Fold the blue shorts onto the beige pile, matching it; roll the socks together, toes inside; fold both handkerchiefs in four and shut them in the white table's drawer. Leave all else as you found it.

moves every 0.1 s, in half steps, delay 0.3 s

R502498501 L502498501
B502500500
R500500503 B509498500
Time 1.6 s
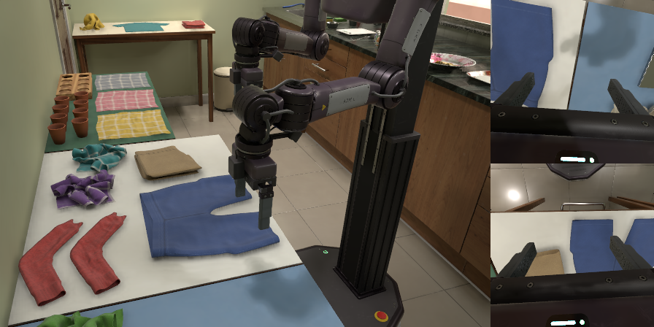C528 R505603528500600500537500407110e560569597 L507616425500600500538500407110e581565478

L500498503 B518497500
B527495500
B535494500
B541492500
B544492500
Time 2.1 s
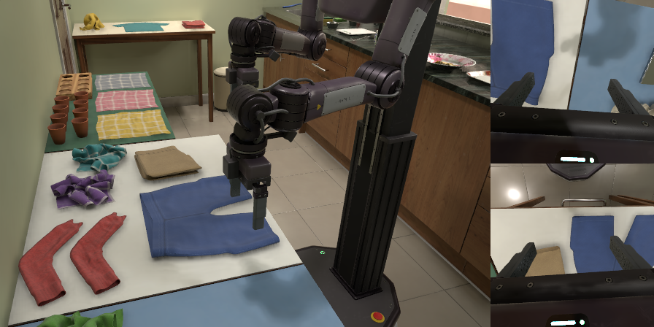C528 R501603527500600500537500407110e556569596 L503616424500600500538500407110e577565477

B547492500
B548491500
B547491500
B544492500
B541493499
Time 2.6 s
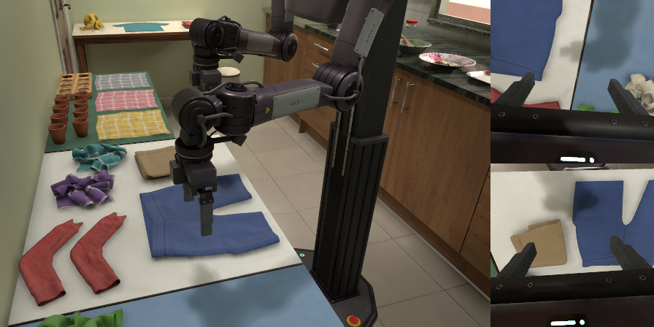C528 R476603521500600500537500407110e533569591 L478616419500600500538500407110e554565472

B535494499
B528495500
B520496500
B512498500
hold
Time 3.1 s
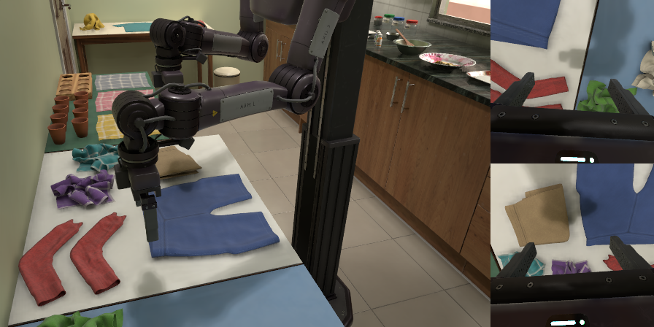C528 R453603517500600500537500407110e510569587 L455616414500600500537500407110e531565468

hold
hold
hold
hold
hold
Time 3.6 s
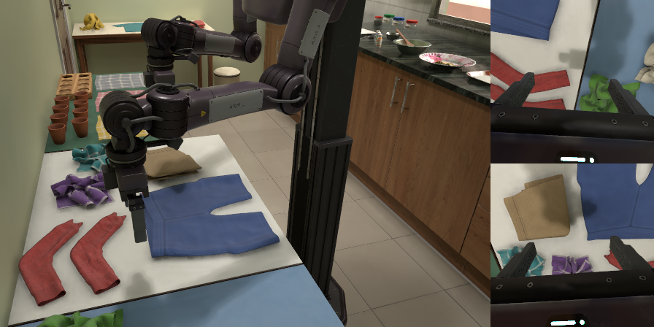C528 R450603516500600500537500407110e504569586 L452616414500600500537500407110e525565467

R500500503 B500500505
B500500515
B500500527
B500500539
B500500549
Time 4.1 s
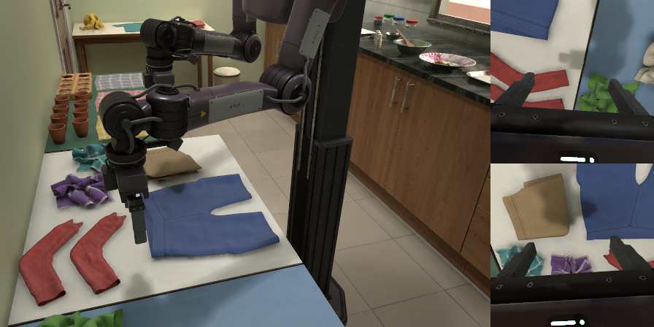C528 R449603515500600500538500408110e504569585 L453616413500600500538500408110e525565466

B500500558
B500499565
B500499570
B500499574
B500500575
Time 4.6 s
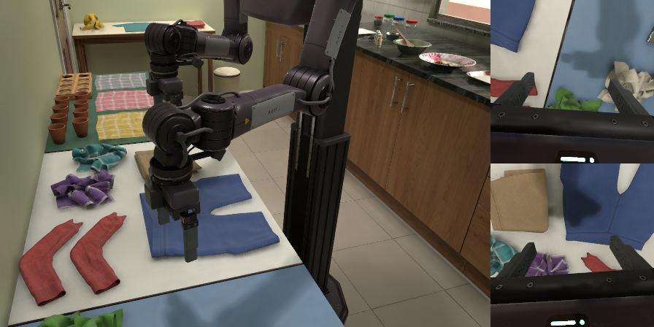C528 R456603497500600500556500417110e495569577 L481616397500600500556500417110e541565465

B500500575
B501500572
B501499568
B500499560
B500500552
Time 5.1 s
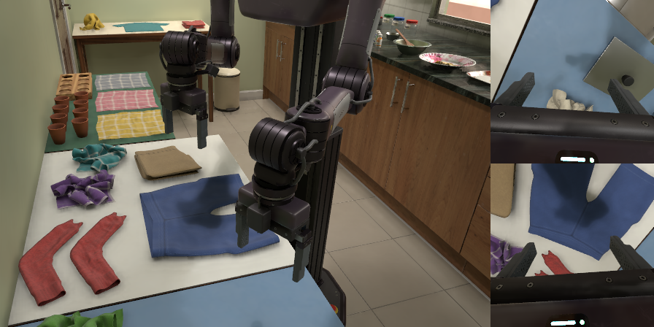C528 R470603477500600500575500434110e487569565 L519616387500600500576500435110e558565467

B500500542
B500500532
B500500520
hold
hold
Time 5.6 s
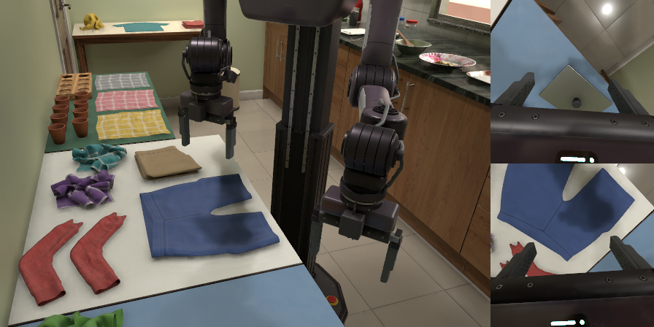C528 R483603464500600500587500451110e482569553 L550616386500600500587500451110e573565472

hold
hold
L502498504
hold
hold
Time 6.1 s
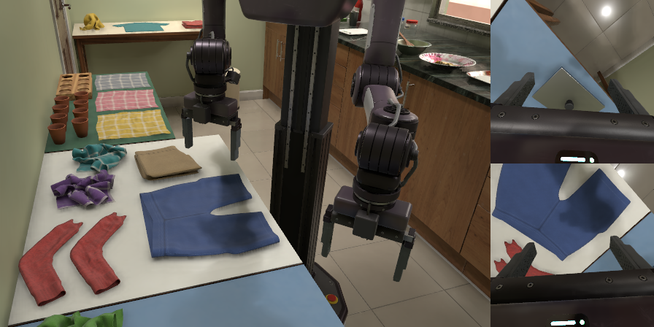C528 R485603463500600500588500453110e482569551 L553616386500600500588500453110e575565474

hold
hold
R483522489500512500491 L480514538500512500491
R469546475500524500482 L461530571500524500482
R465554470500528500500 L453536585500528500500
R465552470498528499473 L451536584500530500473
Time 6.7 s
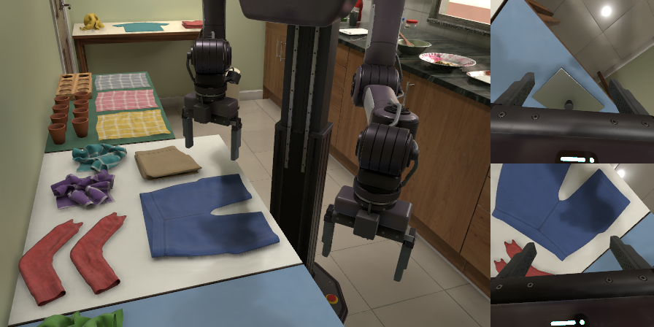C528 R485604463500600500588500452110e482569550 L553616387500600500588500452110e575566476

R465552470497528500500 L454536584500530500500
R465554470499530502483 L455536582500528500484
R465552470500528500500 L455536582500528500500
R466552468500528500491 L455538582499528502491
R466552468499528502500 L455536582499528502500
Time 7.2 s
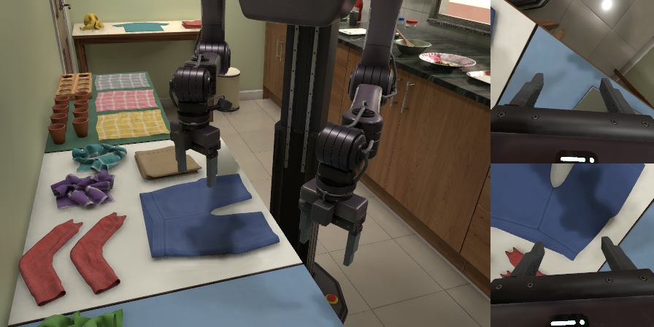C528 R475619454500600500572500430076e481569543 L540627409500600500572500430076e579569492

R465552470499528502491 L455536582500528500492
R465552470497528500500 L454536581502528501500
R465552470497528500491 L455536582502528501491
R465552470500528500500 L455536582500528500500
R467548471500526500500 L460534576500528500500
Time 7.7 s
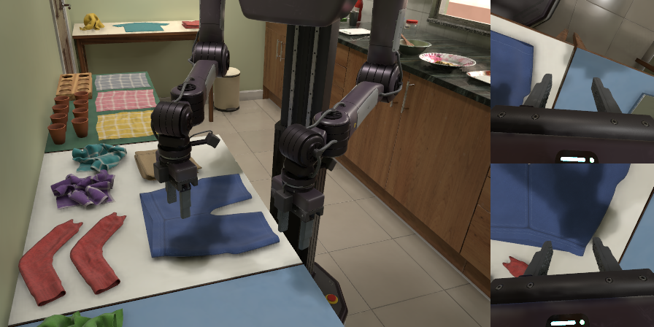C528 R466632446500600501552501415057e481568534 L529636429500600499553499415057e586569498

R481528482499516502500 L475520547
L492506517502504501500
hold
hold
hold
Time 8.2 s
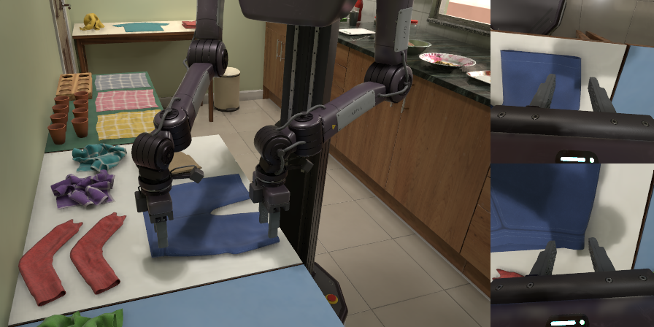C528 R458646438500600501531501405048e480564521 L518645448500600500531500405048e591569498

hold
L500498500
R500498503
L499496502
hold
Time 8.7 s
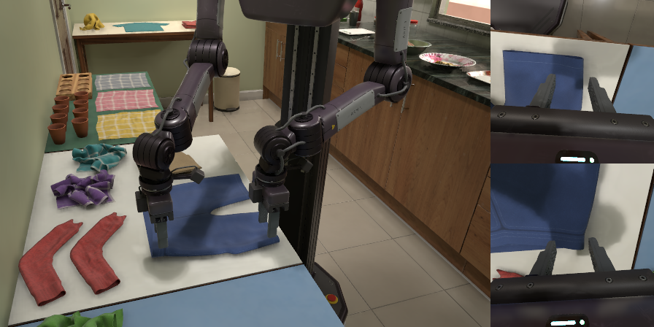C528 R458645438500600500531500405048e480564521 L518645449500600500531500405048e590569498

hold
L502500501
R500508503 L502508501
R502522501 L502524501
R501532498 L502534501
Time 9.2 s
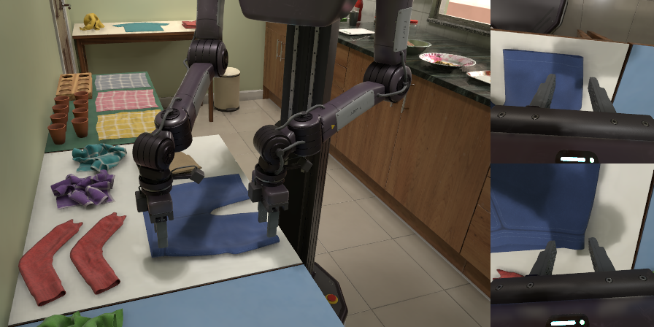C528 R458645438500600500531500405048e480564522 L518645449500600500531500405048e590569498

R501534498 L502536501
R502526501 L502526501
R500512503 L502512504
R500500503
hold
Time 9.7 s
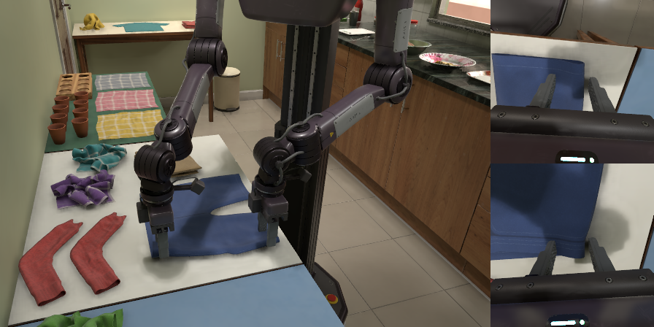C528 R458653438500600500531500405048e479562518 L518653448500600501531501405048e590569495

hold
L500498500
hold
R500502500 L500502500
R500506503 L500506503
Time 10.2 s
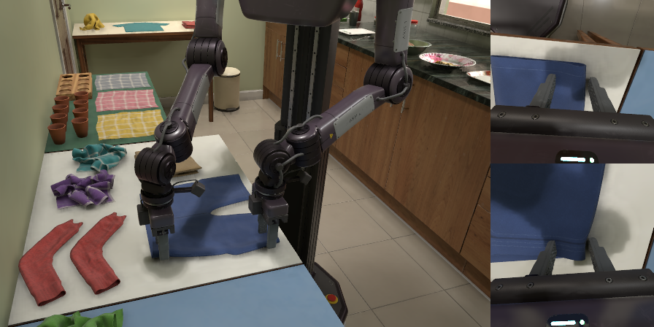C528 R458654438500600500531500405048e479562518 L518653449500600500531500405048e590569495

R500504503 L500504503
hold
hold
hold
hold
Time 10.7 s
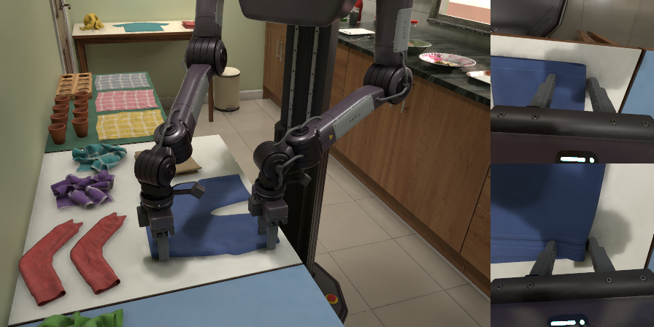C528 R458655438500600500531500405048e479562517 L518654449500600500531500405048e590569495

hold
L502500504
hold
L500498503
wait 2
R500502503 L502502501
L502504501
R502502501
hold
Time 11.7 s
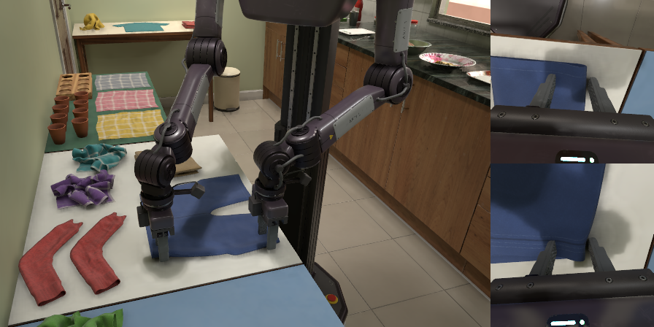C528 R458655438499600500531500405048e479562517 L518654449500600500531500405048e590569495

hold
R500502503498500499495 L499500502498500499494
hold
hold
L502500501
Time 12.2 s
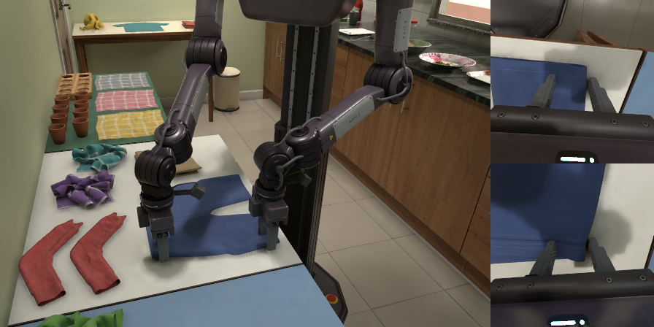C528 R458655437499600500531500405048e479562517 L518655449500600500531500405048e590569495

hold
R502502501500500500497
hold
hold
hold
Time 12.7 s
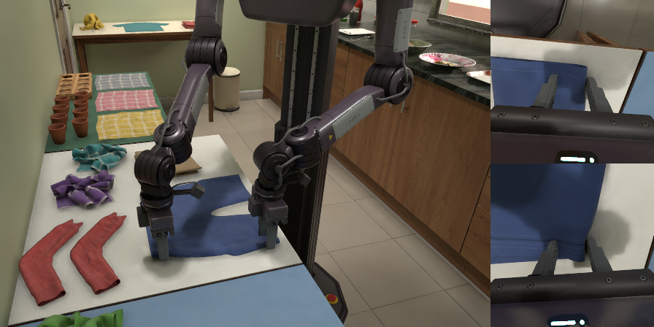C528 R458655438500600500531500405040e479562517 L518655449500600500531500405042e590569494

R500502503498500499496 L500500500500500500493
hold
hold
hold
hold
hold
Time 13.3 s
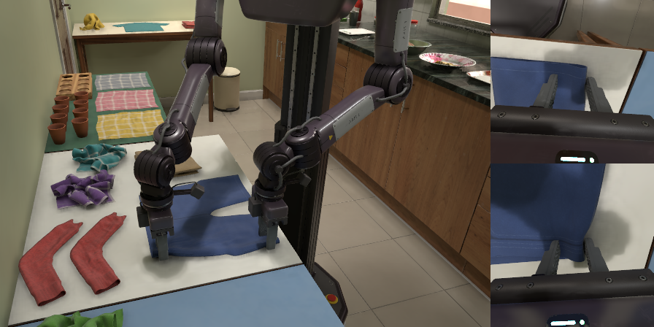C528 R458655438500600500531500405036e479562517 L518655449500600500531500405035e589569494

R502502501500500500493 L502500501500500500494
hold
hold
R500502503497500500504
R500502503497500500504
hold
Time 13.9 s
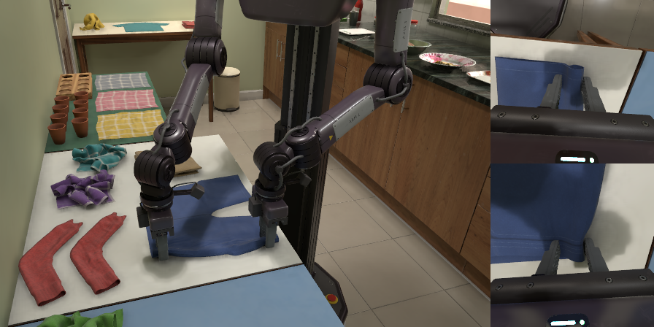C528 R458655438500600501531501405036e479561516 L518655449500600500531500405029e589569495

hold
R500502503500500500494 L500500503500500500495
hold
hold
hold
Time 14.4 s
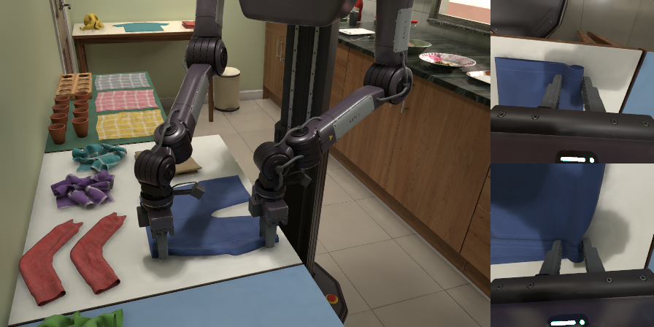C528 R458655438500600500531500405025e479562517 L518655449500600500531500405029e589569495

L500500500
hold
R502502501500498500494 L500500500498500499494
hold
L502500501
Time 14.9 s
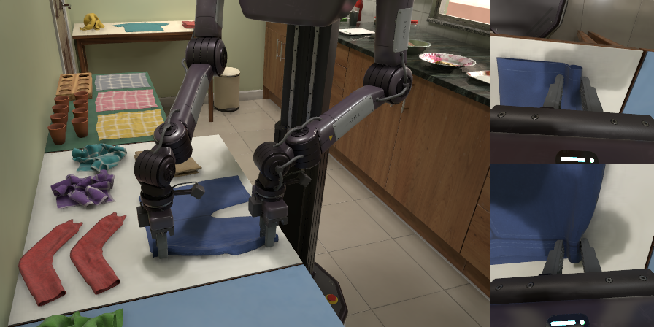C528 R458655438499600500531500405024e479562517 L518655449500600501531501405024e589569495

hold
hold
hold
R500502503498500499494 L502500501500502500494
hold
hold
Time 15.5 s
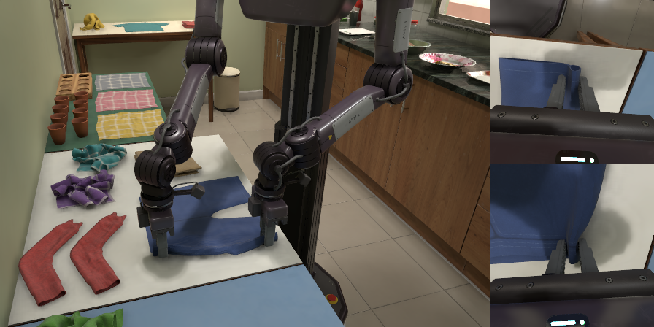C528 R458655437499600500531500405019e479562517 L518655449500600500531500405018e590569494

hold
hold
hold
R500502503500500500495 L500500500500500500495
hold
R500502503500500500495
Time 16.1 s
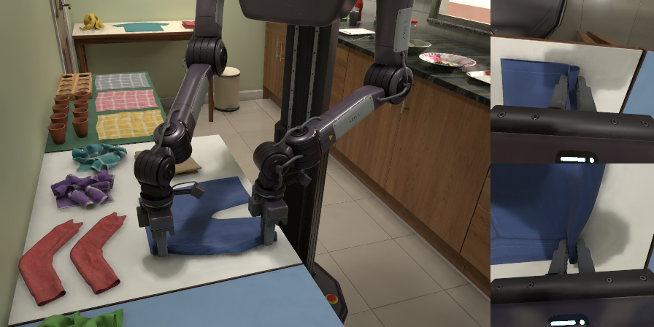C528 R458655437500600500531500405013e479562517 L518655449500600500531500405013e590569494

hold
hold
hold
R500502503500500500495 L502500501500500500495
R500502503500500500495 L502500501500500500495
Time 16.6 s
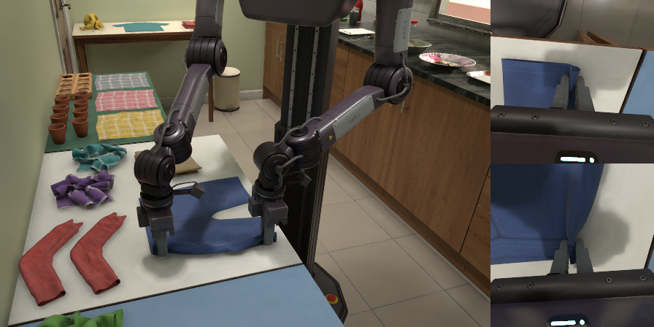C528 R458655438500600500531500405010e479562517 L518655449500600500531500405009e589569494

L500500503500500500495
hold
hold
hold
hold
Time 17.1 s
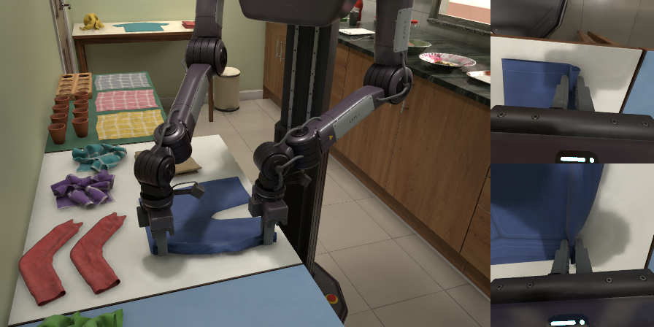C528 R458655438500600500531500405008e479562517 L518655449500600501531501405009e589569494

hold
Re487500500
Re479500504
Re475500503
Re474498500
Re474496497
R499494504498500499500 L500488503497500500500
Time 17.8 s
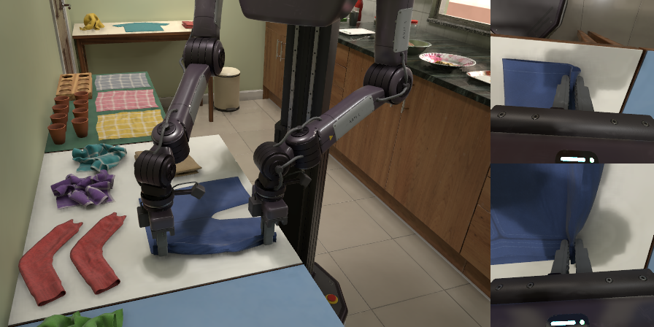C528 R458655437500600500531500405008e477562518 L518655449500600501531501405008e589569495

R498474506494500498500e492510527 L501462506496500499500
R498456509490500497500 L498444512494500498500
R496450518490500497500 L494440521494500498500
R494454523490500497500 L493442528494500498500
R492458527490500497500 L491446534494500498500
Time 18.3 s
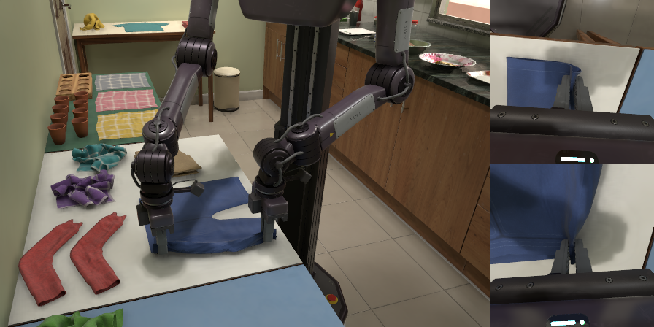C528 R458653438501600498531498405008e472563521 L518651449500600499531499405006e591569495

R490462528490500497500 L487450538494500498500
R489466533492500497500 L485456544494500498500
R489470540492500497500 L486460550494500498500
R486472543490500497500 L484464556494500498500
R485476547490502497500 L480470561494500498500
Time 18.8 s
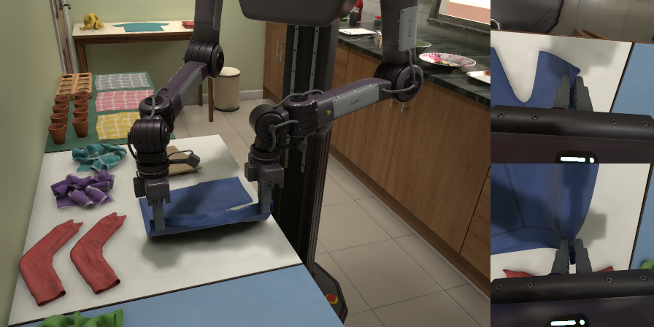C528 R456640444504599488531487406008e477568535 L516636457502600493531493405006e597568497

R486482550490500497500 L480476563495500496500
R485486552491500498500 L479482565494500498500
R485492552491500498500 L479490568494500498500
R483498550490500497500 L479498568496500499500
R484502549491500495500 L479504568496500499500
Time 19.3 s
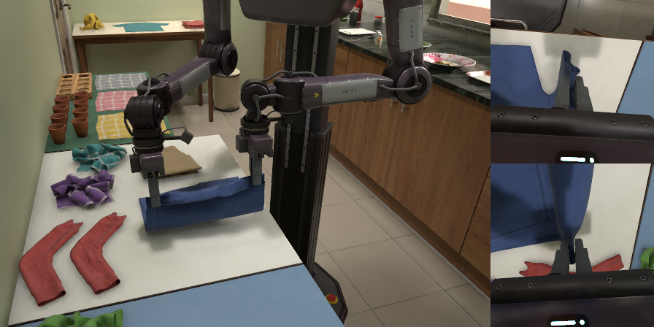C528 R452633456507598479530478407008e486569547 L511627472504599487531487406006e598567490

R486506550491500495500e527494511 L481510566494500498500
R487512548490500497500e512496517 L480516563494500498500
R485518547491500498500e508498516 L480522561496500499500
R485522544491500498500e502500514 L482528558496500499500
R489526540490500497500e491500521 L485534554496500499500
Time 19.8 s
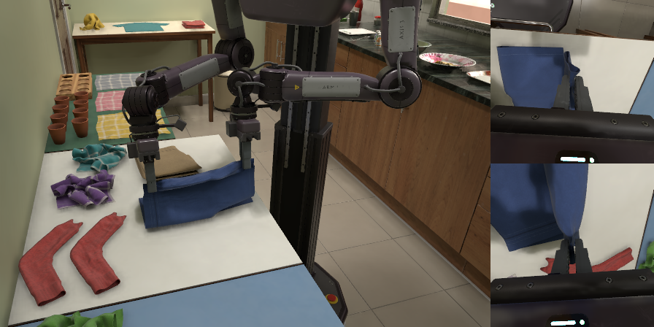C528 R448633469510595470529469410008e497568552 L505627490506598481530481407006e590567483

R491530537490500497500e483500525 L487540548494500498500
R492534532490500497500e484500520 L490546541495500496500
R493538525490500497500 L491548534496500499500
R496530518492500497500 L496540525497500500500
R498514509 L498520512
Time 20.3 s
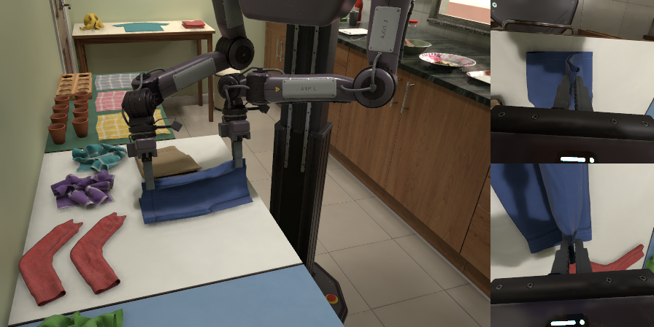C528 R443641482513591461528459413008e496567559 L499637507508597475530474408006e575568485

R502502501 L502504504500500500500
hold
hold
hold
hold
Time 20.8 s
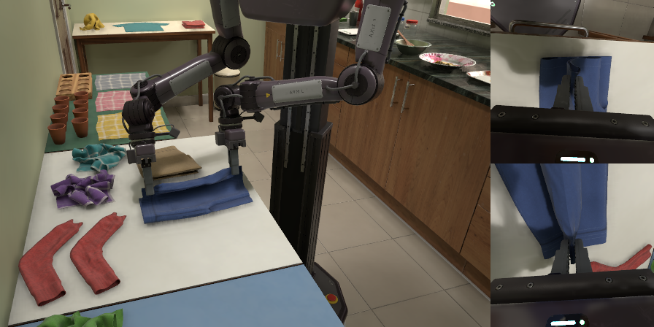C528 R442646485514589457528454415008e494568560 L498644511509596473530472409006e571568486

R503498500 L504500501
hold
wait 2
R503504502496500499500 L504506498498500499500
R503510502490500497500 L507512495
R502510504487502497500 L508516493496500499500
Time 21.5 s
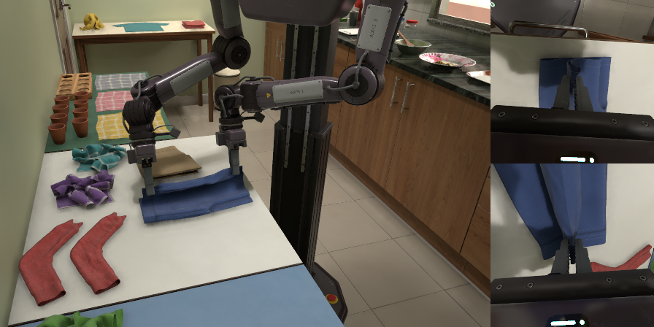C528 R443646485514589457528455415008e494568560 L498644511509596473530472409006e572568486

R503510502490500497500 L508516493
R503512502494500498500 L504516495
R503512500 L502518497
R503512500 L503518500
R503510500 L504518498
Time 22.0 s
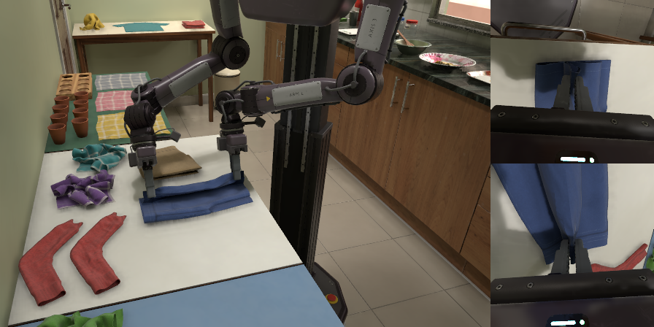C528 R443650485517585449526447419008e493568560 L499648509510595471530469410006e571568486

L503510500
hold
L503502500498500499500
L503502500
hold
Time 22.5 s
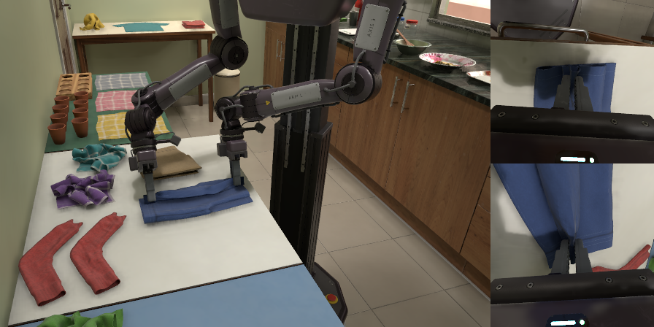C528 R443652485517585449526447420008e493568560 L499652509509595471530470409006e570568487

hold
R502498501500500500510 L504498501500500500503
R502496504 L503496502500500500511
R501494506 L502494504
R501494506500500500511 L501494506500500500519
R501494506 L499494504
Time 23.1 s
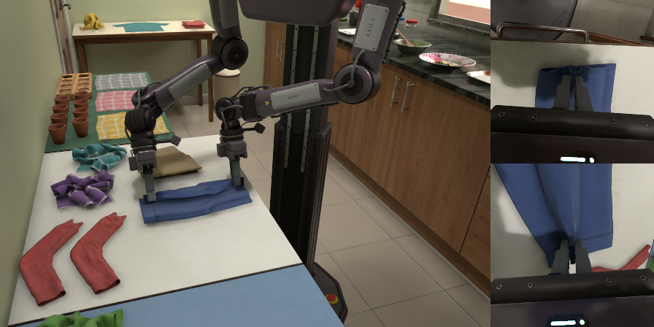C528 R443652485517585449526447419008e493568560 L499652509510595471530469410006e570568487

R501492506500500503504 L499494504499500502504
R499492507 L499496507
R498494512500500500503 L498496512500500500503
R497496513 L497496513
R497496513500500500503 L497496513502500501503
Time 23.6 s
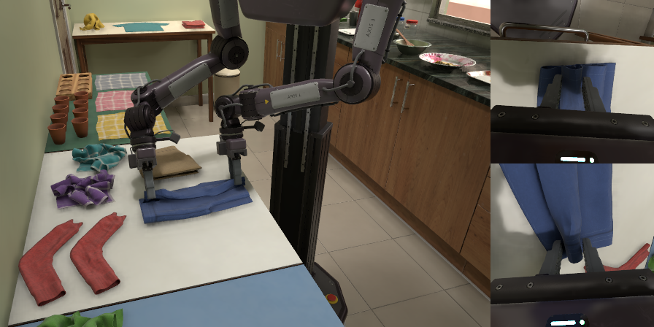C528 R442650487516585449526447419030e493568561 L499651510510595470530469410029e569568487

R497494513 L499496514
R497494513 L500496513
R501496508
hold
L502500501
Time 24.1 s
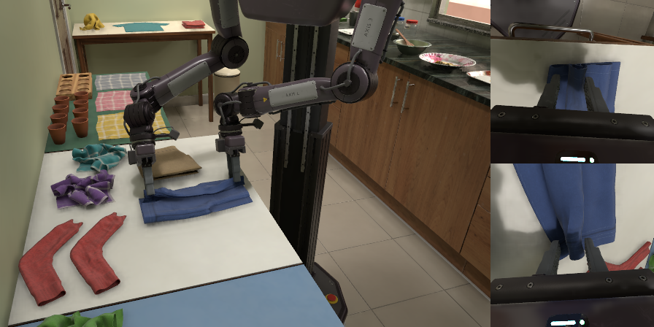C528 R441649490516585450526447419036e493567563 L498650513509595471530469410035e568568489

hold
R502500501502500501511 L502498501500500500511
R503500500515500504500 L502498501508500503500
R503500500528500510522 L500498503516500505522
R501498498534500512500 L502498501519500505500
R503496500534500512522 L502496501519500508528
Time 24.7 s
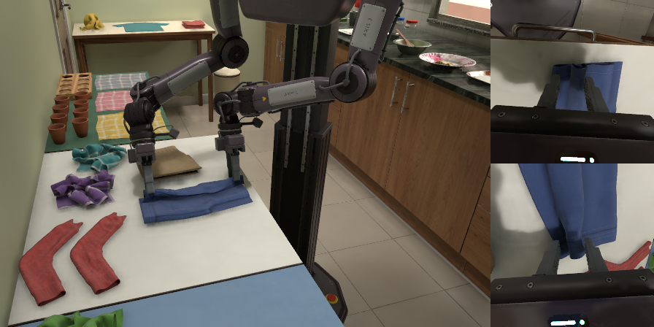C528 R441649491515586451526449418036e493567563 L497650514509595472530470409035e569568489

R501496498534500512500 L500496503519500508500
R503496500534500512511 L500496503519500508511
R503496500534500512500 L498496503518500507500
R502498501533500511500 L499500502516500505500
R502506501519500508500 L502506501512500504500
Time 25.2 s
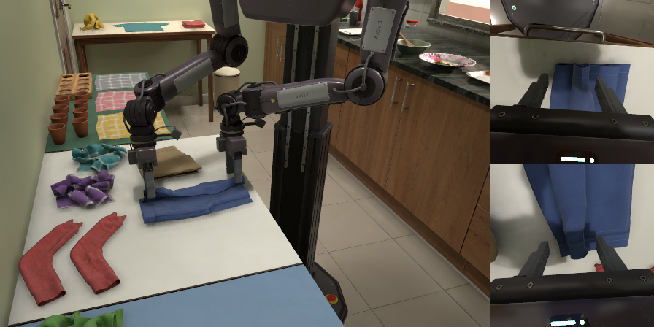C528 R441649490507597478530477407069e491567564 L497649514504599488531487406069e576569491

R502514501 L503514500
R503516502 L503518500
R503516502500500500495 L503516502500500500495
R501508506 L501508506
R499500507500500500490 L499502507499500502490
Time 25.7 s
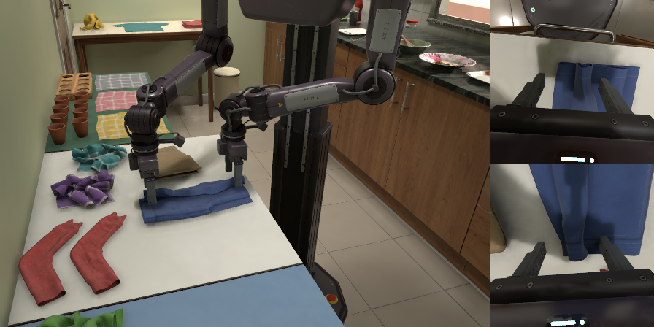C528 R441650490500600500531500405080e481568565 L497650514500600500531500405079e581569495

R500496510 L498498512
R500496510500500500494 L498496512500500500486
R498496512 L498496512
R498496512500500500494 L498496512500500500493
R498494512 L500496513
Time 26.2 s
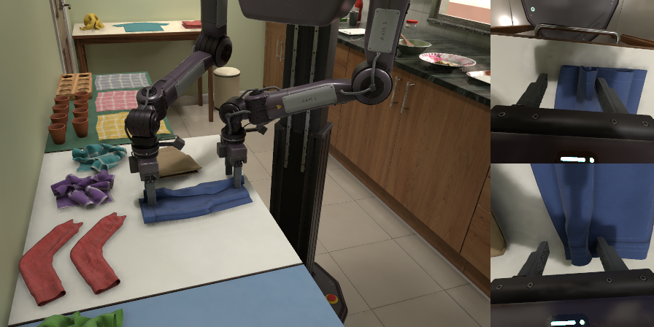C528 R441652492500600500531500405065e481568566 L496653516500600500531500405065e580569495

R498494512500500500493 L499494514500500500492
R499494514 L499494514
R499494514500500500493 L498494516500500500493
R497494513 L498496516
R497494513500500500493 L497496513500500500493
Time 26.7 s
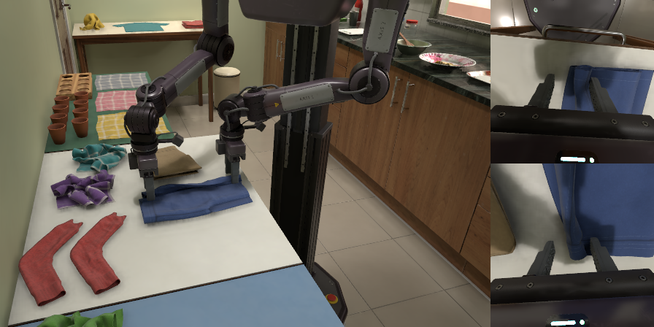C528 R440651495500600500531500405052e482567567 L495652519500600500531500405050e579569496

R497494513 L497494513
R498494512 L499494514
R501496508
hold
hold
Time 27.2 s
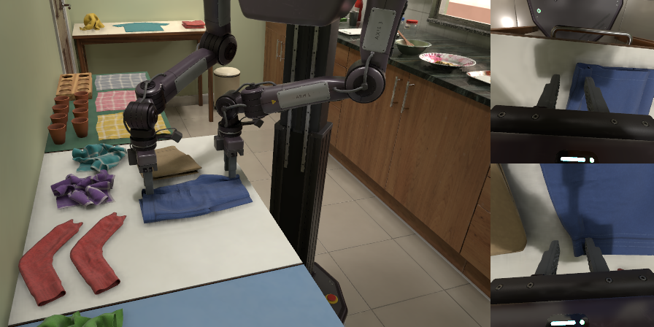C528 R438650499500600500531500405038e485567569 L494650523500600500531500405036e577569497

hold
hold
R508474499499484502504 L506478492500500500503
R514448498499470502507 L512456484500500500504
R518438497500466500500 L515448481
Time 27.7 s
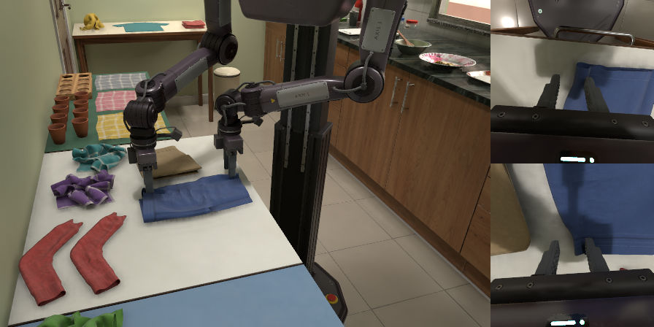C528 R438650499500600500531500405038e485567569 L494650524500600500531500405036e576569498

R521442496500466500511 L515450478499502502505
R522462497500466500500 L517462465499506502500
R524484499502466501503 L520474452500512500500
R525492497500466500500 L524480447500514500500
R527492498500466500504 L524480447500514500500
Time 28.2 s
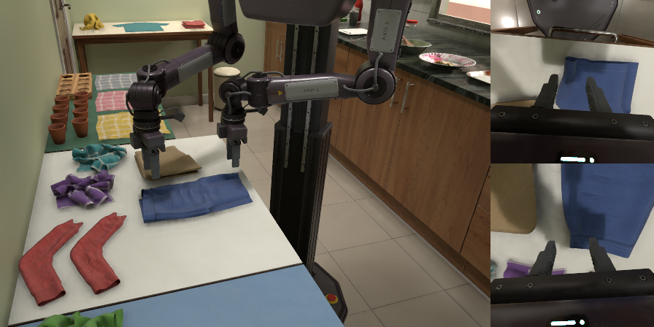C528 R442637498500600499556499417049e490566569 L497639519499600500530500405041e582569496

R528492497500466500500 L525480446498514499500
R527492498500466500503 L525478446498514499503
R528492500501466498500 L525480446500516500500
R527492498500466500504 L524480447500516500504
R527492496500466500500 L524480447500514500500
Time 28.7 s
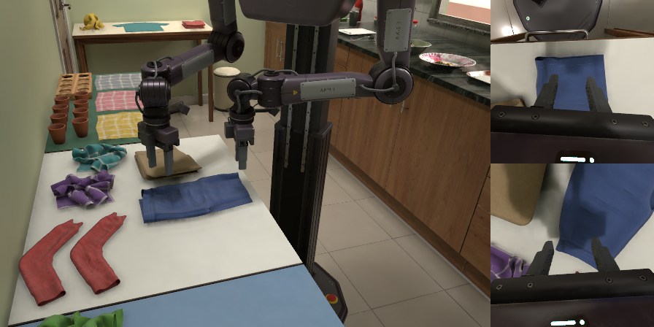C528 R449634498500600499581500442059e490566572 L503632503500600500516500401041e593568496

R527492498500466500503 L524480447500514500500
R527492498500466500500 L524480447498514499500
R526492500500464500504 L524478447498514499500
R527492498500466500500 L524478447500514500500
R525492497500466500503 L525480446500514500503
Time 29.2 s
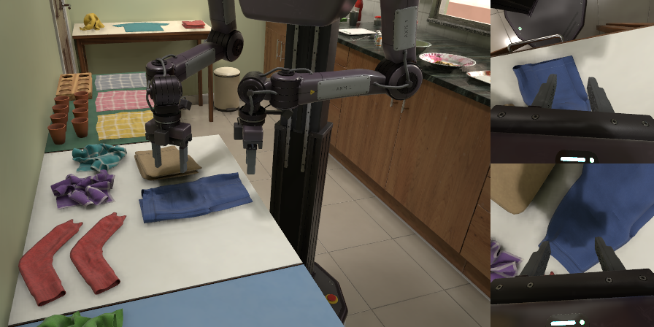C528 R456633497500600500596500472066e489565573 L510627488500600500501500400045e598567501

R527494498500466500500 L522480446499514502500
R527494498500466500504 L524478447497514500504
R527492498500466500500 L524478447498514499500
R525492497500466500503 L524480447500514500505
R525492497500466500500 L524480447500514500500
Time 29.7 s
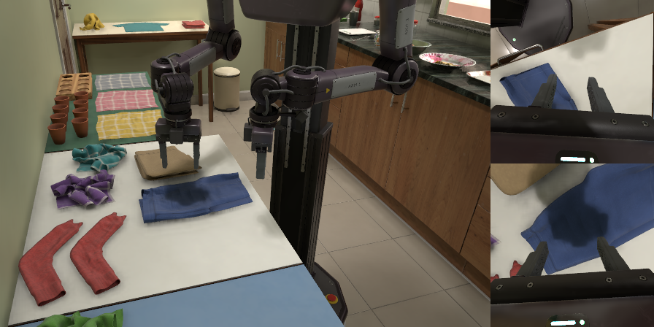C528 R463631496500600500600500505077e487565574 L516621473500600500488500401045e597567509

R524492499500468500500 L521480451498514499500
R516496500500480500500 L514486470498508499500
R507498501
hold
hold
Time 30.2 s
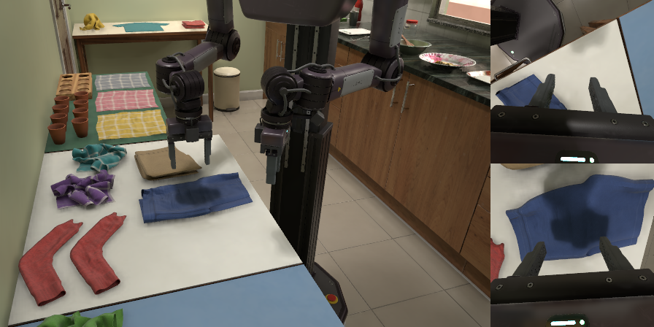C528 R469629495500600500595500532080e487565574 L521617460500600500476500403050e591567514

R507540498498502499500
R511582496498504499500e371488518
R504598501501504498500e386484502
R506592499500504500500e423488485
R504564501
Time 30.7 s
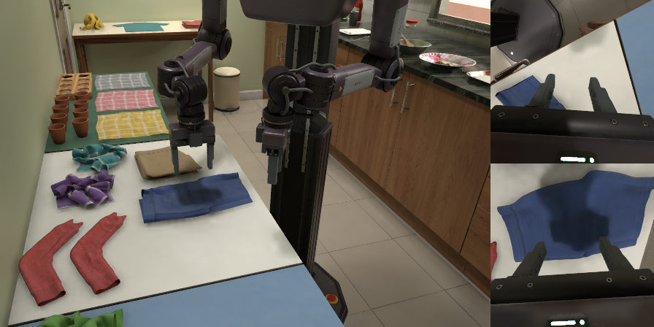C528 R471635494500600500595500532080e480565575 L522616460500600500476500403050e590567514

R503534502
R503512502
hold
R502500501
hold
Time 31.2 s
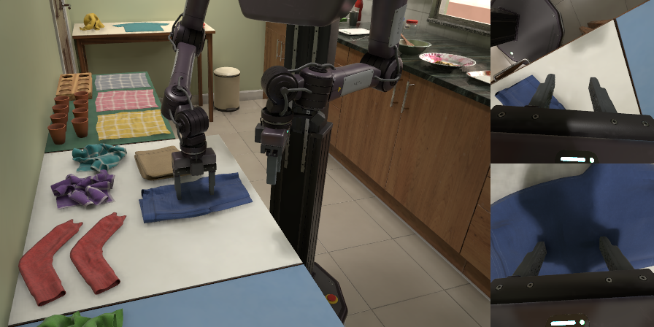C528 R471653494500600500595500530080e461562573 L521616460500600500476500403050e590567514

hold
R502502501
R502506501
R502508501
R502506501
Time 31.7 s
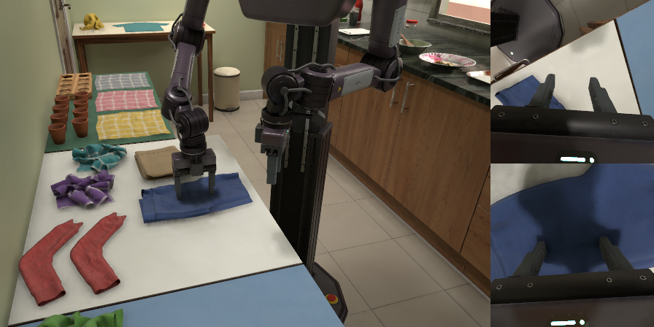C528 R471653494500600500595500530080e461562573 L521616460500600500476500403050e590567514

R502504501
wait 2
R502502501500500500490
R502502501500500500490
R502502501500500500490
hold
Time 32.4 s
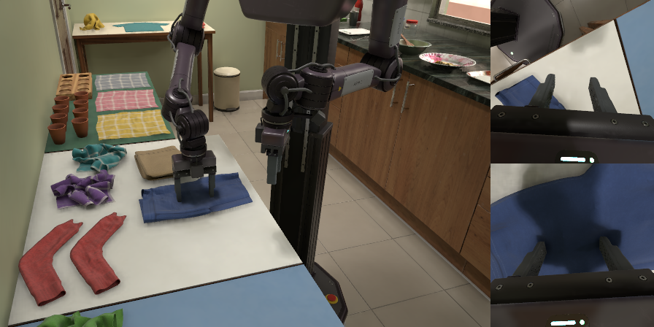C528 R471654494500600500595500530079e460562573 L521616460500600500476500403050e590567514

hold
hold
R502502501500500500493
hold
hold
hold
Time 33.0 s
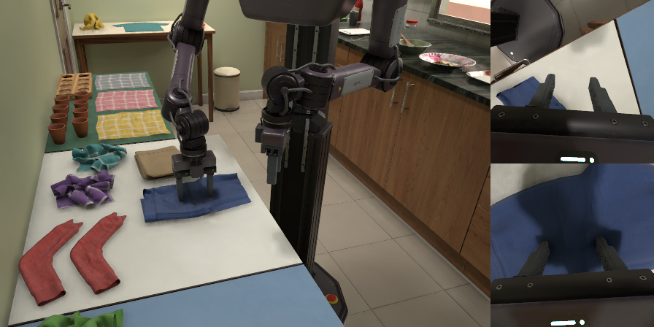C528 R471654494500600500595500530063e460562573 L521616460500600500476500403050e590567514

R503502502500500500490
R503502502500500500490
R500502503
hold
R500502503500500500493
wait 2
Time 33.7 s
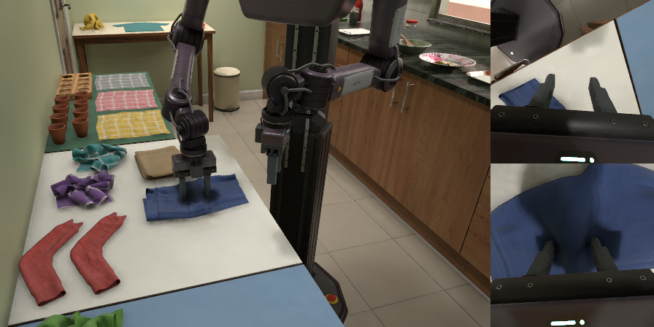C528 R471654494500600499595500530053e460562573 L521616460500600500476500403050e590567514

R500502503502500501504
hold
hold
R503502502500500500491
R503502502500500500490
R502502504500500500490
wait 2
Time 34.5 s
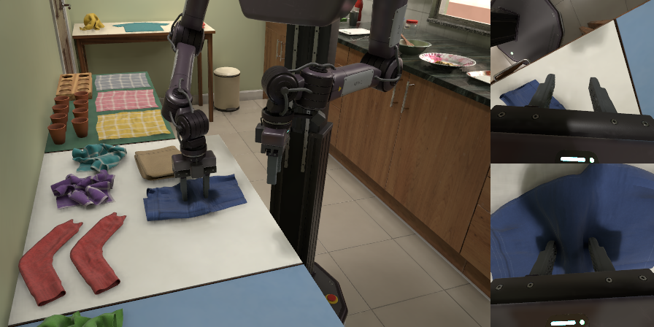C528 R471654494500600500595500530047e460562573 L521616460500600500476500403050e590567514

hold
R502502501500500500493
hold
R500502503500500500490
R500502503500500500490
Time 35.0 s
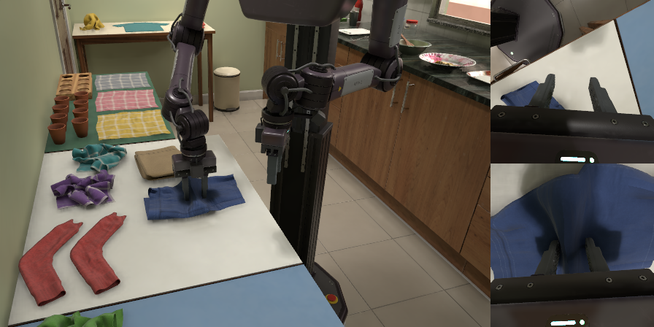C528 R471654494500600500595500530032e460562573 L521616460500600500476500403050e590567514

hold
R500504503502500501490
hold
hold
hold
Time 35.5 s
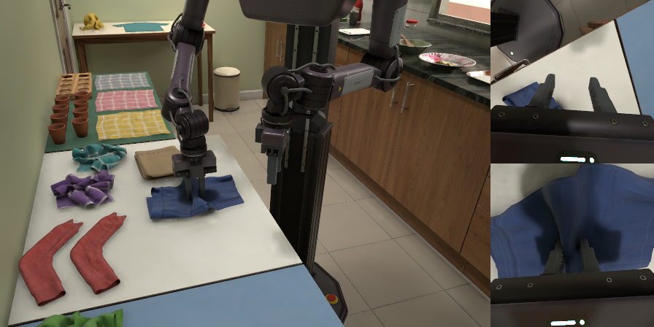C528 R471654494500600499595500530016e460562573 L521616460500600500476500403050e590567514

R500504503500500500493
R500504503500500500493
hold
R499506504
hold
hold
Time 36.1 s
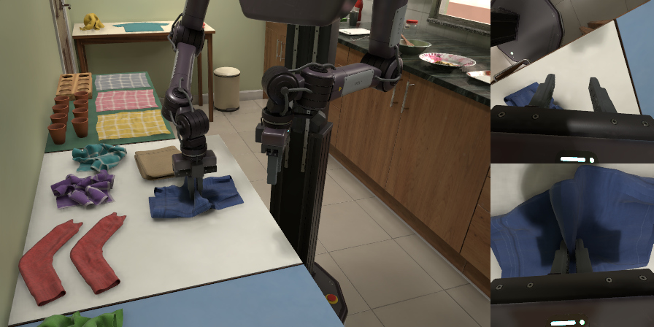C528 R471654494500600499595500530009e461562573 L521616460500600500476500403050e590567514

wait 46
R499494504
R499480504
R500472503
R502470501
R502468501
R502468501
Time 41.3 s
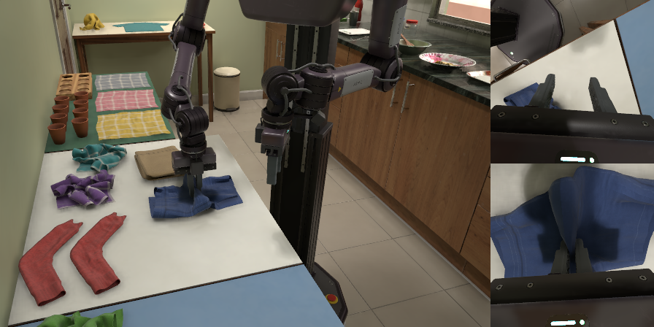C528 R471650494500600500595500530008e462562574 L521616459500600500476500403050e590567514

R503470500
R502472501
R502482501
hold
hold
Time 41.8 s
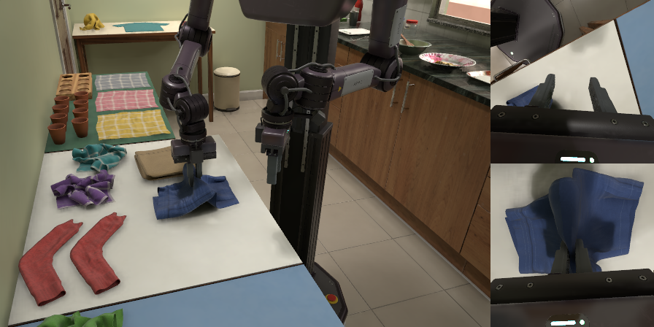C528 R471642494500600500595500530008e467563576 L521616460500600500476500403050e590567514

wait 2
Re492500494
Re472498488
Re455496482
Re449492477
Re447488476
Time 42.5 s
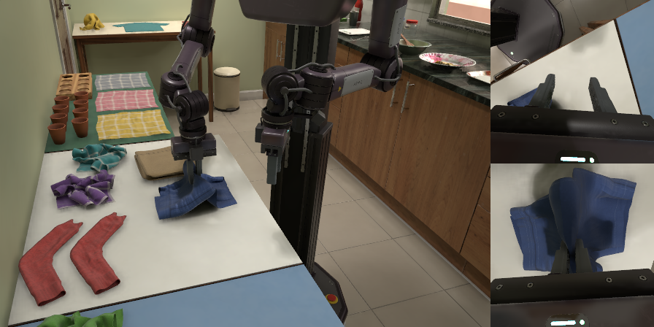C528 R471642494500600500595500530008e465563575 L521616460500600500476500403050e590567514

Re444486474
Re443484472
Re444480471
Re446478468
Re448476466
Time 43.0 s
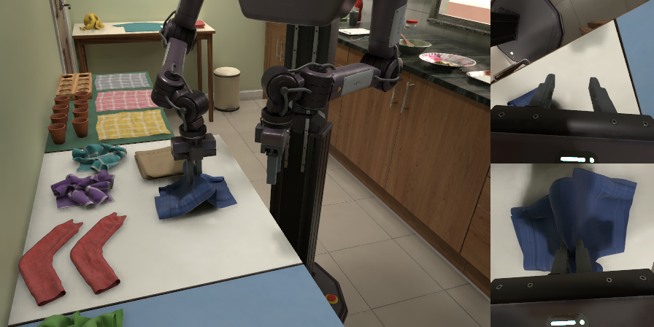C528 R471642494500600500595500530008e453560570 L521616460500600500476500403050e590567514

Re452474464
Re455472464
Re457472464
Re461472462
Re464472461
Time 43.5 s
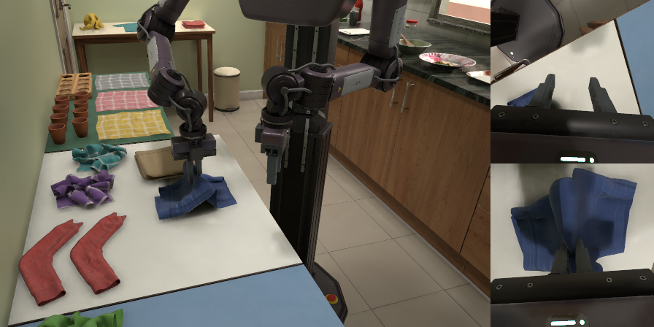C528 R471642494500600500595500530008e436552560 L521616460500600500476500403050e590567514

Re468470459
Re471470459
Re474470459
Re477470459
R500496500e480470458
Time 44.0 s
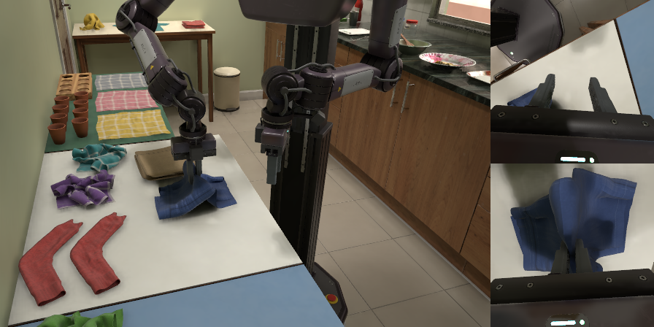C528 R471642494500600500595500530008e426544550 L521616460500600500476500403050e590567514

R500476500e483472474
R502454501e485478493
R502444504
R500442503
R500442500e486476492
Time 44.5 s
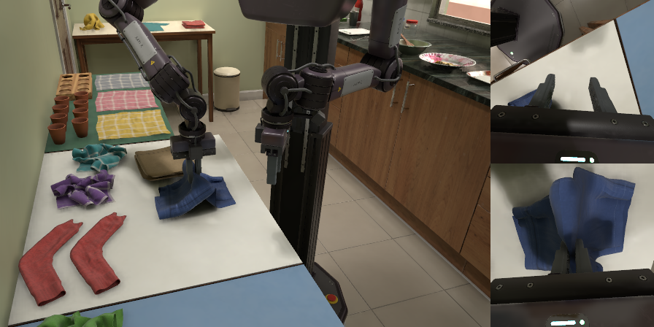C528 R471640494500600500595500530008e421538542 L521616460500600500476500403050e590567514

R500442500e486474489
R502444501
R500444503500502500500e489476491
R490458515500512500500e483466502
R484476530502526501500e483472522
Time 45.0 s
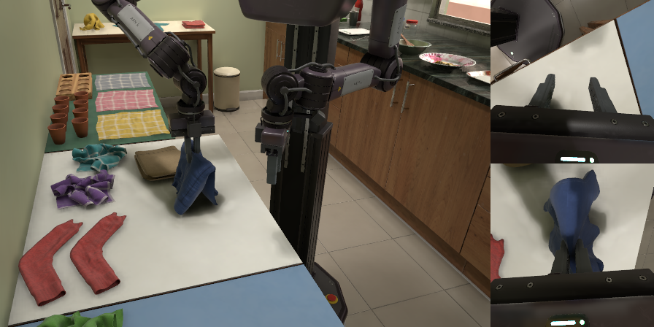C528 R471624495500600500595500530008e417532542 L521616460500600500476500403050e590567514

R480484538500532500500e486474537
R477484538500532500500e488476544
R477484538500532500500
R480484538500532500500
R480490541500534500500
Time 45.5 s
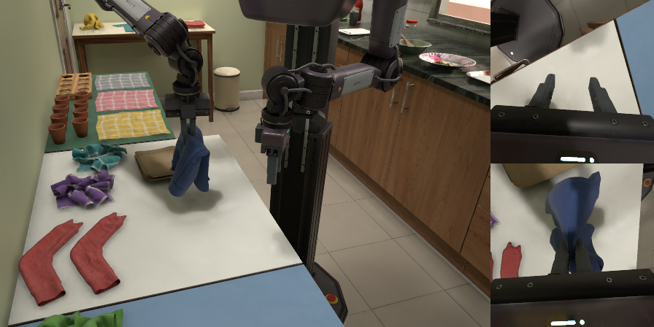C528 R466614501500600500599500512008e413523549 L521616460500600500476500403050e590567514

R478496544500534500500
R478498547500534500500
R479498549500534500500
R479498549500534500500
R480498548500534500500
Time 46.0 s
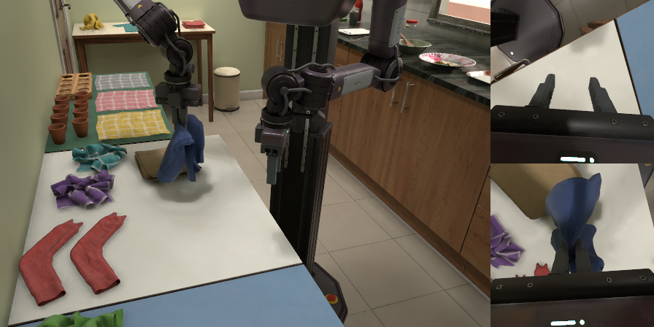C528 R460612511500600500599500483008e411517561 L521616460500600500476500403050e590567514

R480498548500534500500
R478498547500534500500
R478498547500534500500
R480500548500534500500
R480498548500534500500
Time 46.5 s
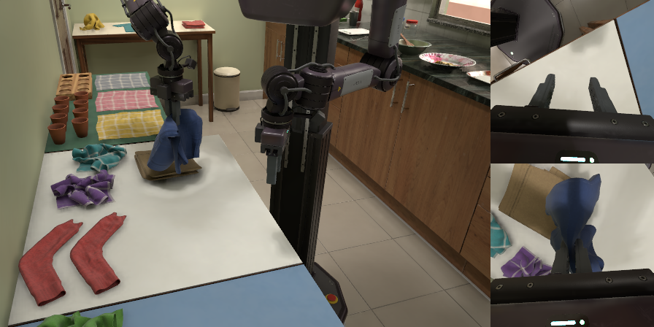C528 R453612525500600500586500449008e413503578 L521616460500600500476500403050e590567514

R479498549500532500500
R478500554500530500500
R474502561500530500500
R476502565500528500500
R476502565499528502500
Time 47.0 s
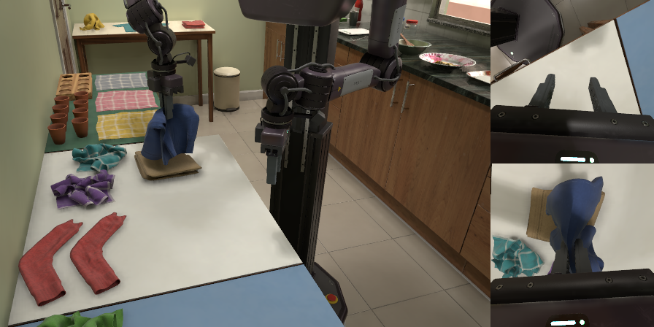C528 R447612538500600500566500425008e418490588 L521616460500600500476500403050e590567514

R475502564500528500500
R476502560500526500500
R485500539500516500500
R496498515502506501500
R503498502
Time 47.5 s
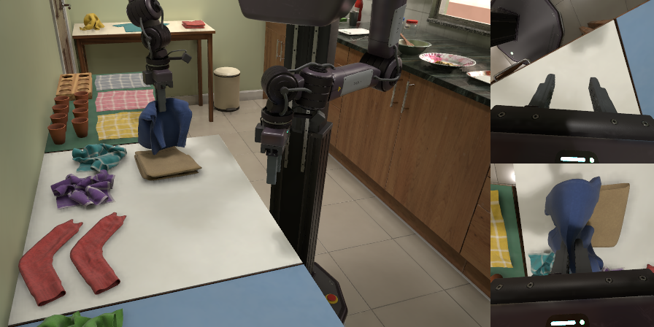C528 R439613556500600500543500410008e423477593 L521616460500600500476500403050e590567514

hold
hold
hold
R504498501
hold
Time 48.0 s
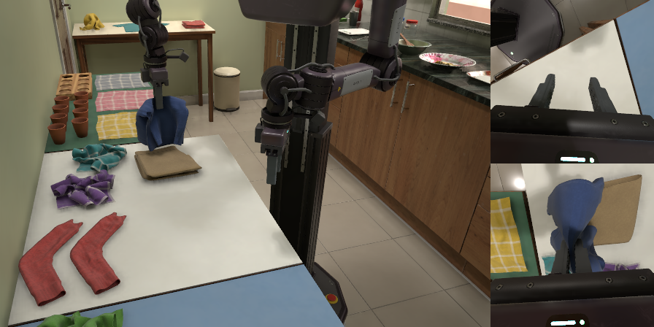C528 R437613559500600500538500408008e423477593 L521616460500600500476500403050e590567514

R504498501
hold
hold
hold
hold
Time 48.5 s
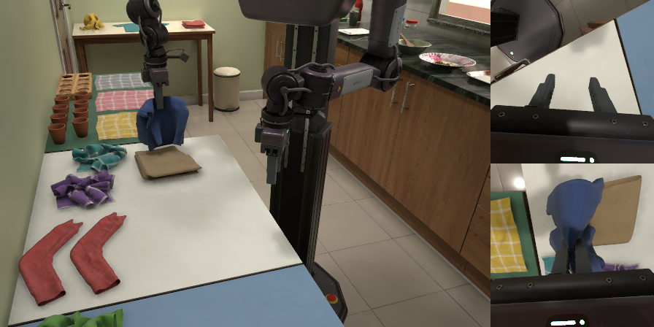C528 R438613559500600500538500408008e423477593 L521616460500600500476500403050e590567514

hold
hold
hold
hold
hold
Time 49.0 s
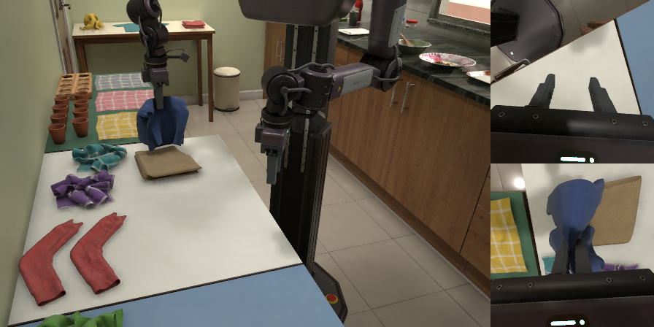C528 R438613559500600500538500408008e423477593 L521616460500600500476500403050e590567514

hold
hold
hold
hold
hold
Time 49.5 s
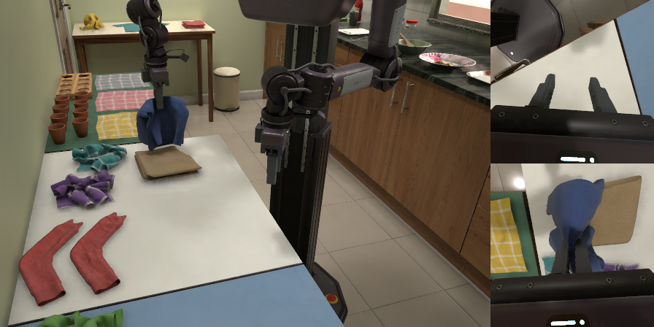C528 R438613559500600500538500408008e423477593 L521616460500600500476500403050e590567514

hold
hold
hold
hold
hold
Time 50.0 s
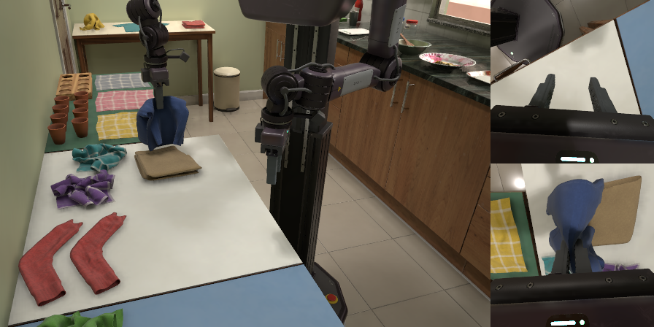C528 R438613559500600500538500408008e423477593 L521616460500600500476500403050e590567514

hold
hold
hold
hold
hold
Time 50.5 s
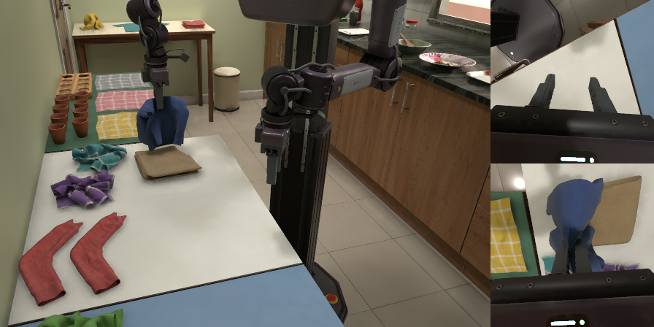C528 R438613559500600500538500408008e423477593 L521616460500600500476500403050e590567514

hold
hold
hold
hold
hold
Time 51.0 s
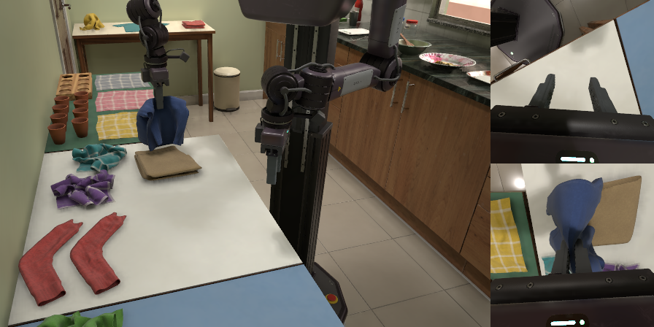C528 R438613559500600500538500408008e423477593 L521616460500600500476500403050e590567514

hold
hold
hold
hold
hold
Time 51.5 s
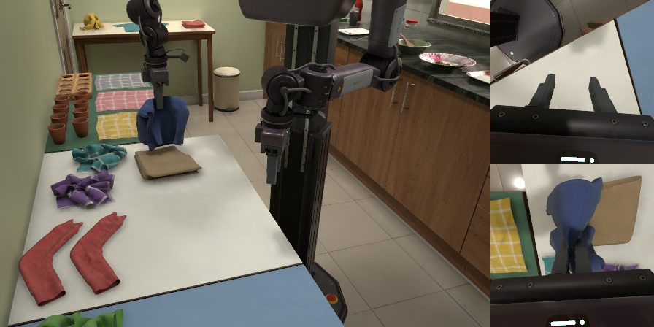C528 R438613559500600500538500408008e423477593 L521616460500600500476500403050e590567514

hold
hold
hold
hold
hold
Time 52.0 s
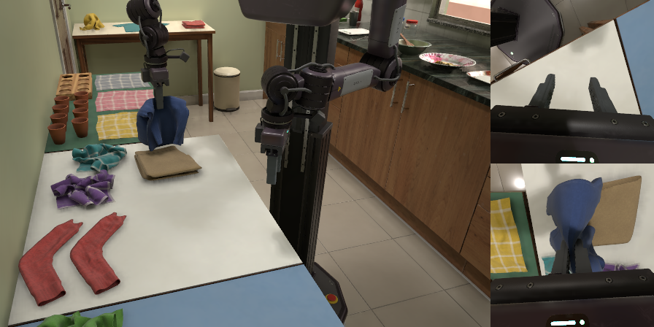C528 R438613559500600500538500408008e423477593 L521616460500600500476500403050e590567514

hold
hold
hold
hold
hold
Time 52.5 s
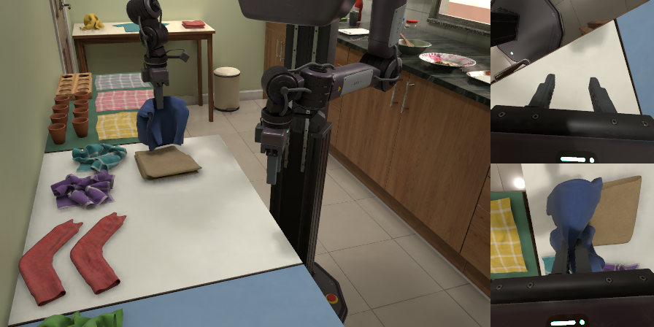C528 R438613559500600500538500408008e423477593 L521616460500600500476500403050e590567514

hold
hold
hold
hold
hold
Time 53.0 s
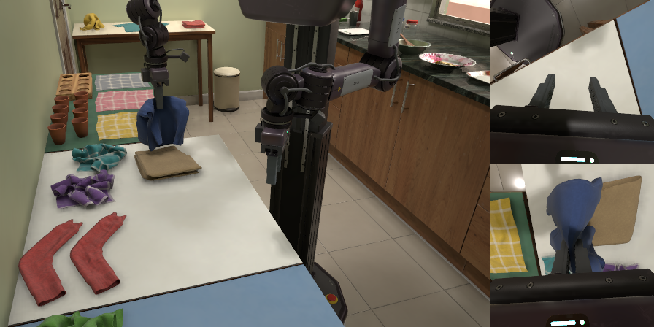C528 R438613559500600500538500408008e423477593 L521616460500600500476500403050e590567514

hold
R495500522
R488504541
R484504549
R485506544
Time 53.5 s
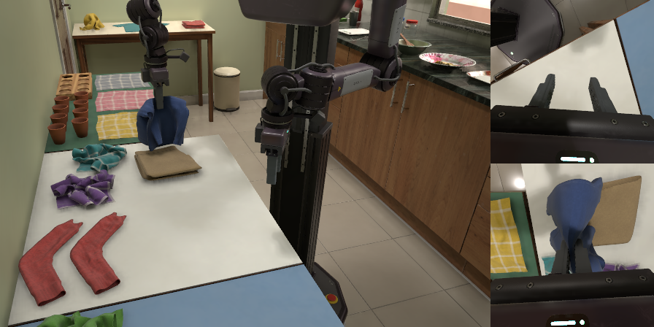C528 R438613559500600500538500408007e423477593 L521616460500600500476500403050e590567514

R493524525
R502538501
R511530476503500502500
R517514460508500503500
R521504451509502505500
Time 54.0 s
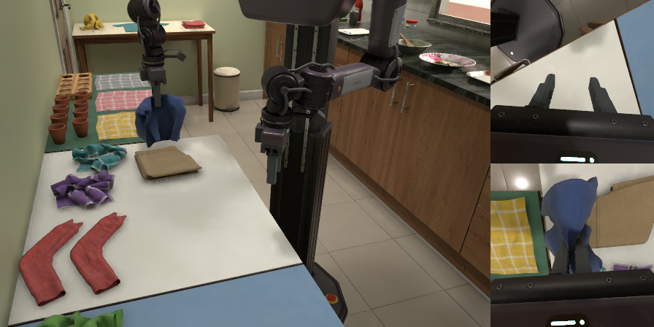C528 R434616569500600500539500408007e424475593 L521616460500600500476500403050e590567514

R522504453509500505500
R520508459509500505500
R516512467512500504500
R513516467512500504500
R513516467509500505500
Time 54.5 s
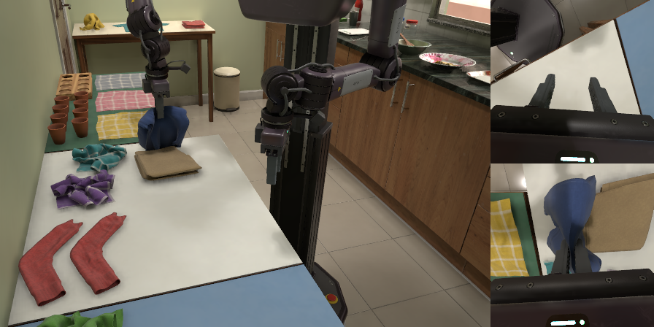C528 R438622558497600507538508408007e418489588 L521616460500600500476500403050e590567514

R515514468509500505500
R515514468509500505500
R514518470509500505500
R513520474509500505500
R513522474509500505500
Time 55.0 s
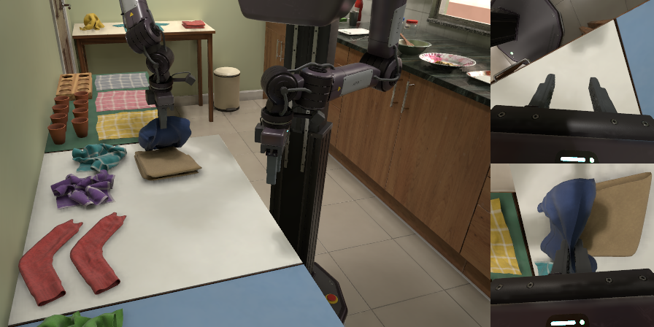C528 R442626549493598517538518409007e414505579 L521616460500600500476500403050e590567514

R513522474509500505500
R513522474511500506500
R513524474511500506500e515562466
R511524473509500505500e530572488 Le490500503
R512526479510500503500e540576498
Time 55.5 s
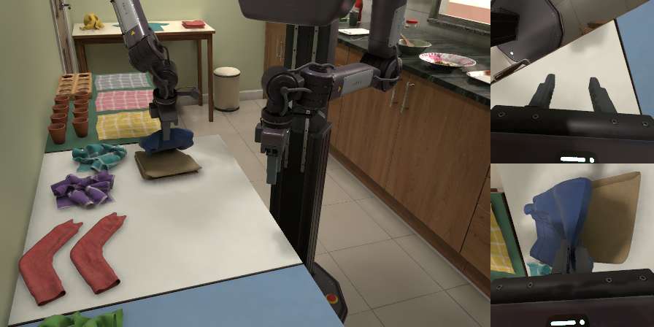C528 R444632542490596524537527411007e413517569 L521616460500600500476500403050e590567514

R512528479510500503500e543574494
R512526482509500505500e541566487
R510514487e526538490
R505504494e508512496
hold
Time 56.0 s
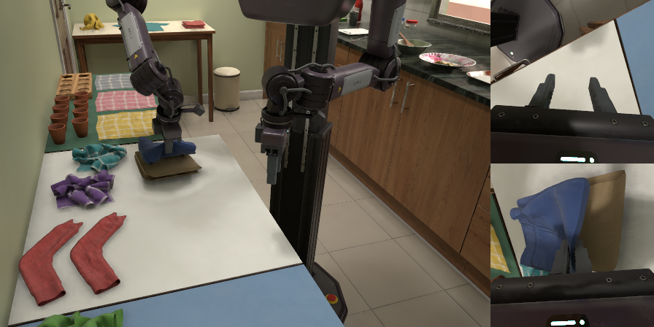C528 R447639535486593534536537414007e421536564 L521616460500600500476500403050e589567514

hold
hold
hold
hold
R500498500
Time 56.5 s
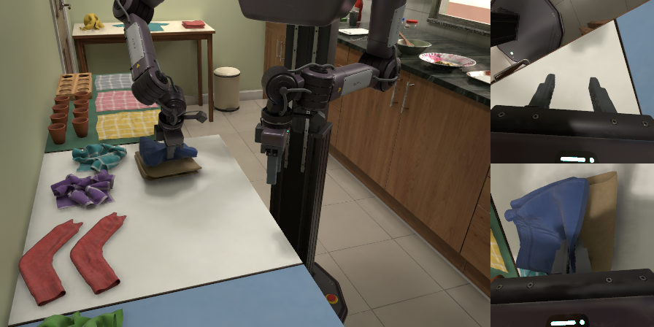C528 R448642534485592536535539415007e425541563 L521616460500600500476500403050e589567514

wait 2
R503498500
hold
R501500498
R501506496
R502512494498500499500
R502512494
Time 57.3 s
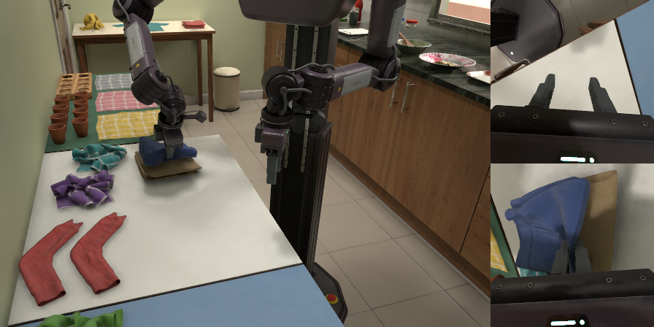C528 R447641533485592536535539415007e424541563 L521616460500600500476500403050e589567514

R502508494497500500504
R505502494
R505496494500500500515
R505494494
R504496495500500500511
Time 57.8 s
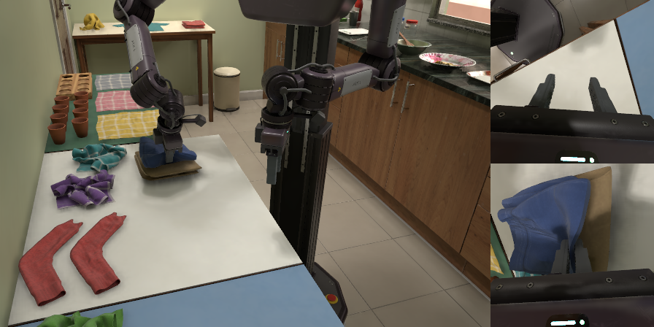C528 R447644532485593535535538414008e425541562 L521616460500600500476500403050e589567514

R504496495
R506492489496500499505
R511490480491500498500
R513490477488500496505
R514488476488500493500
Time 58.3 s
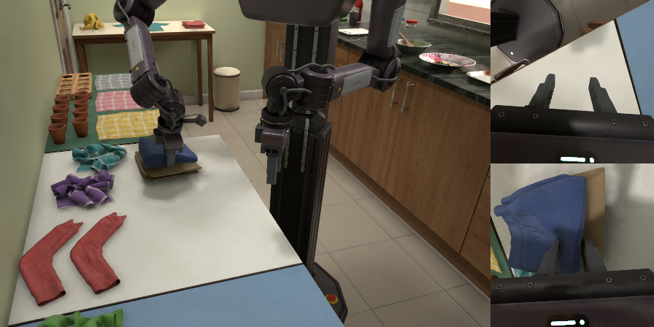C528 R448643530486593534536537414039e425542561 L521616460500600500476500403050e589567514

R516484474487500494508
R514476473484500495500
R516470474483500492508
R516468474483500492500
R513464490484500495514
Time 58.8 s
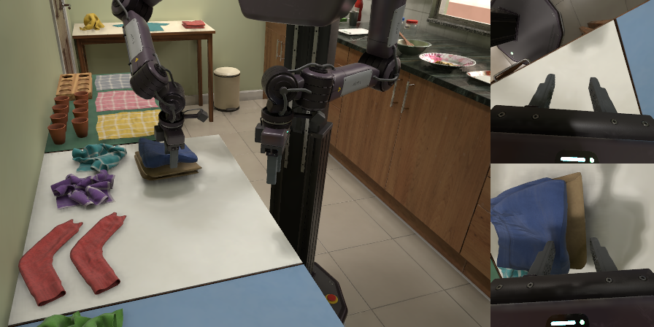C528 R451640523490597523537525411052e424540563 L521616460500600500476500403050e589567514

R506460518487500494500
R502456540489500494513
R500454546488500496500
R500454546488500496514
R501454544488500496500
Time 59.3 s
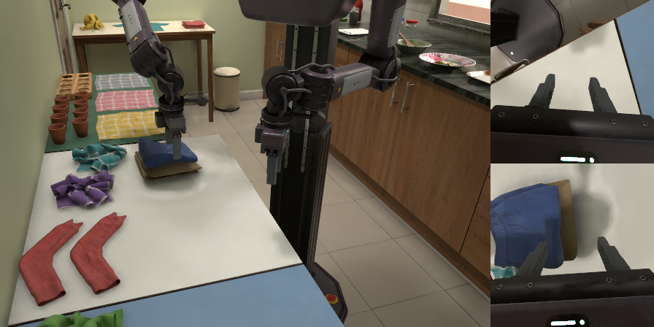C528 R453630521496600509538510408080e420530571 L521616459500600500476500403050e589567514

R502464532492500497500
R503482515
hold
hold
hold
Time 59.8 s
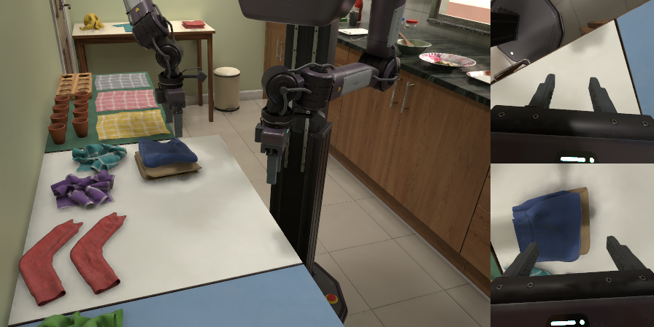C528 R453619532500600500538500408100e415506581 L521616460500600500476500403050e589567514

hold
hold
R502500504
hold
hold
hold
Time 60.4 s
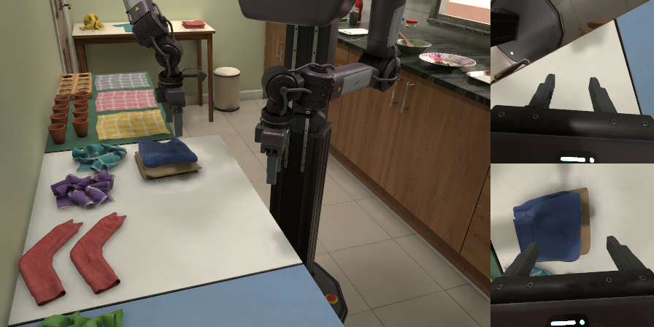C528 R453619532500600500538500408100e415505582 L521616460500600500476500403050e589567514

R496502515497486500500
R489502527494474501500
R485502532494470501500
R485502532494468501500
R484500530494468501500
R485500532494468501500
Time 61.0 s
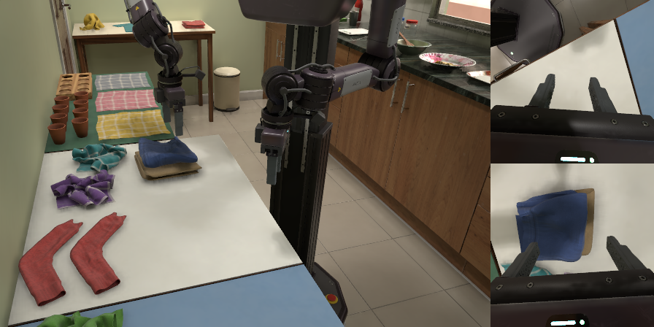C528 R451620535500600498547499412100e415500583 L521616460500600500476500403050e589567514

R486502530494468501500
R486502530494470501500
R485502532494470501500
R485502532494468501500
R487502533494468501500
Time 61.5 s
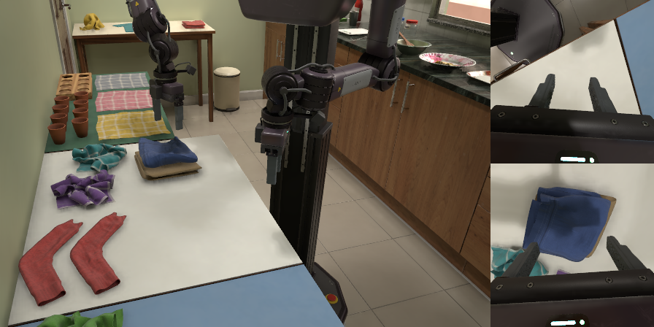C528 R446620544501600493574494433100e415488583 L521616460500600500476500403050e589567514

R486502530494468501500
R488502531496468499500
R486502530494470501500
R488508528490470503500
R486516527489470504500
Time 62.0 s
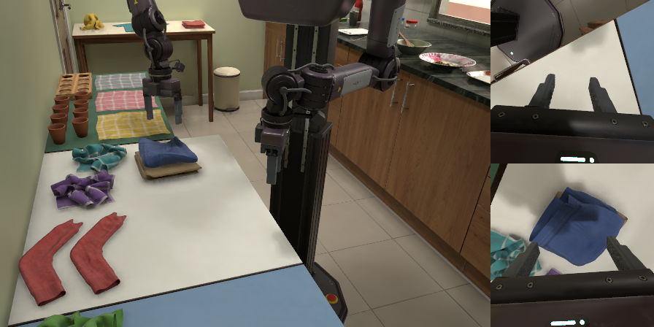C528 R442621552503599488589492455100e415483582 L521616460500600500476500403050e589567514

R489520527489472504500
R490520525488472503500
R490520525488470503500
R489520527486470504500
R489518527488472506500
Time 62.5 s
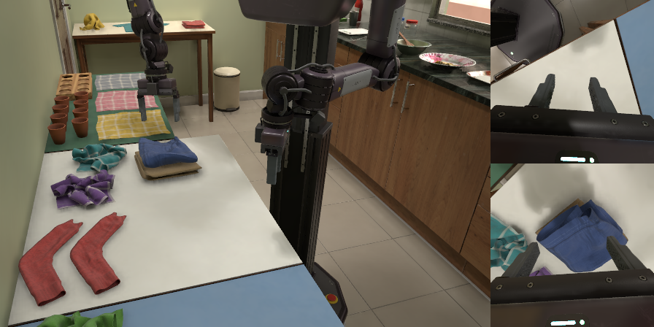C528 R437625560506598480599491486100e415485582 L521616460500600500476500403050e589567514

R489518527489472504500
R490520525488472503500
R489520524488472503500
R489518527489472504500
R490516525489472504500
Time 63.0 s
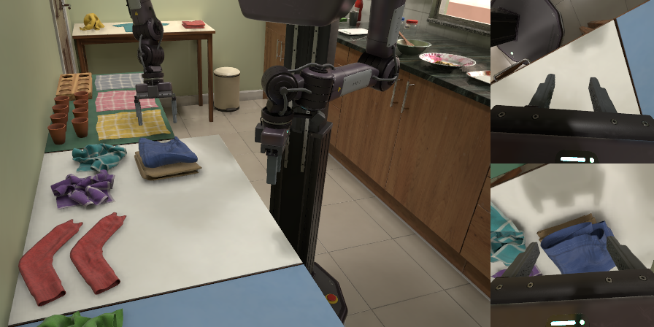C528 R434630567509596472599494512100e415490583 L521616460500600500476500403050e589567514

R496510515492484504500
hold
R502498501500500500500
hold
hold
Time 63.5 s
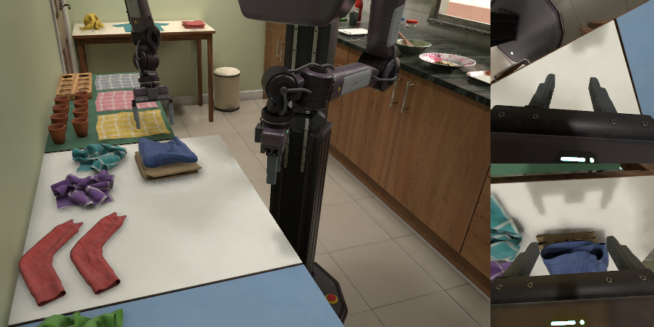C528 R431635573514593465593500536100e416496585 L521616460500600500476500403050e589567514

hold
hold
hold
R501498498
hold
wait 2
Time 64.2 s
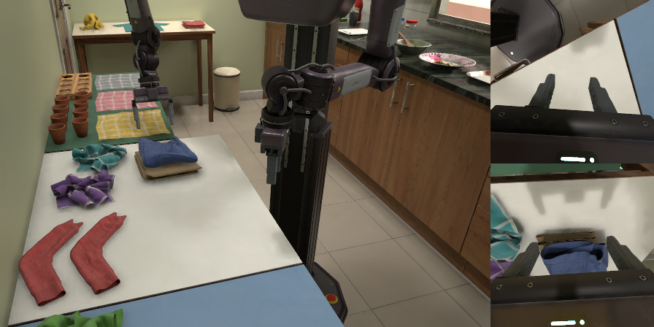C528 R431635573514593465593500536100e416496585 L521616460500600500476500403050e589567514

R521498496508500503477
R540496491515500507460
R547492489519500508460
R547492489519500508460
R547494489518500507460
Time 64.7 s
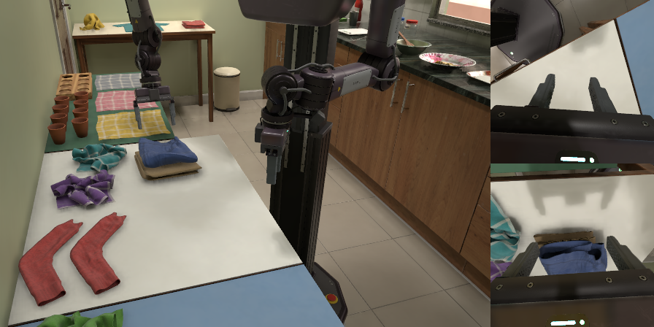C528 R433635572512594468593500536100e416496585 L521616460500600500476500403050e589567514

R546494490518500507460
R546492490518500507460
R546494488515500507460
R540506486509500505460
R534518483504500501461
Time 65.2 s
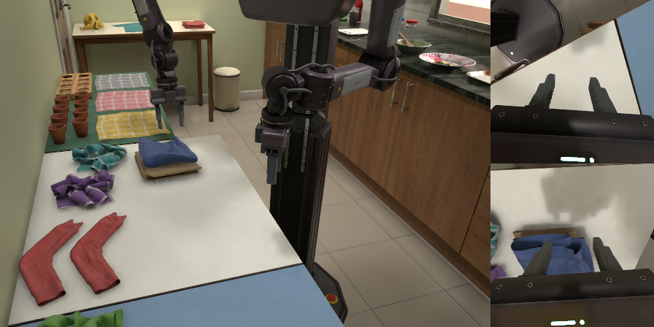C528 R446634569506599486593500536060e415494584 L521616460500600500476500403050e589567514

R528522484
R525524484
R514526488
R503526492
R492516494
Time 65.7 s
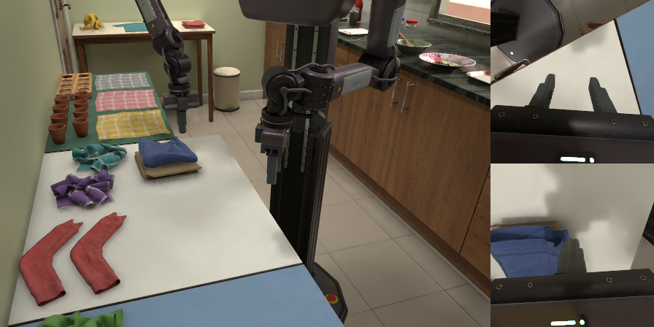C528 R455637564504600492593499536000e416501585 L521616460500600500476500403050e589567514

R487504494
R482500493
R483500492
R483500492
R484500495
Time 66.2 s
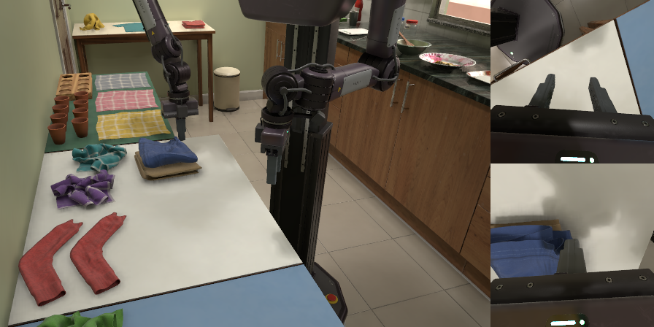C528 R453642562504600492593499536000e417506586 L521616460500600500476500403050e589567514

R484500495
R484500495
R490502497
R495504496
R500506497
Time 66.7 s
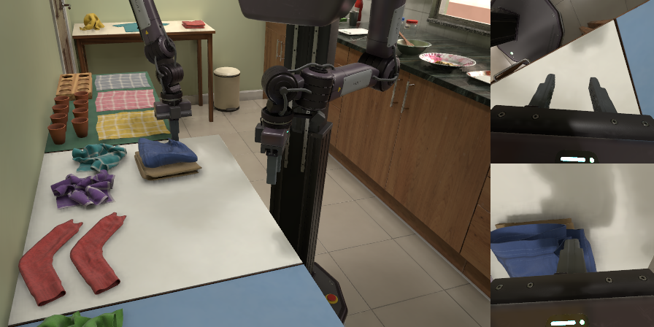C528 R448642560504600492593499536000e417505585 L521616460500600500476500403050e589567514

R500504500
R500488503
R501470506
R499460507
R498462509497500500533
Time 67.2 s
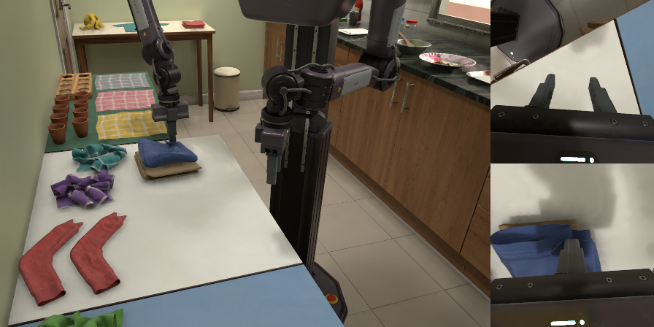C528 R446643559504600492593499536000e417506585 L521616460500600500476500403050e589567514

R492472517494500498500
R484480526488500496540
R480484528487500494540
R479484527487500494540
R480482528485500496540
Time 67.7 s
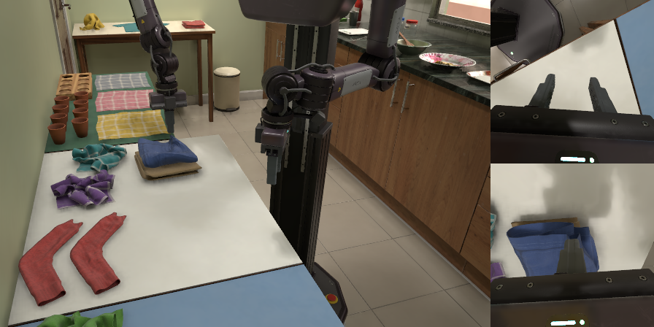C528 R444634562505599489593500536000e415496584 L521616460500600500476500403050e589567514

R482484526485498496540
R489490517491498498540
R498496506498500499540
R503498500500500500532
hold
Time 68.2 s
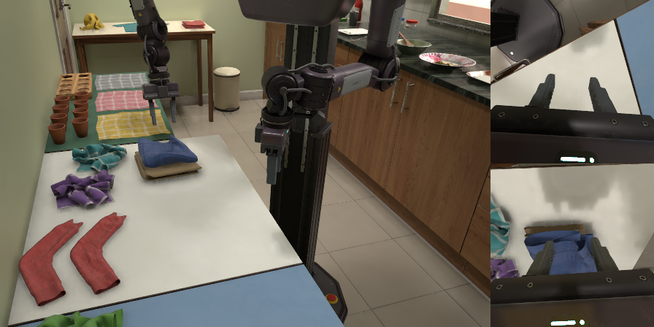C528 R438630570509597476593500536061e415490583 L521616460500600500476500403050e589567514

hold
hold
hold
R502488501507514501490
R502478501514526501480
R503474500518528504500
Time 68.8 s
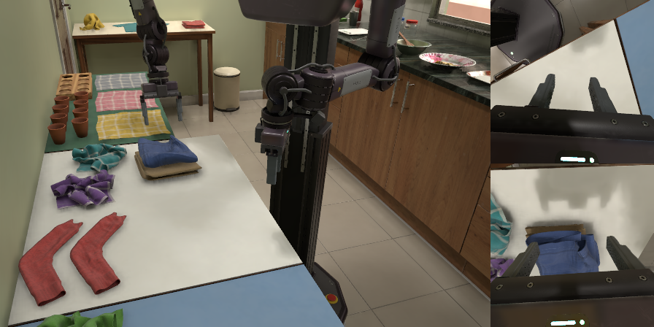C528 R438630569510597476593500537100e415490583 L521616460500600500476500403050e589567514

R503474500518528504470
R502474501516528502500
R502472501516528502468
R502472501518528504500
R503476502516526502500
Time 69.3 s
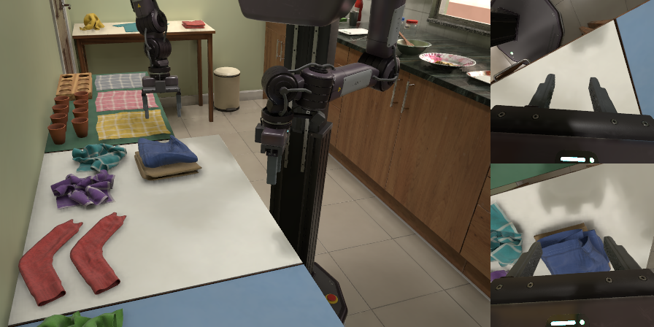C528 R438624570503599489599498511077e415482581 L521616460500600500476500403050e589567514

R503484502509516502500
R503494500
hold
hold
B500500499
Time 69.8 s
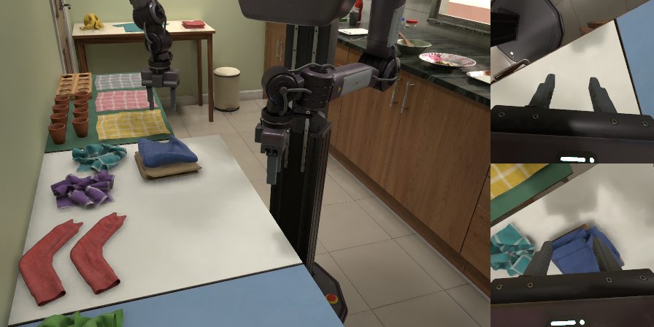C528 R438619570500600499600500493060e415477580 L521616460500600500476500403050e589567514

B503500493
B507500481
B512499467
B517499454
B522499444
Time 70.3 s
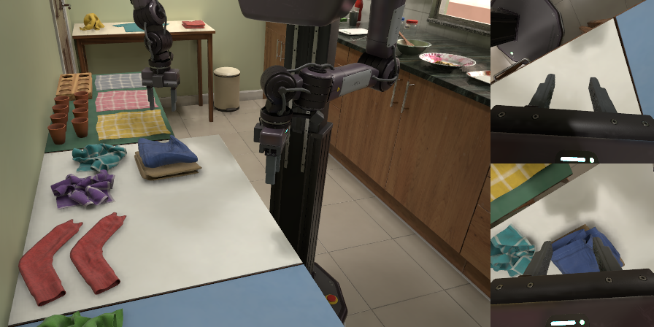C528 R439619571500600499600500492060e415477580 L520616459500600500475500403050e589567513

B524499436
B526498431
B527497428
B527497427
B526498429
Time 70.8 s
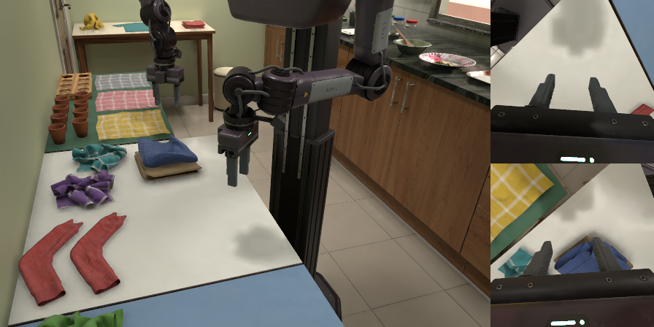C528 R441619581500600499596500472060e420477594 L498616456500600500456500410050e578567497

B524499435
B521499443
B518499452
B514499463
B509499477
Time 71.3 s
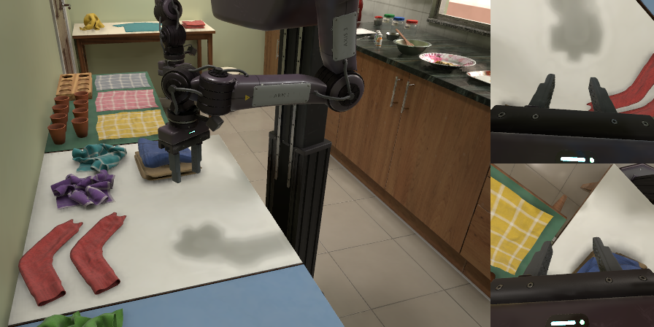C528 R447619595500600499584500446060e432477615 L466616459500600500432500427050e553567474

B504500490
hold
hold
hold
hold
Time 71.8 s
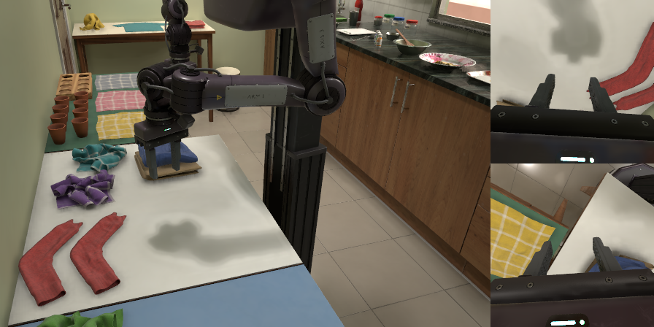C528 R450619599500600499579500439060e436477620 L458616462500600500426500432050e545567470

hold
hold
hold
hold
hold
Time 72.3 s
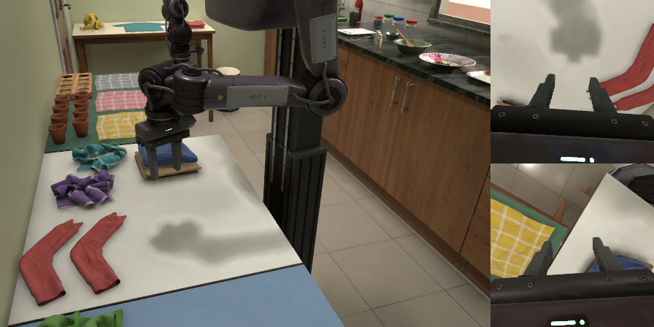C528 R450619599500600499579500439060e436477620 L458616461500600500427500432050e545567470

L491500480502484501500
L477502461500470503500
L472502455500464503500
L473502453500464503500
L472502455500464503500
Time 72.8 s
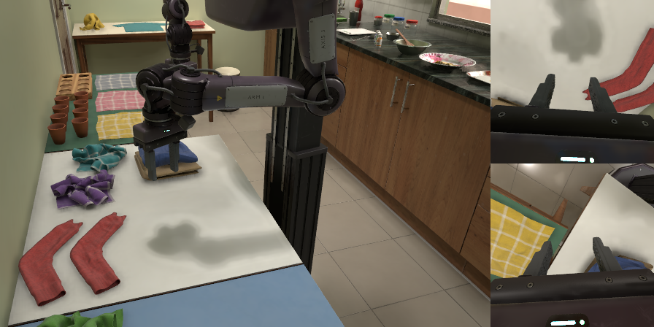C528 R450619599500600499579500439060e436477620 L457616459499600500432500426050e544567470

R503498500 L474502456500464503500
L475502454499464504500
L475500454499464504500
L473502453500464503500
L472502455502464504500
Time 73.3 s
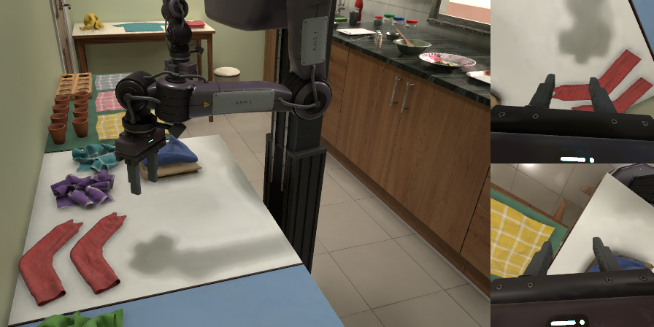C528 R450619599500600499579500439060e436477620 L447618445497600500465499406050e536569466

L474502456502464504500
L474500456500466503500
L475500454499466504500
L475502454499464504500
L475502454500464503500
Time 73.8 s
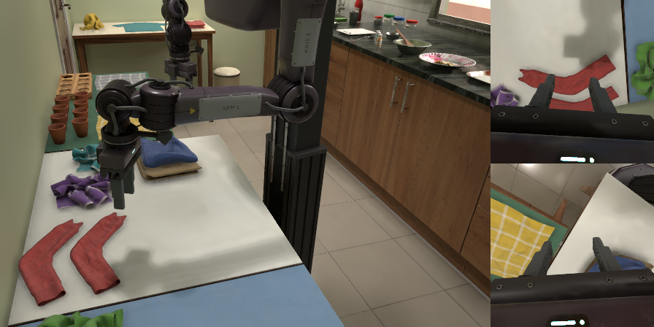C528 R450619599500600499579500439060e436477620 L440618434495600500495499400050e529569463

L473502453500464503500
L473502453500464503500
L477500459500468503500
L487500474500480503500
hold
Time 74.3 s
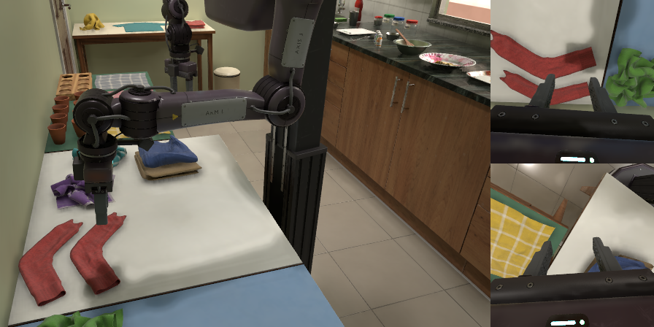C528 R450619599500600499579500439060e436477620 L432619422493600497529500404050e521569457

hold
hold
hold
R499500494
R493504487498500503500
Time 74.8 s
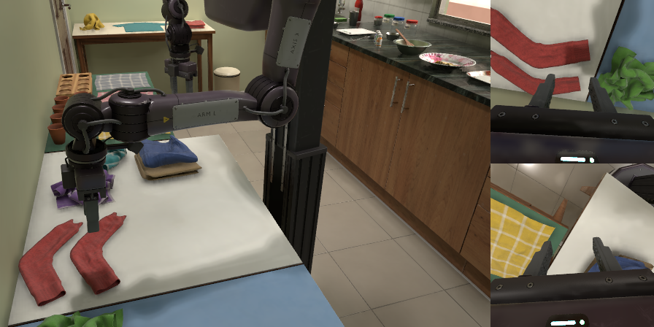C528 R450619599500600499579500439060e436477620 L429619417492600497541500409050e517568454

R486510476495500506500
R479514463493500509500
R470516451491502511500 L503498500
R462518439489502514500
R452520426488502518500
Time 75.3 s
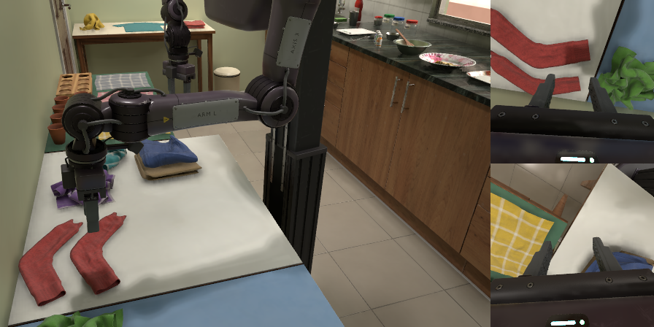C528 R447621595497600497579501439060e437479620 L429619417492600497541500409050e517568454

R445520418487504520500
R443518411487506520500
R438516407487508520500
R437514409487512520500
R435512408488514521500
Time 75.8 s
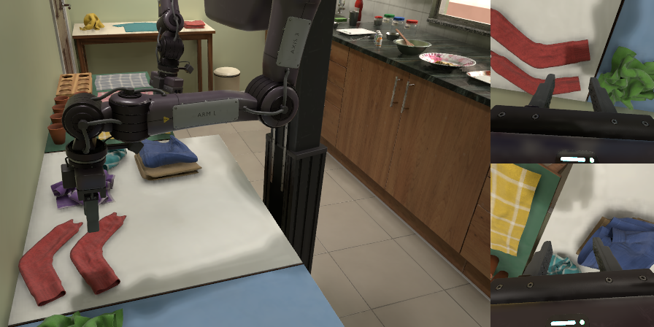C528 R432627573479597485577507436060e438494623 L429619417492600497541500409050e517568454

R437510406489516520500
R438506407491518518500
R438502407491520518500e516590477
R440498409490524515500e519594469
R446496411491526511500e517590460
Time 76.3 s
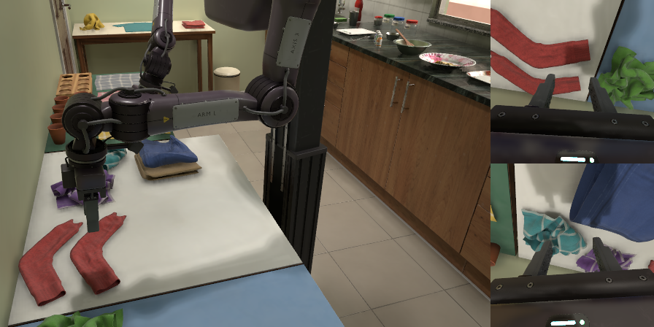C528 R414631548459589479565512425060e440516621 L429619417492600497541500409050e517568454

R450492415494528508500e517588450
R459492419495530506500e518586442
R467492423494530501500e518582435
R476490424495530496500e520576429
R484490426495530493500e521570422
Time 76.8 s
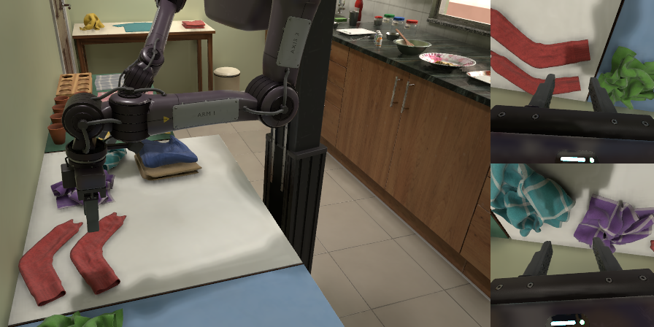C528 R399630526447583485545512412060e444536612 L429619417492600497541500409050e517568454

R494490427495530491500e522564418
R502488430496528486500e522556415
R511488432498526483500e523548413
R518488432497524482500
R527488434496522479500
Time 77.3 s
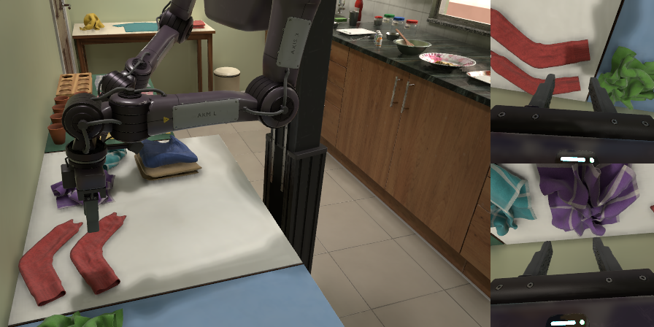C528 R394628506450586496518506402060e450556593 L429619417492600497541500409050e518568454

R531484435496520476500
R536484439496516476500
R539482441496514476500
R541480446497512478500
R543482450497508478500
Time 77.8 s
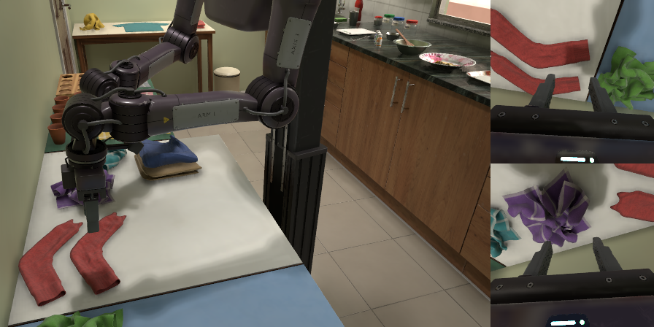C528 R401624486470595502496501400060e457567565 L429619417492600497541500409050e518568454

R539482454496506479500
R537480460497506482500
R535482466498504483500
R530484472498502486500
R522488479499502489500
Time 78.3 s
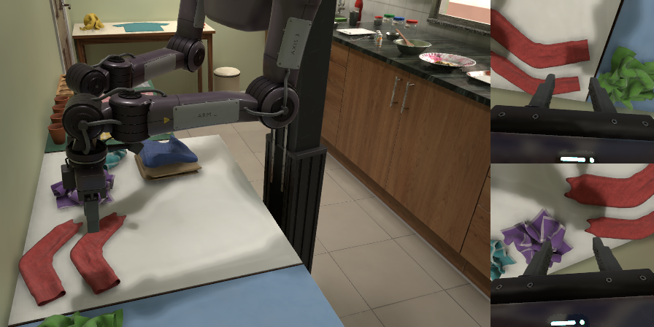C528 R411620473489599501489500401060e462568552 L429619417492600497541501409050e518568454

R516492487
R509494495500502497500
hold
hold
hold
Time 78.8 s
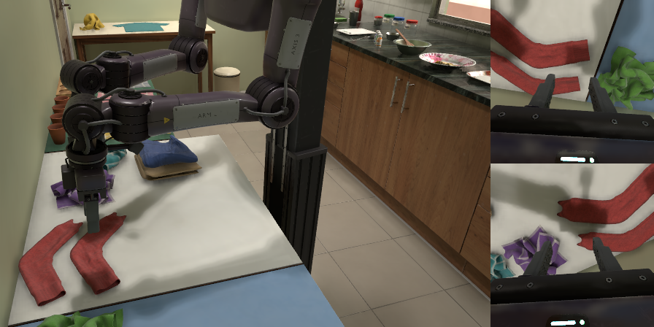C528 R417617466500600500486500401060e465567543 L429619417492600497541501409050e518568454

hold
hold
R499498504
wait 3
R502504501 L502502501
R502516501e498516496 L502516501e495516496
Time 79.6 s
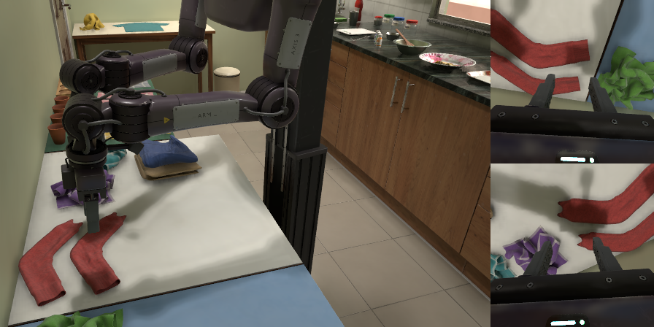C528 R417617466500600500486500401060e465567543 L429619417492600497541501409050e518568454

R503532502e498534496 L502532501e495534496
R502546504e498542496 L502544501e497542498
R500550503e499540494 L499548502e498540496
R502544501e499538494 L500544503e498540496
R502538501e499540494 L502538501e497540498
R502528501e498540496 L503528502e496540499
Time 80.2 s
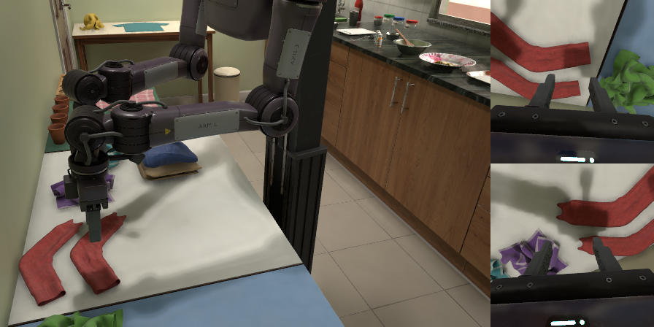C528 R417625467500600500486500401060e465575543 L429628417492600497541501409050e518577454

Re498526496 L502512504e496526499
R500500503
L502498501
hold
hold
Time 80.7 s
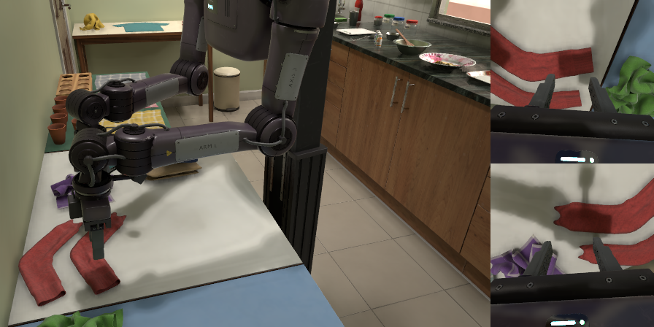C528 R417633466500600500486500401060e465583543 L429636417492600497541501409050e518585454

R480512489498502499493 L475510490501494498496
R462524477498506499500 L452518483501490498500
R468518482 L463512486
L488502496498498499500
L503496502
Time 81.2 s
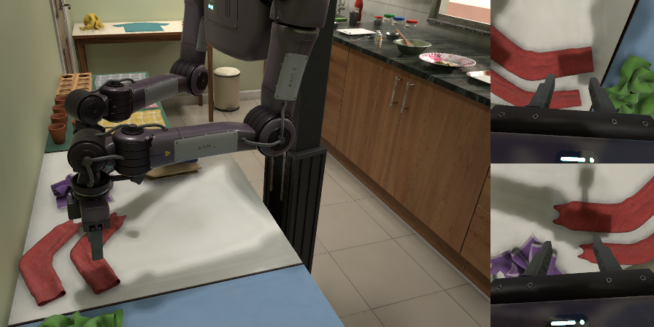C528 R414635465500600500485500401060e463582539 L426637415492600497544501410050e512583451

hold
hold
hold
R494502498500502500493 L494502498500500500496
R479512488500504500500e474490482 L472510490501494498500
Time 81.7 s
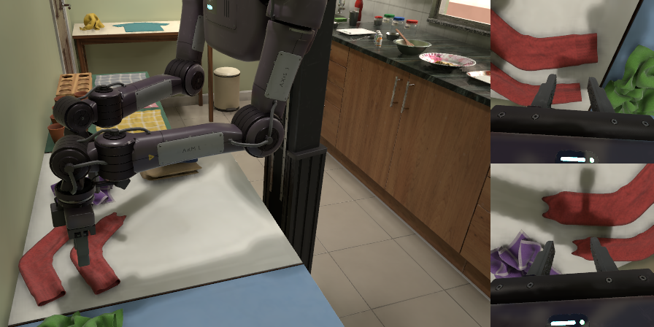C528 R411636463500600500483500401053e462582538 L423638414493600497545500411046e511583450

R461524479500506500485e454480468 L451516481502490497496
R448532472498510499500e441470458 L441520478502488497500
R451532471498510499500e444466461 L442524480501488498500
R470536484 L464530487
R488540496 L488538496
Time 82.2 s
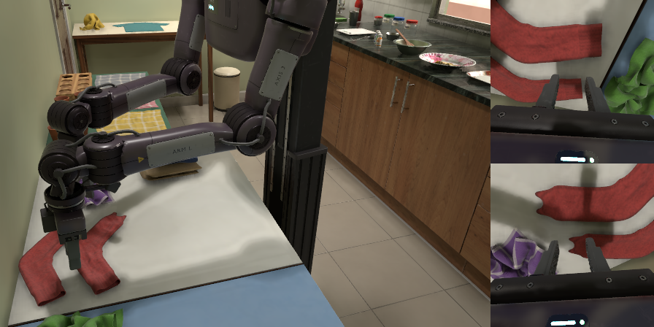C528 R405640460500600500480500402038e455578532 L415641411495600498550500413038e500578446

R497542500 L497542500
R496540499 L497540500
R496526499 L497524500
hold
hold
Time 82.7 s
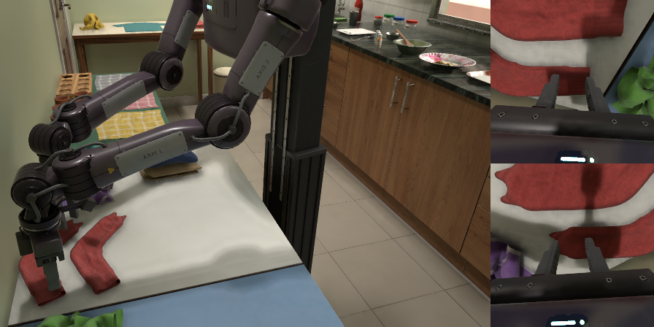C528 R399650456501600500476500403038e449574529 L408650408496600498553500415038e493574442

hold
hold
hold
R503498502
L499496502
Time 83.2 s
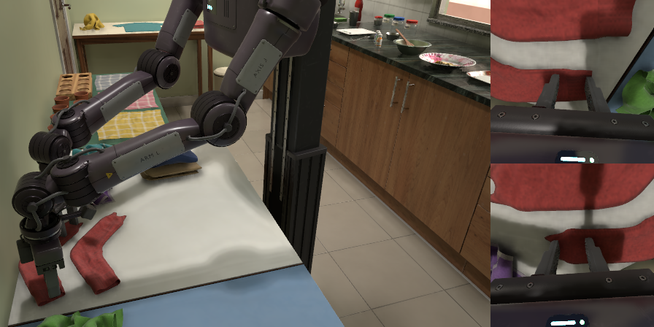C528 R398654456500600500476500403038e447573527 L408654408495600498553501415038e492573442

L500496503
hold
hold
hold
R502502501 L502502501
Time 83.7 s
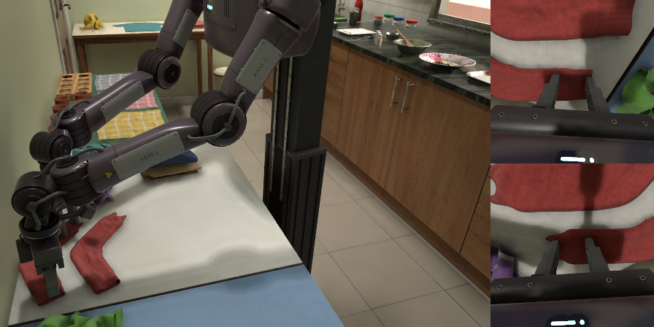C528 R398654456500600500477500403038e447573527 L407653408495600498553501415038e491573442

R502506501 L502506501
R502506501 L503506502
R502506501 L503504502
L503504502
R502502504
hold
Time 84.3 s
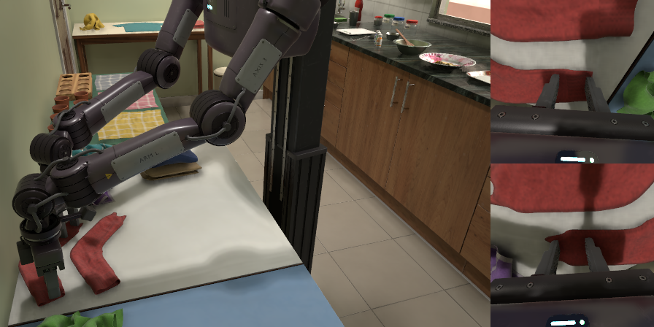C528 R398655456500600500476500403038e447573527 L407655408495600498553501415038e491572441

hold
R503502502500500500493 L502502504500500500492
hold
hold
R503502502500500500504
hold
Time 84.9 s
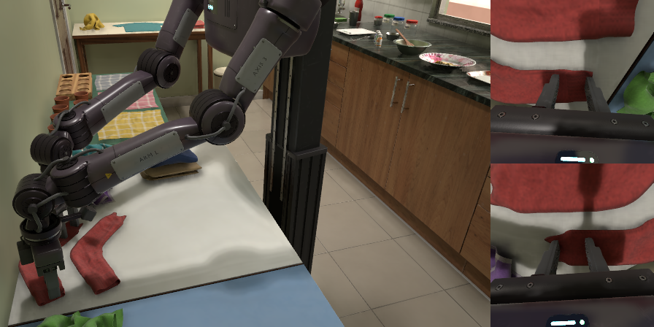C528 R398655456500600499477499403038e447572527 L407655408495600497553500415038e490572441

R502504504
R502504504501500498496 L502502504502500501496
R502502501 L501502506
R501502498500500500490 L501502506500500500495
R501502498 L499502507
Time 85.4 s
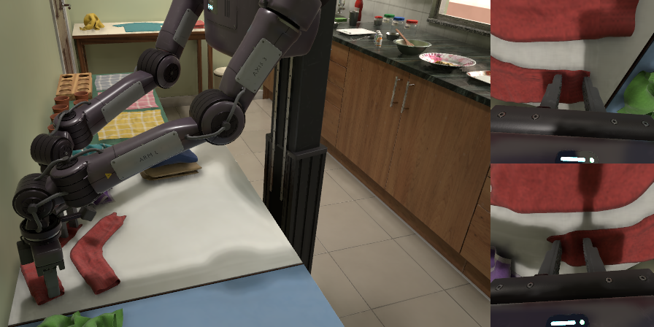C528 R398655455500600499477499403031e447572527 L407655408495600498553501415026e490572441

R501502498500500500490 L499502507500500500495
R501504498500500500493 L499502507
R501502498500500500490 L501502506500500500495
R501502498 L499502507
R500504497500500500490 L499502507501500498496
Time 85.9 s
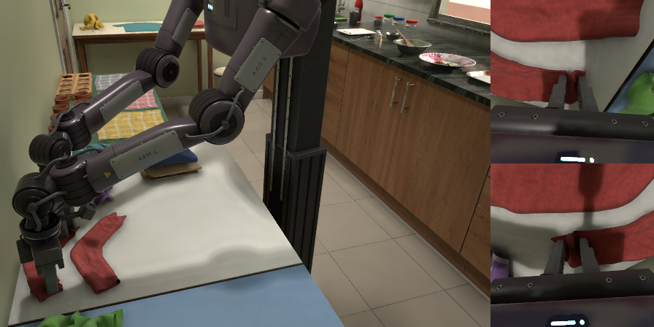C528 R398655454500600499477499403021e446572526 L406655409495600497553500415016e490572442

R500502497 L499502507
R500502497500502500490 L499502507500500500495
R500502500501502498494 L501502508
R500502500500500500494 L502502507
R502502501500500500494
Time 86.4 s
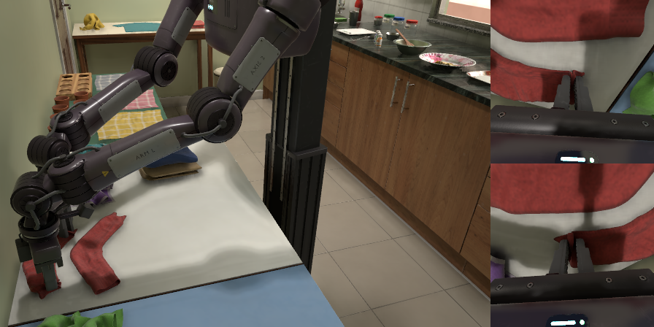C528 R398655453500600499476499403011e446570524 L406655410496600498553500415003e489571442

L502502504
hold
hold
hold
hold
hold
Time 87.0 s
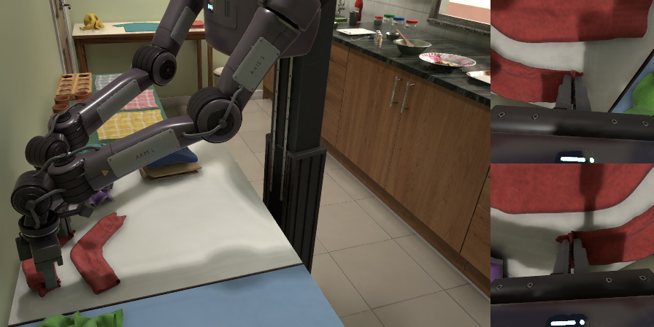C528 R397655452500600499476499403004e445569523 L405655411496600497553500415003e489571442

hold
Re487490494
hold
R503496505e486492499 L505496504
R508482506 L509482505
R509468507 L512468504
R513462506 L512462504
R516464505 L516464505
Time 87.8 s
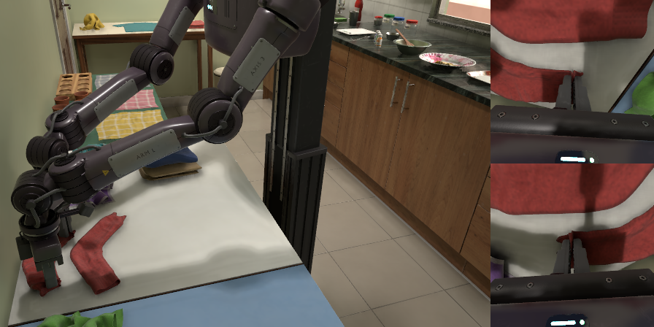C528 R398654453500600499476500403004e444570525 L406653411496600498553500415003e491573443

R521468509 L524468509
R527472511 L530472511
R531472512 L530470511
R533476513 L534476512
R539490515 L540490514
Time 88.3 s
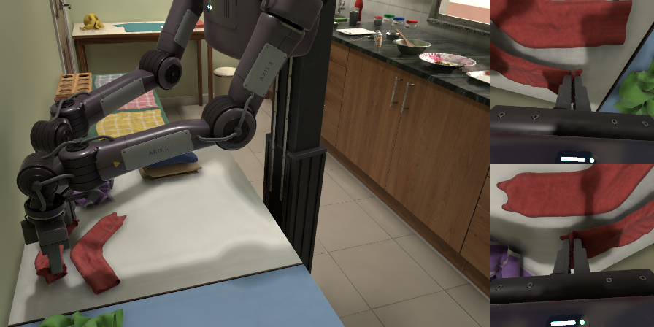C528 R402645454500600499476499403004e448574528 L410645413495600498553500415003e496576445

R543500516 L542500515
R544504515 L543502516
R536502513 L536502513
R519500508 L519502505
L506500502
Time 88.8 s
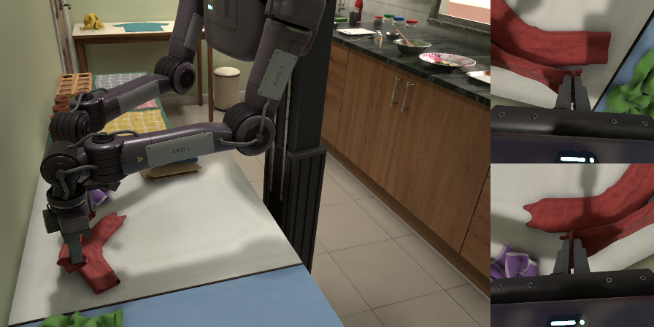C528 R413642457500600499476500403004e458580534 L421642416495600498553500415003e509582450

hold
hold
hold
R509506505 L509504505
R517514508 L515514507
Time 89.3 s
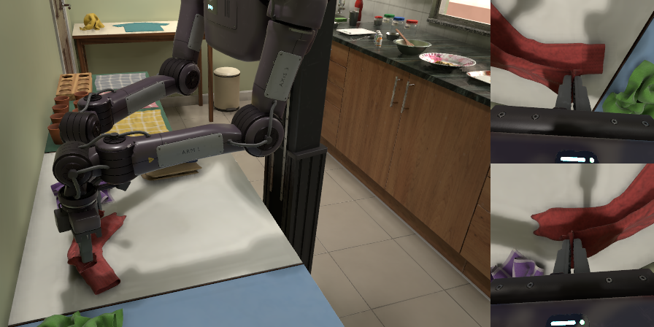C528 R415642458501600500476500403004e459580536 L423642417496600498553500415003e511583451

R519518508 L519518508
R518518507 L519518508
R517520508 L516518505
R514520508e491500505 L513520506
R512522507 L513522506
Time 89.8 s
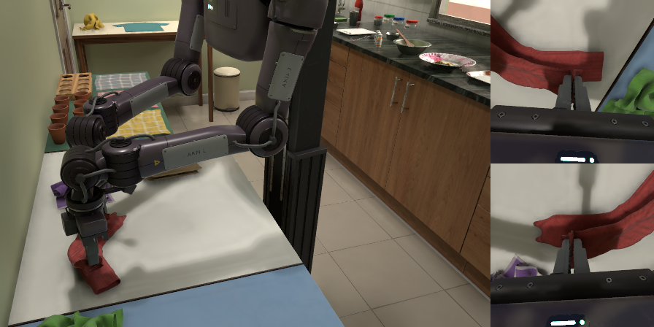C528 R419646459501600499476500403004e460581538 L427646418496600498553500415003e514584452

R511520506 L511520506
R509520505 L509520505
R508520503 L508520503
R503512502 L505512504
hold
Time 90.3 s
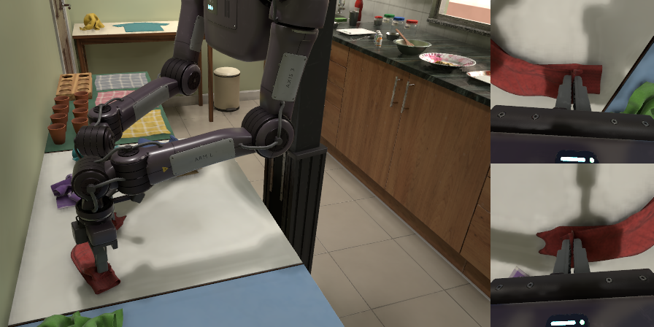C528 R422652460501600500476500403004e459582539 L430652419496600498553500415003e516584452

hold
L502498501
R502498501500500500508 L502498501500500500510
L502498501500500500509
R502500504500500500515 L503498500500500500516
R502500507 L504498498
R503498510500500500512 L505500497500500500513
R503498510 L504500495
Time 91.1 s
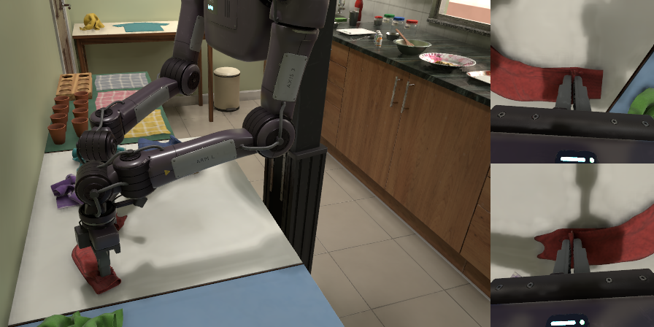C528 R422654460501600500476500403004e459581540 L430654419496600498553500415003e517584452

R504500508500500500507 L505498494500500500515
R504498508 L505498494
R504498508499500502507 L505498497500500500508
R503500510 L505498497
R503500510 L505498497
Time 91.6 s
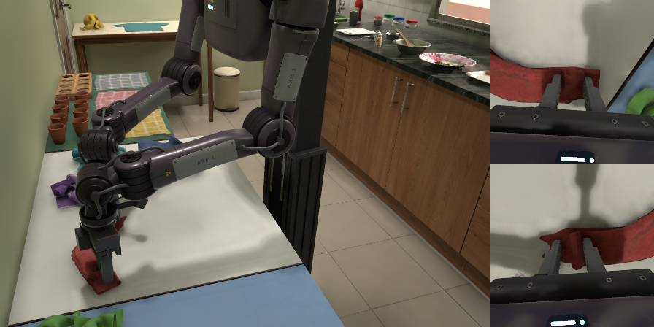C528 R423654462501600500476500403033e460582541 L431654417496600498553500416032e517584452

R503498510 L505498497
R504494508500500500506 L504494495499500502505
R502476507 L504476495
R502456507500500500504 L504456498500500500505
R502450507 L504448501
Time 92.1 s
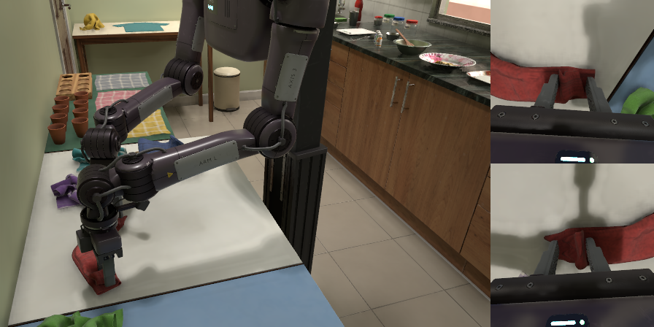C528 R423654464500600499476499403045e461583544 L432654416496600498553501415045e518584452

R502454507 L503452502
R502470504 L502472501
L500490500
hold
hold
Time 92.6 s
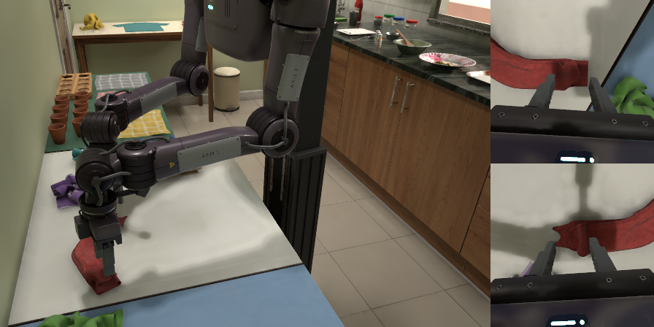C528 R424643466500600499476499403050e466584543 L433643415495600498553501415050e518585454

hold
hold
R503510502 L502512501501500498487
R502524501 L500524500502498497474
R499530502500502500500 L498528499501496496500
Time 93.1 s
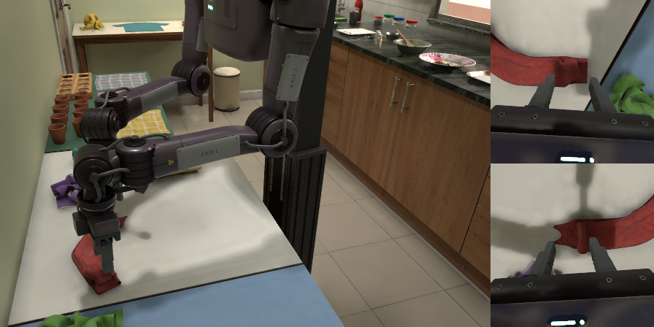C528 R424643466500600499476499403050e466584543 L433642415496600498553501415050e518585454

R499528502 L498528499501496496461
R503528502 L501528498
R504524501500502500500 L501526498501498498500
R502514501 L502514501
hold
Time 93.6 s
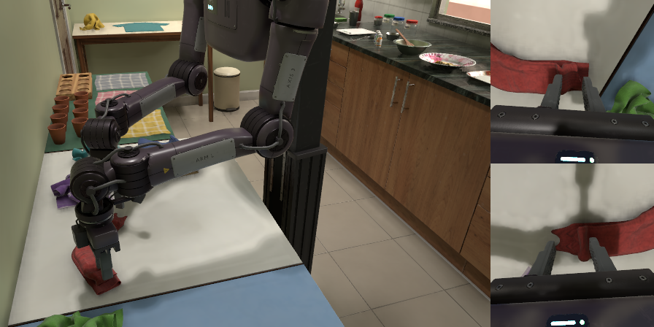C528 R424650465500600499475500403050e464583544 L433650414499600499555500417022e516584452

hold
L502500501
hold
hold
R502504501 L502502501
R502510501 L502506501
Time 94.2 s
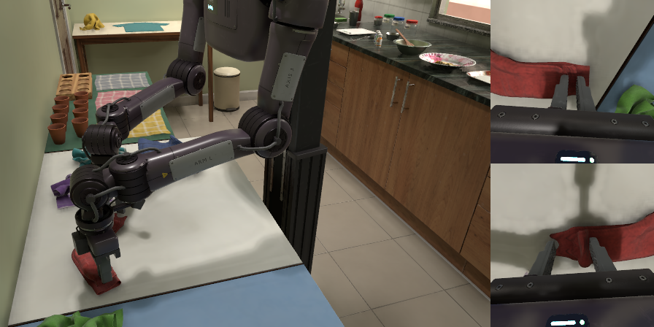C528 R424652465500600500474500403050e463583544 L433652414500600500556500417011e515584451

R502512501 L502508501
R500510503 L500508503
L500504503
hold
hold
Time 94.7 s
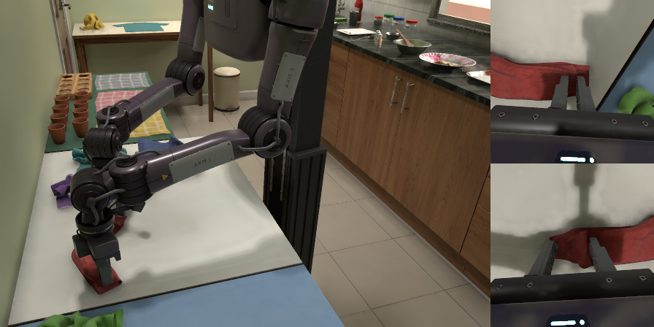C528 R424655465500600499474500403050e462583544 L432654414500600500556500417011e514584451

R502504501500500500492
hold
hold
hold
hold
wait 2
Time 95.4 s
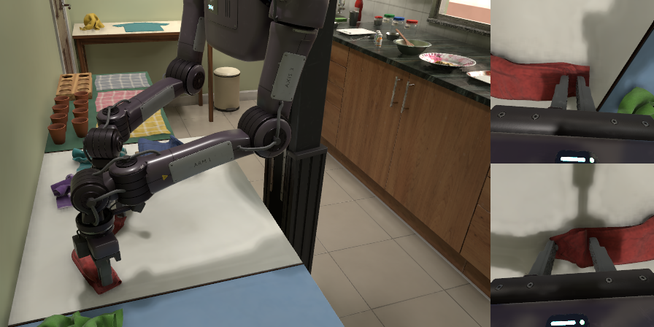C528 R424655465500600499475499403042e462583544 L432654414500600500556500417011e514584451

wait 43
R502502504503500500493
R502502501
R501504498501500498490
R500504497
R500502497
R500504497502500501490
R500504497502500501490
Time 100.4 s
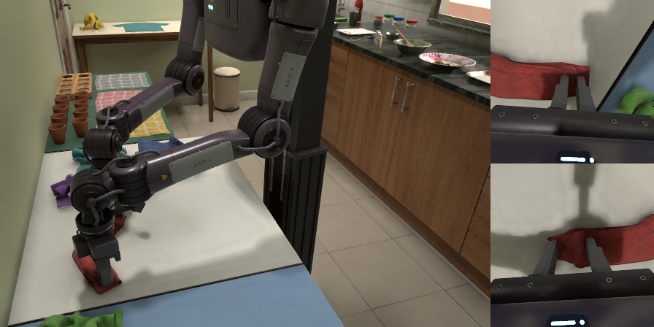C528 R424655465500600499475500403042e461583544 L432654414500600500556500417011e514584451

R500502497500500500495
R500502497500500500490
R500504497
R501504498501500498496
R501502496
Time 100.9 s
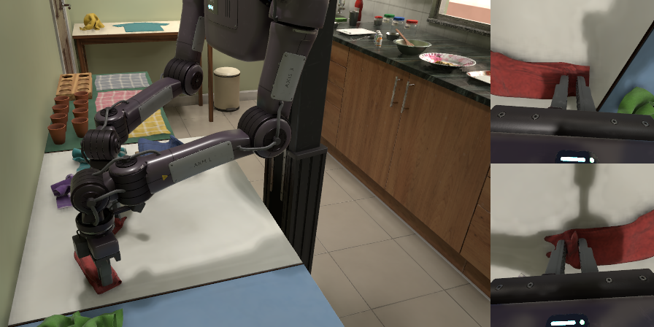C528 R423655463500600499475499403018e461582542 L432654414500600500556500417011e514584451

R500504497500500500495
R499504494
R500502497
hold
hold
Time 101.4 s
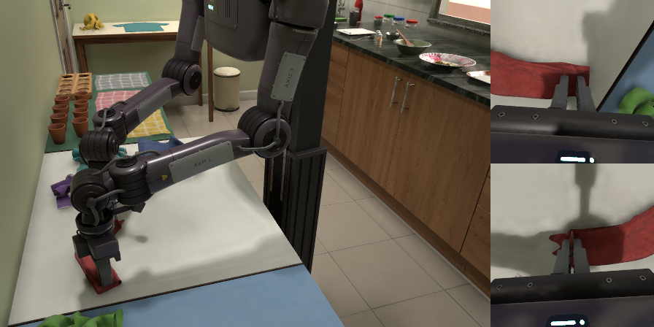C528 R423655461500600499475499403004e460582540 L432654414500600500556500417011e514584451

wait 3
R502502501
hold
hold
R517502508 L517502508
R531502512 L530502514
R539502515 L539500515
R540502517 L540502517
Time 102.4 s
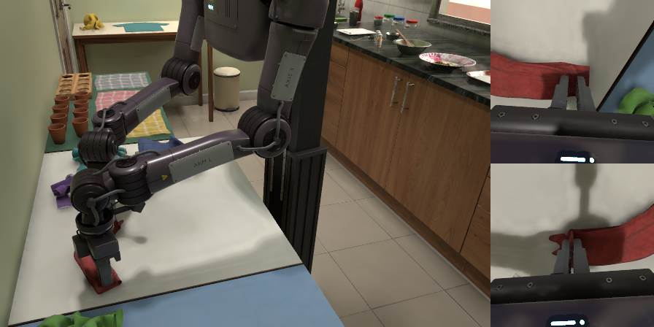C528 R423655461500600499475499403004e459582540 L433654414500600500556500417011e514584451

R538502517 L539502515
R535502517 L537502514500500497500
R536502516 L537502514
R536502516 L537502514
R538502517 L537502514
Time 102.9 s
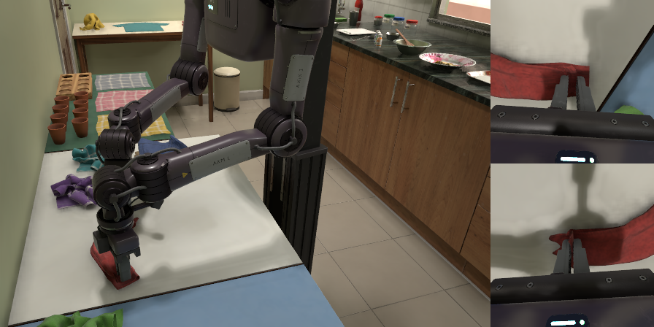C528 R433655465500600499475499403004e465584547 L443654418500600500556500417011e525585456

R538502517 L539502515
R536502516 L539502515
R536502516 L537502514
R538502517 L537502514
R534500515 L536498513500500500507
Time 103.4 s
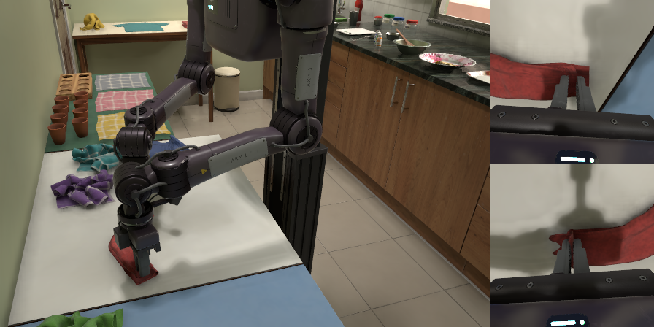C528 R442654468500600499475499403004e470585552 L452654422500600500556500417011e533586460

R522496507 L523488506
R509490502 L510478500500500500512
R501484498 L504470495
R500482497 L504468495500500500510
R500482497 L504468495
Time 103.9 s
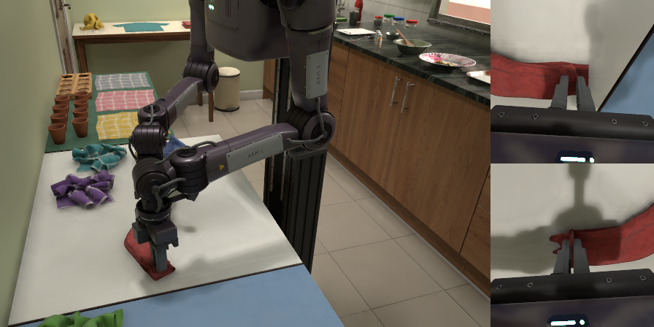C528 R449654470500600499475499403004e472586556 L459652424500600500556500417019e539585464

R500484497 L504472498
R501490498 L503482500
hold
hold
hold
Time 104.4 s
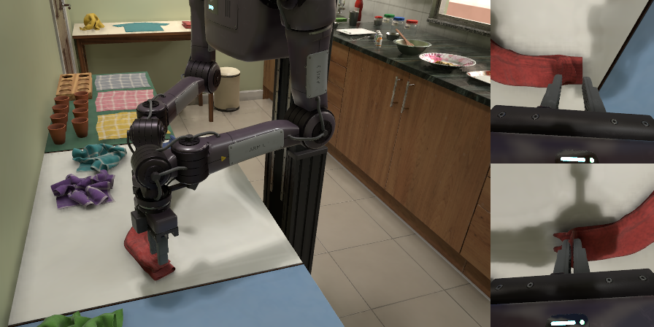C528 R448650469500600499475499403004e473586555 L460645422500600500556500417029e540585465

hold
hold
R499500502 L500500503
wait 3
R502500501 L502496501
Re492490494 L502490501e495492496
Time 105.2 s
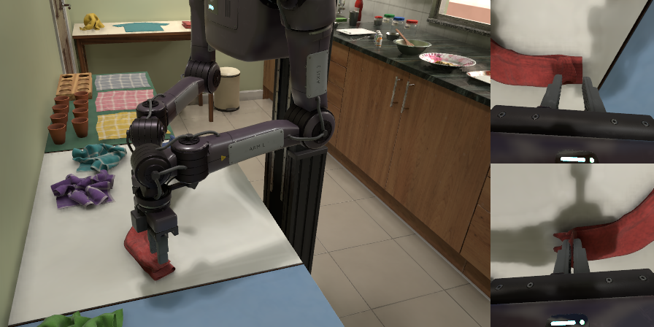C528 R448650469500600499475499403004e473586555 L459645422500600500556500417029e540585465

R502500501e487480494 L500482503e495482496
Re488472496 L500474503e498474496
Re488468496 L500470503e498470496
Re485464496 L502466501e497466498
R503500502500500500500e487462494 L502462501e497464498
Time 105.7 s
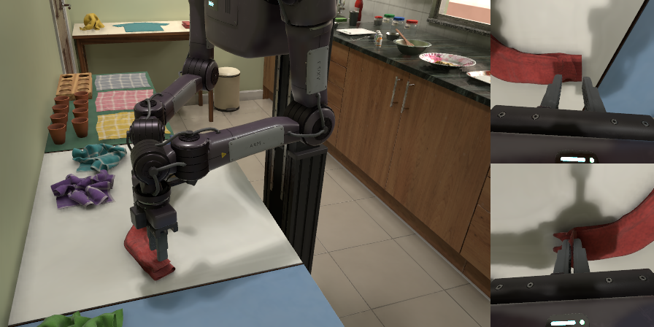C528 R448650469500600500475500403004e472584554 L459642422500600500556500417029e539583465

R500500503e487462494 L502462501e497464498
Re488464493 L500466503e497466498
R500498503e491470493 L500472503e497472498
Re494478495 L502478501e497480498
L502486501e497488498
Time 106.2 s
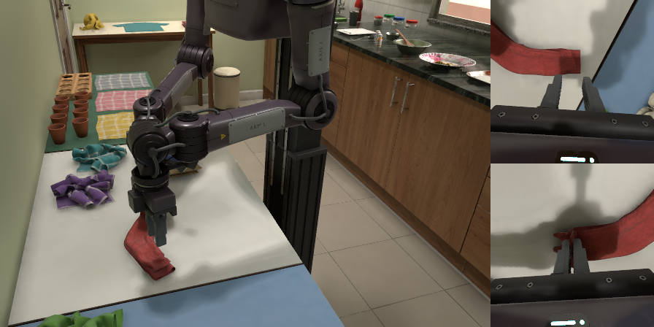C528 R448650469500600500475500403004e468572553 L459632422500600500556500417029e539572465

R502498501
hold
hold
hold
hold
R500498503 B500500501
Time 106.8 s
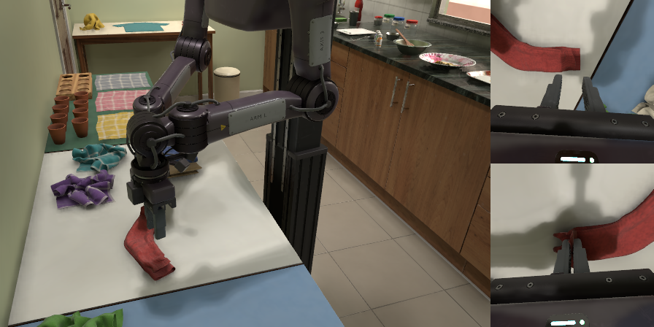C528 R448650469500600500475500403004e467569553 L459629422500600500556500417029e539569465

R499498504500502500500 B500500502
R498500506 B500500504
R497500508500502500500 B500500505
R495498509500502500500 B499500506
R495498509500502500500 B499501507
R494498511500504500500 B499501509
R494498511500504500500 B500500510
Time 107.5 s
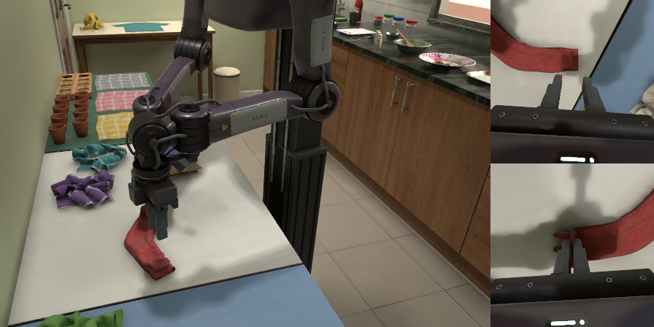C528 R448650469500600500474500403004e466569553 L460629421500600500557500418029e540569465

R491498511500504500500 B500500512
R490500515500504500500 B499501513
R490500515500506500500 B499501514
R492498517499506502500 L503498502 B499500514
R489498517499506502500 B499500515
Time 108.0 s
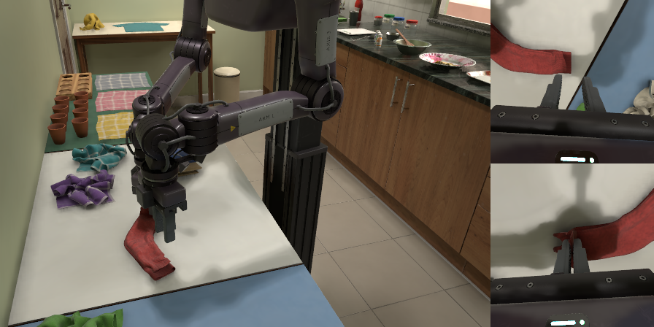C528 R448650469501600500475500403004e466569553 L465629419500600500561500420029e543569466

R487500520500506500500 B499501517
R487498520500506500500 B499501518
R485498519500508500500 B499501519
R485500519500508500500 B499501520
R485500522500508500500 B499501520
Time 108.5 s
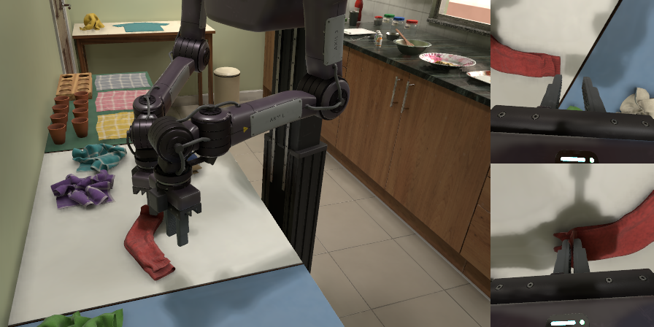C528 R448650469500600499475499403004e465569554 L472629416500600500565500424029e547569468

R486498524500508500500 B499501521
R484498523500508500500 B499501522
R484500523502508501500 B499501522
R483500525502510501500 B499501522
R482498526500510500500 B498501523
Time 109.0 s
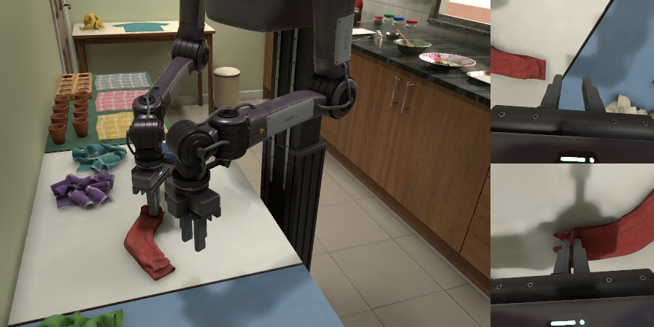C528 R448650469500600499475500403004e465569553 L481629412500600500571500430029e551569470

R483498525500508500500 B498501524
R483498525500508500500 B499501524
R482500526500510500500 B499501524
R482500526500510500500 B498501524
R481498523500510500500 B498501525
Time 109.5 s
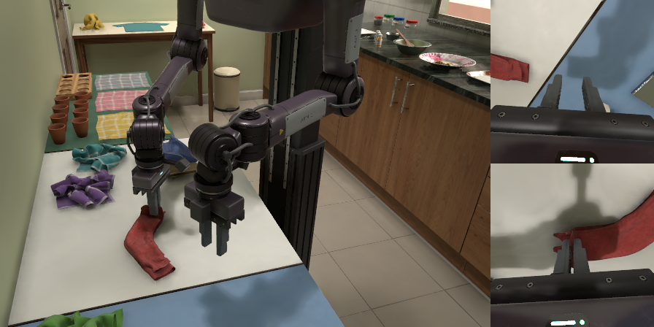C528 R448650469500600500475500403004e464569553 L492628410500600500577500436029e556569473

R482500526500510500500e499498517 B499501525
R483500528500510500500 B499501524
R482500526500510500500 B499501524
R483500525500508500500 B499501524
R481498523500508500500 B499501524
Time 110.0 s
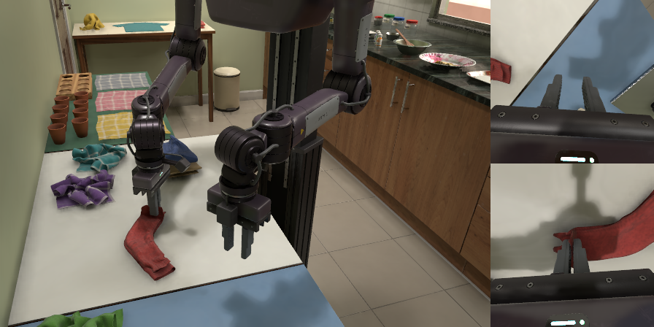C528 R448650469500600500475500403004e463568553 L502629408500600500582500443029e560569476

R483498525500510500500 B498501523
R483498525500510500500 B498501523
R483500525500508500500 B499501522
R484500523499508502500 B499501522
R485500522500508500500 B499501521
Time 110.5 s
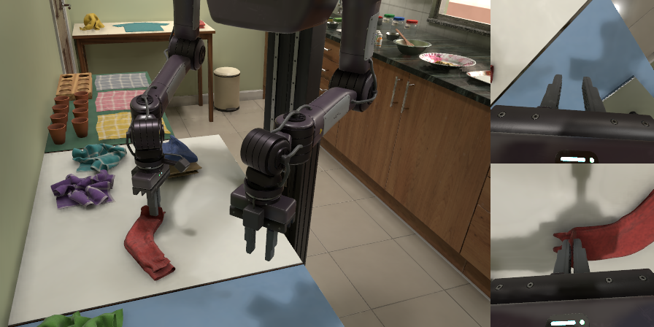C528 R448650469501600500475500403004e462567553 L513629406500600500587500451029e565569480

R484498520500508500500 B499501521
R487498520500508500500 B499501520
R487500520502508501500 B499501519
R487500520502506501500 B499501518
R487500520500506500500 B499500517
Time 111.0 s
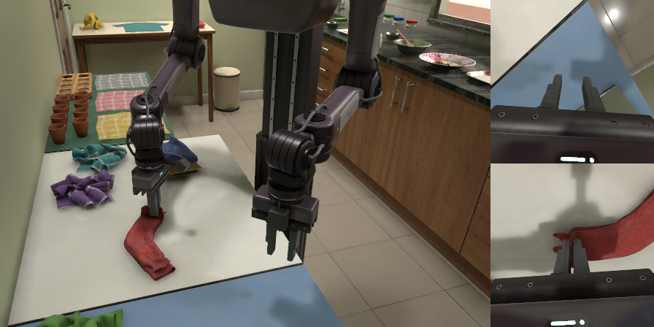C528 R449650468501600499475500403004e462566552 L523629406500600500591500458029e569569484

R488498518500506500500 B499500516
R489498514500506500500 B499501515
R489500514500504500500 B499501514
R492500514500504500500 B499501513
R493498512500504500500e497496508 B499500511
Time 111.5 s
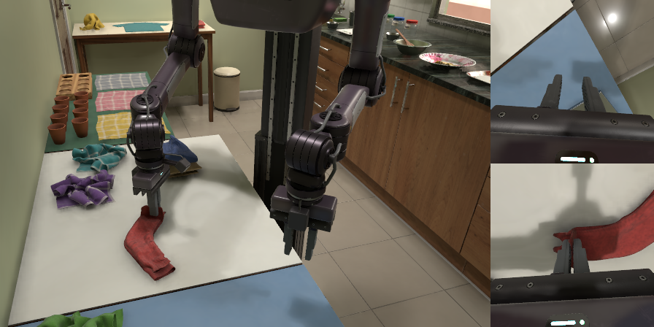C528 R449650469500600500475500403004e462565551 L531628407500600500594500465029e572569488

R494498511500504500500 B499500510
R491500511500504500500 B500500509
R494500511 B500501508
R497498508500502500500 B500501507
R498498506 B499500505
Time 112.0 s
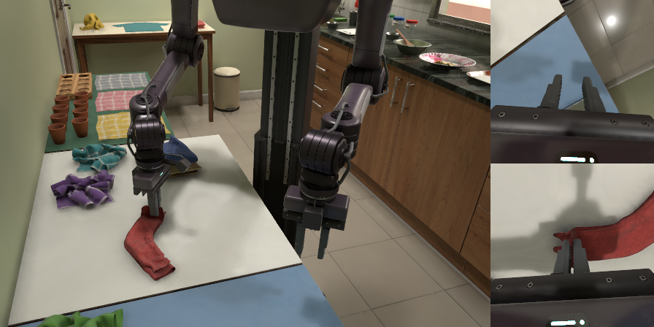C528 R449650469500600500476500403004e461564551 L537628407500600500595500469029e574568490

R499498504499502502500 B500500504
R498500503
R498500503
hold
hold
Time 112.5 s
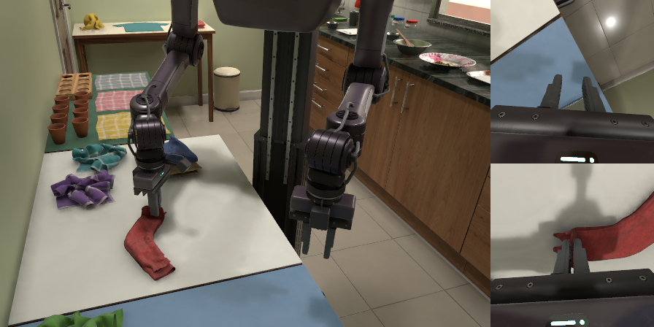C528 R449650468500600500476500403004e461564551 L539628408500600500596500471029e574568491

hold
R502492504511498499500
R502484507522498495500
R501480506528498494500
R503482505531498494500
R501488498532498492500
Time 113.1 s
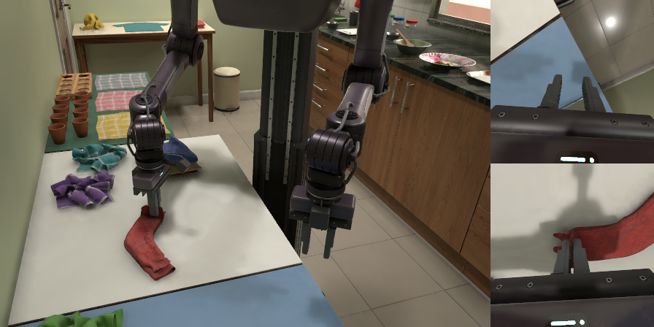C528 R449649469500600503476503403004e462564550 L539628408500600500596500471029e574568491

R499494492535500492500
R496496486536500493500
R497498485535500492500
R497502485533500493500
R497506485531500494500
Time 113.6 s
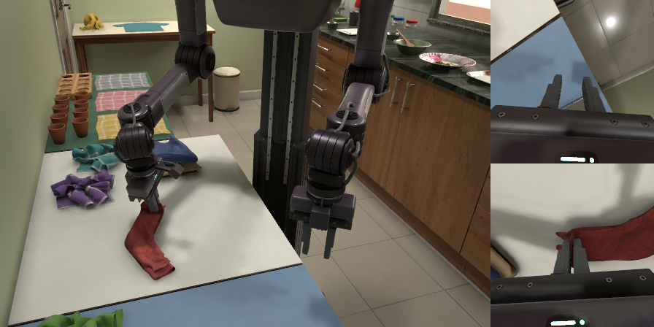C528 R449646468508594534479535409004e469569527 L539629408500600500596500471029e574568491

R497510485531500494500
R497512485529500492500
R496516486522500495500
R496522489515500497500
hold
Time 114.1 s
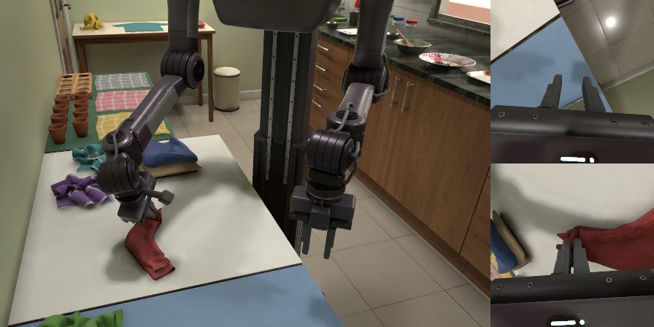C528 R448647464514579559482561423004e463568509 L539629408500600500596500471029e574568491

hold
R502500504500500500500
hold
hold
hold
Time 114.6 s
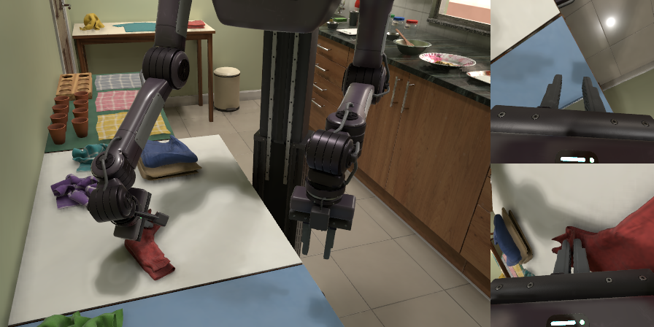C528 R447651461516571569484570431003e457564496 L539629407500600500596500471029e574568491

hold
hold
hold
hold
hold
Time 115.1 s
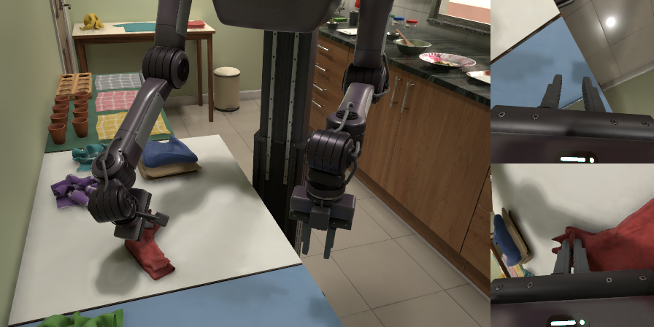C528 R447651461516571569484571431003e457563496 L539629407500600500596500471029e574568491

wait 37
R499494494
R497490488
R497496485
R497504488500500500510
R499502492500500500505
R500498497500500500510
R502494501
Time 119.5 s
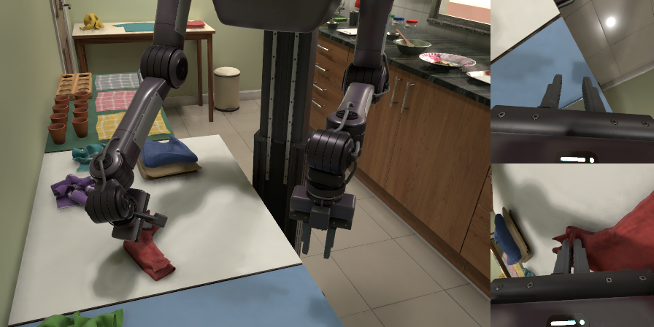C528 R446651458516571569484571431003e455561491 L539629408500600500596500471029e574568491

R500494503500500500513
R502494501
R498494499499500502511
R499492494494500501500
R499488492490500503500
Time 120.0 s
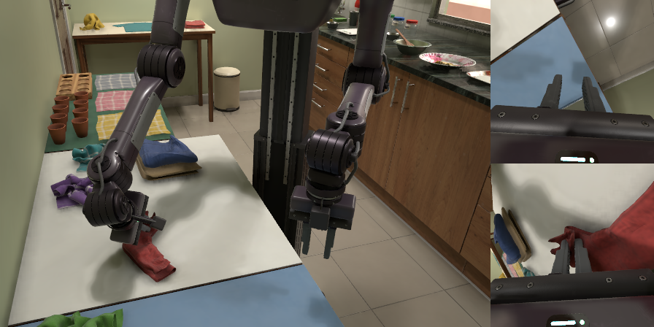C528 R446650457516571569484571431011e455561491 L539629408500600500596500471029e574568491

R499486489489500501500
R499488492488500503505
R500486497482500503500
R500484503475500506503
R502482507474500507500
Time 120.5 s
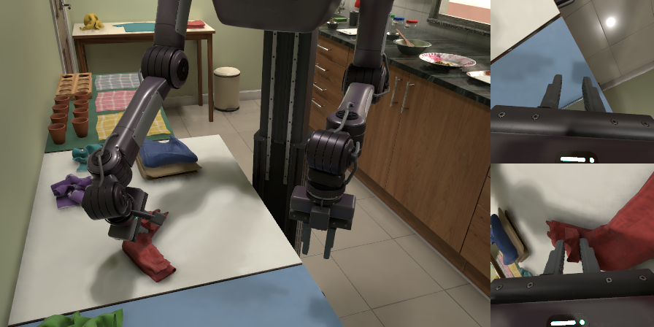C528 R445648454515576564483565426027e458564496 L539629408500600500596500471029e574568491

R502482507472500506503
R501484506472500506500
R501484506472500506503
R501482506474500507500
R501482506474500507503
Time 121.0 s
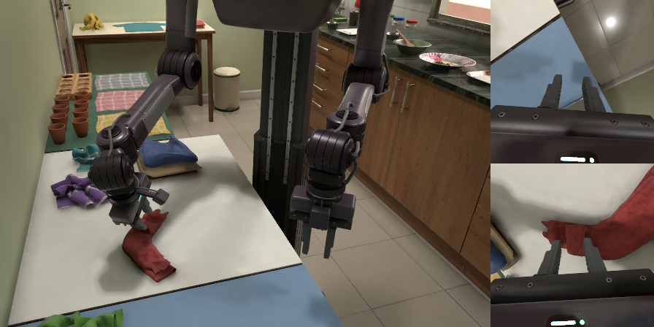C528 R446644454511588546480547414033e464568510 L539628408500600500596500471029e574568491

R503488512472500506500
R503496518472500506500
R504498521469500506500
R504496521469500506505e484488574
R504496521471500508500
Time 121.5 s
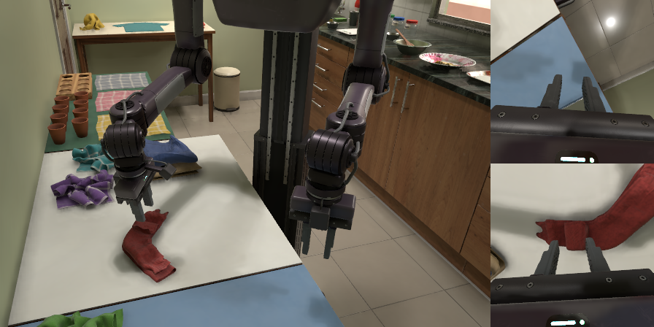C528 R446640456504598519478519404039e469569532 L539629407500600500596500471029e574568491

R503498518473500504500
R504498511483500502500
hold
hold
hold
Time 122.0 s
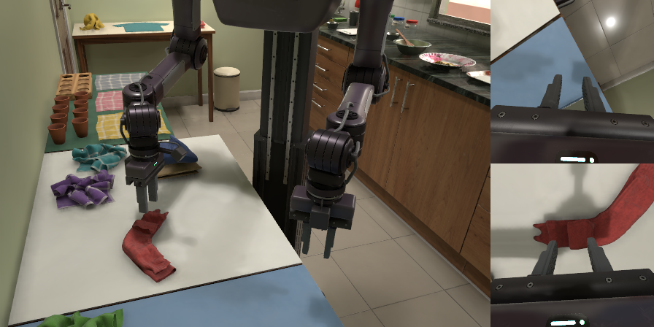C528 R447639461498600493477492403044e462564551 L539628408500600500596500471029e574569491

hold
hold
R505508517500500500497
R509518530503500500493
R511524534503502500500
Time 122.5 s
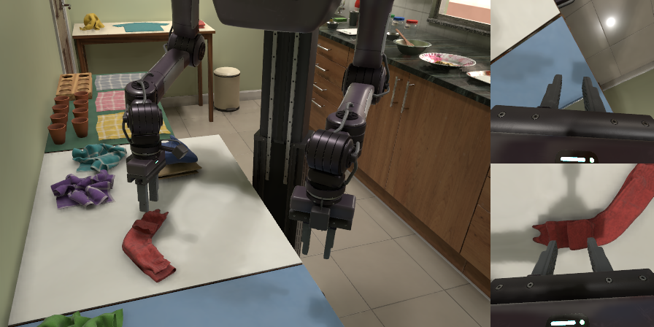C528 R447639461498600492477491403044e462564551 L539629407500600500596500471029e574569491

R511524532503502500490
R509522533503502500500
R509524530503502500500
R508534522
R504542514
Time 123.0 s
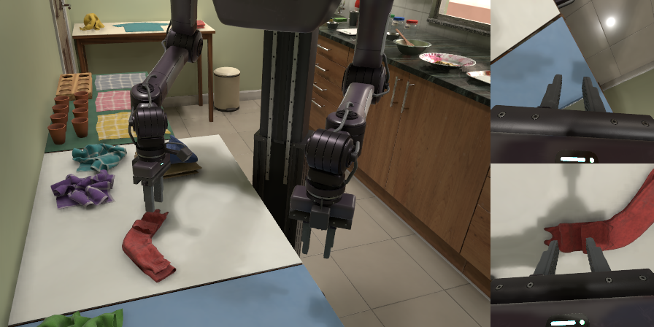C528 R449644468498600494477493403034e460562555 L539628408500600500596500471029e574569491

R501528506
hold
hold
hold
hold
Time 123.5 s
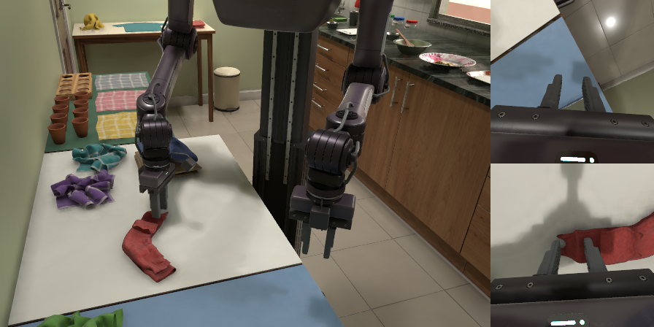C528 R450652472498600495476495403034e457561557 L539629408500600500596500471029e574569491

R502500501
R503500500
hold
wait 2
R502504501
R502510501
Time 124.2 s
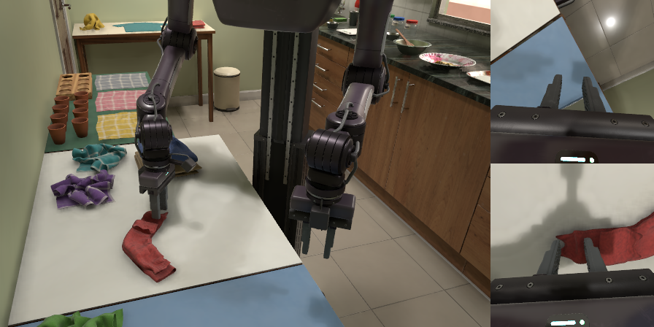C528 R450652472499600495476495403034e457561556 L539629408500600500596500471029e574569491

R500514503
R500512503
R502506501
hold
hold
R502504501500500500490
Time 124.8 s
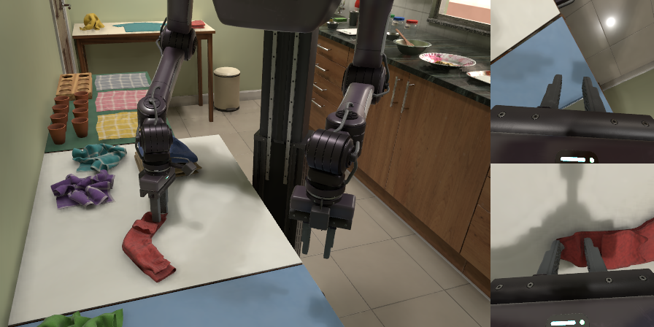C528 R451655472498600495476495403034e456561555 L539628408500600500596500471029e574569491

R502504501500500500490
R502504501500500500490
R502502501500500500490
R500502503500500500503e493498499
hold
R500502500
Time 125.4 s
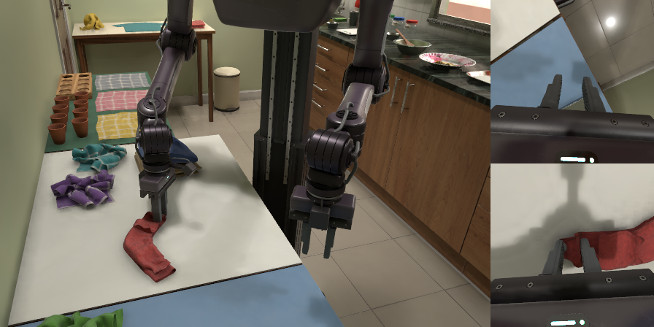C528 R451655472499600495476495403024e456562555 L539629408500600500596500471029e574569491

R501502498498500499506
R501502498498500499503
R501504498
R500502497500500500490
R500502497
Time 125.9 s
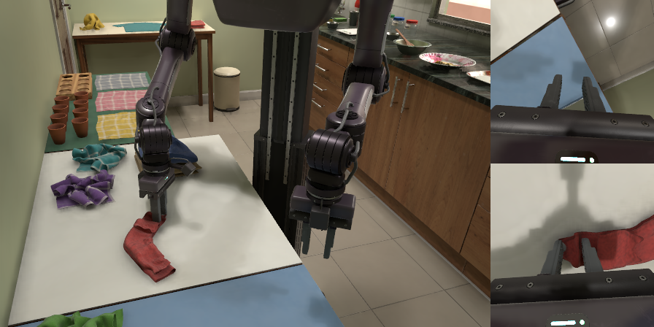C528 R450655472499600495476495403027e456561555 L539629408500600500596500471029e574568491

R499502494499502502496
hold
R500502497500500500494
R500502497
R500502497500500500495
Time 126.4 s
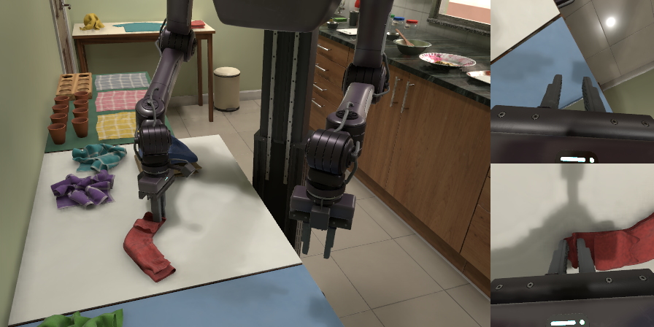C528 R450655470499600495475495403013e456562554 L539629408500600500596500471029e574568491

R500502497
hold
hold
hold
hold
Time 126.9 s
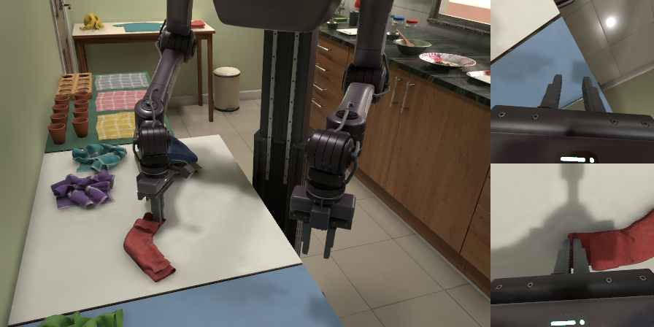C528 R450655469499600495475495403003e456562553 L539628408500600500596500471029e574568491

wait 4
R500492500512500497500
R498482499525500494500
R498474499531500494500
R498474499531500494500
R499478494532500492500
R499480489535498492500
R497482488535498492500
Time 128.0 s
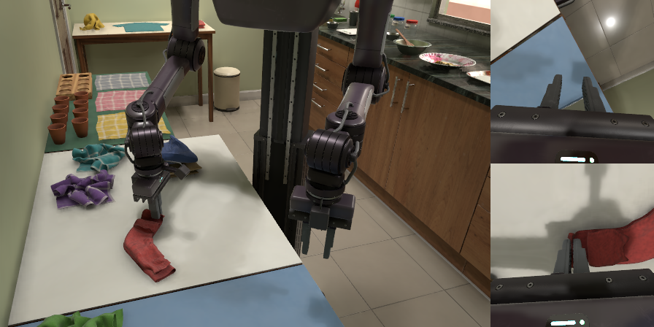C528 R449651469503599512476513404003e463566545 L539629407500600500596500471029e574568491

R496484486535500492500
R497492482535500492500
R495498481532500492500
R495500481531500494500
R495502481531500494500
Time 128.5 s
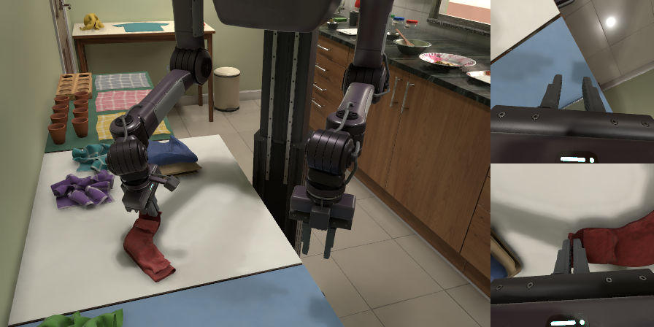C528 R448647464512588546479548415003e467569519 L539629407500600500596500471029e574568491

R496510476526500493500
R493516477521500493510
R496510486512500497505
R498500496504500501509
hold
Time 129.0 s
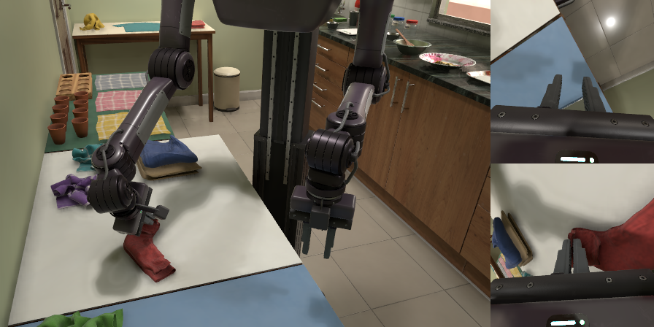C528 R447649458517572567483570430003e457563494 L539629407500600500596500471029e574568491

R502496504497500500509
R502496501
R501496498
R499492494496500502500
R498488493490500503504
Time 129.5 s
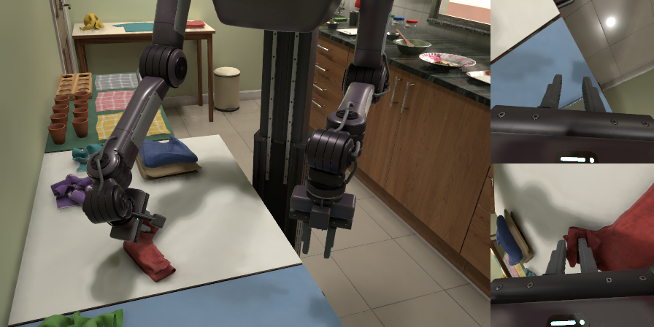C528 R446649457517571568483570431018e456562492 L539628408500600500596500471029e574568491

R498486493489500501500
R499486494488500503504
R500486497482500503500
R500486503477500507503
R500484503474500507500
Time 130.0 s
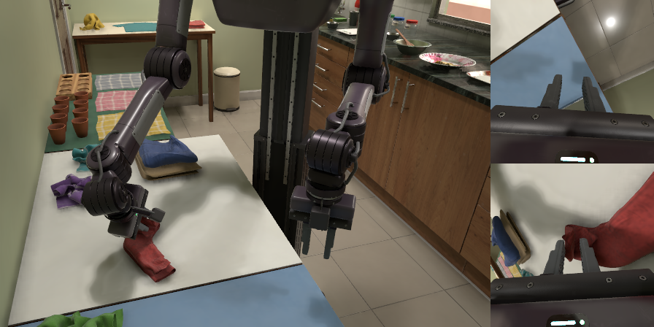C528 R446646455516576563482565427026e458563496 L539629408500600500596500471029e574568491

R500484503472500506504
R500484503472500506500
R499484504474500507503e521508547
R500484503474500507500e518504545
R502484504472500506503
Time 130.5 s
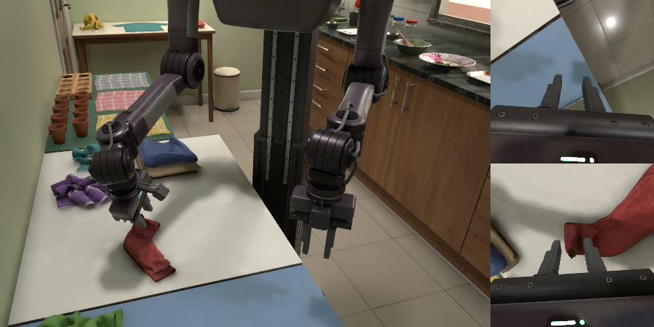C528 R446642454510590541478543412033e466569513 L539629408500600500596500471029e574568491

R501490508469500506500
R502496514468500508500
R503498515467500509500
R503498515465500508505
R503498515467500507500
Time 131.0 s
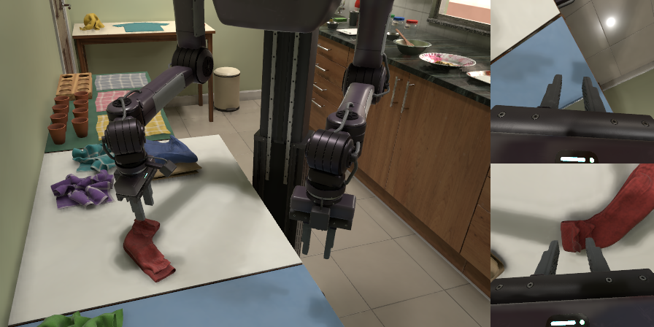C528 R446639456504598518476518405039e469569526 L539629407500600500596500471029e574568491

R504498514469500506500
R504498508481500505500
hold
hold
hold
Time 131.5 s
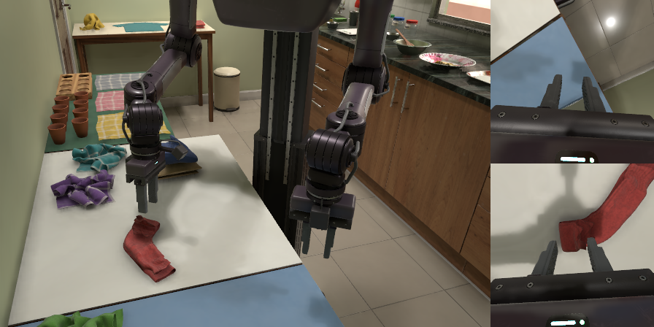C528 R447638459496599487476487404044e458563552 L539628408500600500596500471029e574568491

R498514506496500499494e478494508
R494528513492500501488e464486517
R492534517490500503500
R493534512490500503500
R497538508
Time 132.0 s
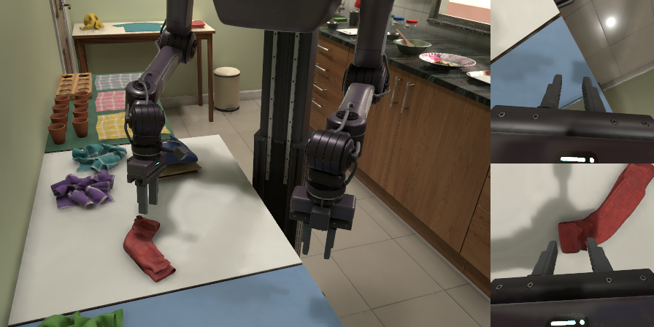C528 R447641460496599485476484404044e456563553 L539629407500600500596500471029e574568491

R500538500
R501524498
hold
hold
hold
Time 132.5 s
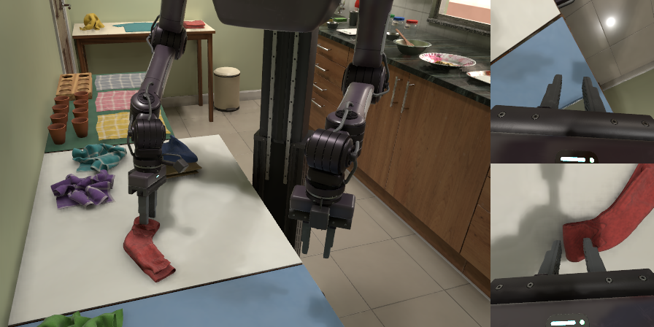C528 R445651461495598480476479405032e449560554 L539629407500600500596500471029e574568491

hold
R500506500
R500512500
R502514501
R502514501
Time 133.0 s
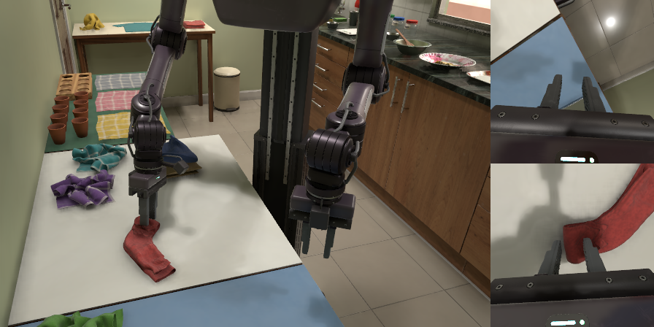C528 R445652461495598480476479405032e449561554 L539628408500600500596500471029e574568491

R502508501
hold
hold
R502502501500500500495
hold
hold
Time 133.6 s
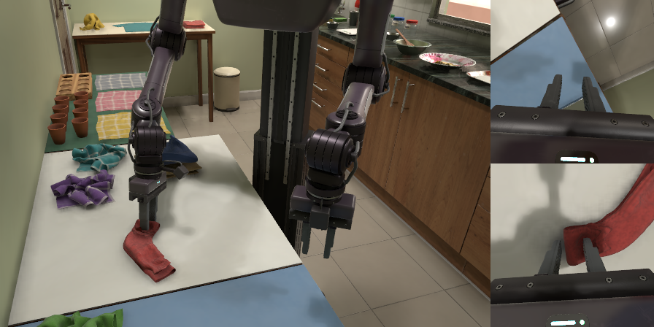C528 R445654461495598480476479405032e449561553 L539628408500600500596500471029e574568491

hold
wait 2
R502502501500500500496
R502502501497500500500
R502502501494500501497
R500502500493500502500
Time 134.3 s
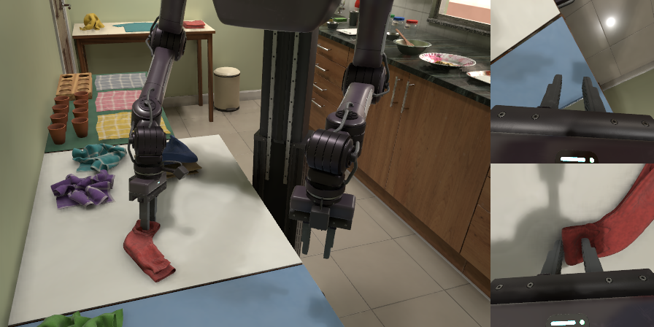C528 R445654461495598479476479405027e449561553 L539629408500600500596500471029e574568491

R500502500493500502496
R500502497493500502500
R500502497494500501497e489496501
R500502497494500501500e489498501
R500502497493500502493
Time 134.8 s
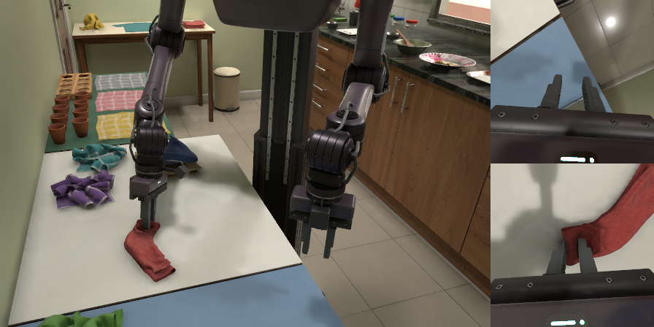C528 R445654460494596474477473406017e448560555 L539628408500600500596500471029e574568491

R500502497492500504500
R500504500492500501500
R498502499492500501500
R498502499493500502500
hold
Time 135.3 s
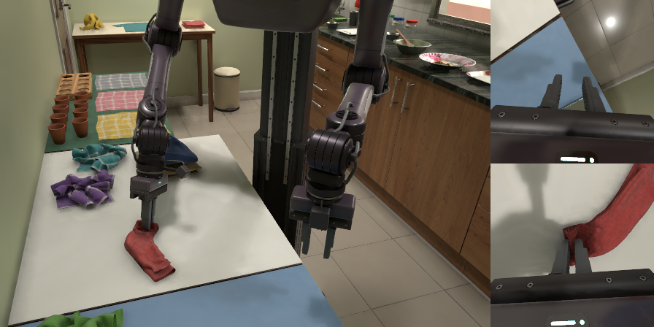C528 R445654459492594467477466409007e446559556 L539628408500600500596500471029e574569491

hold
hold
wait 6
R504496508508500499500
R505490519515500497500
R508488529519500495500
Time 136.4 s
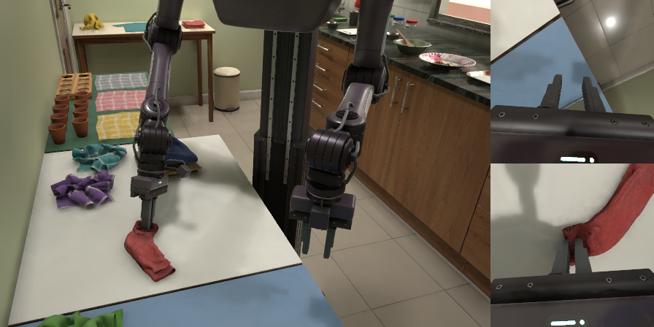C528 R445654459491593463478462410007e446558557 L539628408500600500596500471029e574569491

R508488535522500495500
R508490535522500495500
R508490532522500495500
R506490518525500494500
R503490505529500492500
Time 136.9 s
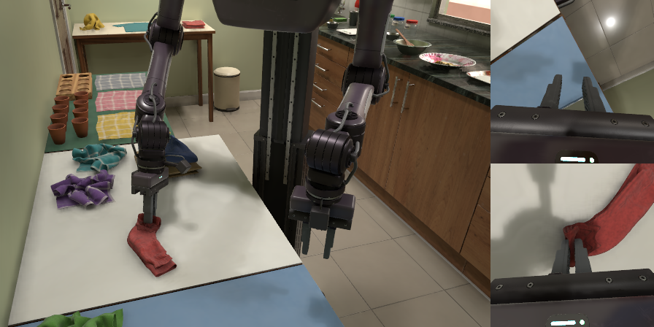C528 R446652465495598479477478405007e449559558 L539628408500600500596500471029e574569491

R501488498531500494500
R501486498531500494500
R500486500531500494500
R501486498529500492500
R499490494529500492500
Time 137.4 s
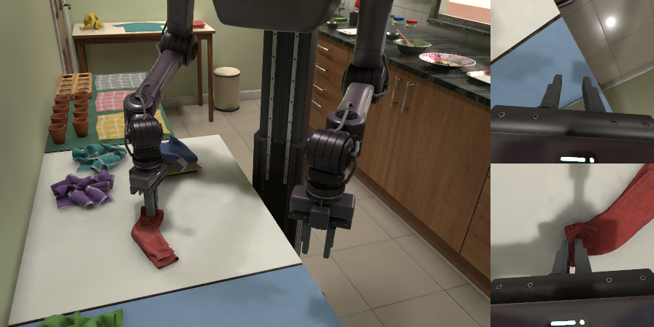C528 R447649468501600504476504403007e461566546 L539629407500600500596500471029e574569491

R497494490528500494500
R497494488527500496500
R497494488527500496500
R499494489526500493500
R497494490526500493500
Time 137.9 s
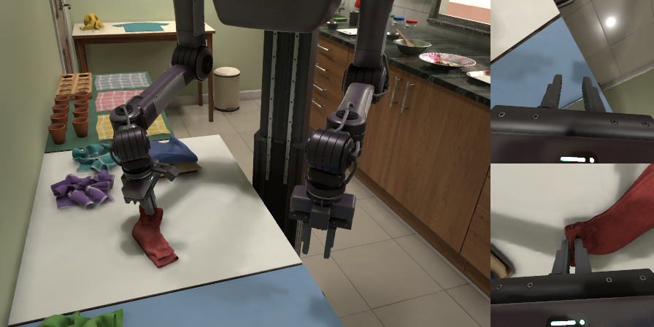C528 R447647467507596528477529407007e468569530 L539628408500600500596500471029e574569491

R496498486525500494500
R495504483525500494500
R495506483526500493500
R497506485525500494500
R497510485521500496500e457468422
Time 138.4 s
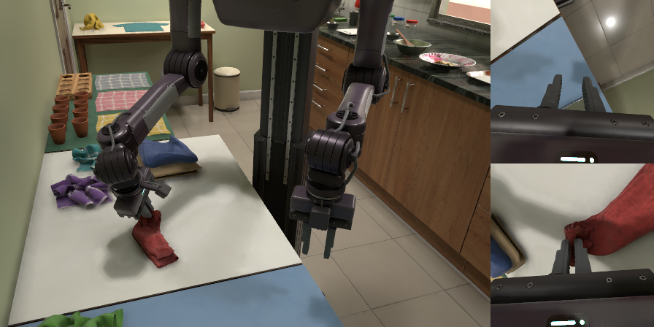C528 R446646463513585551480553418007e465569512 L539629408500600500596500471029e574569491

R496514489515500497500e459466429
R498508496e475476457
R500502503e491492485
Re498498496
hold
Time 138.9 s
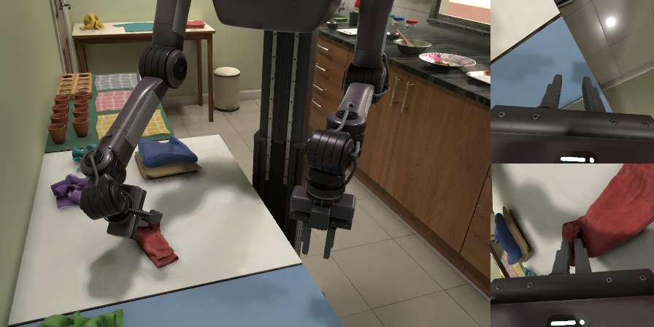C528 R444649458517571568483570431007e455562492 L539629407500600500596500471029e574568491

hold
R499502494
R497504490
R498502493
R500498500500500500504
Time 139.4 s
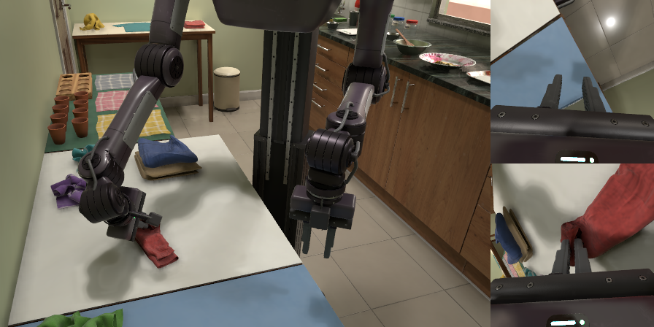C528 R444649458517571568483571431007e454561491 L539628408500600500596500471029e574568491

R502496501
R502496501
hold
R500496500500500500505
hold
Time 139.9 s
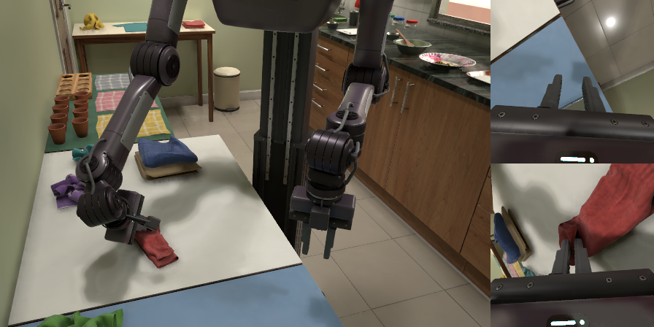C528 R444650456517571569483571431011e453559488 L539629408500600500596500471029e574568491

hold
R500496497496500502500
R499496492490500503500
R497496490489500501500
R497498490490500503503
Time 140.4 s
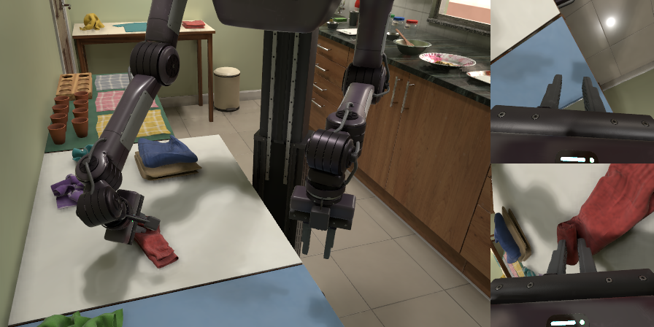C528 R444650456517571568483571431016e453559488 L539629407500600500596500471029e574568491

R497496488490500503500
R499496489488500503506
R499490494481500505500
R500482500475500506504
R502478504472500506500
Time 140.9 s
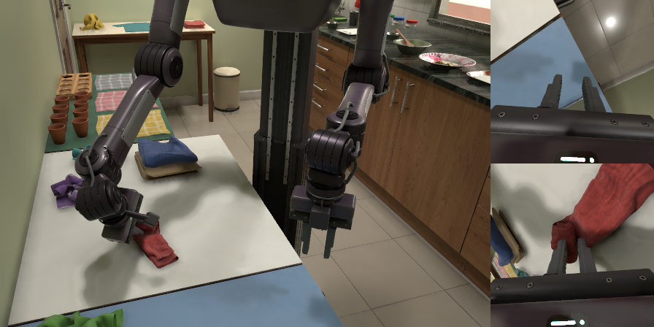C528 R443649452516577562481564425016e454561491 L539629408500600500596500471029e574568491

R502478504471500508505
R501480506471500508500
R502484507472500506504
R501486508474500507500
R501484508474500507505
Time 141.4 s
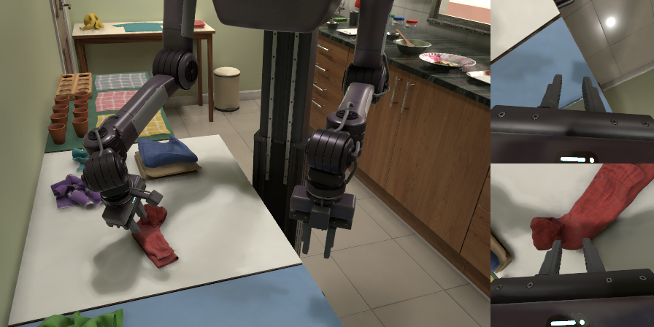C528 R443645452511590542478544413031e462567507 L539628408500600500596500471029e574568491

R503484510472500506500
R501484511472500506504
R501484511474500507500
R503484510475500506500
R503490505485500503500
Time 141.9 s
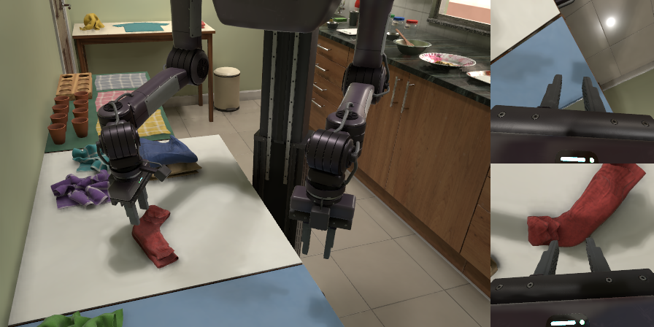C528 R443640454504599514476515404044e466569528 L539629407500600500596500471029e574568491

R502496501494500501500
hold
hold
R505506519496502502497
R511512537493506502495
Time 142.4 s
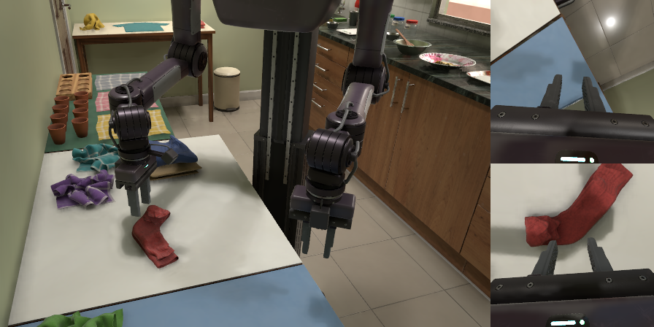C528 R444637455500600500476500403044e464568537 L539628408500600500596500471029e574569491

R512516546490506503500
R514514544490506503500e461476559
R513514541492506501500
R512516540492506501495
R513516541490506503500
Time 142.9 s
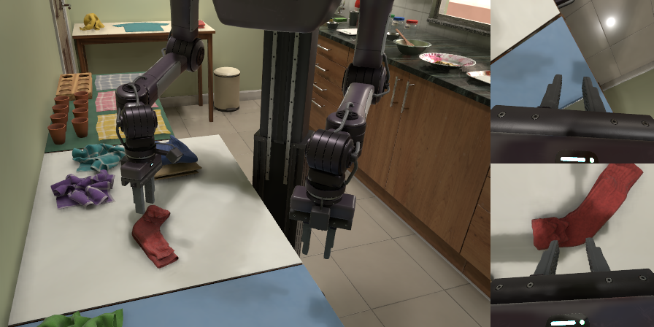C528 R446640462498600494472494404039e458564551 L539628408500600500596500471029e574568491

R514514540492504504500
R509520527492502504500
R504526511490502503500
R501530506490500503500
R501528506492500504500
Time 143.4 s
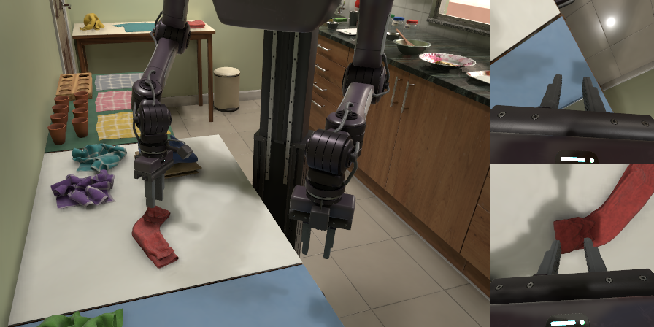C528 R449644472495599487468486406034e449556563 L539628408500600500596500471029e574568491

R502516504
Re491498498
hold
hold
R502506501
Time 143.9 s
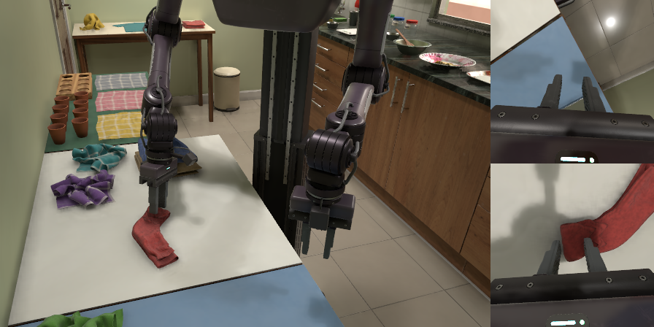C528 R449651474493598481468479408034e445554563 L539629407500600500596500471029e574568491

R502514501
R502516501
R500514503
hold
R503502502
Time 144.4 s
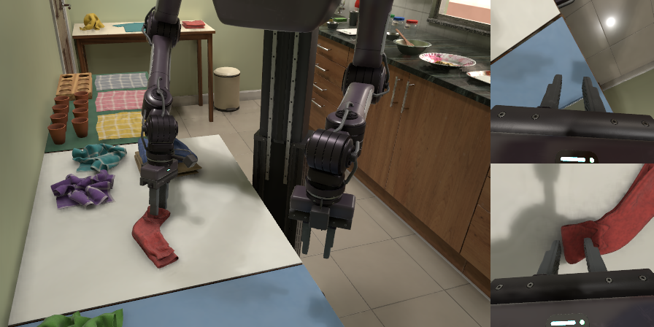C528 R449653474493598481468479408034e444555562 L539629408500600500596500471029e574568491

R502502501500500500493
hold
hold
hold
hold
hold
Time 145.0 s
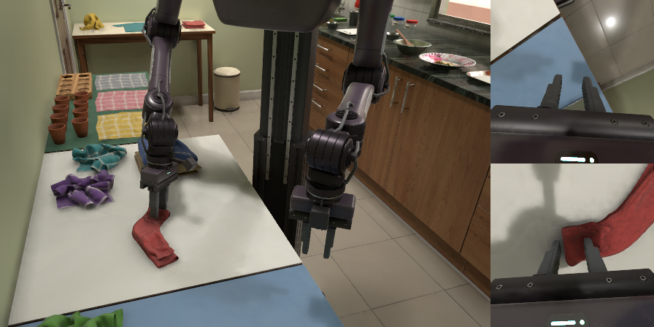C528 R449654474493598481468480408032e445555562 L539628408500600500596500471029e574568491

R502500501497500500496
R502500501496498502500
R502502501496498502497
R501502498494500501500
R500502500493500502496
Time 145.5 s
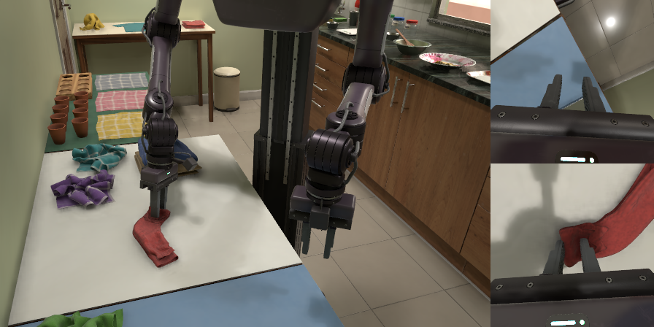C528 R449654473492597479468477408023e444554562 L539628408500600500596500471029e574568491

R500502497493500502500
R500502497493500502497
R498502499493500502500
R500502500493500502493
R500502497493500502500
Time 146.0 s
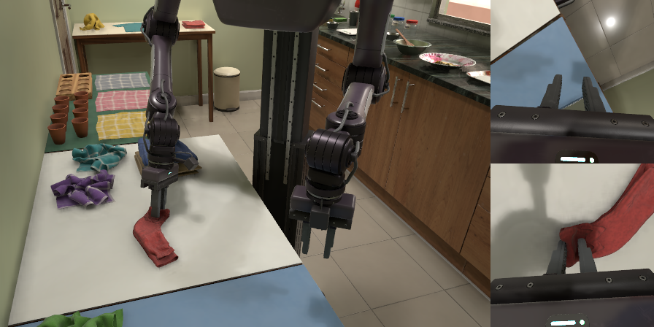C528 R449654472491596472469471410014e443553563 L539628408500600500596500471029e574568491

R500504500493500502500
R498502499492500504500
R498502499495500503500
hold
hold
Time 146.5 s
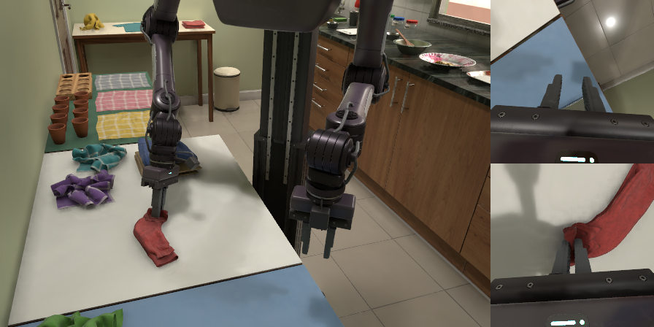C528 R448654472489593466469465412006e442553564 L539628408500600500596500471029e574568491

hold
hold
R502502501
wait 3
R502494501512498494500
R502486501525496491500e499512482
R500480500530496491500e510520475
R500478497530496491500
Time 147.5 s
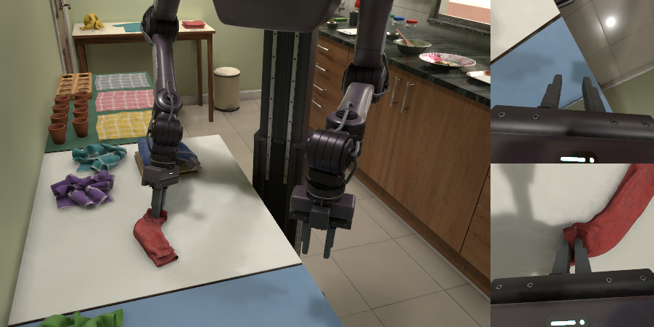C528 R448654471488593466470464412006e442553564 L539628408500600500596500471029e574568491

R500480497530494491500
R498482496532492492500
R498482493531492494500
R498482493529492492500
R498482493529492492500
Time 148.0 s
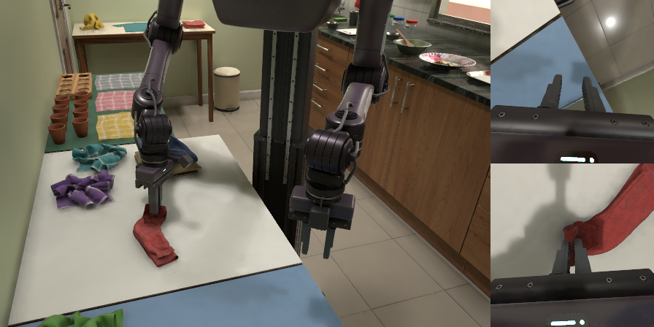C528 R448650471497599490471489405006e448559557 L539628407500600500596500471029e574568491

R501484493531492494500
R499488489528490494500
R497492485527490496500
R495494483525490497500
R495494483522490497500
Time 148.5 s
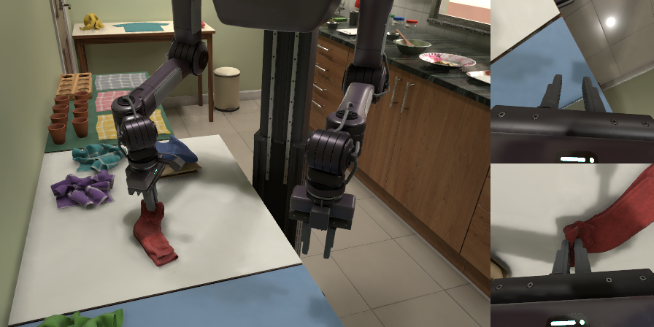C528 R447645468504598521480521404006e468569533 L539629407500600500596500471029e574568491

R494494482522490497500
R497496482525488497500
R499500482527484498500
R502506478526482500500
R502510478526480500500
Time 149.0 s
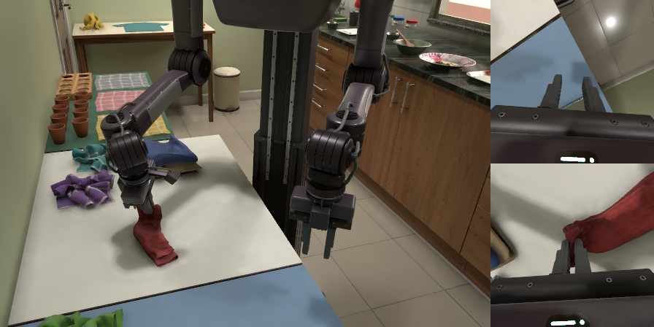C528 R446644463505591541489541409006e467569519 L539629408500600500596500471029e574568491

R503510480526480500500
R504512482520484501490
R503514487513488500500
R506516489510492500500
R503514490509492502500e485462432
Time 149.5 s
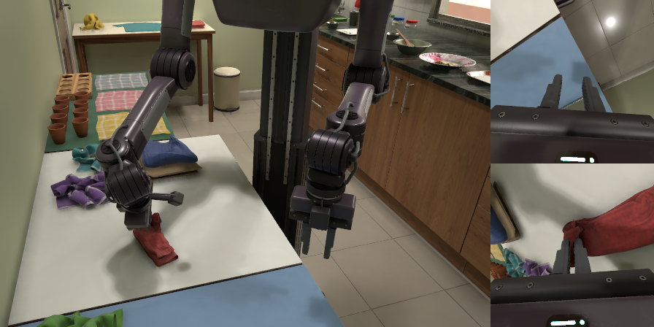C528 R446646457495576564506564424006e458563496 L539629407500600500596500471029e574568491

R498508496
hold
R499500504500500500500
hold
hold
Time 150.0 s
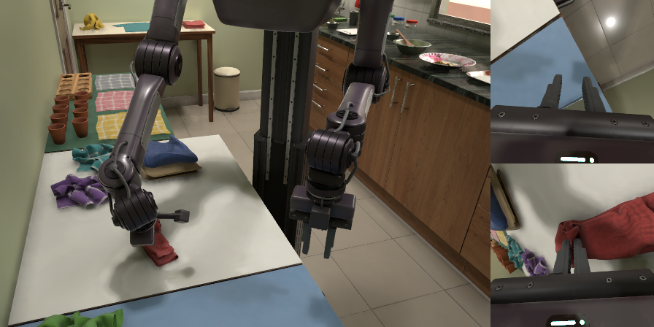C528 R447650454490571570510570430005e455558485 L539629407500600500596500471029e574568491

hold
R503496502501500498510
R502496501501500498503
R502496501500500500506
hold
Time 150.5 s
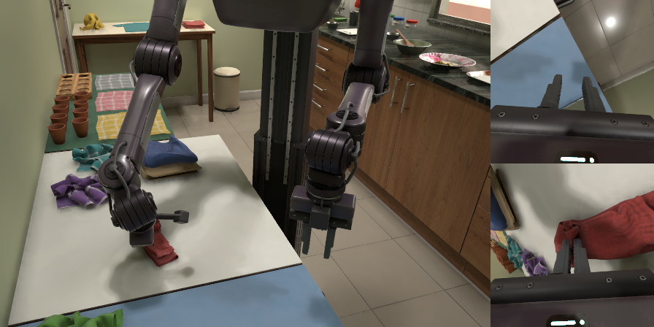C528 R447650454490571570510571430005e455557484 L539629407500600500596500471029e574568491

R500496503
hold
R500498503500500500505
R500498503
R500496500
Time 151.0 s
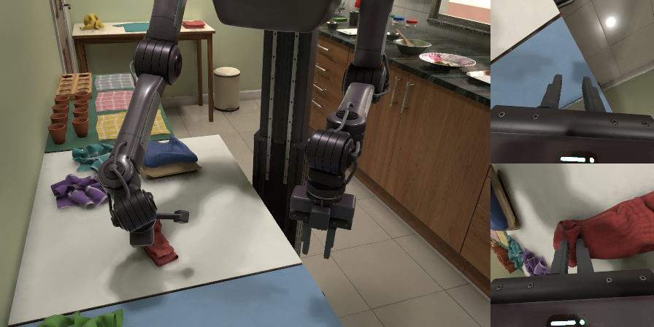C528 R447649453490571570510571430011e455557484 L539629408500600500596500471029e574568491

R501496496496500499500
R503496492491500498500
R502496491488500498500
R500496490488500498503
R502498491490500500500
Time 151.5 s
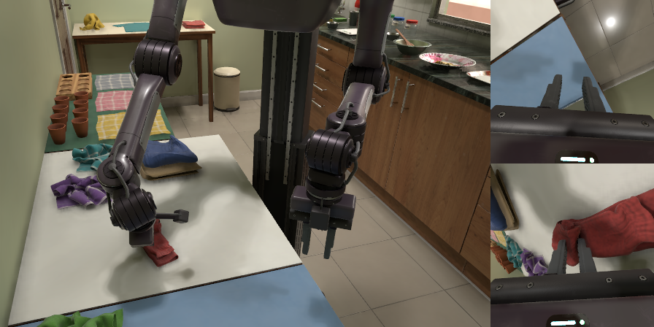C528 R447649452491572569510569428016e455557484 L539629407500600500596500471029e574568491

R502496491488500498506
R502492497484498498500
R502486501480496497509
R501484506475496496500
R499484504475496496503
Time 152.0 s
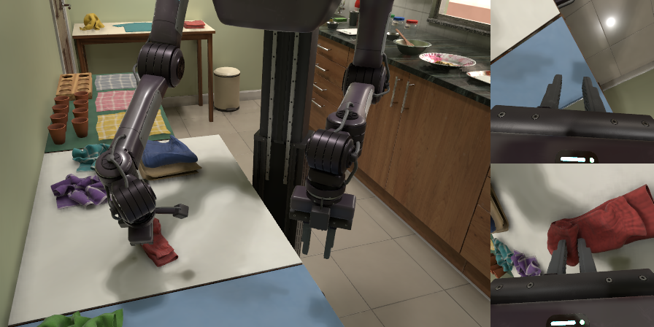C528 R447648449492580560511560421021e455560489 L539629407500600500596500471029e574568491

R499484504477496497500
R499484504475496496506
R499484514474498494500
R497484523469498494505
R498482529468500492500
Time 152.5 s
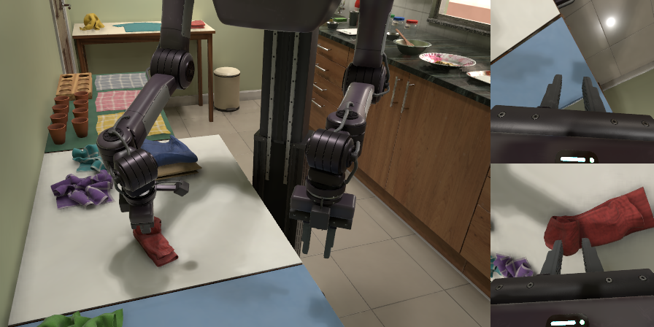C528 R447644450493591540516541410033e459567505 L539628408500600500596500471029e574568491

R498482529468500492505
R496482527468500495500e476496578
R496482525471500495500e463488578
R499488517482500496500e476490550
R502496507494500498500e490496515
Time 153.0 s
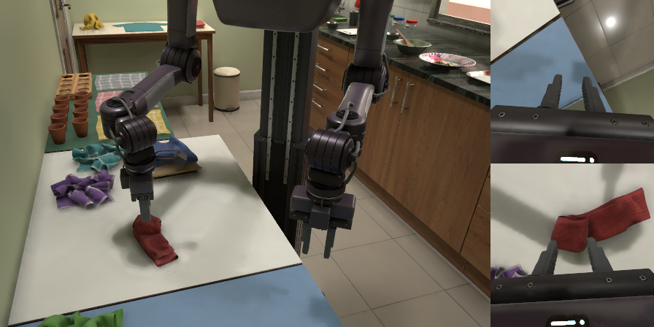C528 R446639456498599511519511402044e461569527 L539628408500600500596500471029e574568491

hold
hold
hold
hold
R499510507493512499500
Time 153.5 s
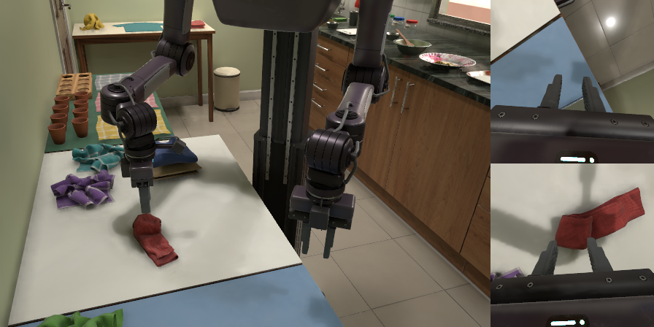C528 R446637458500600500519500402044e456567538 L539629407500600500596500471029e574568491

R498520512484526498496
R498524516481530498500
R500526516480528499500
R503538510477518500500
R502544504474506500500
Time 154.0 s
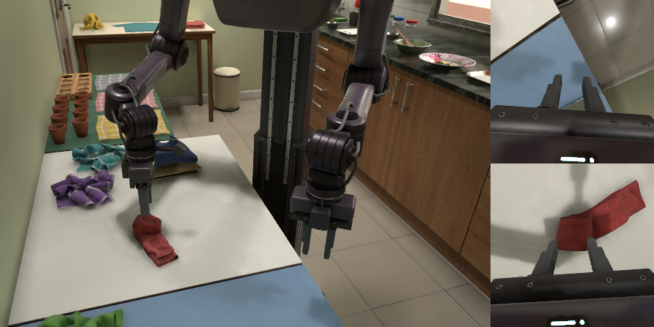C528 R446640460501600493507493400044e451565544 L539629407500600500596500471029e574568491

R499528504483500502500
R499508502
R502500501
hold
hold
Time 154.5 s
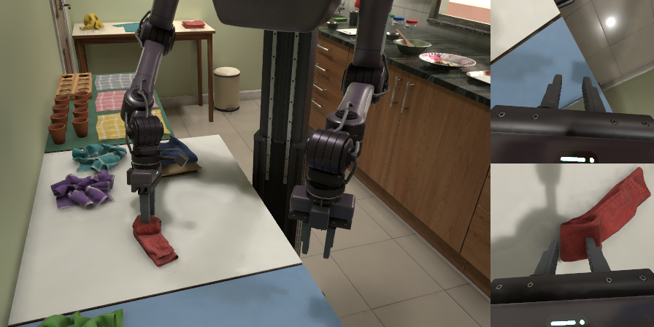C528 R445649461499597476497476403040e441557555 L539628408500600500596500471029e574568491

hold
R502510501
R502520501
R502522501
R500520500
R500512500
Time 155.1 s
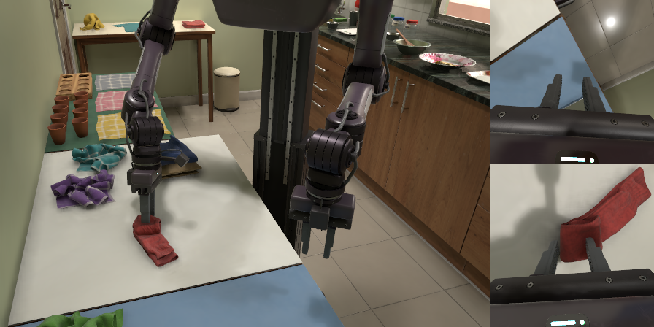C528 R445650462499597476497476403040e441558555 L539628408500600500596500471029e574568491

hold
hold
R502502501500500500493
hold
hold
R503502500
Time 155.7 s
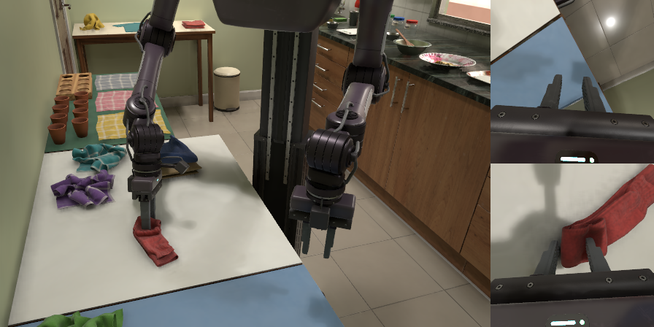C528 R445654461499597476497476403040e441558553 L539629408500600500596500471029e574568491

hold
hold
R502500504500500500495
R502500501498500499500e493498499
R502502501496500499496
R501502498494500501500
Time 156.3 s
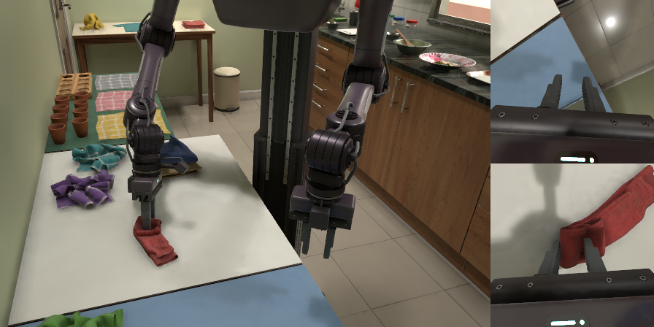C528 R445654461499597476496476403028e442558553 L539629408500600500596500471029e574568491

R501502498494500501496
R501500498
R501502498497500500495
R500502497494500501500
R501502498494498501492
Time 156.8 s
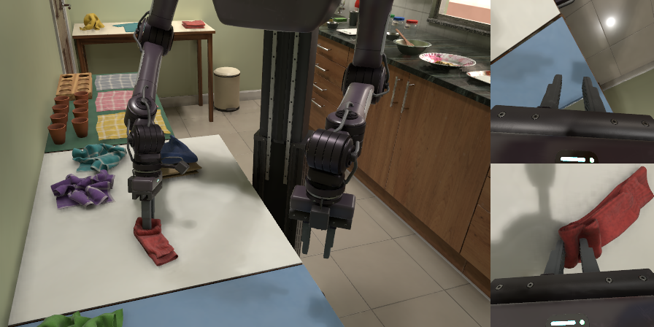C528 R445654460499596471496471404021e440558554 L539628408500600500596500471029e574569491

R502502497493500499500
R501502498493500499495
R501502498492500501495
R502504497492500501500
R501502498494500501500
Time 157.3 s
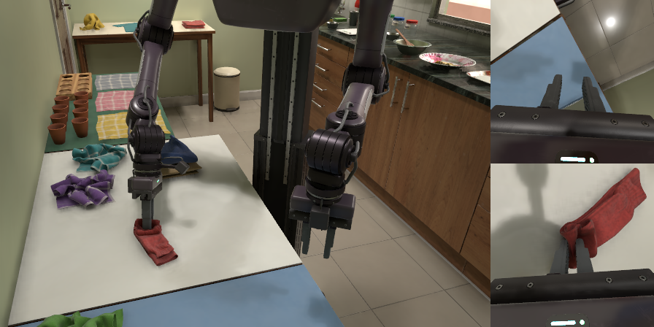C528 R445654459499594466496466406009e440557555 L539628408500600500596500471029e574569491

hold
hold
hold
hold
hold
hold
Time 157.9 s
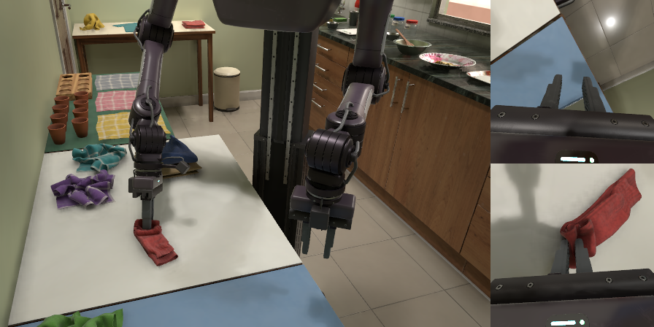C528 R445654458499592461497461408009e440556556 L539628408500600500596500471029e574569491

R503494500514500498500
R503486500528498500500
R501482498534498499500
R500480500534498499500
R501480498533494501500
R500482497532490502500
R499482494532490502500
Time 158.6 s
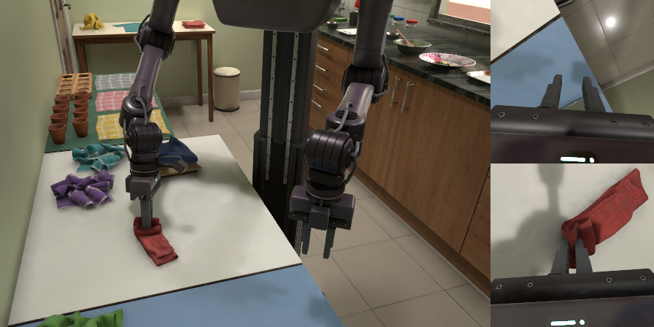C528 R445650458500599483498483401008e443561548 L539629407500600500596500471029e574569491

R499482494532490502500
R502480494532488502500
R502480494532488502500
R505486491529488502500
R509492489525484504500
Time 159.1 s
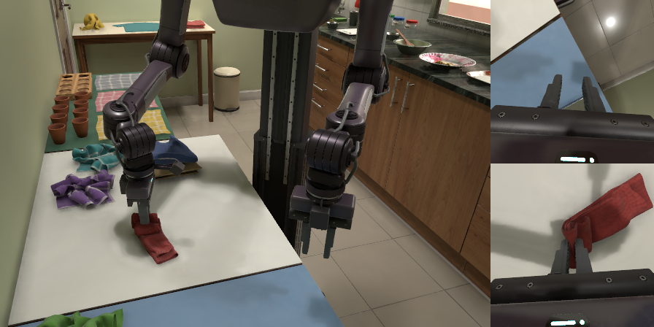C528 R445646456499599512508513401008e456568529 L539628408500600500596500471029e574569491

R510492487523482506500
R508492486525484507500e502492433
R508492486525484507500e499488430
R508494486525482504500
R511500486523480506500
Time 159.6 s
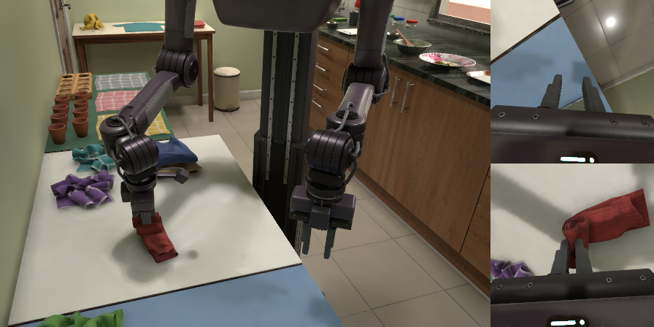C528 R447643453491593536520537409008e461568512 L539628408500600500596500471029e574569491

R512504484525478510500
R511506486525478510500
R511508486524478509500
R513510487518482507500
R507512491512488507500
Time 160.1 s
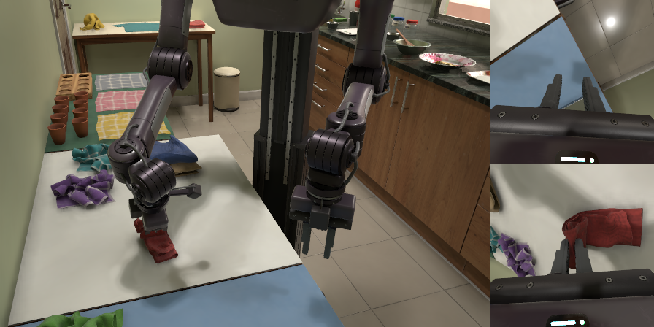C528 R450643448478582553531557424008e459564498 L539629408500600500596500471029e574568491

R511516493511488506500
R505512494509488505500
R498504496
hold
R500498503500500500500
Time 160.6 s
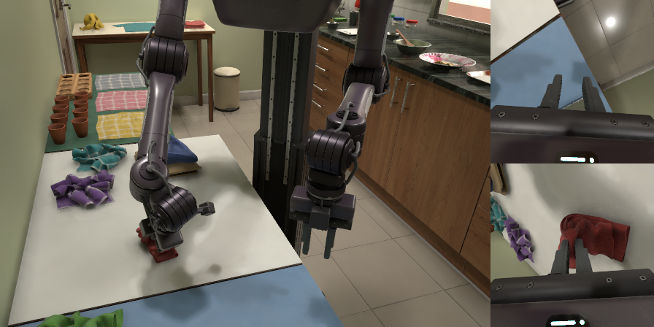C528 R452647444463571560537570440008e461553478 L539629407500600500596500471029e574568491

R501498506
hold
hold
hold
hold
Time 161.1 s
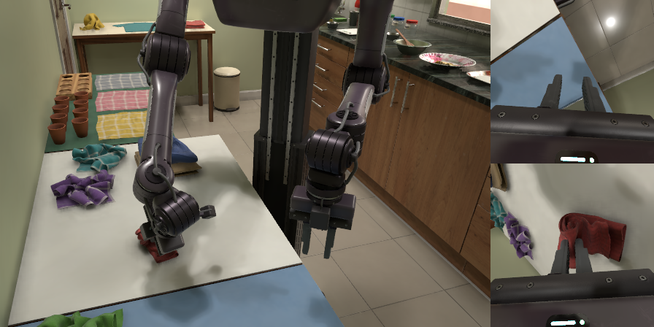C528 R452648444463571560537571440008e461553477 L539629408500600500596500471029e574568491

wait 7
R505502497
R507504491500500500508
R506500492
R503498500500498500510e504500498
R500496503500498500505e499504504
Re502500501
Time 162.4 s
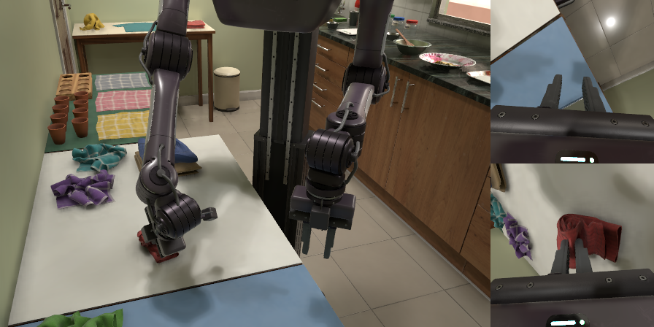C528 R453649442463571560537571440008e463550474 L539629407500600500596500471029e574568491

R499496504
R502496501
R505496497495500496510
R505494494489500494508
R505494494488500493500
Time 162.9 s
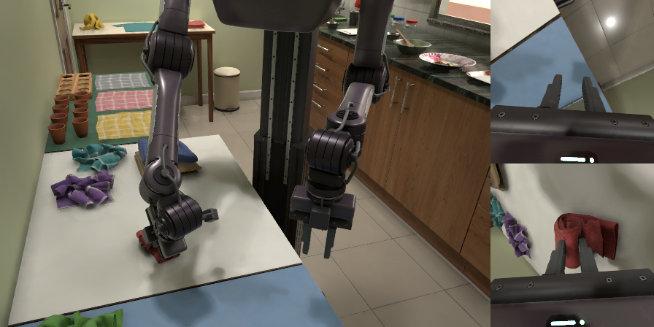C528 R453649442462571560538571440018e463551475 L539628408500600500596500471029e574568491

R506494492488500493500
R506494492488500493500
R508494493489500491505
R507488498482500488505
R500478503472500483511
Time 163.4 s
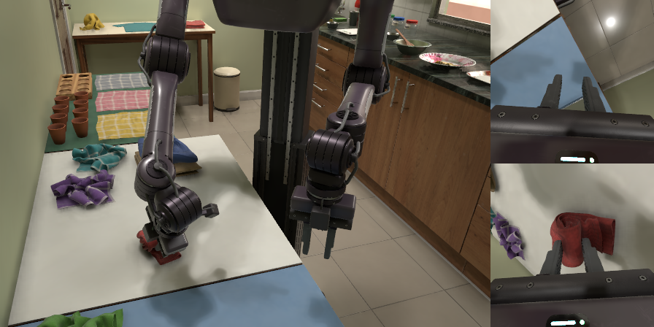C528 R455648439467578553541562434021e460556481 L539629408500600500596500471029e574568491

R495474509469502481500
R494472508469502481509
R490476515471500482500
R487482523474500482507
R483486528475500483500e493512563
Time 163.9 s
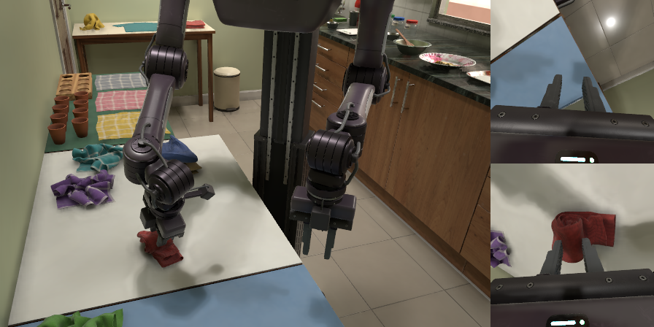C528 R456643439479592534548540422038e457565501 L539629408500600500596500471029e574568491

R483484528476500486507
R485484529477500484500
R486484527477500484500e494500569
R490488515485500490500e498498544
Re500500513
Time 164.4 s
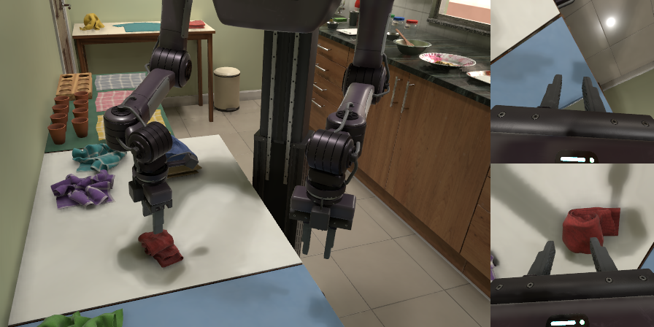C528 R452638445494599509553511416052e456569521 L539629407500600500596500471029e574569491

hold
hold
R502500501
hold
R501498506
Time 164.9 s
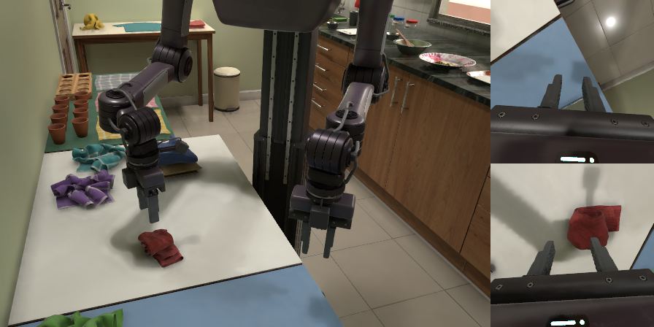C528 R450636447500600500553500415052e455568527 L539629407500600500596500471029e574568491

R501500506
hold
hold
hold
hold
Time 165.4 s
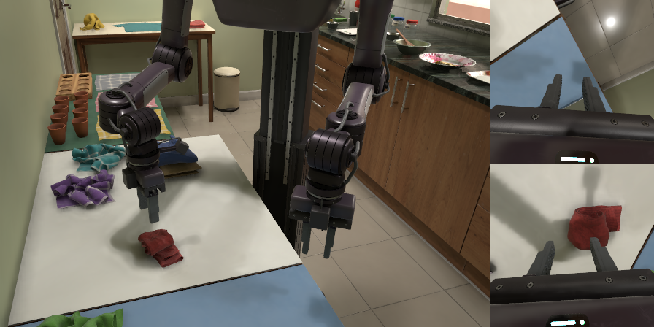C528 R450636448500600500553500415052e455568527 L539628408500600500596500471029e574568491

R502504501498500499488
R503510502495500496476
R503512502494500498500
R503512502494500498464
R503510502495500496500
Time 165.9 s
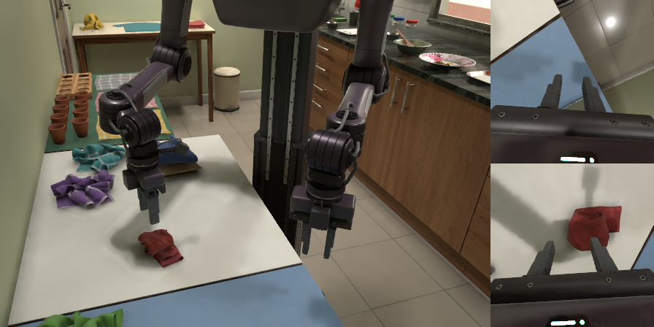C528 R450637448501600499553498415052e453568528 L539629407500600500596500471029e574568491

R503510502495500496469
R504512501494500498500
R504514501494500498500
R504520501
R503526500
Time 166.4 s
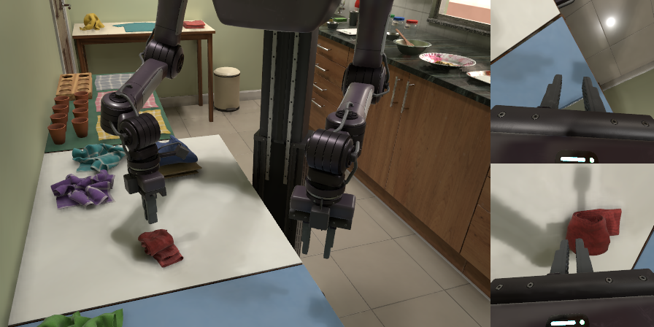C528 R451641448504600494553493415005e448567532 L539629408500600500596500471029e574568491

R502528497
R504526495
R507514491502500501500
R511504486505500504500
R514498483506500505500
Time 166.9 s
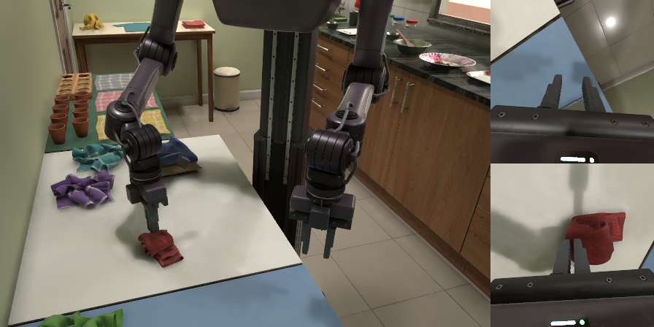C528 R452648447505600493553491415005e445566531 L539629408500600500596500471029e574568491

R515496481508500503500
R512498482508500503497
R514498483505500504500
R514498483505500504500
R514500483506500505509
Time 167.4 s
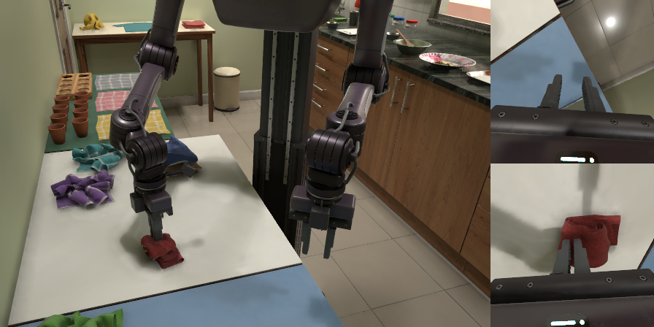C528 R455648442501600499553499415005e448567523 L539629407500600500596500471029e574568491

R513500480506500505500
R513500480506500505500
R512500482506500505500
R512500484505500504500
R509500492
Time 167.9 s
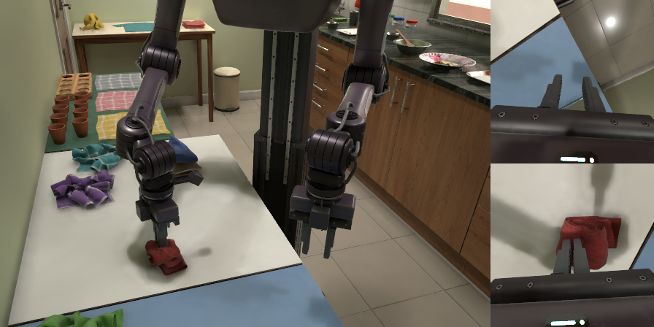C528 R458649437498600504553505415004e450567517 L539629408500600500596500471029e574568491

R504500498
R499498502500500500500
R499498502
hold
R502494501500500500505
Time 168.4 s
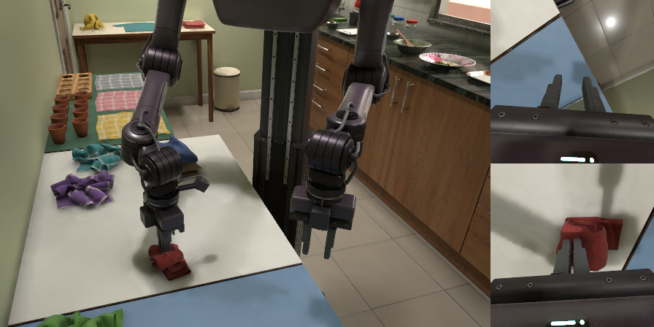C528 R460649434495600507553509415004e451567511 L539629407500600500596500471029e574568491

R502484501
R503476500500500500506
R503472500
R499472504500500500514
R492474514497500498500
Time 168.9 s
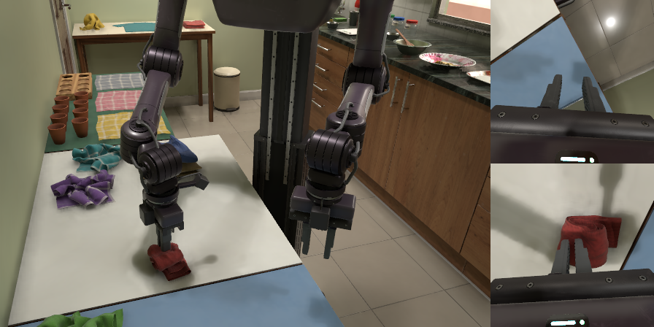C528 R460646433495600507553509416010e453567511 L539629407500600500596500471029e574568491

R488476521495500496515
R486478524492500497500e503504528
R487478523492500497515e504502527
R486478524494500495500e513502526
R489480520495500496500
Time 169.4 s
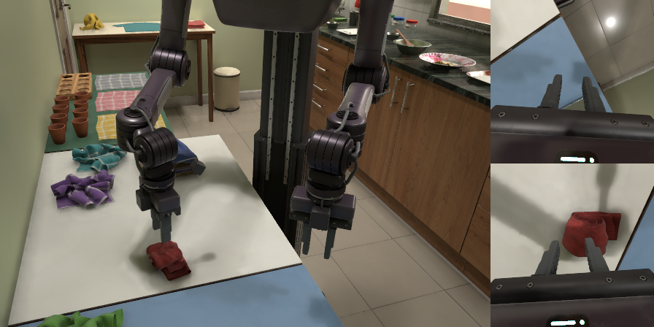C528 R458639437498600504553504415038e456568518 L539629408500600500596500471029e574569491

R496488512
hold
R500500500
hold
R504502498497502498500
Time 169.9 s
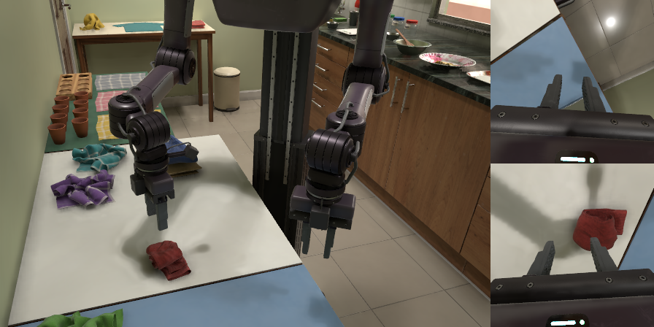C528 R456635441500600500553500415052e458569523 L539628408500600500596500471029e574568491

R512512492491508495500
R520522485485512493500
R522524482483514492500
R518524487485512490500
R511526493488506493500
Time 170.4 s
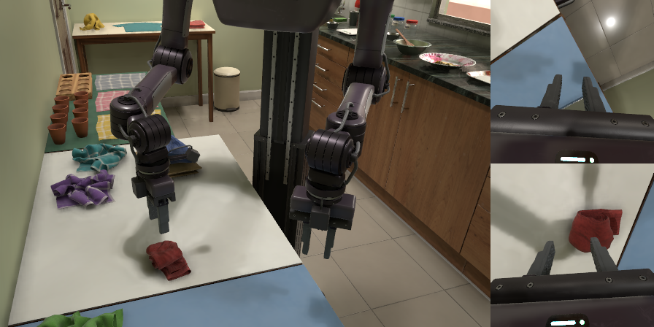C528 R458638438503600494549494413052e454568524 L539629408500600500596500471029e574568491

R504530501491500495500
R500532503491500495500
R500526503492500497500
hold
hold
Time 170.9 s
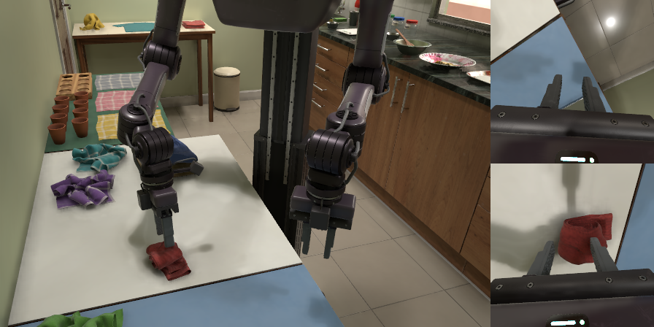C528 R461645436508598484543482412052e449567527 L539629408500600500596500471029e574568491

hold
hold
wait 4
R502510501
R502522501498500499497
R500526500
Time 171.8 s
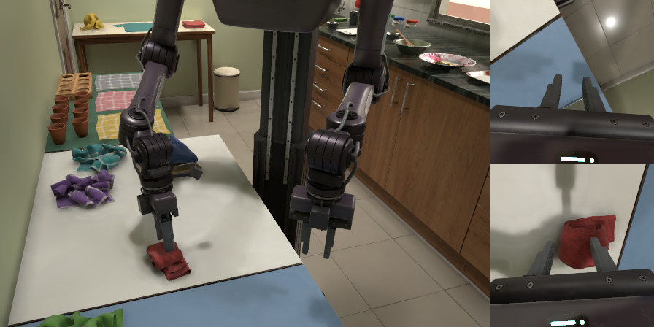C528 R461648436509598482543480412052e447567529 L539629408500600500596500471029e574568491

R499524502
R500514503
hold
R500504503502500501500
R500504503502500501494
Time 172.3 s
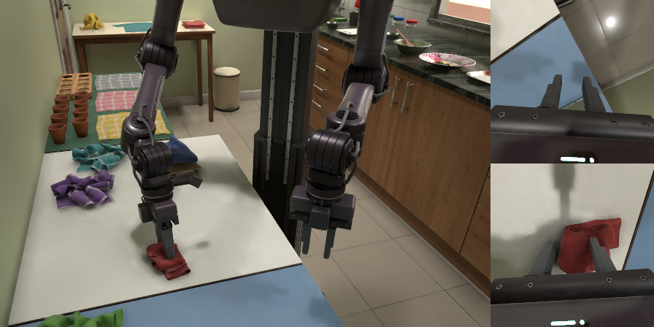C528 R461653436510598481543479412050e447567527 L539629408500600500596500471029e574568491

hold
R499504504502500501493
R500504503500500500500
R500504503497500498494
R500504500497500498500
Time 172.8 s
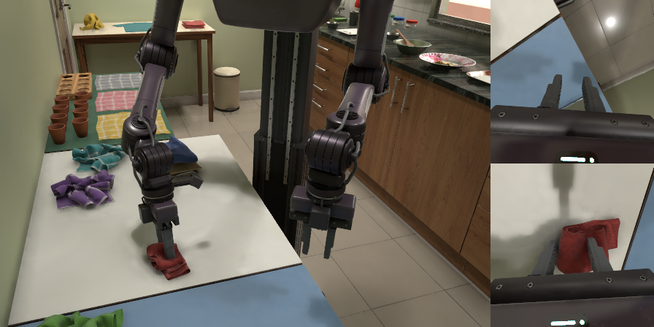C528 R461653435510598480543478412038e446567527 L539629407500600500596500471029e574568491

R501504498496500499494
R502504497494500498500
R503506500495500496494
R504504498497502498500
R503506500496502499490
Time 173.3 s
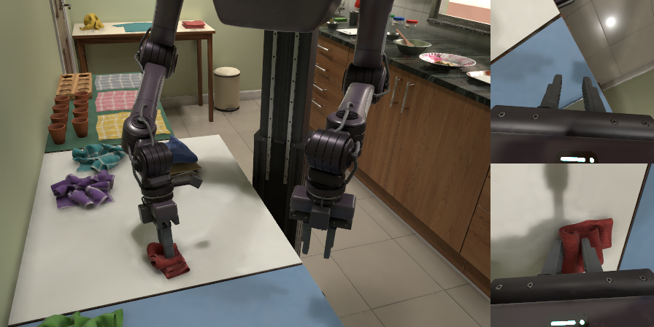C528 R461653434512596475543473414026e446566528 L539629408500600500596500471029e574568491

R504506498494500498500
R504506498494500495493
R504506495494500495493
R504506495492500497495
R504506498496500499495
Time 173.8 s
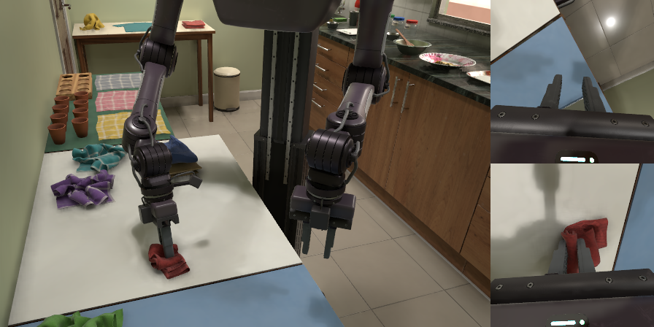C528 R462653433515594470541466415010e446566530 L539628408500600500596500471029e574568491

R504504501500500500495
hold
hold
hold
hold
hold
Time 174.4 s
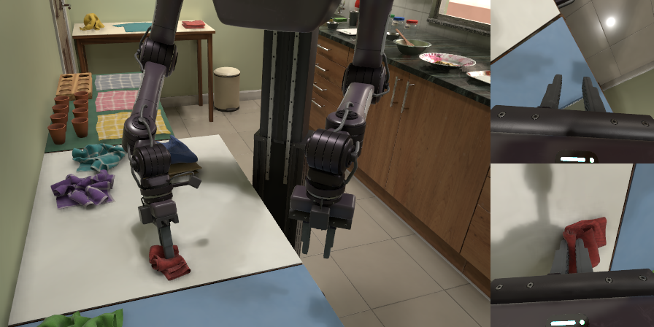C528 R462653432516593466541463417009e446566531 L539628408500600500596500471029e574569491

R496500512504498501500
R491496521508498503500
R487494526509498505500
R486492527509498505500e487494507
R481492536509498505500
R476492543509498505500
R474494546511498506500
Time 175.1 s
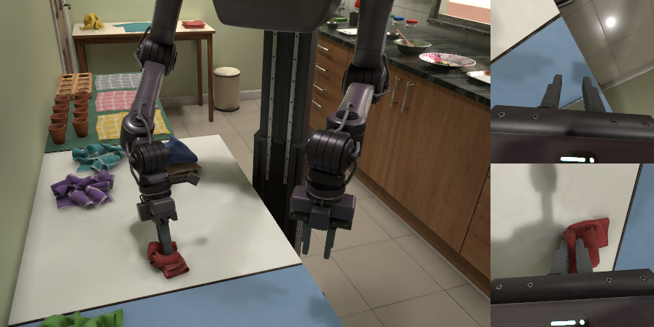C528 R461652435515594470542467416009e445566532 L539629407500600500596500471029e574569491

R474494546511498506500
R472492544511500506500
R474492546511500506500
R474494546511498506500
R476494543512498507500
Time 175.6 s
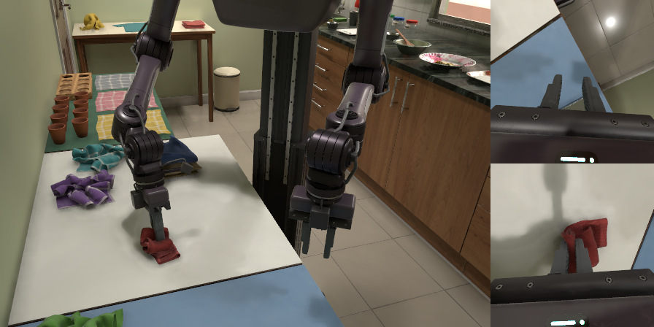C528 R453650447510597480545478414009e441563539 L539628408500600500596500471029e574568491

R487488526518498509500
R499484504524498511500
R503482492527498514500
R506482492528498517500
R505480494528498517500
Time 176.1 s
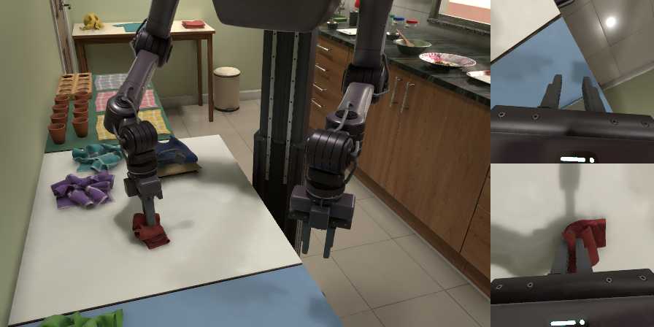C528 R448648457505599491547490412009e441563541 L539628408500600500596500471029e574568491

R505480494528500517500
R510484490530500516500
R514488486532500518500
R516488480532498518500
R515490478531498519500
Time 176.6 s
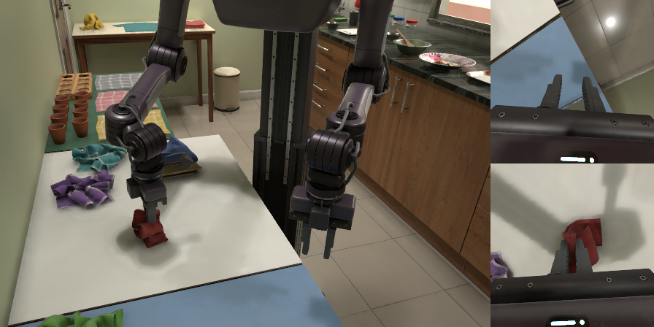C528 R449643454490598519547522414009e456569521 L539628408500600500596500471029e574568491

R513496480528500517500
R511504483524500514500
R512508484523500513500
R512508484523500513500
R512512484518500509500
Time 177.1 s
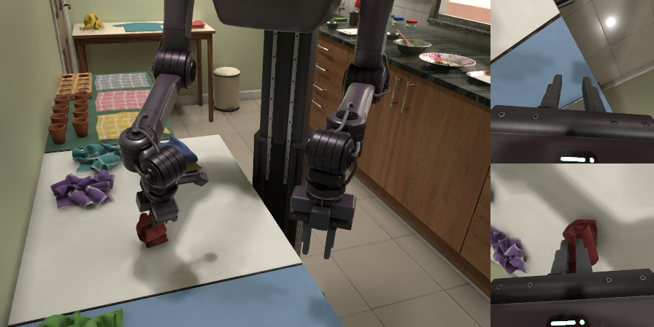C528 R453642448475585546541552425008e460565500 L539629407500600500596500471029e574568491

R509514489512500507500e504458424
R509518492509500505500e512454427
R505514494509500505500e519452434
R497506498e515466458
hold
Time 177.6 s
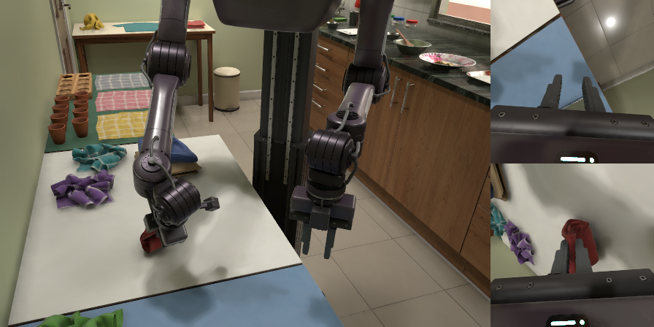C528 R456645444467573560536568436008e462555479 L539629407500600500596500471029e574569491

R498498506500500500500
R499498507
hold
hold
hold
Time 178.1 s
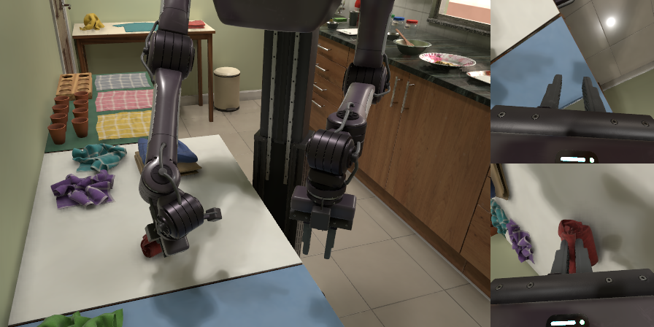C528 R456647442466571562534571438008e463551474 L539629408500600500596500471029e574568491

hold
R501496506
R499496507
hold
hold
hold
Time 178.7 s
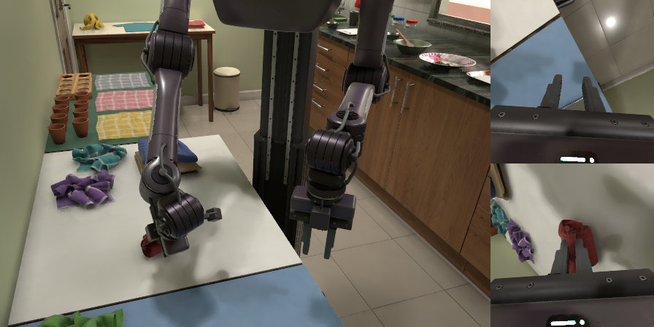C528 R456647442466571562534571438008e463551474 L539629407500600500596500471029e574568491

R500496503500500500506
hold
R500496503500500500510
hold
R500496503500500500507
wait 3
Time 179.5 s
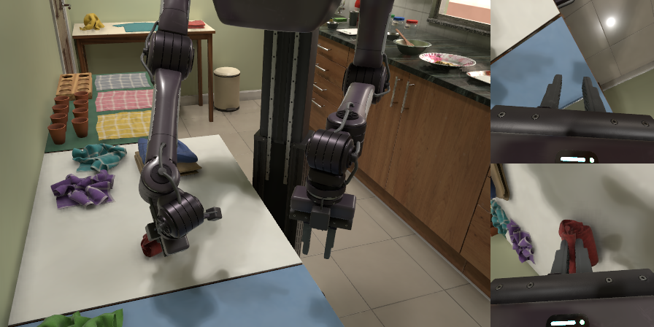C528 R456647442466571562534571438008e463551475 L539629407500600500596500471029e574568491

R500496503500500500505
hold
hold
hold
hold
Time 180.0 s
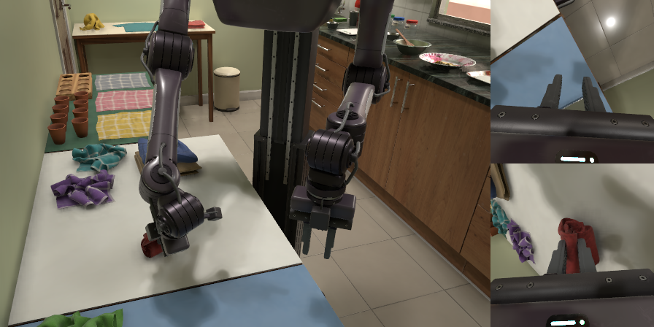C528 R456647442466571562534571438015e463551475 L539629407500600500596500471029e574568491

hold
R503498500497500500500
R505498494494500498500
R506496492492500497500
R505496494492500497503
R505498494494500495500
R505498494494500495500
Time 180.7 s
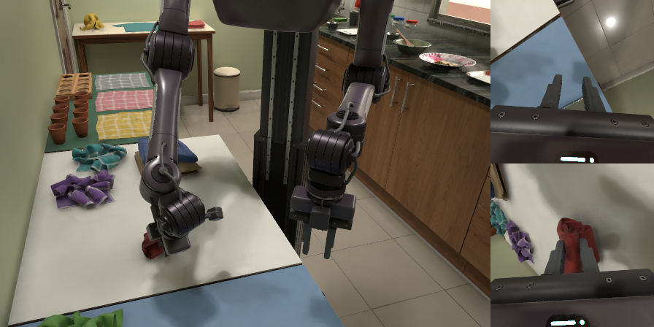C528 R457647441466572560535569437020e463551475 L539629407500600500596500471029e574568491

R506496492492500497500
R508496493491500495509
R507488498483500489500
R502478504472500483505
R495472506468500482500
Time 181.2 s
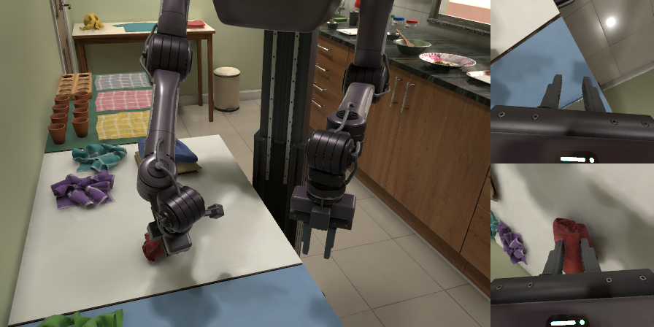C528 R459646438469577556537563432023e462553477 L539629407500600500596500471029e574568491

R494470508468500482508
R492476517470500484500
R489480524471500485509
R486482527472500483500
R483482528472500483508
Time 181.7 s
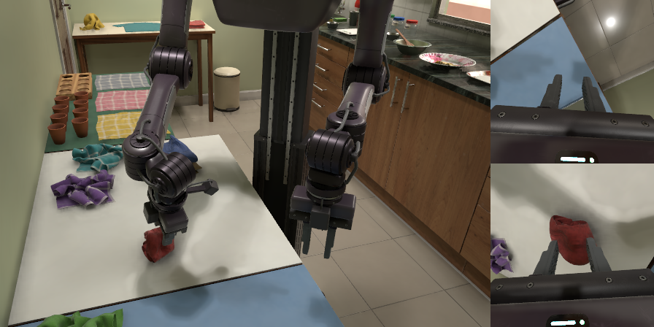C528 R459640438483593532545536419042e460566502 L539628408500600500596500471029e574568491

R485480529471500485500
R487480526473500486500e495504577
R492488517483500489500e500502548
hold
hold
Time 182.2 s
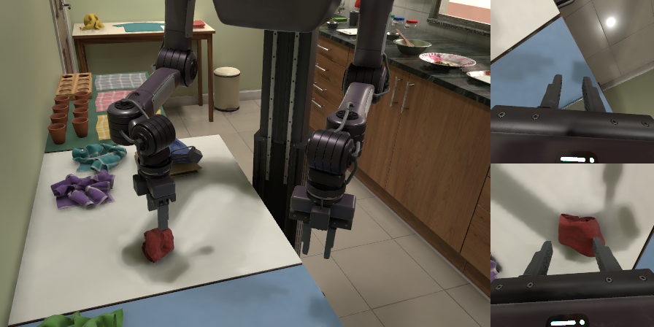C528 R455635445496600507548509413059e459569520 L539629407500600500596500471029e574568491

hold
hold
hold
hold
hold
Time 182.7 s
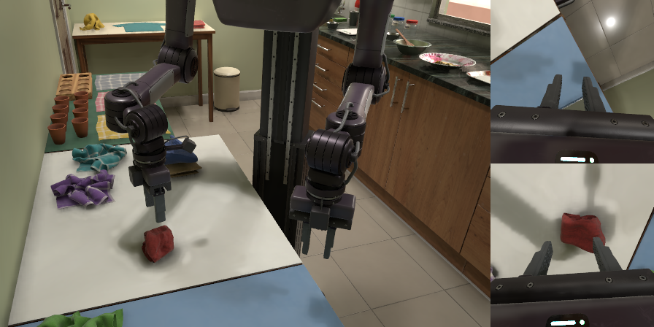C528 R454634446500600500549500413059e459569526 L539629407500600500596500471029e574569491

R502500501
hold
hold
hold
R510506500494504513508
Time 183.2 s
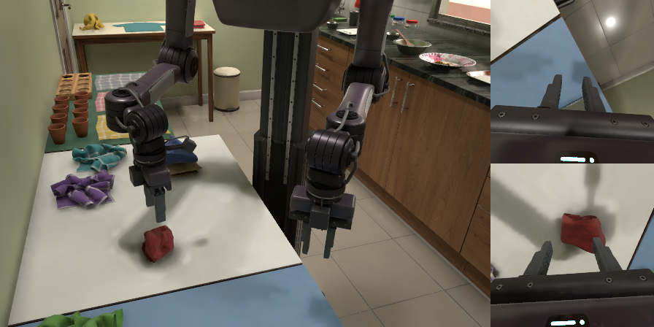C528 R454634447500600500549500413059e459569526 L539629408500600500596500471029e574569491

R521514499487506526517
R527520504485506529500
R529520505486508527525
R528518507486508527500
R526518506485508529520
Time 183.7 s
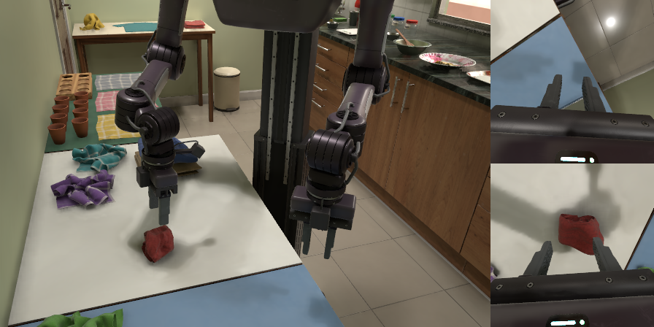C528 R456636446490599496547501412059e447567530 L539629407500600500596500471029e574569491

R526518506486506530500
R529518505488506528508
R529518505486506527500
R526514506487506526500
R516506505492504517500
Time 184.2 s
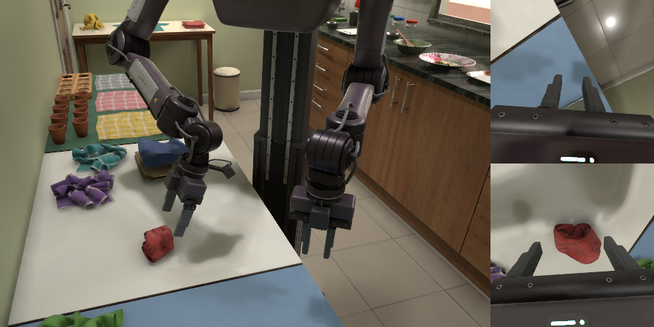C528 R464641447460590484539501408099e429558513 L539629407500600500596500471029e574569491

R508502503498500506500
hold
hold
R492496494508500486490
R486492486514500476480
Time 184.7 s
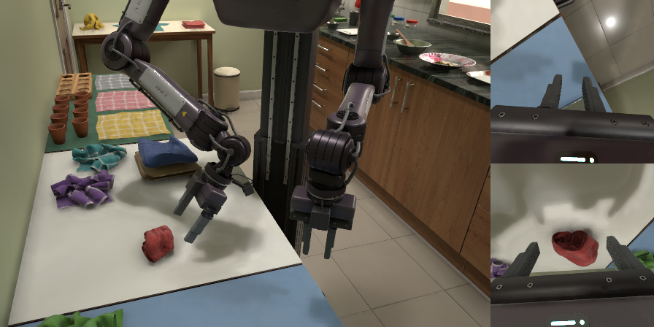C528 R468644447446582480535500406100e432558503 L539629407500600500596500471029e574568491

R481490482517500472500
R479490481517500472470
R479490481517500472500
R481490479516500474485
R481488479516500474500
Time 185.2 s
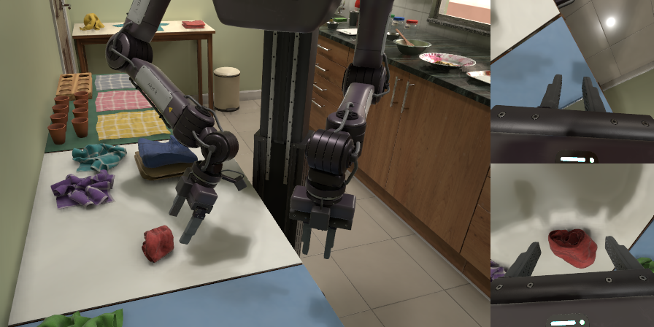C528 R466643444459590487536503407089e432561513 L539629408500600500596500471029e574569491

R478488480516500474491
R477488481517500472500
R480490484517502475500
R491506493516502487500
R497524498513500500500
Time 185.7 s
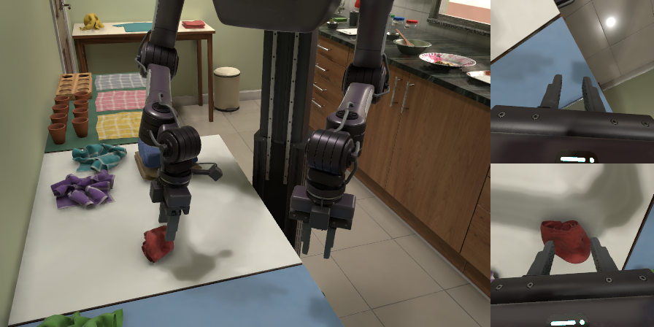C528 R460640438486599504538509408050e454568519 L539629408500600500596500471029e574569491

R499532502511500506500
R499530502511500506500e481490462
R499518502
hold
hold
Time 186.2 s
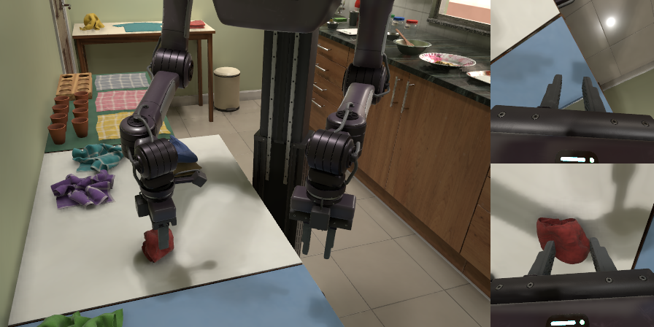C528 R458645436493598517539519410050e457567509 L539629407500600500596500471029e574568491

hold
R500496500500502500495
R501496498500502500492
R502496497
R502496497500498500495
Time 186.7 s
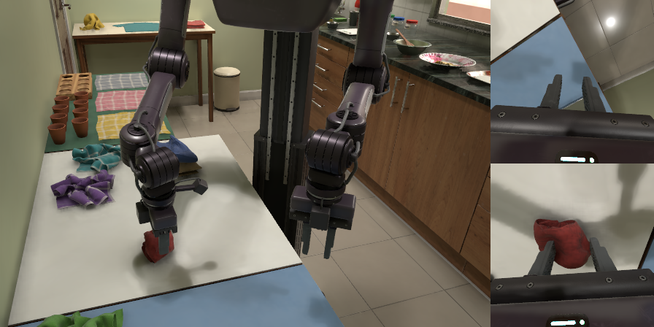C528 R458647436492598519539521410050e456567508 L539629408500600500596500471029e574568491

R501504498
R502512501499500502500
R500518503
R499518502
R499516502
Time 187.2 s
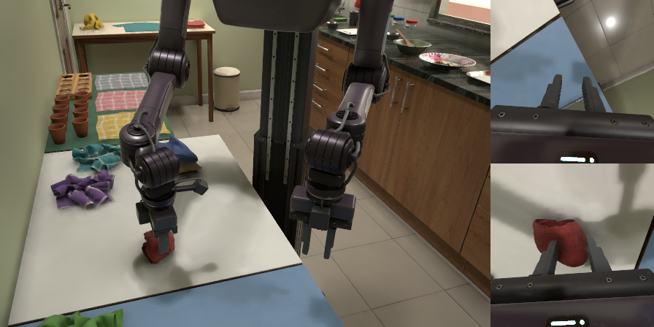C528 R458647435492598519539521410042e456567507 L539629407500600500596500471029e574568491

R499516502500500500497
R502518501500500500509
R502516501
R500508503
hold
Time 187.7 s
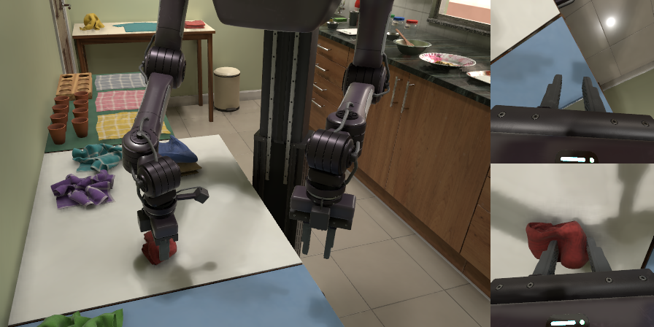C528 R458651435492598519538521410042e454566506 L539629408500600500596500471029e574568491

R499504504500500500495
hold
hold
hold
hold
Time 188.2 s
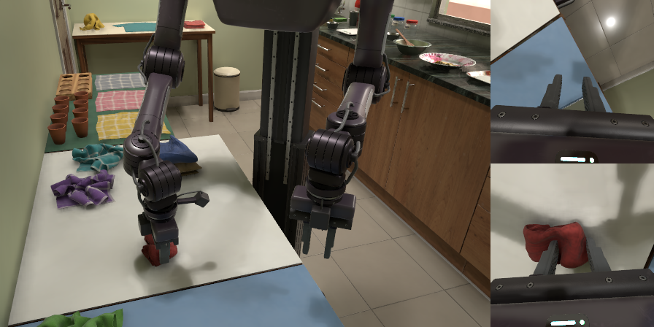C528 R458653435491598519538521410040e454566505 L539629408500600500596500471029e574568491

hold
R500502503501500498496
R501502506503500500500
R499502507504500501495
R498502509504500501500
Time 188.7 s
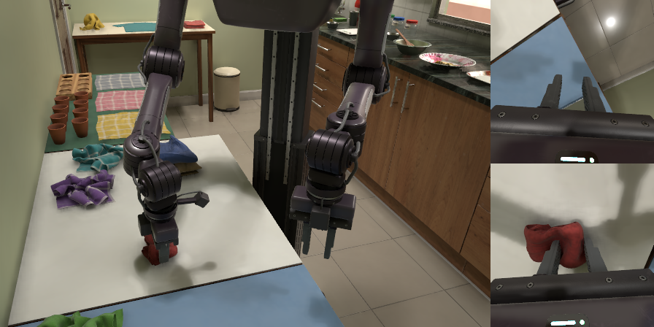C528 R458653435492598520538521410031e454566504 L539629408500600500596500471029e574568491

R499502507504500501496
R498502509506500502500
R498502509506500502495
R498504509506500502500
R498502509506500502491
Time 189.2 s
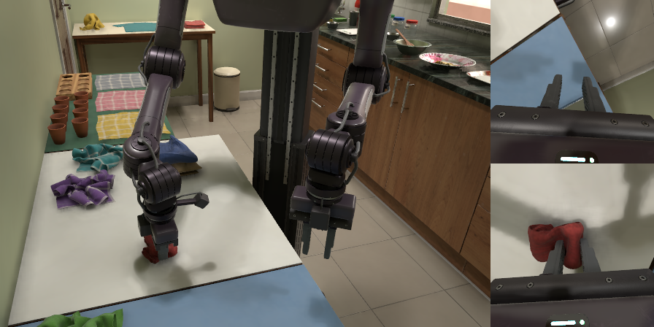C528 R457653436490597524538526411023e455565503 L539629408500600500596500471029e574568491

R497502510506500502500
R498504512506500502494
R498504512506500502494
R498504512506500502495
R497504510504500501495
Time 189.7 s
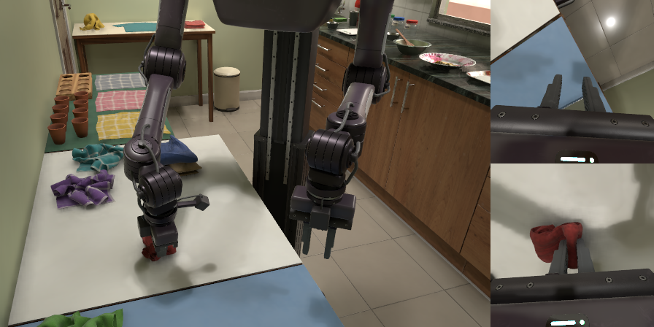C528 R457653437488595529537531412010e455565501 L539629407500600500596500471029e574568491

R498504509502500501495
R499502507500500500500
hold
hold
hold
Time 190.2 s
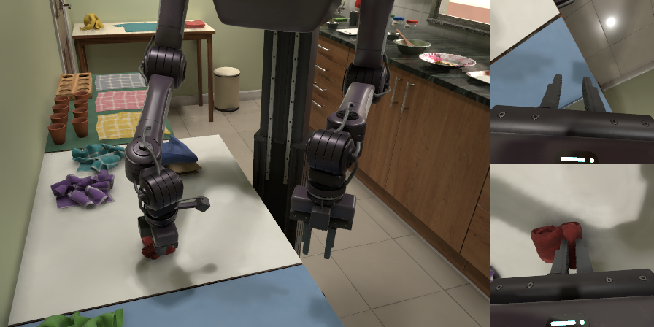C528 R457653438486594531536534413009e455565500 L539629407500600500596500471029e574568491

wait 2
R502492504495500496500
R503480500491500495500
R502474497488500496500
R504470495487500494500
R506464489485500493500
R508460483483500492500
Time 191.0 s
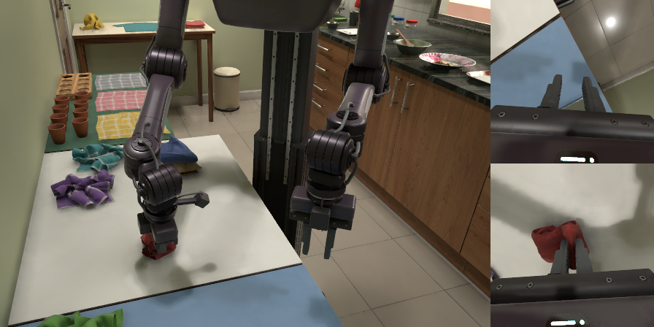C528 R457651438488595528537530412009e456566503 L539629407500600500596500471029e574568491

R509458482481500492500
R508458486481500492500
R501462498481500492500
R497468510479500491500
R493472518479500491500e504504547
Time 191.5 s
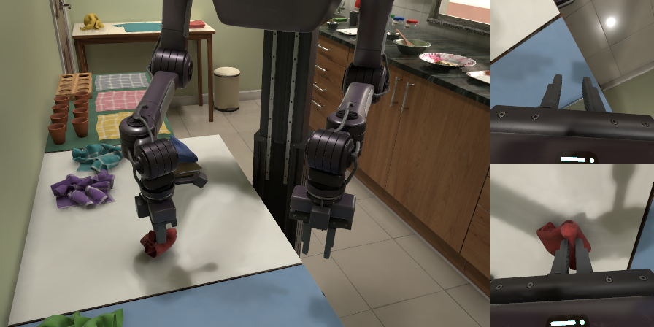C528 R459641434495599513538514409009e458568511 L539629408500600500596500471029e574568491

R492476519479500491500
R489488524483500492500
R486498530489500494500
R488504531491500495500
R489506533490500497500
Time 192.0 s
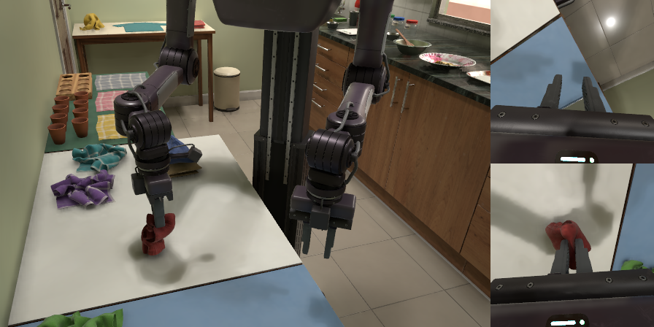C528 R457632436503600492539491408009e461569526 L539628408500600500596500471029e574568491

R487504533488500496500
R488504531488500496500
R494502521
hold
R500500500
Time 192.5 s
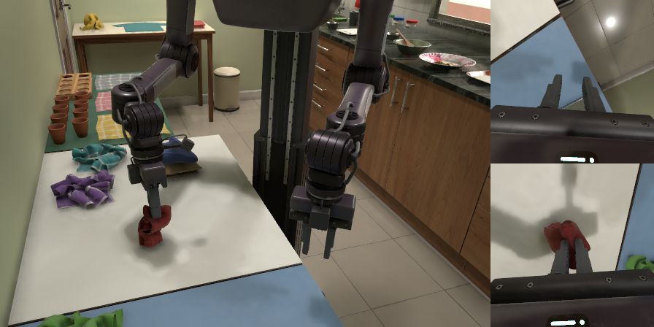C528 R454634445508598482538481410009e458567539 L539629408500600500596500471029e574568491

hold
hold
hold
hold
R504490495
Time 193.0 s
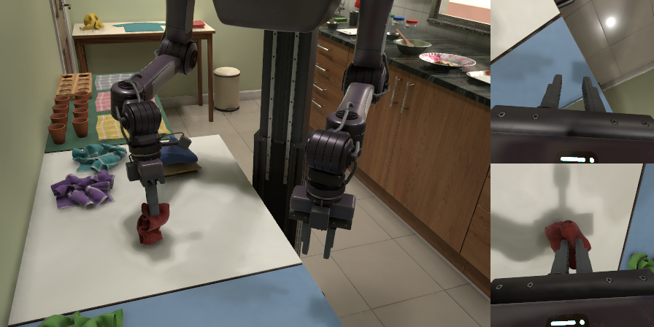C528 R453634446508598481538479410009e458567540 L539629407500600500596500471029e574568491

R507482488
R508478483
R508480483
R513488477502500501500
R516496467
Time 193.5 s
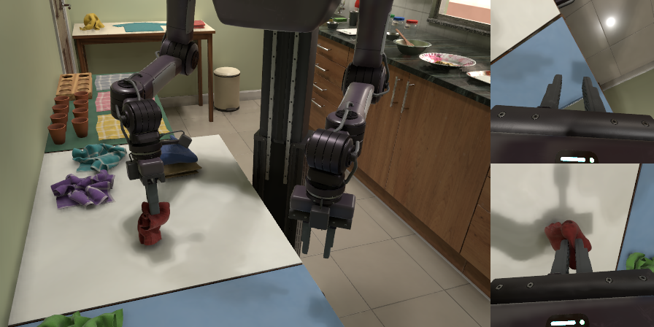C528 R454632445508598481538479410009e459567539 L539628408500600500596500471029e574568491

R517498462504500501500
R516500467
R508508486497498498500
R499518507490500497500e467496519
R493522518488500496500e461494533
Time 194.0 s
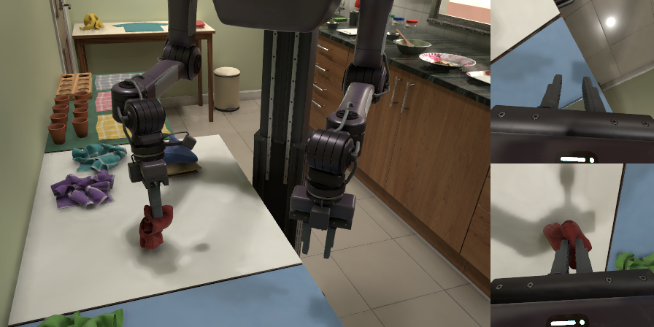C528 R457630437507598483538482409009e461569530 L539628408500600500596500471029e574568491

R491520521488500496500
R491520521487500494500
R491518521485500493500
R493516522485500493500
R491516524485500493500
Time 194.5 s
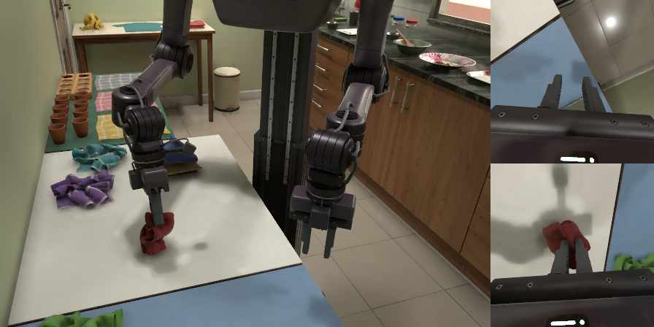C528 R457635438510596476538474411008e453567537 L539628408500600500596500471029e574569491

R490516525485500493500
R492516527487500494500
R492516527487500494500
R490516525484500495500
R490516525484502495500
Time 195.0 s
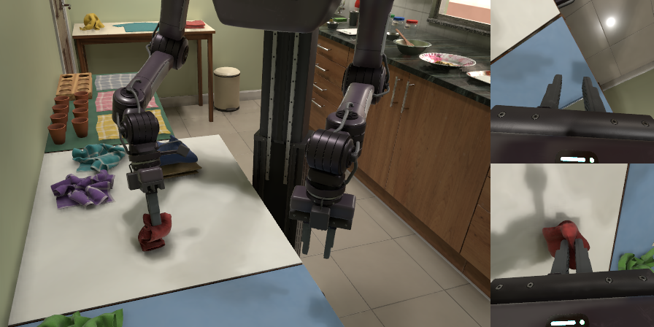C528 R454639443516592464536461415008e451564546 L539629408500600500596500471029e574569491

R490516528485500493500
R490516528485500493500
R492516527487500494500
R491514524490500497500
R491512521492500497500
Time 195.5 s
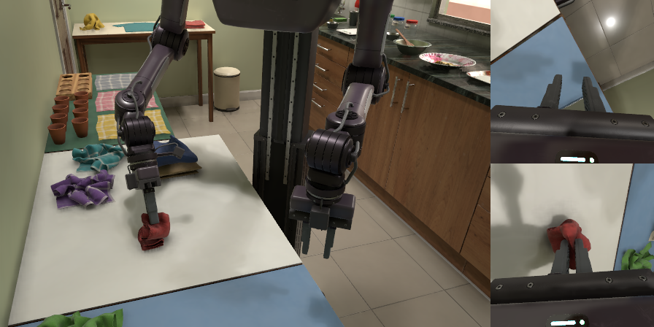C528 R451644450520585452533448421008e450560556 L539628408500600500596500471029e574569491

R493512522492500497500
R494512521494500498500
R496506515
R499500504498500499500
hold
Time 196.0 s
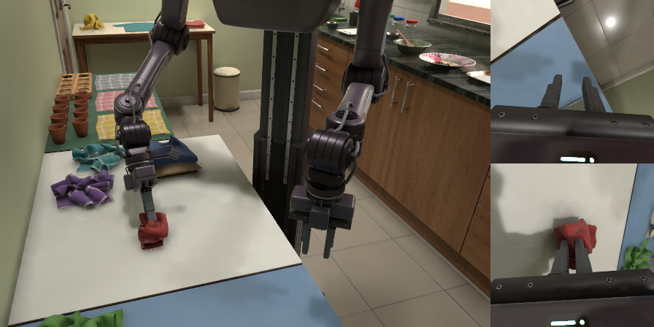C528 R448649457524579444531439427008e450558561 L539629408500600500596500471029e574569491

hold
R502500501
hold
R503498502500500500508
hold
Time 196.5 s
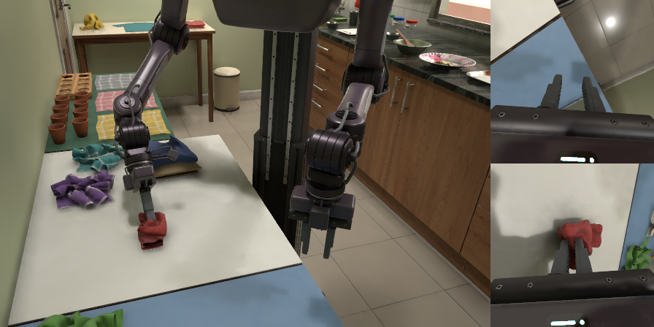C528 R448649458524579444531439427008e450557561 L539629408500600500596500471029e574569491

R500498503500500500510
R500498503498500499505
hold
hold
R502498501
hold
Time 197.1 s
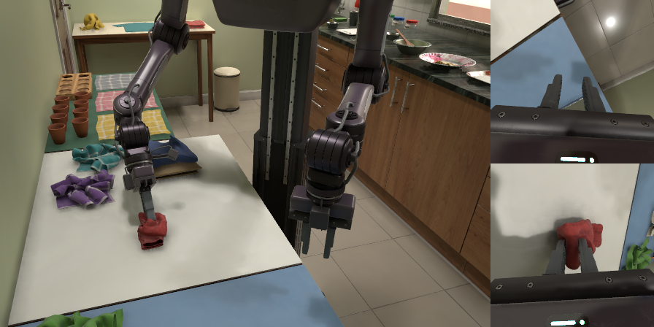C528 R448649459525579444531438427018e450557561 L539628408500600500596500471029e574569491

R502498501499500502506
hold
R503498502500500500500
hold
hold
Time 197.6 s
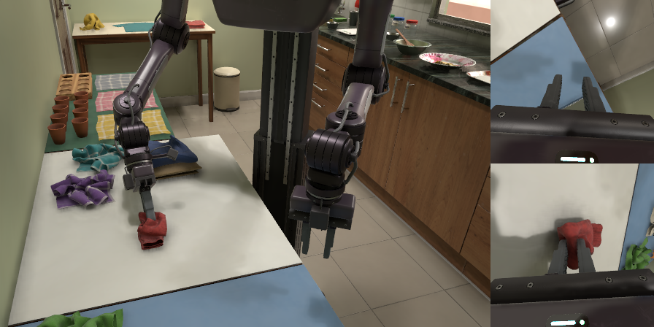C528 R448649459524579443531438428014e450557561 L539628408500600500596500471029e574569491

hold
R499496504502500501500
R497494508506500502500
R497494510508500503504
R496494512509500505500
R497492513509500505506
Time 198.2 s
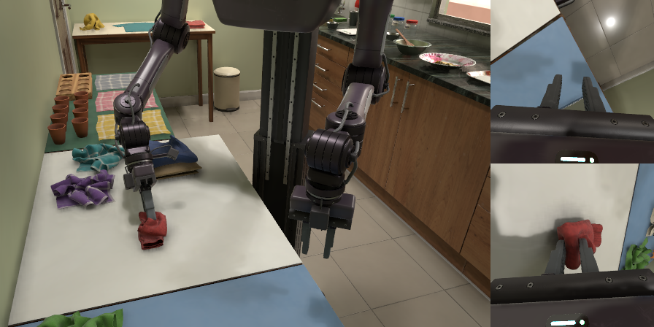C528 R448648459524579444531439427020e450557562 L539629408500600500596500471029e574569491

R497492513508500503500
R498490509512500504504
R499484504519500508500
R503480500523500510503
R503478500523500510500
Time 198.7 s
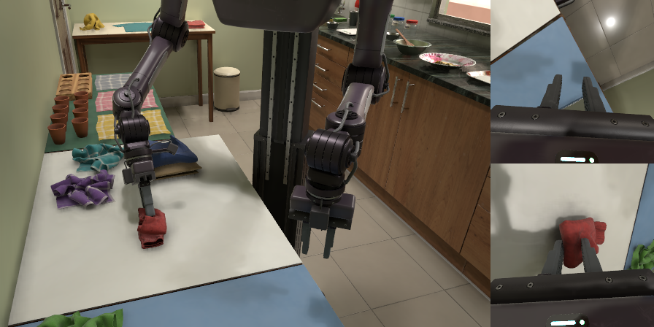C528 R446647462521584450533446423026e449556563 L539628408500600500596500471029e574569491

R503478500523500510503
R503478500524500511500
R504476495527500511507
R506476489530500511500
R508478483531500512507
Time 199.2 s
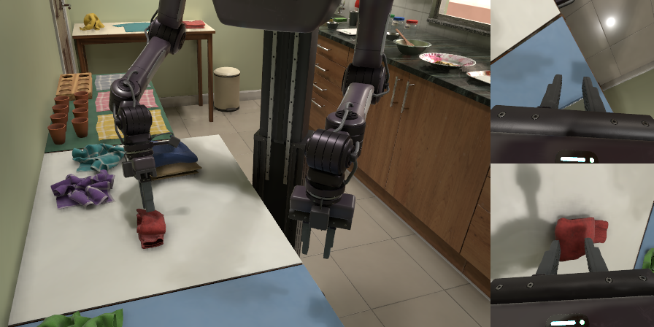C528 R446642462514594468536465414036e448557559 L539629408500600500596500471029e574569491

R508478481532500515500
R508480483524500511500
hold
hold
hold
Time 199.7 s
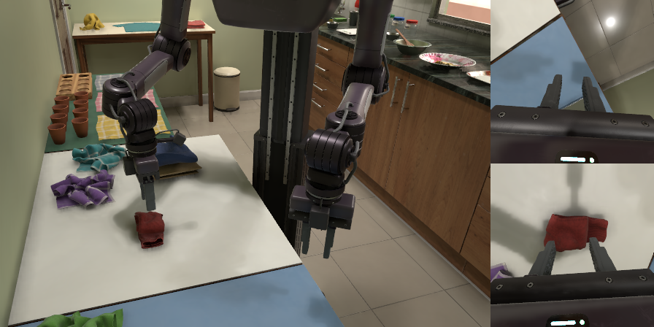C528 R447636459502600495539495408050e454566541 L539628408500600500596500471029e574569491

hold
hold
hold
R502500497
hold
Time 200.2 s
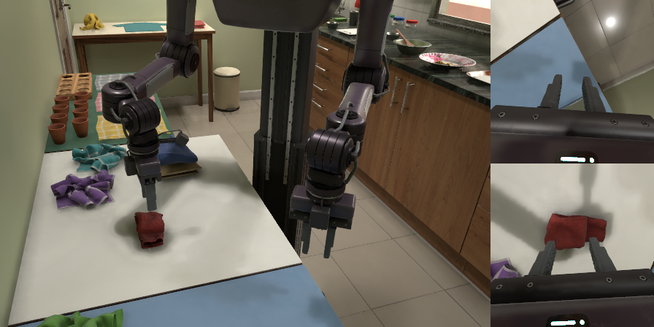C528 R448635458500600500539500408050e459568536 L539628408500600500596500471029e574569491

hold
R500498503
hold
R500502500502500501491
R499514494508504503500
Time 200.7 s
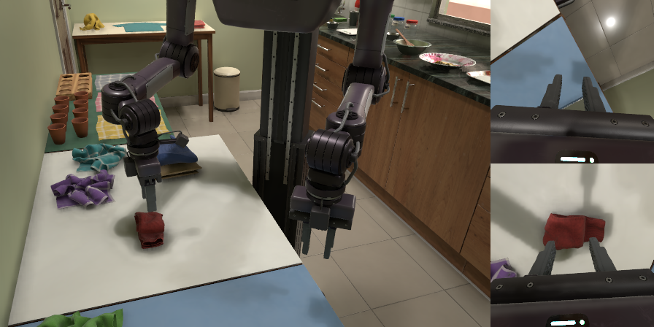C528 R448635457500600500539500408050e459568536 L539629408500600500596500471029e574569491

R500528487513510506482
R501534483518514507500
R500536484518514507500
R502542488516508505500
R501544496513502506500
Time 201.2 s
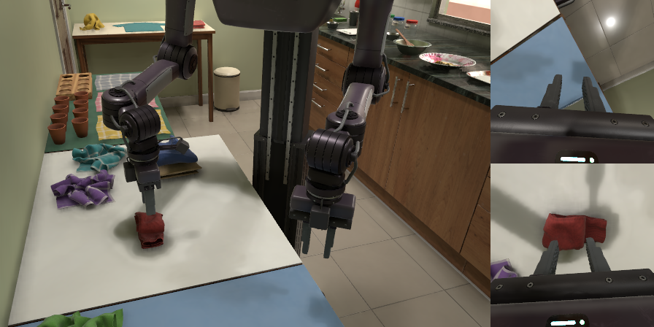C528 R448639455498600507534508406032e457569529 L539628408500600500596500471029e574569491

R500528500508500503500
hold
R500498503500500500500
hold
hold
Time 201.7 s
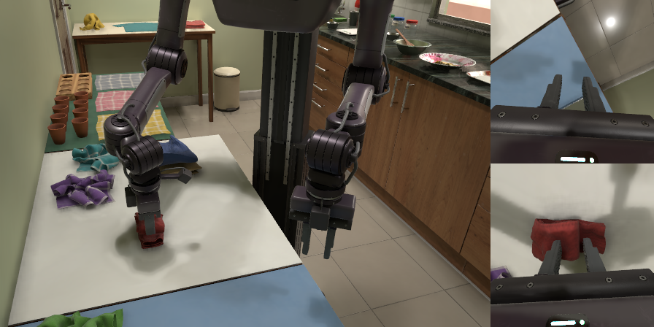C528 R448649453494598520528521406032e453568521 L539629407500600500596500471029e574569491

hold
hold
hold
R500498503
hold
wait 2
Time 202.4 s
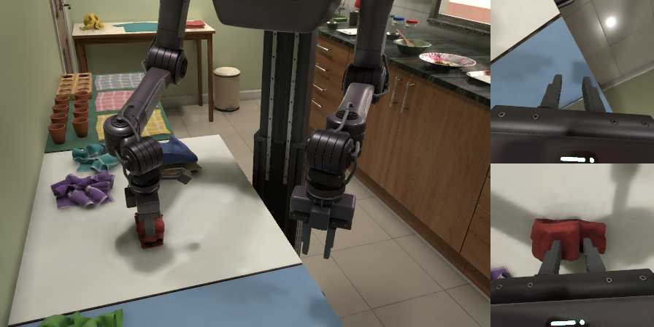C528 R448649453494598520528521406032e453568521 L539629407500600500596500471029e574569491

R500506500
R500512500
R500514503
R502512501
R502508501
hold
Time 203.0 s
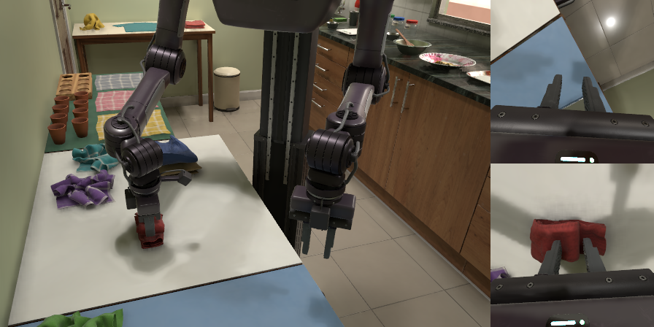C528 R448650453494598520528521406032e452568521 L539629408500600500596500471029e574569491

hold
R500498500500500500495
R502498501
hold
hold
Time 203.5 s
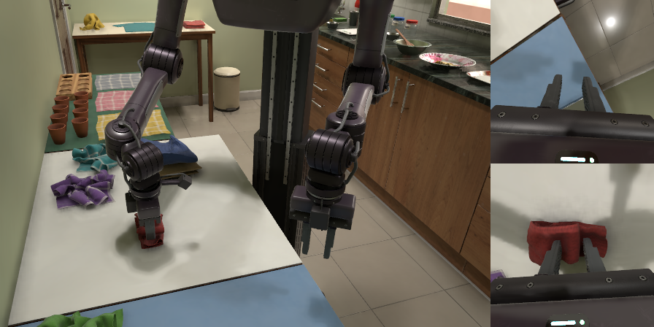C528 R448652453494598520528521406032e450568521 L539629408500600500596500471029e574569491

R500500503500500500496
hold
R499498504502500501497
R499498504
R501500506502500501497
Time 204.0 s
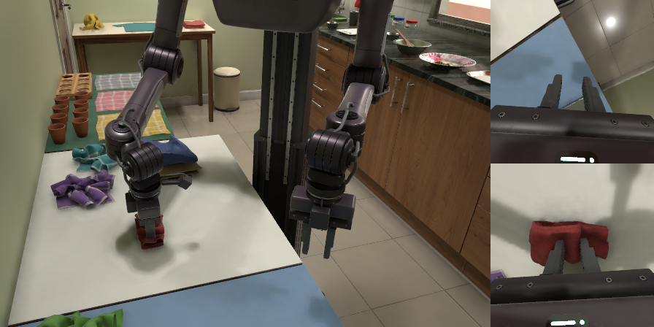C528 R448652453494598520528521407023e451568520 L539629408500600500596500471029e574569491

R499500507
R499500504502500501496
R499500504503500500500
R501500506503500500495
R501500506502500501500
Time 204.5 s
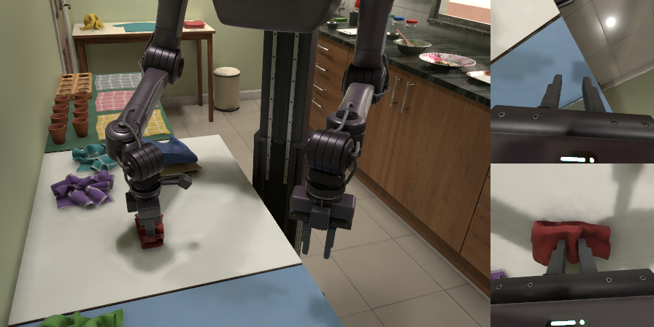C528 R448652454493597522528523407013e451568521 L539629407500600500596500471029e574569491

R499500507502500501500
R498500506502500501500
R498500506502500501500
hold
hold
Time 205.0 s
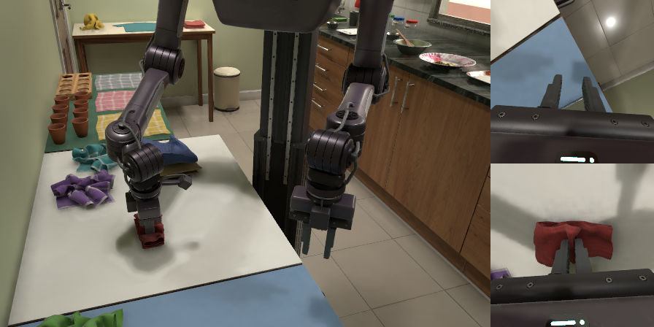C528 R447652455493597524528525407008e451568520 L539629408500600500596500471029e574569491

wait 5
R502502501494500498500
R502506497490500497500
R506504487
R510502472
R514502463
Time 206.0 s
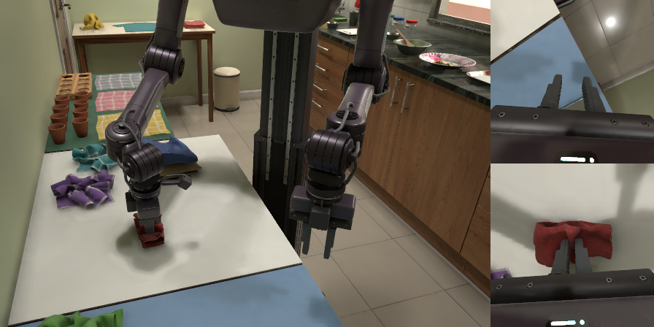C528 R447652455493597523528524407008e451568521 L539629407500600500596500471029e574569491

R514502460
R515500461
R514500463
R513502464
R513498467
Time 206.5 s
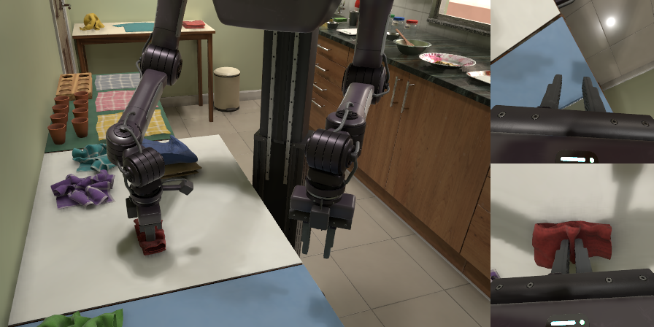C528 R449653448494598521528522407008e450567515 L539629408500600500596500471029e574569491

R511486480497502498500
R508472496494504498500
R505464507494504498500e511504519
R504462511494504498500
R499462514491508498500
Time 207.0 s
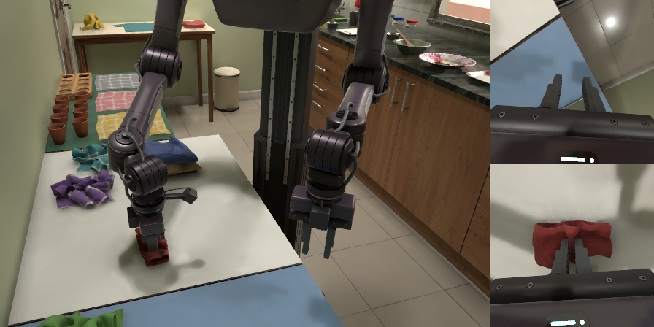C528 R452652439494598520528521406008e452566508 L539629407500600500596500471029e574569491

R492464519488512498500
R490464523487514497500
R490466523487514497495
R490474528484516498500
R491484534480518499500
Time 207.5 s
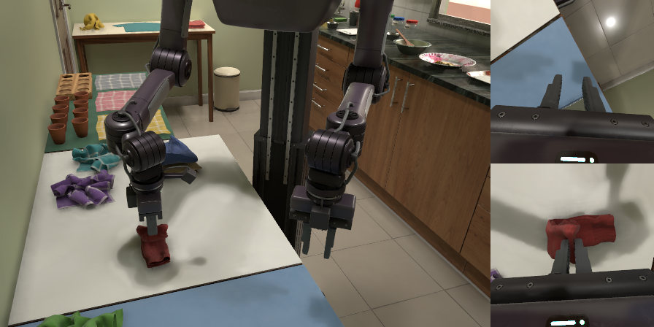C528 R452642442497599512522513403008e457568517 L539629408500600500596500471029e574568491

R493488538478518498500
R495490539477518497500
R500498536478518498500
R506506531482516501500
R509510527482514501500
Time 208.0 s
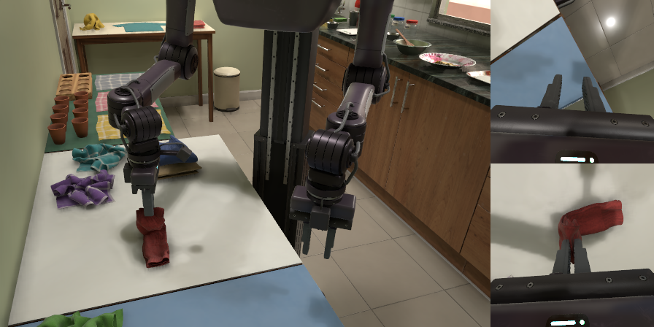C528 R450635450500600496506496400005e458568535 L539629407500600500596500471029e574568491

R510510529480514502500e437456560
R509510530480516502500e442454554
R508510532482516501500e457458545
R506514528482512501500
R507520523483510502500
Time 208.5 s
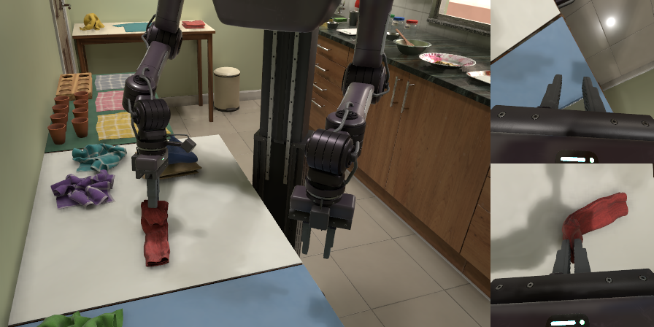C528 R451637458498597478492478403005e444559555 L539629408500600500596500471029e574568491

R507522521485508503500
R507522521485508503500
R507522521485508503500
R505522522485508506500
R505520519486506504500
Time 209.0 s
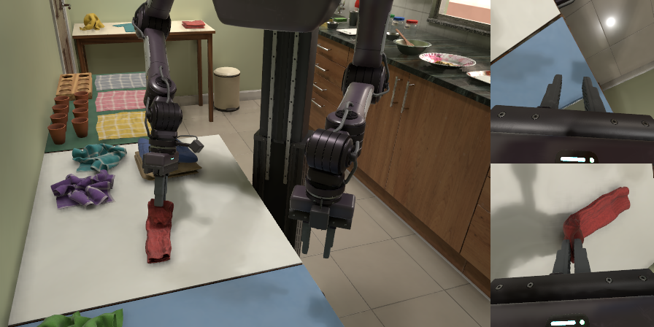C528 R453642466493592462482461410005e437549565 L539628408500600500596500471029e574568491

R505522517488504503500
R504524514488504503500
R506520512489502504500
R504512508493502502500
hold
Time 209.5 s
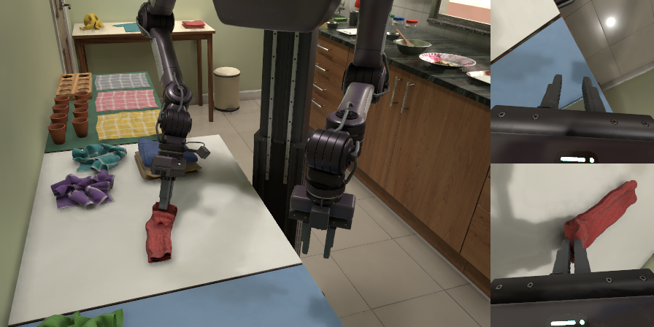C528 R454649471487586451478449417005e440549568 L539628408500600500596500471029e574568491

hold
hold
R502498501500500500510
R502498501500500500503
R503498502500500500507
Re491498498
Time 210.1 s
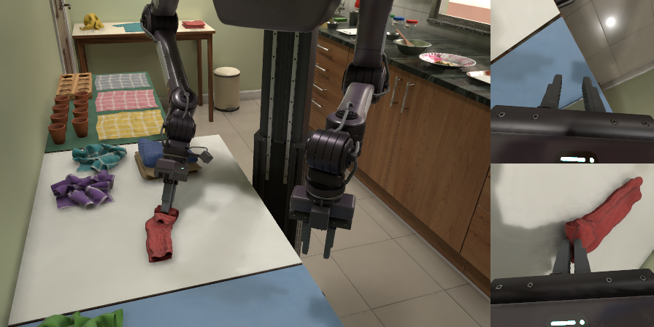C528 R454651472486584448478446419005e442549568 L539629408500600500596500471029e574568491

R502496504500500500503
hold
hold
hold
hold
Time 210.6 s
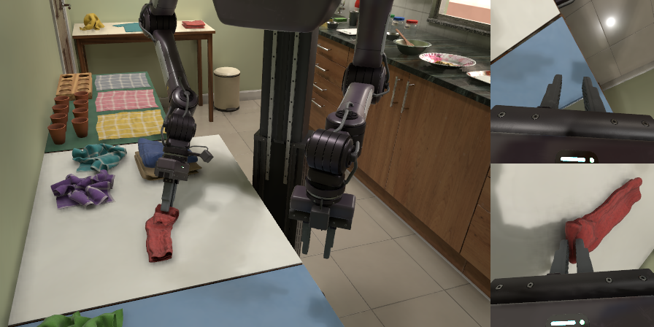C528 R454650472486584448478446419017e440549568 L539628408500600500596500471029e574568491

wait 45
R502496504501500498503
R504492511507500498500
R505490517510500497506
R506488518510500497500
R506484512517500495512
R502476501526500493500
R500468497533500491506
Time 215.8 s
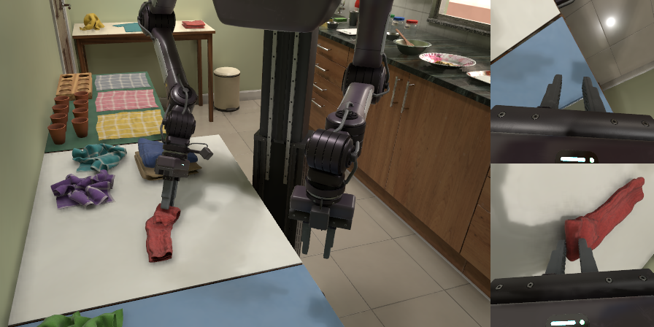C528 R455649475487587452477450416024e439547569 L539628408500600500596500471029e574568491

R501464496536500490500
R497468490532498492504
R494476482524498496500
R495482478521498496505
R494484475519496495500
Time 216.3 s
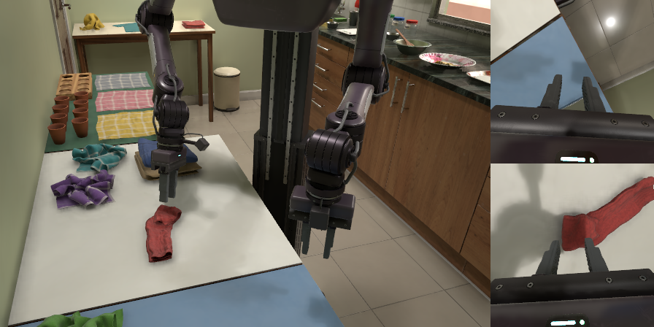C528 R455642475494597477474477406040e442551566 L539629407500600500596500471029e574568491

R496484473517496495505
R496484473518496497500
R498488480515498497500
hold
hold
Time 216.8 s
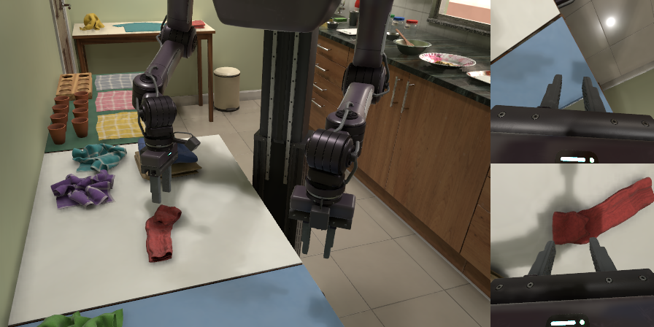C528 R453637468499600495477495403050e462563553 L539628408500600500596500471029e574568491

R499498504
hold
R501506498503500500489
R504520495507504498500
R503528492511506496478
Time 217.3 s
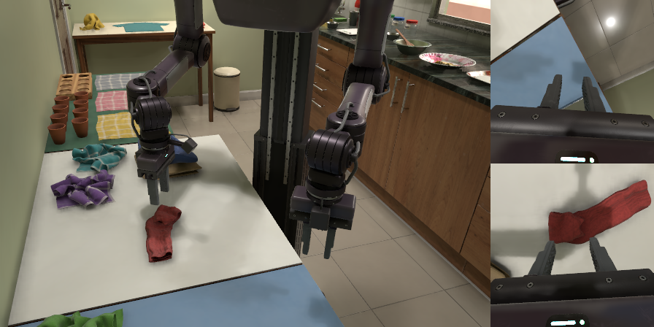C528 R453636466500600500477500403050e466565549 L539628408500600500596500471029e574568491

R505530494514506496500
R504530495512506497500
R501528498510502497500
R500528500508500499500
R502528501508500499500
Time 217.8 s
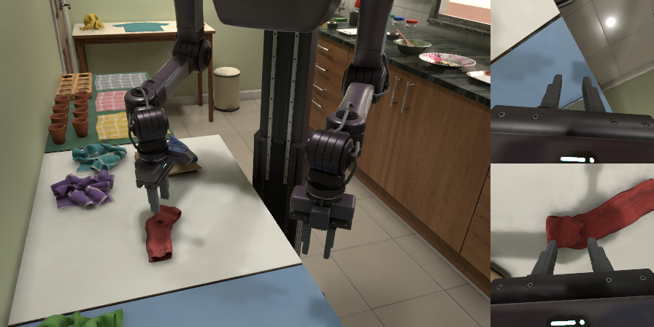C528 R453641464503600508474509404038e467567543 L539629407500600500596500471029e574568491

R500520500506500499500
R502508501
hold
hold
hold
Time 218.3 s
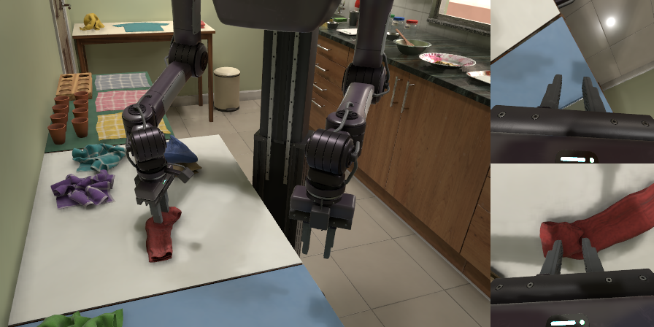C528 R453649464504598517473517405028e465568536 L539629408500600500596500471029e574568491

R499508502
R499516502
R500516500
R502516501500500500497
R500510503500500500496
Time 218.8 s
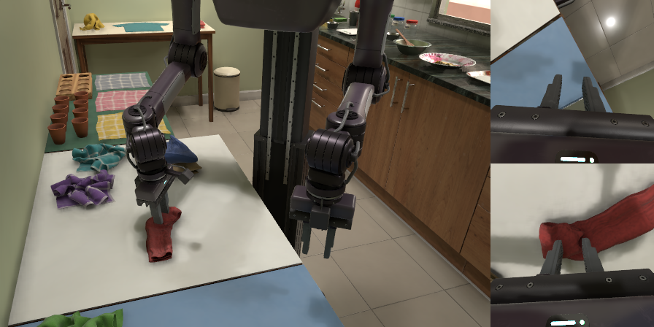C528 R453650464504599517473517405028e463568536 L539629408500600500596500471029e574568491

R500502503500500500508e493502492
Re495502493
R502498501500500500497
hold
hold
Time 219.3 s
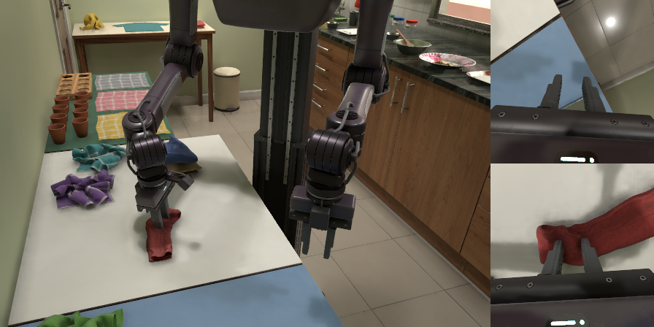C528 R453653464504598517473517405024e462568535 L539629408500600500596500471029e574569491

hold
hold
hold
R500500503500500500497
R500500503501500498500
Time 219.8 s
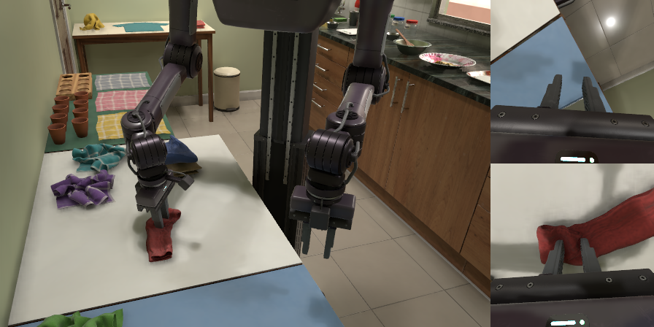C528 R454653464504598517473517405021e462568535 L539629408500600500596500471029e574569491

R502500504501500498497
R502500504503500500500
R501500506503500500497
R501500506503500500500
R502500507503500500495
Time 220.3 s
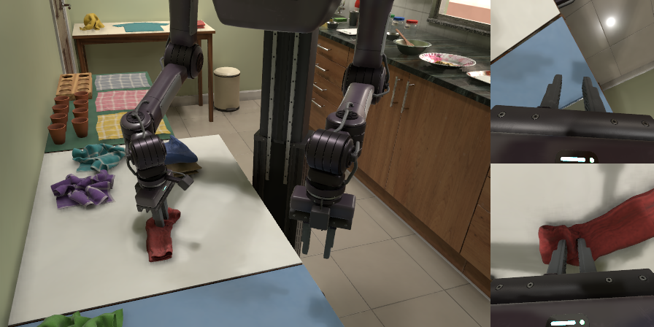C528 R454653464505598518473519406016e462568535 L539629408500600500596500471029e574569491

R502500507503500500500
R502500507503500500495
R502500507
R502500507501500498500
hold
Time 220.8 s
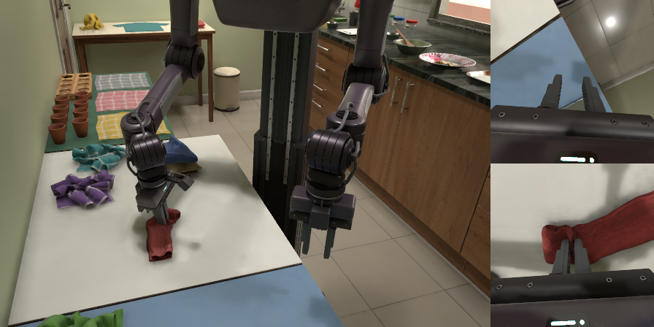C528 R454653465506598520473521406006e463569534 L539629408500600500596500471029e574569491

hold
hold
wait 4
R502488507497500500500
R503478510496500502500
R504476511493502502500
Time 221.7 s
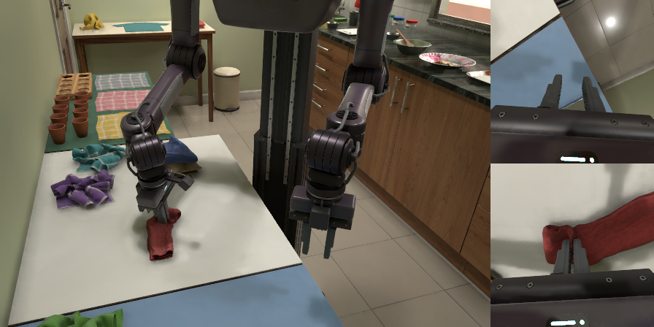C528 R454653466506597521473522406004e464569534 L539629408500600500596500471029e574569491

R504476514493502502500
R505478517490500503500
R505480519489500504500
R505480522486500504500
R507480523486500504500
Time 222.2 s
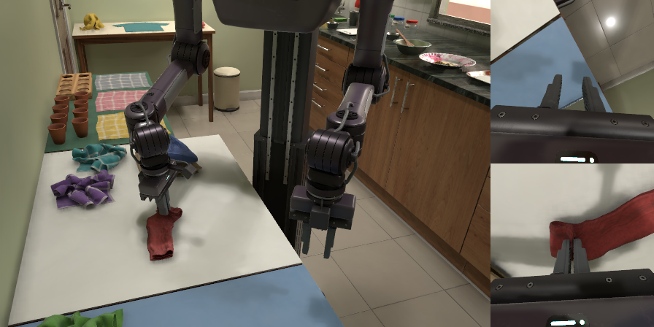C528 R455647469505599515473516405004e466567543 L539629408500600500596500471029e574569491

R507488526485500503500
R508494529483500505500
R509496530483500505500e424458554
R509498527483500505500e424456544
R505500517489500501500e454472525
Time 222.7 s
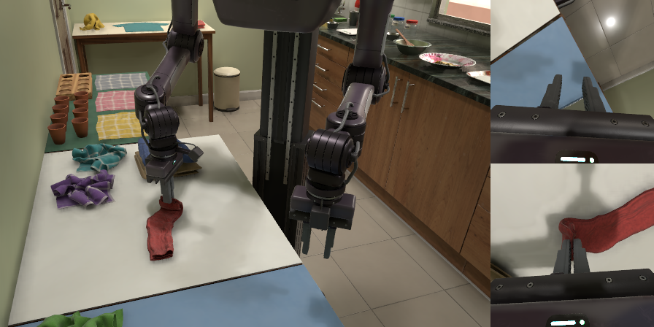C528 R457643476500600502472501404004e458560558 L539629408500600500596500471029e574569491

R502500507e485492509
Re499500502
R503498500
hold
hold
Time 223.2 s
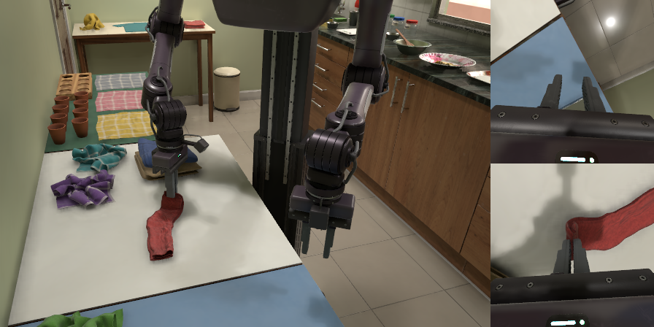C528 R458643480499600493472493404004e447554564 L539629408500600500596500471029e574569491

R504504511493500502500
R507510521489500504500
R506510525486500504500
R507510523486500504500
R507514521
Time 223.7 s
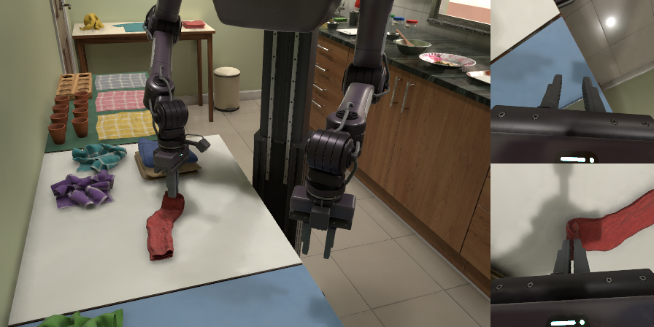C528 R459644481497600491473490404004e445553565 L539629407500600500596500471029e574569491

R505518517497500500500
R505520517
R506518515
R504510508
hold
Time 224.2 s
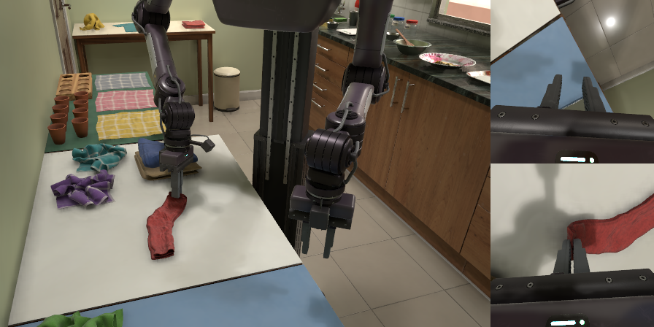C528 R460648486495599483473483405004e436547567 L539628408500600500596500471029e574569491

hold
hold
R503498500510500497500
R501494498522500495500
R501492498526500493500
R500494500526500493500
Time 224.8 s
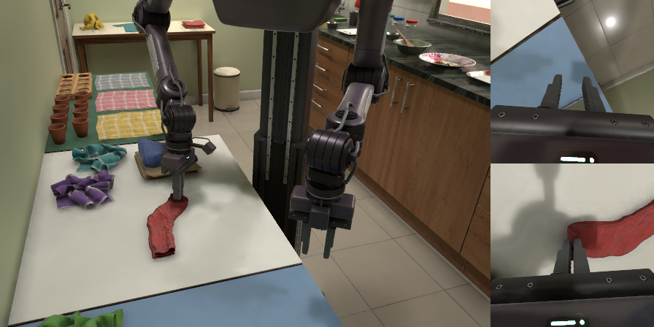C528 R460650488496599485473484405004e436547567 L539628408500600500596500471029e574569491

R500494500528500494500
R500492500528500494500
R500494497529500492500
R499496494530500491500
R501496493530500491500
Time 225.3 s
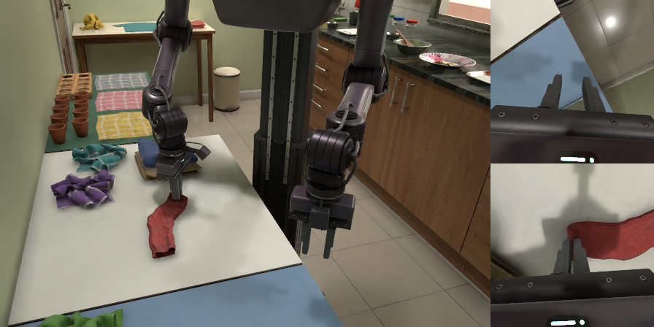C528 R460649487502600509472509404004e453557562 L539628408500600500596500471029e574569491

R499496492529500492500
R499496492529500492500
R498496493529500492500e521514419
R497500490529500492500
R496504486532498492500
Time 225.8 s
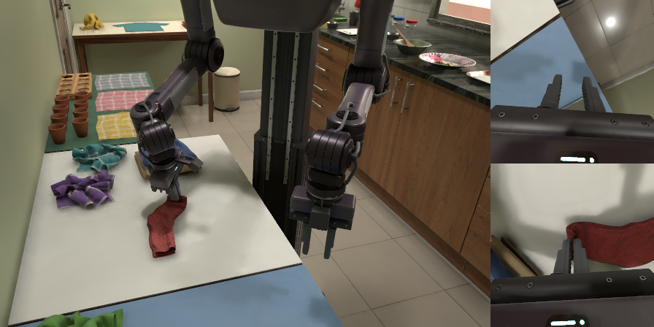C528 R459648485511593536474537411004e475566543 L539629407500600500596500471029e574569491

R496506486532498492500
R496506486529500492500
R496510486522500495500
R497514488514500496500
R498510493507500498500
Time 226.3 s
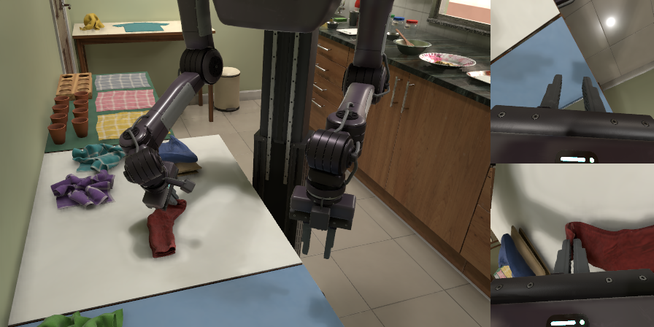C528 R458649481518575563479566427003e474569518 L539629407500600500596500471029e574569491

hold
hold
hold
R500498503500500500510
R500498500500500500504
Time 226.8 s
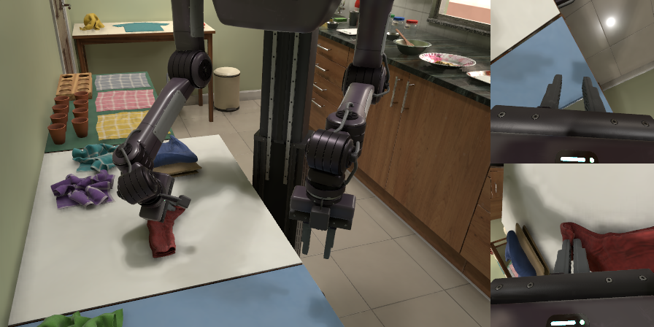C528 R458651479519571568481571432003e469568512 L539629408500600500596500471029e574568491

R500498500500500500506
R500498500
hold
hold
R499498502500500500505
R500496500
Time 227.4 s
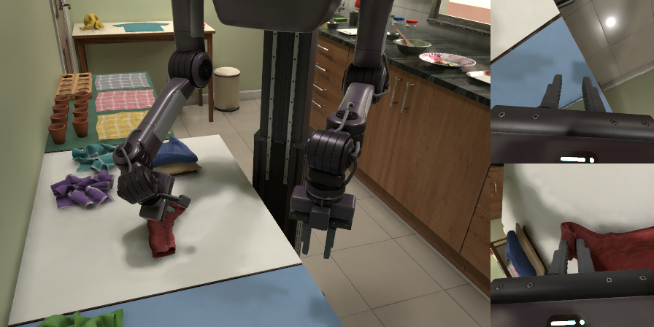C528 R458651479519571568481571432009e469568512 L539629407500600500596500471029e574569491

hold
hold
R500498500497500500500
R498498496493500502500
R496498492489500504503
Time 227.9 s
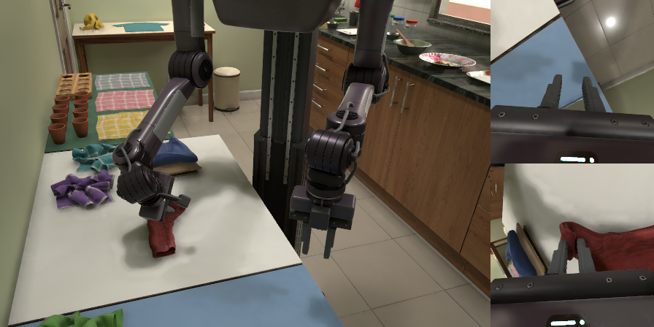C528 R458650478519571568481571432014e469568512 L539629408500600500596500471029e574569491

R496496489488500503500
R498494493485500503506
R500488497478500505500
R502482501473500509504
R502480504470500509500
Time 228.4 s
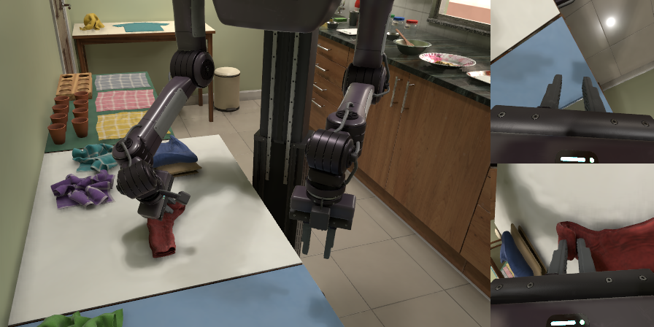C528 R457650476518577562479564426020e471569516 L539629408500600500596500471029e574568491

R500482503471502508504
R499482502471500508500
R499482504470500509504
R501484511467500509500
R502484517467500509504
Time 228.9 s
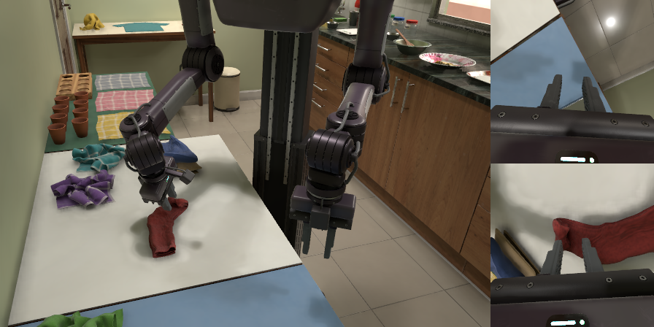C528 R457645476511591539475541412028e476568532 L539628408500600500596500471029e574569491

R502482517467500509500e425474594
R503484515464502510504e387458594
R505484517465500508500e365438592
R507486513473500504500e392440562
R505494507486500502500e447468525
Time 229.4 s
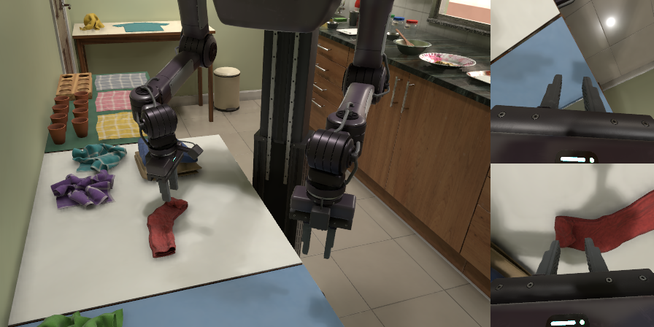C528 R457641478503599512473513405036e467564552 L539628408500600500596500471029e574568491

hold
hold
R502498501
R502506507496502502496
R504520514489508504500
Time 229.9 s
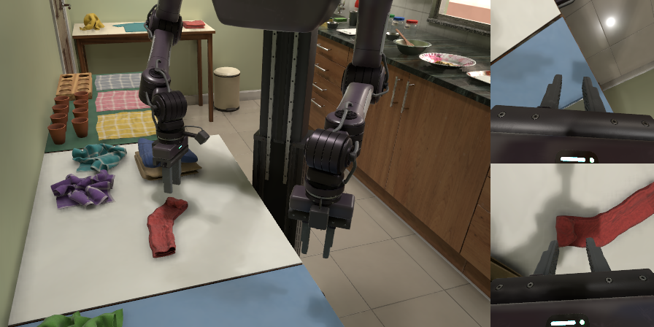C528 R458638480499600493472493404040e446553566 L539629408500600500596500471029e574569491

R505530519485512506492
R507532521482512506500
R505532517486508504500
R501538508493504502500
R502532501
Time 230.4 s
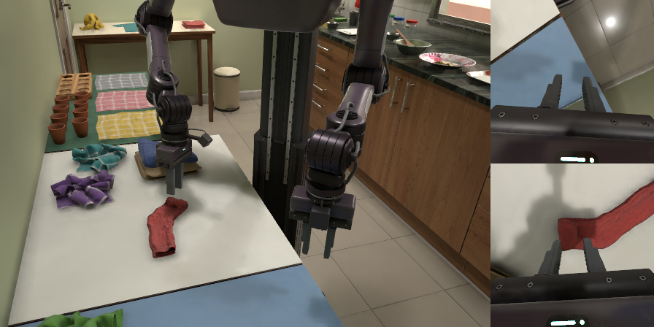C528 R459642483495599487468486406032e436548566 L539628408500600500596500471029e574569491

hold
R503502502
hold
hold
hold
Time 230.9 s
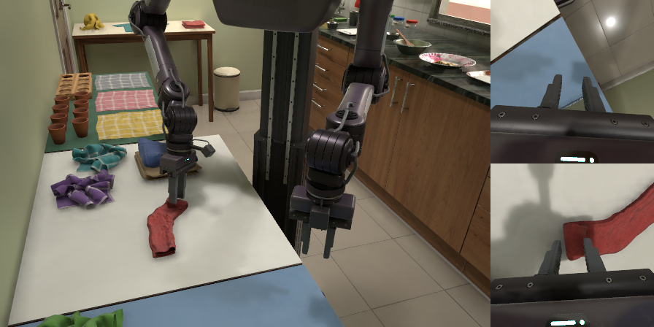C528 R460650485493598481465479409032e434548565 L539629407500600500596500471029e574569491

R500506500
R500514500
R502518501
R502516501e499506492
R502508501
hold
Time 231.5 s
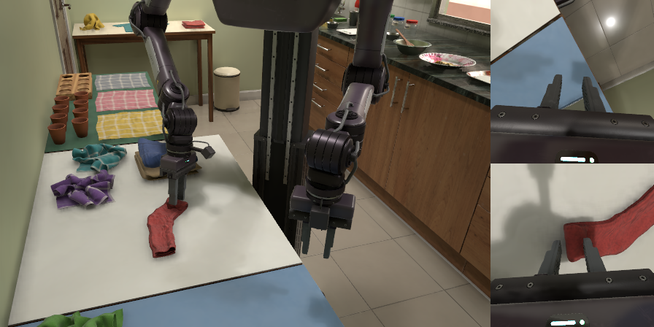C528 R460652485493598481465480409032e435549564 L539628408500600500596500471029e574569491

R502500501
R502500501500500500495
hold
hold
R500500500
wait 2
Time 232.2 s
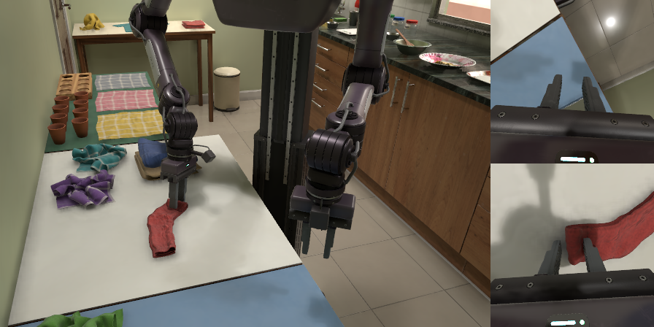C528 R460654485493598481465480409032e434549564 L539628408500600500596500471029e574569491

R502500501499500502497
R502500501496500502500
R500500500496500502495
R500500497495500503500
R500500497493500502497
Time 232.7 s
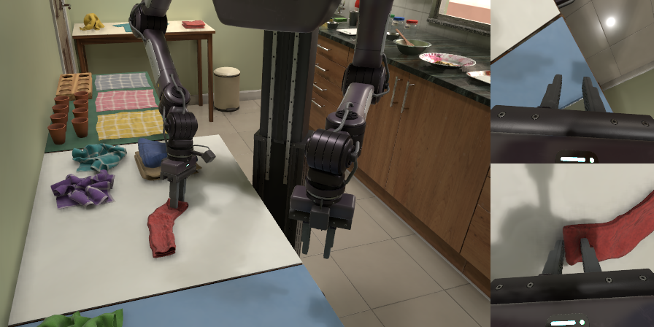C528 R460654484492598479465478409024e434549564 L539629408500600500596500471029e574569491

R500500497493500502500
R500502497493500502497
R498502496493500502500
R500500497495500503494
R500500497495500503500
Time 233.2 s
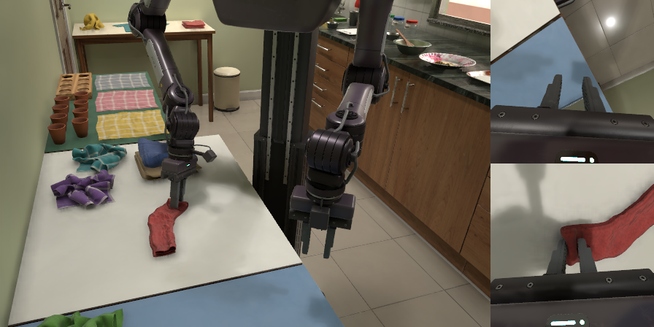C528 R459654484490596474465473410014e433549564 L539628408500600500596500471029e574569491

R500502497492500504500
R498502496490500503500
R498502496492500504500
hold
hold
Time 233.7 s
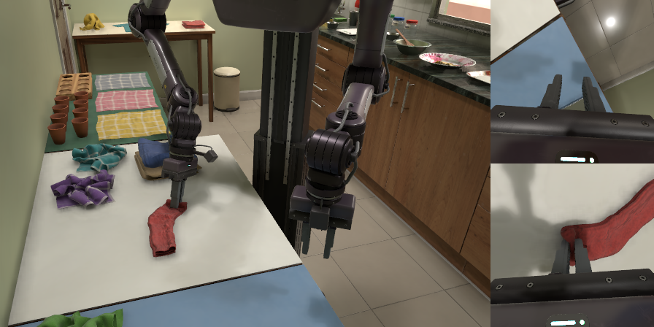C528 R459654482488594467466465413007e433548564 L539628408500600500596500471029e574569491

hold
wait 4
R500494497508500496500
R500486497516500492500
R500482497520500491500
R500482497523500490500
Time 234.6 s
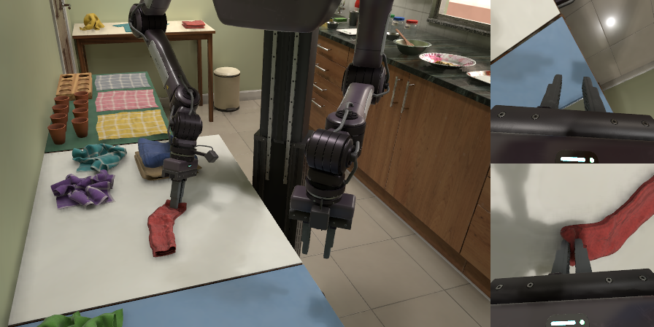C528 R459654482487593466466464413007e433549564 L539628408500600500596500471029e574569491

R499482494527498491500
R499484492532498489500e558540482
R497486490534498489500e596556472
R496486492534498489500e629562457
R500492497530496488500e619552444
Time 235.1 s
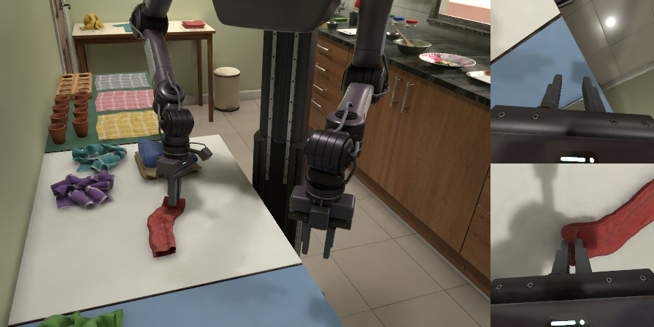C528 R458650481494599485465484408007e436551563 L539628408500600500596500471029e574569491

R501496498526494490500
R501498496525494491500
R499496494523496493500
R498496493523496493500
R498498493523496493500
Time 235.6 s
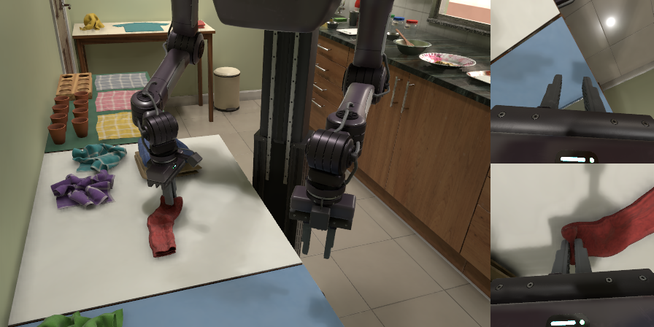C528 R457647478505599516468517407007e467566547 L539629407500600500596500471029e574569491

R499500492527494491500
R499502492532494492500
R497502490532496492500
R497502490532496492500
R499504492529496492500
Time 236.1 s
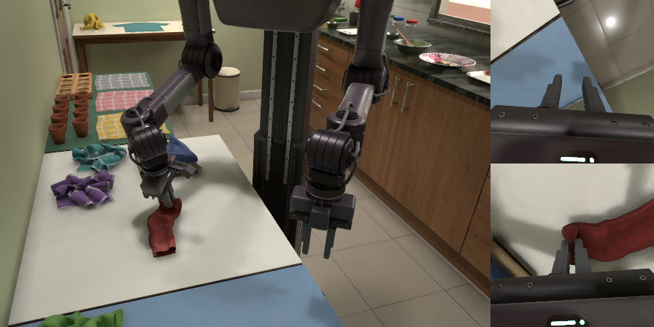C528 R457647476512591540474541413007e475569527 L539628408500600500596500471029e574569491

R498508493523496493500
R497508495521494496500
R498506496520494498500
R500504497512498497500
hold
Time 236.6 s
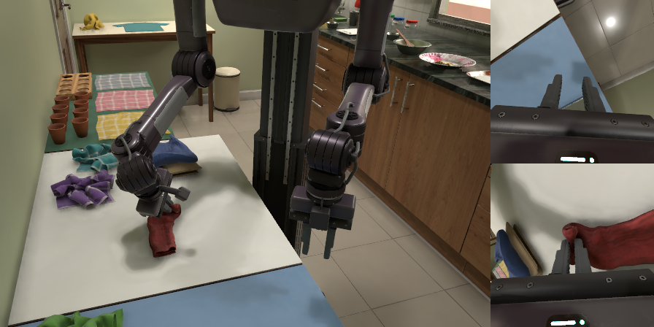C528 R456649473516576563482565426007e469568511 L539629407500600500596500471029e574568491

hold
hold
hold
R500500500
R500500497
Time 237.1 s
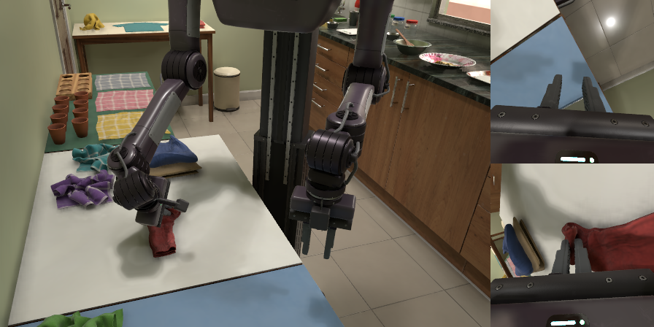C528 R456650473516570569484571432007e466567507 L539629407500600500596500471029e574568491

hold
R500500500500500500505
hold
R499498502
hold
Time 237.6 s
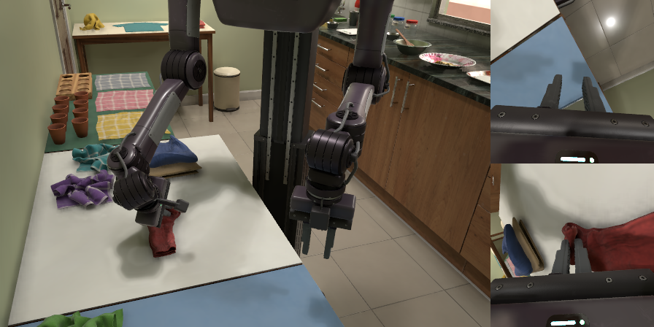C528 R456650472516570569484571431007e466567506 L539629407500600500596500471029e574568491

R502498501500500500497
hold
R502498501500500500509
hold
R500500503500500500509
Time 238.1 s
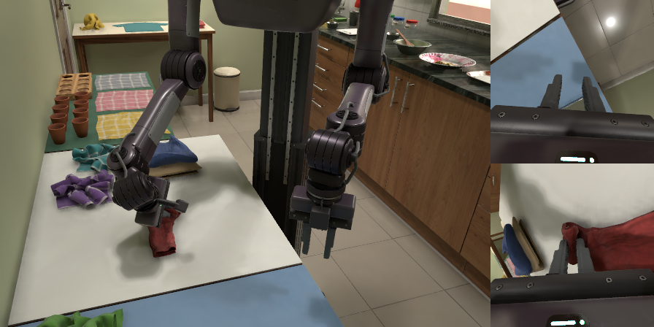C528 R456650472516570569484571432012e466567506 L539629408500600500596500471029e574568491

hold
R499498502
hold
hold
hold
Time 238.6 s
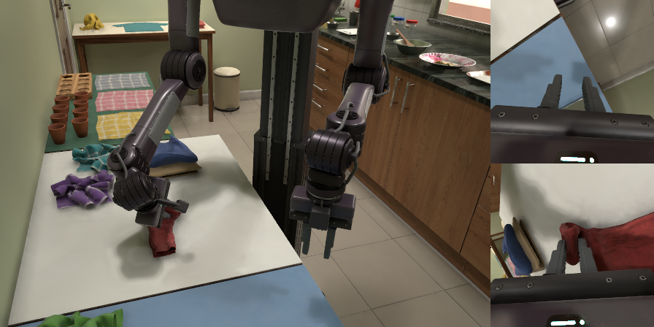C528 R456650472516570569484571432017e466567506 L539629408500600500596500471029e574568491

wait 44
R502500501497500500500
R500498497494500501500
R499498494493500502500
R499498492490500503500
R499500492490500503500
R496500492492500501500
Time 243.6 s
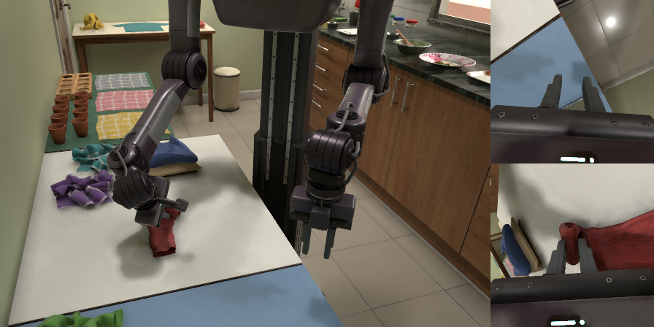C528 R456650471516572568484569430017e466567507 L539629408500600500596500471029e574568491

R496498492494500501500
R497498490493500502500
R497496490490500503506
R498486496482500503500
R500474500469500506513e531506550
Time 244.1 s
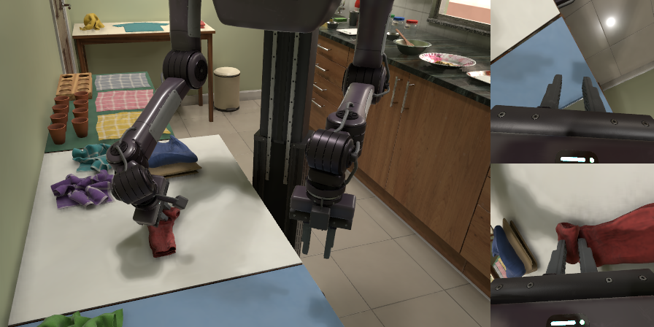C528 R455650468514578561483563424017e467568509 L539629408500600500596500471029e574568491

R502470504465500508500
R501470506465500508506
R501476508468500508500
R503482512469500506504
R502484514469500506500
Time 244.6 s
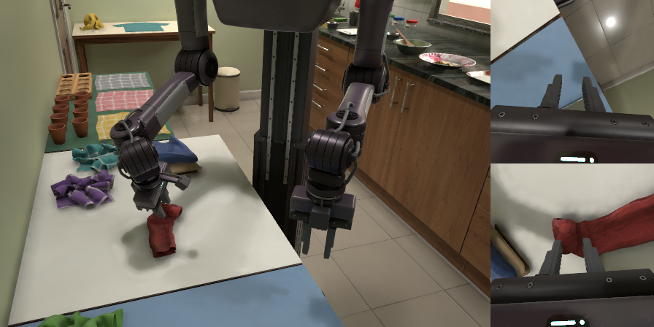C528 R455644467510590542480543412033e472569519 L539628408500600500596500471029e574568491

R500484516471502508503
R503482515472500506500
R504484514473500504500
R503490510483500502500
R502496504
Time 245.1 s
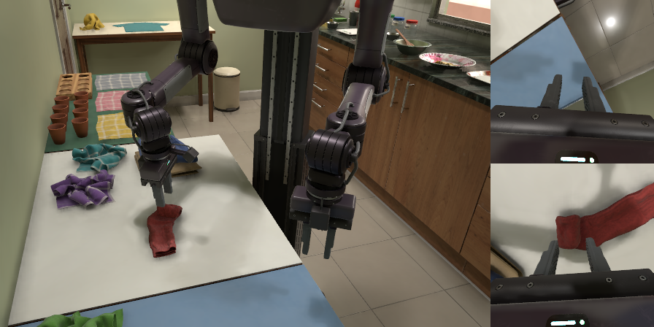C528 R455638471502599511478511403040e469566545 L539629408500600500596500471029e574568491

hold
R503500500
R502502504499500502500
R501512511489504504500
R502524520478508505497e379450559
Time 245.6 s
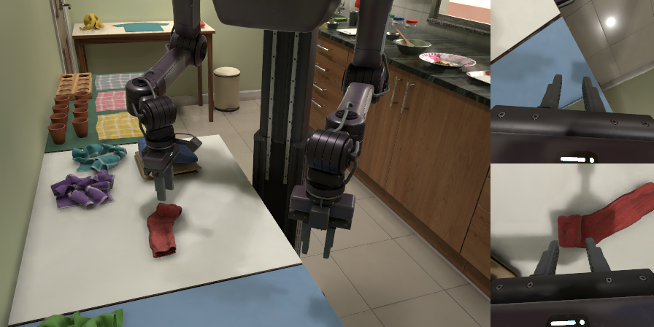C528 R456637471501600504477504403040e464564551 L539629407500600500596500471029e574568491

R504530527472510506500e370436555
R504532527472508506500e391438534
R502538517481504505500e433462508
R501540506488502503500
R500526500493500502500
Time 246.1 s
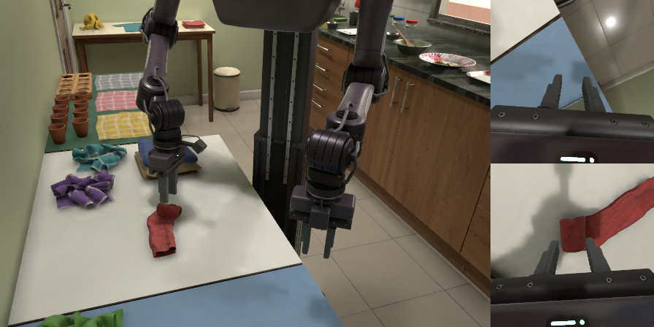C528 R456644476496599486472485405037e437552562 L539628408500600500596500471029e574569491

hold
hold
hold
hold
R502508501
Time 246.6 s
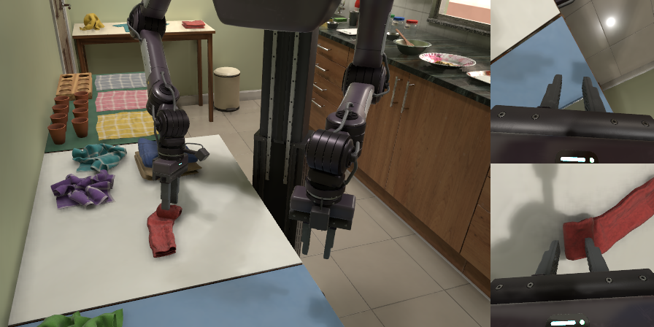C528 R456649477494598480472479406037e434550561 L539629407500600500596500471029e574568491

R502518501
R502520501
R503518500
R502512501
hold
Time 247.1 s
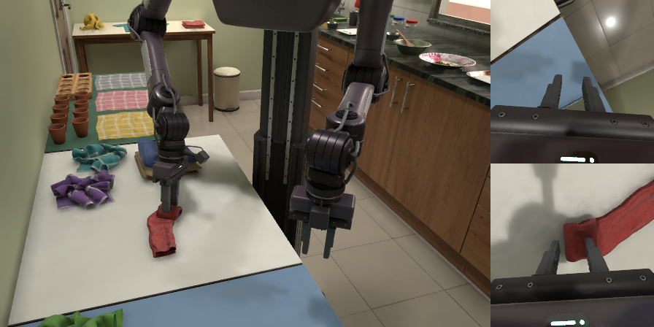C528 R456652477494598480472479406037e434551560 L539629408500600500596500471029e574568491

hold
R502500501500500500496
hold
R502500501500500500492
R501500498497500500500
R501502498496500502495
R500502497493500502500
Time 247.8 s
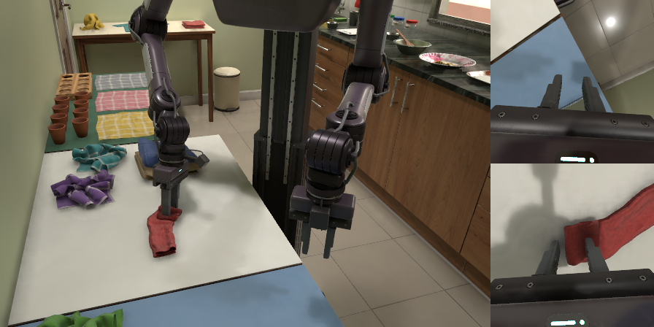C528 R456654476494598480471479406030e435552560 L539629408500600500596500471029e574568491

R500500497493500502496
R500500497493500502500
R500502497493500502496
R500502497493500502500
R500502497493500502492
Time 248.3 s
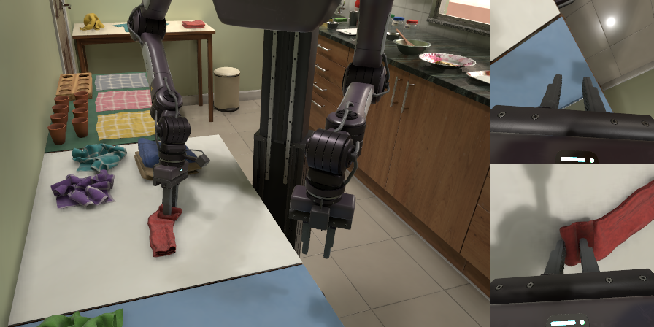C528 R456654475492597475472474408020e433551560 L539628408500600500596500471029e574568491

R498502496493500502500
R500502497493500502500
R500502497492500504500
R498502496492500504500e494500495
hold
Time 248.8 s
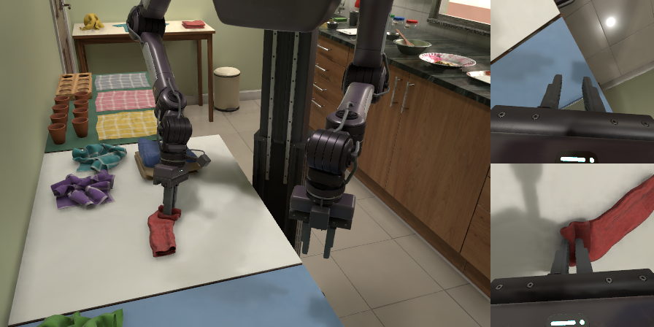C528 R456654474491595469472468409009e433551560 L539628408500600500596500471029e574568491

hold
hold
hold
hold
hold
hold
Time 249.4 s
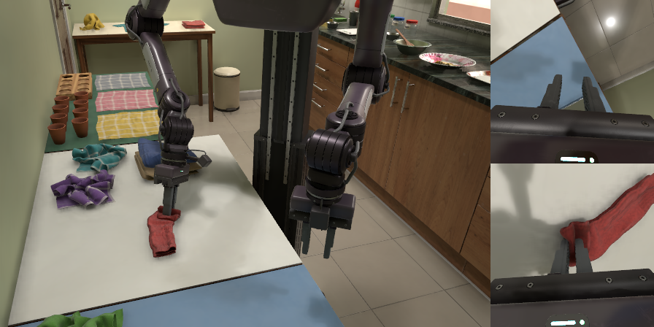C528 R455654474489593464473463411009e432550560 L539628408500600500596500471029e574568491

R500492497508500496500
R501484496518500494500
R499480494522498495495
R499478494522496495500
R499482494523496493500
R501486496523494493500
R499488494524492496500
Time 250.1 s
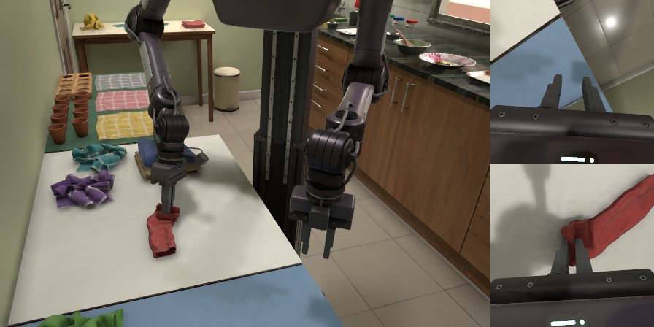C528 R455650472494597479473478406007e433552558 L539629407500600500596500471029e574568491

R499488494524492496500
R499488494525492494500e569544452
R499490494525492494500e573542440
R501492493525490494500
R502496491525488497500
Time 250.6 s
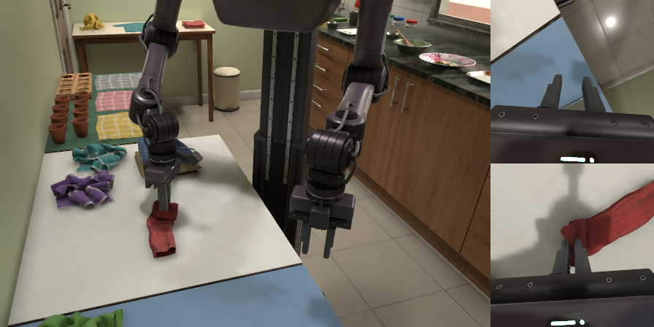C528 R454647470500600501479500402006e448562550 L539629408500600500596500471029e574569491

R500496490525488497500
R500496490525488497500
R503496490525486497500
R500496490524486499500
R500498490524488499500
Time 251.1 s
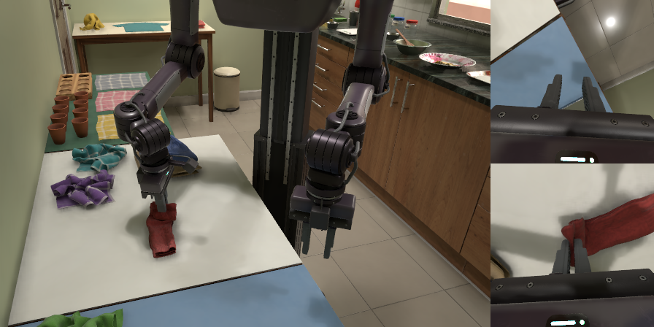C528 R454645468502598521488521403006e463568535 L539628408500600500596500471029e574569491

R502500491523488500500
R502502491522488502500
R501502493523488500500
R501502493523488500500
R503504492522488502500
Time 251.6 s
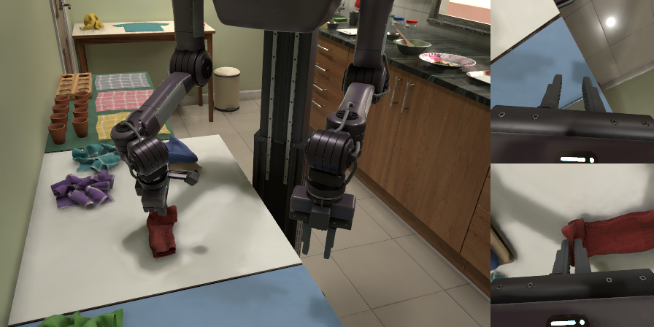C528 R454645465500590543500543410006e469569519 L539629407500600500596500471029e574569491

R503506492523486503500
R502508491523486503500
R502510491522486502500
R502508491519488502500e474470426
R501504496512494502500e484476449
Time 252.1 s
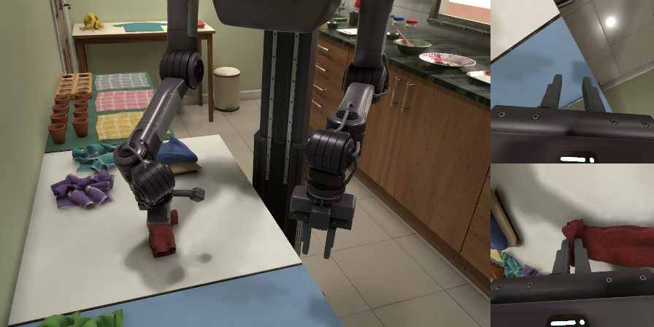C528 R455647462492579561509562422006e465567505 L539629408500600500596500471029e574569491

R500500500504498501500
hold
hold
hold
hold
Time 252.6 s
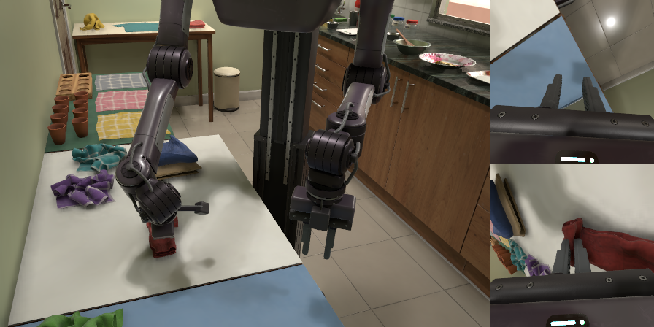C528 R455649460486571569513571430006e460562492 L539629407500600500596500471029e574568491

hold
R500498503
hold
hold
hold
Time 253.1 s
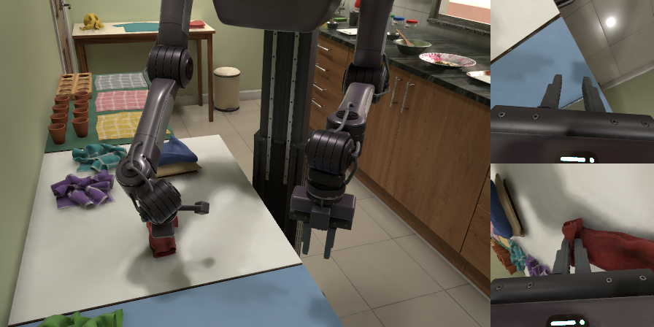C528 R455649460487571569513571430006e460562492 L539629407500600500596500471029e574568491

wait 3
R501498508487508497500
R500498516474514497500
R498498522471518498500
R498496522471518498500
R498496519471518498500
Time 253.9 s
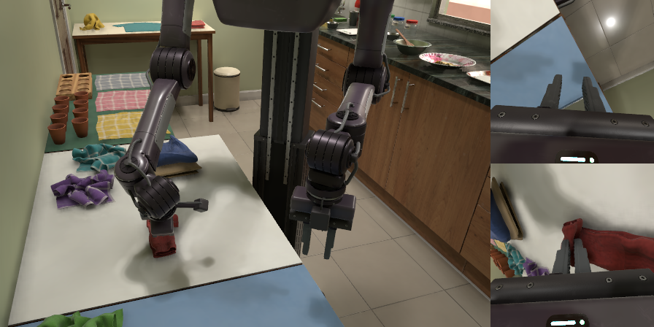C528 R455649461490576565511565425006e461563495 L539629407500600500596500471029e574568491

R498498516471518498500
R497500513472516500500
R497502513473514502500
R500502513473514502500
R503502512475514503500
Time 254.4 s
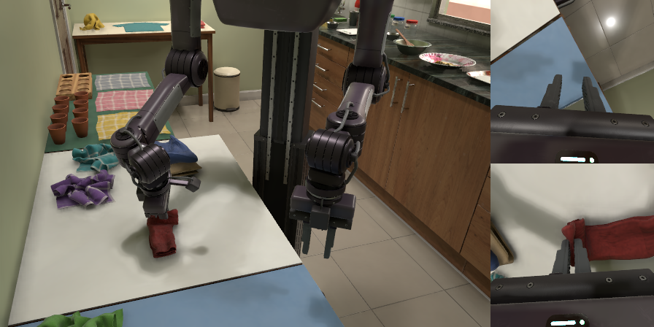C528 R455648465501591542498542409006e466569516 L539629408500600500596500471029e574568491

R503502512475514503500
R500502513472514503500e437484567
R500502513472512503500e434476570
R502502514475512503500e445470569
R503502512478512503500e450468557
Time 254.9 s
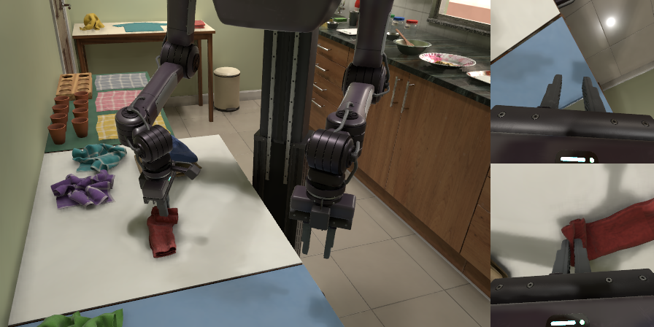C528 R455649469501599515483515403006e455567538 L539629408500600500596500471029e574569491

R503506510479510504500e448468543
R503508510481510505500
R501506511483508505500
R499502507488504503500
hold
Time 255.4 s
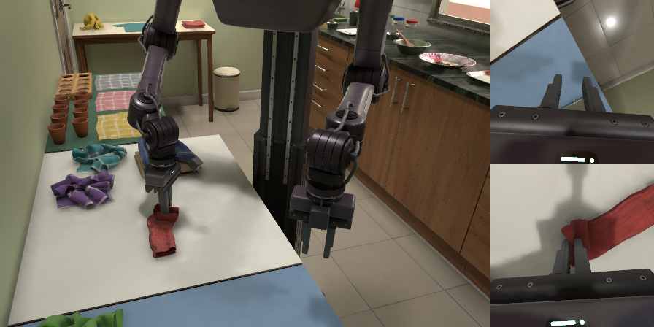C528 R455650471499600497474497404006e444560551 L539628408500600500596500471029e574568491

hold
hold
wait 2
R501498498510500497500
R502498497519498495500e560536473
R502496494523498493500
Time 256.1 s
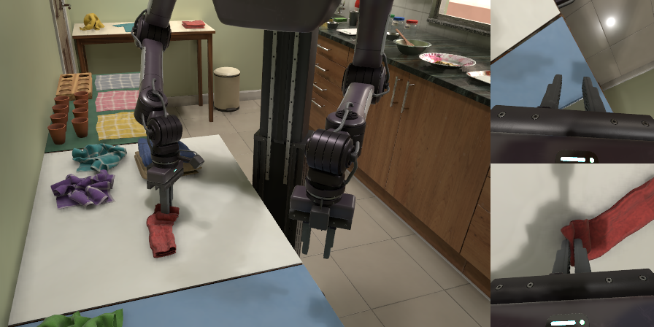C528 R455651472497599490471490405006e438556555 L539629408500600500596500471029e574568491

R504496498525498494500e579536455
R502496497525498494500
R502496497523496493500
R499494494525496494500
R498494493529496495500
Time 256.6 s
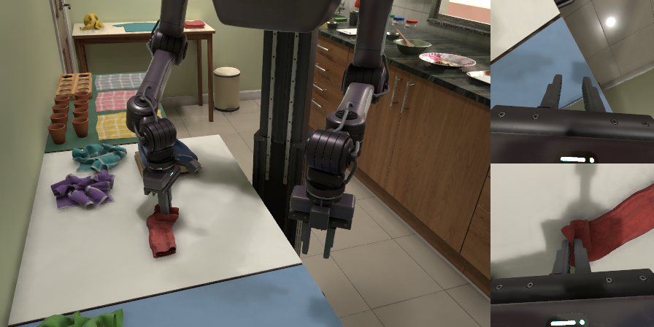C528 R455650471503600509473509404006e457565545 L539628407500600500596500471029e574568491

R499494492531496494500
R500494490532496492500
R500496490531494494500
R500498490528492494500
R497498490527490496500
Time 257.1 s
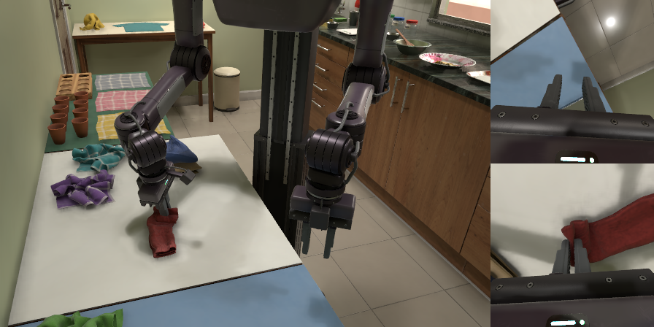C528 R455649469508595532477532408006e468569528 L539629408500600500596500471029e574568491

R497496490525490497500
R499498489522488497500
R500500487522488497500
R499500489521488499500
R499500489518488499500
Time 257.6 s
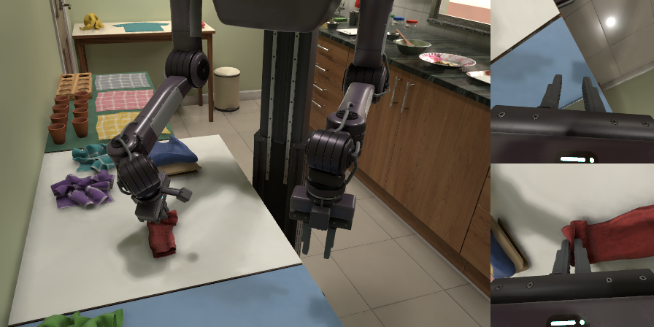C528 R455649466509581558488559420006e466567507 L539629408500600500596500471029e574568491

R498500496511492499500
hold
hold
hold
hold
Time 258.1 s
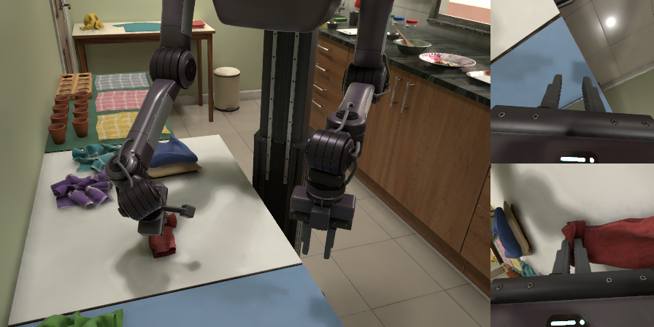C528 R454649463504570571496571430006e461564496 L539629407500600500596500471029e574568491

hold
hold
R502498501498500499500
R502498507490504500500
R501498511483508502500
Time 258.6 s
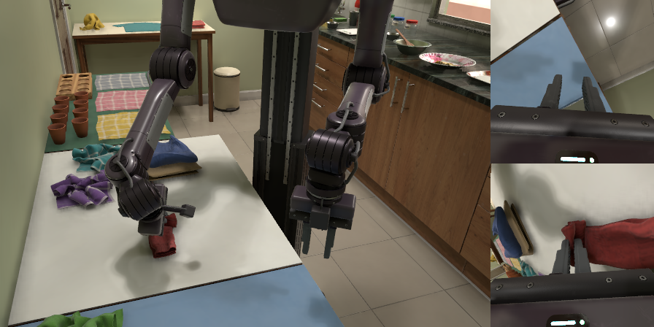C528 R454649463504571571496571429006e461564496 L539629407500600500596500471029e574568491

R502498514479508504500
R500498513478508503500
R500500513478508503500e518510542
R498500512478510503500
R501500511475508503500
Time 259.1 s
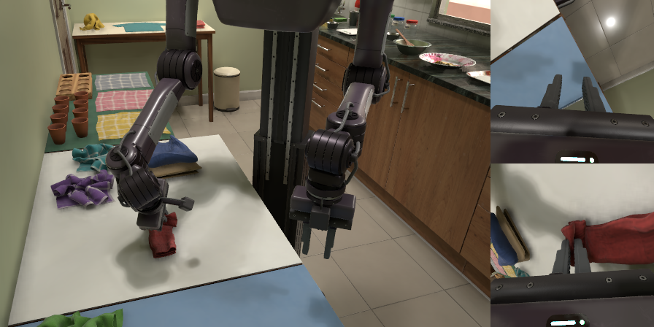C528 R455649464506579562492562422006e465567505 L539629408500600500596500471029e574568491

R500502513469508506500
R502502514467508507500
R502502514467508507500
R501502511467508507500
R503502510468506505500
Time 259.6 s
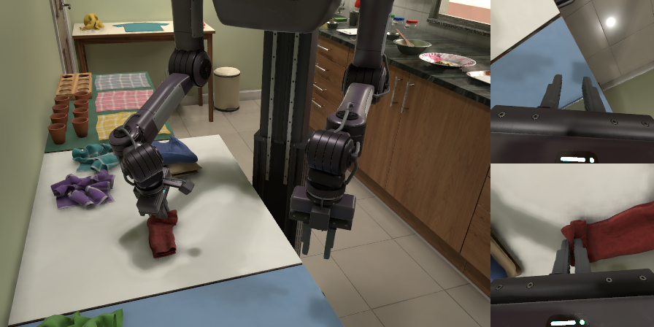C528 R455649467507591540483541410006e468569521 L539629407500600500596500471029e574569491

R503504510471506505500
R501504511472506506500
R501504511472504506500
R501504511471504508500
R500504510471504508500
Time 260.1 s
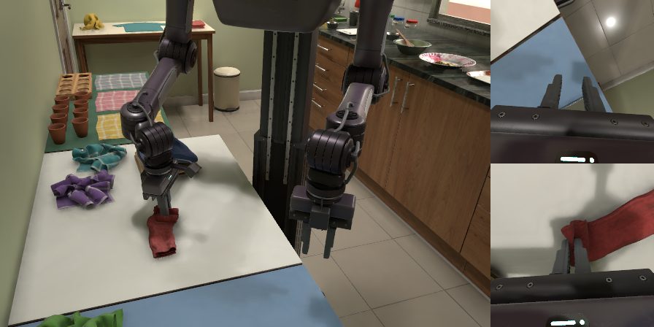C528 R455650470502599511475511404006e455566543 L539628408500600500596500471029e574569491

R501504508472504506500e435456527
R501504508471504508500
R503506510470502509500
R503506510468500511500
R503504510470500509510
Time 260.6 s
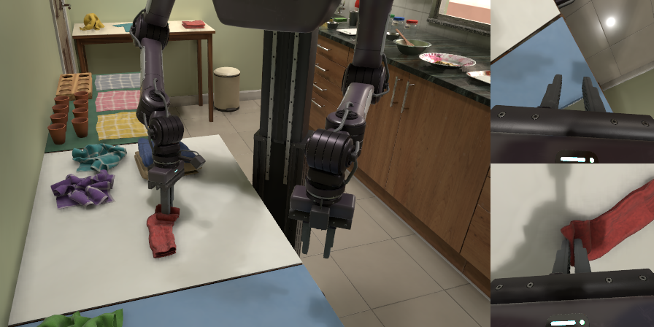C528 R455651472496598483472482406006e432552557 L539628408500600500596500471029e574568491

R501502508481502508503
R499500507492502504508
R501500506
R501502506500500500510
R503502505
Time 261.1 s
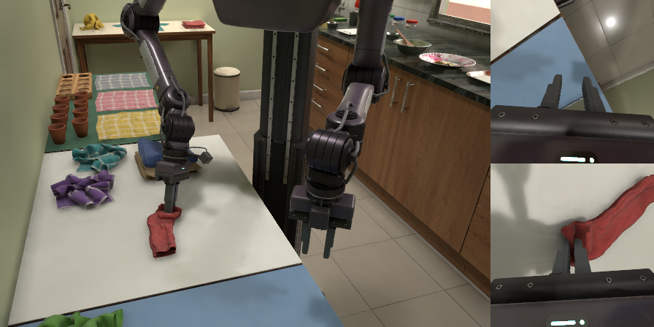C528 R456653475488591461473459413006e429548560 L539628408500600500596500471029e574568491

R503500505500500500509
R502500507e494498498
R504500508
R504494508506500499500
R504488508512500497504
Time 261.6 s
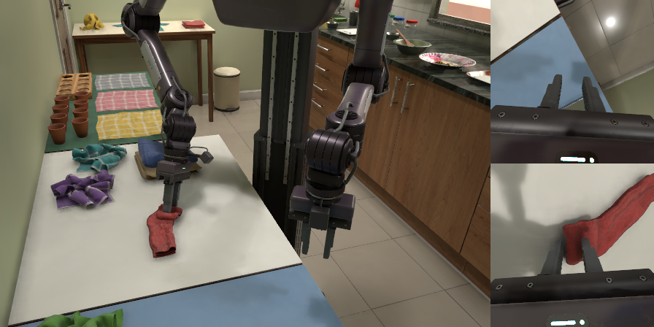C528 R456653476489591461473459413028e429548560 L539628408500600500596500471029e574569491

R502484504514500496500
R502484504514500496500
R501476498518500494500
R501468493523500493500
R499464489526500493500e542528498
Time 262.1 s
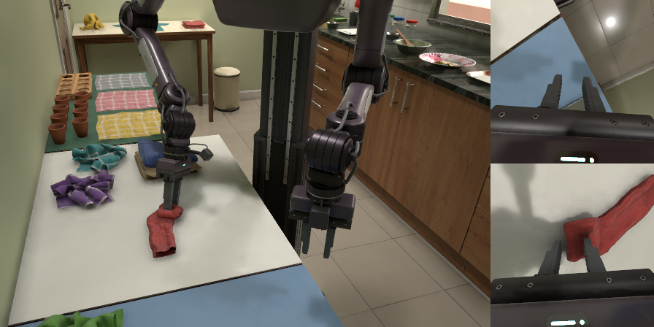C528 R457651478490594467473466410032e428547560 L539628408500600500596500471029e574569491

R499464489526500493500e581546501
R498464493526500493500e620560493
R500466497526500493500e641562477
R502480501517500495500e597538475
Re536514487
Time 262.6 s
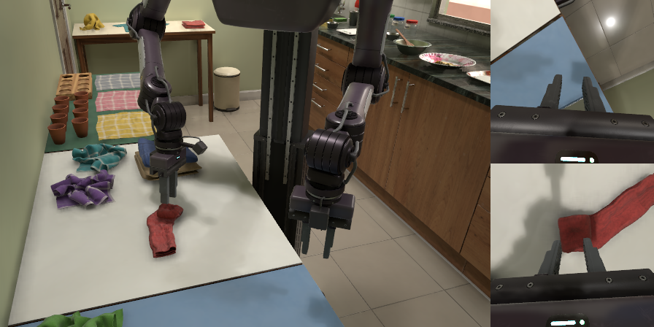C528 R456643475497599488471487405032e436552560 L538628408500600500596500471029e574568491

hold
hold
R504496482503486500500
R506496464504474501500
R505496455504472501500
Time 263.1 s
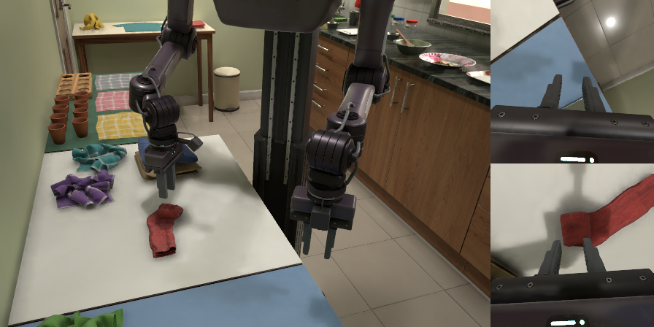C528 R456638475500600500470500405032e456561557 L539629408500600500596500471029e574569491

R504496457504472501500
R502494458504470498500
R503494461504470498500
R504496460504472501500
R502496458504472501500
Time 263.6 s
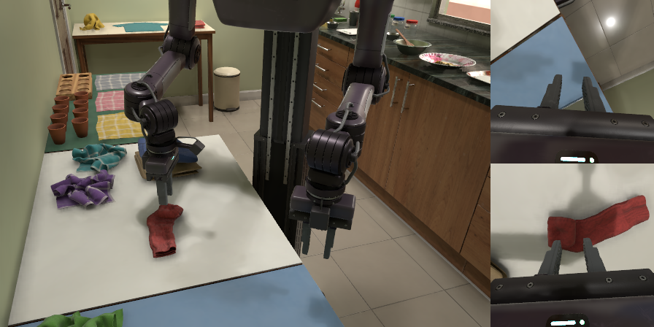C528 R456638466500600503490503401032e459566546 L539629407500600500596500471029e574569491

R502496458504472501500
R504498457504472501500
R510508449509482502500
R516520438513494503500
R519526434515500504500
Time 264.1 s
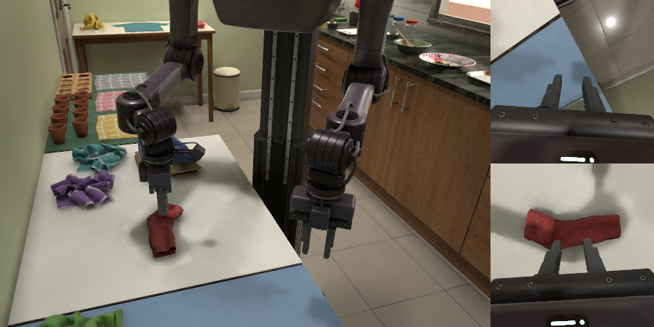C528 R457637454498600507518508402032e462569530 L539629408500600500596500471029e574569491

R519524438515502504500e479482401
R510514465
hold
hold
hold
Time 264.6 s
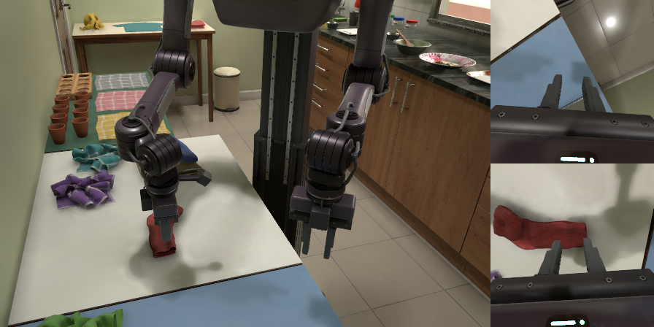C528 R461643436495598520525521406032e458566505 L539629407500600500596500471029e574568491

hold
hold
R497530500
R495558503
R493548505
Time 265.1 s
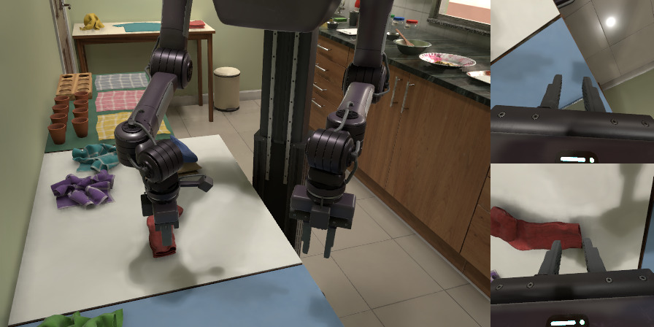C528 R461643436495598520525521405032e458567505 L539628408500600500596500471029e574568491

R498524503
R500516503
R503514502
hold
R500502503
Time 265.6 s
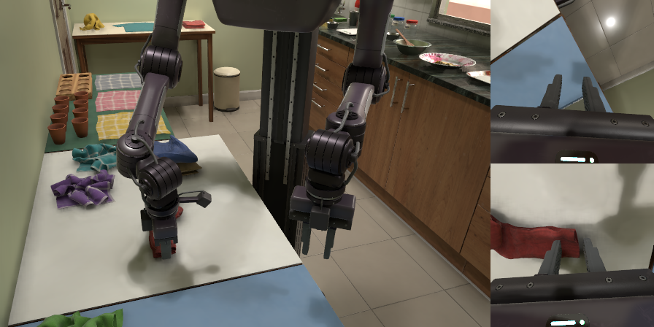C528 R460653437495598520525521405032e452565503 L539629407500600500596500471029e574568491

R500502503500500500495
hold
hold
hold
R500500503503500500497
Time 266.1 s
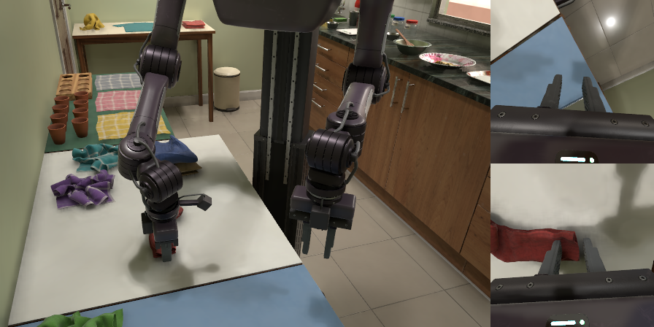C528 R460654437495598520525520405031e452565502 L539629408500600500596500471029e574568491

R501500506504498501500
R499500507506498502496
R499500507506500502500
R499500507506500502496
R498502509509500502500
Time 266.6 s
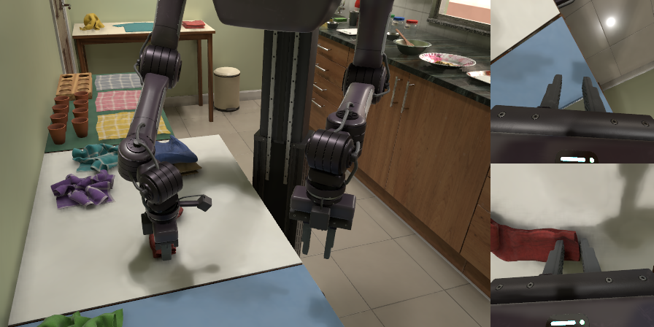C528 R460654437494597522525523406019e452565501 L539629407500600500596500471029e574568491

R498500509509500502496
R498502512507500501500
R498500509506500502496
R500502510509500502500
R499500507509500502495
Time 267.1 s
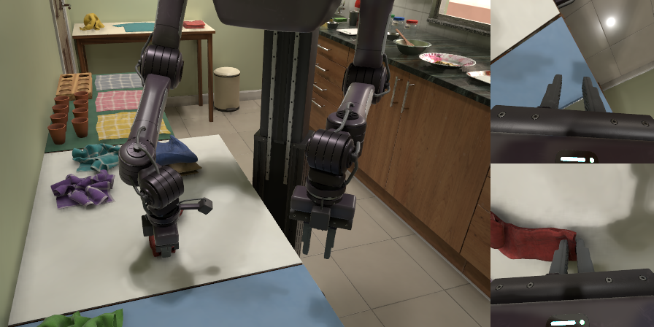C528 R460654438493596528525529408012e454564498 L539629407500600500596500471029e574568491

R499500507509500502500
R498500506508500503500
hold
hold
hold
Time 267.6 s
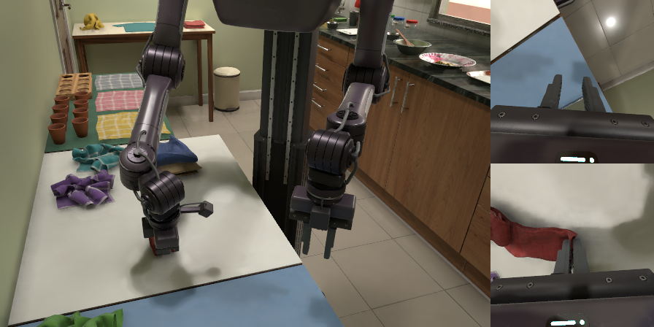C528 R460654439490593536524537410003e456562494 L539629407500600500596500471029e574568491

hold
hold
R499500504
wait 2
R499484507496502499500
R501468511490502497500
R500462510488502496500
R498460512490502497500
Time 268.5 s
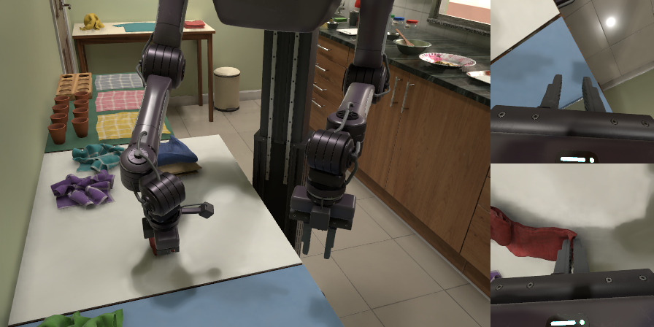C528 R460654439490593536524537410003e456562494 L539629407500600500596500471029e574568491

R502460517487504497500
R501460524482506496500e519514556
R499460527481508495500
R499462530480508497500
R501468534480510497500
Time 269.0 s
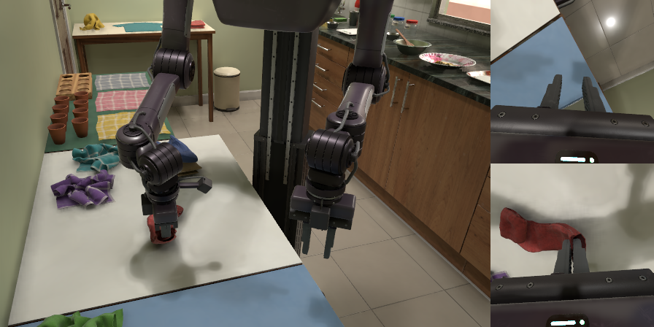C528 R460644443495597524522525406003e459567508 L539629408500600500596500471029e574568491

R499474540478512495500
R500476541477514497500
R500476538478514498500
R501486524487508497500
R501496508
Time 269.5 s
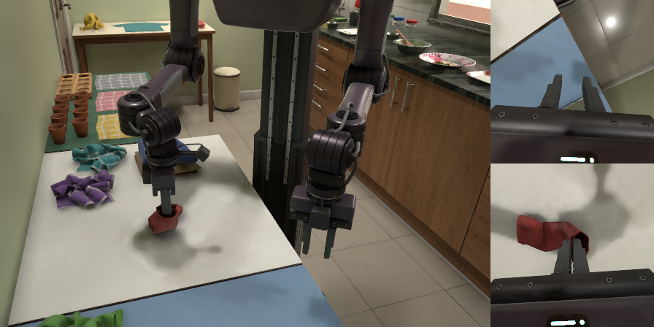C528 R460635452499600505513505401003e464569527 L539629408500600500596500471029e574568491

hold
hold
hold
hold
R502498504
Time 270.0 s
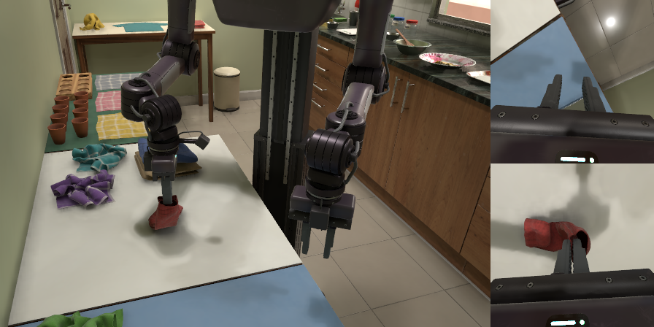C528 R460632456501600497509497400003e460567539 L539629407500600500596500471029e574568491

R502498504
hold
hold
R498498522489508501500
R498496542477514500500
R502496552474516497500
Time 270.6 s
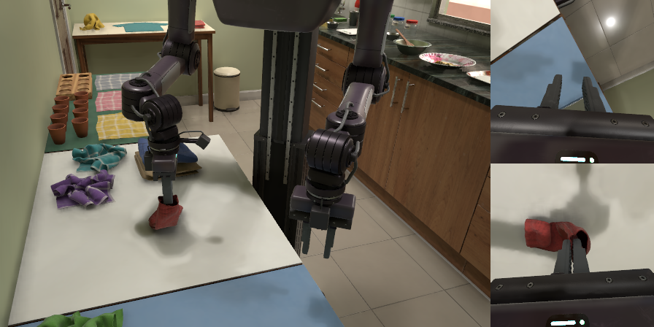C528 R460632456500600497509497400003e460567539 L539629408500600500596500471029e574568491

R503496551474516497500
R505502545473514499500
R506510541472514500500
R503514541472516503500e439438523
R499516543472518503500e467458519
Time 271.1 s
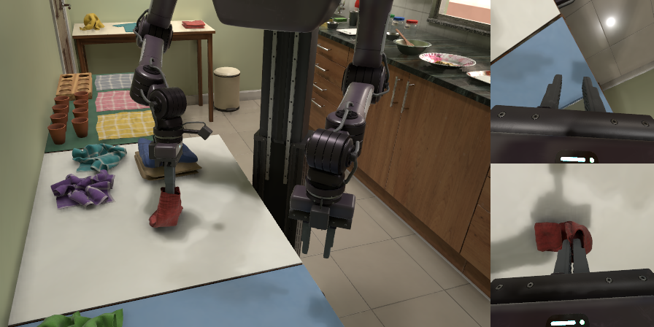C528 R460632467499597477496477403003e431549560 L539628408500600500596500471029e574568491

R497522539471516505500
R498528534472514506500
R499532530472514506500
R500532526474512507500
R498528519477510507500
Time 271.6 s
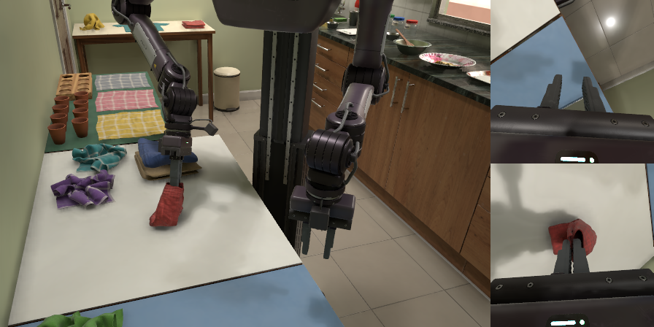C528 R460637478493588454484453413003e424540566 L539628408500600500596500471029e574569491

R495526509479508507500
R495526506481506505500
R493524505483506505500
R496514505490504503500
hold
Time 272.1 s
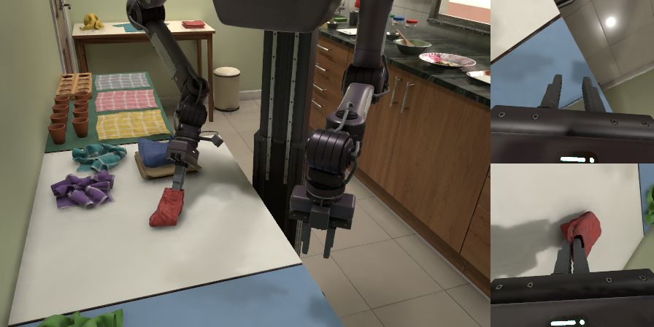C528 R459645483483575437480434427003e434545569 L539629408500600500596500471029e574569491

hold
hold
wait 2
R502500501
hold
R501500498497502500500
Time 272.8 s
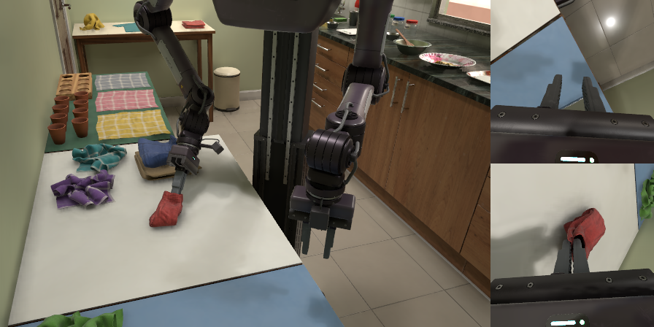C528 R458648483480571433480430432003e436546569 L539628408500600500596500471029e574569491

hold
R502500501500500500500
hold
R502498501
R501498498 B500500498
B500500497
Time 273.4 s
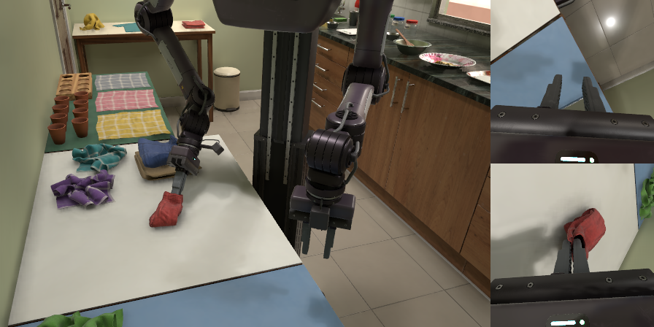C528 R458648483480571433479430432003e437546569 L539629408500600500596500471029e574569491

R502498497500498500500 B500500496
R504498495 B499501495
R505500494499498502500 B499501493
R505500494499496502500 B499500492
R503498492500496500500 B499500491
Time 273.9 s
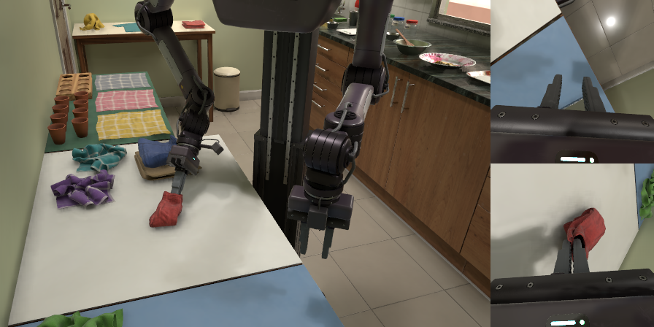C528 R458648483480571433479430432003e437546569 L538628407500600500595500470029e574569490

R503498490498496499500 B499501490
R504500488498496499500 B499501489
R506500489500494500500 B499501488
R506498489500494500500 B499501487
R506498487500494500500 B499501486
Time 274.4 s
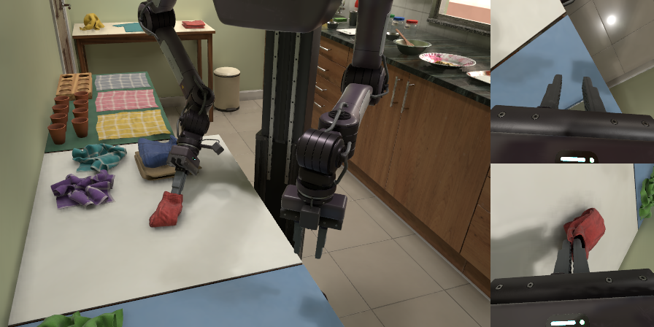C528 R458648483480571432479429432003e439547572 L534628408500600500594500467029e574569489

R507498485499494502500 B499501485
R505498484499494502500 B499501484
R508500483500494500500e490504487 B499501483
R508500481500492500500 B498501482
R508498481500492500500 B498501481
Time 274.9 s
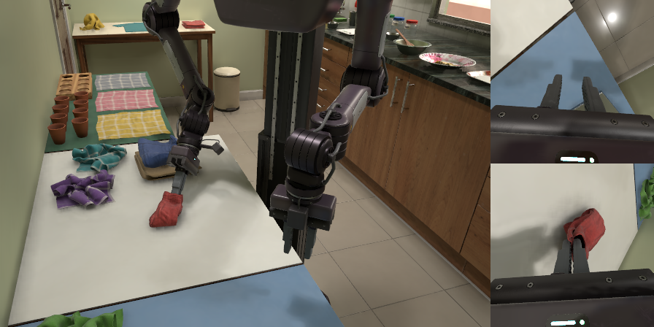C528 R458648483480571432480429432003e442548575 L529628407500600500592500461029e573569486

R508498483500492500500 B498501480
R508498481498492499500 B498501480
R509500479498492499500 B498502479
R507500478500492500500 B498502478
R509498479500490500500 B498502478
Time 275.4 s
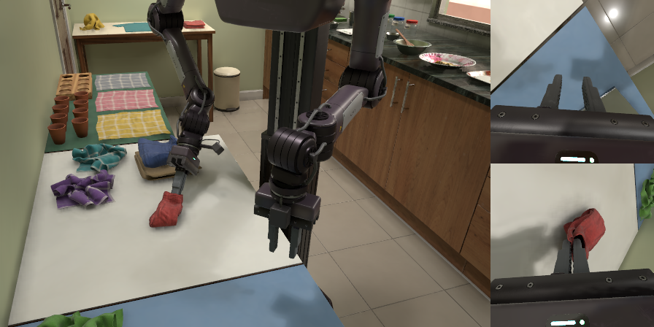C528 R459648483480571432479429432003e445549579 L521628408500600500589500454029e571569484

R510498477500490500500 B498501478
R509498476499492502500 B498501477
R509500476499490502500 B498501476
R509500476500490500500 B498502476
R510498475500490500500 B498502476
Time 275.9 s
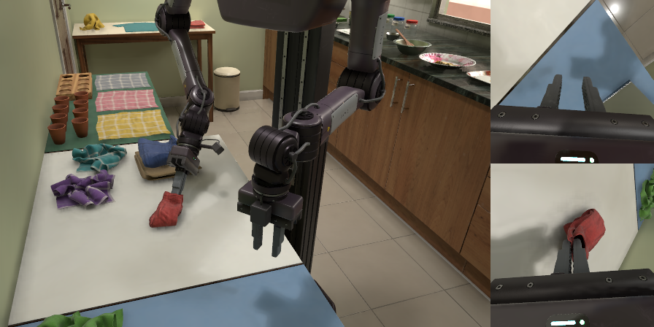C528 R459648482480571432480430432003e449551583 L514629409500600500585500448029e570569481

R511498476498490499500 B498502476
R510498475498490499500 B498502476
R510498475500490500500 B498502475
R509498476500490500500 B498501475
R510500477500490500500 B498501475
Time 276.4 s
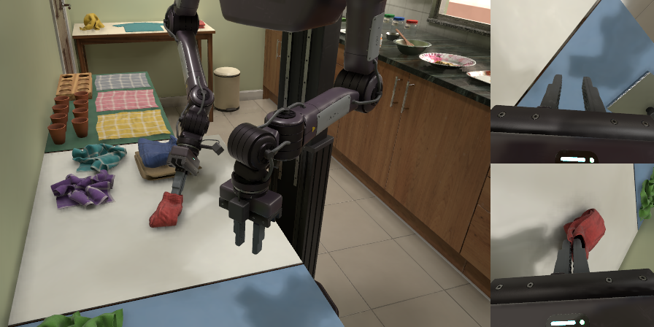C528 R459648482480571432480429432003e456553587 L504629412500600500579500439029e567569477

R510500477500490500500 B498502476
R509498476500490500500 B498502476
R510498475500490500500 B498502476
R510498475500492500500 B498501476
R510498477499492502500e490506484 B498501477
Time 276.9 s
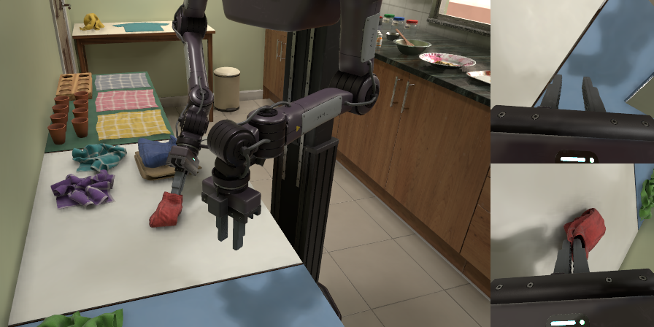C528 R458648483480571432480430432003e463555591 L496628415500600500573500432029e564569474

R510498477497490500500 B498502477
R507500478498490499500 B498502477
R510500477500492500500 B498501478
R510498477500492500500 B498501479
R507498478500492500500 B498502479
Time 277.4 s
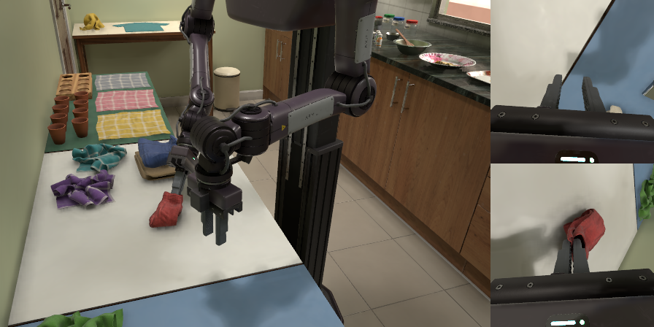C528 R458648482480571432480429432003e468557593 L488628419500600500567500426029e561568471

R508498481500492500500 B498502480
R509498482500492500500 B499501481
R508498481500492500500 B499501481
R507500482500492500500 B499501482
R507500485500492500500 B498501483
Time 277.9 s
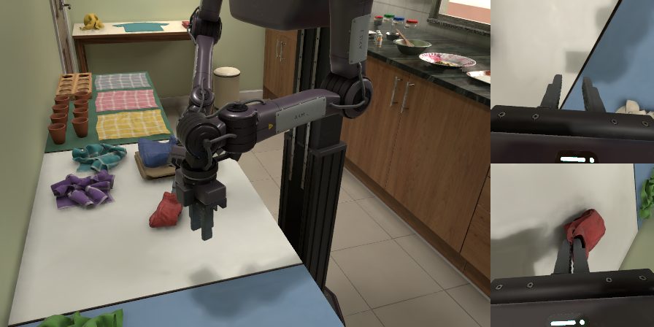C528 R459648482480571432480430432003e474559594 L481628422500600500561500421029e558568469

R507498485499494502500 B498501484
R507498485499494502500 B499501485
R507498485500494500500 B499501486
R506498487498496499500 B499501487
R504500488498496499500 B499501488
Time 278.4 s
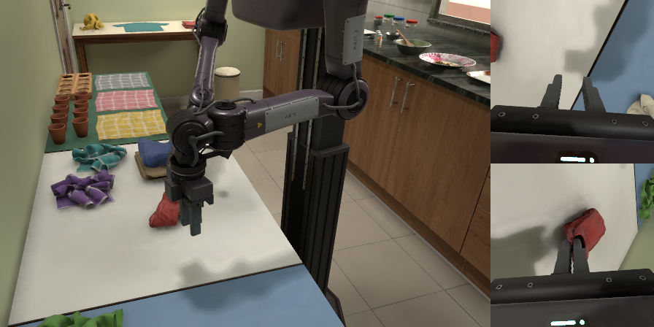C528 R459648482480571432480429432003e478560595 L476628426500600500556500417029e556568468

R506500489500496500500 B499501489
R505498491500496500500 B499501490
R506498492500496500500 B499500491
R505498494 B499500493
R502498494500498500500 B499500494
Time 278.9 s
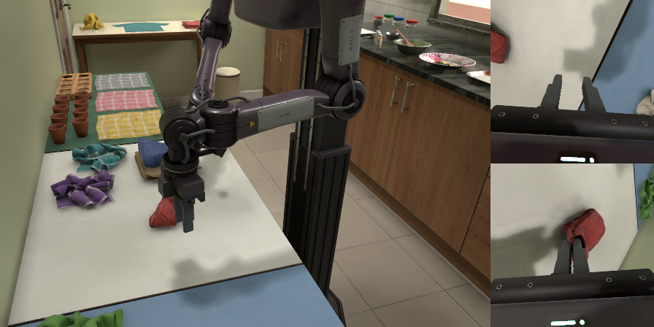C528 R458648482480571432479429432003e481561595 L472629428500600500552500414029e554568467

R502500494 B500501495
R504500495499498502500 B500500496
R502498497 B500500497
R500498500
hold
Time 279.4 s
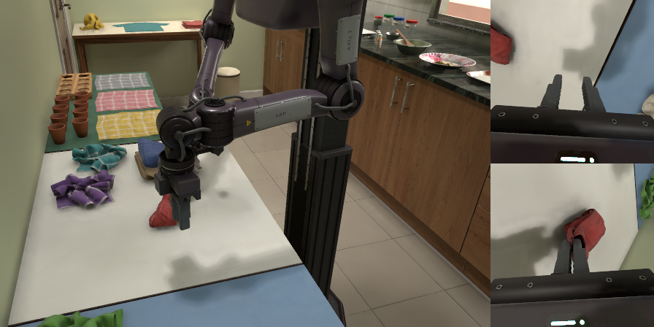C528 R459648482480571432480429432003e483561595 L471629430500600500550500413029e554568466

hold
hold
L506498525501510508497
L510498549500520516500
L514498560499524520500
L515500558499524520500
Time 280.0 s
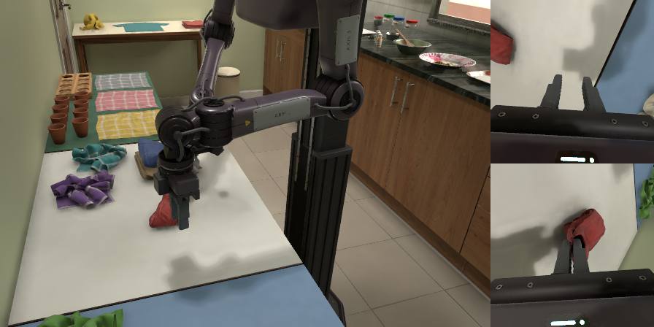C528 R458648482480571432480429432003e483561595 L470628430500600500550500413029e553568466

L512500558501524518493
L511500557501524518490
L511500557502524520500
L512500556501524521497
L512500558499524520500
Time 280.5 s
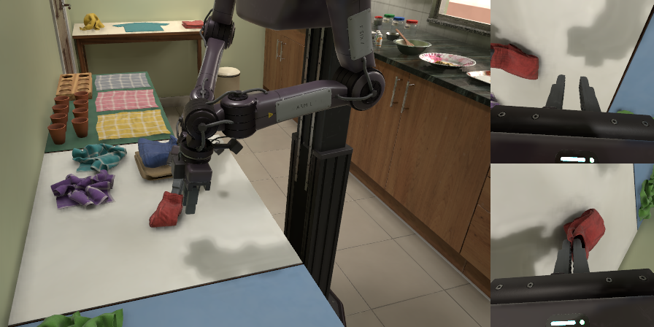C528 R459648483480571432480429432003e483561595 L474628447482598502527507404016e570563475

L514500560501524518496
L514498560502524520500
R501496498 L512502556501524521500
R499486494 L497520539498522522500
R497476490500498500500 L485538522495520522497
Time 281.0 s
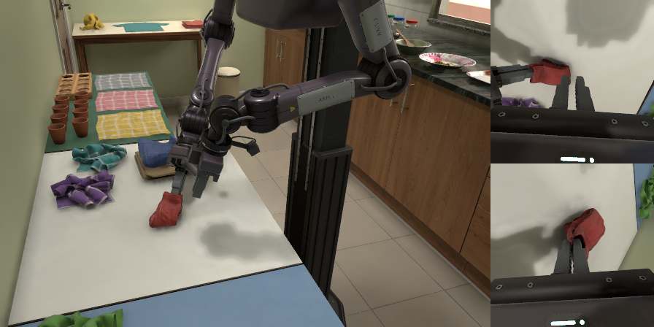C528 R459648482480571432480429432003e483561595 L477629462465593509503511401009e583557475

R497472488 L479544514495520522500
R498474486 L478544511495520522495
R500474487500498500500 L480544512495520522500
R499474489 L483542512494518521500
R499482494 L491524508497510513500
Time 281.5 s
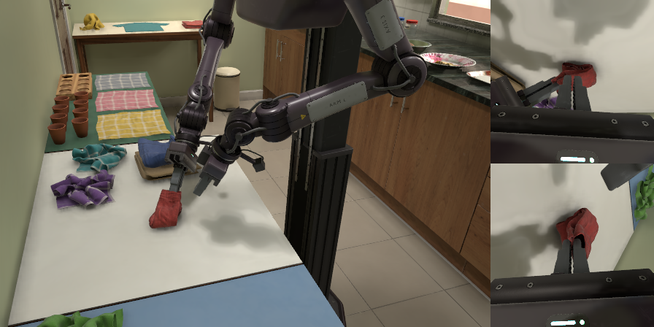C528 R458644481480571432480430432003e482561595 L474636470451586515482507402003e585556470

hold
R502498501497500500500
L504500501
hold
hold
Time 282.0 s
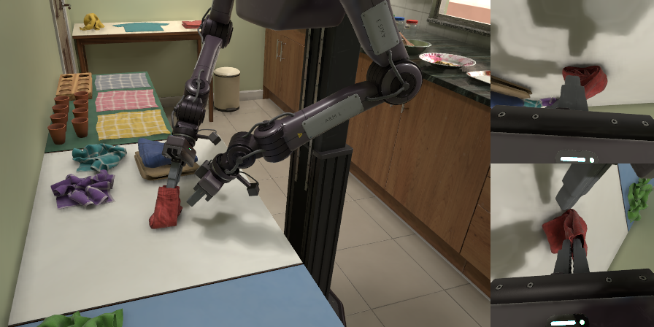C528 R457639478481571432481430431003e482561596 L470644472441579519470500405000e582558466

hold
hold
L501500498
hold
L502500501
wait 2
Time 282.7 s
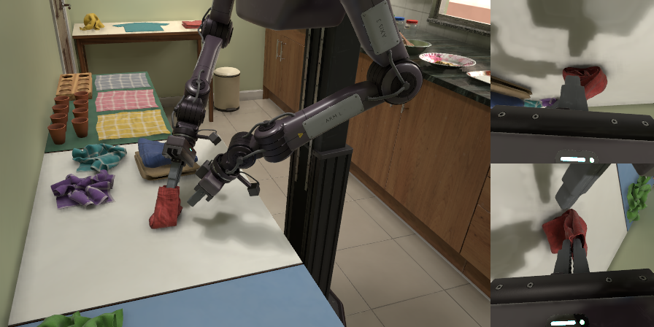C528 R457639478481571432481429432003e482560596 L471644472441579519470501405000e582558466

L485504506
L467510512
L459512513
L463514511
L475522509
L491528505
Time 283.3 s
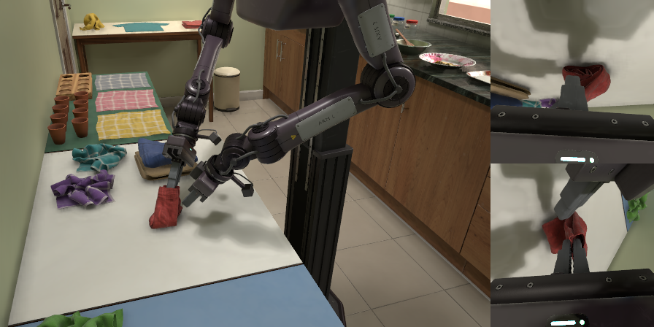C528 R457639478481571432481429432003e482560596 L466646474441579519470501405000e579560466

L499520502499500502500
L503512500
L503508500
L503506500
hold
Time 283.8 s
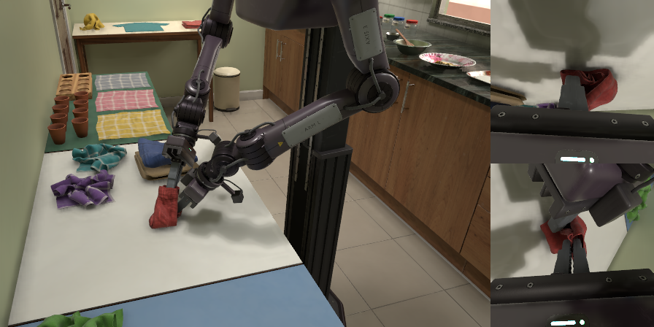C528 R457639478481571432481429432003e482560596 L461651476441579519470500405000e572563467

hold
hold
R502498507 L502500501
R503498512500498500500
R503498515
R503496515500498500500
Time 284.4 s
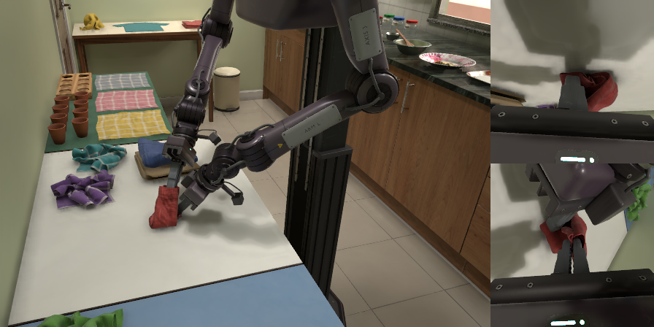C528 R457639479481571432481429432003e482560596 L461653475441579519470500405000e571564467

R503496515
R503498515499496502500
R503498515
R502498514500498500500
R501498508
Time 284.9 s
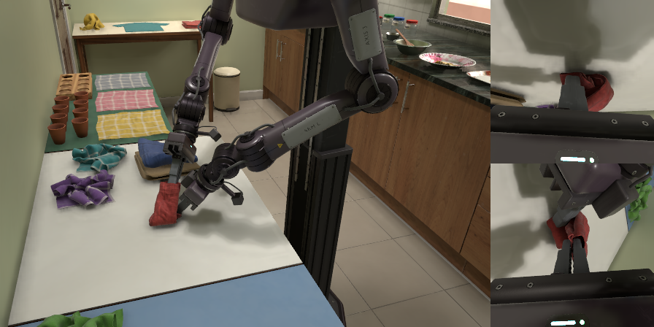C528 R458638483483571431483429432003e481558600 L461653476441579519470500405000e571564467

hold
R503498500
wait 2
R504502508
R504506514500498500500
R505506517
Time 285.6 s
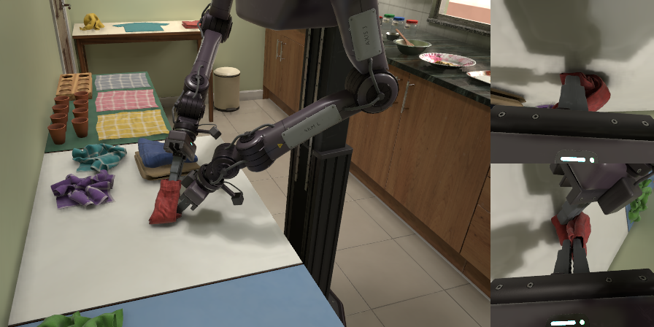C528 R458638485483571431483429431003e481557601 L461653476441579519470500405000e571564467

R503508518500498500500
R505510517
R504510514
R504510514
R504512514
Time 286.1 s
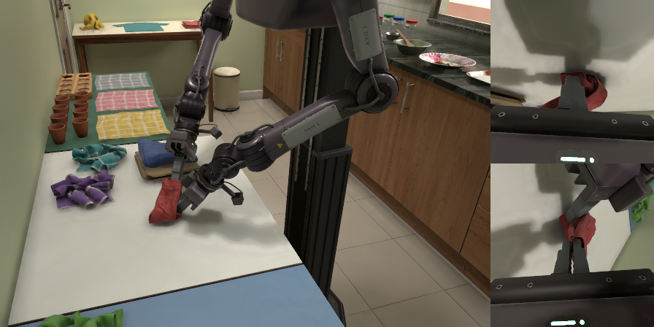C528 R458640489484571431484430431003e481556603 L461653476441579519470500405000e571564467

Re493496502
hold
hold
hold
hold
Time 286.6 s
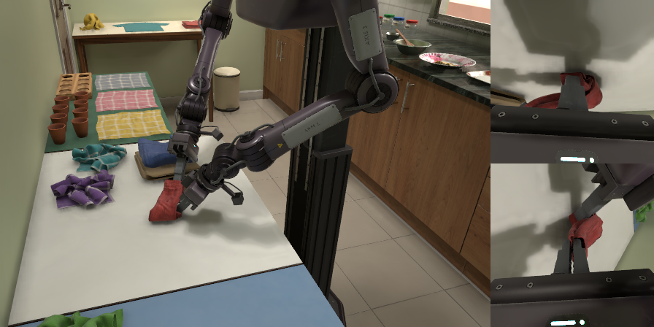C528 R459643492484571431484429431003e480555604 L461653476441579519470500405000e571564467

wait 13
R502506504503500500500
R502514507508500499500
R504516508510498497500
R504516508510500497500
R504514508511500499500
R504514508511500499500
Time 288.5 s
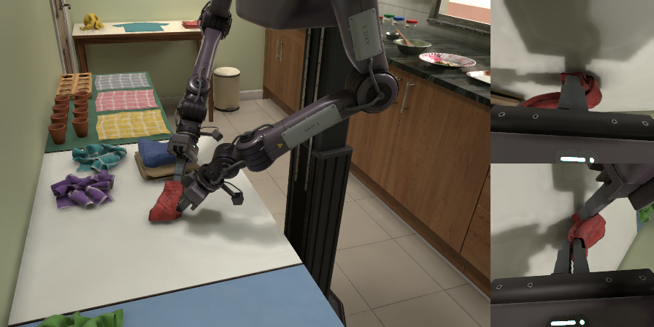C528 R459645493485574434484432428003e480556604 L461653476441579519470500405000e571564467

hold
R502502501
hold
hold
hold
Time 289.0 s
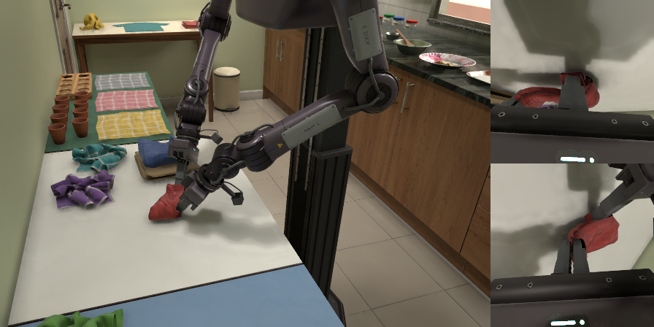C528 R460648494486579440483438423003e480556602 L461653476441579519470500405000e571564467

L507490498
L517480495
L527470491
L534462489
L538458487
L540460488501498498510
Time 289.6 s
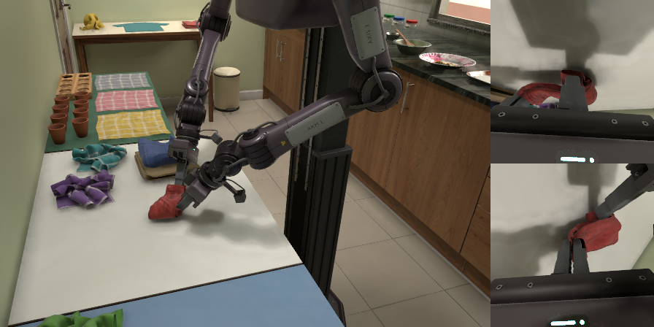C528 R459648494486579440483438423003e480556602 L463650475441579519470500405000e573563466

R502504501506500499500 L539462480502492491500e535478507
R500510503510500497500 L539466470505486484520e526482513
R500514503511500496500 L538468469506482479500
R500514503510500497500 L535470469506482479500
R503508502507500501500 L523480480504488488500
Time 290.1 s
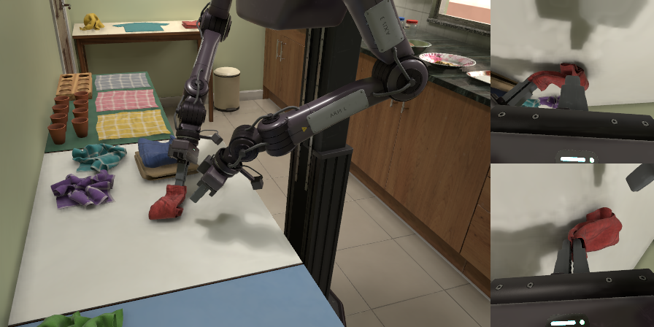C528 R460649495487581443482441421003e480557601 L475638469445582517476504403007e586556467

hold
R503498500
hold
hold
hold
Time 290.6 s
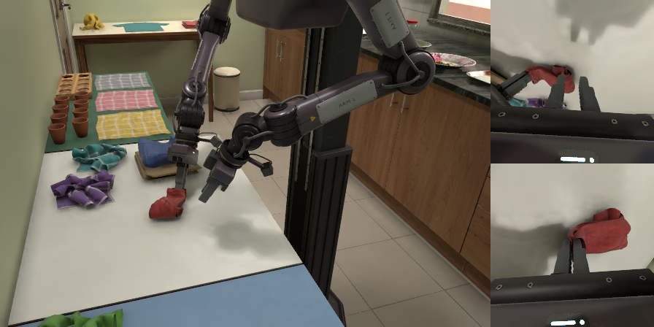C528 R460651495488584447482446418003e479558600 L480634465452587515485509402020e588554468

hold
R502498501500500500510
R502500501500500500504
R502500501500500500506
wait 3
R503498500500500500505
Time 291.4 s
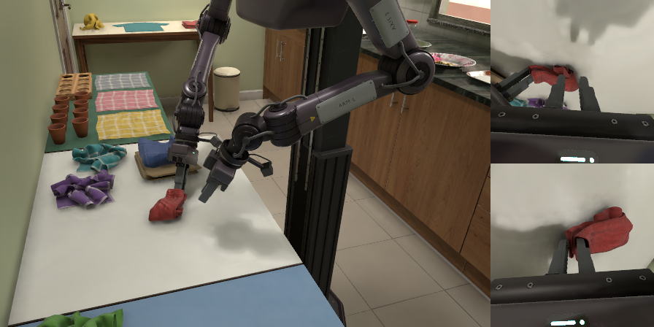C528 R460651495488584447482446418013e479558600 L480634465452586515485509402020e588554468

hold
hold
R503492512504500498500
R506482528510500497513
R507472523518500497500
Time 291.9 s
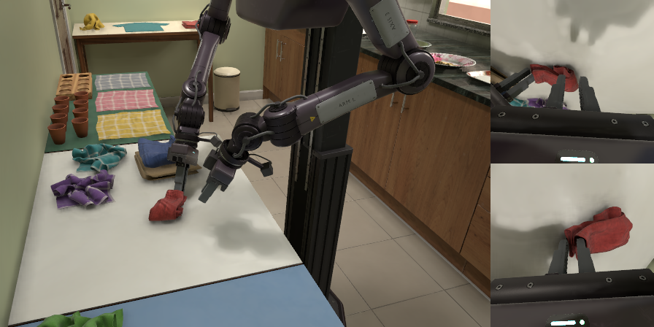C528 R460651495488584447482446418013e479558600 L480634465452586515485509402020e588554468

R507464508528500494514
R502460497532500492500
R499458492533500493514
R497466478532498495500
R493476461527496496513e502538407
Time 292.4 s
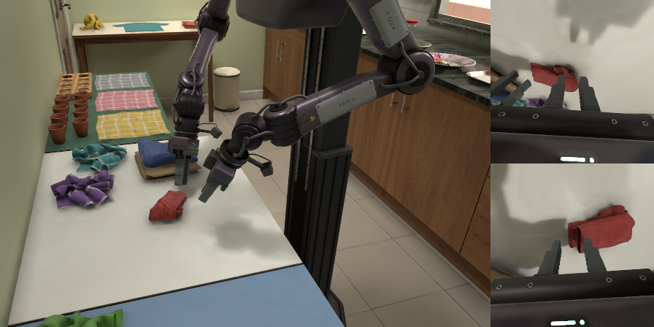C528 R461645499492592462480461410040e478558599 L480634465452586515485508402020e588554468

R491484450524496496500
R491486447524496496514
R493484448522496495500
R493484451521496496500
R497488465515496497500
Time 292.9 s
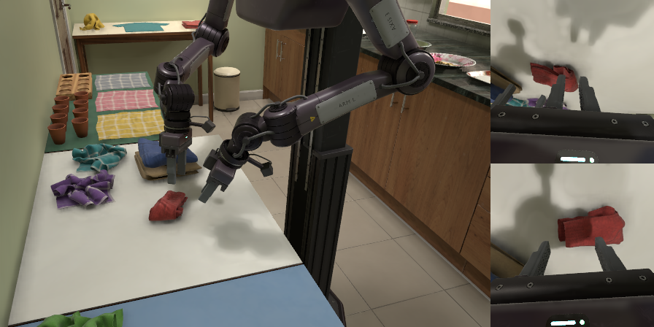C528 R459638490497599487481486403073e480567574 L479634465452586515485508402020e588554468

R501494486
hold
hold
hold
hold
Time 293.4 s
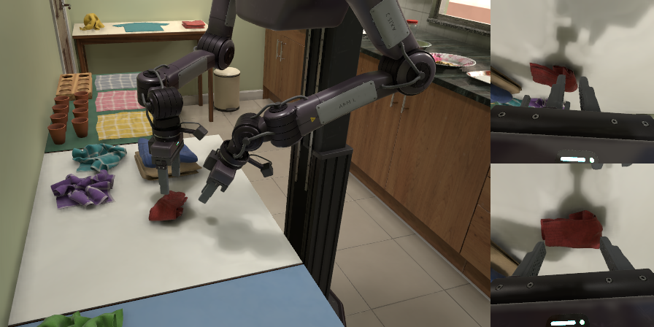C528 R457635480500600500484500401080e483568558 L480634464452586515485509402020e588554468

R498516496490500503483
R495534493482500503466
R494540495479498504500
R495538496478498503500
R498538499480500502500
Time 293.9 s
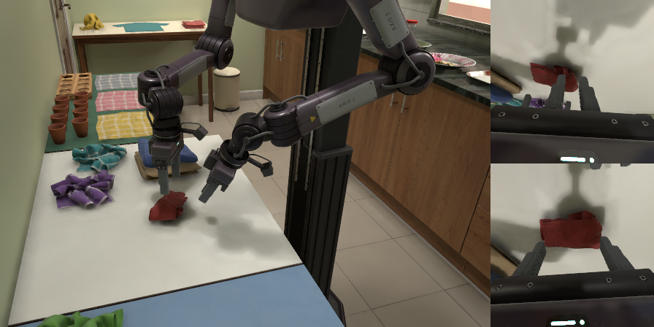C528 R457638480499600495484495401080e477567563 L480634465452586515485509402020e588554468

R500538500488500503500
R500524500493500502500
hold
hold
hold
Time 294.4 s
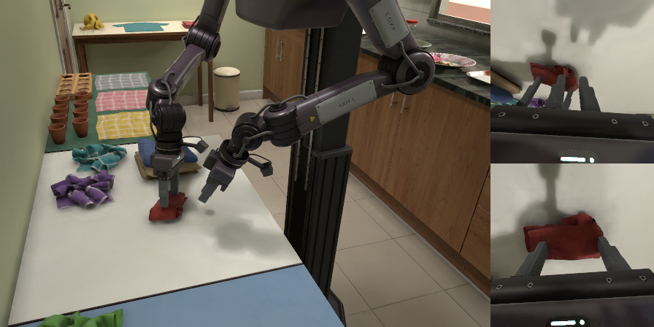C528 R456648479497598481484480403068e472565570 L480634465452586515485508402020e588554468

hold
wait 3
R502504501
R502510501
R502512501e491496495
R502512501
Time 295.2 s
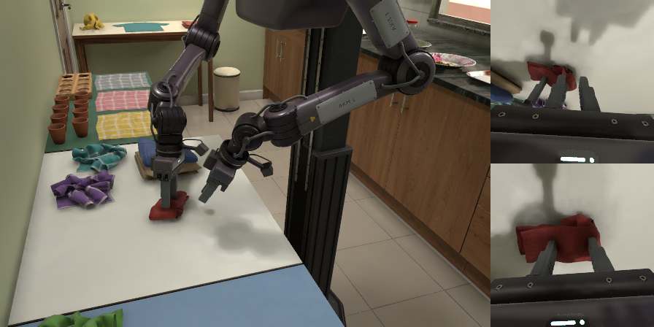C528 R456649479497598479484479403046e472565571 L480634465452586515485509402020e588554468

R502514501
R502512501
R500506503
hold
R502502501500500500493
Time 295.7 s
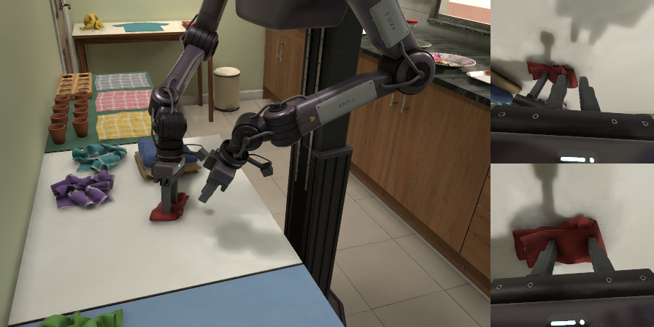C528 R456653479497598479484479403046e471564570 L480634465452586515485509402020e588554468

hold
hold
R502502501500500500504
hold
hold
R502502501500498500495
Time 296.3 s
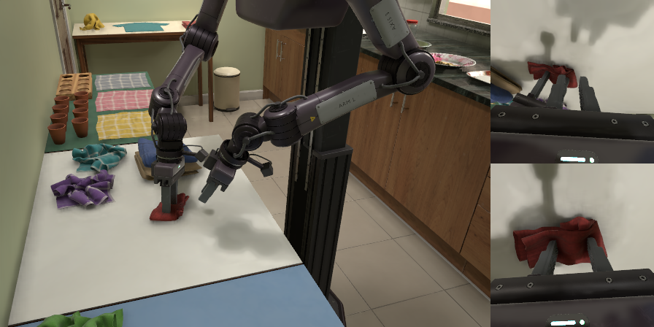C528 R456653479497598479484479403039e471564569 L480634465452586515485509402020e588554468

R502502501497498500500
R501502498494500501490
R501502496493500502500
R501502496493500502490
R501502496492500501495
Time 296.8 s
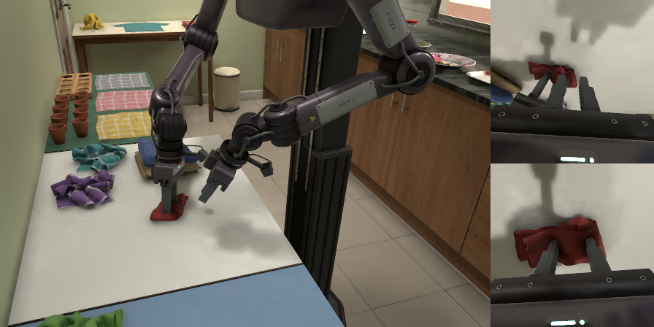C528 R456653478497598478485478404040e471564570 L480634465452586515485509402020e588554468

R502502497493500499490
R500502497494500501500
R501504496493500502490
R501504496493500502490
R501502498493500499490
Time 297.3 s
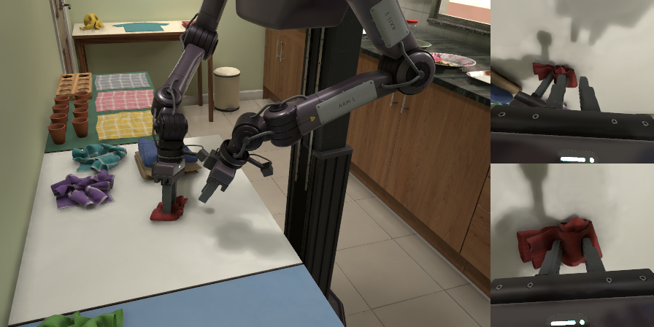C528 R456653477496596471485471405027e470564572 L480634465452586515485509402020e588554468

R503502500494500501491
R503504500494500501492
R501504498494500501493
R500504500494500501494
R502504501496500502494
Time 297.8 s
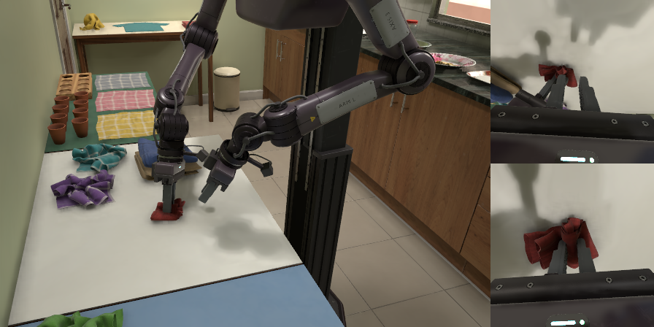C528 R455653475494594466485466407013e470564574 L480634465452586515485509402020e588554468

R502504501499500502494
hold
hold
hold
hold
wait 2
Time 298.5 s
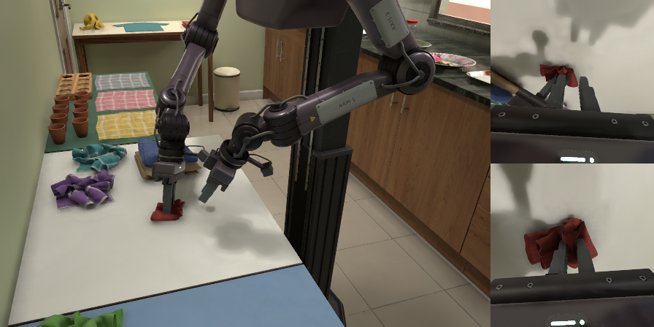C528 R455653475494593463486462408013e470563575 L480634465452586515485509402020e588554468

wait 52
R503482500497500500500
R501460498492500501500
R501448498486500502500e494492533
R502446501483500502500e495488539
R503448502482500503500e499488540
R502452501482500503500e499488537
R501470498489500501500
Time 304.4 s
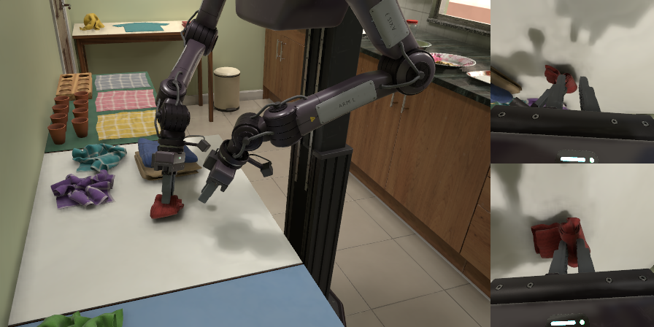C528 R455643475493589455486454412012e470562582 L479634465452586515485509402020e588554468

R501488498
hold
hold
hold
hold
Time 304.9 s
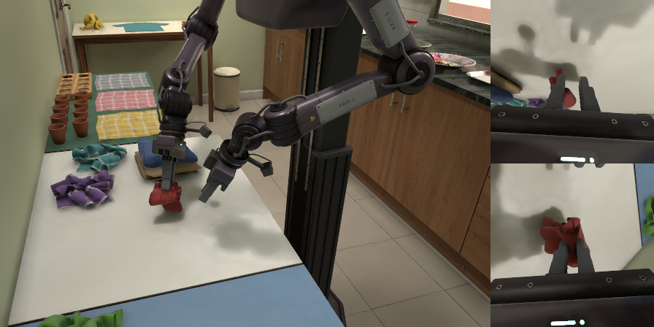C528 R455636475492585448487447416012e470560587 L479634465452586515485509402020e588554468

R502500501
R500500503
hold
R502500501
hold
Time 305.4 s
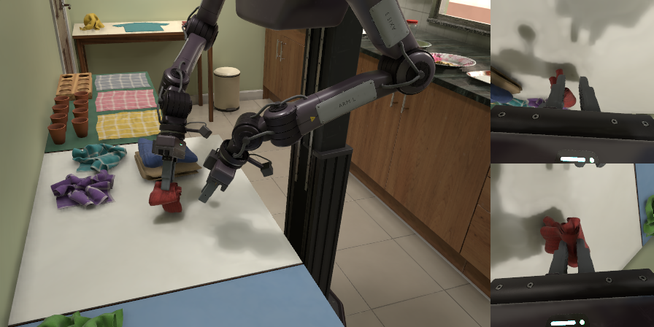C528 R455636475492585448487447416012e470560587 L480634465452586515485509402020e588554468

hold
hold
hold
hold
hold
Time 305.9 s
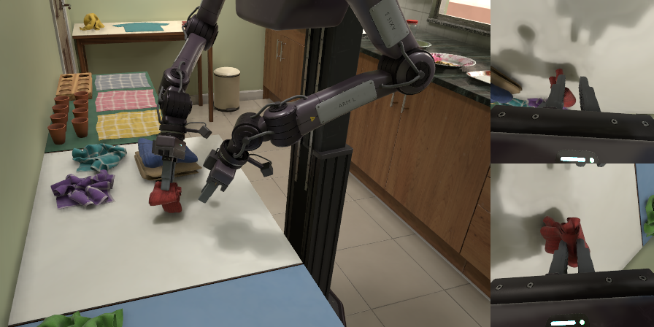C528 R455636475492585448487447416012e470560587 L480634465452586515485509402020e588554468

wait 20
R499500482486500502500
R496500463472500503500
R497500459468500505500
R495498458467500507500
R494498459467502507500
R495498461468500505500
R495498461468500505500
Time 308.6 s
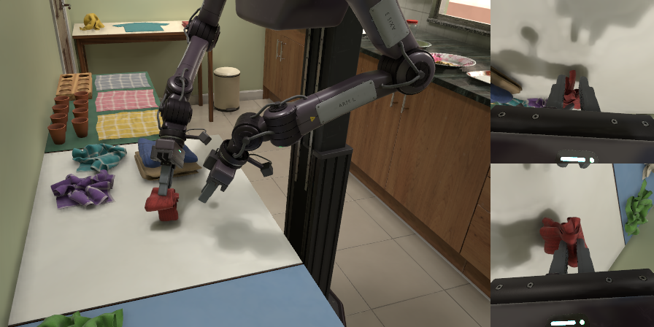C528 R454637467490573433489432427012e471561587 L480634465452586515485509402020e588554468

R496498463469500504500
R500506487480500502500
R503514510
R504518521
R505518522
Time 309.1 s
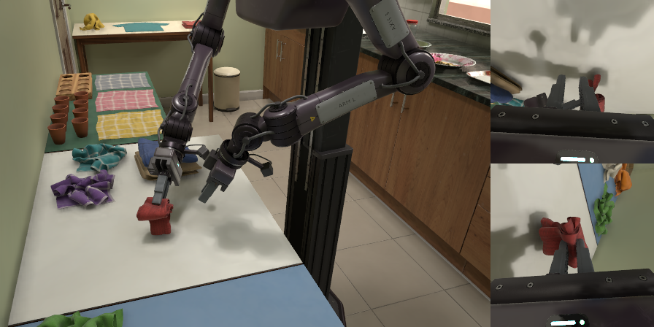C528 R453637457487551415492414450011e475564581 L480634465452586515485509402020e588554468

R504518527503500500500e496496512
R505516532506500499500
R505514535506500499500
R508514532506500499500
R505508519
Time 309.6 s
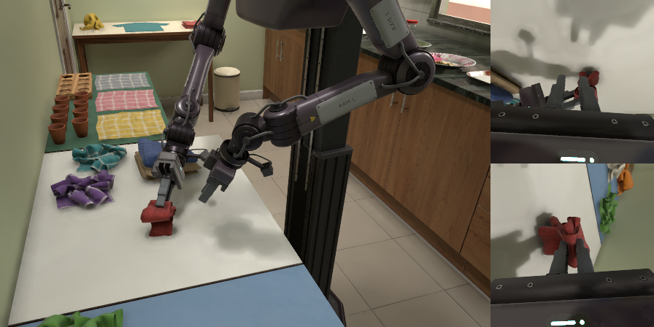C528 R453642463487551415492414449011e476564582 L480634465452586515485509402020e588554468

hold
hold
hold
hold
hold
hold
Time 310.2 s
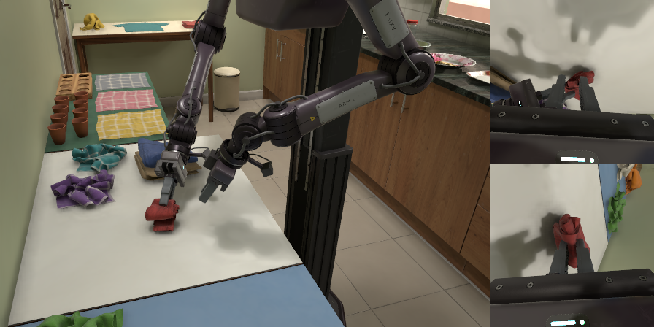C528 R454644468487554417492416447011e476563586 L480634465452586515485509402020e588554468

hold
R500498500
hold
hold
R502498501
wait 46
R504504511508500499500
R505510522517500498500
R506512528521500496500
R506510528521500496500
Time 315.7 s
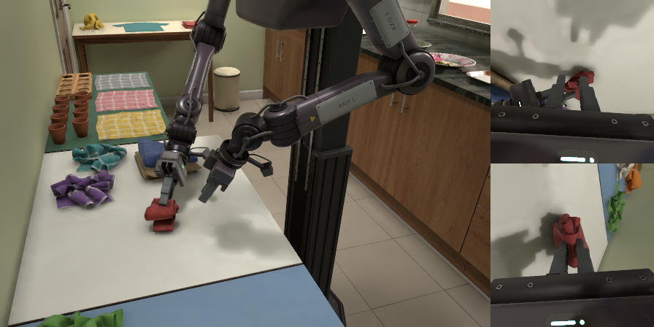C528 R454644468487555417491416446011e476563587 L480634465452586515485509402020e588554468

R504510524522500497500
R504510521522500497500
R503510518522500497500
R505510519524500496500
R505512519525500497500
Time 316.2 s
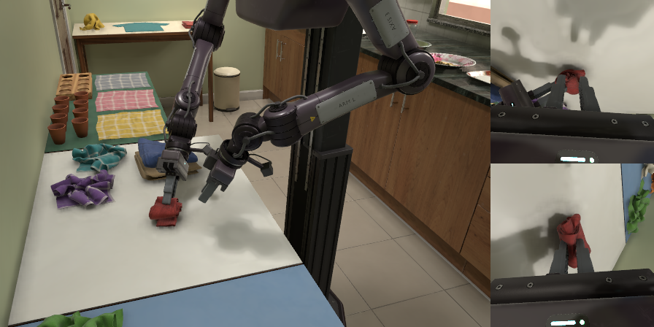C528 R455648475489571430489429430011e474561589 L480634465452586515485509402020e588554468

R503514518525500497500e486500486
R504508511515500497500
hold
hold
hold
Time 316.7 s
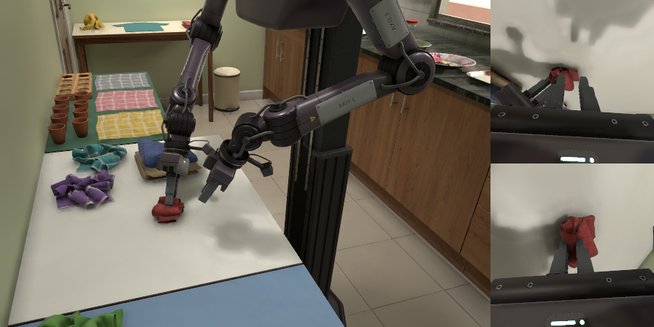C528 R456651479491584447487446417011e472561587 L480634465452586515485509402020e588554468

R500500503500500500506
R502500504500500500510
R502500504499500502504
R502500504499500502509
R503498502497500500500
R503496502497500500509
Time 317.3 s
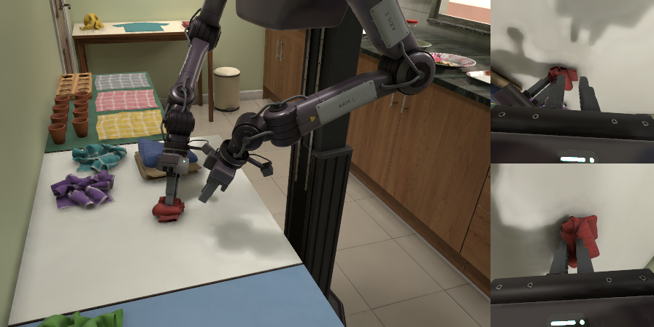C528 R456651480492584447487446417013e472561587 L480634465452586515485509402020e588554468

R502498504
R502498504497500500503
R501494508
R503490512
R503490515
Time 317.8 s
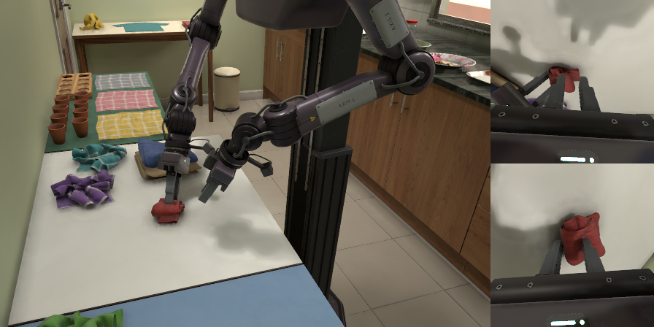C528 R456651481491583445487444418032e472561589 L480634465452586515485509402020e588554468

R503488515503500500507
R503478512510500497500
R503468510518500497505
R504464508522500497500
R503464505522500497505
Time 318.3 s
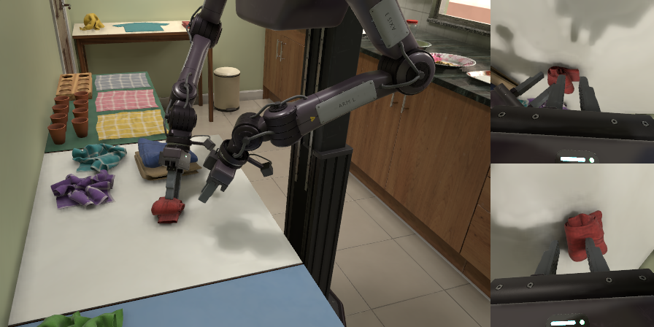C528 R457648484491584446487445417039e472559593 L480634465452586515485509402020e588554468

R501472496524500496500
R498480486527500496506
R499482482529500495500e498520422
R498482480531500496505
R498482480529500495500
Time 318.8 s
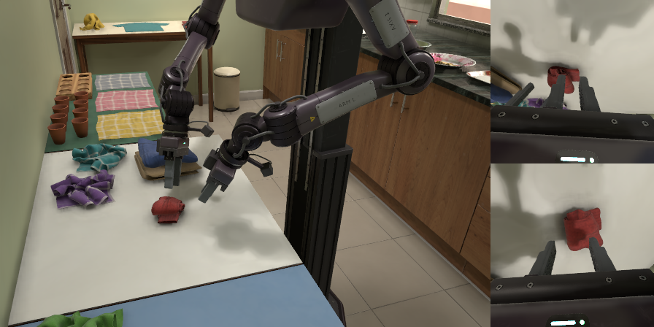C528 R457640485494593465485465408055e471561585 L480634465452586515485508402020e588554468

R501484483527498496500
R502488491517498498500
hold
hold
hold
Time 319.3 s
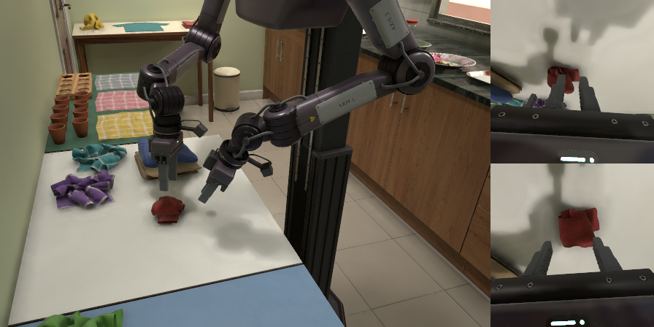C528 R456635479498599490485490402060e474565564 L480634465452586515485509402020e588554468

hold
hold
B498499500
B493495498
B484489497
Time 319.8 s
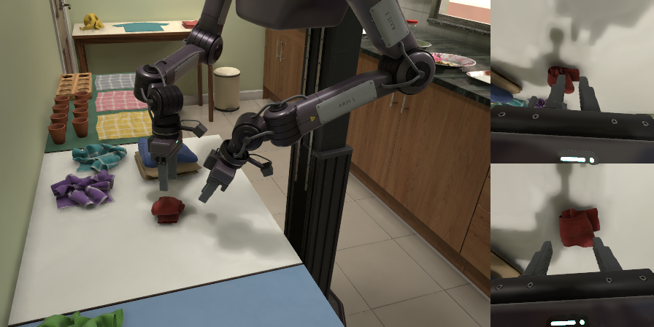C528 R456635480498600491485491402060e474565563 L480634465452586515485509402020e588554468

B475483495
B468478494
B462474493
B456470492
B451467491
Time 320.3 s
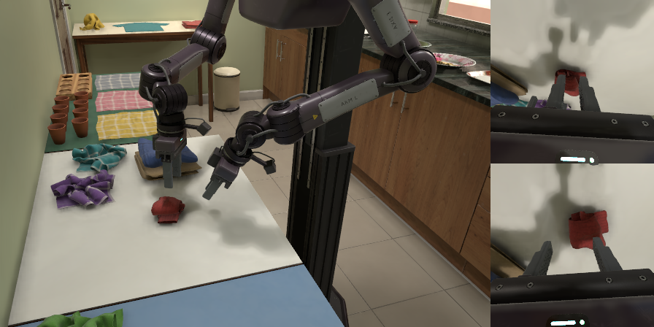C528 R461635488498600492484491402060e481566575 L484634473452586516484509402020e594553478

B448465490
B445463490
B444462490
B445463490
B446464489
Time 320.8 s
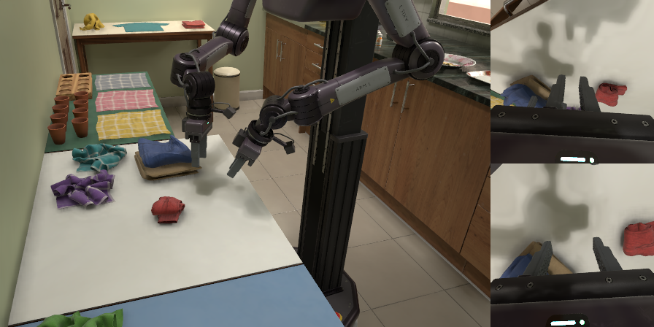C528 R476635518498600491480491402060e501566604 L499634502453586517480509402020e610554504

B449466490
R500500497 B453468491
B459471492
B465476493
B471481495
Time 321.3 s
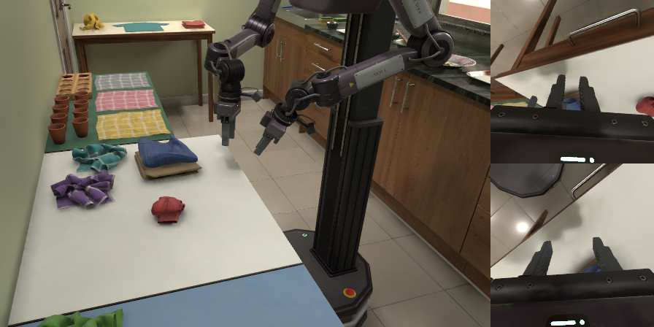C528 R496635551498600491476491403060e522565635 L518634534453586519477508403020e628554531

B479486496
B487491498
hold
hold
hold
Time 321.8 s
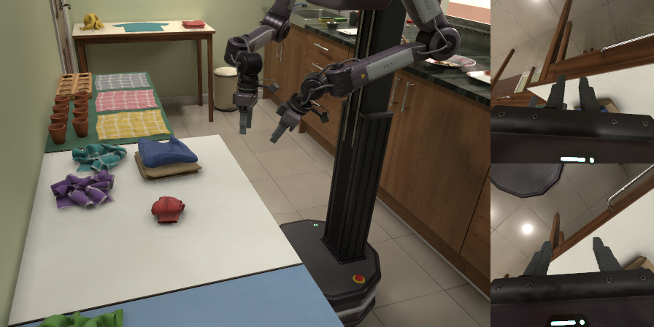C528 R507635569497600491474491404060e534565650 L529634552454586520475508404020e637554544

hold
hold
hold
hold
hold
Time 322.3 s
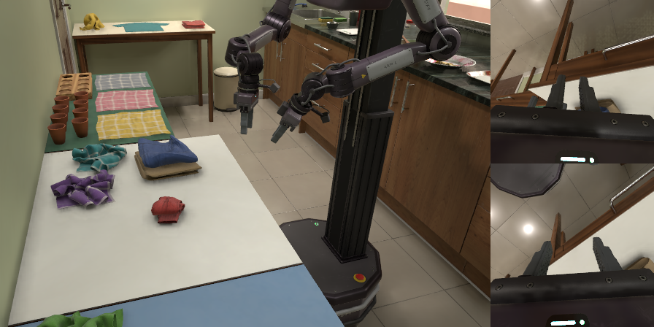C528 R507635568498600492474491404060e534565650 L528634551454586520475509404020e637554544

hold
hold
L497512490489508504500
L496526479475514509503
L496532473470516509500
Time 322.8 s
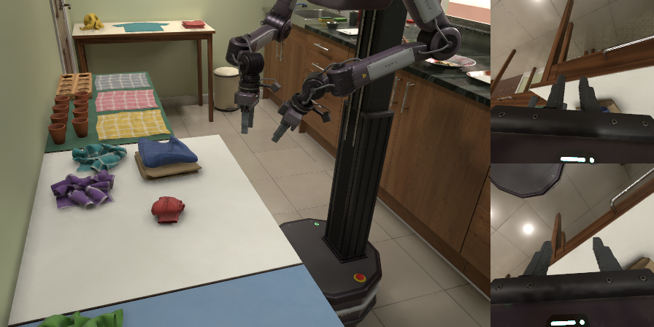C528 R507635569497600492474491404060e534565650 L529634552454586520474509404020e637554544

L496534473470518509505
L494532475471518510500
L494532475471516510500
L496532473473516509500
L494532475473518509503
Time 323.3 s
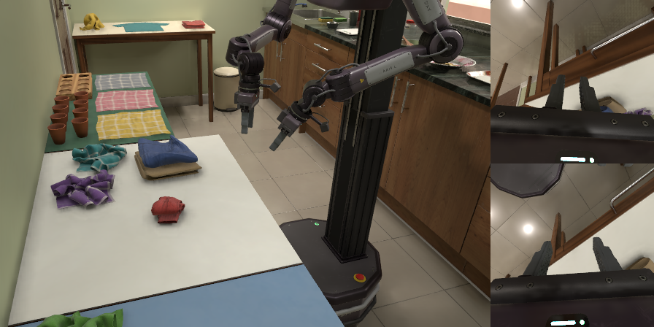C528 R507635569497600491474491404060e534565650 L527642546449586507461484409025e636555536

L494532475470518509500
L494530475470516509500
L496530476471516510500
L494530475471516510503
L493530477471518508500
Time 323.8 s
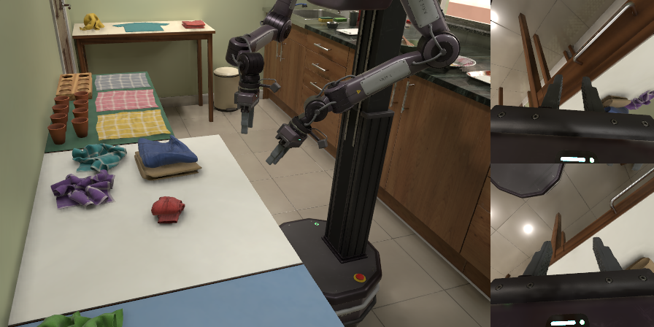C528 R507635569497600492474491404060e534565650 L525651538442581493450458425028e631557532

L493530477471518508500
L493530477471516510500
L495532478471516510503
L495532478473516509500
L495530478473516509500
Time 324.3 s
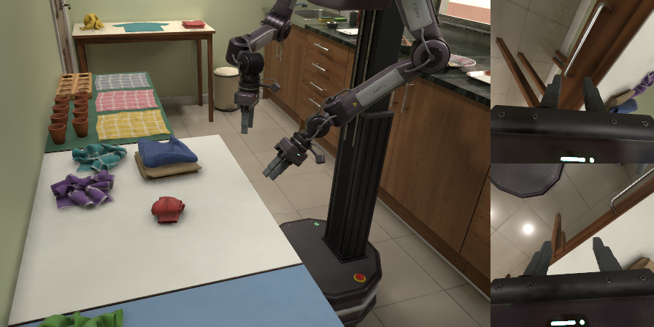C528 R507635569497600492474491404060e534565650 L523659531434573483444437446031e626560530

L493530479473518509500
L493526479473516509500
L497514488483510505500
L501504496494502501503
L502500501
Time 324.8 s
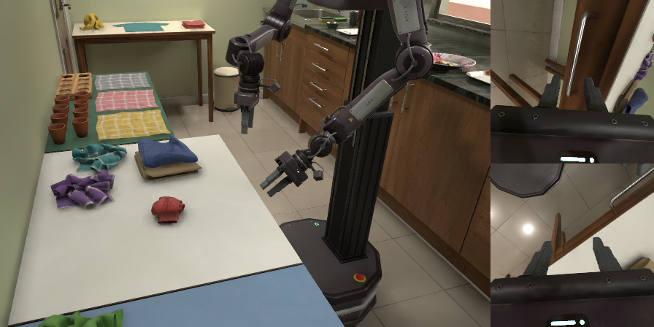C528 R507635569497600492474491404060e534565650 L521669524423560476445420477034e614565531

L502498504500500500500
L502498501
L502500501500500500503
hold
hold
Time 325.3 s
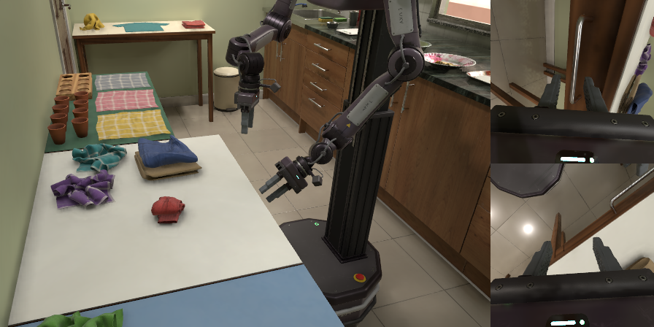C528 R507635569497600491474491404060e534565650 L521670523422557475445418483034e613565532

hold
L490504497500500500497
L478510495500500500495
L472514493
L473514492
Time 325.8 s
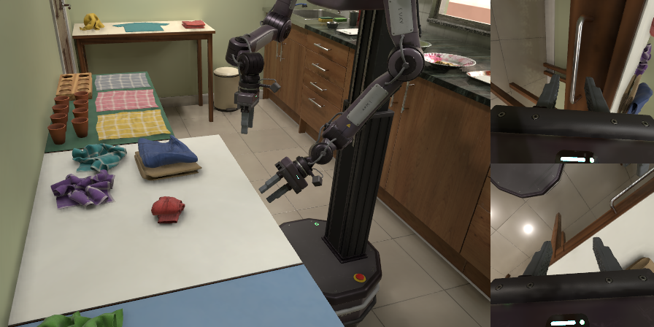C528 R507635569497600492474491404060e534565650 L521671523422557475445418483034e613565532

L475512493
L477514494500500500496
L476516491
L473516492
L484510495
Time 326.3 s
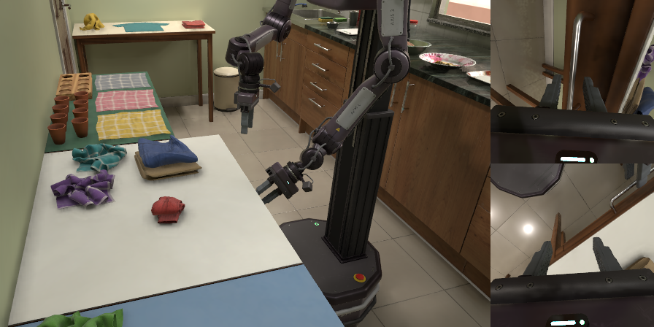C528 R507635569497600491474491404060e534565650 L513675521422557475445418483028e604568533

hold
hold
L502498501
hold
L502498501500500500493
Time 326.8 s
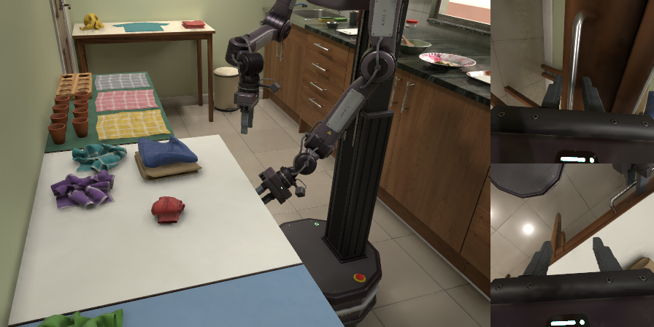C528 R507635569497600491474491404060e534565650 L508678519422557475445418483028e596569535

hold
L502500501
hold
hold
hold
L502498501500500500493
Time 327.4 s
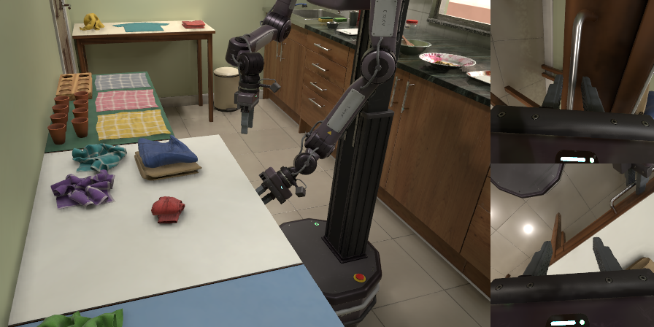C528 R507635569497600492474491404060e534565650 L509678519422557475445418483021e596569535

hold
hold
L500498500500500500495
hold
L502498501500500500497
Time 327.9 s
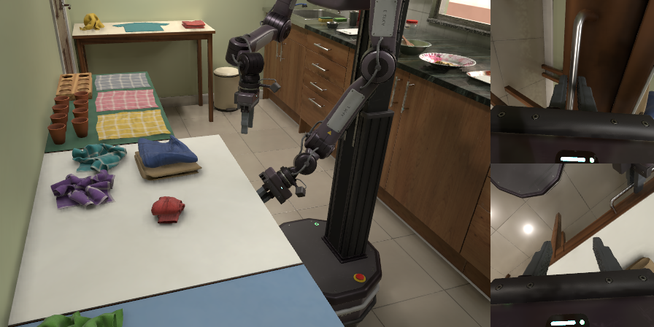C528 R507635569497600491474491404060e534565650 L509678519422557475445418483014e596569535

L502498501500500500495
L502498501500500500495
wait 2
L506498502
L510498503
L515500504
L522500507
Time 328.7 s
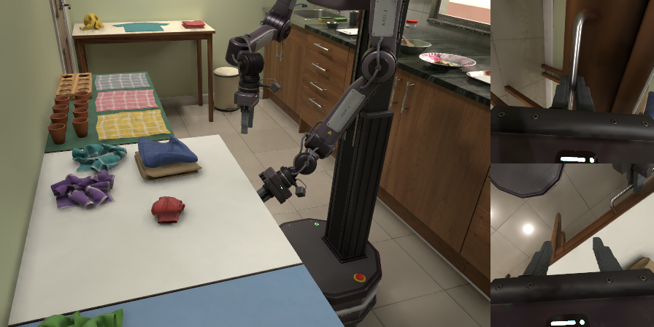C528 R507635569497600491474491404060e534566650 L509678519422558476445418482009e596569535

L537498511
L550498517
L555498518
L553498517
L552498515
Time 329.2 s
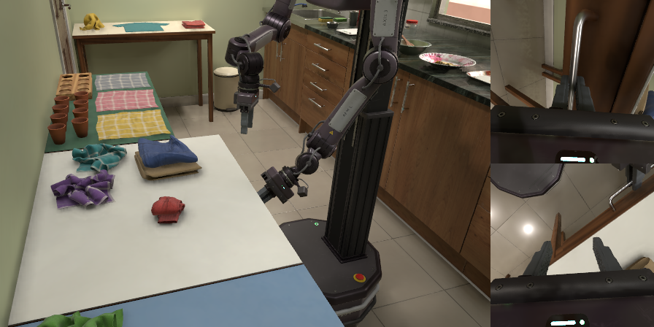C528 R507635569498600492474491404060e534566650 L511678520422557476445418482009e598569535

L552498515
L553498517
L553498517
L554498515
L552498515
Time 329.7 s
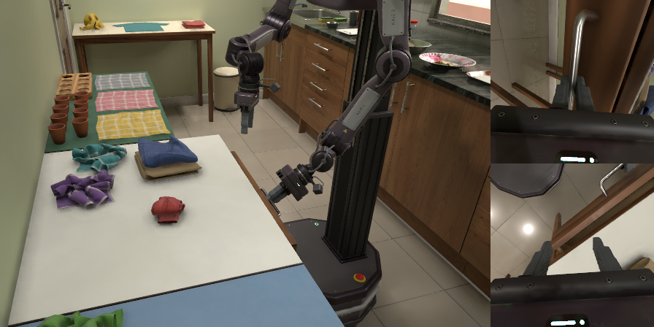C528 R507635569498600492474491404060e534566650 L523678524422558476445418482009e607567536

L535498510
hold
hold
L529498508
L552498515
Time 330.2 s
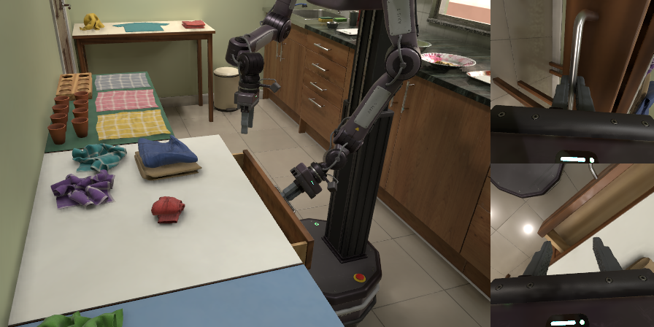C528 R507635569497600492474491404060e534566650 L534678528422557476445418482009e613566537

L563498520
L562498519
L560498517
L559498516
L559498516
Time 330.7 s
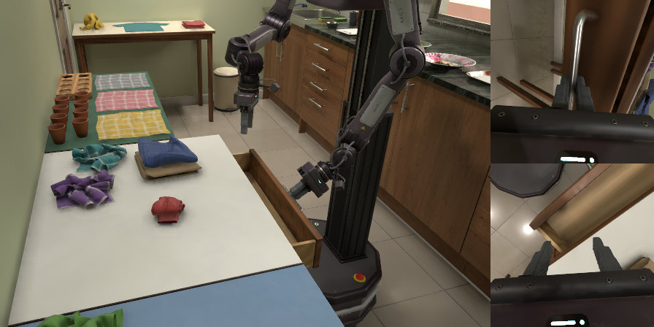C528 R507635569498600491474491404060e534566650 L541678530422557476445418482009e617565538

L556498516
L540498511
hold
hold
L510498500
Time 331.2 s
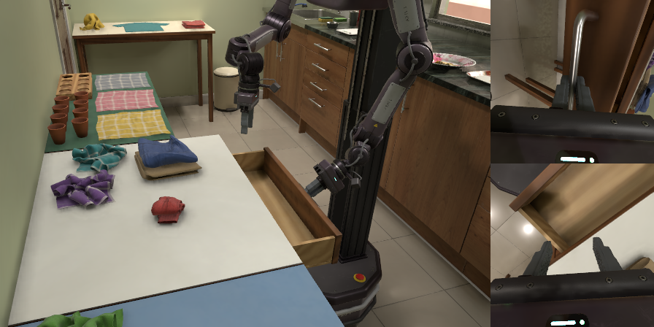C528 R507635569498600492474491404060e534565650 L555678534422557476446418482009e623563541

L512498502
L522498505
L534498509
L541498510
L543498511
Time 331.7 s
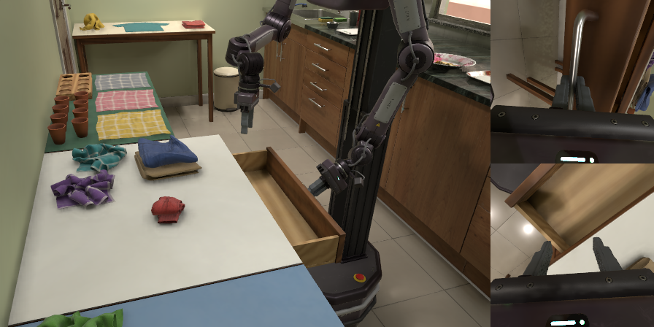C528 R507635569498600492474491404060e534565650 L555678535422557476446418482009e623563541

L541498510
L539498508
L539498508
L539498508
L531498506
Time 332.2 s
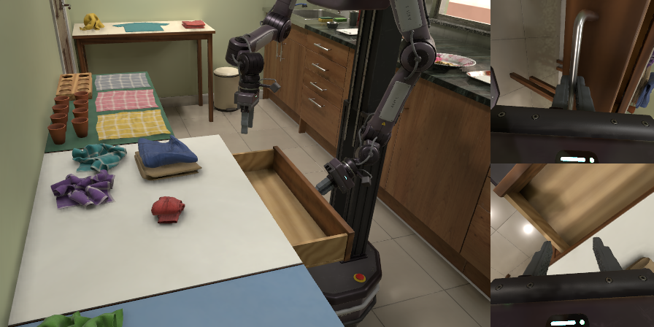C528 R507635569498600491474491404060e534566650 L563678537422557476446418482009e625561544

L519498502498500499500
hold
hold
L510500500
L508500499498500499510
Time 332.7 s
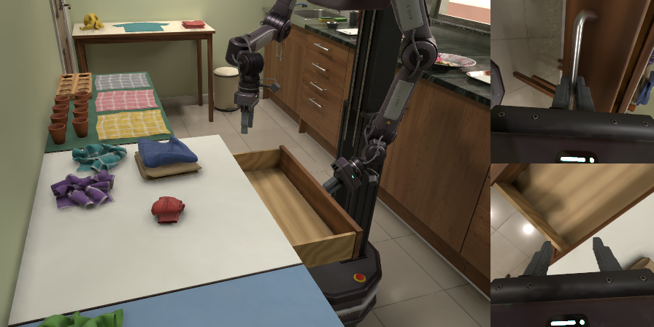C528 R507635569498600491474491404060e534565650 L567678538422557476446418482009e626561545

L507500498498500499509
L507500498498500499518
L503498500
L503494502500500500512
L530478511
R501498506500498500500 L553460517498500499515
R499488520502486501500 L533452511501500493500
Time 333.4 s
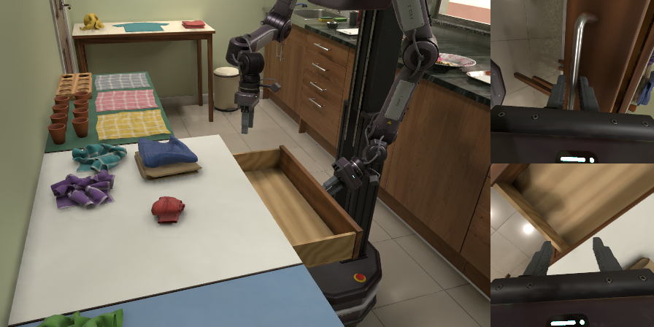C528 R507635569497600492474491404060e534565650 L568677538422557475445418482018e626561545

R495480535502472501497 L498452499504500488500
R490480541503466500500 L480454497507500485500
R489482540506466499500 L477456494505500484504
R490484535504470501500 L480458497504500485500
R491482524502472501500e441476522 L482462496504500488500
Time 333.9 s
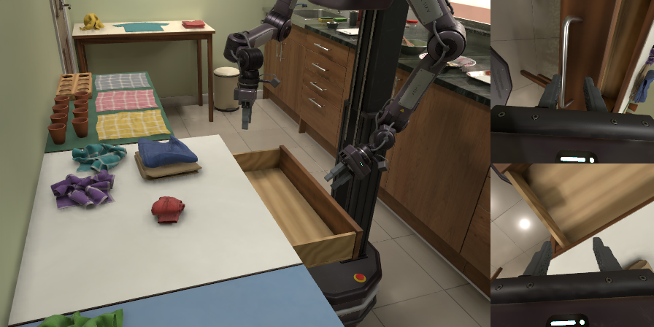C528 R506632574498600492488492401060e534565652 L574667539426563476440423481033e639552538

R494484531502474501497e393448538 L482462496504500488500
R492486545506472499500e401442541 L481460495506500487500
R493484548504468498500e430448536 L479456494504500485503
R492480542504466498500e447454532 L481454495504500485500
R492480542504466501500e456458529 L482452493505500484500
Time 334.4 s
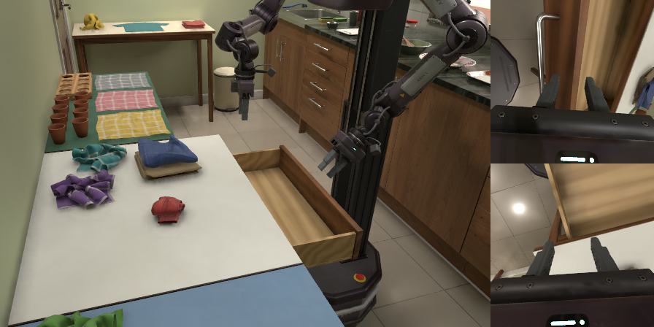C528 R503627584499600495520495402054e517557660 L567655538437575480428434477037e647543524

R492480542504466501500e466462529 L482454493505500484500
R492482542503466500496e472464529 L479454494505500484503
R490482541503466500500e476464527 L481454495505500484500
R489480540503466500495e477464525 L476454491505500484500
R487474536503464500500e477460525 L462454480507500482500
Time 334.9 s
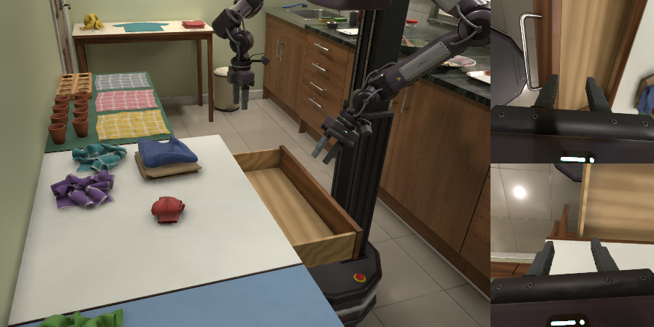C528 R501622595500600498550499414054e506545669 L562642536450585484419447474043e648537516

R484472533500464500500e477456525 L451452471507500482500
R481472531500464500500e477454525 L450452470508500481500
R481474531500466500500e480456525 L451454471508500481500e488528516
R484474530500468500500e484458523 L456456472505500484500e496552573
R488476528500472500496e487462520 L462458477505500484500e485576618
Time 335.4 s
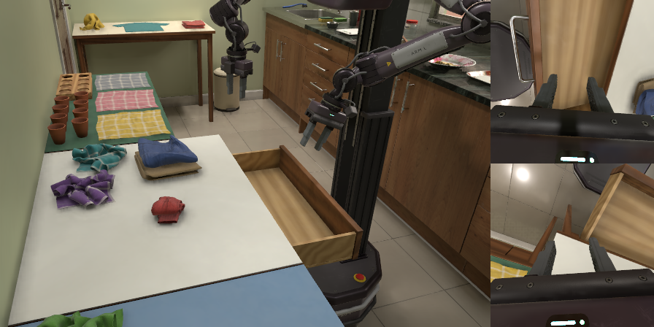C528 R497616604500600500574500433049e501536675 L552631531464592489412462472043e646535509

R487480526500476500500e490466515 L469464481504500485500e460586634
R487482523500478500500e492470514 L474470482503500487500e431582635
R489484520500478500500e494474513 L474474482503500487500e402576639
R492486514500482500500e495478509 L477478487503502490500e398554628
L488488498e443520578
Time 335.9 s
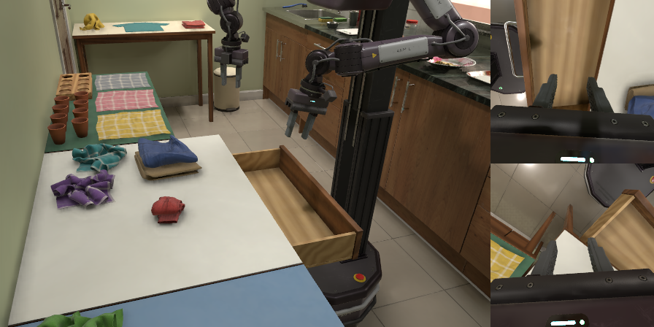C528 R492610611500600500590500456045e497525682 L541619523478597493408477469043e641550529

Le492498529
L504500501500500500500e511492512
R506498499 Le512492507
Le512492504
hold
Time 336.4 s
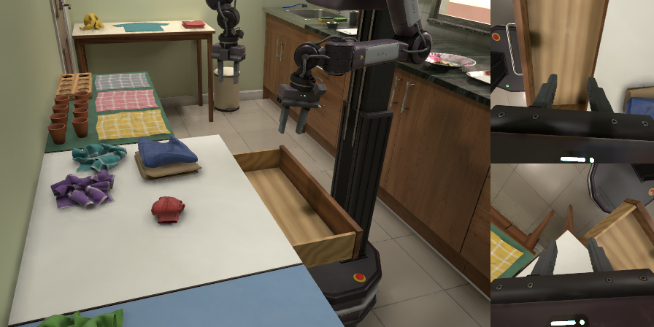C528 R490608614500600500594500465045e496521684 L536616522484599495406483469043e625560555

Le510494503
hold
R502496501500498500500 L501496498500500500500e503496502
R496486512500486500500e497482508 L483480486501500493500e463518501
R489478524500472500500e495466516 L466464475504500485500e421538496
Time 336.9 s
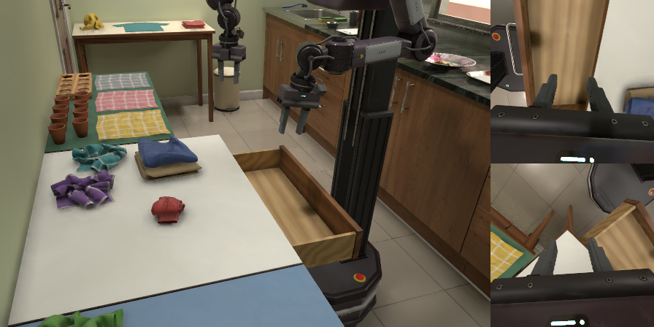C528 R490608614500600500594500465045e496521684 L536616522484599495406483469043e628558558

R488484518500478500500e497472513 L469470481504500488500
hold
L503498500
hold
hold
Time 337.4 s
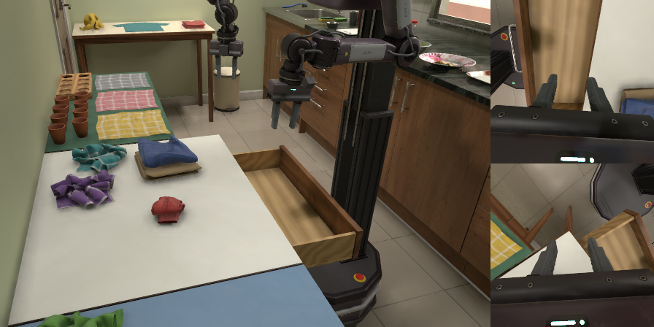C528 R488605617501600500598499479045e496516687 L530610518492600498405491469043e617563558

hold
L501500498
hold
R503500500 L501500498
hold
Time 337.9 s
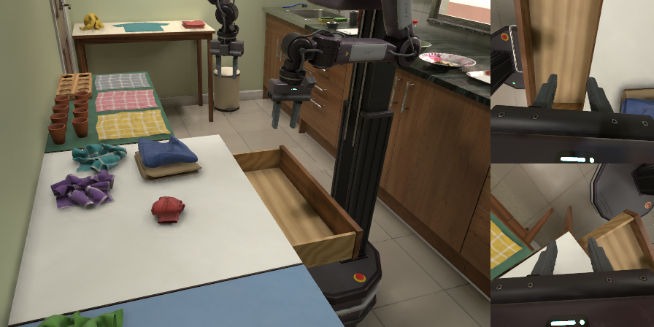C528 R489605617500600500598500479045e496516687 L531610518491600498405491469043e617563558

hold
hold
R486488512500484500500e498482506 L484484488501500498500
R467476525500470500500e497462513 L465468477501500496500
R459472529500466500500e498456516 L457462474502500494500
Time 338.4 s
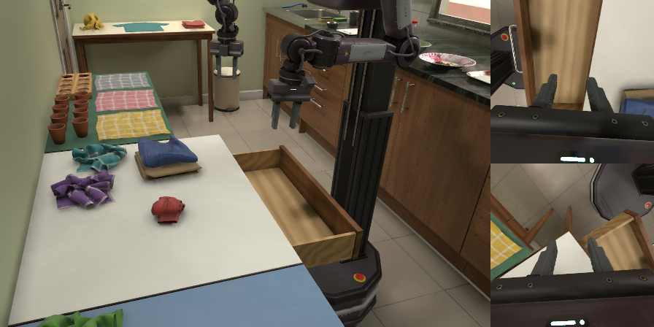C528 R489605617501600500598499479045e496516687 L531610518491600497405491469043e617563558

R460474527500466500500e499460514 L457464474502500494500
R463474527500466500500e503470515 L460462473502500494500
R465472528502466501500e504476514 L461462472501500496500
R466472527502466501500 L460462473501500496500
R467474525500468500500 L463464476501500496500
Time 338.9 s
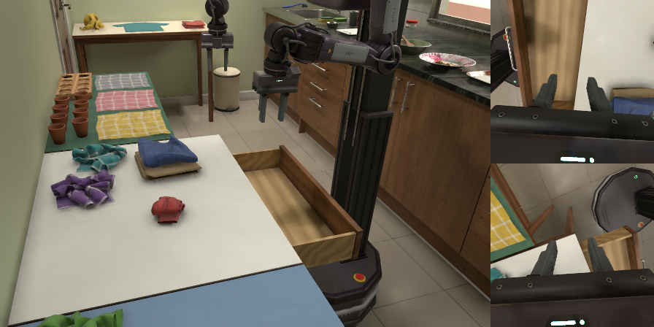C528 R478599625501600500600499509045e496506692 L520601511497600499405497469043e599568553

R480484515500480500500 L480478484
R495494506 L495492493
L503498500500500500500
hold
hold
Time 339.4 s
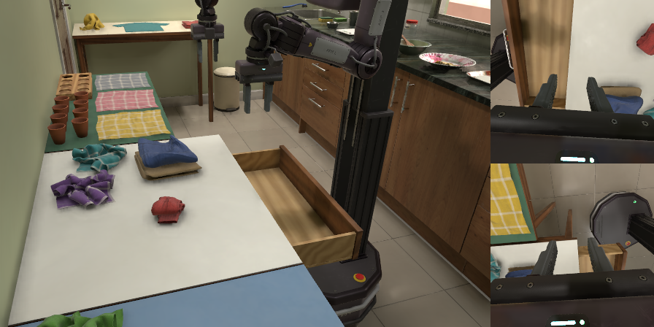C528 R471594630501600500595499531045e497502694 L512594506500600500405500469043e588569547

hold
B500498500
B502492500
B504483500
B506473500
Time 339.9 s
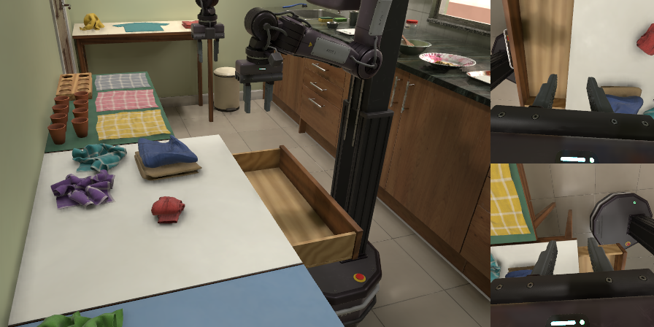C528 R471594630500600500595500531045e497502694 L512594506500600500405500469043e587569547

B508464500
B510458500
B511452500
B511448500
B512445500
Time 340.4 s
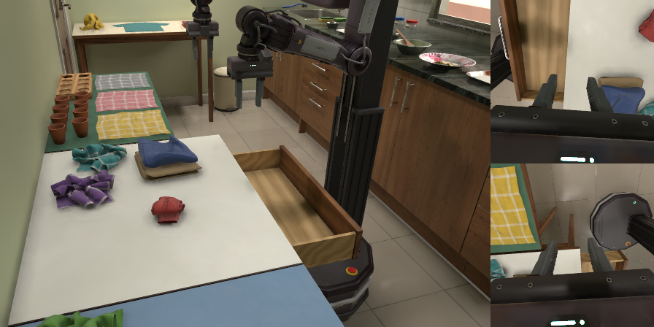C528 R463594644500600501595500531045e489502708 L504594520500600500405500469043e579569561

B513444500
B513443501
B512445501
B512448500
B511451500
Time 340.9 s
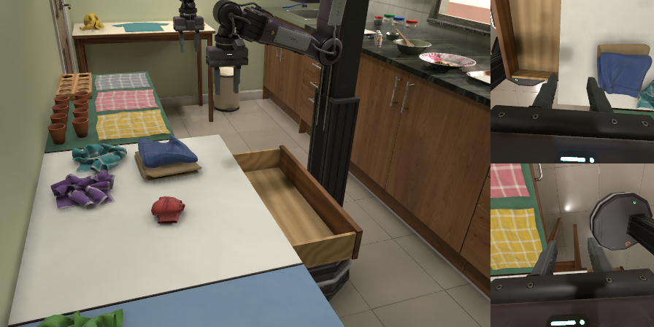C528 R448594668500600500595500531045e476502729 L489594544500600500405500469043e566569582

B510457500
B508464500
B506472500
B504480500
B503489500
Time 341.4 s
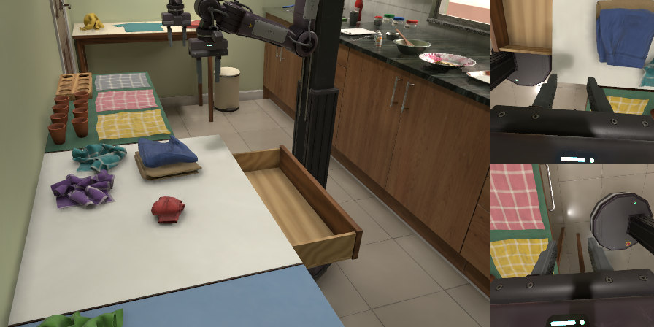C528 R434594692500600500595499531045e461502754 L475594568500600500405500469043e552569607

B502496500
B506496500
L502500497 B514491500
B523484501
R492504507498500499500 B531478501
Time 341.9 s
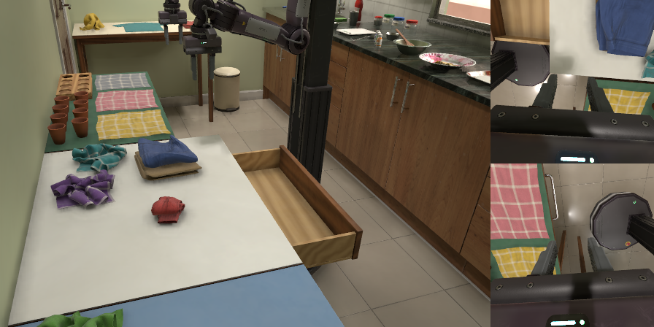C528 R430594698500600500595500531045e455502762 L471594574500600500405500469043e545569616

B537473500
R495502506 B542470500
B545468501
B547467501
B547466501
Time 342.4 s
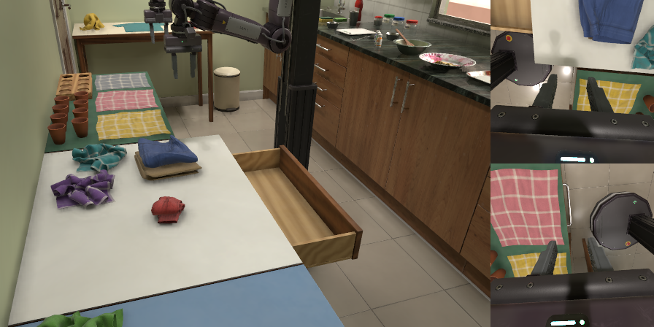C528 R408594704501600500595499531045e435502768 L449594581500600500405500469043e525569621

B547466501
B546467501
B543470500
B539473500
B533477500
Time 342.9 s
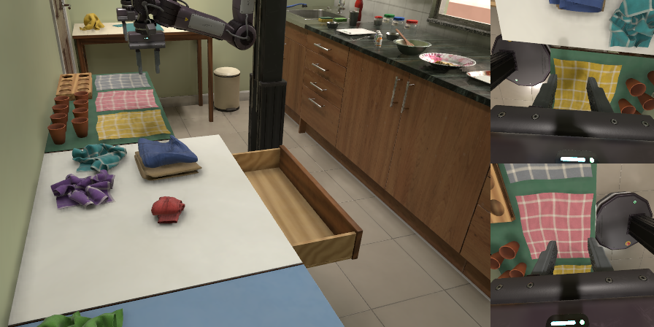C528 R378594713500600500595500532045e404502778 L419594590500600500405500468043e495569631

B526481501
B519486501
B511492500
hold
hold
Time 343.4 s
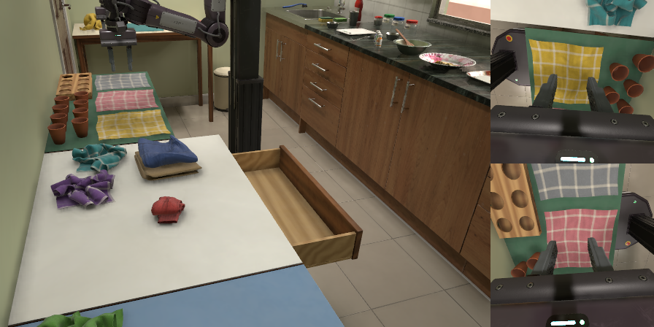C528 R357594719501600500595499532045e384502784 L399594596500600500405500468043e475569637

hold
hold
hold
L497500500
B498503500
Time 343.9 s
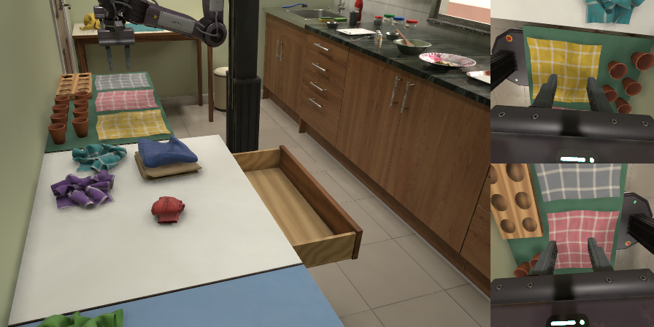C528 R358594719500600500595500532045e383502784 L400594596500600500405500468043e474569637

B491510500
B483519500
B476527500
B470535500
B465541500
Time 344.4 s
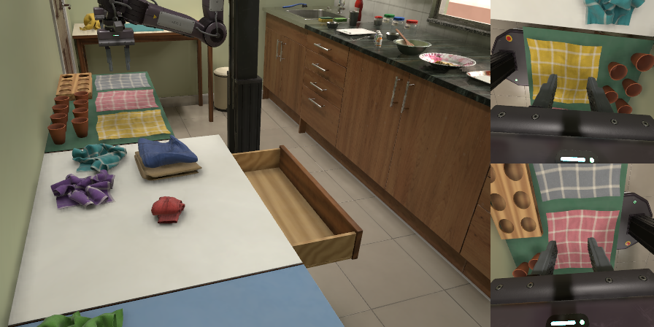C528 R361595717501600500595499532045e388502781 L402594594500600500405500468043e479569635

B462545500
B459547500
B458549500
B459548500
B461545500
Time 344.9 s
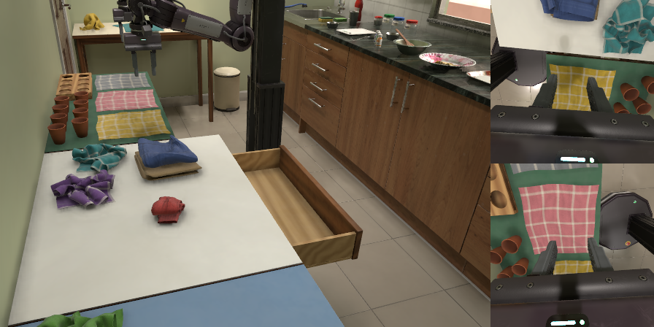C528 R388594701500600500595500532045e414502766 L429594578500600500405500468043e505569619

B465541500
B470535500
B475529500
B482521501
R499500504 B489512500
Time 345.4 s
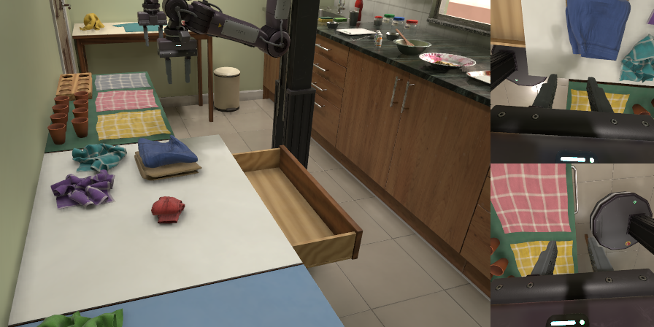C528 R413594686500600500595500532045e436502752 L455594563500600500405500468043e527569606

B497505500
B501506500
B503514500
B503524499
B504534499
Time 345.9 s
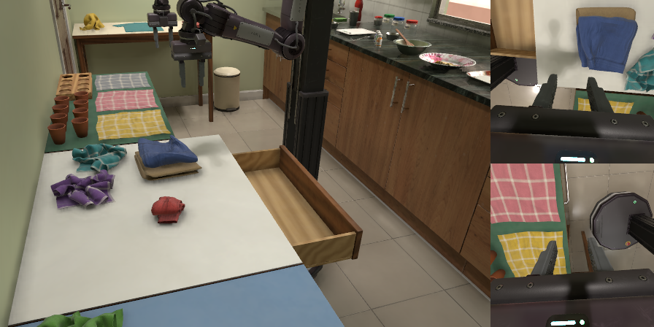C528 R422594680500600500595500532045e448502744 L464594557500600500405500468043e538569598

B505542500
B507549500
B507554499
B508558499
B509560499
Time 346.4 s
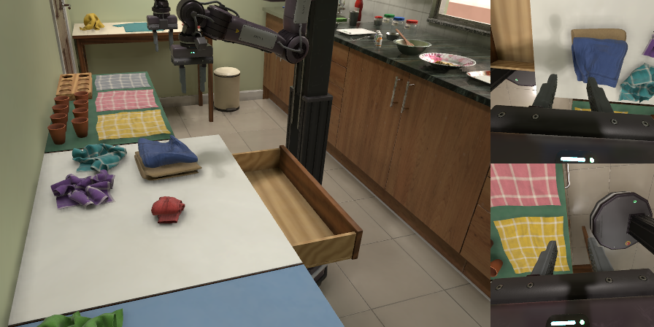C528 R426594660500600500595500532045e451502725 L468594537500600500405500468043e542569579

B509562499
B509563499
B508562499
B508559499
B508555499
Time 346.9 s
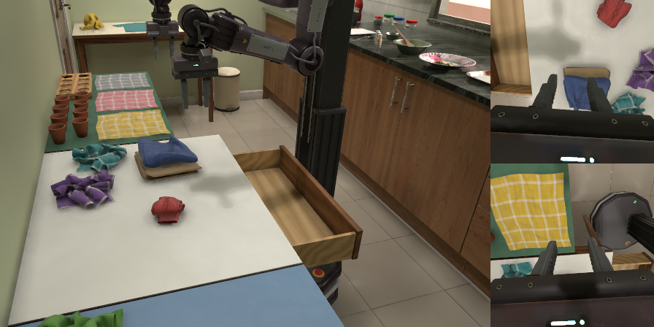C528 R432594628500600500595500531045e458502692 L473594505500600500405500469043e548569545

B507551499
B506544500
B505537500
B504529500
B503520499
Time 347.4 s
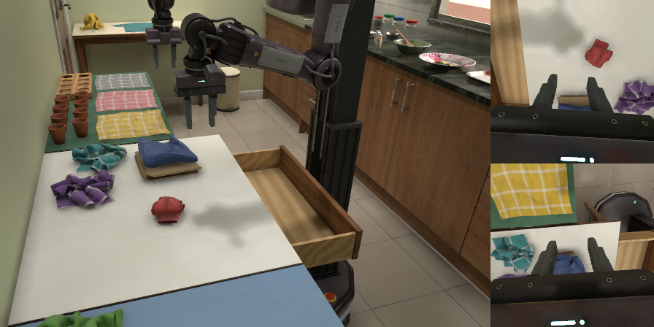C528 R438594598500600500595500531045e464502663 L478594475500600500405500469043e554569516

B502511499
hold
hold
L502498504
hold
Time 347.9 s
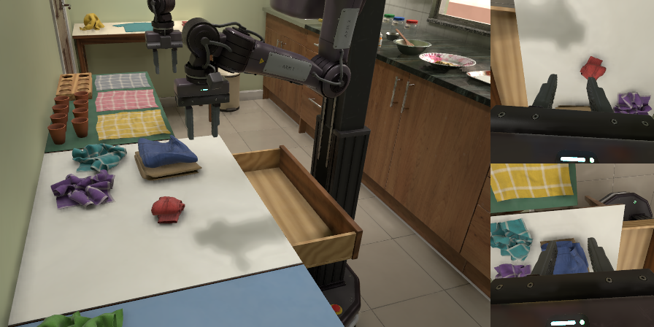C528 R439594589500600500595500531045e466502654 L480594465500600500405500469043e555569506

hold
hold
hold
R503496500e503518500
Re506528502
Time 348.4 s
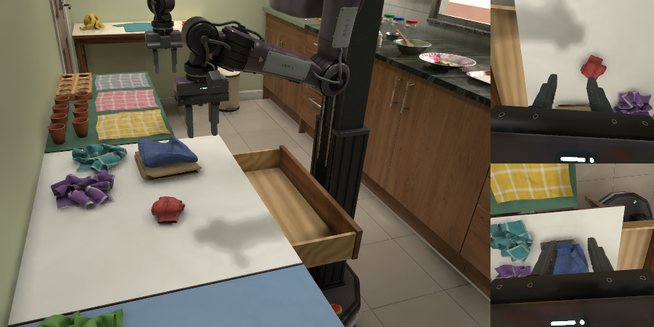C528 R439594590500600500595500531045e466502654 L480594466500600500405500469043e555569507

Re507532501
Re505532497
Re505530497
hold
hold
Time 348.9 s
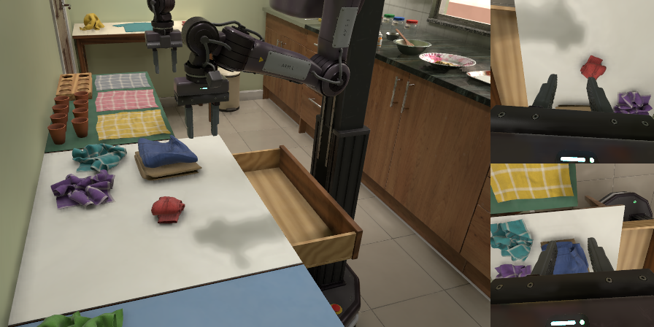C528 R439594590500600500595500531045e468509655 L480594466500600500405500469043e555569507

hold
R484492462497502500496e473496466 L466490511502498501497
R464486423496502499494e450486435 L430484524504494501500
R454484407496502499500e442470418 L413486526506492502500
R452486406496504499500e448460415 L412488524506494502500
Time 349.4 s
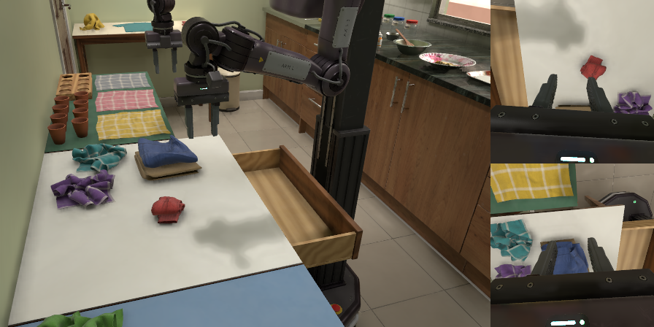C528 R438593587500600499595500530045e466510652 L477593467499600500405500469043e553569506

R457484410496504499497e456458414 L415484527505494504500
R460482412496504499495e464456410 L421482529505494504493
R462480413494504501500e471454408 L422482530505494504500
R459482414494504501497e478460403 L419484528505494504500
R457484412494504501500e486474402 L418486527505492504500
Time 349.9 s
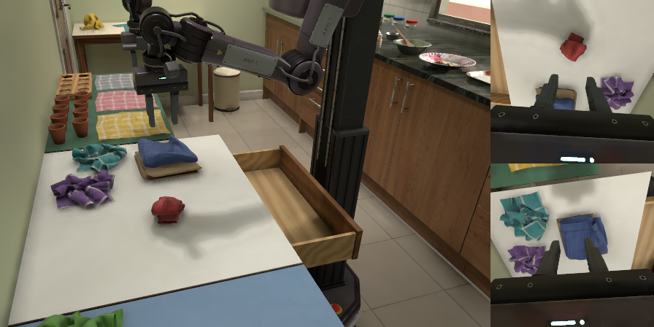C528 R424590562502600495596499527034e453500629 L453590475498600505407500463033e535565501

R454484410494502501500 L415484527505494504495
R456484411496502499500 L418484527505494504500
R458484411494504498495 L418484527505494504497
R462484416494504501500 L422484527505494504500
R466486424494504501500e536506371 L428484527505494504500
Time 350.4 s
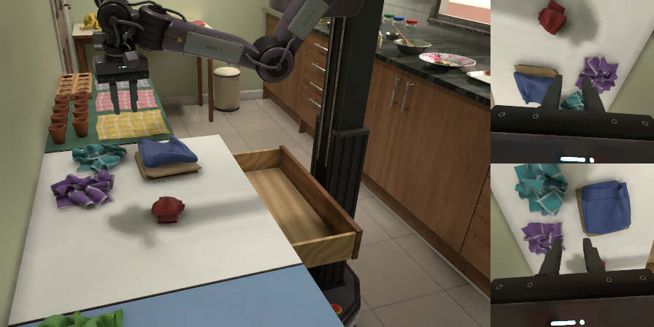C528 R412585537503600490597500525031e450494603 L429586482496599509410500457028e517555499

R479488450e533504401 L455488518503496502500
R492488481 L487494507
R503496502
hold
L503498502
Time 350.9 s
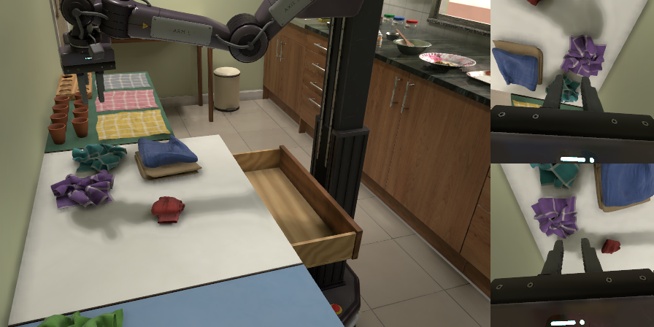C528 R403583520504599487597499522026e455495580 L413583487494599513412501453025e505545499

hold
R506500505
R509500507 L503498500
R508498509 L502498501
hold
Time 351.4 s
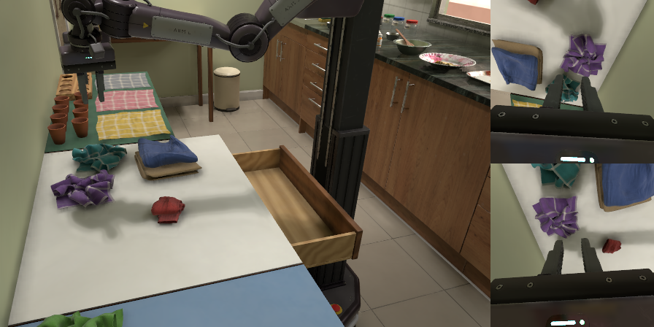C528 R403583520503599487598500522026e455495579 L413583488494599512412500453025e505545499

hold
hold
hold
R508502503 L504500501
R508508503e505516491 L504508501e494504498
R506518505e503526490 L504518501e492514497
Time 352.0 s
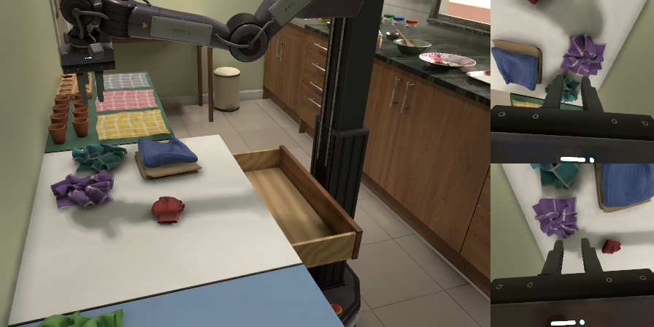C528 R403583521503599487598500522026e455494581 L413583488494599512412500453025e505545499

R505528504e504536488 L503528502e492524497
R505536504e506544487 L502536501e492530497
R505546504e506552487 L503546500e495536496
R505554504e507556485 L503552500e495538496
R506552502e506556487 L504550501e495538496
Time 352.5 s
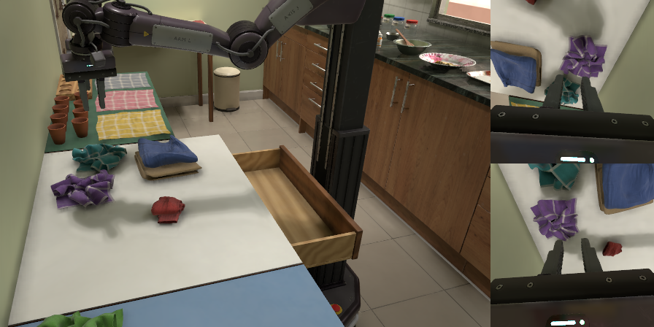C528 R404589521503599487598500522026e455501581 L413590488494599513412500453025e505552499

R506542502e504550488 L504542501e494536498
R506538502e504546488 L503538500e492534497
R508540503e504548488 L502540501e492534497
R508540503e504550488 L502540501e494534498
R505540504e504550488 L503540502e494534498
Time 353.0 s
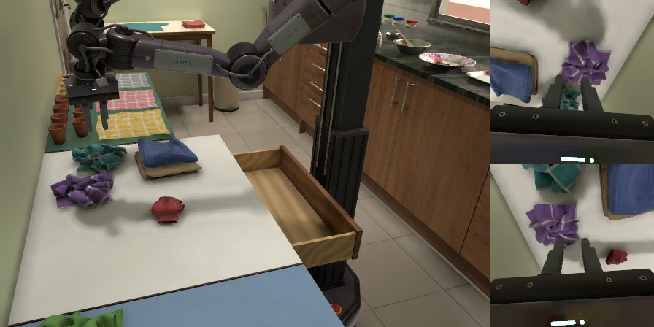C528 R403603521503599487598500522026e455514581 L413603488494599512412500453025e505564499

R505542504e504548488 L504542501e494536498
R505542504e504548488 L503542500e494536498
R506540502e504548488 L503540500e494536498
R506538502e504548488 L502538501e494536498
R506540502e504550488 L503540502e494536498
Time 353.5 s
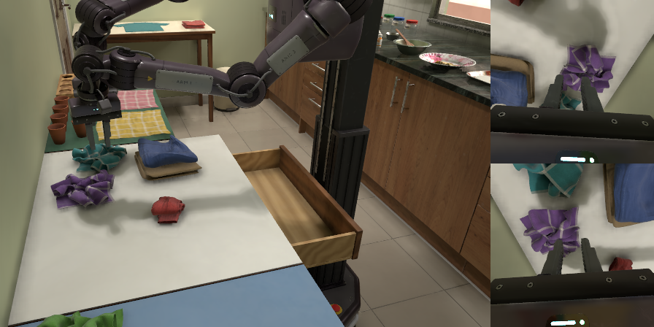C528 R403615521503599487598500522026e455526581 L413615488494599512412500453025e505576499

R505542504e504550488 L503542502e494536498
R505542504e505548491 L503540500e494536498
R505542504e505550491 L503542500e494536498
R505540504e505548491 L503540500e494536498
R506536502e505546491 L504536501e494536498
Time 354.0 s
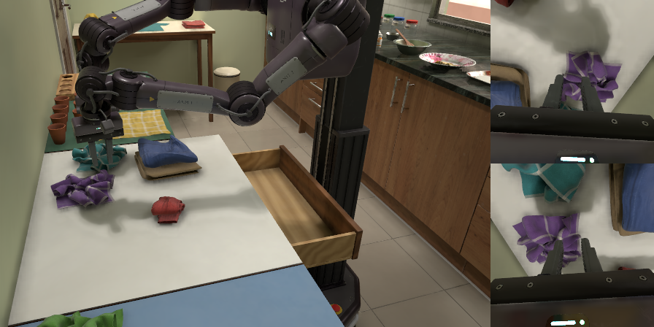C528 R404626521503599487598500522026e455535580 L413626488494599512412500453025e505585499

R506528502e503542492 L503528502e494534498
R505520504e503532492 L502520501e494522498
R505510504 L502508501
hold
hold
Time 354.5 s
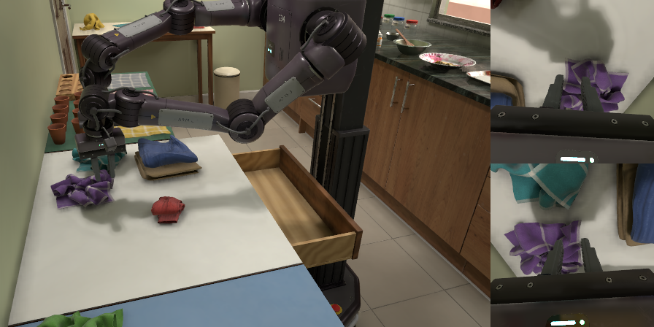C528 R404636521503599487598500522026e455547581 L413636488494599512412500453025e505597499

hold
hold
R506502502 L503502500500486500500
R506504502497500500500 L503504502500470497500
R507504501 L503506505500466497500
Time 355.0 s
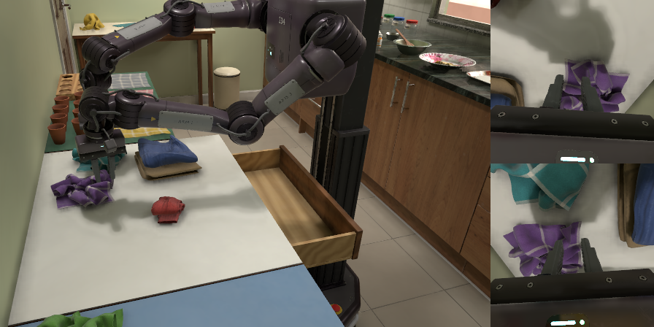C528 R404636521503599487598500522026e455548581 L413637488494599512412500453025e505599499

R506504502497502500500 L503506505500468497500
R506506502496502499500 L502506504500468497500
R506506502 L502506504497466498500
R507506501497502500500 L502504504497466498500
R506504499497502500497 L503504502500466497500
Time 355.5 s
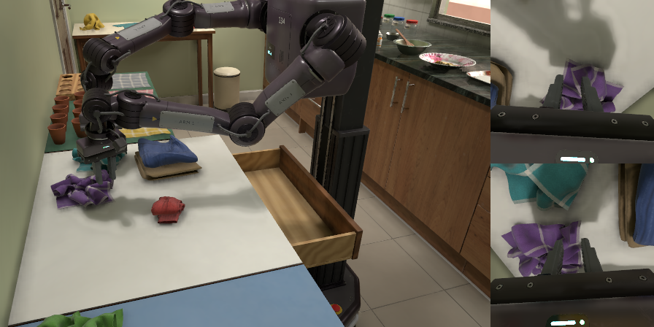C528 R404638521503599485598500521026e454549582 L413638488493599511427502432025e506600499

R504504501 L503504502500466497500
R506504499496500499500 L502504504500468497500
R507506501496502499500 L503504502500468497500
R506506502 L503506505500466497500
R504504501497502500500 L503506505500466497500
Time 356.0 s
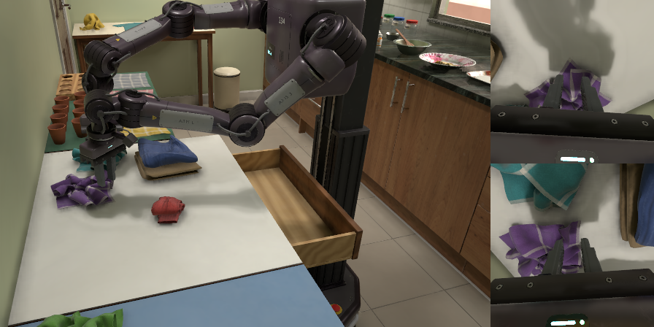C528 R404639520503598482598500520023e454550584 L413640489493600507453503412025e506600498

R506504499 L503504502498468496500
R507504501497500500500 L503504502498468496500
R507504501497500498500 L503504502500470497500
R504502501498502499500 L503502502500480500500
R504500501
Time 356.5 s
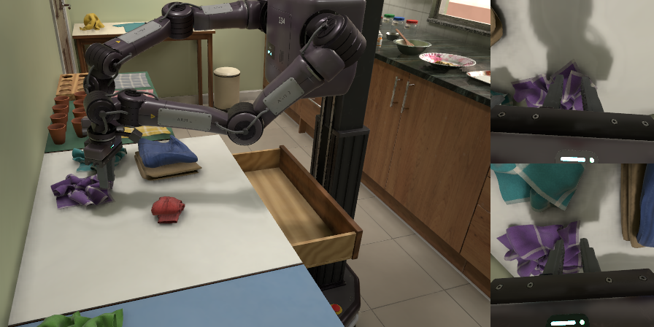C528 R405641520503598479598501519023e453551587 L413642490495600504486503401025e505599498

L504498501500498500500e488488503
R504500501 L504500501498490499500e483484505
R504502501497500500500 L502502504500476497500
R504504501496502499500 L502504504500468497500
R503498502500500500500 L504498501500500500500
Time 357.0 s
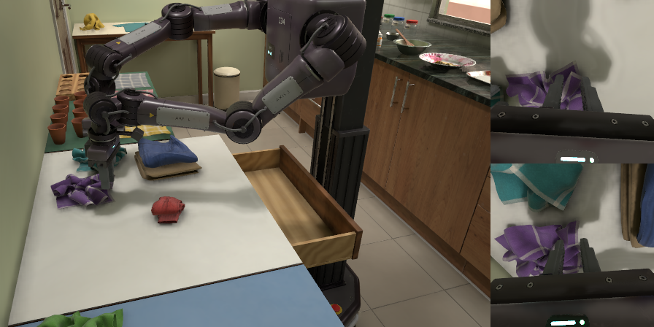C528 R405642520504597478598500518023e453552587 L413642491495600503497503400025e504598499

hold
hold
L503498500
hold
R504498501500500500497
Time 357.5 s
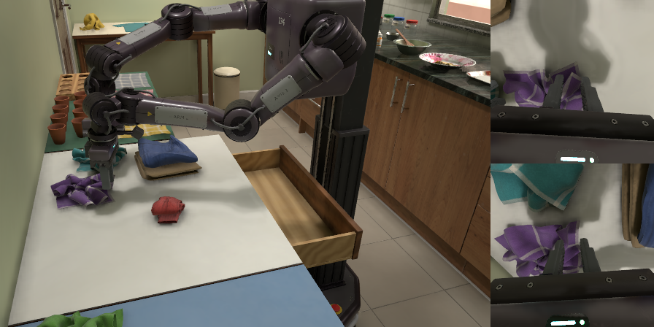C528 R405642520504597477598500518023e453552588 L413643491496600503504503400025e503597499

R506524499497502500500 L506496492
R510562497491506498500 L513492477
R510562497491506498500 L513492477
R506530499 L509496489
hold
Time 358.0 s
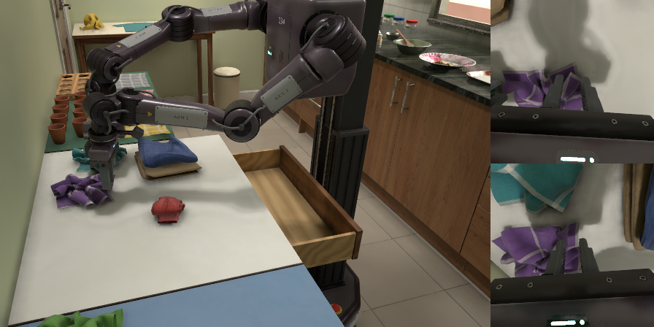C528 R406649519504597475599500516020e453556588 L414642489495600503504503400025e504598498

hold
hold
hold
hold
hold
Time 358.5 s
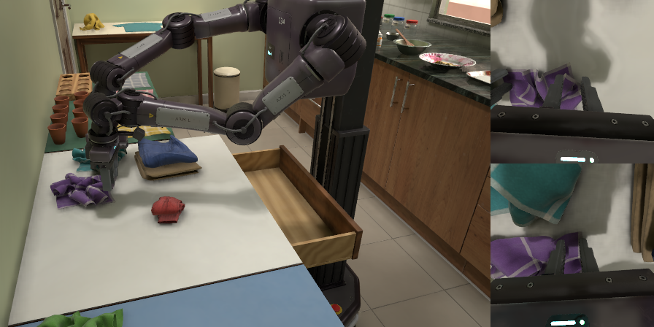C528 R406653519504596473599500515020e453559588 L415642487496600503504503400025e504598497

hold
R503494500 L503494500
R504492498
L504496498
R504498501
L504498501
hold
R504500501
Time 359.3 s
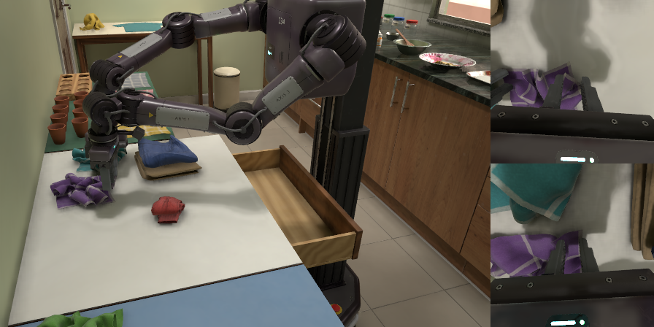C528 R406652518504596473599500515020e453559588 L415641487496600503504503400025e504598497

R504504501
R504506501
R506506502
R505506504
R503506502
R504504501
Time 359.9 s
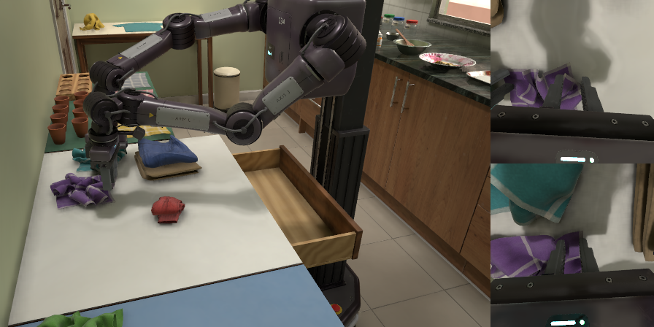C528 R406653518504596473599500515020e454560587 L415641487496600503504503400025e504598497

hold
R503500502
hold
hold
hold
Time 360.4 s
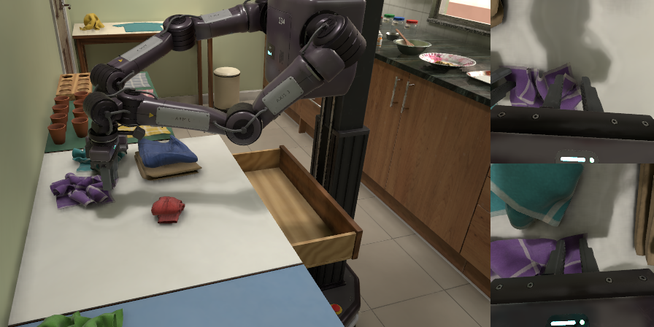C528 R406655518504596473599500515020e454560587 L415641487496600503504503400025e504598497

R504502501500500500496
hold
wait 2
R505502504500500500496
hold
hold
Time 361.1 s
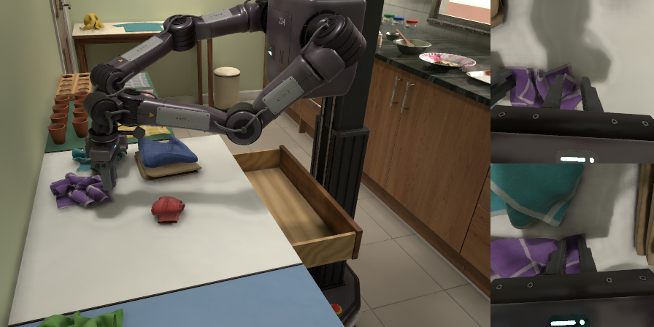C528 R406655518504596473599500515016e454560586 L415641487496600503504503400025e504598497

R506502502500500500495
hold
R503502502500500500503
R503502502500500500495
hold
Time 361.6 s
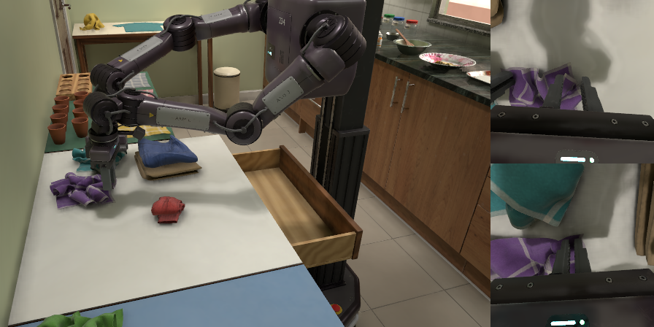C528 R406655518504596473599500515005e454560587 L415641487496600503504503400025e504598497

hold
hold
hold
hold
hold
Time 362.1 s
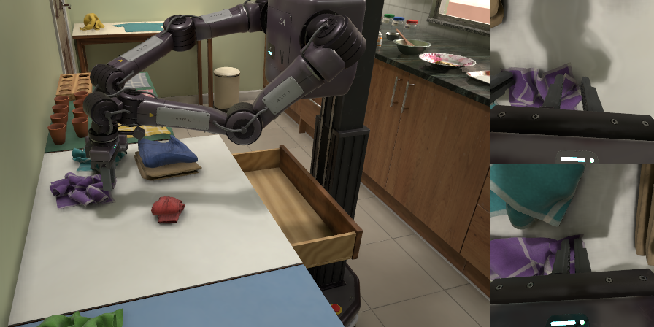C528 R406655518504596473599500515004e454560586 L415641487496600503504503400025e504598497

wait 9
R506490502
R505478504498500499500
R501472506487498497500
R501474508475496496500
R501476511468496495500
R501476511469496494500
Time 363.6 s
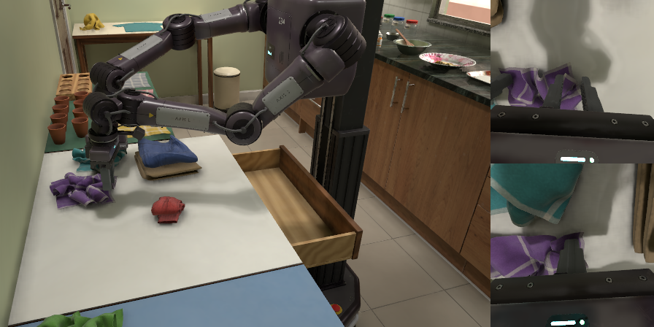C528 R406653518504596472599500515000e453559588 L415641487496600503504503400025e504598497

R502484507482496496500
R503494500493498499500
hold
hold
hold
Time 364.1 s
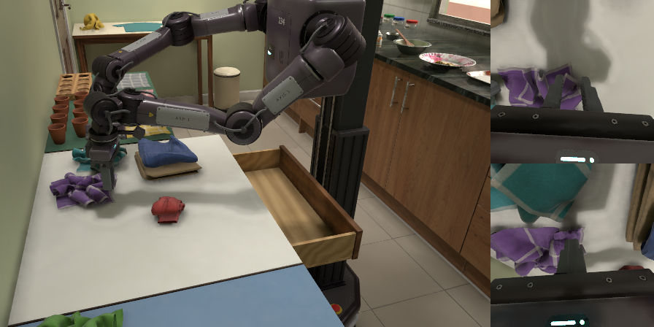C528 R405647521510587451598500519000e451561604 L415641488496600502504503400025e504598497

hold
hold
hold
Le486484504
R503496502500500500510 L502500501500494500500
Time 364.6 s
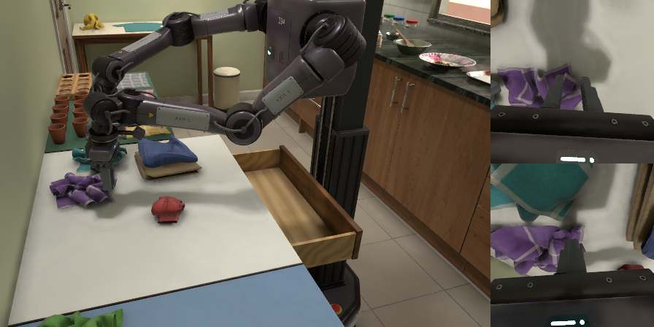C528 R405647520510586451598500519000e451561604 L415641487496600503504503400025e504598497

R503492505 L502502507498482499500
R504498501500500500518 L504498501500500500504
hold
R504500498
hold
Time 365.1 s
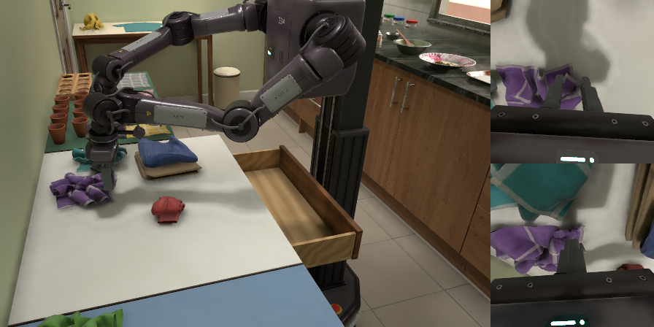C528 R405646521510586450598500519000e451561605 L415642488496600502511502401025e503597497

L503498500
R503498502500500500518 L503498500500500500506
R503494505 L502502504495498506500
R501488511 L501510508488492516500
R499482517 L503516512484490523500
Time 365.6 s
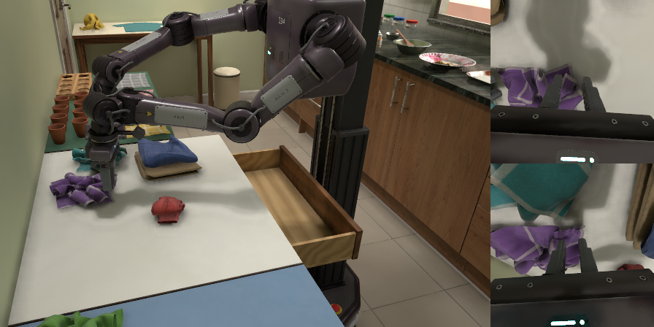C528 R405647520510586451598500519032e451561604 L415642488496600503506503400035e503597497

R499480520 L503516515484490523500
R502486514 L503512512490482515500
R503494505502500501500 L501510508501474506500
L498510506506468499500
L498510506507466498500
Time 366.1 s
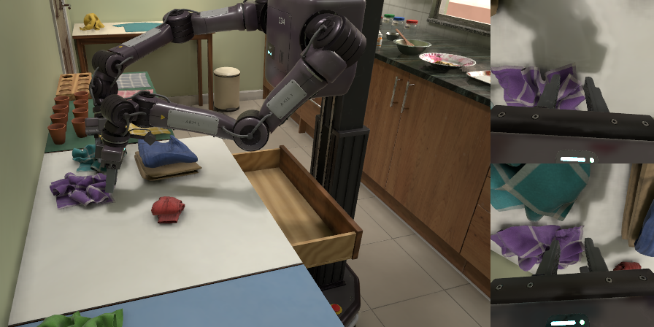C528 R404643524510586450598500519036e451559608 L415645491480598490514493401035e510604499

L499508507508466499500
L501508508510468497500
L501510506511476493500
R503498500 L502514504510490487500
L502516501509498482500
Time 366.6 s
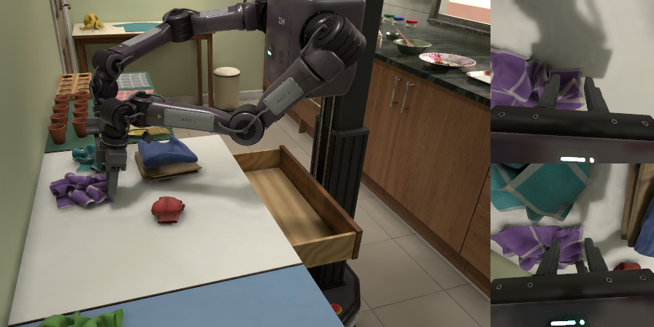C528 R404643524509587451598500519036e450559608 L414649493484598491547499412035e506601504

L502516501511500480500
L503512502508500486500
L505504504505500494500
hold
hold
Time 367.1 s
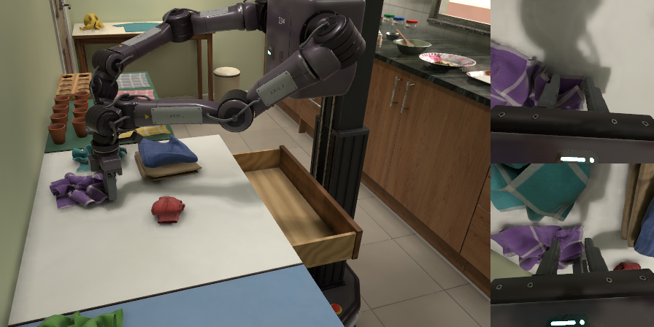C528 R404643524509587451598500519036e450559608 L413654494500600499551500414035e499591505

L505498497
hold
hold
R503500500 L507498495
hold
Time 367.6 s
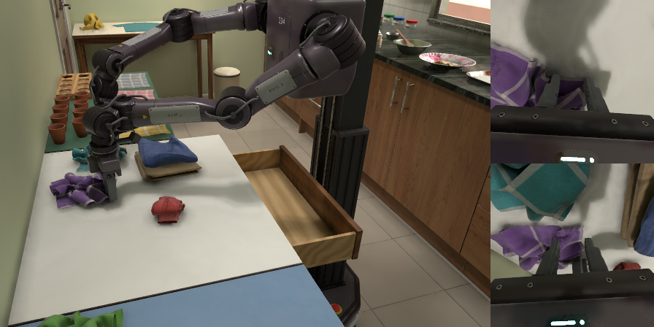C528 R404643524509587451598500519036e450559608 L413654494500600500551500414035e498591505

hold
hold
R503498500 L504500501
L504502501
L506504499
L506504499
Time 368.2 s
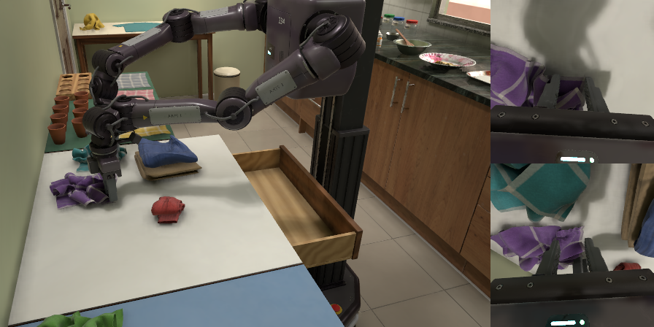C528 R404643524509587451598500519036e451559608 L413654493500600500551500414035e499591505

L504504501e502502497
L504502501
hold
L504502498
R503498500
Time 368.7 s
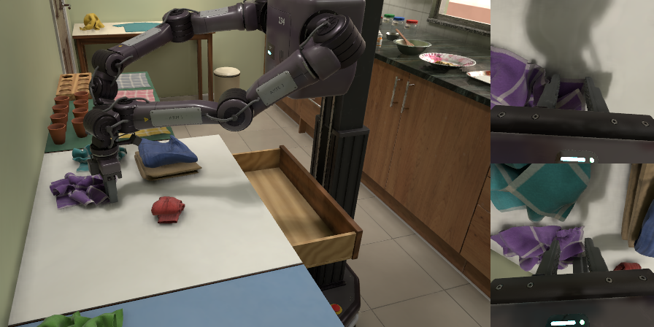C528 R404643524509587451598500519036e451559608 L413655494500600500551500414035e500592504

hold
hold
L506502499500500500496
hold
hold
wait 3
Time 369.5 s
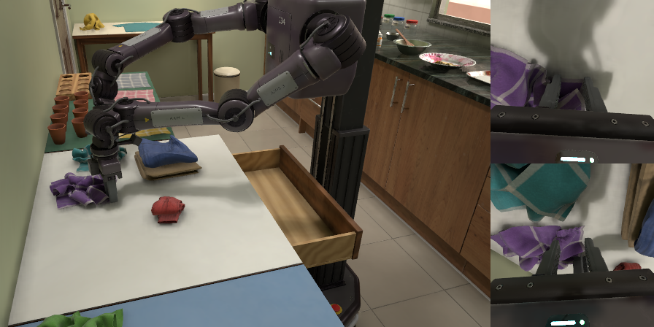C528 R404643524509587451598500519036e451559608 L413655494500600500551500414031e500592504

L504502498500500500496
hold
hold
hold
L506502499500500500496
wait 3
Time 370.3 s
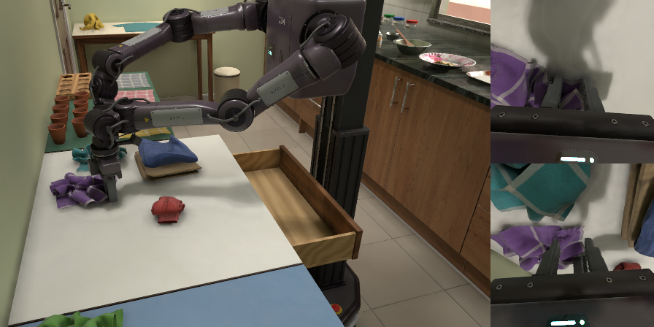C528 R404643524509587451598500519036e451559608 L413655494500600500551500414024e500592504

L506502499500502500497
hold
hold
hold
L507502498500500500496
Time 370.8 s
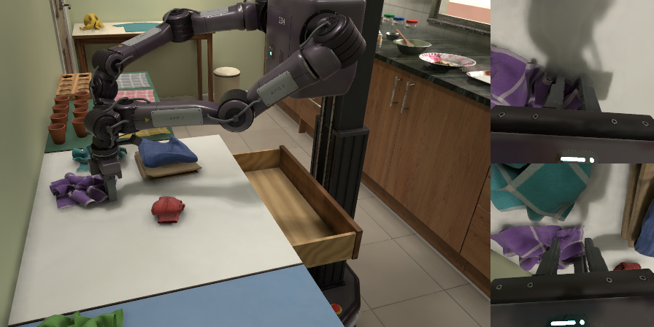C528 R404643524509587451598500519036e451559608 L413655494499600500550500414021e500593504

hold
hold
hold
L506502499500500500496
hold
hold
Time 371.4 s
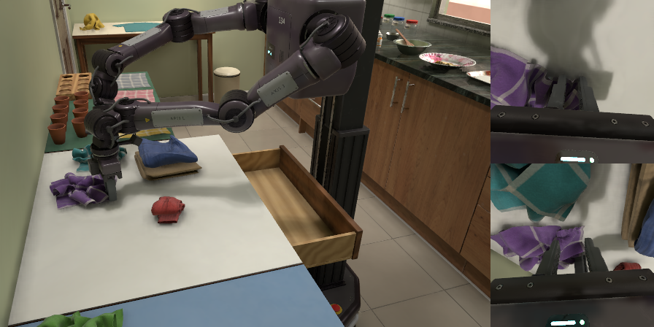C528 R404643524509587451598500519036e450559608 L413655494499600500550500414017e500593504

hold
L506502499501500498496
hold
hold
hold
L504502498500500500497
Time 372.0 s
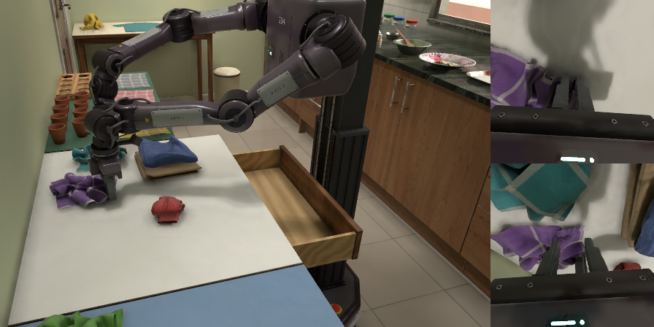C528 R404643524509587451598500519036e450559608 L413655494500600500550500414009e500593504

hold
L506502499500500500505
hold
L506502499500500500495
hold
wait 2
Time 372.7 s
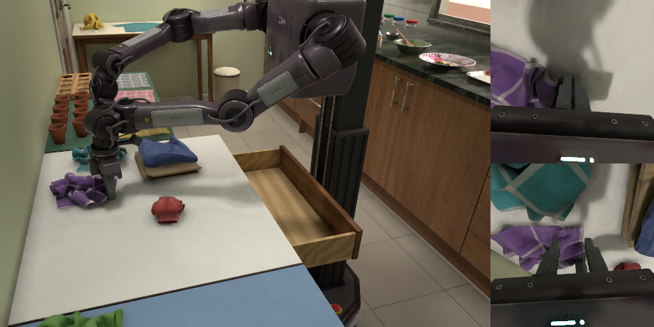C528 R404643524509587451598500519036e451559608 L413655494500600500550500414002e500593504

hold
hold
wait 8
Le498500496
Le506510489
Le511516486
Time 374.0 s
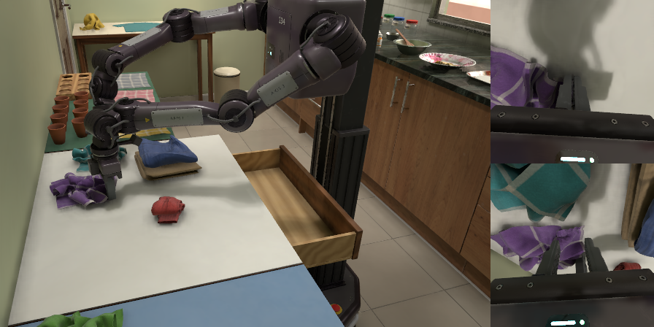C528 R404643524509587451598500519036e451559608 L413655494499600500550500414001e500593504

L505502497e512514484
Le510510485
Le506506487
hold
Le500500487
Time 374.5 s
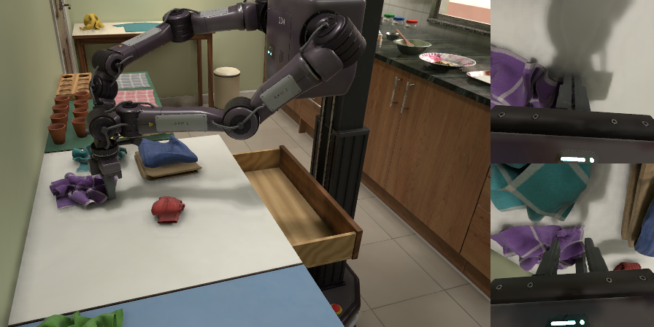C528 R404643524509587451598500519036e451559608 L413655494500600500550500414001e504597501

hold
Le496494486
hold
Le488486486
Le484480482
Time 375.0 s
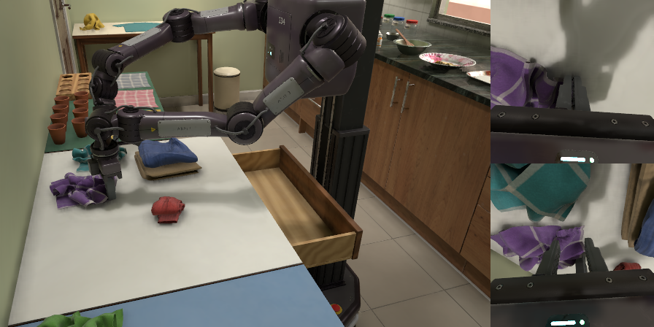C528 R404643524509587451598500519036e450559608 L413655494499600500550500414001e505599499

Le482478481
Le479474481
Le478470480
L506498499e478468480
L505484497e484476488
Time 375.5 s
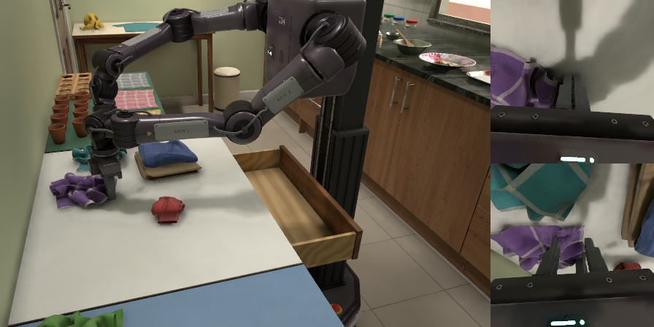C528 R404643524509587451598500519036e451559608 L413655494499600500550500414001e503597495

R503498500500502500500 L505468494502500501500
R506496502503512500500 L507466495505500509500
R508496503507524498500 L509476495511500519500
R509496505510530497500 L511482493515500522500
R509496502510530497500 L509482492515500522500
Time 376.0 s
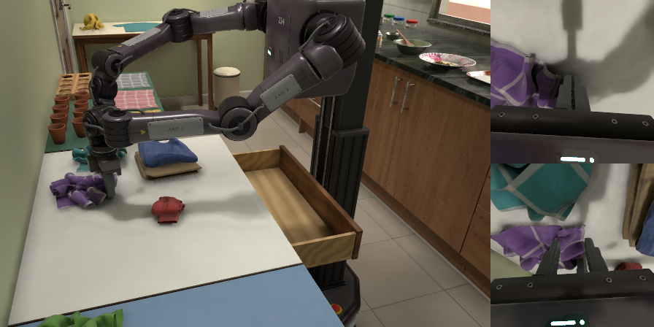C528 R404643524509587451598500517036e450559608 L413651493498600501550502414001e501593492

R508498503510528497500 L506482492514500524500
R505498504508530499500 L506482492514500524500
R505496504508530499500 L509482492515500522500
R508496503510528497500 L508482493515500522500
R509496505510528497500 L508480493514500524500
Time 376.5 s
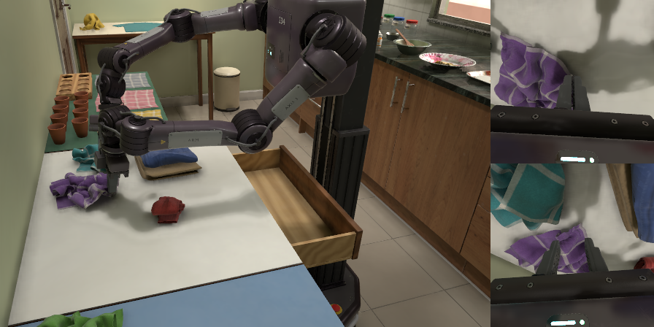C528 R405643525498591458599497490036e451560612 L415646491477596514548524415001e509603495

R508496503510530497500 L509482492513500523500
R506498499507532495500 L507488495
R504500495505532494500 L503494500503500502500
R502502494505532494500
R502502494505532494500
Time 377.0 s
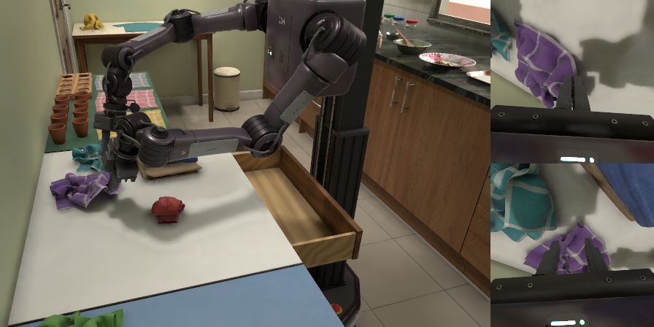C528 R406642526490594468592497462036e451560611 L417642488458587526541544420001e516609500

R505500494505532494500e501498467
R505498494505534494500 L503498500
R504500495505534494500
R504502495505532494500
R504500495506532492500
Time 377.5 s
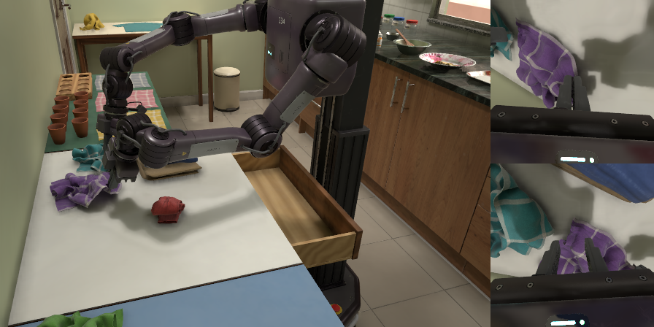C528 R407642524487596476576494435036e451561605 L417642489458587526541544420001e516609500

R505500494505532494500
R505500494505532494500
R505500497505534494500
R507500495505534494500
R507500495505532494500
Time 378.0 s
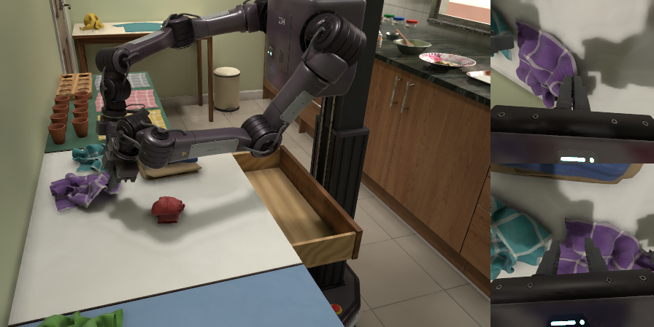C528 R407643522487598485551493414036e452562597 L417642488458587526541544420001e516609500

R504500495505532494500
R504500495505530494500
R507498498502518497500
hold
hold
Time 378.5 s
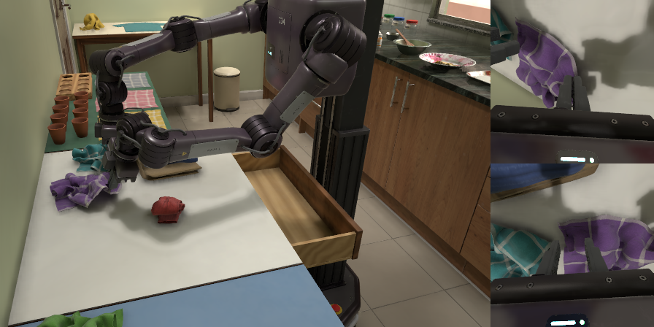C528 R407644520491599494519496402036e455562584 L417642488458587526541544420001e516609500

R502498504500500500500
hold
hold
hold
hold
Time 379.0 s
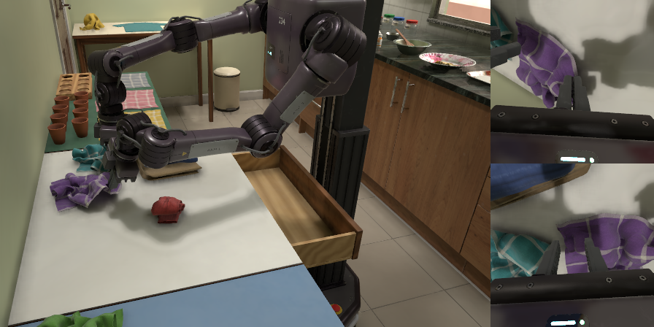C528 R408644520491599495516496401036e455562583 L417642489458587526541544420001e516609500

L502498504
R502498504 L501498506
hold
hold
hold
R510516503504492495500
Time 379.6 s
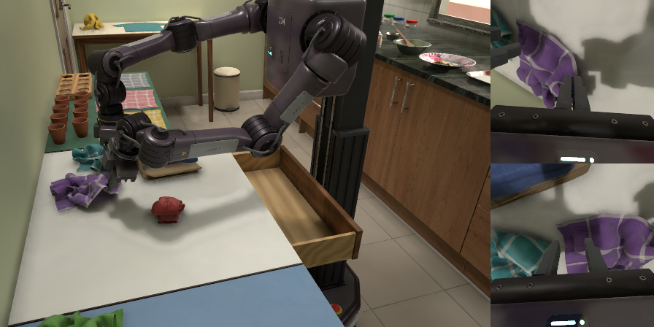C528 R408644520491599495516496401036e455562583 L416642489458587526541544420001e516609500

R516534505507484491500
R519538505509482489500
R516536505507484491500
R513520503505490494500
L503496502
R507496508e505498494
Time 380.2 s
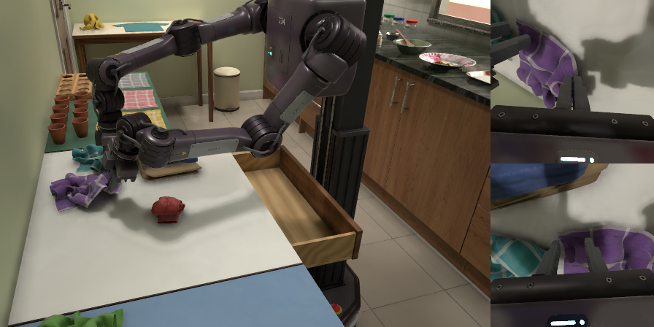C528 R409650521497600498525499403036e459563575 L416642489458587526541544420001e516609500

Re495500506
hold
hold
hold
R508496506
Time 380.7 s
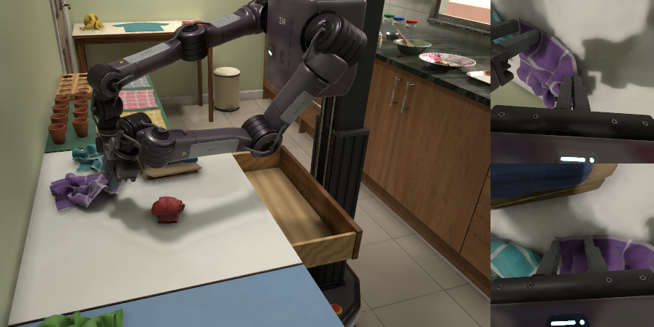C528 R410653520500600501529501404036e465563565 L416642489458587526541544420001e516609500

hold
R507500508
R508504509
R509506507
R509506507
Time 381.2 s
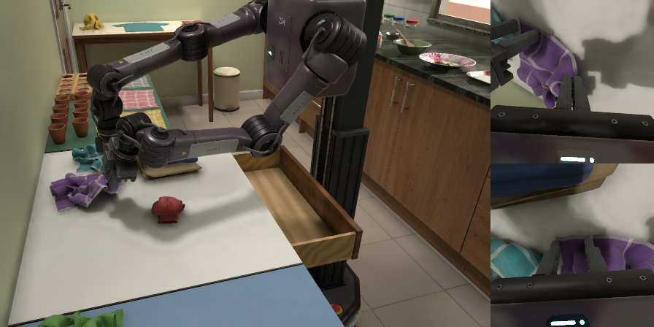C528 R410653520500600501529501404036e465563565 L416642489458587526541544420001e516609500

R509506507e492502514
R508504509e489504517 Le498498486
Re499502504
Re505502497
Re507504498
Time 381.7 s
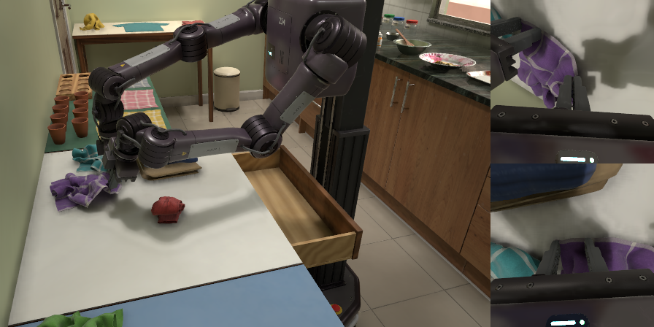C528 R411655521500600501529501404036e464564567 L417642489458587526541544420001e516609500

hold
hold
R508500506
R508500506500500500495
hold
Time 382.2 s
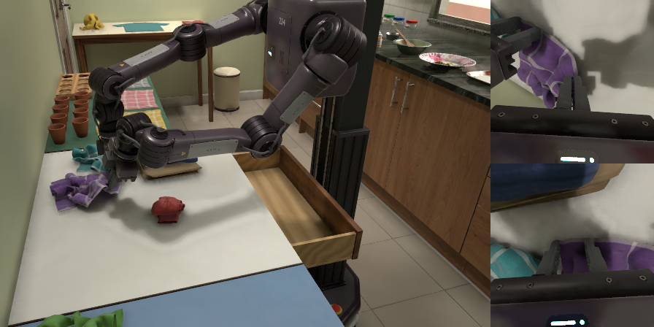C528 R411655521500600500529500404036e464564568 L417642489458587526541544420001e516609500

hold
hold
hold
R508500506
R508500506500500500497
hold
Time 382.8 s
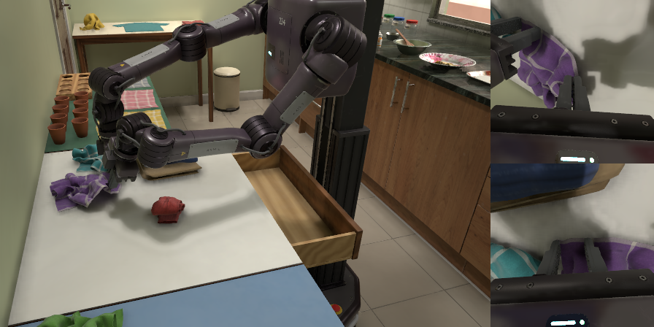C528 R411655521500600500529500404031e464564568 L416642489458587526541544420001e516609500

R508500506500500500496
hold
R508500506500500500496
hold
R507500508502500501497
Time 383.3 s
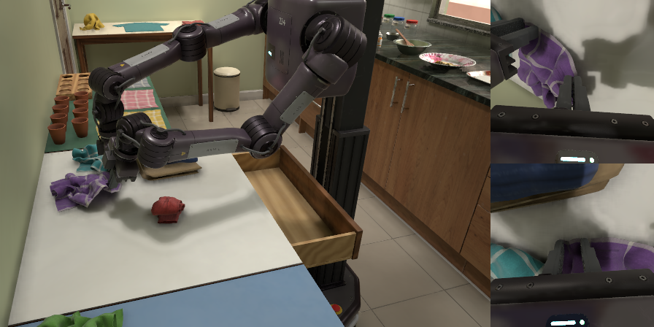C528 R411655521500600500529500404024e464564568 L417642489458587526541544420001e516609500

hold
hold
R508500506500500500495
hold
R507500508500500500497
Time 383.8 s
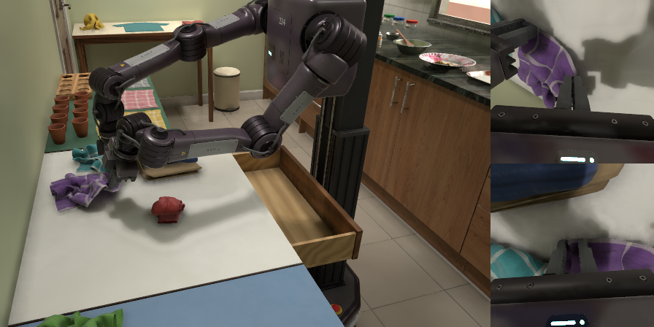C528 R411655521500600501529501404018e464564567 L417642489458587526541544420001e516609500

hold
hold
hold
hold
hold
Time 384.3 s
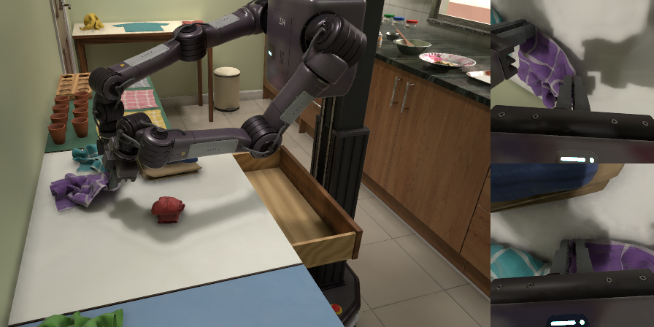C528 R411655521500600500529500404010e464564568 L417642489458587526541544420001e516609500

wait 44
R508500506500500500497
hold
hold
hold
hold
hold
R508500506500500500495
hold
hold
hold
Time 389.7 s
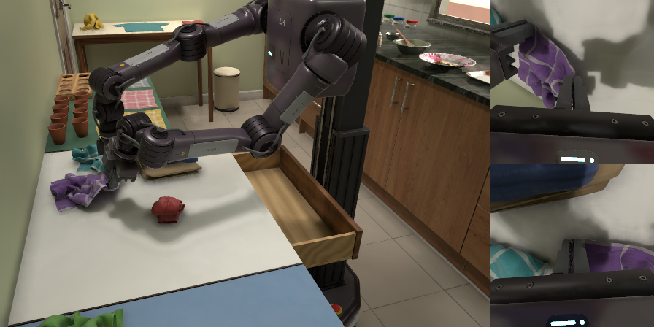C528 R411655521500600500529500404004e464564568 L416642489458587526541544420001e516609500

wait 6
R508482503
R508464503
R506470505 Le500496472
R508488506 Le500494452
Le500492442
Le500490442
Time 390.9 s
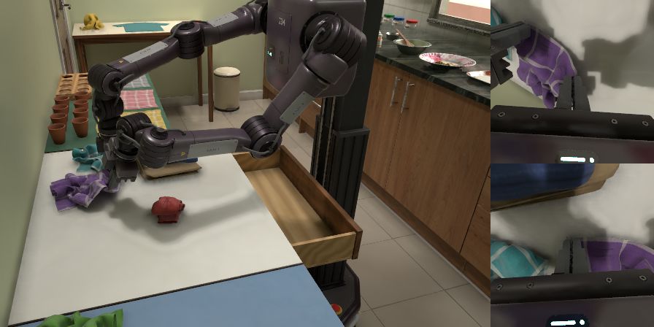C528 R411652521500600501529501404002e461562570 L416642489458587526541544420001e516609500

Le503488441
L502496501e503486441
Le503484441
Le503482441
Le506474428
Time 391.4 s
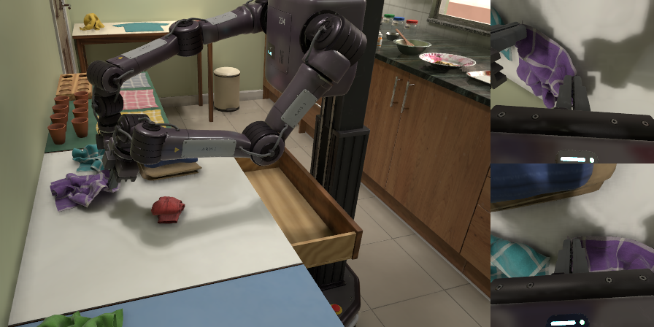C528 R411651521500600501529501404002e461561571 L416642489458587526541544420001e517606483

L502498504e507462404
Le509450382
Le507454411
Le501462447
Le496462456
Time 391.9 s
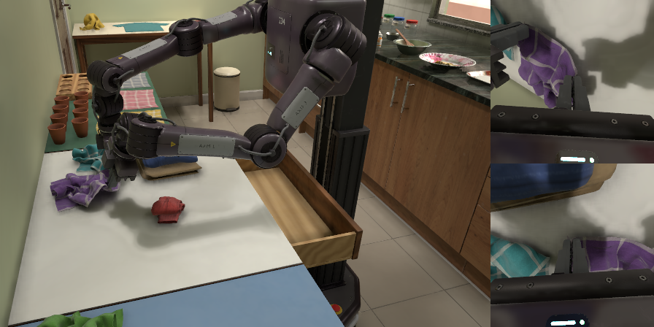C528 R411651521500600500529500404002e461561571 L416641489457587525541544420001e518601469

Le495460461
L502498504e494458462
Le493456467
Le492456471
Le491454473
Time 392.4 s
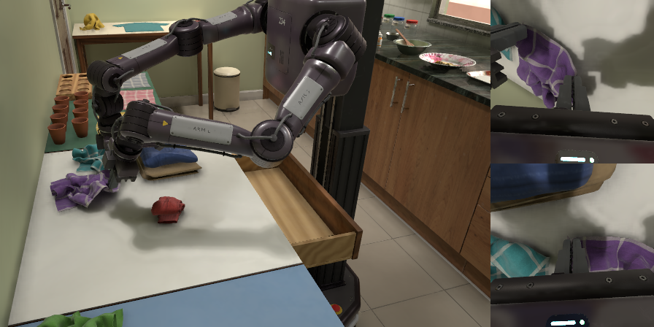C528 R411651521500600501529501404002e461561571 L417642489458587526541544420001e519593458

Le490456477
Le488454480
Le488452483
Le487454487
R509494507496500502500 L507494501500502500500e490460490
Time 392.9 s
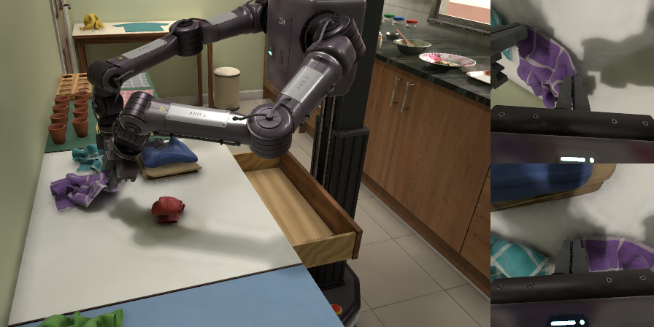C528 R411651520500600501529501404002e461561571 L416642489458587526541544420001e517581449

R514482508489500504500 L517488498497504498500e496474492
R515468510483502505500e459488587 L524482499494506498500
R518464507482504506500e472494580 L526478500492506497500
R522458505478504508500 L531474494492506494500
R523448503473504509500 L539470490491510493500
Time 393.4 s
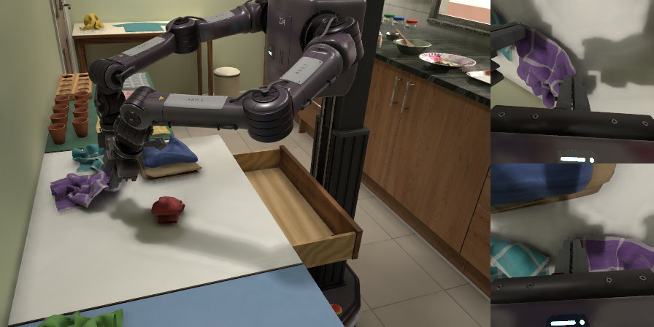C528 R412649521498600497529498404002e456560580 L418641488459587526540543419001e516570444

R523440506468506511500 L543466491491510493500
R525438507468506511500 L546464490491510493500
R519454505477504507500 L532474495492508494500
L514490498
hold
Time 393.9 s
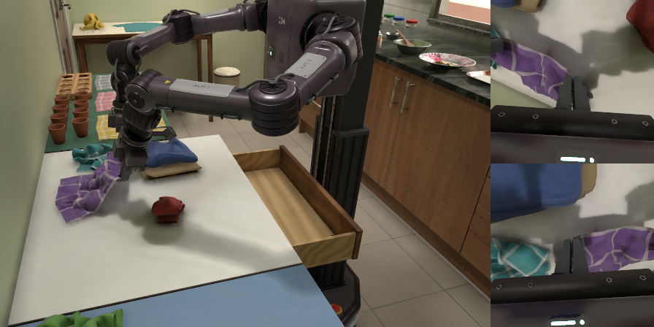C528 R417636522489596475525479406002e451560608 L427634486465591522536535413001e519565441

R501500498
hold
L503496502
hold
L502496504
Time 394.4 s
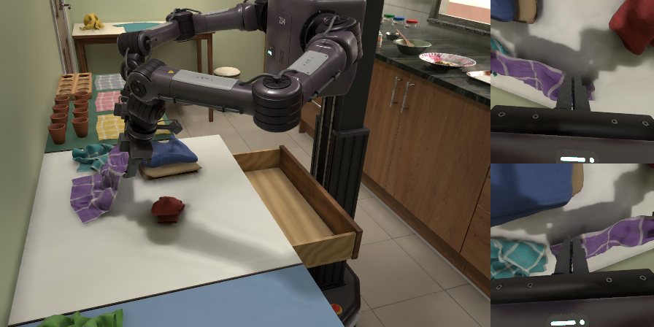C528 R419631522486593466524470408002e451560617 L431631485469593520534531411001e520563440

hold
hold
R503498502
hold
L503496502
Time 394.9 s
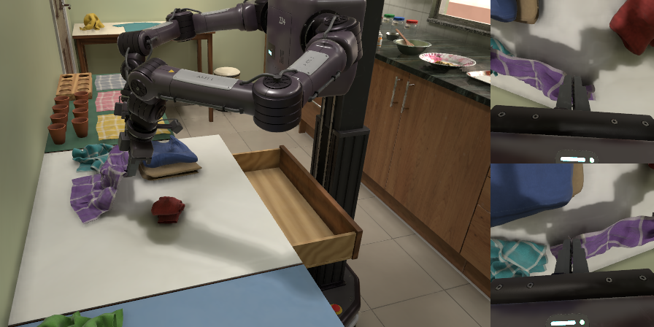C528 R419631523486593466524470408002e451560617 L431630485468593520534531411001e520563440

R502492501 L502490501
R502480501e498480496 L502482501e496482502
R502470501e498468496 L502472501e496468502
R503462502e501466496 L503460502e495464503
R503454502e501462496 L503454502e495462503
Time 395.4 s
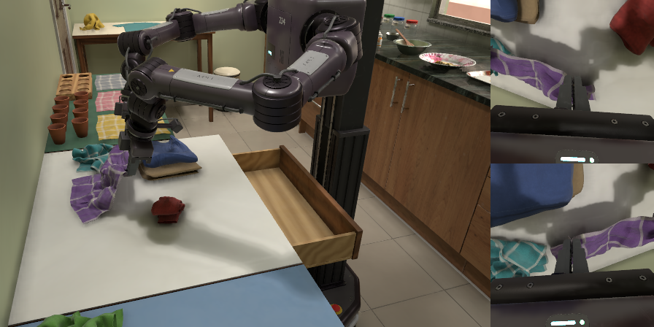C528 R419629523486593466524470408002e451559617 L431629485468593520534531411001e520562440

R502450501e499458494 L503452502e495458503
R502454501e499458494 L502454501e495458503
R502458501e499458494 L502456501e495460503
R502460501e499460494 L502460501e495462503
R502460501e501464496 L502462501e496462502
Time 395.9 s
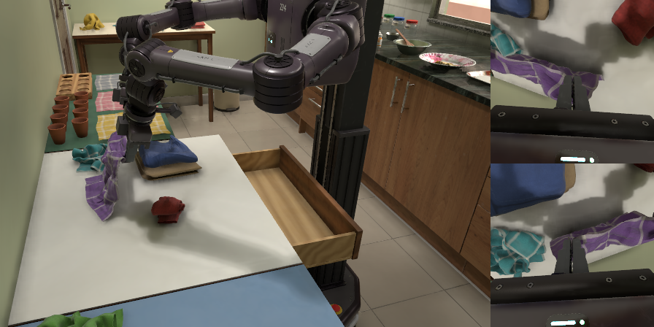C528 R419618523486593466525470408002e451547617 L431617486468593520534531411001e520550440

R503458502e501464496 L502460501e496462502
R503460502e501462496 L503460502e496462502
R502462501e499462494 L503460502e495464503
R502464501e499464494 L502462501e495466503
R503464500e499466494 L502462501e495466503
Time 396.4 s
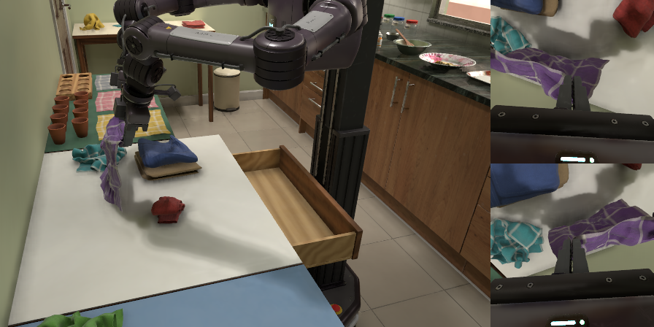C528 R419607523486593466525470408002e451536617 L431606485468593520534531411001e520539440

R503462502e501466496 L502462501e495466503
R503462502e501464496 L503464502e496464505
R503458502e499460494 L503460502e495460503
R502462501e499462494 L503460502e495462503
R502460501e499464494 L503458500e495462503
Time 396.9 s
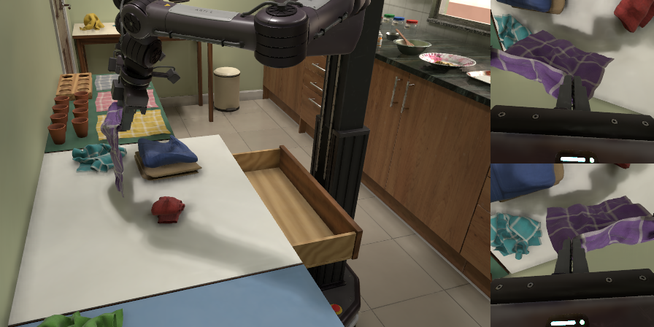C528 R419597523486593466525470408002e451526617 L431596485468593520534531411001e520529440

R502462501e499464494 L502462501e495462503
R503462502e499464494 L502462501e495464503
R503464502e501466496 L503464502e495466503
R502460501e499464494 L503462502e495464503
R502464501e499466494 L502464501e495466503
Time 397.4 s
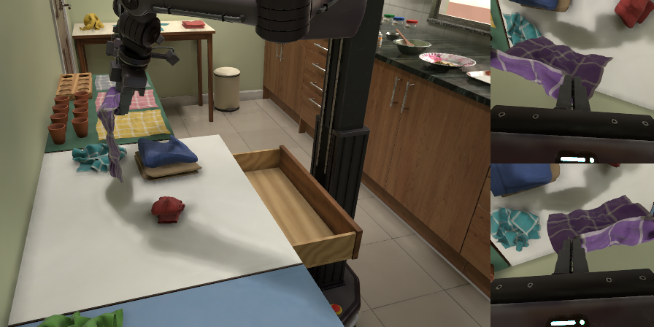C528 R419587523486593466525470408002e451518617 L431587485468593520534531411001e520521440

R503472502e499470494 L502470501e496470505
R503484502e501478496 L503482502e496478505
hold
hold
hold
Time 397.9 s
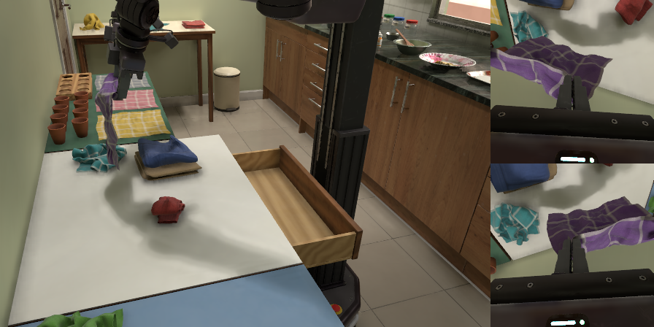C528 R419578523486593466525470408002e451508617 L431578485468593520534531411001e520511440

hold
L502496501
R503496502
hold
hold
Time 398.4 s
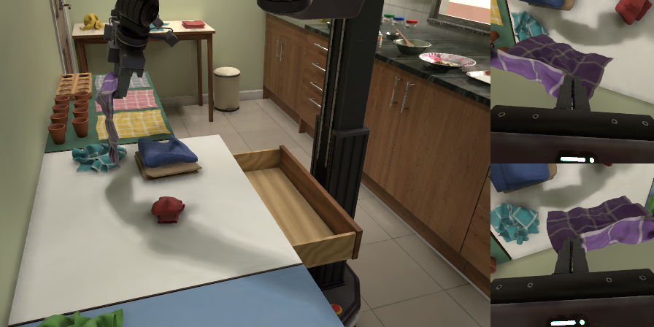C528 R419578523486593466525470408002e451507617 L431577485468593520534531411001e520510440

hold
hold
hold
hold
hold
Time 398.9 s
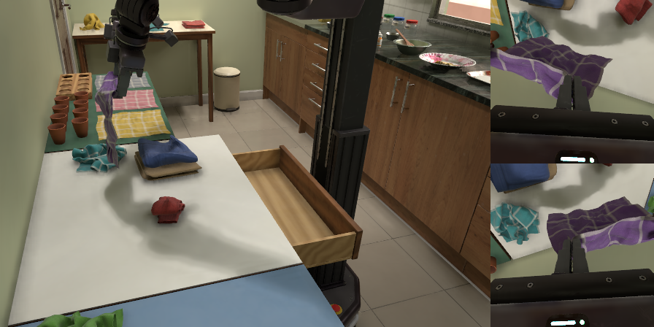C528 R419577523486593466524470408002e451507617 L431577485468593520534531411001e520510440

R533502493500498497500 L535504495500502500500
R565508485500496497500 L568508485501504498500
R581510482500496497500 L580510479502504497500
R581508482501496496500 L580510479502504494500
R575510483502494494500 L578512483502506494500
R572512483501494496500 L574512484501506496500
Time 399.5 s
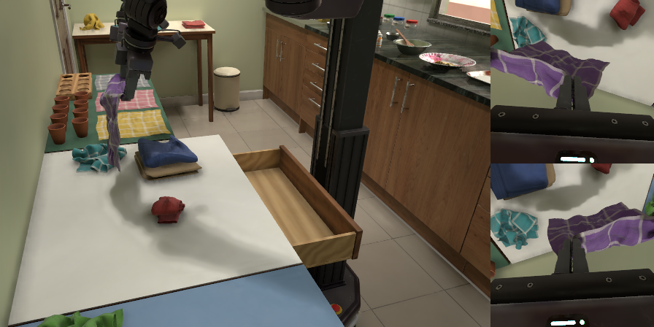C528 R427579521488593466526469408002e452509617 L439578483469593521533531411001e529511435

R574512484499496494500e501508480 L572512483501504496500
R575510486499496494500 L575512483501504496500
R575508486501496496500 L576512484501504496500
R577512490501496496500 L577510487502504497500
R577518503501496496500 L578516501502504494500
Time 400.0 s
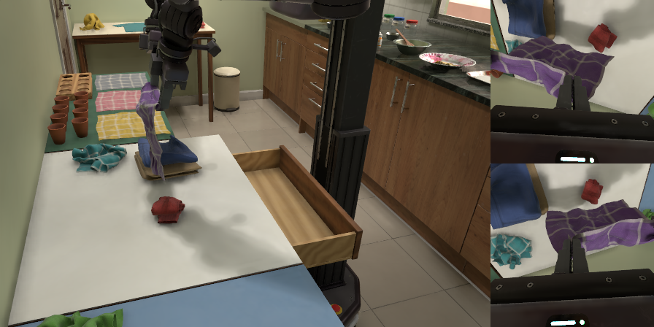C528 R448582515494594466528469409002e452512612 L460582477474594523530531410001e546509429

R579524519501496496500 L580524518502502494500
R580526528501498493500 L580526528502502494500
R582526529501498493500e508520503 L579524529502502494500
R580526528502498494500e513532500 L581526526502502494500
R581526523502498494500e529568502 L583526525502502494500
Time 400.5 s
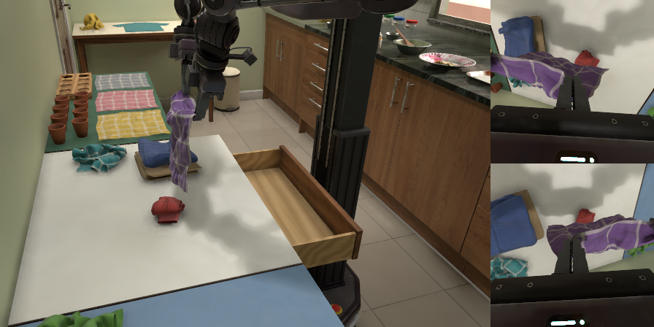C528 R470587515499594467530469410002e454519610 L482587477479594526529531410001e562506427

R583526525502498494500e549596506 L581526523501502496500
R581526526501498496500e562602509 L581526526501502496500
R580526525501498496500e568594508 L581526526502502494500
R580528525501498496500e563574507 L581526526502504494500
R578528527501498496500e554554510 L580526525502502494500
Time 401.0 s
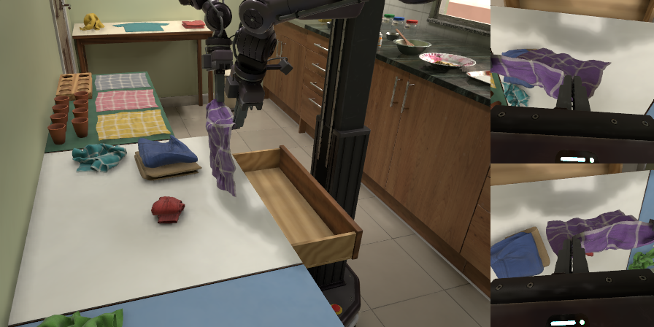C528 R490594521505595469529469410002e460533611 L502594483484595528529531410001e572502428

R575526524501498496500e545542510 L575524524501502496500
R547516515e528524507 L546514516
R518504507 L515502507
L500498503501500498500
hold
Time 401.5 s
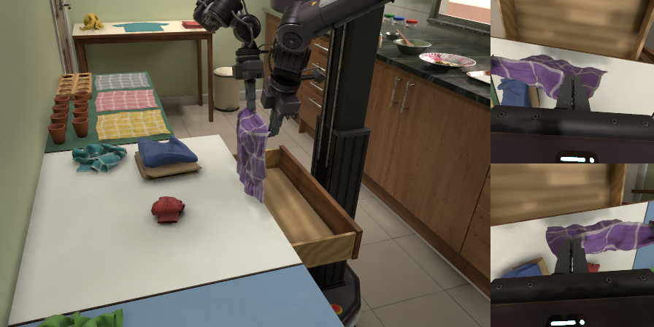C528 R513602528509595470530469410002e477552614 L525602490490595529529531409001e582496429

hold
hold
hold
L503500502
R500498503 L503502502
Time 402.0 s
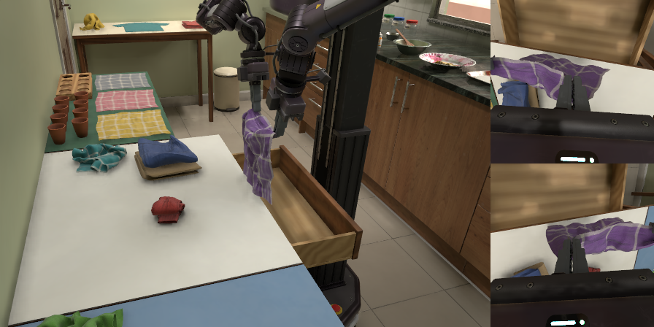C528 R513602528509595470530469410002e477552614 L525602490490595530529531410001e581496429

hold
L500500503
hold
hold
hold
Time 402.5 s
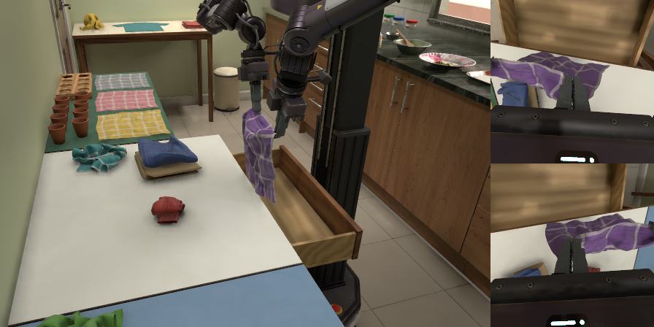C528 R513602528509595470530469410002e477552614 L525602490490595530529531410001e581496429

hold
hold
hold
hold
hold
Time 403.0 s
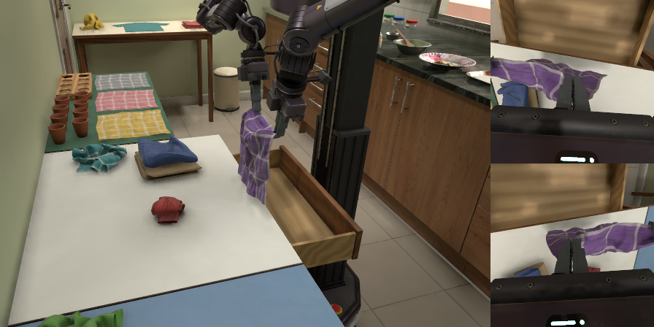C528 R513602528509595470530469410002e477552614 L525603490490595530529531410001e581496429

hold
hold
hold
hold
hold
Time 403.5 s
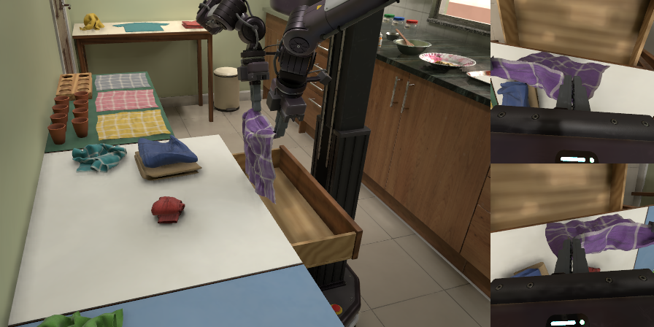C528 R513602528509595470530469410002e477552614 L525603490490595530529531410001e581496429

hold
hold
hold
hold
hold
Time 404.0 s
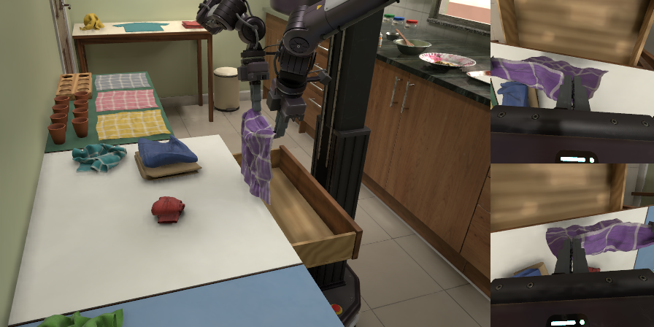C528 R513602528509595470530469410002e477552614 L525603490490595530529531410001e581496429

hold
hold
hold
hold
hold
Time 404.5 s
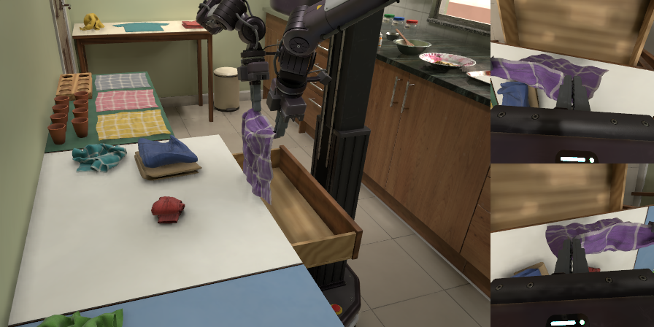C528 R513602528509595470530469410002e477552614 L525603490490595530529531410001e581496429

hold
hold
hold
hold
hold
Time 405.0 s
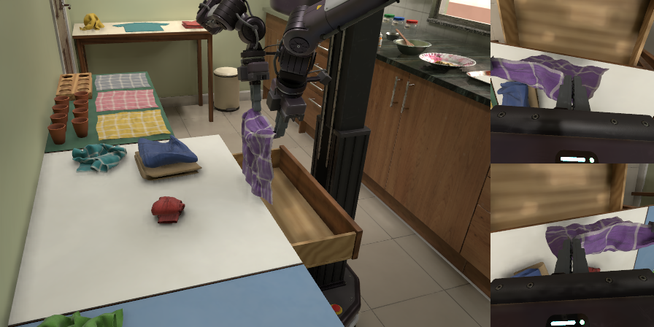C528 R513602528509595470530469410002e477552614 L525603490490595530529531410001e581496429

hold
hold
hold
hold
hold
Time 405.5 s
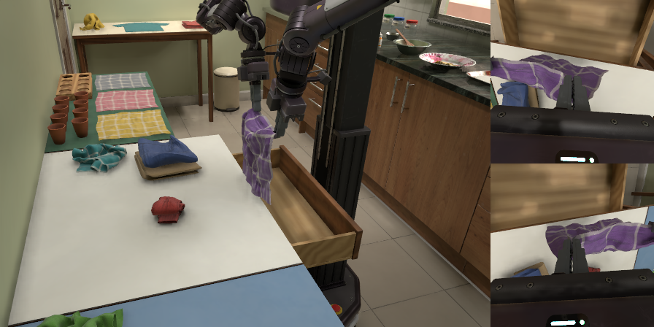C528 R513602528509595470530469410002e477552614 L525603490490595530529531410001e581496429

hold
R493510499e487490500 L491510498
R481520495e479482504 L481522495
R475524493e487488507 L477526494
R475526493e498496509 L475526493
R472530493e501496508 L472528493496500502500
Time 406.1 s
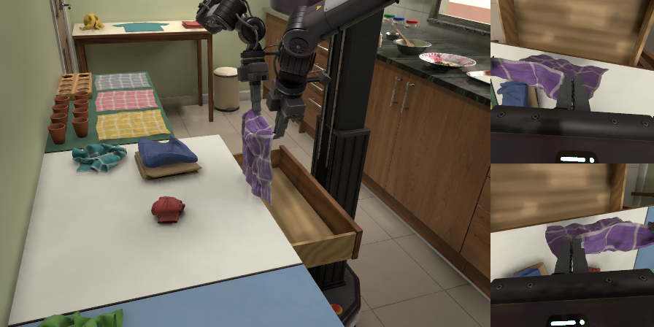C528 R512603528509595470530469410002e476552614 L525603490490595530529531410001e581497429

R468530492500502503500e502500504 L468530492495498503500
R466530491501502506500e509506502 L466530491496498505500
R466530491501500506500e507508501 L466530488496500505500
R466532491501500506500e503502500 L466532488496500505500
R465532490499502504500e498498499 L465532490496498505500
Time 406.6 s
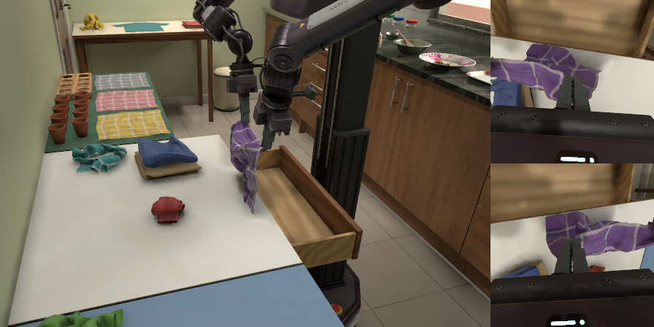C528 R504611525509595471529470409002e475550616 L517612487489595528529530409001e574505428

R465530490499502504500 L465530493495498503500
R463530491499502507500 L465530493e465526503
R465526490 L462528490498498503500e468520502
R462524490499500504500 L462524487496498505500
R462524490499502504500 L463522489496500505500
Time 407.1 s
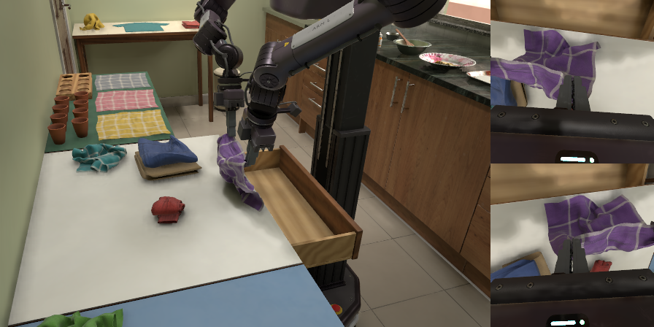C528 R494620522504596472530472409002e476551616 L507621484485596525529528409001e567512429

R462524490499502504500 L462522490496500505500
R462522490498500506500 L460524489498498506500
R460522489498500506500 L460524489
R460524489499502504500 L462522490498498503500
R465522490499502504500 L465520490496498505500
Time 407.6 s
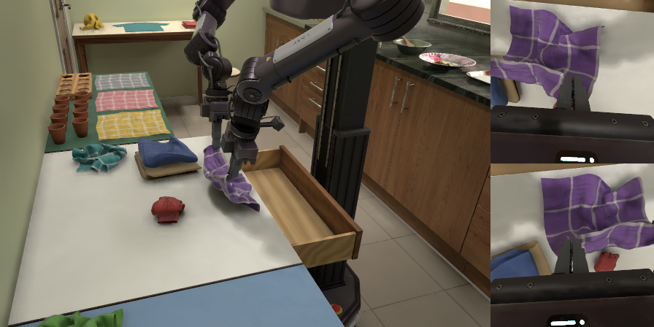C528 R483628518499596472530473408002e475550614 L496628480482596522529527408001e559518430

R480512497 L479514494
R494502501 L494504501
hold
hold
hold
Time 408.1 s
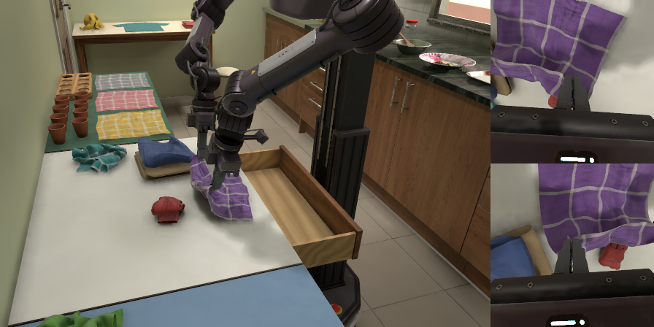C528 R474634515495596471530474408002e474550611 L486634477478595520530526408001e554523432

hold
R500500500 L499498502
L497498500
R502500501
Re493496492
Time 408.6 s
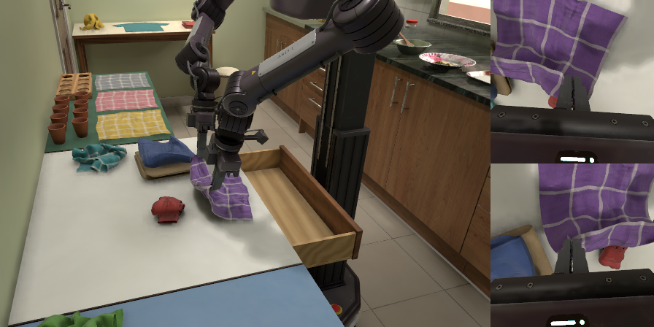C528 R474634515495596471530474408002e474550611 L486634477478595520530526408001e554523432

hold
hold
R518504507502500497500 L518504507498502496500
R536510513507498495500 L536510513497502490500
R542510515508498493500 L544512515497502490500
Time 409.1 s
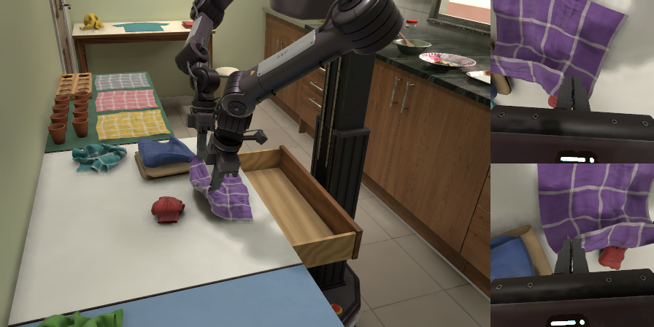C528 R474634515495596471530474408002e473549610 L486634477478595520530526408001e554523432

R542510515508498493500 L544510515497502490500e496500502
R537514514507498495500 L537512514499502492500e493502502
R531518512507498495500 L527516511498502493500e492508504
R526518513507498495500 L527518511496502492500
R527516511505498497500 L527516511496502492500
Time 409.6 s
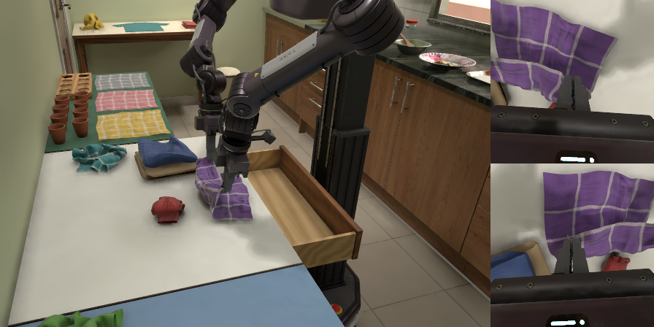C528 R483637518500597477530478407002e476552608 L495637480486597519530522407001e554523432

R528516512505498497500 L530516511498502493500
R527516511505500497500 L527516511498502493500
R517510508502500497500 L517508508
R508502503 L506502505
hold
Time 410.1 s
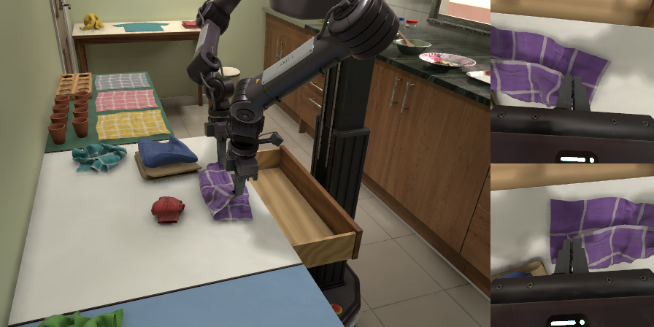C528 R489641520504598482531481407002e478554607 L501642482493598517530519406001e553526433

hold
hold
R509502502502504501500 L506502499497502500500
R518506499504506501500 L511506496496506499500
R524508499504506501500 L512508494496508499500
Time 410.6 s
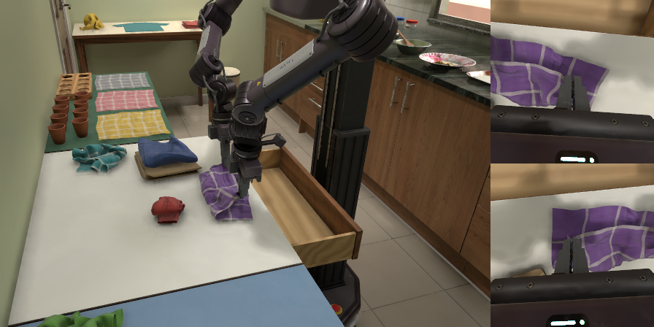C528 R491643521506598483531482407002e479554606 L504643483495598517530518406001e552527434

R521508499503508502500 L512506494496508499500
R520508501503508502500 L512506494496508499500
R520508501506508502500e509504479 L511508496494508498500
R518514499509508502500 L509516495491506498500
R516520500509506502500 L507520495490506500500
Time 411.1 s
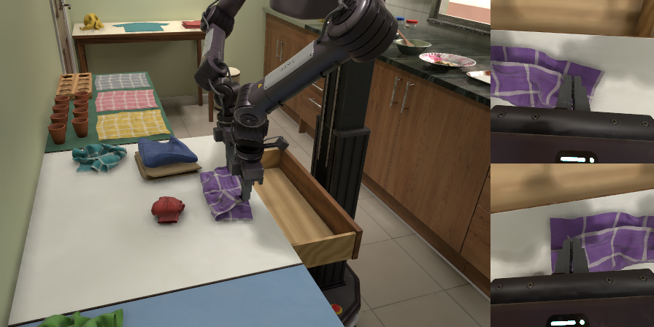C528 R496645520504599486526485404002e482556604 L506645481496599514525515404001e552527434

R517524501509506502500 L507522495488508498500
R514522501510506503500 L507520495488508498500
R509512502 L506512499
R503502502503502500500
hold
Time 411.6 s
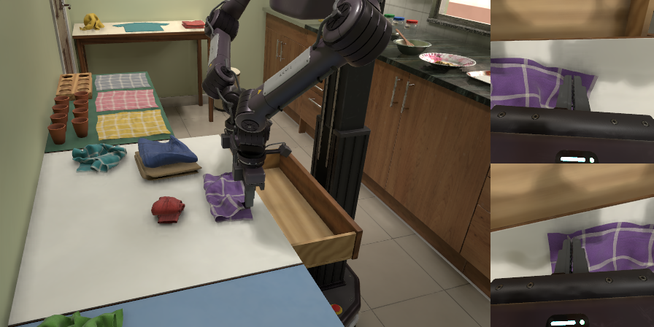C528 R500650519502600493520493402002e486558598 L508650479498600507519507402001e550530436

hold
hold
hold
R500504503 L502504501498502499500
R499508502502498501500 L502508501496504499500
R499510502503498502500 L502510501496504499500
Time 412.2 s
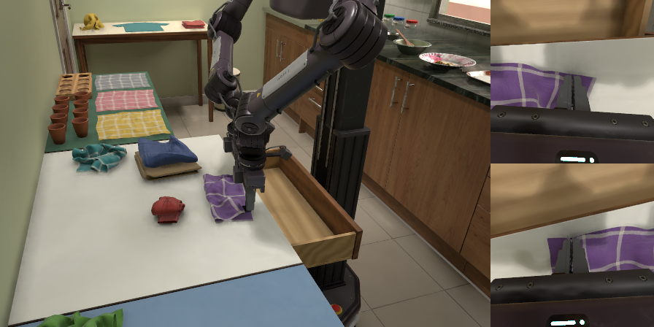C528 R501651519501600497518496402002e488559595 L508651479499600504517504402001e550531436

R498508503 L500510503497504500500
R498508503503500500500 L501510498496504499500
R497508500503498500500 L500508500496504499500
L502504501
R500502503 L502502504500502500500
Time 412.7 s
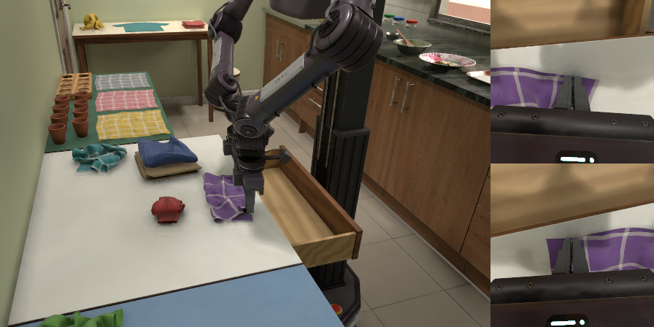C528 R501654520500600499519499402002e489559593 L508654478500600501513501401001e548533438

hold
hold
R501498506500500500510 L501500498500500500510
R499498507500500500511 L502500497500500500511
R499498507 L502500494
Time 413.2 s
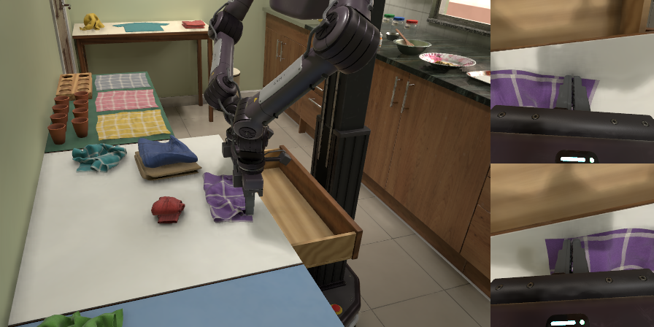C528 R500655519500600499519499402002e489558592 L508655479500600500512500401001e547533438

R502498507500500500512 L502500494500500500517
R502500507 L502498494
R499500507500500500506 L501498496499500502512
R499498507 L501500496
R500498510500500500505 L504500495500500500506
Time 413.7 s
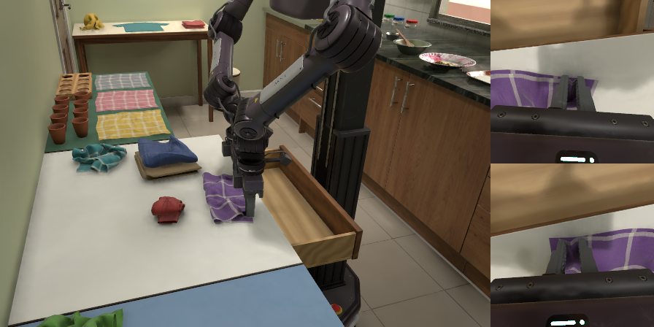C528 R500655521500600500519500402018e488559593 L508655477500600501512501401018e548533438

R500500510 L504500495
R499500507500500500506 L502500494498500499505
R499498507 L502500494
R501498508500500500505 L501500496500500500506
R501500508 L501500496
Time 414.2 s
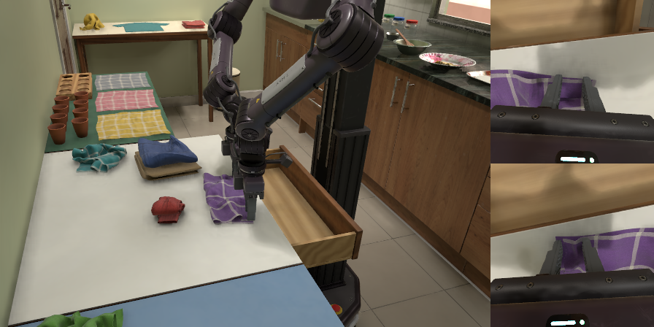C528 R500655522500600500519500402035e488559595 L509655476499600500512500401034e549532437

R501500508 L501500496
R499498507
R499494504 L501496498e494494498
R499474504 L501474498e500482490
R501458506e488496508 L501456498
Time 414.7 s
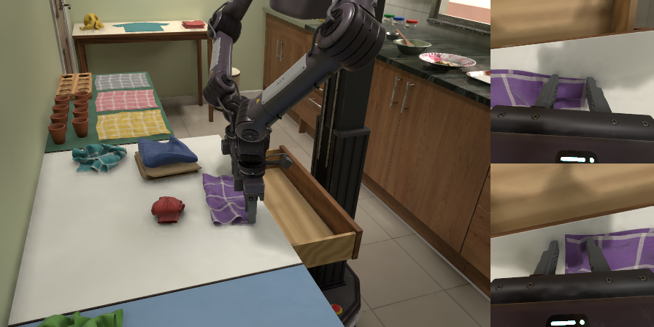C528 R500655524501600500520500402040e488559596 L509655474500600500512500401040e549532437

R501468506e492496504 L501466498
hold
hold
hold
R496472512 L500478510500498500503
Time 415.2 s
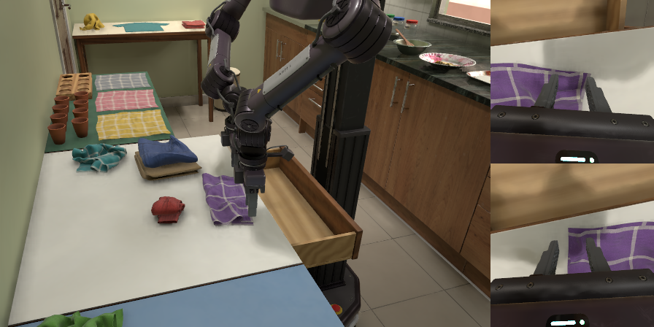C528 R499648525500600500519500402040e486558598 L509649473500600500512500401040e550528434

R490444525499498502500 L496458518500498500507
R488436531499496502500 L495450522500498500500
R489438530e485492516 L497452520500496500510
R487436526500498500500e474484507 L495452519
R483438525500496500500e440456501 L493454518500498500500
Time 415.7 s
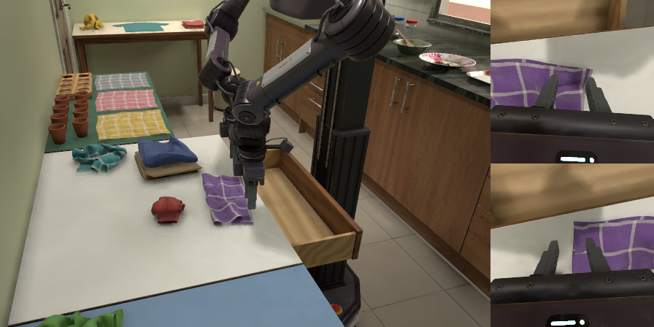C528 R498641528500600499521499402040e485558602 L508643475500600500513500401045e551526434

R464448535500494503500e419432509 L491464521
R443458546501494506500e419422525 L487472526498498499503
R433464549499494507500e429420535 L485476529
R432462551498492506497e440420540 L485476532
R433462549498492506500e460434547 L486476530
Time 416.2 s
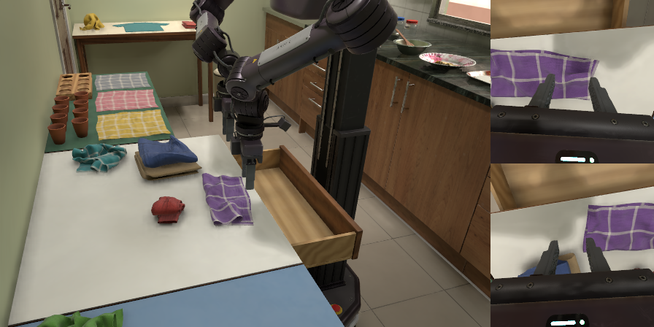C528 R491625536498600499525499403040e473549606 L506632480500600500515501401053e551523432

R435462546498492506500 L486476527500500500504
R435462546498492506500 L487476526
R433460546498492509500 L486476527
R433462546498494509500 L486478527
R433462546498494509500 L485478529500502500503
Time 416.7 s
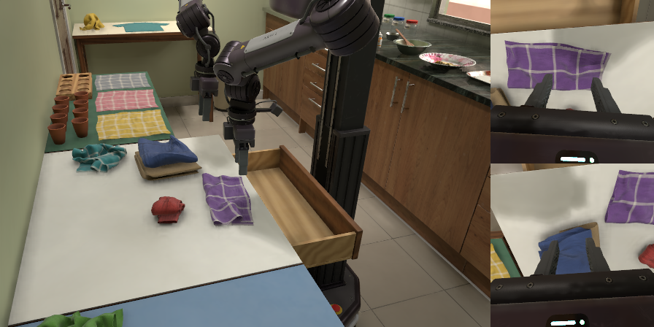C528 R470614550492600496532499405037e459529623 L501625488500600500516500401057e544525434

R434462547498492506500 L485476529
R438464543498492506500 L487478526
R464478525 L493486515
R491492508
R503498500
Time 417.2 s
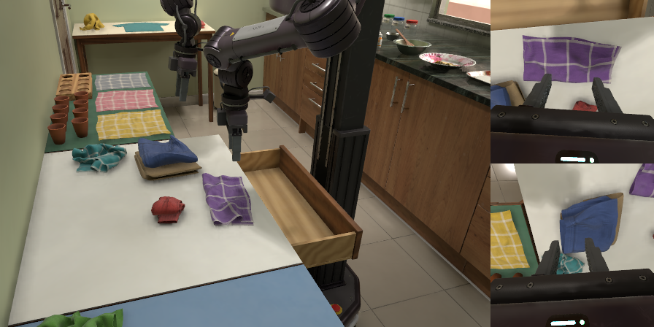C528 R453605561486599493538499408037e460521636 L497619495500600500515500401060e538526437

hold
hold
hold
L496538502e494510508
L492576501500500500503e490524515
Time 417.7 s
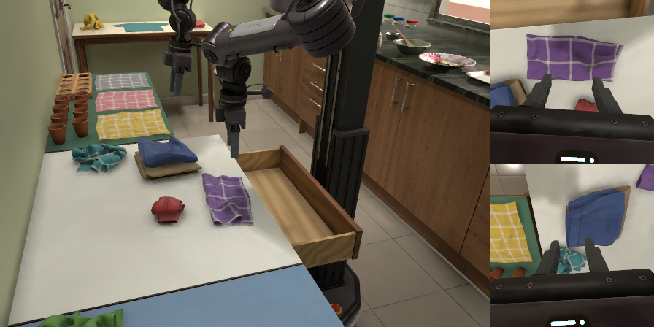C528 R450603563485599493539500408037e461518640 L496618496500600500515500401060e536527438

R502500501 L491588498500502500500e491530521
L490588497499504502504e491532524
L490588497e487532526
L491584498
L496566499
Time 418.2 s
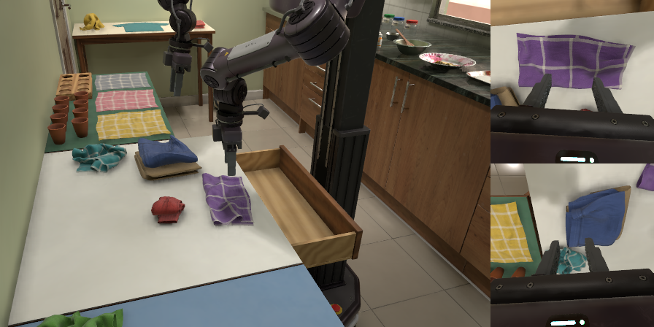C528 R450603563485599493539500408037e461518640 L494636496500600500514500401060e534533442

L500544500502502501500
L503522500
hold
hold
hold
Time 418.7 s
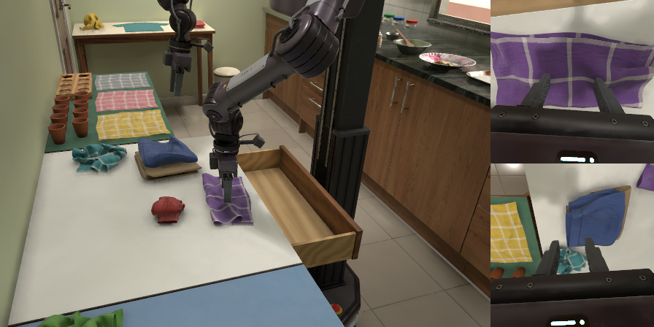C528 R450603563485599493539500408037e461518640 L493652495500600500512500401064e533539447

hold
L502502501
L500506503
L503508502
L503508502
L503508502
L502508501
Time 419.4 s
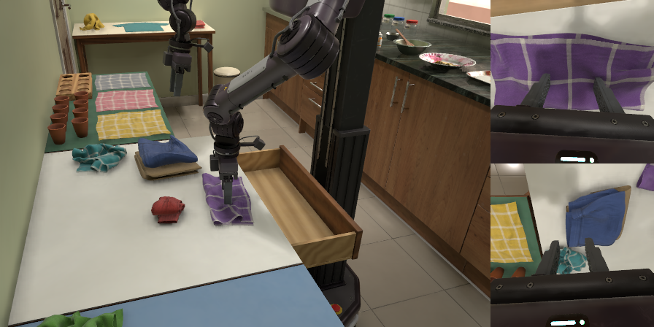C528 R450603563485599493539500408037e461518640 L492653495500600500512500401064e533539447

hold
L502502501
hold
hold
L502502501500500500493
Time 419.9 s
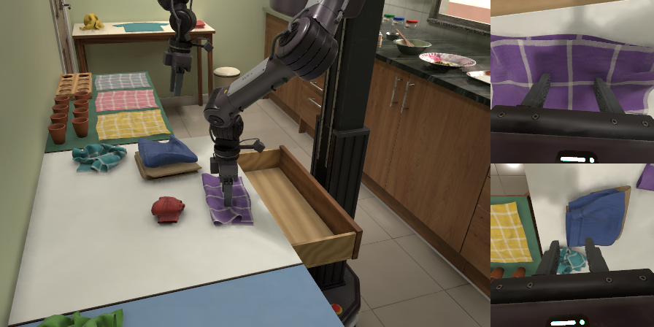C528 R450603563485599493539500408037e461518640 L493655495500600500512500401064e532540448

hold
hold
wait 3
L503502500500498500495
hold
hold
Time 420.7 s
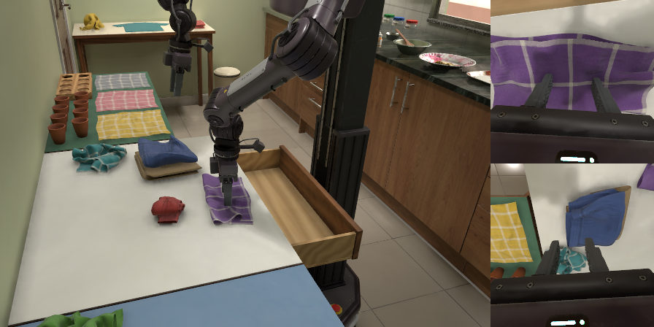C528 R450603563485599493539500408037e461518640 L493655496500600500512500401057e532540449

hold
L503502500500500500494
hold
hold
hold
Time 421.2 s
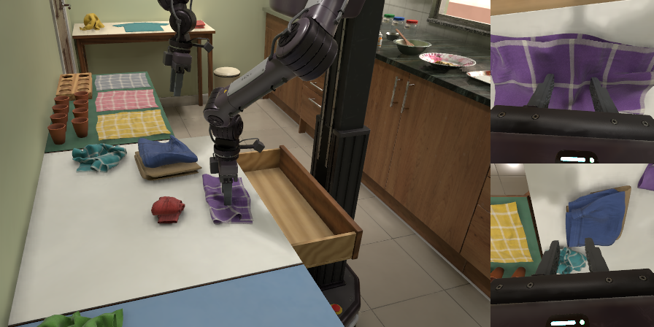C528 R450603563485599493539500408037e461518640 L492655496500600500513500401046e532540449

L503502500500500500495
hold
hold
hold
L503502500500500500494
hold
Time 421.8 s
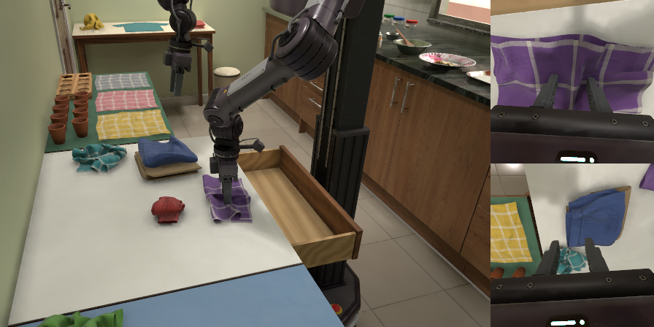C528 R450603563485599493539500408037e461518640 L492655496500600500513500401042e532540449

hold
hold
L503502500500500500495
hold
hold
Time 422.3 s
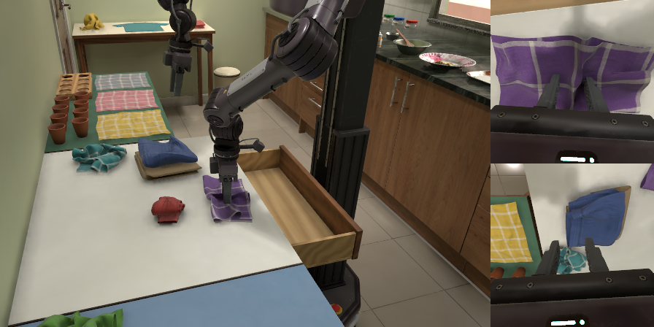C528 R450603563485599493539500408037e461518640 L492655496500600500513500401036e532540449

hold
L503502500500500500494
hold
hold
hold
L503502500500500500494
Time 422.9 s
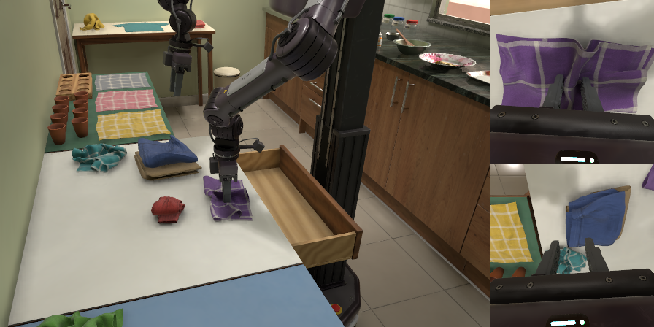C528 R450603563485599493539500408037e461518640 L492655496500600500513500401025e532540449

hold
hold
hold
L503502500500500500495
hold
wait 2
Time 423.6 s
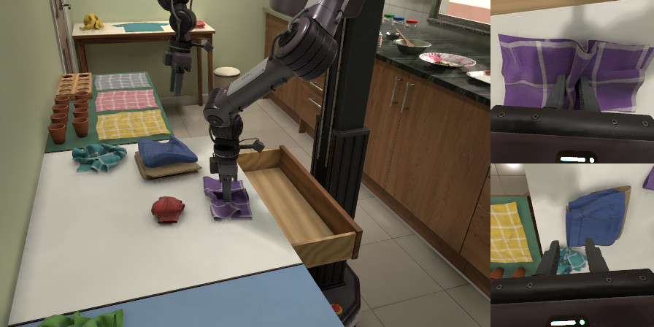C528 R450603563485599493539500408037e461518640 L492655496500600500513500401015e532540449

L503502500500500500495
hold
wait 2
L504502498500500500496
hold
hold
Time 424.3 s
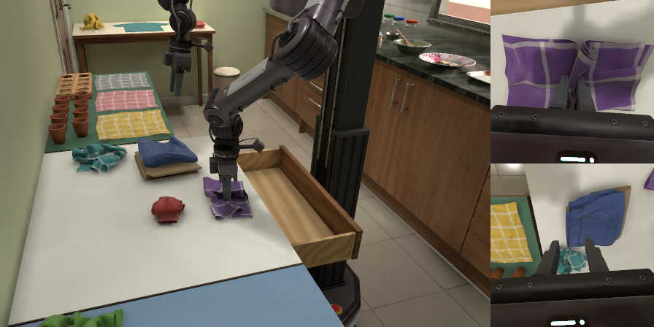C528 R450603563485599493539500408037e461518640 L492655496500600500513500401011e532540449

hold
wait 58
L504488498
L502472497
L501466498
L501464498
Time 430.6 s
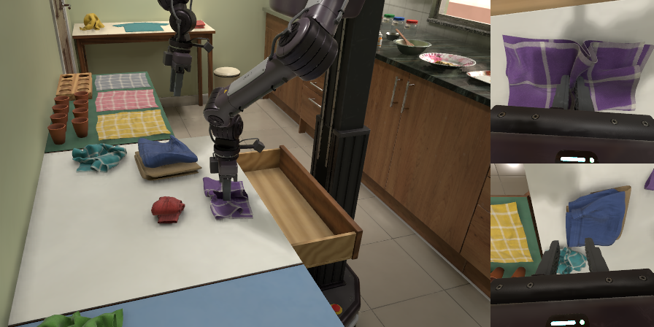C528 R450603563485599493539500408037e461518640 L493654496500600500513500401008e533540448

L503458500500498500500e498480486
L504452501
L506452502500496500500
L506452502
L507454501500498500500
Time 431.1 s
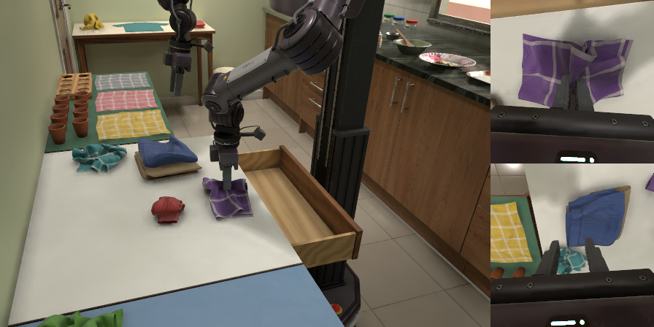C528 R450603563485599493539500408037e461518640 L493643495500600500513500401008e534535444

L506452502500496500500
L506452502
L505452504498498499500
L506454502498496499500
L506456502
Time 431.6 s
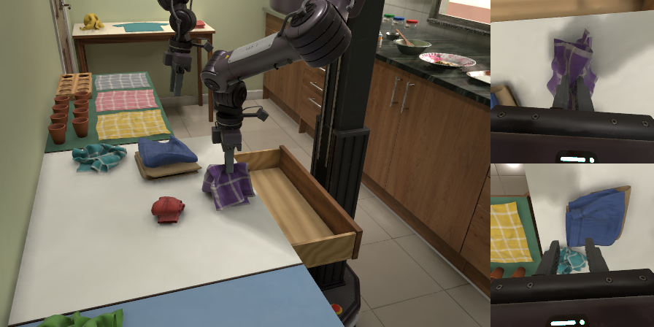C528 R450603563485599493539500408037e461518640 L494630496499600501517501401008e536531440

L503472502
hold
hold
L503500500
hold
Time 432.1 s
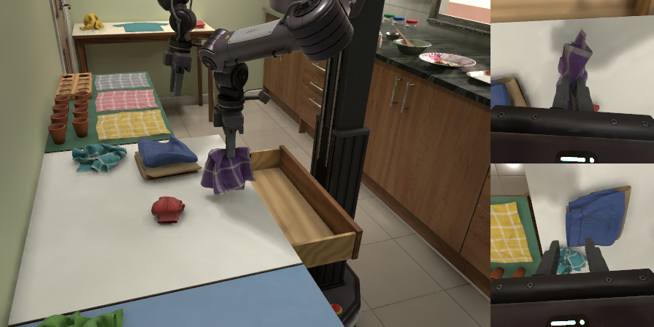C528 R450603563485599493539500408037e461518640 L495621496500600500518500402008e536528439

hold
hold
hold
hold
hold
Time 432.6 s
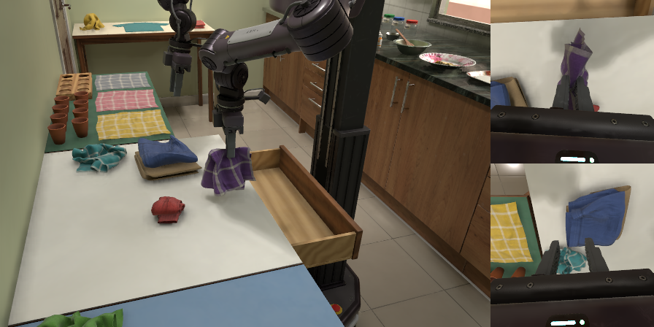C528 R450603563485599493539500408037e461518640 L495622496500600500518500402008e536528439

hold
hold
hold
hold
hold
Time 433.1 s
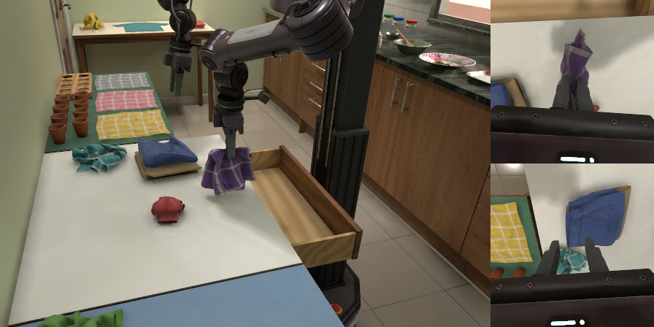C528 R450603563485599493539500408037e461518640 L495622496500600500518500402008e536528439

hold
hold
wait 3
L531500525503496502500e504500498
L558504549506494502500
L570504556506494502500
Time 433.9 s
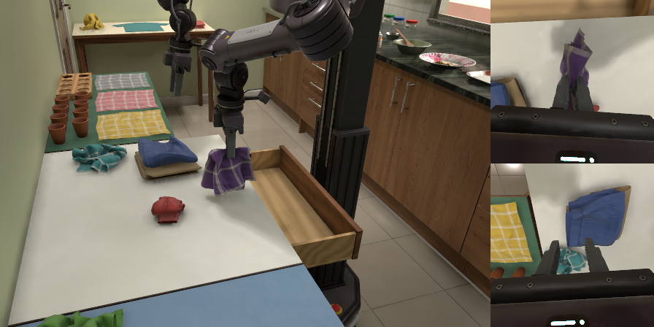C528 R450603563485599493539500408037e461518640 L495622496500600500518500402008e536528439

L570504556509494502500
L569504555509494502500
L567504554506494502500
L567504554506494502500
L568504556509494502500e518514507
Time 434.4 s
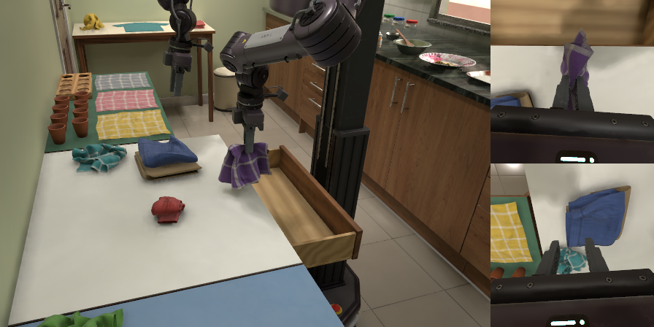C528 R450603563485599493539500408037e461518640 L510623509498600506523506403008e542532439

L569504555509494502500
L563504550506494502500
L539502531504496501500
L514500511
hold
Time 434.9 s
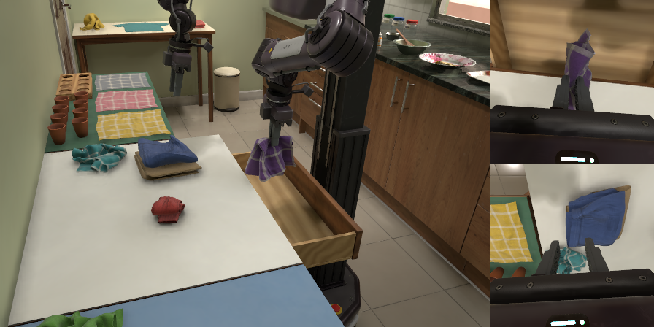C528 R450603563485599493539500408037e461518640 L527624522496599512528512405008e546536440

hold
hold
hold
hold
L503500500
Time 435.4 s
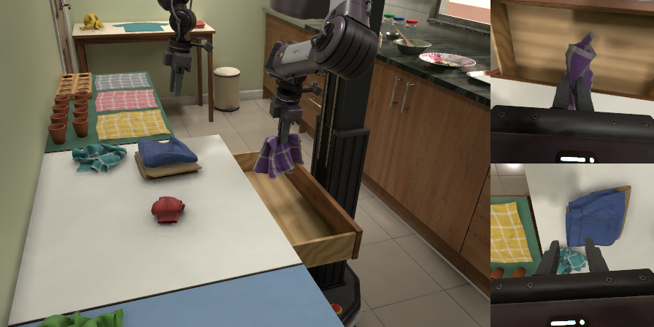C528 R450603563485599493539500408037e461518640 L532624526495599514530514406008e549538441

hold
hold
hold
L505522504506500502500
L507546508512500504500
L505556509515500504500
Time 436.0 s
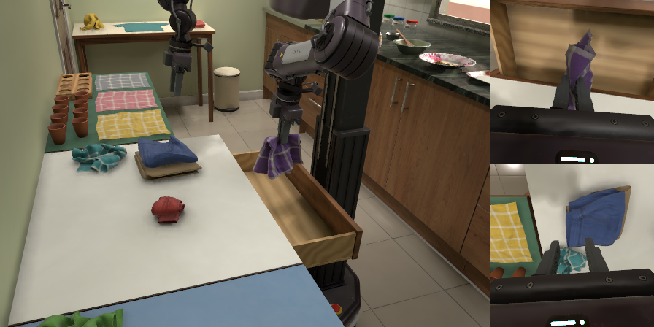C528 R450603563485599493539500408037e461518640 L532624526495599514530514406008e549538441

L504554508516500505500e506500499
L504552508515500507500e503502502
L504552508515500507500e505508507
L505554509516500505500e505514509
L504552508516500505495e504518511
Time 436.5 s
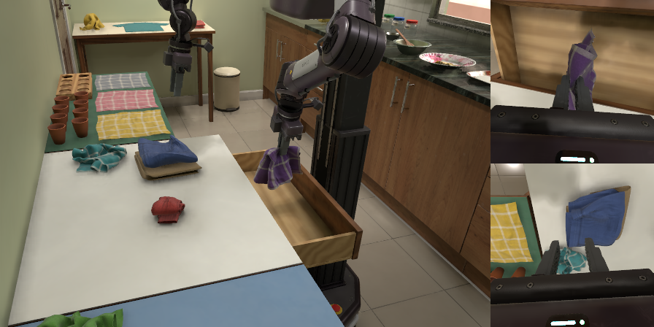C528 R450603563485599493539500408037e461518640 L532636528493597523529524408008e552537440

L505552509513500506500e502520514
L504548508513500506500e500520516
L503528505e500510510
L502508501e498502503
hold
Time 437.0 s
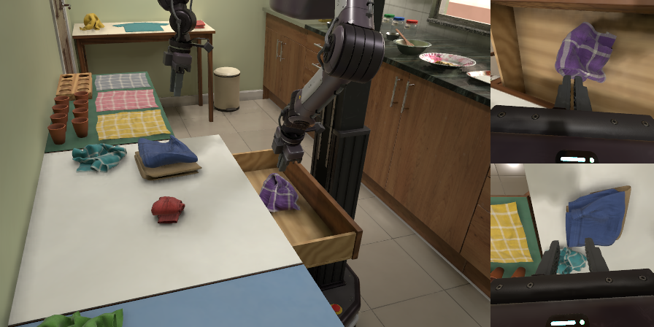C528 R450603563485599493539500408037e461518640 L533652530487592538528540413000e553542443

hold
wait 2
L500498513489500494520
L496496525480502487540
L492494532474502484500
L494494531474502484540
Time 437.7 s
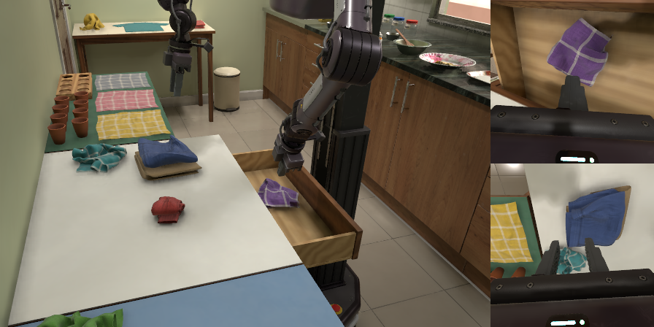C528 R450603563485599493539500408037e461518640 L533654530487591540527542413000e553542444

L495492529474502484540
L493492528474500484540
L495494529474500484535e470544573
L496492525477502484500
L499494514485502490500
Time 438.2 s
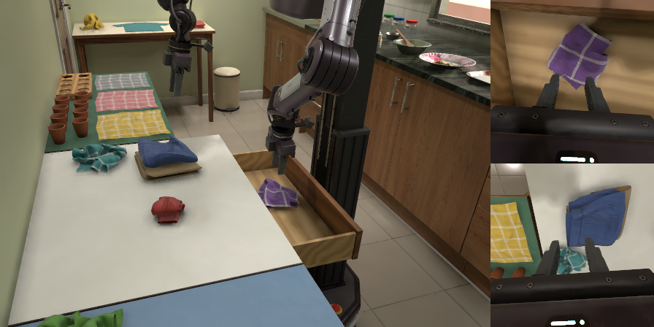C528 R450603563485599493539500408037e461518640 L531653538500598519530518406045e544551454

L502498504
hold
hold
hold
hold
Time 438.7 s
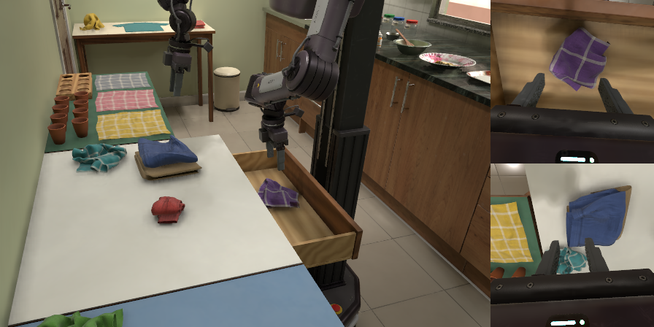C528 R450603564485599493539500408037e461518640 L530652543510599503530499405080e540559468

hold
hold
hold
hold
L503500492502514501496
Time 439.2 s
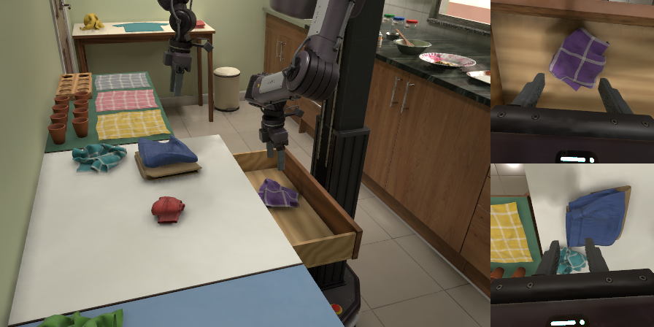C528 R450603563485599493539500408037e461518640 L530652543510599503530500405080e540559468

L504504485502530504491
L505504484501536506500
L504504485499536504493
L504504485500536503500e475486493
L504504485502536504495e472484490
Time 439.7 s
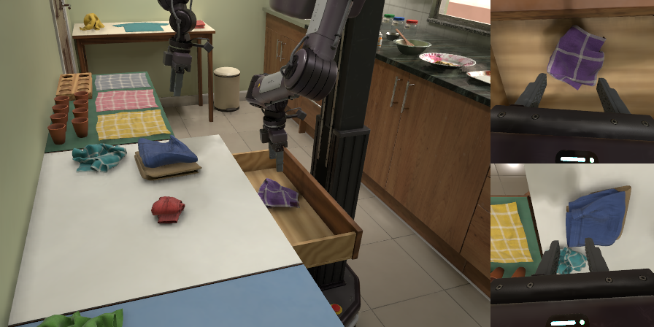C528 R450603563485599493539500408037e461518640 L530652541509600502516501401071e538558467

L504504485502534504500
L504504485502534504496
L505504484500536503500
L504504482499536504496
L501504486501534506500
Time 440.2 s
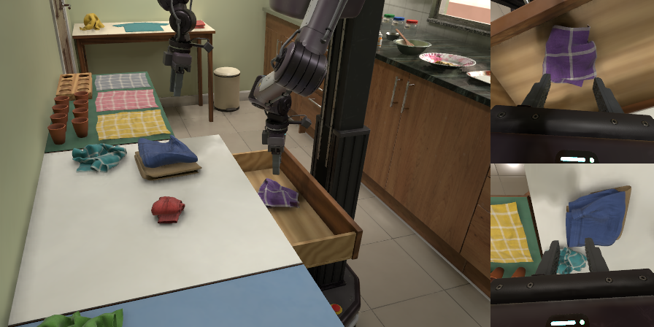C528 R450603563485599493539500408037e461518640 L531653537505600501482502402058e533554465

L504504485502534504496e473482496
L504504485502536504500
L503506487500536503497
L502510488500534503500
L502514491500532503500
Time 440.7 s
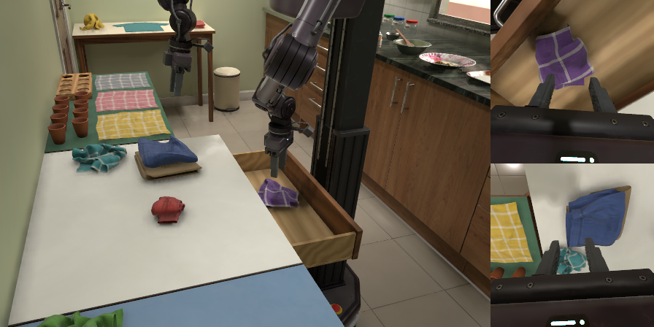C528 R450603563485599493539500408037e461518640 L531655533502600500450501413050e527550463

L502516491500532500500
L502516491500532500496
L501514493500532500500e499500502
L502516491500532500497e510504497
L505516491500532500500e510504497
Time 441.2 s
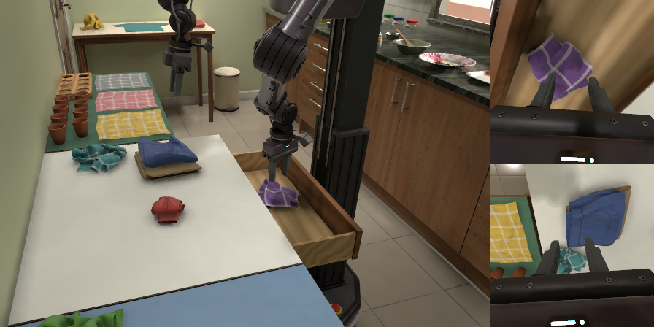C528 R450603563485599493539500408037e461518640 L531659530500600500423500436043e521547464

L502516491500532500500e508504499
L502516491500532500500e508504499
L502516491500532500496e507504498
L503514492500532500500e507504498
L501514493502532501500e507504498
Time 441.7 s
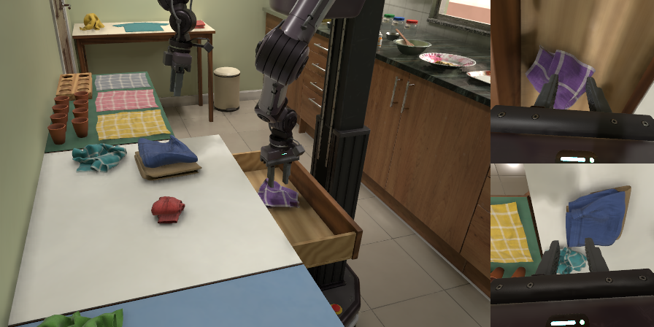C528 R450603563485599493539500408037e461518640 L531663528500600500408500460040e523548464

L501516493502532501500e507504501
L503516492500530500500e507504501
L504508495500518500500e504502501
L501502498499506502497
hold
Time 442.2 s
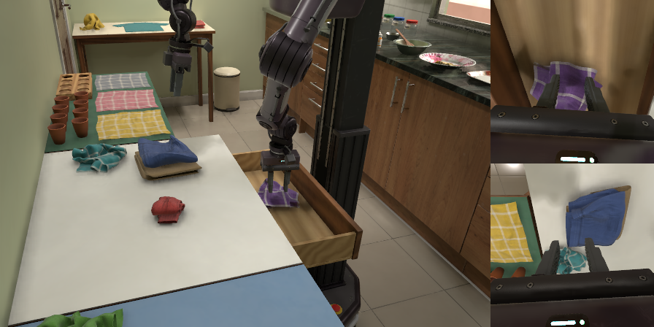C528 R450603563485599493539500408037e461518640 L531667525500600500401500490036e525549464

hold
hold
hold
hold
hold
hold
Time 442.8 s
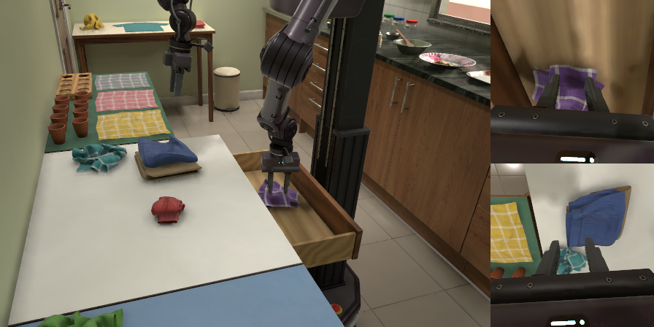C528 R450603563485599493539500408037e461518640 L531668525500600500400500495036e525550464

hold
L502516501e512510504
L502534504500502500500e521520512
L502542504500502500503
L499538504502502501500
L500530503
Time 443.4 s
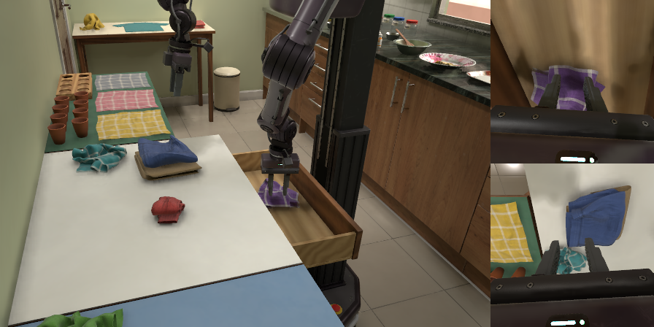C528 R450603563485599493539500408037e461518640 L531671525500600500400500495033e526551465

L502522501
L502518501
L501518498500500500497
L503510500
hold
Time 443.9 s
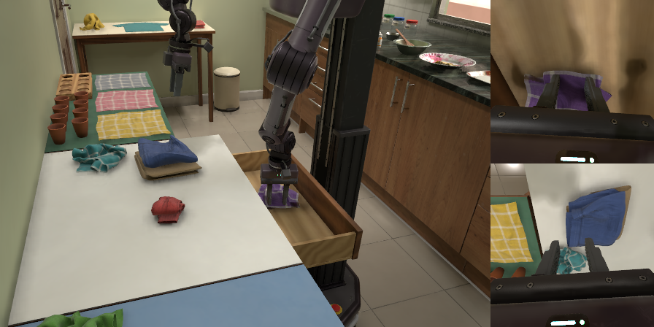C528 R450603563485599493539500408037e461518640 L531680526500600500400500497036e529555470

L502500501500500500496
hold
L501498498500500500503
L501498498
hold
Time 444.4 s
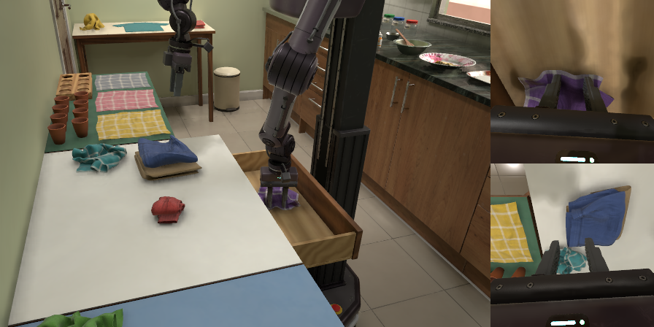C528 R450603563485599493539500408037e461518640 L531682526500600500400500497032e529556472

hold
hold
L503504500
L500506500
L500506500
L500506500
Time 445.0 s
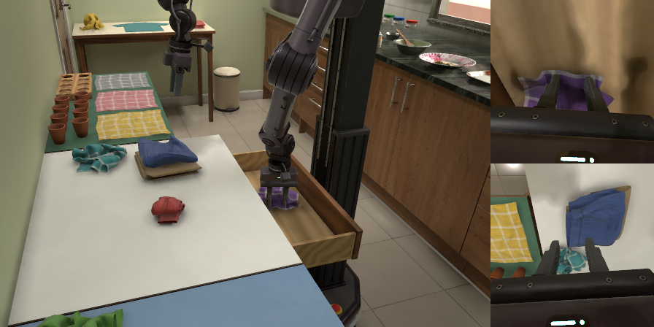C528 R450603563485599493539500408037e461518640 L531682526500600500400500497035e529556472

L503508500
L501508498
hold
hold
hold
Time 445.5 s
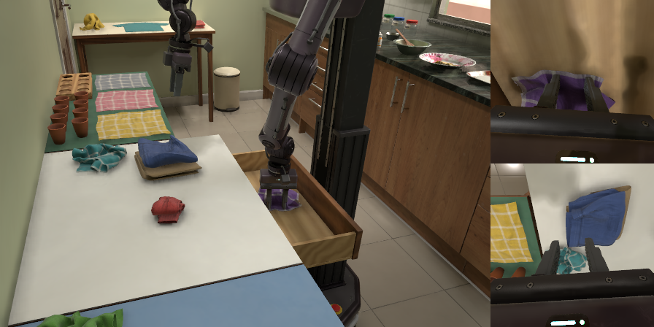C528 R450603563485599493539500408037e461518640 L531684526500600500400500497035e530557473

L501502498500500500496
hold
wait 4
L503502500500500500497
hold
hold
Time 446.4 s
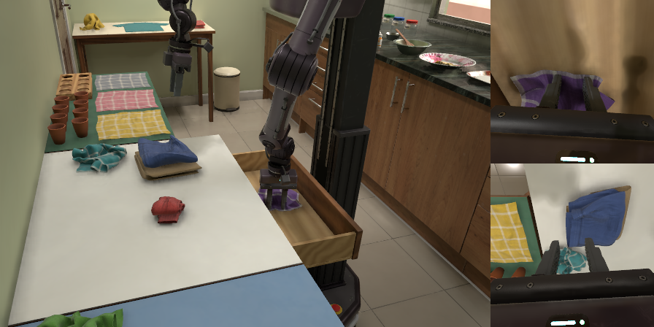C528 R450603563485599493539500408037e461518640 L531684526500600500400500497031e530557473

hold
L503502500498500499495
hold
hold
hold
L503504500500500500497
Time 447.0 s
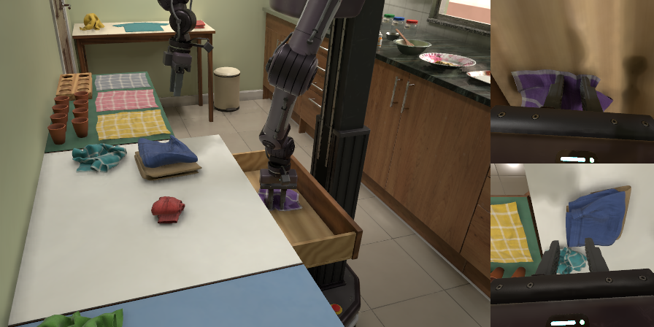C528 R450603563485599493539500408037e461518640 L531683526500600500400500497023e530557473

hold
hold
hold
L503502500501500498496
hold
L503504500500500500500
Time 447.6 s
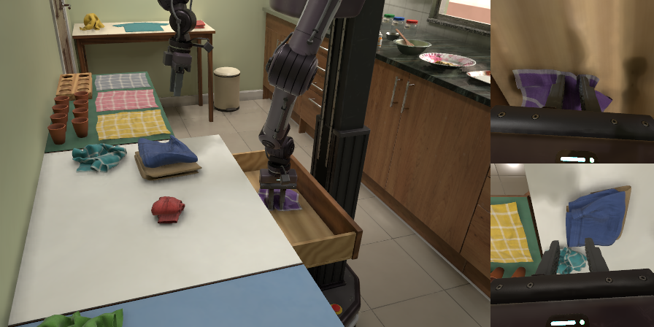C528 R450603563485599493539500408037e461518640 L531684526500600500400500497021e530557473

hold
L504502498500500500496
hold
hold
hold
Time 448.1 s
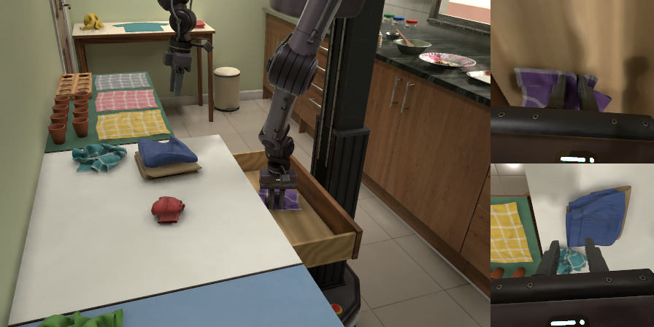C528 R450603563485599493539500408037e461518640 L531683526500600500400500497013e530557473

L503504500500500500496
hold
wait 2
L503502500500500500496
hold
L501504498500500500503
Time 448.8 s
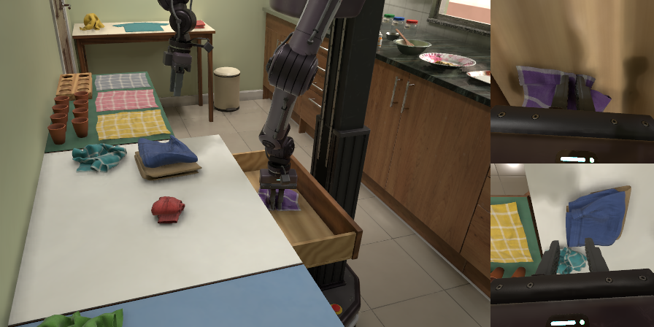C528 R450603563485599493539500408037e461518640 L531684526500600500400500497010e530557473

hold
L501504498500500500495
hold
hold
hold
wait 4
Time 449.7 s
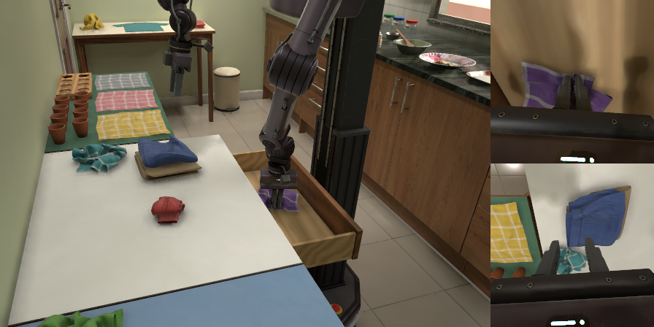C528 R450603563485599493539500408037e461518640 L531683526500600500400500497002e530557473

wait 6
L501490498
L501478498
L501470498
L501468498
L503462500500494500500e493484477
L504454501500490500500
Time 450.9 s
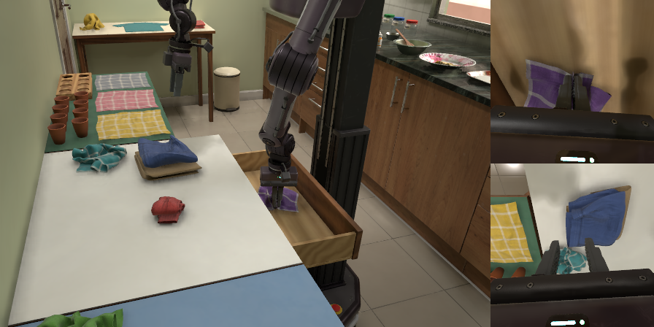C528 R450603563485599493539500408037e461518640 L531680526500600500400500497002e530556471

L503452500500488500500
L502452501500488500500
L503452500500488500500
L504454501500486500500
L504454501500486500500
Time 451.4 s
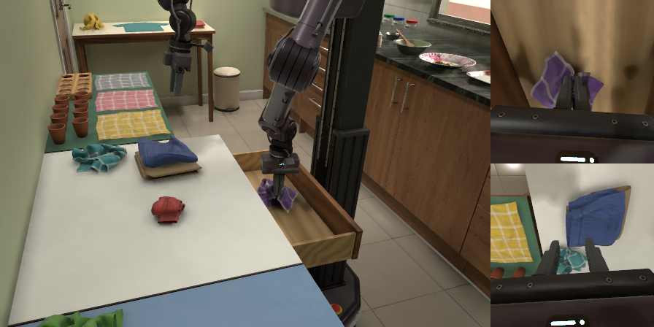C528 R450603563485599493539500408037e461518640 L531669526500600500401500489002e529552464

L504456501500488500500
L502472501
hold
hold
hold
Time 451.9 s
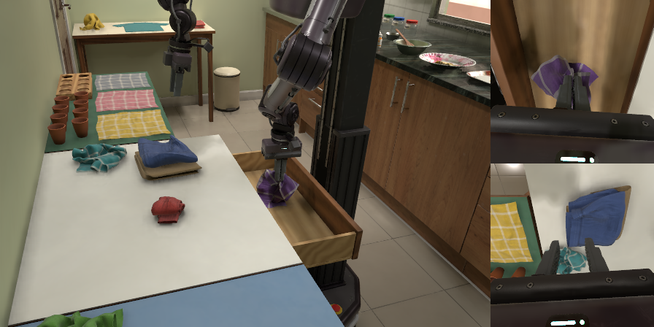C528 R450603563485599493539500408037e461518640 L532656526500600500403500478002e533548456

L503500500
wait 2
L504480495500498500500e497490490
L505460491500494500500e503484480
L504452488500494500500e509482476
L506454487500494500500
L506454487500494500500
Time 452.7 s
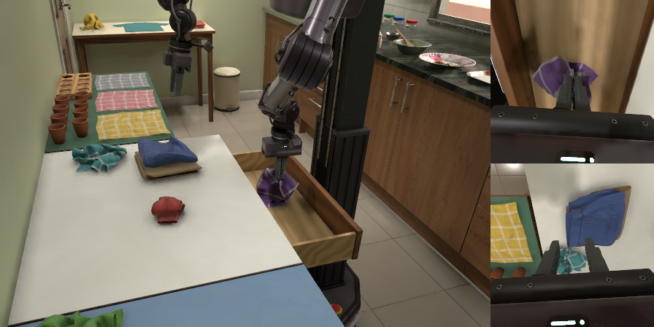C528 R450603563485599493539500408037e461518640 L532653526500600500403500477002e533547454

L506454489500494500500
L506454489500494500500
L507456485498494499500
L511464470
L518472455
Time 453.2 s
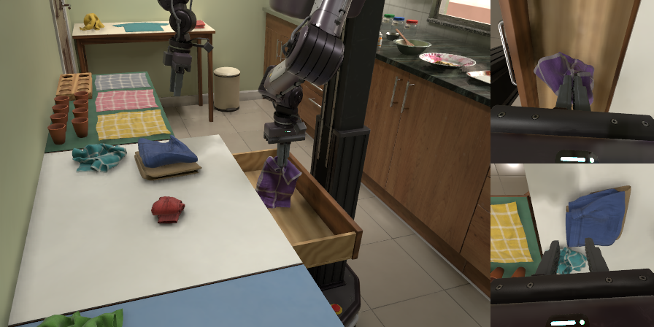C528 R450603563485599493539500408037e461518640 L533640523500600501404500471002e538542448

L521476448e529450454
L521476448e532446456
L521476448e542446460
L521476448e551444461
L521476448e555442467
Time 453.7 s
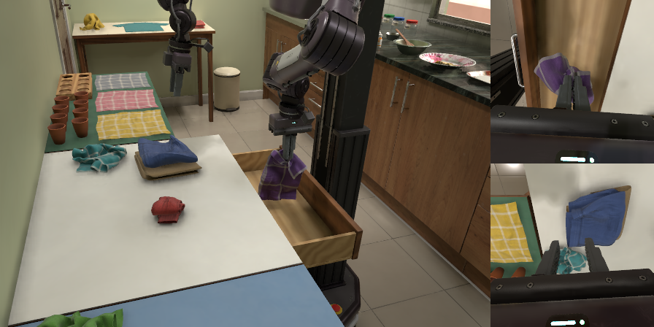C528 R450603563485599493539500408037e461518640 L536632513500600500405500469002e543534440

L520476447e558440472
L521476448e563438476
L521476448
L521476448
L520478452
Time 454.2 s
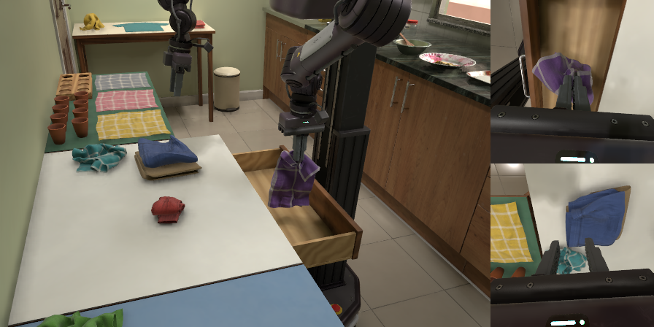C528 R450603563485599493539500408037e461518640 L541625498501600500405501469002e558519430

L512486472
L505494491499500502500
hold
L502500504
hold
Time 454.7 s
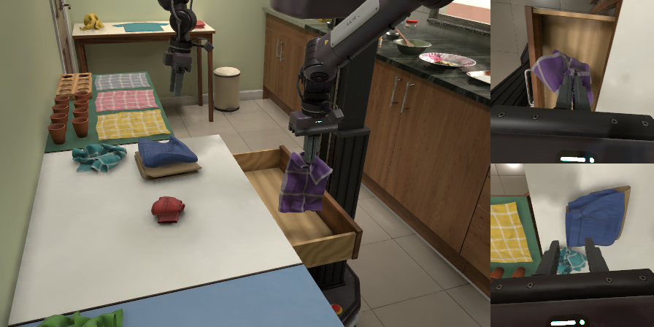C528 R450603563485599493539500408037e461518640 L546619486500600500405500469002e575504428

hold
hold
hold
hold
hold
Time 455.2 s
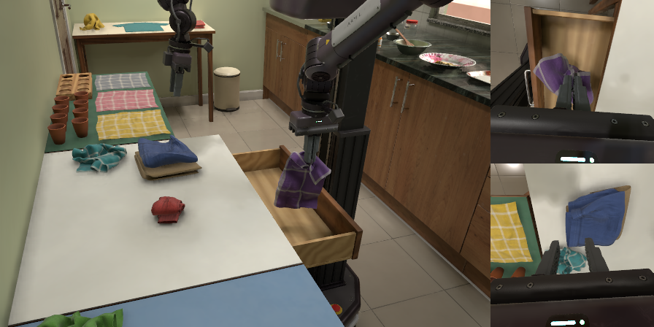C528 R450603563485599493539500408037e461518640 L546619486500600500405500469002e575504428

hold
hold
hold
hold
hold
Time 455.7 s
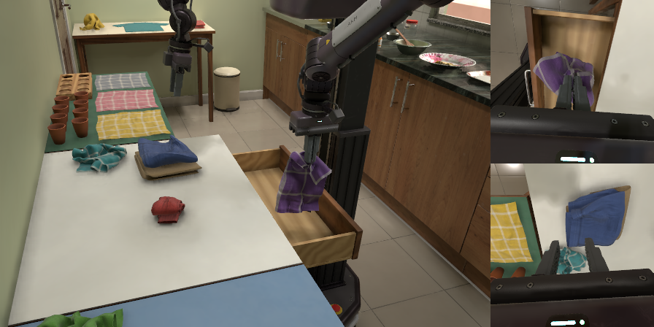C528 R450603563485599493539500408037e461518640 L546619486500600500405500469002e575504428

hold
hold
hold
hold
hold
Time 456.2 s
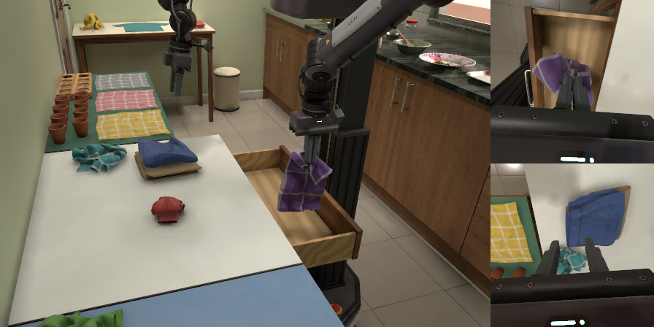C528 R450603563485599493539500408037e461518640 L546619486500600500405500469002e575504428

hold
hold
hold
hold
hold
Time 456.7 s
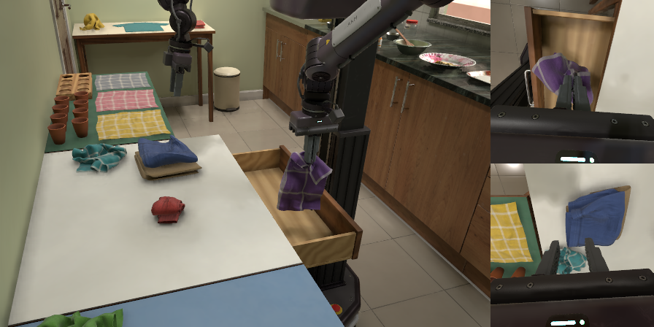C528 R450603563485599493539500408037e461518640 L546619486500600500405500469002e575504428

hold
hold
hold
hold
hold
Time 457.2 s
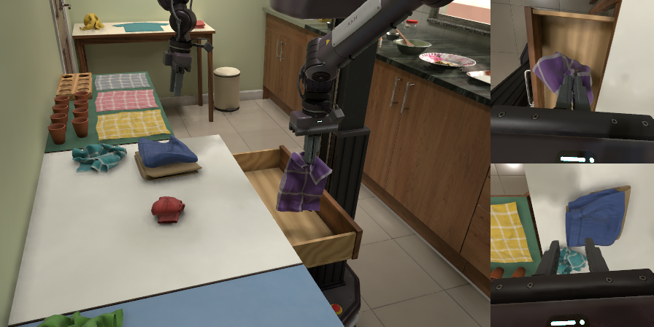C528 R450603563485599493539500408037e461518640 L546619486500600500405500469002e575504428

hold
hold
hold
hold
hold
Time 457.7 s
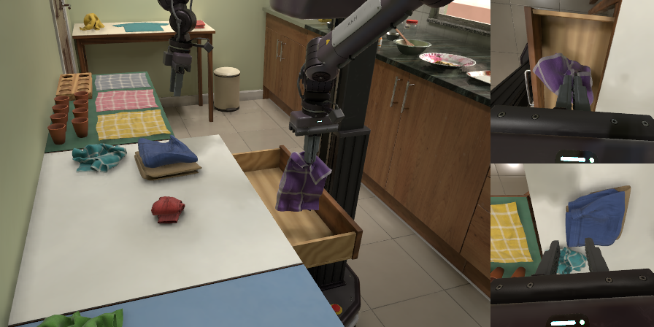C528 R450603563485599493539500408037e461518640 L546619486500600500405500469002e575504428

hold
hold
hold
hold
hold
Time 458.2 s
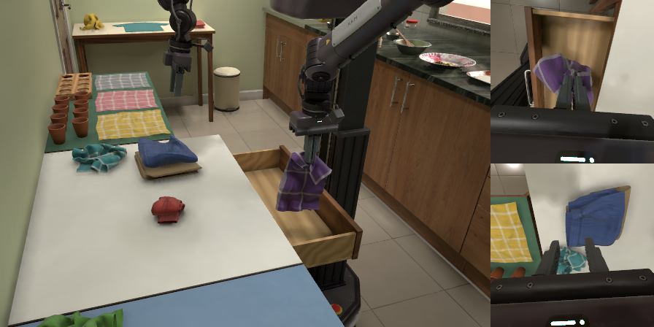C528 R450603563485599493539500408037e461518640 L546619486500600500405500469002e575504428

hold
hold
hold
hold
L509518502500492500500
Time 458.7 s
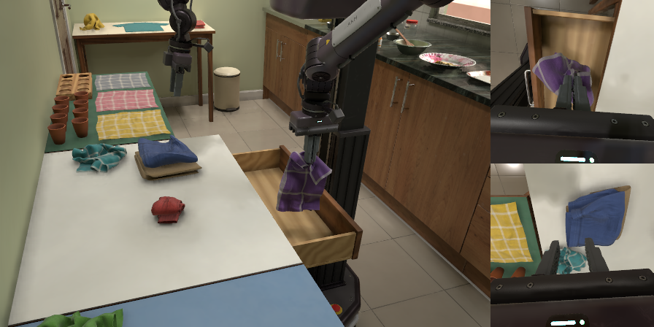C528 R450603563485599493539500408037e461518640 L546619486500600500405500469002e575504428

L516538502500486500500
L518546504500484500500
L516544505500486500500
L508538516500492500500
L498532529
L491528534
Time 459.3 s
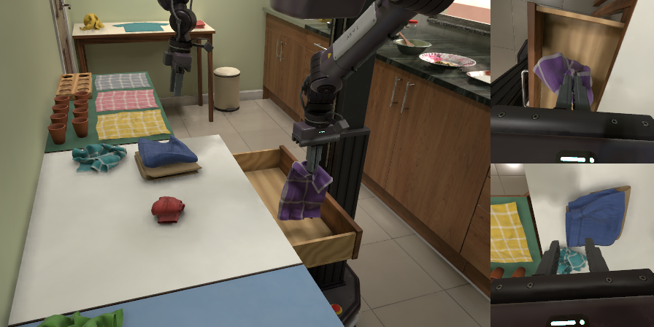C528 R450603563485599493539500408037e461518640 L549627486500600500408500460002e572508428

L491528534
L491530531
L494530531
L492530532
L492528532
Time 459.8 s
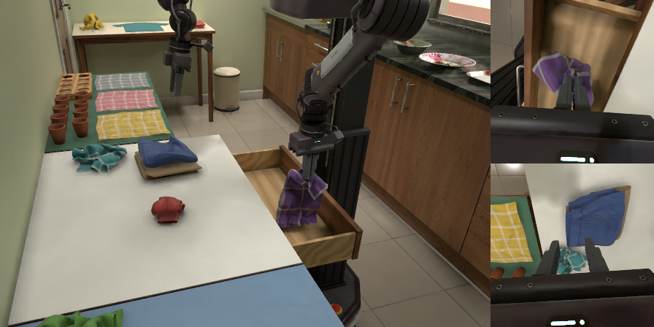C528 R450603563485599493539500408037e461518640 L547637493500600500409500458002e563519430

L491526534
L491524534
L489524533
L491524531
L492524532
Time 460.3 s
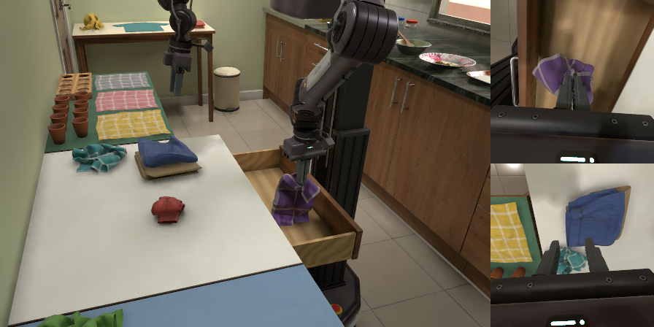C528 R450603563485599493539500408037e461518640 L544645502500600500409500458002e554530435

L491524534
L491524534
L489522533
L489522533
L492522529
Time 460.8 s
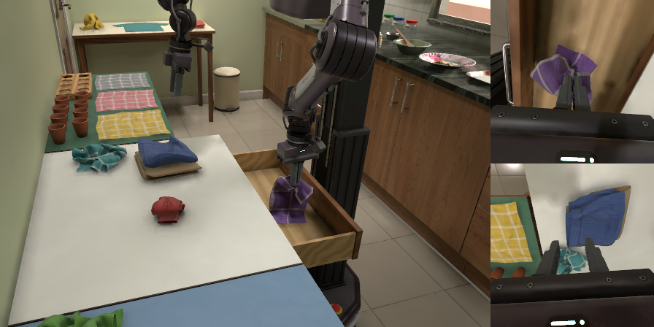C528 R450603563485599493539500408037e461518640 L541652511500600500409500458002e549539442

L495514519
L499504507
hold
hold
hold
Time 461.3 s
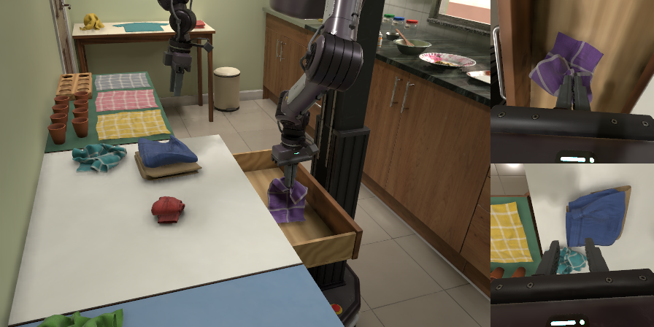C528 R450603563485599493539500408037e461518640 L539657518500600500409500458002e546546449

hold
L504506488
L507512478
L508514473
L507514475
L508514473
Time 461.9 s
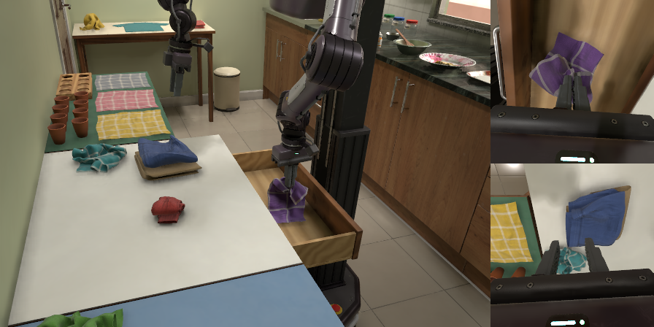C528 R450603563485599493539500408037e461518640 L539658516500600500409500458002e546546448

L508516473
L509518476
L510520475
L511522473
L510520475
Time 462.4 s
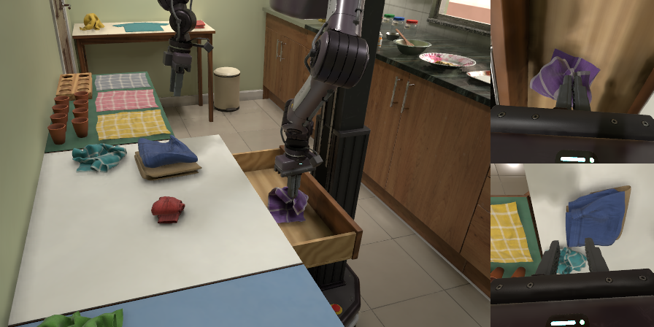C528 R450603563485599493539500408037e461518640 L541662509500600500409500458002e548544446

L507512485
hold
hold
L502498501500498500500
hold
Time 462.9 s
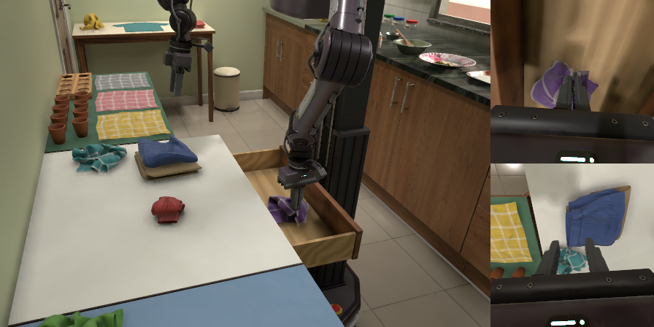C528 R450603563485599493539500408037e461518640 L543667503500600500409500458002e549544446

hold
hold
L498488516496502499500
L494478531491502498500e482512513
L493474535488502496500
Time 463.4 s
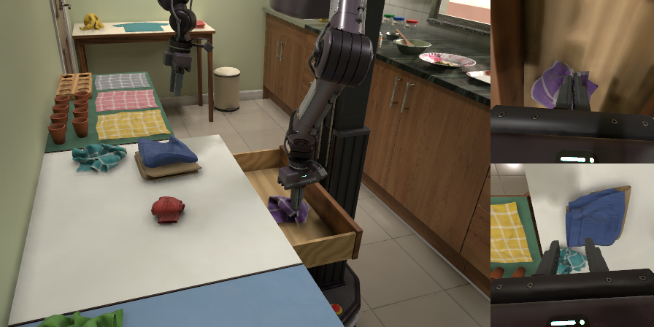C528 R450603563485599493539500408037e461518640 L543667503500600500409500458002e549543445

L491474534488502496500
L494474533488502496500
L494474533490502497500
L492474532490502497500
L491478534488502496500
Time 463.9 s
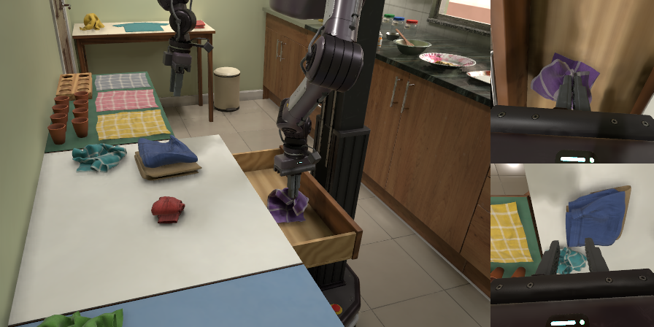C528 R450603563485599493539500408037e461518640 L541661511503600491409499459002e546547449

L489488540488502496500
L488498547488502496500
L489502550487502494500
L489502550485502496500e504542588
L487502551487502497500
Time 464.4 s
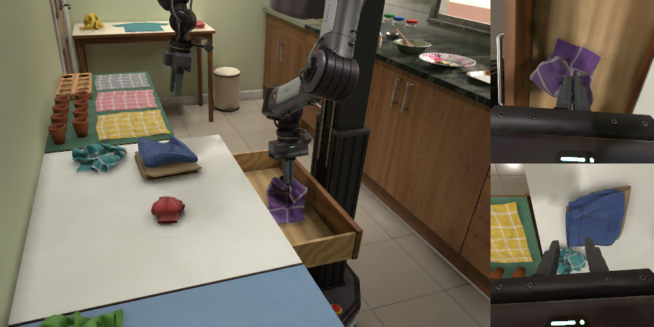C528 R450603563485599493539500408037e461518640 L537656522507598480408498462002e548558463

L486502550488502496500
L487502548487502494500e521526586
L489502550487502494500e519518582
L490502548487500497500e506510576
L490500545488502498500
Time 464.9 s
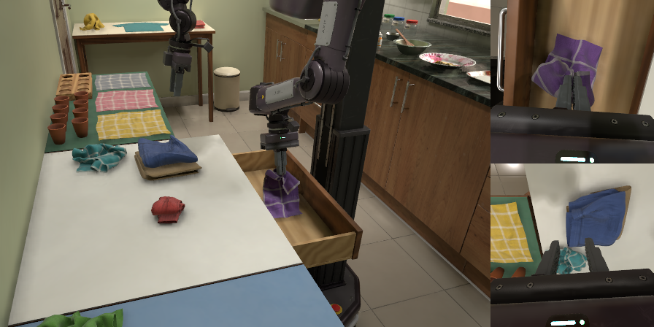C528 R450603563485599493539500408037e461518640 L533657536511594467407498464002e551568487

L493498528494502498500
hold
hold
hold
hold
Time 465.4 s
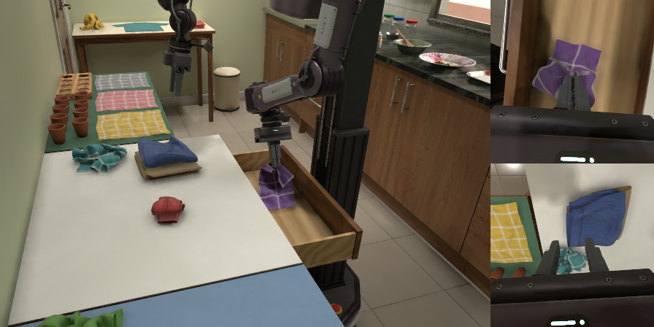C528 R450603564485599493539500408037e461518640 L531657546513591460406498465002e551569501

hold
L502500501
hold
hold
L505484484509500502500
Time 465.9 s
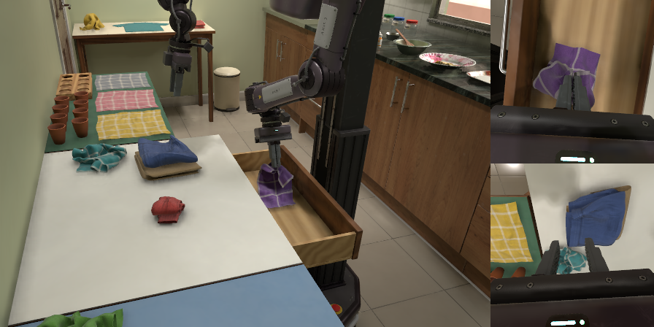C528 R450603564485599493539500408037e461518640 L531657546513591460406498465002e551569501

L509468469518500507500
L510462462522500507500e544492415
L509462463522500507500e539486416
L509462463522502507500
L507462465521502506500
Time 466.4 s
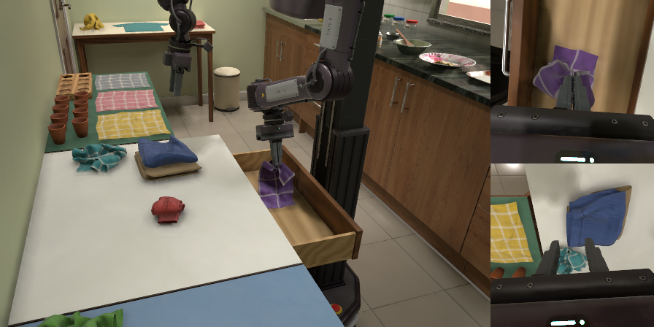C528 R450603564485599493539500408037e461518640 L532652542510594468406498465002e555569494

L506462467521500506500
L508462468521500506500
L509460466522502507500
L510462465523502506500
L511464467525502507500
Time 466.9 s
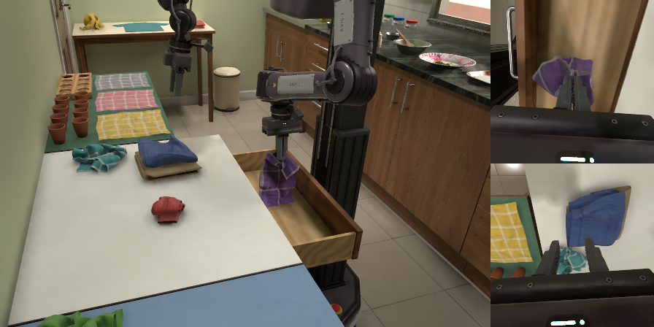C528 R450603563485599493539500408037e461518640 L533642532503599488406499465002e561563470

L508466471527502508500
L506466474527502508500
L504466475528500510500
L504466473528500510500
L502466471527502511500
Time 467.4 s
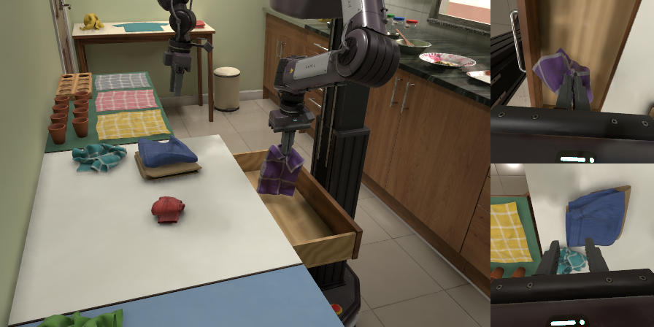C528 R450603563485599493539500408037e461518640 L535632523497599511406501467002e560543444

L504466473527502511500
L504468475525502510500
L504480485516502505500
hold
L502500501
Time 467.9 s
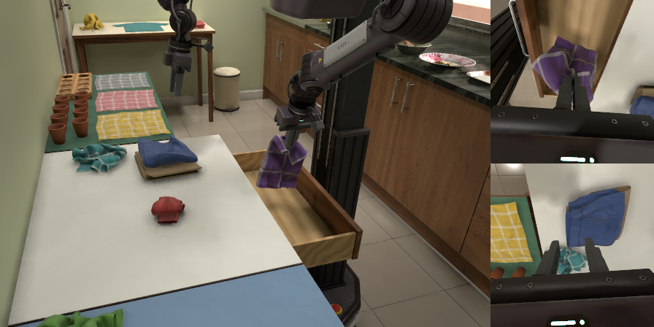C528 R450603563485599493539500408037e461518640 L536621515488592538405500469002e574516431

hold
hold
L502498501
hold
L502500501
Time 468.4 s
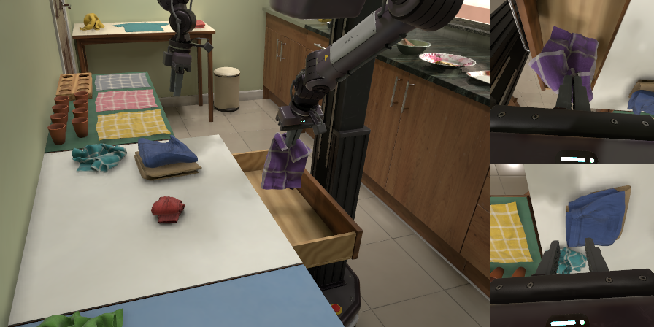C528 R450603563485599493539500408037e461518640 L536621514487591540405500469002e575514430

hold
hold
hold
hold
hold
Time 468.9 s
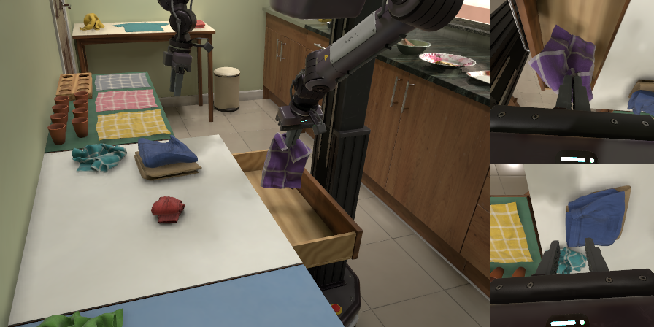C528 R450603563485599493539500408037e461518640 L536621514487591540405500469002e575514430

hold
hold
hold
hold
hold
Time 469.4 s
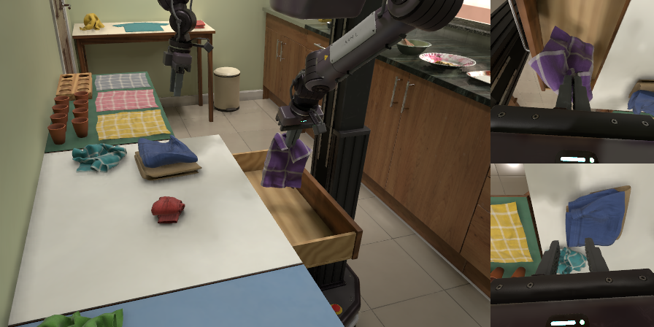C528 R450603563485599493539500408037e461518640 L536621514487591540405500469002e575514430

hold
hold
hold
hold
hold
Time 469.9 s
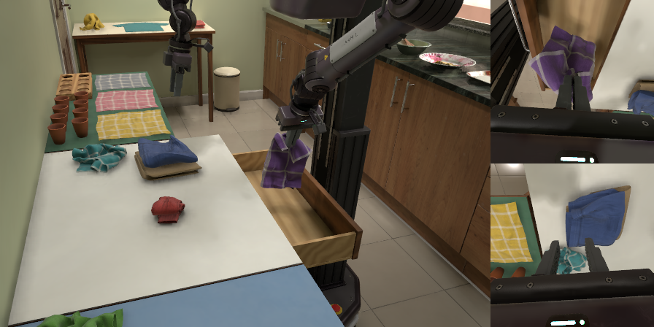C528 R450603563485599493539500408037e461518640 L536621514487591540405500469002e575514430

hold
hold
hold
hold
hold
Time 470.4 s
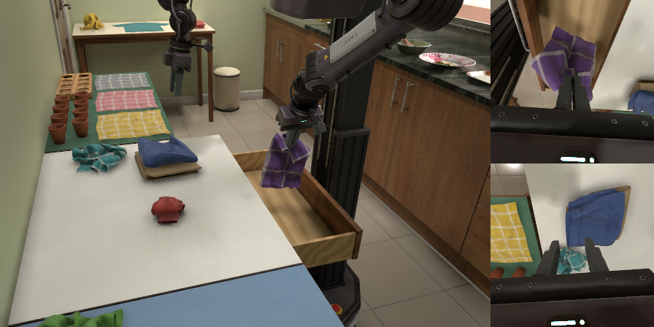C528 R450603563485599493539500408037e461518640 L536621514487591540405500469002e575514430

hold
hold
hold
hold
hold
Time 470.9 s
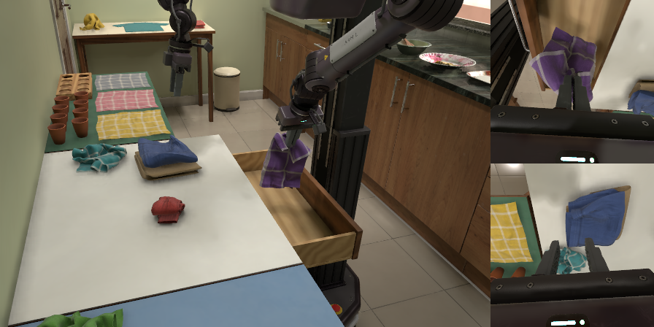C528 R450603563485599493539500408037e461518640 L536621514487591540405500469002e575514430

hold
hold
hold
L509500482497496498500
L518502461492494497500
L522504453492494497500
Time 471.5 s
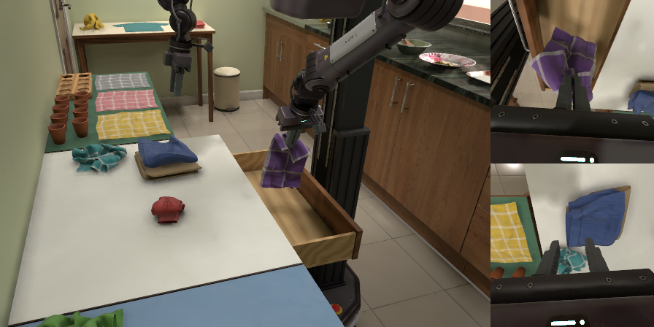C528 R450603563485599493539500408037e461518640 L536621514487591540405500469002e575514430

L523506455494494495500
L523506455494494495500
L520504455491494495500
L520504455491494495500
L520504455492494497500
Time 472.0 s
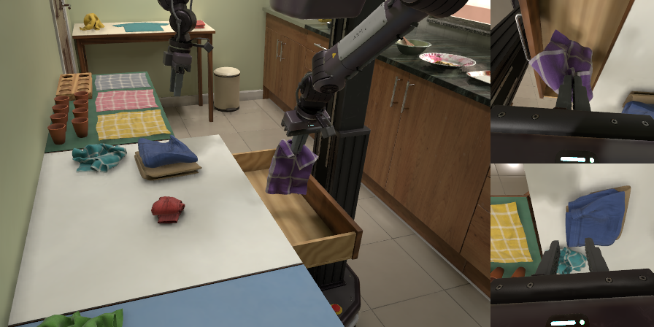C528 R450603563485599493539500408037e461518640 L540622504488593535406502465002e578508430

L522504456492494497500
L523504455492494494500
L522504453492494494500
L520504455492494497500
L520504455492492497500
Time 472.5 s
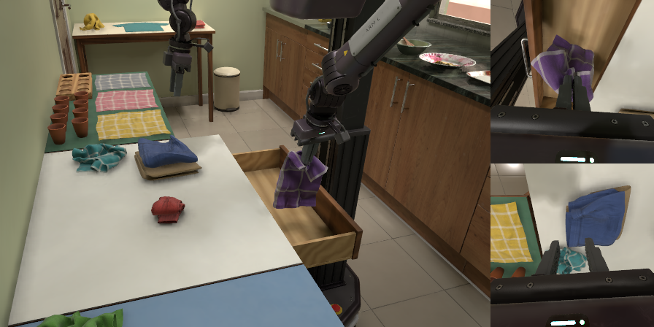C528 R450603563485599493539500408037e461518640 L545623491490596528409503460002e582500430

L518506461492494497500
L510520487491494495500
L502536514491494495500
L496544527491496495500
L495542529492496497500
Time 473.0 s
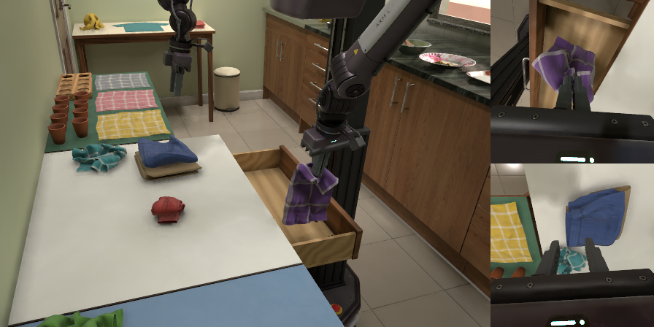C528 R450603563485599493539500408037e461518640 L551625478493598519412503454002e583496430

L494536531491498498500
L494530531491500498500
L492526532491500498500e471552508
L491526531490500497500
L489526530490500497500
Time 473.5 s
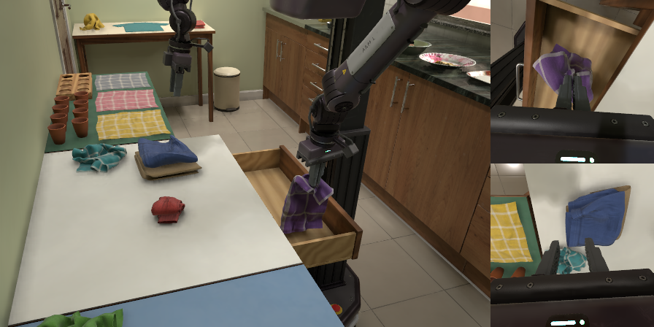C528 R450603563485599493539500408037e461518640 L550635484496599512413503450002e579509430

L491526531492500497500
L494526531492500497500
L492526532491500498500
L491526534491500498500
L490526535491500498500
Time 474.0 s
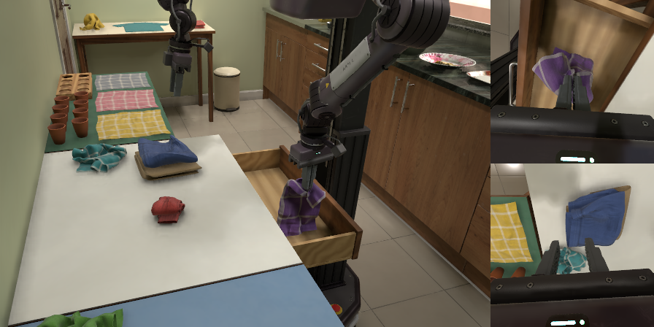C528 R450603563485599493539500408037e461518640 L547644493499600503413501450002e570526434

L490524535490502497500
L490524535491502495500
L490524535492502497500
L490524535491502498500
L490524535491502498500
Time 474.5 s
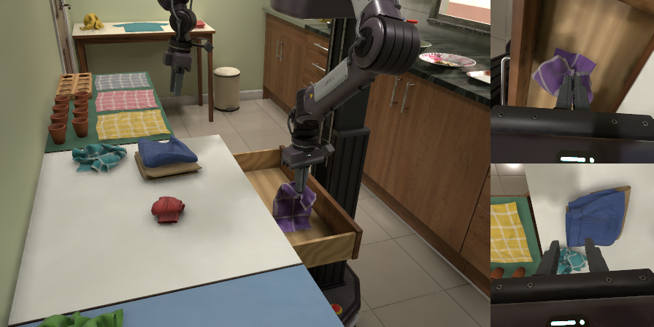C528 R450603563485599493539500408037e461518640 L544651501501600495413499451002e565537440

L490524535492502497500
L492520532491504495500
L492516529491506495500
L493516528492508497500
L493516525492506497500
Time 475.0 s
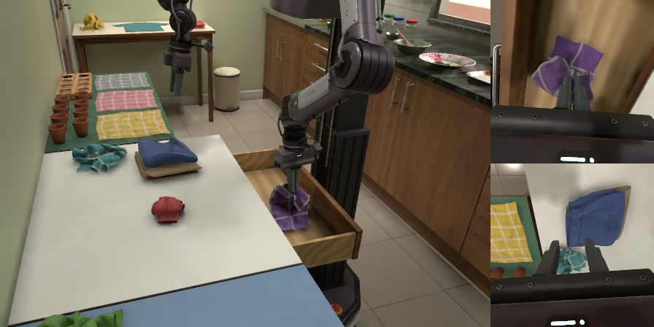C528 R450603563485599493539500408037e461518640 L540658512505599487412498453002e560552453

L496508515
L501502506
hold
hold
hold
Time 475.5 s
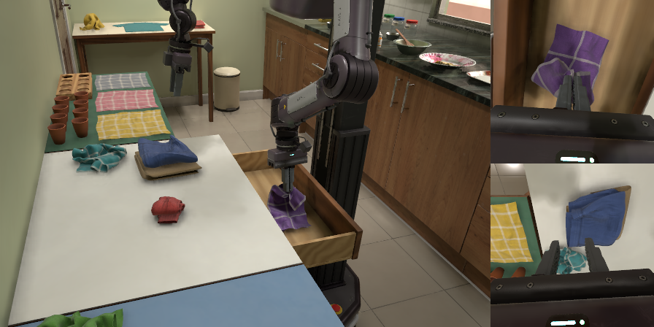C528 R450603563485599493539500408037e461518640 L538662518507598480409498458002e558558461

L502504488504504501500
L503508477508508503500e481478469
L503510474510508503500e481474467
L504508475512508502500
L504508475512506502500
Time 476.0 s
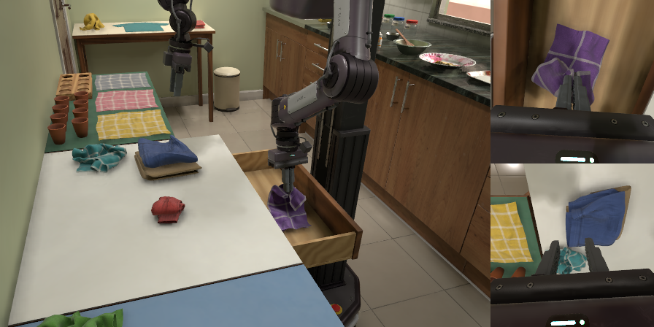C528 R450603563485599493539500408037e461518640 L538662517506598482409498459002e557557460

L504510475510506503500
L503514477512508504500
L503516477512508504500
L500516477512508504500
L502516478512508504500
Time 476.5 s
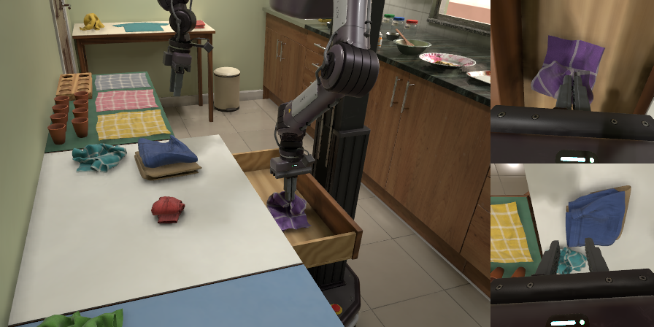C528 R450603563485599493539500408037e461518640 L539665510503600491406500465002e555550451

L502518478510508503500
L503518480510506503500
L502520484508506503500
L501524486503506502500
L502524488502504501500
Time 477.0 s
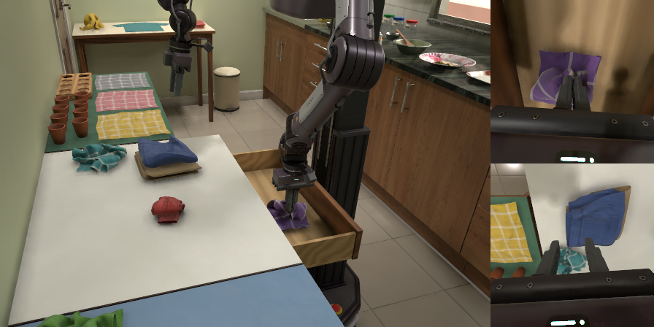C528 R450603563485599493539500408037e461518640 L539670503499600502404500473002e555546447

L503522490503504500500
L502514497
hold
hold
L501498498
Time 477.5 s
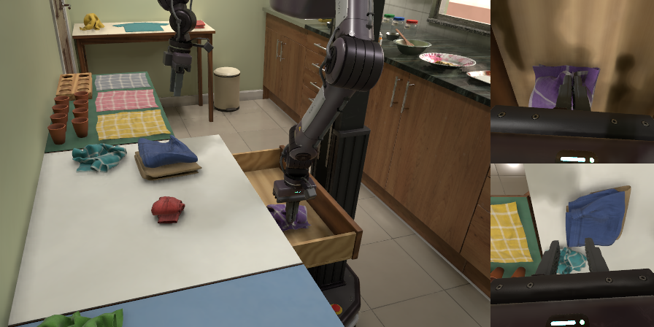C528 R450603563485599493539500408037e461518640 L539676499498600507403500477002e555547448

L503498500
L504486508496500499500
L505474517490500497500
L507470521487500497500
L508470522487500497500
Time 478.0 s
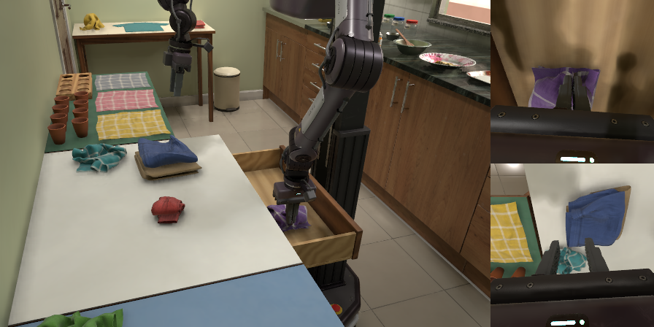C528 R450603563485599493539500408037e461518640 L540676500498600506403500477002e555547448

L509470520488500496500e489504504
L508470519488502496500
L516478512488504496500
L523486506488508496500
L527488504488510496500
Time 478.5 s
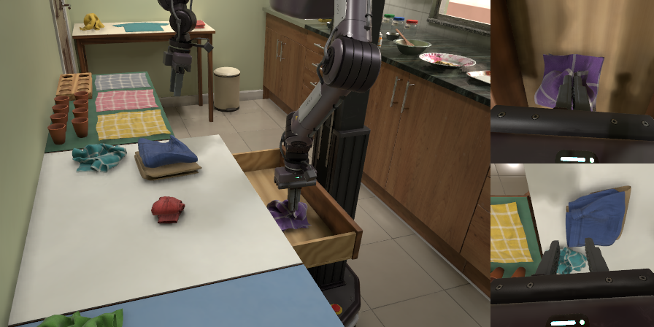C528 R450603563485599493539500408037e461518640 L541667505502600494402500478002e553547448

L529490502487508494500
L522502495492506497500
L517514485498506499500
L515518481501506498500
L512518482
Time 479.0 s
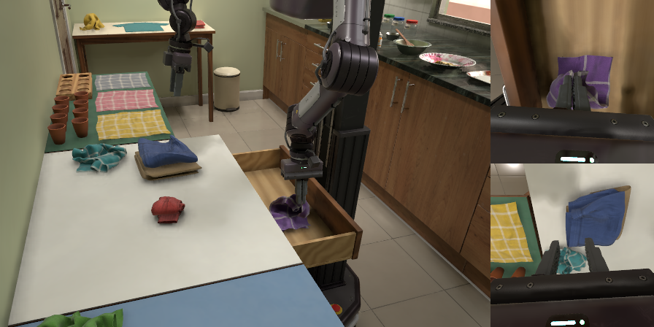C528 R450603563485599493539500408037e461518640 L548665505505598483401502484002e554550451

L509510489500502500500
hold
hold
hold
hold
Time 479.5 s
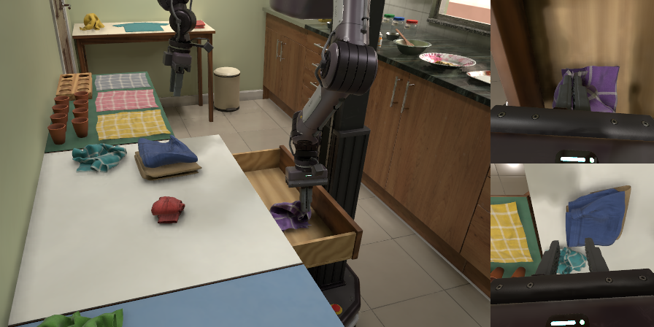C528 R450603563485599493539500408037e461518640 L550669502505599484401503488002e554549450

L502500501
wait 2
L489488514500496500500
L476476527499492502500
L471470530499492502500
L474470530499492502500
L474472530499492502500
L474474530499492502500
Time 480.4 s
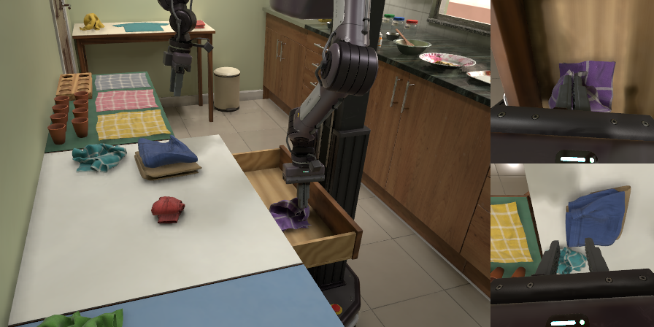C528 R450603563485599493539500408037e461518640 L547666505505598483401503484002e554550451

L475480534497494500500
L479488539493496499500
L482490542491496498500
L482490542490496497500
L481492543490498497500
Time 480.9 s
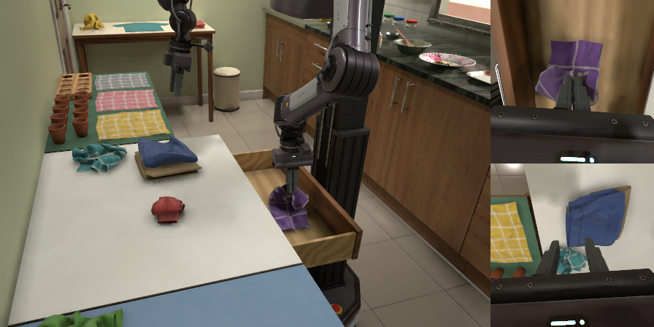C528 R450603563485599493539500408037e461518640 L539659513505598483403501477002e556553455

L481494543491498498500
L483502540488498498500
L486514540487498497500
L486518543485498496500
L486518543485498496500
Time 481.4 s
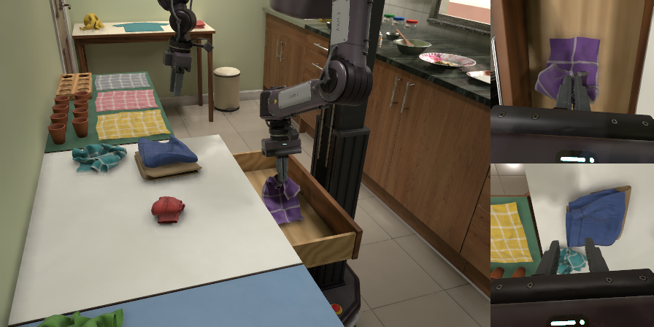C528 R450603563485599493539500408037e461518640 L533657526509596473403502474002e558565474

L486518543485500496500
L488518541487500497500
L490522538487500497500
L491528531490500497500
L492530527490500497500
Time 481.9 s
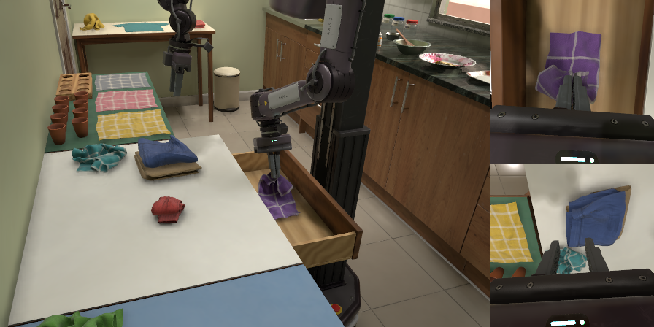C528 R450603563485599493539500408037e461518640 L530661537513591461404502473002e553569491

L495522519491500498500
L498510509
hold
hold
hold
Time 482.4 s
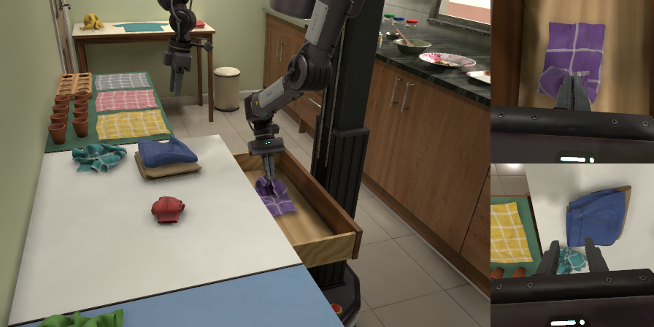C528 R450603564485599493539500408037e461518640 L527668545516586451404502472002e544567509

hold
hold
L497502513510500503500
L493508525521500506500
L490510528524500509500e488500480
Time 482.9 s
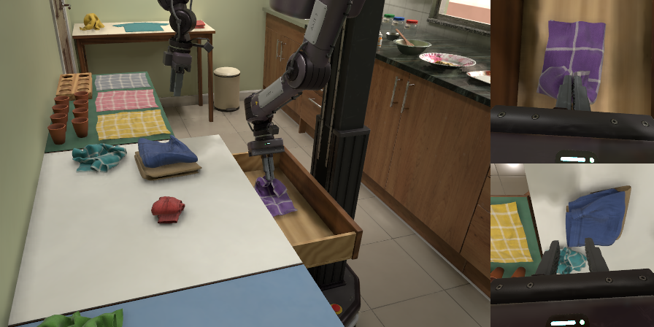C528 R450603563485599493539500408037e461518640 L527669545515586451404501472002e544567509

L490510528524500509500
L489514530523498506500
L489522530523498506500
L492524529522500507500
L494522526519500508500
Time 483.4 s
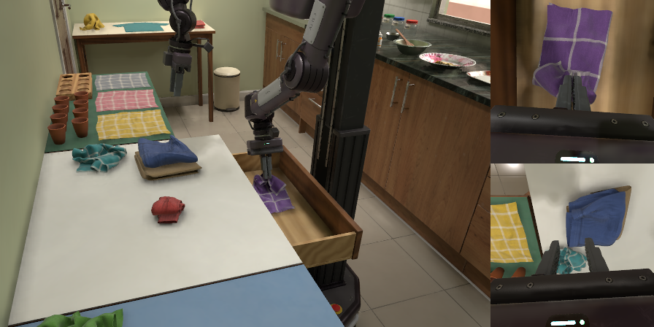C528 R450603563485599493539500408037e461518640 L525671551510593466404501473002e542567505

L495512516513500506500
hold
hold
hold
hold
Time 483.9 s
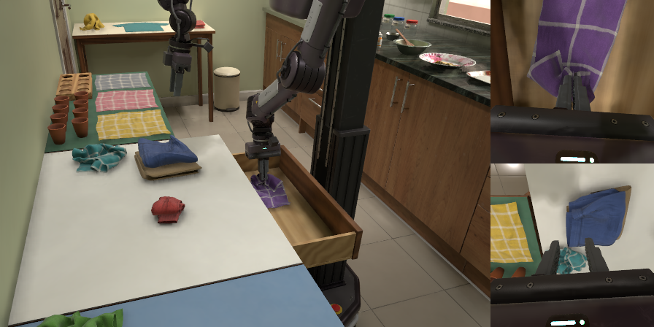C528 R450603564485599493539500408037e461518640 L522676559505598483404500472002e540567503

hold
L503500500500500500510
L503500500500500500508
hold
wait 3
L501498498500500500510
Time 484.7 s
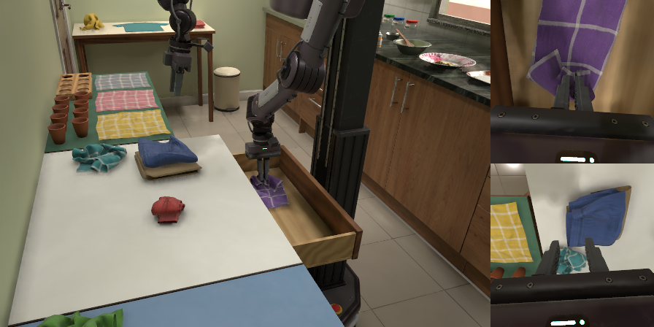C528 R450603564485599493539500408037e461518640 L522676559505599484404500472010e540567503

hold
hold
hold
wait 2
L503500500500500500510
hold
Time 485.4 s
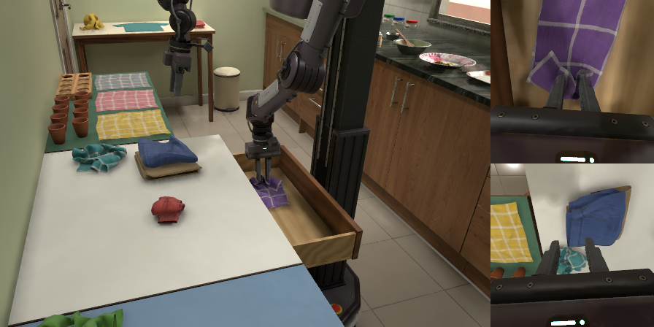C528 R450603563485599493539500408037e461518640 L522676559505598484404501472020e540567503

hold
hold
L501500498500500500510
hold
hold
hold
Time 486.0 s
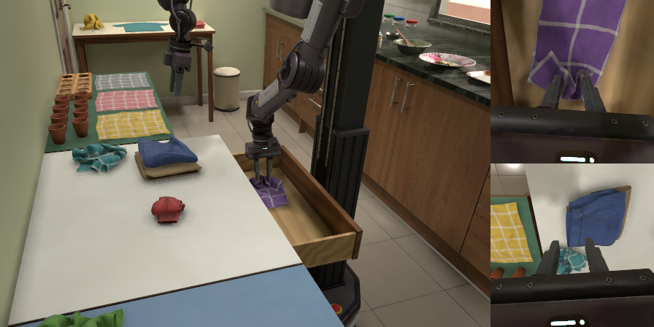C528 R450603563485599493539500408037e461518640 L522676559506598483404501472037e540567503

L503486500503500502504
L502464501506500502500
L505452491509500502500
L510454472508500503500
L516458457508500503503
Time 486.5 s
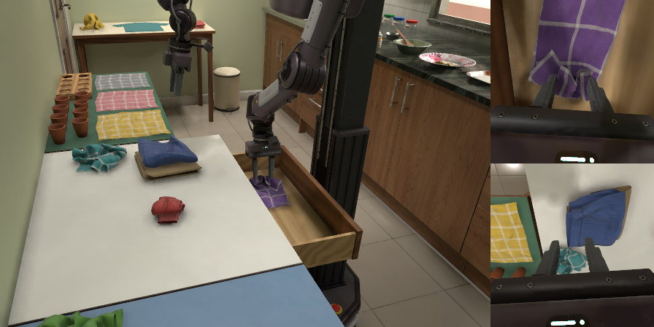C528 R450603564485599493539500408037e461518640 L522673559505599486404501472044e541567499

L519458454510500503500
L518458455510500503500
L518458455508500503500
L518458455508500503503
L518458455509500502500
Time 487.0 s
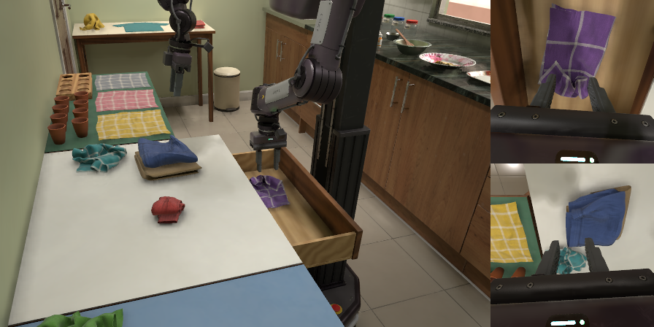C528 R450603563485599493539500408037e461518640 L525661549502600494404500472047e547565479

L515468466506500502500e510476452
L508484483
hold
hold
hold
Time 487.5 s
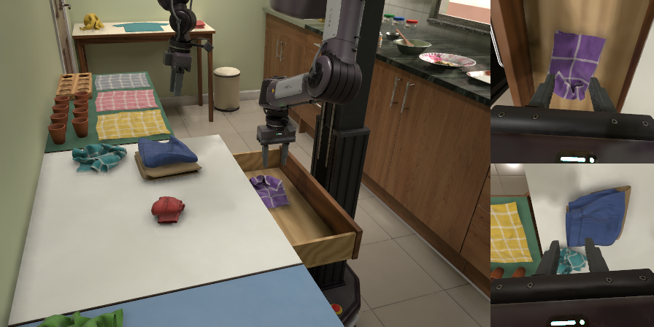C528 R450603563485599493539500408037e461518640 L529651540500600500404500472050e551559464

hold
hold
L501502498
hold
hold
hold
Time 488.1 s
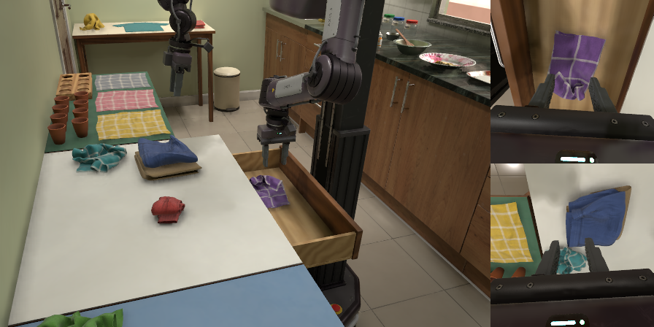C528 R450603563485599493539500408037e461518640 L529652540500600500404500472050e551559465

L502506497500486500500
L501514493500472500497
L502518491500468500500
L501516493502468501500
L501516493500468500500
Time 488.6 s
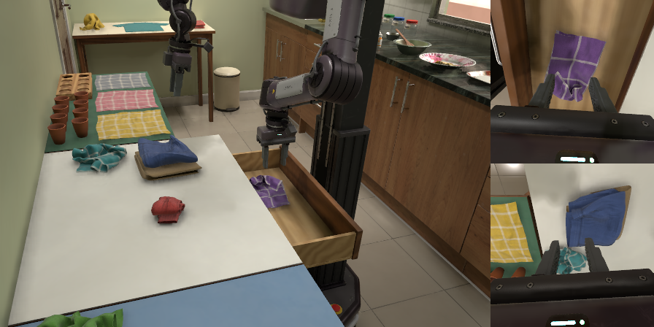C528 R450603563485599493539500408037e461518640 L529653539500600500406500465050e551559465

L501516493500468500500
L501516493500468500500
L502516491500468500500
L499516492500468500500
L501516493500468500497
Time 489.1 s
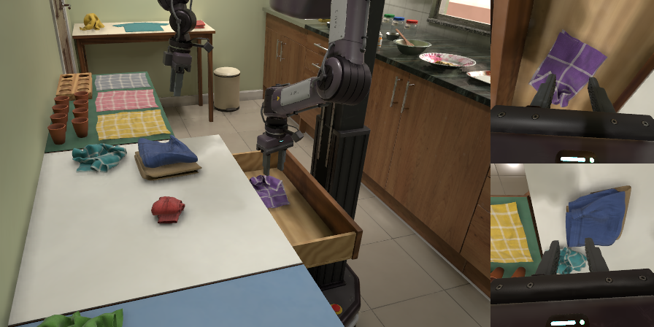C528 R450603563485599493539500408037e461518640 L528658537500600500423500436047e557560465

L499516494500468503500
L499516494502468501500
L499516492500468500500e508504506
L501516493500468500500
L501516493500468500500
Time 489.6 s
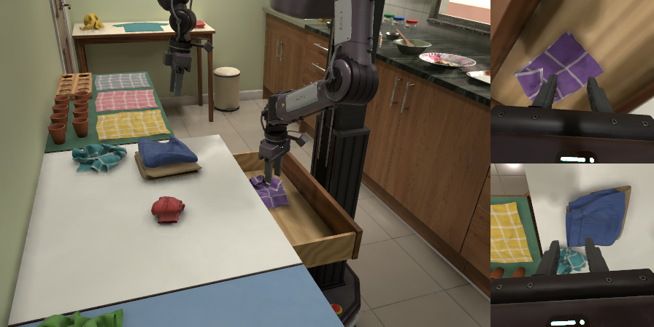C528 R450603563485599493539500408037e461518640 L528663535500600500447500415044e561561467

L501516493500468500497
L501516493500468500500
L499516494499468502500
L502518497499470502500
L500518500500472500500
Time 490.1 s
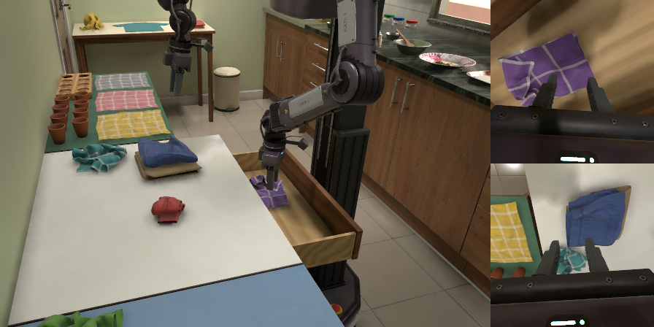C528 R450603563485599493539500408037e461518640 L527667533500600500475500403044e565562469

L503518500500472500500
L501518498500472500500
L503520500500472500500
L500520500502472501500
L502518501502472501500
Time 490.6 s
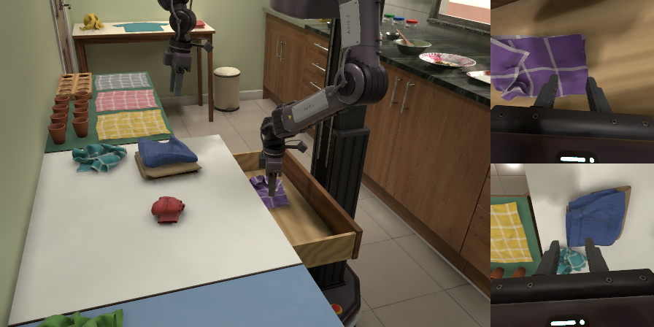C528 R450603563485599493539500408037e461518640 L527673533500600500503500400041e568564473

L502518501500474500500
L501524498499484502500
L501528498
L502518501500500500500
hold
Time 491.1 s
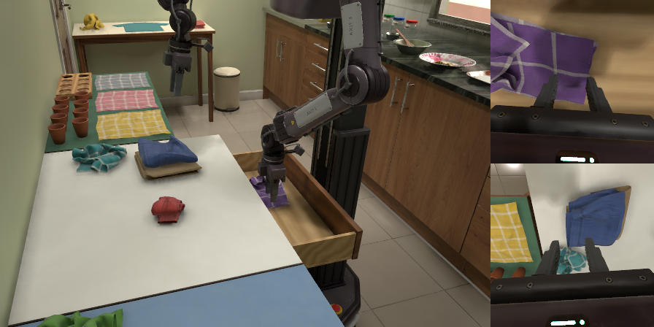C528 R450603563485599493539500408037e461518640 L527678533500600500526500403041e570565478

hold
hold
L501500498
hold
L501502498
L502506501
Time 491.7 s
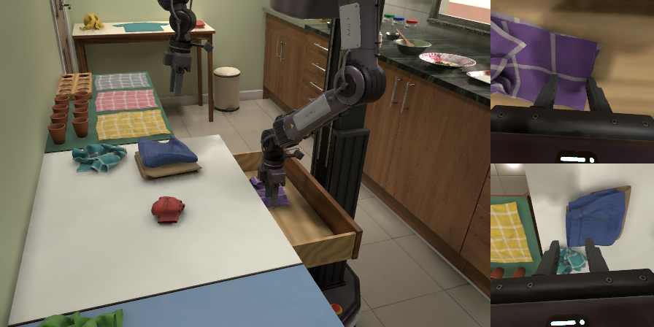C528 R450603563485599493539500408037e461518640 L527681533500600500526500404041e569566480

L502508501e489502501
L503508500
L502508497
L501506498
hold
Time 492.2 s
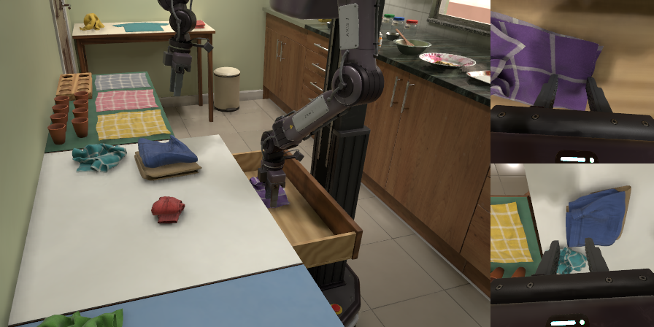C528 R450603563485599493539500408037e461518640 L527683533500600500526500403041e568566480

hold
hold
L501502498500500500496
hold
hold
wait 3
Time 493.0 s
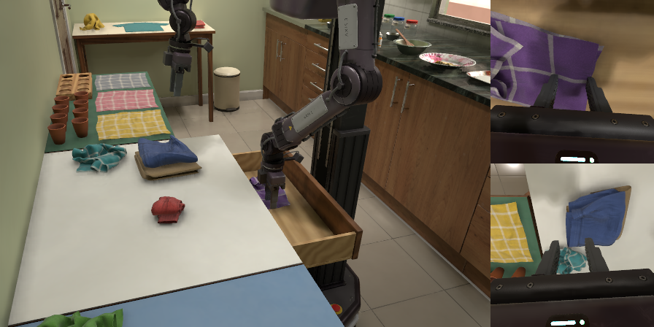C528 R450603563485599493539500408037e461518640 L527684533500600500526500403041e567566481

L503502500500500500496
hold
hold
hold
L502502501502500501496
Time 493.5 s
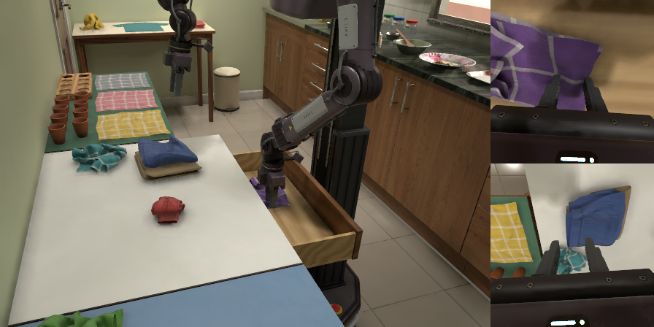C528 R450603563485599493539500408037e461518640 L527684532500600500526500403033e567566481

hold
hold
hold
L503502500500500500495
hold
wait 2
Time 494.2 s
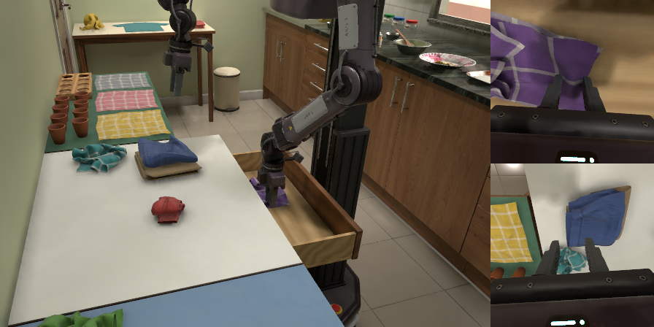C528 R450603563485599493539500408037e461518640 L527684533500600500526500403029e567566481

L503502500500500500496
hold
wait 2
L502502501502500501496
hold
L503502500500500500500
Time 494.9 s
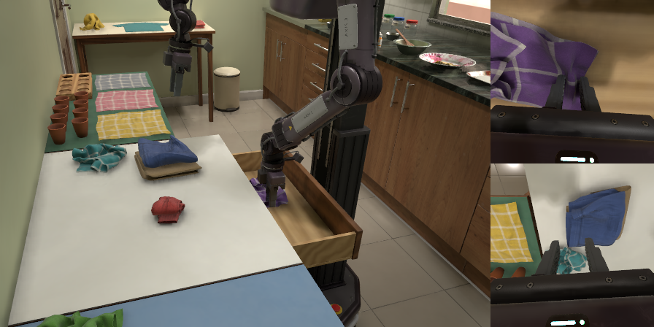C528 R450603563485599493539500408037e461518640 L527684532500600500526500404021e567566481

hold
L503502500500500500496
hold
hold
hold
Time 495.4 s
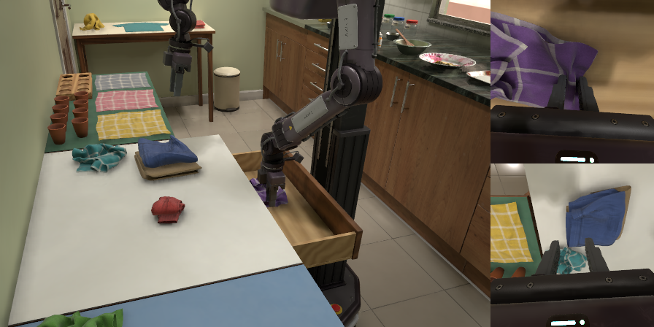C528 R450603563485599493539500408037e461518640 L527684532500600500526500404013e567566481

L503502500500500500496
hold
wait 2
L503502500500500500496
hold
hold
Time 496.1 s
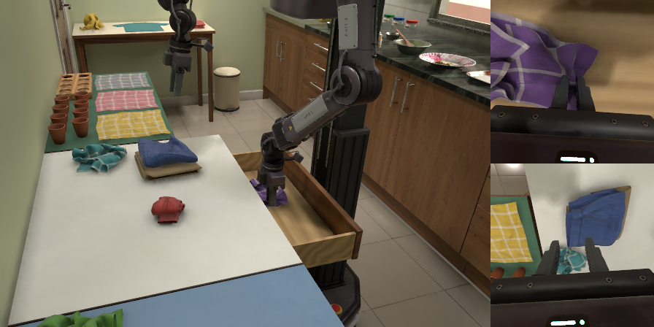C528 R450603563485599493539500408037e461518640 L527684533500600500526500404011e567566481

hold
L503502500500500500495
hold
hold
hold
hold
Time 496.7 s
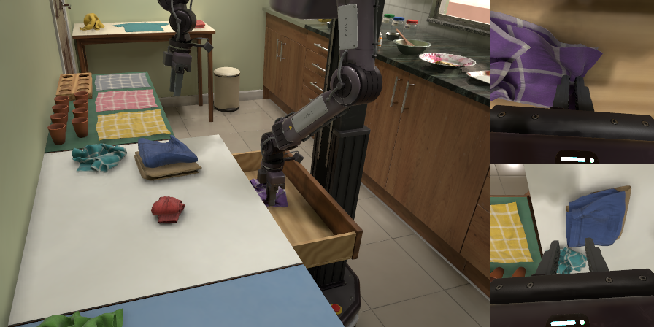C528 R450603563485599493539500408037e461518640 L527684533500600500526500404008e567566481

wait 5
L503500500502500501508
L503500500502500501510
L503498500500500500506
L502498501502500501500
L502498501510500503500
L503498500522500505500
L501498498525500507500
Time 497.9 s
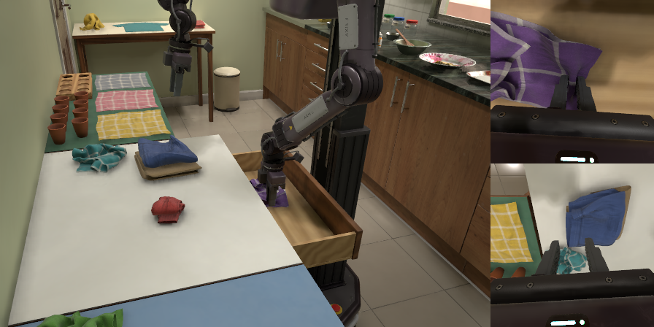C528 R450603563485599493539500408037e461518640 L527683533499600500527501404014e568566480

L501496498525500507500
L503498500516500505500
L502500501
hold
L500500500500500500493
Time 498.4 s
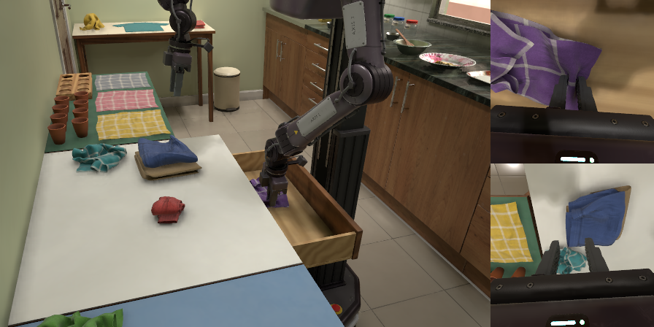C528 R450603563485599493539500408037e461518640 L527683532495598519526520405014e571564476

hold
hold
hold
L502500501500500500495
L502500501500500500495
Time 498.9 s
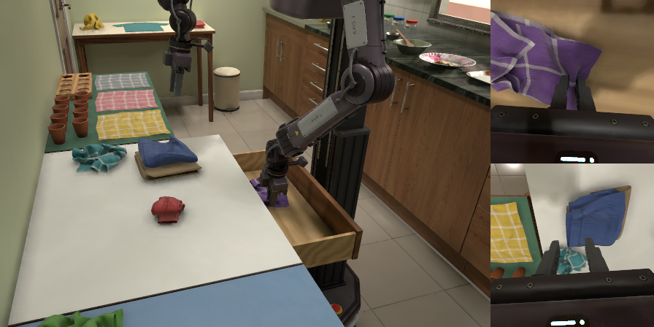C528 R450603563485599493539500408037e461518640 L527683533494598520526521406009e572564475

hold
hold
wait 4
L500478500
L501458498
L508456493498500499500
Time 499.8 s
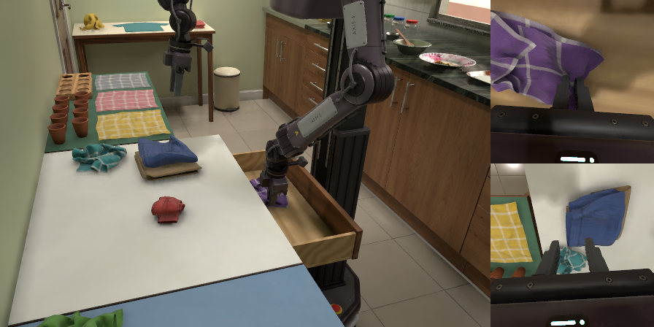C528 R450603563485599493539500408037e461518640 L527683533494598520526521406008e572564475

L513458487498498499500
L512460484497498500500
L512460484496498499500e512482472
L514460486496498499500
L512462484496498499500
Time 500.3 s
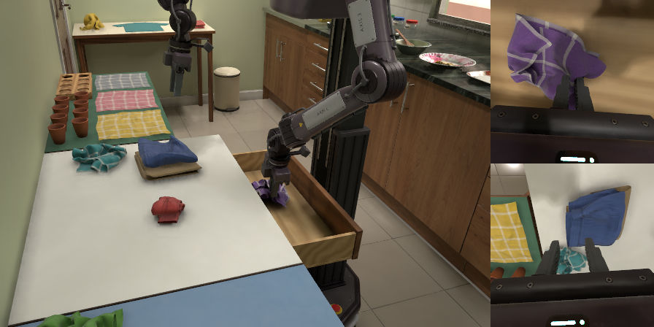C528 R450603563485599493539500408037e461518640 L529671530495598518527519406008e577560468

L512462484
L514460486496496499500
L514460486
L512462484497498500500
L514466476
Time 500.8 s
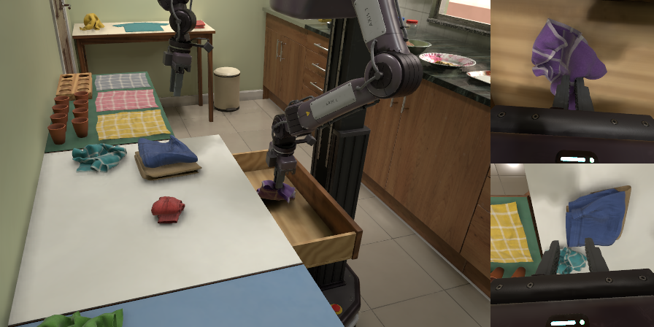C528 R450603563485599493539500408037e461518640 L532660526495599515529515406008e581554461

L515468468
L515468466
L516468467
L515468466
L516468467
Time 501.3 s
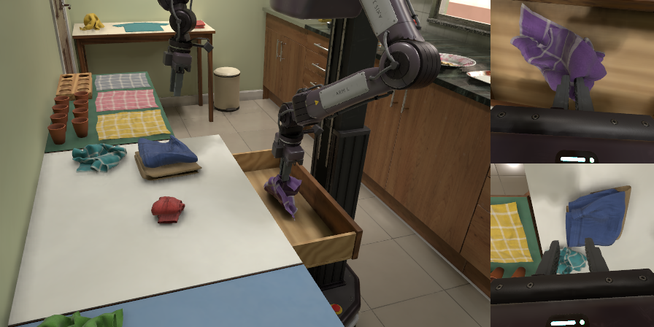C528 R450603563485599493539500408037e461518640 L535652520495599513530514406008e585549455

L516468467
L515468466
L515468466
L515468466
L516468467
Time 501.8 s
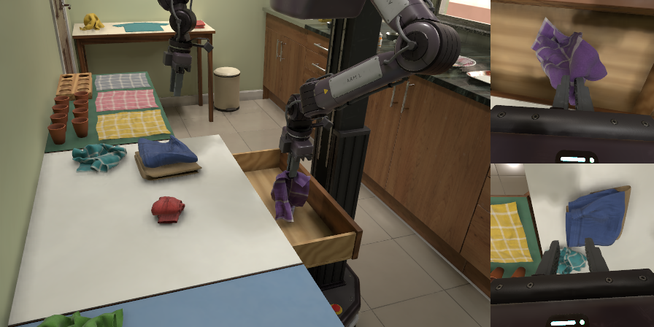C528 R450603563485599493539500408037e461518640 L539643510495599513530514406008e588538447

L516470467
L515474468
L512480469
L512482469
L511484470
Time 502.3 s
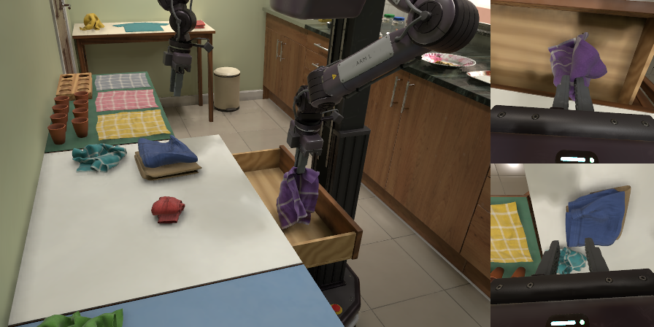C528 R450603563485599493539500408037e461518640 L543634500495599513530514406008e588525439

L511484470
L511482470
L512482469
L512484472
L508490483
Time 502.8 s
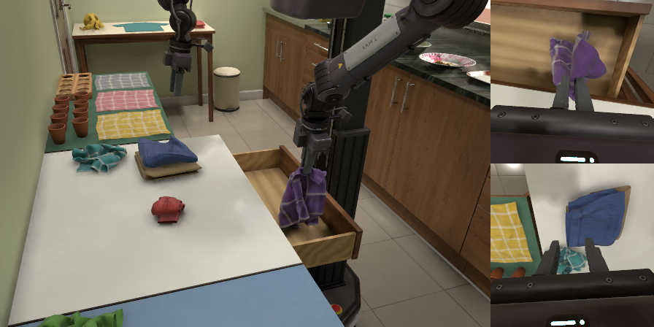C528 R450603563485599493539500408037e461518640 L545629490495599513530514406008e586511433

hold
hold
hold
hold
hold
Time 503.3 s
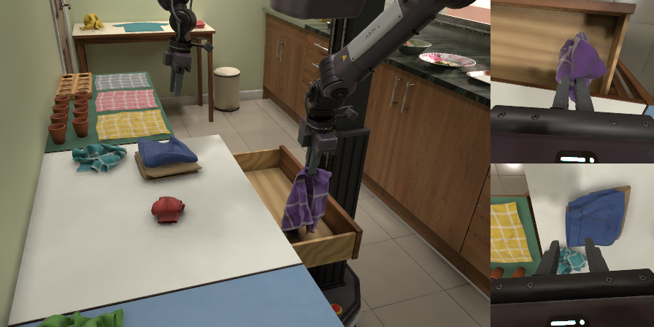C528 R450603563485599493539500408037e461518640 L547627486495599513530514406008e584505431

L500498503
hold
hold
hold
hold
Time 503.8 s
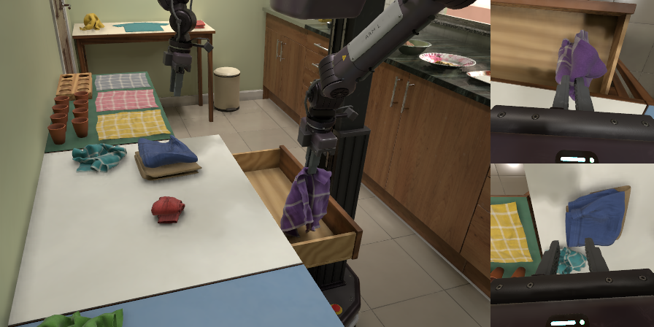C528 R450603563485599493539500408037e461518640 L547627486495599513530514406008e584505431

hold
hold
hold
hold
hold
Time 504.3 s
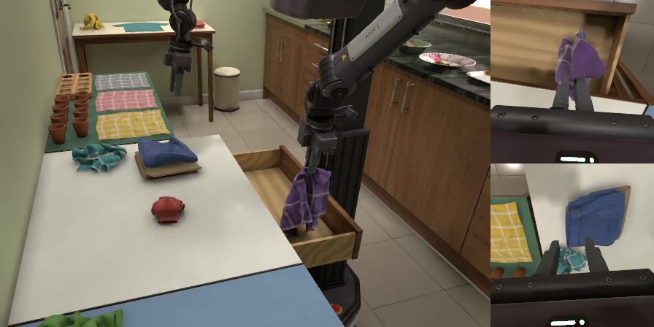C528 R450603563485599493539500408037e461518640 L547627486495599513530514406008e584505431

hold
hold
hold
hold
hold
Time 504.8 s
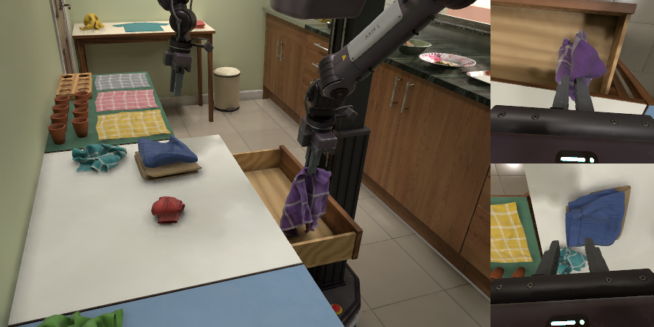C528 R450603563485599493539500408037e461518640 L547627486495599513530514406008e584505431

hold
hold
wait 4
R511502496499486502500 L493484499497500498500
R523504490499470502500 L485470496492500497500
R527504488499466502500 L481464495490500497500
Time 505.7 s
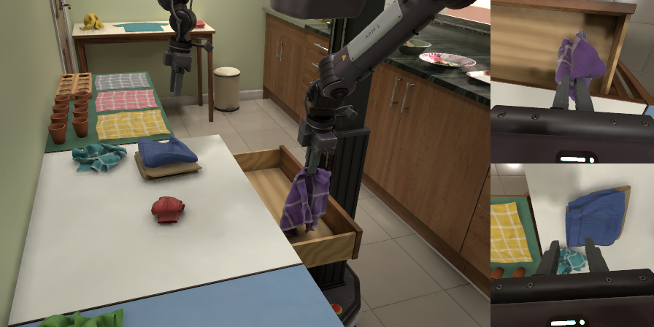C528 R450603563485599493539500408037e461518640 L547627486495599513530514406008e584505431

R524504489499466502500 L479466494490500497500
R524504489499466502500 L481466495492500497500
R526504487498466503500 L480466497491500498500
R526504487498466503500 L481466495490500497500
R528506487497466500500 L481466495491500498500
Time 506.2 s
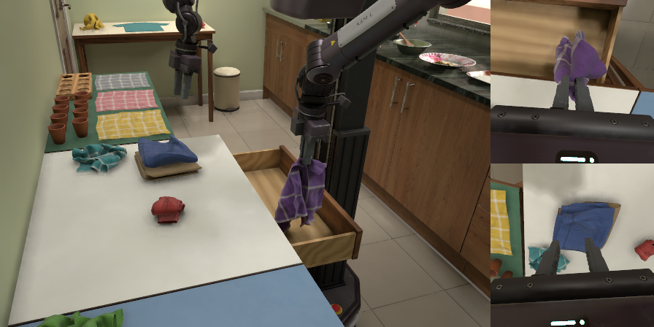C528 R455604560486598488563500422037e461519640 L542619485498600506531507405008e583504430

R527508478496466502500 L473466489493500505500
R529510470493466502500e497504490 L464468484495500509500
R529510464490466503500e497504490 L461470482496500512500
R529510464491468505500 L462470483494500513500
R530510465492468504500 L461468482494500513500
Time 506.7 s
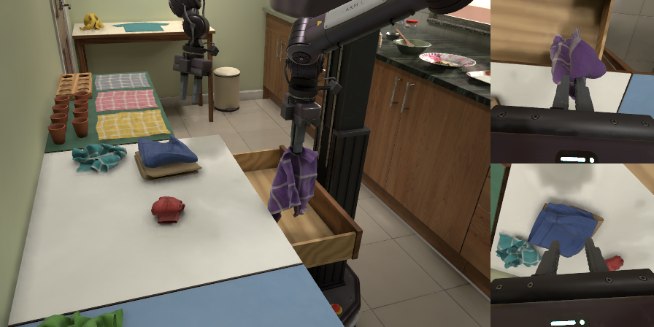C528 R462606555489598481585500447037e462521640 L535609482497600499531500405008e582506430

R530508465490466503500 L460466483497500513500
R530510465490466503500 L460468483497500513500
R529510467492468504500 L461470485496500512500
R526510470493474502500 L464474484497500508500
R525510471494480501500 L467480481
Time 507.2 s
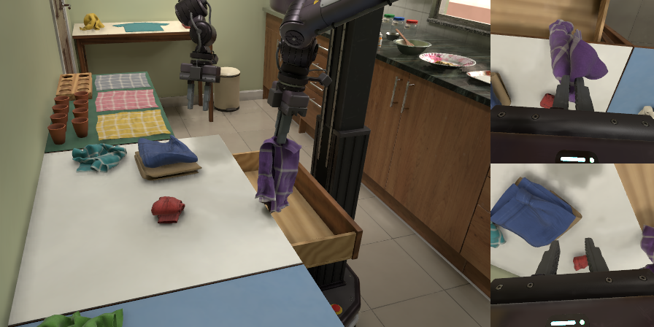C528 R471609543494595469598499479037e461524636 L522600476484599495531500405008e580498429

R523510475497482500500 L467482481
R521510473497482500500 L467482481
R523510475498484499500e492504471 L467482481
R521510476498484499500 L468482482
R523510475497484500500 L468482482
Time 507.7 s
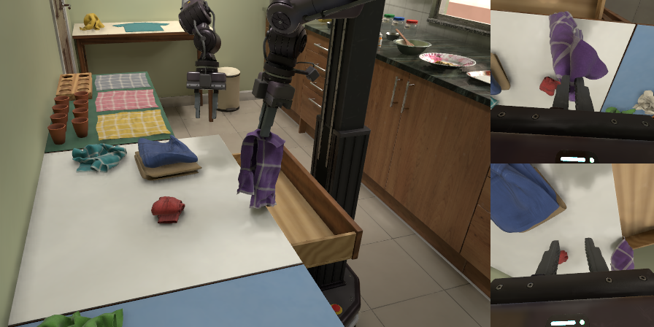C528 R477612535500594465600500499037e461526632 L513595472480598494531500405008e579500429

R521510476497484500500 L470484484
R513504487 L482490491
hold
L503498502499500502500
hold
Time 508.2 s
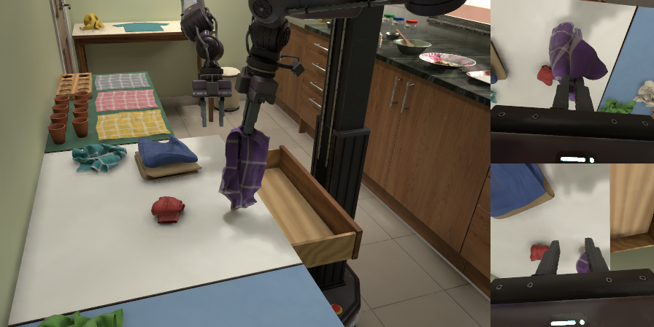C528 R482615528505593464599500514037e460528624 L504591466480598494531500405008e577507429

hold
hold
hold
hold
hold
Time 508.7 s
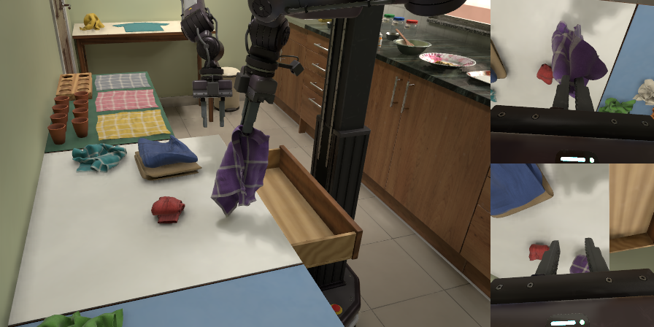C528 R482615528505593464599500514037e460529623 L504590466480598493531500405008e577508429

hold
hold
hold
hold
hold
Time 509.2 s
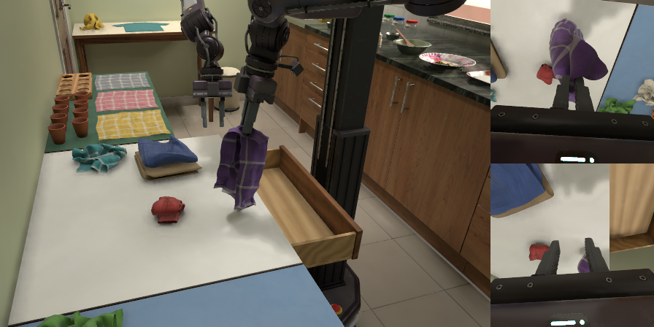C528 R482615528505593464599500514037e460529623 L504590466480598494531500405008e577508429

hold
hold
hold
hold
hold
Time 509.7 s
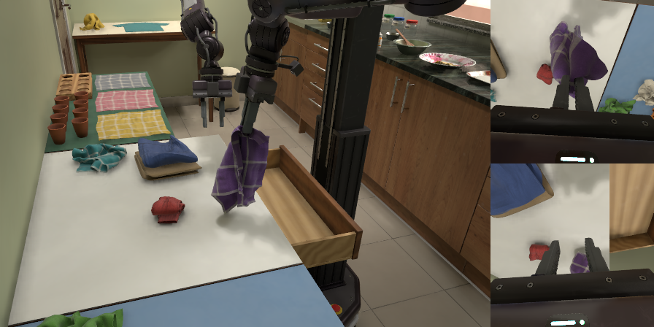C528 R482615528505593464599500514037e460529623 L504591466480598494531500405008e577508429

hold
hold
hold
hold
hold
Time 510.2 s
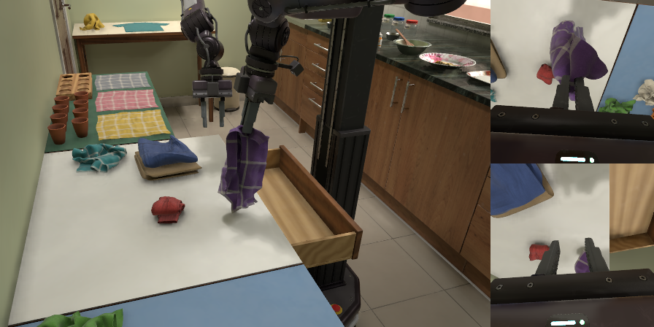C528 R482615528505593464599500514037e460529623 L504590466480598494531500405008e577508429

hold
hold
hold
hold
hold
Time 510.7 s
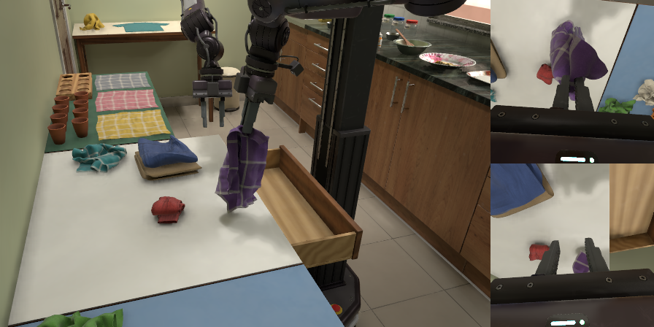C528 R482615528505593464599500514037e460529623 L504590466480598494531500405008e577508429

hold
hold
hold
hold
hold
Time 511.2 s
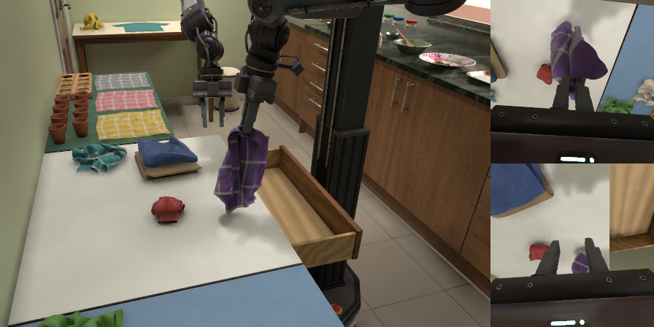C528 R482615528505593464599500514037e460529623 L504590466480598494531500405008e577508429

hold
hold
hold
hold
hold
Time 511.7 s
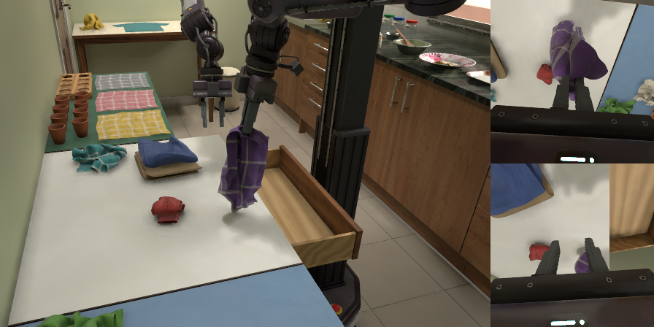C528 R482615528505593464599500514037e460529623 L504590466480598494531500405008e577508429

hold
hold
hold
hold
R503498500497498500510
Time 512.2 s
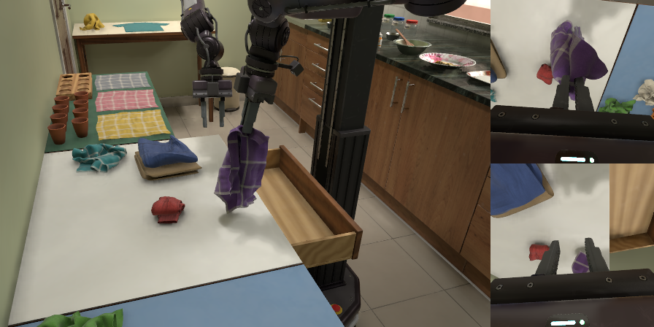C528 R482615528505593464599500514037e460529623 L504590466480598494531500405008e577508429

R507490491487496497500
R512480479475496496521
R511474473471496495500
R511472473471496495525
R512472472469496494500
R512474472469496494510
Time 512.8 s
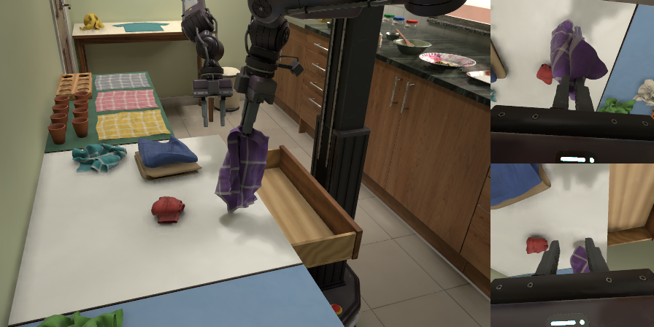C528 R484613524508588453599499516051e462529629 L504591466480598494531500405008e577508429

R512474472469496494500e509504520
R511472473468496495511
R513472474470496496500
R511474476473496496500
R506482487482498496500
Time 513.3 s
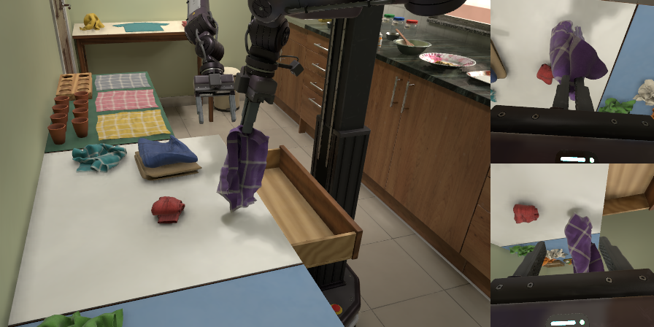C528 R486605516515570431598499520086e465531635 L504591466480598494531500405008e577508429

hold
hold
hold
hold
hold
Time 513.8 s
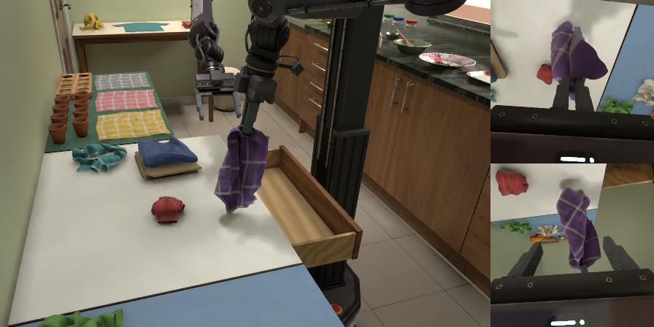C528 R488601512518558421597500523090e467533637 L504590466480598494531500405008e577508429

hold
hold
hold
hold
hold
hold
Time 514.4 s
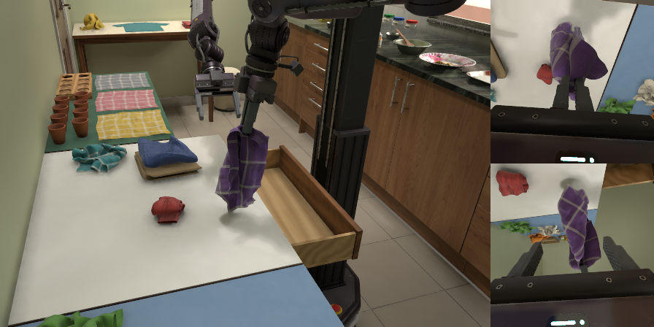C528 R488601512518558421597500523090e467533637 L504590466480598494531500405008e577508429

hold
hold
R497506523513508500493 L493498525e479546507
R492516542526514500485 L483498548e458576510
R490518545527516498500 L479498555e444568509
R489516543527516498500 L481498549e436530500
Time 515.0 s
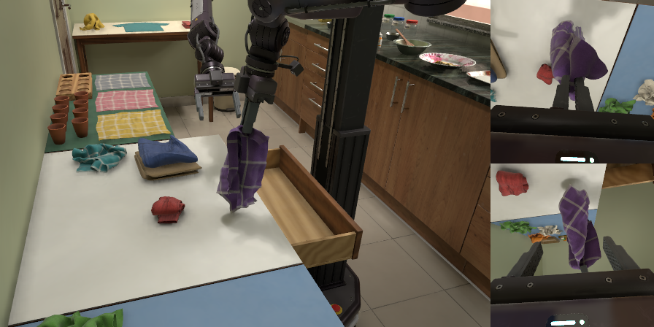C528 R488601512518558421597500523090e467533637 L504590466480598494531500405008e577508429

R492516542527514498487 L483498548e428500491
R492514542527514498500 L484498546e421486493
R494514543527516498493 L484498549e416482497
R494516546530516498500 L483498553e408482503
R494520543530516498495 L487504546e421482506
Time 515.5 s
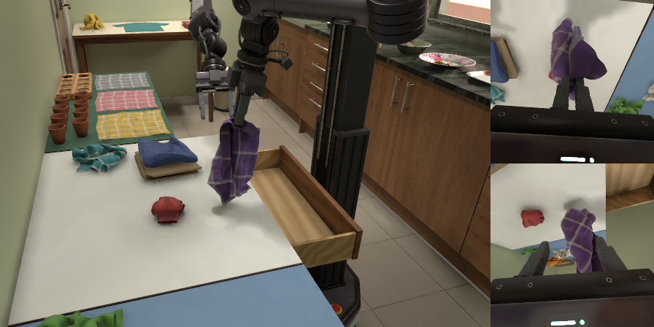C528 R485606524508577437600494506067e465529639 L498590480480598493531500405008e558518430

R500524523528516500500 L495522519e466484501
R510530503526516500495 L505538494e508490496
R515530494526516500500 L512544482e526496493
R516530492526514500495 L512544482
R515530494526514500500 L511544483
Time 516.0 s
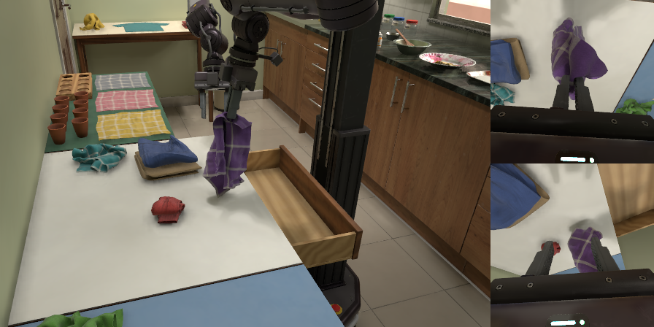C528 R483611533502590457599493491055e463529634 L494593490480598493531500405008e543514431

R514530496523514500497 L509544482503500500500
R513526490520514498500 L514544473507500501500
R515524484518512497497 L520546462510500503500
R518522481518510497500 L524546457512502504500
R519520479518510497497 L522546456512502504500
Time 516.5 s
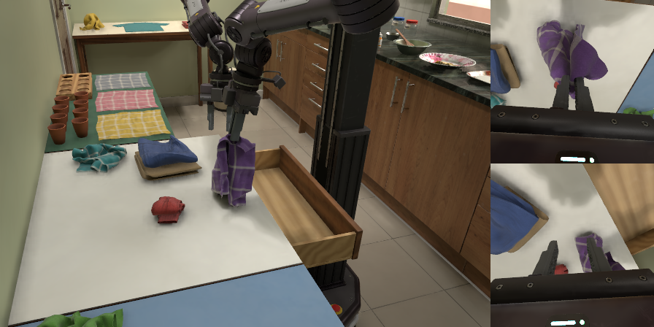C528 R487621530498598481597497474042e463537611 L497607483480598495531501405008e554514429

R519520479518510497500e517506427 L521546458512502504500
R516520480514508498500e514494427 L519544457509500505500
R514518473508506499500e511488437 L520536455506500502500
R515518468503502500500e515496448 L522530453
R516518467e519504457 L523528452
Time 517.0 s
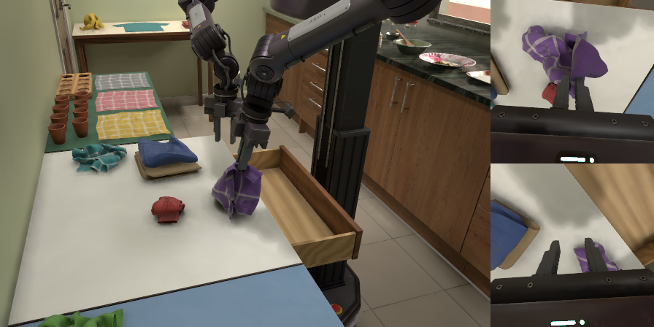C528 R491626525500600497594498465036e466540595 L502619472478597505530511405008e567509428

R516518464 L525526453
R516516464 L524526450
R515514468 L522524456
R508508483 L512514479
L502502497
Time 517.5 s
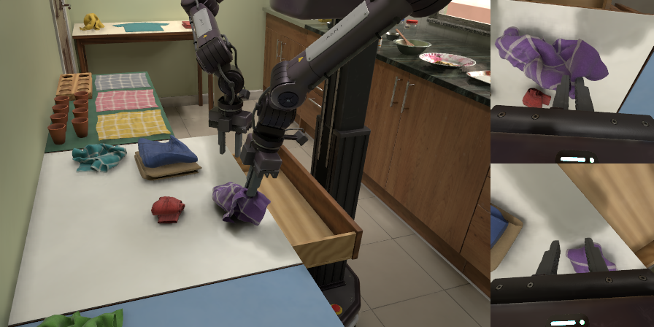C528 R495632516501600501593500463036e471539581 L508628458477597507529514405008e572507428

hold
hold
hold
hold
R503498500
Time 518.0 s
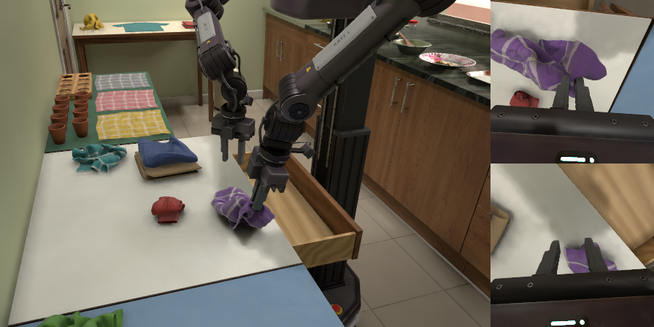C528 R497634511501600501593499463036e474540577 L510632452477597507529514405008e573507428

R502498501 B500507500
B500518500
B500530500
B500535501
B500534501
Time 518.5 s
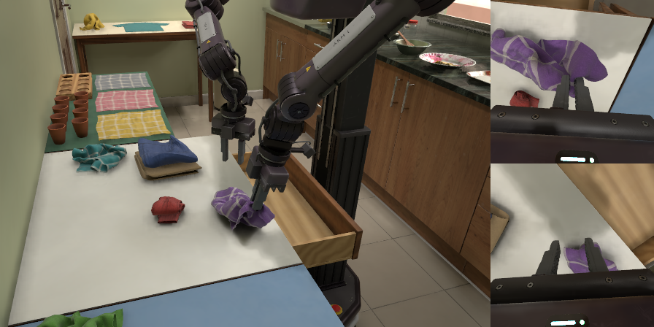C528 R497634510501600500593499463036e474540576 L511631452477597507530514405008e573507427

B500524501
B500511500
L496492518497500500500
hold
hold
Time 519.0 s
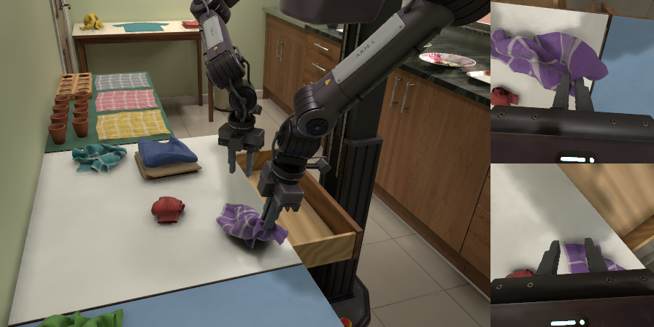C528 R503634492501600501593500463036e479540560 L517633433477597508530515406008e579507411

hold
hold
hold
hold
hold
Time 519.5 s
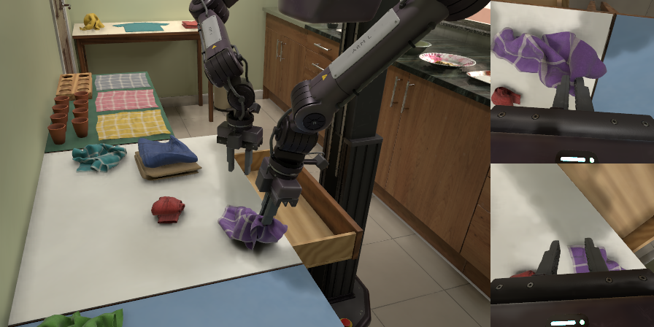C528 R502634496501600500593499463036e479540561 L515631437477597507530513405008e578507412

hold
L500498503
L503500500
R504498498
hold
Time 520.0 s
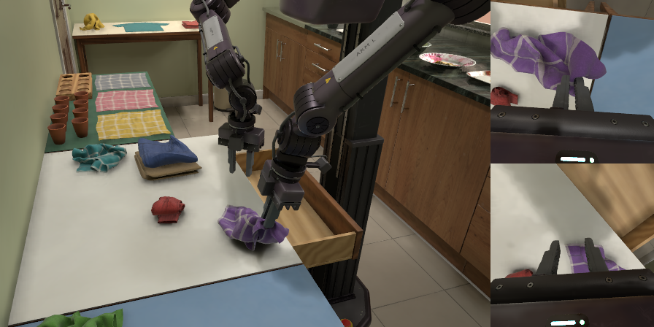C528 R502634494501600500593499463036e479540561 L516632436477597507530514406008e578507412

L502496501
Re498504499 Le503504500
Re496510499 Le506508499
Re494514498 Le508510499
R500496503e494516498 Le510510500
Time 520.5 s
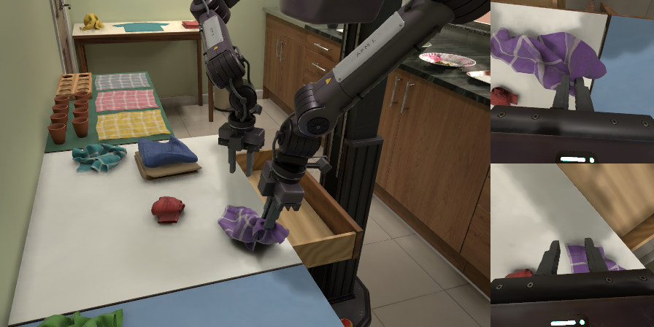C528 R503634494501600500593499463036e479540560 L516632435477597507530514406008e579507412

Re494520498 L500496503e513514500
Re492522497 Le514516501
Re492524497 Le516518502
Re492524497 Le516518502
Re492524494 Le516520502
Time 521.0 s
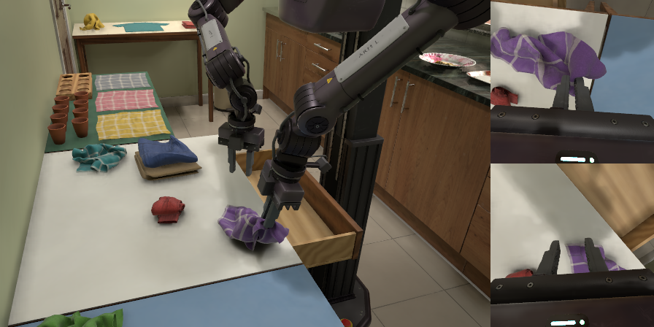C528 R502634494501600500593499463036e477546561 L516632435477597507530514406008e582510412

Re492526494 Le518522504
R502498501e489520491 Le518524504
Re483506486 Le516524505
Re481498485 Le516526505
Re483498486 Le516526505
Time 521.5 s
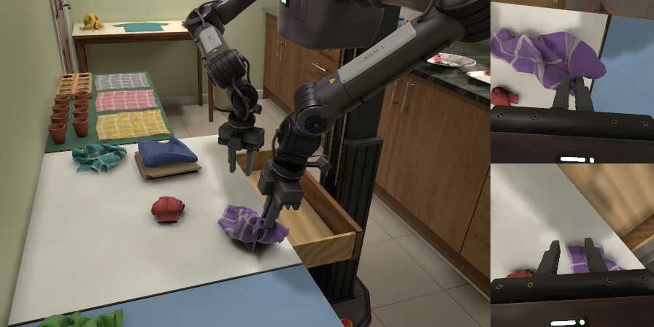C528 R502634494501600500593499463036e474552560 L516631435477597507530514406008e588515413

Re486498489 Le513524506
R500500503e490498490 L503500502e510522503
Re492498491 L500500503e508518503
Le504516501
Re497500495 Le502512501
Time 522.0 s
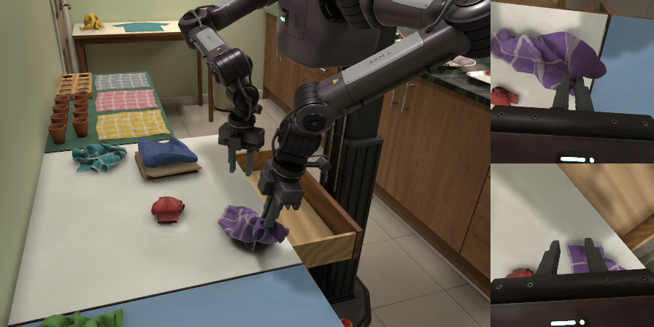C528 R503634494501600500593499463036e470552558 L516631435477597507530514406008e592520414

hold
hold
hold
hold
R496518489500504500500e506494487
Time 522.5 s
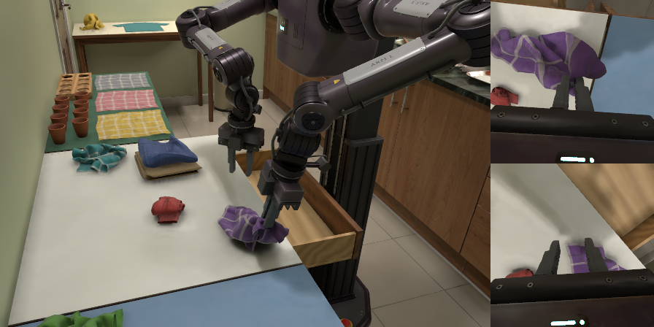C528 R502634494501600501593499463036e468552557 L516632435477597507530514406008e594523415

R490536474499508502500e511488473
R488542467499510502500e516488467 L502500501
R486542469499510502500e520502472
R488540470500510500500e523512475
R488540473500510500500
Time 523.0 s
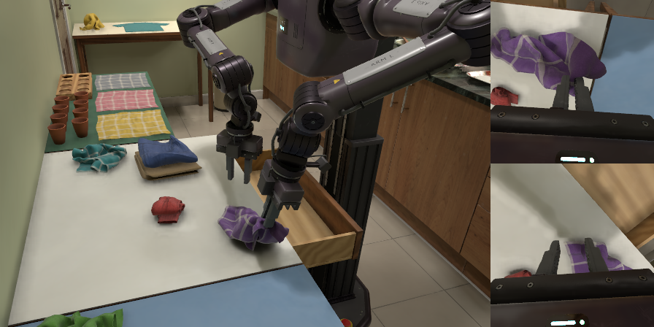C528 R501639490500600500591500459036e469551554 L516632435477597507530514406008e593523415

R492536484499506502500
R500530497
R502516501
hold
hold
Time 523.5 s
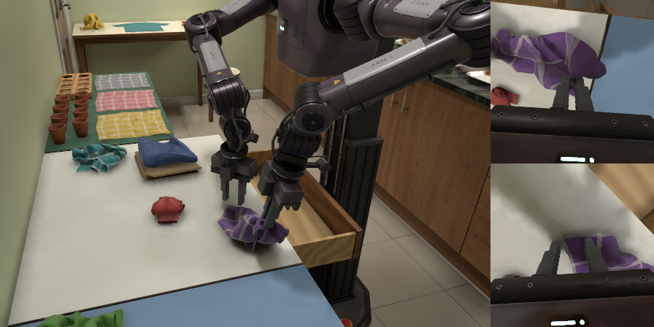C528 R498650483500600501588500452036e475553548 L516632435477597507530514406008e594523415

R502504504
R502510504
R502510504
R503510502
R503510502
R503510502
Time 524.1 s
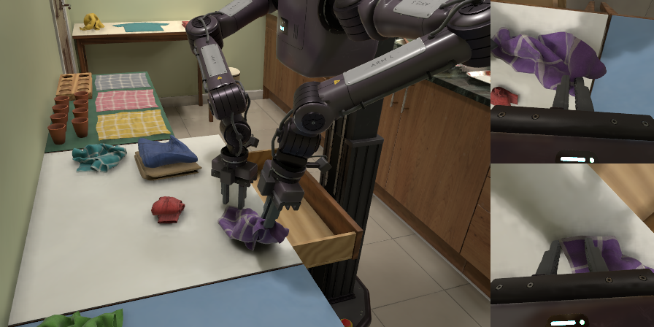C528 R498653483500600500588500452036e476555547 L516632435477597507530514406008e594523415

hold
hold
hold
R502502504
R502502504500500500495
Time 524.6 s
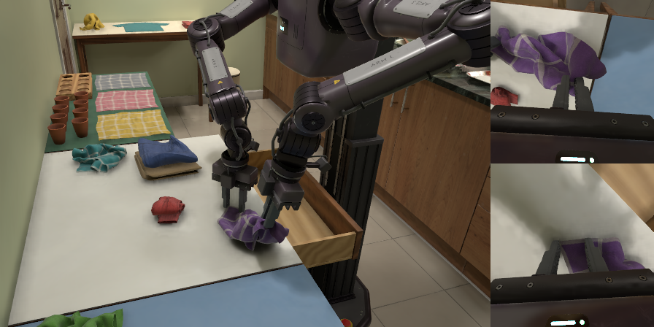C528 R498655483500600500588500452036e477556547 L516632435477597507530514406008e593523415

hold
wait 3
R500502503
R500502503500500500497
hold
hold
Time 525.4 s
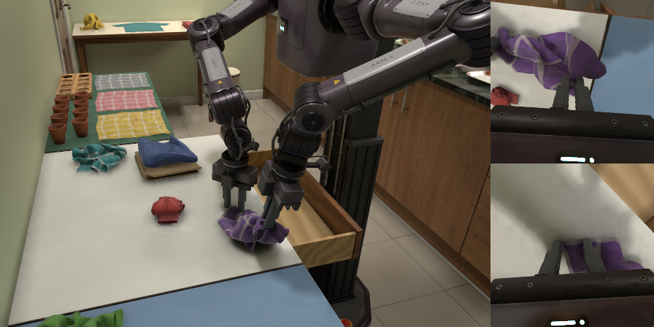C528 R499655483500600500588500452031e477556548 L516632435477597507530514406008e593523415

R499502504500500500496
hold
hold
R500502503502500501496
hold
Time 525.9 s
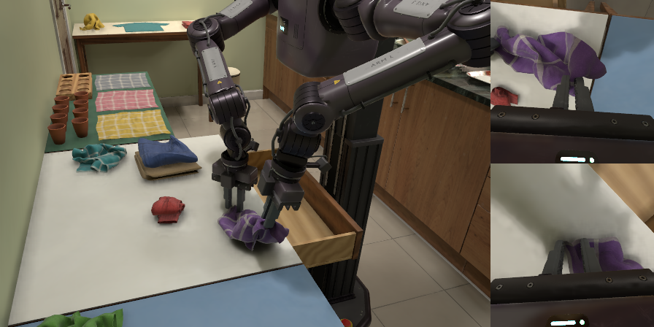C528 R499655483501600500588499453024e477556548 L516632435477597507530514406008e593523415

hold
hold
R500502503499500502497
hold
R499502504500502500500
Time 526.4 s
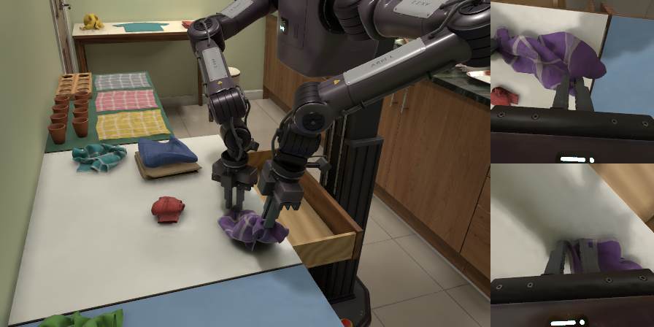C528 R498655483500600500588500453020e477556547 L516632435477597507530514406008e593523415

hold
R499502504500500500496
hold
hold
hold
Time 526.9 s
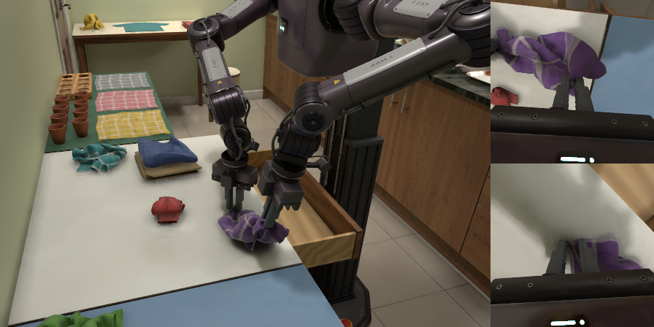C528 R498655483500600500588500452014e477557548 L516632435477597507530514406008e593523415

R502502504500500500496
hold
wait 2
R500502503502500501497
hold
R499502504500500500504
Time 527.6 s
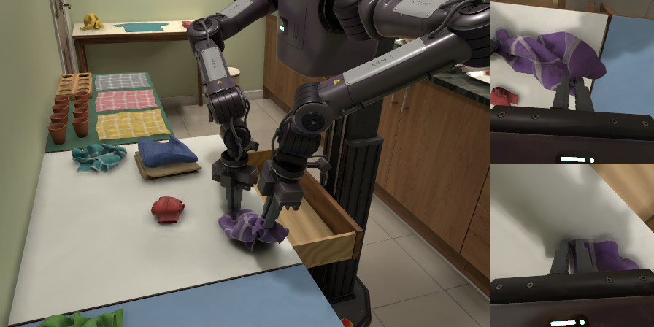C528 R498655483500600500588499452010e477557548 L516632435477597507530514406008e593523415

hold
R499502504500500500495
hold
hold
hold
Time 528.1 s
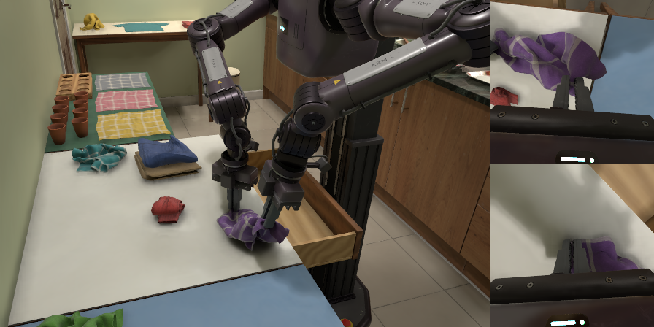C528 R499655483501600500588499453004e477557548 L516632435477597507530514406008e593523415

hold
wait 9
R502496504 L500498503500500500510
R502488504 L500498503500500500527
R500482503
R500478503499502502500 L503496500500502500529
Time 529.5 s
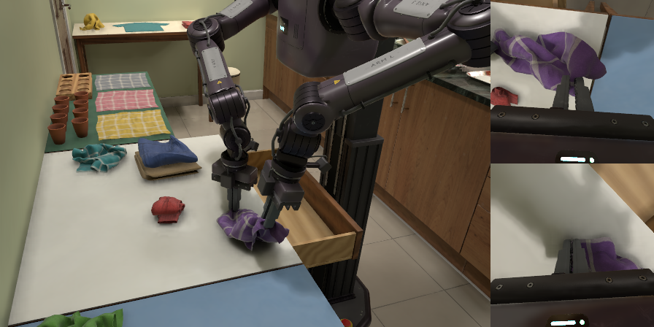C528 R498655483501600500588500453002e477557548 L516632435477597507530514406008e593523415

R496466505496508502500 L508482493502510504500
R492454507494516501500 L514466486505518507518
R491448508494520501500e478478518 L516458482505524507500
R488448508493520502500 L516460482505524507500
R486444512492520501500e474472523 L508468486507526508500
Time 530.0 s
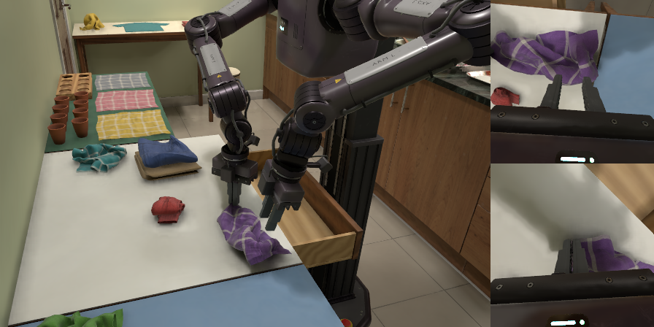C528 R498650483499600499587500450002e475555549 L517630434476597509526515405036e595522416

R485438516493522499500e470458525 L502476494505528509500
R482436519493522499500e471450523 L500478497504530511500
R482436519493522499500e474446523 L500478497504530511500
R482434519493524499500e476446527 L500478497505530509500
R484438518493522499500e480444525 L500480497504528508500
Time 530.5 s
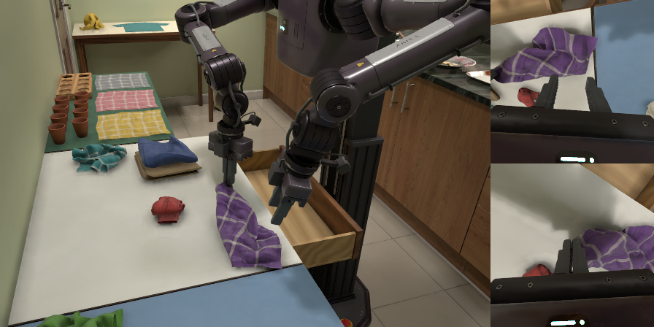C528 R494633486498600492574496433002e465544558 L519621430472594521498522402040e603515421

R490464513496512502500e489464514 L500488500502516507500
R498488506499504502500e498488503
Re501496496 L503498502500500500500e501506498
hold
hold
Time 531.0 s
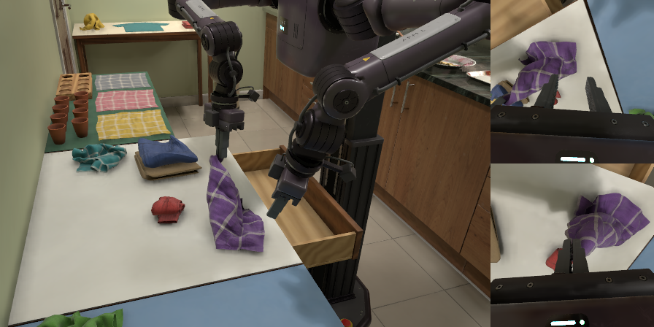C528 R490619490496599487562492422002e461533563 L519616429471590531476524406040e603514421

L500498503
hold
hold
R500494503e501496498 L502492501e497496498
R502480501e501482498 L502480501e497484498
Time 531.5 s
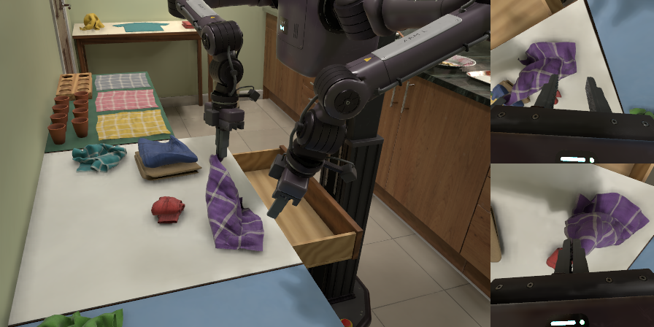C528 R490619490496599487562492422002e461533563 L519616429471591531476524406040e604515421

R503466502e501468498 L503466502e497470498
R502456504e501458498 L502456504e497460498
R502446504e501452498 L502446504e498456499
R500444503e501452498 L502444504e500456500
R500450503e501454498 L500450503e497456498
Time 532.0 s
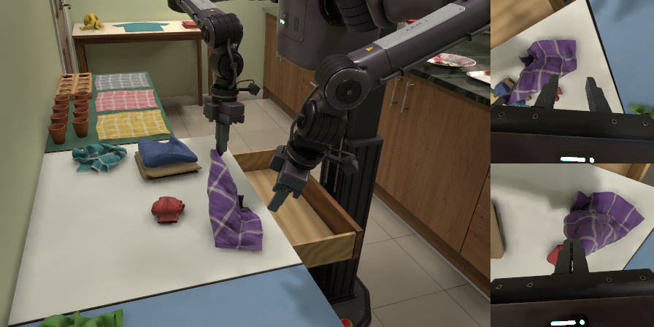C528 R490613490496599487562492422002e461526563 L519609429471591531476524406040e604509421

R502454501e501456498 L500454503e495458496
R502454501e501456498 L500454503e497458498
R503454502e501456498 L500454503e497458498
R502458504e501458498 L502456504e495460496
R502458504e501458498 L502456504e495460496
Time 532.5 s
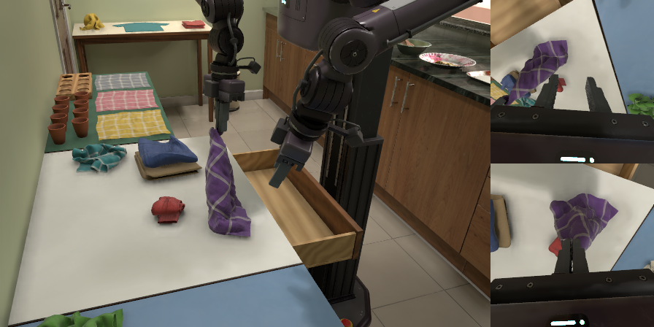C528 R490599490496599487562492422002e461513563 L519596429471591531476524406040e604496422

R500458503e501458498 L502458504e495458496
R500464503e502460497 L502466501e492460494
R502478504e502474497 L502478501e494476495
R503492502e502490497 Le497494498
hold
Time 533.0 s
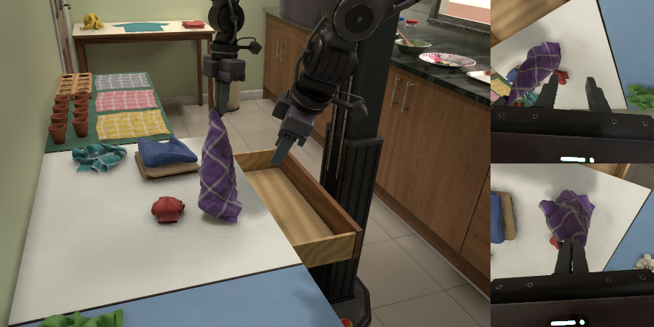C528 R489588490496599487562492422002e461503563 L519585429471591531476524406040e604486422

hold
hold
hold
hold
hold
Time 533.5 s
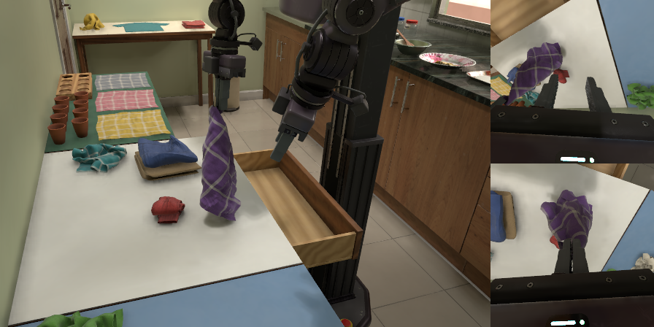C528 R490587490496599487562492422002e461500563 L519584429471591531476524406040e604483421

hold
hold
hold
hold
hold
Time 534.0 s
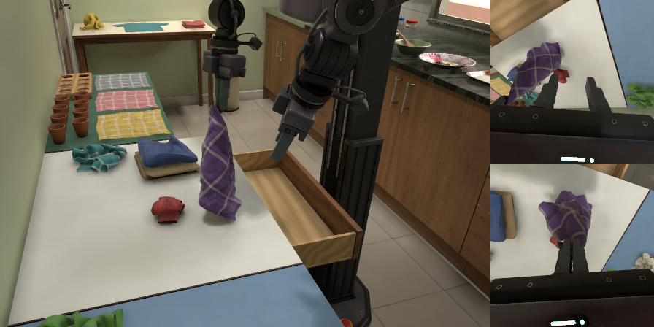C528 R490587490496599487562492422002e461500563 L519584429471591531476524406040e604483421

hold
hold
hold
hold
hold
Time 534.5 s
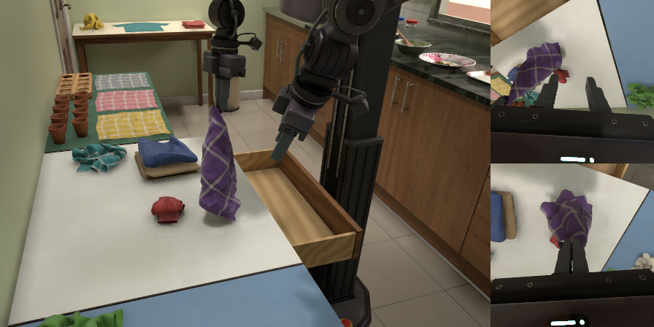C528 R490587490496599487562492422002e461500563 L519584429471591531476524406040e604483421

hold
hold
hold
hold
hold
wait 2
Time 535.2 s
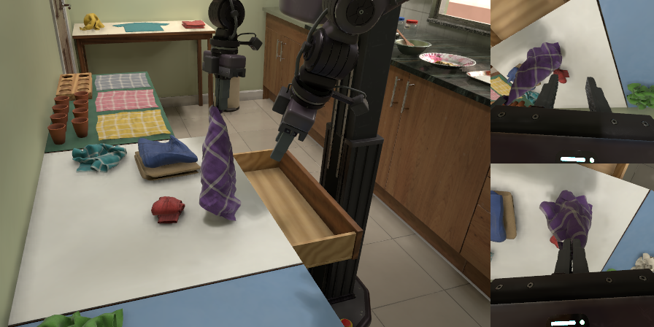C528 R490587490496599487562492422002e461500563 L519584429471591531476524406040e604483421

R516520505500498500500 L506510512498486496497
R534542509500494500500 L509522520496472489496
R540548511500494500500 L511526524494468488500
R534548512500494500500 L511526524496470489500
R513544510 L509524525498480493500
R488542508 L504522527
R477540507 L502520527
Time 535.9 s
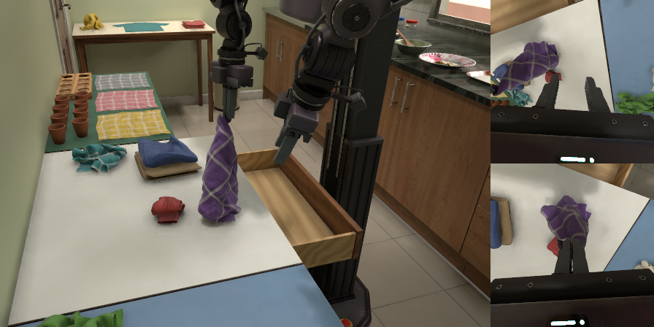C528 R496595491496599487565492424002e463506560 L521589432472593523496522403036e603483421

R477540507e501512506 L503520528
R478540508 L503520528
R478538508499498502500 L505522529500498500500
R468534511500492500500 L504524534500488497500
R456532514498486499500 L502526540499476494500
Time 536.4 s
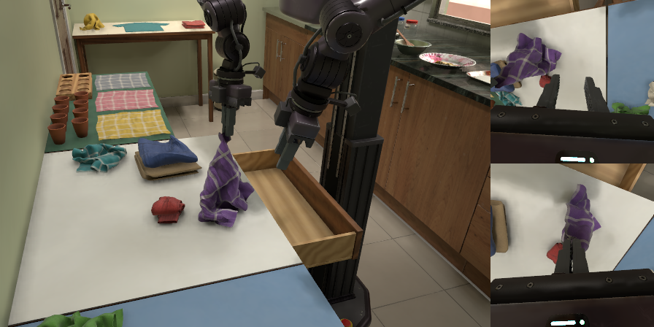C528 R492608493497599487566492425002e463511563 L522595439473594521502522402036e600485419

R451532517498482499500 L499528543499472492500
R451532517500482497500 L500528541499470492500
R450532514500482497500e497498508 L503528541499470492500
R452530515498482499500 L503528541499474492500
R459522519498482499500 L499528543501484496500
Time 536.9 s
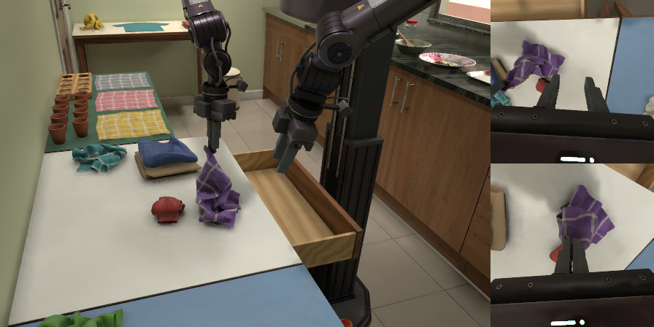C528 R483617495498599486572492432002e462513567 L522602447474595517518521404036e595489416

R469518524501484498500 L495526547
R472514526501486498500 L494524549
R470512528500486497500 L494524549
R470512528500484497500 L494524549
R473512524501486498500 L495522545
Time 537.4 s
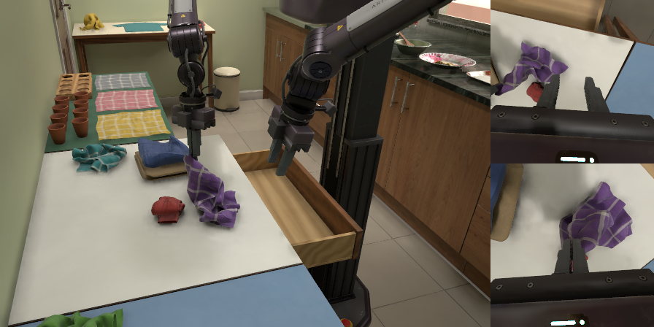C528 R471624500502599487583490445002e461513570 L521610459477597512537520409036e586498413

R485508516500492500500 L499514527
hold
hold
L503498502
hold
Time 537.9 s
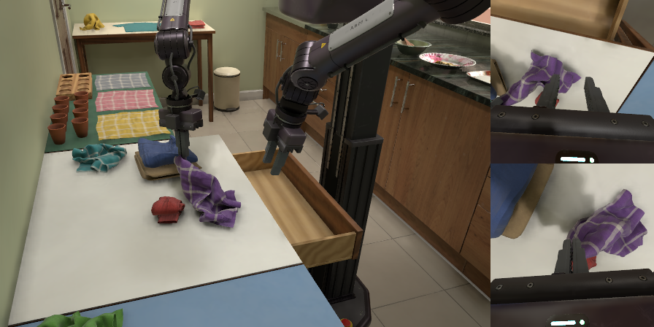C528 R463628505506599487589489455002e460513574 L519616470477597512536520409036e578507412

R500498503
hold
hold
R500500503497498498500 L494506511496514499500
R500500503493496492500 L489512520493530499500
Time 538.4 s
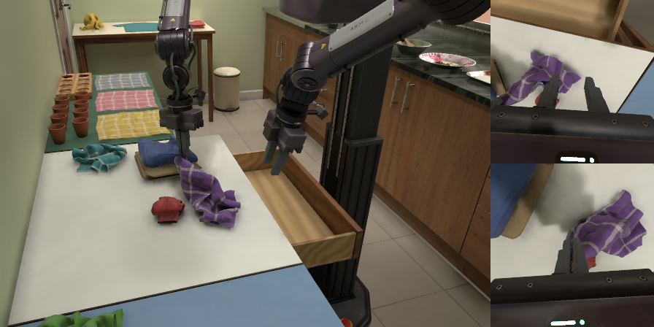C528 R463628505506599487589489455002e460513574 L520616470477597512536520409036e578507412

R499500502492496491500 L486514524493536499500
R498500503493496492500 L484516523493534499500
R498500503492496494500 L486516524493534499500e453526504
R499500502491496493500e498500506 L487514523493536499500
R500500503492496491500 L487514523492536501500
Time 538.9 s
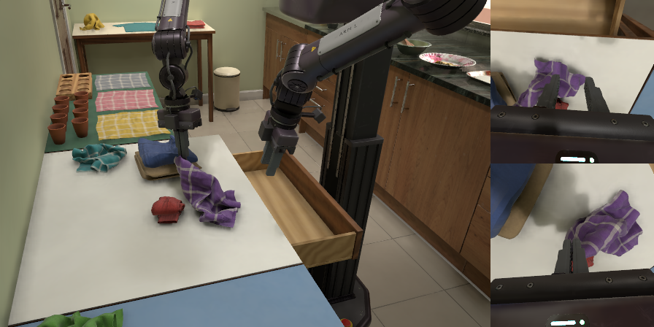C528 R463628505510598484589484457002e459513576 L517619473479597512520516403036e572512412

R499500504493498492500 L488516521492534501500
R500500503493498492500 L490514523493534499500
R500500503493496492500 L487514523491534498500
R498500503492496491500 L486514524491534498500
R498500503491496493500 L484514523493536499500
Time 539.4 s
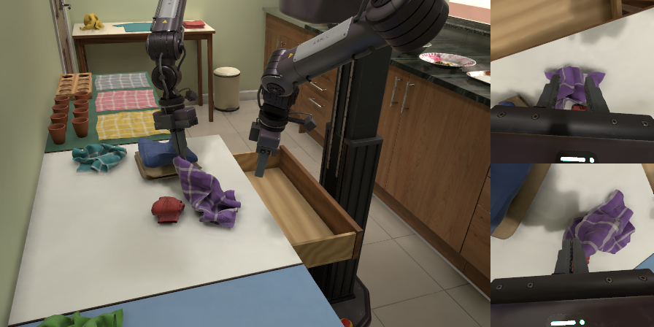C528 R462629506518596478589474462002e459514579 L513623479484598512486509401036e561518414

R500500503492496494500 L485516522493536499500
R502500501493496492500 L487516523493534499500
L486518524494532498500
R502498504498500499500 L481520523494530498500
L479520524494530498500e446516529
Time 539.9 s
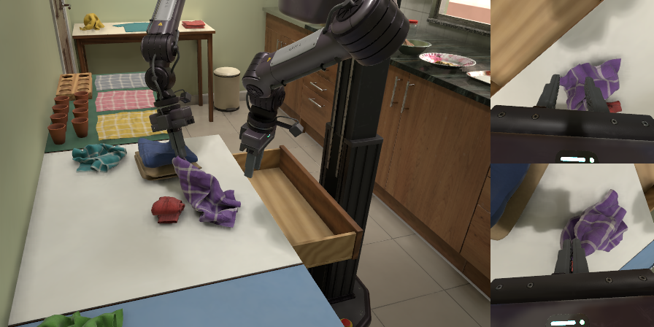C528 R462629506526592472588465467002e459515581 L509628484488599509454503411036e550525418

R500498503 L479520524495530496500e446512529
L479520524495530496500
L479520524494530498500
L481520523494530498500
L481520523495530496500
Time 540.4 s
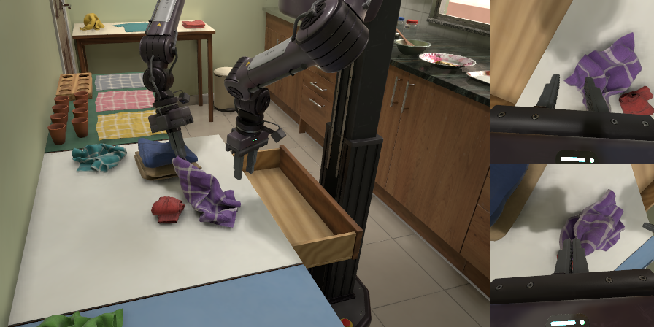C528 R461629506528591470587463468002e459516582 L503634491494600506428500431036e535530426

L479520524495530496500
L479520524494530498500
L479520524494530498500
L481522521495528496500
L490532513497516498500
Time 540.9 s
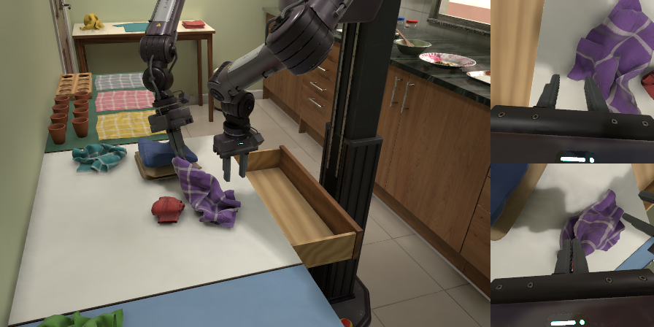C528 R461629506528591470587463468002e459516582 L496640497498600503411500454036e524534437

L498538503
L503526500
hold
hold
hold
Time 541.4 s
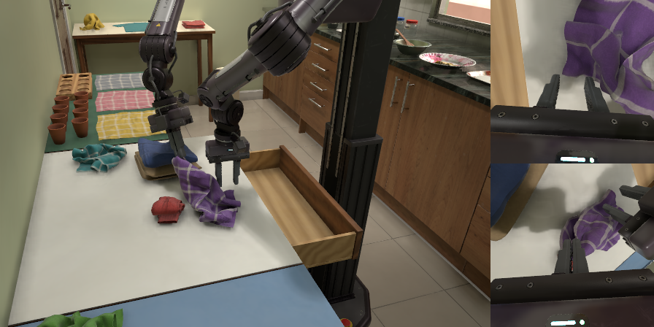C528 R461629506528591470587463468002e459516582 L493649501501600500405500469036e520538444

hold
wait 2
R504500501
hold
R503498500
hold
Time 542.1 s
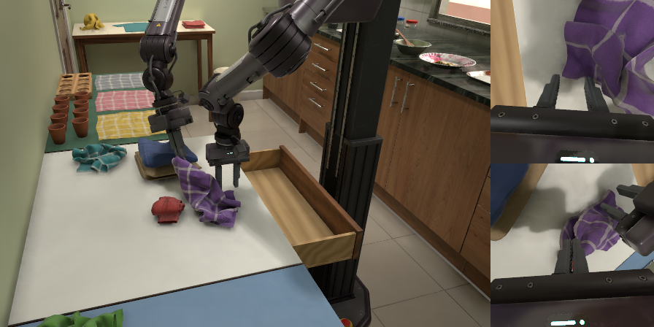C528 R462629506528591470587463468002e459516582 L493649501500600500405500469036e520538444

hold
L495506496500504500500
L491514493500508500500e488496508
L492510497
hold
hold
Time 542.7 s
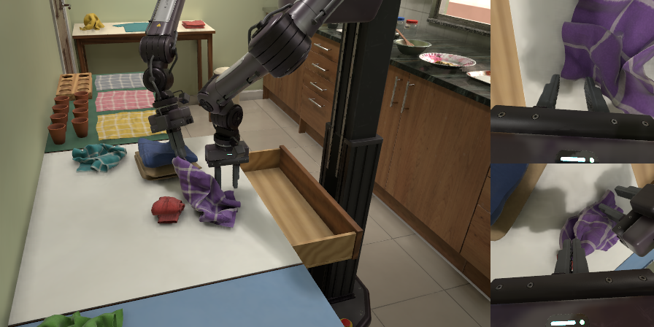C528 R462629505528591470587463468002e459516582 L492651500500600500404500472036e519537444

hold
hold
L503500500
L504500501
L504500501
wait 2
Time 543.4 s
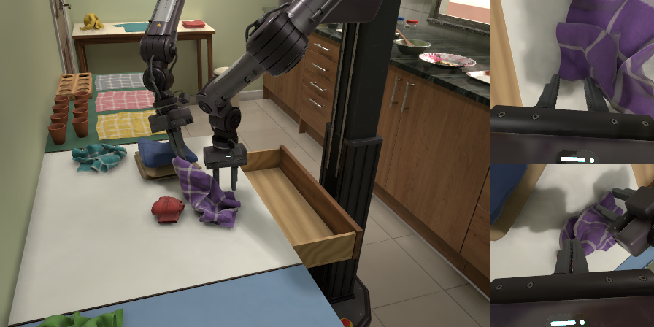C528 R462629506528591470587463468002e459516582 L491651500500600500404500472036e518537445

L502504501
L502510501
L502512501
L500512500
L500512500
L500510500
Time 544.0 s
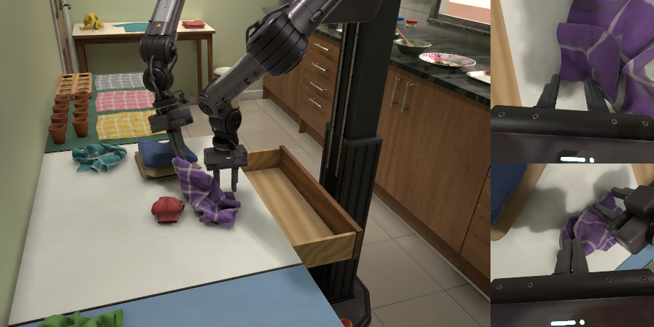C528 R462629506528591470587463468002e459516582 L492653500500600500404500472036e519538446

L500506500
hold
hold
hold
hold
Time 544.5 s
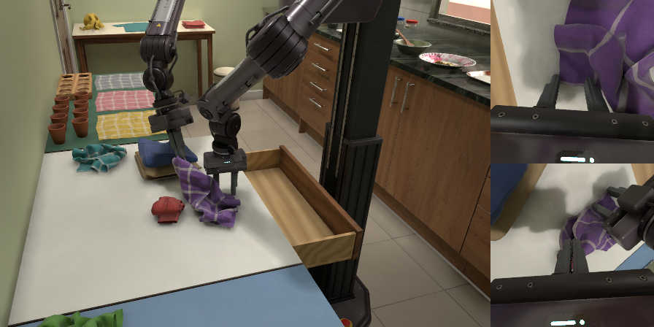C528 R462629506528591470587463468002e459516582 L491655500500600500404500472036e519539447

L503502500
L503502500500500500495
hold
hold
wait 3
L504502501500500500497
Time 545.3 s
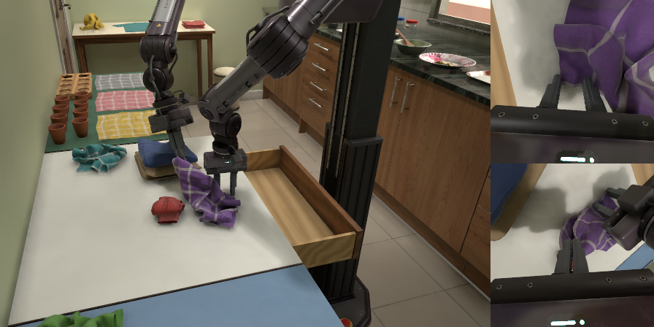C528 R462629506528591470587463468002e459516582 L491655500500600500404500473031e519539446

hold
hold
hold
L504502501501500498496
hold
hold
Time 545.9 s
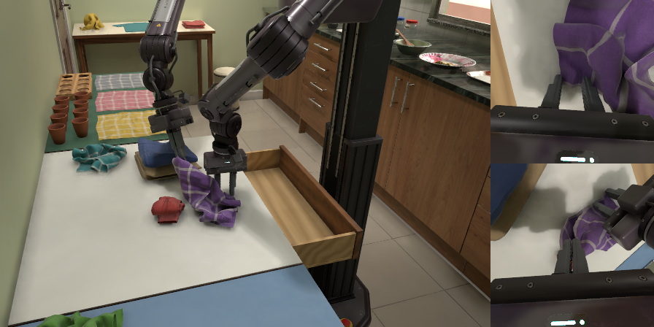C528 R462629506528591470587463468002e459516582 L491655500499600500404499473028e519539446

hold
L503502500498500499496
hold
L504500501
hold
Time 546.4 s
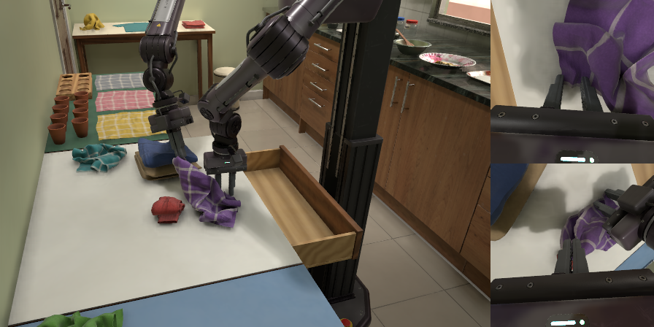C528 R462629506528591470587463468002e459516582 L491655500499600500404500472020e519539446

hold
L503500500500500500496
hold
hold
hold
L502500501501500498497
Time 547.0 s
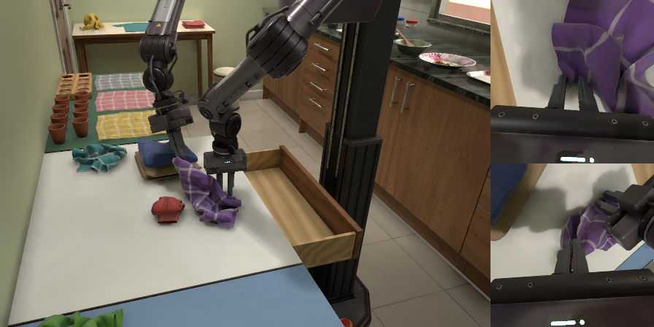C528 R462629506528591470587463468002e459516582 L491655500500600500404500473016e519539446

hold
L502500501500500500500
hold
L503500500500500500496
hold
L502500501
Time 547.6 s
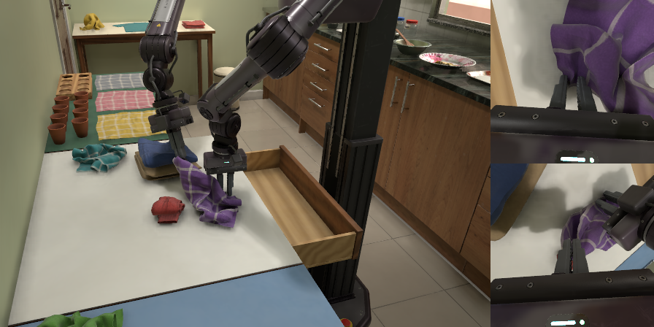C528 R462629506528591470587463468002e459516582 L491655500500600500404500473013e519539446

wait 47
L503500500500500500497
hold
hold
hold
L502500501
L502500501500500500504
L502500501500500500495
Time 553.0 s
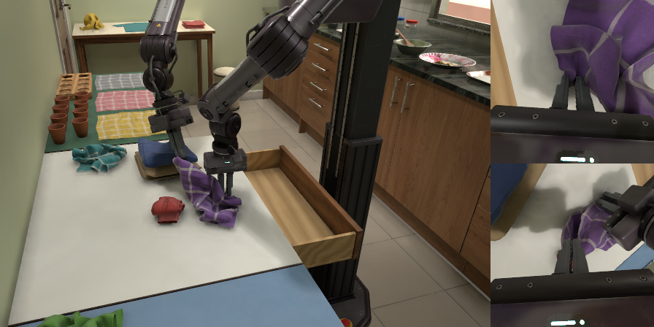C528 R462629506528591470587463468002e459516582 L491655499500600500404500473003e519539446

hold
hold
hold
hold
hold
hold
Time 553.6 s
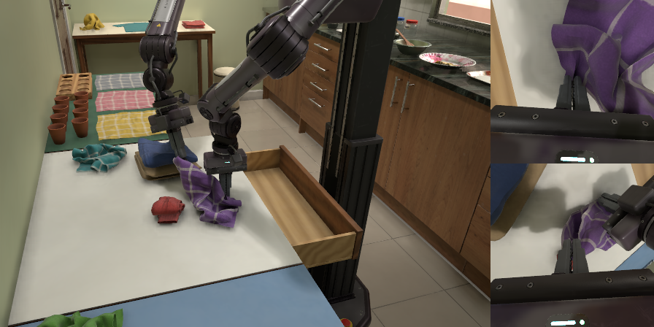C528 R462629506528591470587463468002e459516582 L491655500500600500404500473001e519539446

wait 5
R502496504 L506484499501508506500
R502494507502502501500 L509468495500514510500
R504492508503502502500 L509460492500516513500
R504492508 L509460495500516513500
R504494508502500501500 L509462495500516513500
R502494507504502501500 L508462493501518511500e504470473
R502492507506502502500 L506464492500520510500
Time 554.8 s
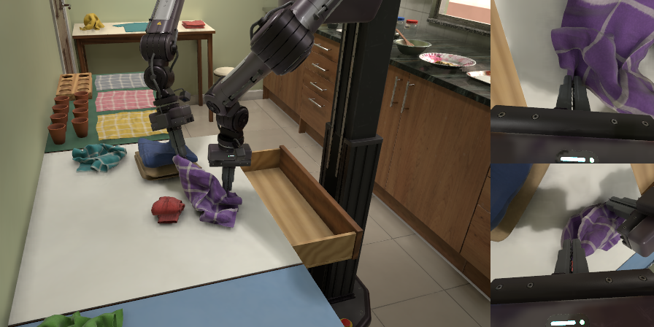C528 R462628507527592471587464467002e458515583 L493647498491600501402492484001e521534439

R503492505507502501500 L506468492499524507500
R505492504506504499500 L508470493499526507500
R505492504506504499500 L506470492499526507500
R505492507508504499500 L508470493501526506500
R506492505508504499500 L508468493501526506500
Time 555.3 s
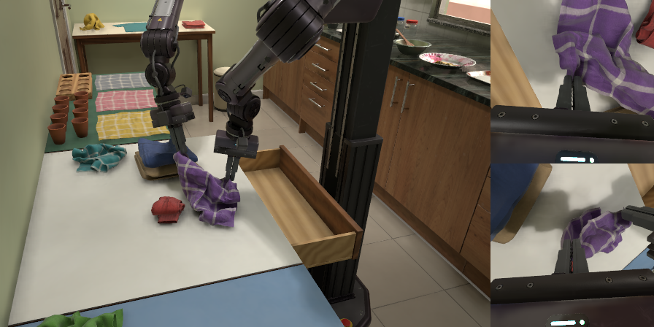C528 R462626508526593475587467464002e458513583 L494639496484599503401484502001e522528433

R503492505507504501500 L506468492499526507500
R503490505507502501500 L505470494499524507500
R505490507507504501500 L508470493501524506500
R505492504507504501500 L508470493501526506500
R503492505507504501500 L507468495499526507500e529482477
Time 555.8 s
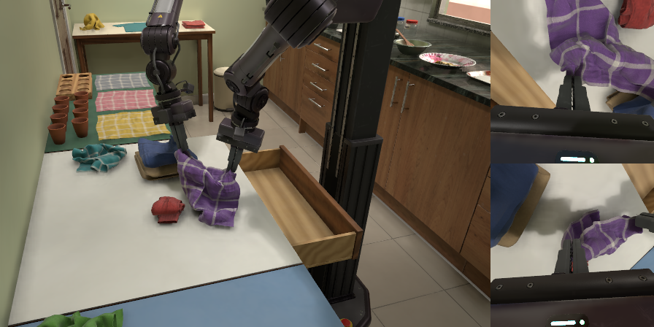C528 R463624509525595482585469458002e458512581 L496630494479597508407477528001e526519426

R505490507506504499500 L505468494499524507500
R508482509503512500500 L503468490499522504500
R510470510497520500500 L496466489499522504500
R511464512493522502500 L493466489498520506500
R511464512493522502500e493484541 L493466489496518505500e521482486
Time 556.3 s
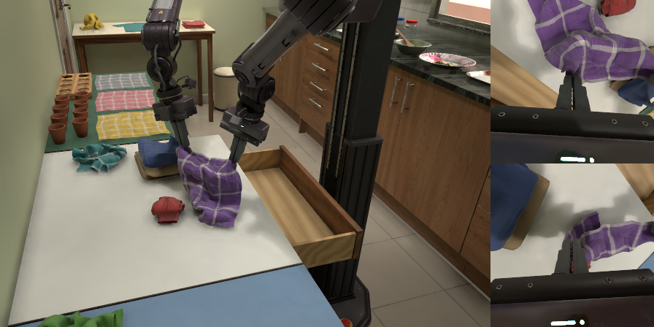C528 R464622510524596486583472453002e458510579 L497622491476596513416473547001e532514421

R513466510494522501500 L496466489496518505500e530490485
R513466510496522502500 L496466486496520505500e527486486
R511466509495522503500 L494466485496520505500
R511464509493522502500 L493464487498518506500
R511466512494522501500 L493466489498518506500
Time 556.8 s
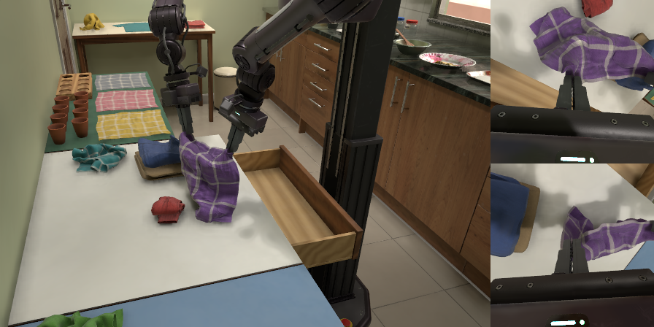C528 R467613513519595477572471437002e456507591 L496613488474595515428470562001e538508416

R511466512496522502500 L495466491496520505500
R517466511495524503500 L495466491495520506500
R522468507495524506500 L498468493497518508500
R525468507497524508500 L499468494497518508500
R524468509497524508500e502492514 L498468493495520506500
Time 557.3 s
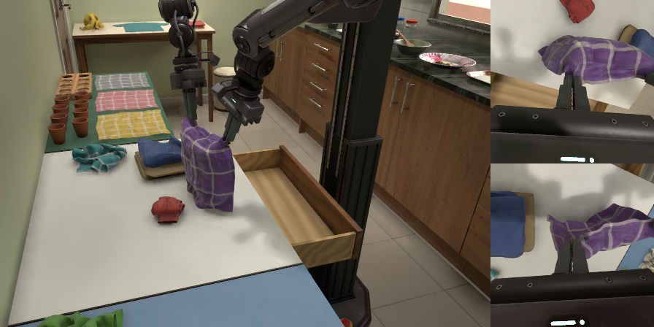C528 R469604515510595469558469425002e456504602 L493603484473595518442469576001e545502413

R524468509494524508500e503488510 L498470493495520506500
R523470510495524509500e499492507 L498468493495518509500
R523470510497524508500e500500503 L499468494495518509500
R522470507497522508500e500508500 L499470494497516508500
R515482504498514503500e501510498 L500482497498510503500
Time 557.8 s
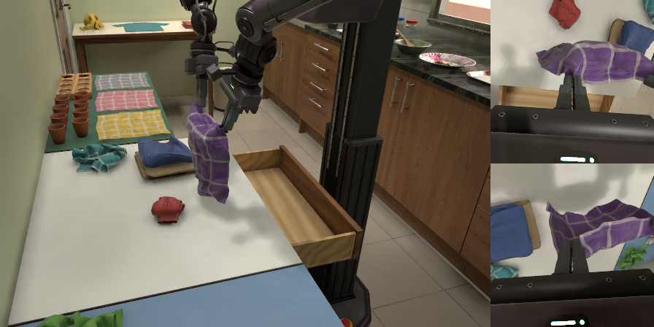C528 R476594517494593464540469414002e457502608 L492594481469593519461469587001e552498411

R506494502
hold
hold
hold
L503498502
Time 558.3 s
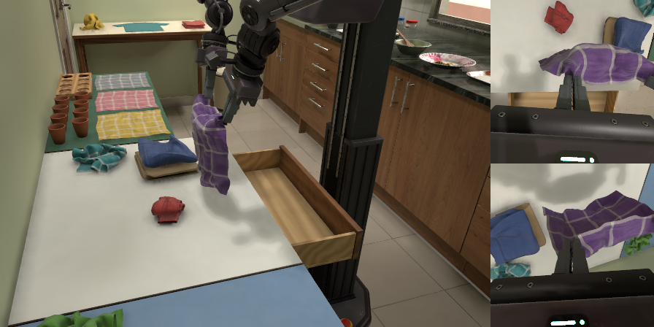C528 R479590518488592464531469410002e457503608 L492590480468592520469469590002e555496410

hold
hold
hold
hold
hold
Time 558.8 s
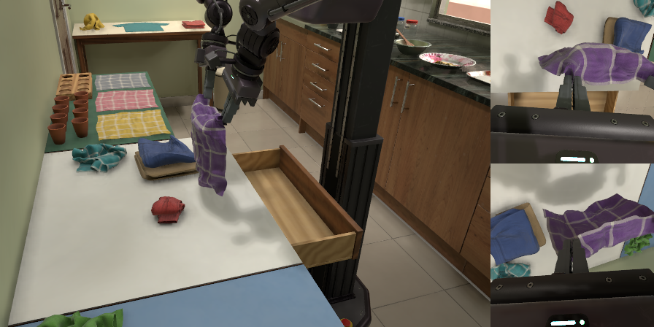C528 R479590518488592464531469410002e457503608 L492590480468592520469469590002e555496410

hold
hold
hold
hold
hold
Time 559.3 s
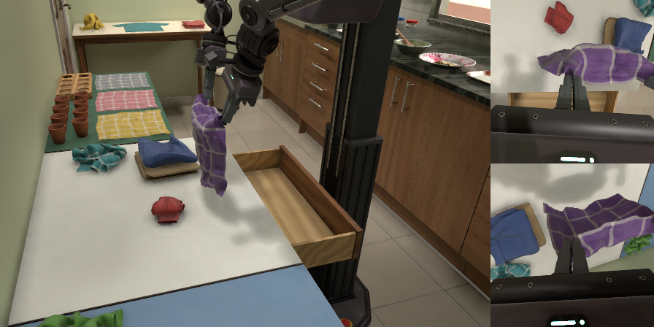C528 R479590518488592464531469410002e457503608 L492590480468592520469469590002e555496410

hold
hold
hold
hold
hold
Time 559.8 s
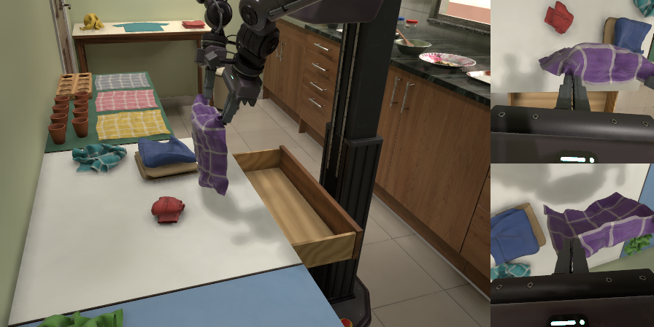C528 R479590518488592464531469410002e457503608 L492590480468592520469469590002e555496410

hold
hold
hold
hold
hold
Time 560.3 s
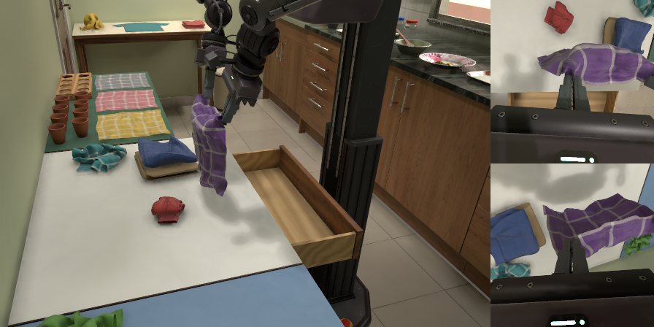C528 R479590518488592464531469410002e457503608 L492590480468592520469469590002e555496410

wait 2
R521504509e504522508 L521504509500502500500
R542510515e510544510 L542510515501502498500
R550512517501500498500e513554510 L550512517
R550512517e515556510 L550512517501500498500
R550512517501498498500e517554511 L550512517500502497500
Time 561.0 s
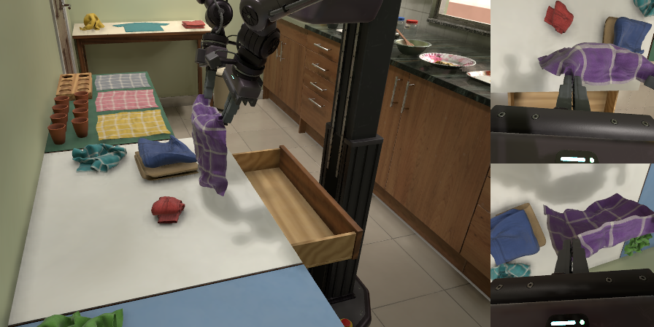C528 R481591518488592464531469410002e458508609 L495591481468593521469469590002e558497410

R548514517500498497500e521550512 L548512517501502496500e524514501
R544518515501500496500e517540508 L543518514501502496500
R540522514502500494500e510524500 L540522514501502496500
R540524514502498494500 L540522514502502494500e514516501
R540524514502498494500 L540522514502502494500
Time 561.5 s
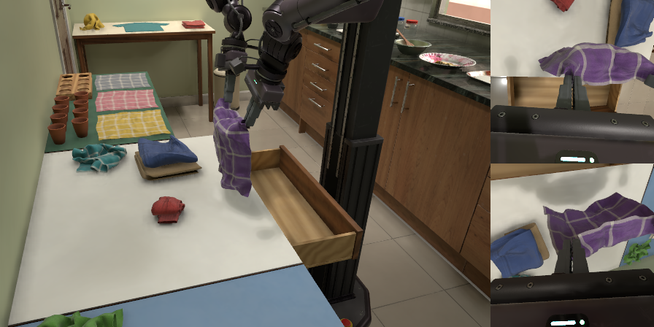C528 R494594522490593464531469410002e462520612 L507594485470593522469469590002e563499410

R540522514502498494500 L540524514501502496500
R536522513501498496500 L536524513502502497500
R515524507 L515524507
R494526501 L494526501
R484528498 L485526496
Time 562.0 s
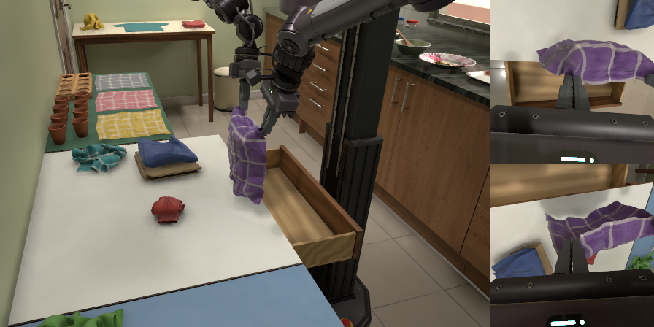C528 R504601526496594466531469410002e465526612 L517601488476594524469469590002e567503410

R481528495 L481526495
R478526493 L478528493
R475528493 L475528493
R472530493e497496498 L473530492
R471530492 L472530490
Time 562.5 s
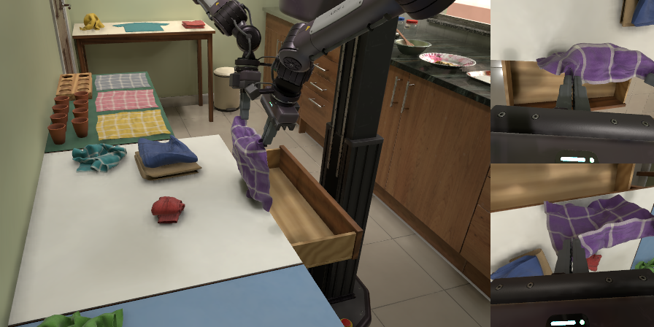C528 R503609525497594466531469410002e467529614 L516609487477594525469469590002e563506411

R470530489500500500500 L471530492
R472530490 L471530492
R472530490 L472530490
R471530492 L472528490
R469528491 L469526491e464508510
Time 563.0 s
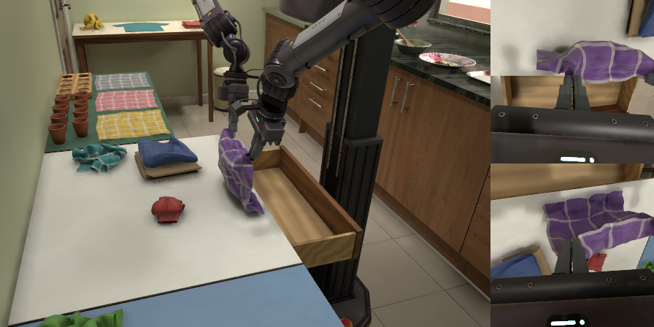C528 R494618522497594466531469410002e467529613 L508618485476594525469469590002e555510412

R466524491 L466524488
R465522490 L463524489
R463522489 L465524490
R463524489e495502481 L466524488
R466524488e495500478 L464522487
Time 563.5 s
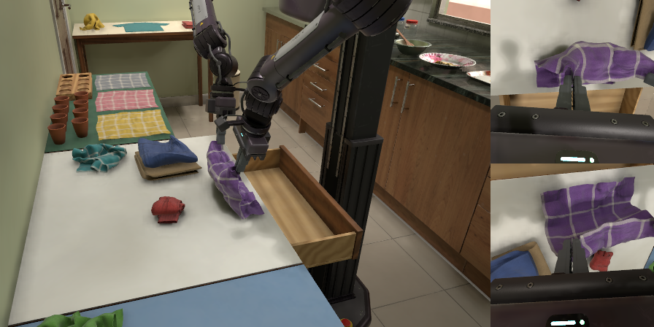C528 R485626519497594466531469410002e467531610 L498626481476594525469469590002e547513414

R466522488 L464522487
R469522491 L469522491498500499500
R494518501500500497500 L496520499500500497500
R520514511501500496500 L521512509
R534510515502498497500 L534510515501502498500
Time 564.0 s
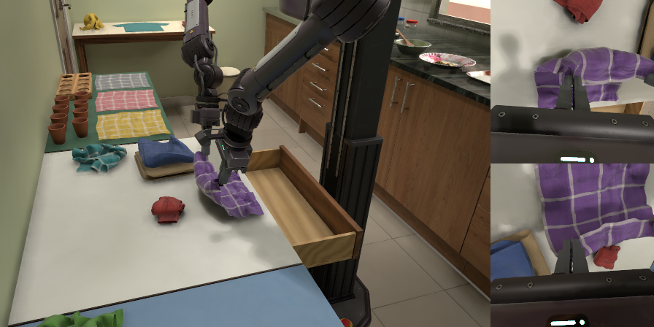C528 R475633515497594466531469410002e467532605 L488633478477594525469469590002e540516418

R536508513 L536510513501502496500
R521506509500500497500 L522506507
hold
hold
hold
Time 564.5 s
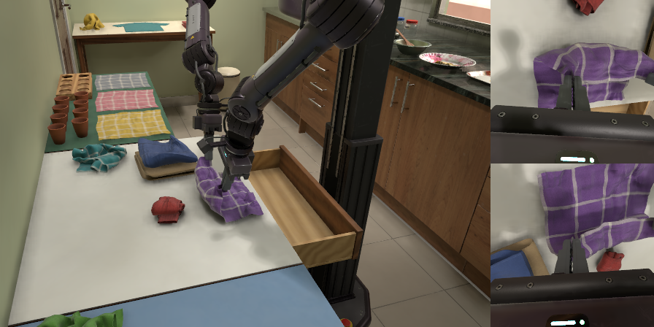C528 R480636517500595467531469410002e468534606 L493636480479594525469469590002e541518418

hold
hold
R520506503504500501500 L519506502498502499500
R536514506507500501500e502512481 L535514505495502496500
R542518505507502501500e503514480 L540518504494502495500
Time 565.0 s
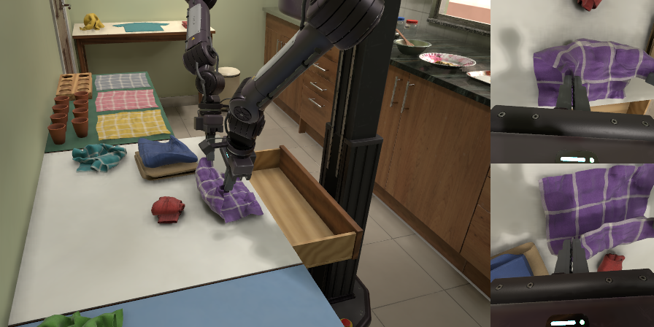C528 R480637517501594467531468410002e468534606 L494637480480595526469469590002e541518418

R540518504507502501500e508516481 L539518505494502495500
R536520506507500501500e509516482 L535518507495502496500
R529520508506500499500e508514483 L529520508495502496500
R525522510506500499500 L527522508494502495500
R525522510506500499500 L524520509494502495500
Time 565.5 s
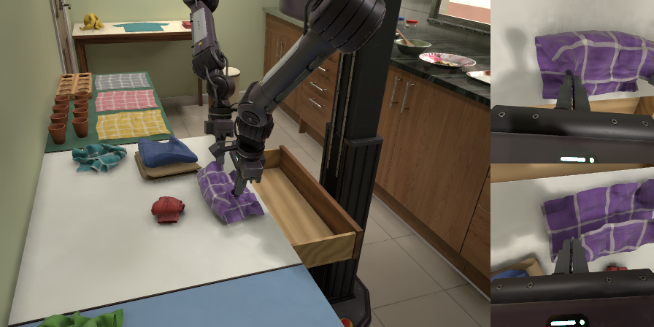C528 R488640518500596472530474408002e470537602 L501640480484596522469474591002e541520418

R527522508507500498500 L525520507495500496500
R527520508507500498500 L527522508495500496500
R521518506508500499500 L522520507495502493500
R518520507510498497500 L518518507495502491500
R516518505508498496500 L513518506495502491500
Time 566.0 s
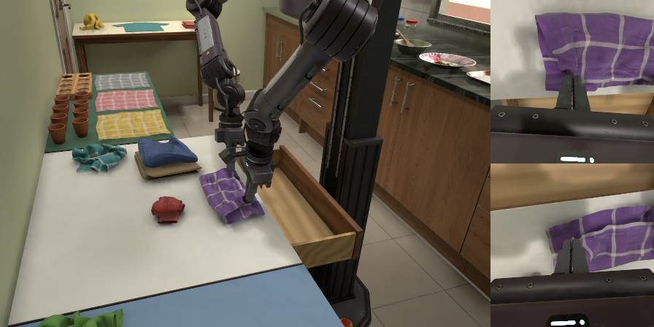C528 R496647520501598478530479407002e472542598 L508646482488598518470479593002e540524421

R513518506508500496500 L513518506495502493500
R509510505 L509510505497500495500e484506510
Le489500504
L502498501500500500500
hold
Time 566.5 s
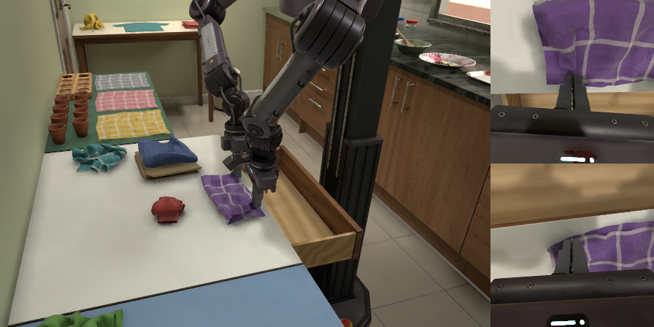C528 R500652521504599486530486406002e475545593 L513652483495599514470486594002e537528424

hold
hold
hold
R499500502 L499500502
R498502503
hold
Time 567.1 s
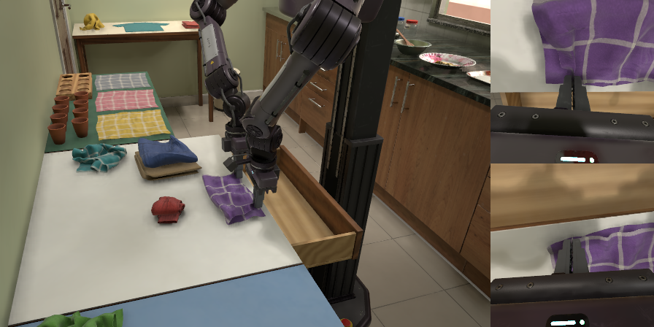C528 R501652521504599487530486406002e475546593 L513652483496599513469486594002e536528425

hold
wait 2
R503500502504500501500 L502502501496500499500
R503504502509500502500e501500473 L503504502490500497500
R503506502510500503500 L503504502488500496500
R503504502510500503510 L503504502490500497510
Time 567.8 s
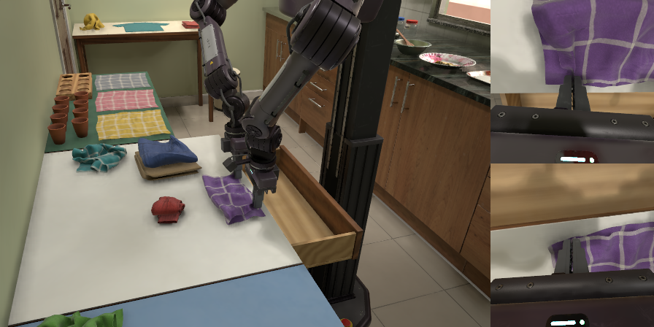C528 R500653521504599487530486406002e475546593 L513653483496599513469486594002e535529425

R503502505508500503506 L504504501493500499506
R499500507503500502510 L504500498496500499510
R498500509502500501500 L504498495
R499500507502500501505 L501498496498500499515
R499500507502500501500 L504500495498500499500
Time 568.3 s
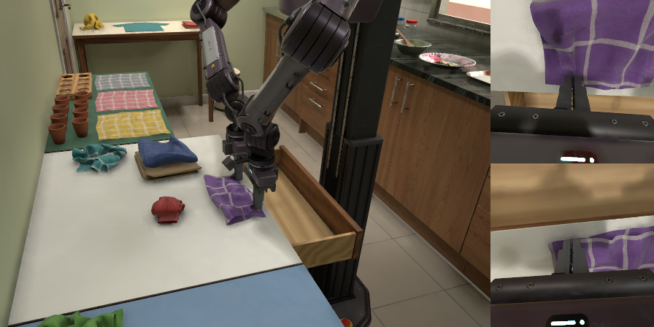C528 R501654521502600495531495405012e476547587 L514654483498600505469495595002e532531428

R499498507503500500515 L504500495497500500506
R498498509 L504500495497500500500
R499500507502500501506 L504498495498500499506
R500500510 L504498495498500499500
R499498507502500501505 L502500497497500500505
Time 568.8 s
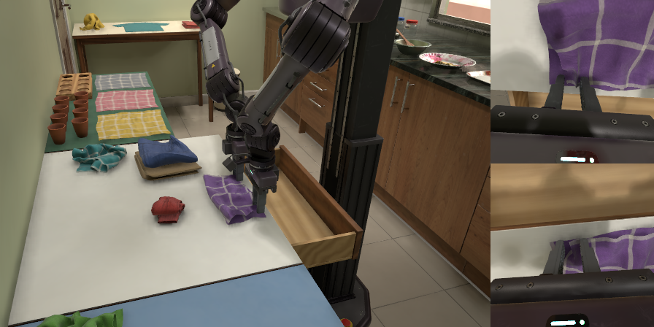C528 R501654523501600497531497405023e476547587 L514654482499600503469497595022e532531428

R498498509 L502500497
R499500507502500501506 L502498497498500499506
R498500509 L504498495498500499500
R499500507503500500500 L504500495497500500500
hold
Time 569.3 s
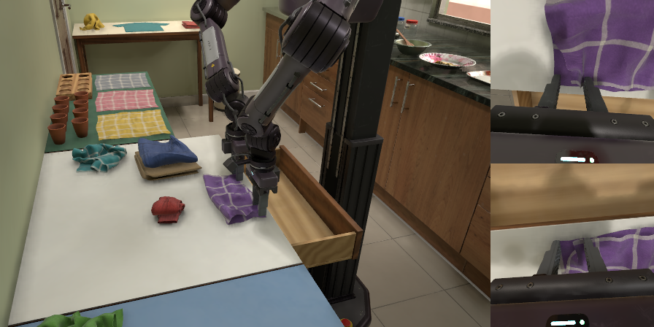C528 R500654525501600498531498405034e476547588 L515654480499600502469498595033e532531428

hold
hold
R502496501 L502496501
R500484503 L502482501
R498470503 L500470500
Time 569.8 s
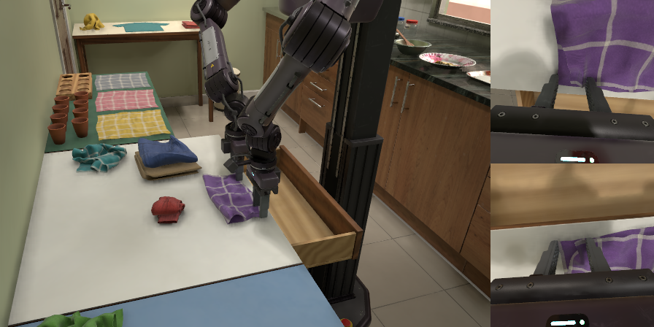C528 R500654526501600500531500405040e476547588 L515654479500600500469500595039e533530428

R498464503 L498464499
R499464502500500500508 L498464496500498500500
R498466493e488486496 L501466483504488501500
R497468485499500502516e490486484 L505468468510474503500
R496468479 L508470461513468503500
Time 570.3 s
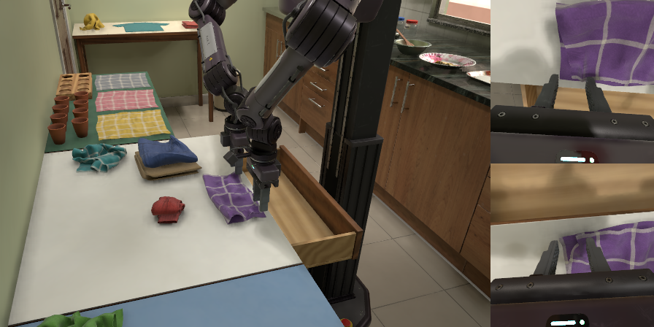C528 R499648526501600500531500405040e475545589 L515648478500600500469500595039e534527425

R499466479500500500524 L507470459515468504500
R499466479 L504470460515470504500
R498468480500500500509 L505470461513470503500
R495470483 L504468463512468504500
R495468481500500500508 L503468461512468504500
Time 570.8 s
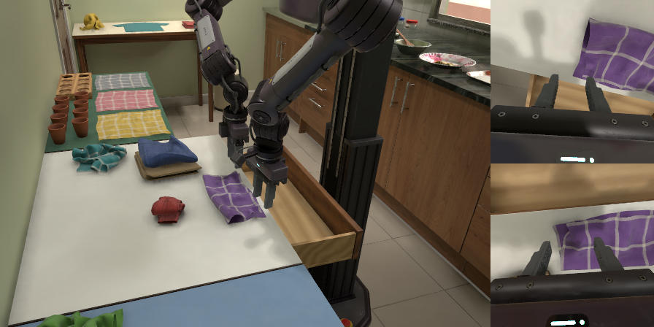C528 R498639521500600499531499405064e473542587 L516639469496599510446489584039e547519416

R496466479 L505470461513470503500
R497470482 L504472463512470504500
R499482492 L505482478508482503500
hold
R500498503 L500498503500500500500
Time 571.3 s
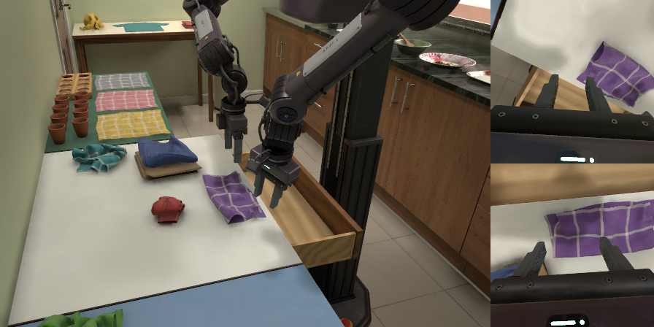C528 R496630515500600500531500405080e472540582 L517631457488597520425478562039e565509411

hold
R500502500500500500504
R498516483500498500500
R497532465500496500507 L502498501
R497538459
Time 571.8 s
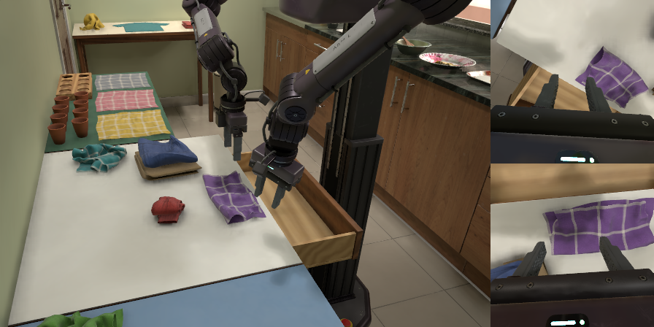C528 R496629514500600500531500405080e471540581 L517630455486597522422476558039e569507411

R497538459500498500503
R495538461
R494536462499496502500e520502452
R497536475e519502464
R498536486e519506477
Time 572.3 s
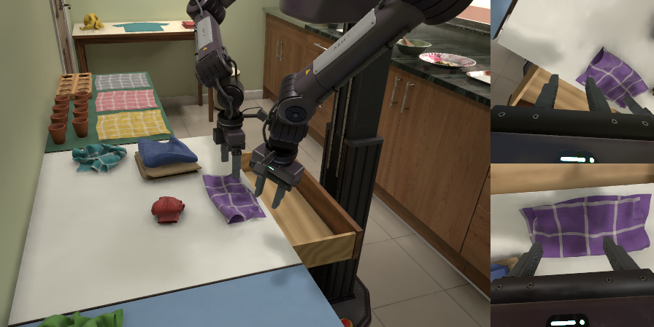C528 R495639503500600500533500406090e477542570 L517630455486597522422476558039e569507411

R501536493
R499534494
R500520497
hold
hold
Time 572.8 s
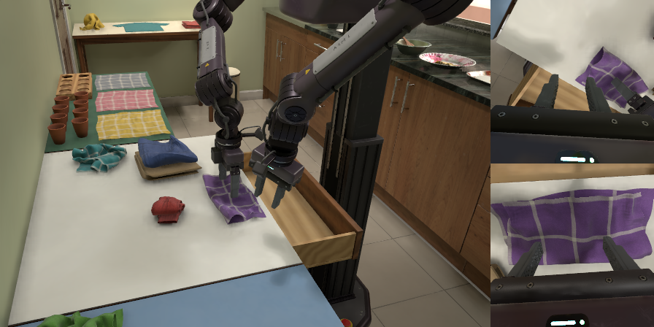C528 R494649498500600500534500406090e481544564 L517630455486597522422476558039e569507411

R500498503
hold
R500504503
R502510501
R502512501
R500512503
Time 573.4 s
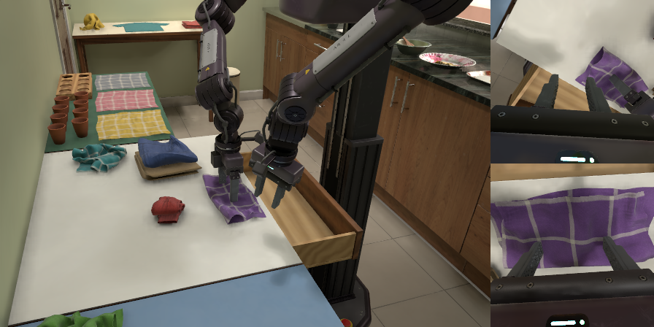C528 R494651497500600500534500406090e483545562 L517630455486597522422476558039e569507411

R502512504
R503510502
R502506501
hold
hold
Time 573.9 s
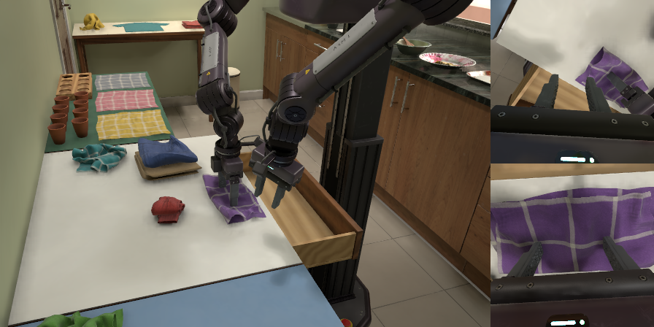C528 R494655497500600500534500406090e485546561 L517630455486597522422476558039e569507411

hold
hold
hold
R502498504
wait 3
R502498501
hold
R502500501
R502500501500500500494
hold
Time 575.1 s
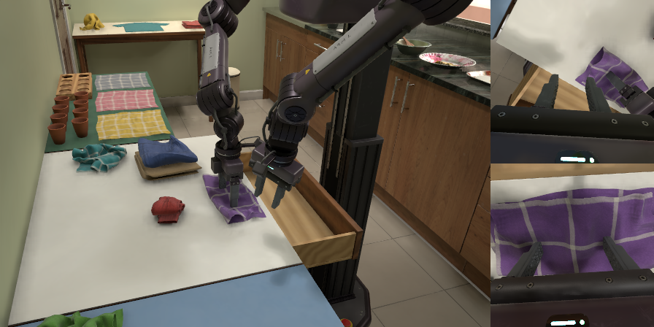C528 R494655497500600500534500406090e485546561 L517630455486597522422476558039e569507411

R500500503500500500494
hold
hold
hold
R502500504500500500494
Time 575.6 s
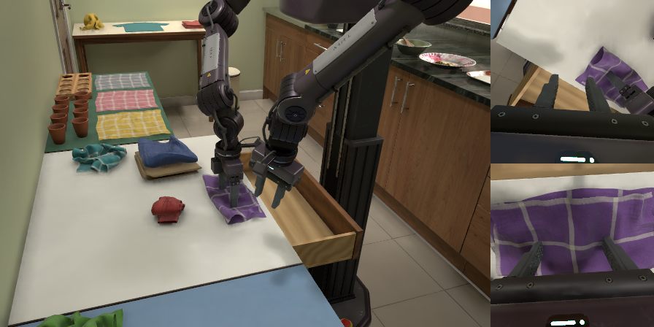C528 R494655497500600500535500406084e485546561 L517630455486597522422476558039e569507411

hold
hold
hold
R500500503500500500495
hold
hold
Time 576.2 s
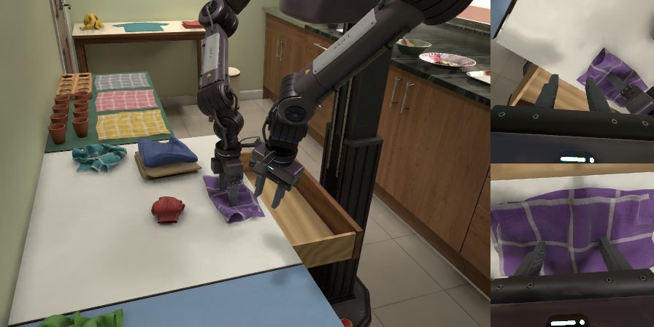C528 R494655497500600500534500406078e485546561 L517630455486597522422476558039e569507411

R502500501500500500494
hold
hold
hold
R500500503500500500494
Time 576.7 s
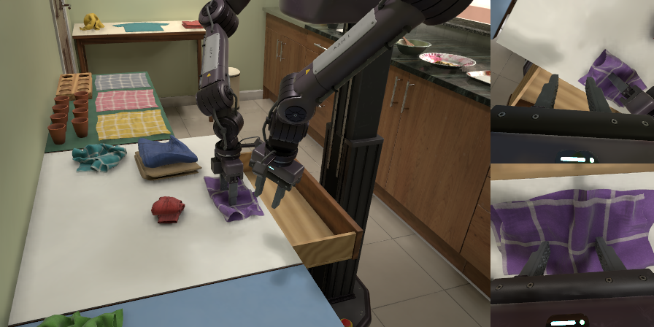C528 R494655497500600500535500406067e485546561 L517630455486597522422476558039e569507411

hold
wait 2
R500500503500500500495
hold
hold
R500500503499502502494
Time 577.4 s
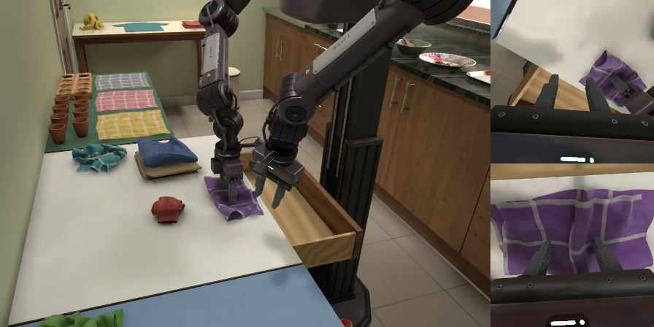C528 R494655497501600500535500406056e485546561 L517630455486597522422476558039e569507411

hold
R502500504500500500500
hold
hold
R502500501500500500495
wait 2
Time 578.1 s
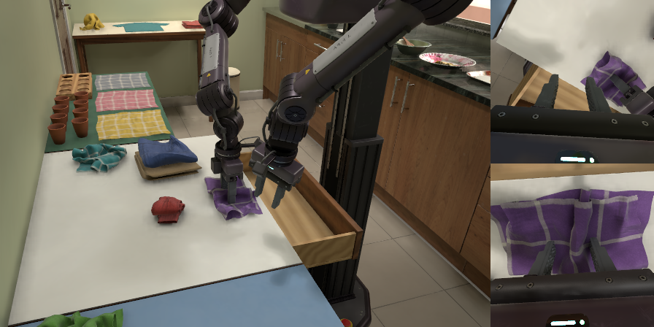C528 R494655497500600500534500406050e485546561 L517630455486597522422476558039e569507411

R502500501500500500494
hold
hold
hold
R502500504500500500495
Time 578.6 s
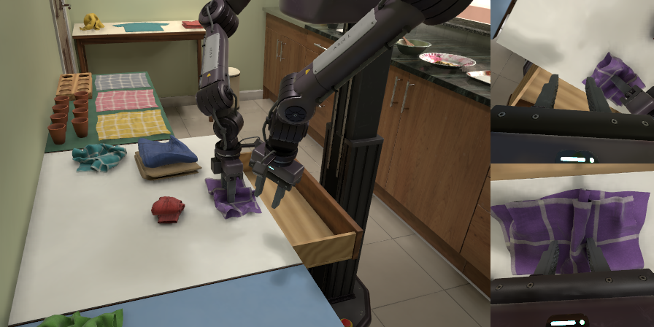C528 R494655497500600500534500406039e485546561 L517630455486597522422476558039e569507411

hold
hold
R500500503500500500494
hold
R500500503500500500494
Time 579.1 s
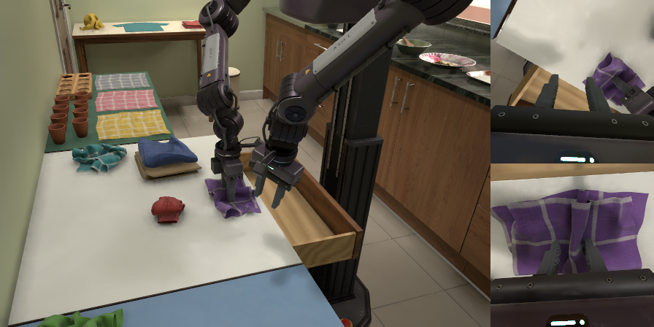C528 R494655497500600500534500406034e485546561 L517630455486597522422476558039e569507411

hold
hold
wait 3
R500498503499500502497
R500498503499500502497
hold
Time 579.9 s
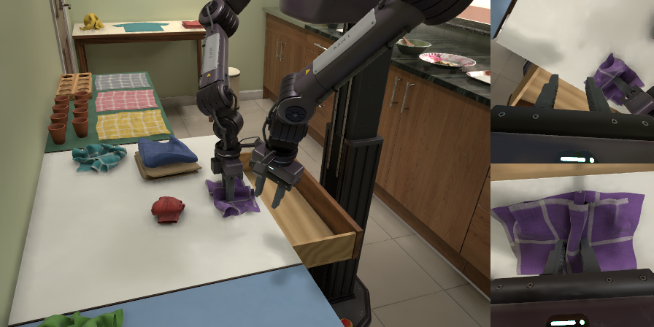C528 R494655497501600500534500406023e485546561 L517630455486597522422476558039e569507411

hold
hold
hold
R503498502500500500495
hold
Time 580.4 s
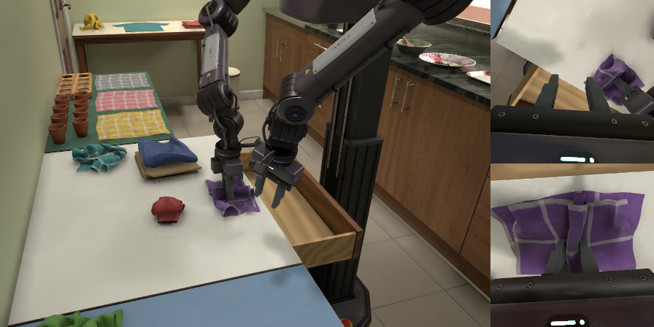C528 R494655497500600500534500406020e485546561 L517630455486597522422476558039e569507411

hold
hold
R500498503500500500496
hold
hold
hold
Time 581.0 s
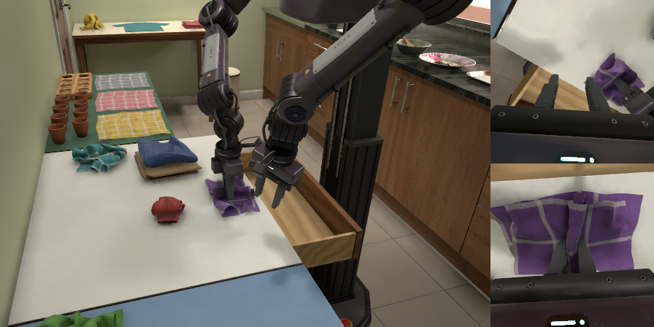C528 R494655497500600500534500406015e485546561 L517630455486597522422476558039e569507411

R502498501500500500497
hold
R500498503
hold
R500498503500500500497
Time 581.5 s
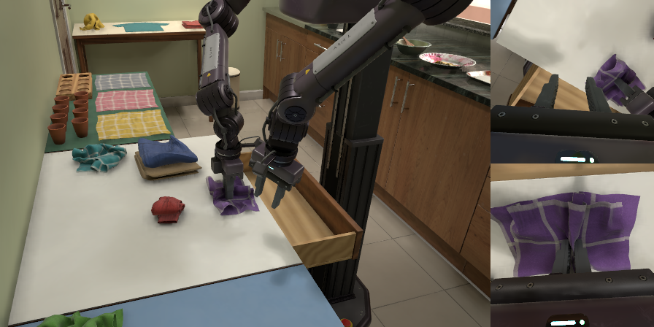C528 R494655497500600500534500406006e485546561 L517630455486597522422476558039e569507411

hold
R503498502500500500504
hold
R500498503500500500495
R500498503
hold
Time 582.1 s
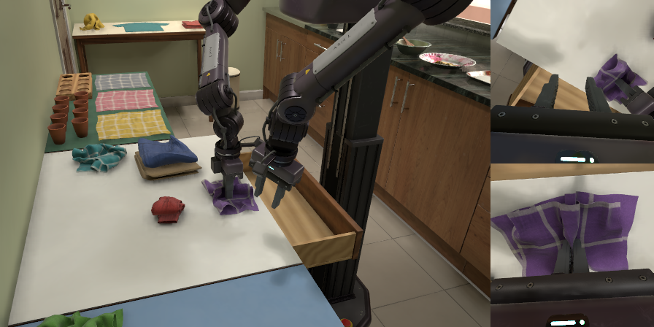C528 R494655497500600500534500406003e485546561 L517630455486597522422476558039e569507411

hold
hold
hold
hold
hold
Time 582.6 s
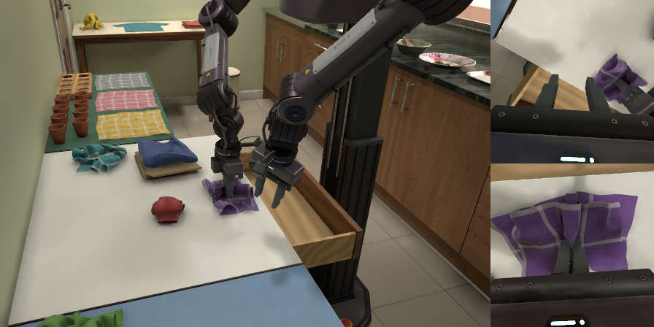C528 R494654497500600500534500406003e485546561 L517630455486597522422476558039e569507411

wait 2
R502480504
R502460504e479484507
R502454504
R502456504
R503456502
R503456505
R509456507
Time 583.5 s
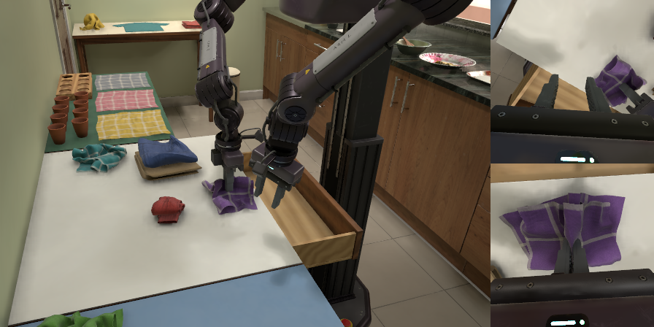C528 R494647498500600500534500406003e480543564 L517630455486597522422476558039e569507411

R517454511
R517454514
R519456515e487488507
R528466520500502500500e491494508
R536478526500504500500e497502513
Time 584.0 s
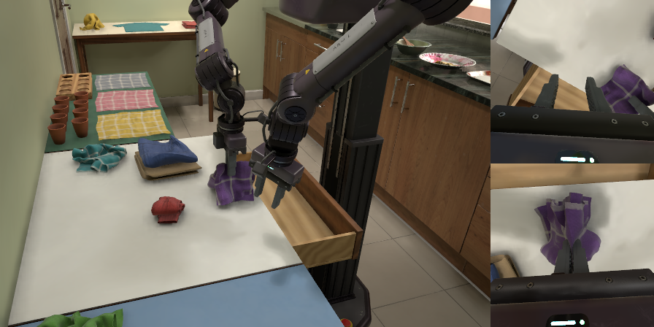C528 R496634499500600500534500406003e477541567 L517630455486597522422476558039e569507411

R540482530500504500500e502510517
R538484530500504500500e513524523
R522492520e515524517
hold
hold
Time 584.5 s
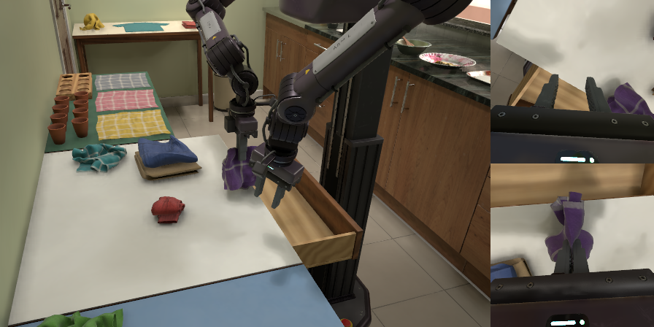C528 R505627505500600500531500405003e476543572 L517630455486597522422476558039e569507411

R500498500
hold
hold
hold
hold
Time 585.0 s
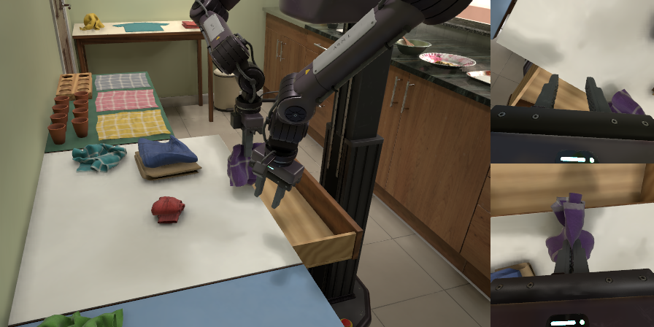C528 R506626506500600500531500405003e477544573 L517630455486597522422476558039e569507411

hold
hold
hold
hold
R528502510491500498500
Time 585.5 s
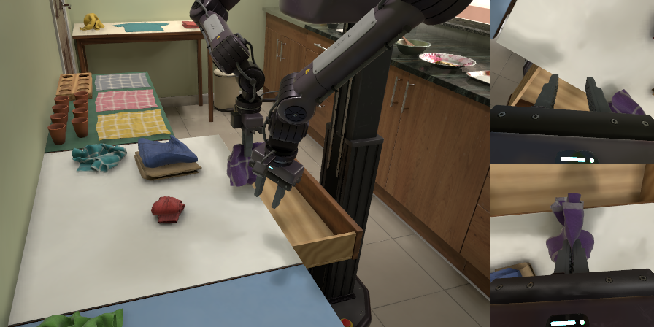C528 R507626506500600500531500405003e477544573 L517630455486597522422476558039e569507411

R556506516482500493500
R566506519478500493500
R566506519478500493500e514526562
R565506518479500494500e528534571
R562510519479500494500e534530576
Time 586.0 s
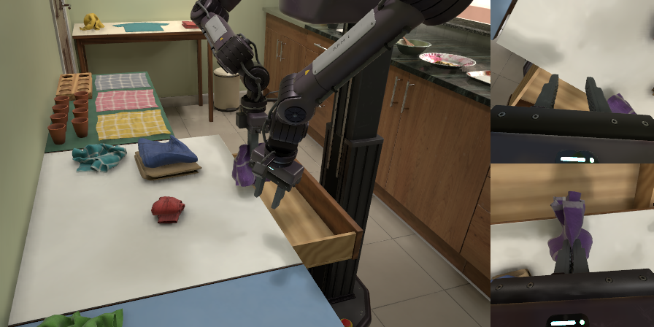C528 R512627507502600494531493405003e478546578 L517630455486597522422476558039e569507411

R548518513478500493500e517512572
R534528512476500491500e498494560
R527532511476500491500e491486549
R524534511475500493500
R524534511475500493500
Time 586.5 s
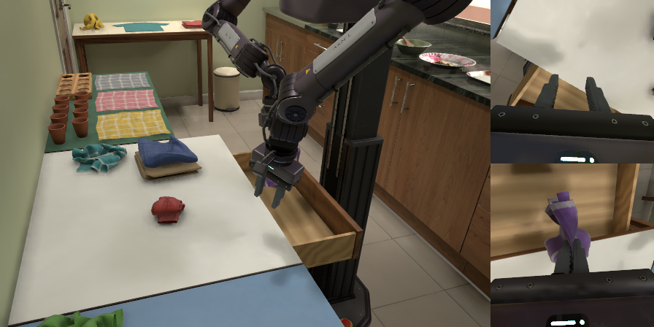C528 R529630512508596475529473408003e484553597 L517630455486597522422476558039e569507411

R521534512475500493500
R514538511478500493500
R504542511479500494500
R500544510481500495500e508504509
R498544512482500493500
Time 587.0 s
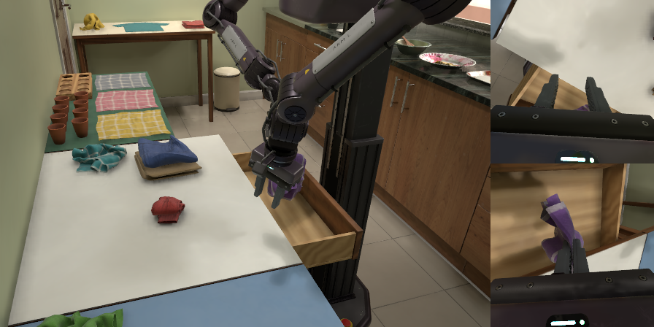C528 R535639514515588454527452417003e484551608 L517630455486597522422476558039e569507411

R498544512482500493500
R498540512484500495500
R501524508490500497500
hold
hold
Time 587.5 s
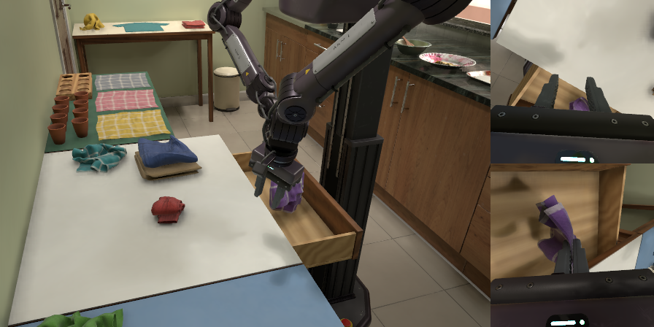C528 R535653517520576439523435427003e489554611 L517630455486597522422476558039e569507411

hold
hold
hold
hold
R498512509
R496524518
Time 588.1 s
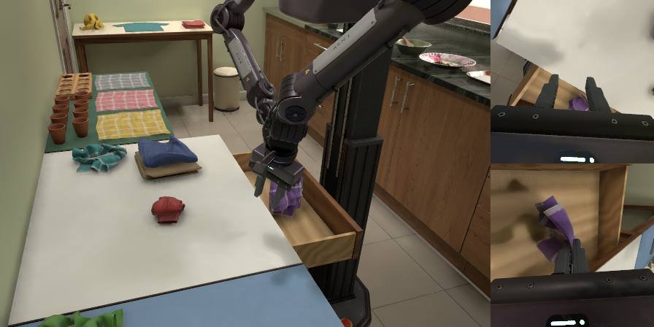C528 R535655518521574436523433429003e489554611 L517630455486597522422476558039e569507411

R495528519
R495526519e504504495
R494524523e501502498
R493520528e503500505
R492520529e504500508
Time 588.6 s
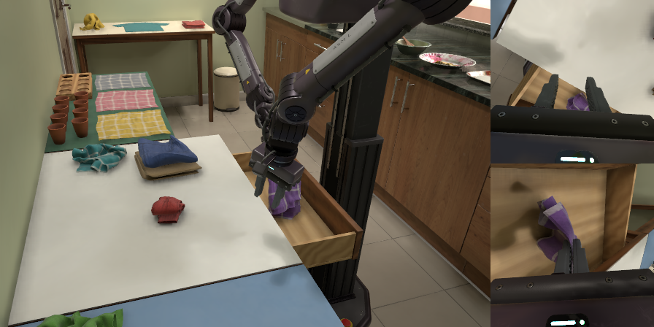C528 R534660521521574436523433429003e491555611 L517630455486597522422476558039e569507411

R493520528e505500507
R492520529e505500507
R492518529e503500505
R492520529
R492520529
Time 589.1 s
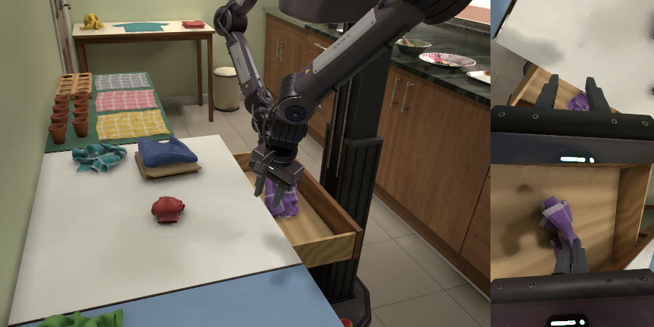C528 R532666528521574436523433429003e492556612 L517630455486597522422476558039e569507411

R494518531
R494518531
R491518531
R489518530
R493516528
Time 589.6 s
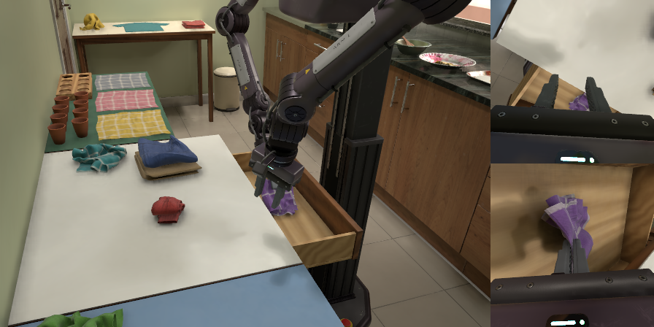C528 R530672536521574436523433429003e494556614 L517630455486597522422476558039e569507411

R493516528
R492514527
R492512527
R493514528e501502498
R494514523
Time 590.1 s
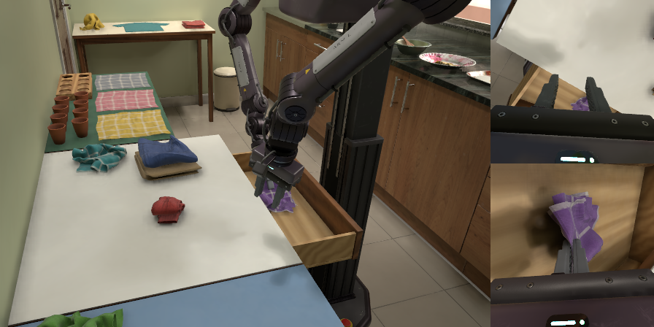C528 R527676543521574436523433429003e496556616 L517630455486597522422476558039e569507411

R496506515
hold
hold
hold
hold
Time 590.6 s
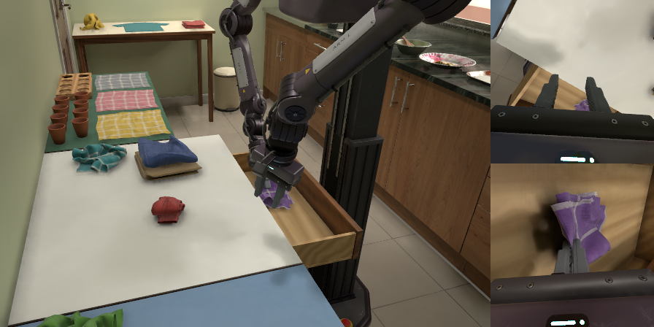C528 R525679548521574436523433429003e496557616 L517630455486597522422476558039e569507411

hold
R503500500
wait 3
R502500501500500500510
R500502500500500500505
R500502500500500500507
R500500503
hold
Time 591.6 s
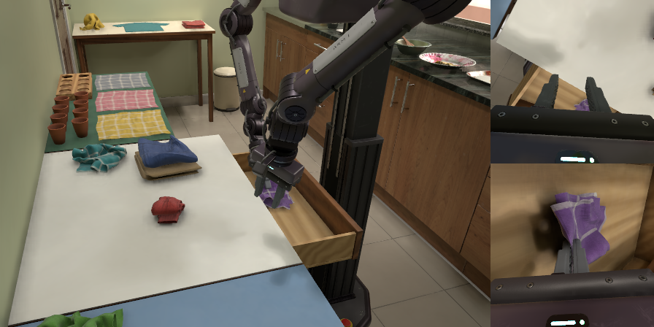C528 R526679548521574436523433429003e497557616 L517630455486597522422476558039e569507411

hold
R502500501499500502511
hold
hold
hold
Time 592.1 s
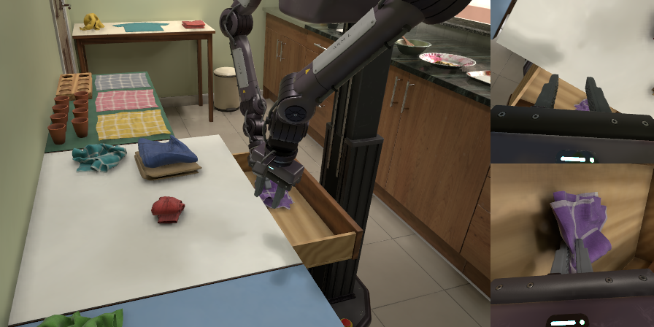C528 R526679548521574437523433429009e497557616 L517630455486597522422476558039e569507411

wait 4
R499498504
R498492509
R497488513
R499486514
R497486513
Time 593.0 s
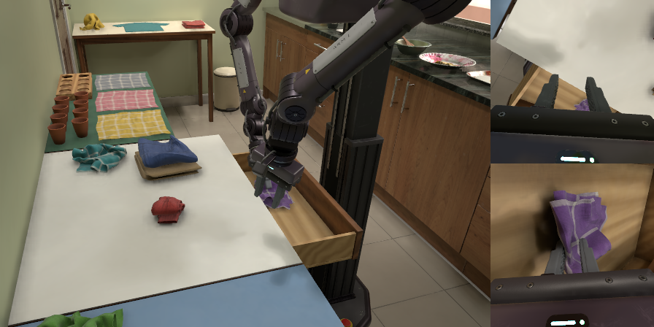C528 R525679549520574436523433429020e496556617 L517630455486597522422476558039e569507411

R496486515
R496484515
R495478519
R495472522e495478535
R494470523
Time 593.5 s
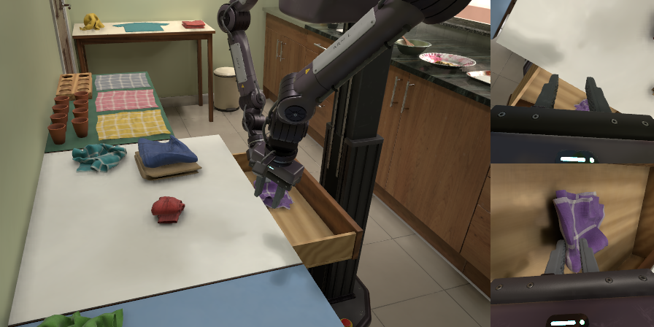C528 R524675552520574436523433429020e495554620 L517630455486597522422476558039e569507411

R495466522501500498500
R496460515504500501500
R496454512508500503500
R498452512508500503500
R498452512509500502500
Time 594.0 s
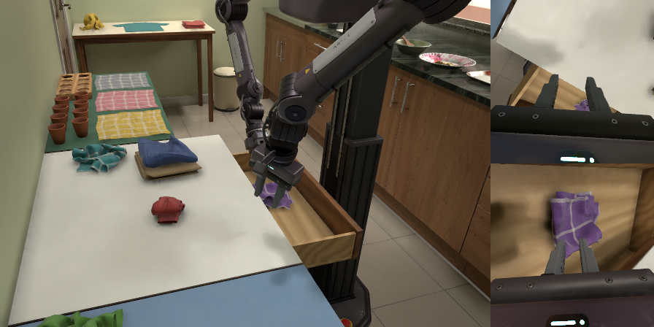C528 R523666558520576438523434428020e491546630 L517630455486597522422476558039e569507411

R500454513509500502500e484462523
R495456509512500504505
R492458501516500505500
R489460494521500506511
R489460494522500507500
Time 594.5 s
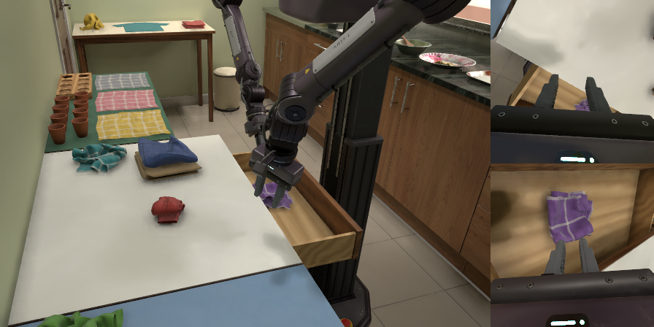C528 R521653560518582445525442422020e488535638 L517630455486597522422476558039e569507411

R489460494524500509516
R488460496524500509500
R492468497516500505500
R496486499509500502500
R500498500
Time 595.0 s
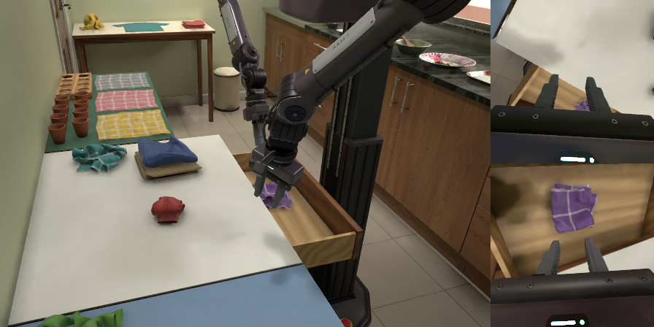C528 R518643559512592462528460413036e485531639 L517630455486597522422476558039e569507411

hold
hold
B500496500
B500484501
B500470501
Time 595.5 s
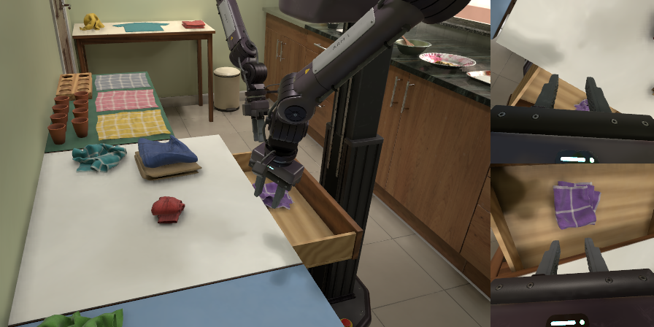C528 R517640558511594468528466410036e483530638 L517630455486597522422476558039e569507411

R498500512497500500500 B500461501
B500461500
B500470500
B500486500
hold
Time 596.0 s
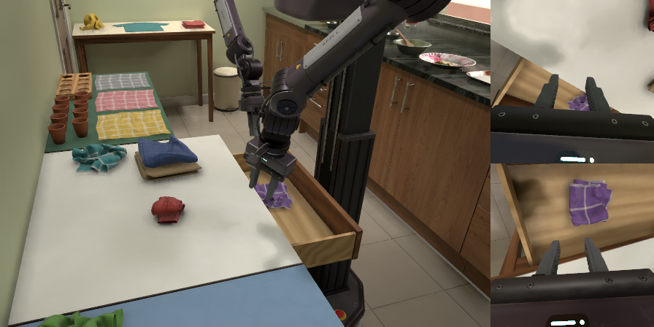C528 R513640571511594467529466411036e480529649 L513630468486597522422475557039e566507421

hold
hold
hold
hold
hold
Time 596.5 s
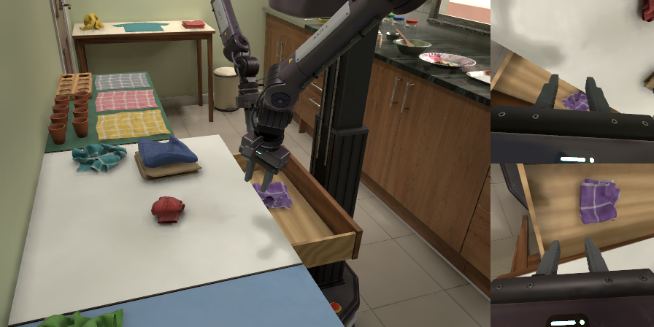C528 R512640574511594467529466411036e477530656 L512630471486596522422475557039e564507429

hold
hold
hold
R466480504503500505500 L504494488501488498500
R426464513507500511500 L505488484502476497497
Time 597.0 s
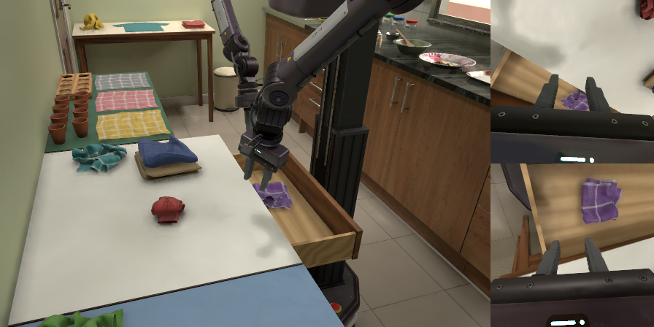C528 R511640577511594467529465411036e478530657 L511630474486597521422476558039e563507429

R411460516508500512500 L504488482502472494500
R414462516510498510500 L505490481502472494500
R414462516510498510500e483464505 L505490481502474494500
R415460514510500513500e485466503 L506490479502474494500
R416460512510500513500e489472501 L505490478501472496500
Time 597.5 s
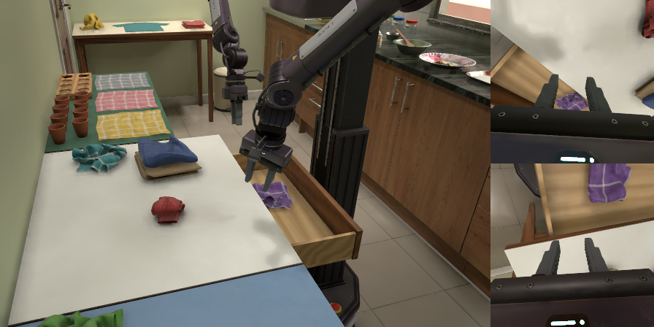C528 R496633579504596472531472409036e476523660 L512628469485597521413477543039e566505429

R416462512508498512500e488474498 L506490479502472497500
R414476506508498509500e480484487 L505488484504474495500
R411492496508498506500e471494472 L503486487502478494500
R409498492508498506500 L503488487501478496500
R409498492508498506500 L501490486501478496500
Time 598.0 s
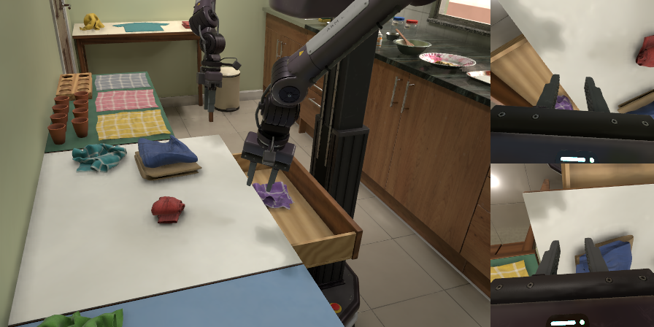C528 R472623582494598480535484408036e473515661 L513625463484597519404481518036e571503429

R412496492508498506500 L503488487501478496500
R414496493506498505500 L504486485501478496500
R414496493506498505500e471496459 L506488487501478496500
R414496493508498506500e471496456 L504488488501478496500
R411496493507498508500e474498456 L502488488501478496500
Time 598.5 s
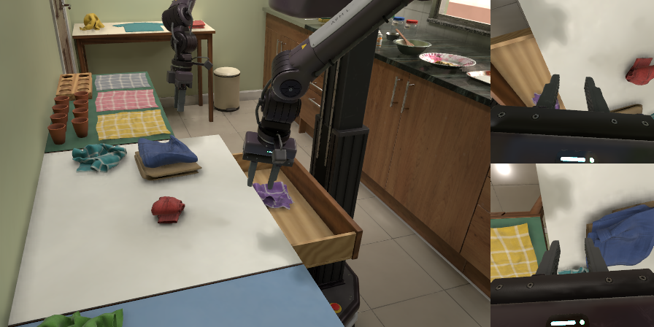C528 R445622579489599488538493408036e465514651 L513622459485597517401486495036e574501429

R417498492505500507500 L502488488500480497500
R450496496505500504500 L502492494500488497500
R487498500
hold
R502498504 L503498502
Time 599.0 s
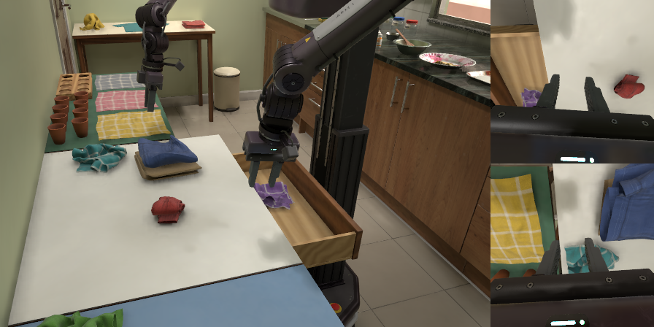C528 R424621577484599493539500408036e459513642 L514619455485598515403489477036e576499430

R502498504
hold
R500500503 L500500503
R501502506
hold
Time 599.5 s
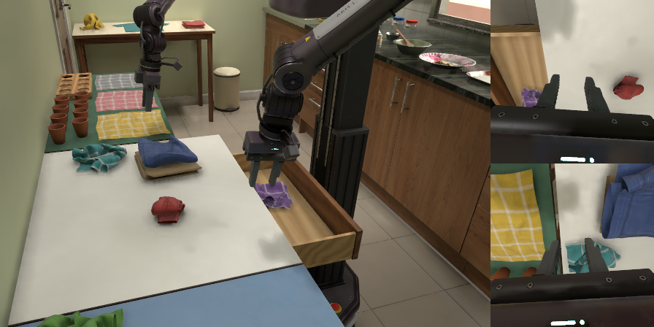C528 R423621577484599494539500408036e459513641 L514619455486598515403490477036e577499430

hold
R502498501
R502498501
hold
hold
Re498504499 Le500508500
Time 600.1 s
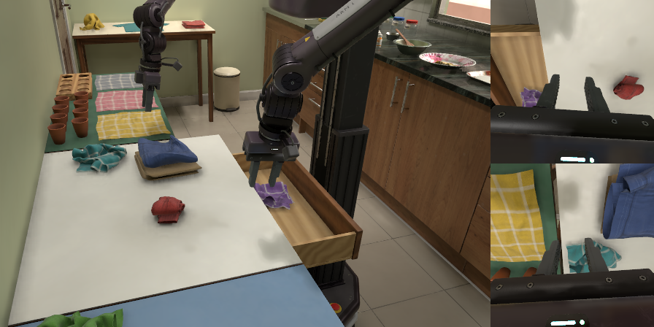C528 R423622578484599494539500408036e459514641 L514619456486598515403490477036e576499430

Re499508502 Le504512501
Re498510503 Le509514502
Re498512503 Le509514502
Re499514504 L500498503e510518503
Re499516504 Le513520503
Re501518506 Le515524504
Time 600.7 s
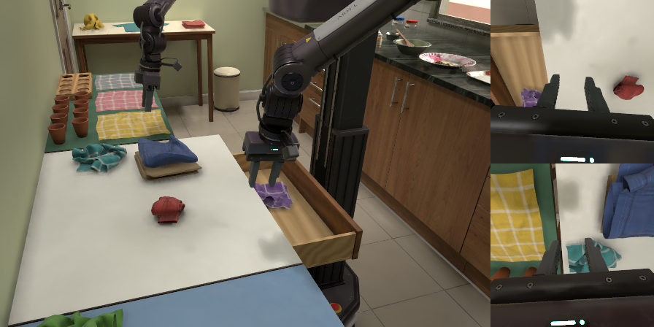C528 R423622578484599494539500408036e459516642 L514619456486598515403490477036e579502430

Re501520506 Le516526505
Re501522506 Le516528505
Re499520504 Le515526504
Re499520504 L502498501e512524504
R502498501e499520504 Le512526504
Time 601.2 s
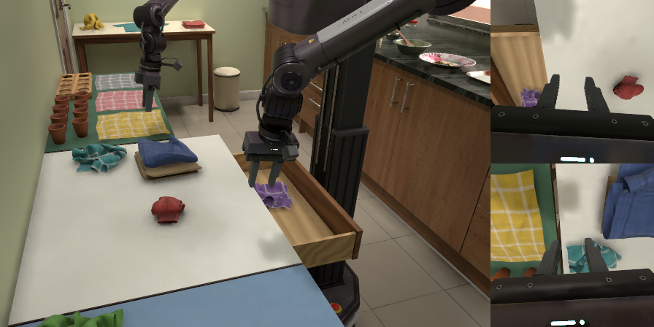C528 R423622578484598494539500408036e459519644 L514619456486598515403489477036e583507431

Re499520504 Le512528504
Re499520504 Le512530504
Re499522504 Le512532504
Re499524504 Le512534504
Re500526503 Le513538506
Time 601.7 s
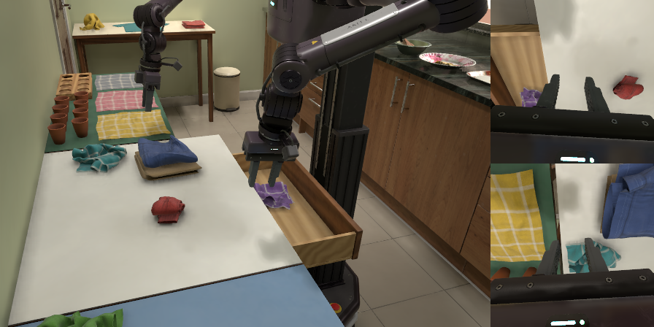C528 R423621577484598493539500408036e459525646 L514619455486598515403490477036e587514433

Re500524503 Le511536506
Re499520502 Le505530504
Re499522502 Le506534502
Re500528503 Le509542505
Re500528503 Le509544505
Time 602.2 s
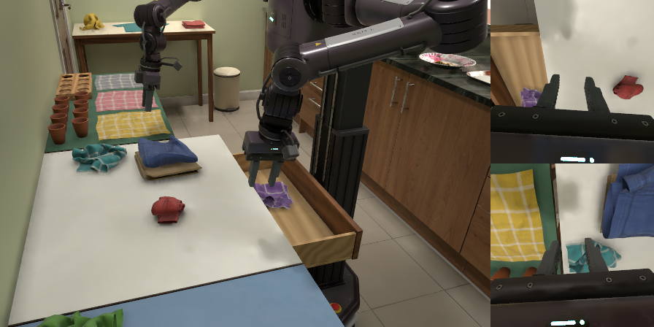C528 R423621577484598493539500408036e460532648 L514619455486598515403489477036e592525435

Re499528502 Le506544502
Re500526500 Le503542500
R502500501e500520500 L502500501e502532501
Re498516499 Le498524499
Re498514499 Le498522499
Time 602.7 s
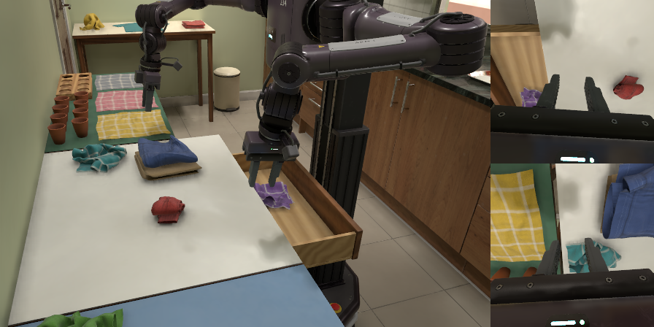C528 R423621578484599494539500408036e460538649 L514619456486598515403489477036e595534436

hold
Re498510499 Le497514498
R500500503 L499500502
hold
hold
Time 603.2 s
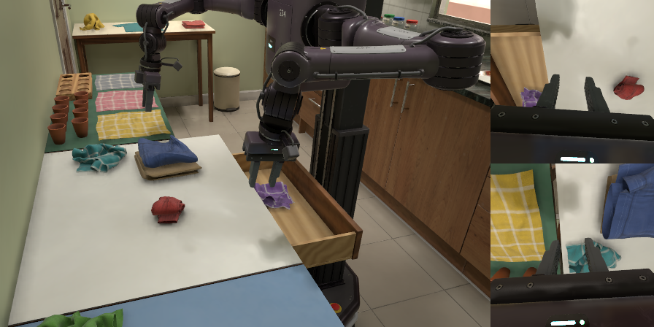C528 R423621577484599494539500408036e460542649 L514619456486598515403490477036e596541437

hold
hold
R498504499
R485518493501498496500e487494477
R469534488503496492500e477486459
R458540485505496491500e471486444 Le498506496
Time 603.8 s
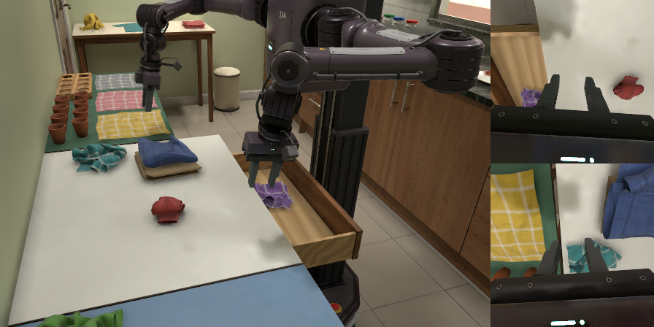C528 R423622577484599494539500408036e460543649 L513619456486598515403490477036e596542437

R457542486505496491500e474496443
R460540486503496490500
R460540486503496490500 L503498502
R462540487505496491500
R462540487505498491500
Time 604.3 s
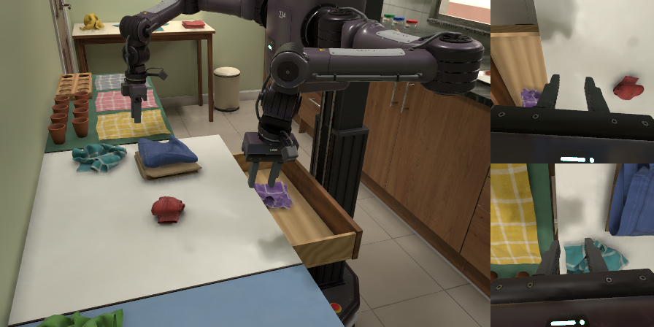C528 R413632574492600497542500409036e455541639 L513620455486598515403490477036e596543437

R467542487
R473546489
R475546493
R478542493
R488524496
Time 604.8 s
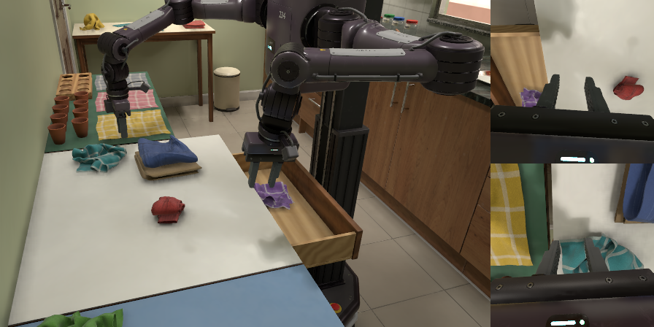C528 R403643569500600500544500410036e450547622 L513620455486598515403490477036e596543437

R497508500
hold
R503498502500498500500
hold
hold
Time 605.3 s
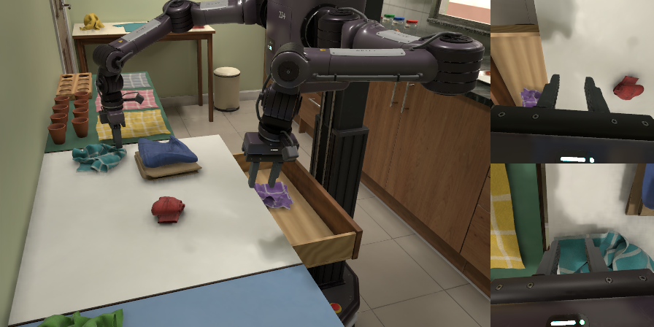C528 R399651568500600500544500410036e450552614 L514620455486598515403490477036e596543437

hold
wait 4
R502504504
R501510506
R501514506
R501512506
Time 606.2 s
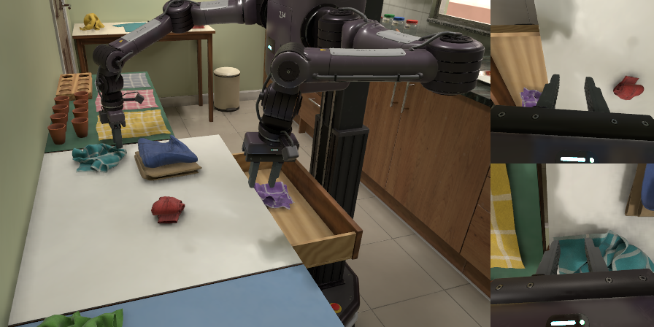C528 R399651568500600500545500411036e450552614 L514620455486598515403490477036e596543437

R501512508
R501512508
hold
hold
hold
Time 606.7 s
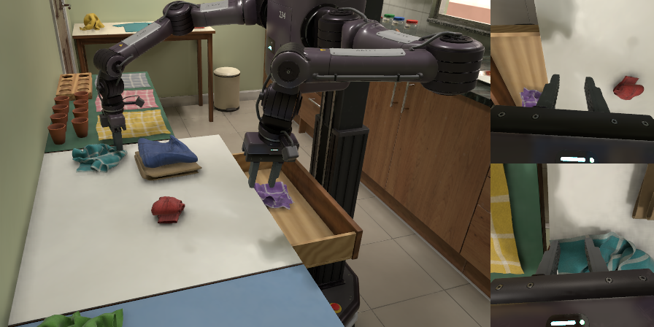C528 R398655569500600500545500411036e450554614 L514620455486598515403490477036e596543437

R503502502
R503502502500500500495
R503502502
hold
hold
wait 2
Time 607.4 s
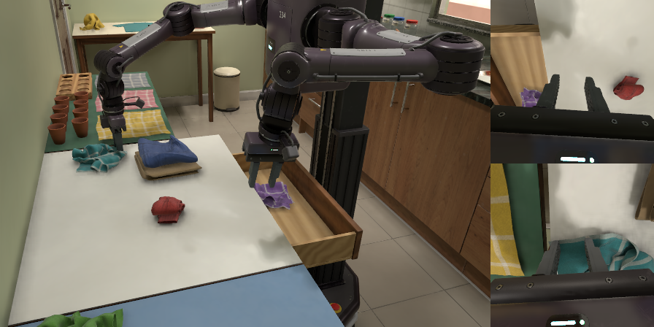C528 R398655569500600500545500411031e450555613 L514620455486598515403490477036e596543437

R502502504500500500497
hold
R502502504500500500496
hold
R502502504500500500496
hold
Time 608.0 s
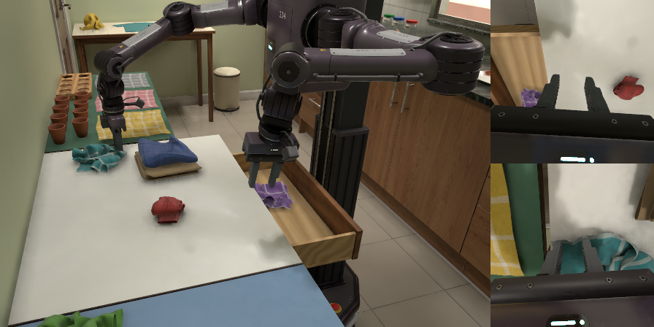C528 R398655569500600500545500411024e450555613 L514620455486598515403490477036e596543437

R502502501500500500496
hold
hold
R502502504500500500497
hold
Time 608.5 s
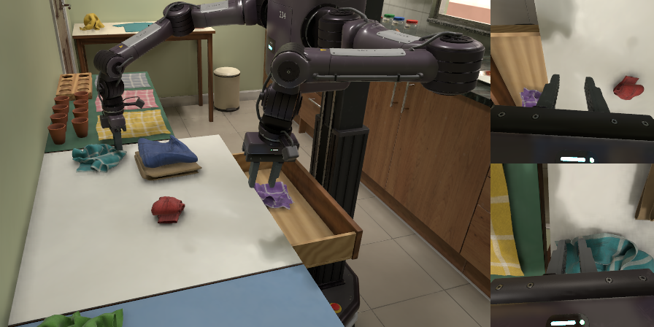C528 R398655569500600500545500411017e450555613 L514620456486598515403490477036e596543437

R502502504500500500496
hold
hold
hold
hold
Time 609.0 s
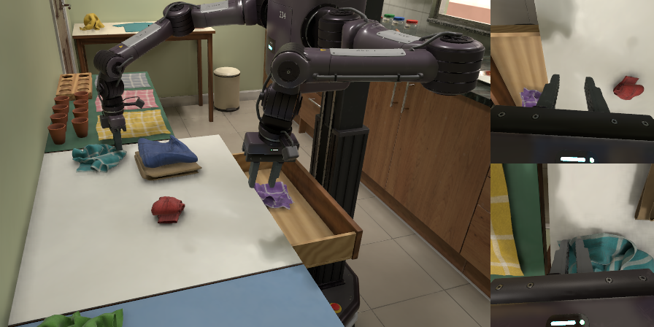C528 R398655569500600500545500411010e450555613 L514620455486598515403490477036e596543437

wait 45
R502502504500500500497
hold
hold
hold
R502502504500502500495
hold
hold
hold
hold
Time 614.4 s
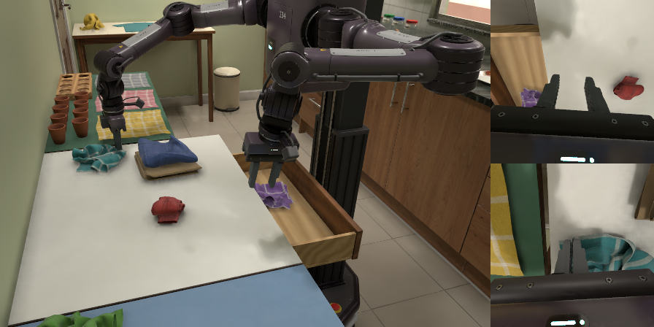C528 R398655569500600500544500410002e450555613 L514620455486598515403490477036e596543437

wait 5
R502474504
R503446502
R502438497e499466507
R505448491e498472496
R503452487e499474489
R503452487e500470487
R503452487e497466488
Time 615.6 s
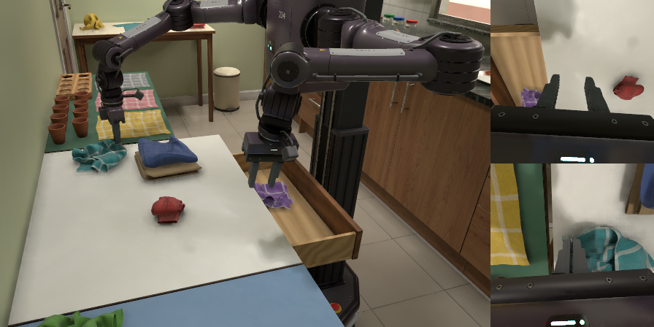C528 R399647569500600500544500410002e449550616 L513619456486598515403490477036e596543437

R504454488499498502500e501470493
R505448491496496505500
R507444498495494509500e504466524
R507442498494494511500e508456529
R510444497493494509500e509462527
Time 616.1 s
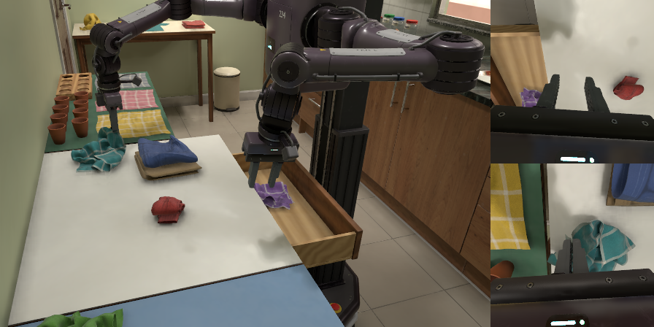C528 R399632564499600499545500411002e449540616 L514620455486598515403490477036e596543437

R508444496493494509500
R507446498494492508500
R506466499496496505500
hold
hold
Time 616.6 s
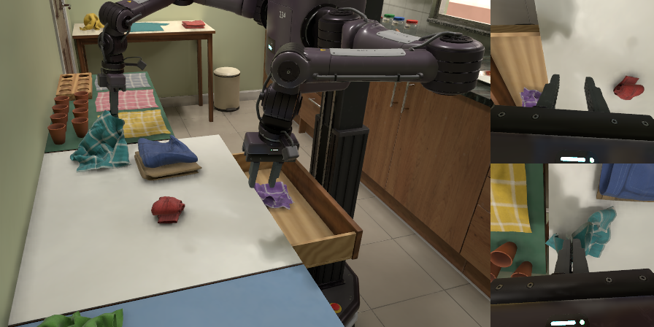C528 R401618563490599494550499413002e452531624 L514620456486598515403490477036e596543437

hold
hold
hold
R503496502
R502490501e498492496 Le495490496
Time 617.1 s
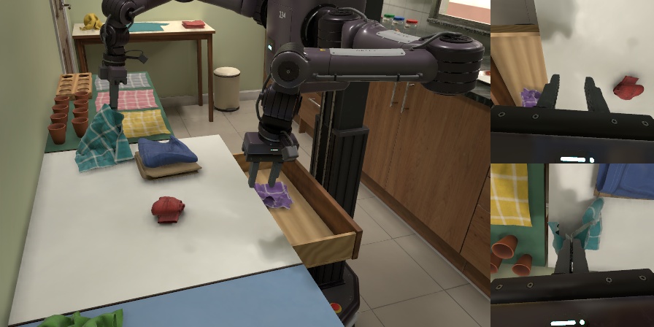C528 R401614563489599492551499414002e452530626 L513620455486598515403490477036e596543437

R500486503e500486497
R500484503e498484496 L502500501e492480497
R503480502e498482496 Le493476499
R502474501e498476496 Le492472497
R503472502e499474494 L502500504e491474495
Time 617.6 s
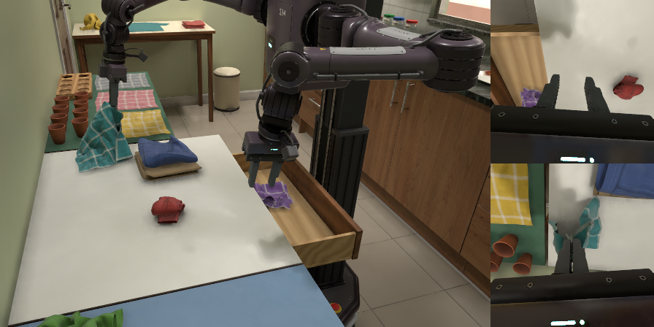C528 R401612563488599492551499414002e452527626 L514620456486598515403490477036e596540437

R500470503e499470494 Le489470494
R500466503e498468496 Le488468496
R502462501e498464496 Le488464493
R503462502e498464496 Le485462493
R503460502e498462496 Le483462492
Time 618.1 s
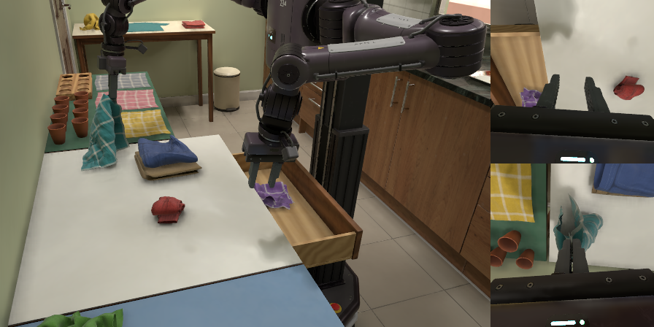C528 R401605563488599492551499414002e452519626 L514620456486598515403490477036e594532436

R502456504e498460496 Le482460491
R502456504e498458496 Le479460491
R500456503e499458494 Le479460491
R502456501e499458494 Le479464491
R503454502e498458496 Le479466491
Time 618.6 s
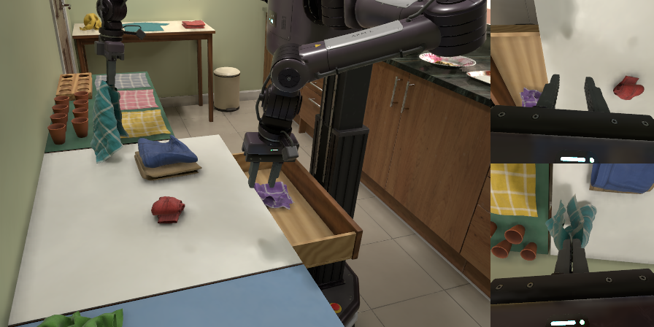C528 R401595563489599492551499414002e452510626 L513620456486598515403490477036e591524435

R503454502e498458496 Le476464491
R502456504e498458496 Le475464490
R500458503e499458494 Le475466490
R500460503e499462494 Le475470493
R503462502e498464496 Le476472491
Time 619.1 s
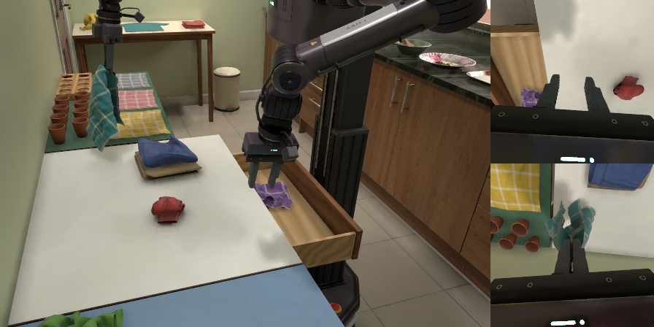C528 R401582563488599492551499414002e452498626 L513620456486598515403490477036e586513432

R503466502e498468496 Le478474493
R503468502e499470494 Le479478494
R502470504e499474494 L503498502e481482495
R500474503e499476494 Le482484496
R500478503e499480494 L502496501e485486496
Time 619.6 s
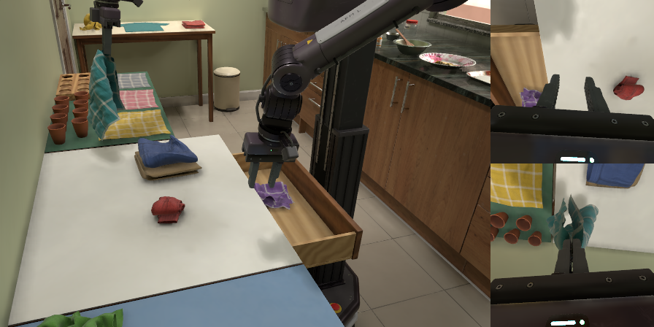C528 R401572563488599492551499414002e452487626 L513620456486598515403490477036e580505431

R503482502e498486496 Le487490497
R503486502e498490496
R502490504e500490497
Re498498493
hold
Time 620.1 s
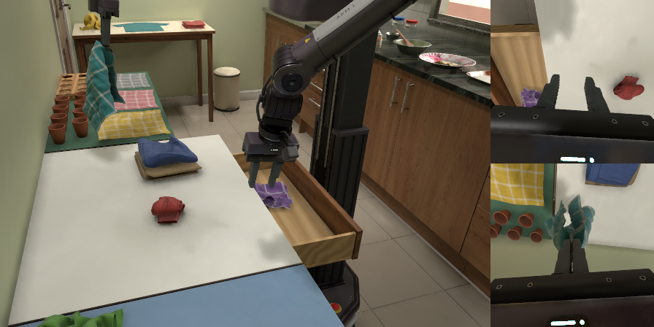C528 R401565563488599492551499414002e452480626 L514620456486598515403490477036e576500430

hold
hold
hold
hold
hold
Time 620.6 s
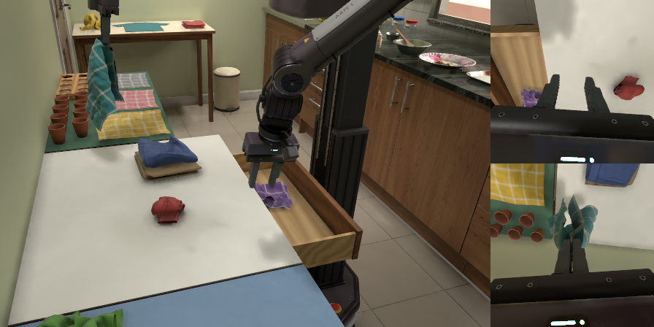C528 R401565563489599492551499414002e452480626 L514620455486598515403490477036e576499430

hold
hold
hold
hold
hold
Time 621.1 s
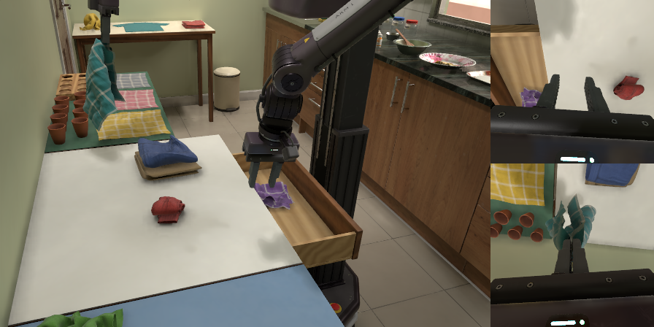C528 R401564563489599492551499414002e452480626 L514620455486598515403490477036e576499430

hold
hold
hold
hold
hold
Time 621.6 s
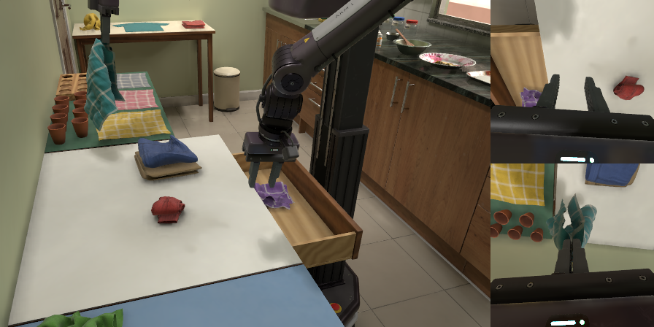C528 R401564563489599492551499414002e452480626 L514620455486598515403490477036e576499430

R531494486498488503500
R560488473496478505500
R572484468498474503500
R572486468498474503500
R569486468498474503500
R569488468498476503500e503488500
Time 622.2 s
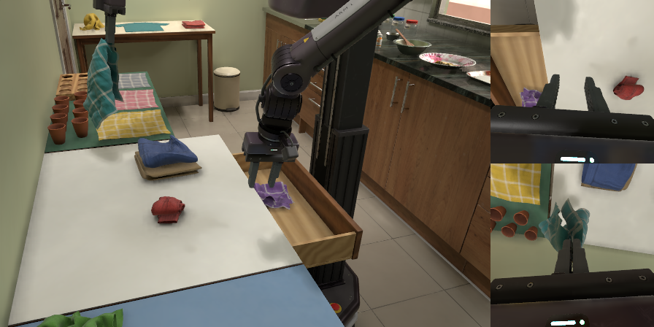C528 R409563558487599490560499420002e453479629 L514620455486598515403490477036e576499430

R569488468498476503500
R569488468498474503500 L500496503
R566492465498476503500 L503492500503500502500
R563498466499480502500 L505488497508500503500
R563502466500482500500 L507488495510500503500
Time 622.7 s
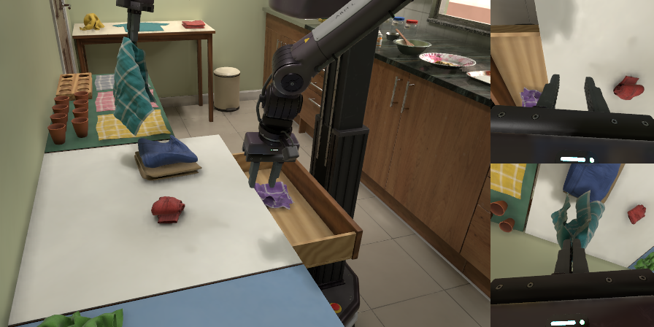C528 R428560549487598485577501437002e454476630 L514620455486598515403490477036e576500430

R563500466500482500500 L504488495510500503500
R563500466500480500500e495494465 L504488495509500502500
R563502466500480500500e495492461 L504486495509500502500
R560500466500482500500e495496458 L504486495509502502500
R562500467500482500500e496496456 L505488497509502502500
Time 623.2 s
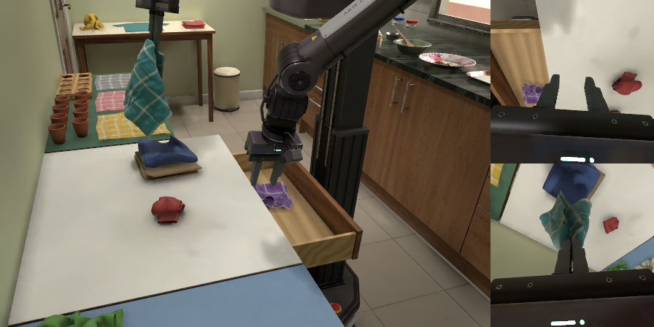C528 R445559538489598482588501453002e452476622 L514617454483596523404489476036e580498430

R563500466500480500500 L505488497510500503500
R563500466500480500500 L505486494510500503500
R563502466500482500500 L505486494509500502500
R561504465500482500500 L505488497508500503500
R555514462500482500500
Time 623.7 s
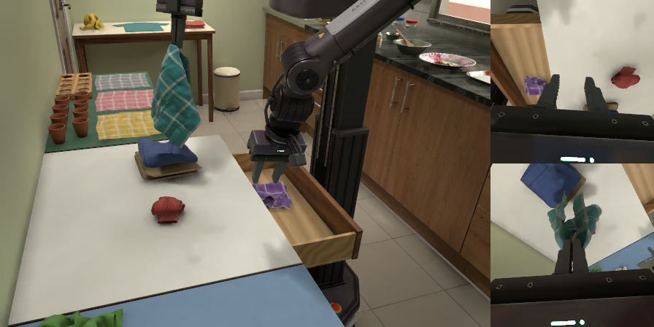C528 R462560528492598481595502470002e452474610 L515614452482593532404489476036e583496431

R550526460500482500500
R545532459500482500500e510510436
R545534459501482498500
R548532459503482500500
R548532459502484501500
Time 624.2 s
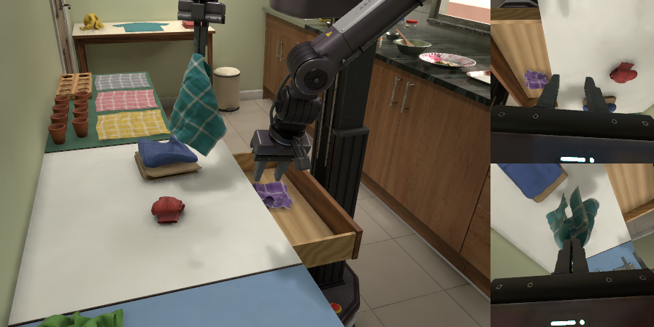C528 R476563518495598480599502485002e452476597 L516612451480591535404489475036e584496432

R546532458500484500500
R544532461501484498500
R530528475500490500500
R516526490
R507524498
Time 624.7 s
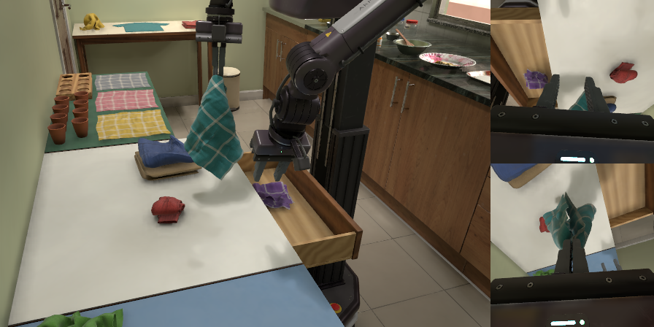C528 R489574504499598482600502503002e458482577 L516612451480591536404489475036e584496432

R507524498
R508524496500500500500e508508483
R508522496 L502498501
R504512498
R502504501
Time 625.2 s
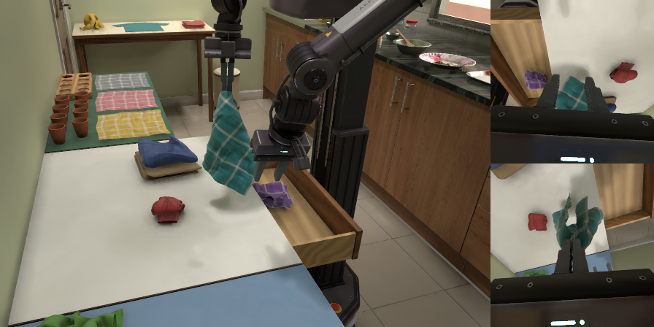C528 R493581501499598482600502505002e459486573 L516612451480591535404489475036e584496432

hold
hold
hold
hold
L503498502
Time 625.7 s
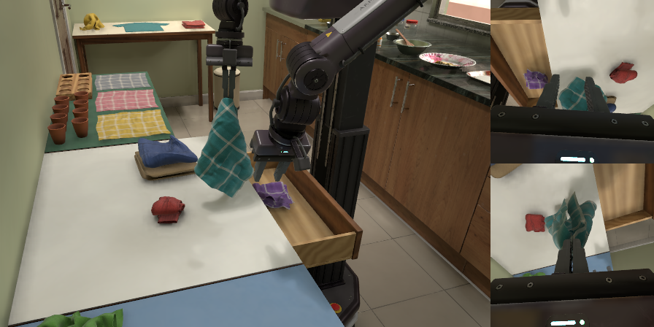C528 R494584499499598482600502505002e460487571 L516612451480591536404489475036e584496432

hold
L502496504
hold
L500498503
hold
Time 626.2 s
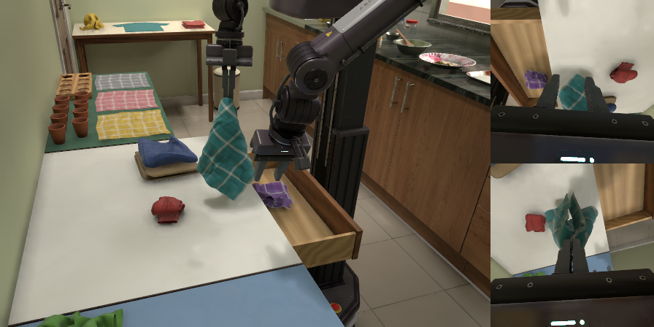C528 R494584500499598482600502505002e460487571 L516612451480591536404489475036e584496432

hold
hold
hold
hold
hold
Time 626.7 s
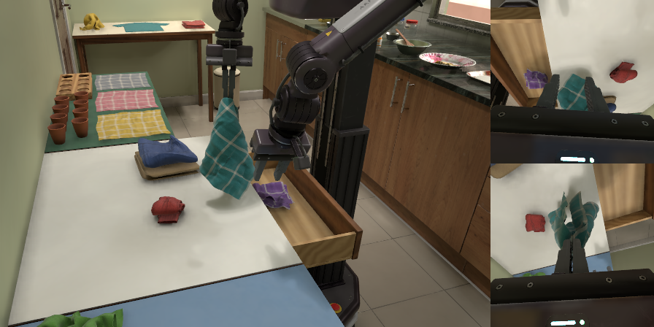C528 R494584500499598482600502505002e460487571 L516612451480591535404489475036e584496432

R499520504501502496500 L500498510
R495542506502502491500 L495498516
R492550507500502490500 L493498518
R489550507500504490500 L493498518
R484546508502506488500 L494502521
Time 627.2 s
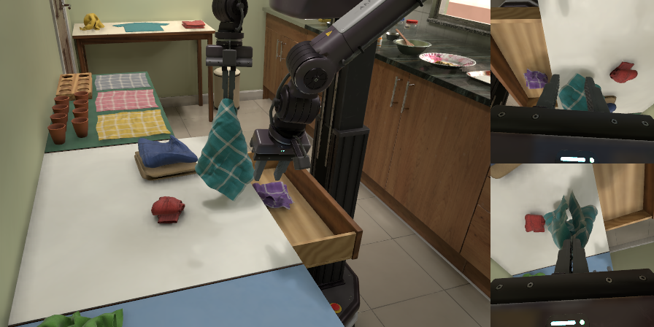C528 R493588500501598483600499505002e459490572 L516612452480591536404489475036e584496432

R480540509502504488500 L494504523
R477538510502504488500 L496506525
R476540511502506488500e498522506 L496506525
R477540510502506488500e499522507 L493506525
R474538510502504488500 L494506523
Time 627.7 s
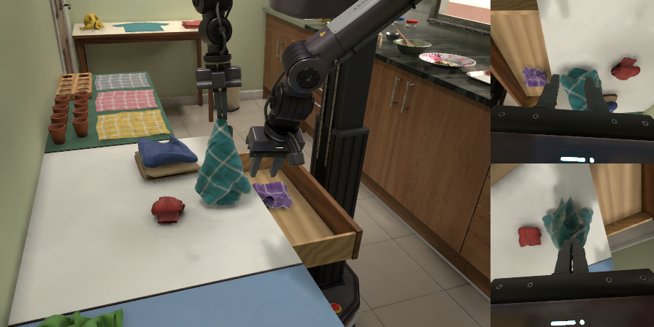C528 R489600501511598484599489501002e457499575 L514613457480591535404489475036e582497431

R470538512500506487500 L494506523492500497500
R466536511496508489500 L494506523485500496500
R463536511493508489500 L494506523482500496500
R462536513494508488500 L494506523481498495500
R463536511494510488500 L494506523481498495500
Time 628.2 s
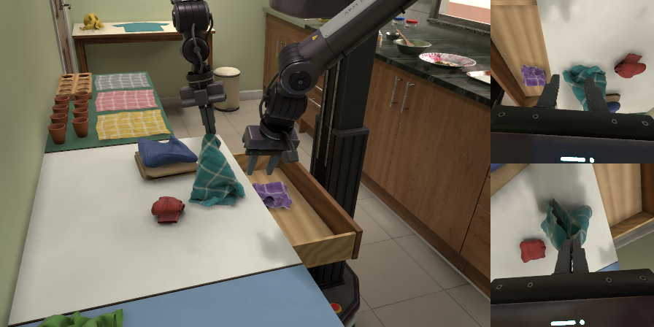C528 R481612503521596484597477495002e457506579 L512615463482593532404489476036e578499430

R463534511495508491500 L494508523482500496500
R467530512497504495500 L496510525488500498500
R470524512 L495510529496500499500
R473522512 L494510531
R473522514 L492510532
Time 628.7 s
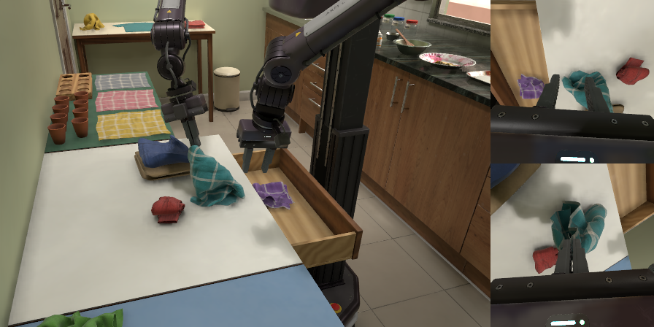C528 R470622506530593477594467489002e456514584 L509617469485598516403489477036e570502429

R473522514 L494508531
R474520513 L495508529
R485512509 L497504520
hold
hold
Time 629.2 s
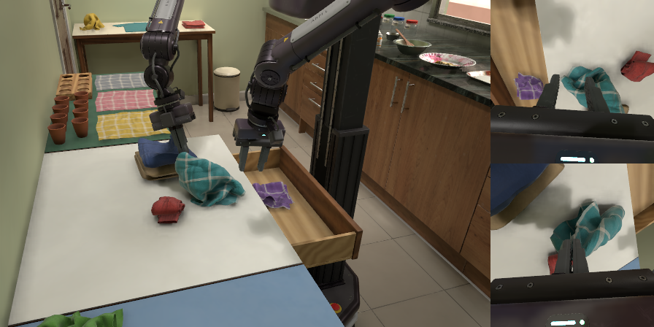C528 R462629509530593477594467489002e458517583 L507620477485598515403489477036e564506429

hold
hold
hold
hold
hold
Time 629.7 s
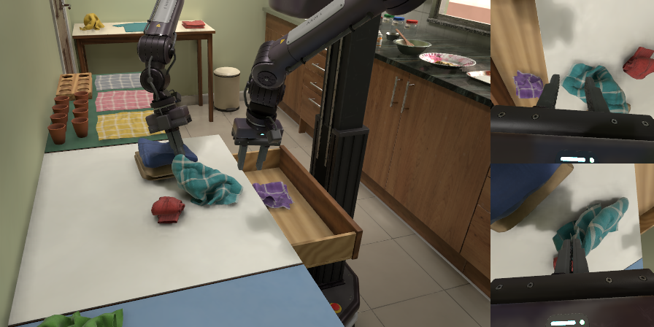C528 R461630509530593477594467489002e458518583 L507621478485598515403489477036e563506429

hold
hold
hold
R510480500500506500500 L505496504508490499500
R518462497500512503500e486474512 L506494505517482498500
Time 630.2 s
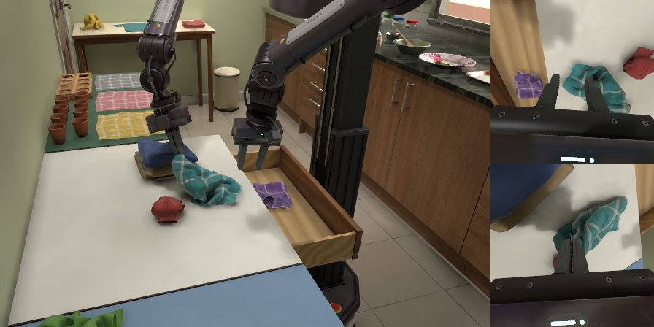C528 R461630509530593477594467489002e458518583 L507621478485598515403489477036e563506429

R521454496502512504500e486470512 L509492505520480498500
R522454495500512503500 L509492505520480498500
R521456493500512503500 L508492506520478498500
R519458495502512501500 L505492507518478499500
R514458498502514501500 L503494505516480505500
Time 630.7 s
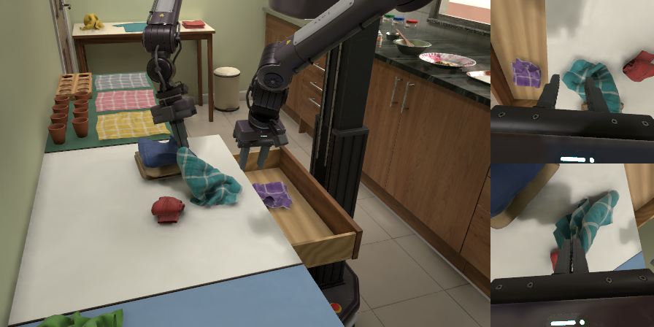C528 R464622508526593475593469482002e455513586 L508620479484595525407494464036e567505429

R510462500502514501500 L502496507515480510500
R508462499502512501500 L503494510514480511500
R507462501502514501500 L500494510514480511500
R507462501502514501500e496480505 L501496508514480511500
R507464501500514500500e496480502 L501494508513480513500
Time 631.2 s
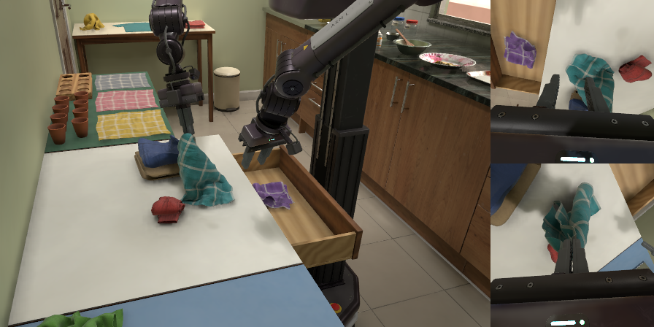C528 R468611506521594474591471470002e453509590 L509619480475589537416499445036e573503429

R507462501500514500500 L502494507513478513500
R507464501502512501500 L502496507514478511500
R507462501502512501500 L499494507514480511500
R507464501502514501500 L499494507513480513500
R502468501501520498500 L498496509512480514500
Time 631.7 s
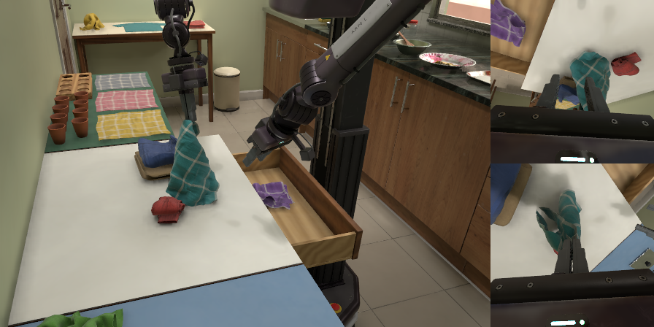C528 R469600506516595472586473457002e451503593 L509617481456580541430499428036e579501430

R494470501498526496500 L497496513509480517497
R493474502495528496500 L495496516506480518500
R493474502497526498500 L495496516506482518500
R493472502498526496500 L494496513506482518500
R493472502498528496500e497492513 L497496513508480516500
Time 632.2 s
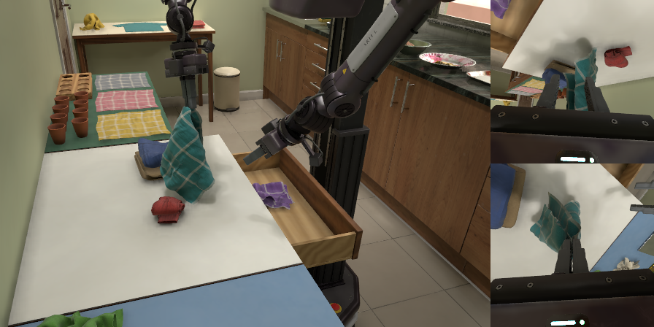C528 R469592505512594469575471440002e450501597 L508617484438568539445498416036e578503430

R493474502497528498500e497492513 L496496512508480516500
R493474502497528498500e498498512 L497496513506480518500
R493474502498526496500e498500512 L497494513506480518500
R493474502498526496500e498496509 L496494515506480518497
R493474502497528498500 L494496513506480518500
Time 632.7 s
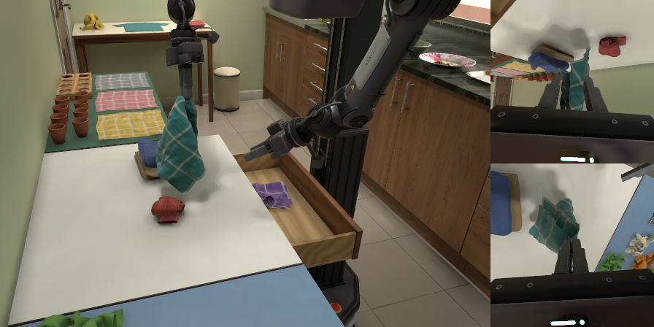C528 R467584505506593465556467424002e450500601 L507616487422554530462497408033e573513431

R493472502497528498500e498506512 L496496512508482516496
R495472503497526495500e501524511 L498494512508482516500e499552524
R495476503498526496500e504538508 L498494512508482516500e507550526
R496486505498516499500e504530501 L501496508504488511500
R500494503
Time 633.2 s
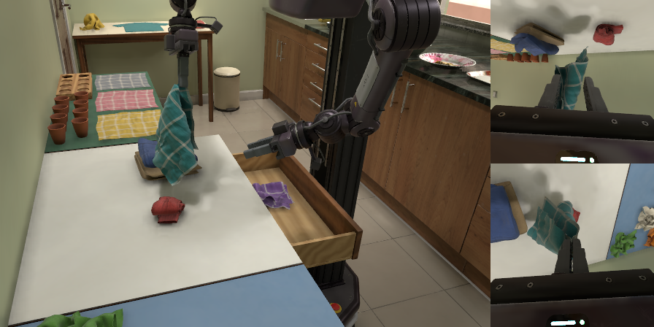C528 R465578505501592462536464414002e450500603 L505615490411540520478499403030e570524435

hold
L499500502
hold
hold
R502498504
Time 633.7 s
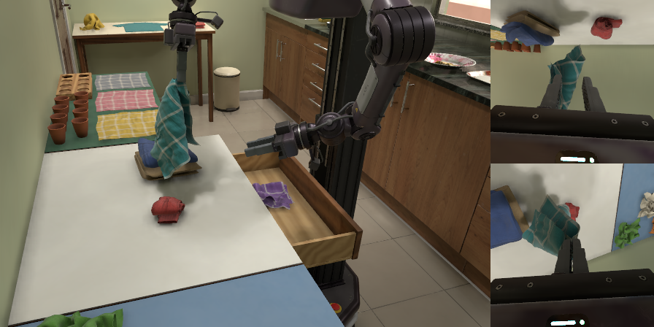C528 R464575505498592461527463411002e450506604 L505614491407534514485500401029e571531438

hold
hold
hold
hold
hold
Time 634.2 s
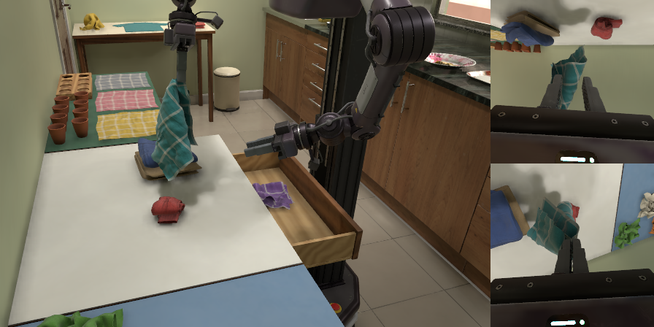C528 R464575505498592461527463411002e450506604 L505614491407534514485500401029e571531438

hold
hold
hold
hold
hold
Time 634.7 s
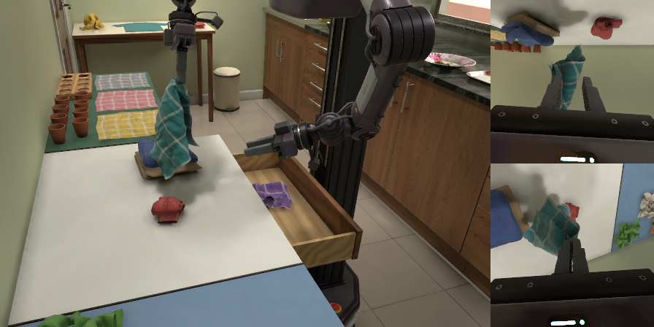C528 R464575505498592461527463411002e450506604 L505614491407534515485500401029e571531438

hold
hold
hold
hold
hold
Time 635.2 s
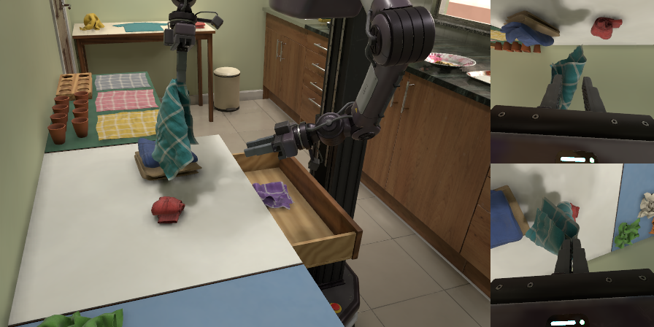C528 R464575505498592461527463411002e450506604 L505614491407534515485500401029e571531438

hold
hold
hold
hold
hold
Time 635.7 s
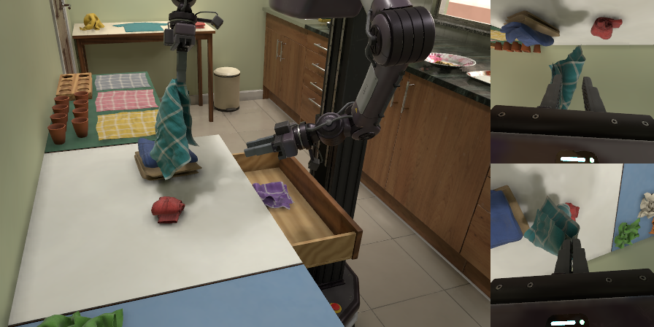C528 R464575505498592461527463411002e450506604 L505614491407534515485500401029e571531438

hold
hold
hold
hold
hold
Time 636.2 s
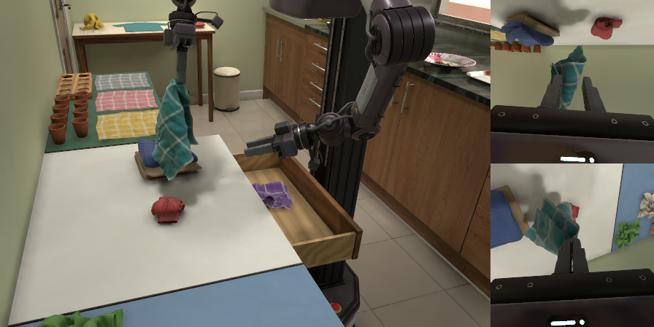C528 R464575505498592461527463411002e450506604 L505614491407534515485500401029e571531438

hold
hold
hold
L492502517509492507500e503528518
L481504531520484516497e507556539
L476504537523482519500e510564549
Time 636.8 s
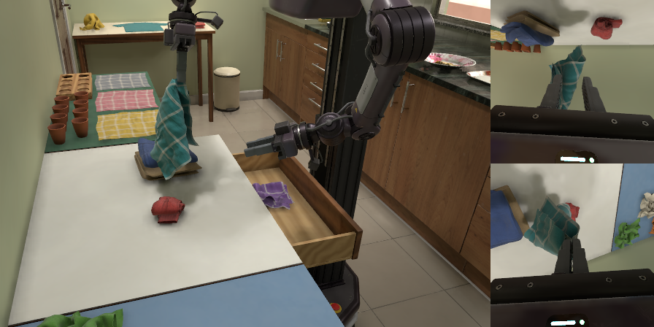C528 R464575505498592461527463411002e450506604 L505614491407534515485500401029e571531438

L477502535522482517500e512560553
L478504534522482517500e515558558
L478504534523482519500e517556565
L478506534523482519500e515554571
L478504531520482516497e514548570
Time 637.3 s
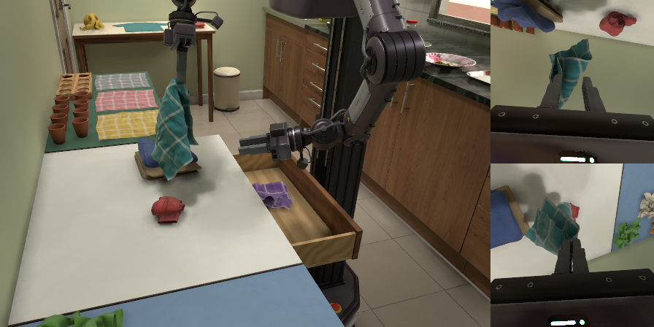C528 R464575505498592461527463411002e450505604 L500616497402520507496515401029e574544448

L473502522513490510500e510530549
L464502513e504512524
L463502509500500500500e502506514
L463500509e501508511
L463500509e501508511
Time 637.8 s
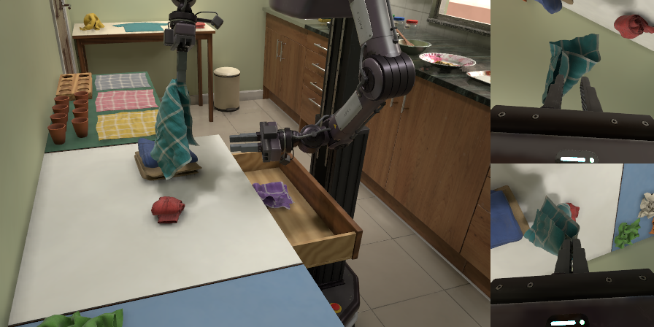C528 R464575505498592461527463411002e450505604 L492617505400505495507534406023e578557466

L465500508e500506513
L479500507
hold
L502498501
hold
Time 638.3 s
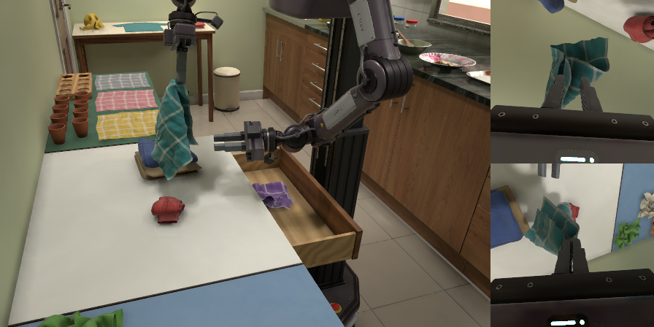C528 R464575505498592461527463411002e450505604 L483618507400505495507534406023e578559469

hold
hold
hold
hold
hold
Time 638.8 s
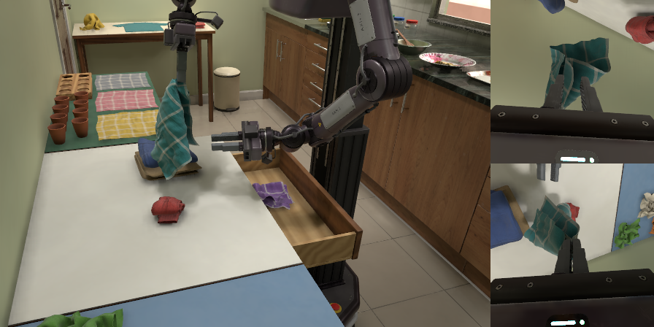C528 R464575505498592461527463411002e450505604 L482618507400505495507534406023e578559470

hold
L483502502
L466504501
L458502502
L459504503
L460504502
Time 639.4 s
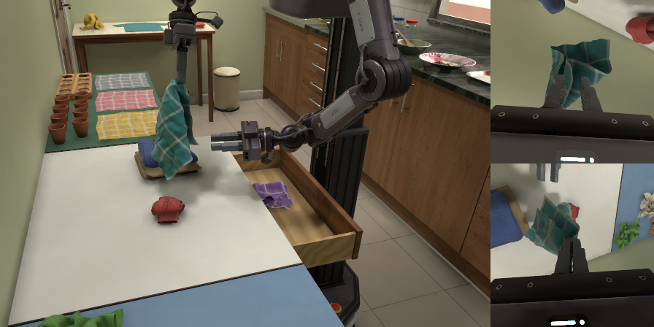C528 R464575505498592461527463411002e450505604 L479618507400505495507534406023e576560470

L463502501
L478500503
hold
hold
L502498501
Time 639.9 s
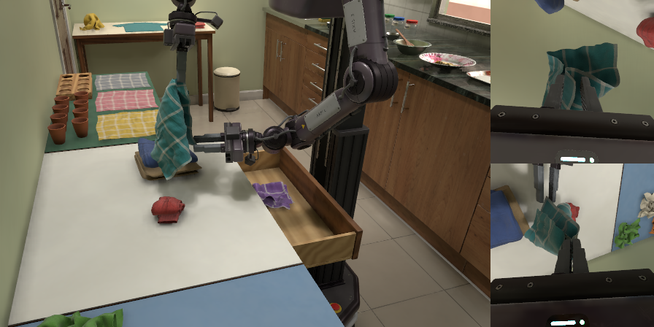C528 R464575505498592461527463411002e450505604 L469619507400505495507534406023e572562472

hold
hold
L502498501500500500494
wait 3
L500500503500500500494
hold
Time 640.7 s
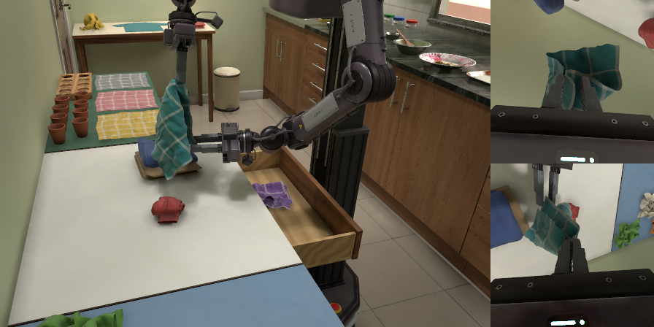C528 R464575505498592461527463411002e450505604 L468619507400505495507534406017e571562472

L499498502
L500498500500500500496
L502498501
hold
L500498503499500502495
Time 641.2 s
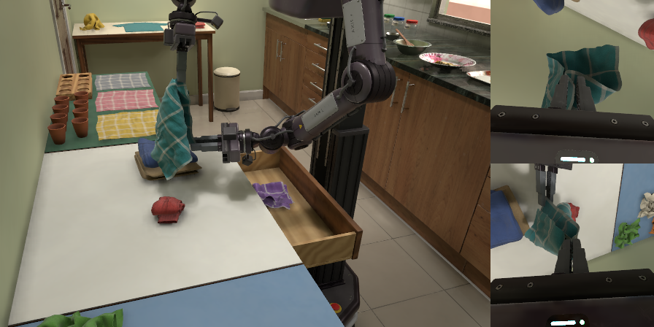C528 R464575505498592461527463411002e450505604 L467619507400505495507534406006e571562472

hold
hold
hold
hold
hold
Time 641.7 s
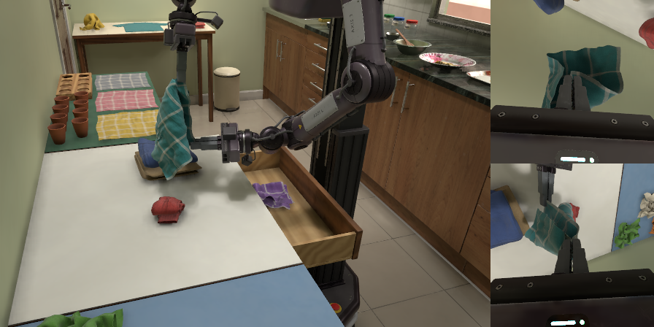C528 R464575505498592461527463411002e450505604 L467619507400505495507534406001e571562473

hold
hold
hold
hold
hold
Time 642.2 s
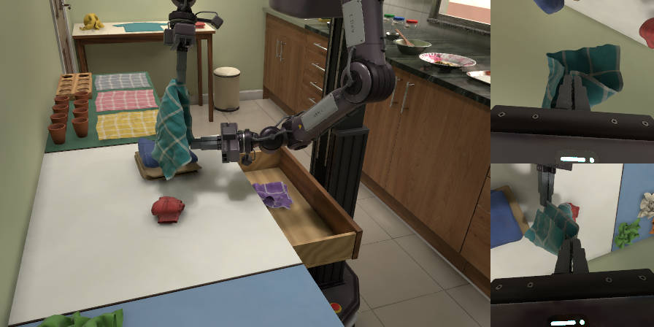C528 R464575505498592461527463411002e450505604 L467619507400505495507534406001e571562473

R506498505e502510501 L509494492494506495500
R510498510e502518507 L515490484486512492500
R514498511e503520510 L519490482485514490500
R514500511e504522508 L519490482485516490500
R511500512500500503500e505522504 L519490482482516491500
R511500512e505522504 L519488482483514492500
R513498513e506526505 L519488482485514490500
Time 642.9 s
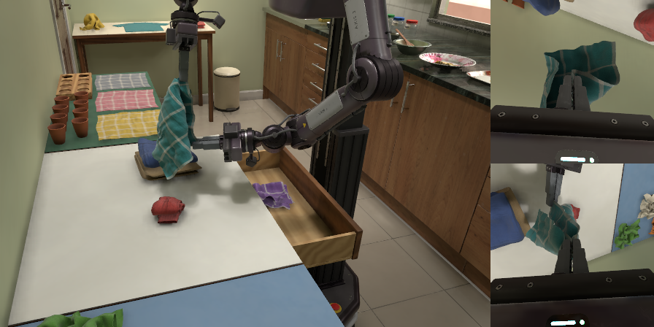C528 R465575507498592461527463411002e450508605 L470618504400510501502526404001e572558464

R513500513e506524505 L519490482485516490500
R511500512e505520507 L515488484483516492500
R508498509499500502500e505518507 L514488486483514492500
R507500511e506516502 L512488484485514490500
R507500511e505514504 L511486483485516490500
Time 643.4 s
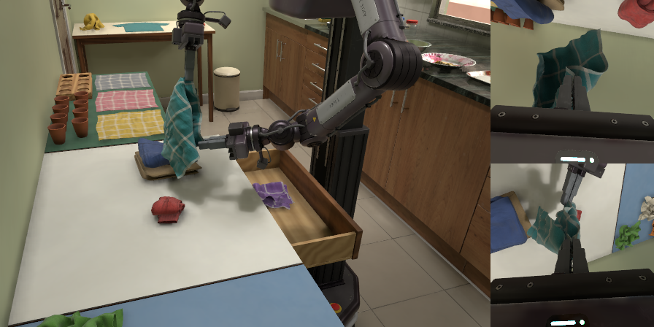C528 R469576509497592461528463411002e452516607 L475615498403521514488510401001e574544448

R510500510e506516502 L514486483482516491500
R508500509500500503500e505516504 L514486483482514491500
R507500511e506514502 L512486484485514490500
R510500510e505516504 L512486484485516490500
R507500511e505514504 L511484486485516490500
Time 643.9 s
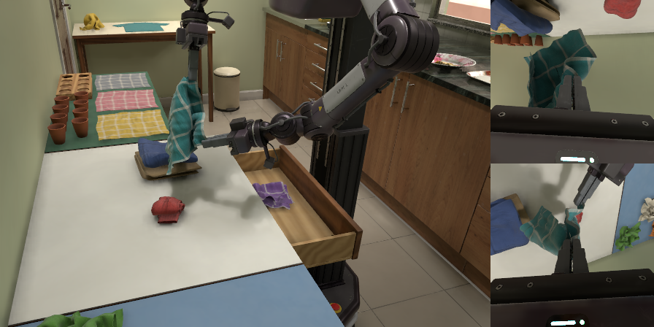C528 R470576511497592461528463411002e453519608 L478612493408531522476498403001e575534441

R507500511499500502500e505512504 L510482487483514492500
R505500509e505512507 L509480489483514492500
R507502511e506510502 L509480489485514490500
R507502511e506510502 L510480487485514490500
R508502509e506512502 L510482487485516490500
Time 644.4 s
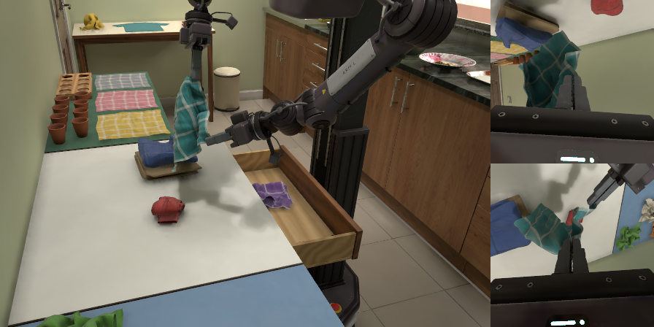C528 R472576513495592461529464411002e455524610 L481607488415544529461485409001e576518433

R507502508499500502500e506512502 L510482487485516490500
R505502509e506510502 L509480489482516491500
R507502511 L509478492482514491500
R507504511 L507478495485514490500
R507506511500500503500 L507478495485514490500
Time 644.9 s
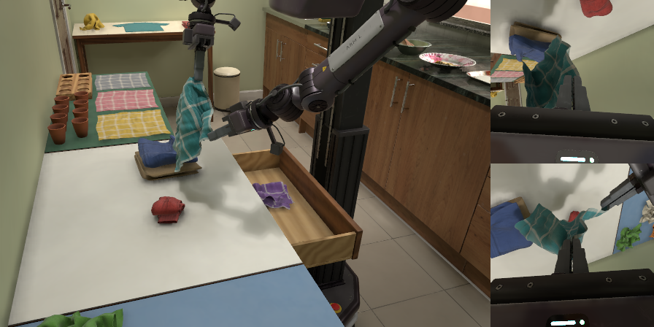C528 R473577515494592460529464412002e456527611 L483603484423555533448477418001e578509431

R505504509 L507478495485516490500
R507504508 L507478495485516490500
R507504508 L507478495485514490500
R505504509 L508478496483514492500
R507506511499500502500 L507478495482516491500
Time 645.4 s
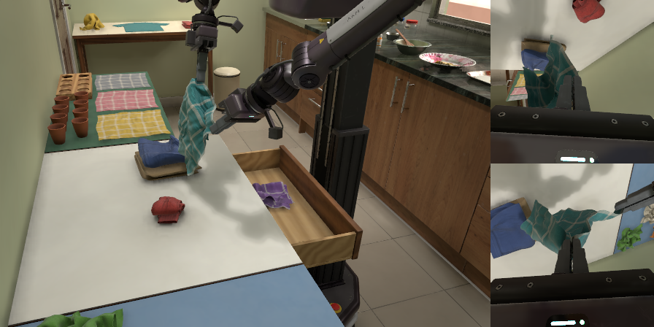C528 R475578517493592460530464412002e457528612 L485597482434567533435471430001e580500431

R507506511 L506478499483516489500
R505508509e497492508 L504480501485514490500
R505508509e493486505 L504480501485514490500
R505508509500500503500e495488503 L504480501485514490500
R505508509e499496504 L503478502485514490500
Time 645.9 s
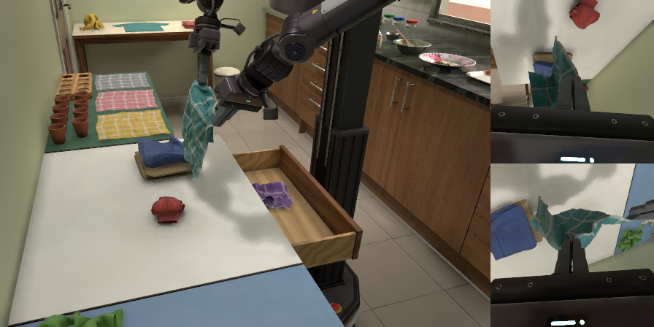C528 R476580519493591460530464412002e457528615 L487591480446579530422467446001e581495431

R507508508 L504478501485516490500
R505508509 L504480501483516489500
R505508509 L506482502485514490500
L503488502491508495500
L502494501
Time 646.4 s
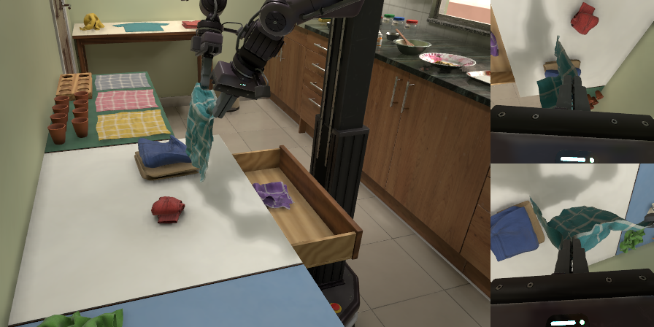C528 R477583520492591460530464412002e457527616 L487586479456586525414468461001e579496430

hold
hold
hold
hold
hold
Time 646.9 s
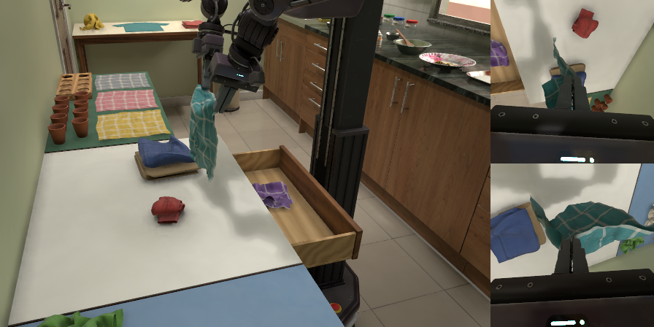C528 R478584521492591460531465412002e457528617 L488584479461590522410469469001e577498430

hold
hold
hold
hold
hold
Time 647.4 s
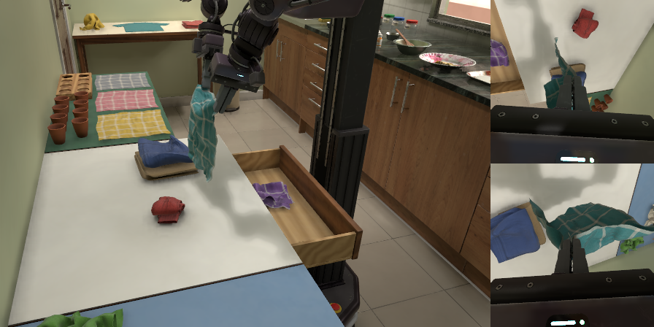C528 R478584521492591460530464412002e457528617 L488584479461590522410469469001e577498430

hold
hold
hold
hold
hold
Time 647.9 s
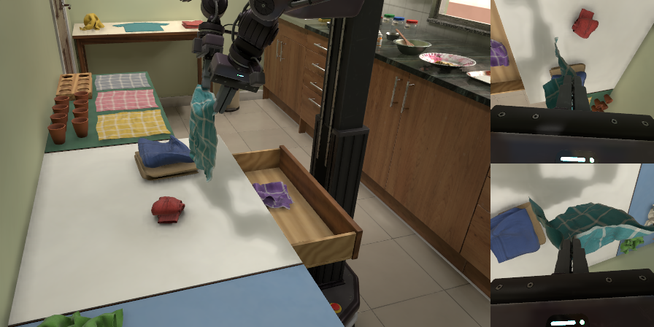C528 R478584521492591460531465412002e457528617 L488584479461590522410469469001e577498430

R509502505505490504500e490482487 L509502505
R516506505509480507500e481466472 L516504505
R519506502512476507500e480460464 L519504505
R520504503512476507500e484460462 L519504505
R519504505512478507500e486458460 L518504504
R518506507512478507500e488460460 L519506505
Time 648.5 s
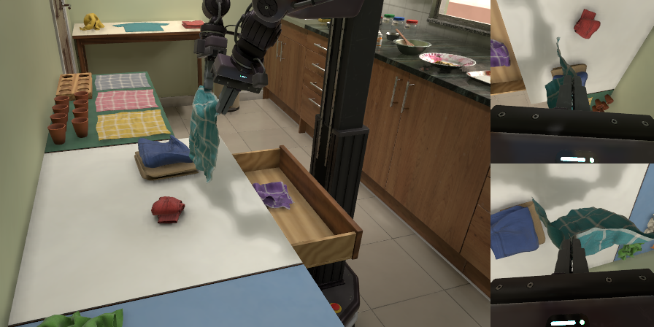C528 R480585521492593465543471414002e454522612 L490585480461590522410469469001e579497430

R516506505512476507500e491456457 L519506505
R518504504512476507500e492454455 L518504507
R519504505512476507500e496460456 L516504505
R519504505512476507500e500460454 L518506504
R518506504511478509500e502456453 L519506505
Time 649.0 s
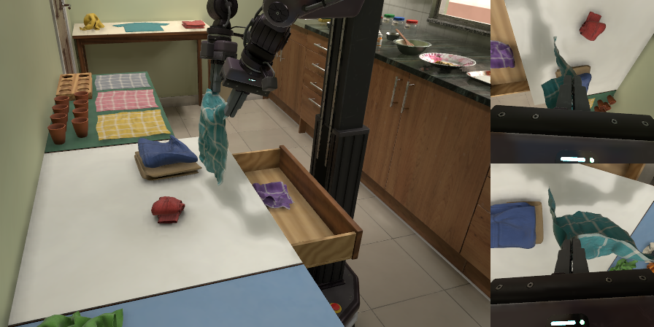C528 R485587522493596474562484423002e451510601 L495586480461590522410469469001e581493431

R516506505511478509500e503456454 L519504505
R518504507512476507500e509472456 L518504504
R516502505512478507500e511476457 L516504505
R509502505508486503500e507482475 L512502504
R503500502
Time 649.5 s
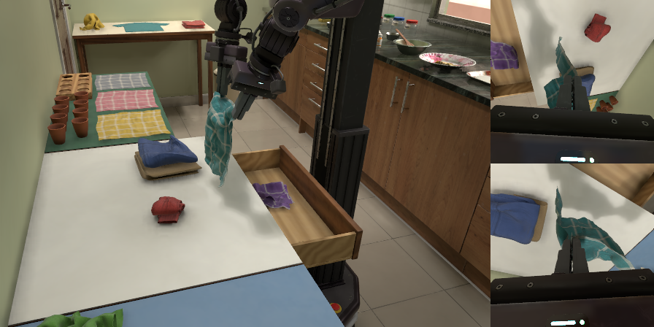C528 R489589522490598483579497438002e452500588 L499588480461590522410469469001e584490432

R502500504500500500500
hold
hold
hold
hold
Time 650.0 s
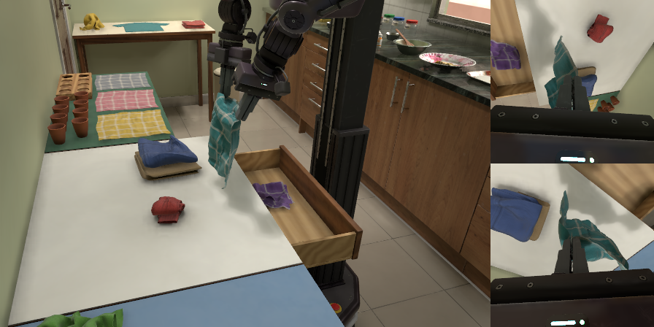C528 R490589522489598486582501443002e453498585 L501589481461590522410469469001e584489432

hold
hold
hold
hold
hold
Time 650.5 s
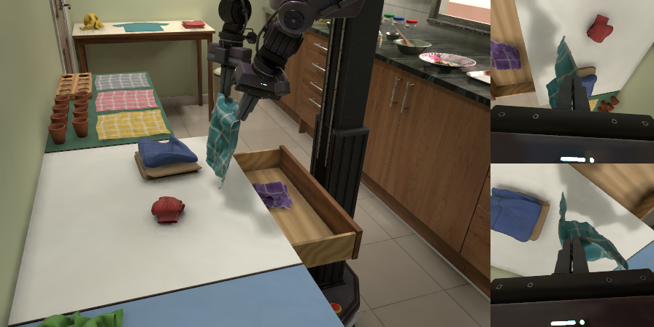C528 R491589522489598486582501443002e453498585 L501589481461590522410469469001e584489432

hold
hold
hold
hold
R512508507 L512510507498500499500
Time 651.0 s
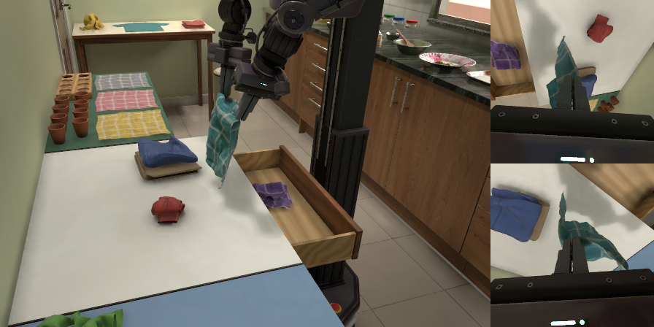C528 R491589522489598486582501443002e453498585 L501589481461590522410469469001e584489432

R523516513501498498500 L524520511500500497500
R529520515502498497500 L530522514
R527520514502498497500 L528522512501500498500
R527520514501498496500 L527522514500500497500
R527520514501498496500 L527522514500500497500
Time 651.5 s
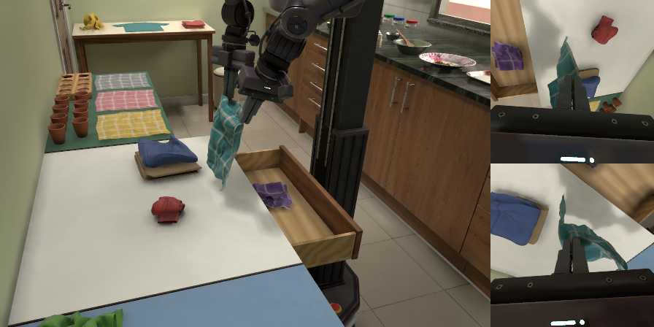C528 R494592524491599487583500444002e454500584 L504592482462590522410470469001e584489432

R527520514502498497500 L527522514
R527520514502496497500 L527524514502500497500
R527520514502496497500 L528522512
R524520514501498496500 L525522510
R511524506 L512526504
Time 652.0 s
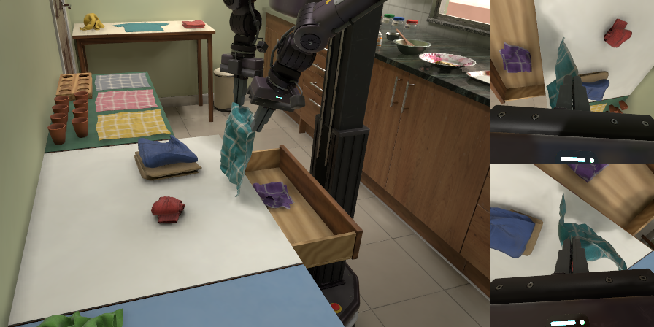C528 R501598527494599489584499445002e455505582 L512599485465591523409472468001e584490432

R496528499e501506498 L497530500498500503500
R488530496e505510497 L488530496495500506500
R488530493500500500500e503514500 L488530496497502508500
R485528493500504500500e500512503 L485526493498502509500
R482524493498508499500 L482524491497500510500
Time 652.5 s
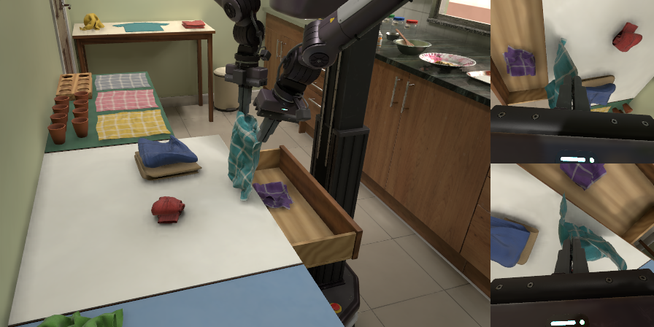C528 R503605528496599489584497446002e456508582 L514606486463590522410471468001e583493431

R481524492497508498500 L481524492495500509500
R479526491497508498500 L481524492495500509500
R477524490497508498500 L479522491496500512500
R479524491498510499500 L479522491496500512500
R481524492497510500500 L479524491497500510500
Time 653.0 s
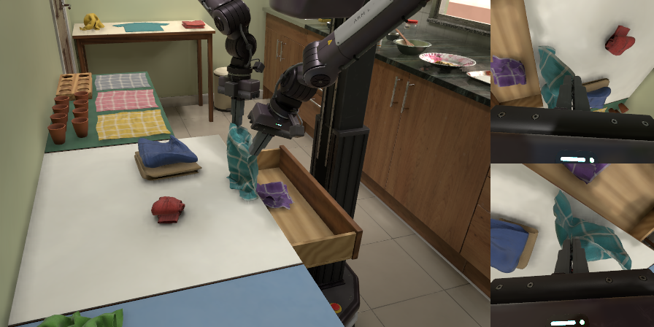C528 R498613525497599489581496442002e456512583 L509614483456588520412463470001e581500431

R481524492496508499500 L480524489497500510500
R479524491497508498500 L479522491496500512500
R481524492498508499500 L482520493497500510500
R488514496 L490514497498500506500
R497502500497502500500
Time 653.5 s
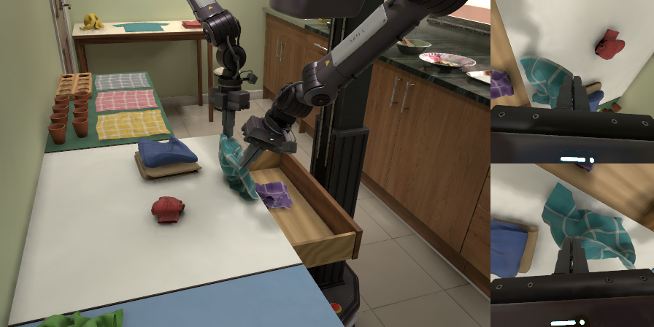C528 R492620522498599487576493435002e456516586 L502620479448583517416453471001e579507431

hold
R502498504500500500500
hold
hold
hold
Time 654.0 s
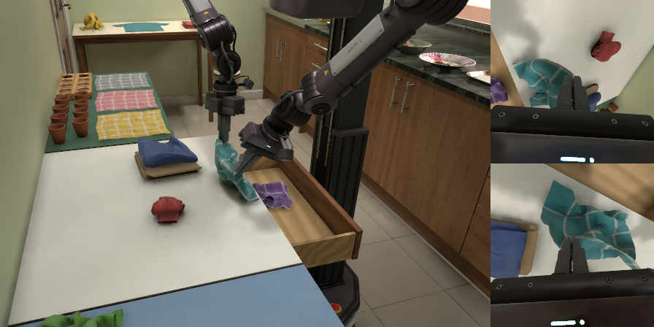C528 R490622521498599486574492433002e456518587 L500623479444582516418450472001e578511432

hold
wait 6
R491506498498506499500e501498496 L491504498498500503500
R482510493497512498500 L481508492497500508500
R479512491497514498500 L476510491497500510500
R479514491497514498500 L478512493497500510500
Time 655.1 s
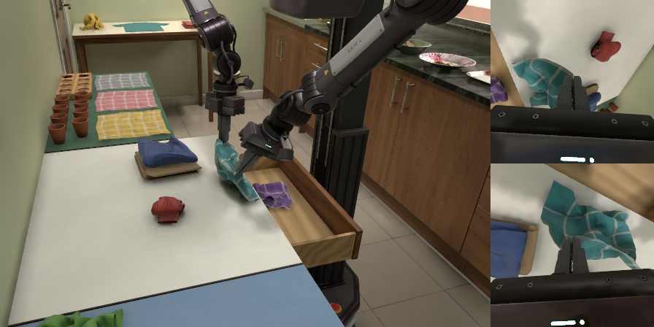C528 R490622521498599486574492433002e457518586 L500623479444582516418450472001e578511432

R479512491497514498500 L479512491495500509500
R479510491497514498500 L479510491495500509500
R479512491497512498500 L478510493495500509500
R478512493497512498500 L478510493498500509500
R478512493497512498500 L479510491498500509500e485516503
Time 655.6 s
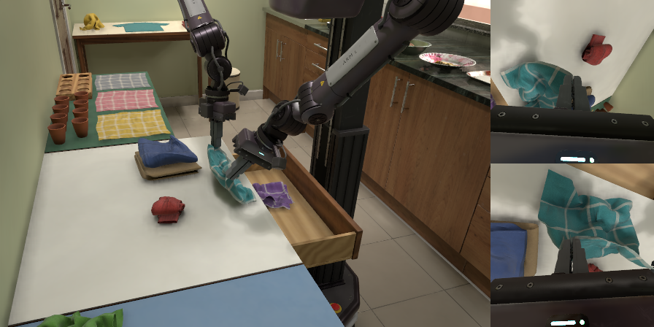C528 R484626518498599484565489424002e457519588 L494626476438577513422443473001e576516433

R479512494498512496500 L479510491497500508500
R479512494498512496500 L478510493497500508500
R479512494497512498500 L479512494498498506500
R479512494497512498500 L479510494498498506500
R479512494497510498500 L479510494497500508500
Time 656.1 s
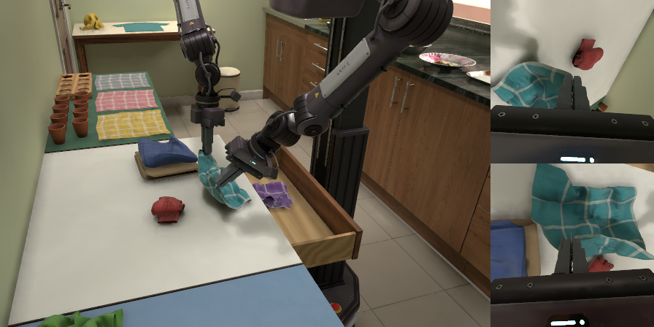C528 R478630515500598482555485418002e458522589 L488630473432573512427436475001e573521434

R479512494497510498500 L479510494497500508500
R482510493497512498500 L482510493498500506500
R496510499500510497500 L494510498497500508500
R509512505500510497500 L508512503497500508500
R516512505498510499500 L515512507498500509500
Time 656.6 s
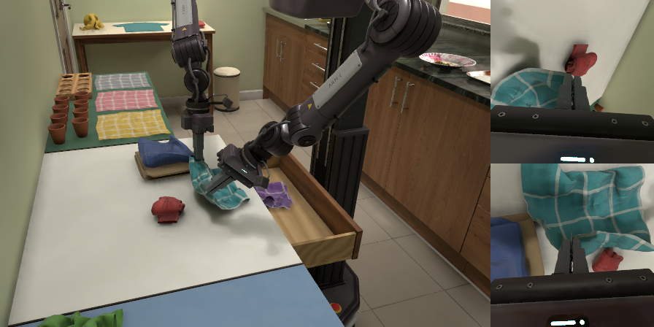C528 R472634513500598480545482413002e459525589 L481633470428569510431431476001e570527436

R515510507500508500500e509522507 L513510506497500510500
R509506505 L509506505
R502502504500502500500
hold
hold
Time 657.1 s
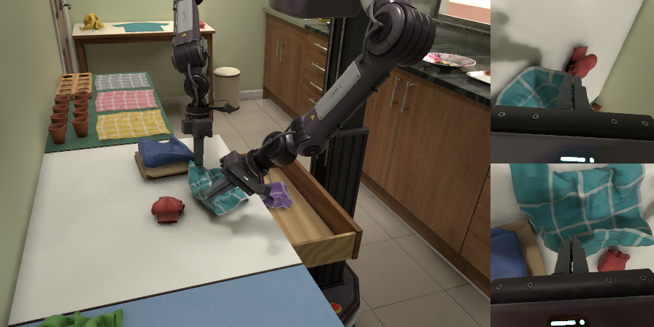C528 R473637513500598480537481409002e461530590 L483637470423563508437425478001e571531438

hold
hold
hold
L500498503e513506506
Le526512513
Le530514516
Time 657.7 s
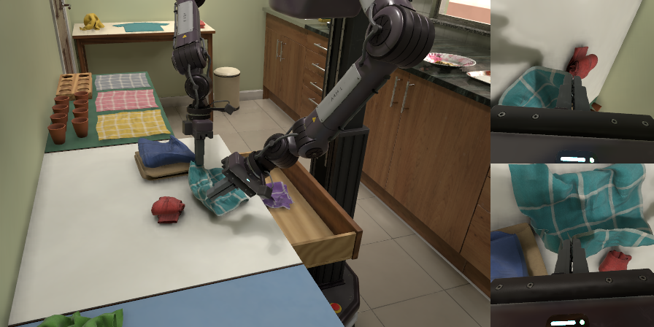C528 R473637513500598479536481409002e461530591 L483637470423563508437425478001e571531438

Le530514516
Le529514518
Le529516521
Le531518522
Le531518525
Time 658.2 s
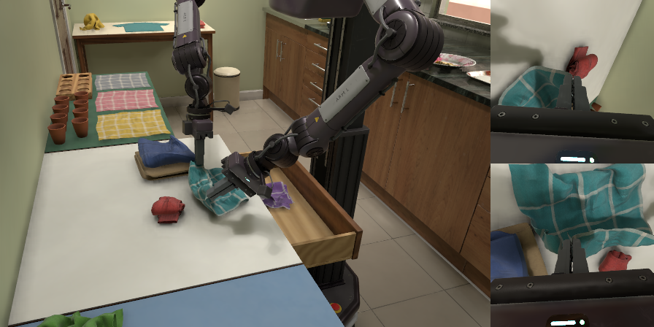C528 R473637513500598479536481409002e461530591 L483637470423563508437425478001e579535442

Le530518529
Le529520531
L500498503e529522534
Le529524538
Le528524542
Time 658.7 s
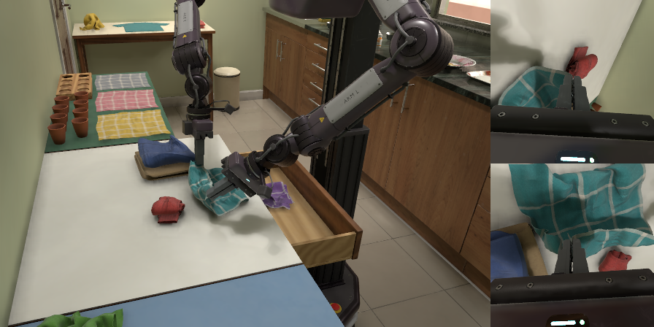C528 R473637513500598479536481409002e461530591 L483637470423563508437425478001e588539450

Le525524546
L502498501e523526549
Le522528553
Le518528555
Le512528558
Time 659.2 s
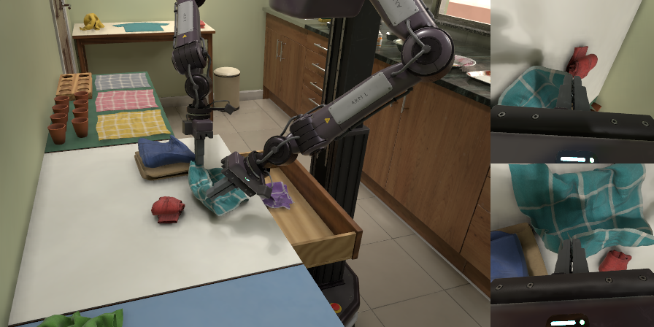C528 R473637513500598479536481409002e461530591 L482637470423563508437425478001e596546461

Le508528560
Le504528562
Le499528563
Re505508504 Le495522555
R502498501e513530518
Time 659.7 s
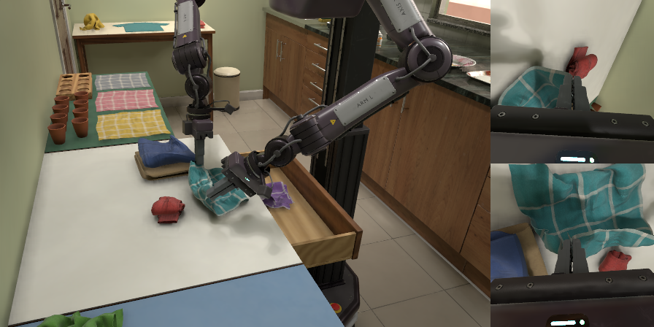C528 R473637513500598479536481409002e461530591 L483637470423563508437425478001e600553478

Re523548529
Re530554529
R500500503500500500500e534552527 L502498501
Re537550524
Re542550521
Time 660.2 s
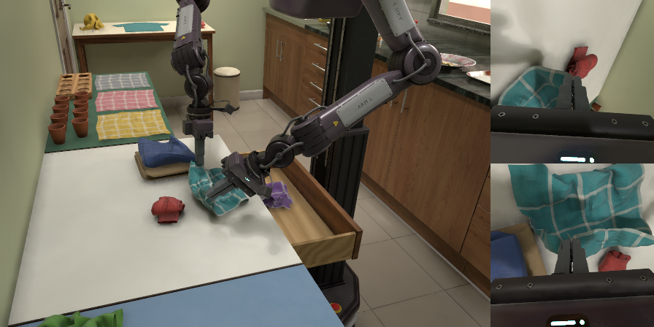C528 R473637513500598479536481409002e464536594 L483637470423563508437425478001e599556485

R503498502e545548518
Re547544515
Re551542510
Re553540507
Re555536505
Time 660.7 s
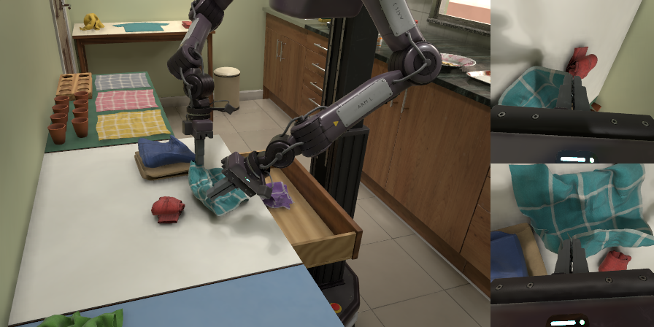C528 R473637513501598480536481409002e477552602 L483637470423563508437425478001e599556485

Re557532502
Re557530499
Re557526496
Re558524495
Re556520494
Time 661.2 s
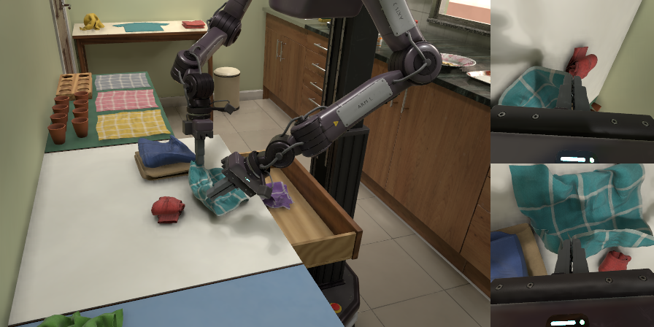C528 R473637513501598480536481409002e492562603 L483637470423563508437425478001e599555485

R502498501e552516493
Re550512491
Re547508492
Re544506489
Re542506490
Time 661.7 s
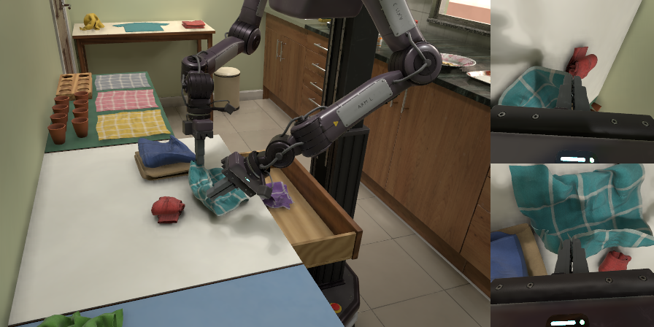C528 R473637513501598480536481409002e505567602 L483637470423563508437425478001e599556485

R502498501e537504489
R510484503500496500500e531502496 L511484506499498494500
R521468509500494500500 L522466507499498489500
R527458511499492502500 L530458511500498487500
R530458511499492502500 L530456511501496486500
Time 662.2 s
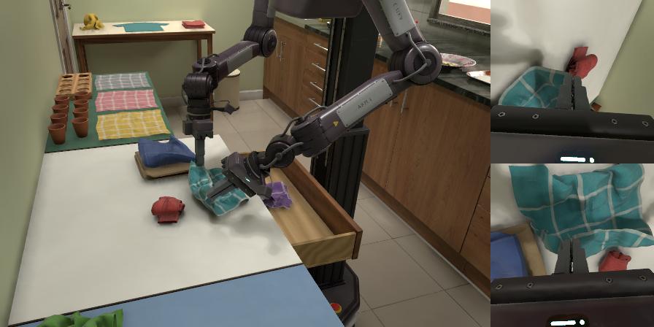C528 R473637513501598480536481409002e518569600 L483637470423563508437425478001e599556485

R530458511500492500500 L529456508500496484500
R528458510500492500500 L529458508500496484500
R527458508500492500500 L528460510501496486500e520482501
R528458510500492500500 L528458510501496486500e518482499
R530462511500494500500 L530460511502498484500e516482492
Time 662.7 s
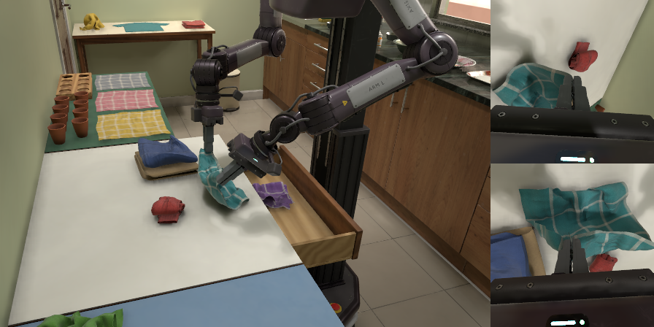C528 R481626515502598479543481412002e526569603 L491625472432573506428435476001e609548484

R531464512 L531464512502500484500
R531466512500498500500 L531468512502500484500
R531468512501496498500 L531468512504498485500
R531468512 L531468512504498485500
R531466512500498500500 L530466514504500485500
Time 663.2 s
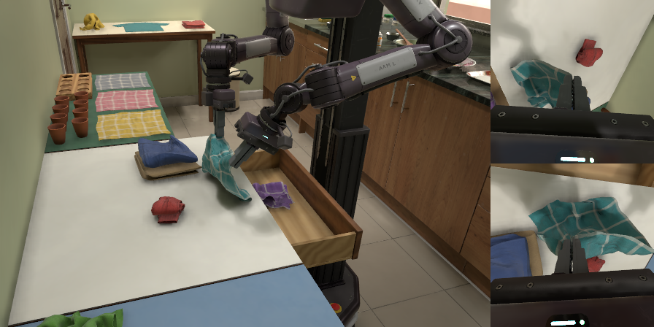C528 R488616517502598479548481414002e532569604 L498616474442581505421446473001e612544483

R531466512500498500500 L530466514504500482500
R530466511500498500500 L533466513504500482500
R531466512500496500500 L531466512504500485500
R533468513 L533468513504500485500
R537478514500498497500 L536478516503500487500
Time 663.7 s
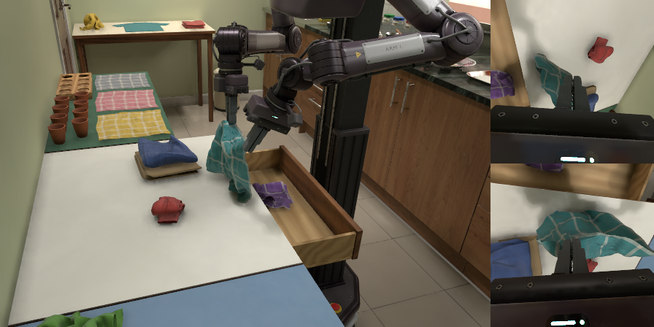C528 R496607520503598480550481415002e538568607 L506607477455589508414459470001e614540478

R539488515 L540488517502500488500
R542494518500500497500 L543494516502500488500
R543496516501500498500 L543496516500500490500
R543496516501500498500 L543496516500498490500
R543496516500500497500 L542496518500498490500
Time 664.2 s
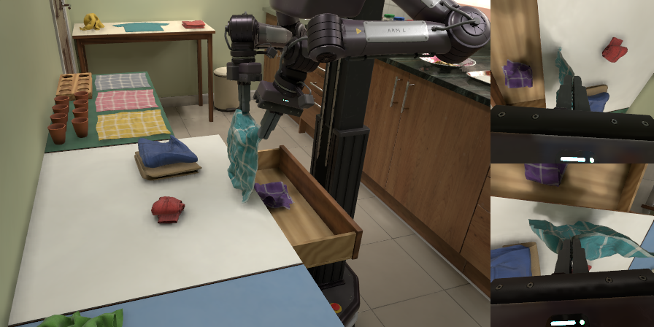C528 R505600523505598480551480416002e543567610 L516600480466594510410470469001e614536472

R539496515501500496500e518494512 L539496515502500491500
R536496513e521494506 L537496511501500493500e510520552
R534500512e513494510 L533500513501500493500e502552591
R527510514e498496519 L526510516501500493500e504524559
R520518513e489498524 L522518515502500494500e513484510
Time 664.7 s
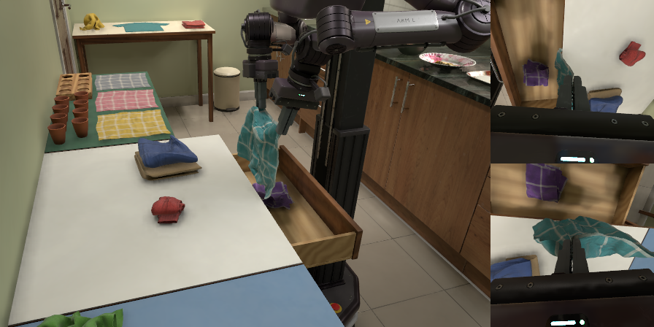C528 R517599527507598481551480416002e546566617 L527599484475596510408479468001e619530474

R520524511e483502525 L521522509502500494500e518472494
R518520507e485502522 L518520507e513480503
Re493500512 L509510505
R502502504
hold
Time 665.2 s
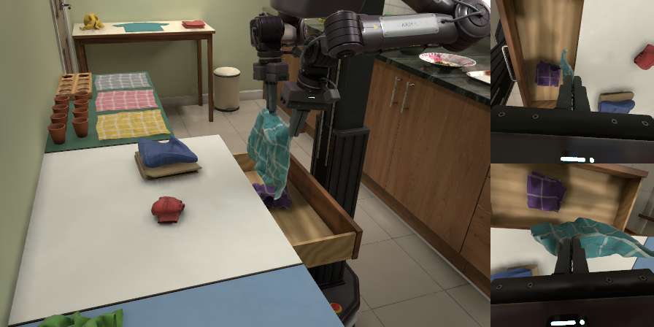C528 R525603530507598481551480416002e544565623 L535603487481597512407485468001e622532486

hold
hold
hold
R499498502
R499498502 L499500502
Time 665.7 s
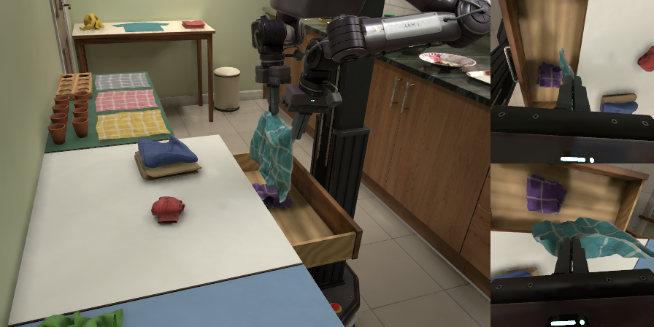C528 R525604530507598481551480416002e543565624 L535604487481597512407485468001e623532486

hold
hold
R499500502 L500498503
hold
hold
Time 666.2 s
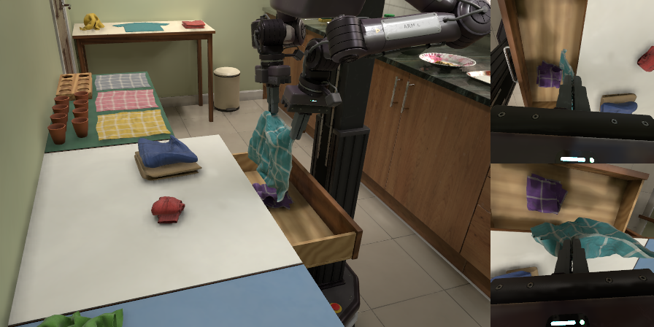C528 R525604530507598481551480416002e543565624 L535604487480597512407485468001e622532486

hold
hold
hold
R493512499497500500500 L494512501499500502500
R487524497497502500500 L487526497498500503500
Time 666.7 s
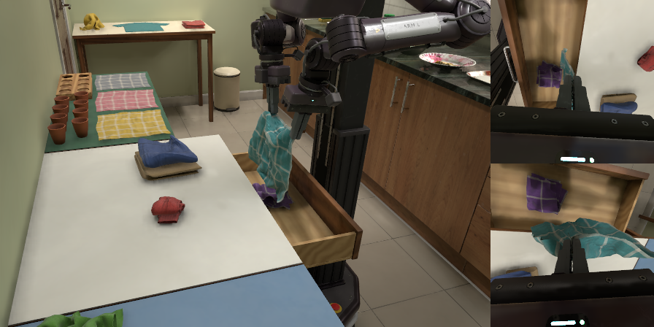C528 R525604530507598481551480416002e543565624 L535604487481597512407485468001e622532486

R485530496496504502500 L484530495498500506500
R484530495496504502500 L484528495498500506500
R482530496496502502500 L484528495498500506500
R484526495494502501500 L484528495498500506500
R478520493496504502500 L478520493497500508500
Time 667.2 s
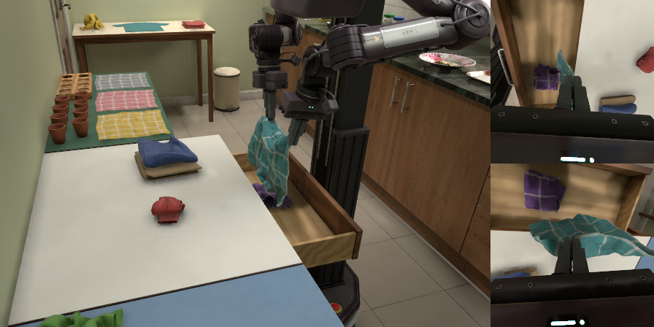C528 R522609529506598479549479416002e538566625 L532609486478597511407482468001e622534490

R472514490 L472512490497500510500
R470510489500502500500 L467510489496500512500
R470510489500502500500 L467510489496500512500
R469510491499502502500 L470510489496500512500
R469510491499502502500 L470510489496500512500
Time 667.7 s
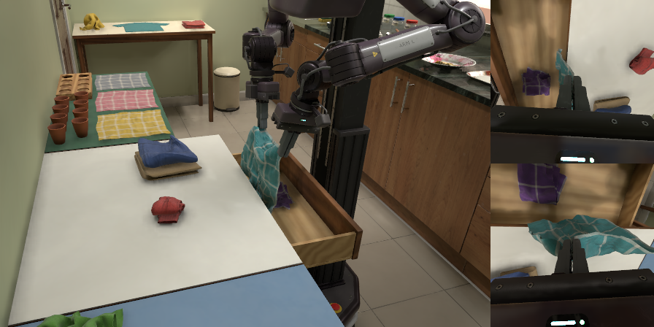C528 R516615526504597476548477415002e534567625 L527615484472595509408476468001e621536493

R467510489499504502500 L469508491496500512500
R469510491 L469508491495500509500
R466512491500504500500 L467512489497500510500e487520510
R463514489500504500500 L463514489497500513500e485520509
R464516487500504500500 L463516489497500513500
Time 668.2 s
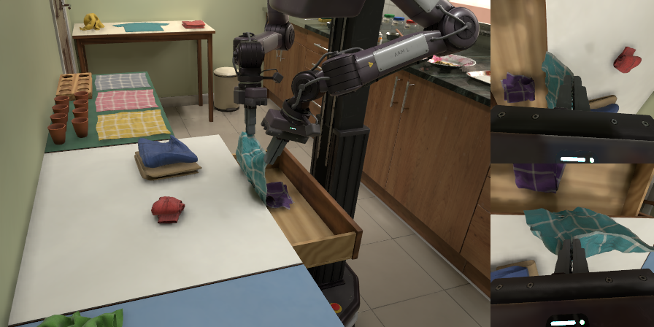C528 R507618523503597476546477414002e533568619 L517618480461592505412464470001e618540494

R466516488500504500500 L463516489497500513500
R465514490500504500500 L463516489497500513500
R463514491498506499500 L464514487497502513500
R463514489498506499500 L465514490497502513500
R464516487501504498500 L465514490497500513500
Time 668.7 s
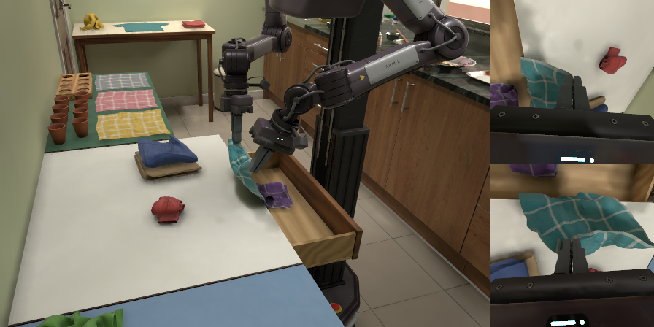C528 R497623519503597476543478412002e529569612 L507623476450587503416453471001e614546494

R466516488501504498500 L466514488497500513500
R467516489502504501500 L466516488497502513500
R467516489502504501500 L466516488497502513500
R466516491 L467514489497500513500
R466516491501504498500 L467514489497500513500
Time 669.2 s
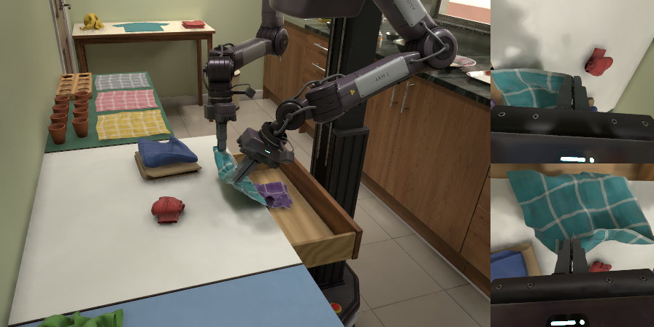C528 R487628515503597477538477410002e525569606 L497628472440580502422443473001e608551493

R467514489503504500500 L467516489497502513500e475520503
R469514488 L466516488497502513500
R471516492502504501500 L472516490496502512500
R493518499 L493516499496500512500
R515518507500504500500 L515516507496500512500
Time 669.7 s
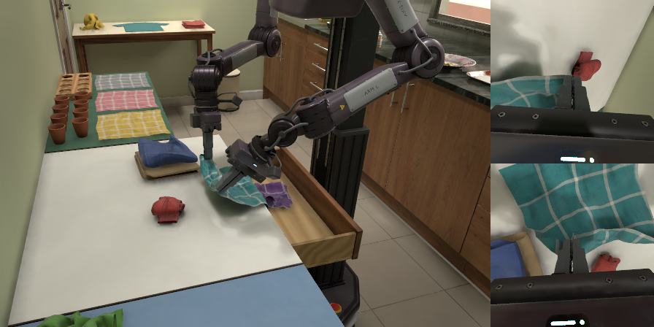C528 R478632512503598479536479409002e519569601 L488632469432573501429434475001e603555493

R518512509 L518510509497500508500
L509502505499500504500
hold
hold
hold
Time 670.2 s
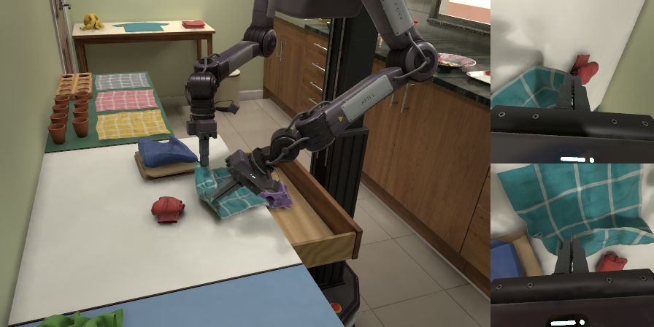C528 R477637511502598479533480408002e517568600 L486636468425566500435427478001e601556494

hold
L503496505
R503498505
hold
hold
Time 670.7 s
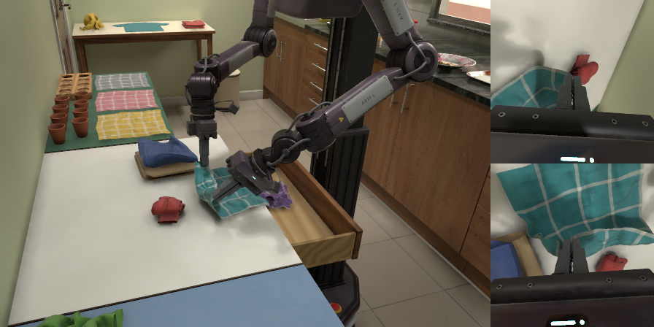C528 R476637511502598479533480408002e517568600 L486637468425566500436427478001e601556494

hold
R496498505503494500500 L507498511499494502500
R491498511504488501500 L512498520500488503500
R489498514504484501500 L517498524500484503500
R492498514503484502500 L515498522499486504500
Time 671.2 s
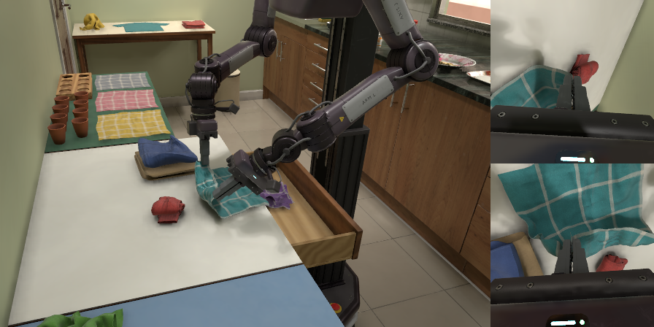C528 R476637512502598480535481408002e517568600 L487636469424565499437426477001e602556496

R502500514503488500500 L519500521499490504500
R510502516503492500500 L523502519500492503500
R516504515503494500500 L525504520500494503500
R518504516504494501500 L524504521499496504500
R518504516503494500500 L525502520498496503500
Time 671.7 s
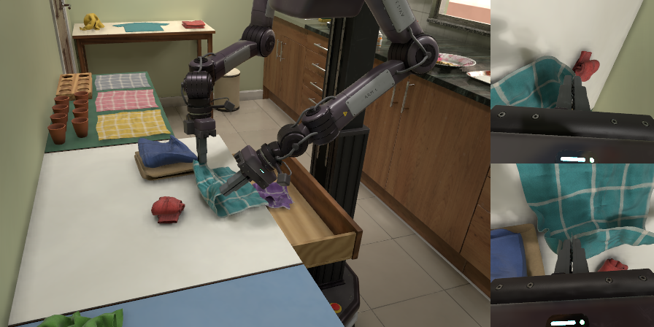C528 R475637515504599484545484412002e515568599 L491637474423564491441425470001e605554504

R516504515503494500500 L525504520499496502500
R520506516503496500500 L525506520499496504500
R525510517503498500500 L528510520
R526514518504500501500 L528512520499500504500
R526514518 L529512518499502504500
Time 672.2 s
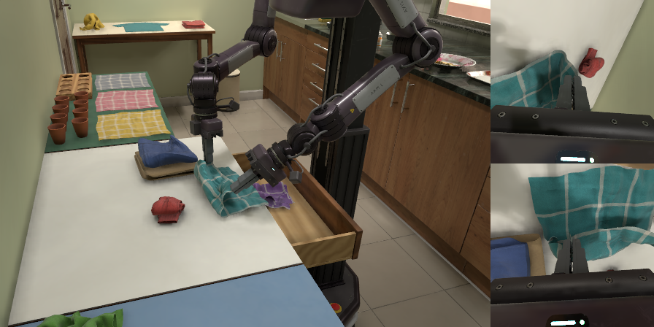C528 R479638519505599487550487415002e517569602 L498638479422562487445423468001e609551509

R528512517503500500500 L528512517
R528512517503500500500 L528512517500500503500
R526516518502500501500 L529516518499500504500
R526520518502500501500e493500522 L528518520496500505500e502496514
R528522520502500501500 L526520518496500505500e499498514
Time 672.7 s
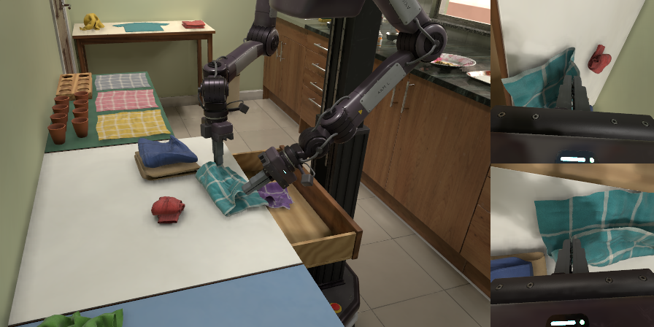C528 R487642523505599490551489414002e519569606 L505642484420559487447421469001e612548512

R526520518502500501500 L525518517
R517512511 L517510511
hold
hold
hold
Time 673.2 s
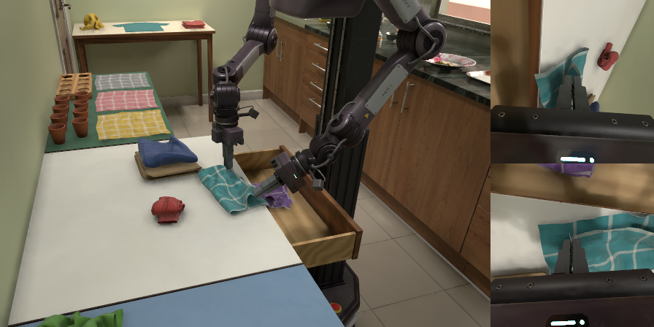C528 R494647527504600492551491414002e518569612 L512647488418556486449419470001e612547514

L500500503499500502500
R503500502
R505508504502500501500 L506506502
R509516505503500502500 L510512503499500502500
R509518505505500504500 L512514504499500504500
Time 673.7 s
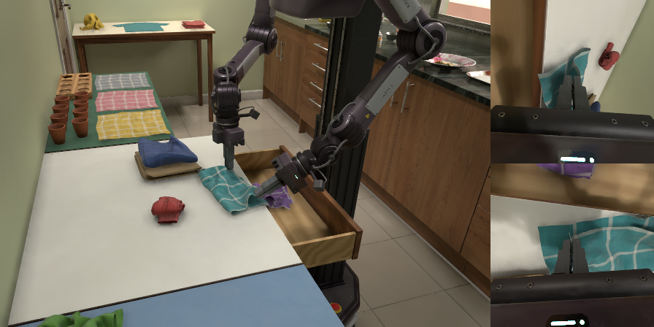C528 R494648527504600492551491414002e518569613 L513647488418556486450419471001e612547514

R509518505 L510514503499500504500
R511518506504500501500 L513514503498500503500
R511516506504500501500 L513514503
R505510504 L508508503499500502500
R503504502
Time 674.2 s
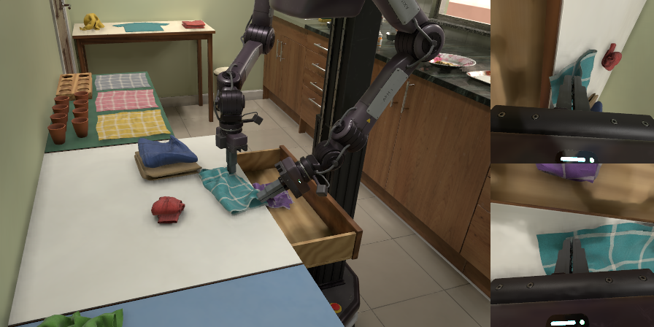C528 R496653528502600496551495414002e516569612 L515651489417554485452417472001e611548514

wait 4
L502500501
L503500500
hold
hold
hold
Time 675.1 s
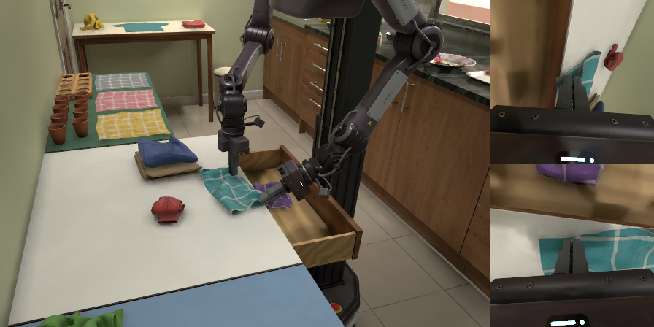C528 R497654529502600497551496414002e516569612 L516652489417553485452417472001e610549514

R502500501503500502500
hold
R500502503503500502500
R500504503503500502510
R499502504503500502506
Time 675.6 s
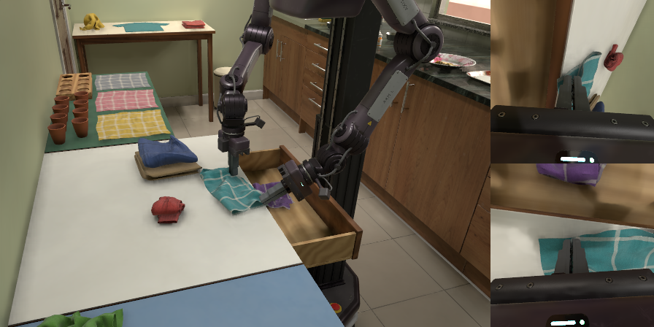C528 R497654528501600498551498414002e515569611 L517652489417553485452417472001e610549513

R498498506502500501511 L499498502500500500510
R498498509 L499498502500500500505
R498500509500500500507 L499496502500500500506
R497500508
R497500508500500500513 L502502501500500500497
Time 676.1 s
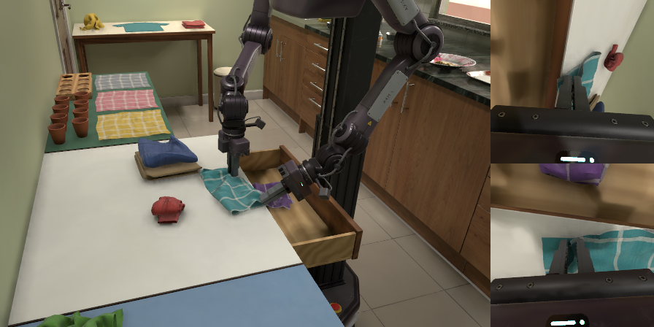C528 R496655529499600500551500414012e514569611 L516652489417553485452417472001e610549513

R497500508
R498500506500500500506 L500498500500500500503
R499500507
R498500509500500500507 L500498503
R497500508
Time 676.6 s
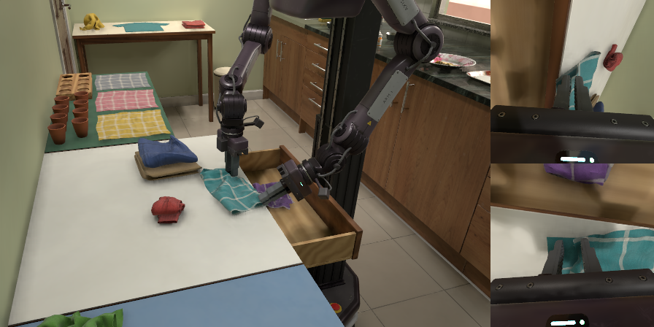C528 R495655531499600500551500414030e515569612 L516652488416553485452417472009e610549513

R497500508500500500506 L500496503500500500503
R498500509 L500496500
R498500509500500500506
R497500508
R498500506
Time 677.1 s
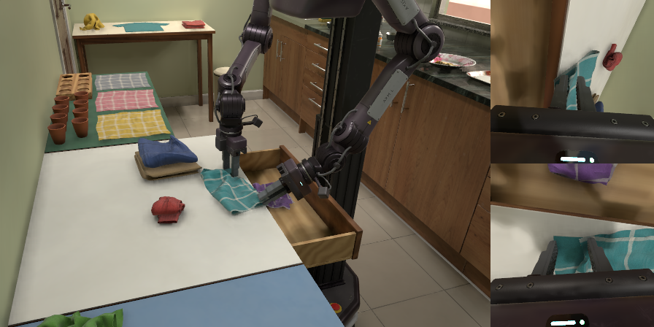C528 R494655533499600500551500414044e515569613 L516651489417553485452417472012e611548513

hold
R500500503 L499498502500500500503
hold
R500498503 L502498501
R500490503 L509494502
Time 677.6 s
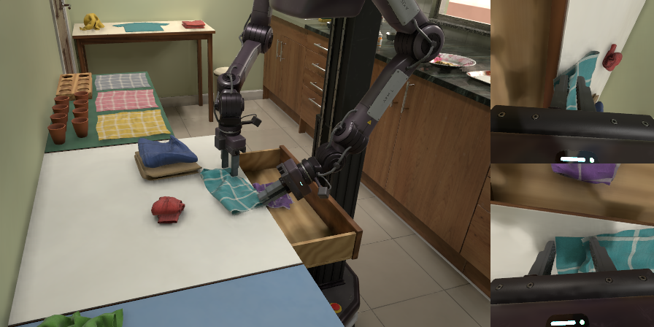C528 R494655534500600500551500414050e515569614 L516651488417553485452417472012e611548513

R502480501 L515490504
R502476501 L516488505
R502476501 L516488505
R502476501 L518488504
R502478501 L518488504500500500504
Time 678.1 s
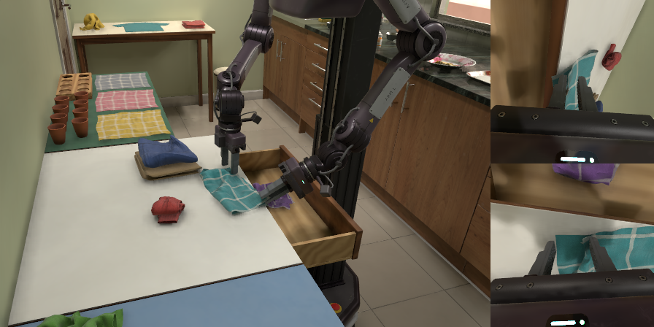C528 R494651534499600500551500414050e516569615 L518650489417553485452417472015e613546514

L518484504
R499496502 L520480503499500502509
L520476503
L519478502500500500500
L510486503
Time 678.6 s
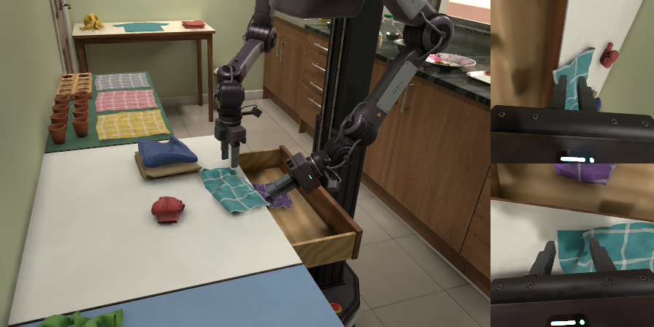C528 R494647534499600500551500414050e518569616 L522646489417553485452417472015e616543514

hold
hold
hold
hold
L502498501
hold
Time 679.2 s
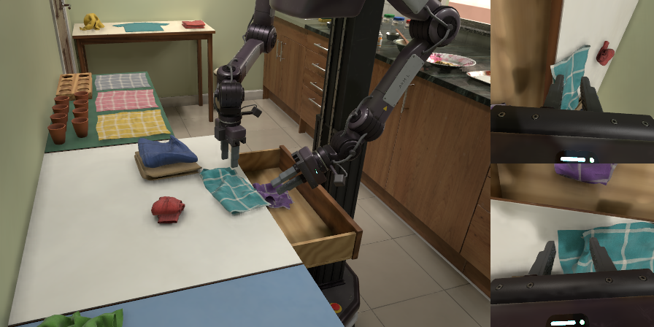C528 R494647534499600500551500414050e518569616 L525643490416553485452417472024e619539515

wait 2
R498490506496500499500 L501492498512492494505
R494480511491500498500 L504486495523486490510
R494478513488500498500 L505482497527484488500
R493478515488500498500 L505482497528482487515
R493476512490500497500 L505482497528482487500e505486519
R493478512490500497500 L505482497527484488506
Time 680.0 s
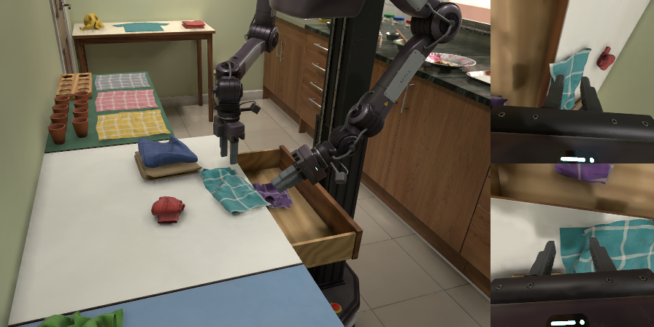C528 R493645535500600496551496414050e520569618 L526641489420559486451423459024e620537516

R493478512490500497500 L504482495527484488500
R492478514490500497500 L502482497527482488505
R493476512488500498500 L504482498527482488500
R492478514488500498500e522496505 L504482498527484488505
R490480515 L494482501523482487500
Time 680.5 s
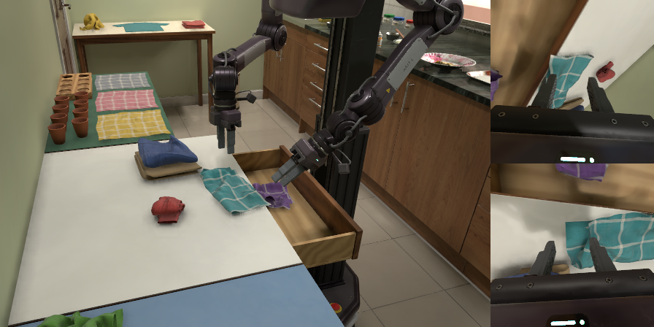C528 R490638539503599485550485415050e529568623 L527636487431572492452446431050e622533520

R490482515 L488484503517478485506
R489482517 L482484506515476484500
R489482520 L484484508514478483506
R491482518 L485484506512478484500
R491482518 L485484506514478486506
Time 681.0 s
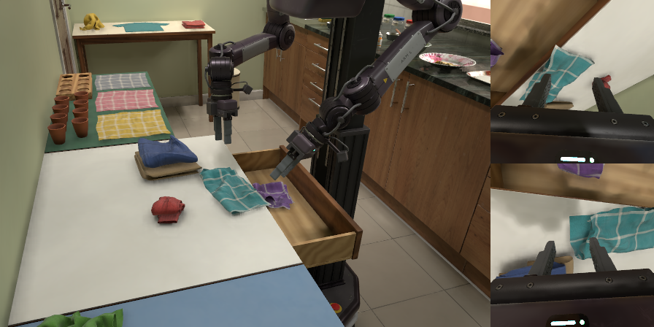C528 R488633542504598480550480416050e533568623 L526631487441581495461466415061e621532522

R490480515 L484484508515478484500
R490482515 L484484508514478483505
R489482517 L485484506514478483500
R491482518 L487484507515476484506
R491482518 L484482508514476486500
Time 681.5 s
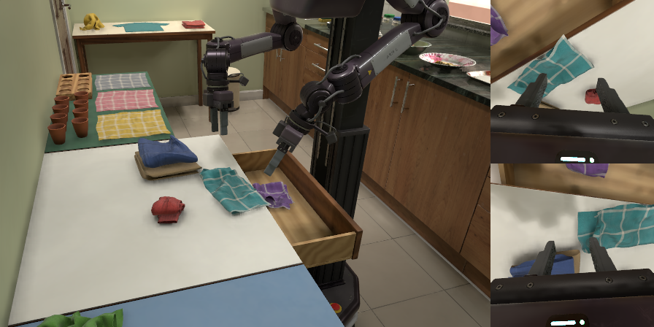C528 R485627547504598480550480416050e541567618 L520627489457590496478485404078e616538528

R489482517 L485484509512478484506e470526509
R489482517 L485484509514478483500e470530499
R492482517 L487484507514480486500e468530498
L492490504507488491500e479520501
L499496502502496497500e492508501
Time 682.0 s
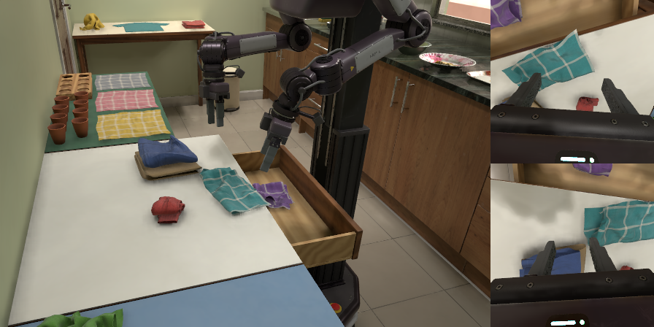C528 R482623552504598479550480416050e546566611 L517623491471596500497499400090e609543531

Le499502502
hold
hold
R502498501
Le505500491
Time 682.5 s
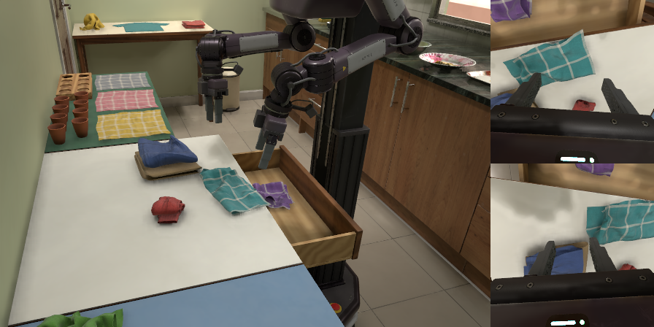C528 R481621553504598480550481416050e549565606 L515621492476597502505504400090e605547531

Le512502472
Le516506457
Le517506452
R502502497502500501493 L501500498e512504459
R513516480506500502500 L502500494e501504483
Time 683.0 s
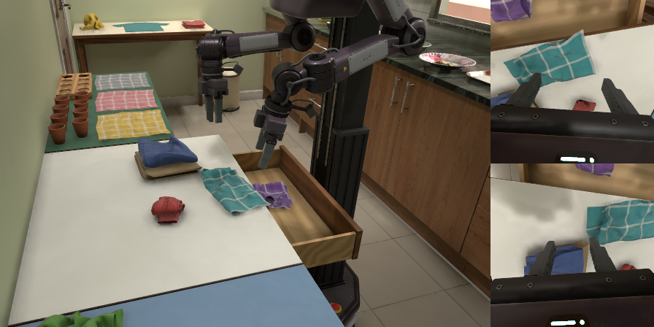C528 R481621553504598480550481416050e549565606 L515621492476597502505504400090e607548525

R523530465510500503487 L503500490e491506508
R528538461513500503500 L502498488e485508519
R531538461512500502481 L502498488e484508518
R531536458513500503500 L504500485e485508516
R531536458513500503493 L505500484e483508515
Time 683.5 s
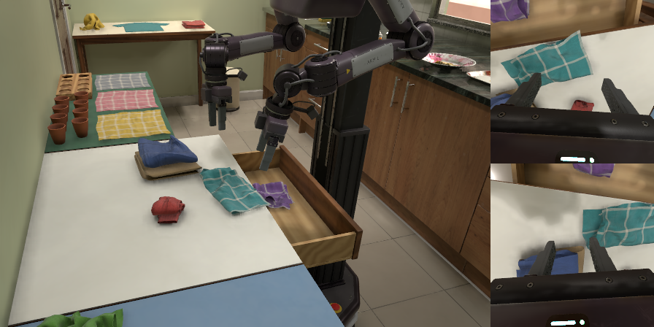C528 R484626548502599486551487415050e541567615 L515621490476597503505504400090e608549521

R530536460513500503500 L504500485e482508513
R528534461510500503500 L504500488e484508510
R522536466 Le492506507
R516538474500500500496
R512536479
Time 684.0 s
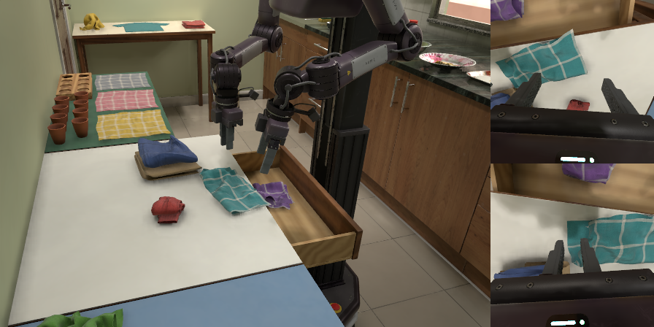C528 R492636536500600499551499414024e523569618 L516621486476597503505504400090e603551525

R511532480
R506520489 L502498501
hold
hold
R501494506499500502507 L499500504500498500500
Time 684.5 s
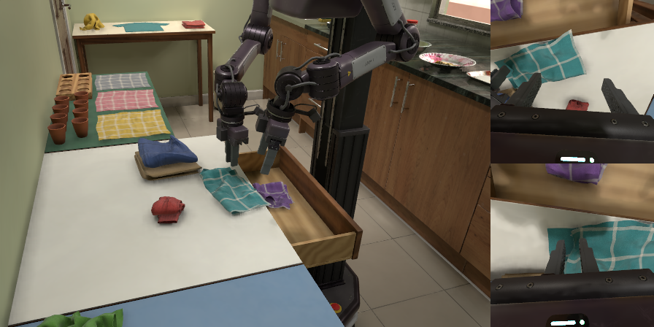C528 R495646529500600500550500414020e514569612 L516621485476597503505504400090e602552526

R493478522490504500500 L491508511501492496500
R485460542482508496513 L482518519502486491500
R480452551480510497500e539494567 L479522524502482491500
R477450551478512498513 L480522525502482491500
R476448550478512498500 L480520525502482491500
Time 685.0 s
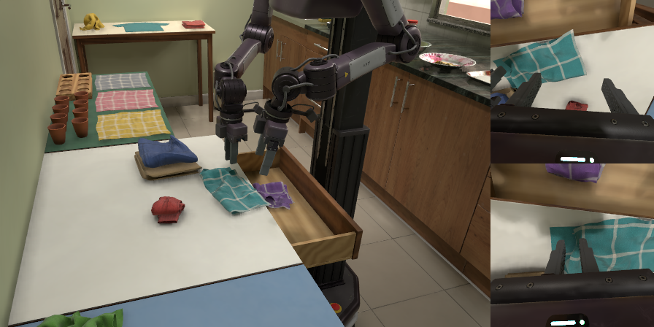C528 R494642533500600493548494412027e518569619 L513623487479598502510504401090e603553522

R477450551481510498500 L479522524502482491500
R476458563488506498500 L477526525502484491500
R474466568 L475528529499486492500
R473470573e537498486 L474528530499488492500
R474470571e523502477 L475526529502488491500
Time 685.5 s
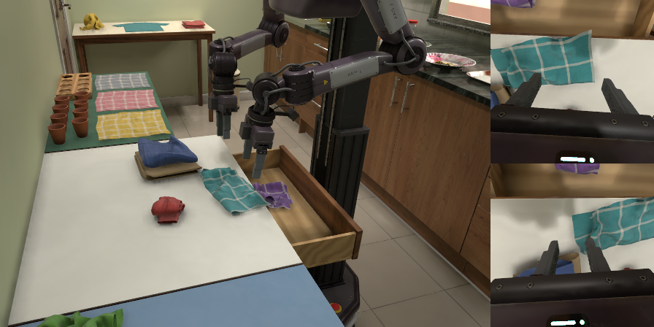C528 R488629546501597476540478411040e529566630 L508629493487599501526505404090e602556512

R478476559e503502487 L477520525501490493500
R484482546e451494545 L484516520499492494500
R486484540e418480588 L488514516500494497500
R485484544e423470587 L486514517500494497500
R481478556e436460584 L480520525499492494500
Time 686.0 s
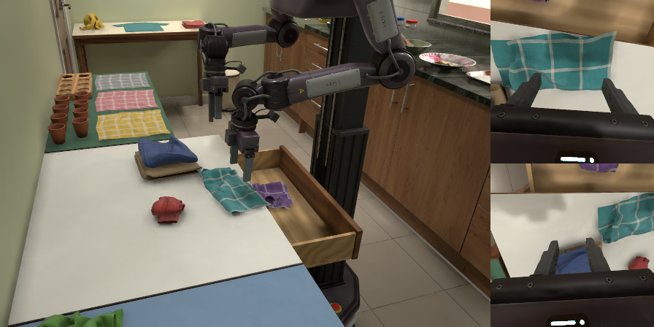C528 R481622564501597475539477411040e538566628 L501636500495600500537502407090e593562502

R480474561e447452580 L476530527501490493500
R487482538e470466548 L476548524501492496500
Re489488514 L481556521
L493536509
L500510500
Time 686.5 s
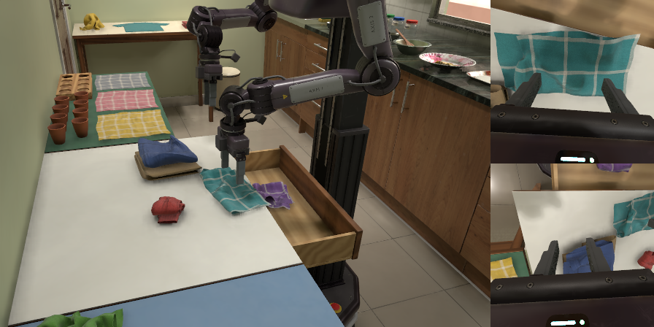C528 R476616578501597476540478411040e520556652 L495643506500600499544499410090e584565500

hold
hold
R502500501 L502500501
hold
L501504498
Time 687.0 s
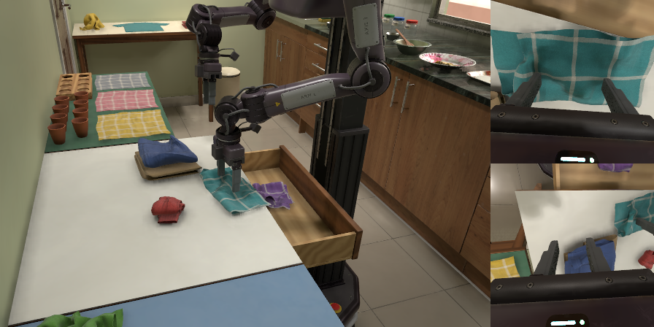C528 R476616578501597476539477411040e519555654 L493650508500600499545499411090e579567499

L501510498
L503514500
L503514500
L501514498
L501514498
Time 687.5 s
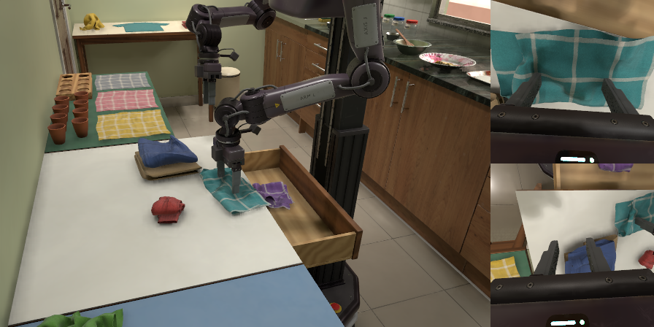C528 R475616578501597476539477411040e519555654 L493652508500600499545499411090e579567499

L503512500
hold
hold
hold
hold
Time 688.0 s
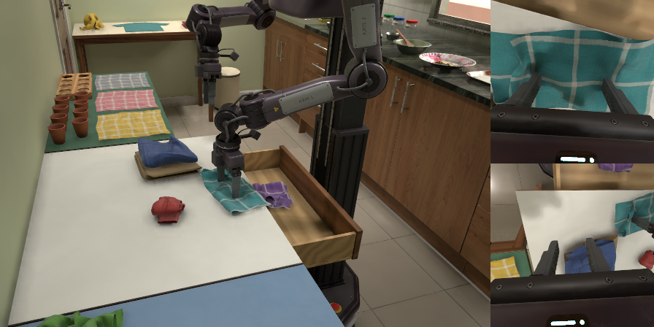C528 R475616578501597476539477411040e519555654 L493655508500600499545500411090e577567499

hold
L502500497
L502502497500500500493
hold
hold
L504502498498500499504
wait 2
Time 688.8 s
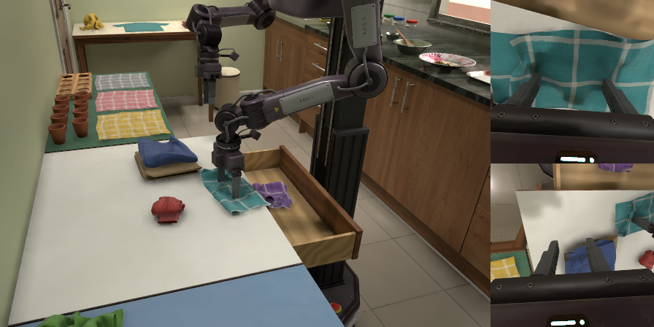C528 R475616578501597476539477411040e519555654 L493655508500600500545500411090e577567500

L502502497500500500495
hold
L501502498498500499493
L502502497498500499504
hold
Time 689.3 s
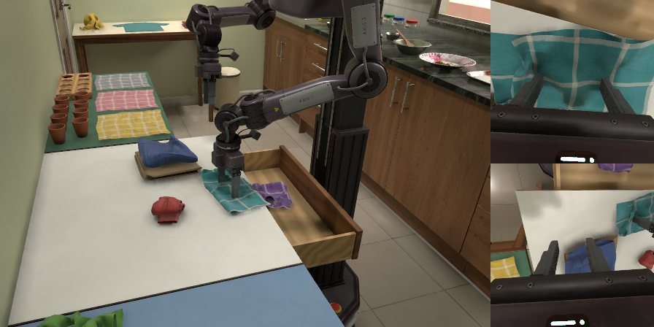C528 R475616578501597476539477411040e519555654 L493655508500600500545500411084e577567500

L504502498
hold
L503502500500500500494
hold
hold
hold
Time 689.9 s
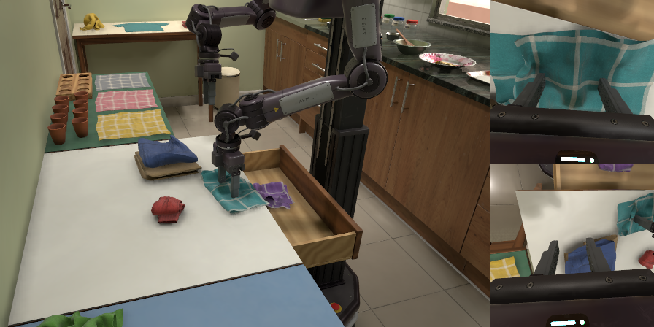C528 R475616578501597476539477411040e519555654 L493655508500600500545500411078e577567500

hold
hold
L502502497500500500495
hold
hold
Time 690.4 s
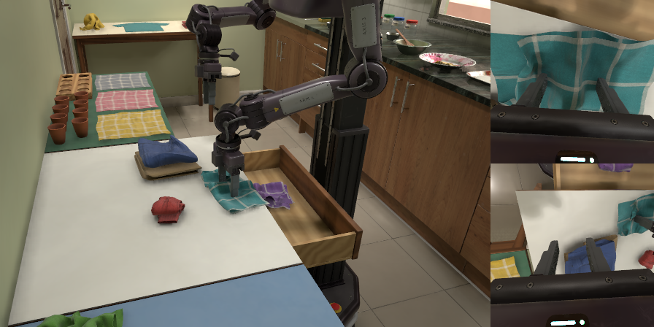C528 R475616578501597476539477411040e519555654 L493655508500600500545500410072e577567500

hold
L503502500498500499494
hold
hold
hold
L504502498500500500494
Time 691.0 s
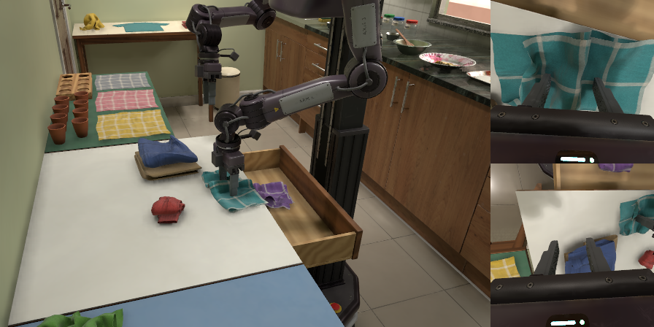C528 R475616578501597476539477411040e519555654 L493655508501600500545499410061e577567500

hold
L501502498
hold
L501502498499500502495
hold
hold
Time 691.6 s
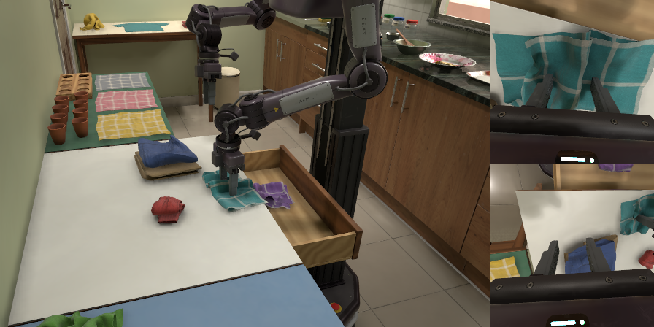C528 R475616578501597476539477411040e519555654 L493655508500600500544500410055e577567500

hold
L502502497498500499494
hold
hold
L504502498
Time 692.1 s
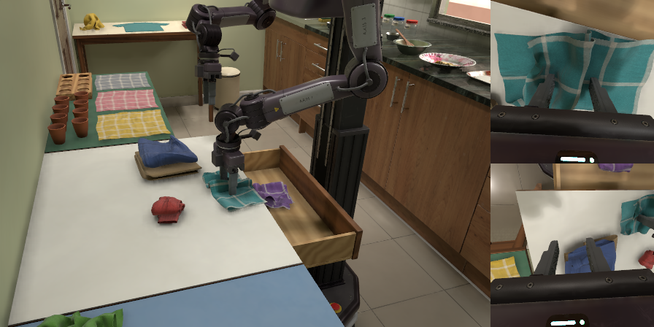C528 R475616578501597476539477411040e519555654 L493655508500600500544500410045e577567499

L504502498500500500495
hold
hold
hold
L502502497500498500494
hold
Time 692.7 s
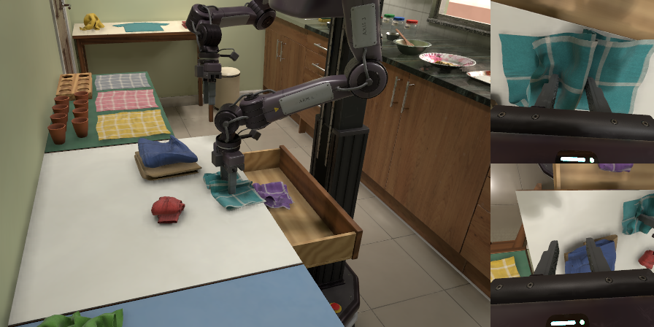C528 R475616578501597476539477411040e519555654 L493655508500600500544500410039e577567499

L503502500
hold
L501502498500500500495
hold
hold
hold
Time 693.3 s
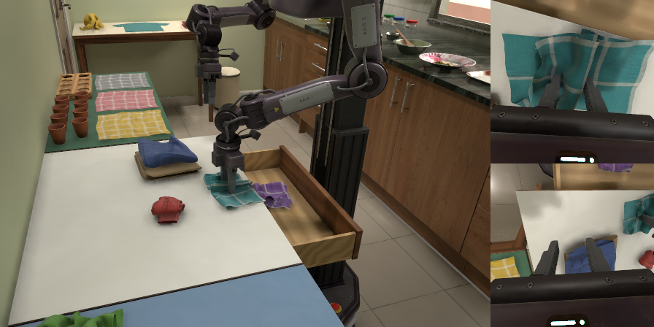C528 R475616578501597476539477411040e519555654 L493655508500600500545500411029e577567500

L503502500500500500494
hold
hold
hold
hold
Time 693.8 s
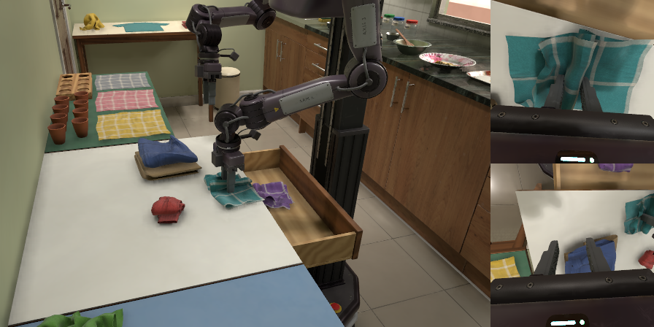C528 R475616578501597476539477411040e519555654 L493655508500600500545500411023e577567500

hold
hold
hold
L504502498500500500496
hold
L501500498
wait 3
L503500500500500500496
hold
hold
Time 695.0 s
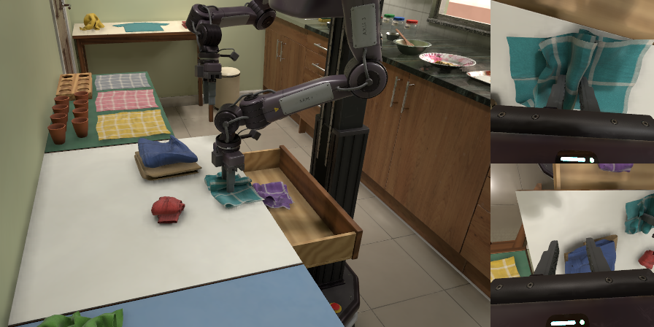C528 R475616578501597476539477411040e519555654 L493655508500600500545500411019e577567500

hold
L503500500500500500496
hold
hold
L501498498
L501498498500500500497
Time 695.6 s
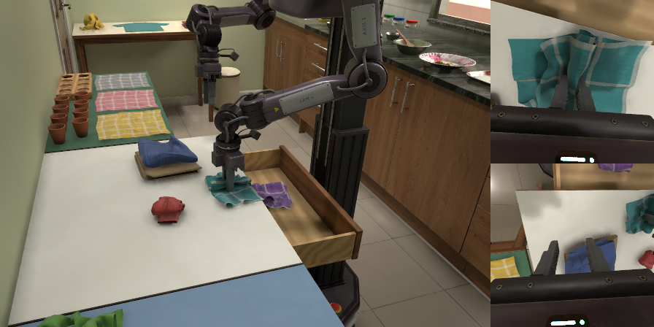C528 R475616578501597476539477411040e519555654 L494655508500600500545500411011e577567500

hold
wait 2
L503498500499500502497
hold
L501498498500500500504
hold
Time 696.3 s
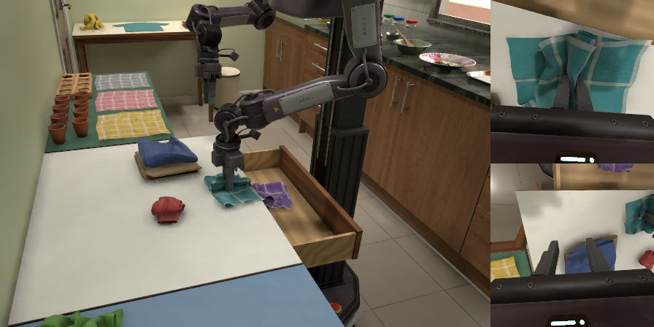C528 R475616578501597476539477411040e519555654 L493655508500600499545499411002e578567499

L500498500500500500495
L503498500
L503498500
hold
hold
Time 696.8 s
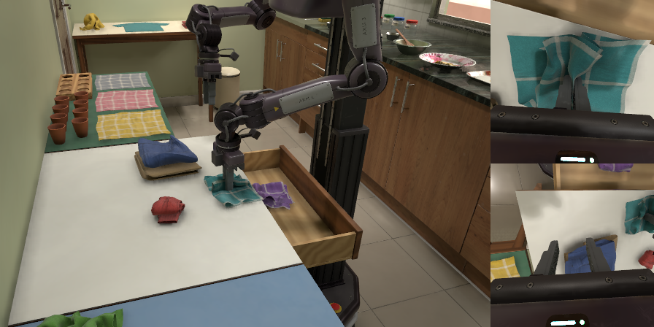C528 R475616578501597476539477411040e519555654 L493654508500600499545499411003e578567499

hold
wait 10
L504500498
hold
hold
hold
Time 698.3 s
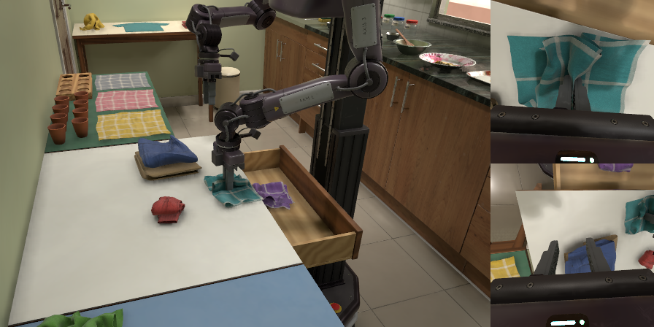C528 R475616578501597476539477411040e519555654 L493654508500600499545499411002e578567499

L501480498
L502462501
L502456501
L502456501
L503456502
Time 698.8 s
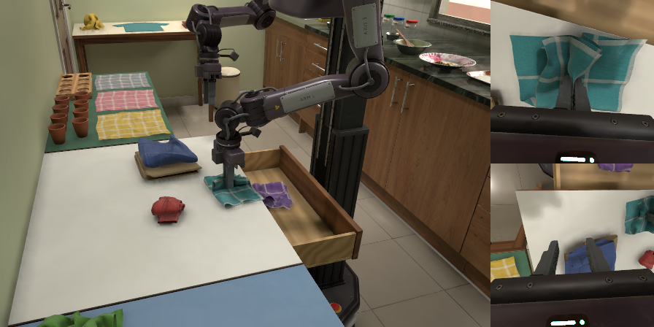C528 R475616578501597476539477411040e519555654 L494650508500600499545499411002e579567499

L503458502
L508462503
L512466504
L515468507
L515468507
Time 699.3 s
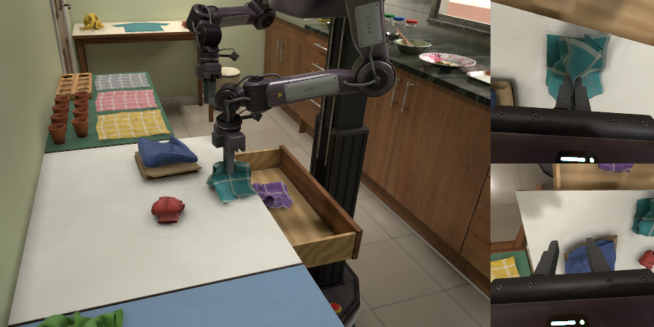C528 R475616578501597476539477411040e519555654 L494639508500600499545499411002e582566499

L515468507
L517470508500502500500
L526474513503508500500
L536482519506516502500
L541484522508520503500
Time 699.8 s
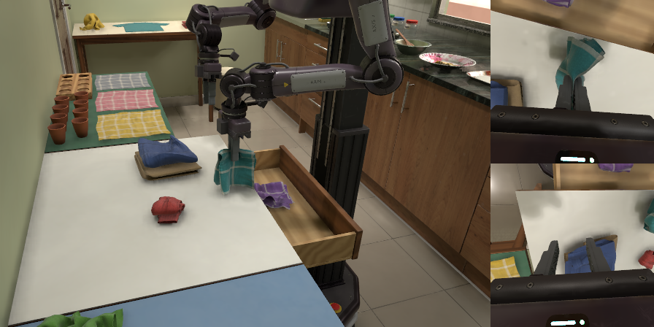C528 R475616578501597476539477411040e519555654 L498630510500600499544499410002e587564498

L539486521506518502500
L524492511503512502500
hold
hold
hold
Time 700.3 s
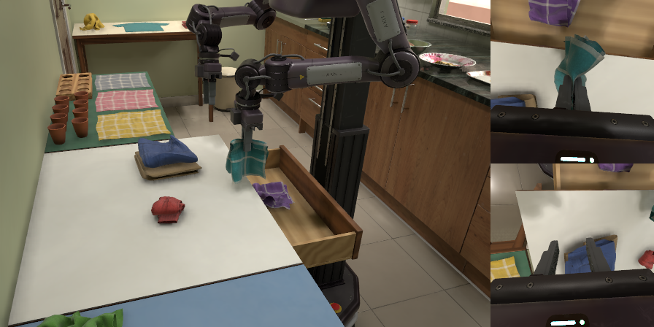C528 R476616578501597476539477411040e519555654 L506626515499600504531504405002e595560500

L503498500
hold
hold
hold
hold
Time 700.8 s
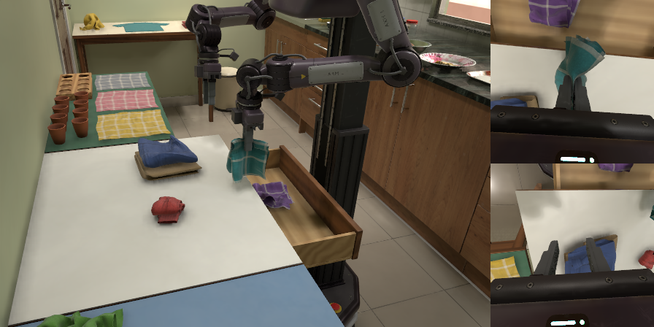C528 R475616578501597476539477411040e518555654 L506626515498600504530505405002e596560500

hold
hold
hold
hold
hold
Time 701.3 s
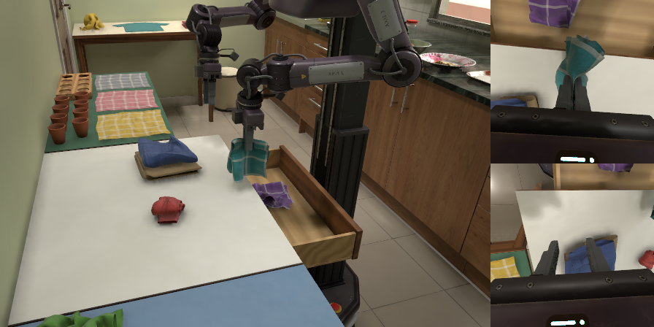C528 R475616578501597476539477411040e518555654 L507626515498600504530505405002e597560500

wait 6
Le491506508
hold
Le487508510
L503500500501500498500
Le484508510
Le482508506
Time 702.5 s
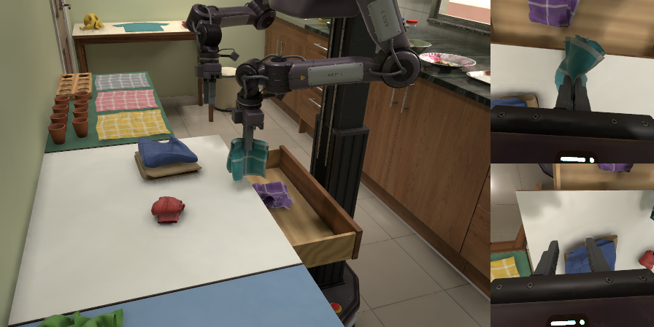C528 R475616578501597476539477411040e518555654 L507626515498600504530505405002e595561501

L503500500e482508503
L519502508506500502500e505498504
L542506515515500504500
L557508522519500505500
L558506523518500507500
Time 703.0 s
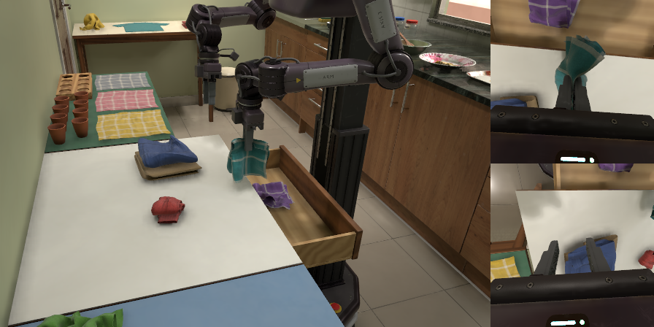C528 R475616578501597476539477411040e519555654 L507626516498600505530505405002e592562502

L558506523518500507500e553460455
L555508524519500508500e549458447
L548522520525500507500e540464460
L539540518531500509500e526472480
L535548517534500512500e517480491
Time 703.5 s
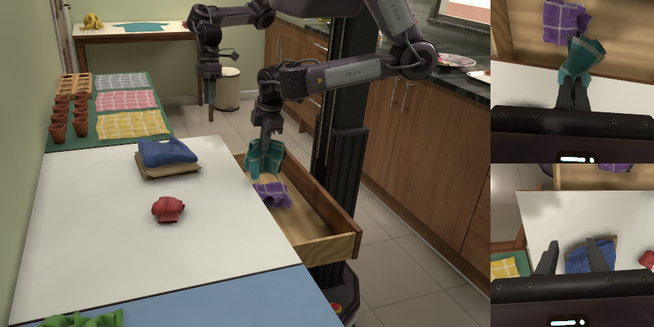C528 R476616578501597476540477411040e518555654 L522628522493597521530522407002e607552494

L534550515536500513500
L527552508531500512500
L514556501525500510500
L505560497522500507500
L505560497521500506500
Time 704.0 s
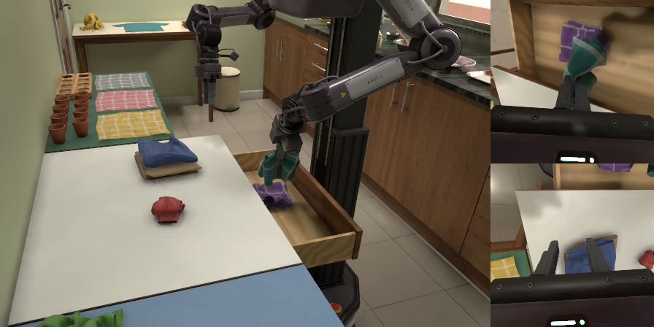C528 R475616578501597476539477411040e518555654 L531639526485587546527548417002e611547491

L504540498515500504500
L503514500
hold
hold
L502500501
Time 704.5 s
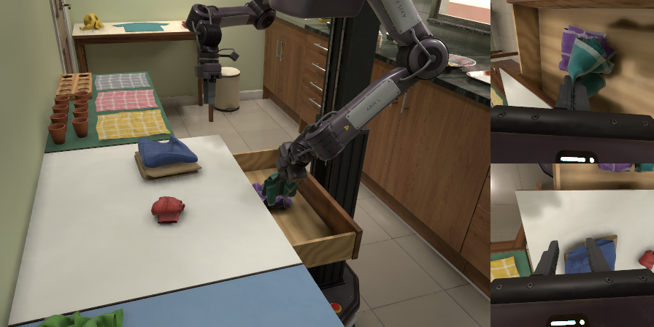C528 R475616578501597476539477411040e518555654 L533653525480575563523566429002e604553489

hold
hold
hold
hold
L503514500506500502500
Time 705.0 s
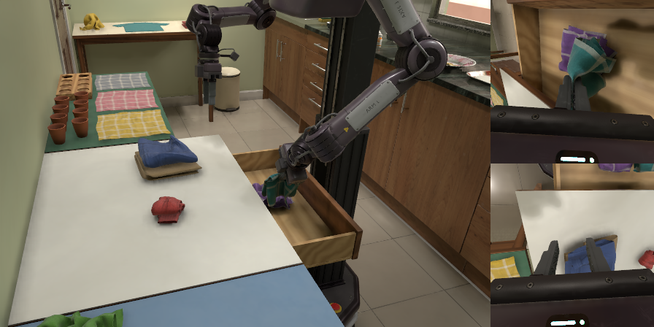C528 R475616578501597476539477411040e518555654 L533654526480575563523566429002e604553489

L503528500508500503500
L502534497508500503500
L502532497508500503500
L506524489506500502500
L509518479
L511514473
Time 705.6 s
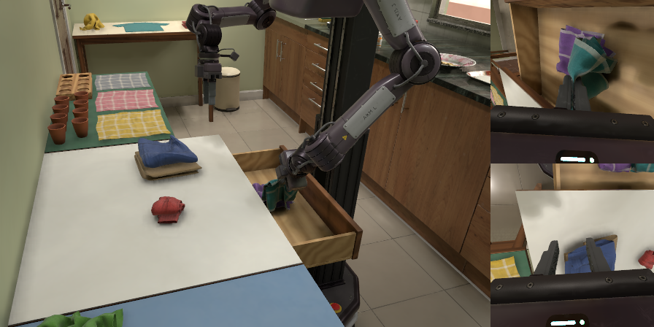C528 R475616578501597476539477411040e518555654 L533660525478571567522570432002e598557488

L510514472
L511514473
L510514475
L510516475496500499500
L511518473492500497500
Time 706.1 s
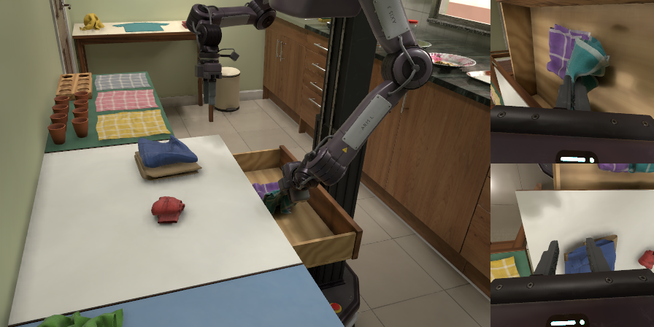C528 R475616578501597476539477411040e519555654 L535664520478570568521572434002e595558485

L511518473492500497500
L510518475491500498500
L507512485
hold
hold
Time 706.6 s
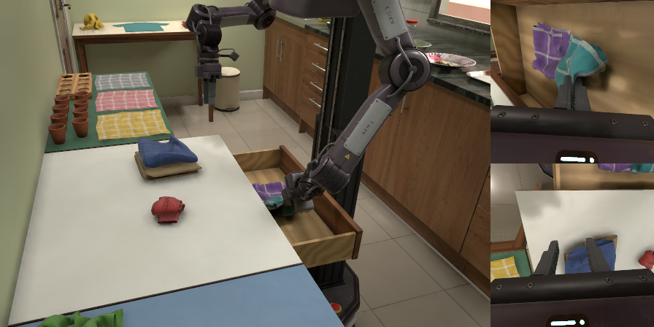C528 R475616578501597476539477411040e519555654 L537669512479573565523568431002e593558482

L502498501
hold
hold
L504508488
L507516478
L510520475
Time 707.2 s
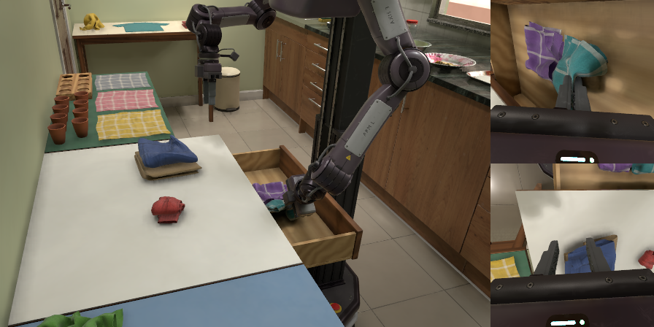C528 R475616578501597476539477411040e519555654 L538671510479575563523567429002e593558482

L510520475
L509516479
L507512485
L506512489
L506512489
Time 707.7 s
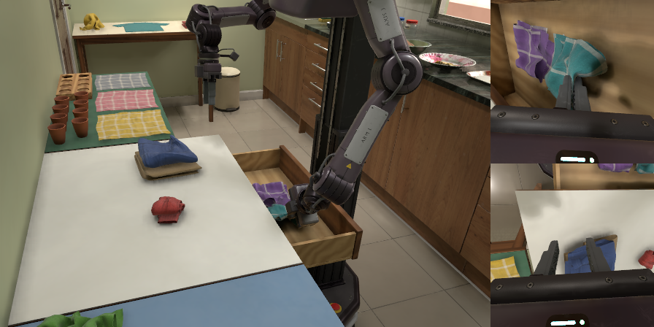C528 R475616578501597476539477411040e518555654 L540675504479575563523567429002e588560479

L504512488
L506512489
L503506492
hold
hold
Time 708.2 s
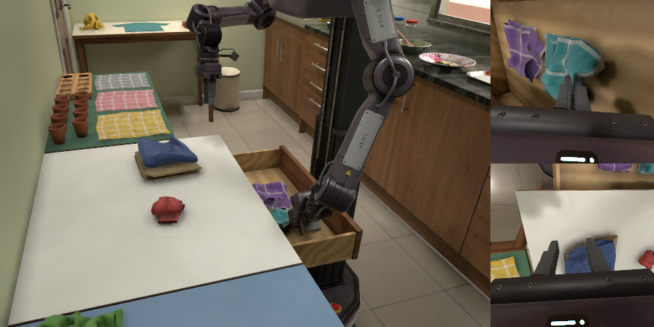C528 R475616578501597476539477411040e519555654 L541679501479575563523567429002e583561477

hold
hold
hold
L500500503
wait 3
L500500503500500500510
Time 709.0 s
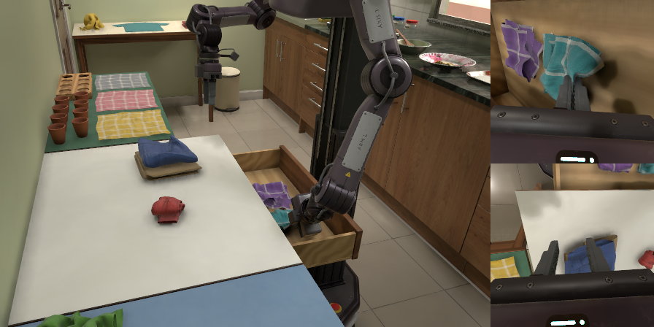C528 R475616578501597476539477411040e519555654 L541679500479575563523567429002e582561477

L499500504500500500507
hold
L500500503500500500512
L499500504
L499500504500500500511
hold
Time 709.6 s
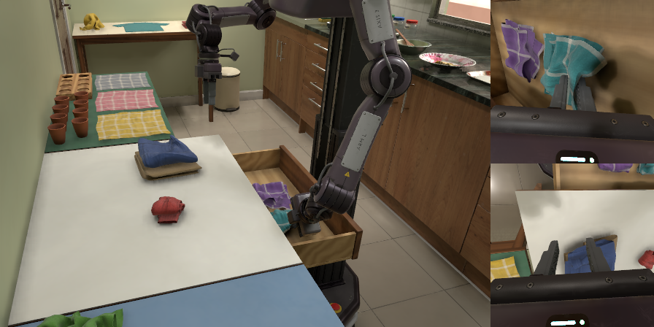C528 R475616578501597476539477411040e519555654 L541680501479575563523566429011e582561477

L500498503
L500498503
hold
L502500501
L502498501
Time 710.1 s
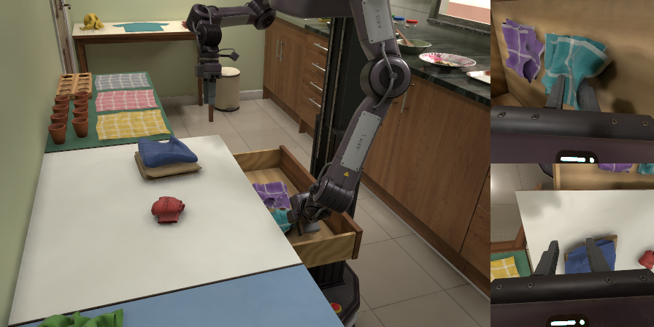C528 R475616578501597476539477411040e519555654 L541680502480575563523567429020e582562478

L504492495
L506484489
L507480488
L504478488
L504478488
L506480489
L505480491
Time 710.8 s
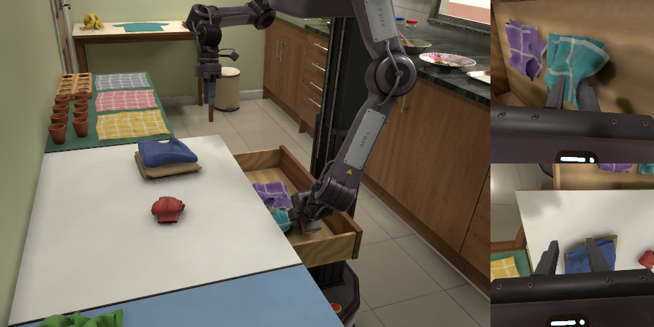C528 R475616578501597476539477411040e519555654 L541676500480575563523566429020e586559476

L505478491
L506476489
L504474488
L506472487
L506470487
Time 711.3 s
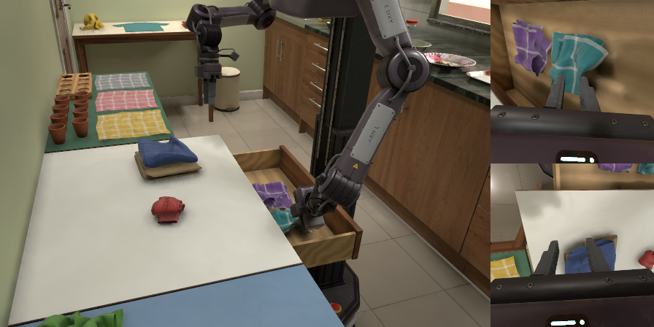C528 R475616578501597476539477411040e519555654 L542671497480575563523566429020e590557475

L506464489491500498500
L506456489481500495500
L507450491478500493500e557464512
L504450495479500494512e550466514
L499460517478500495500
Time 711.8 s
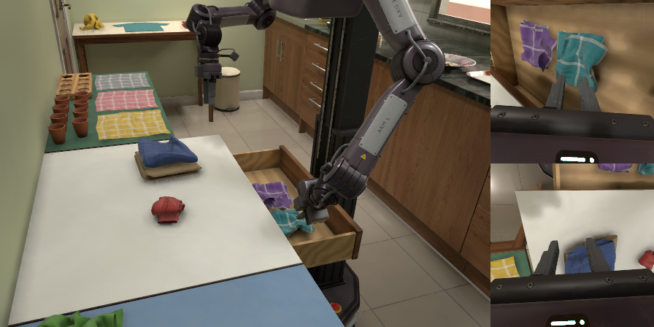C528 R475616578501597476539477411040e519555654 L544662493481578560524563426020e601550474

L496470540477500497525
L496476553477498497500
L496476553476498499533
L496474553476498499500
L496474553477498497517
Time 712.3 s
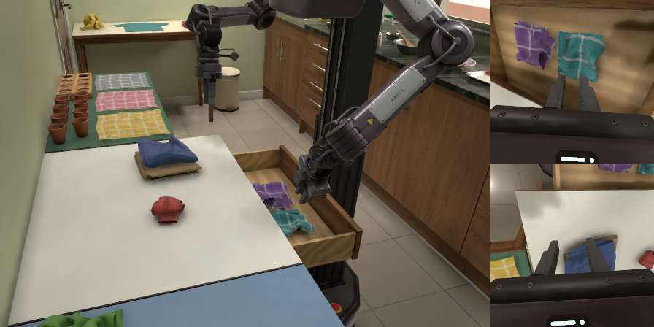C528 R475616578501597476539477411040e518555654 L544651497485590541527544414031e613542481

L496474553477500497500
L497476549478500498500
L499484530486498499500
hold
hold
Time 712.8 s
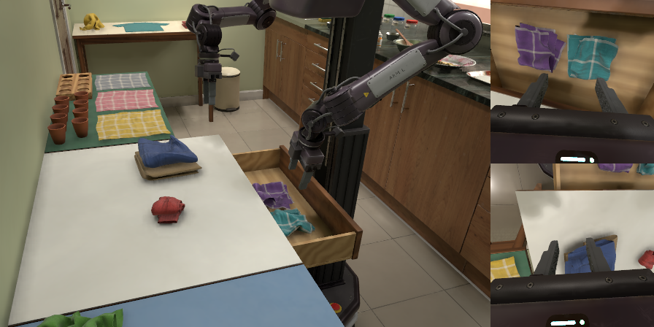C528 R476616578501597476539477411040e518555654 L542645510487597522529525408070e619538489

hold
hold
hold
B497498500
B487495499
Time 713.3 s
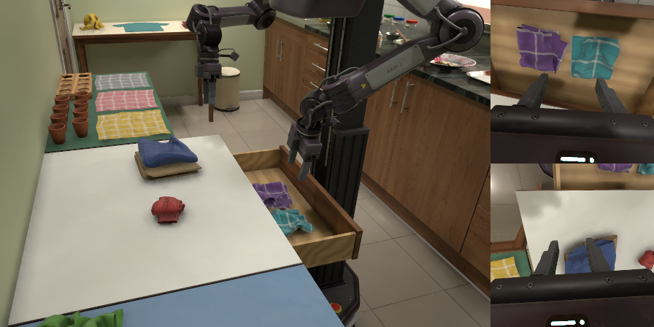C528 R475616578501597476539477411040e518555654 L542643514488598516530519406070e621536490

B474490499
B462486499
B452482499
B446480499
B444479499
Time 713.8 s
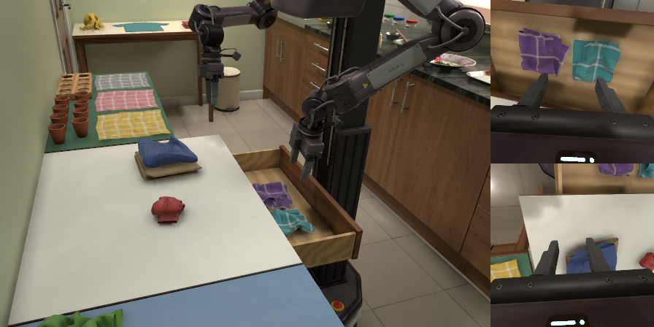C528 R481616582501597476539478411040e527554661 L547643518488598516530519406070e629536497

B447480499
B453483499
B461486499
B472490499
B485494499
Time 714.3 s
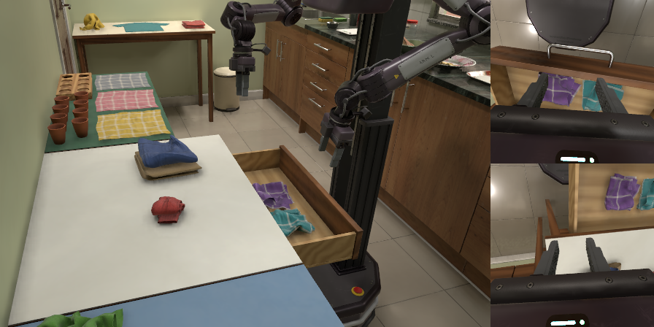C528 R505616602500597476539477411040e547555677 L571642537487598516529519406070e649536513

hold
hold
hold
hold
hold
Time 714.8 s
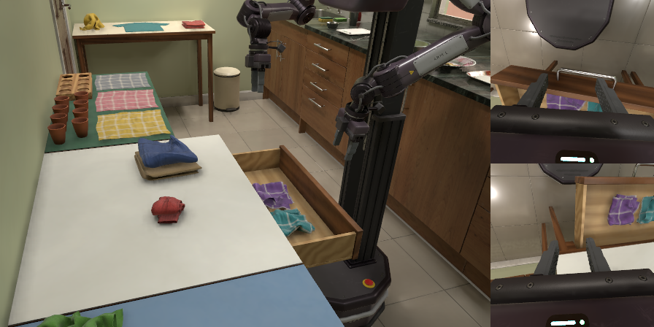C528 R515616611500597476539477411040e558555685 L581643546487598516529519406070e659537521

hold
L503506500492510507497 B500500500
L501514496486520512494
L501516493484524513500
L502516494483526515492
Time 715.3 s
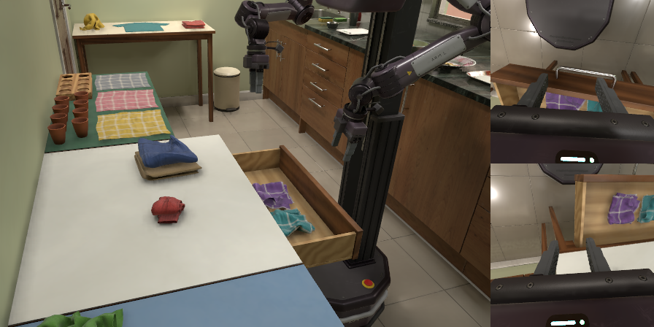C528 R515616610501597476539477411040e558555685 L581643545487598515528518406070e659536520

L504516498483526515500
L507516498483524515500
L504514498483524515500
L502514497483524515493
L502514497484524513500
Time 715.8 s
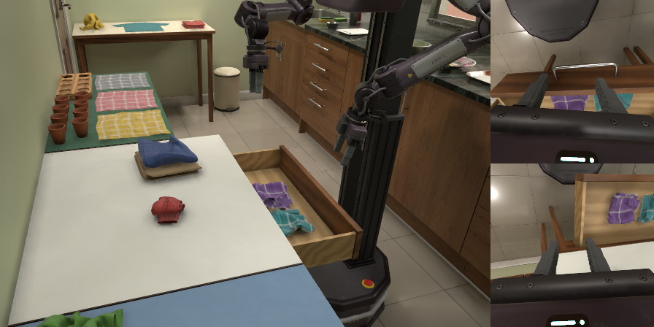C528 R515616610501597476539477411040e558555685 L581647544477597505503505400069e657536513

L502514497484524513497
L502514497483524515500
L503514500483526515497
L503514500484526513500
L501514498484524513500
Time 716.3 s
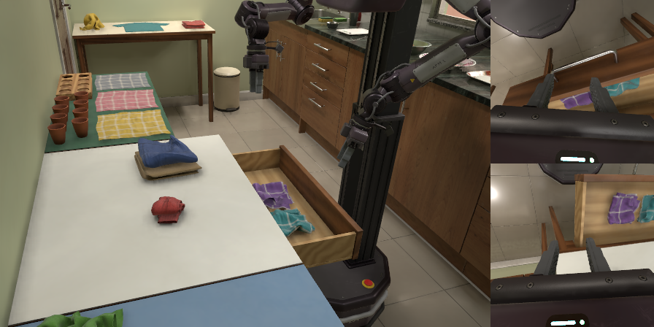C528 R515616610501597476539477411040e558555685 L582651543465594497482491402053e656537512

L501514498483524515500
L503514500483524515495
L503514500484524513500
L503514500484524513500
L501516498480522512500
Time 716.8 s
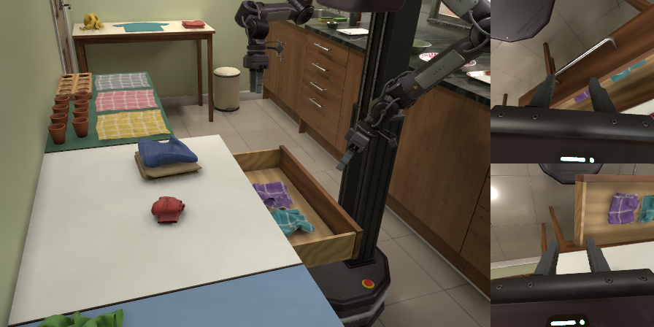C528 R515616610501597476539477411040e558555685 L582655543452587493462472412050e654540512

L498518496474518510500
L497518498473516509500
L497516498474516507497
L497518498474516507500
L497518495474516510500
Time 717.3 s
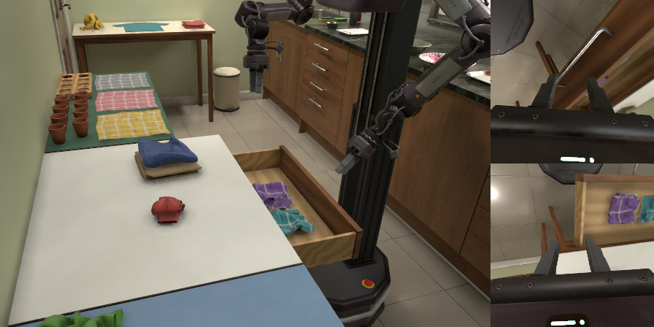C528 R515616610501597476539477411040e558555685 L582660542440579489449451429045e651544515

L498518496474516510500
L500518497474516507500
L497518498474516507500
L497518498474516507500
L497516498473516509500
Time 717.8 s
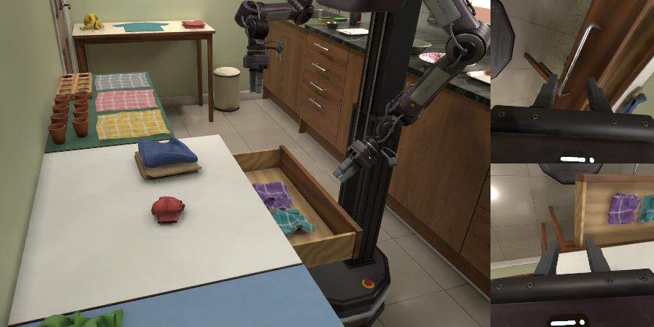C528 R515616610501597476539477411040e558555685 L581665542431570480445432452042e646551523

L496516499475516509497
L498510499486510504500
hold
hold
L503500500500500500500
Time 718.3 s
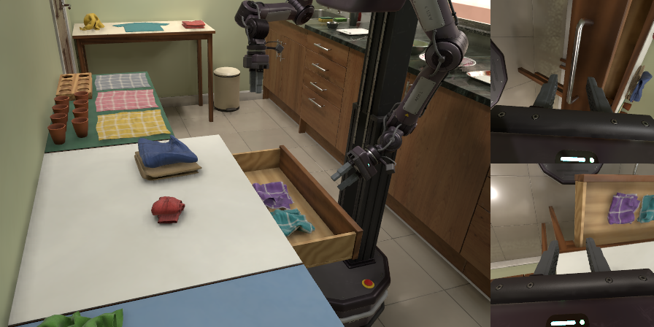C528 R515616610501597476539477411040e558555685 L580670541422558476445418482042e637558535

hold
hold
hold
hold
hold
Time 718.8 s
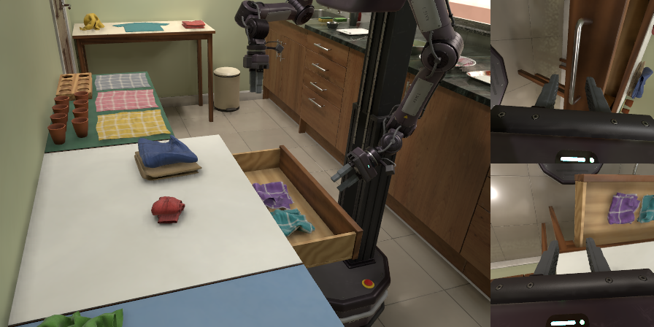C528 R515616610501597476539477411040e558555685 L580670541422557476445418483039e637558535

L500500497
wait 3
L487508494500500500497
L473518489500500500495
L467524489
L467524489
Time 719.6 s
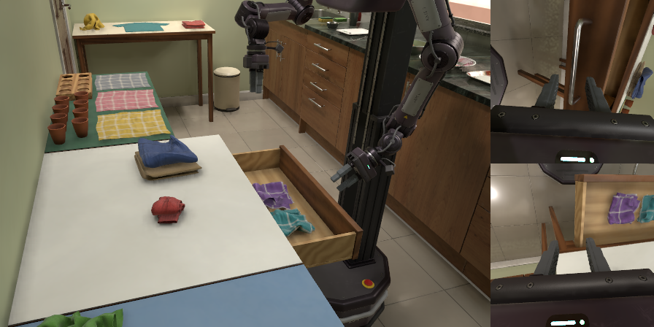C528 R515616610501597476539477411040e558555685 L579670541422558476445418483039e636559534

L467522489500500500497
L470520489
L482512493
hold
hold
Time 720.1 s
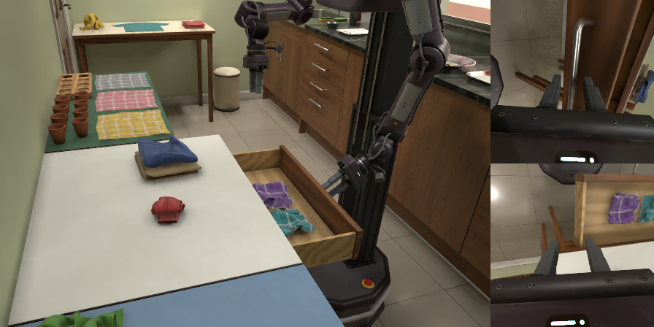C528 R515616610501597476539477411040e558555685 L571676538422557476445418483032e629563537

L503500500500500500492
hold
hold
L501500498500500500492
hold
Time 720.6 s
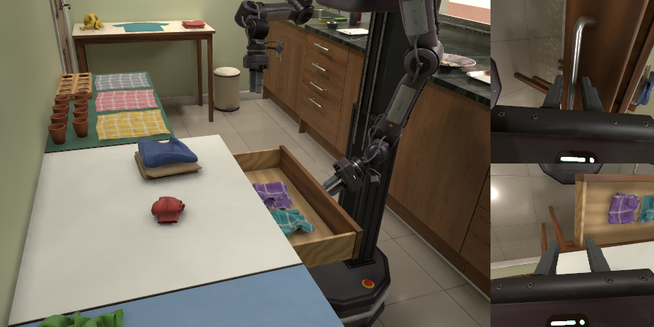C528 R515616610501597476539477411040e558555685 L568677537422557476445418483024e627564537

L503498500500500500493
hold
L503500500500500500497
L503500500500500500495
L503500500500500500495
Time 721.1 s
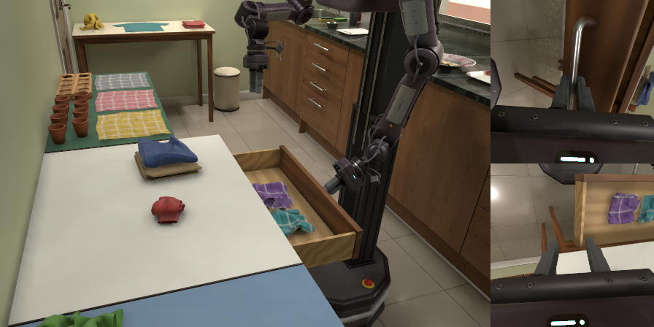C528 R515616610501597476539477411040e558555685 L568677537422557476445418483010e627564537

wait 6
L496500499
L488500496
L475500493
L462500487
L450500483
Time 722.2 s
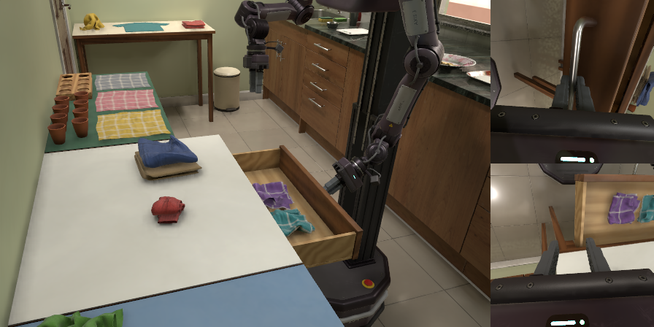C528 R515616610501597476539477411040e558555685 L568677537422558476445418482009e627564537

L445500482
L444500481
L445500482
L442500482
L444500481
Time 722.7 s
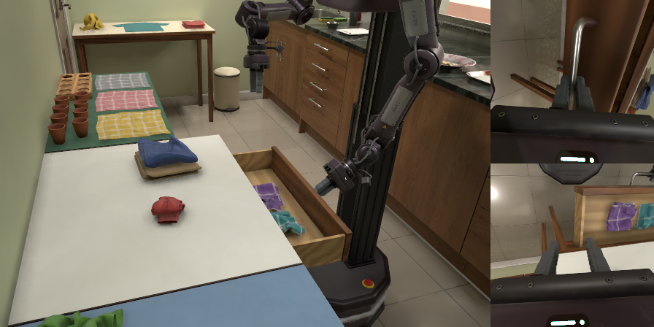C528 R515616610501597476539477411040e558555685 L559677534422558476445419482009e625564534

L442500482
L445500482
L445500482
L445500482
L442500482
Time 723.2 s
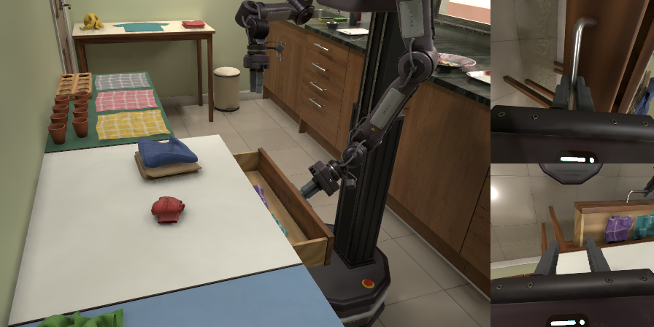C528 R515616610501597476539477411040e558555685 L546677530422558476445419482009e619566530

L444500484
L445500482
L445500482
L445500482
L445500482
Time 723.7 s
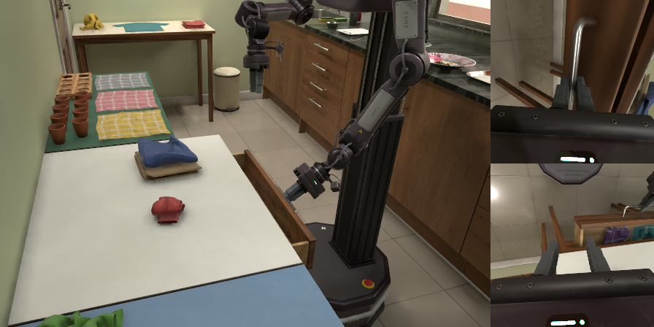C528 R515616610501597476539477411040e558555685 L533677526422558476445418482009e613568528

L447500483
L447500483
L450500486
L454500487
L463500489
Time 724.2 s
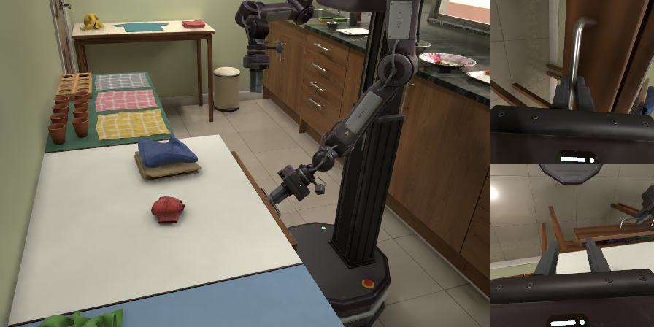C528 R515616610501597476539477411040e558555685 L521677522422558475445418482009e605569527

L471500492
hold
hold
L491500498
hold
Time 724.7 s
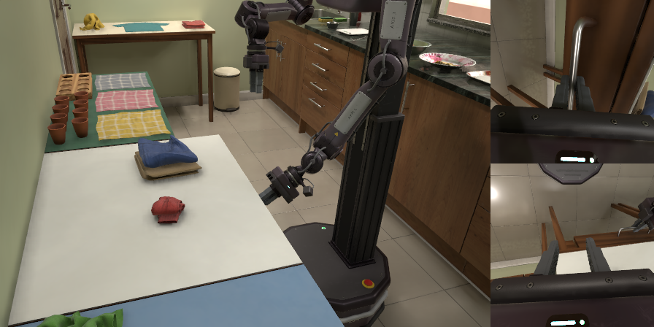C528 R515616610501597476539477411040e558555685 L514677519422558475445418482009e600569528

hold
L485500496
L479500494
L477500494
L478500495
L482500496
hold
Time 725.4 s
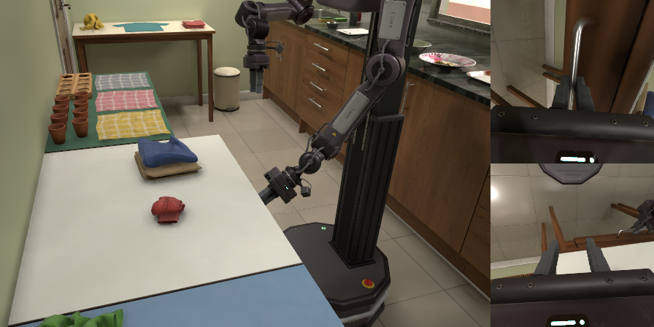C528 R515616610501597476539477411040e558555685 L511677519422558475445418482009e597569528

hold
hold
L490500497
L487500497
L487500497
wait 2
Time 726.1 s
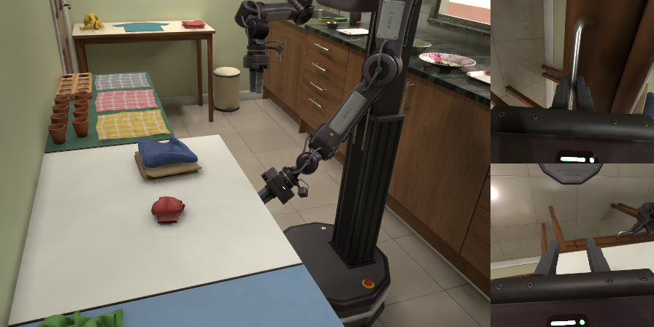C528 R515616610501597476539477411040e558555685 L510677518422558475445418482009e596569528

L487500497
L484500498
L482500496
hold
hold
L487500497
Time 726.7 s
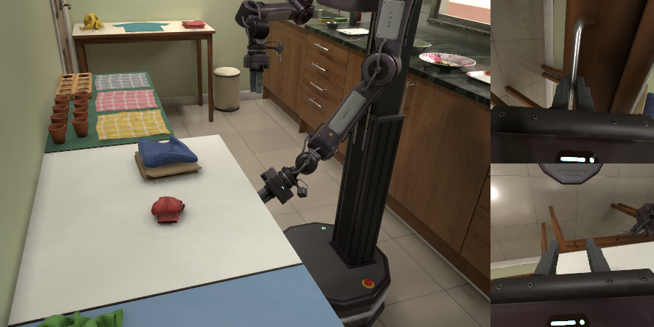C528 R515616610500597476539477411040e558555685 L510677518422558475445418482009e595569528

L491500498
L496500499
L497500500499500502510
L499500502
L499500502500502500513
L497500500
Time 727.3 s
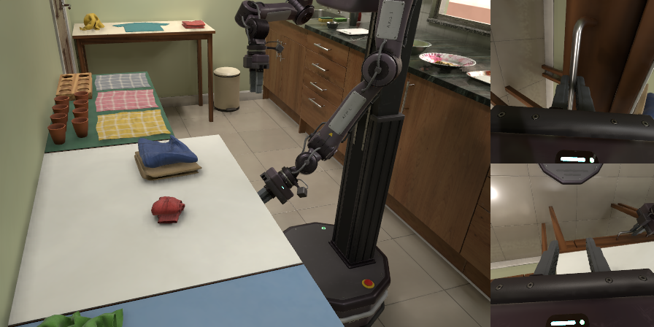C528 R515616610501597476539477411040e558555685 L510677518422558475445418482009e596569528

L500498497499500502511
hold
hold
hold
L504496501
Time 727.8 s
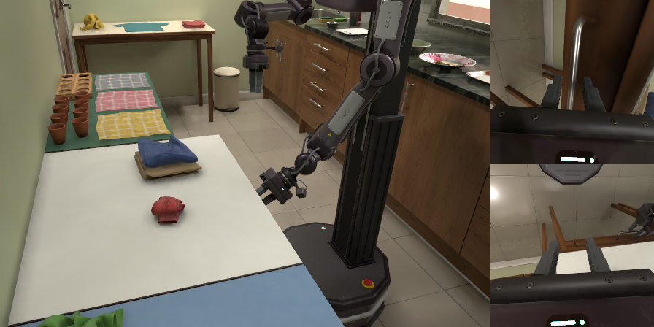C528 R514616610501597476539477411040e558555685 L509678518422557476445418483033e595569528

L523482506
L546468513
L558460518
L555458518500500500512
L547458515e558482469
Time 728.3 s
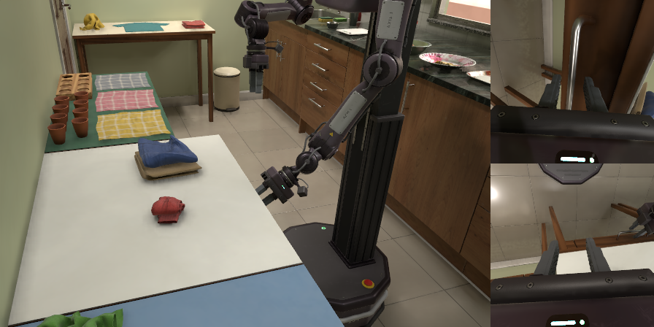C528 R514616610501597476539477411040e558555685 L512675519422557475445418483033e604569525

L541456512500500500524e550482469
L540454514
L542454515500500503522
L543454514
R503498500500500500512 L541456510500498500507
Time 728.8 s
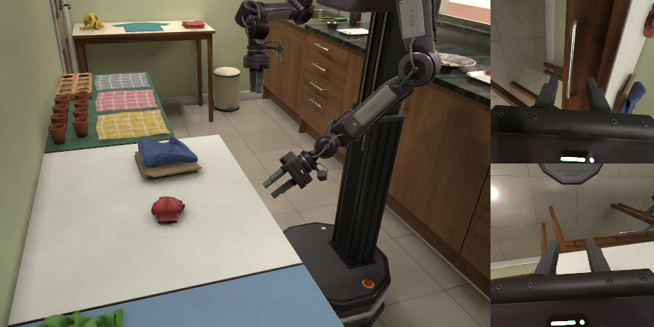C528 R515616610501597476539477411040e558555685 L526663524422558475445419483055e621563516

L535460497511492496500
R500500500500500500524 L530462488522484495507
L526462483528480494500
R503500500500500500535 L528464481528478494506
L529464482526480493500
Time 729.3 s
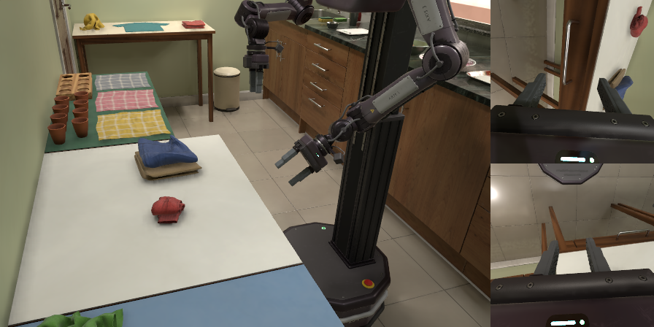C528 R515616610501597476539477411040e558555685 L536652526424560475445420478076e631558511

R503498500500500500520 L528462484526480493507
R502498501 L526462483526480493500
R502498501500500500512 L528464484526480493507
L528464484528478494500
R502500501499500502511 L528462484528478494506
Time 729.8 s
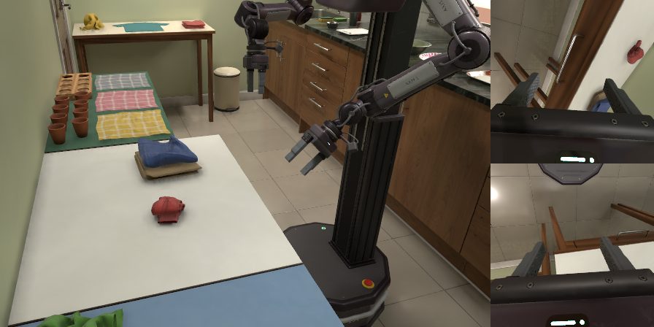C528 R515616610501597476539477411087e558555685 L544641520434572479447435445096e642546500

L527462486526480493500
L526464487523482493500
L516478492515488497500
hold
hold
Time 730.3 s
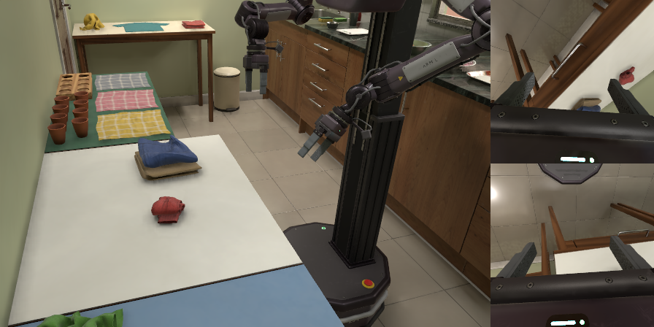C528 R515616610501597475539477411110e559555686 L550632516442580485456454423109e645535492

R502498501
hold
hold
R503500500
R504500498 L503498502
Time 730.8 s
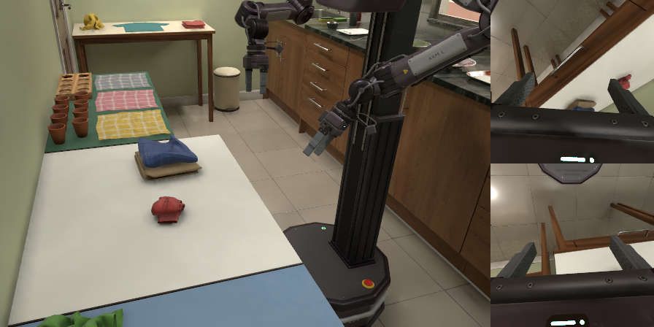C528 R515616610501597475539477411110e559555686 L552629515444582488459460418109e646531489

hold
hold
hold
hold
hold
hold
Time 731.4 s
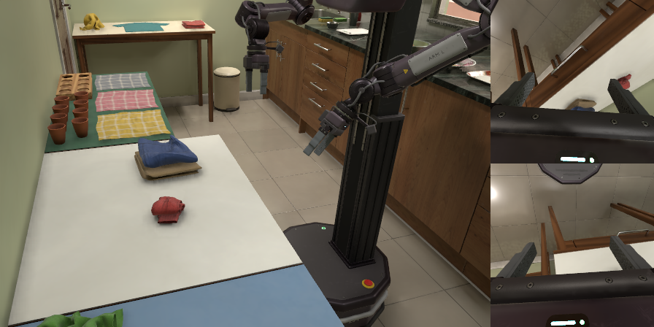C528 R515616610501597475539477411110e559555685 L552629515444582488459460418109e646531489

hold
hold
hold
hold
hold
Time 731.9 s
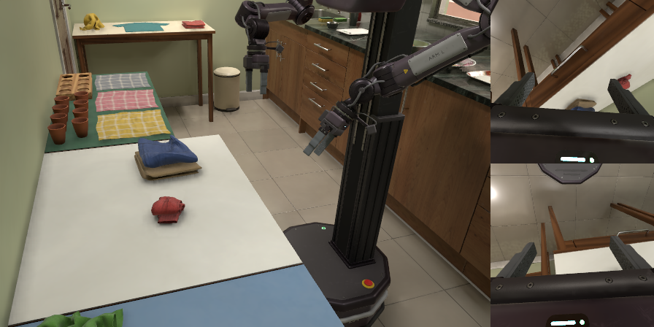C528 R515616610501597475539477411110e559555685 L552629515444582488459460418109e646531489

done
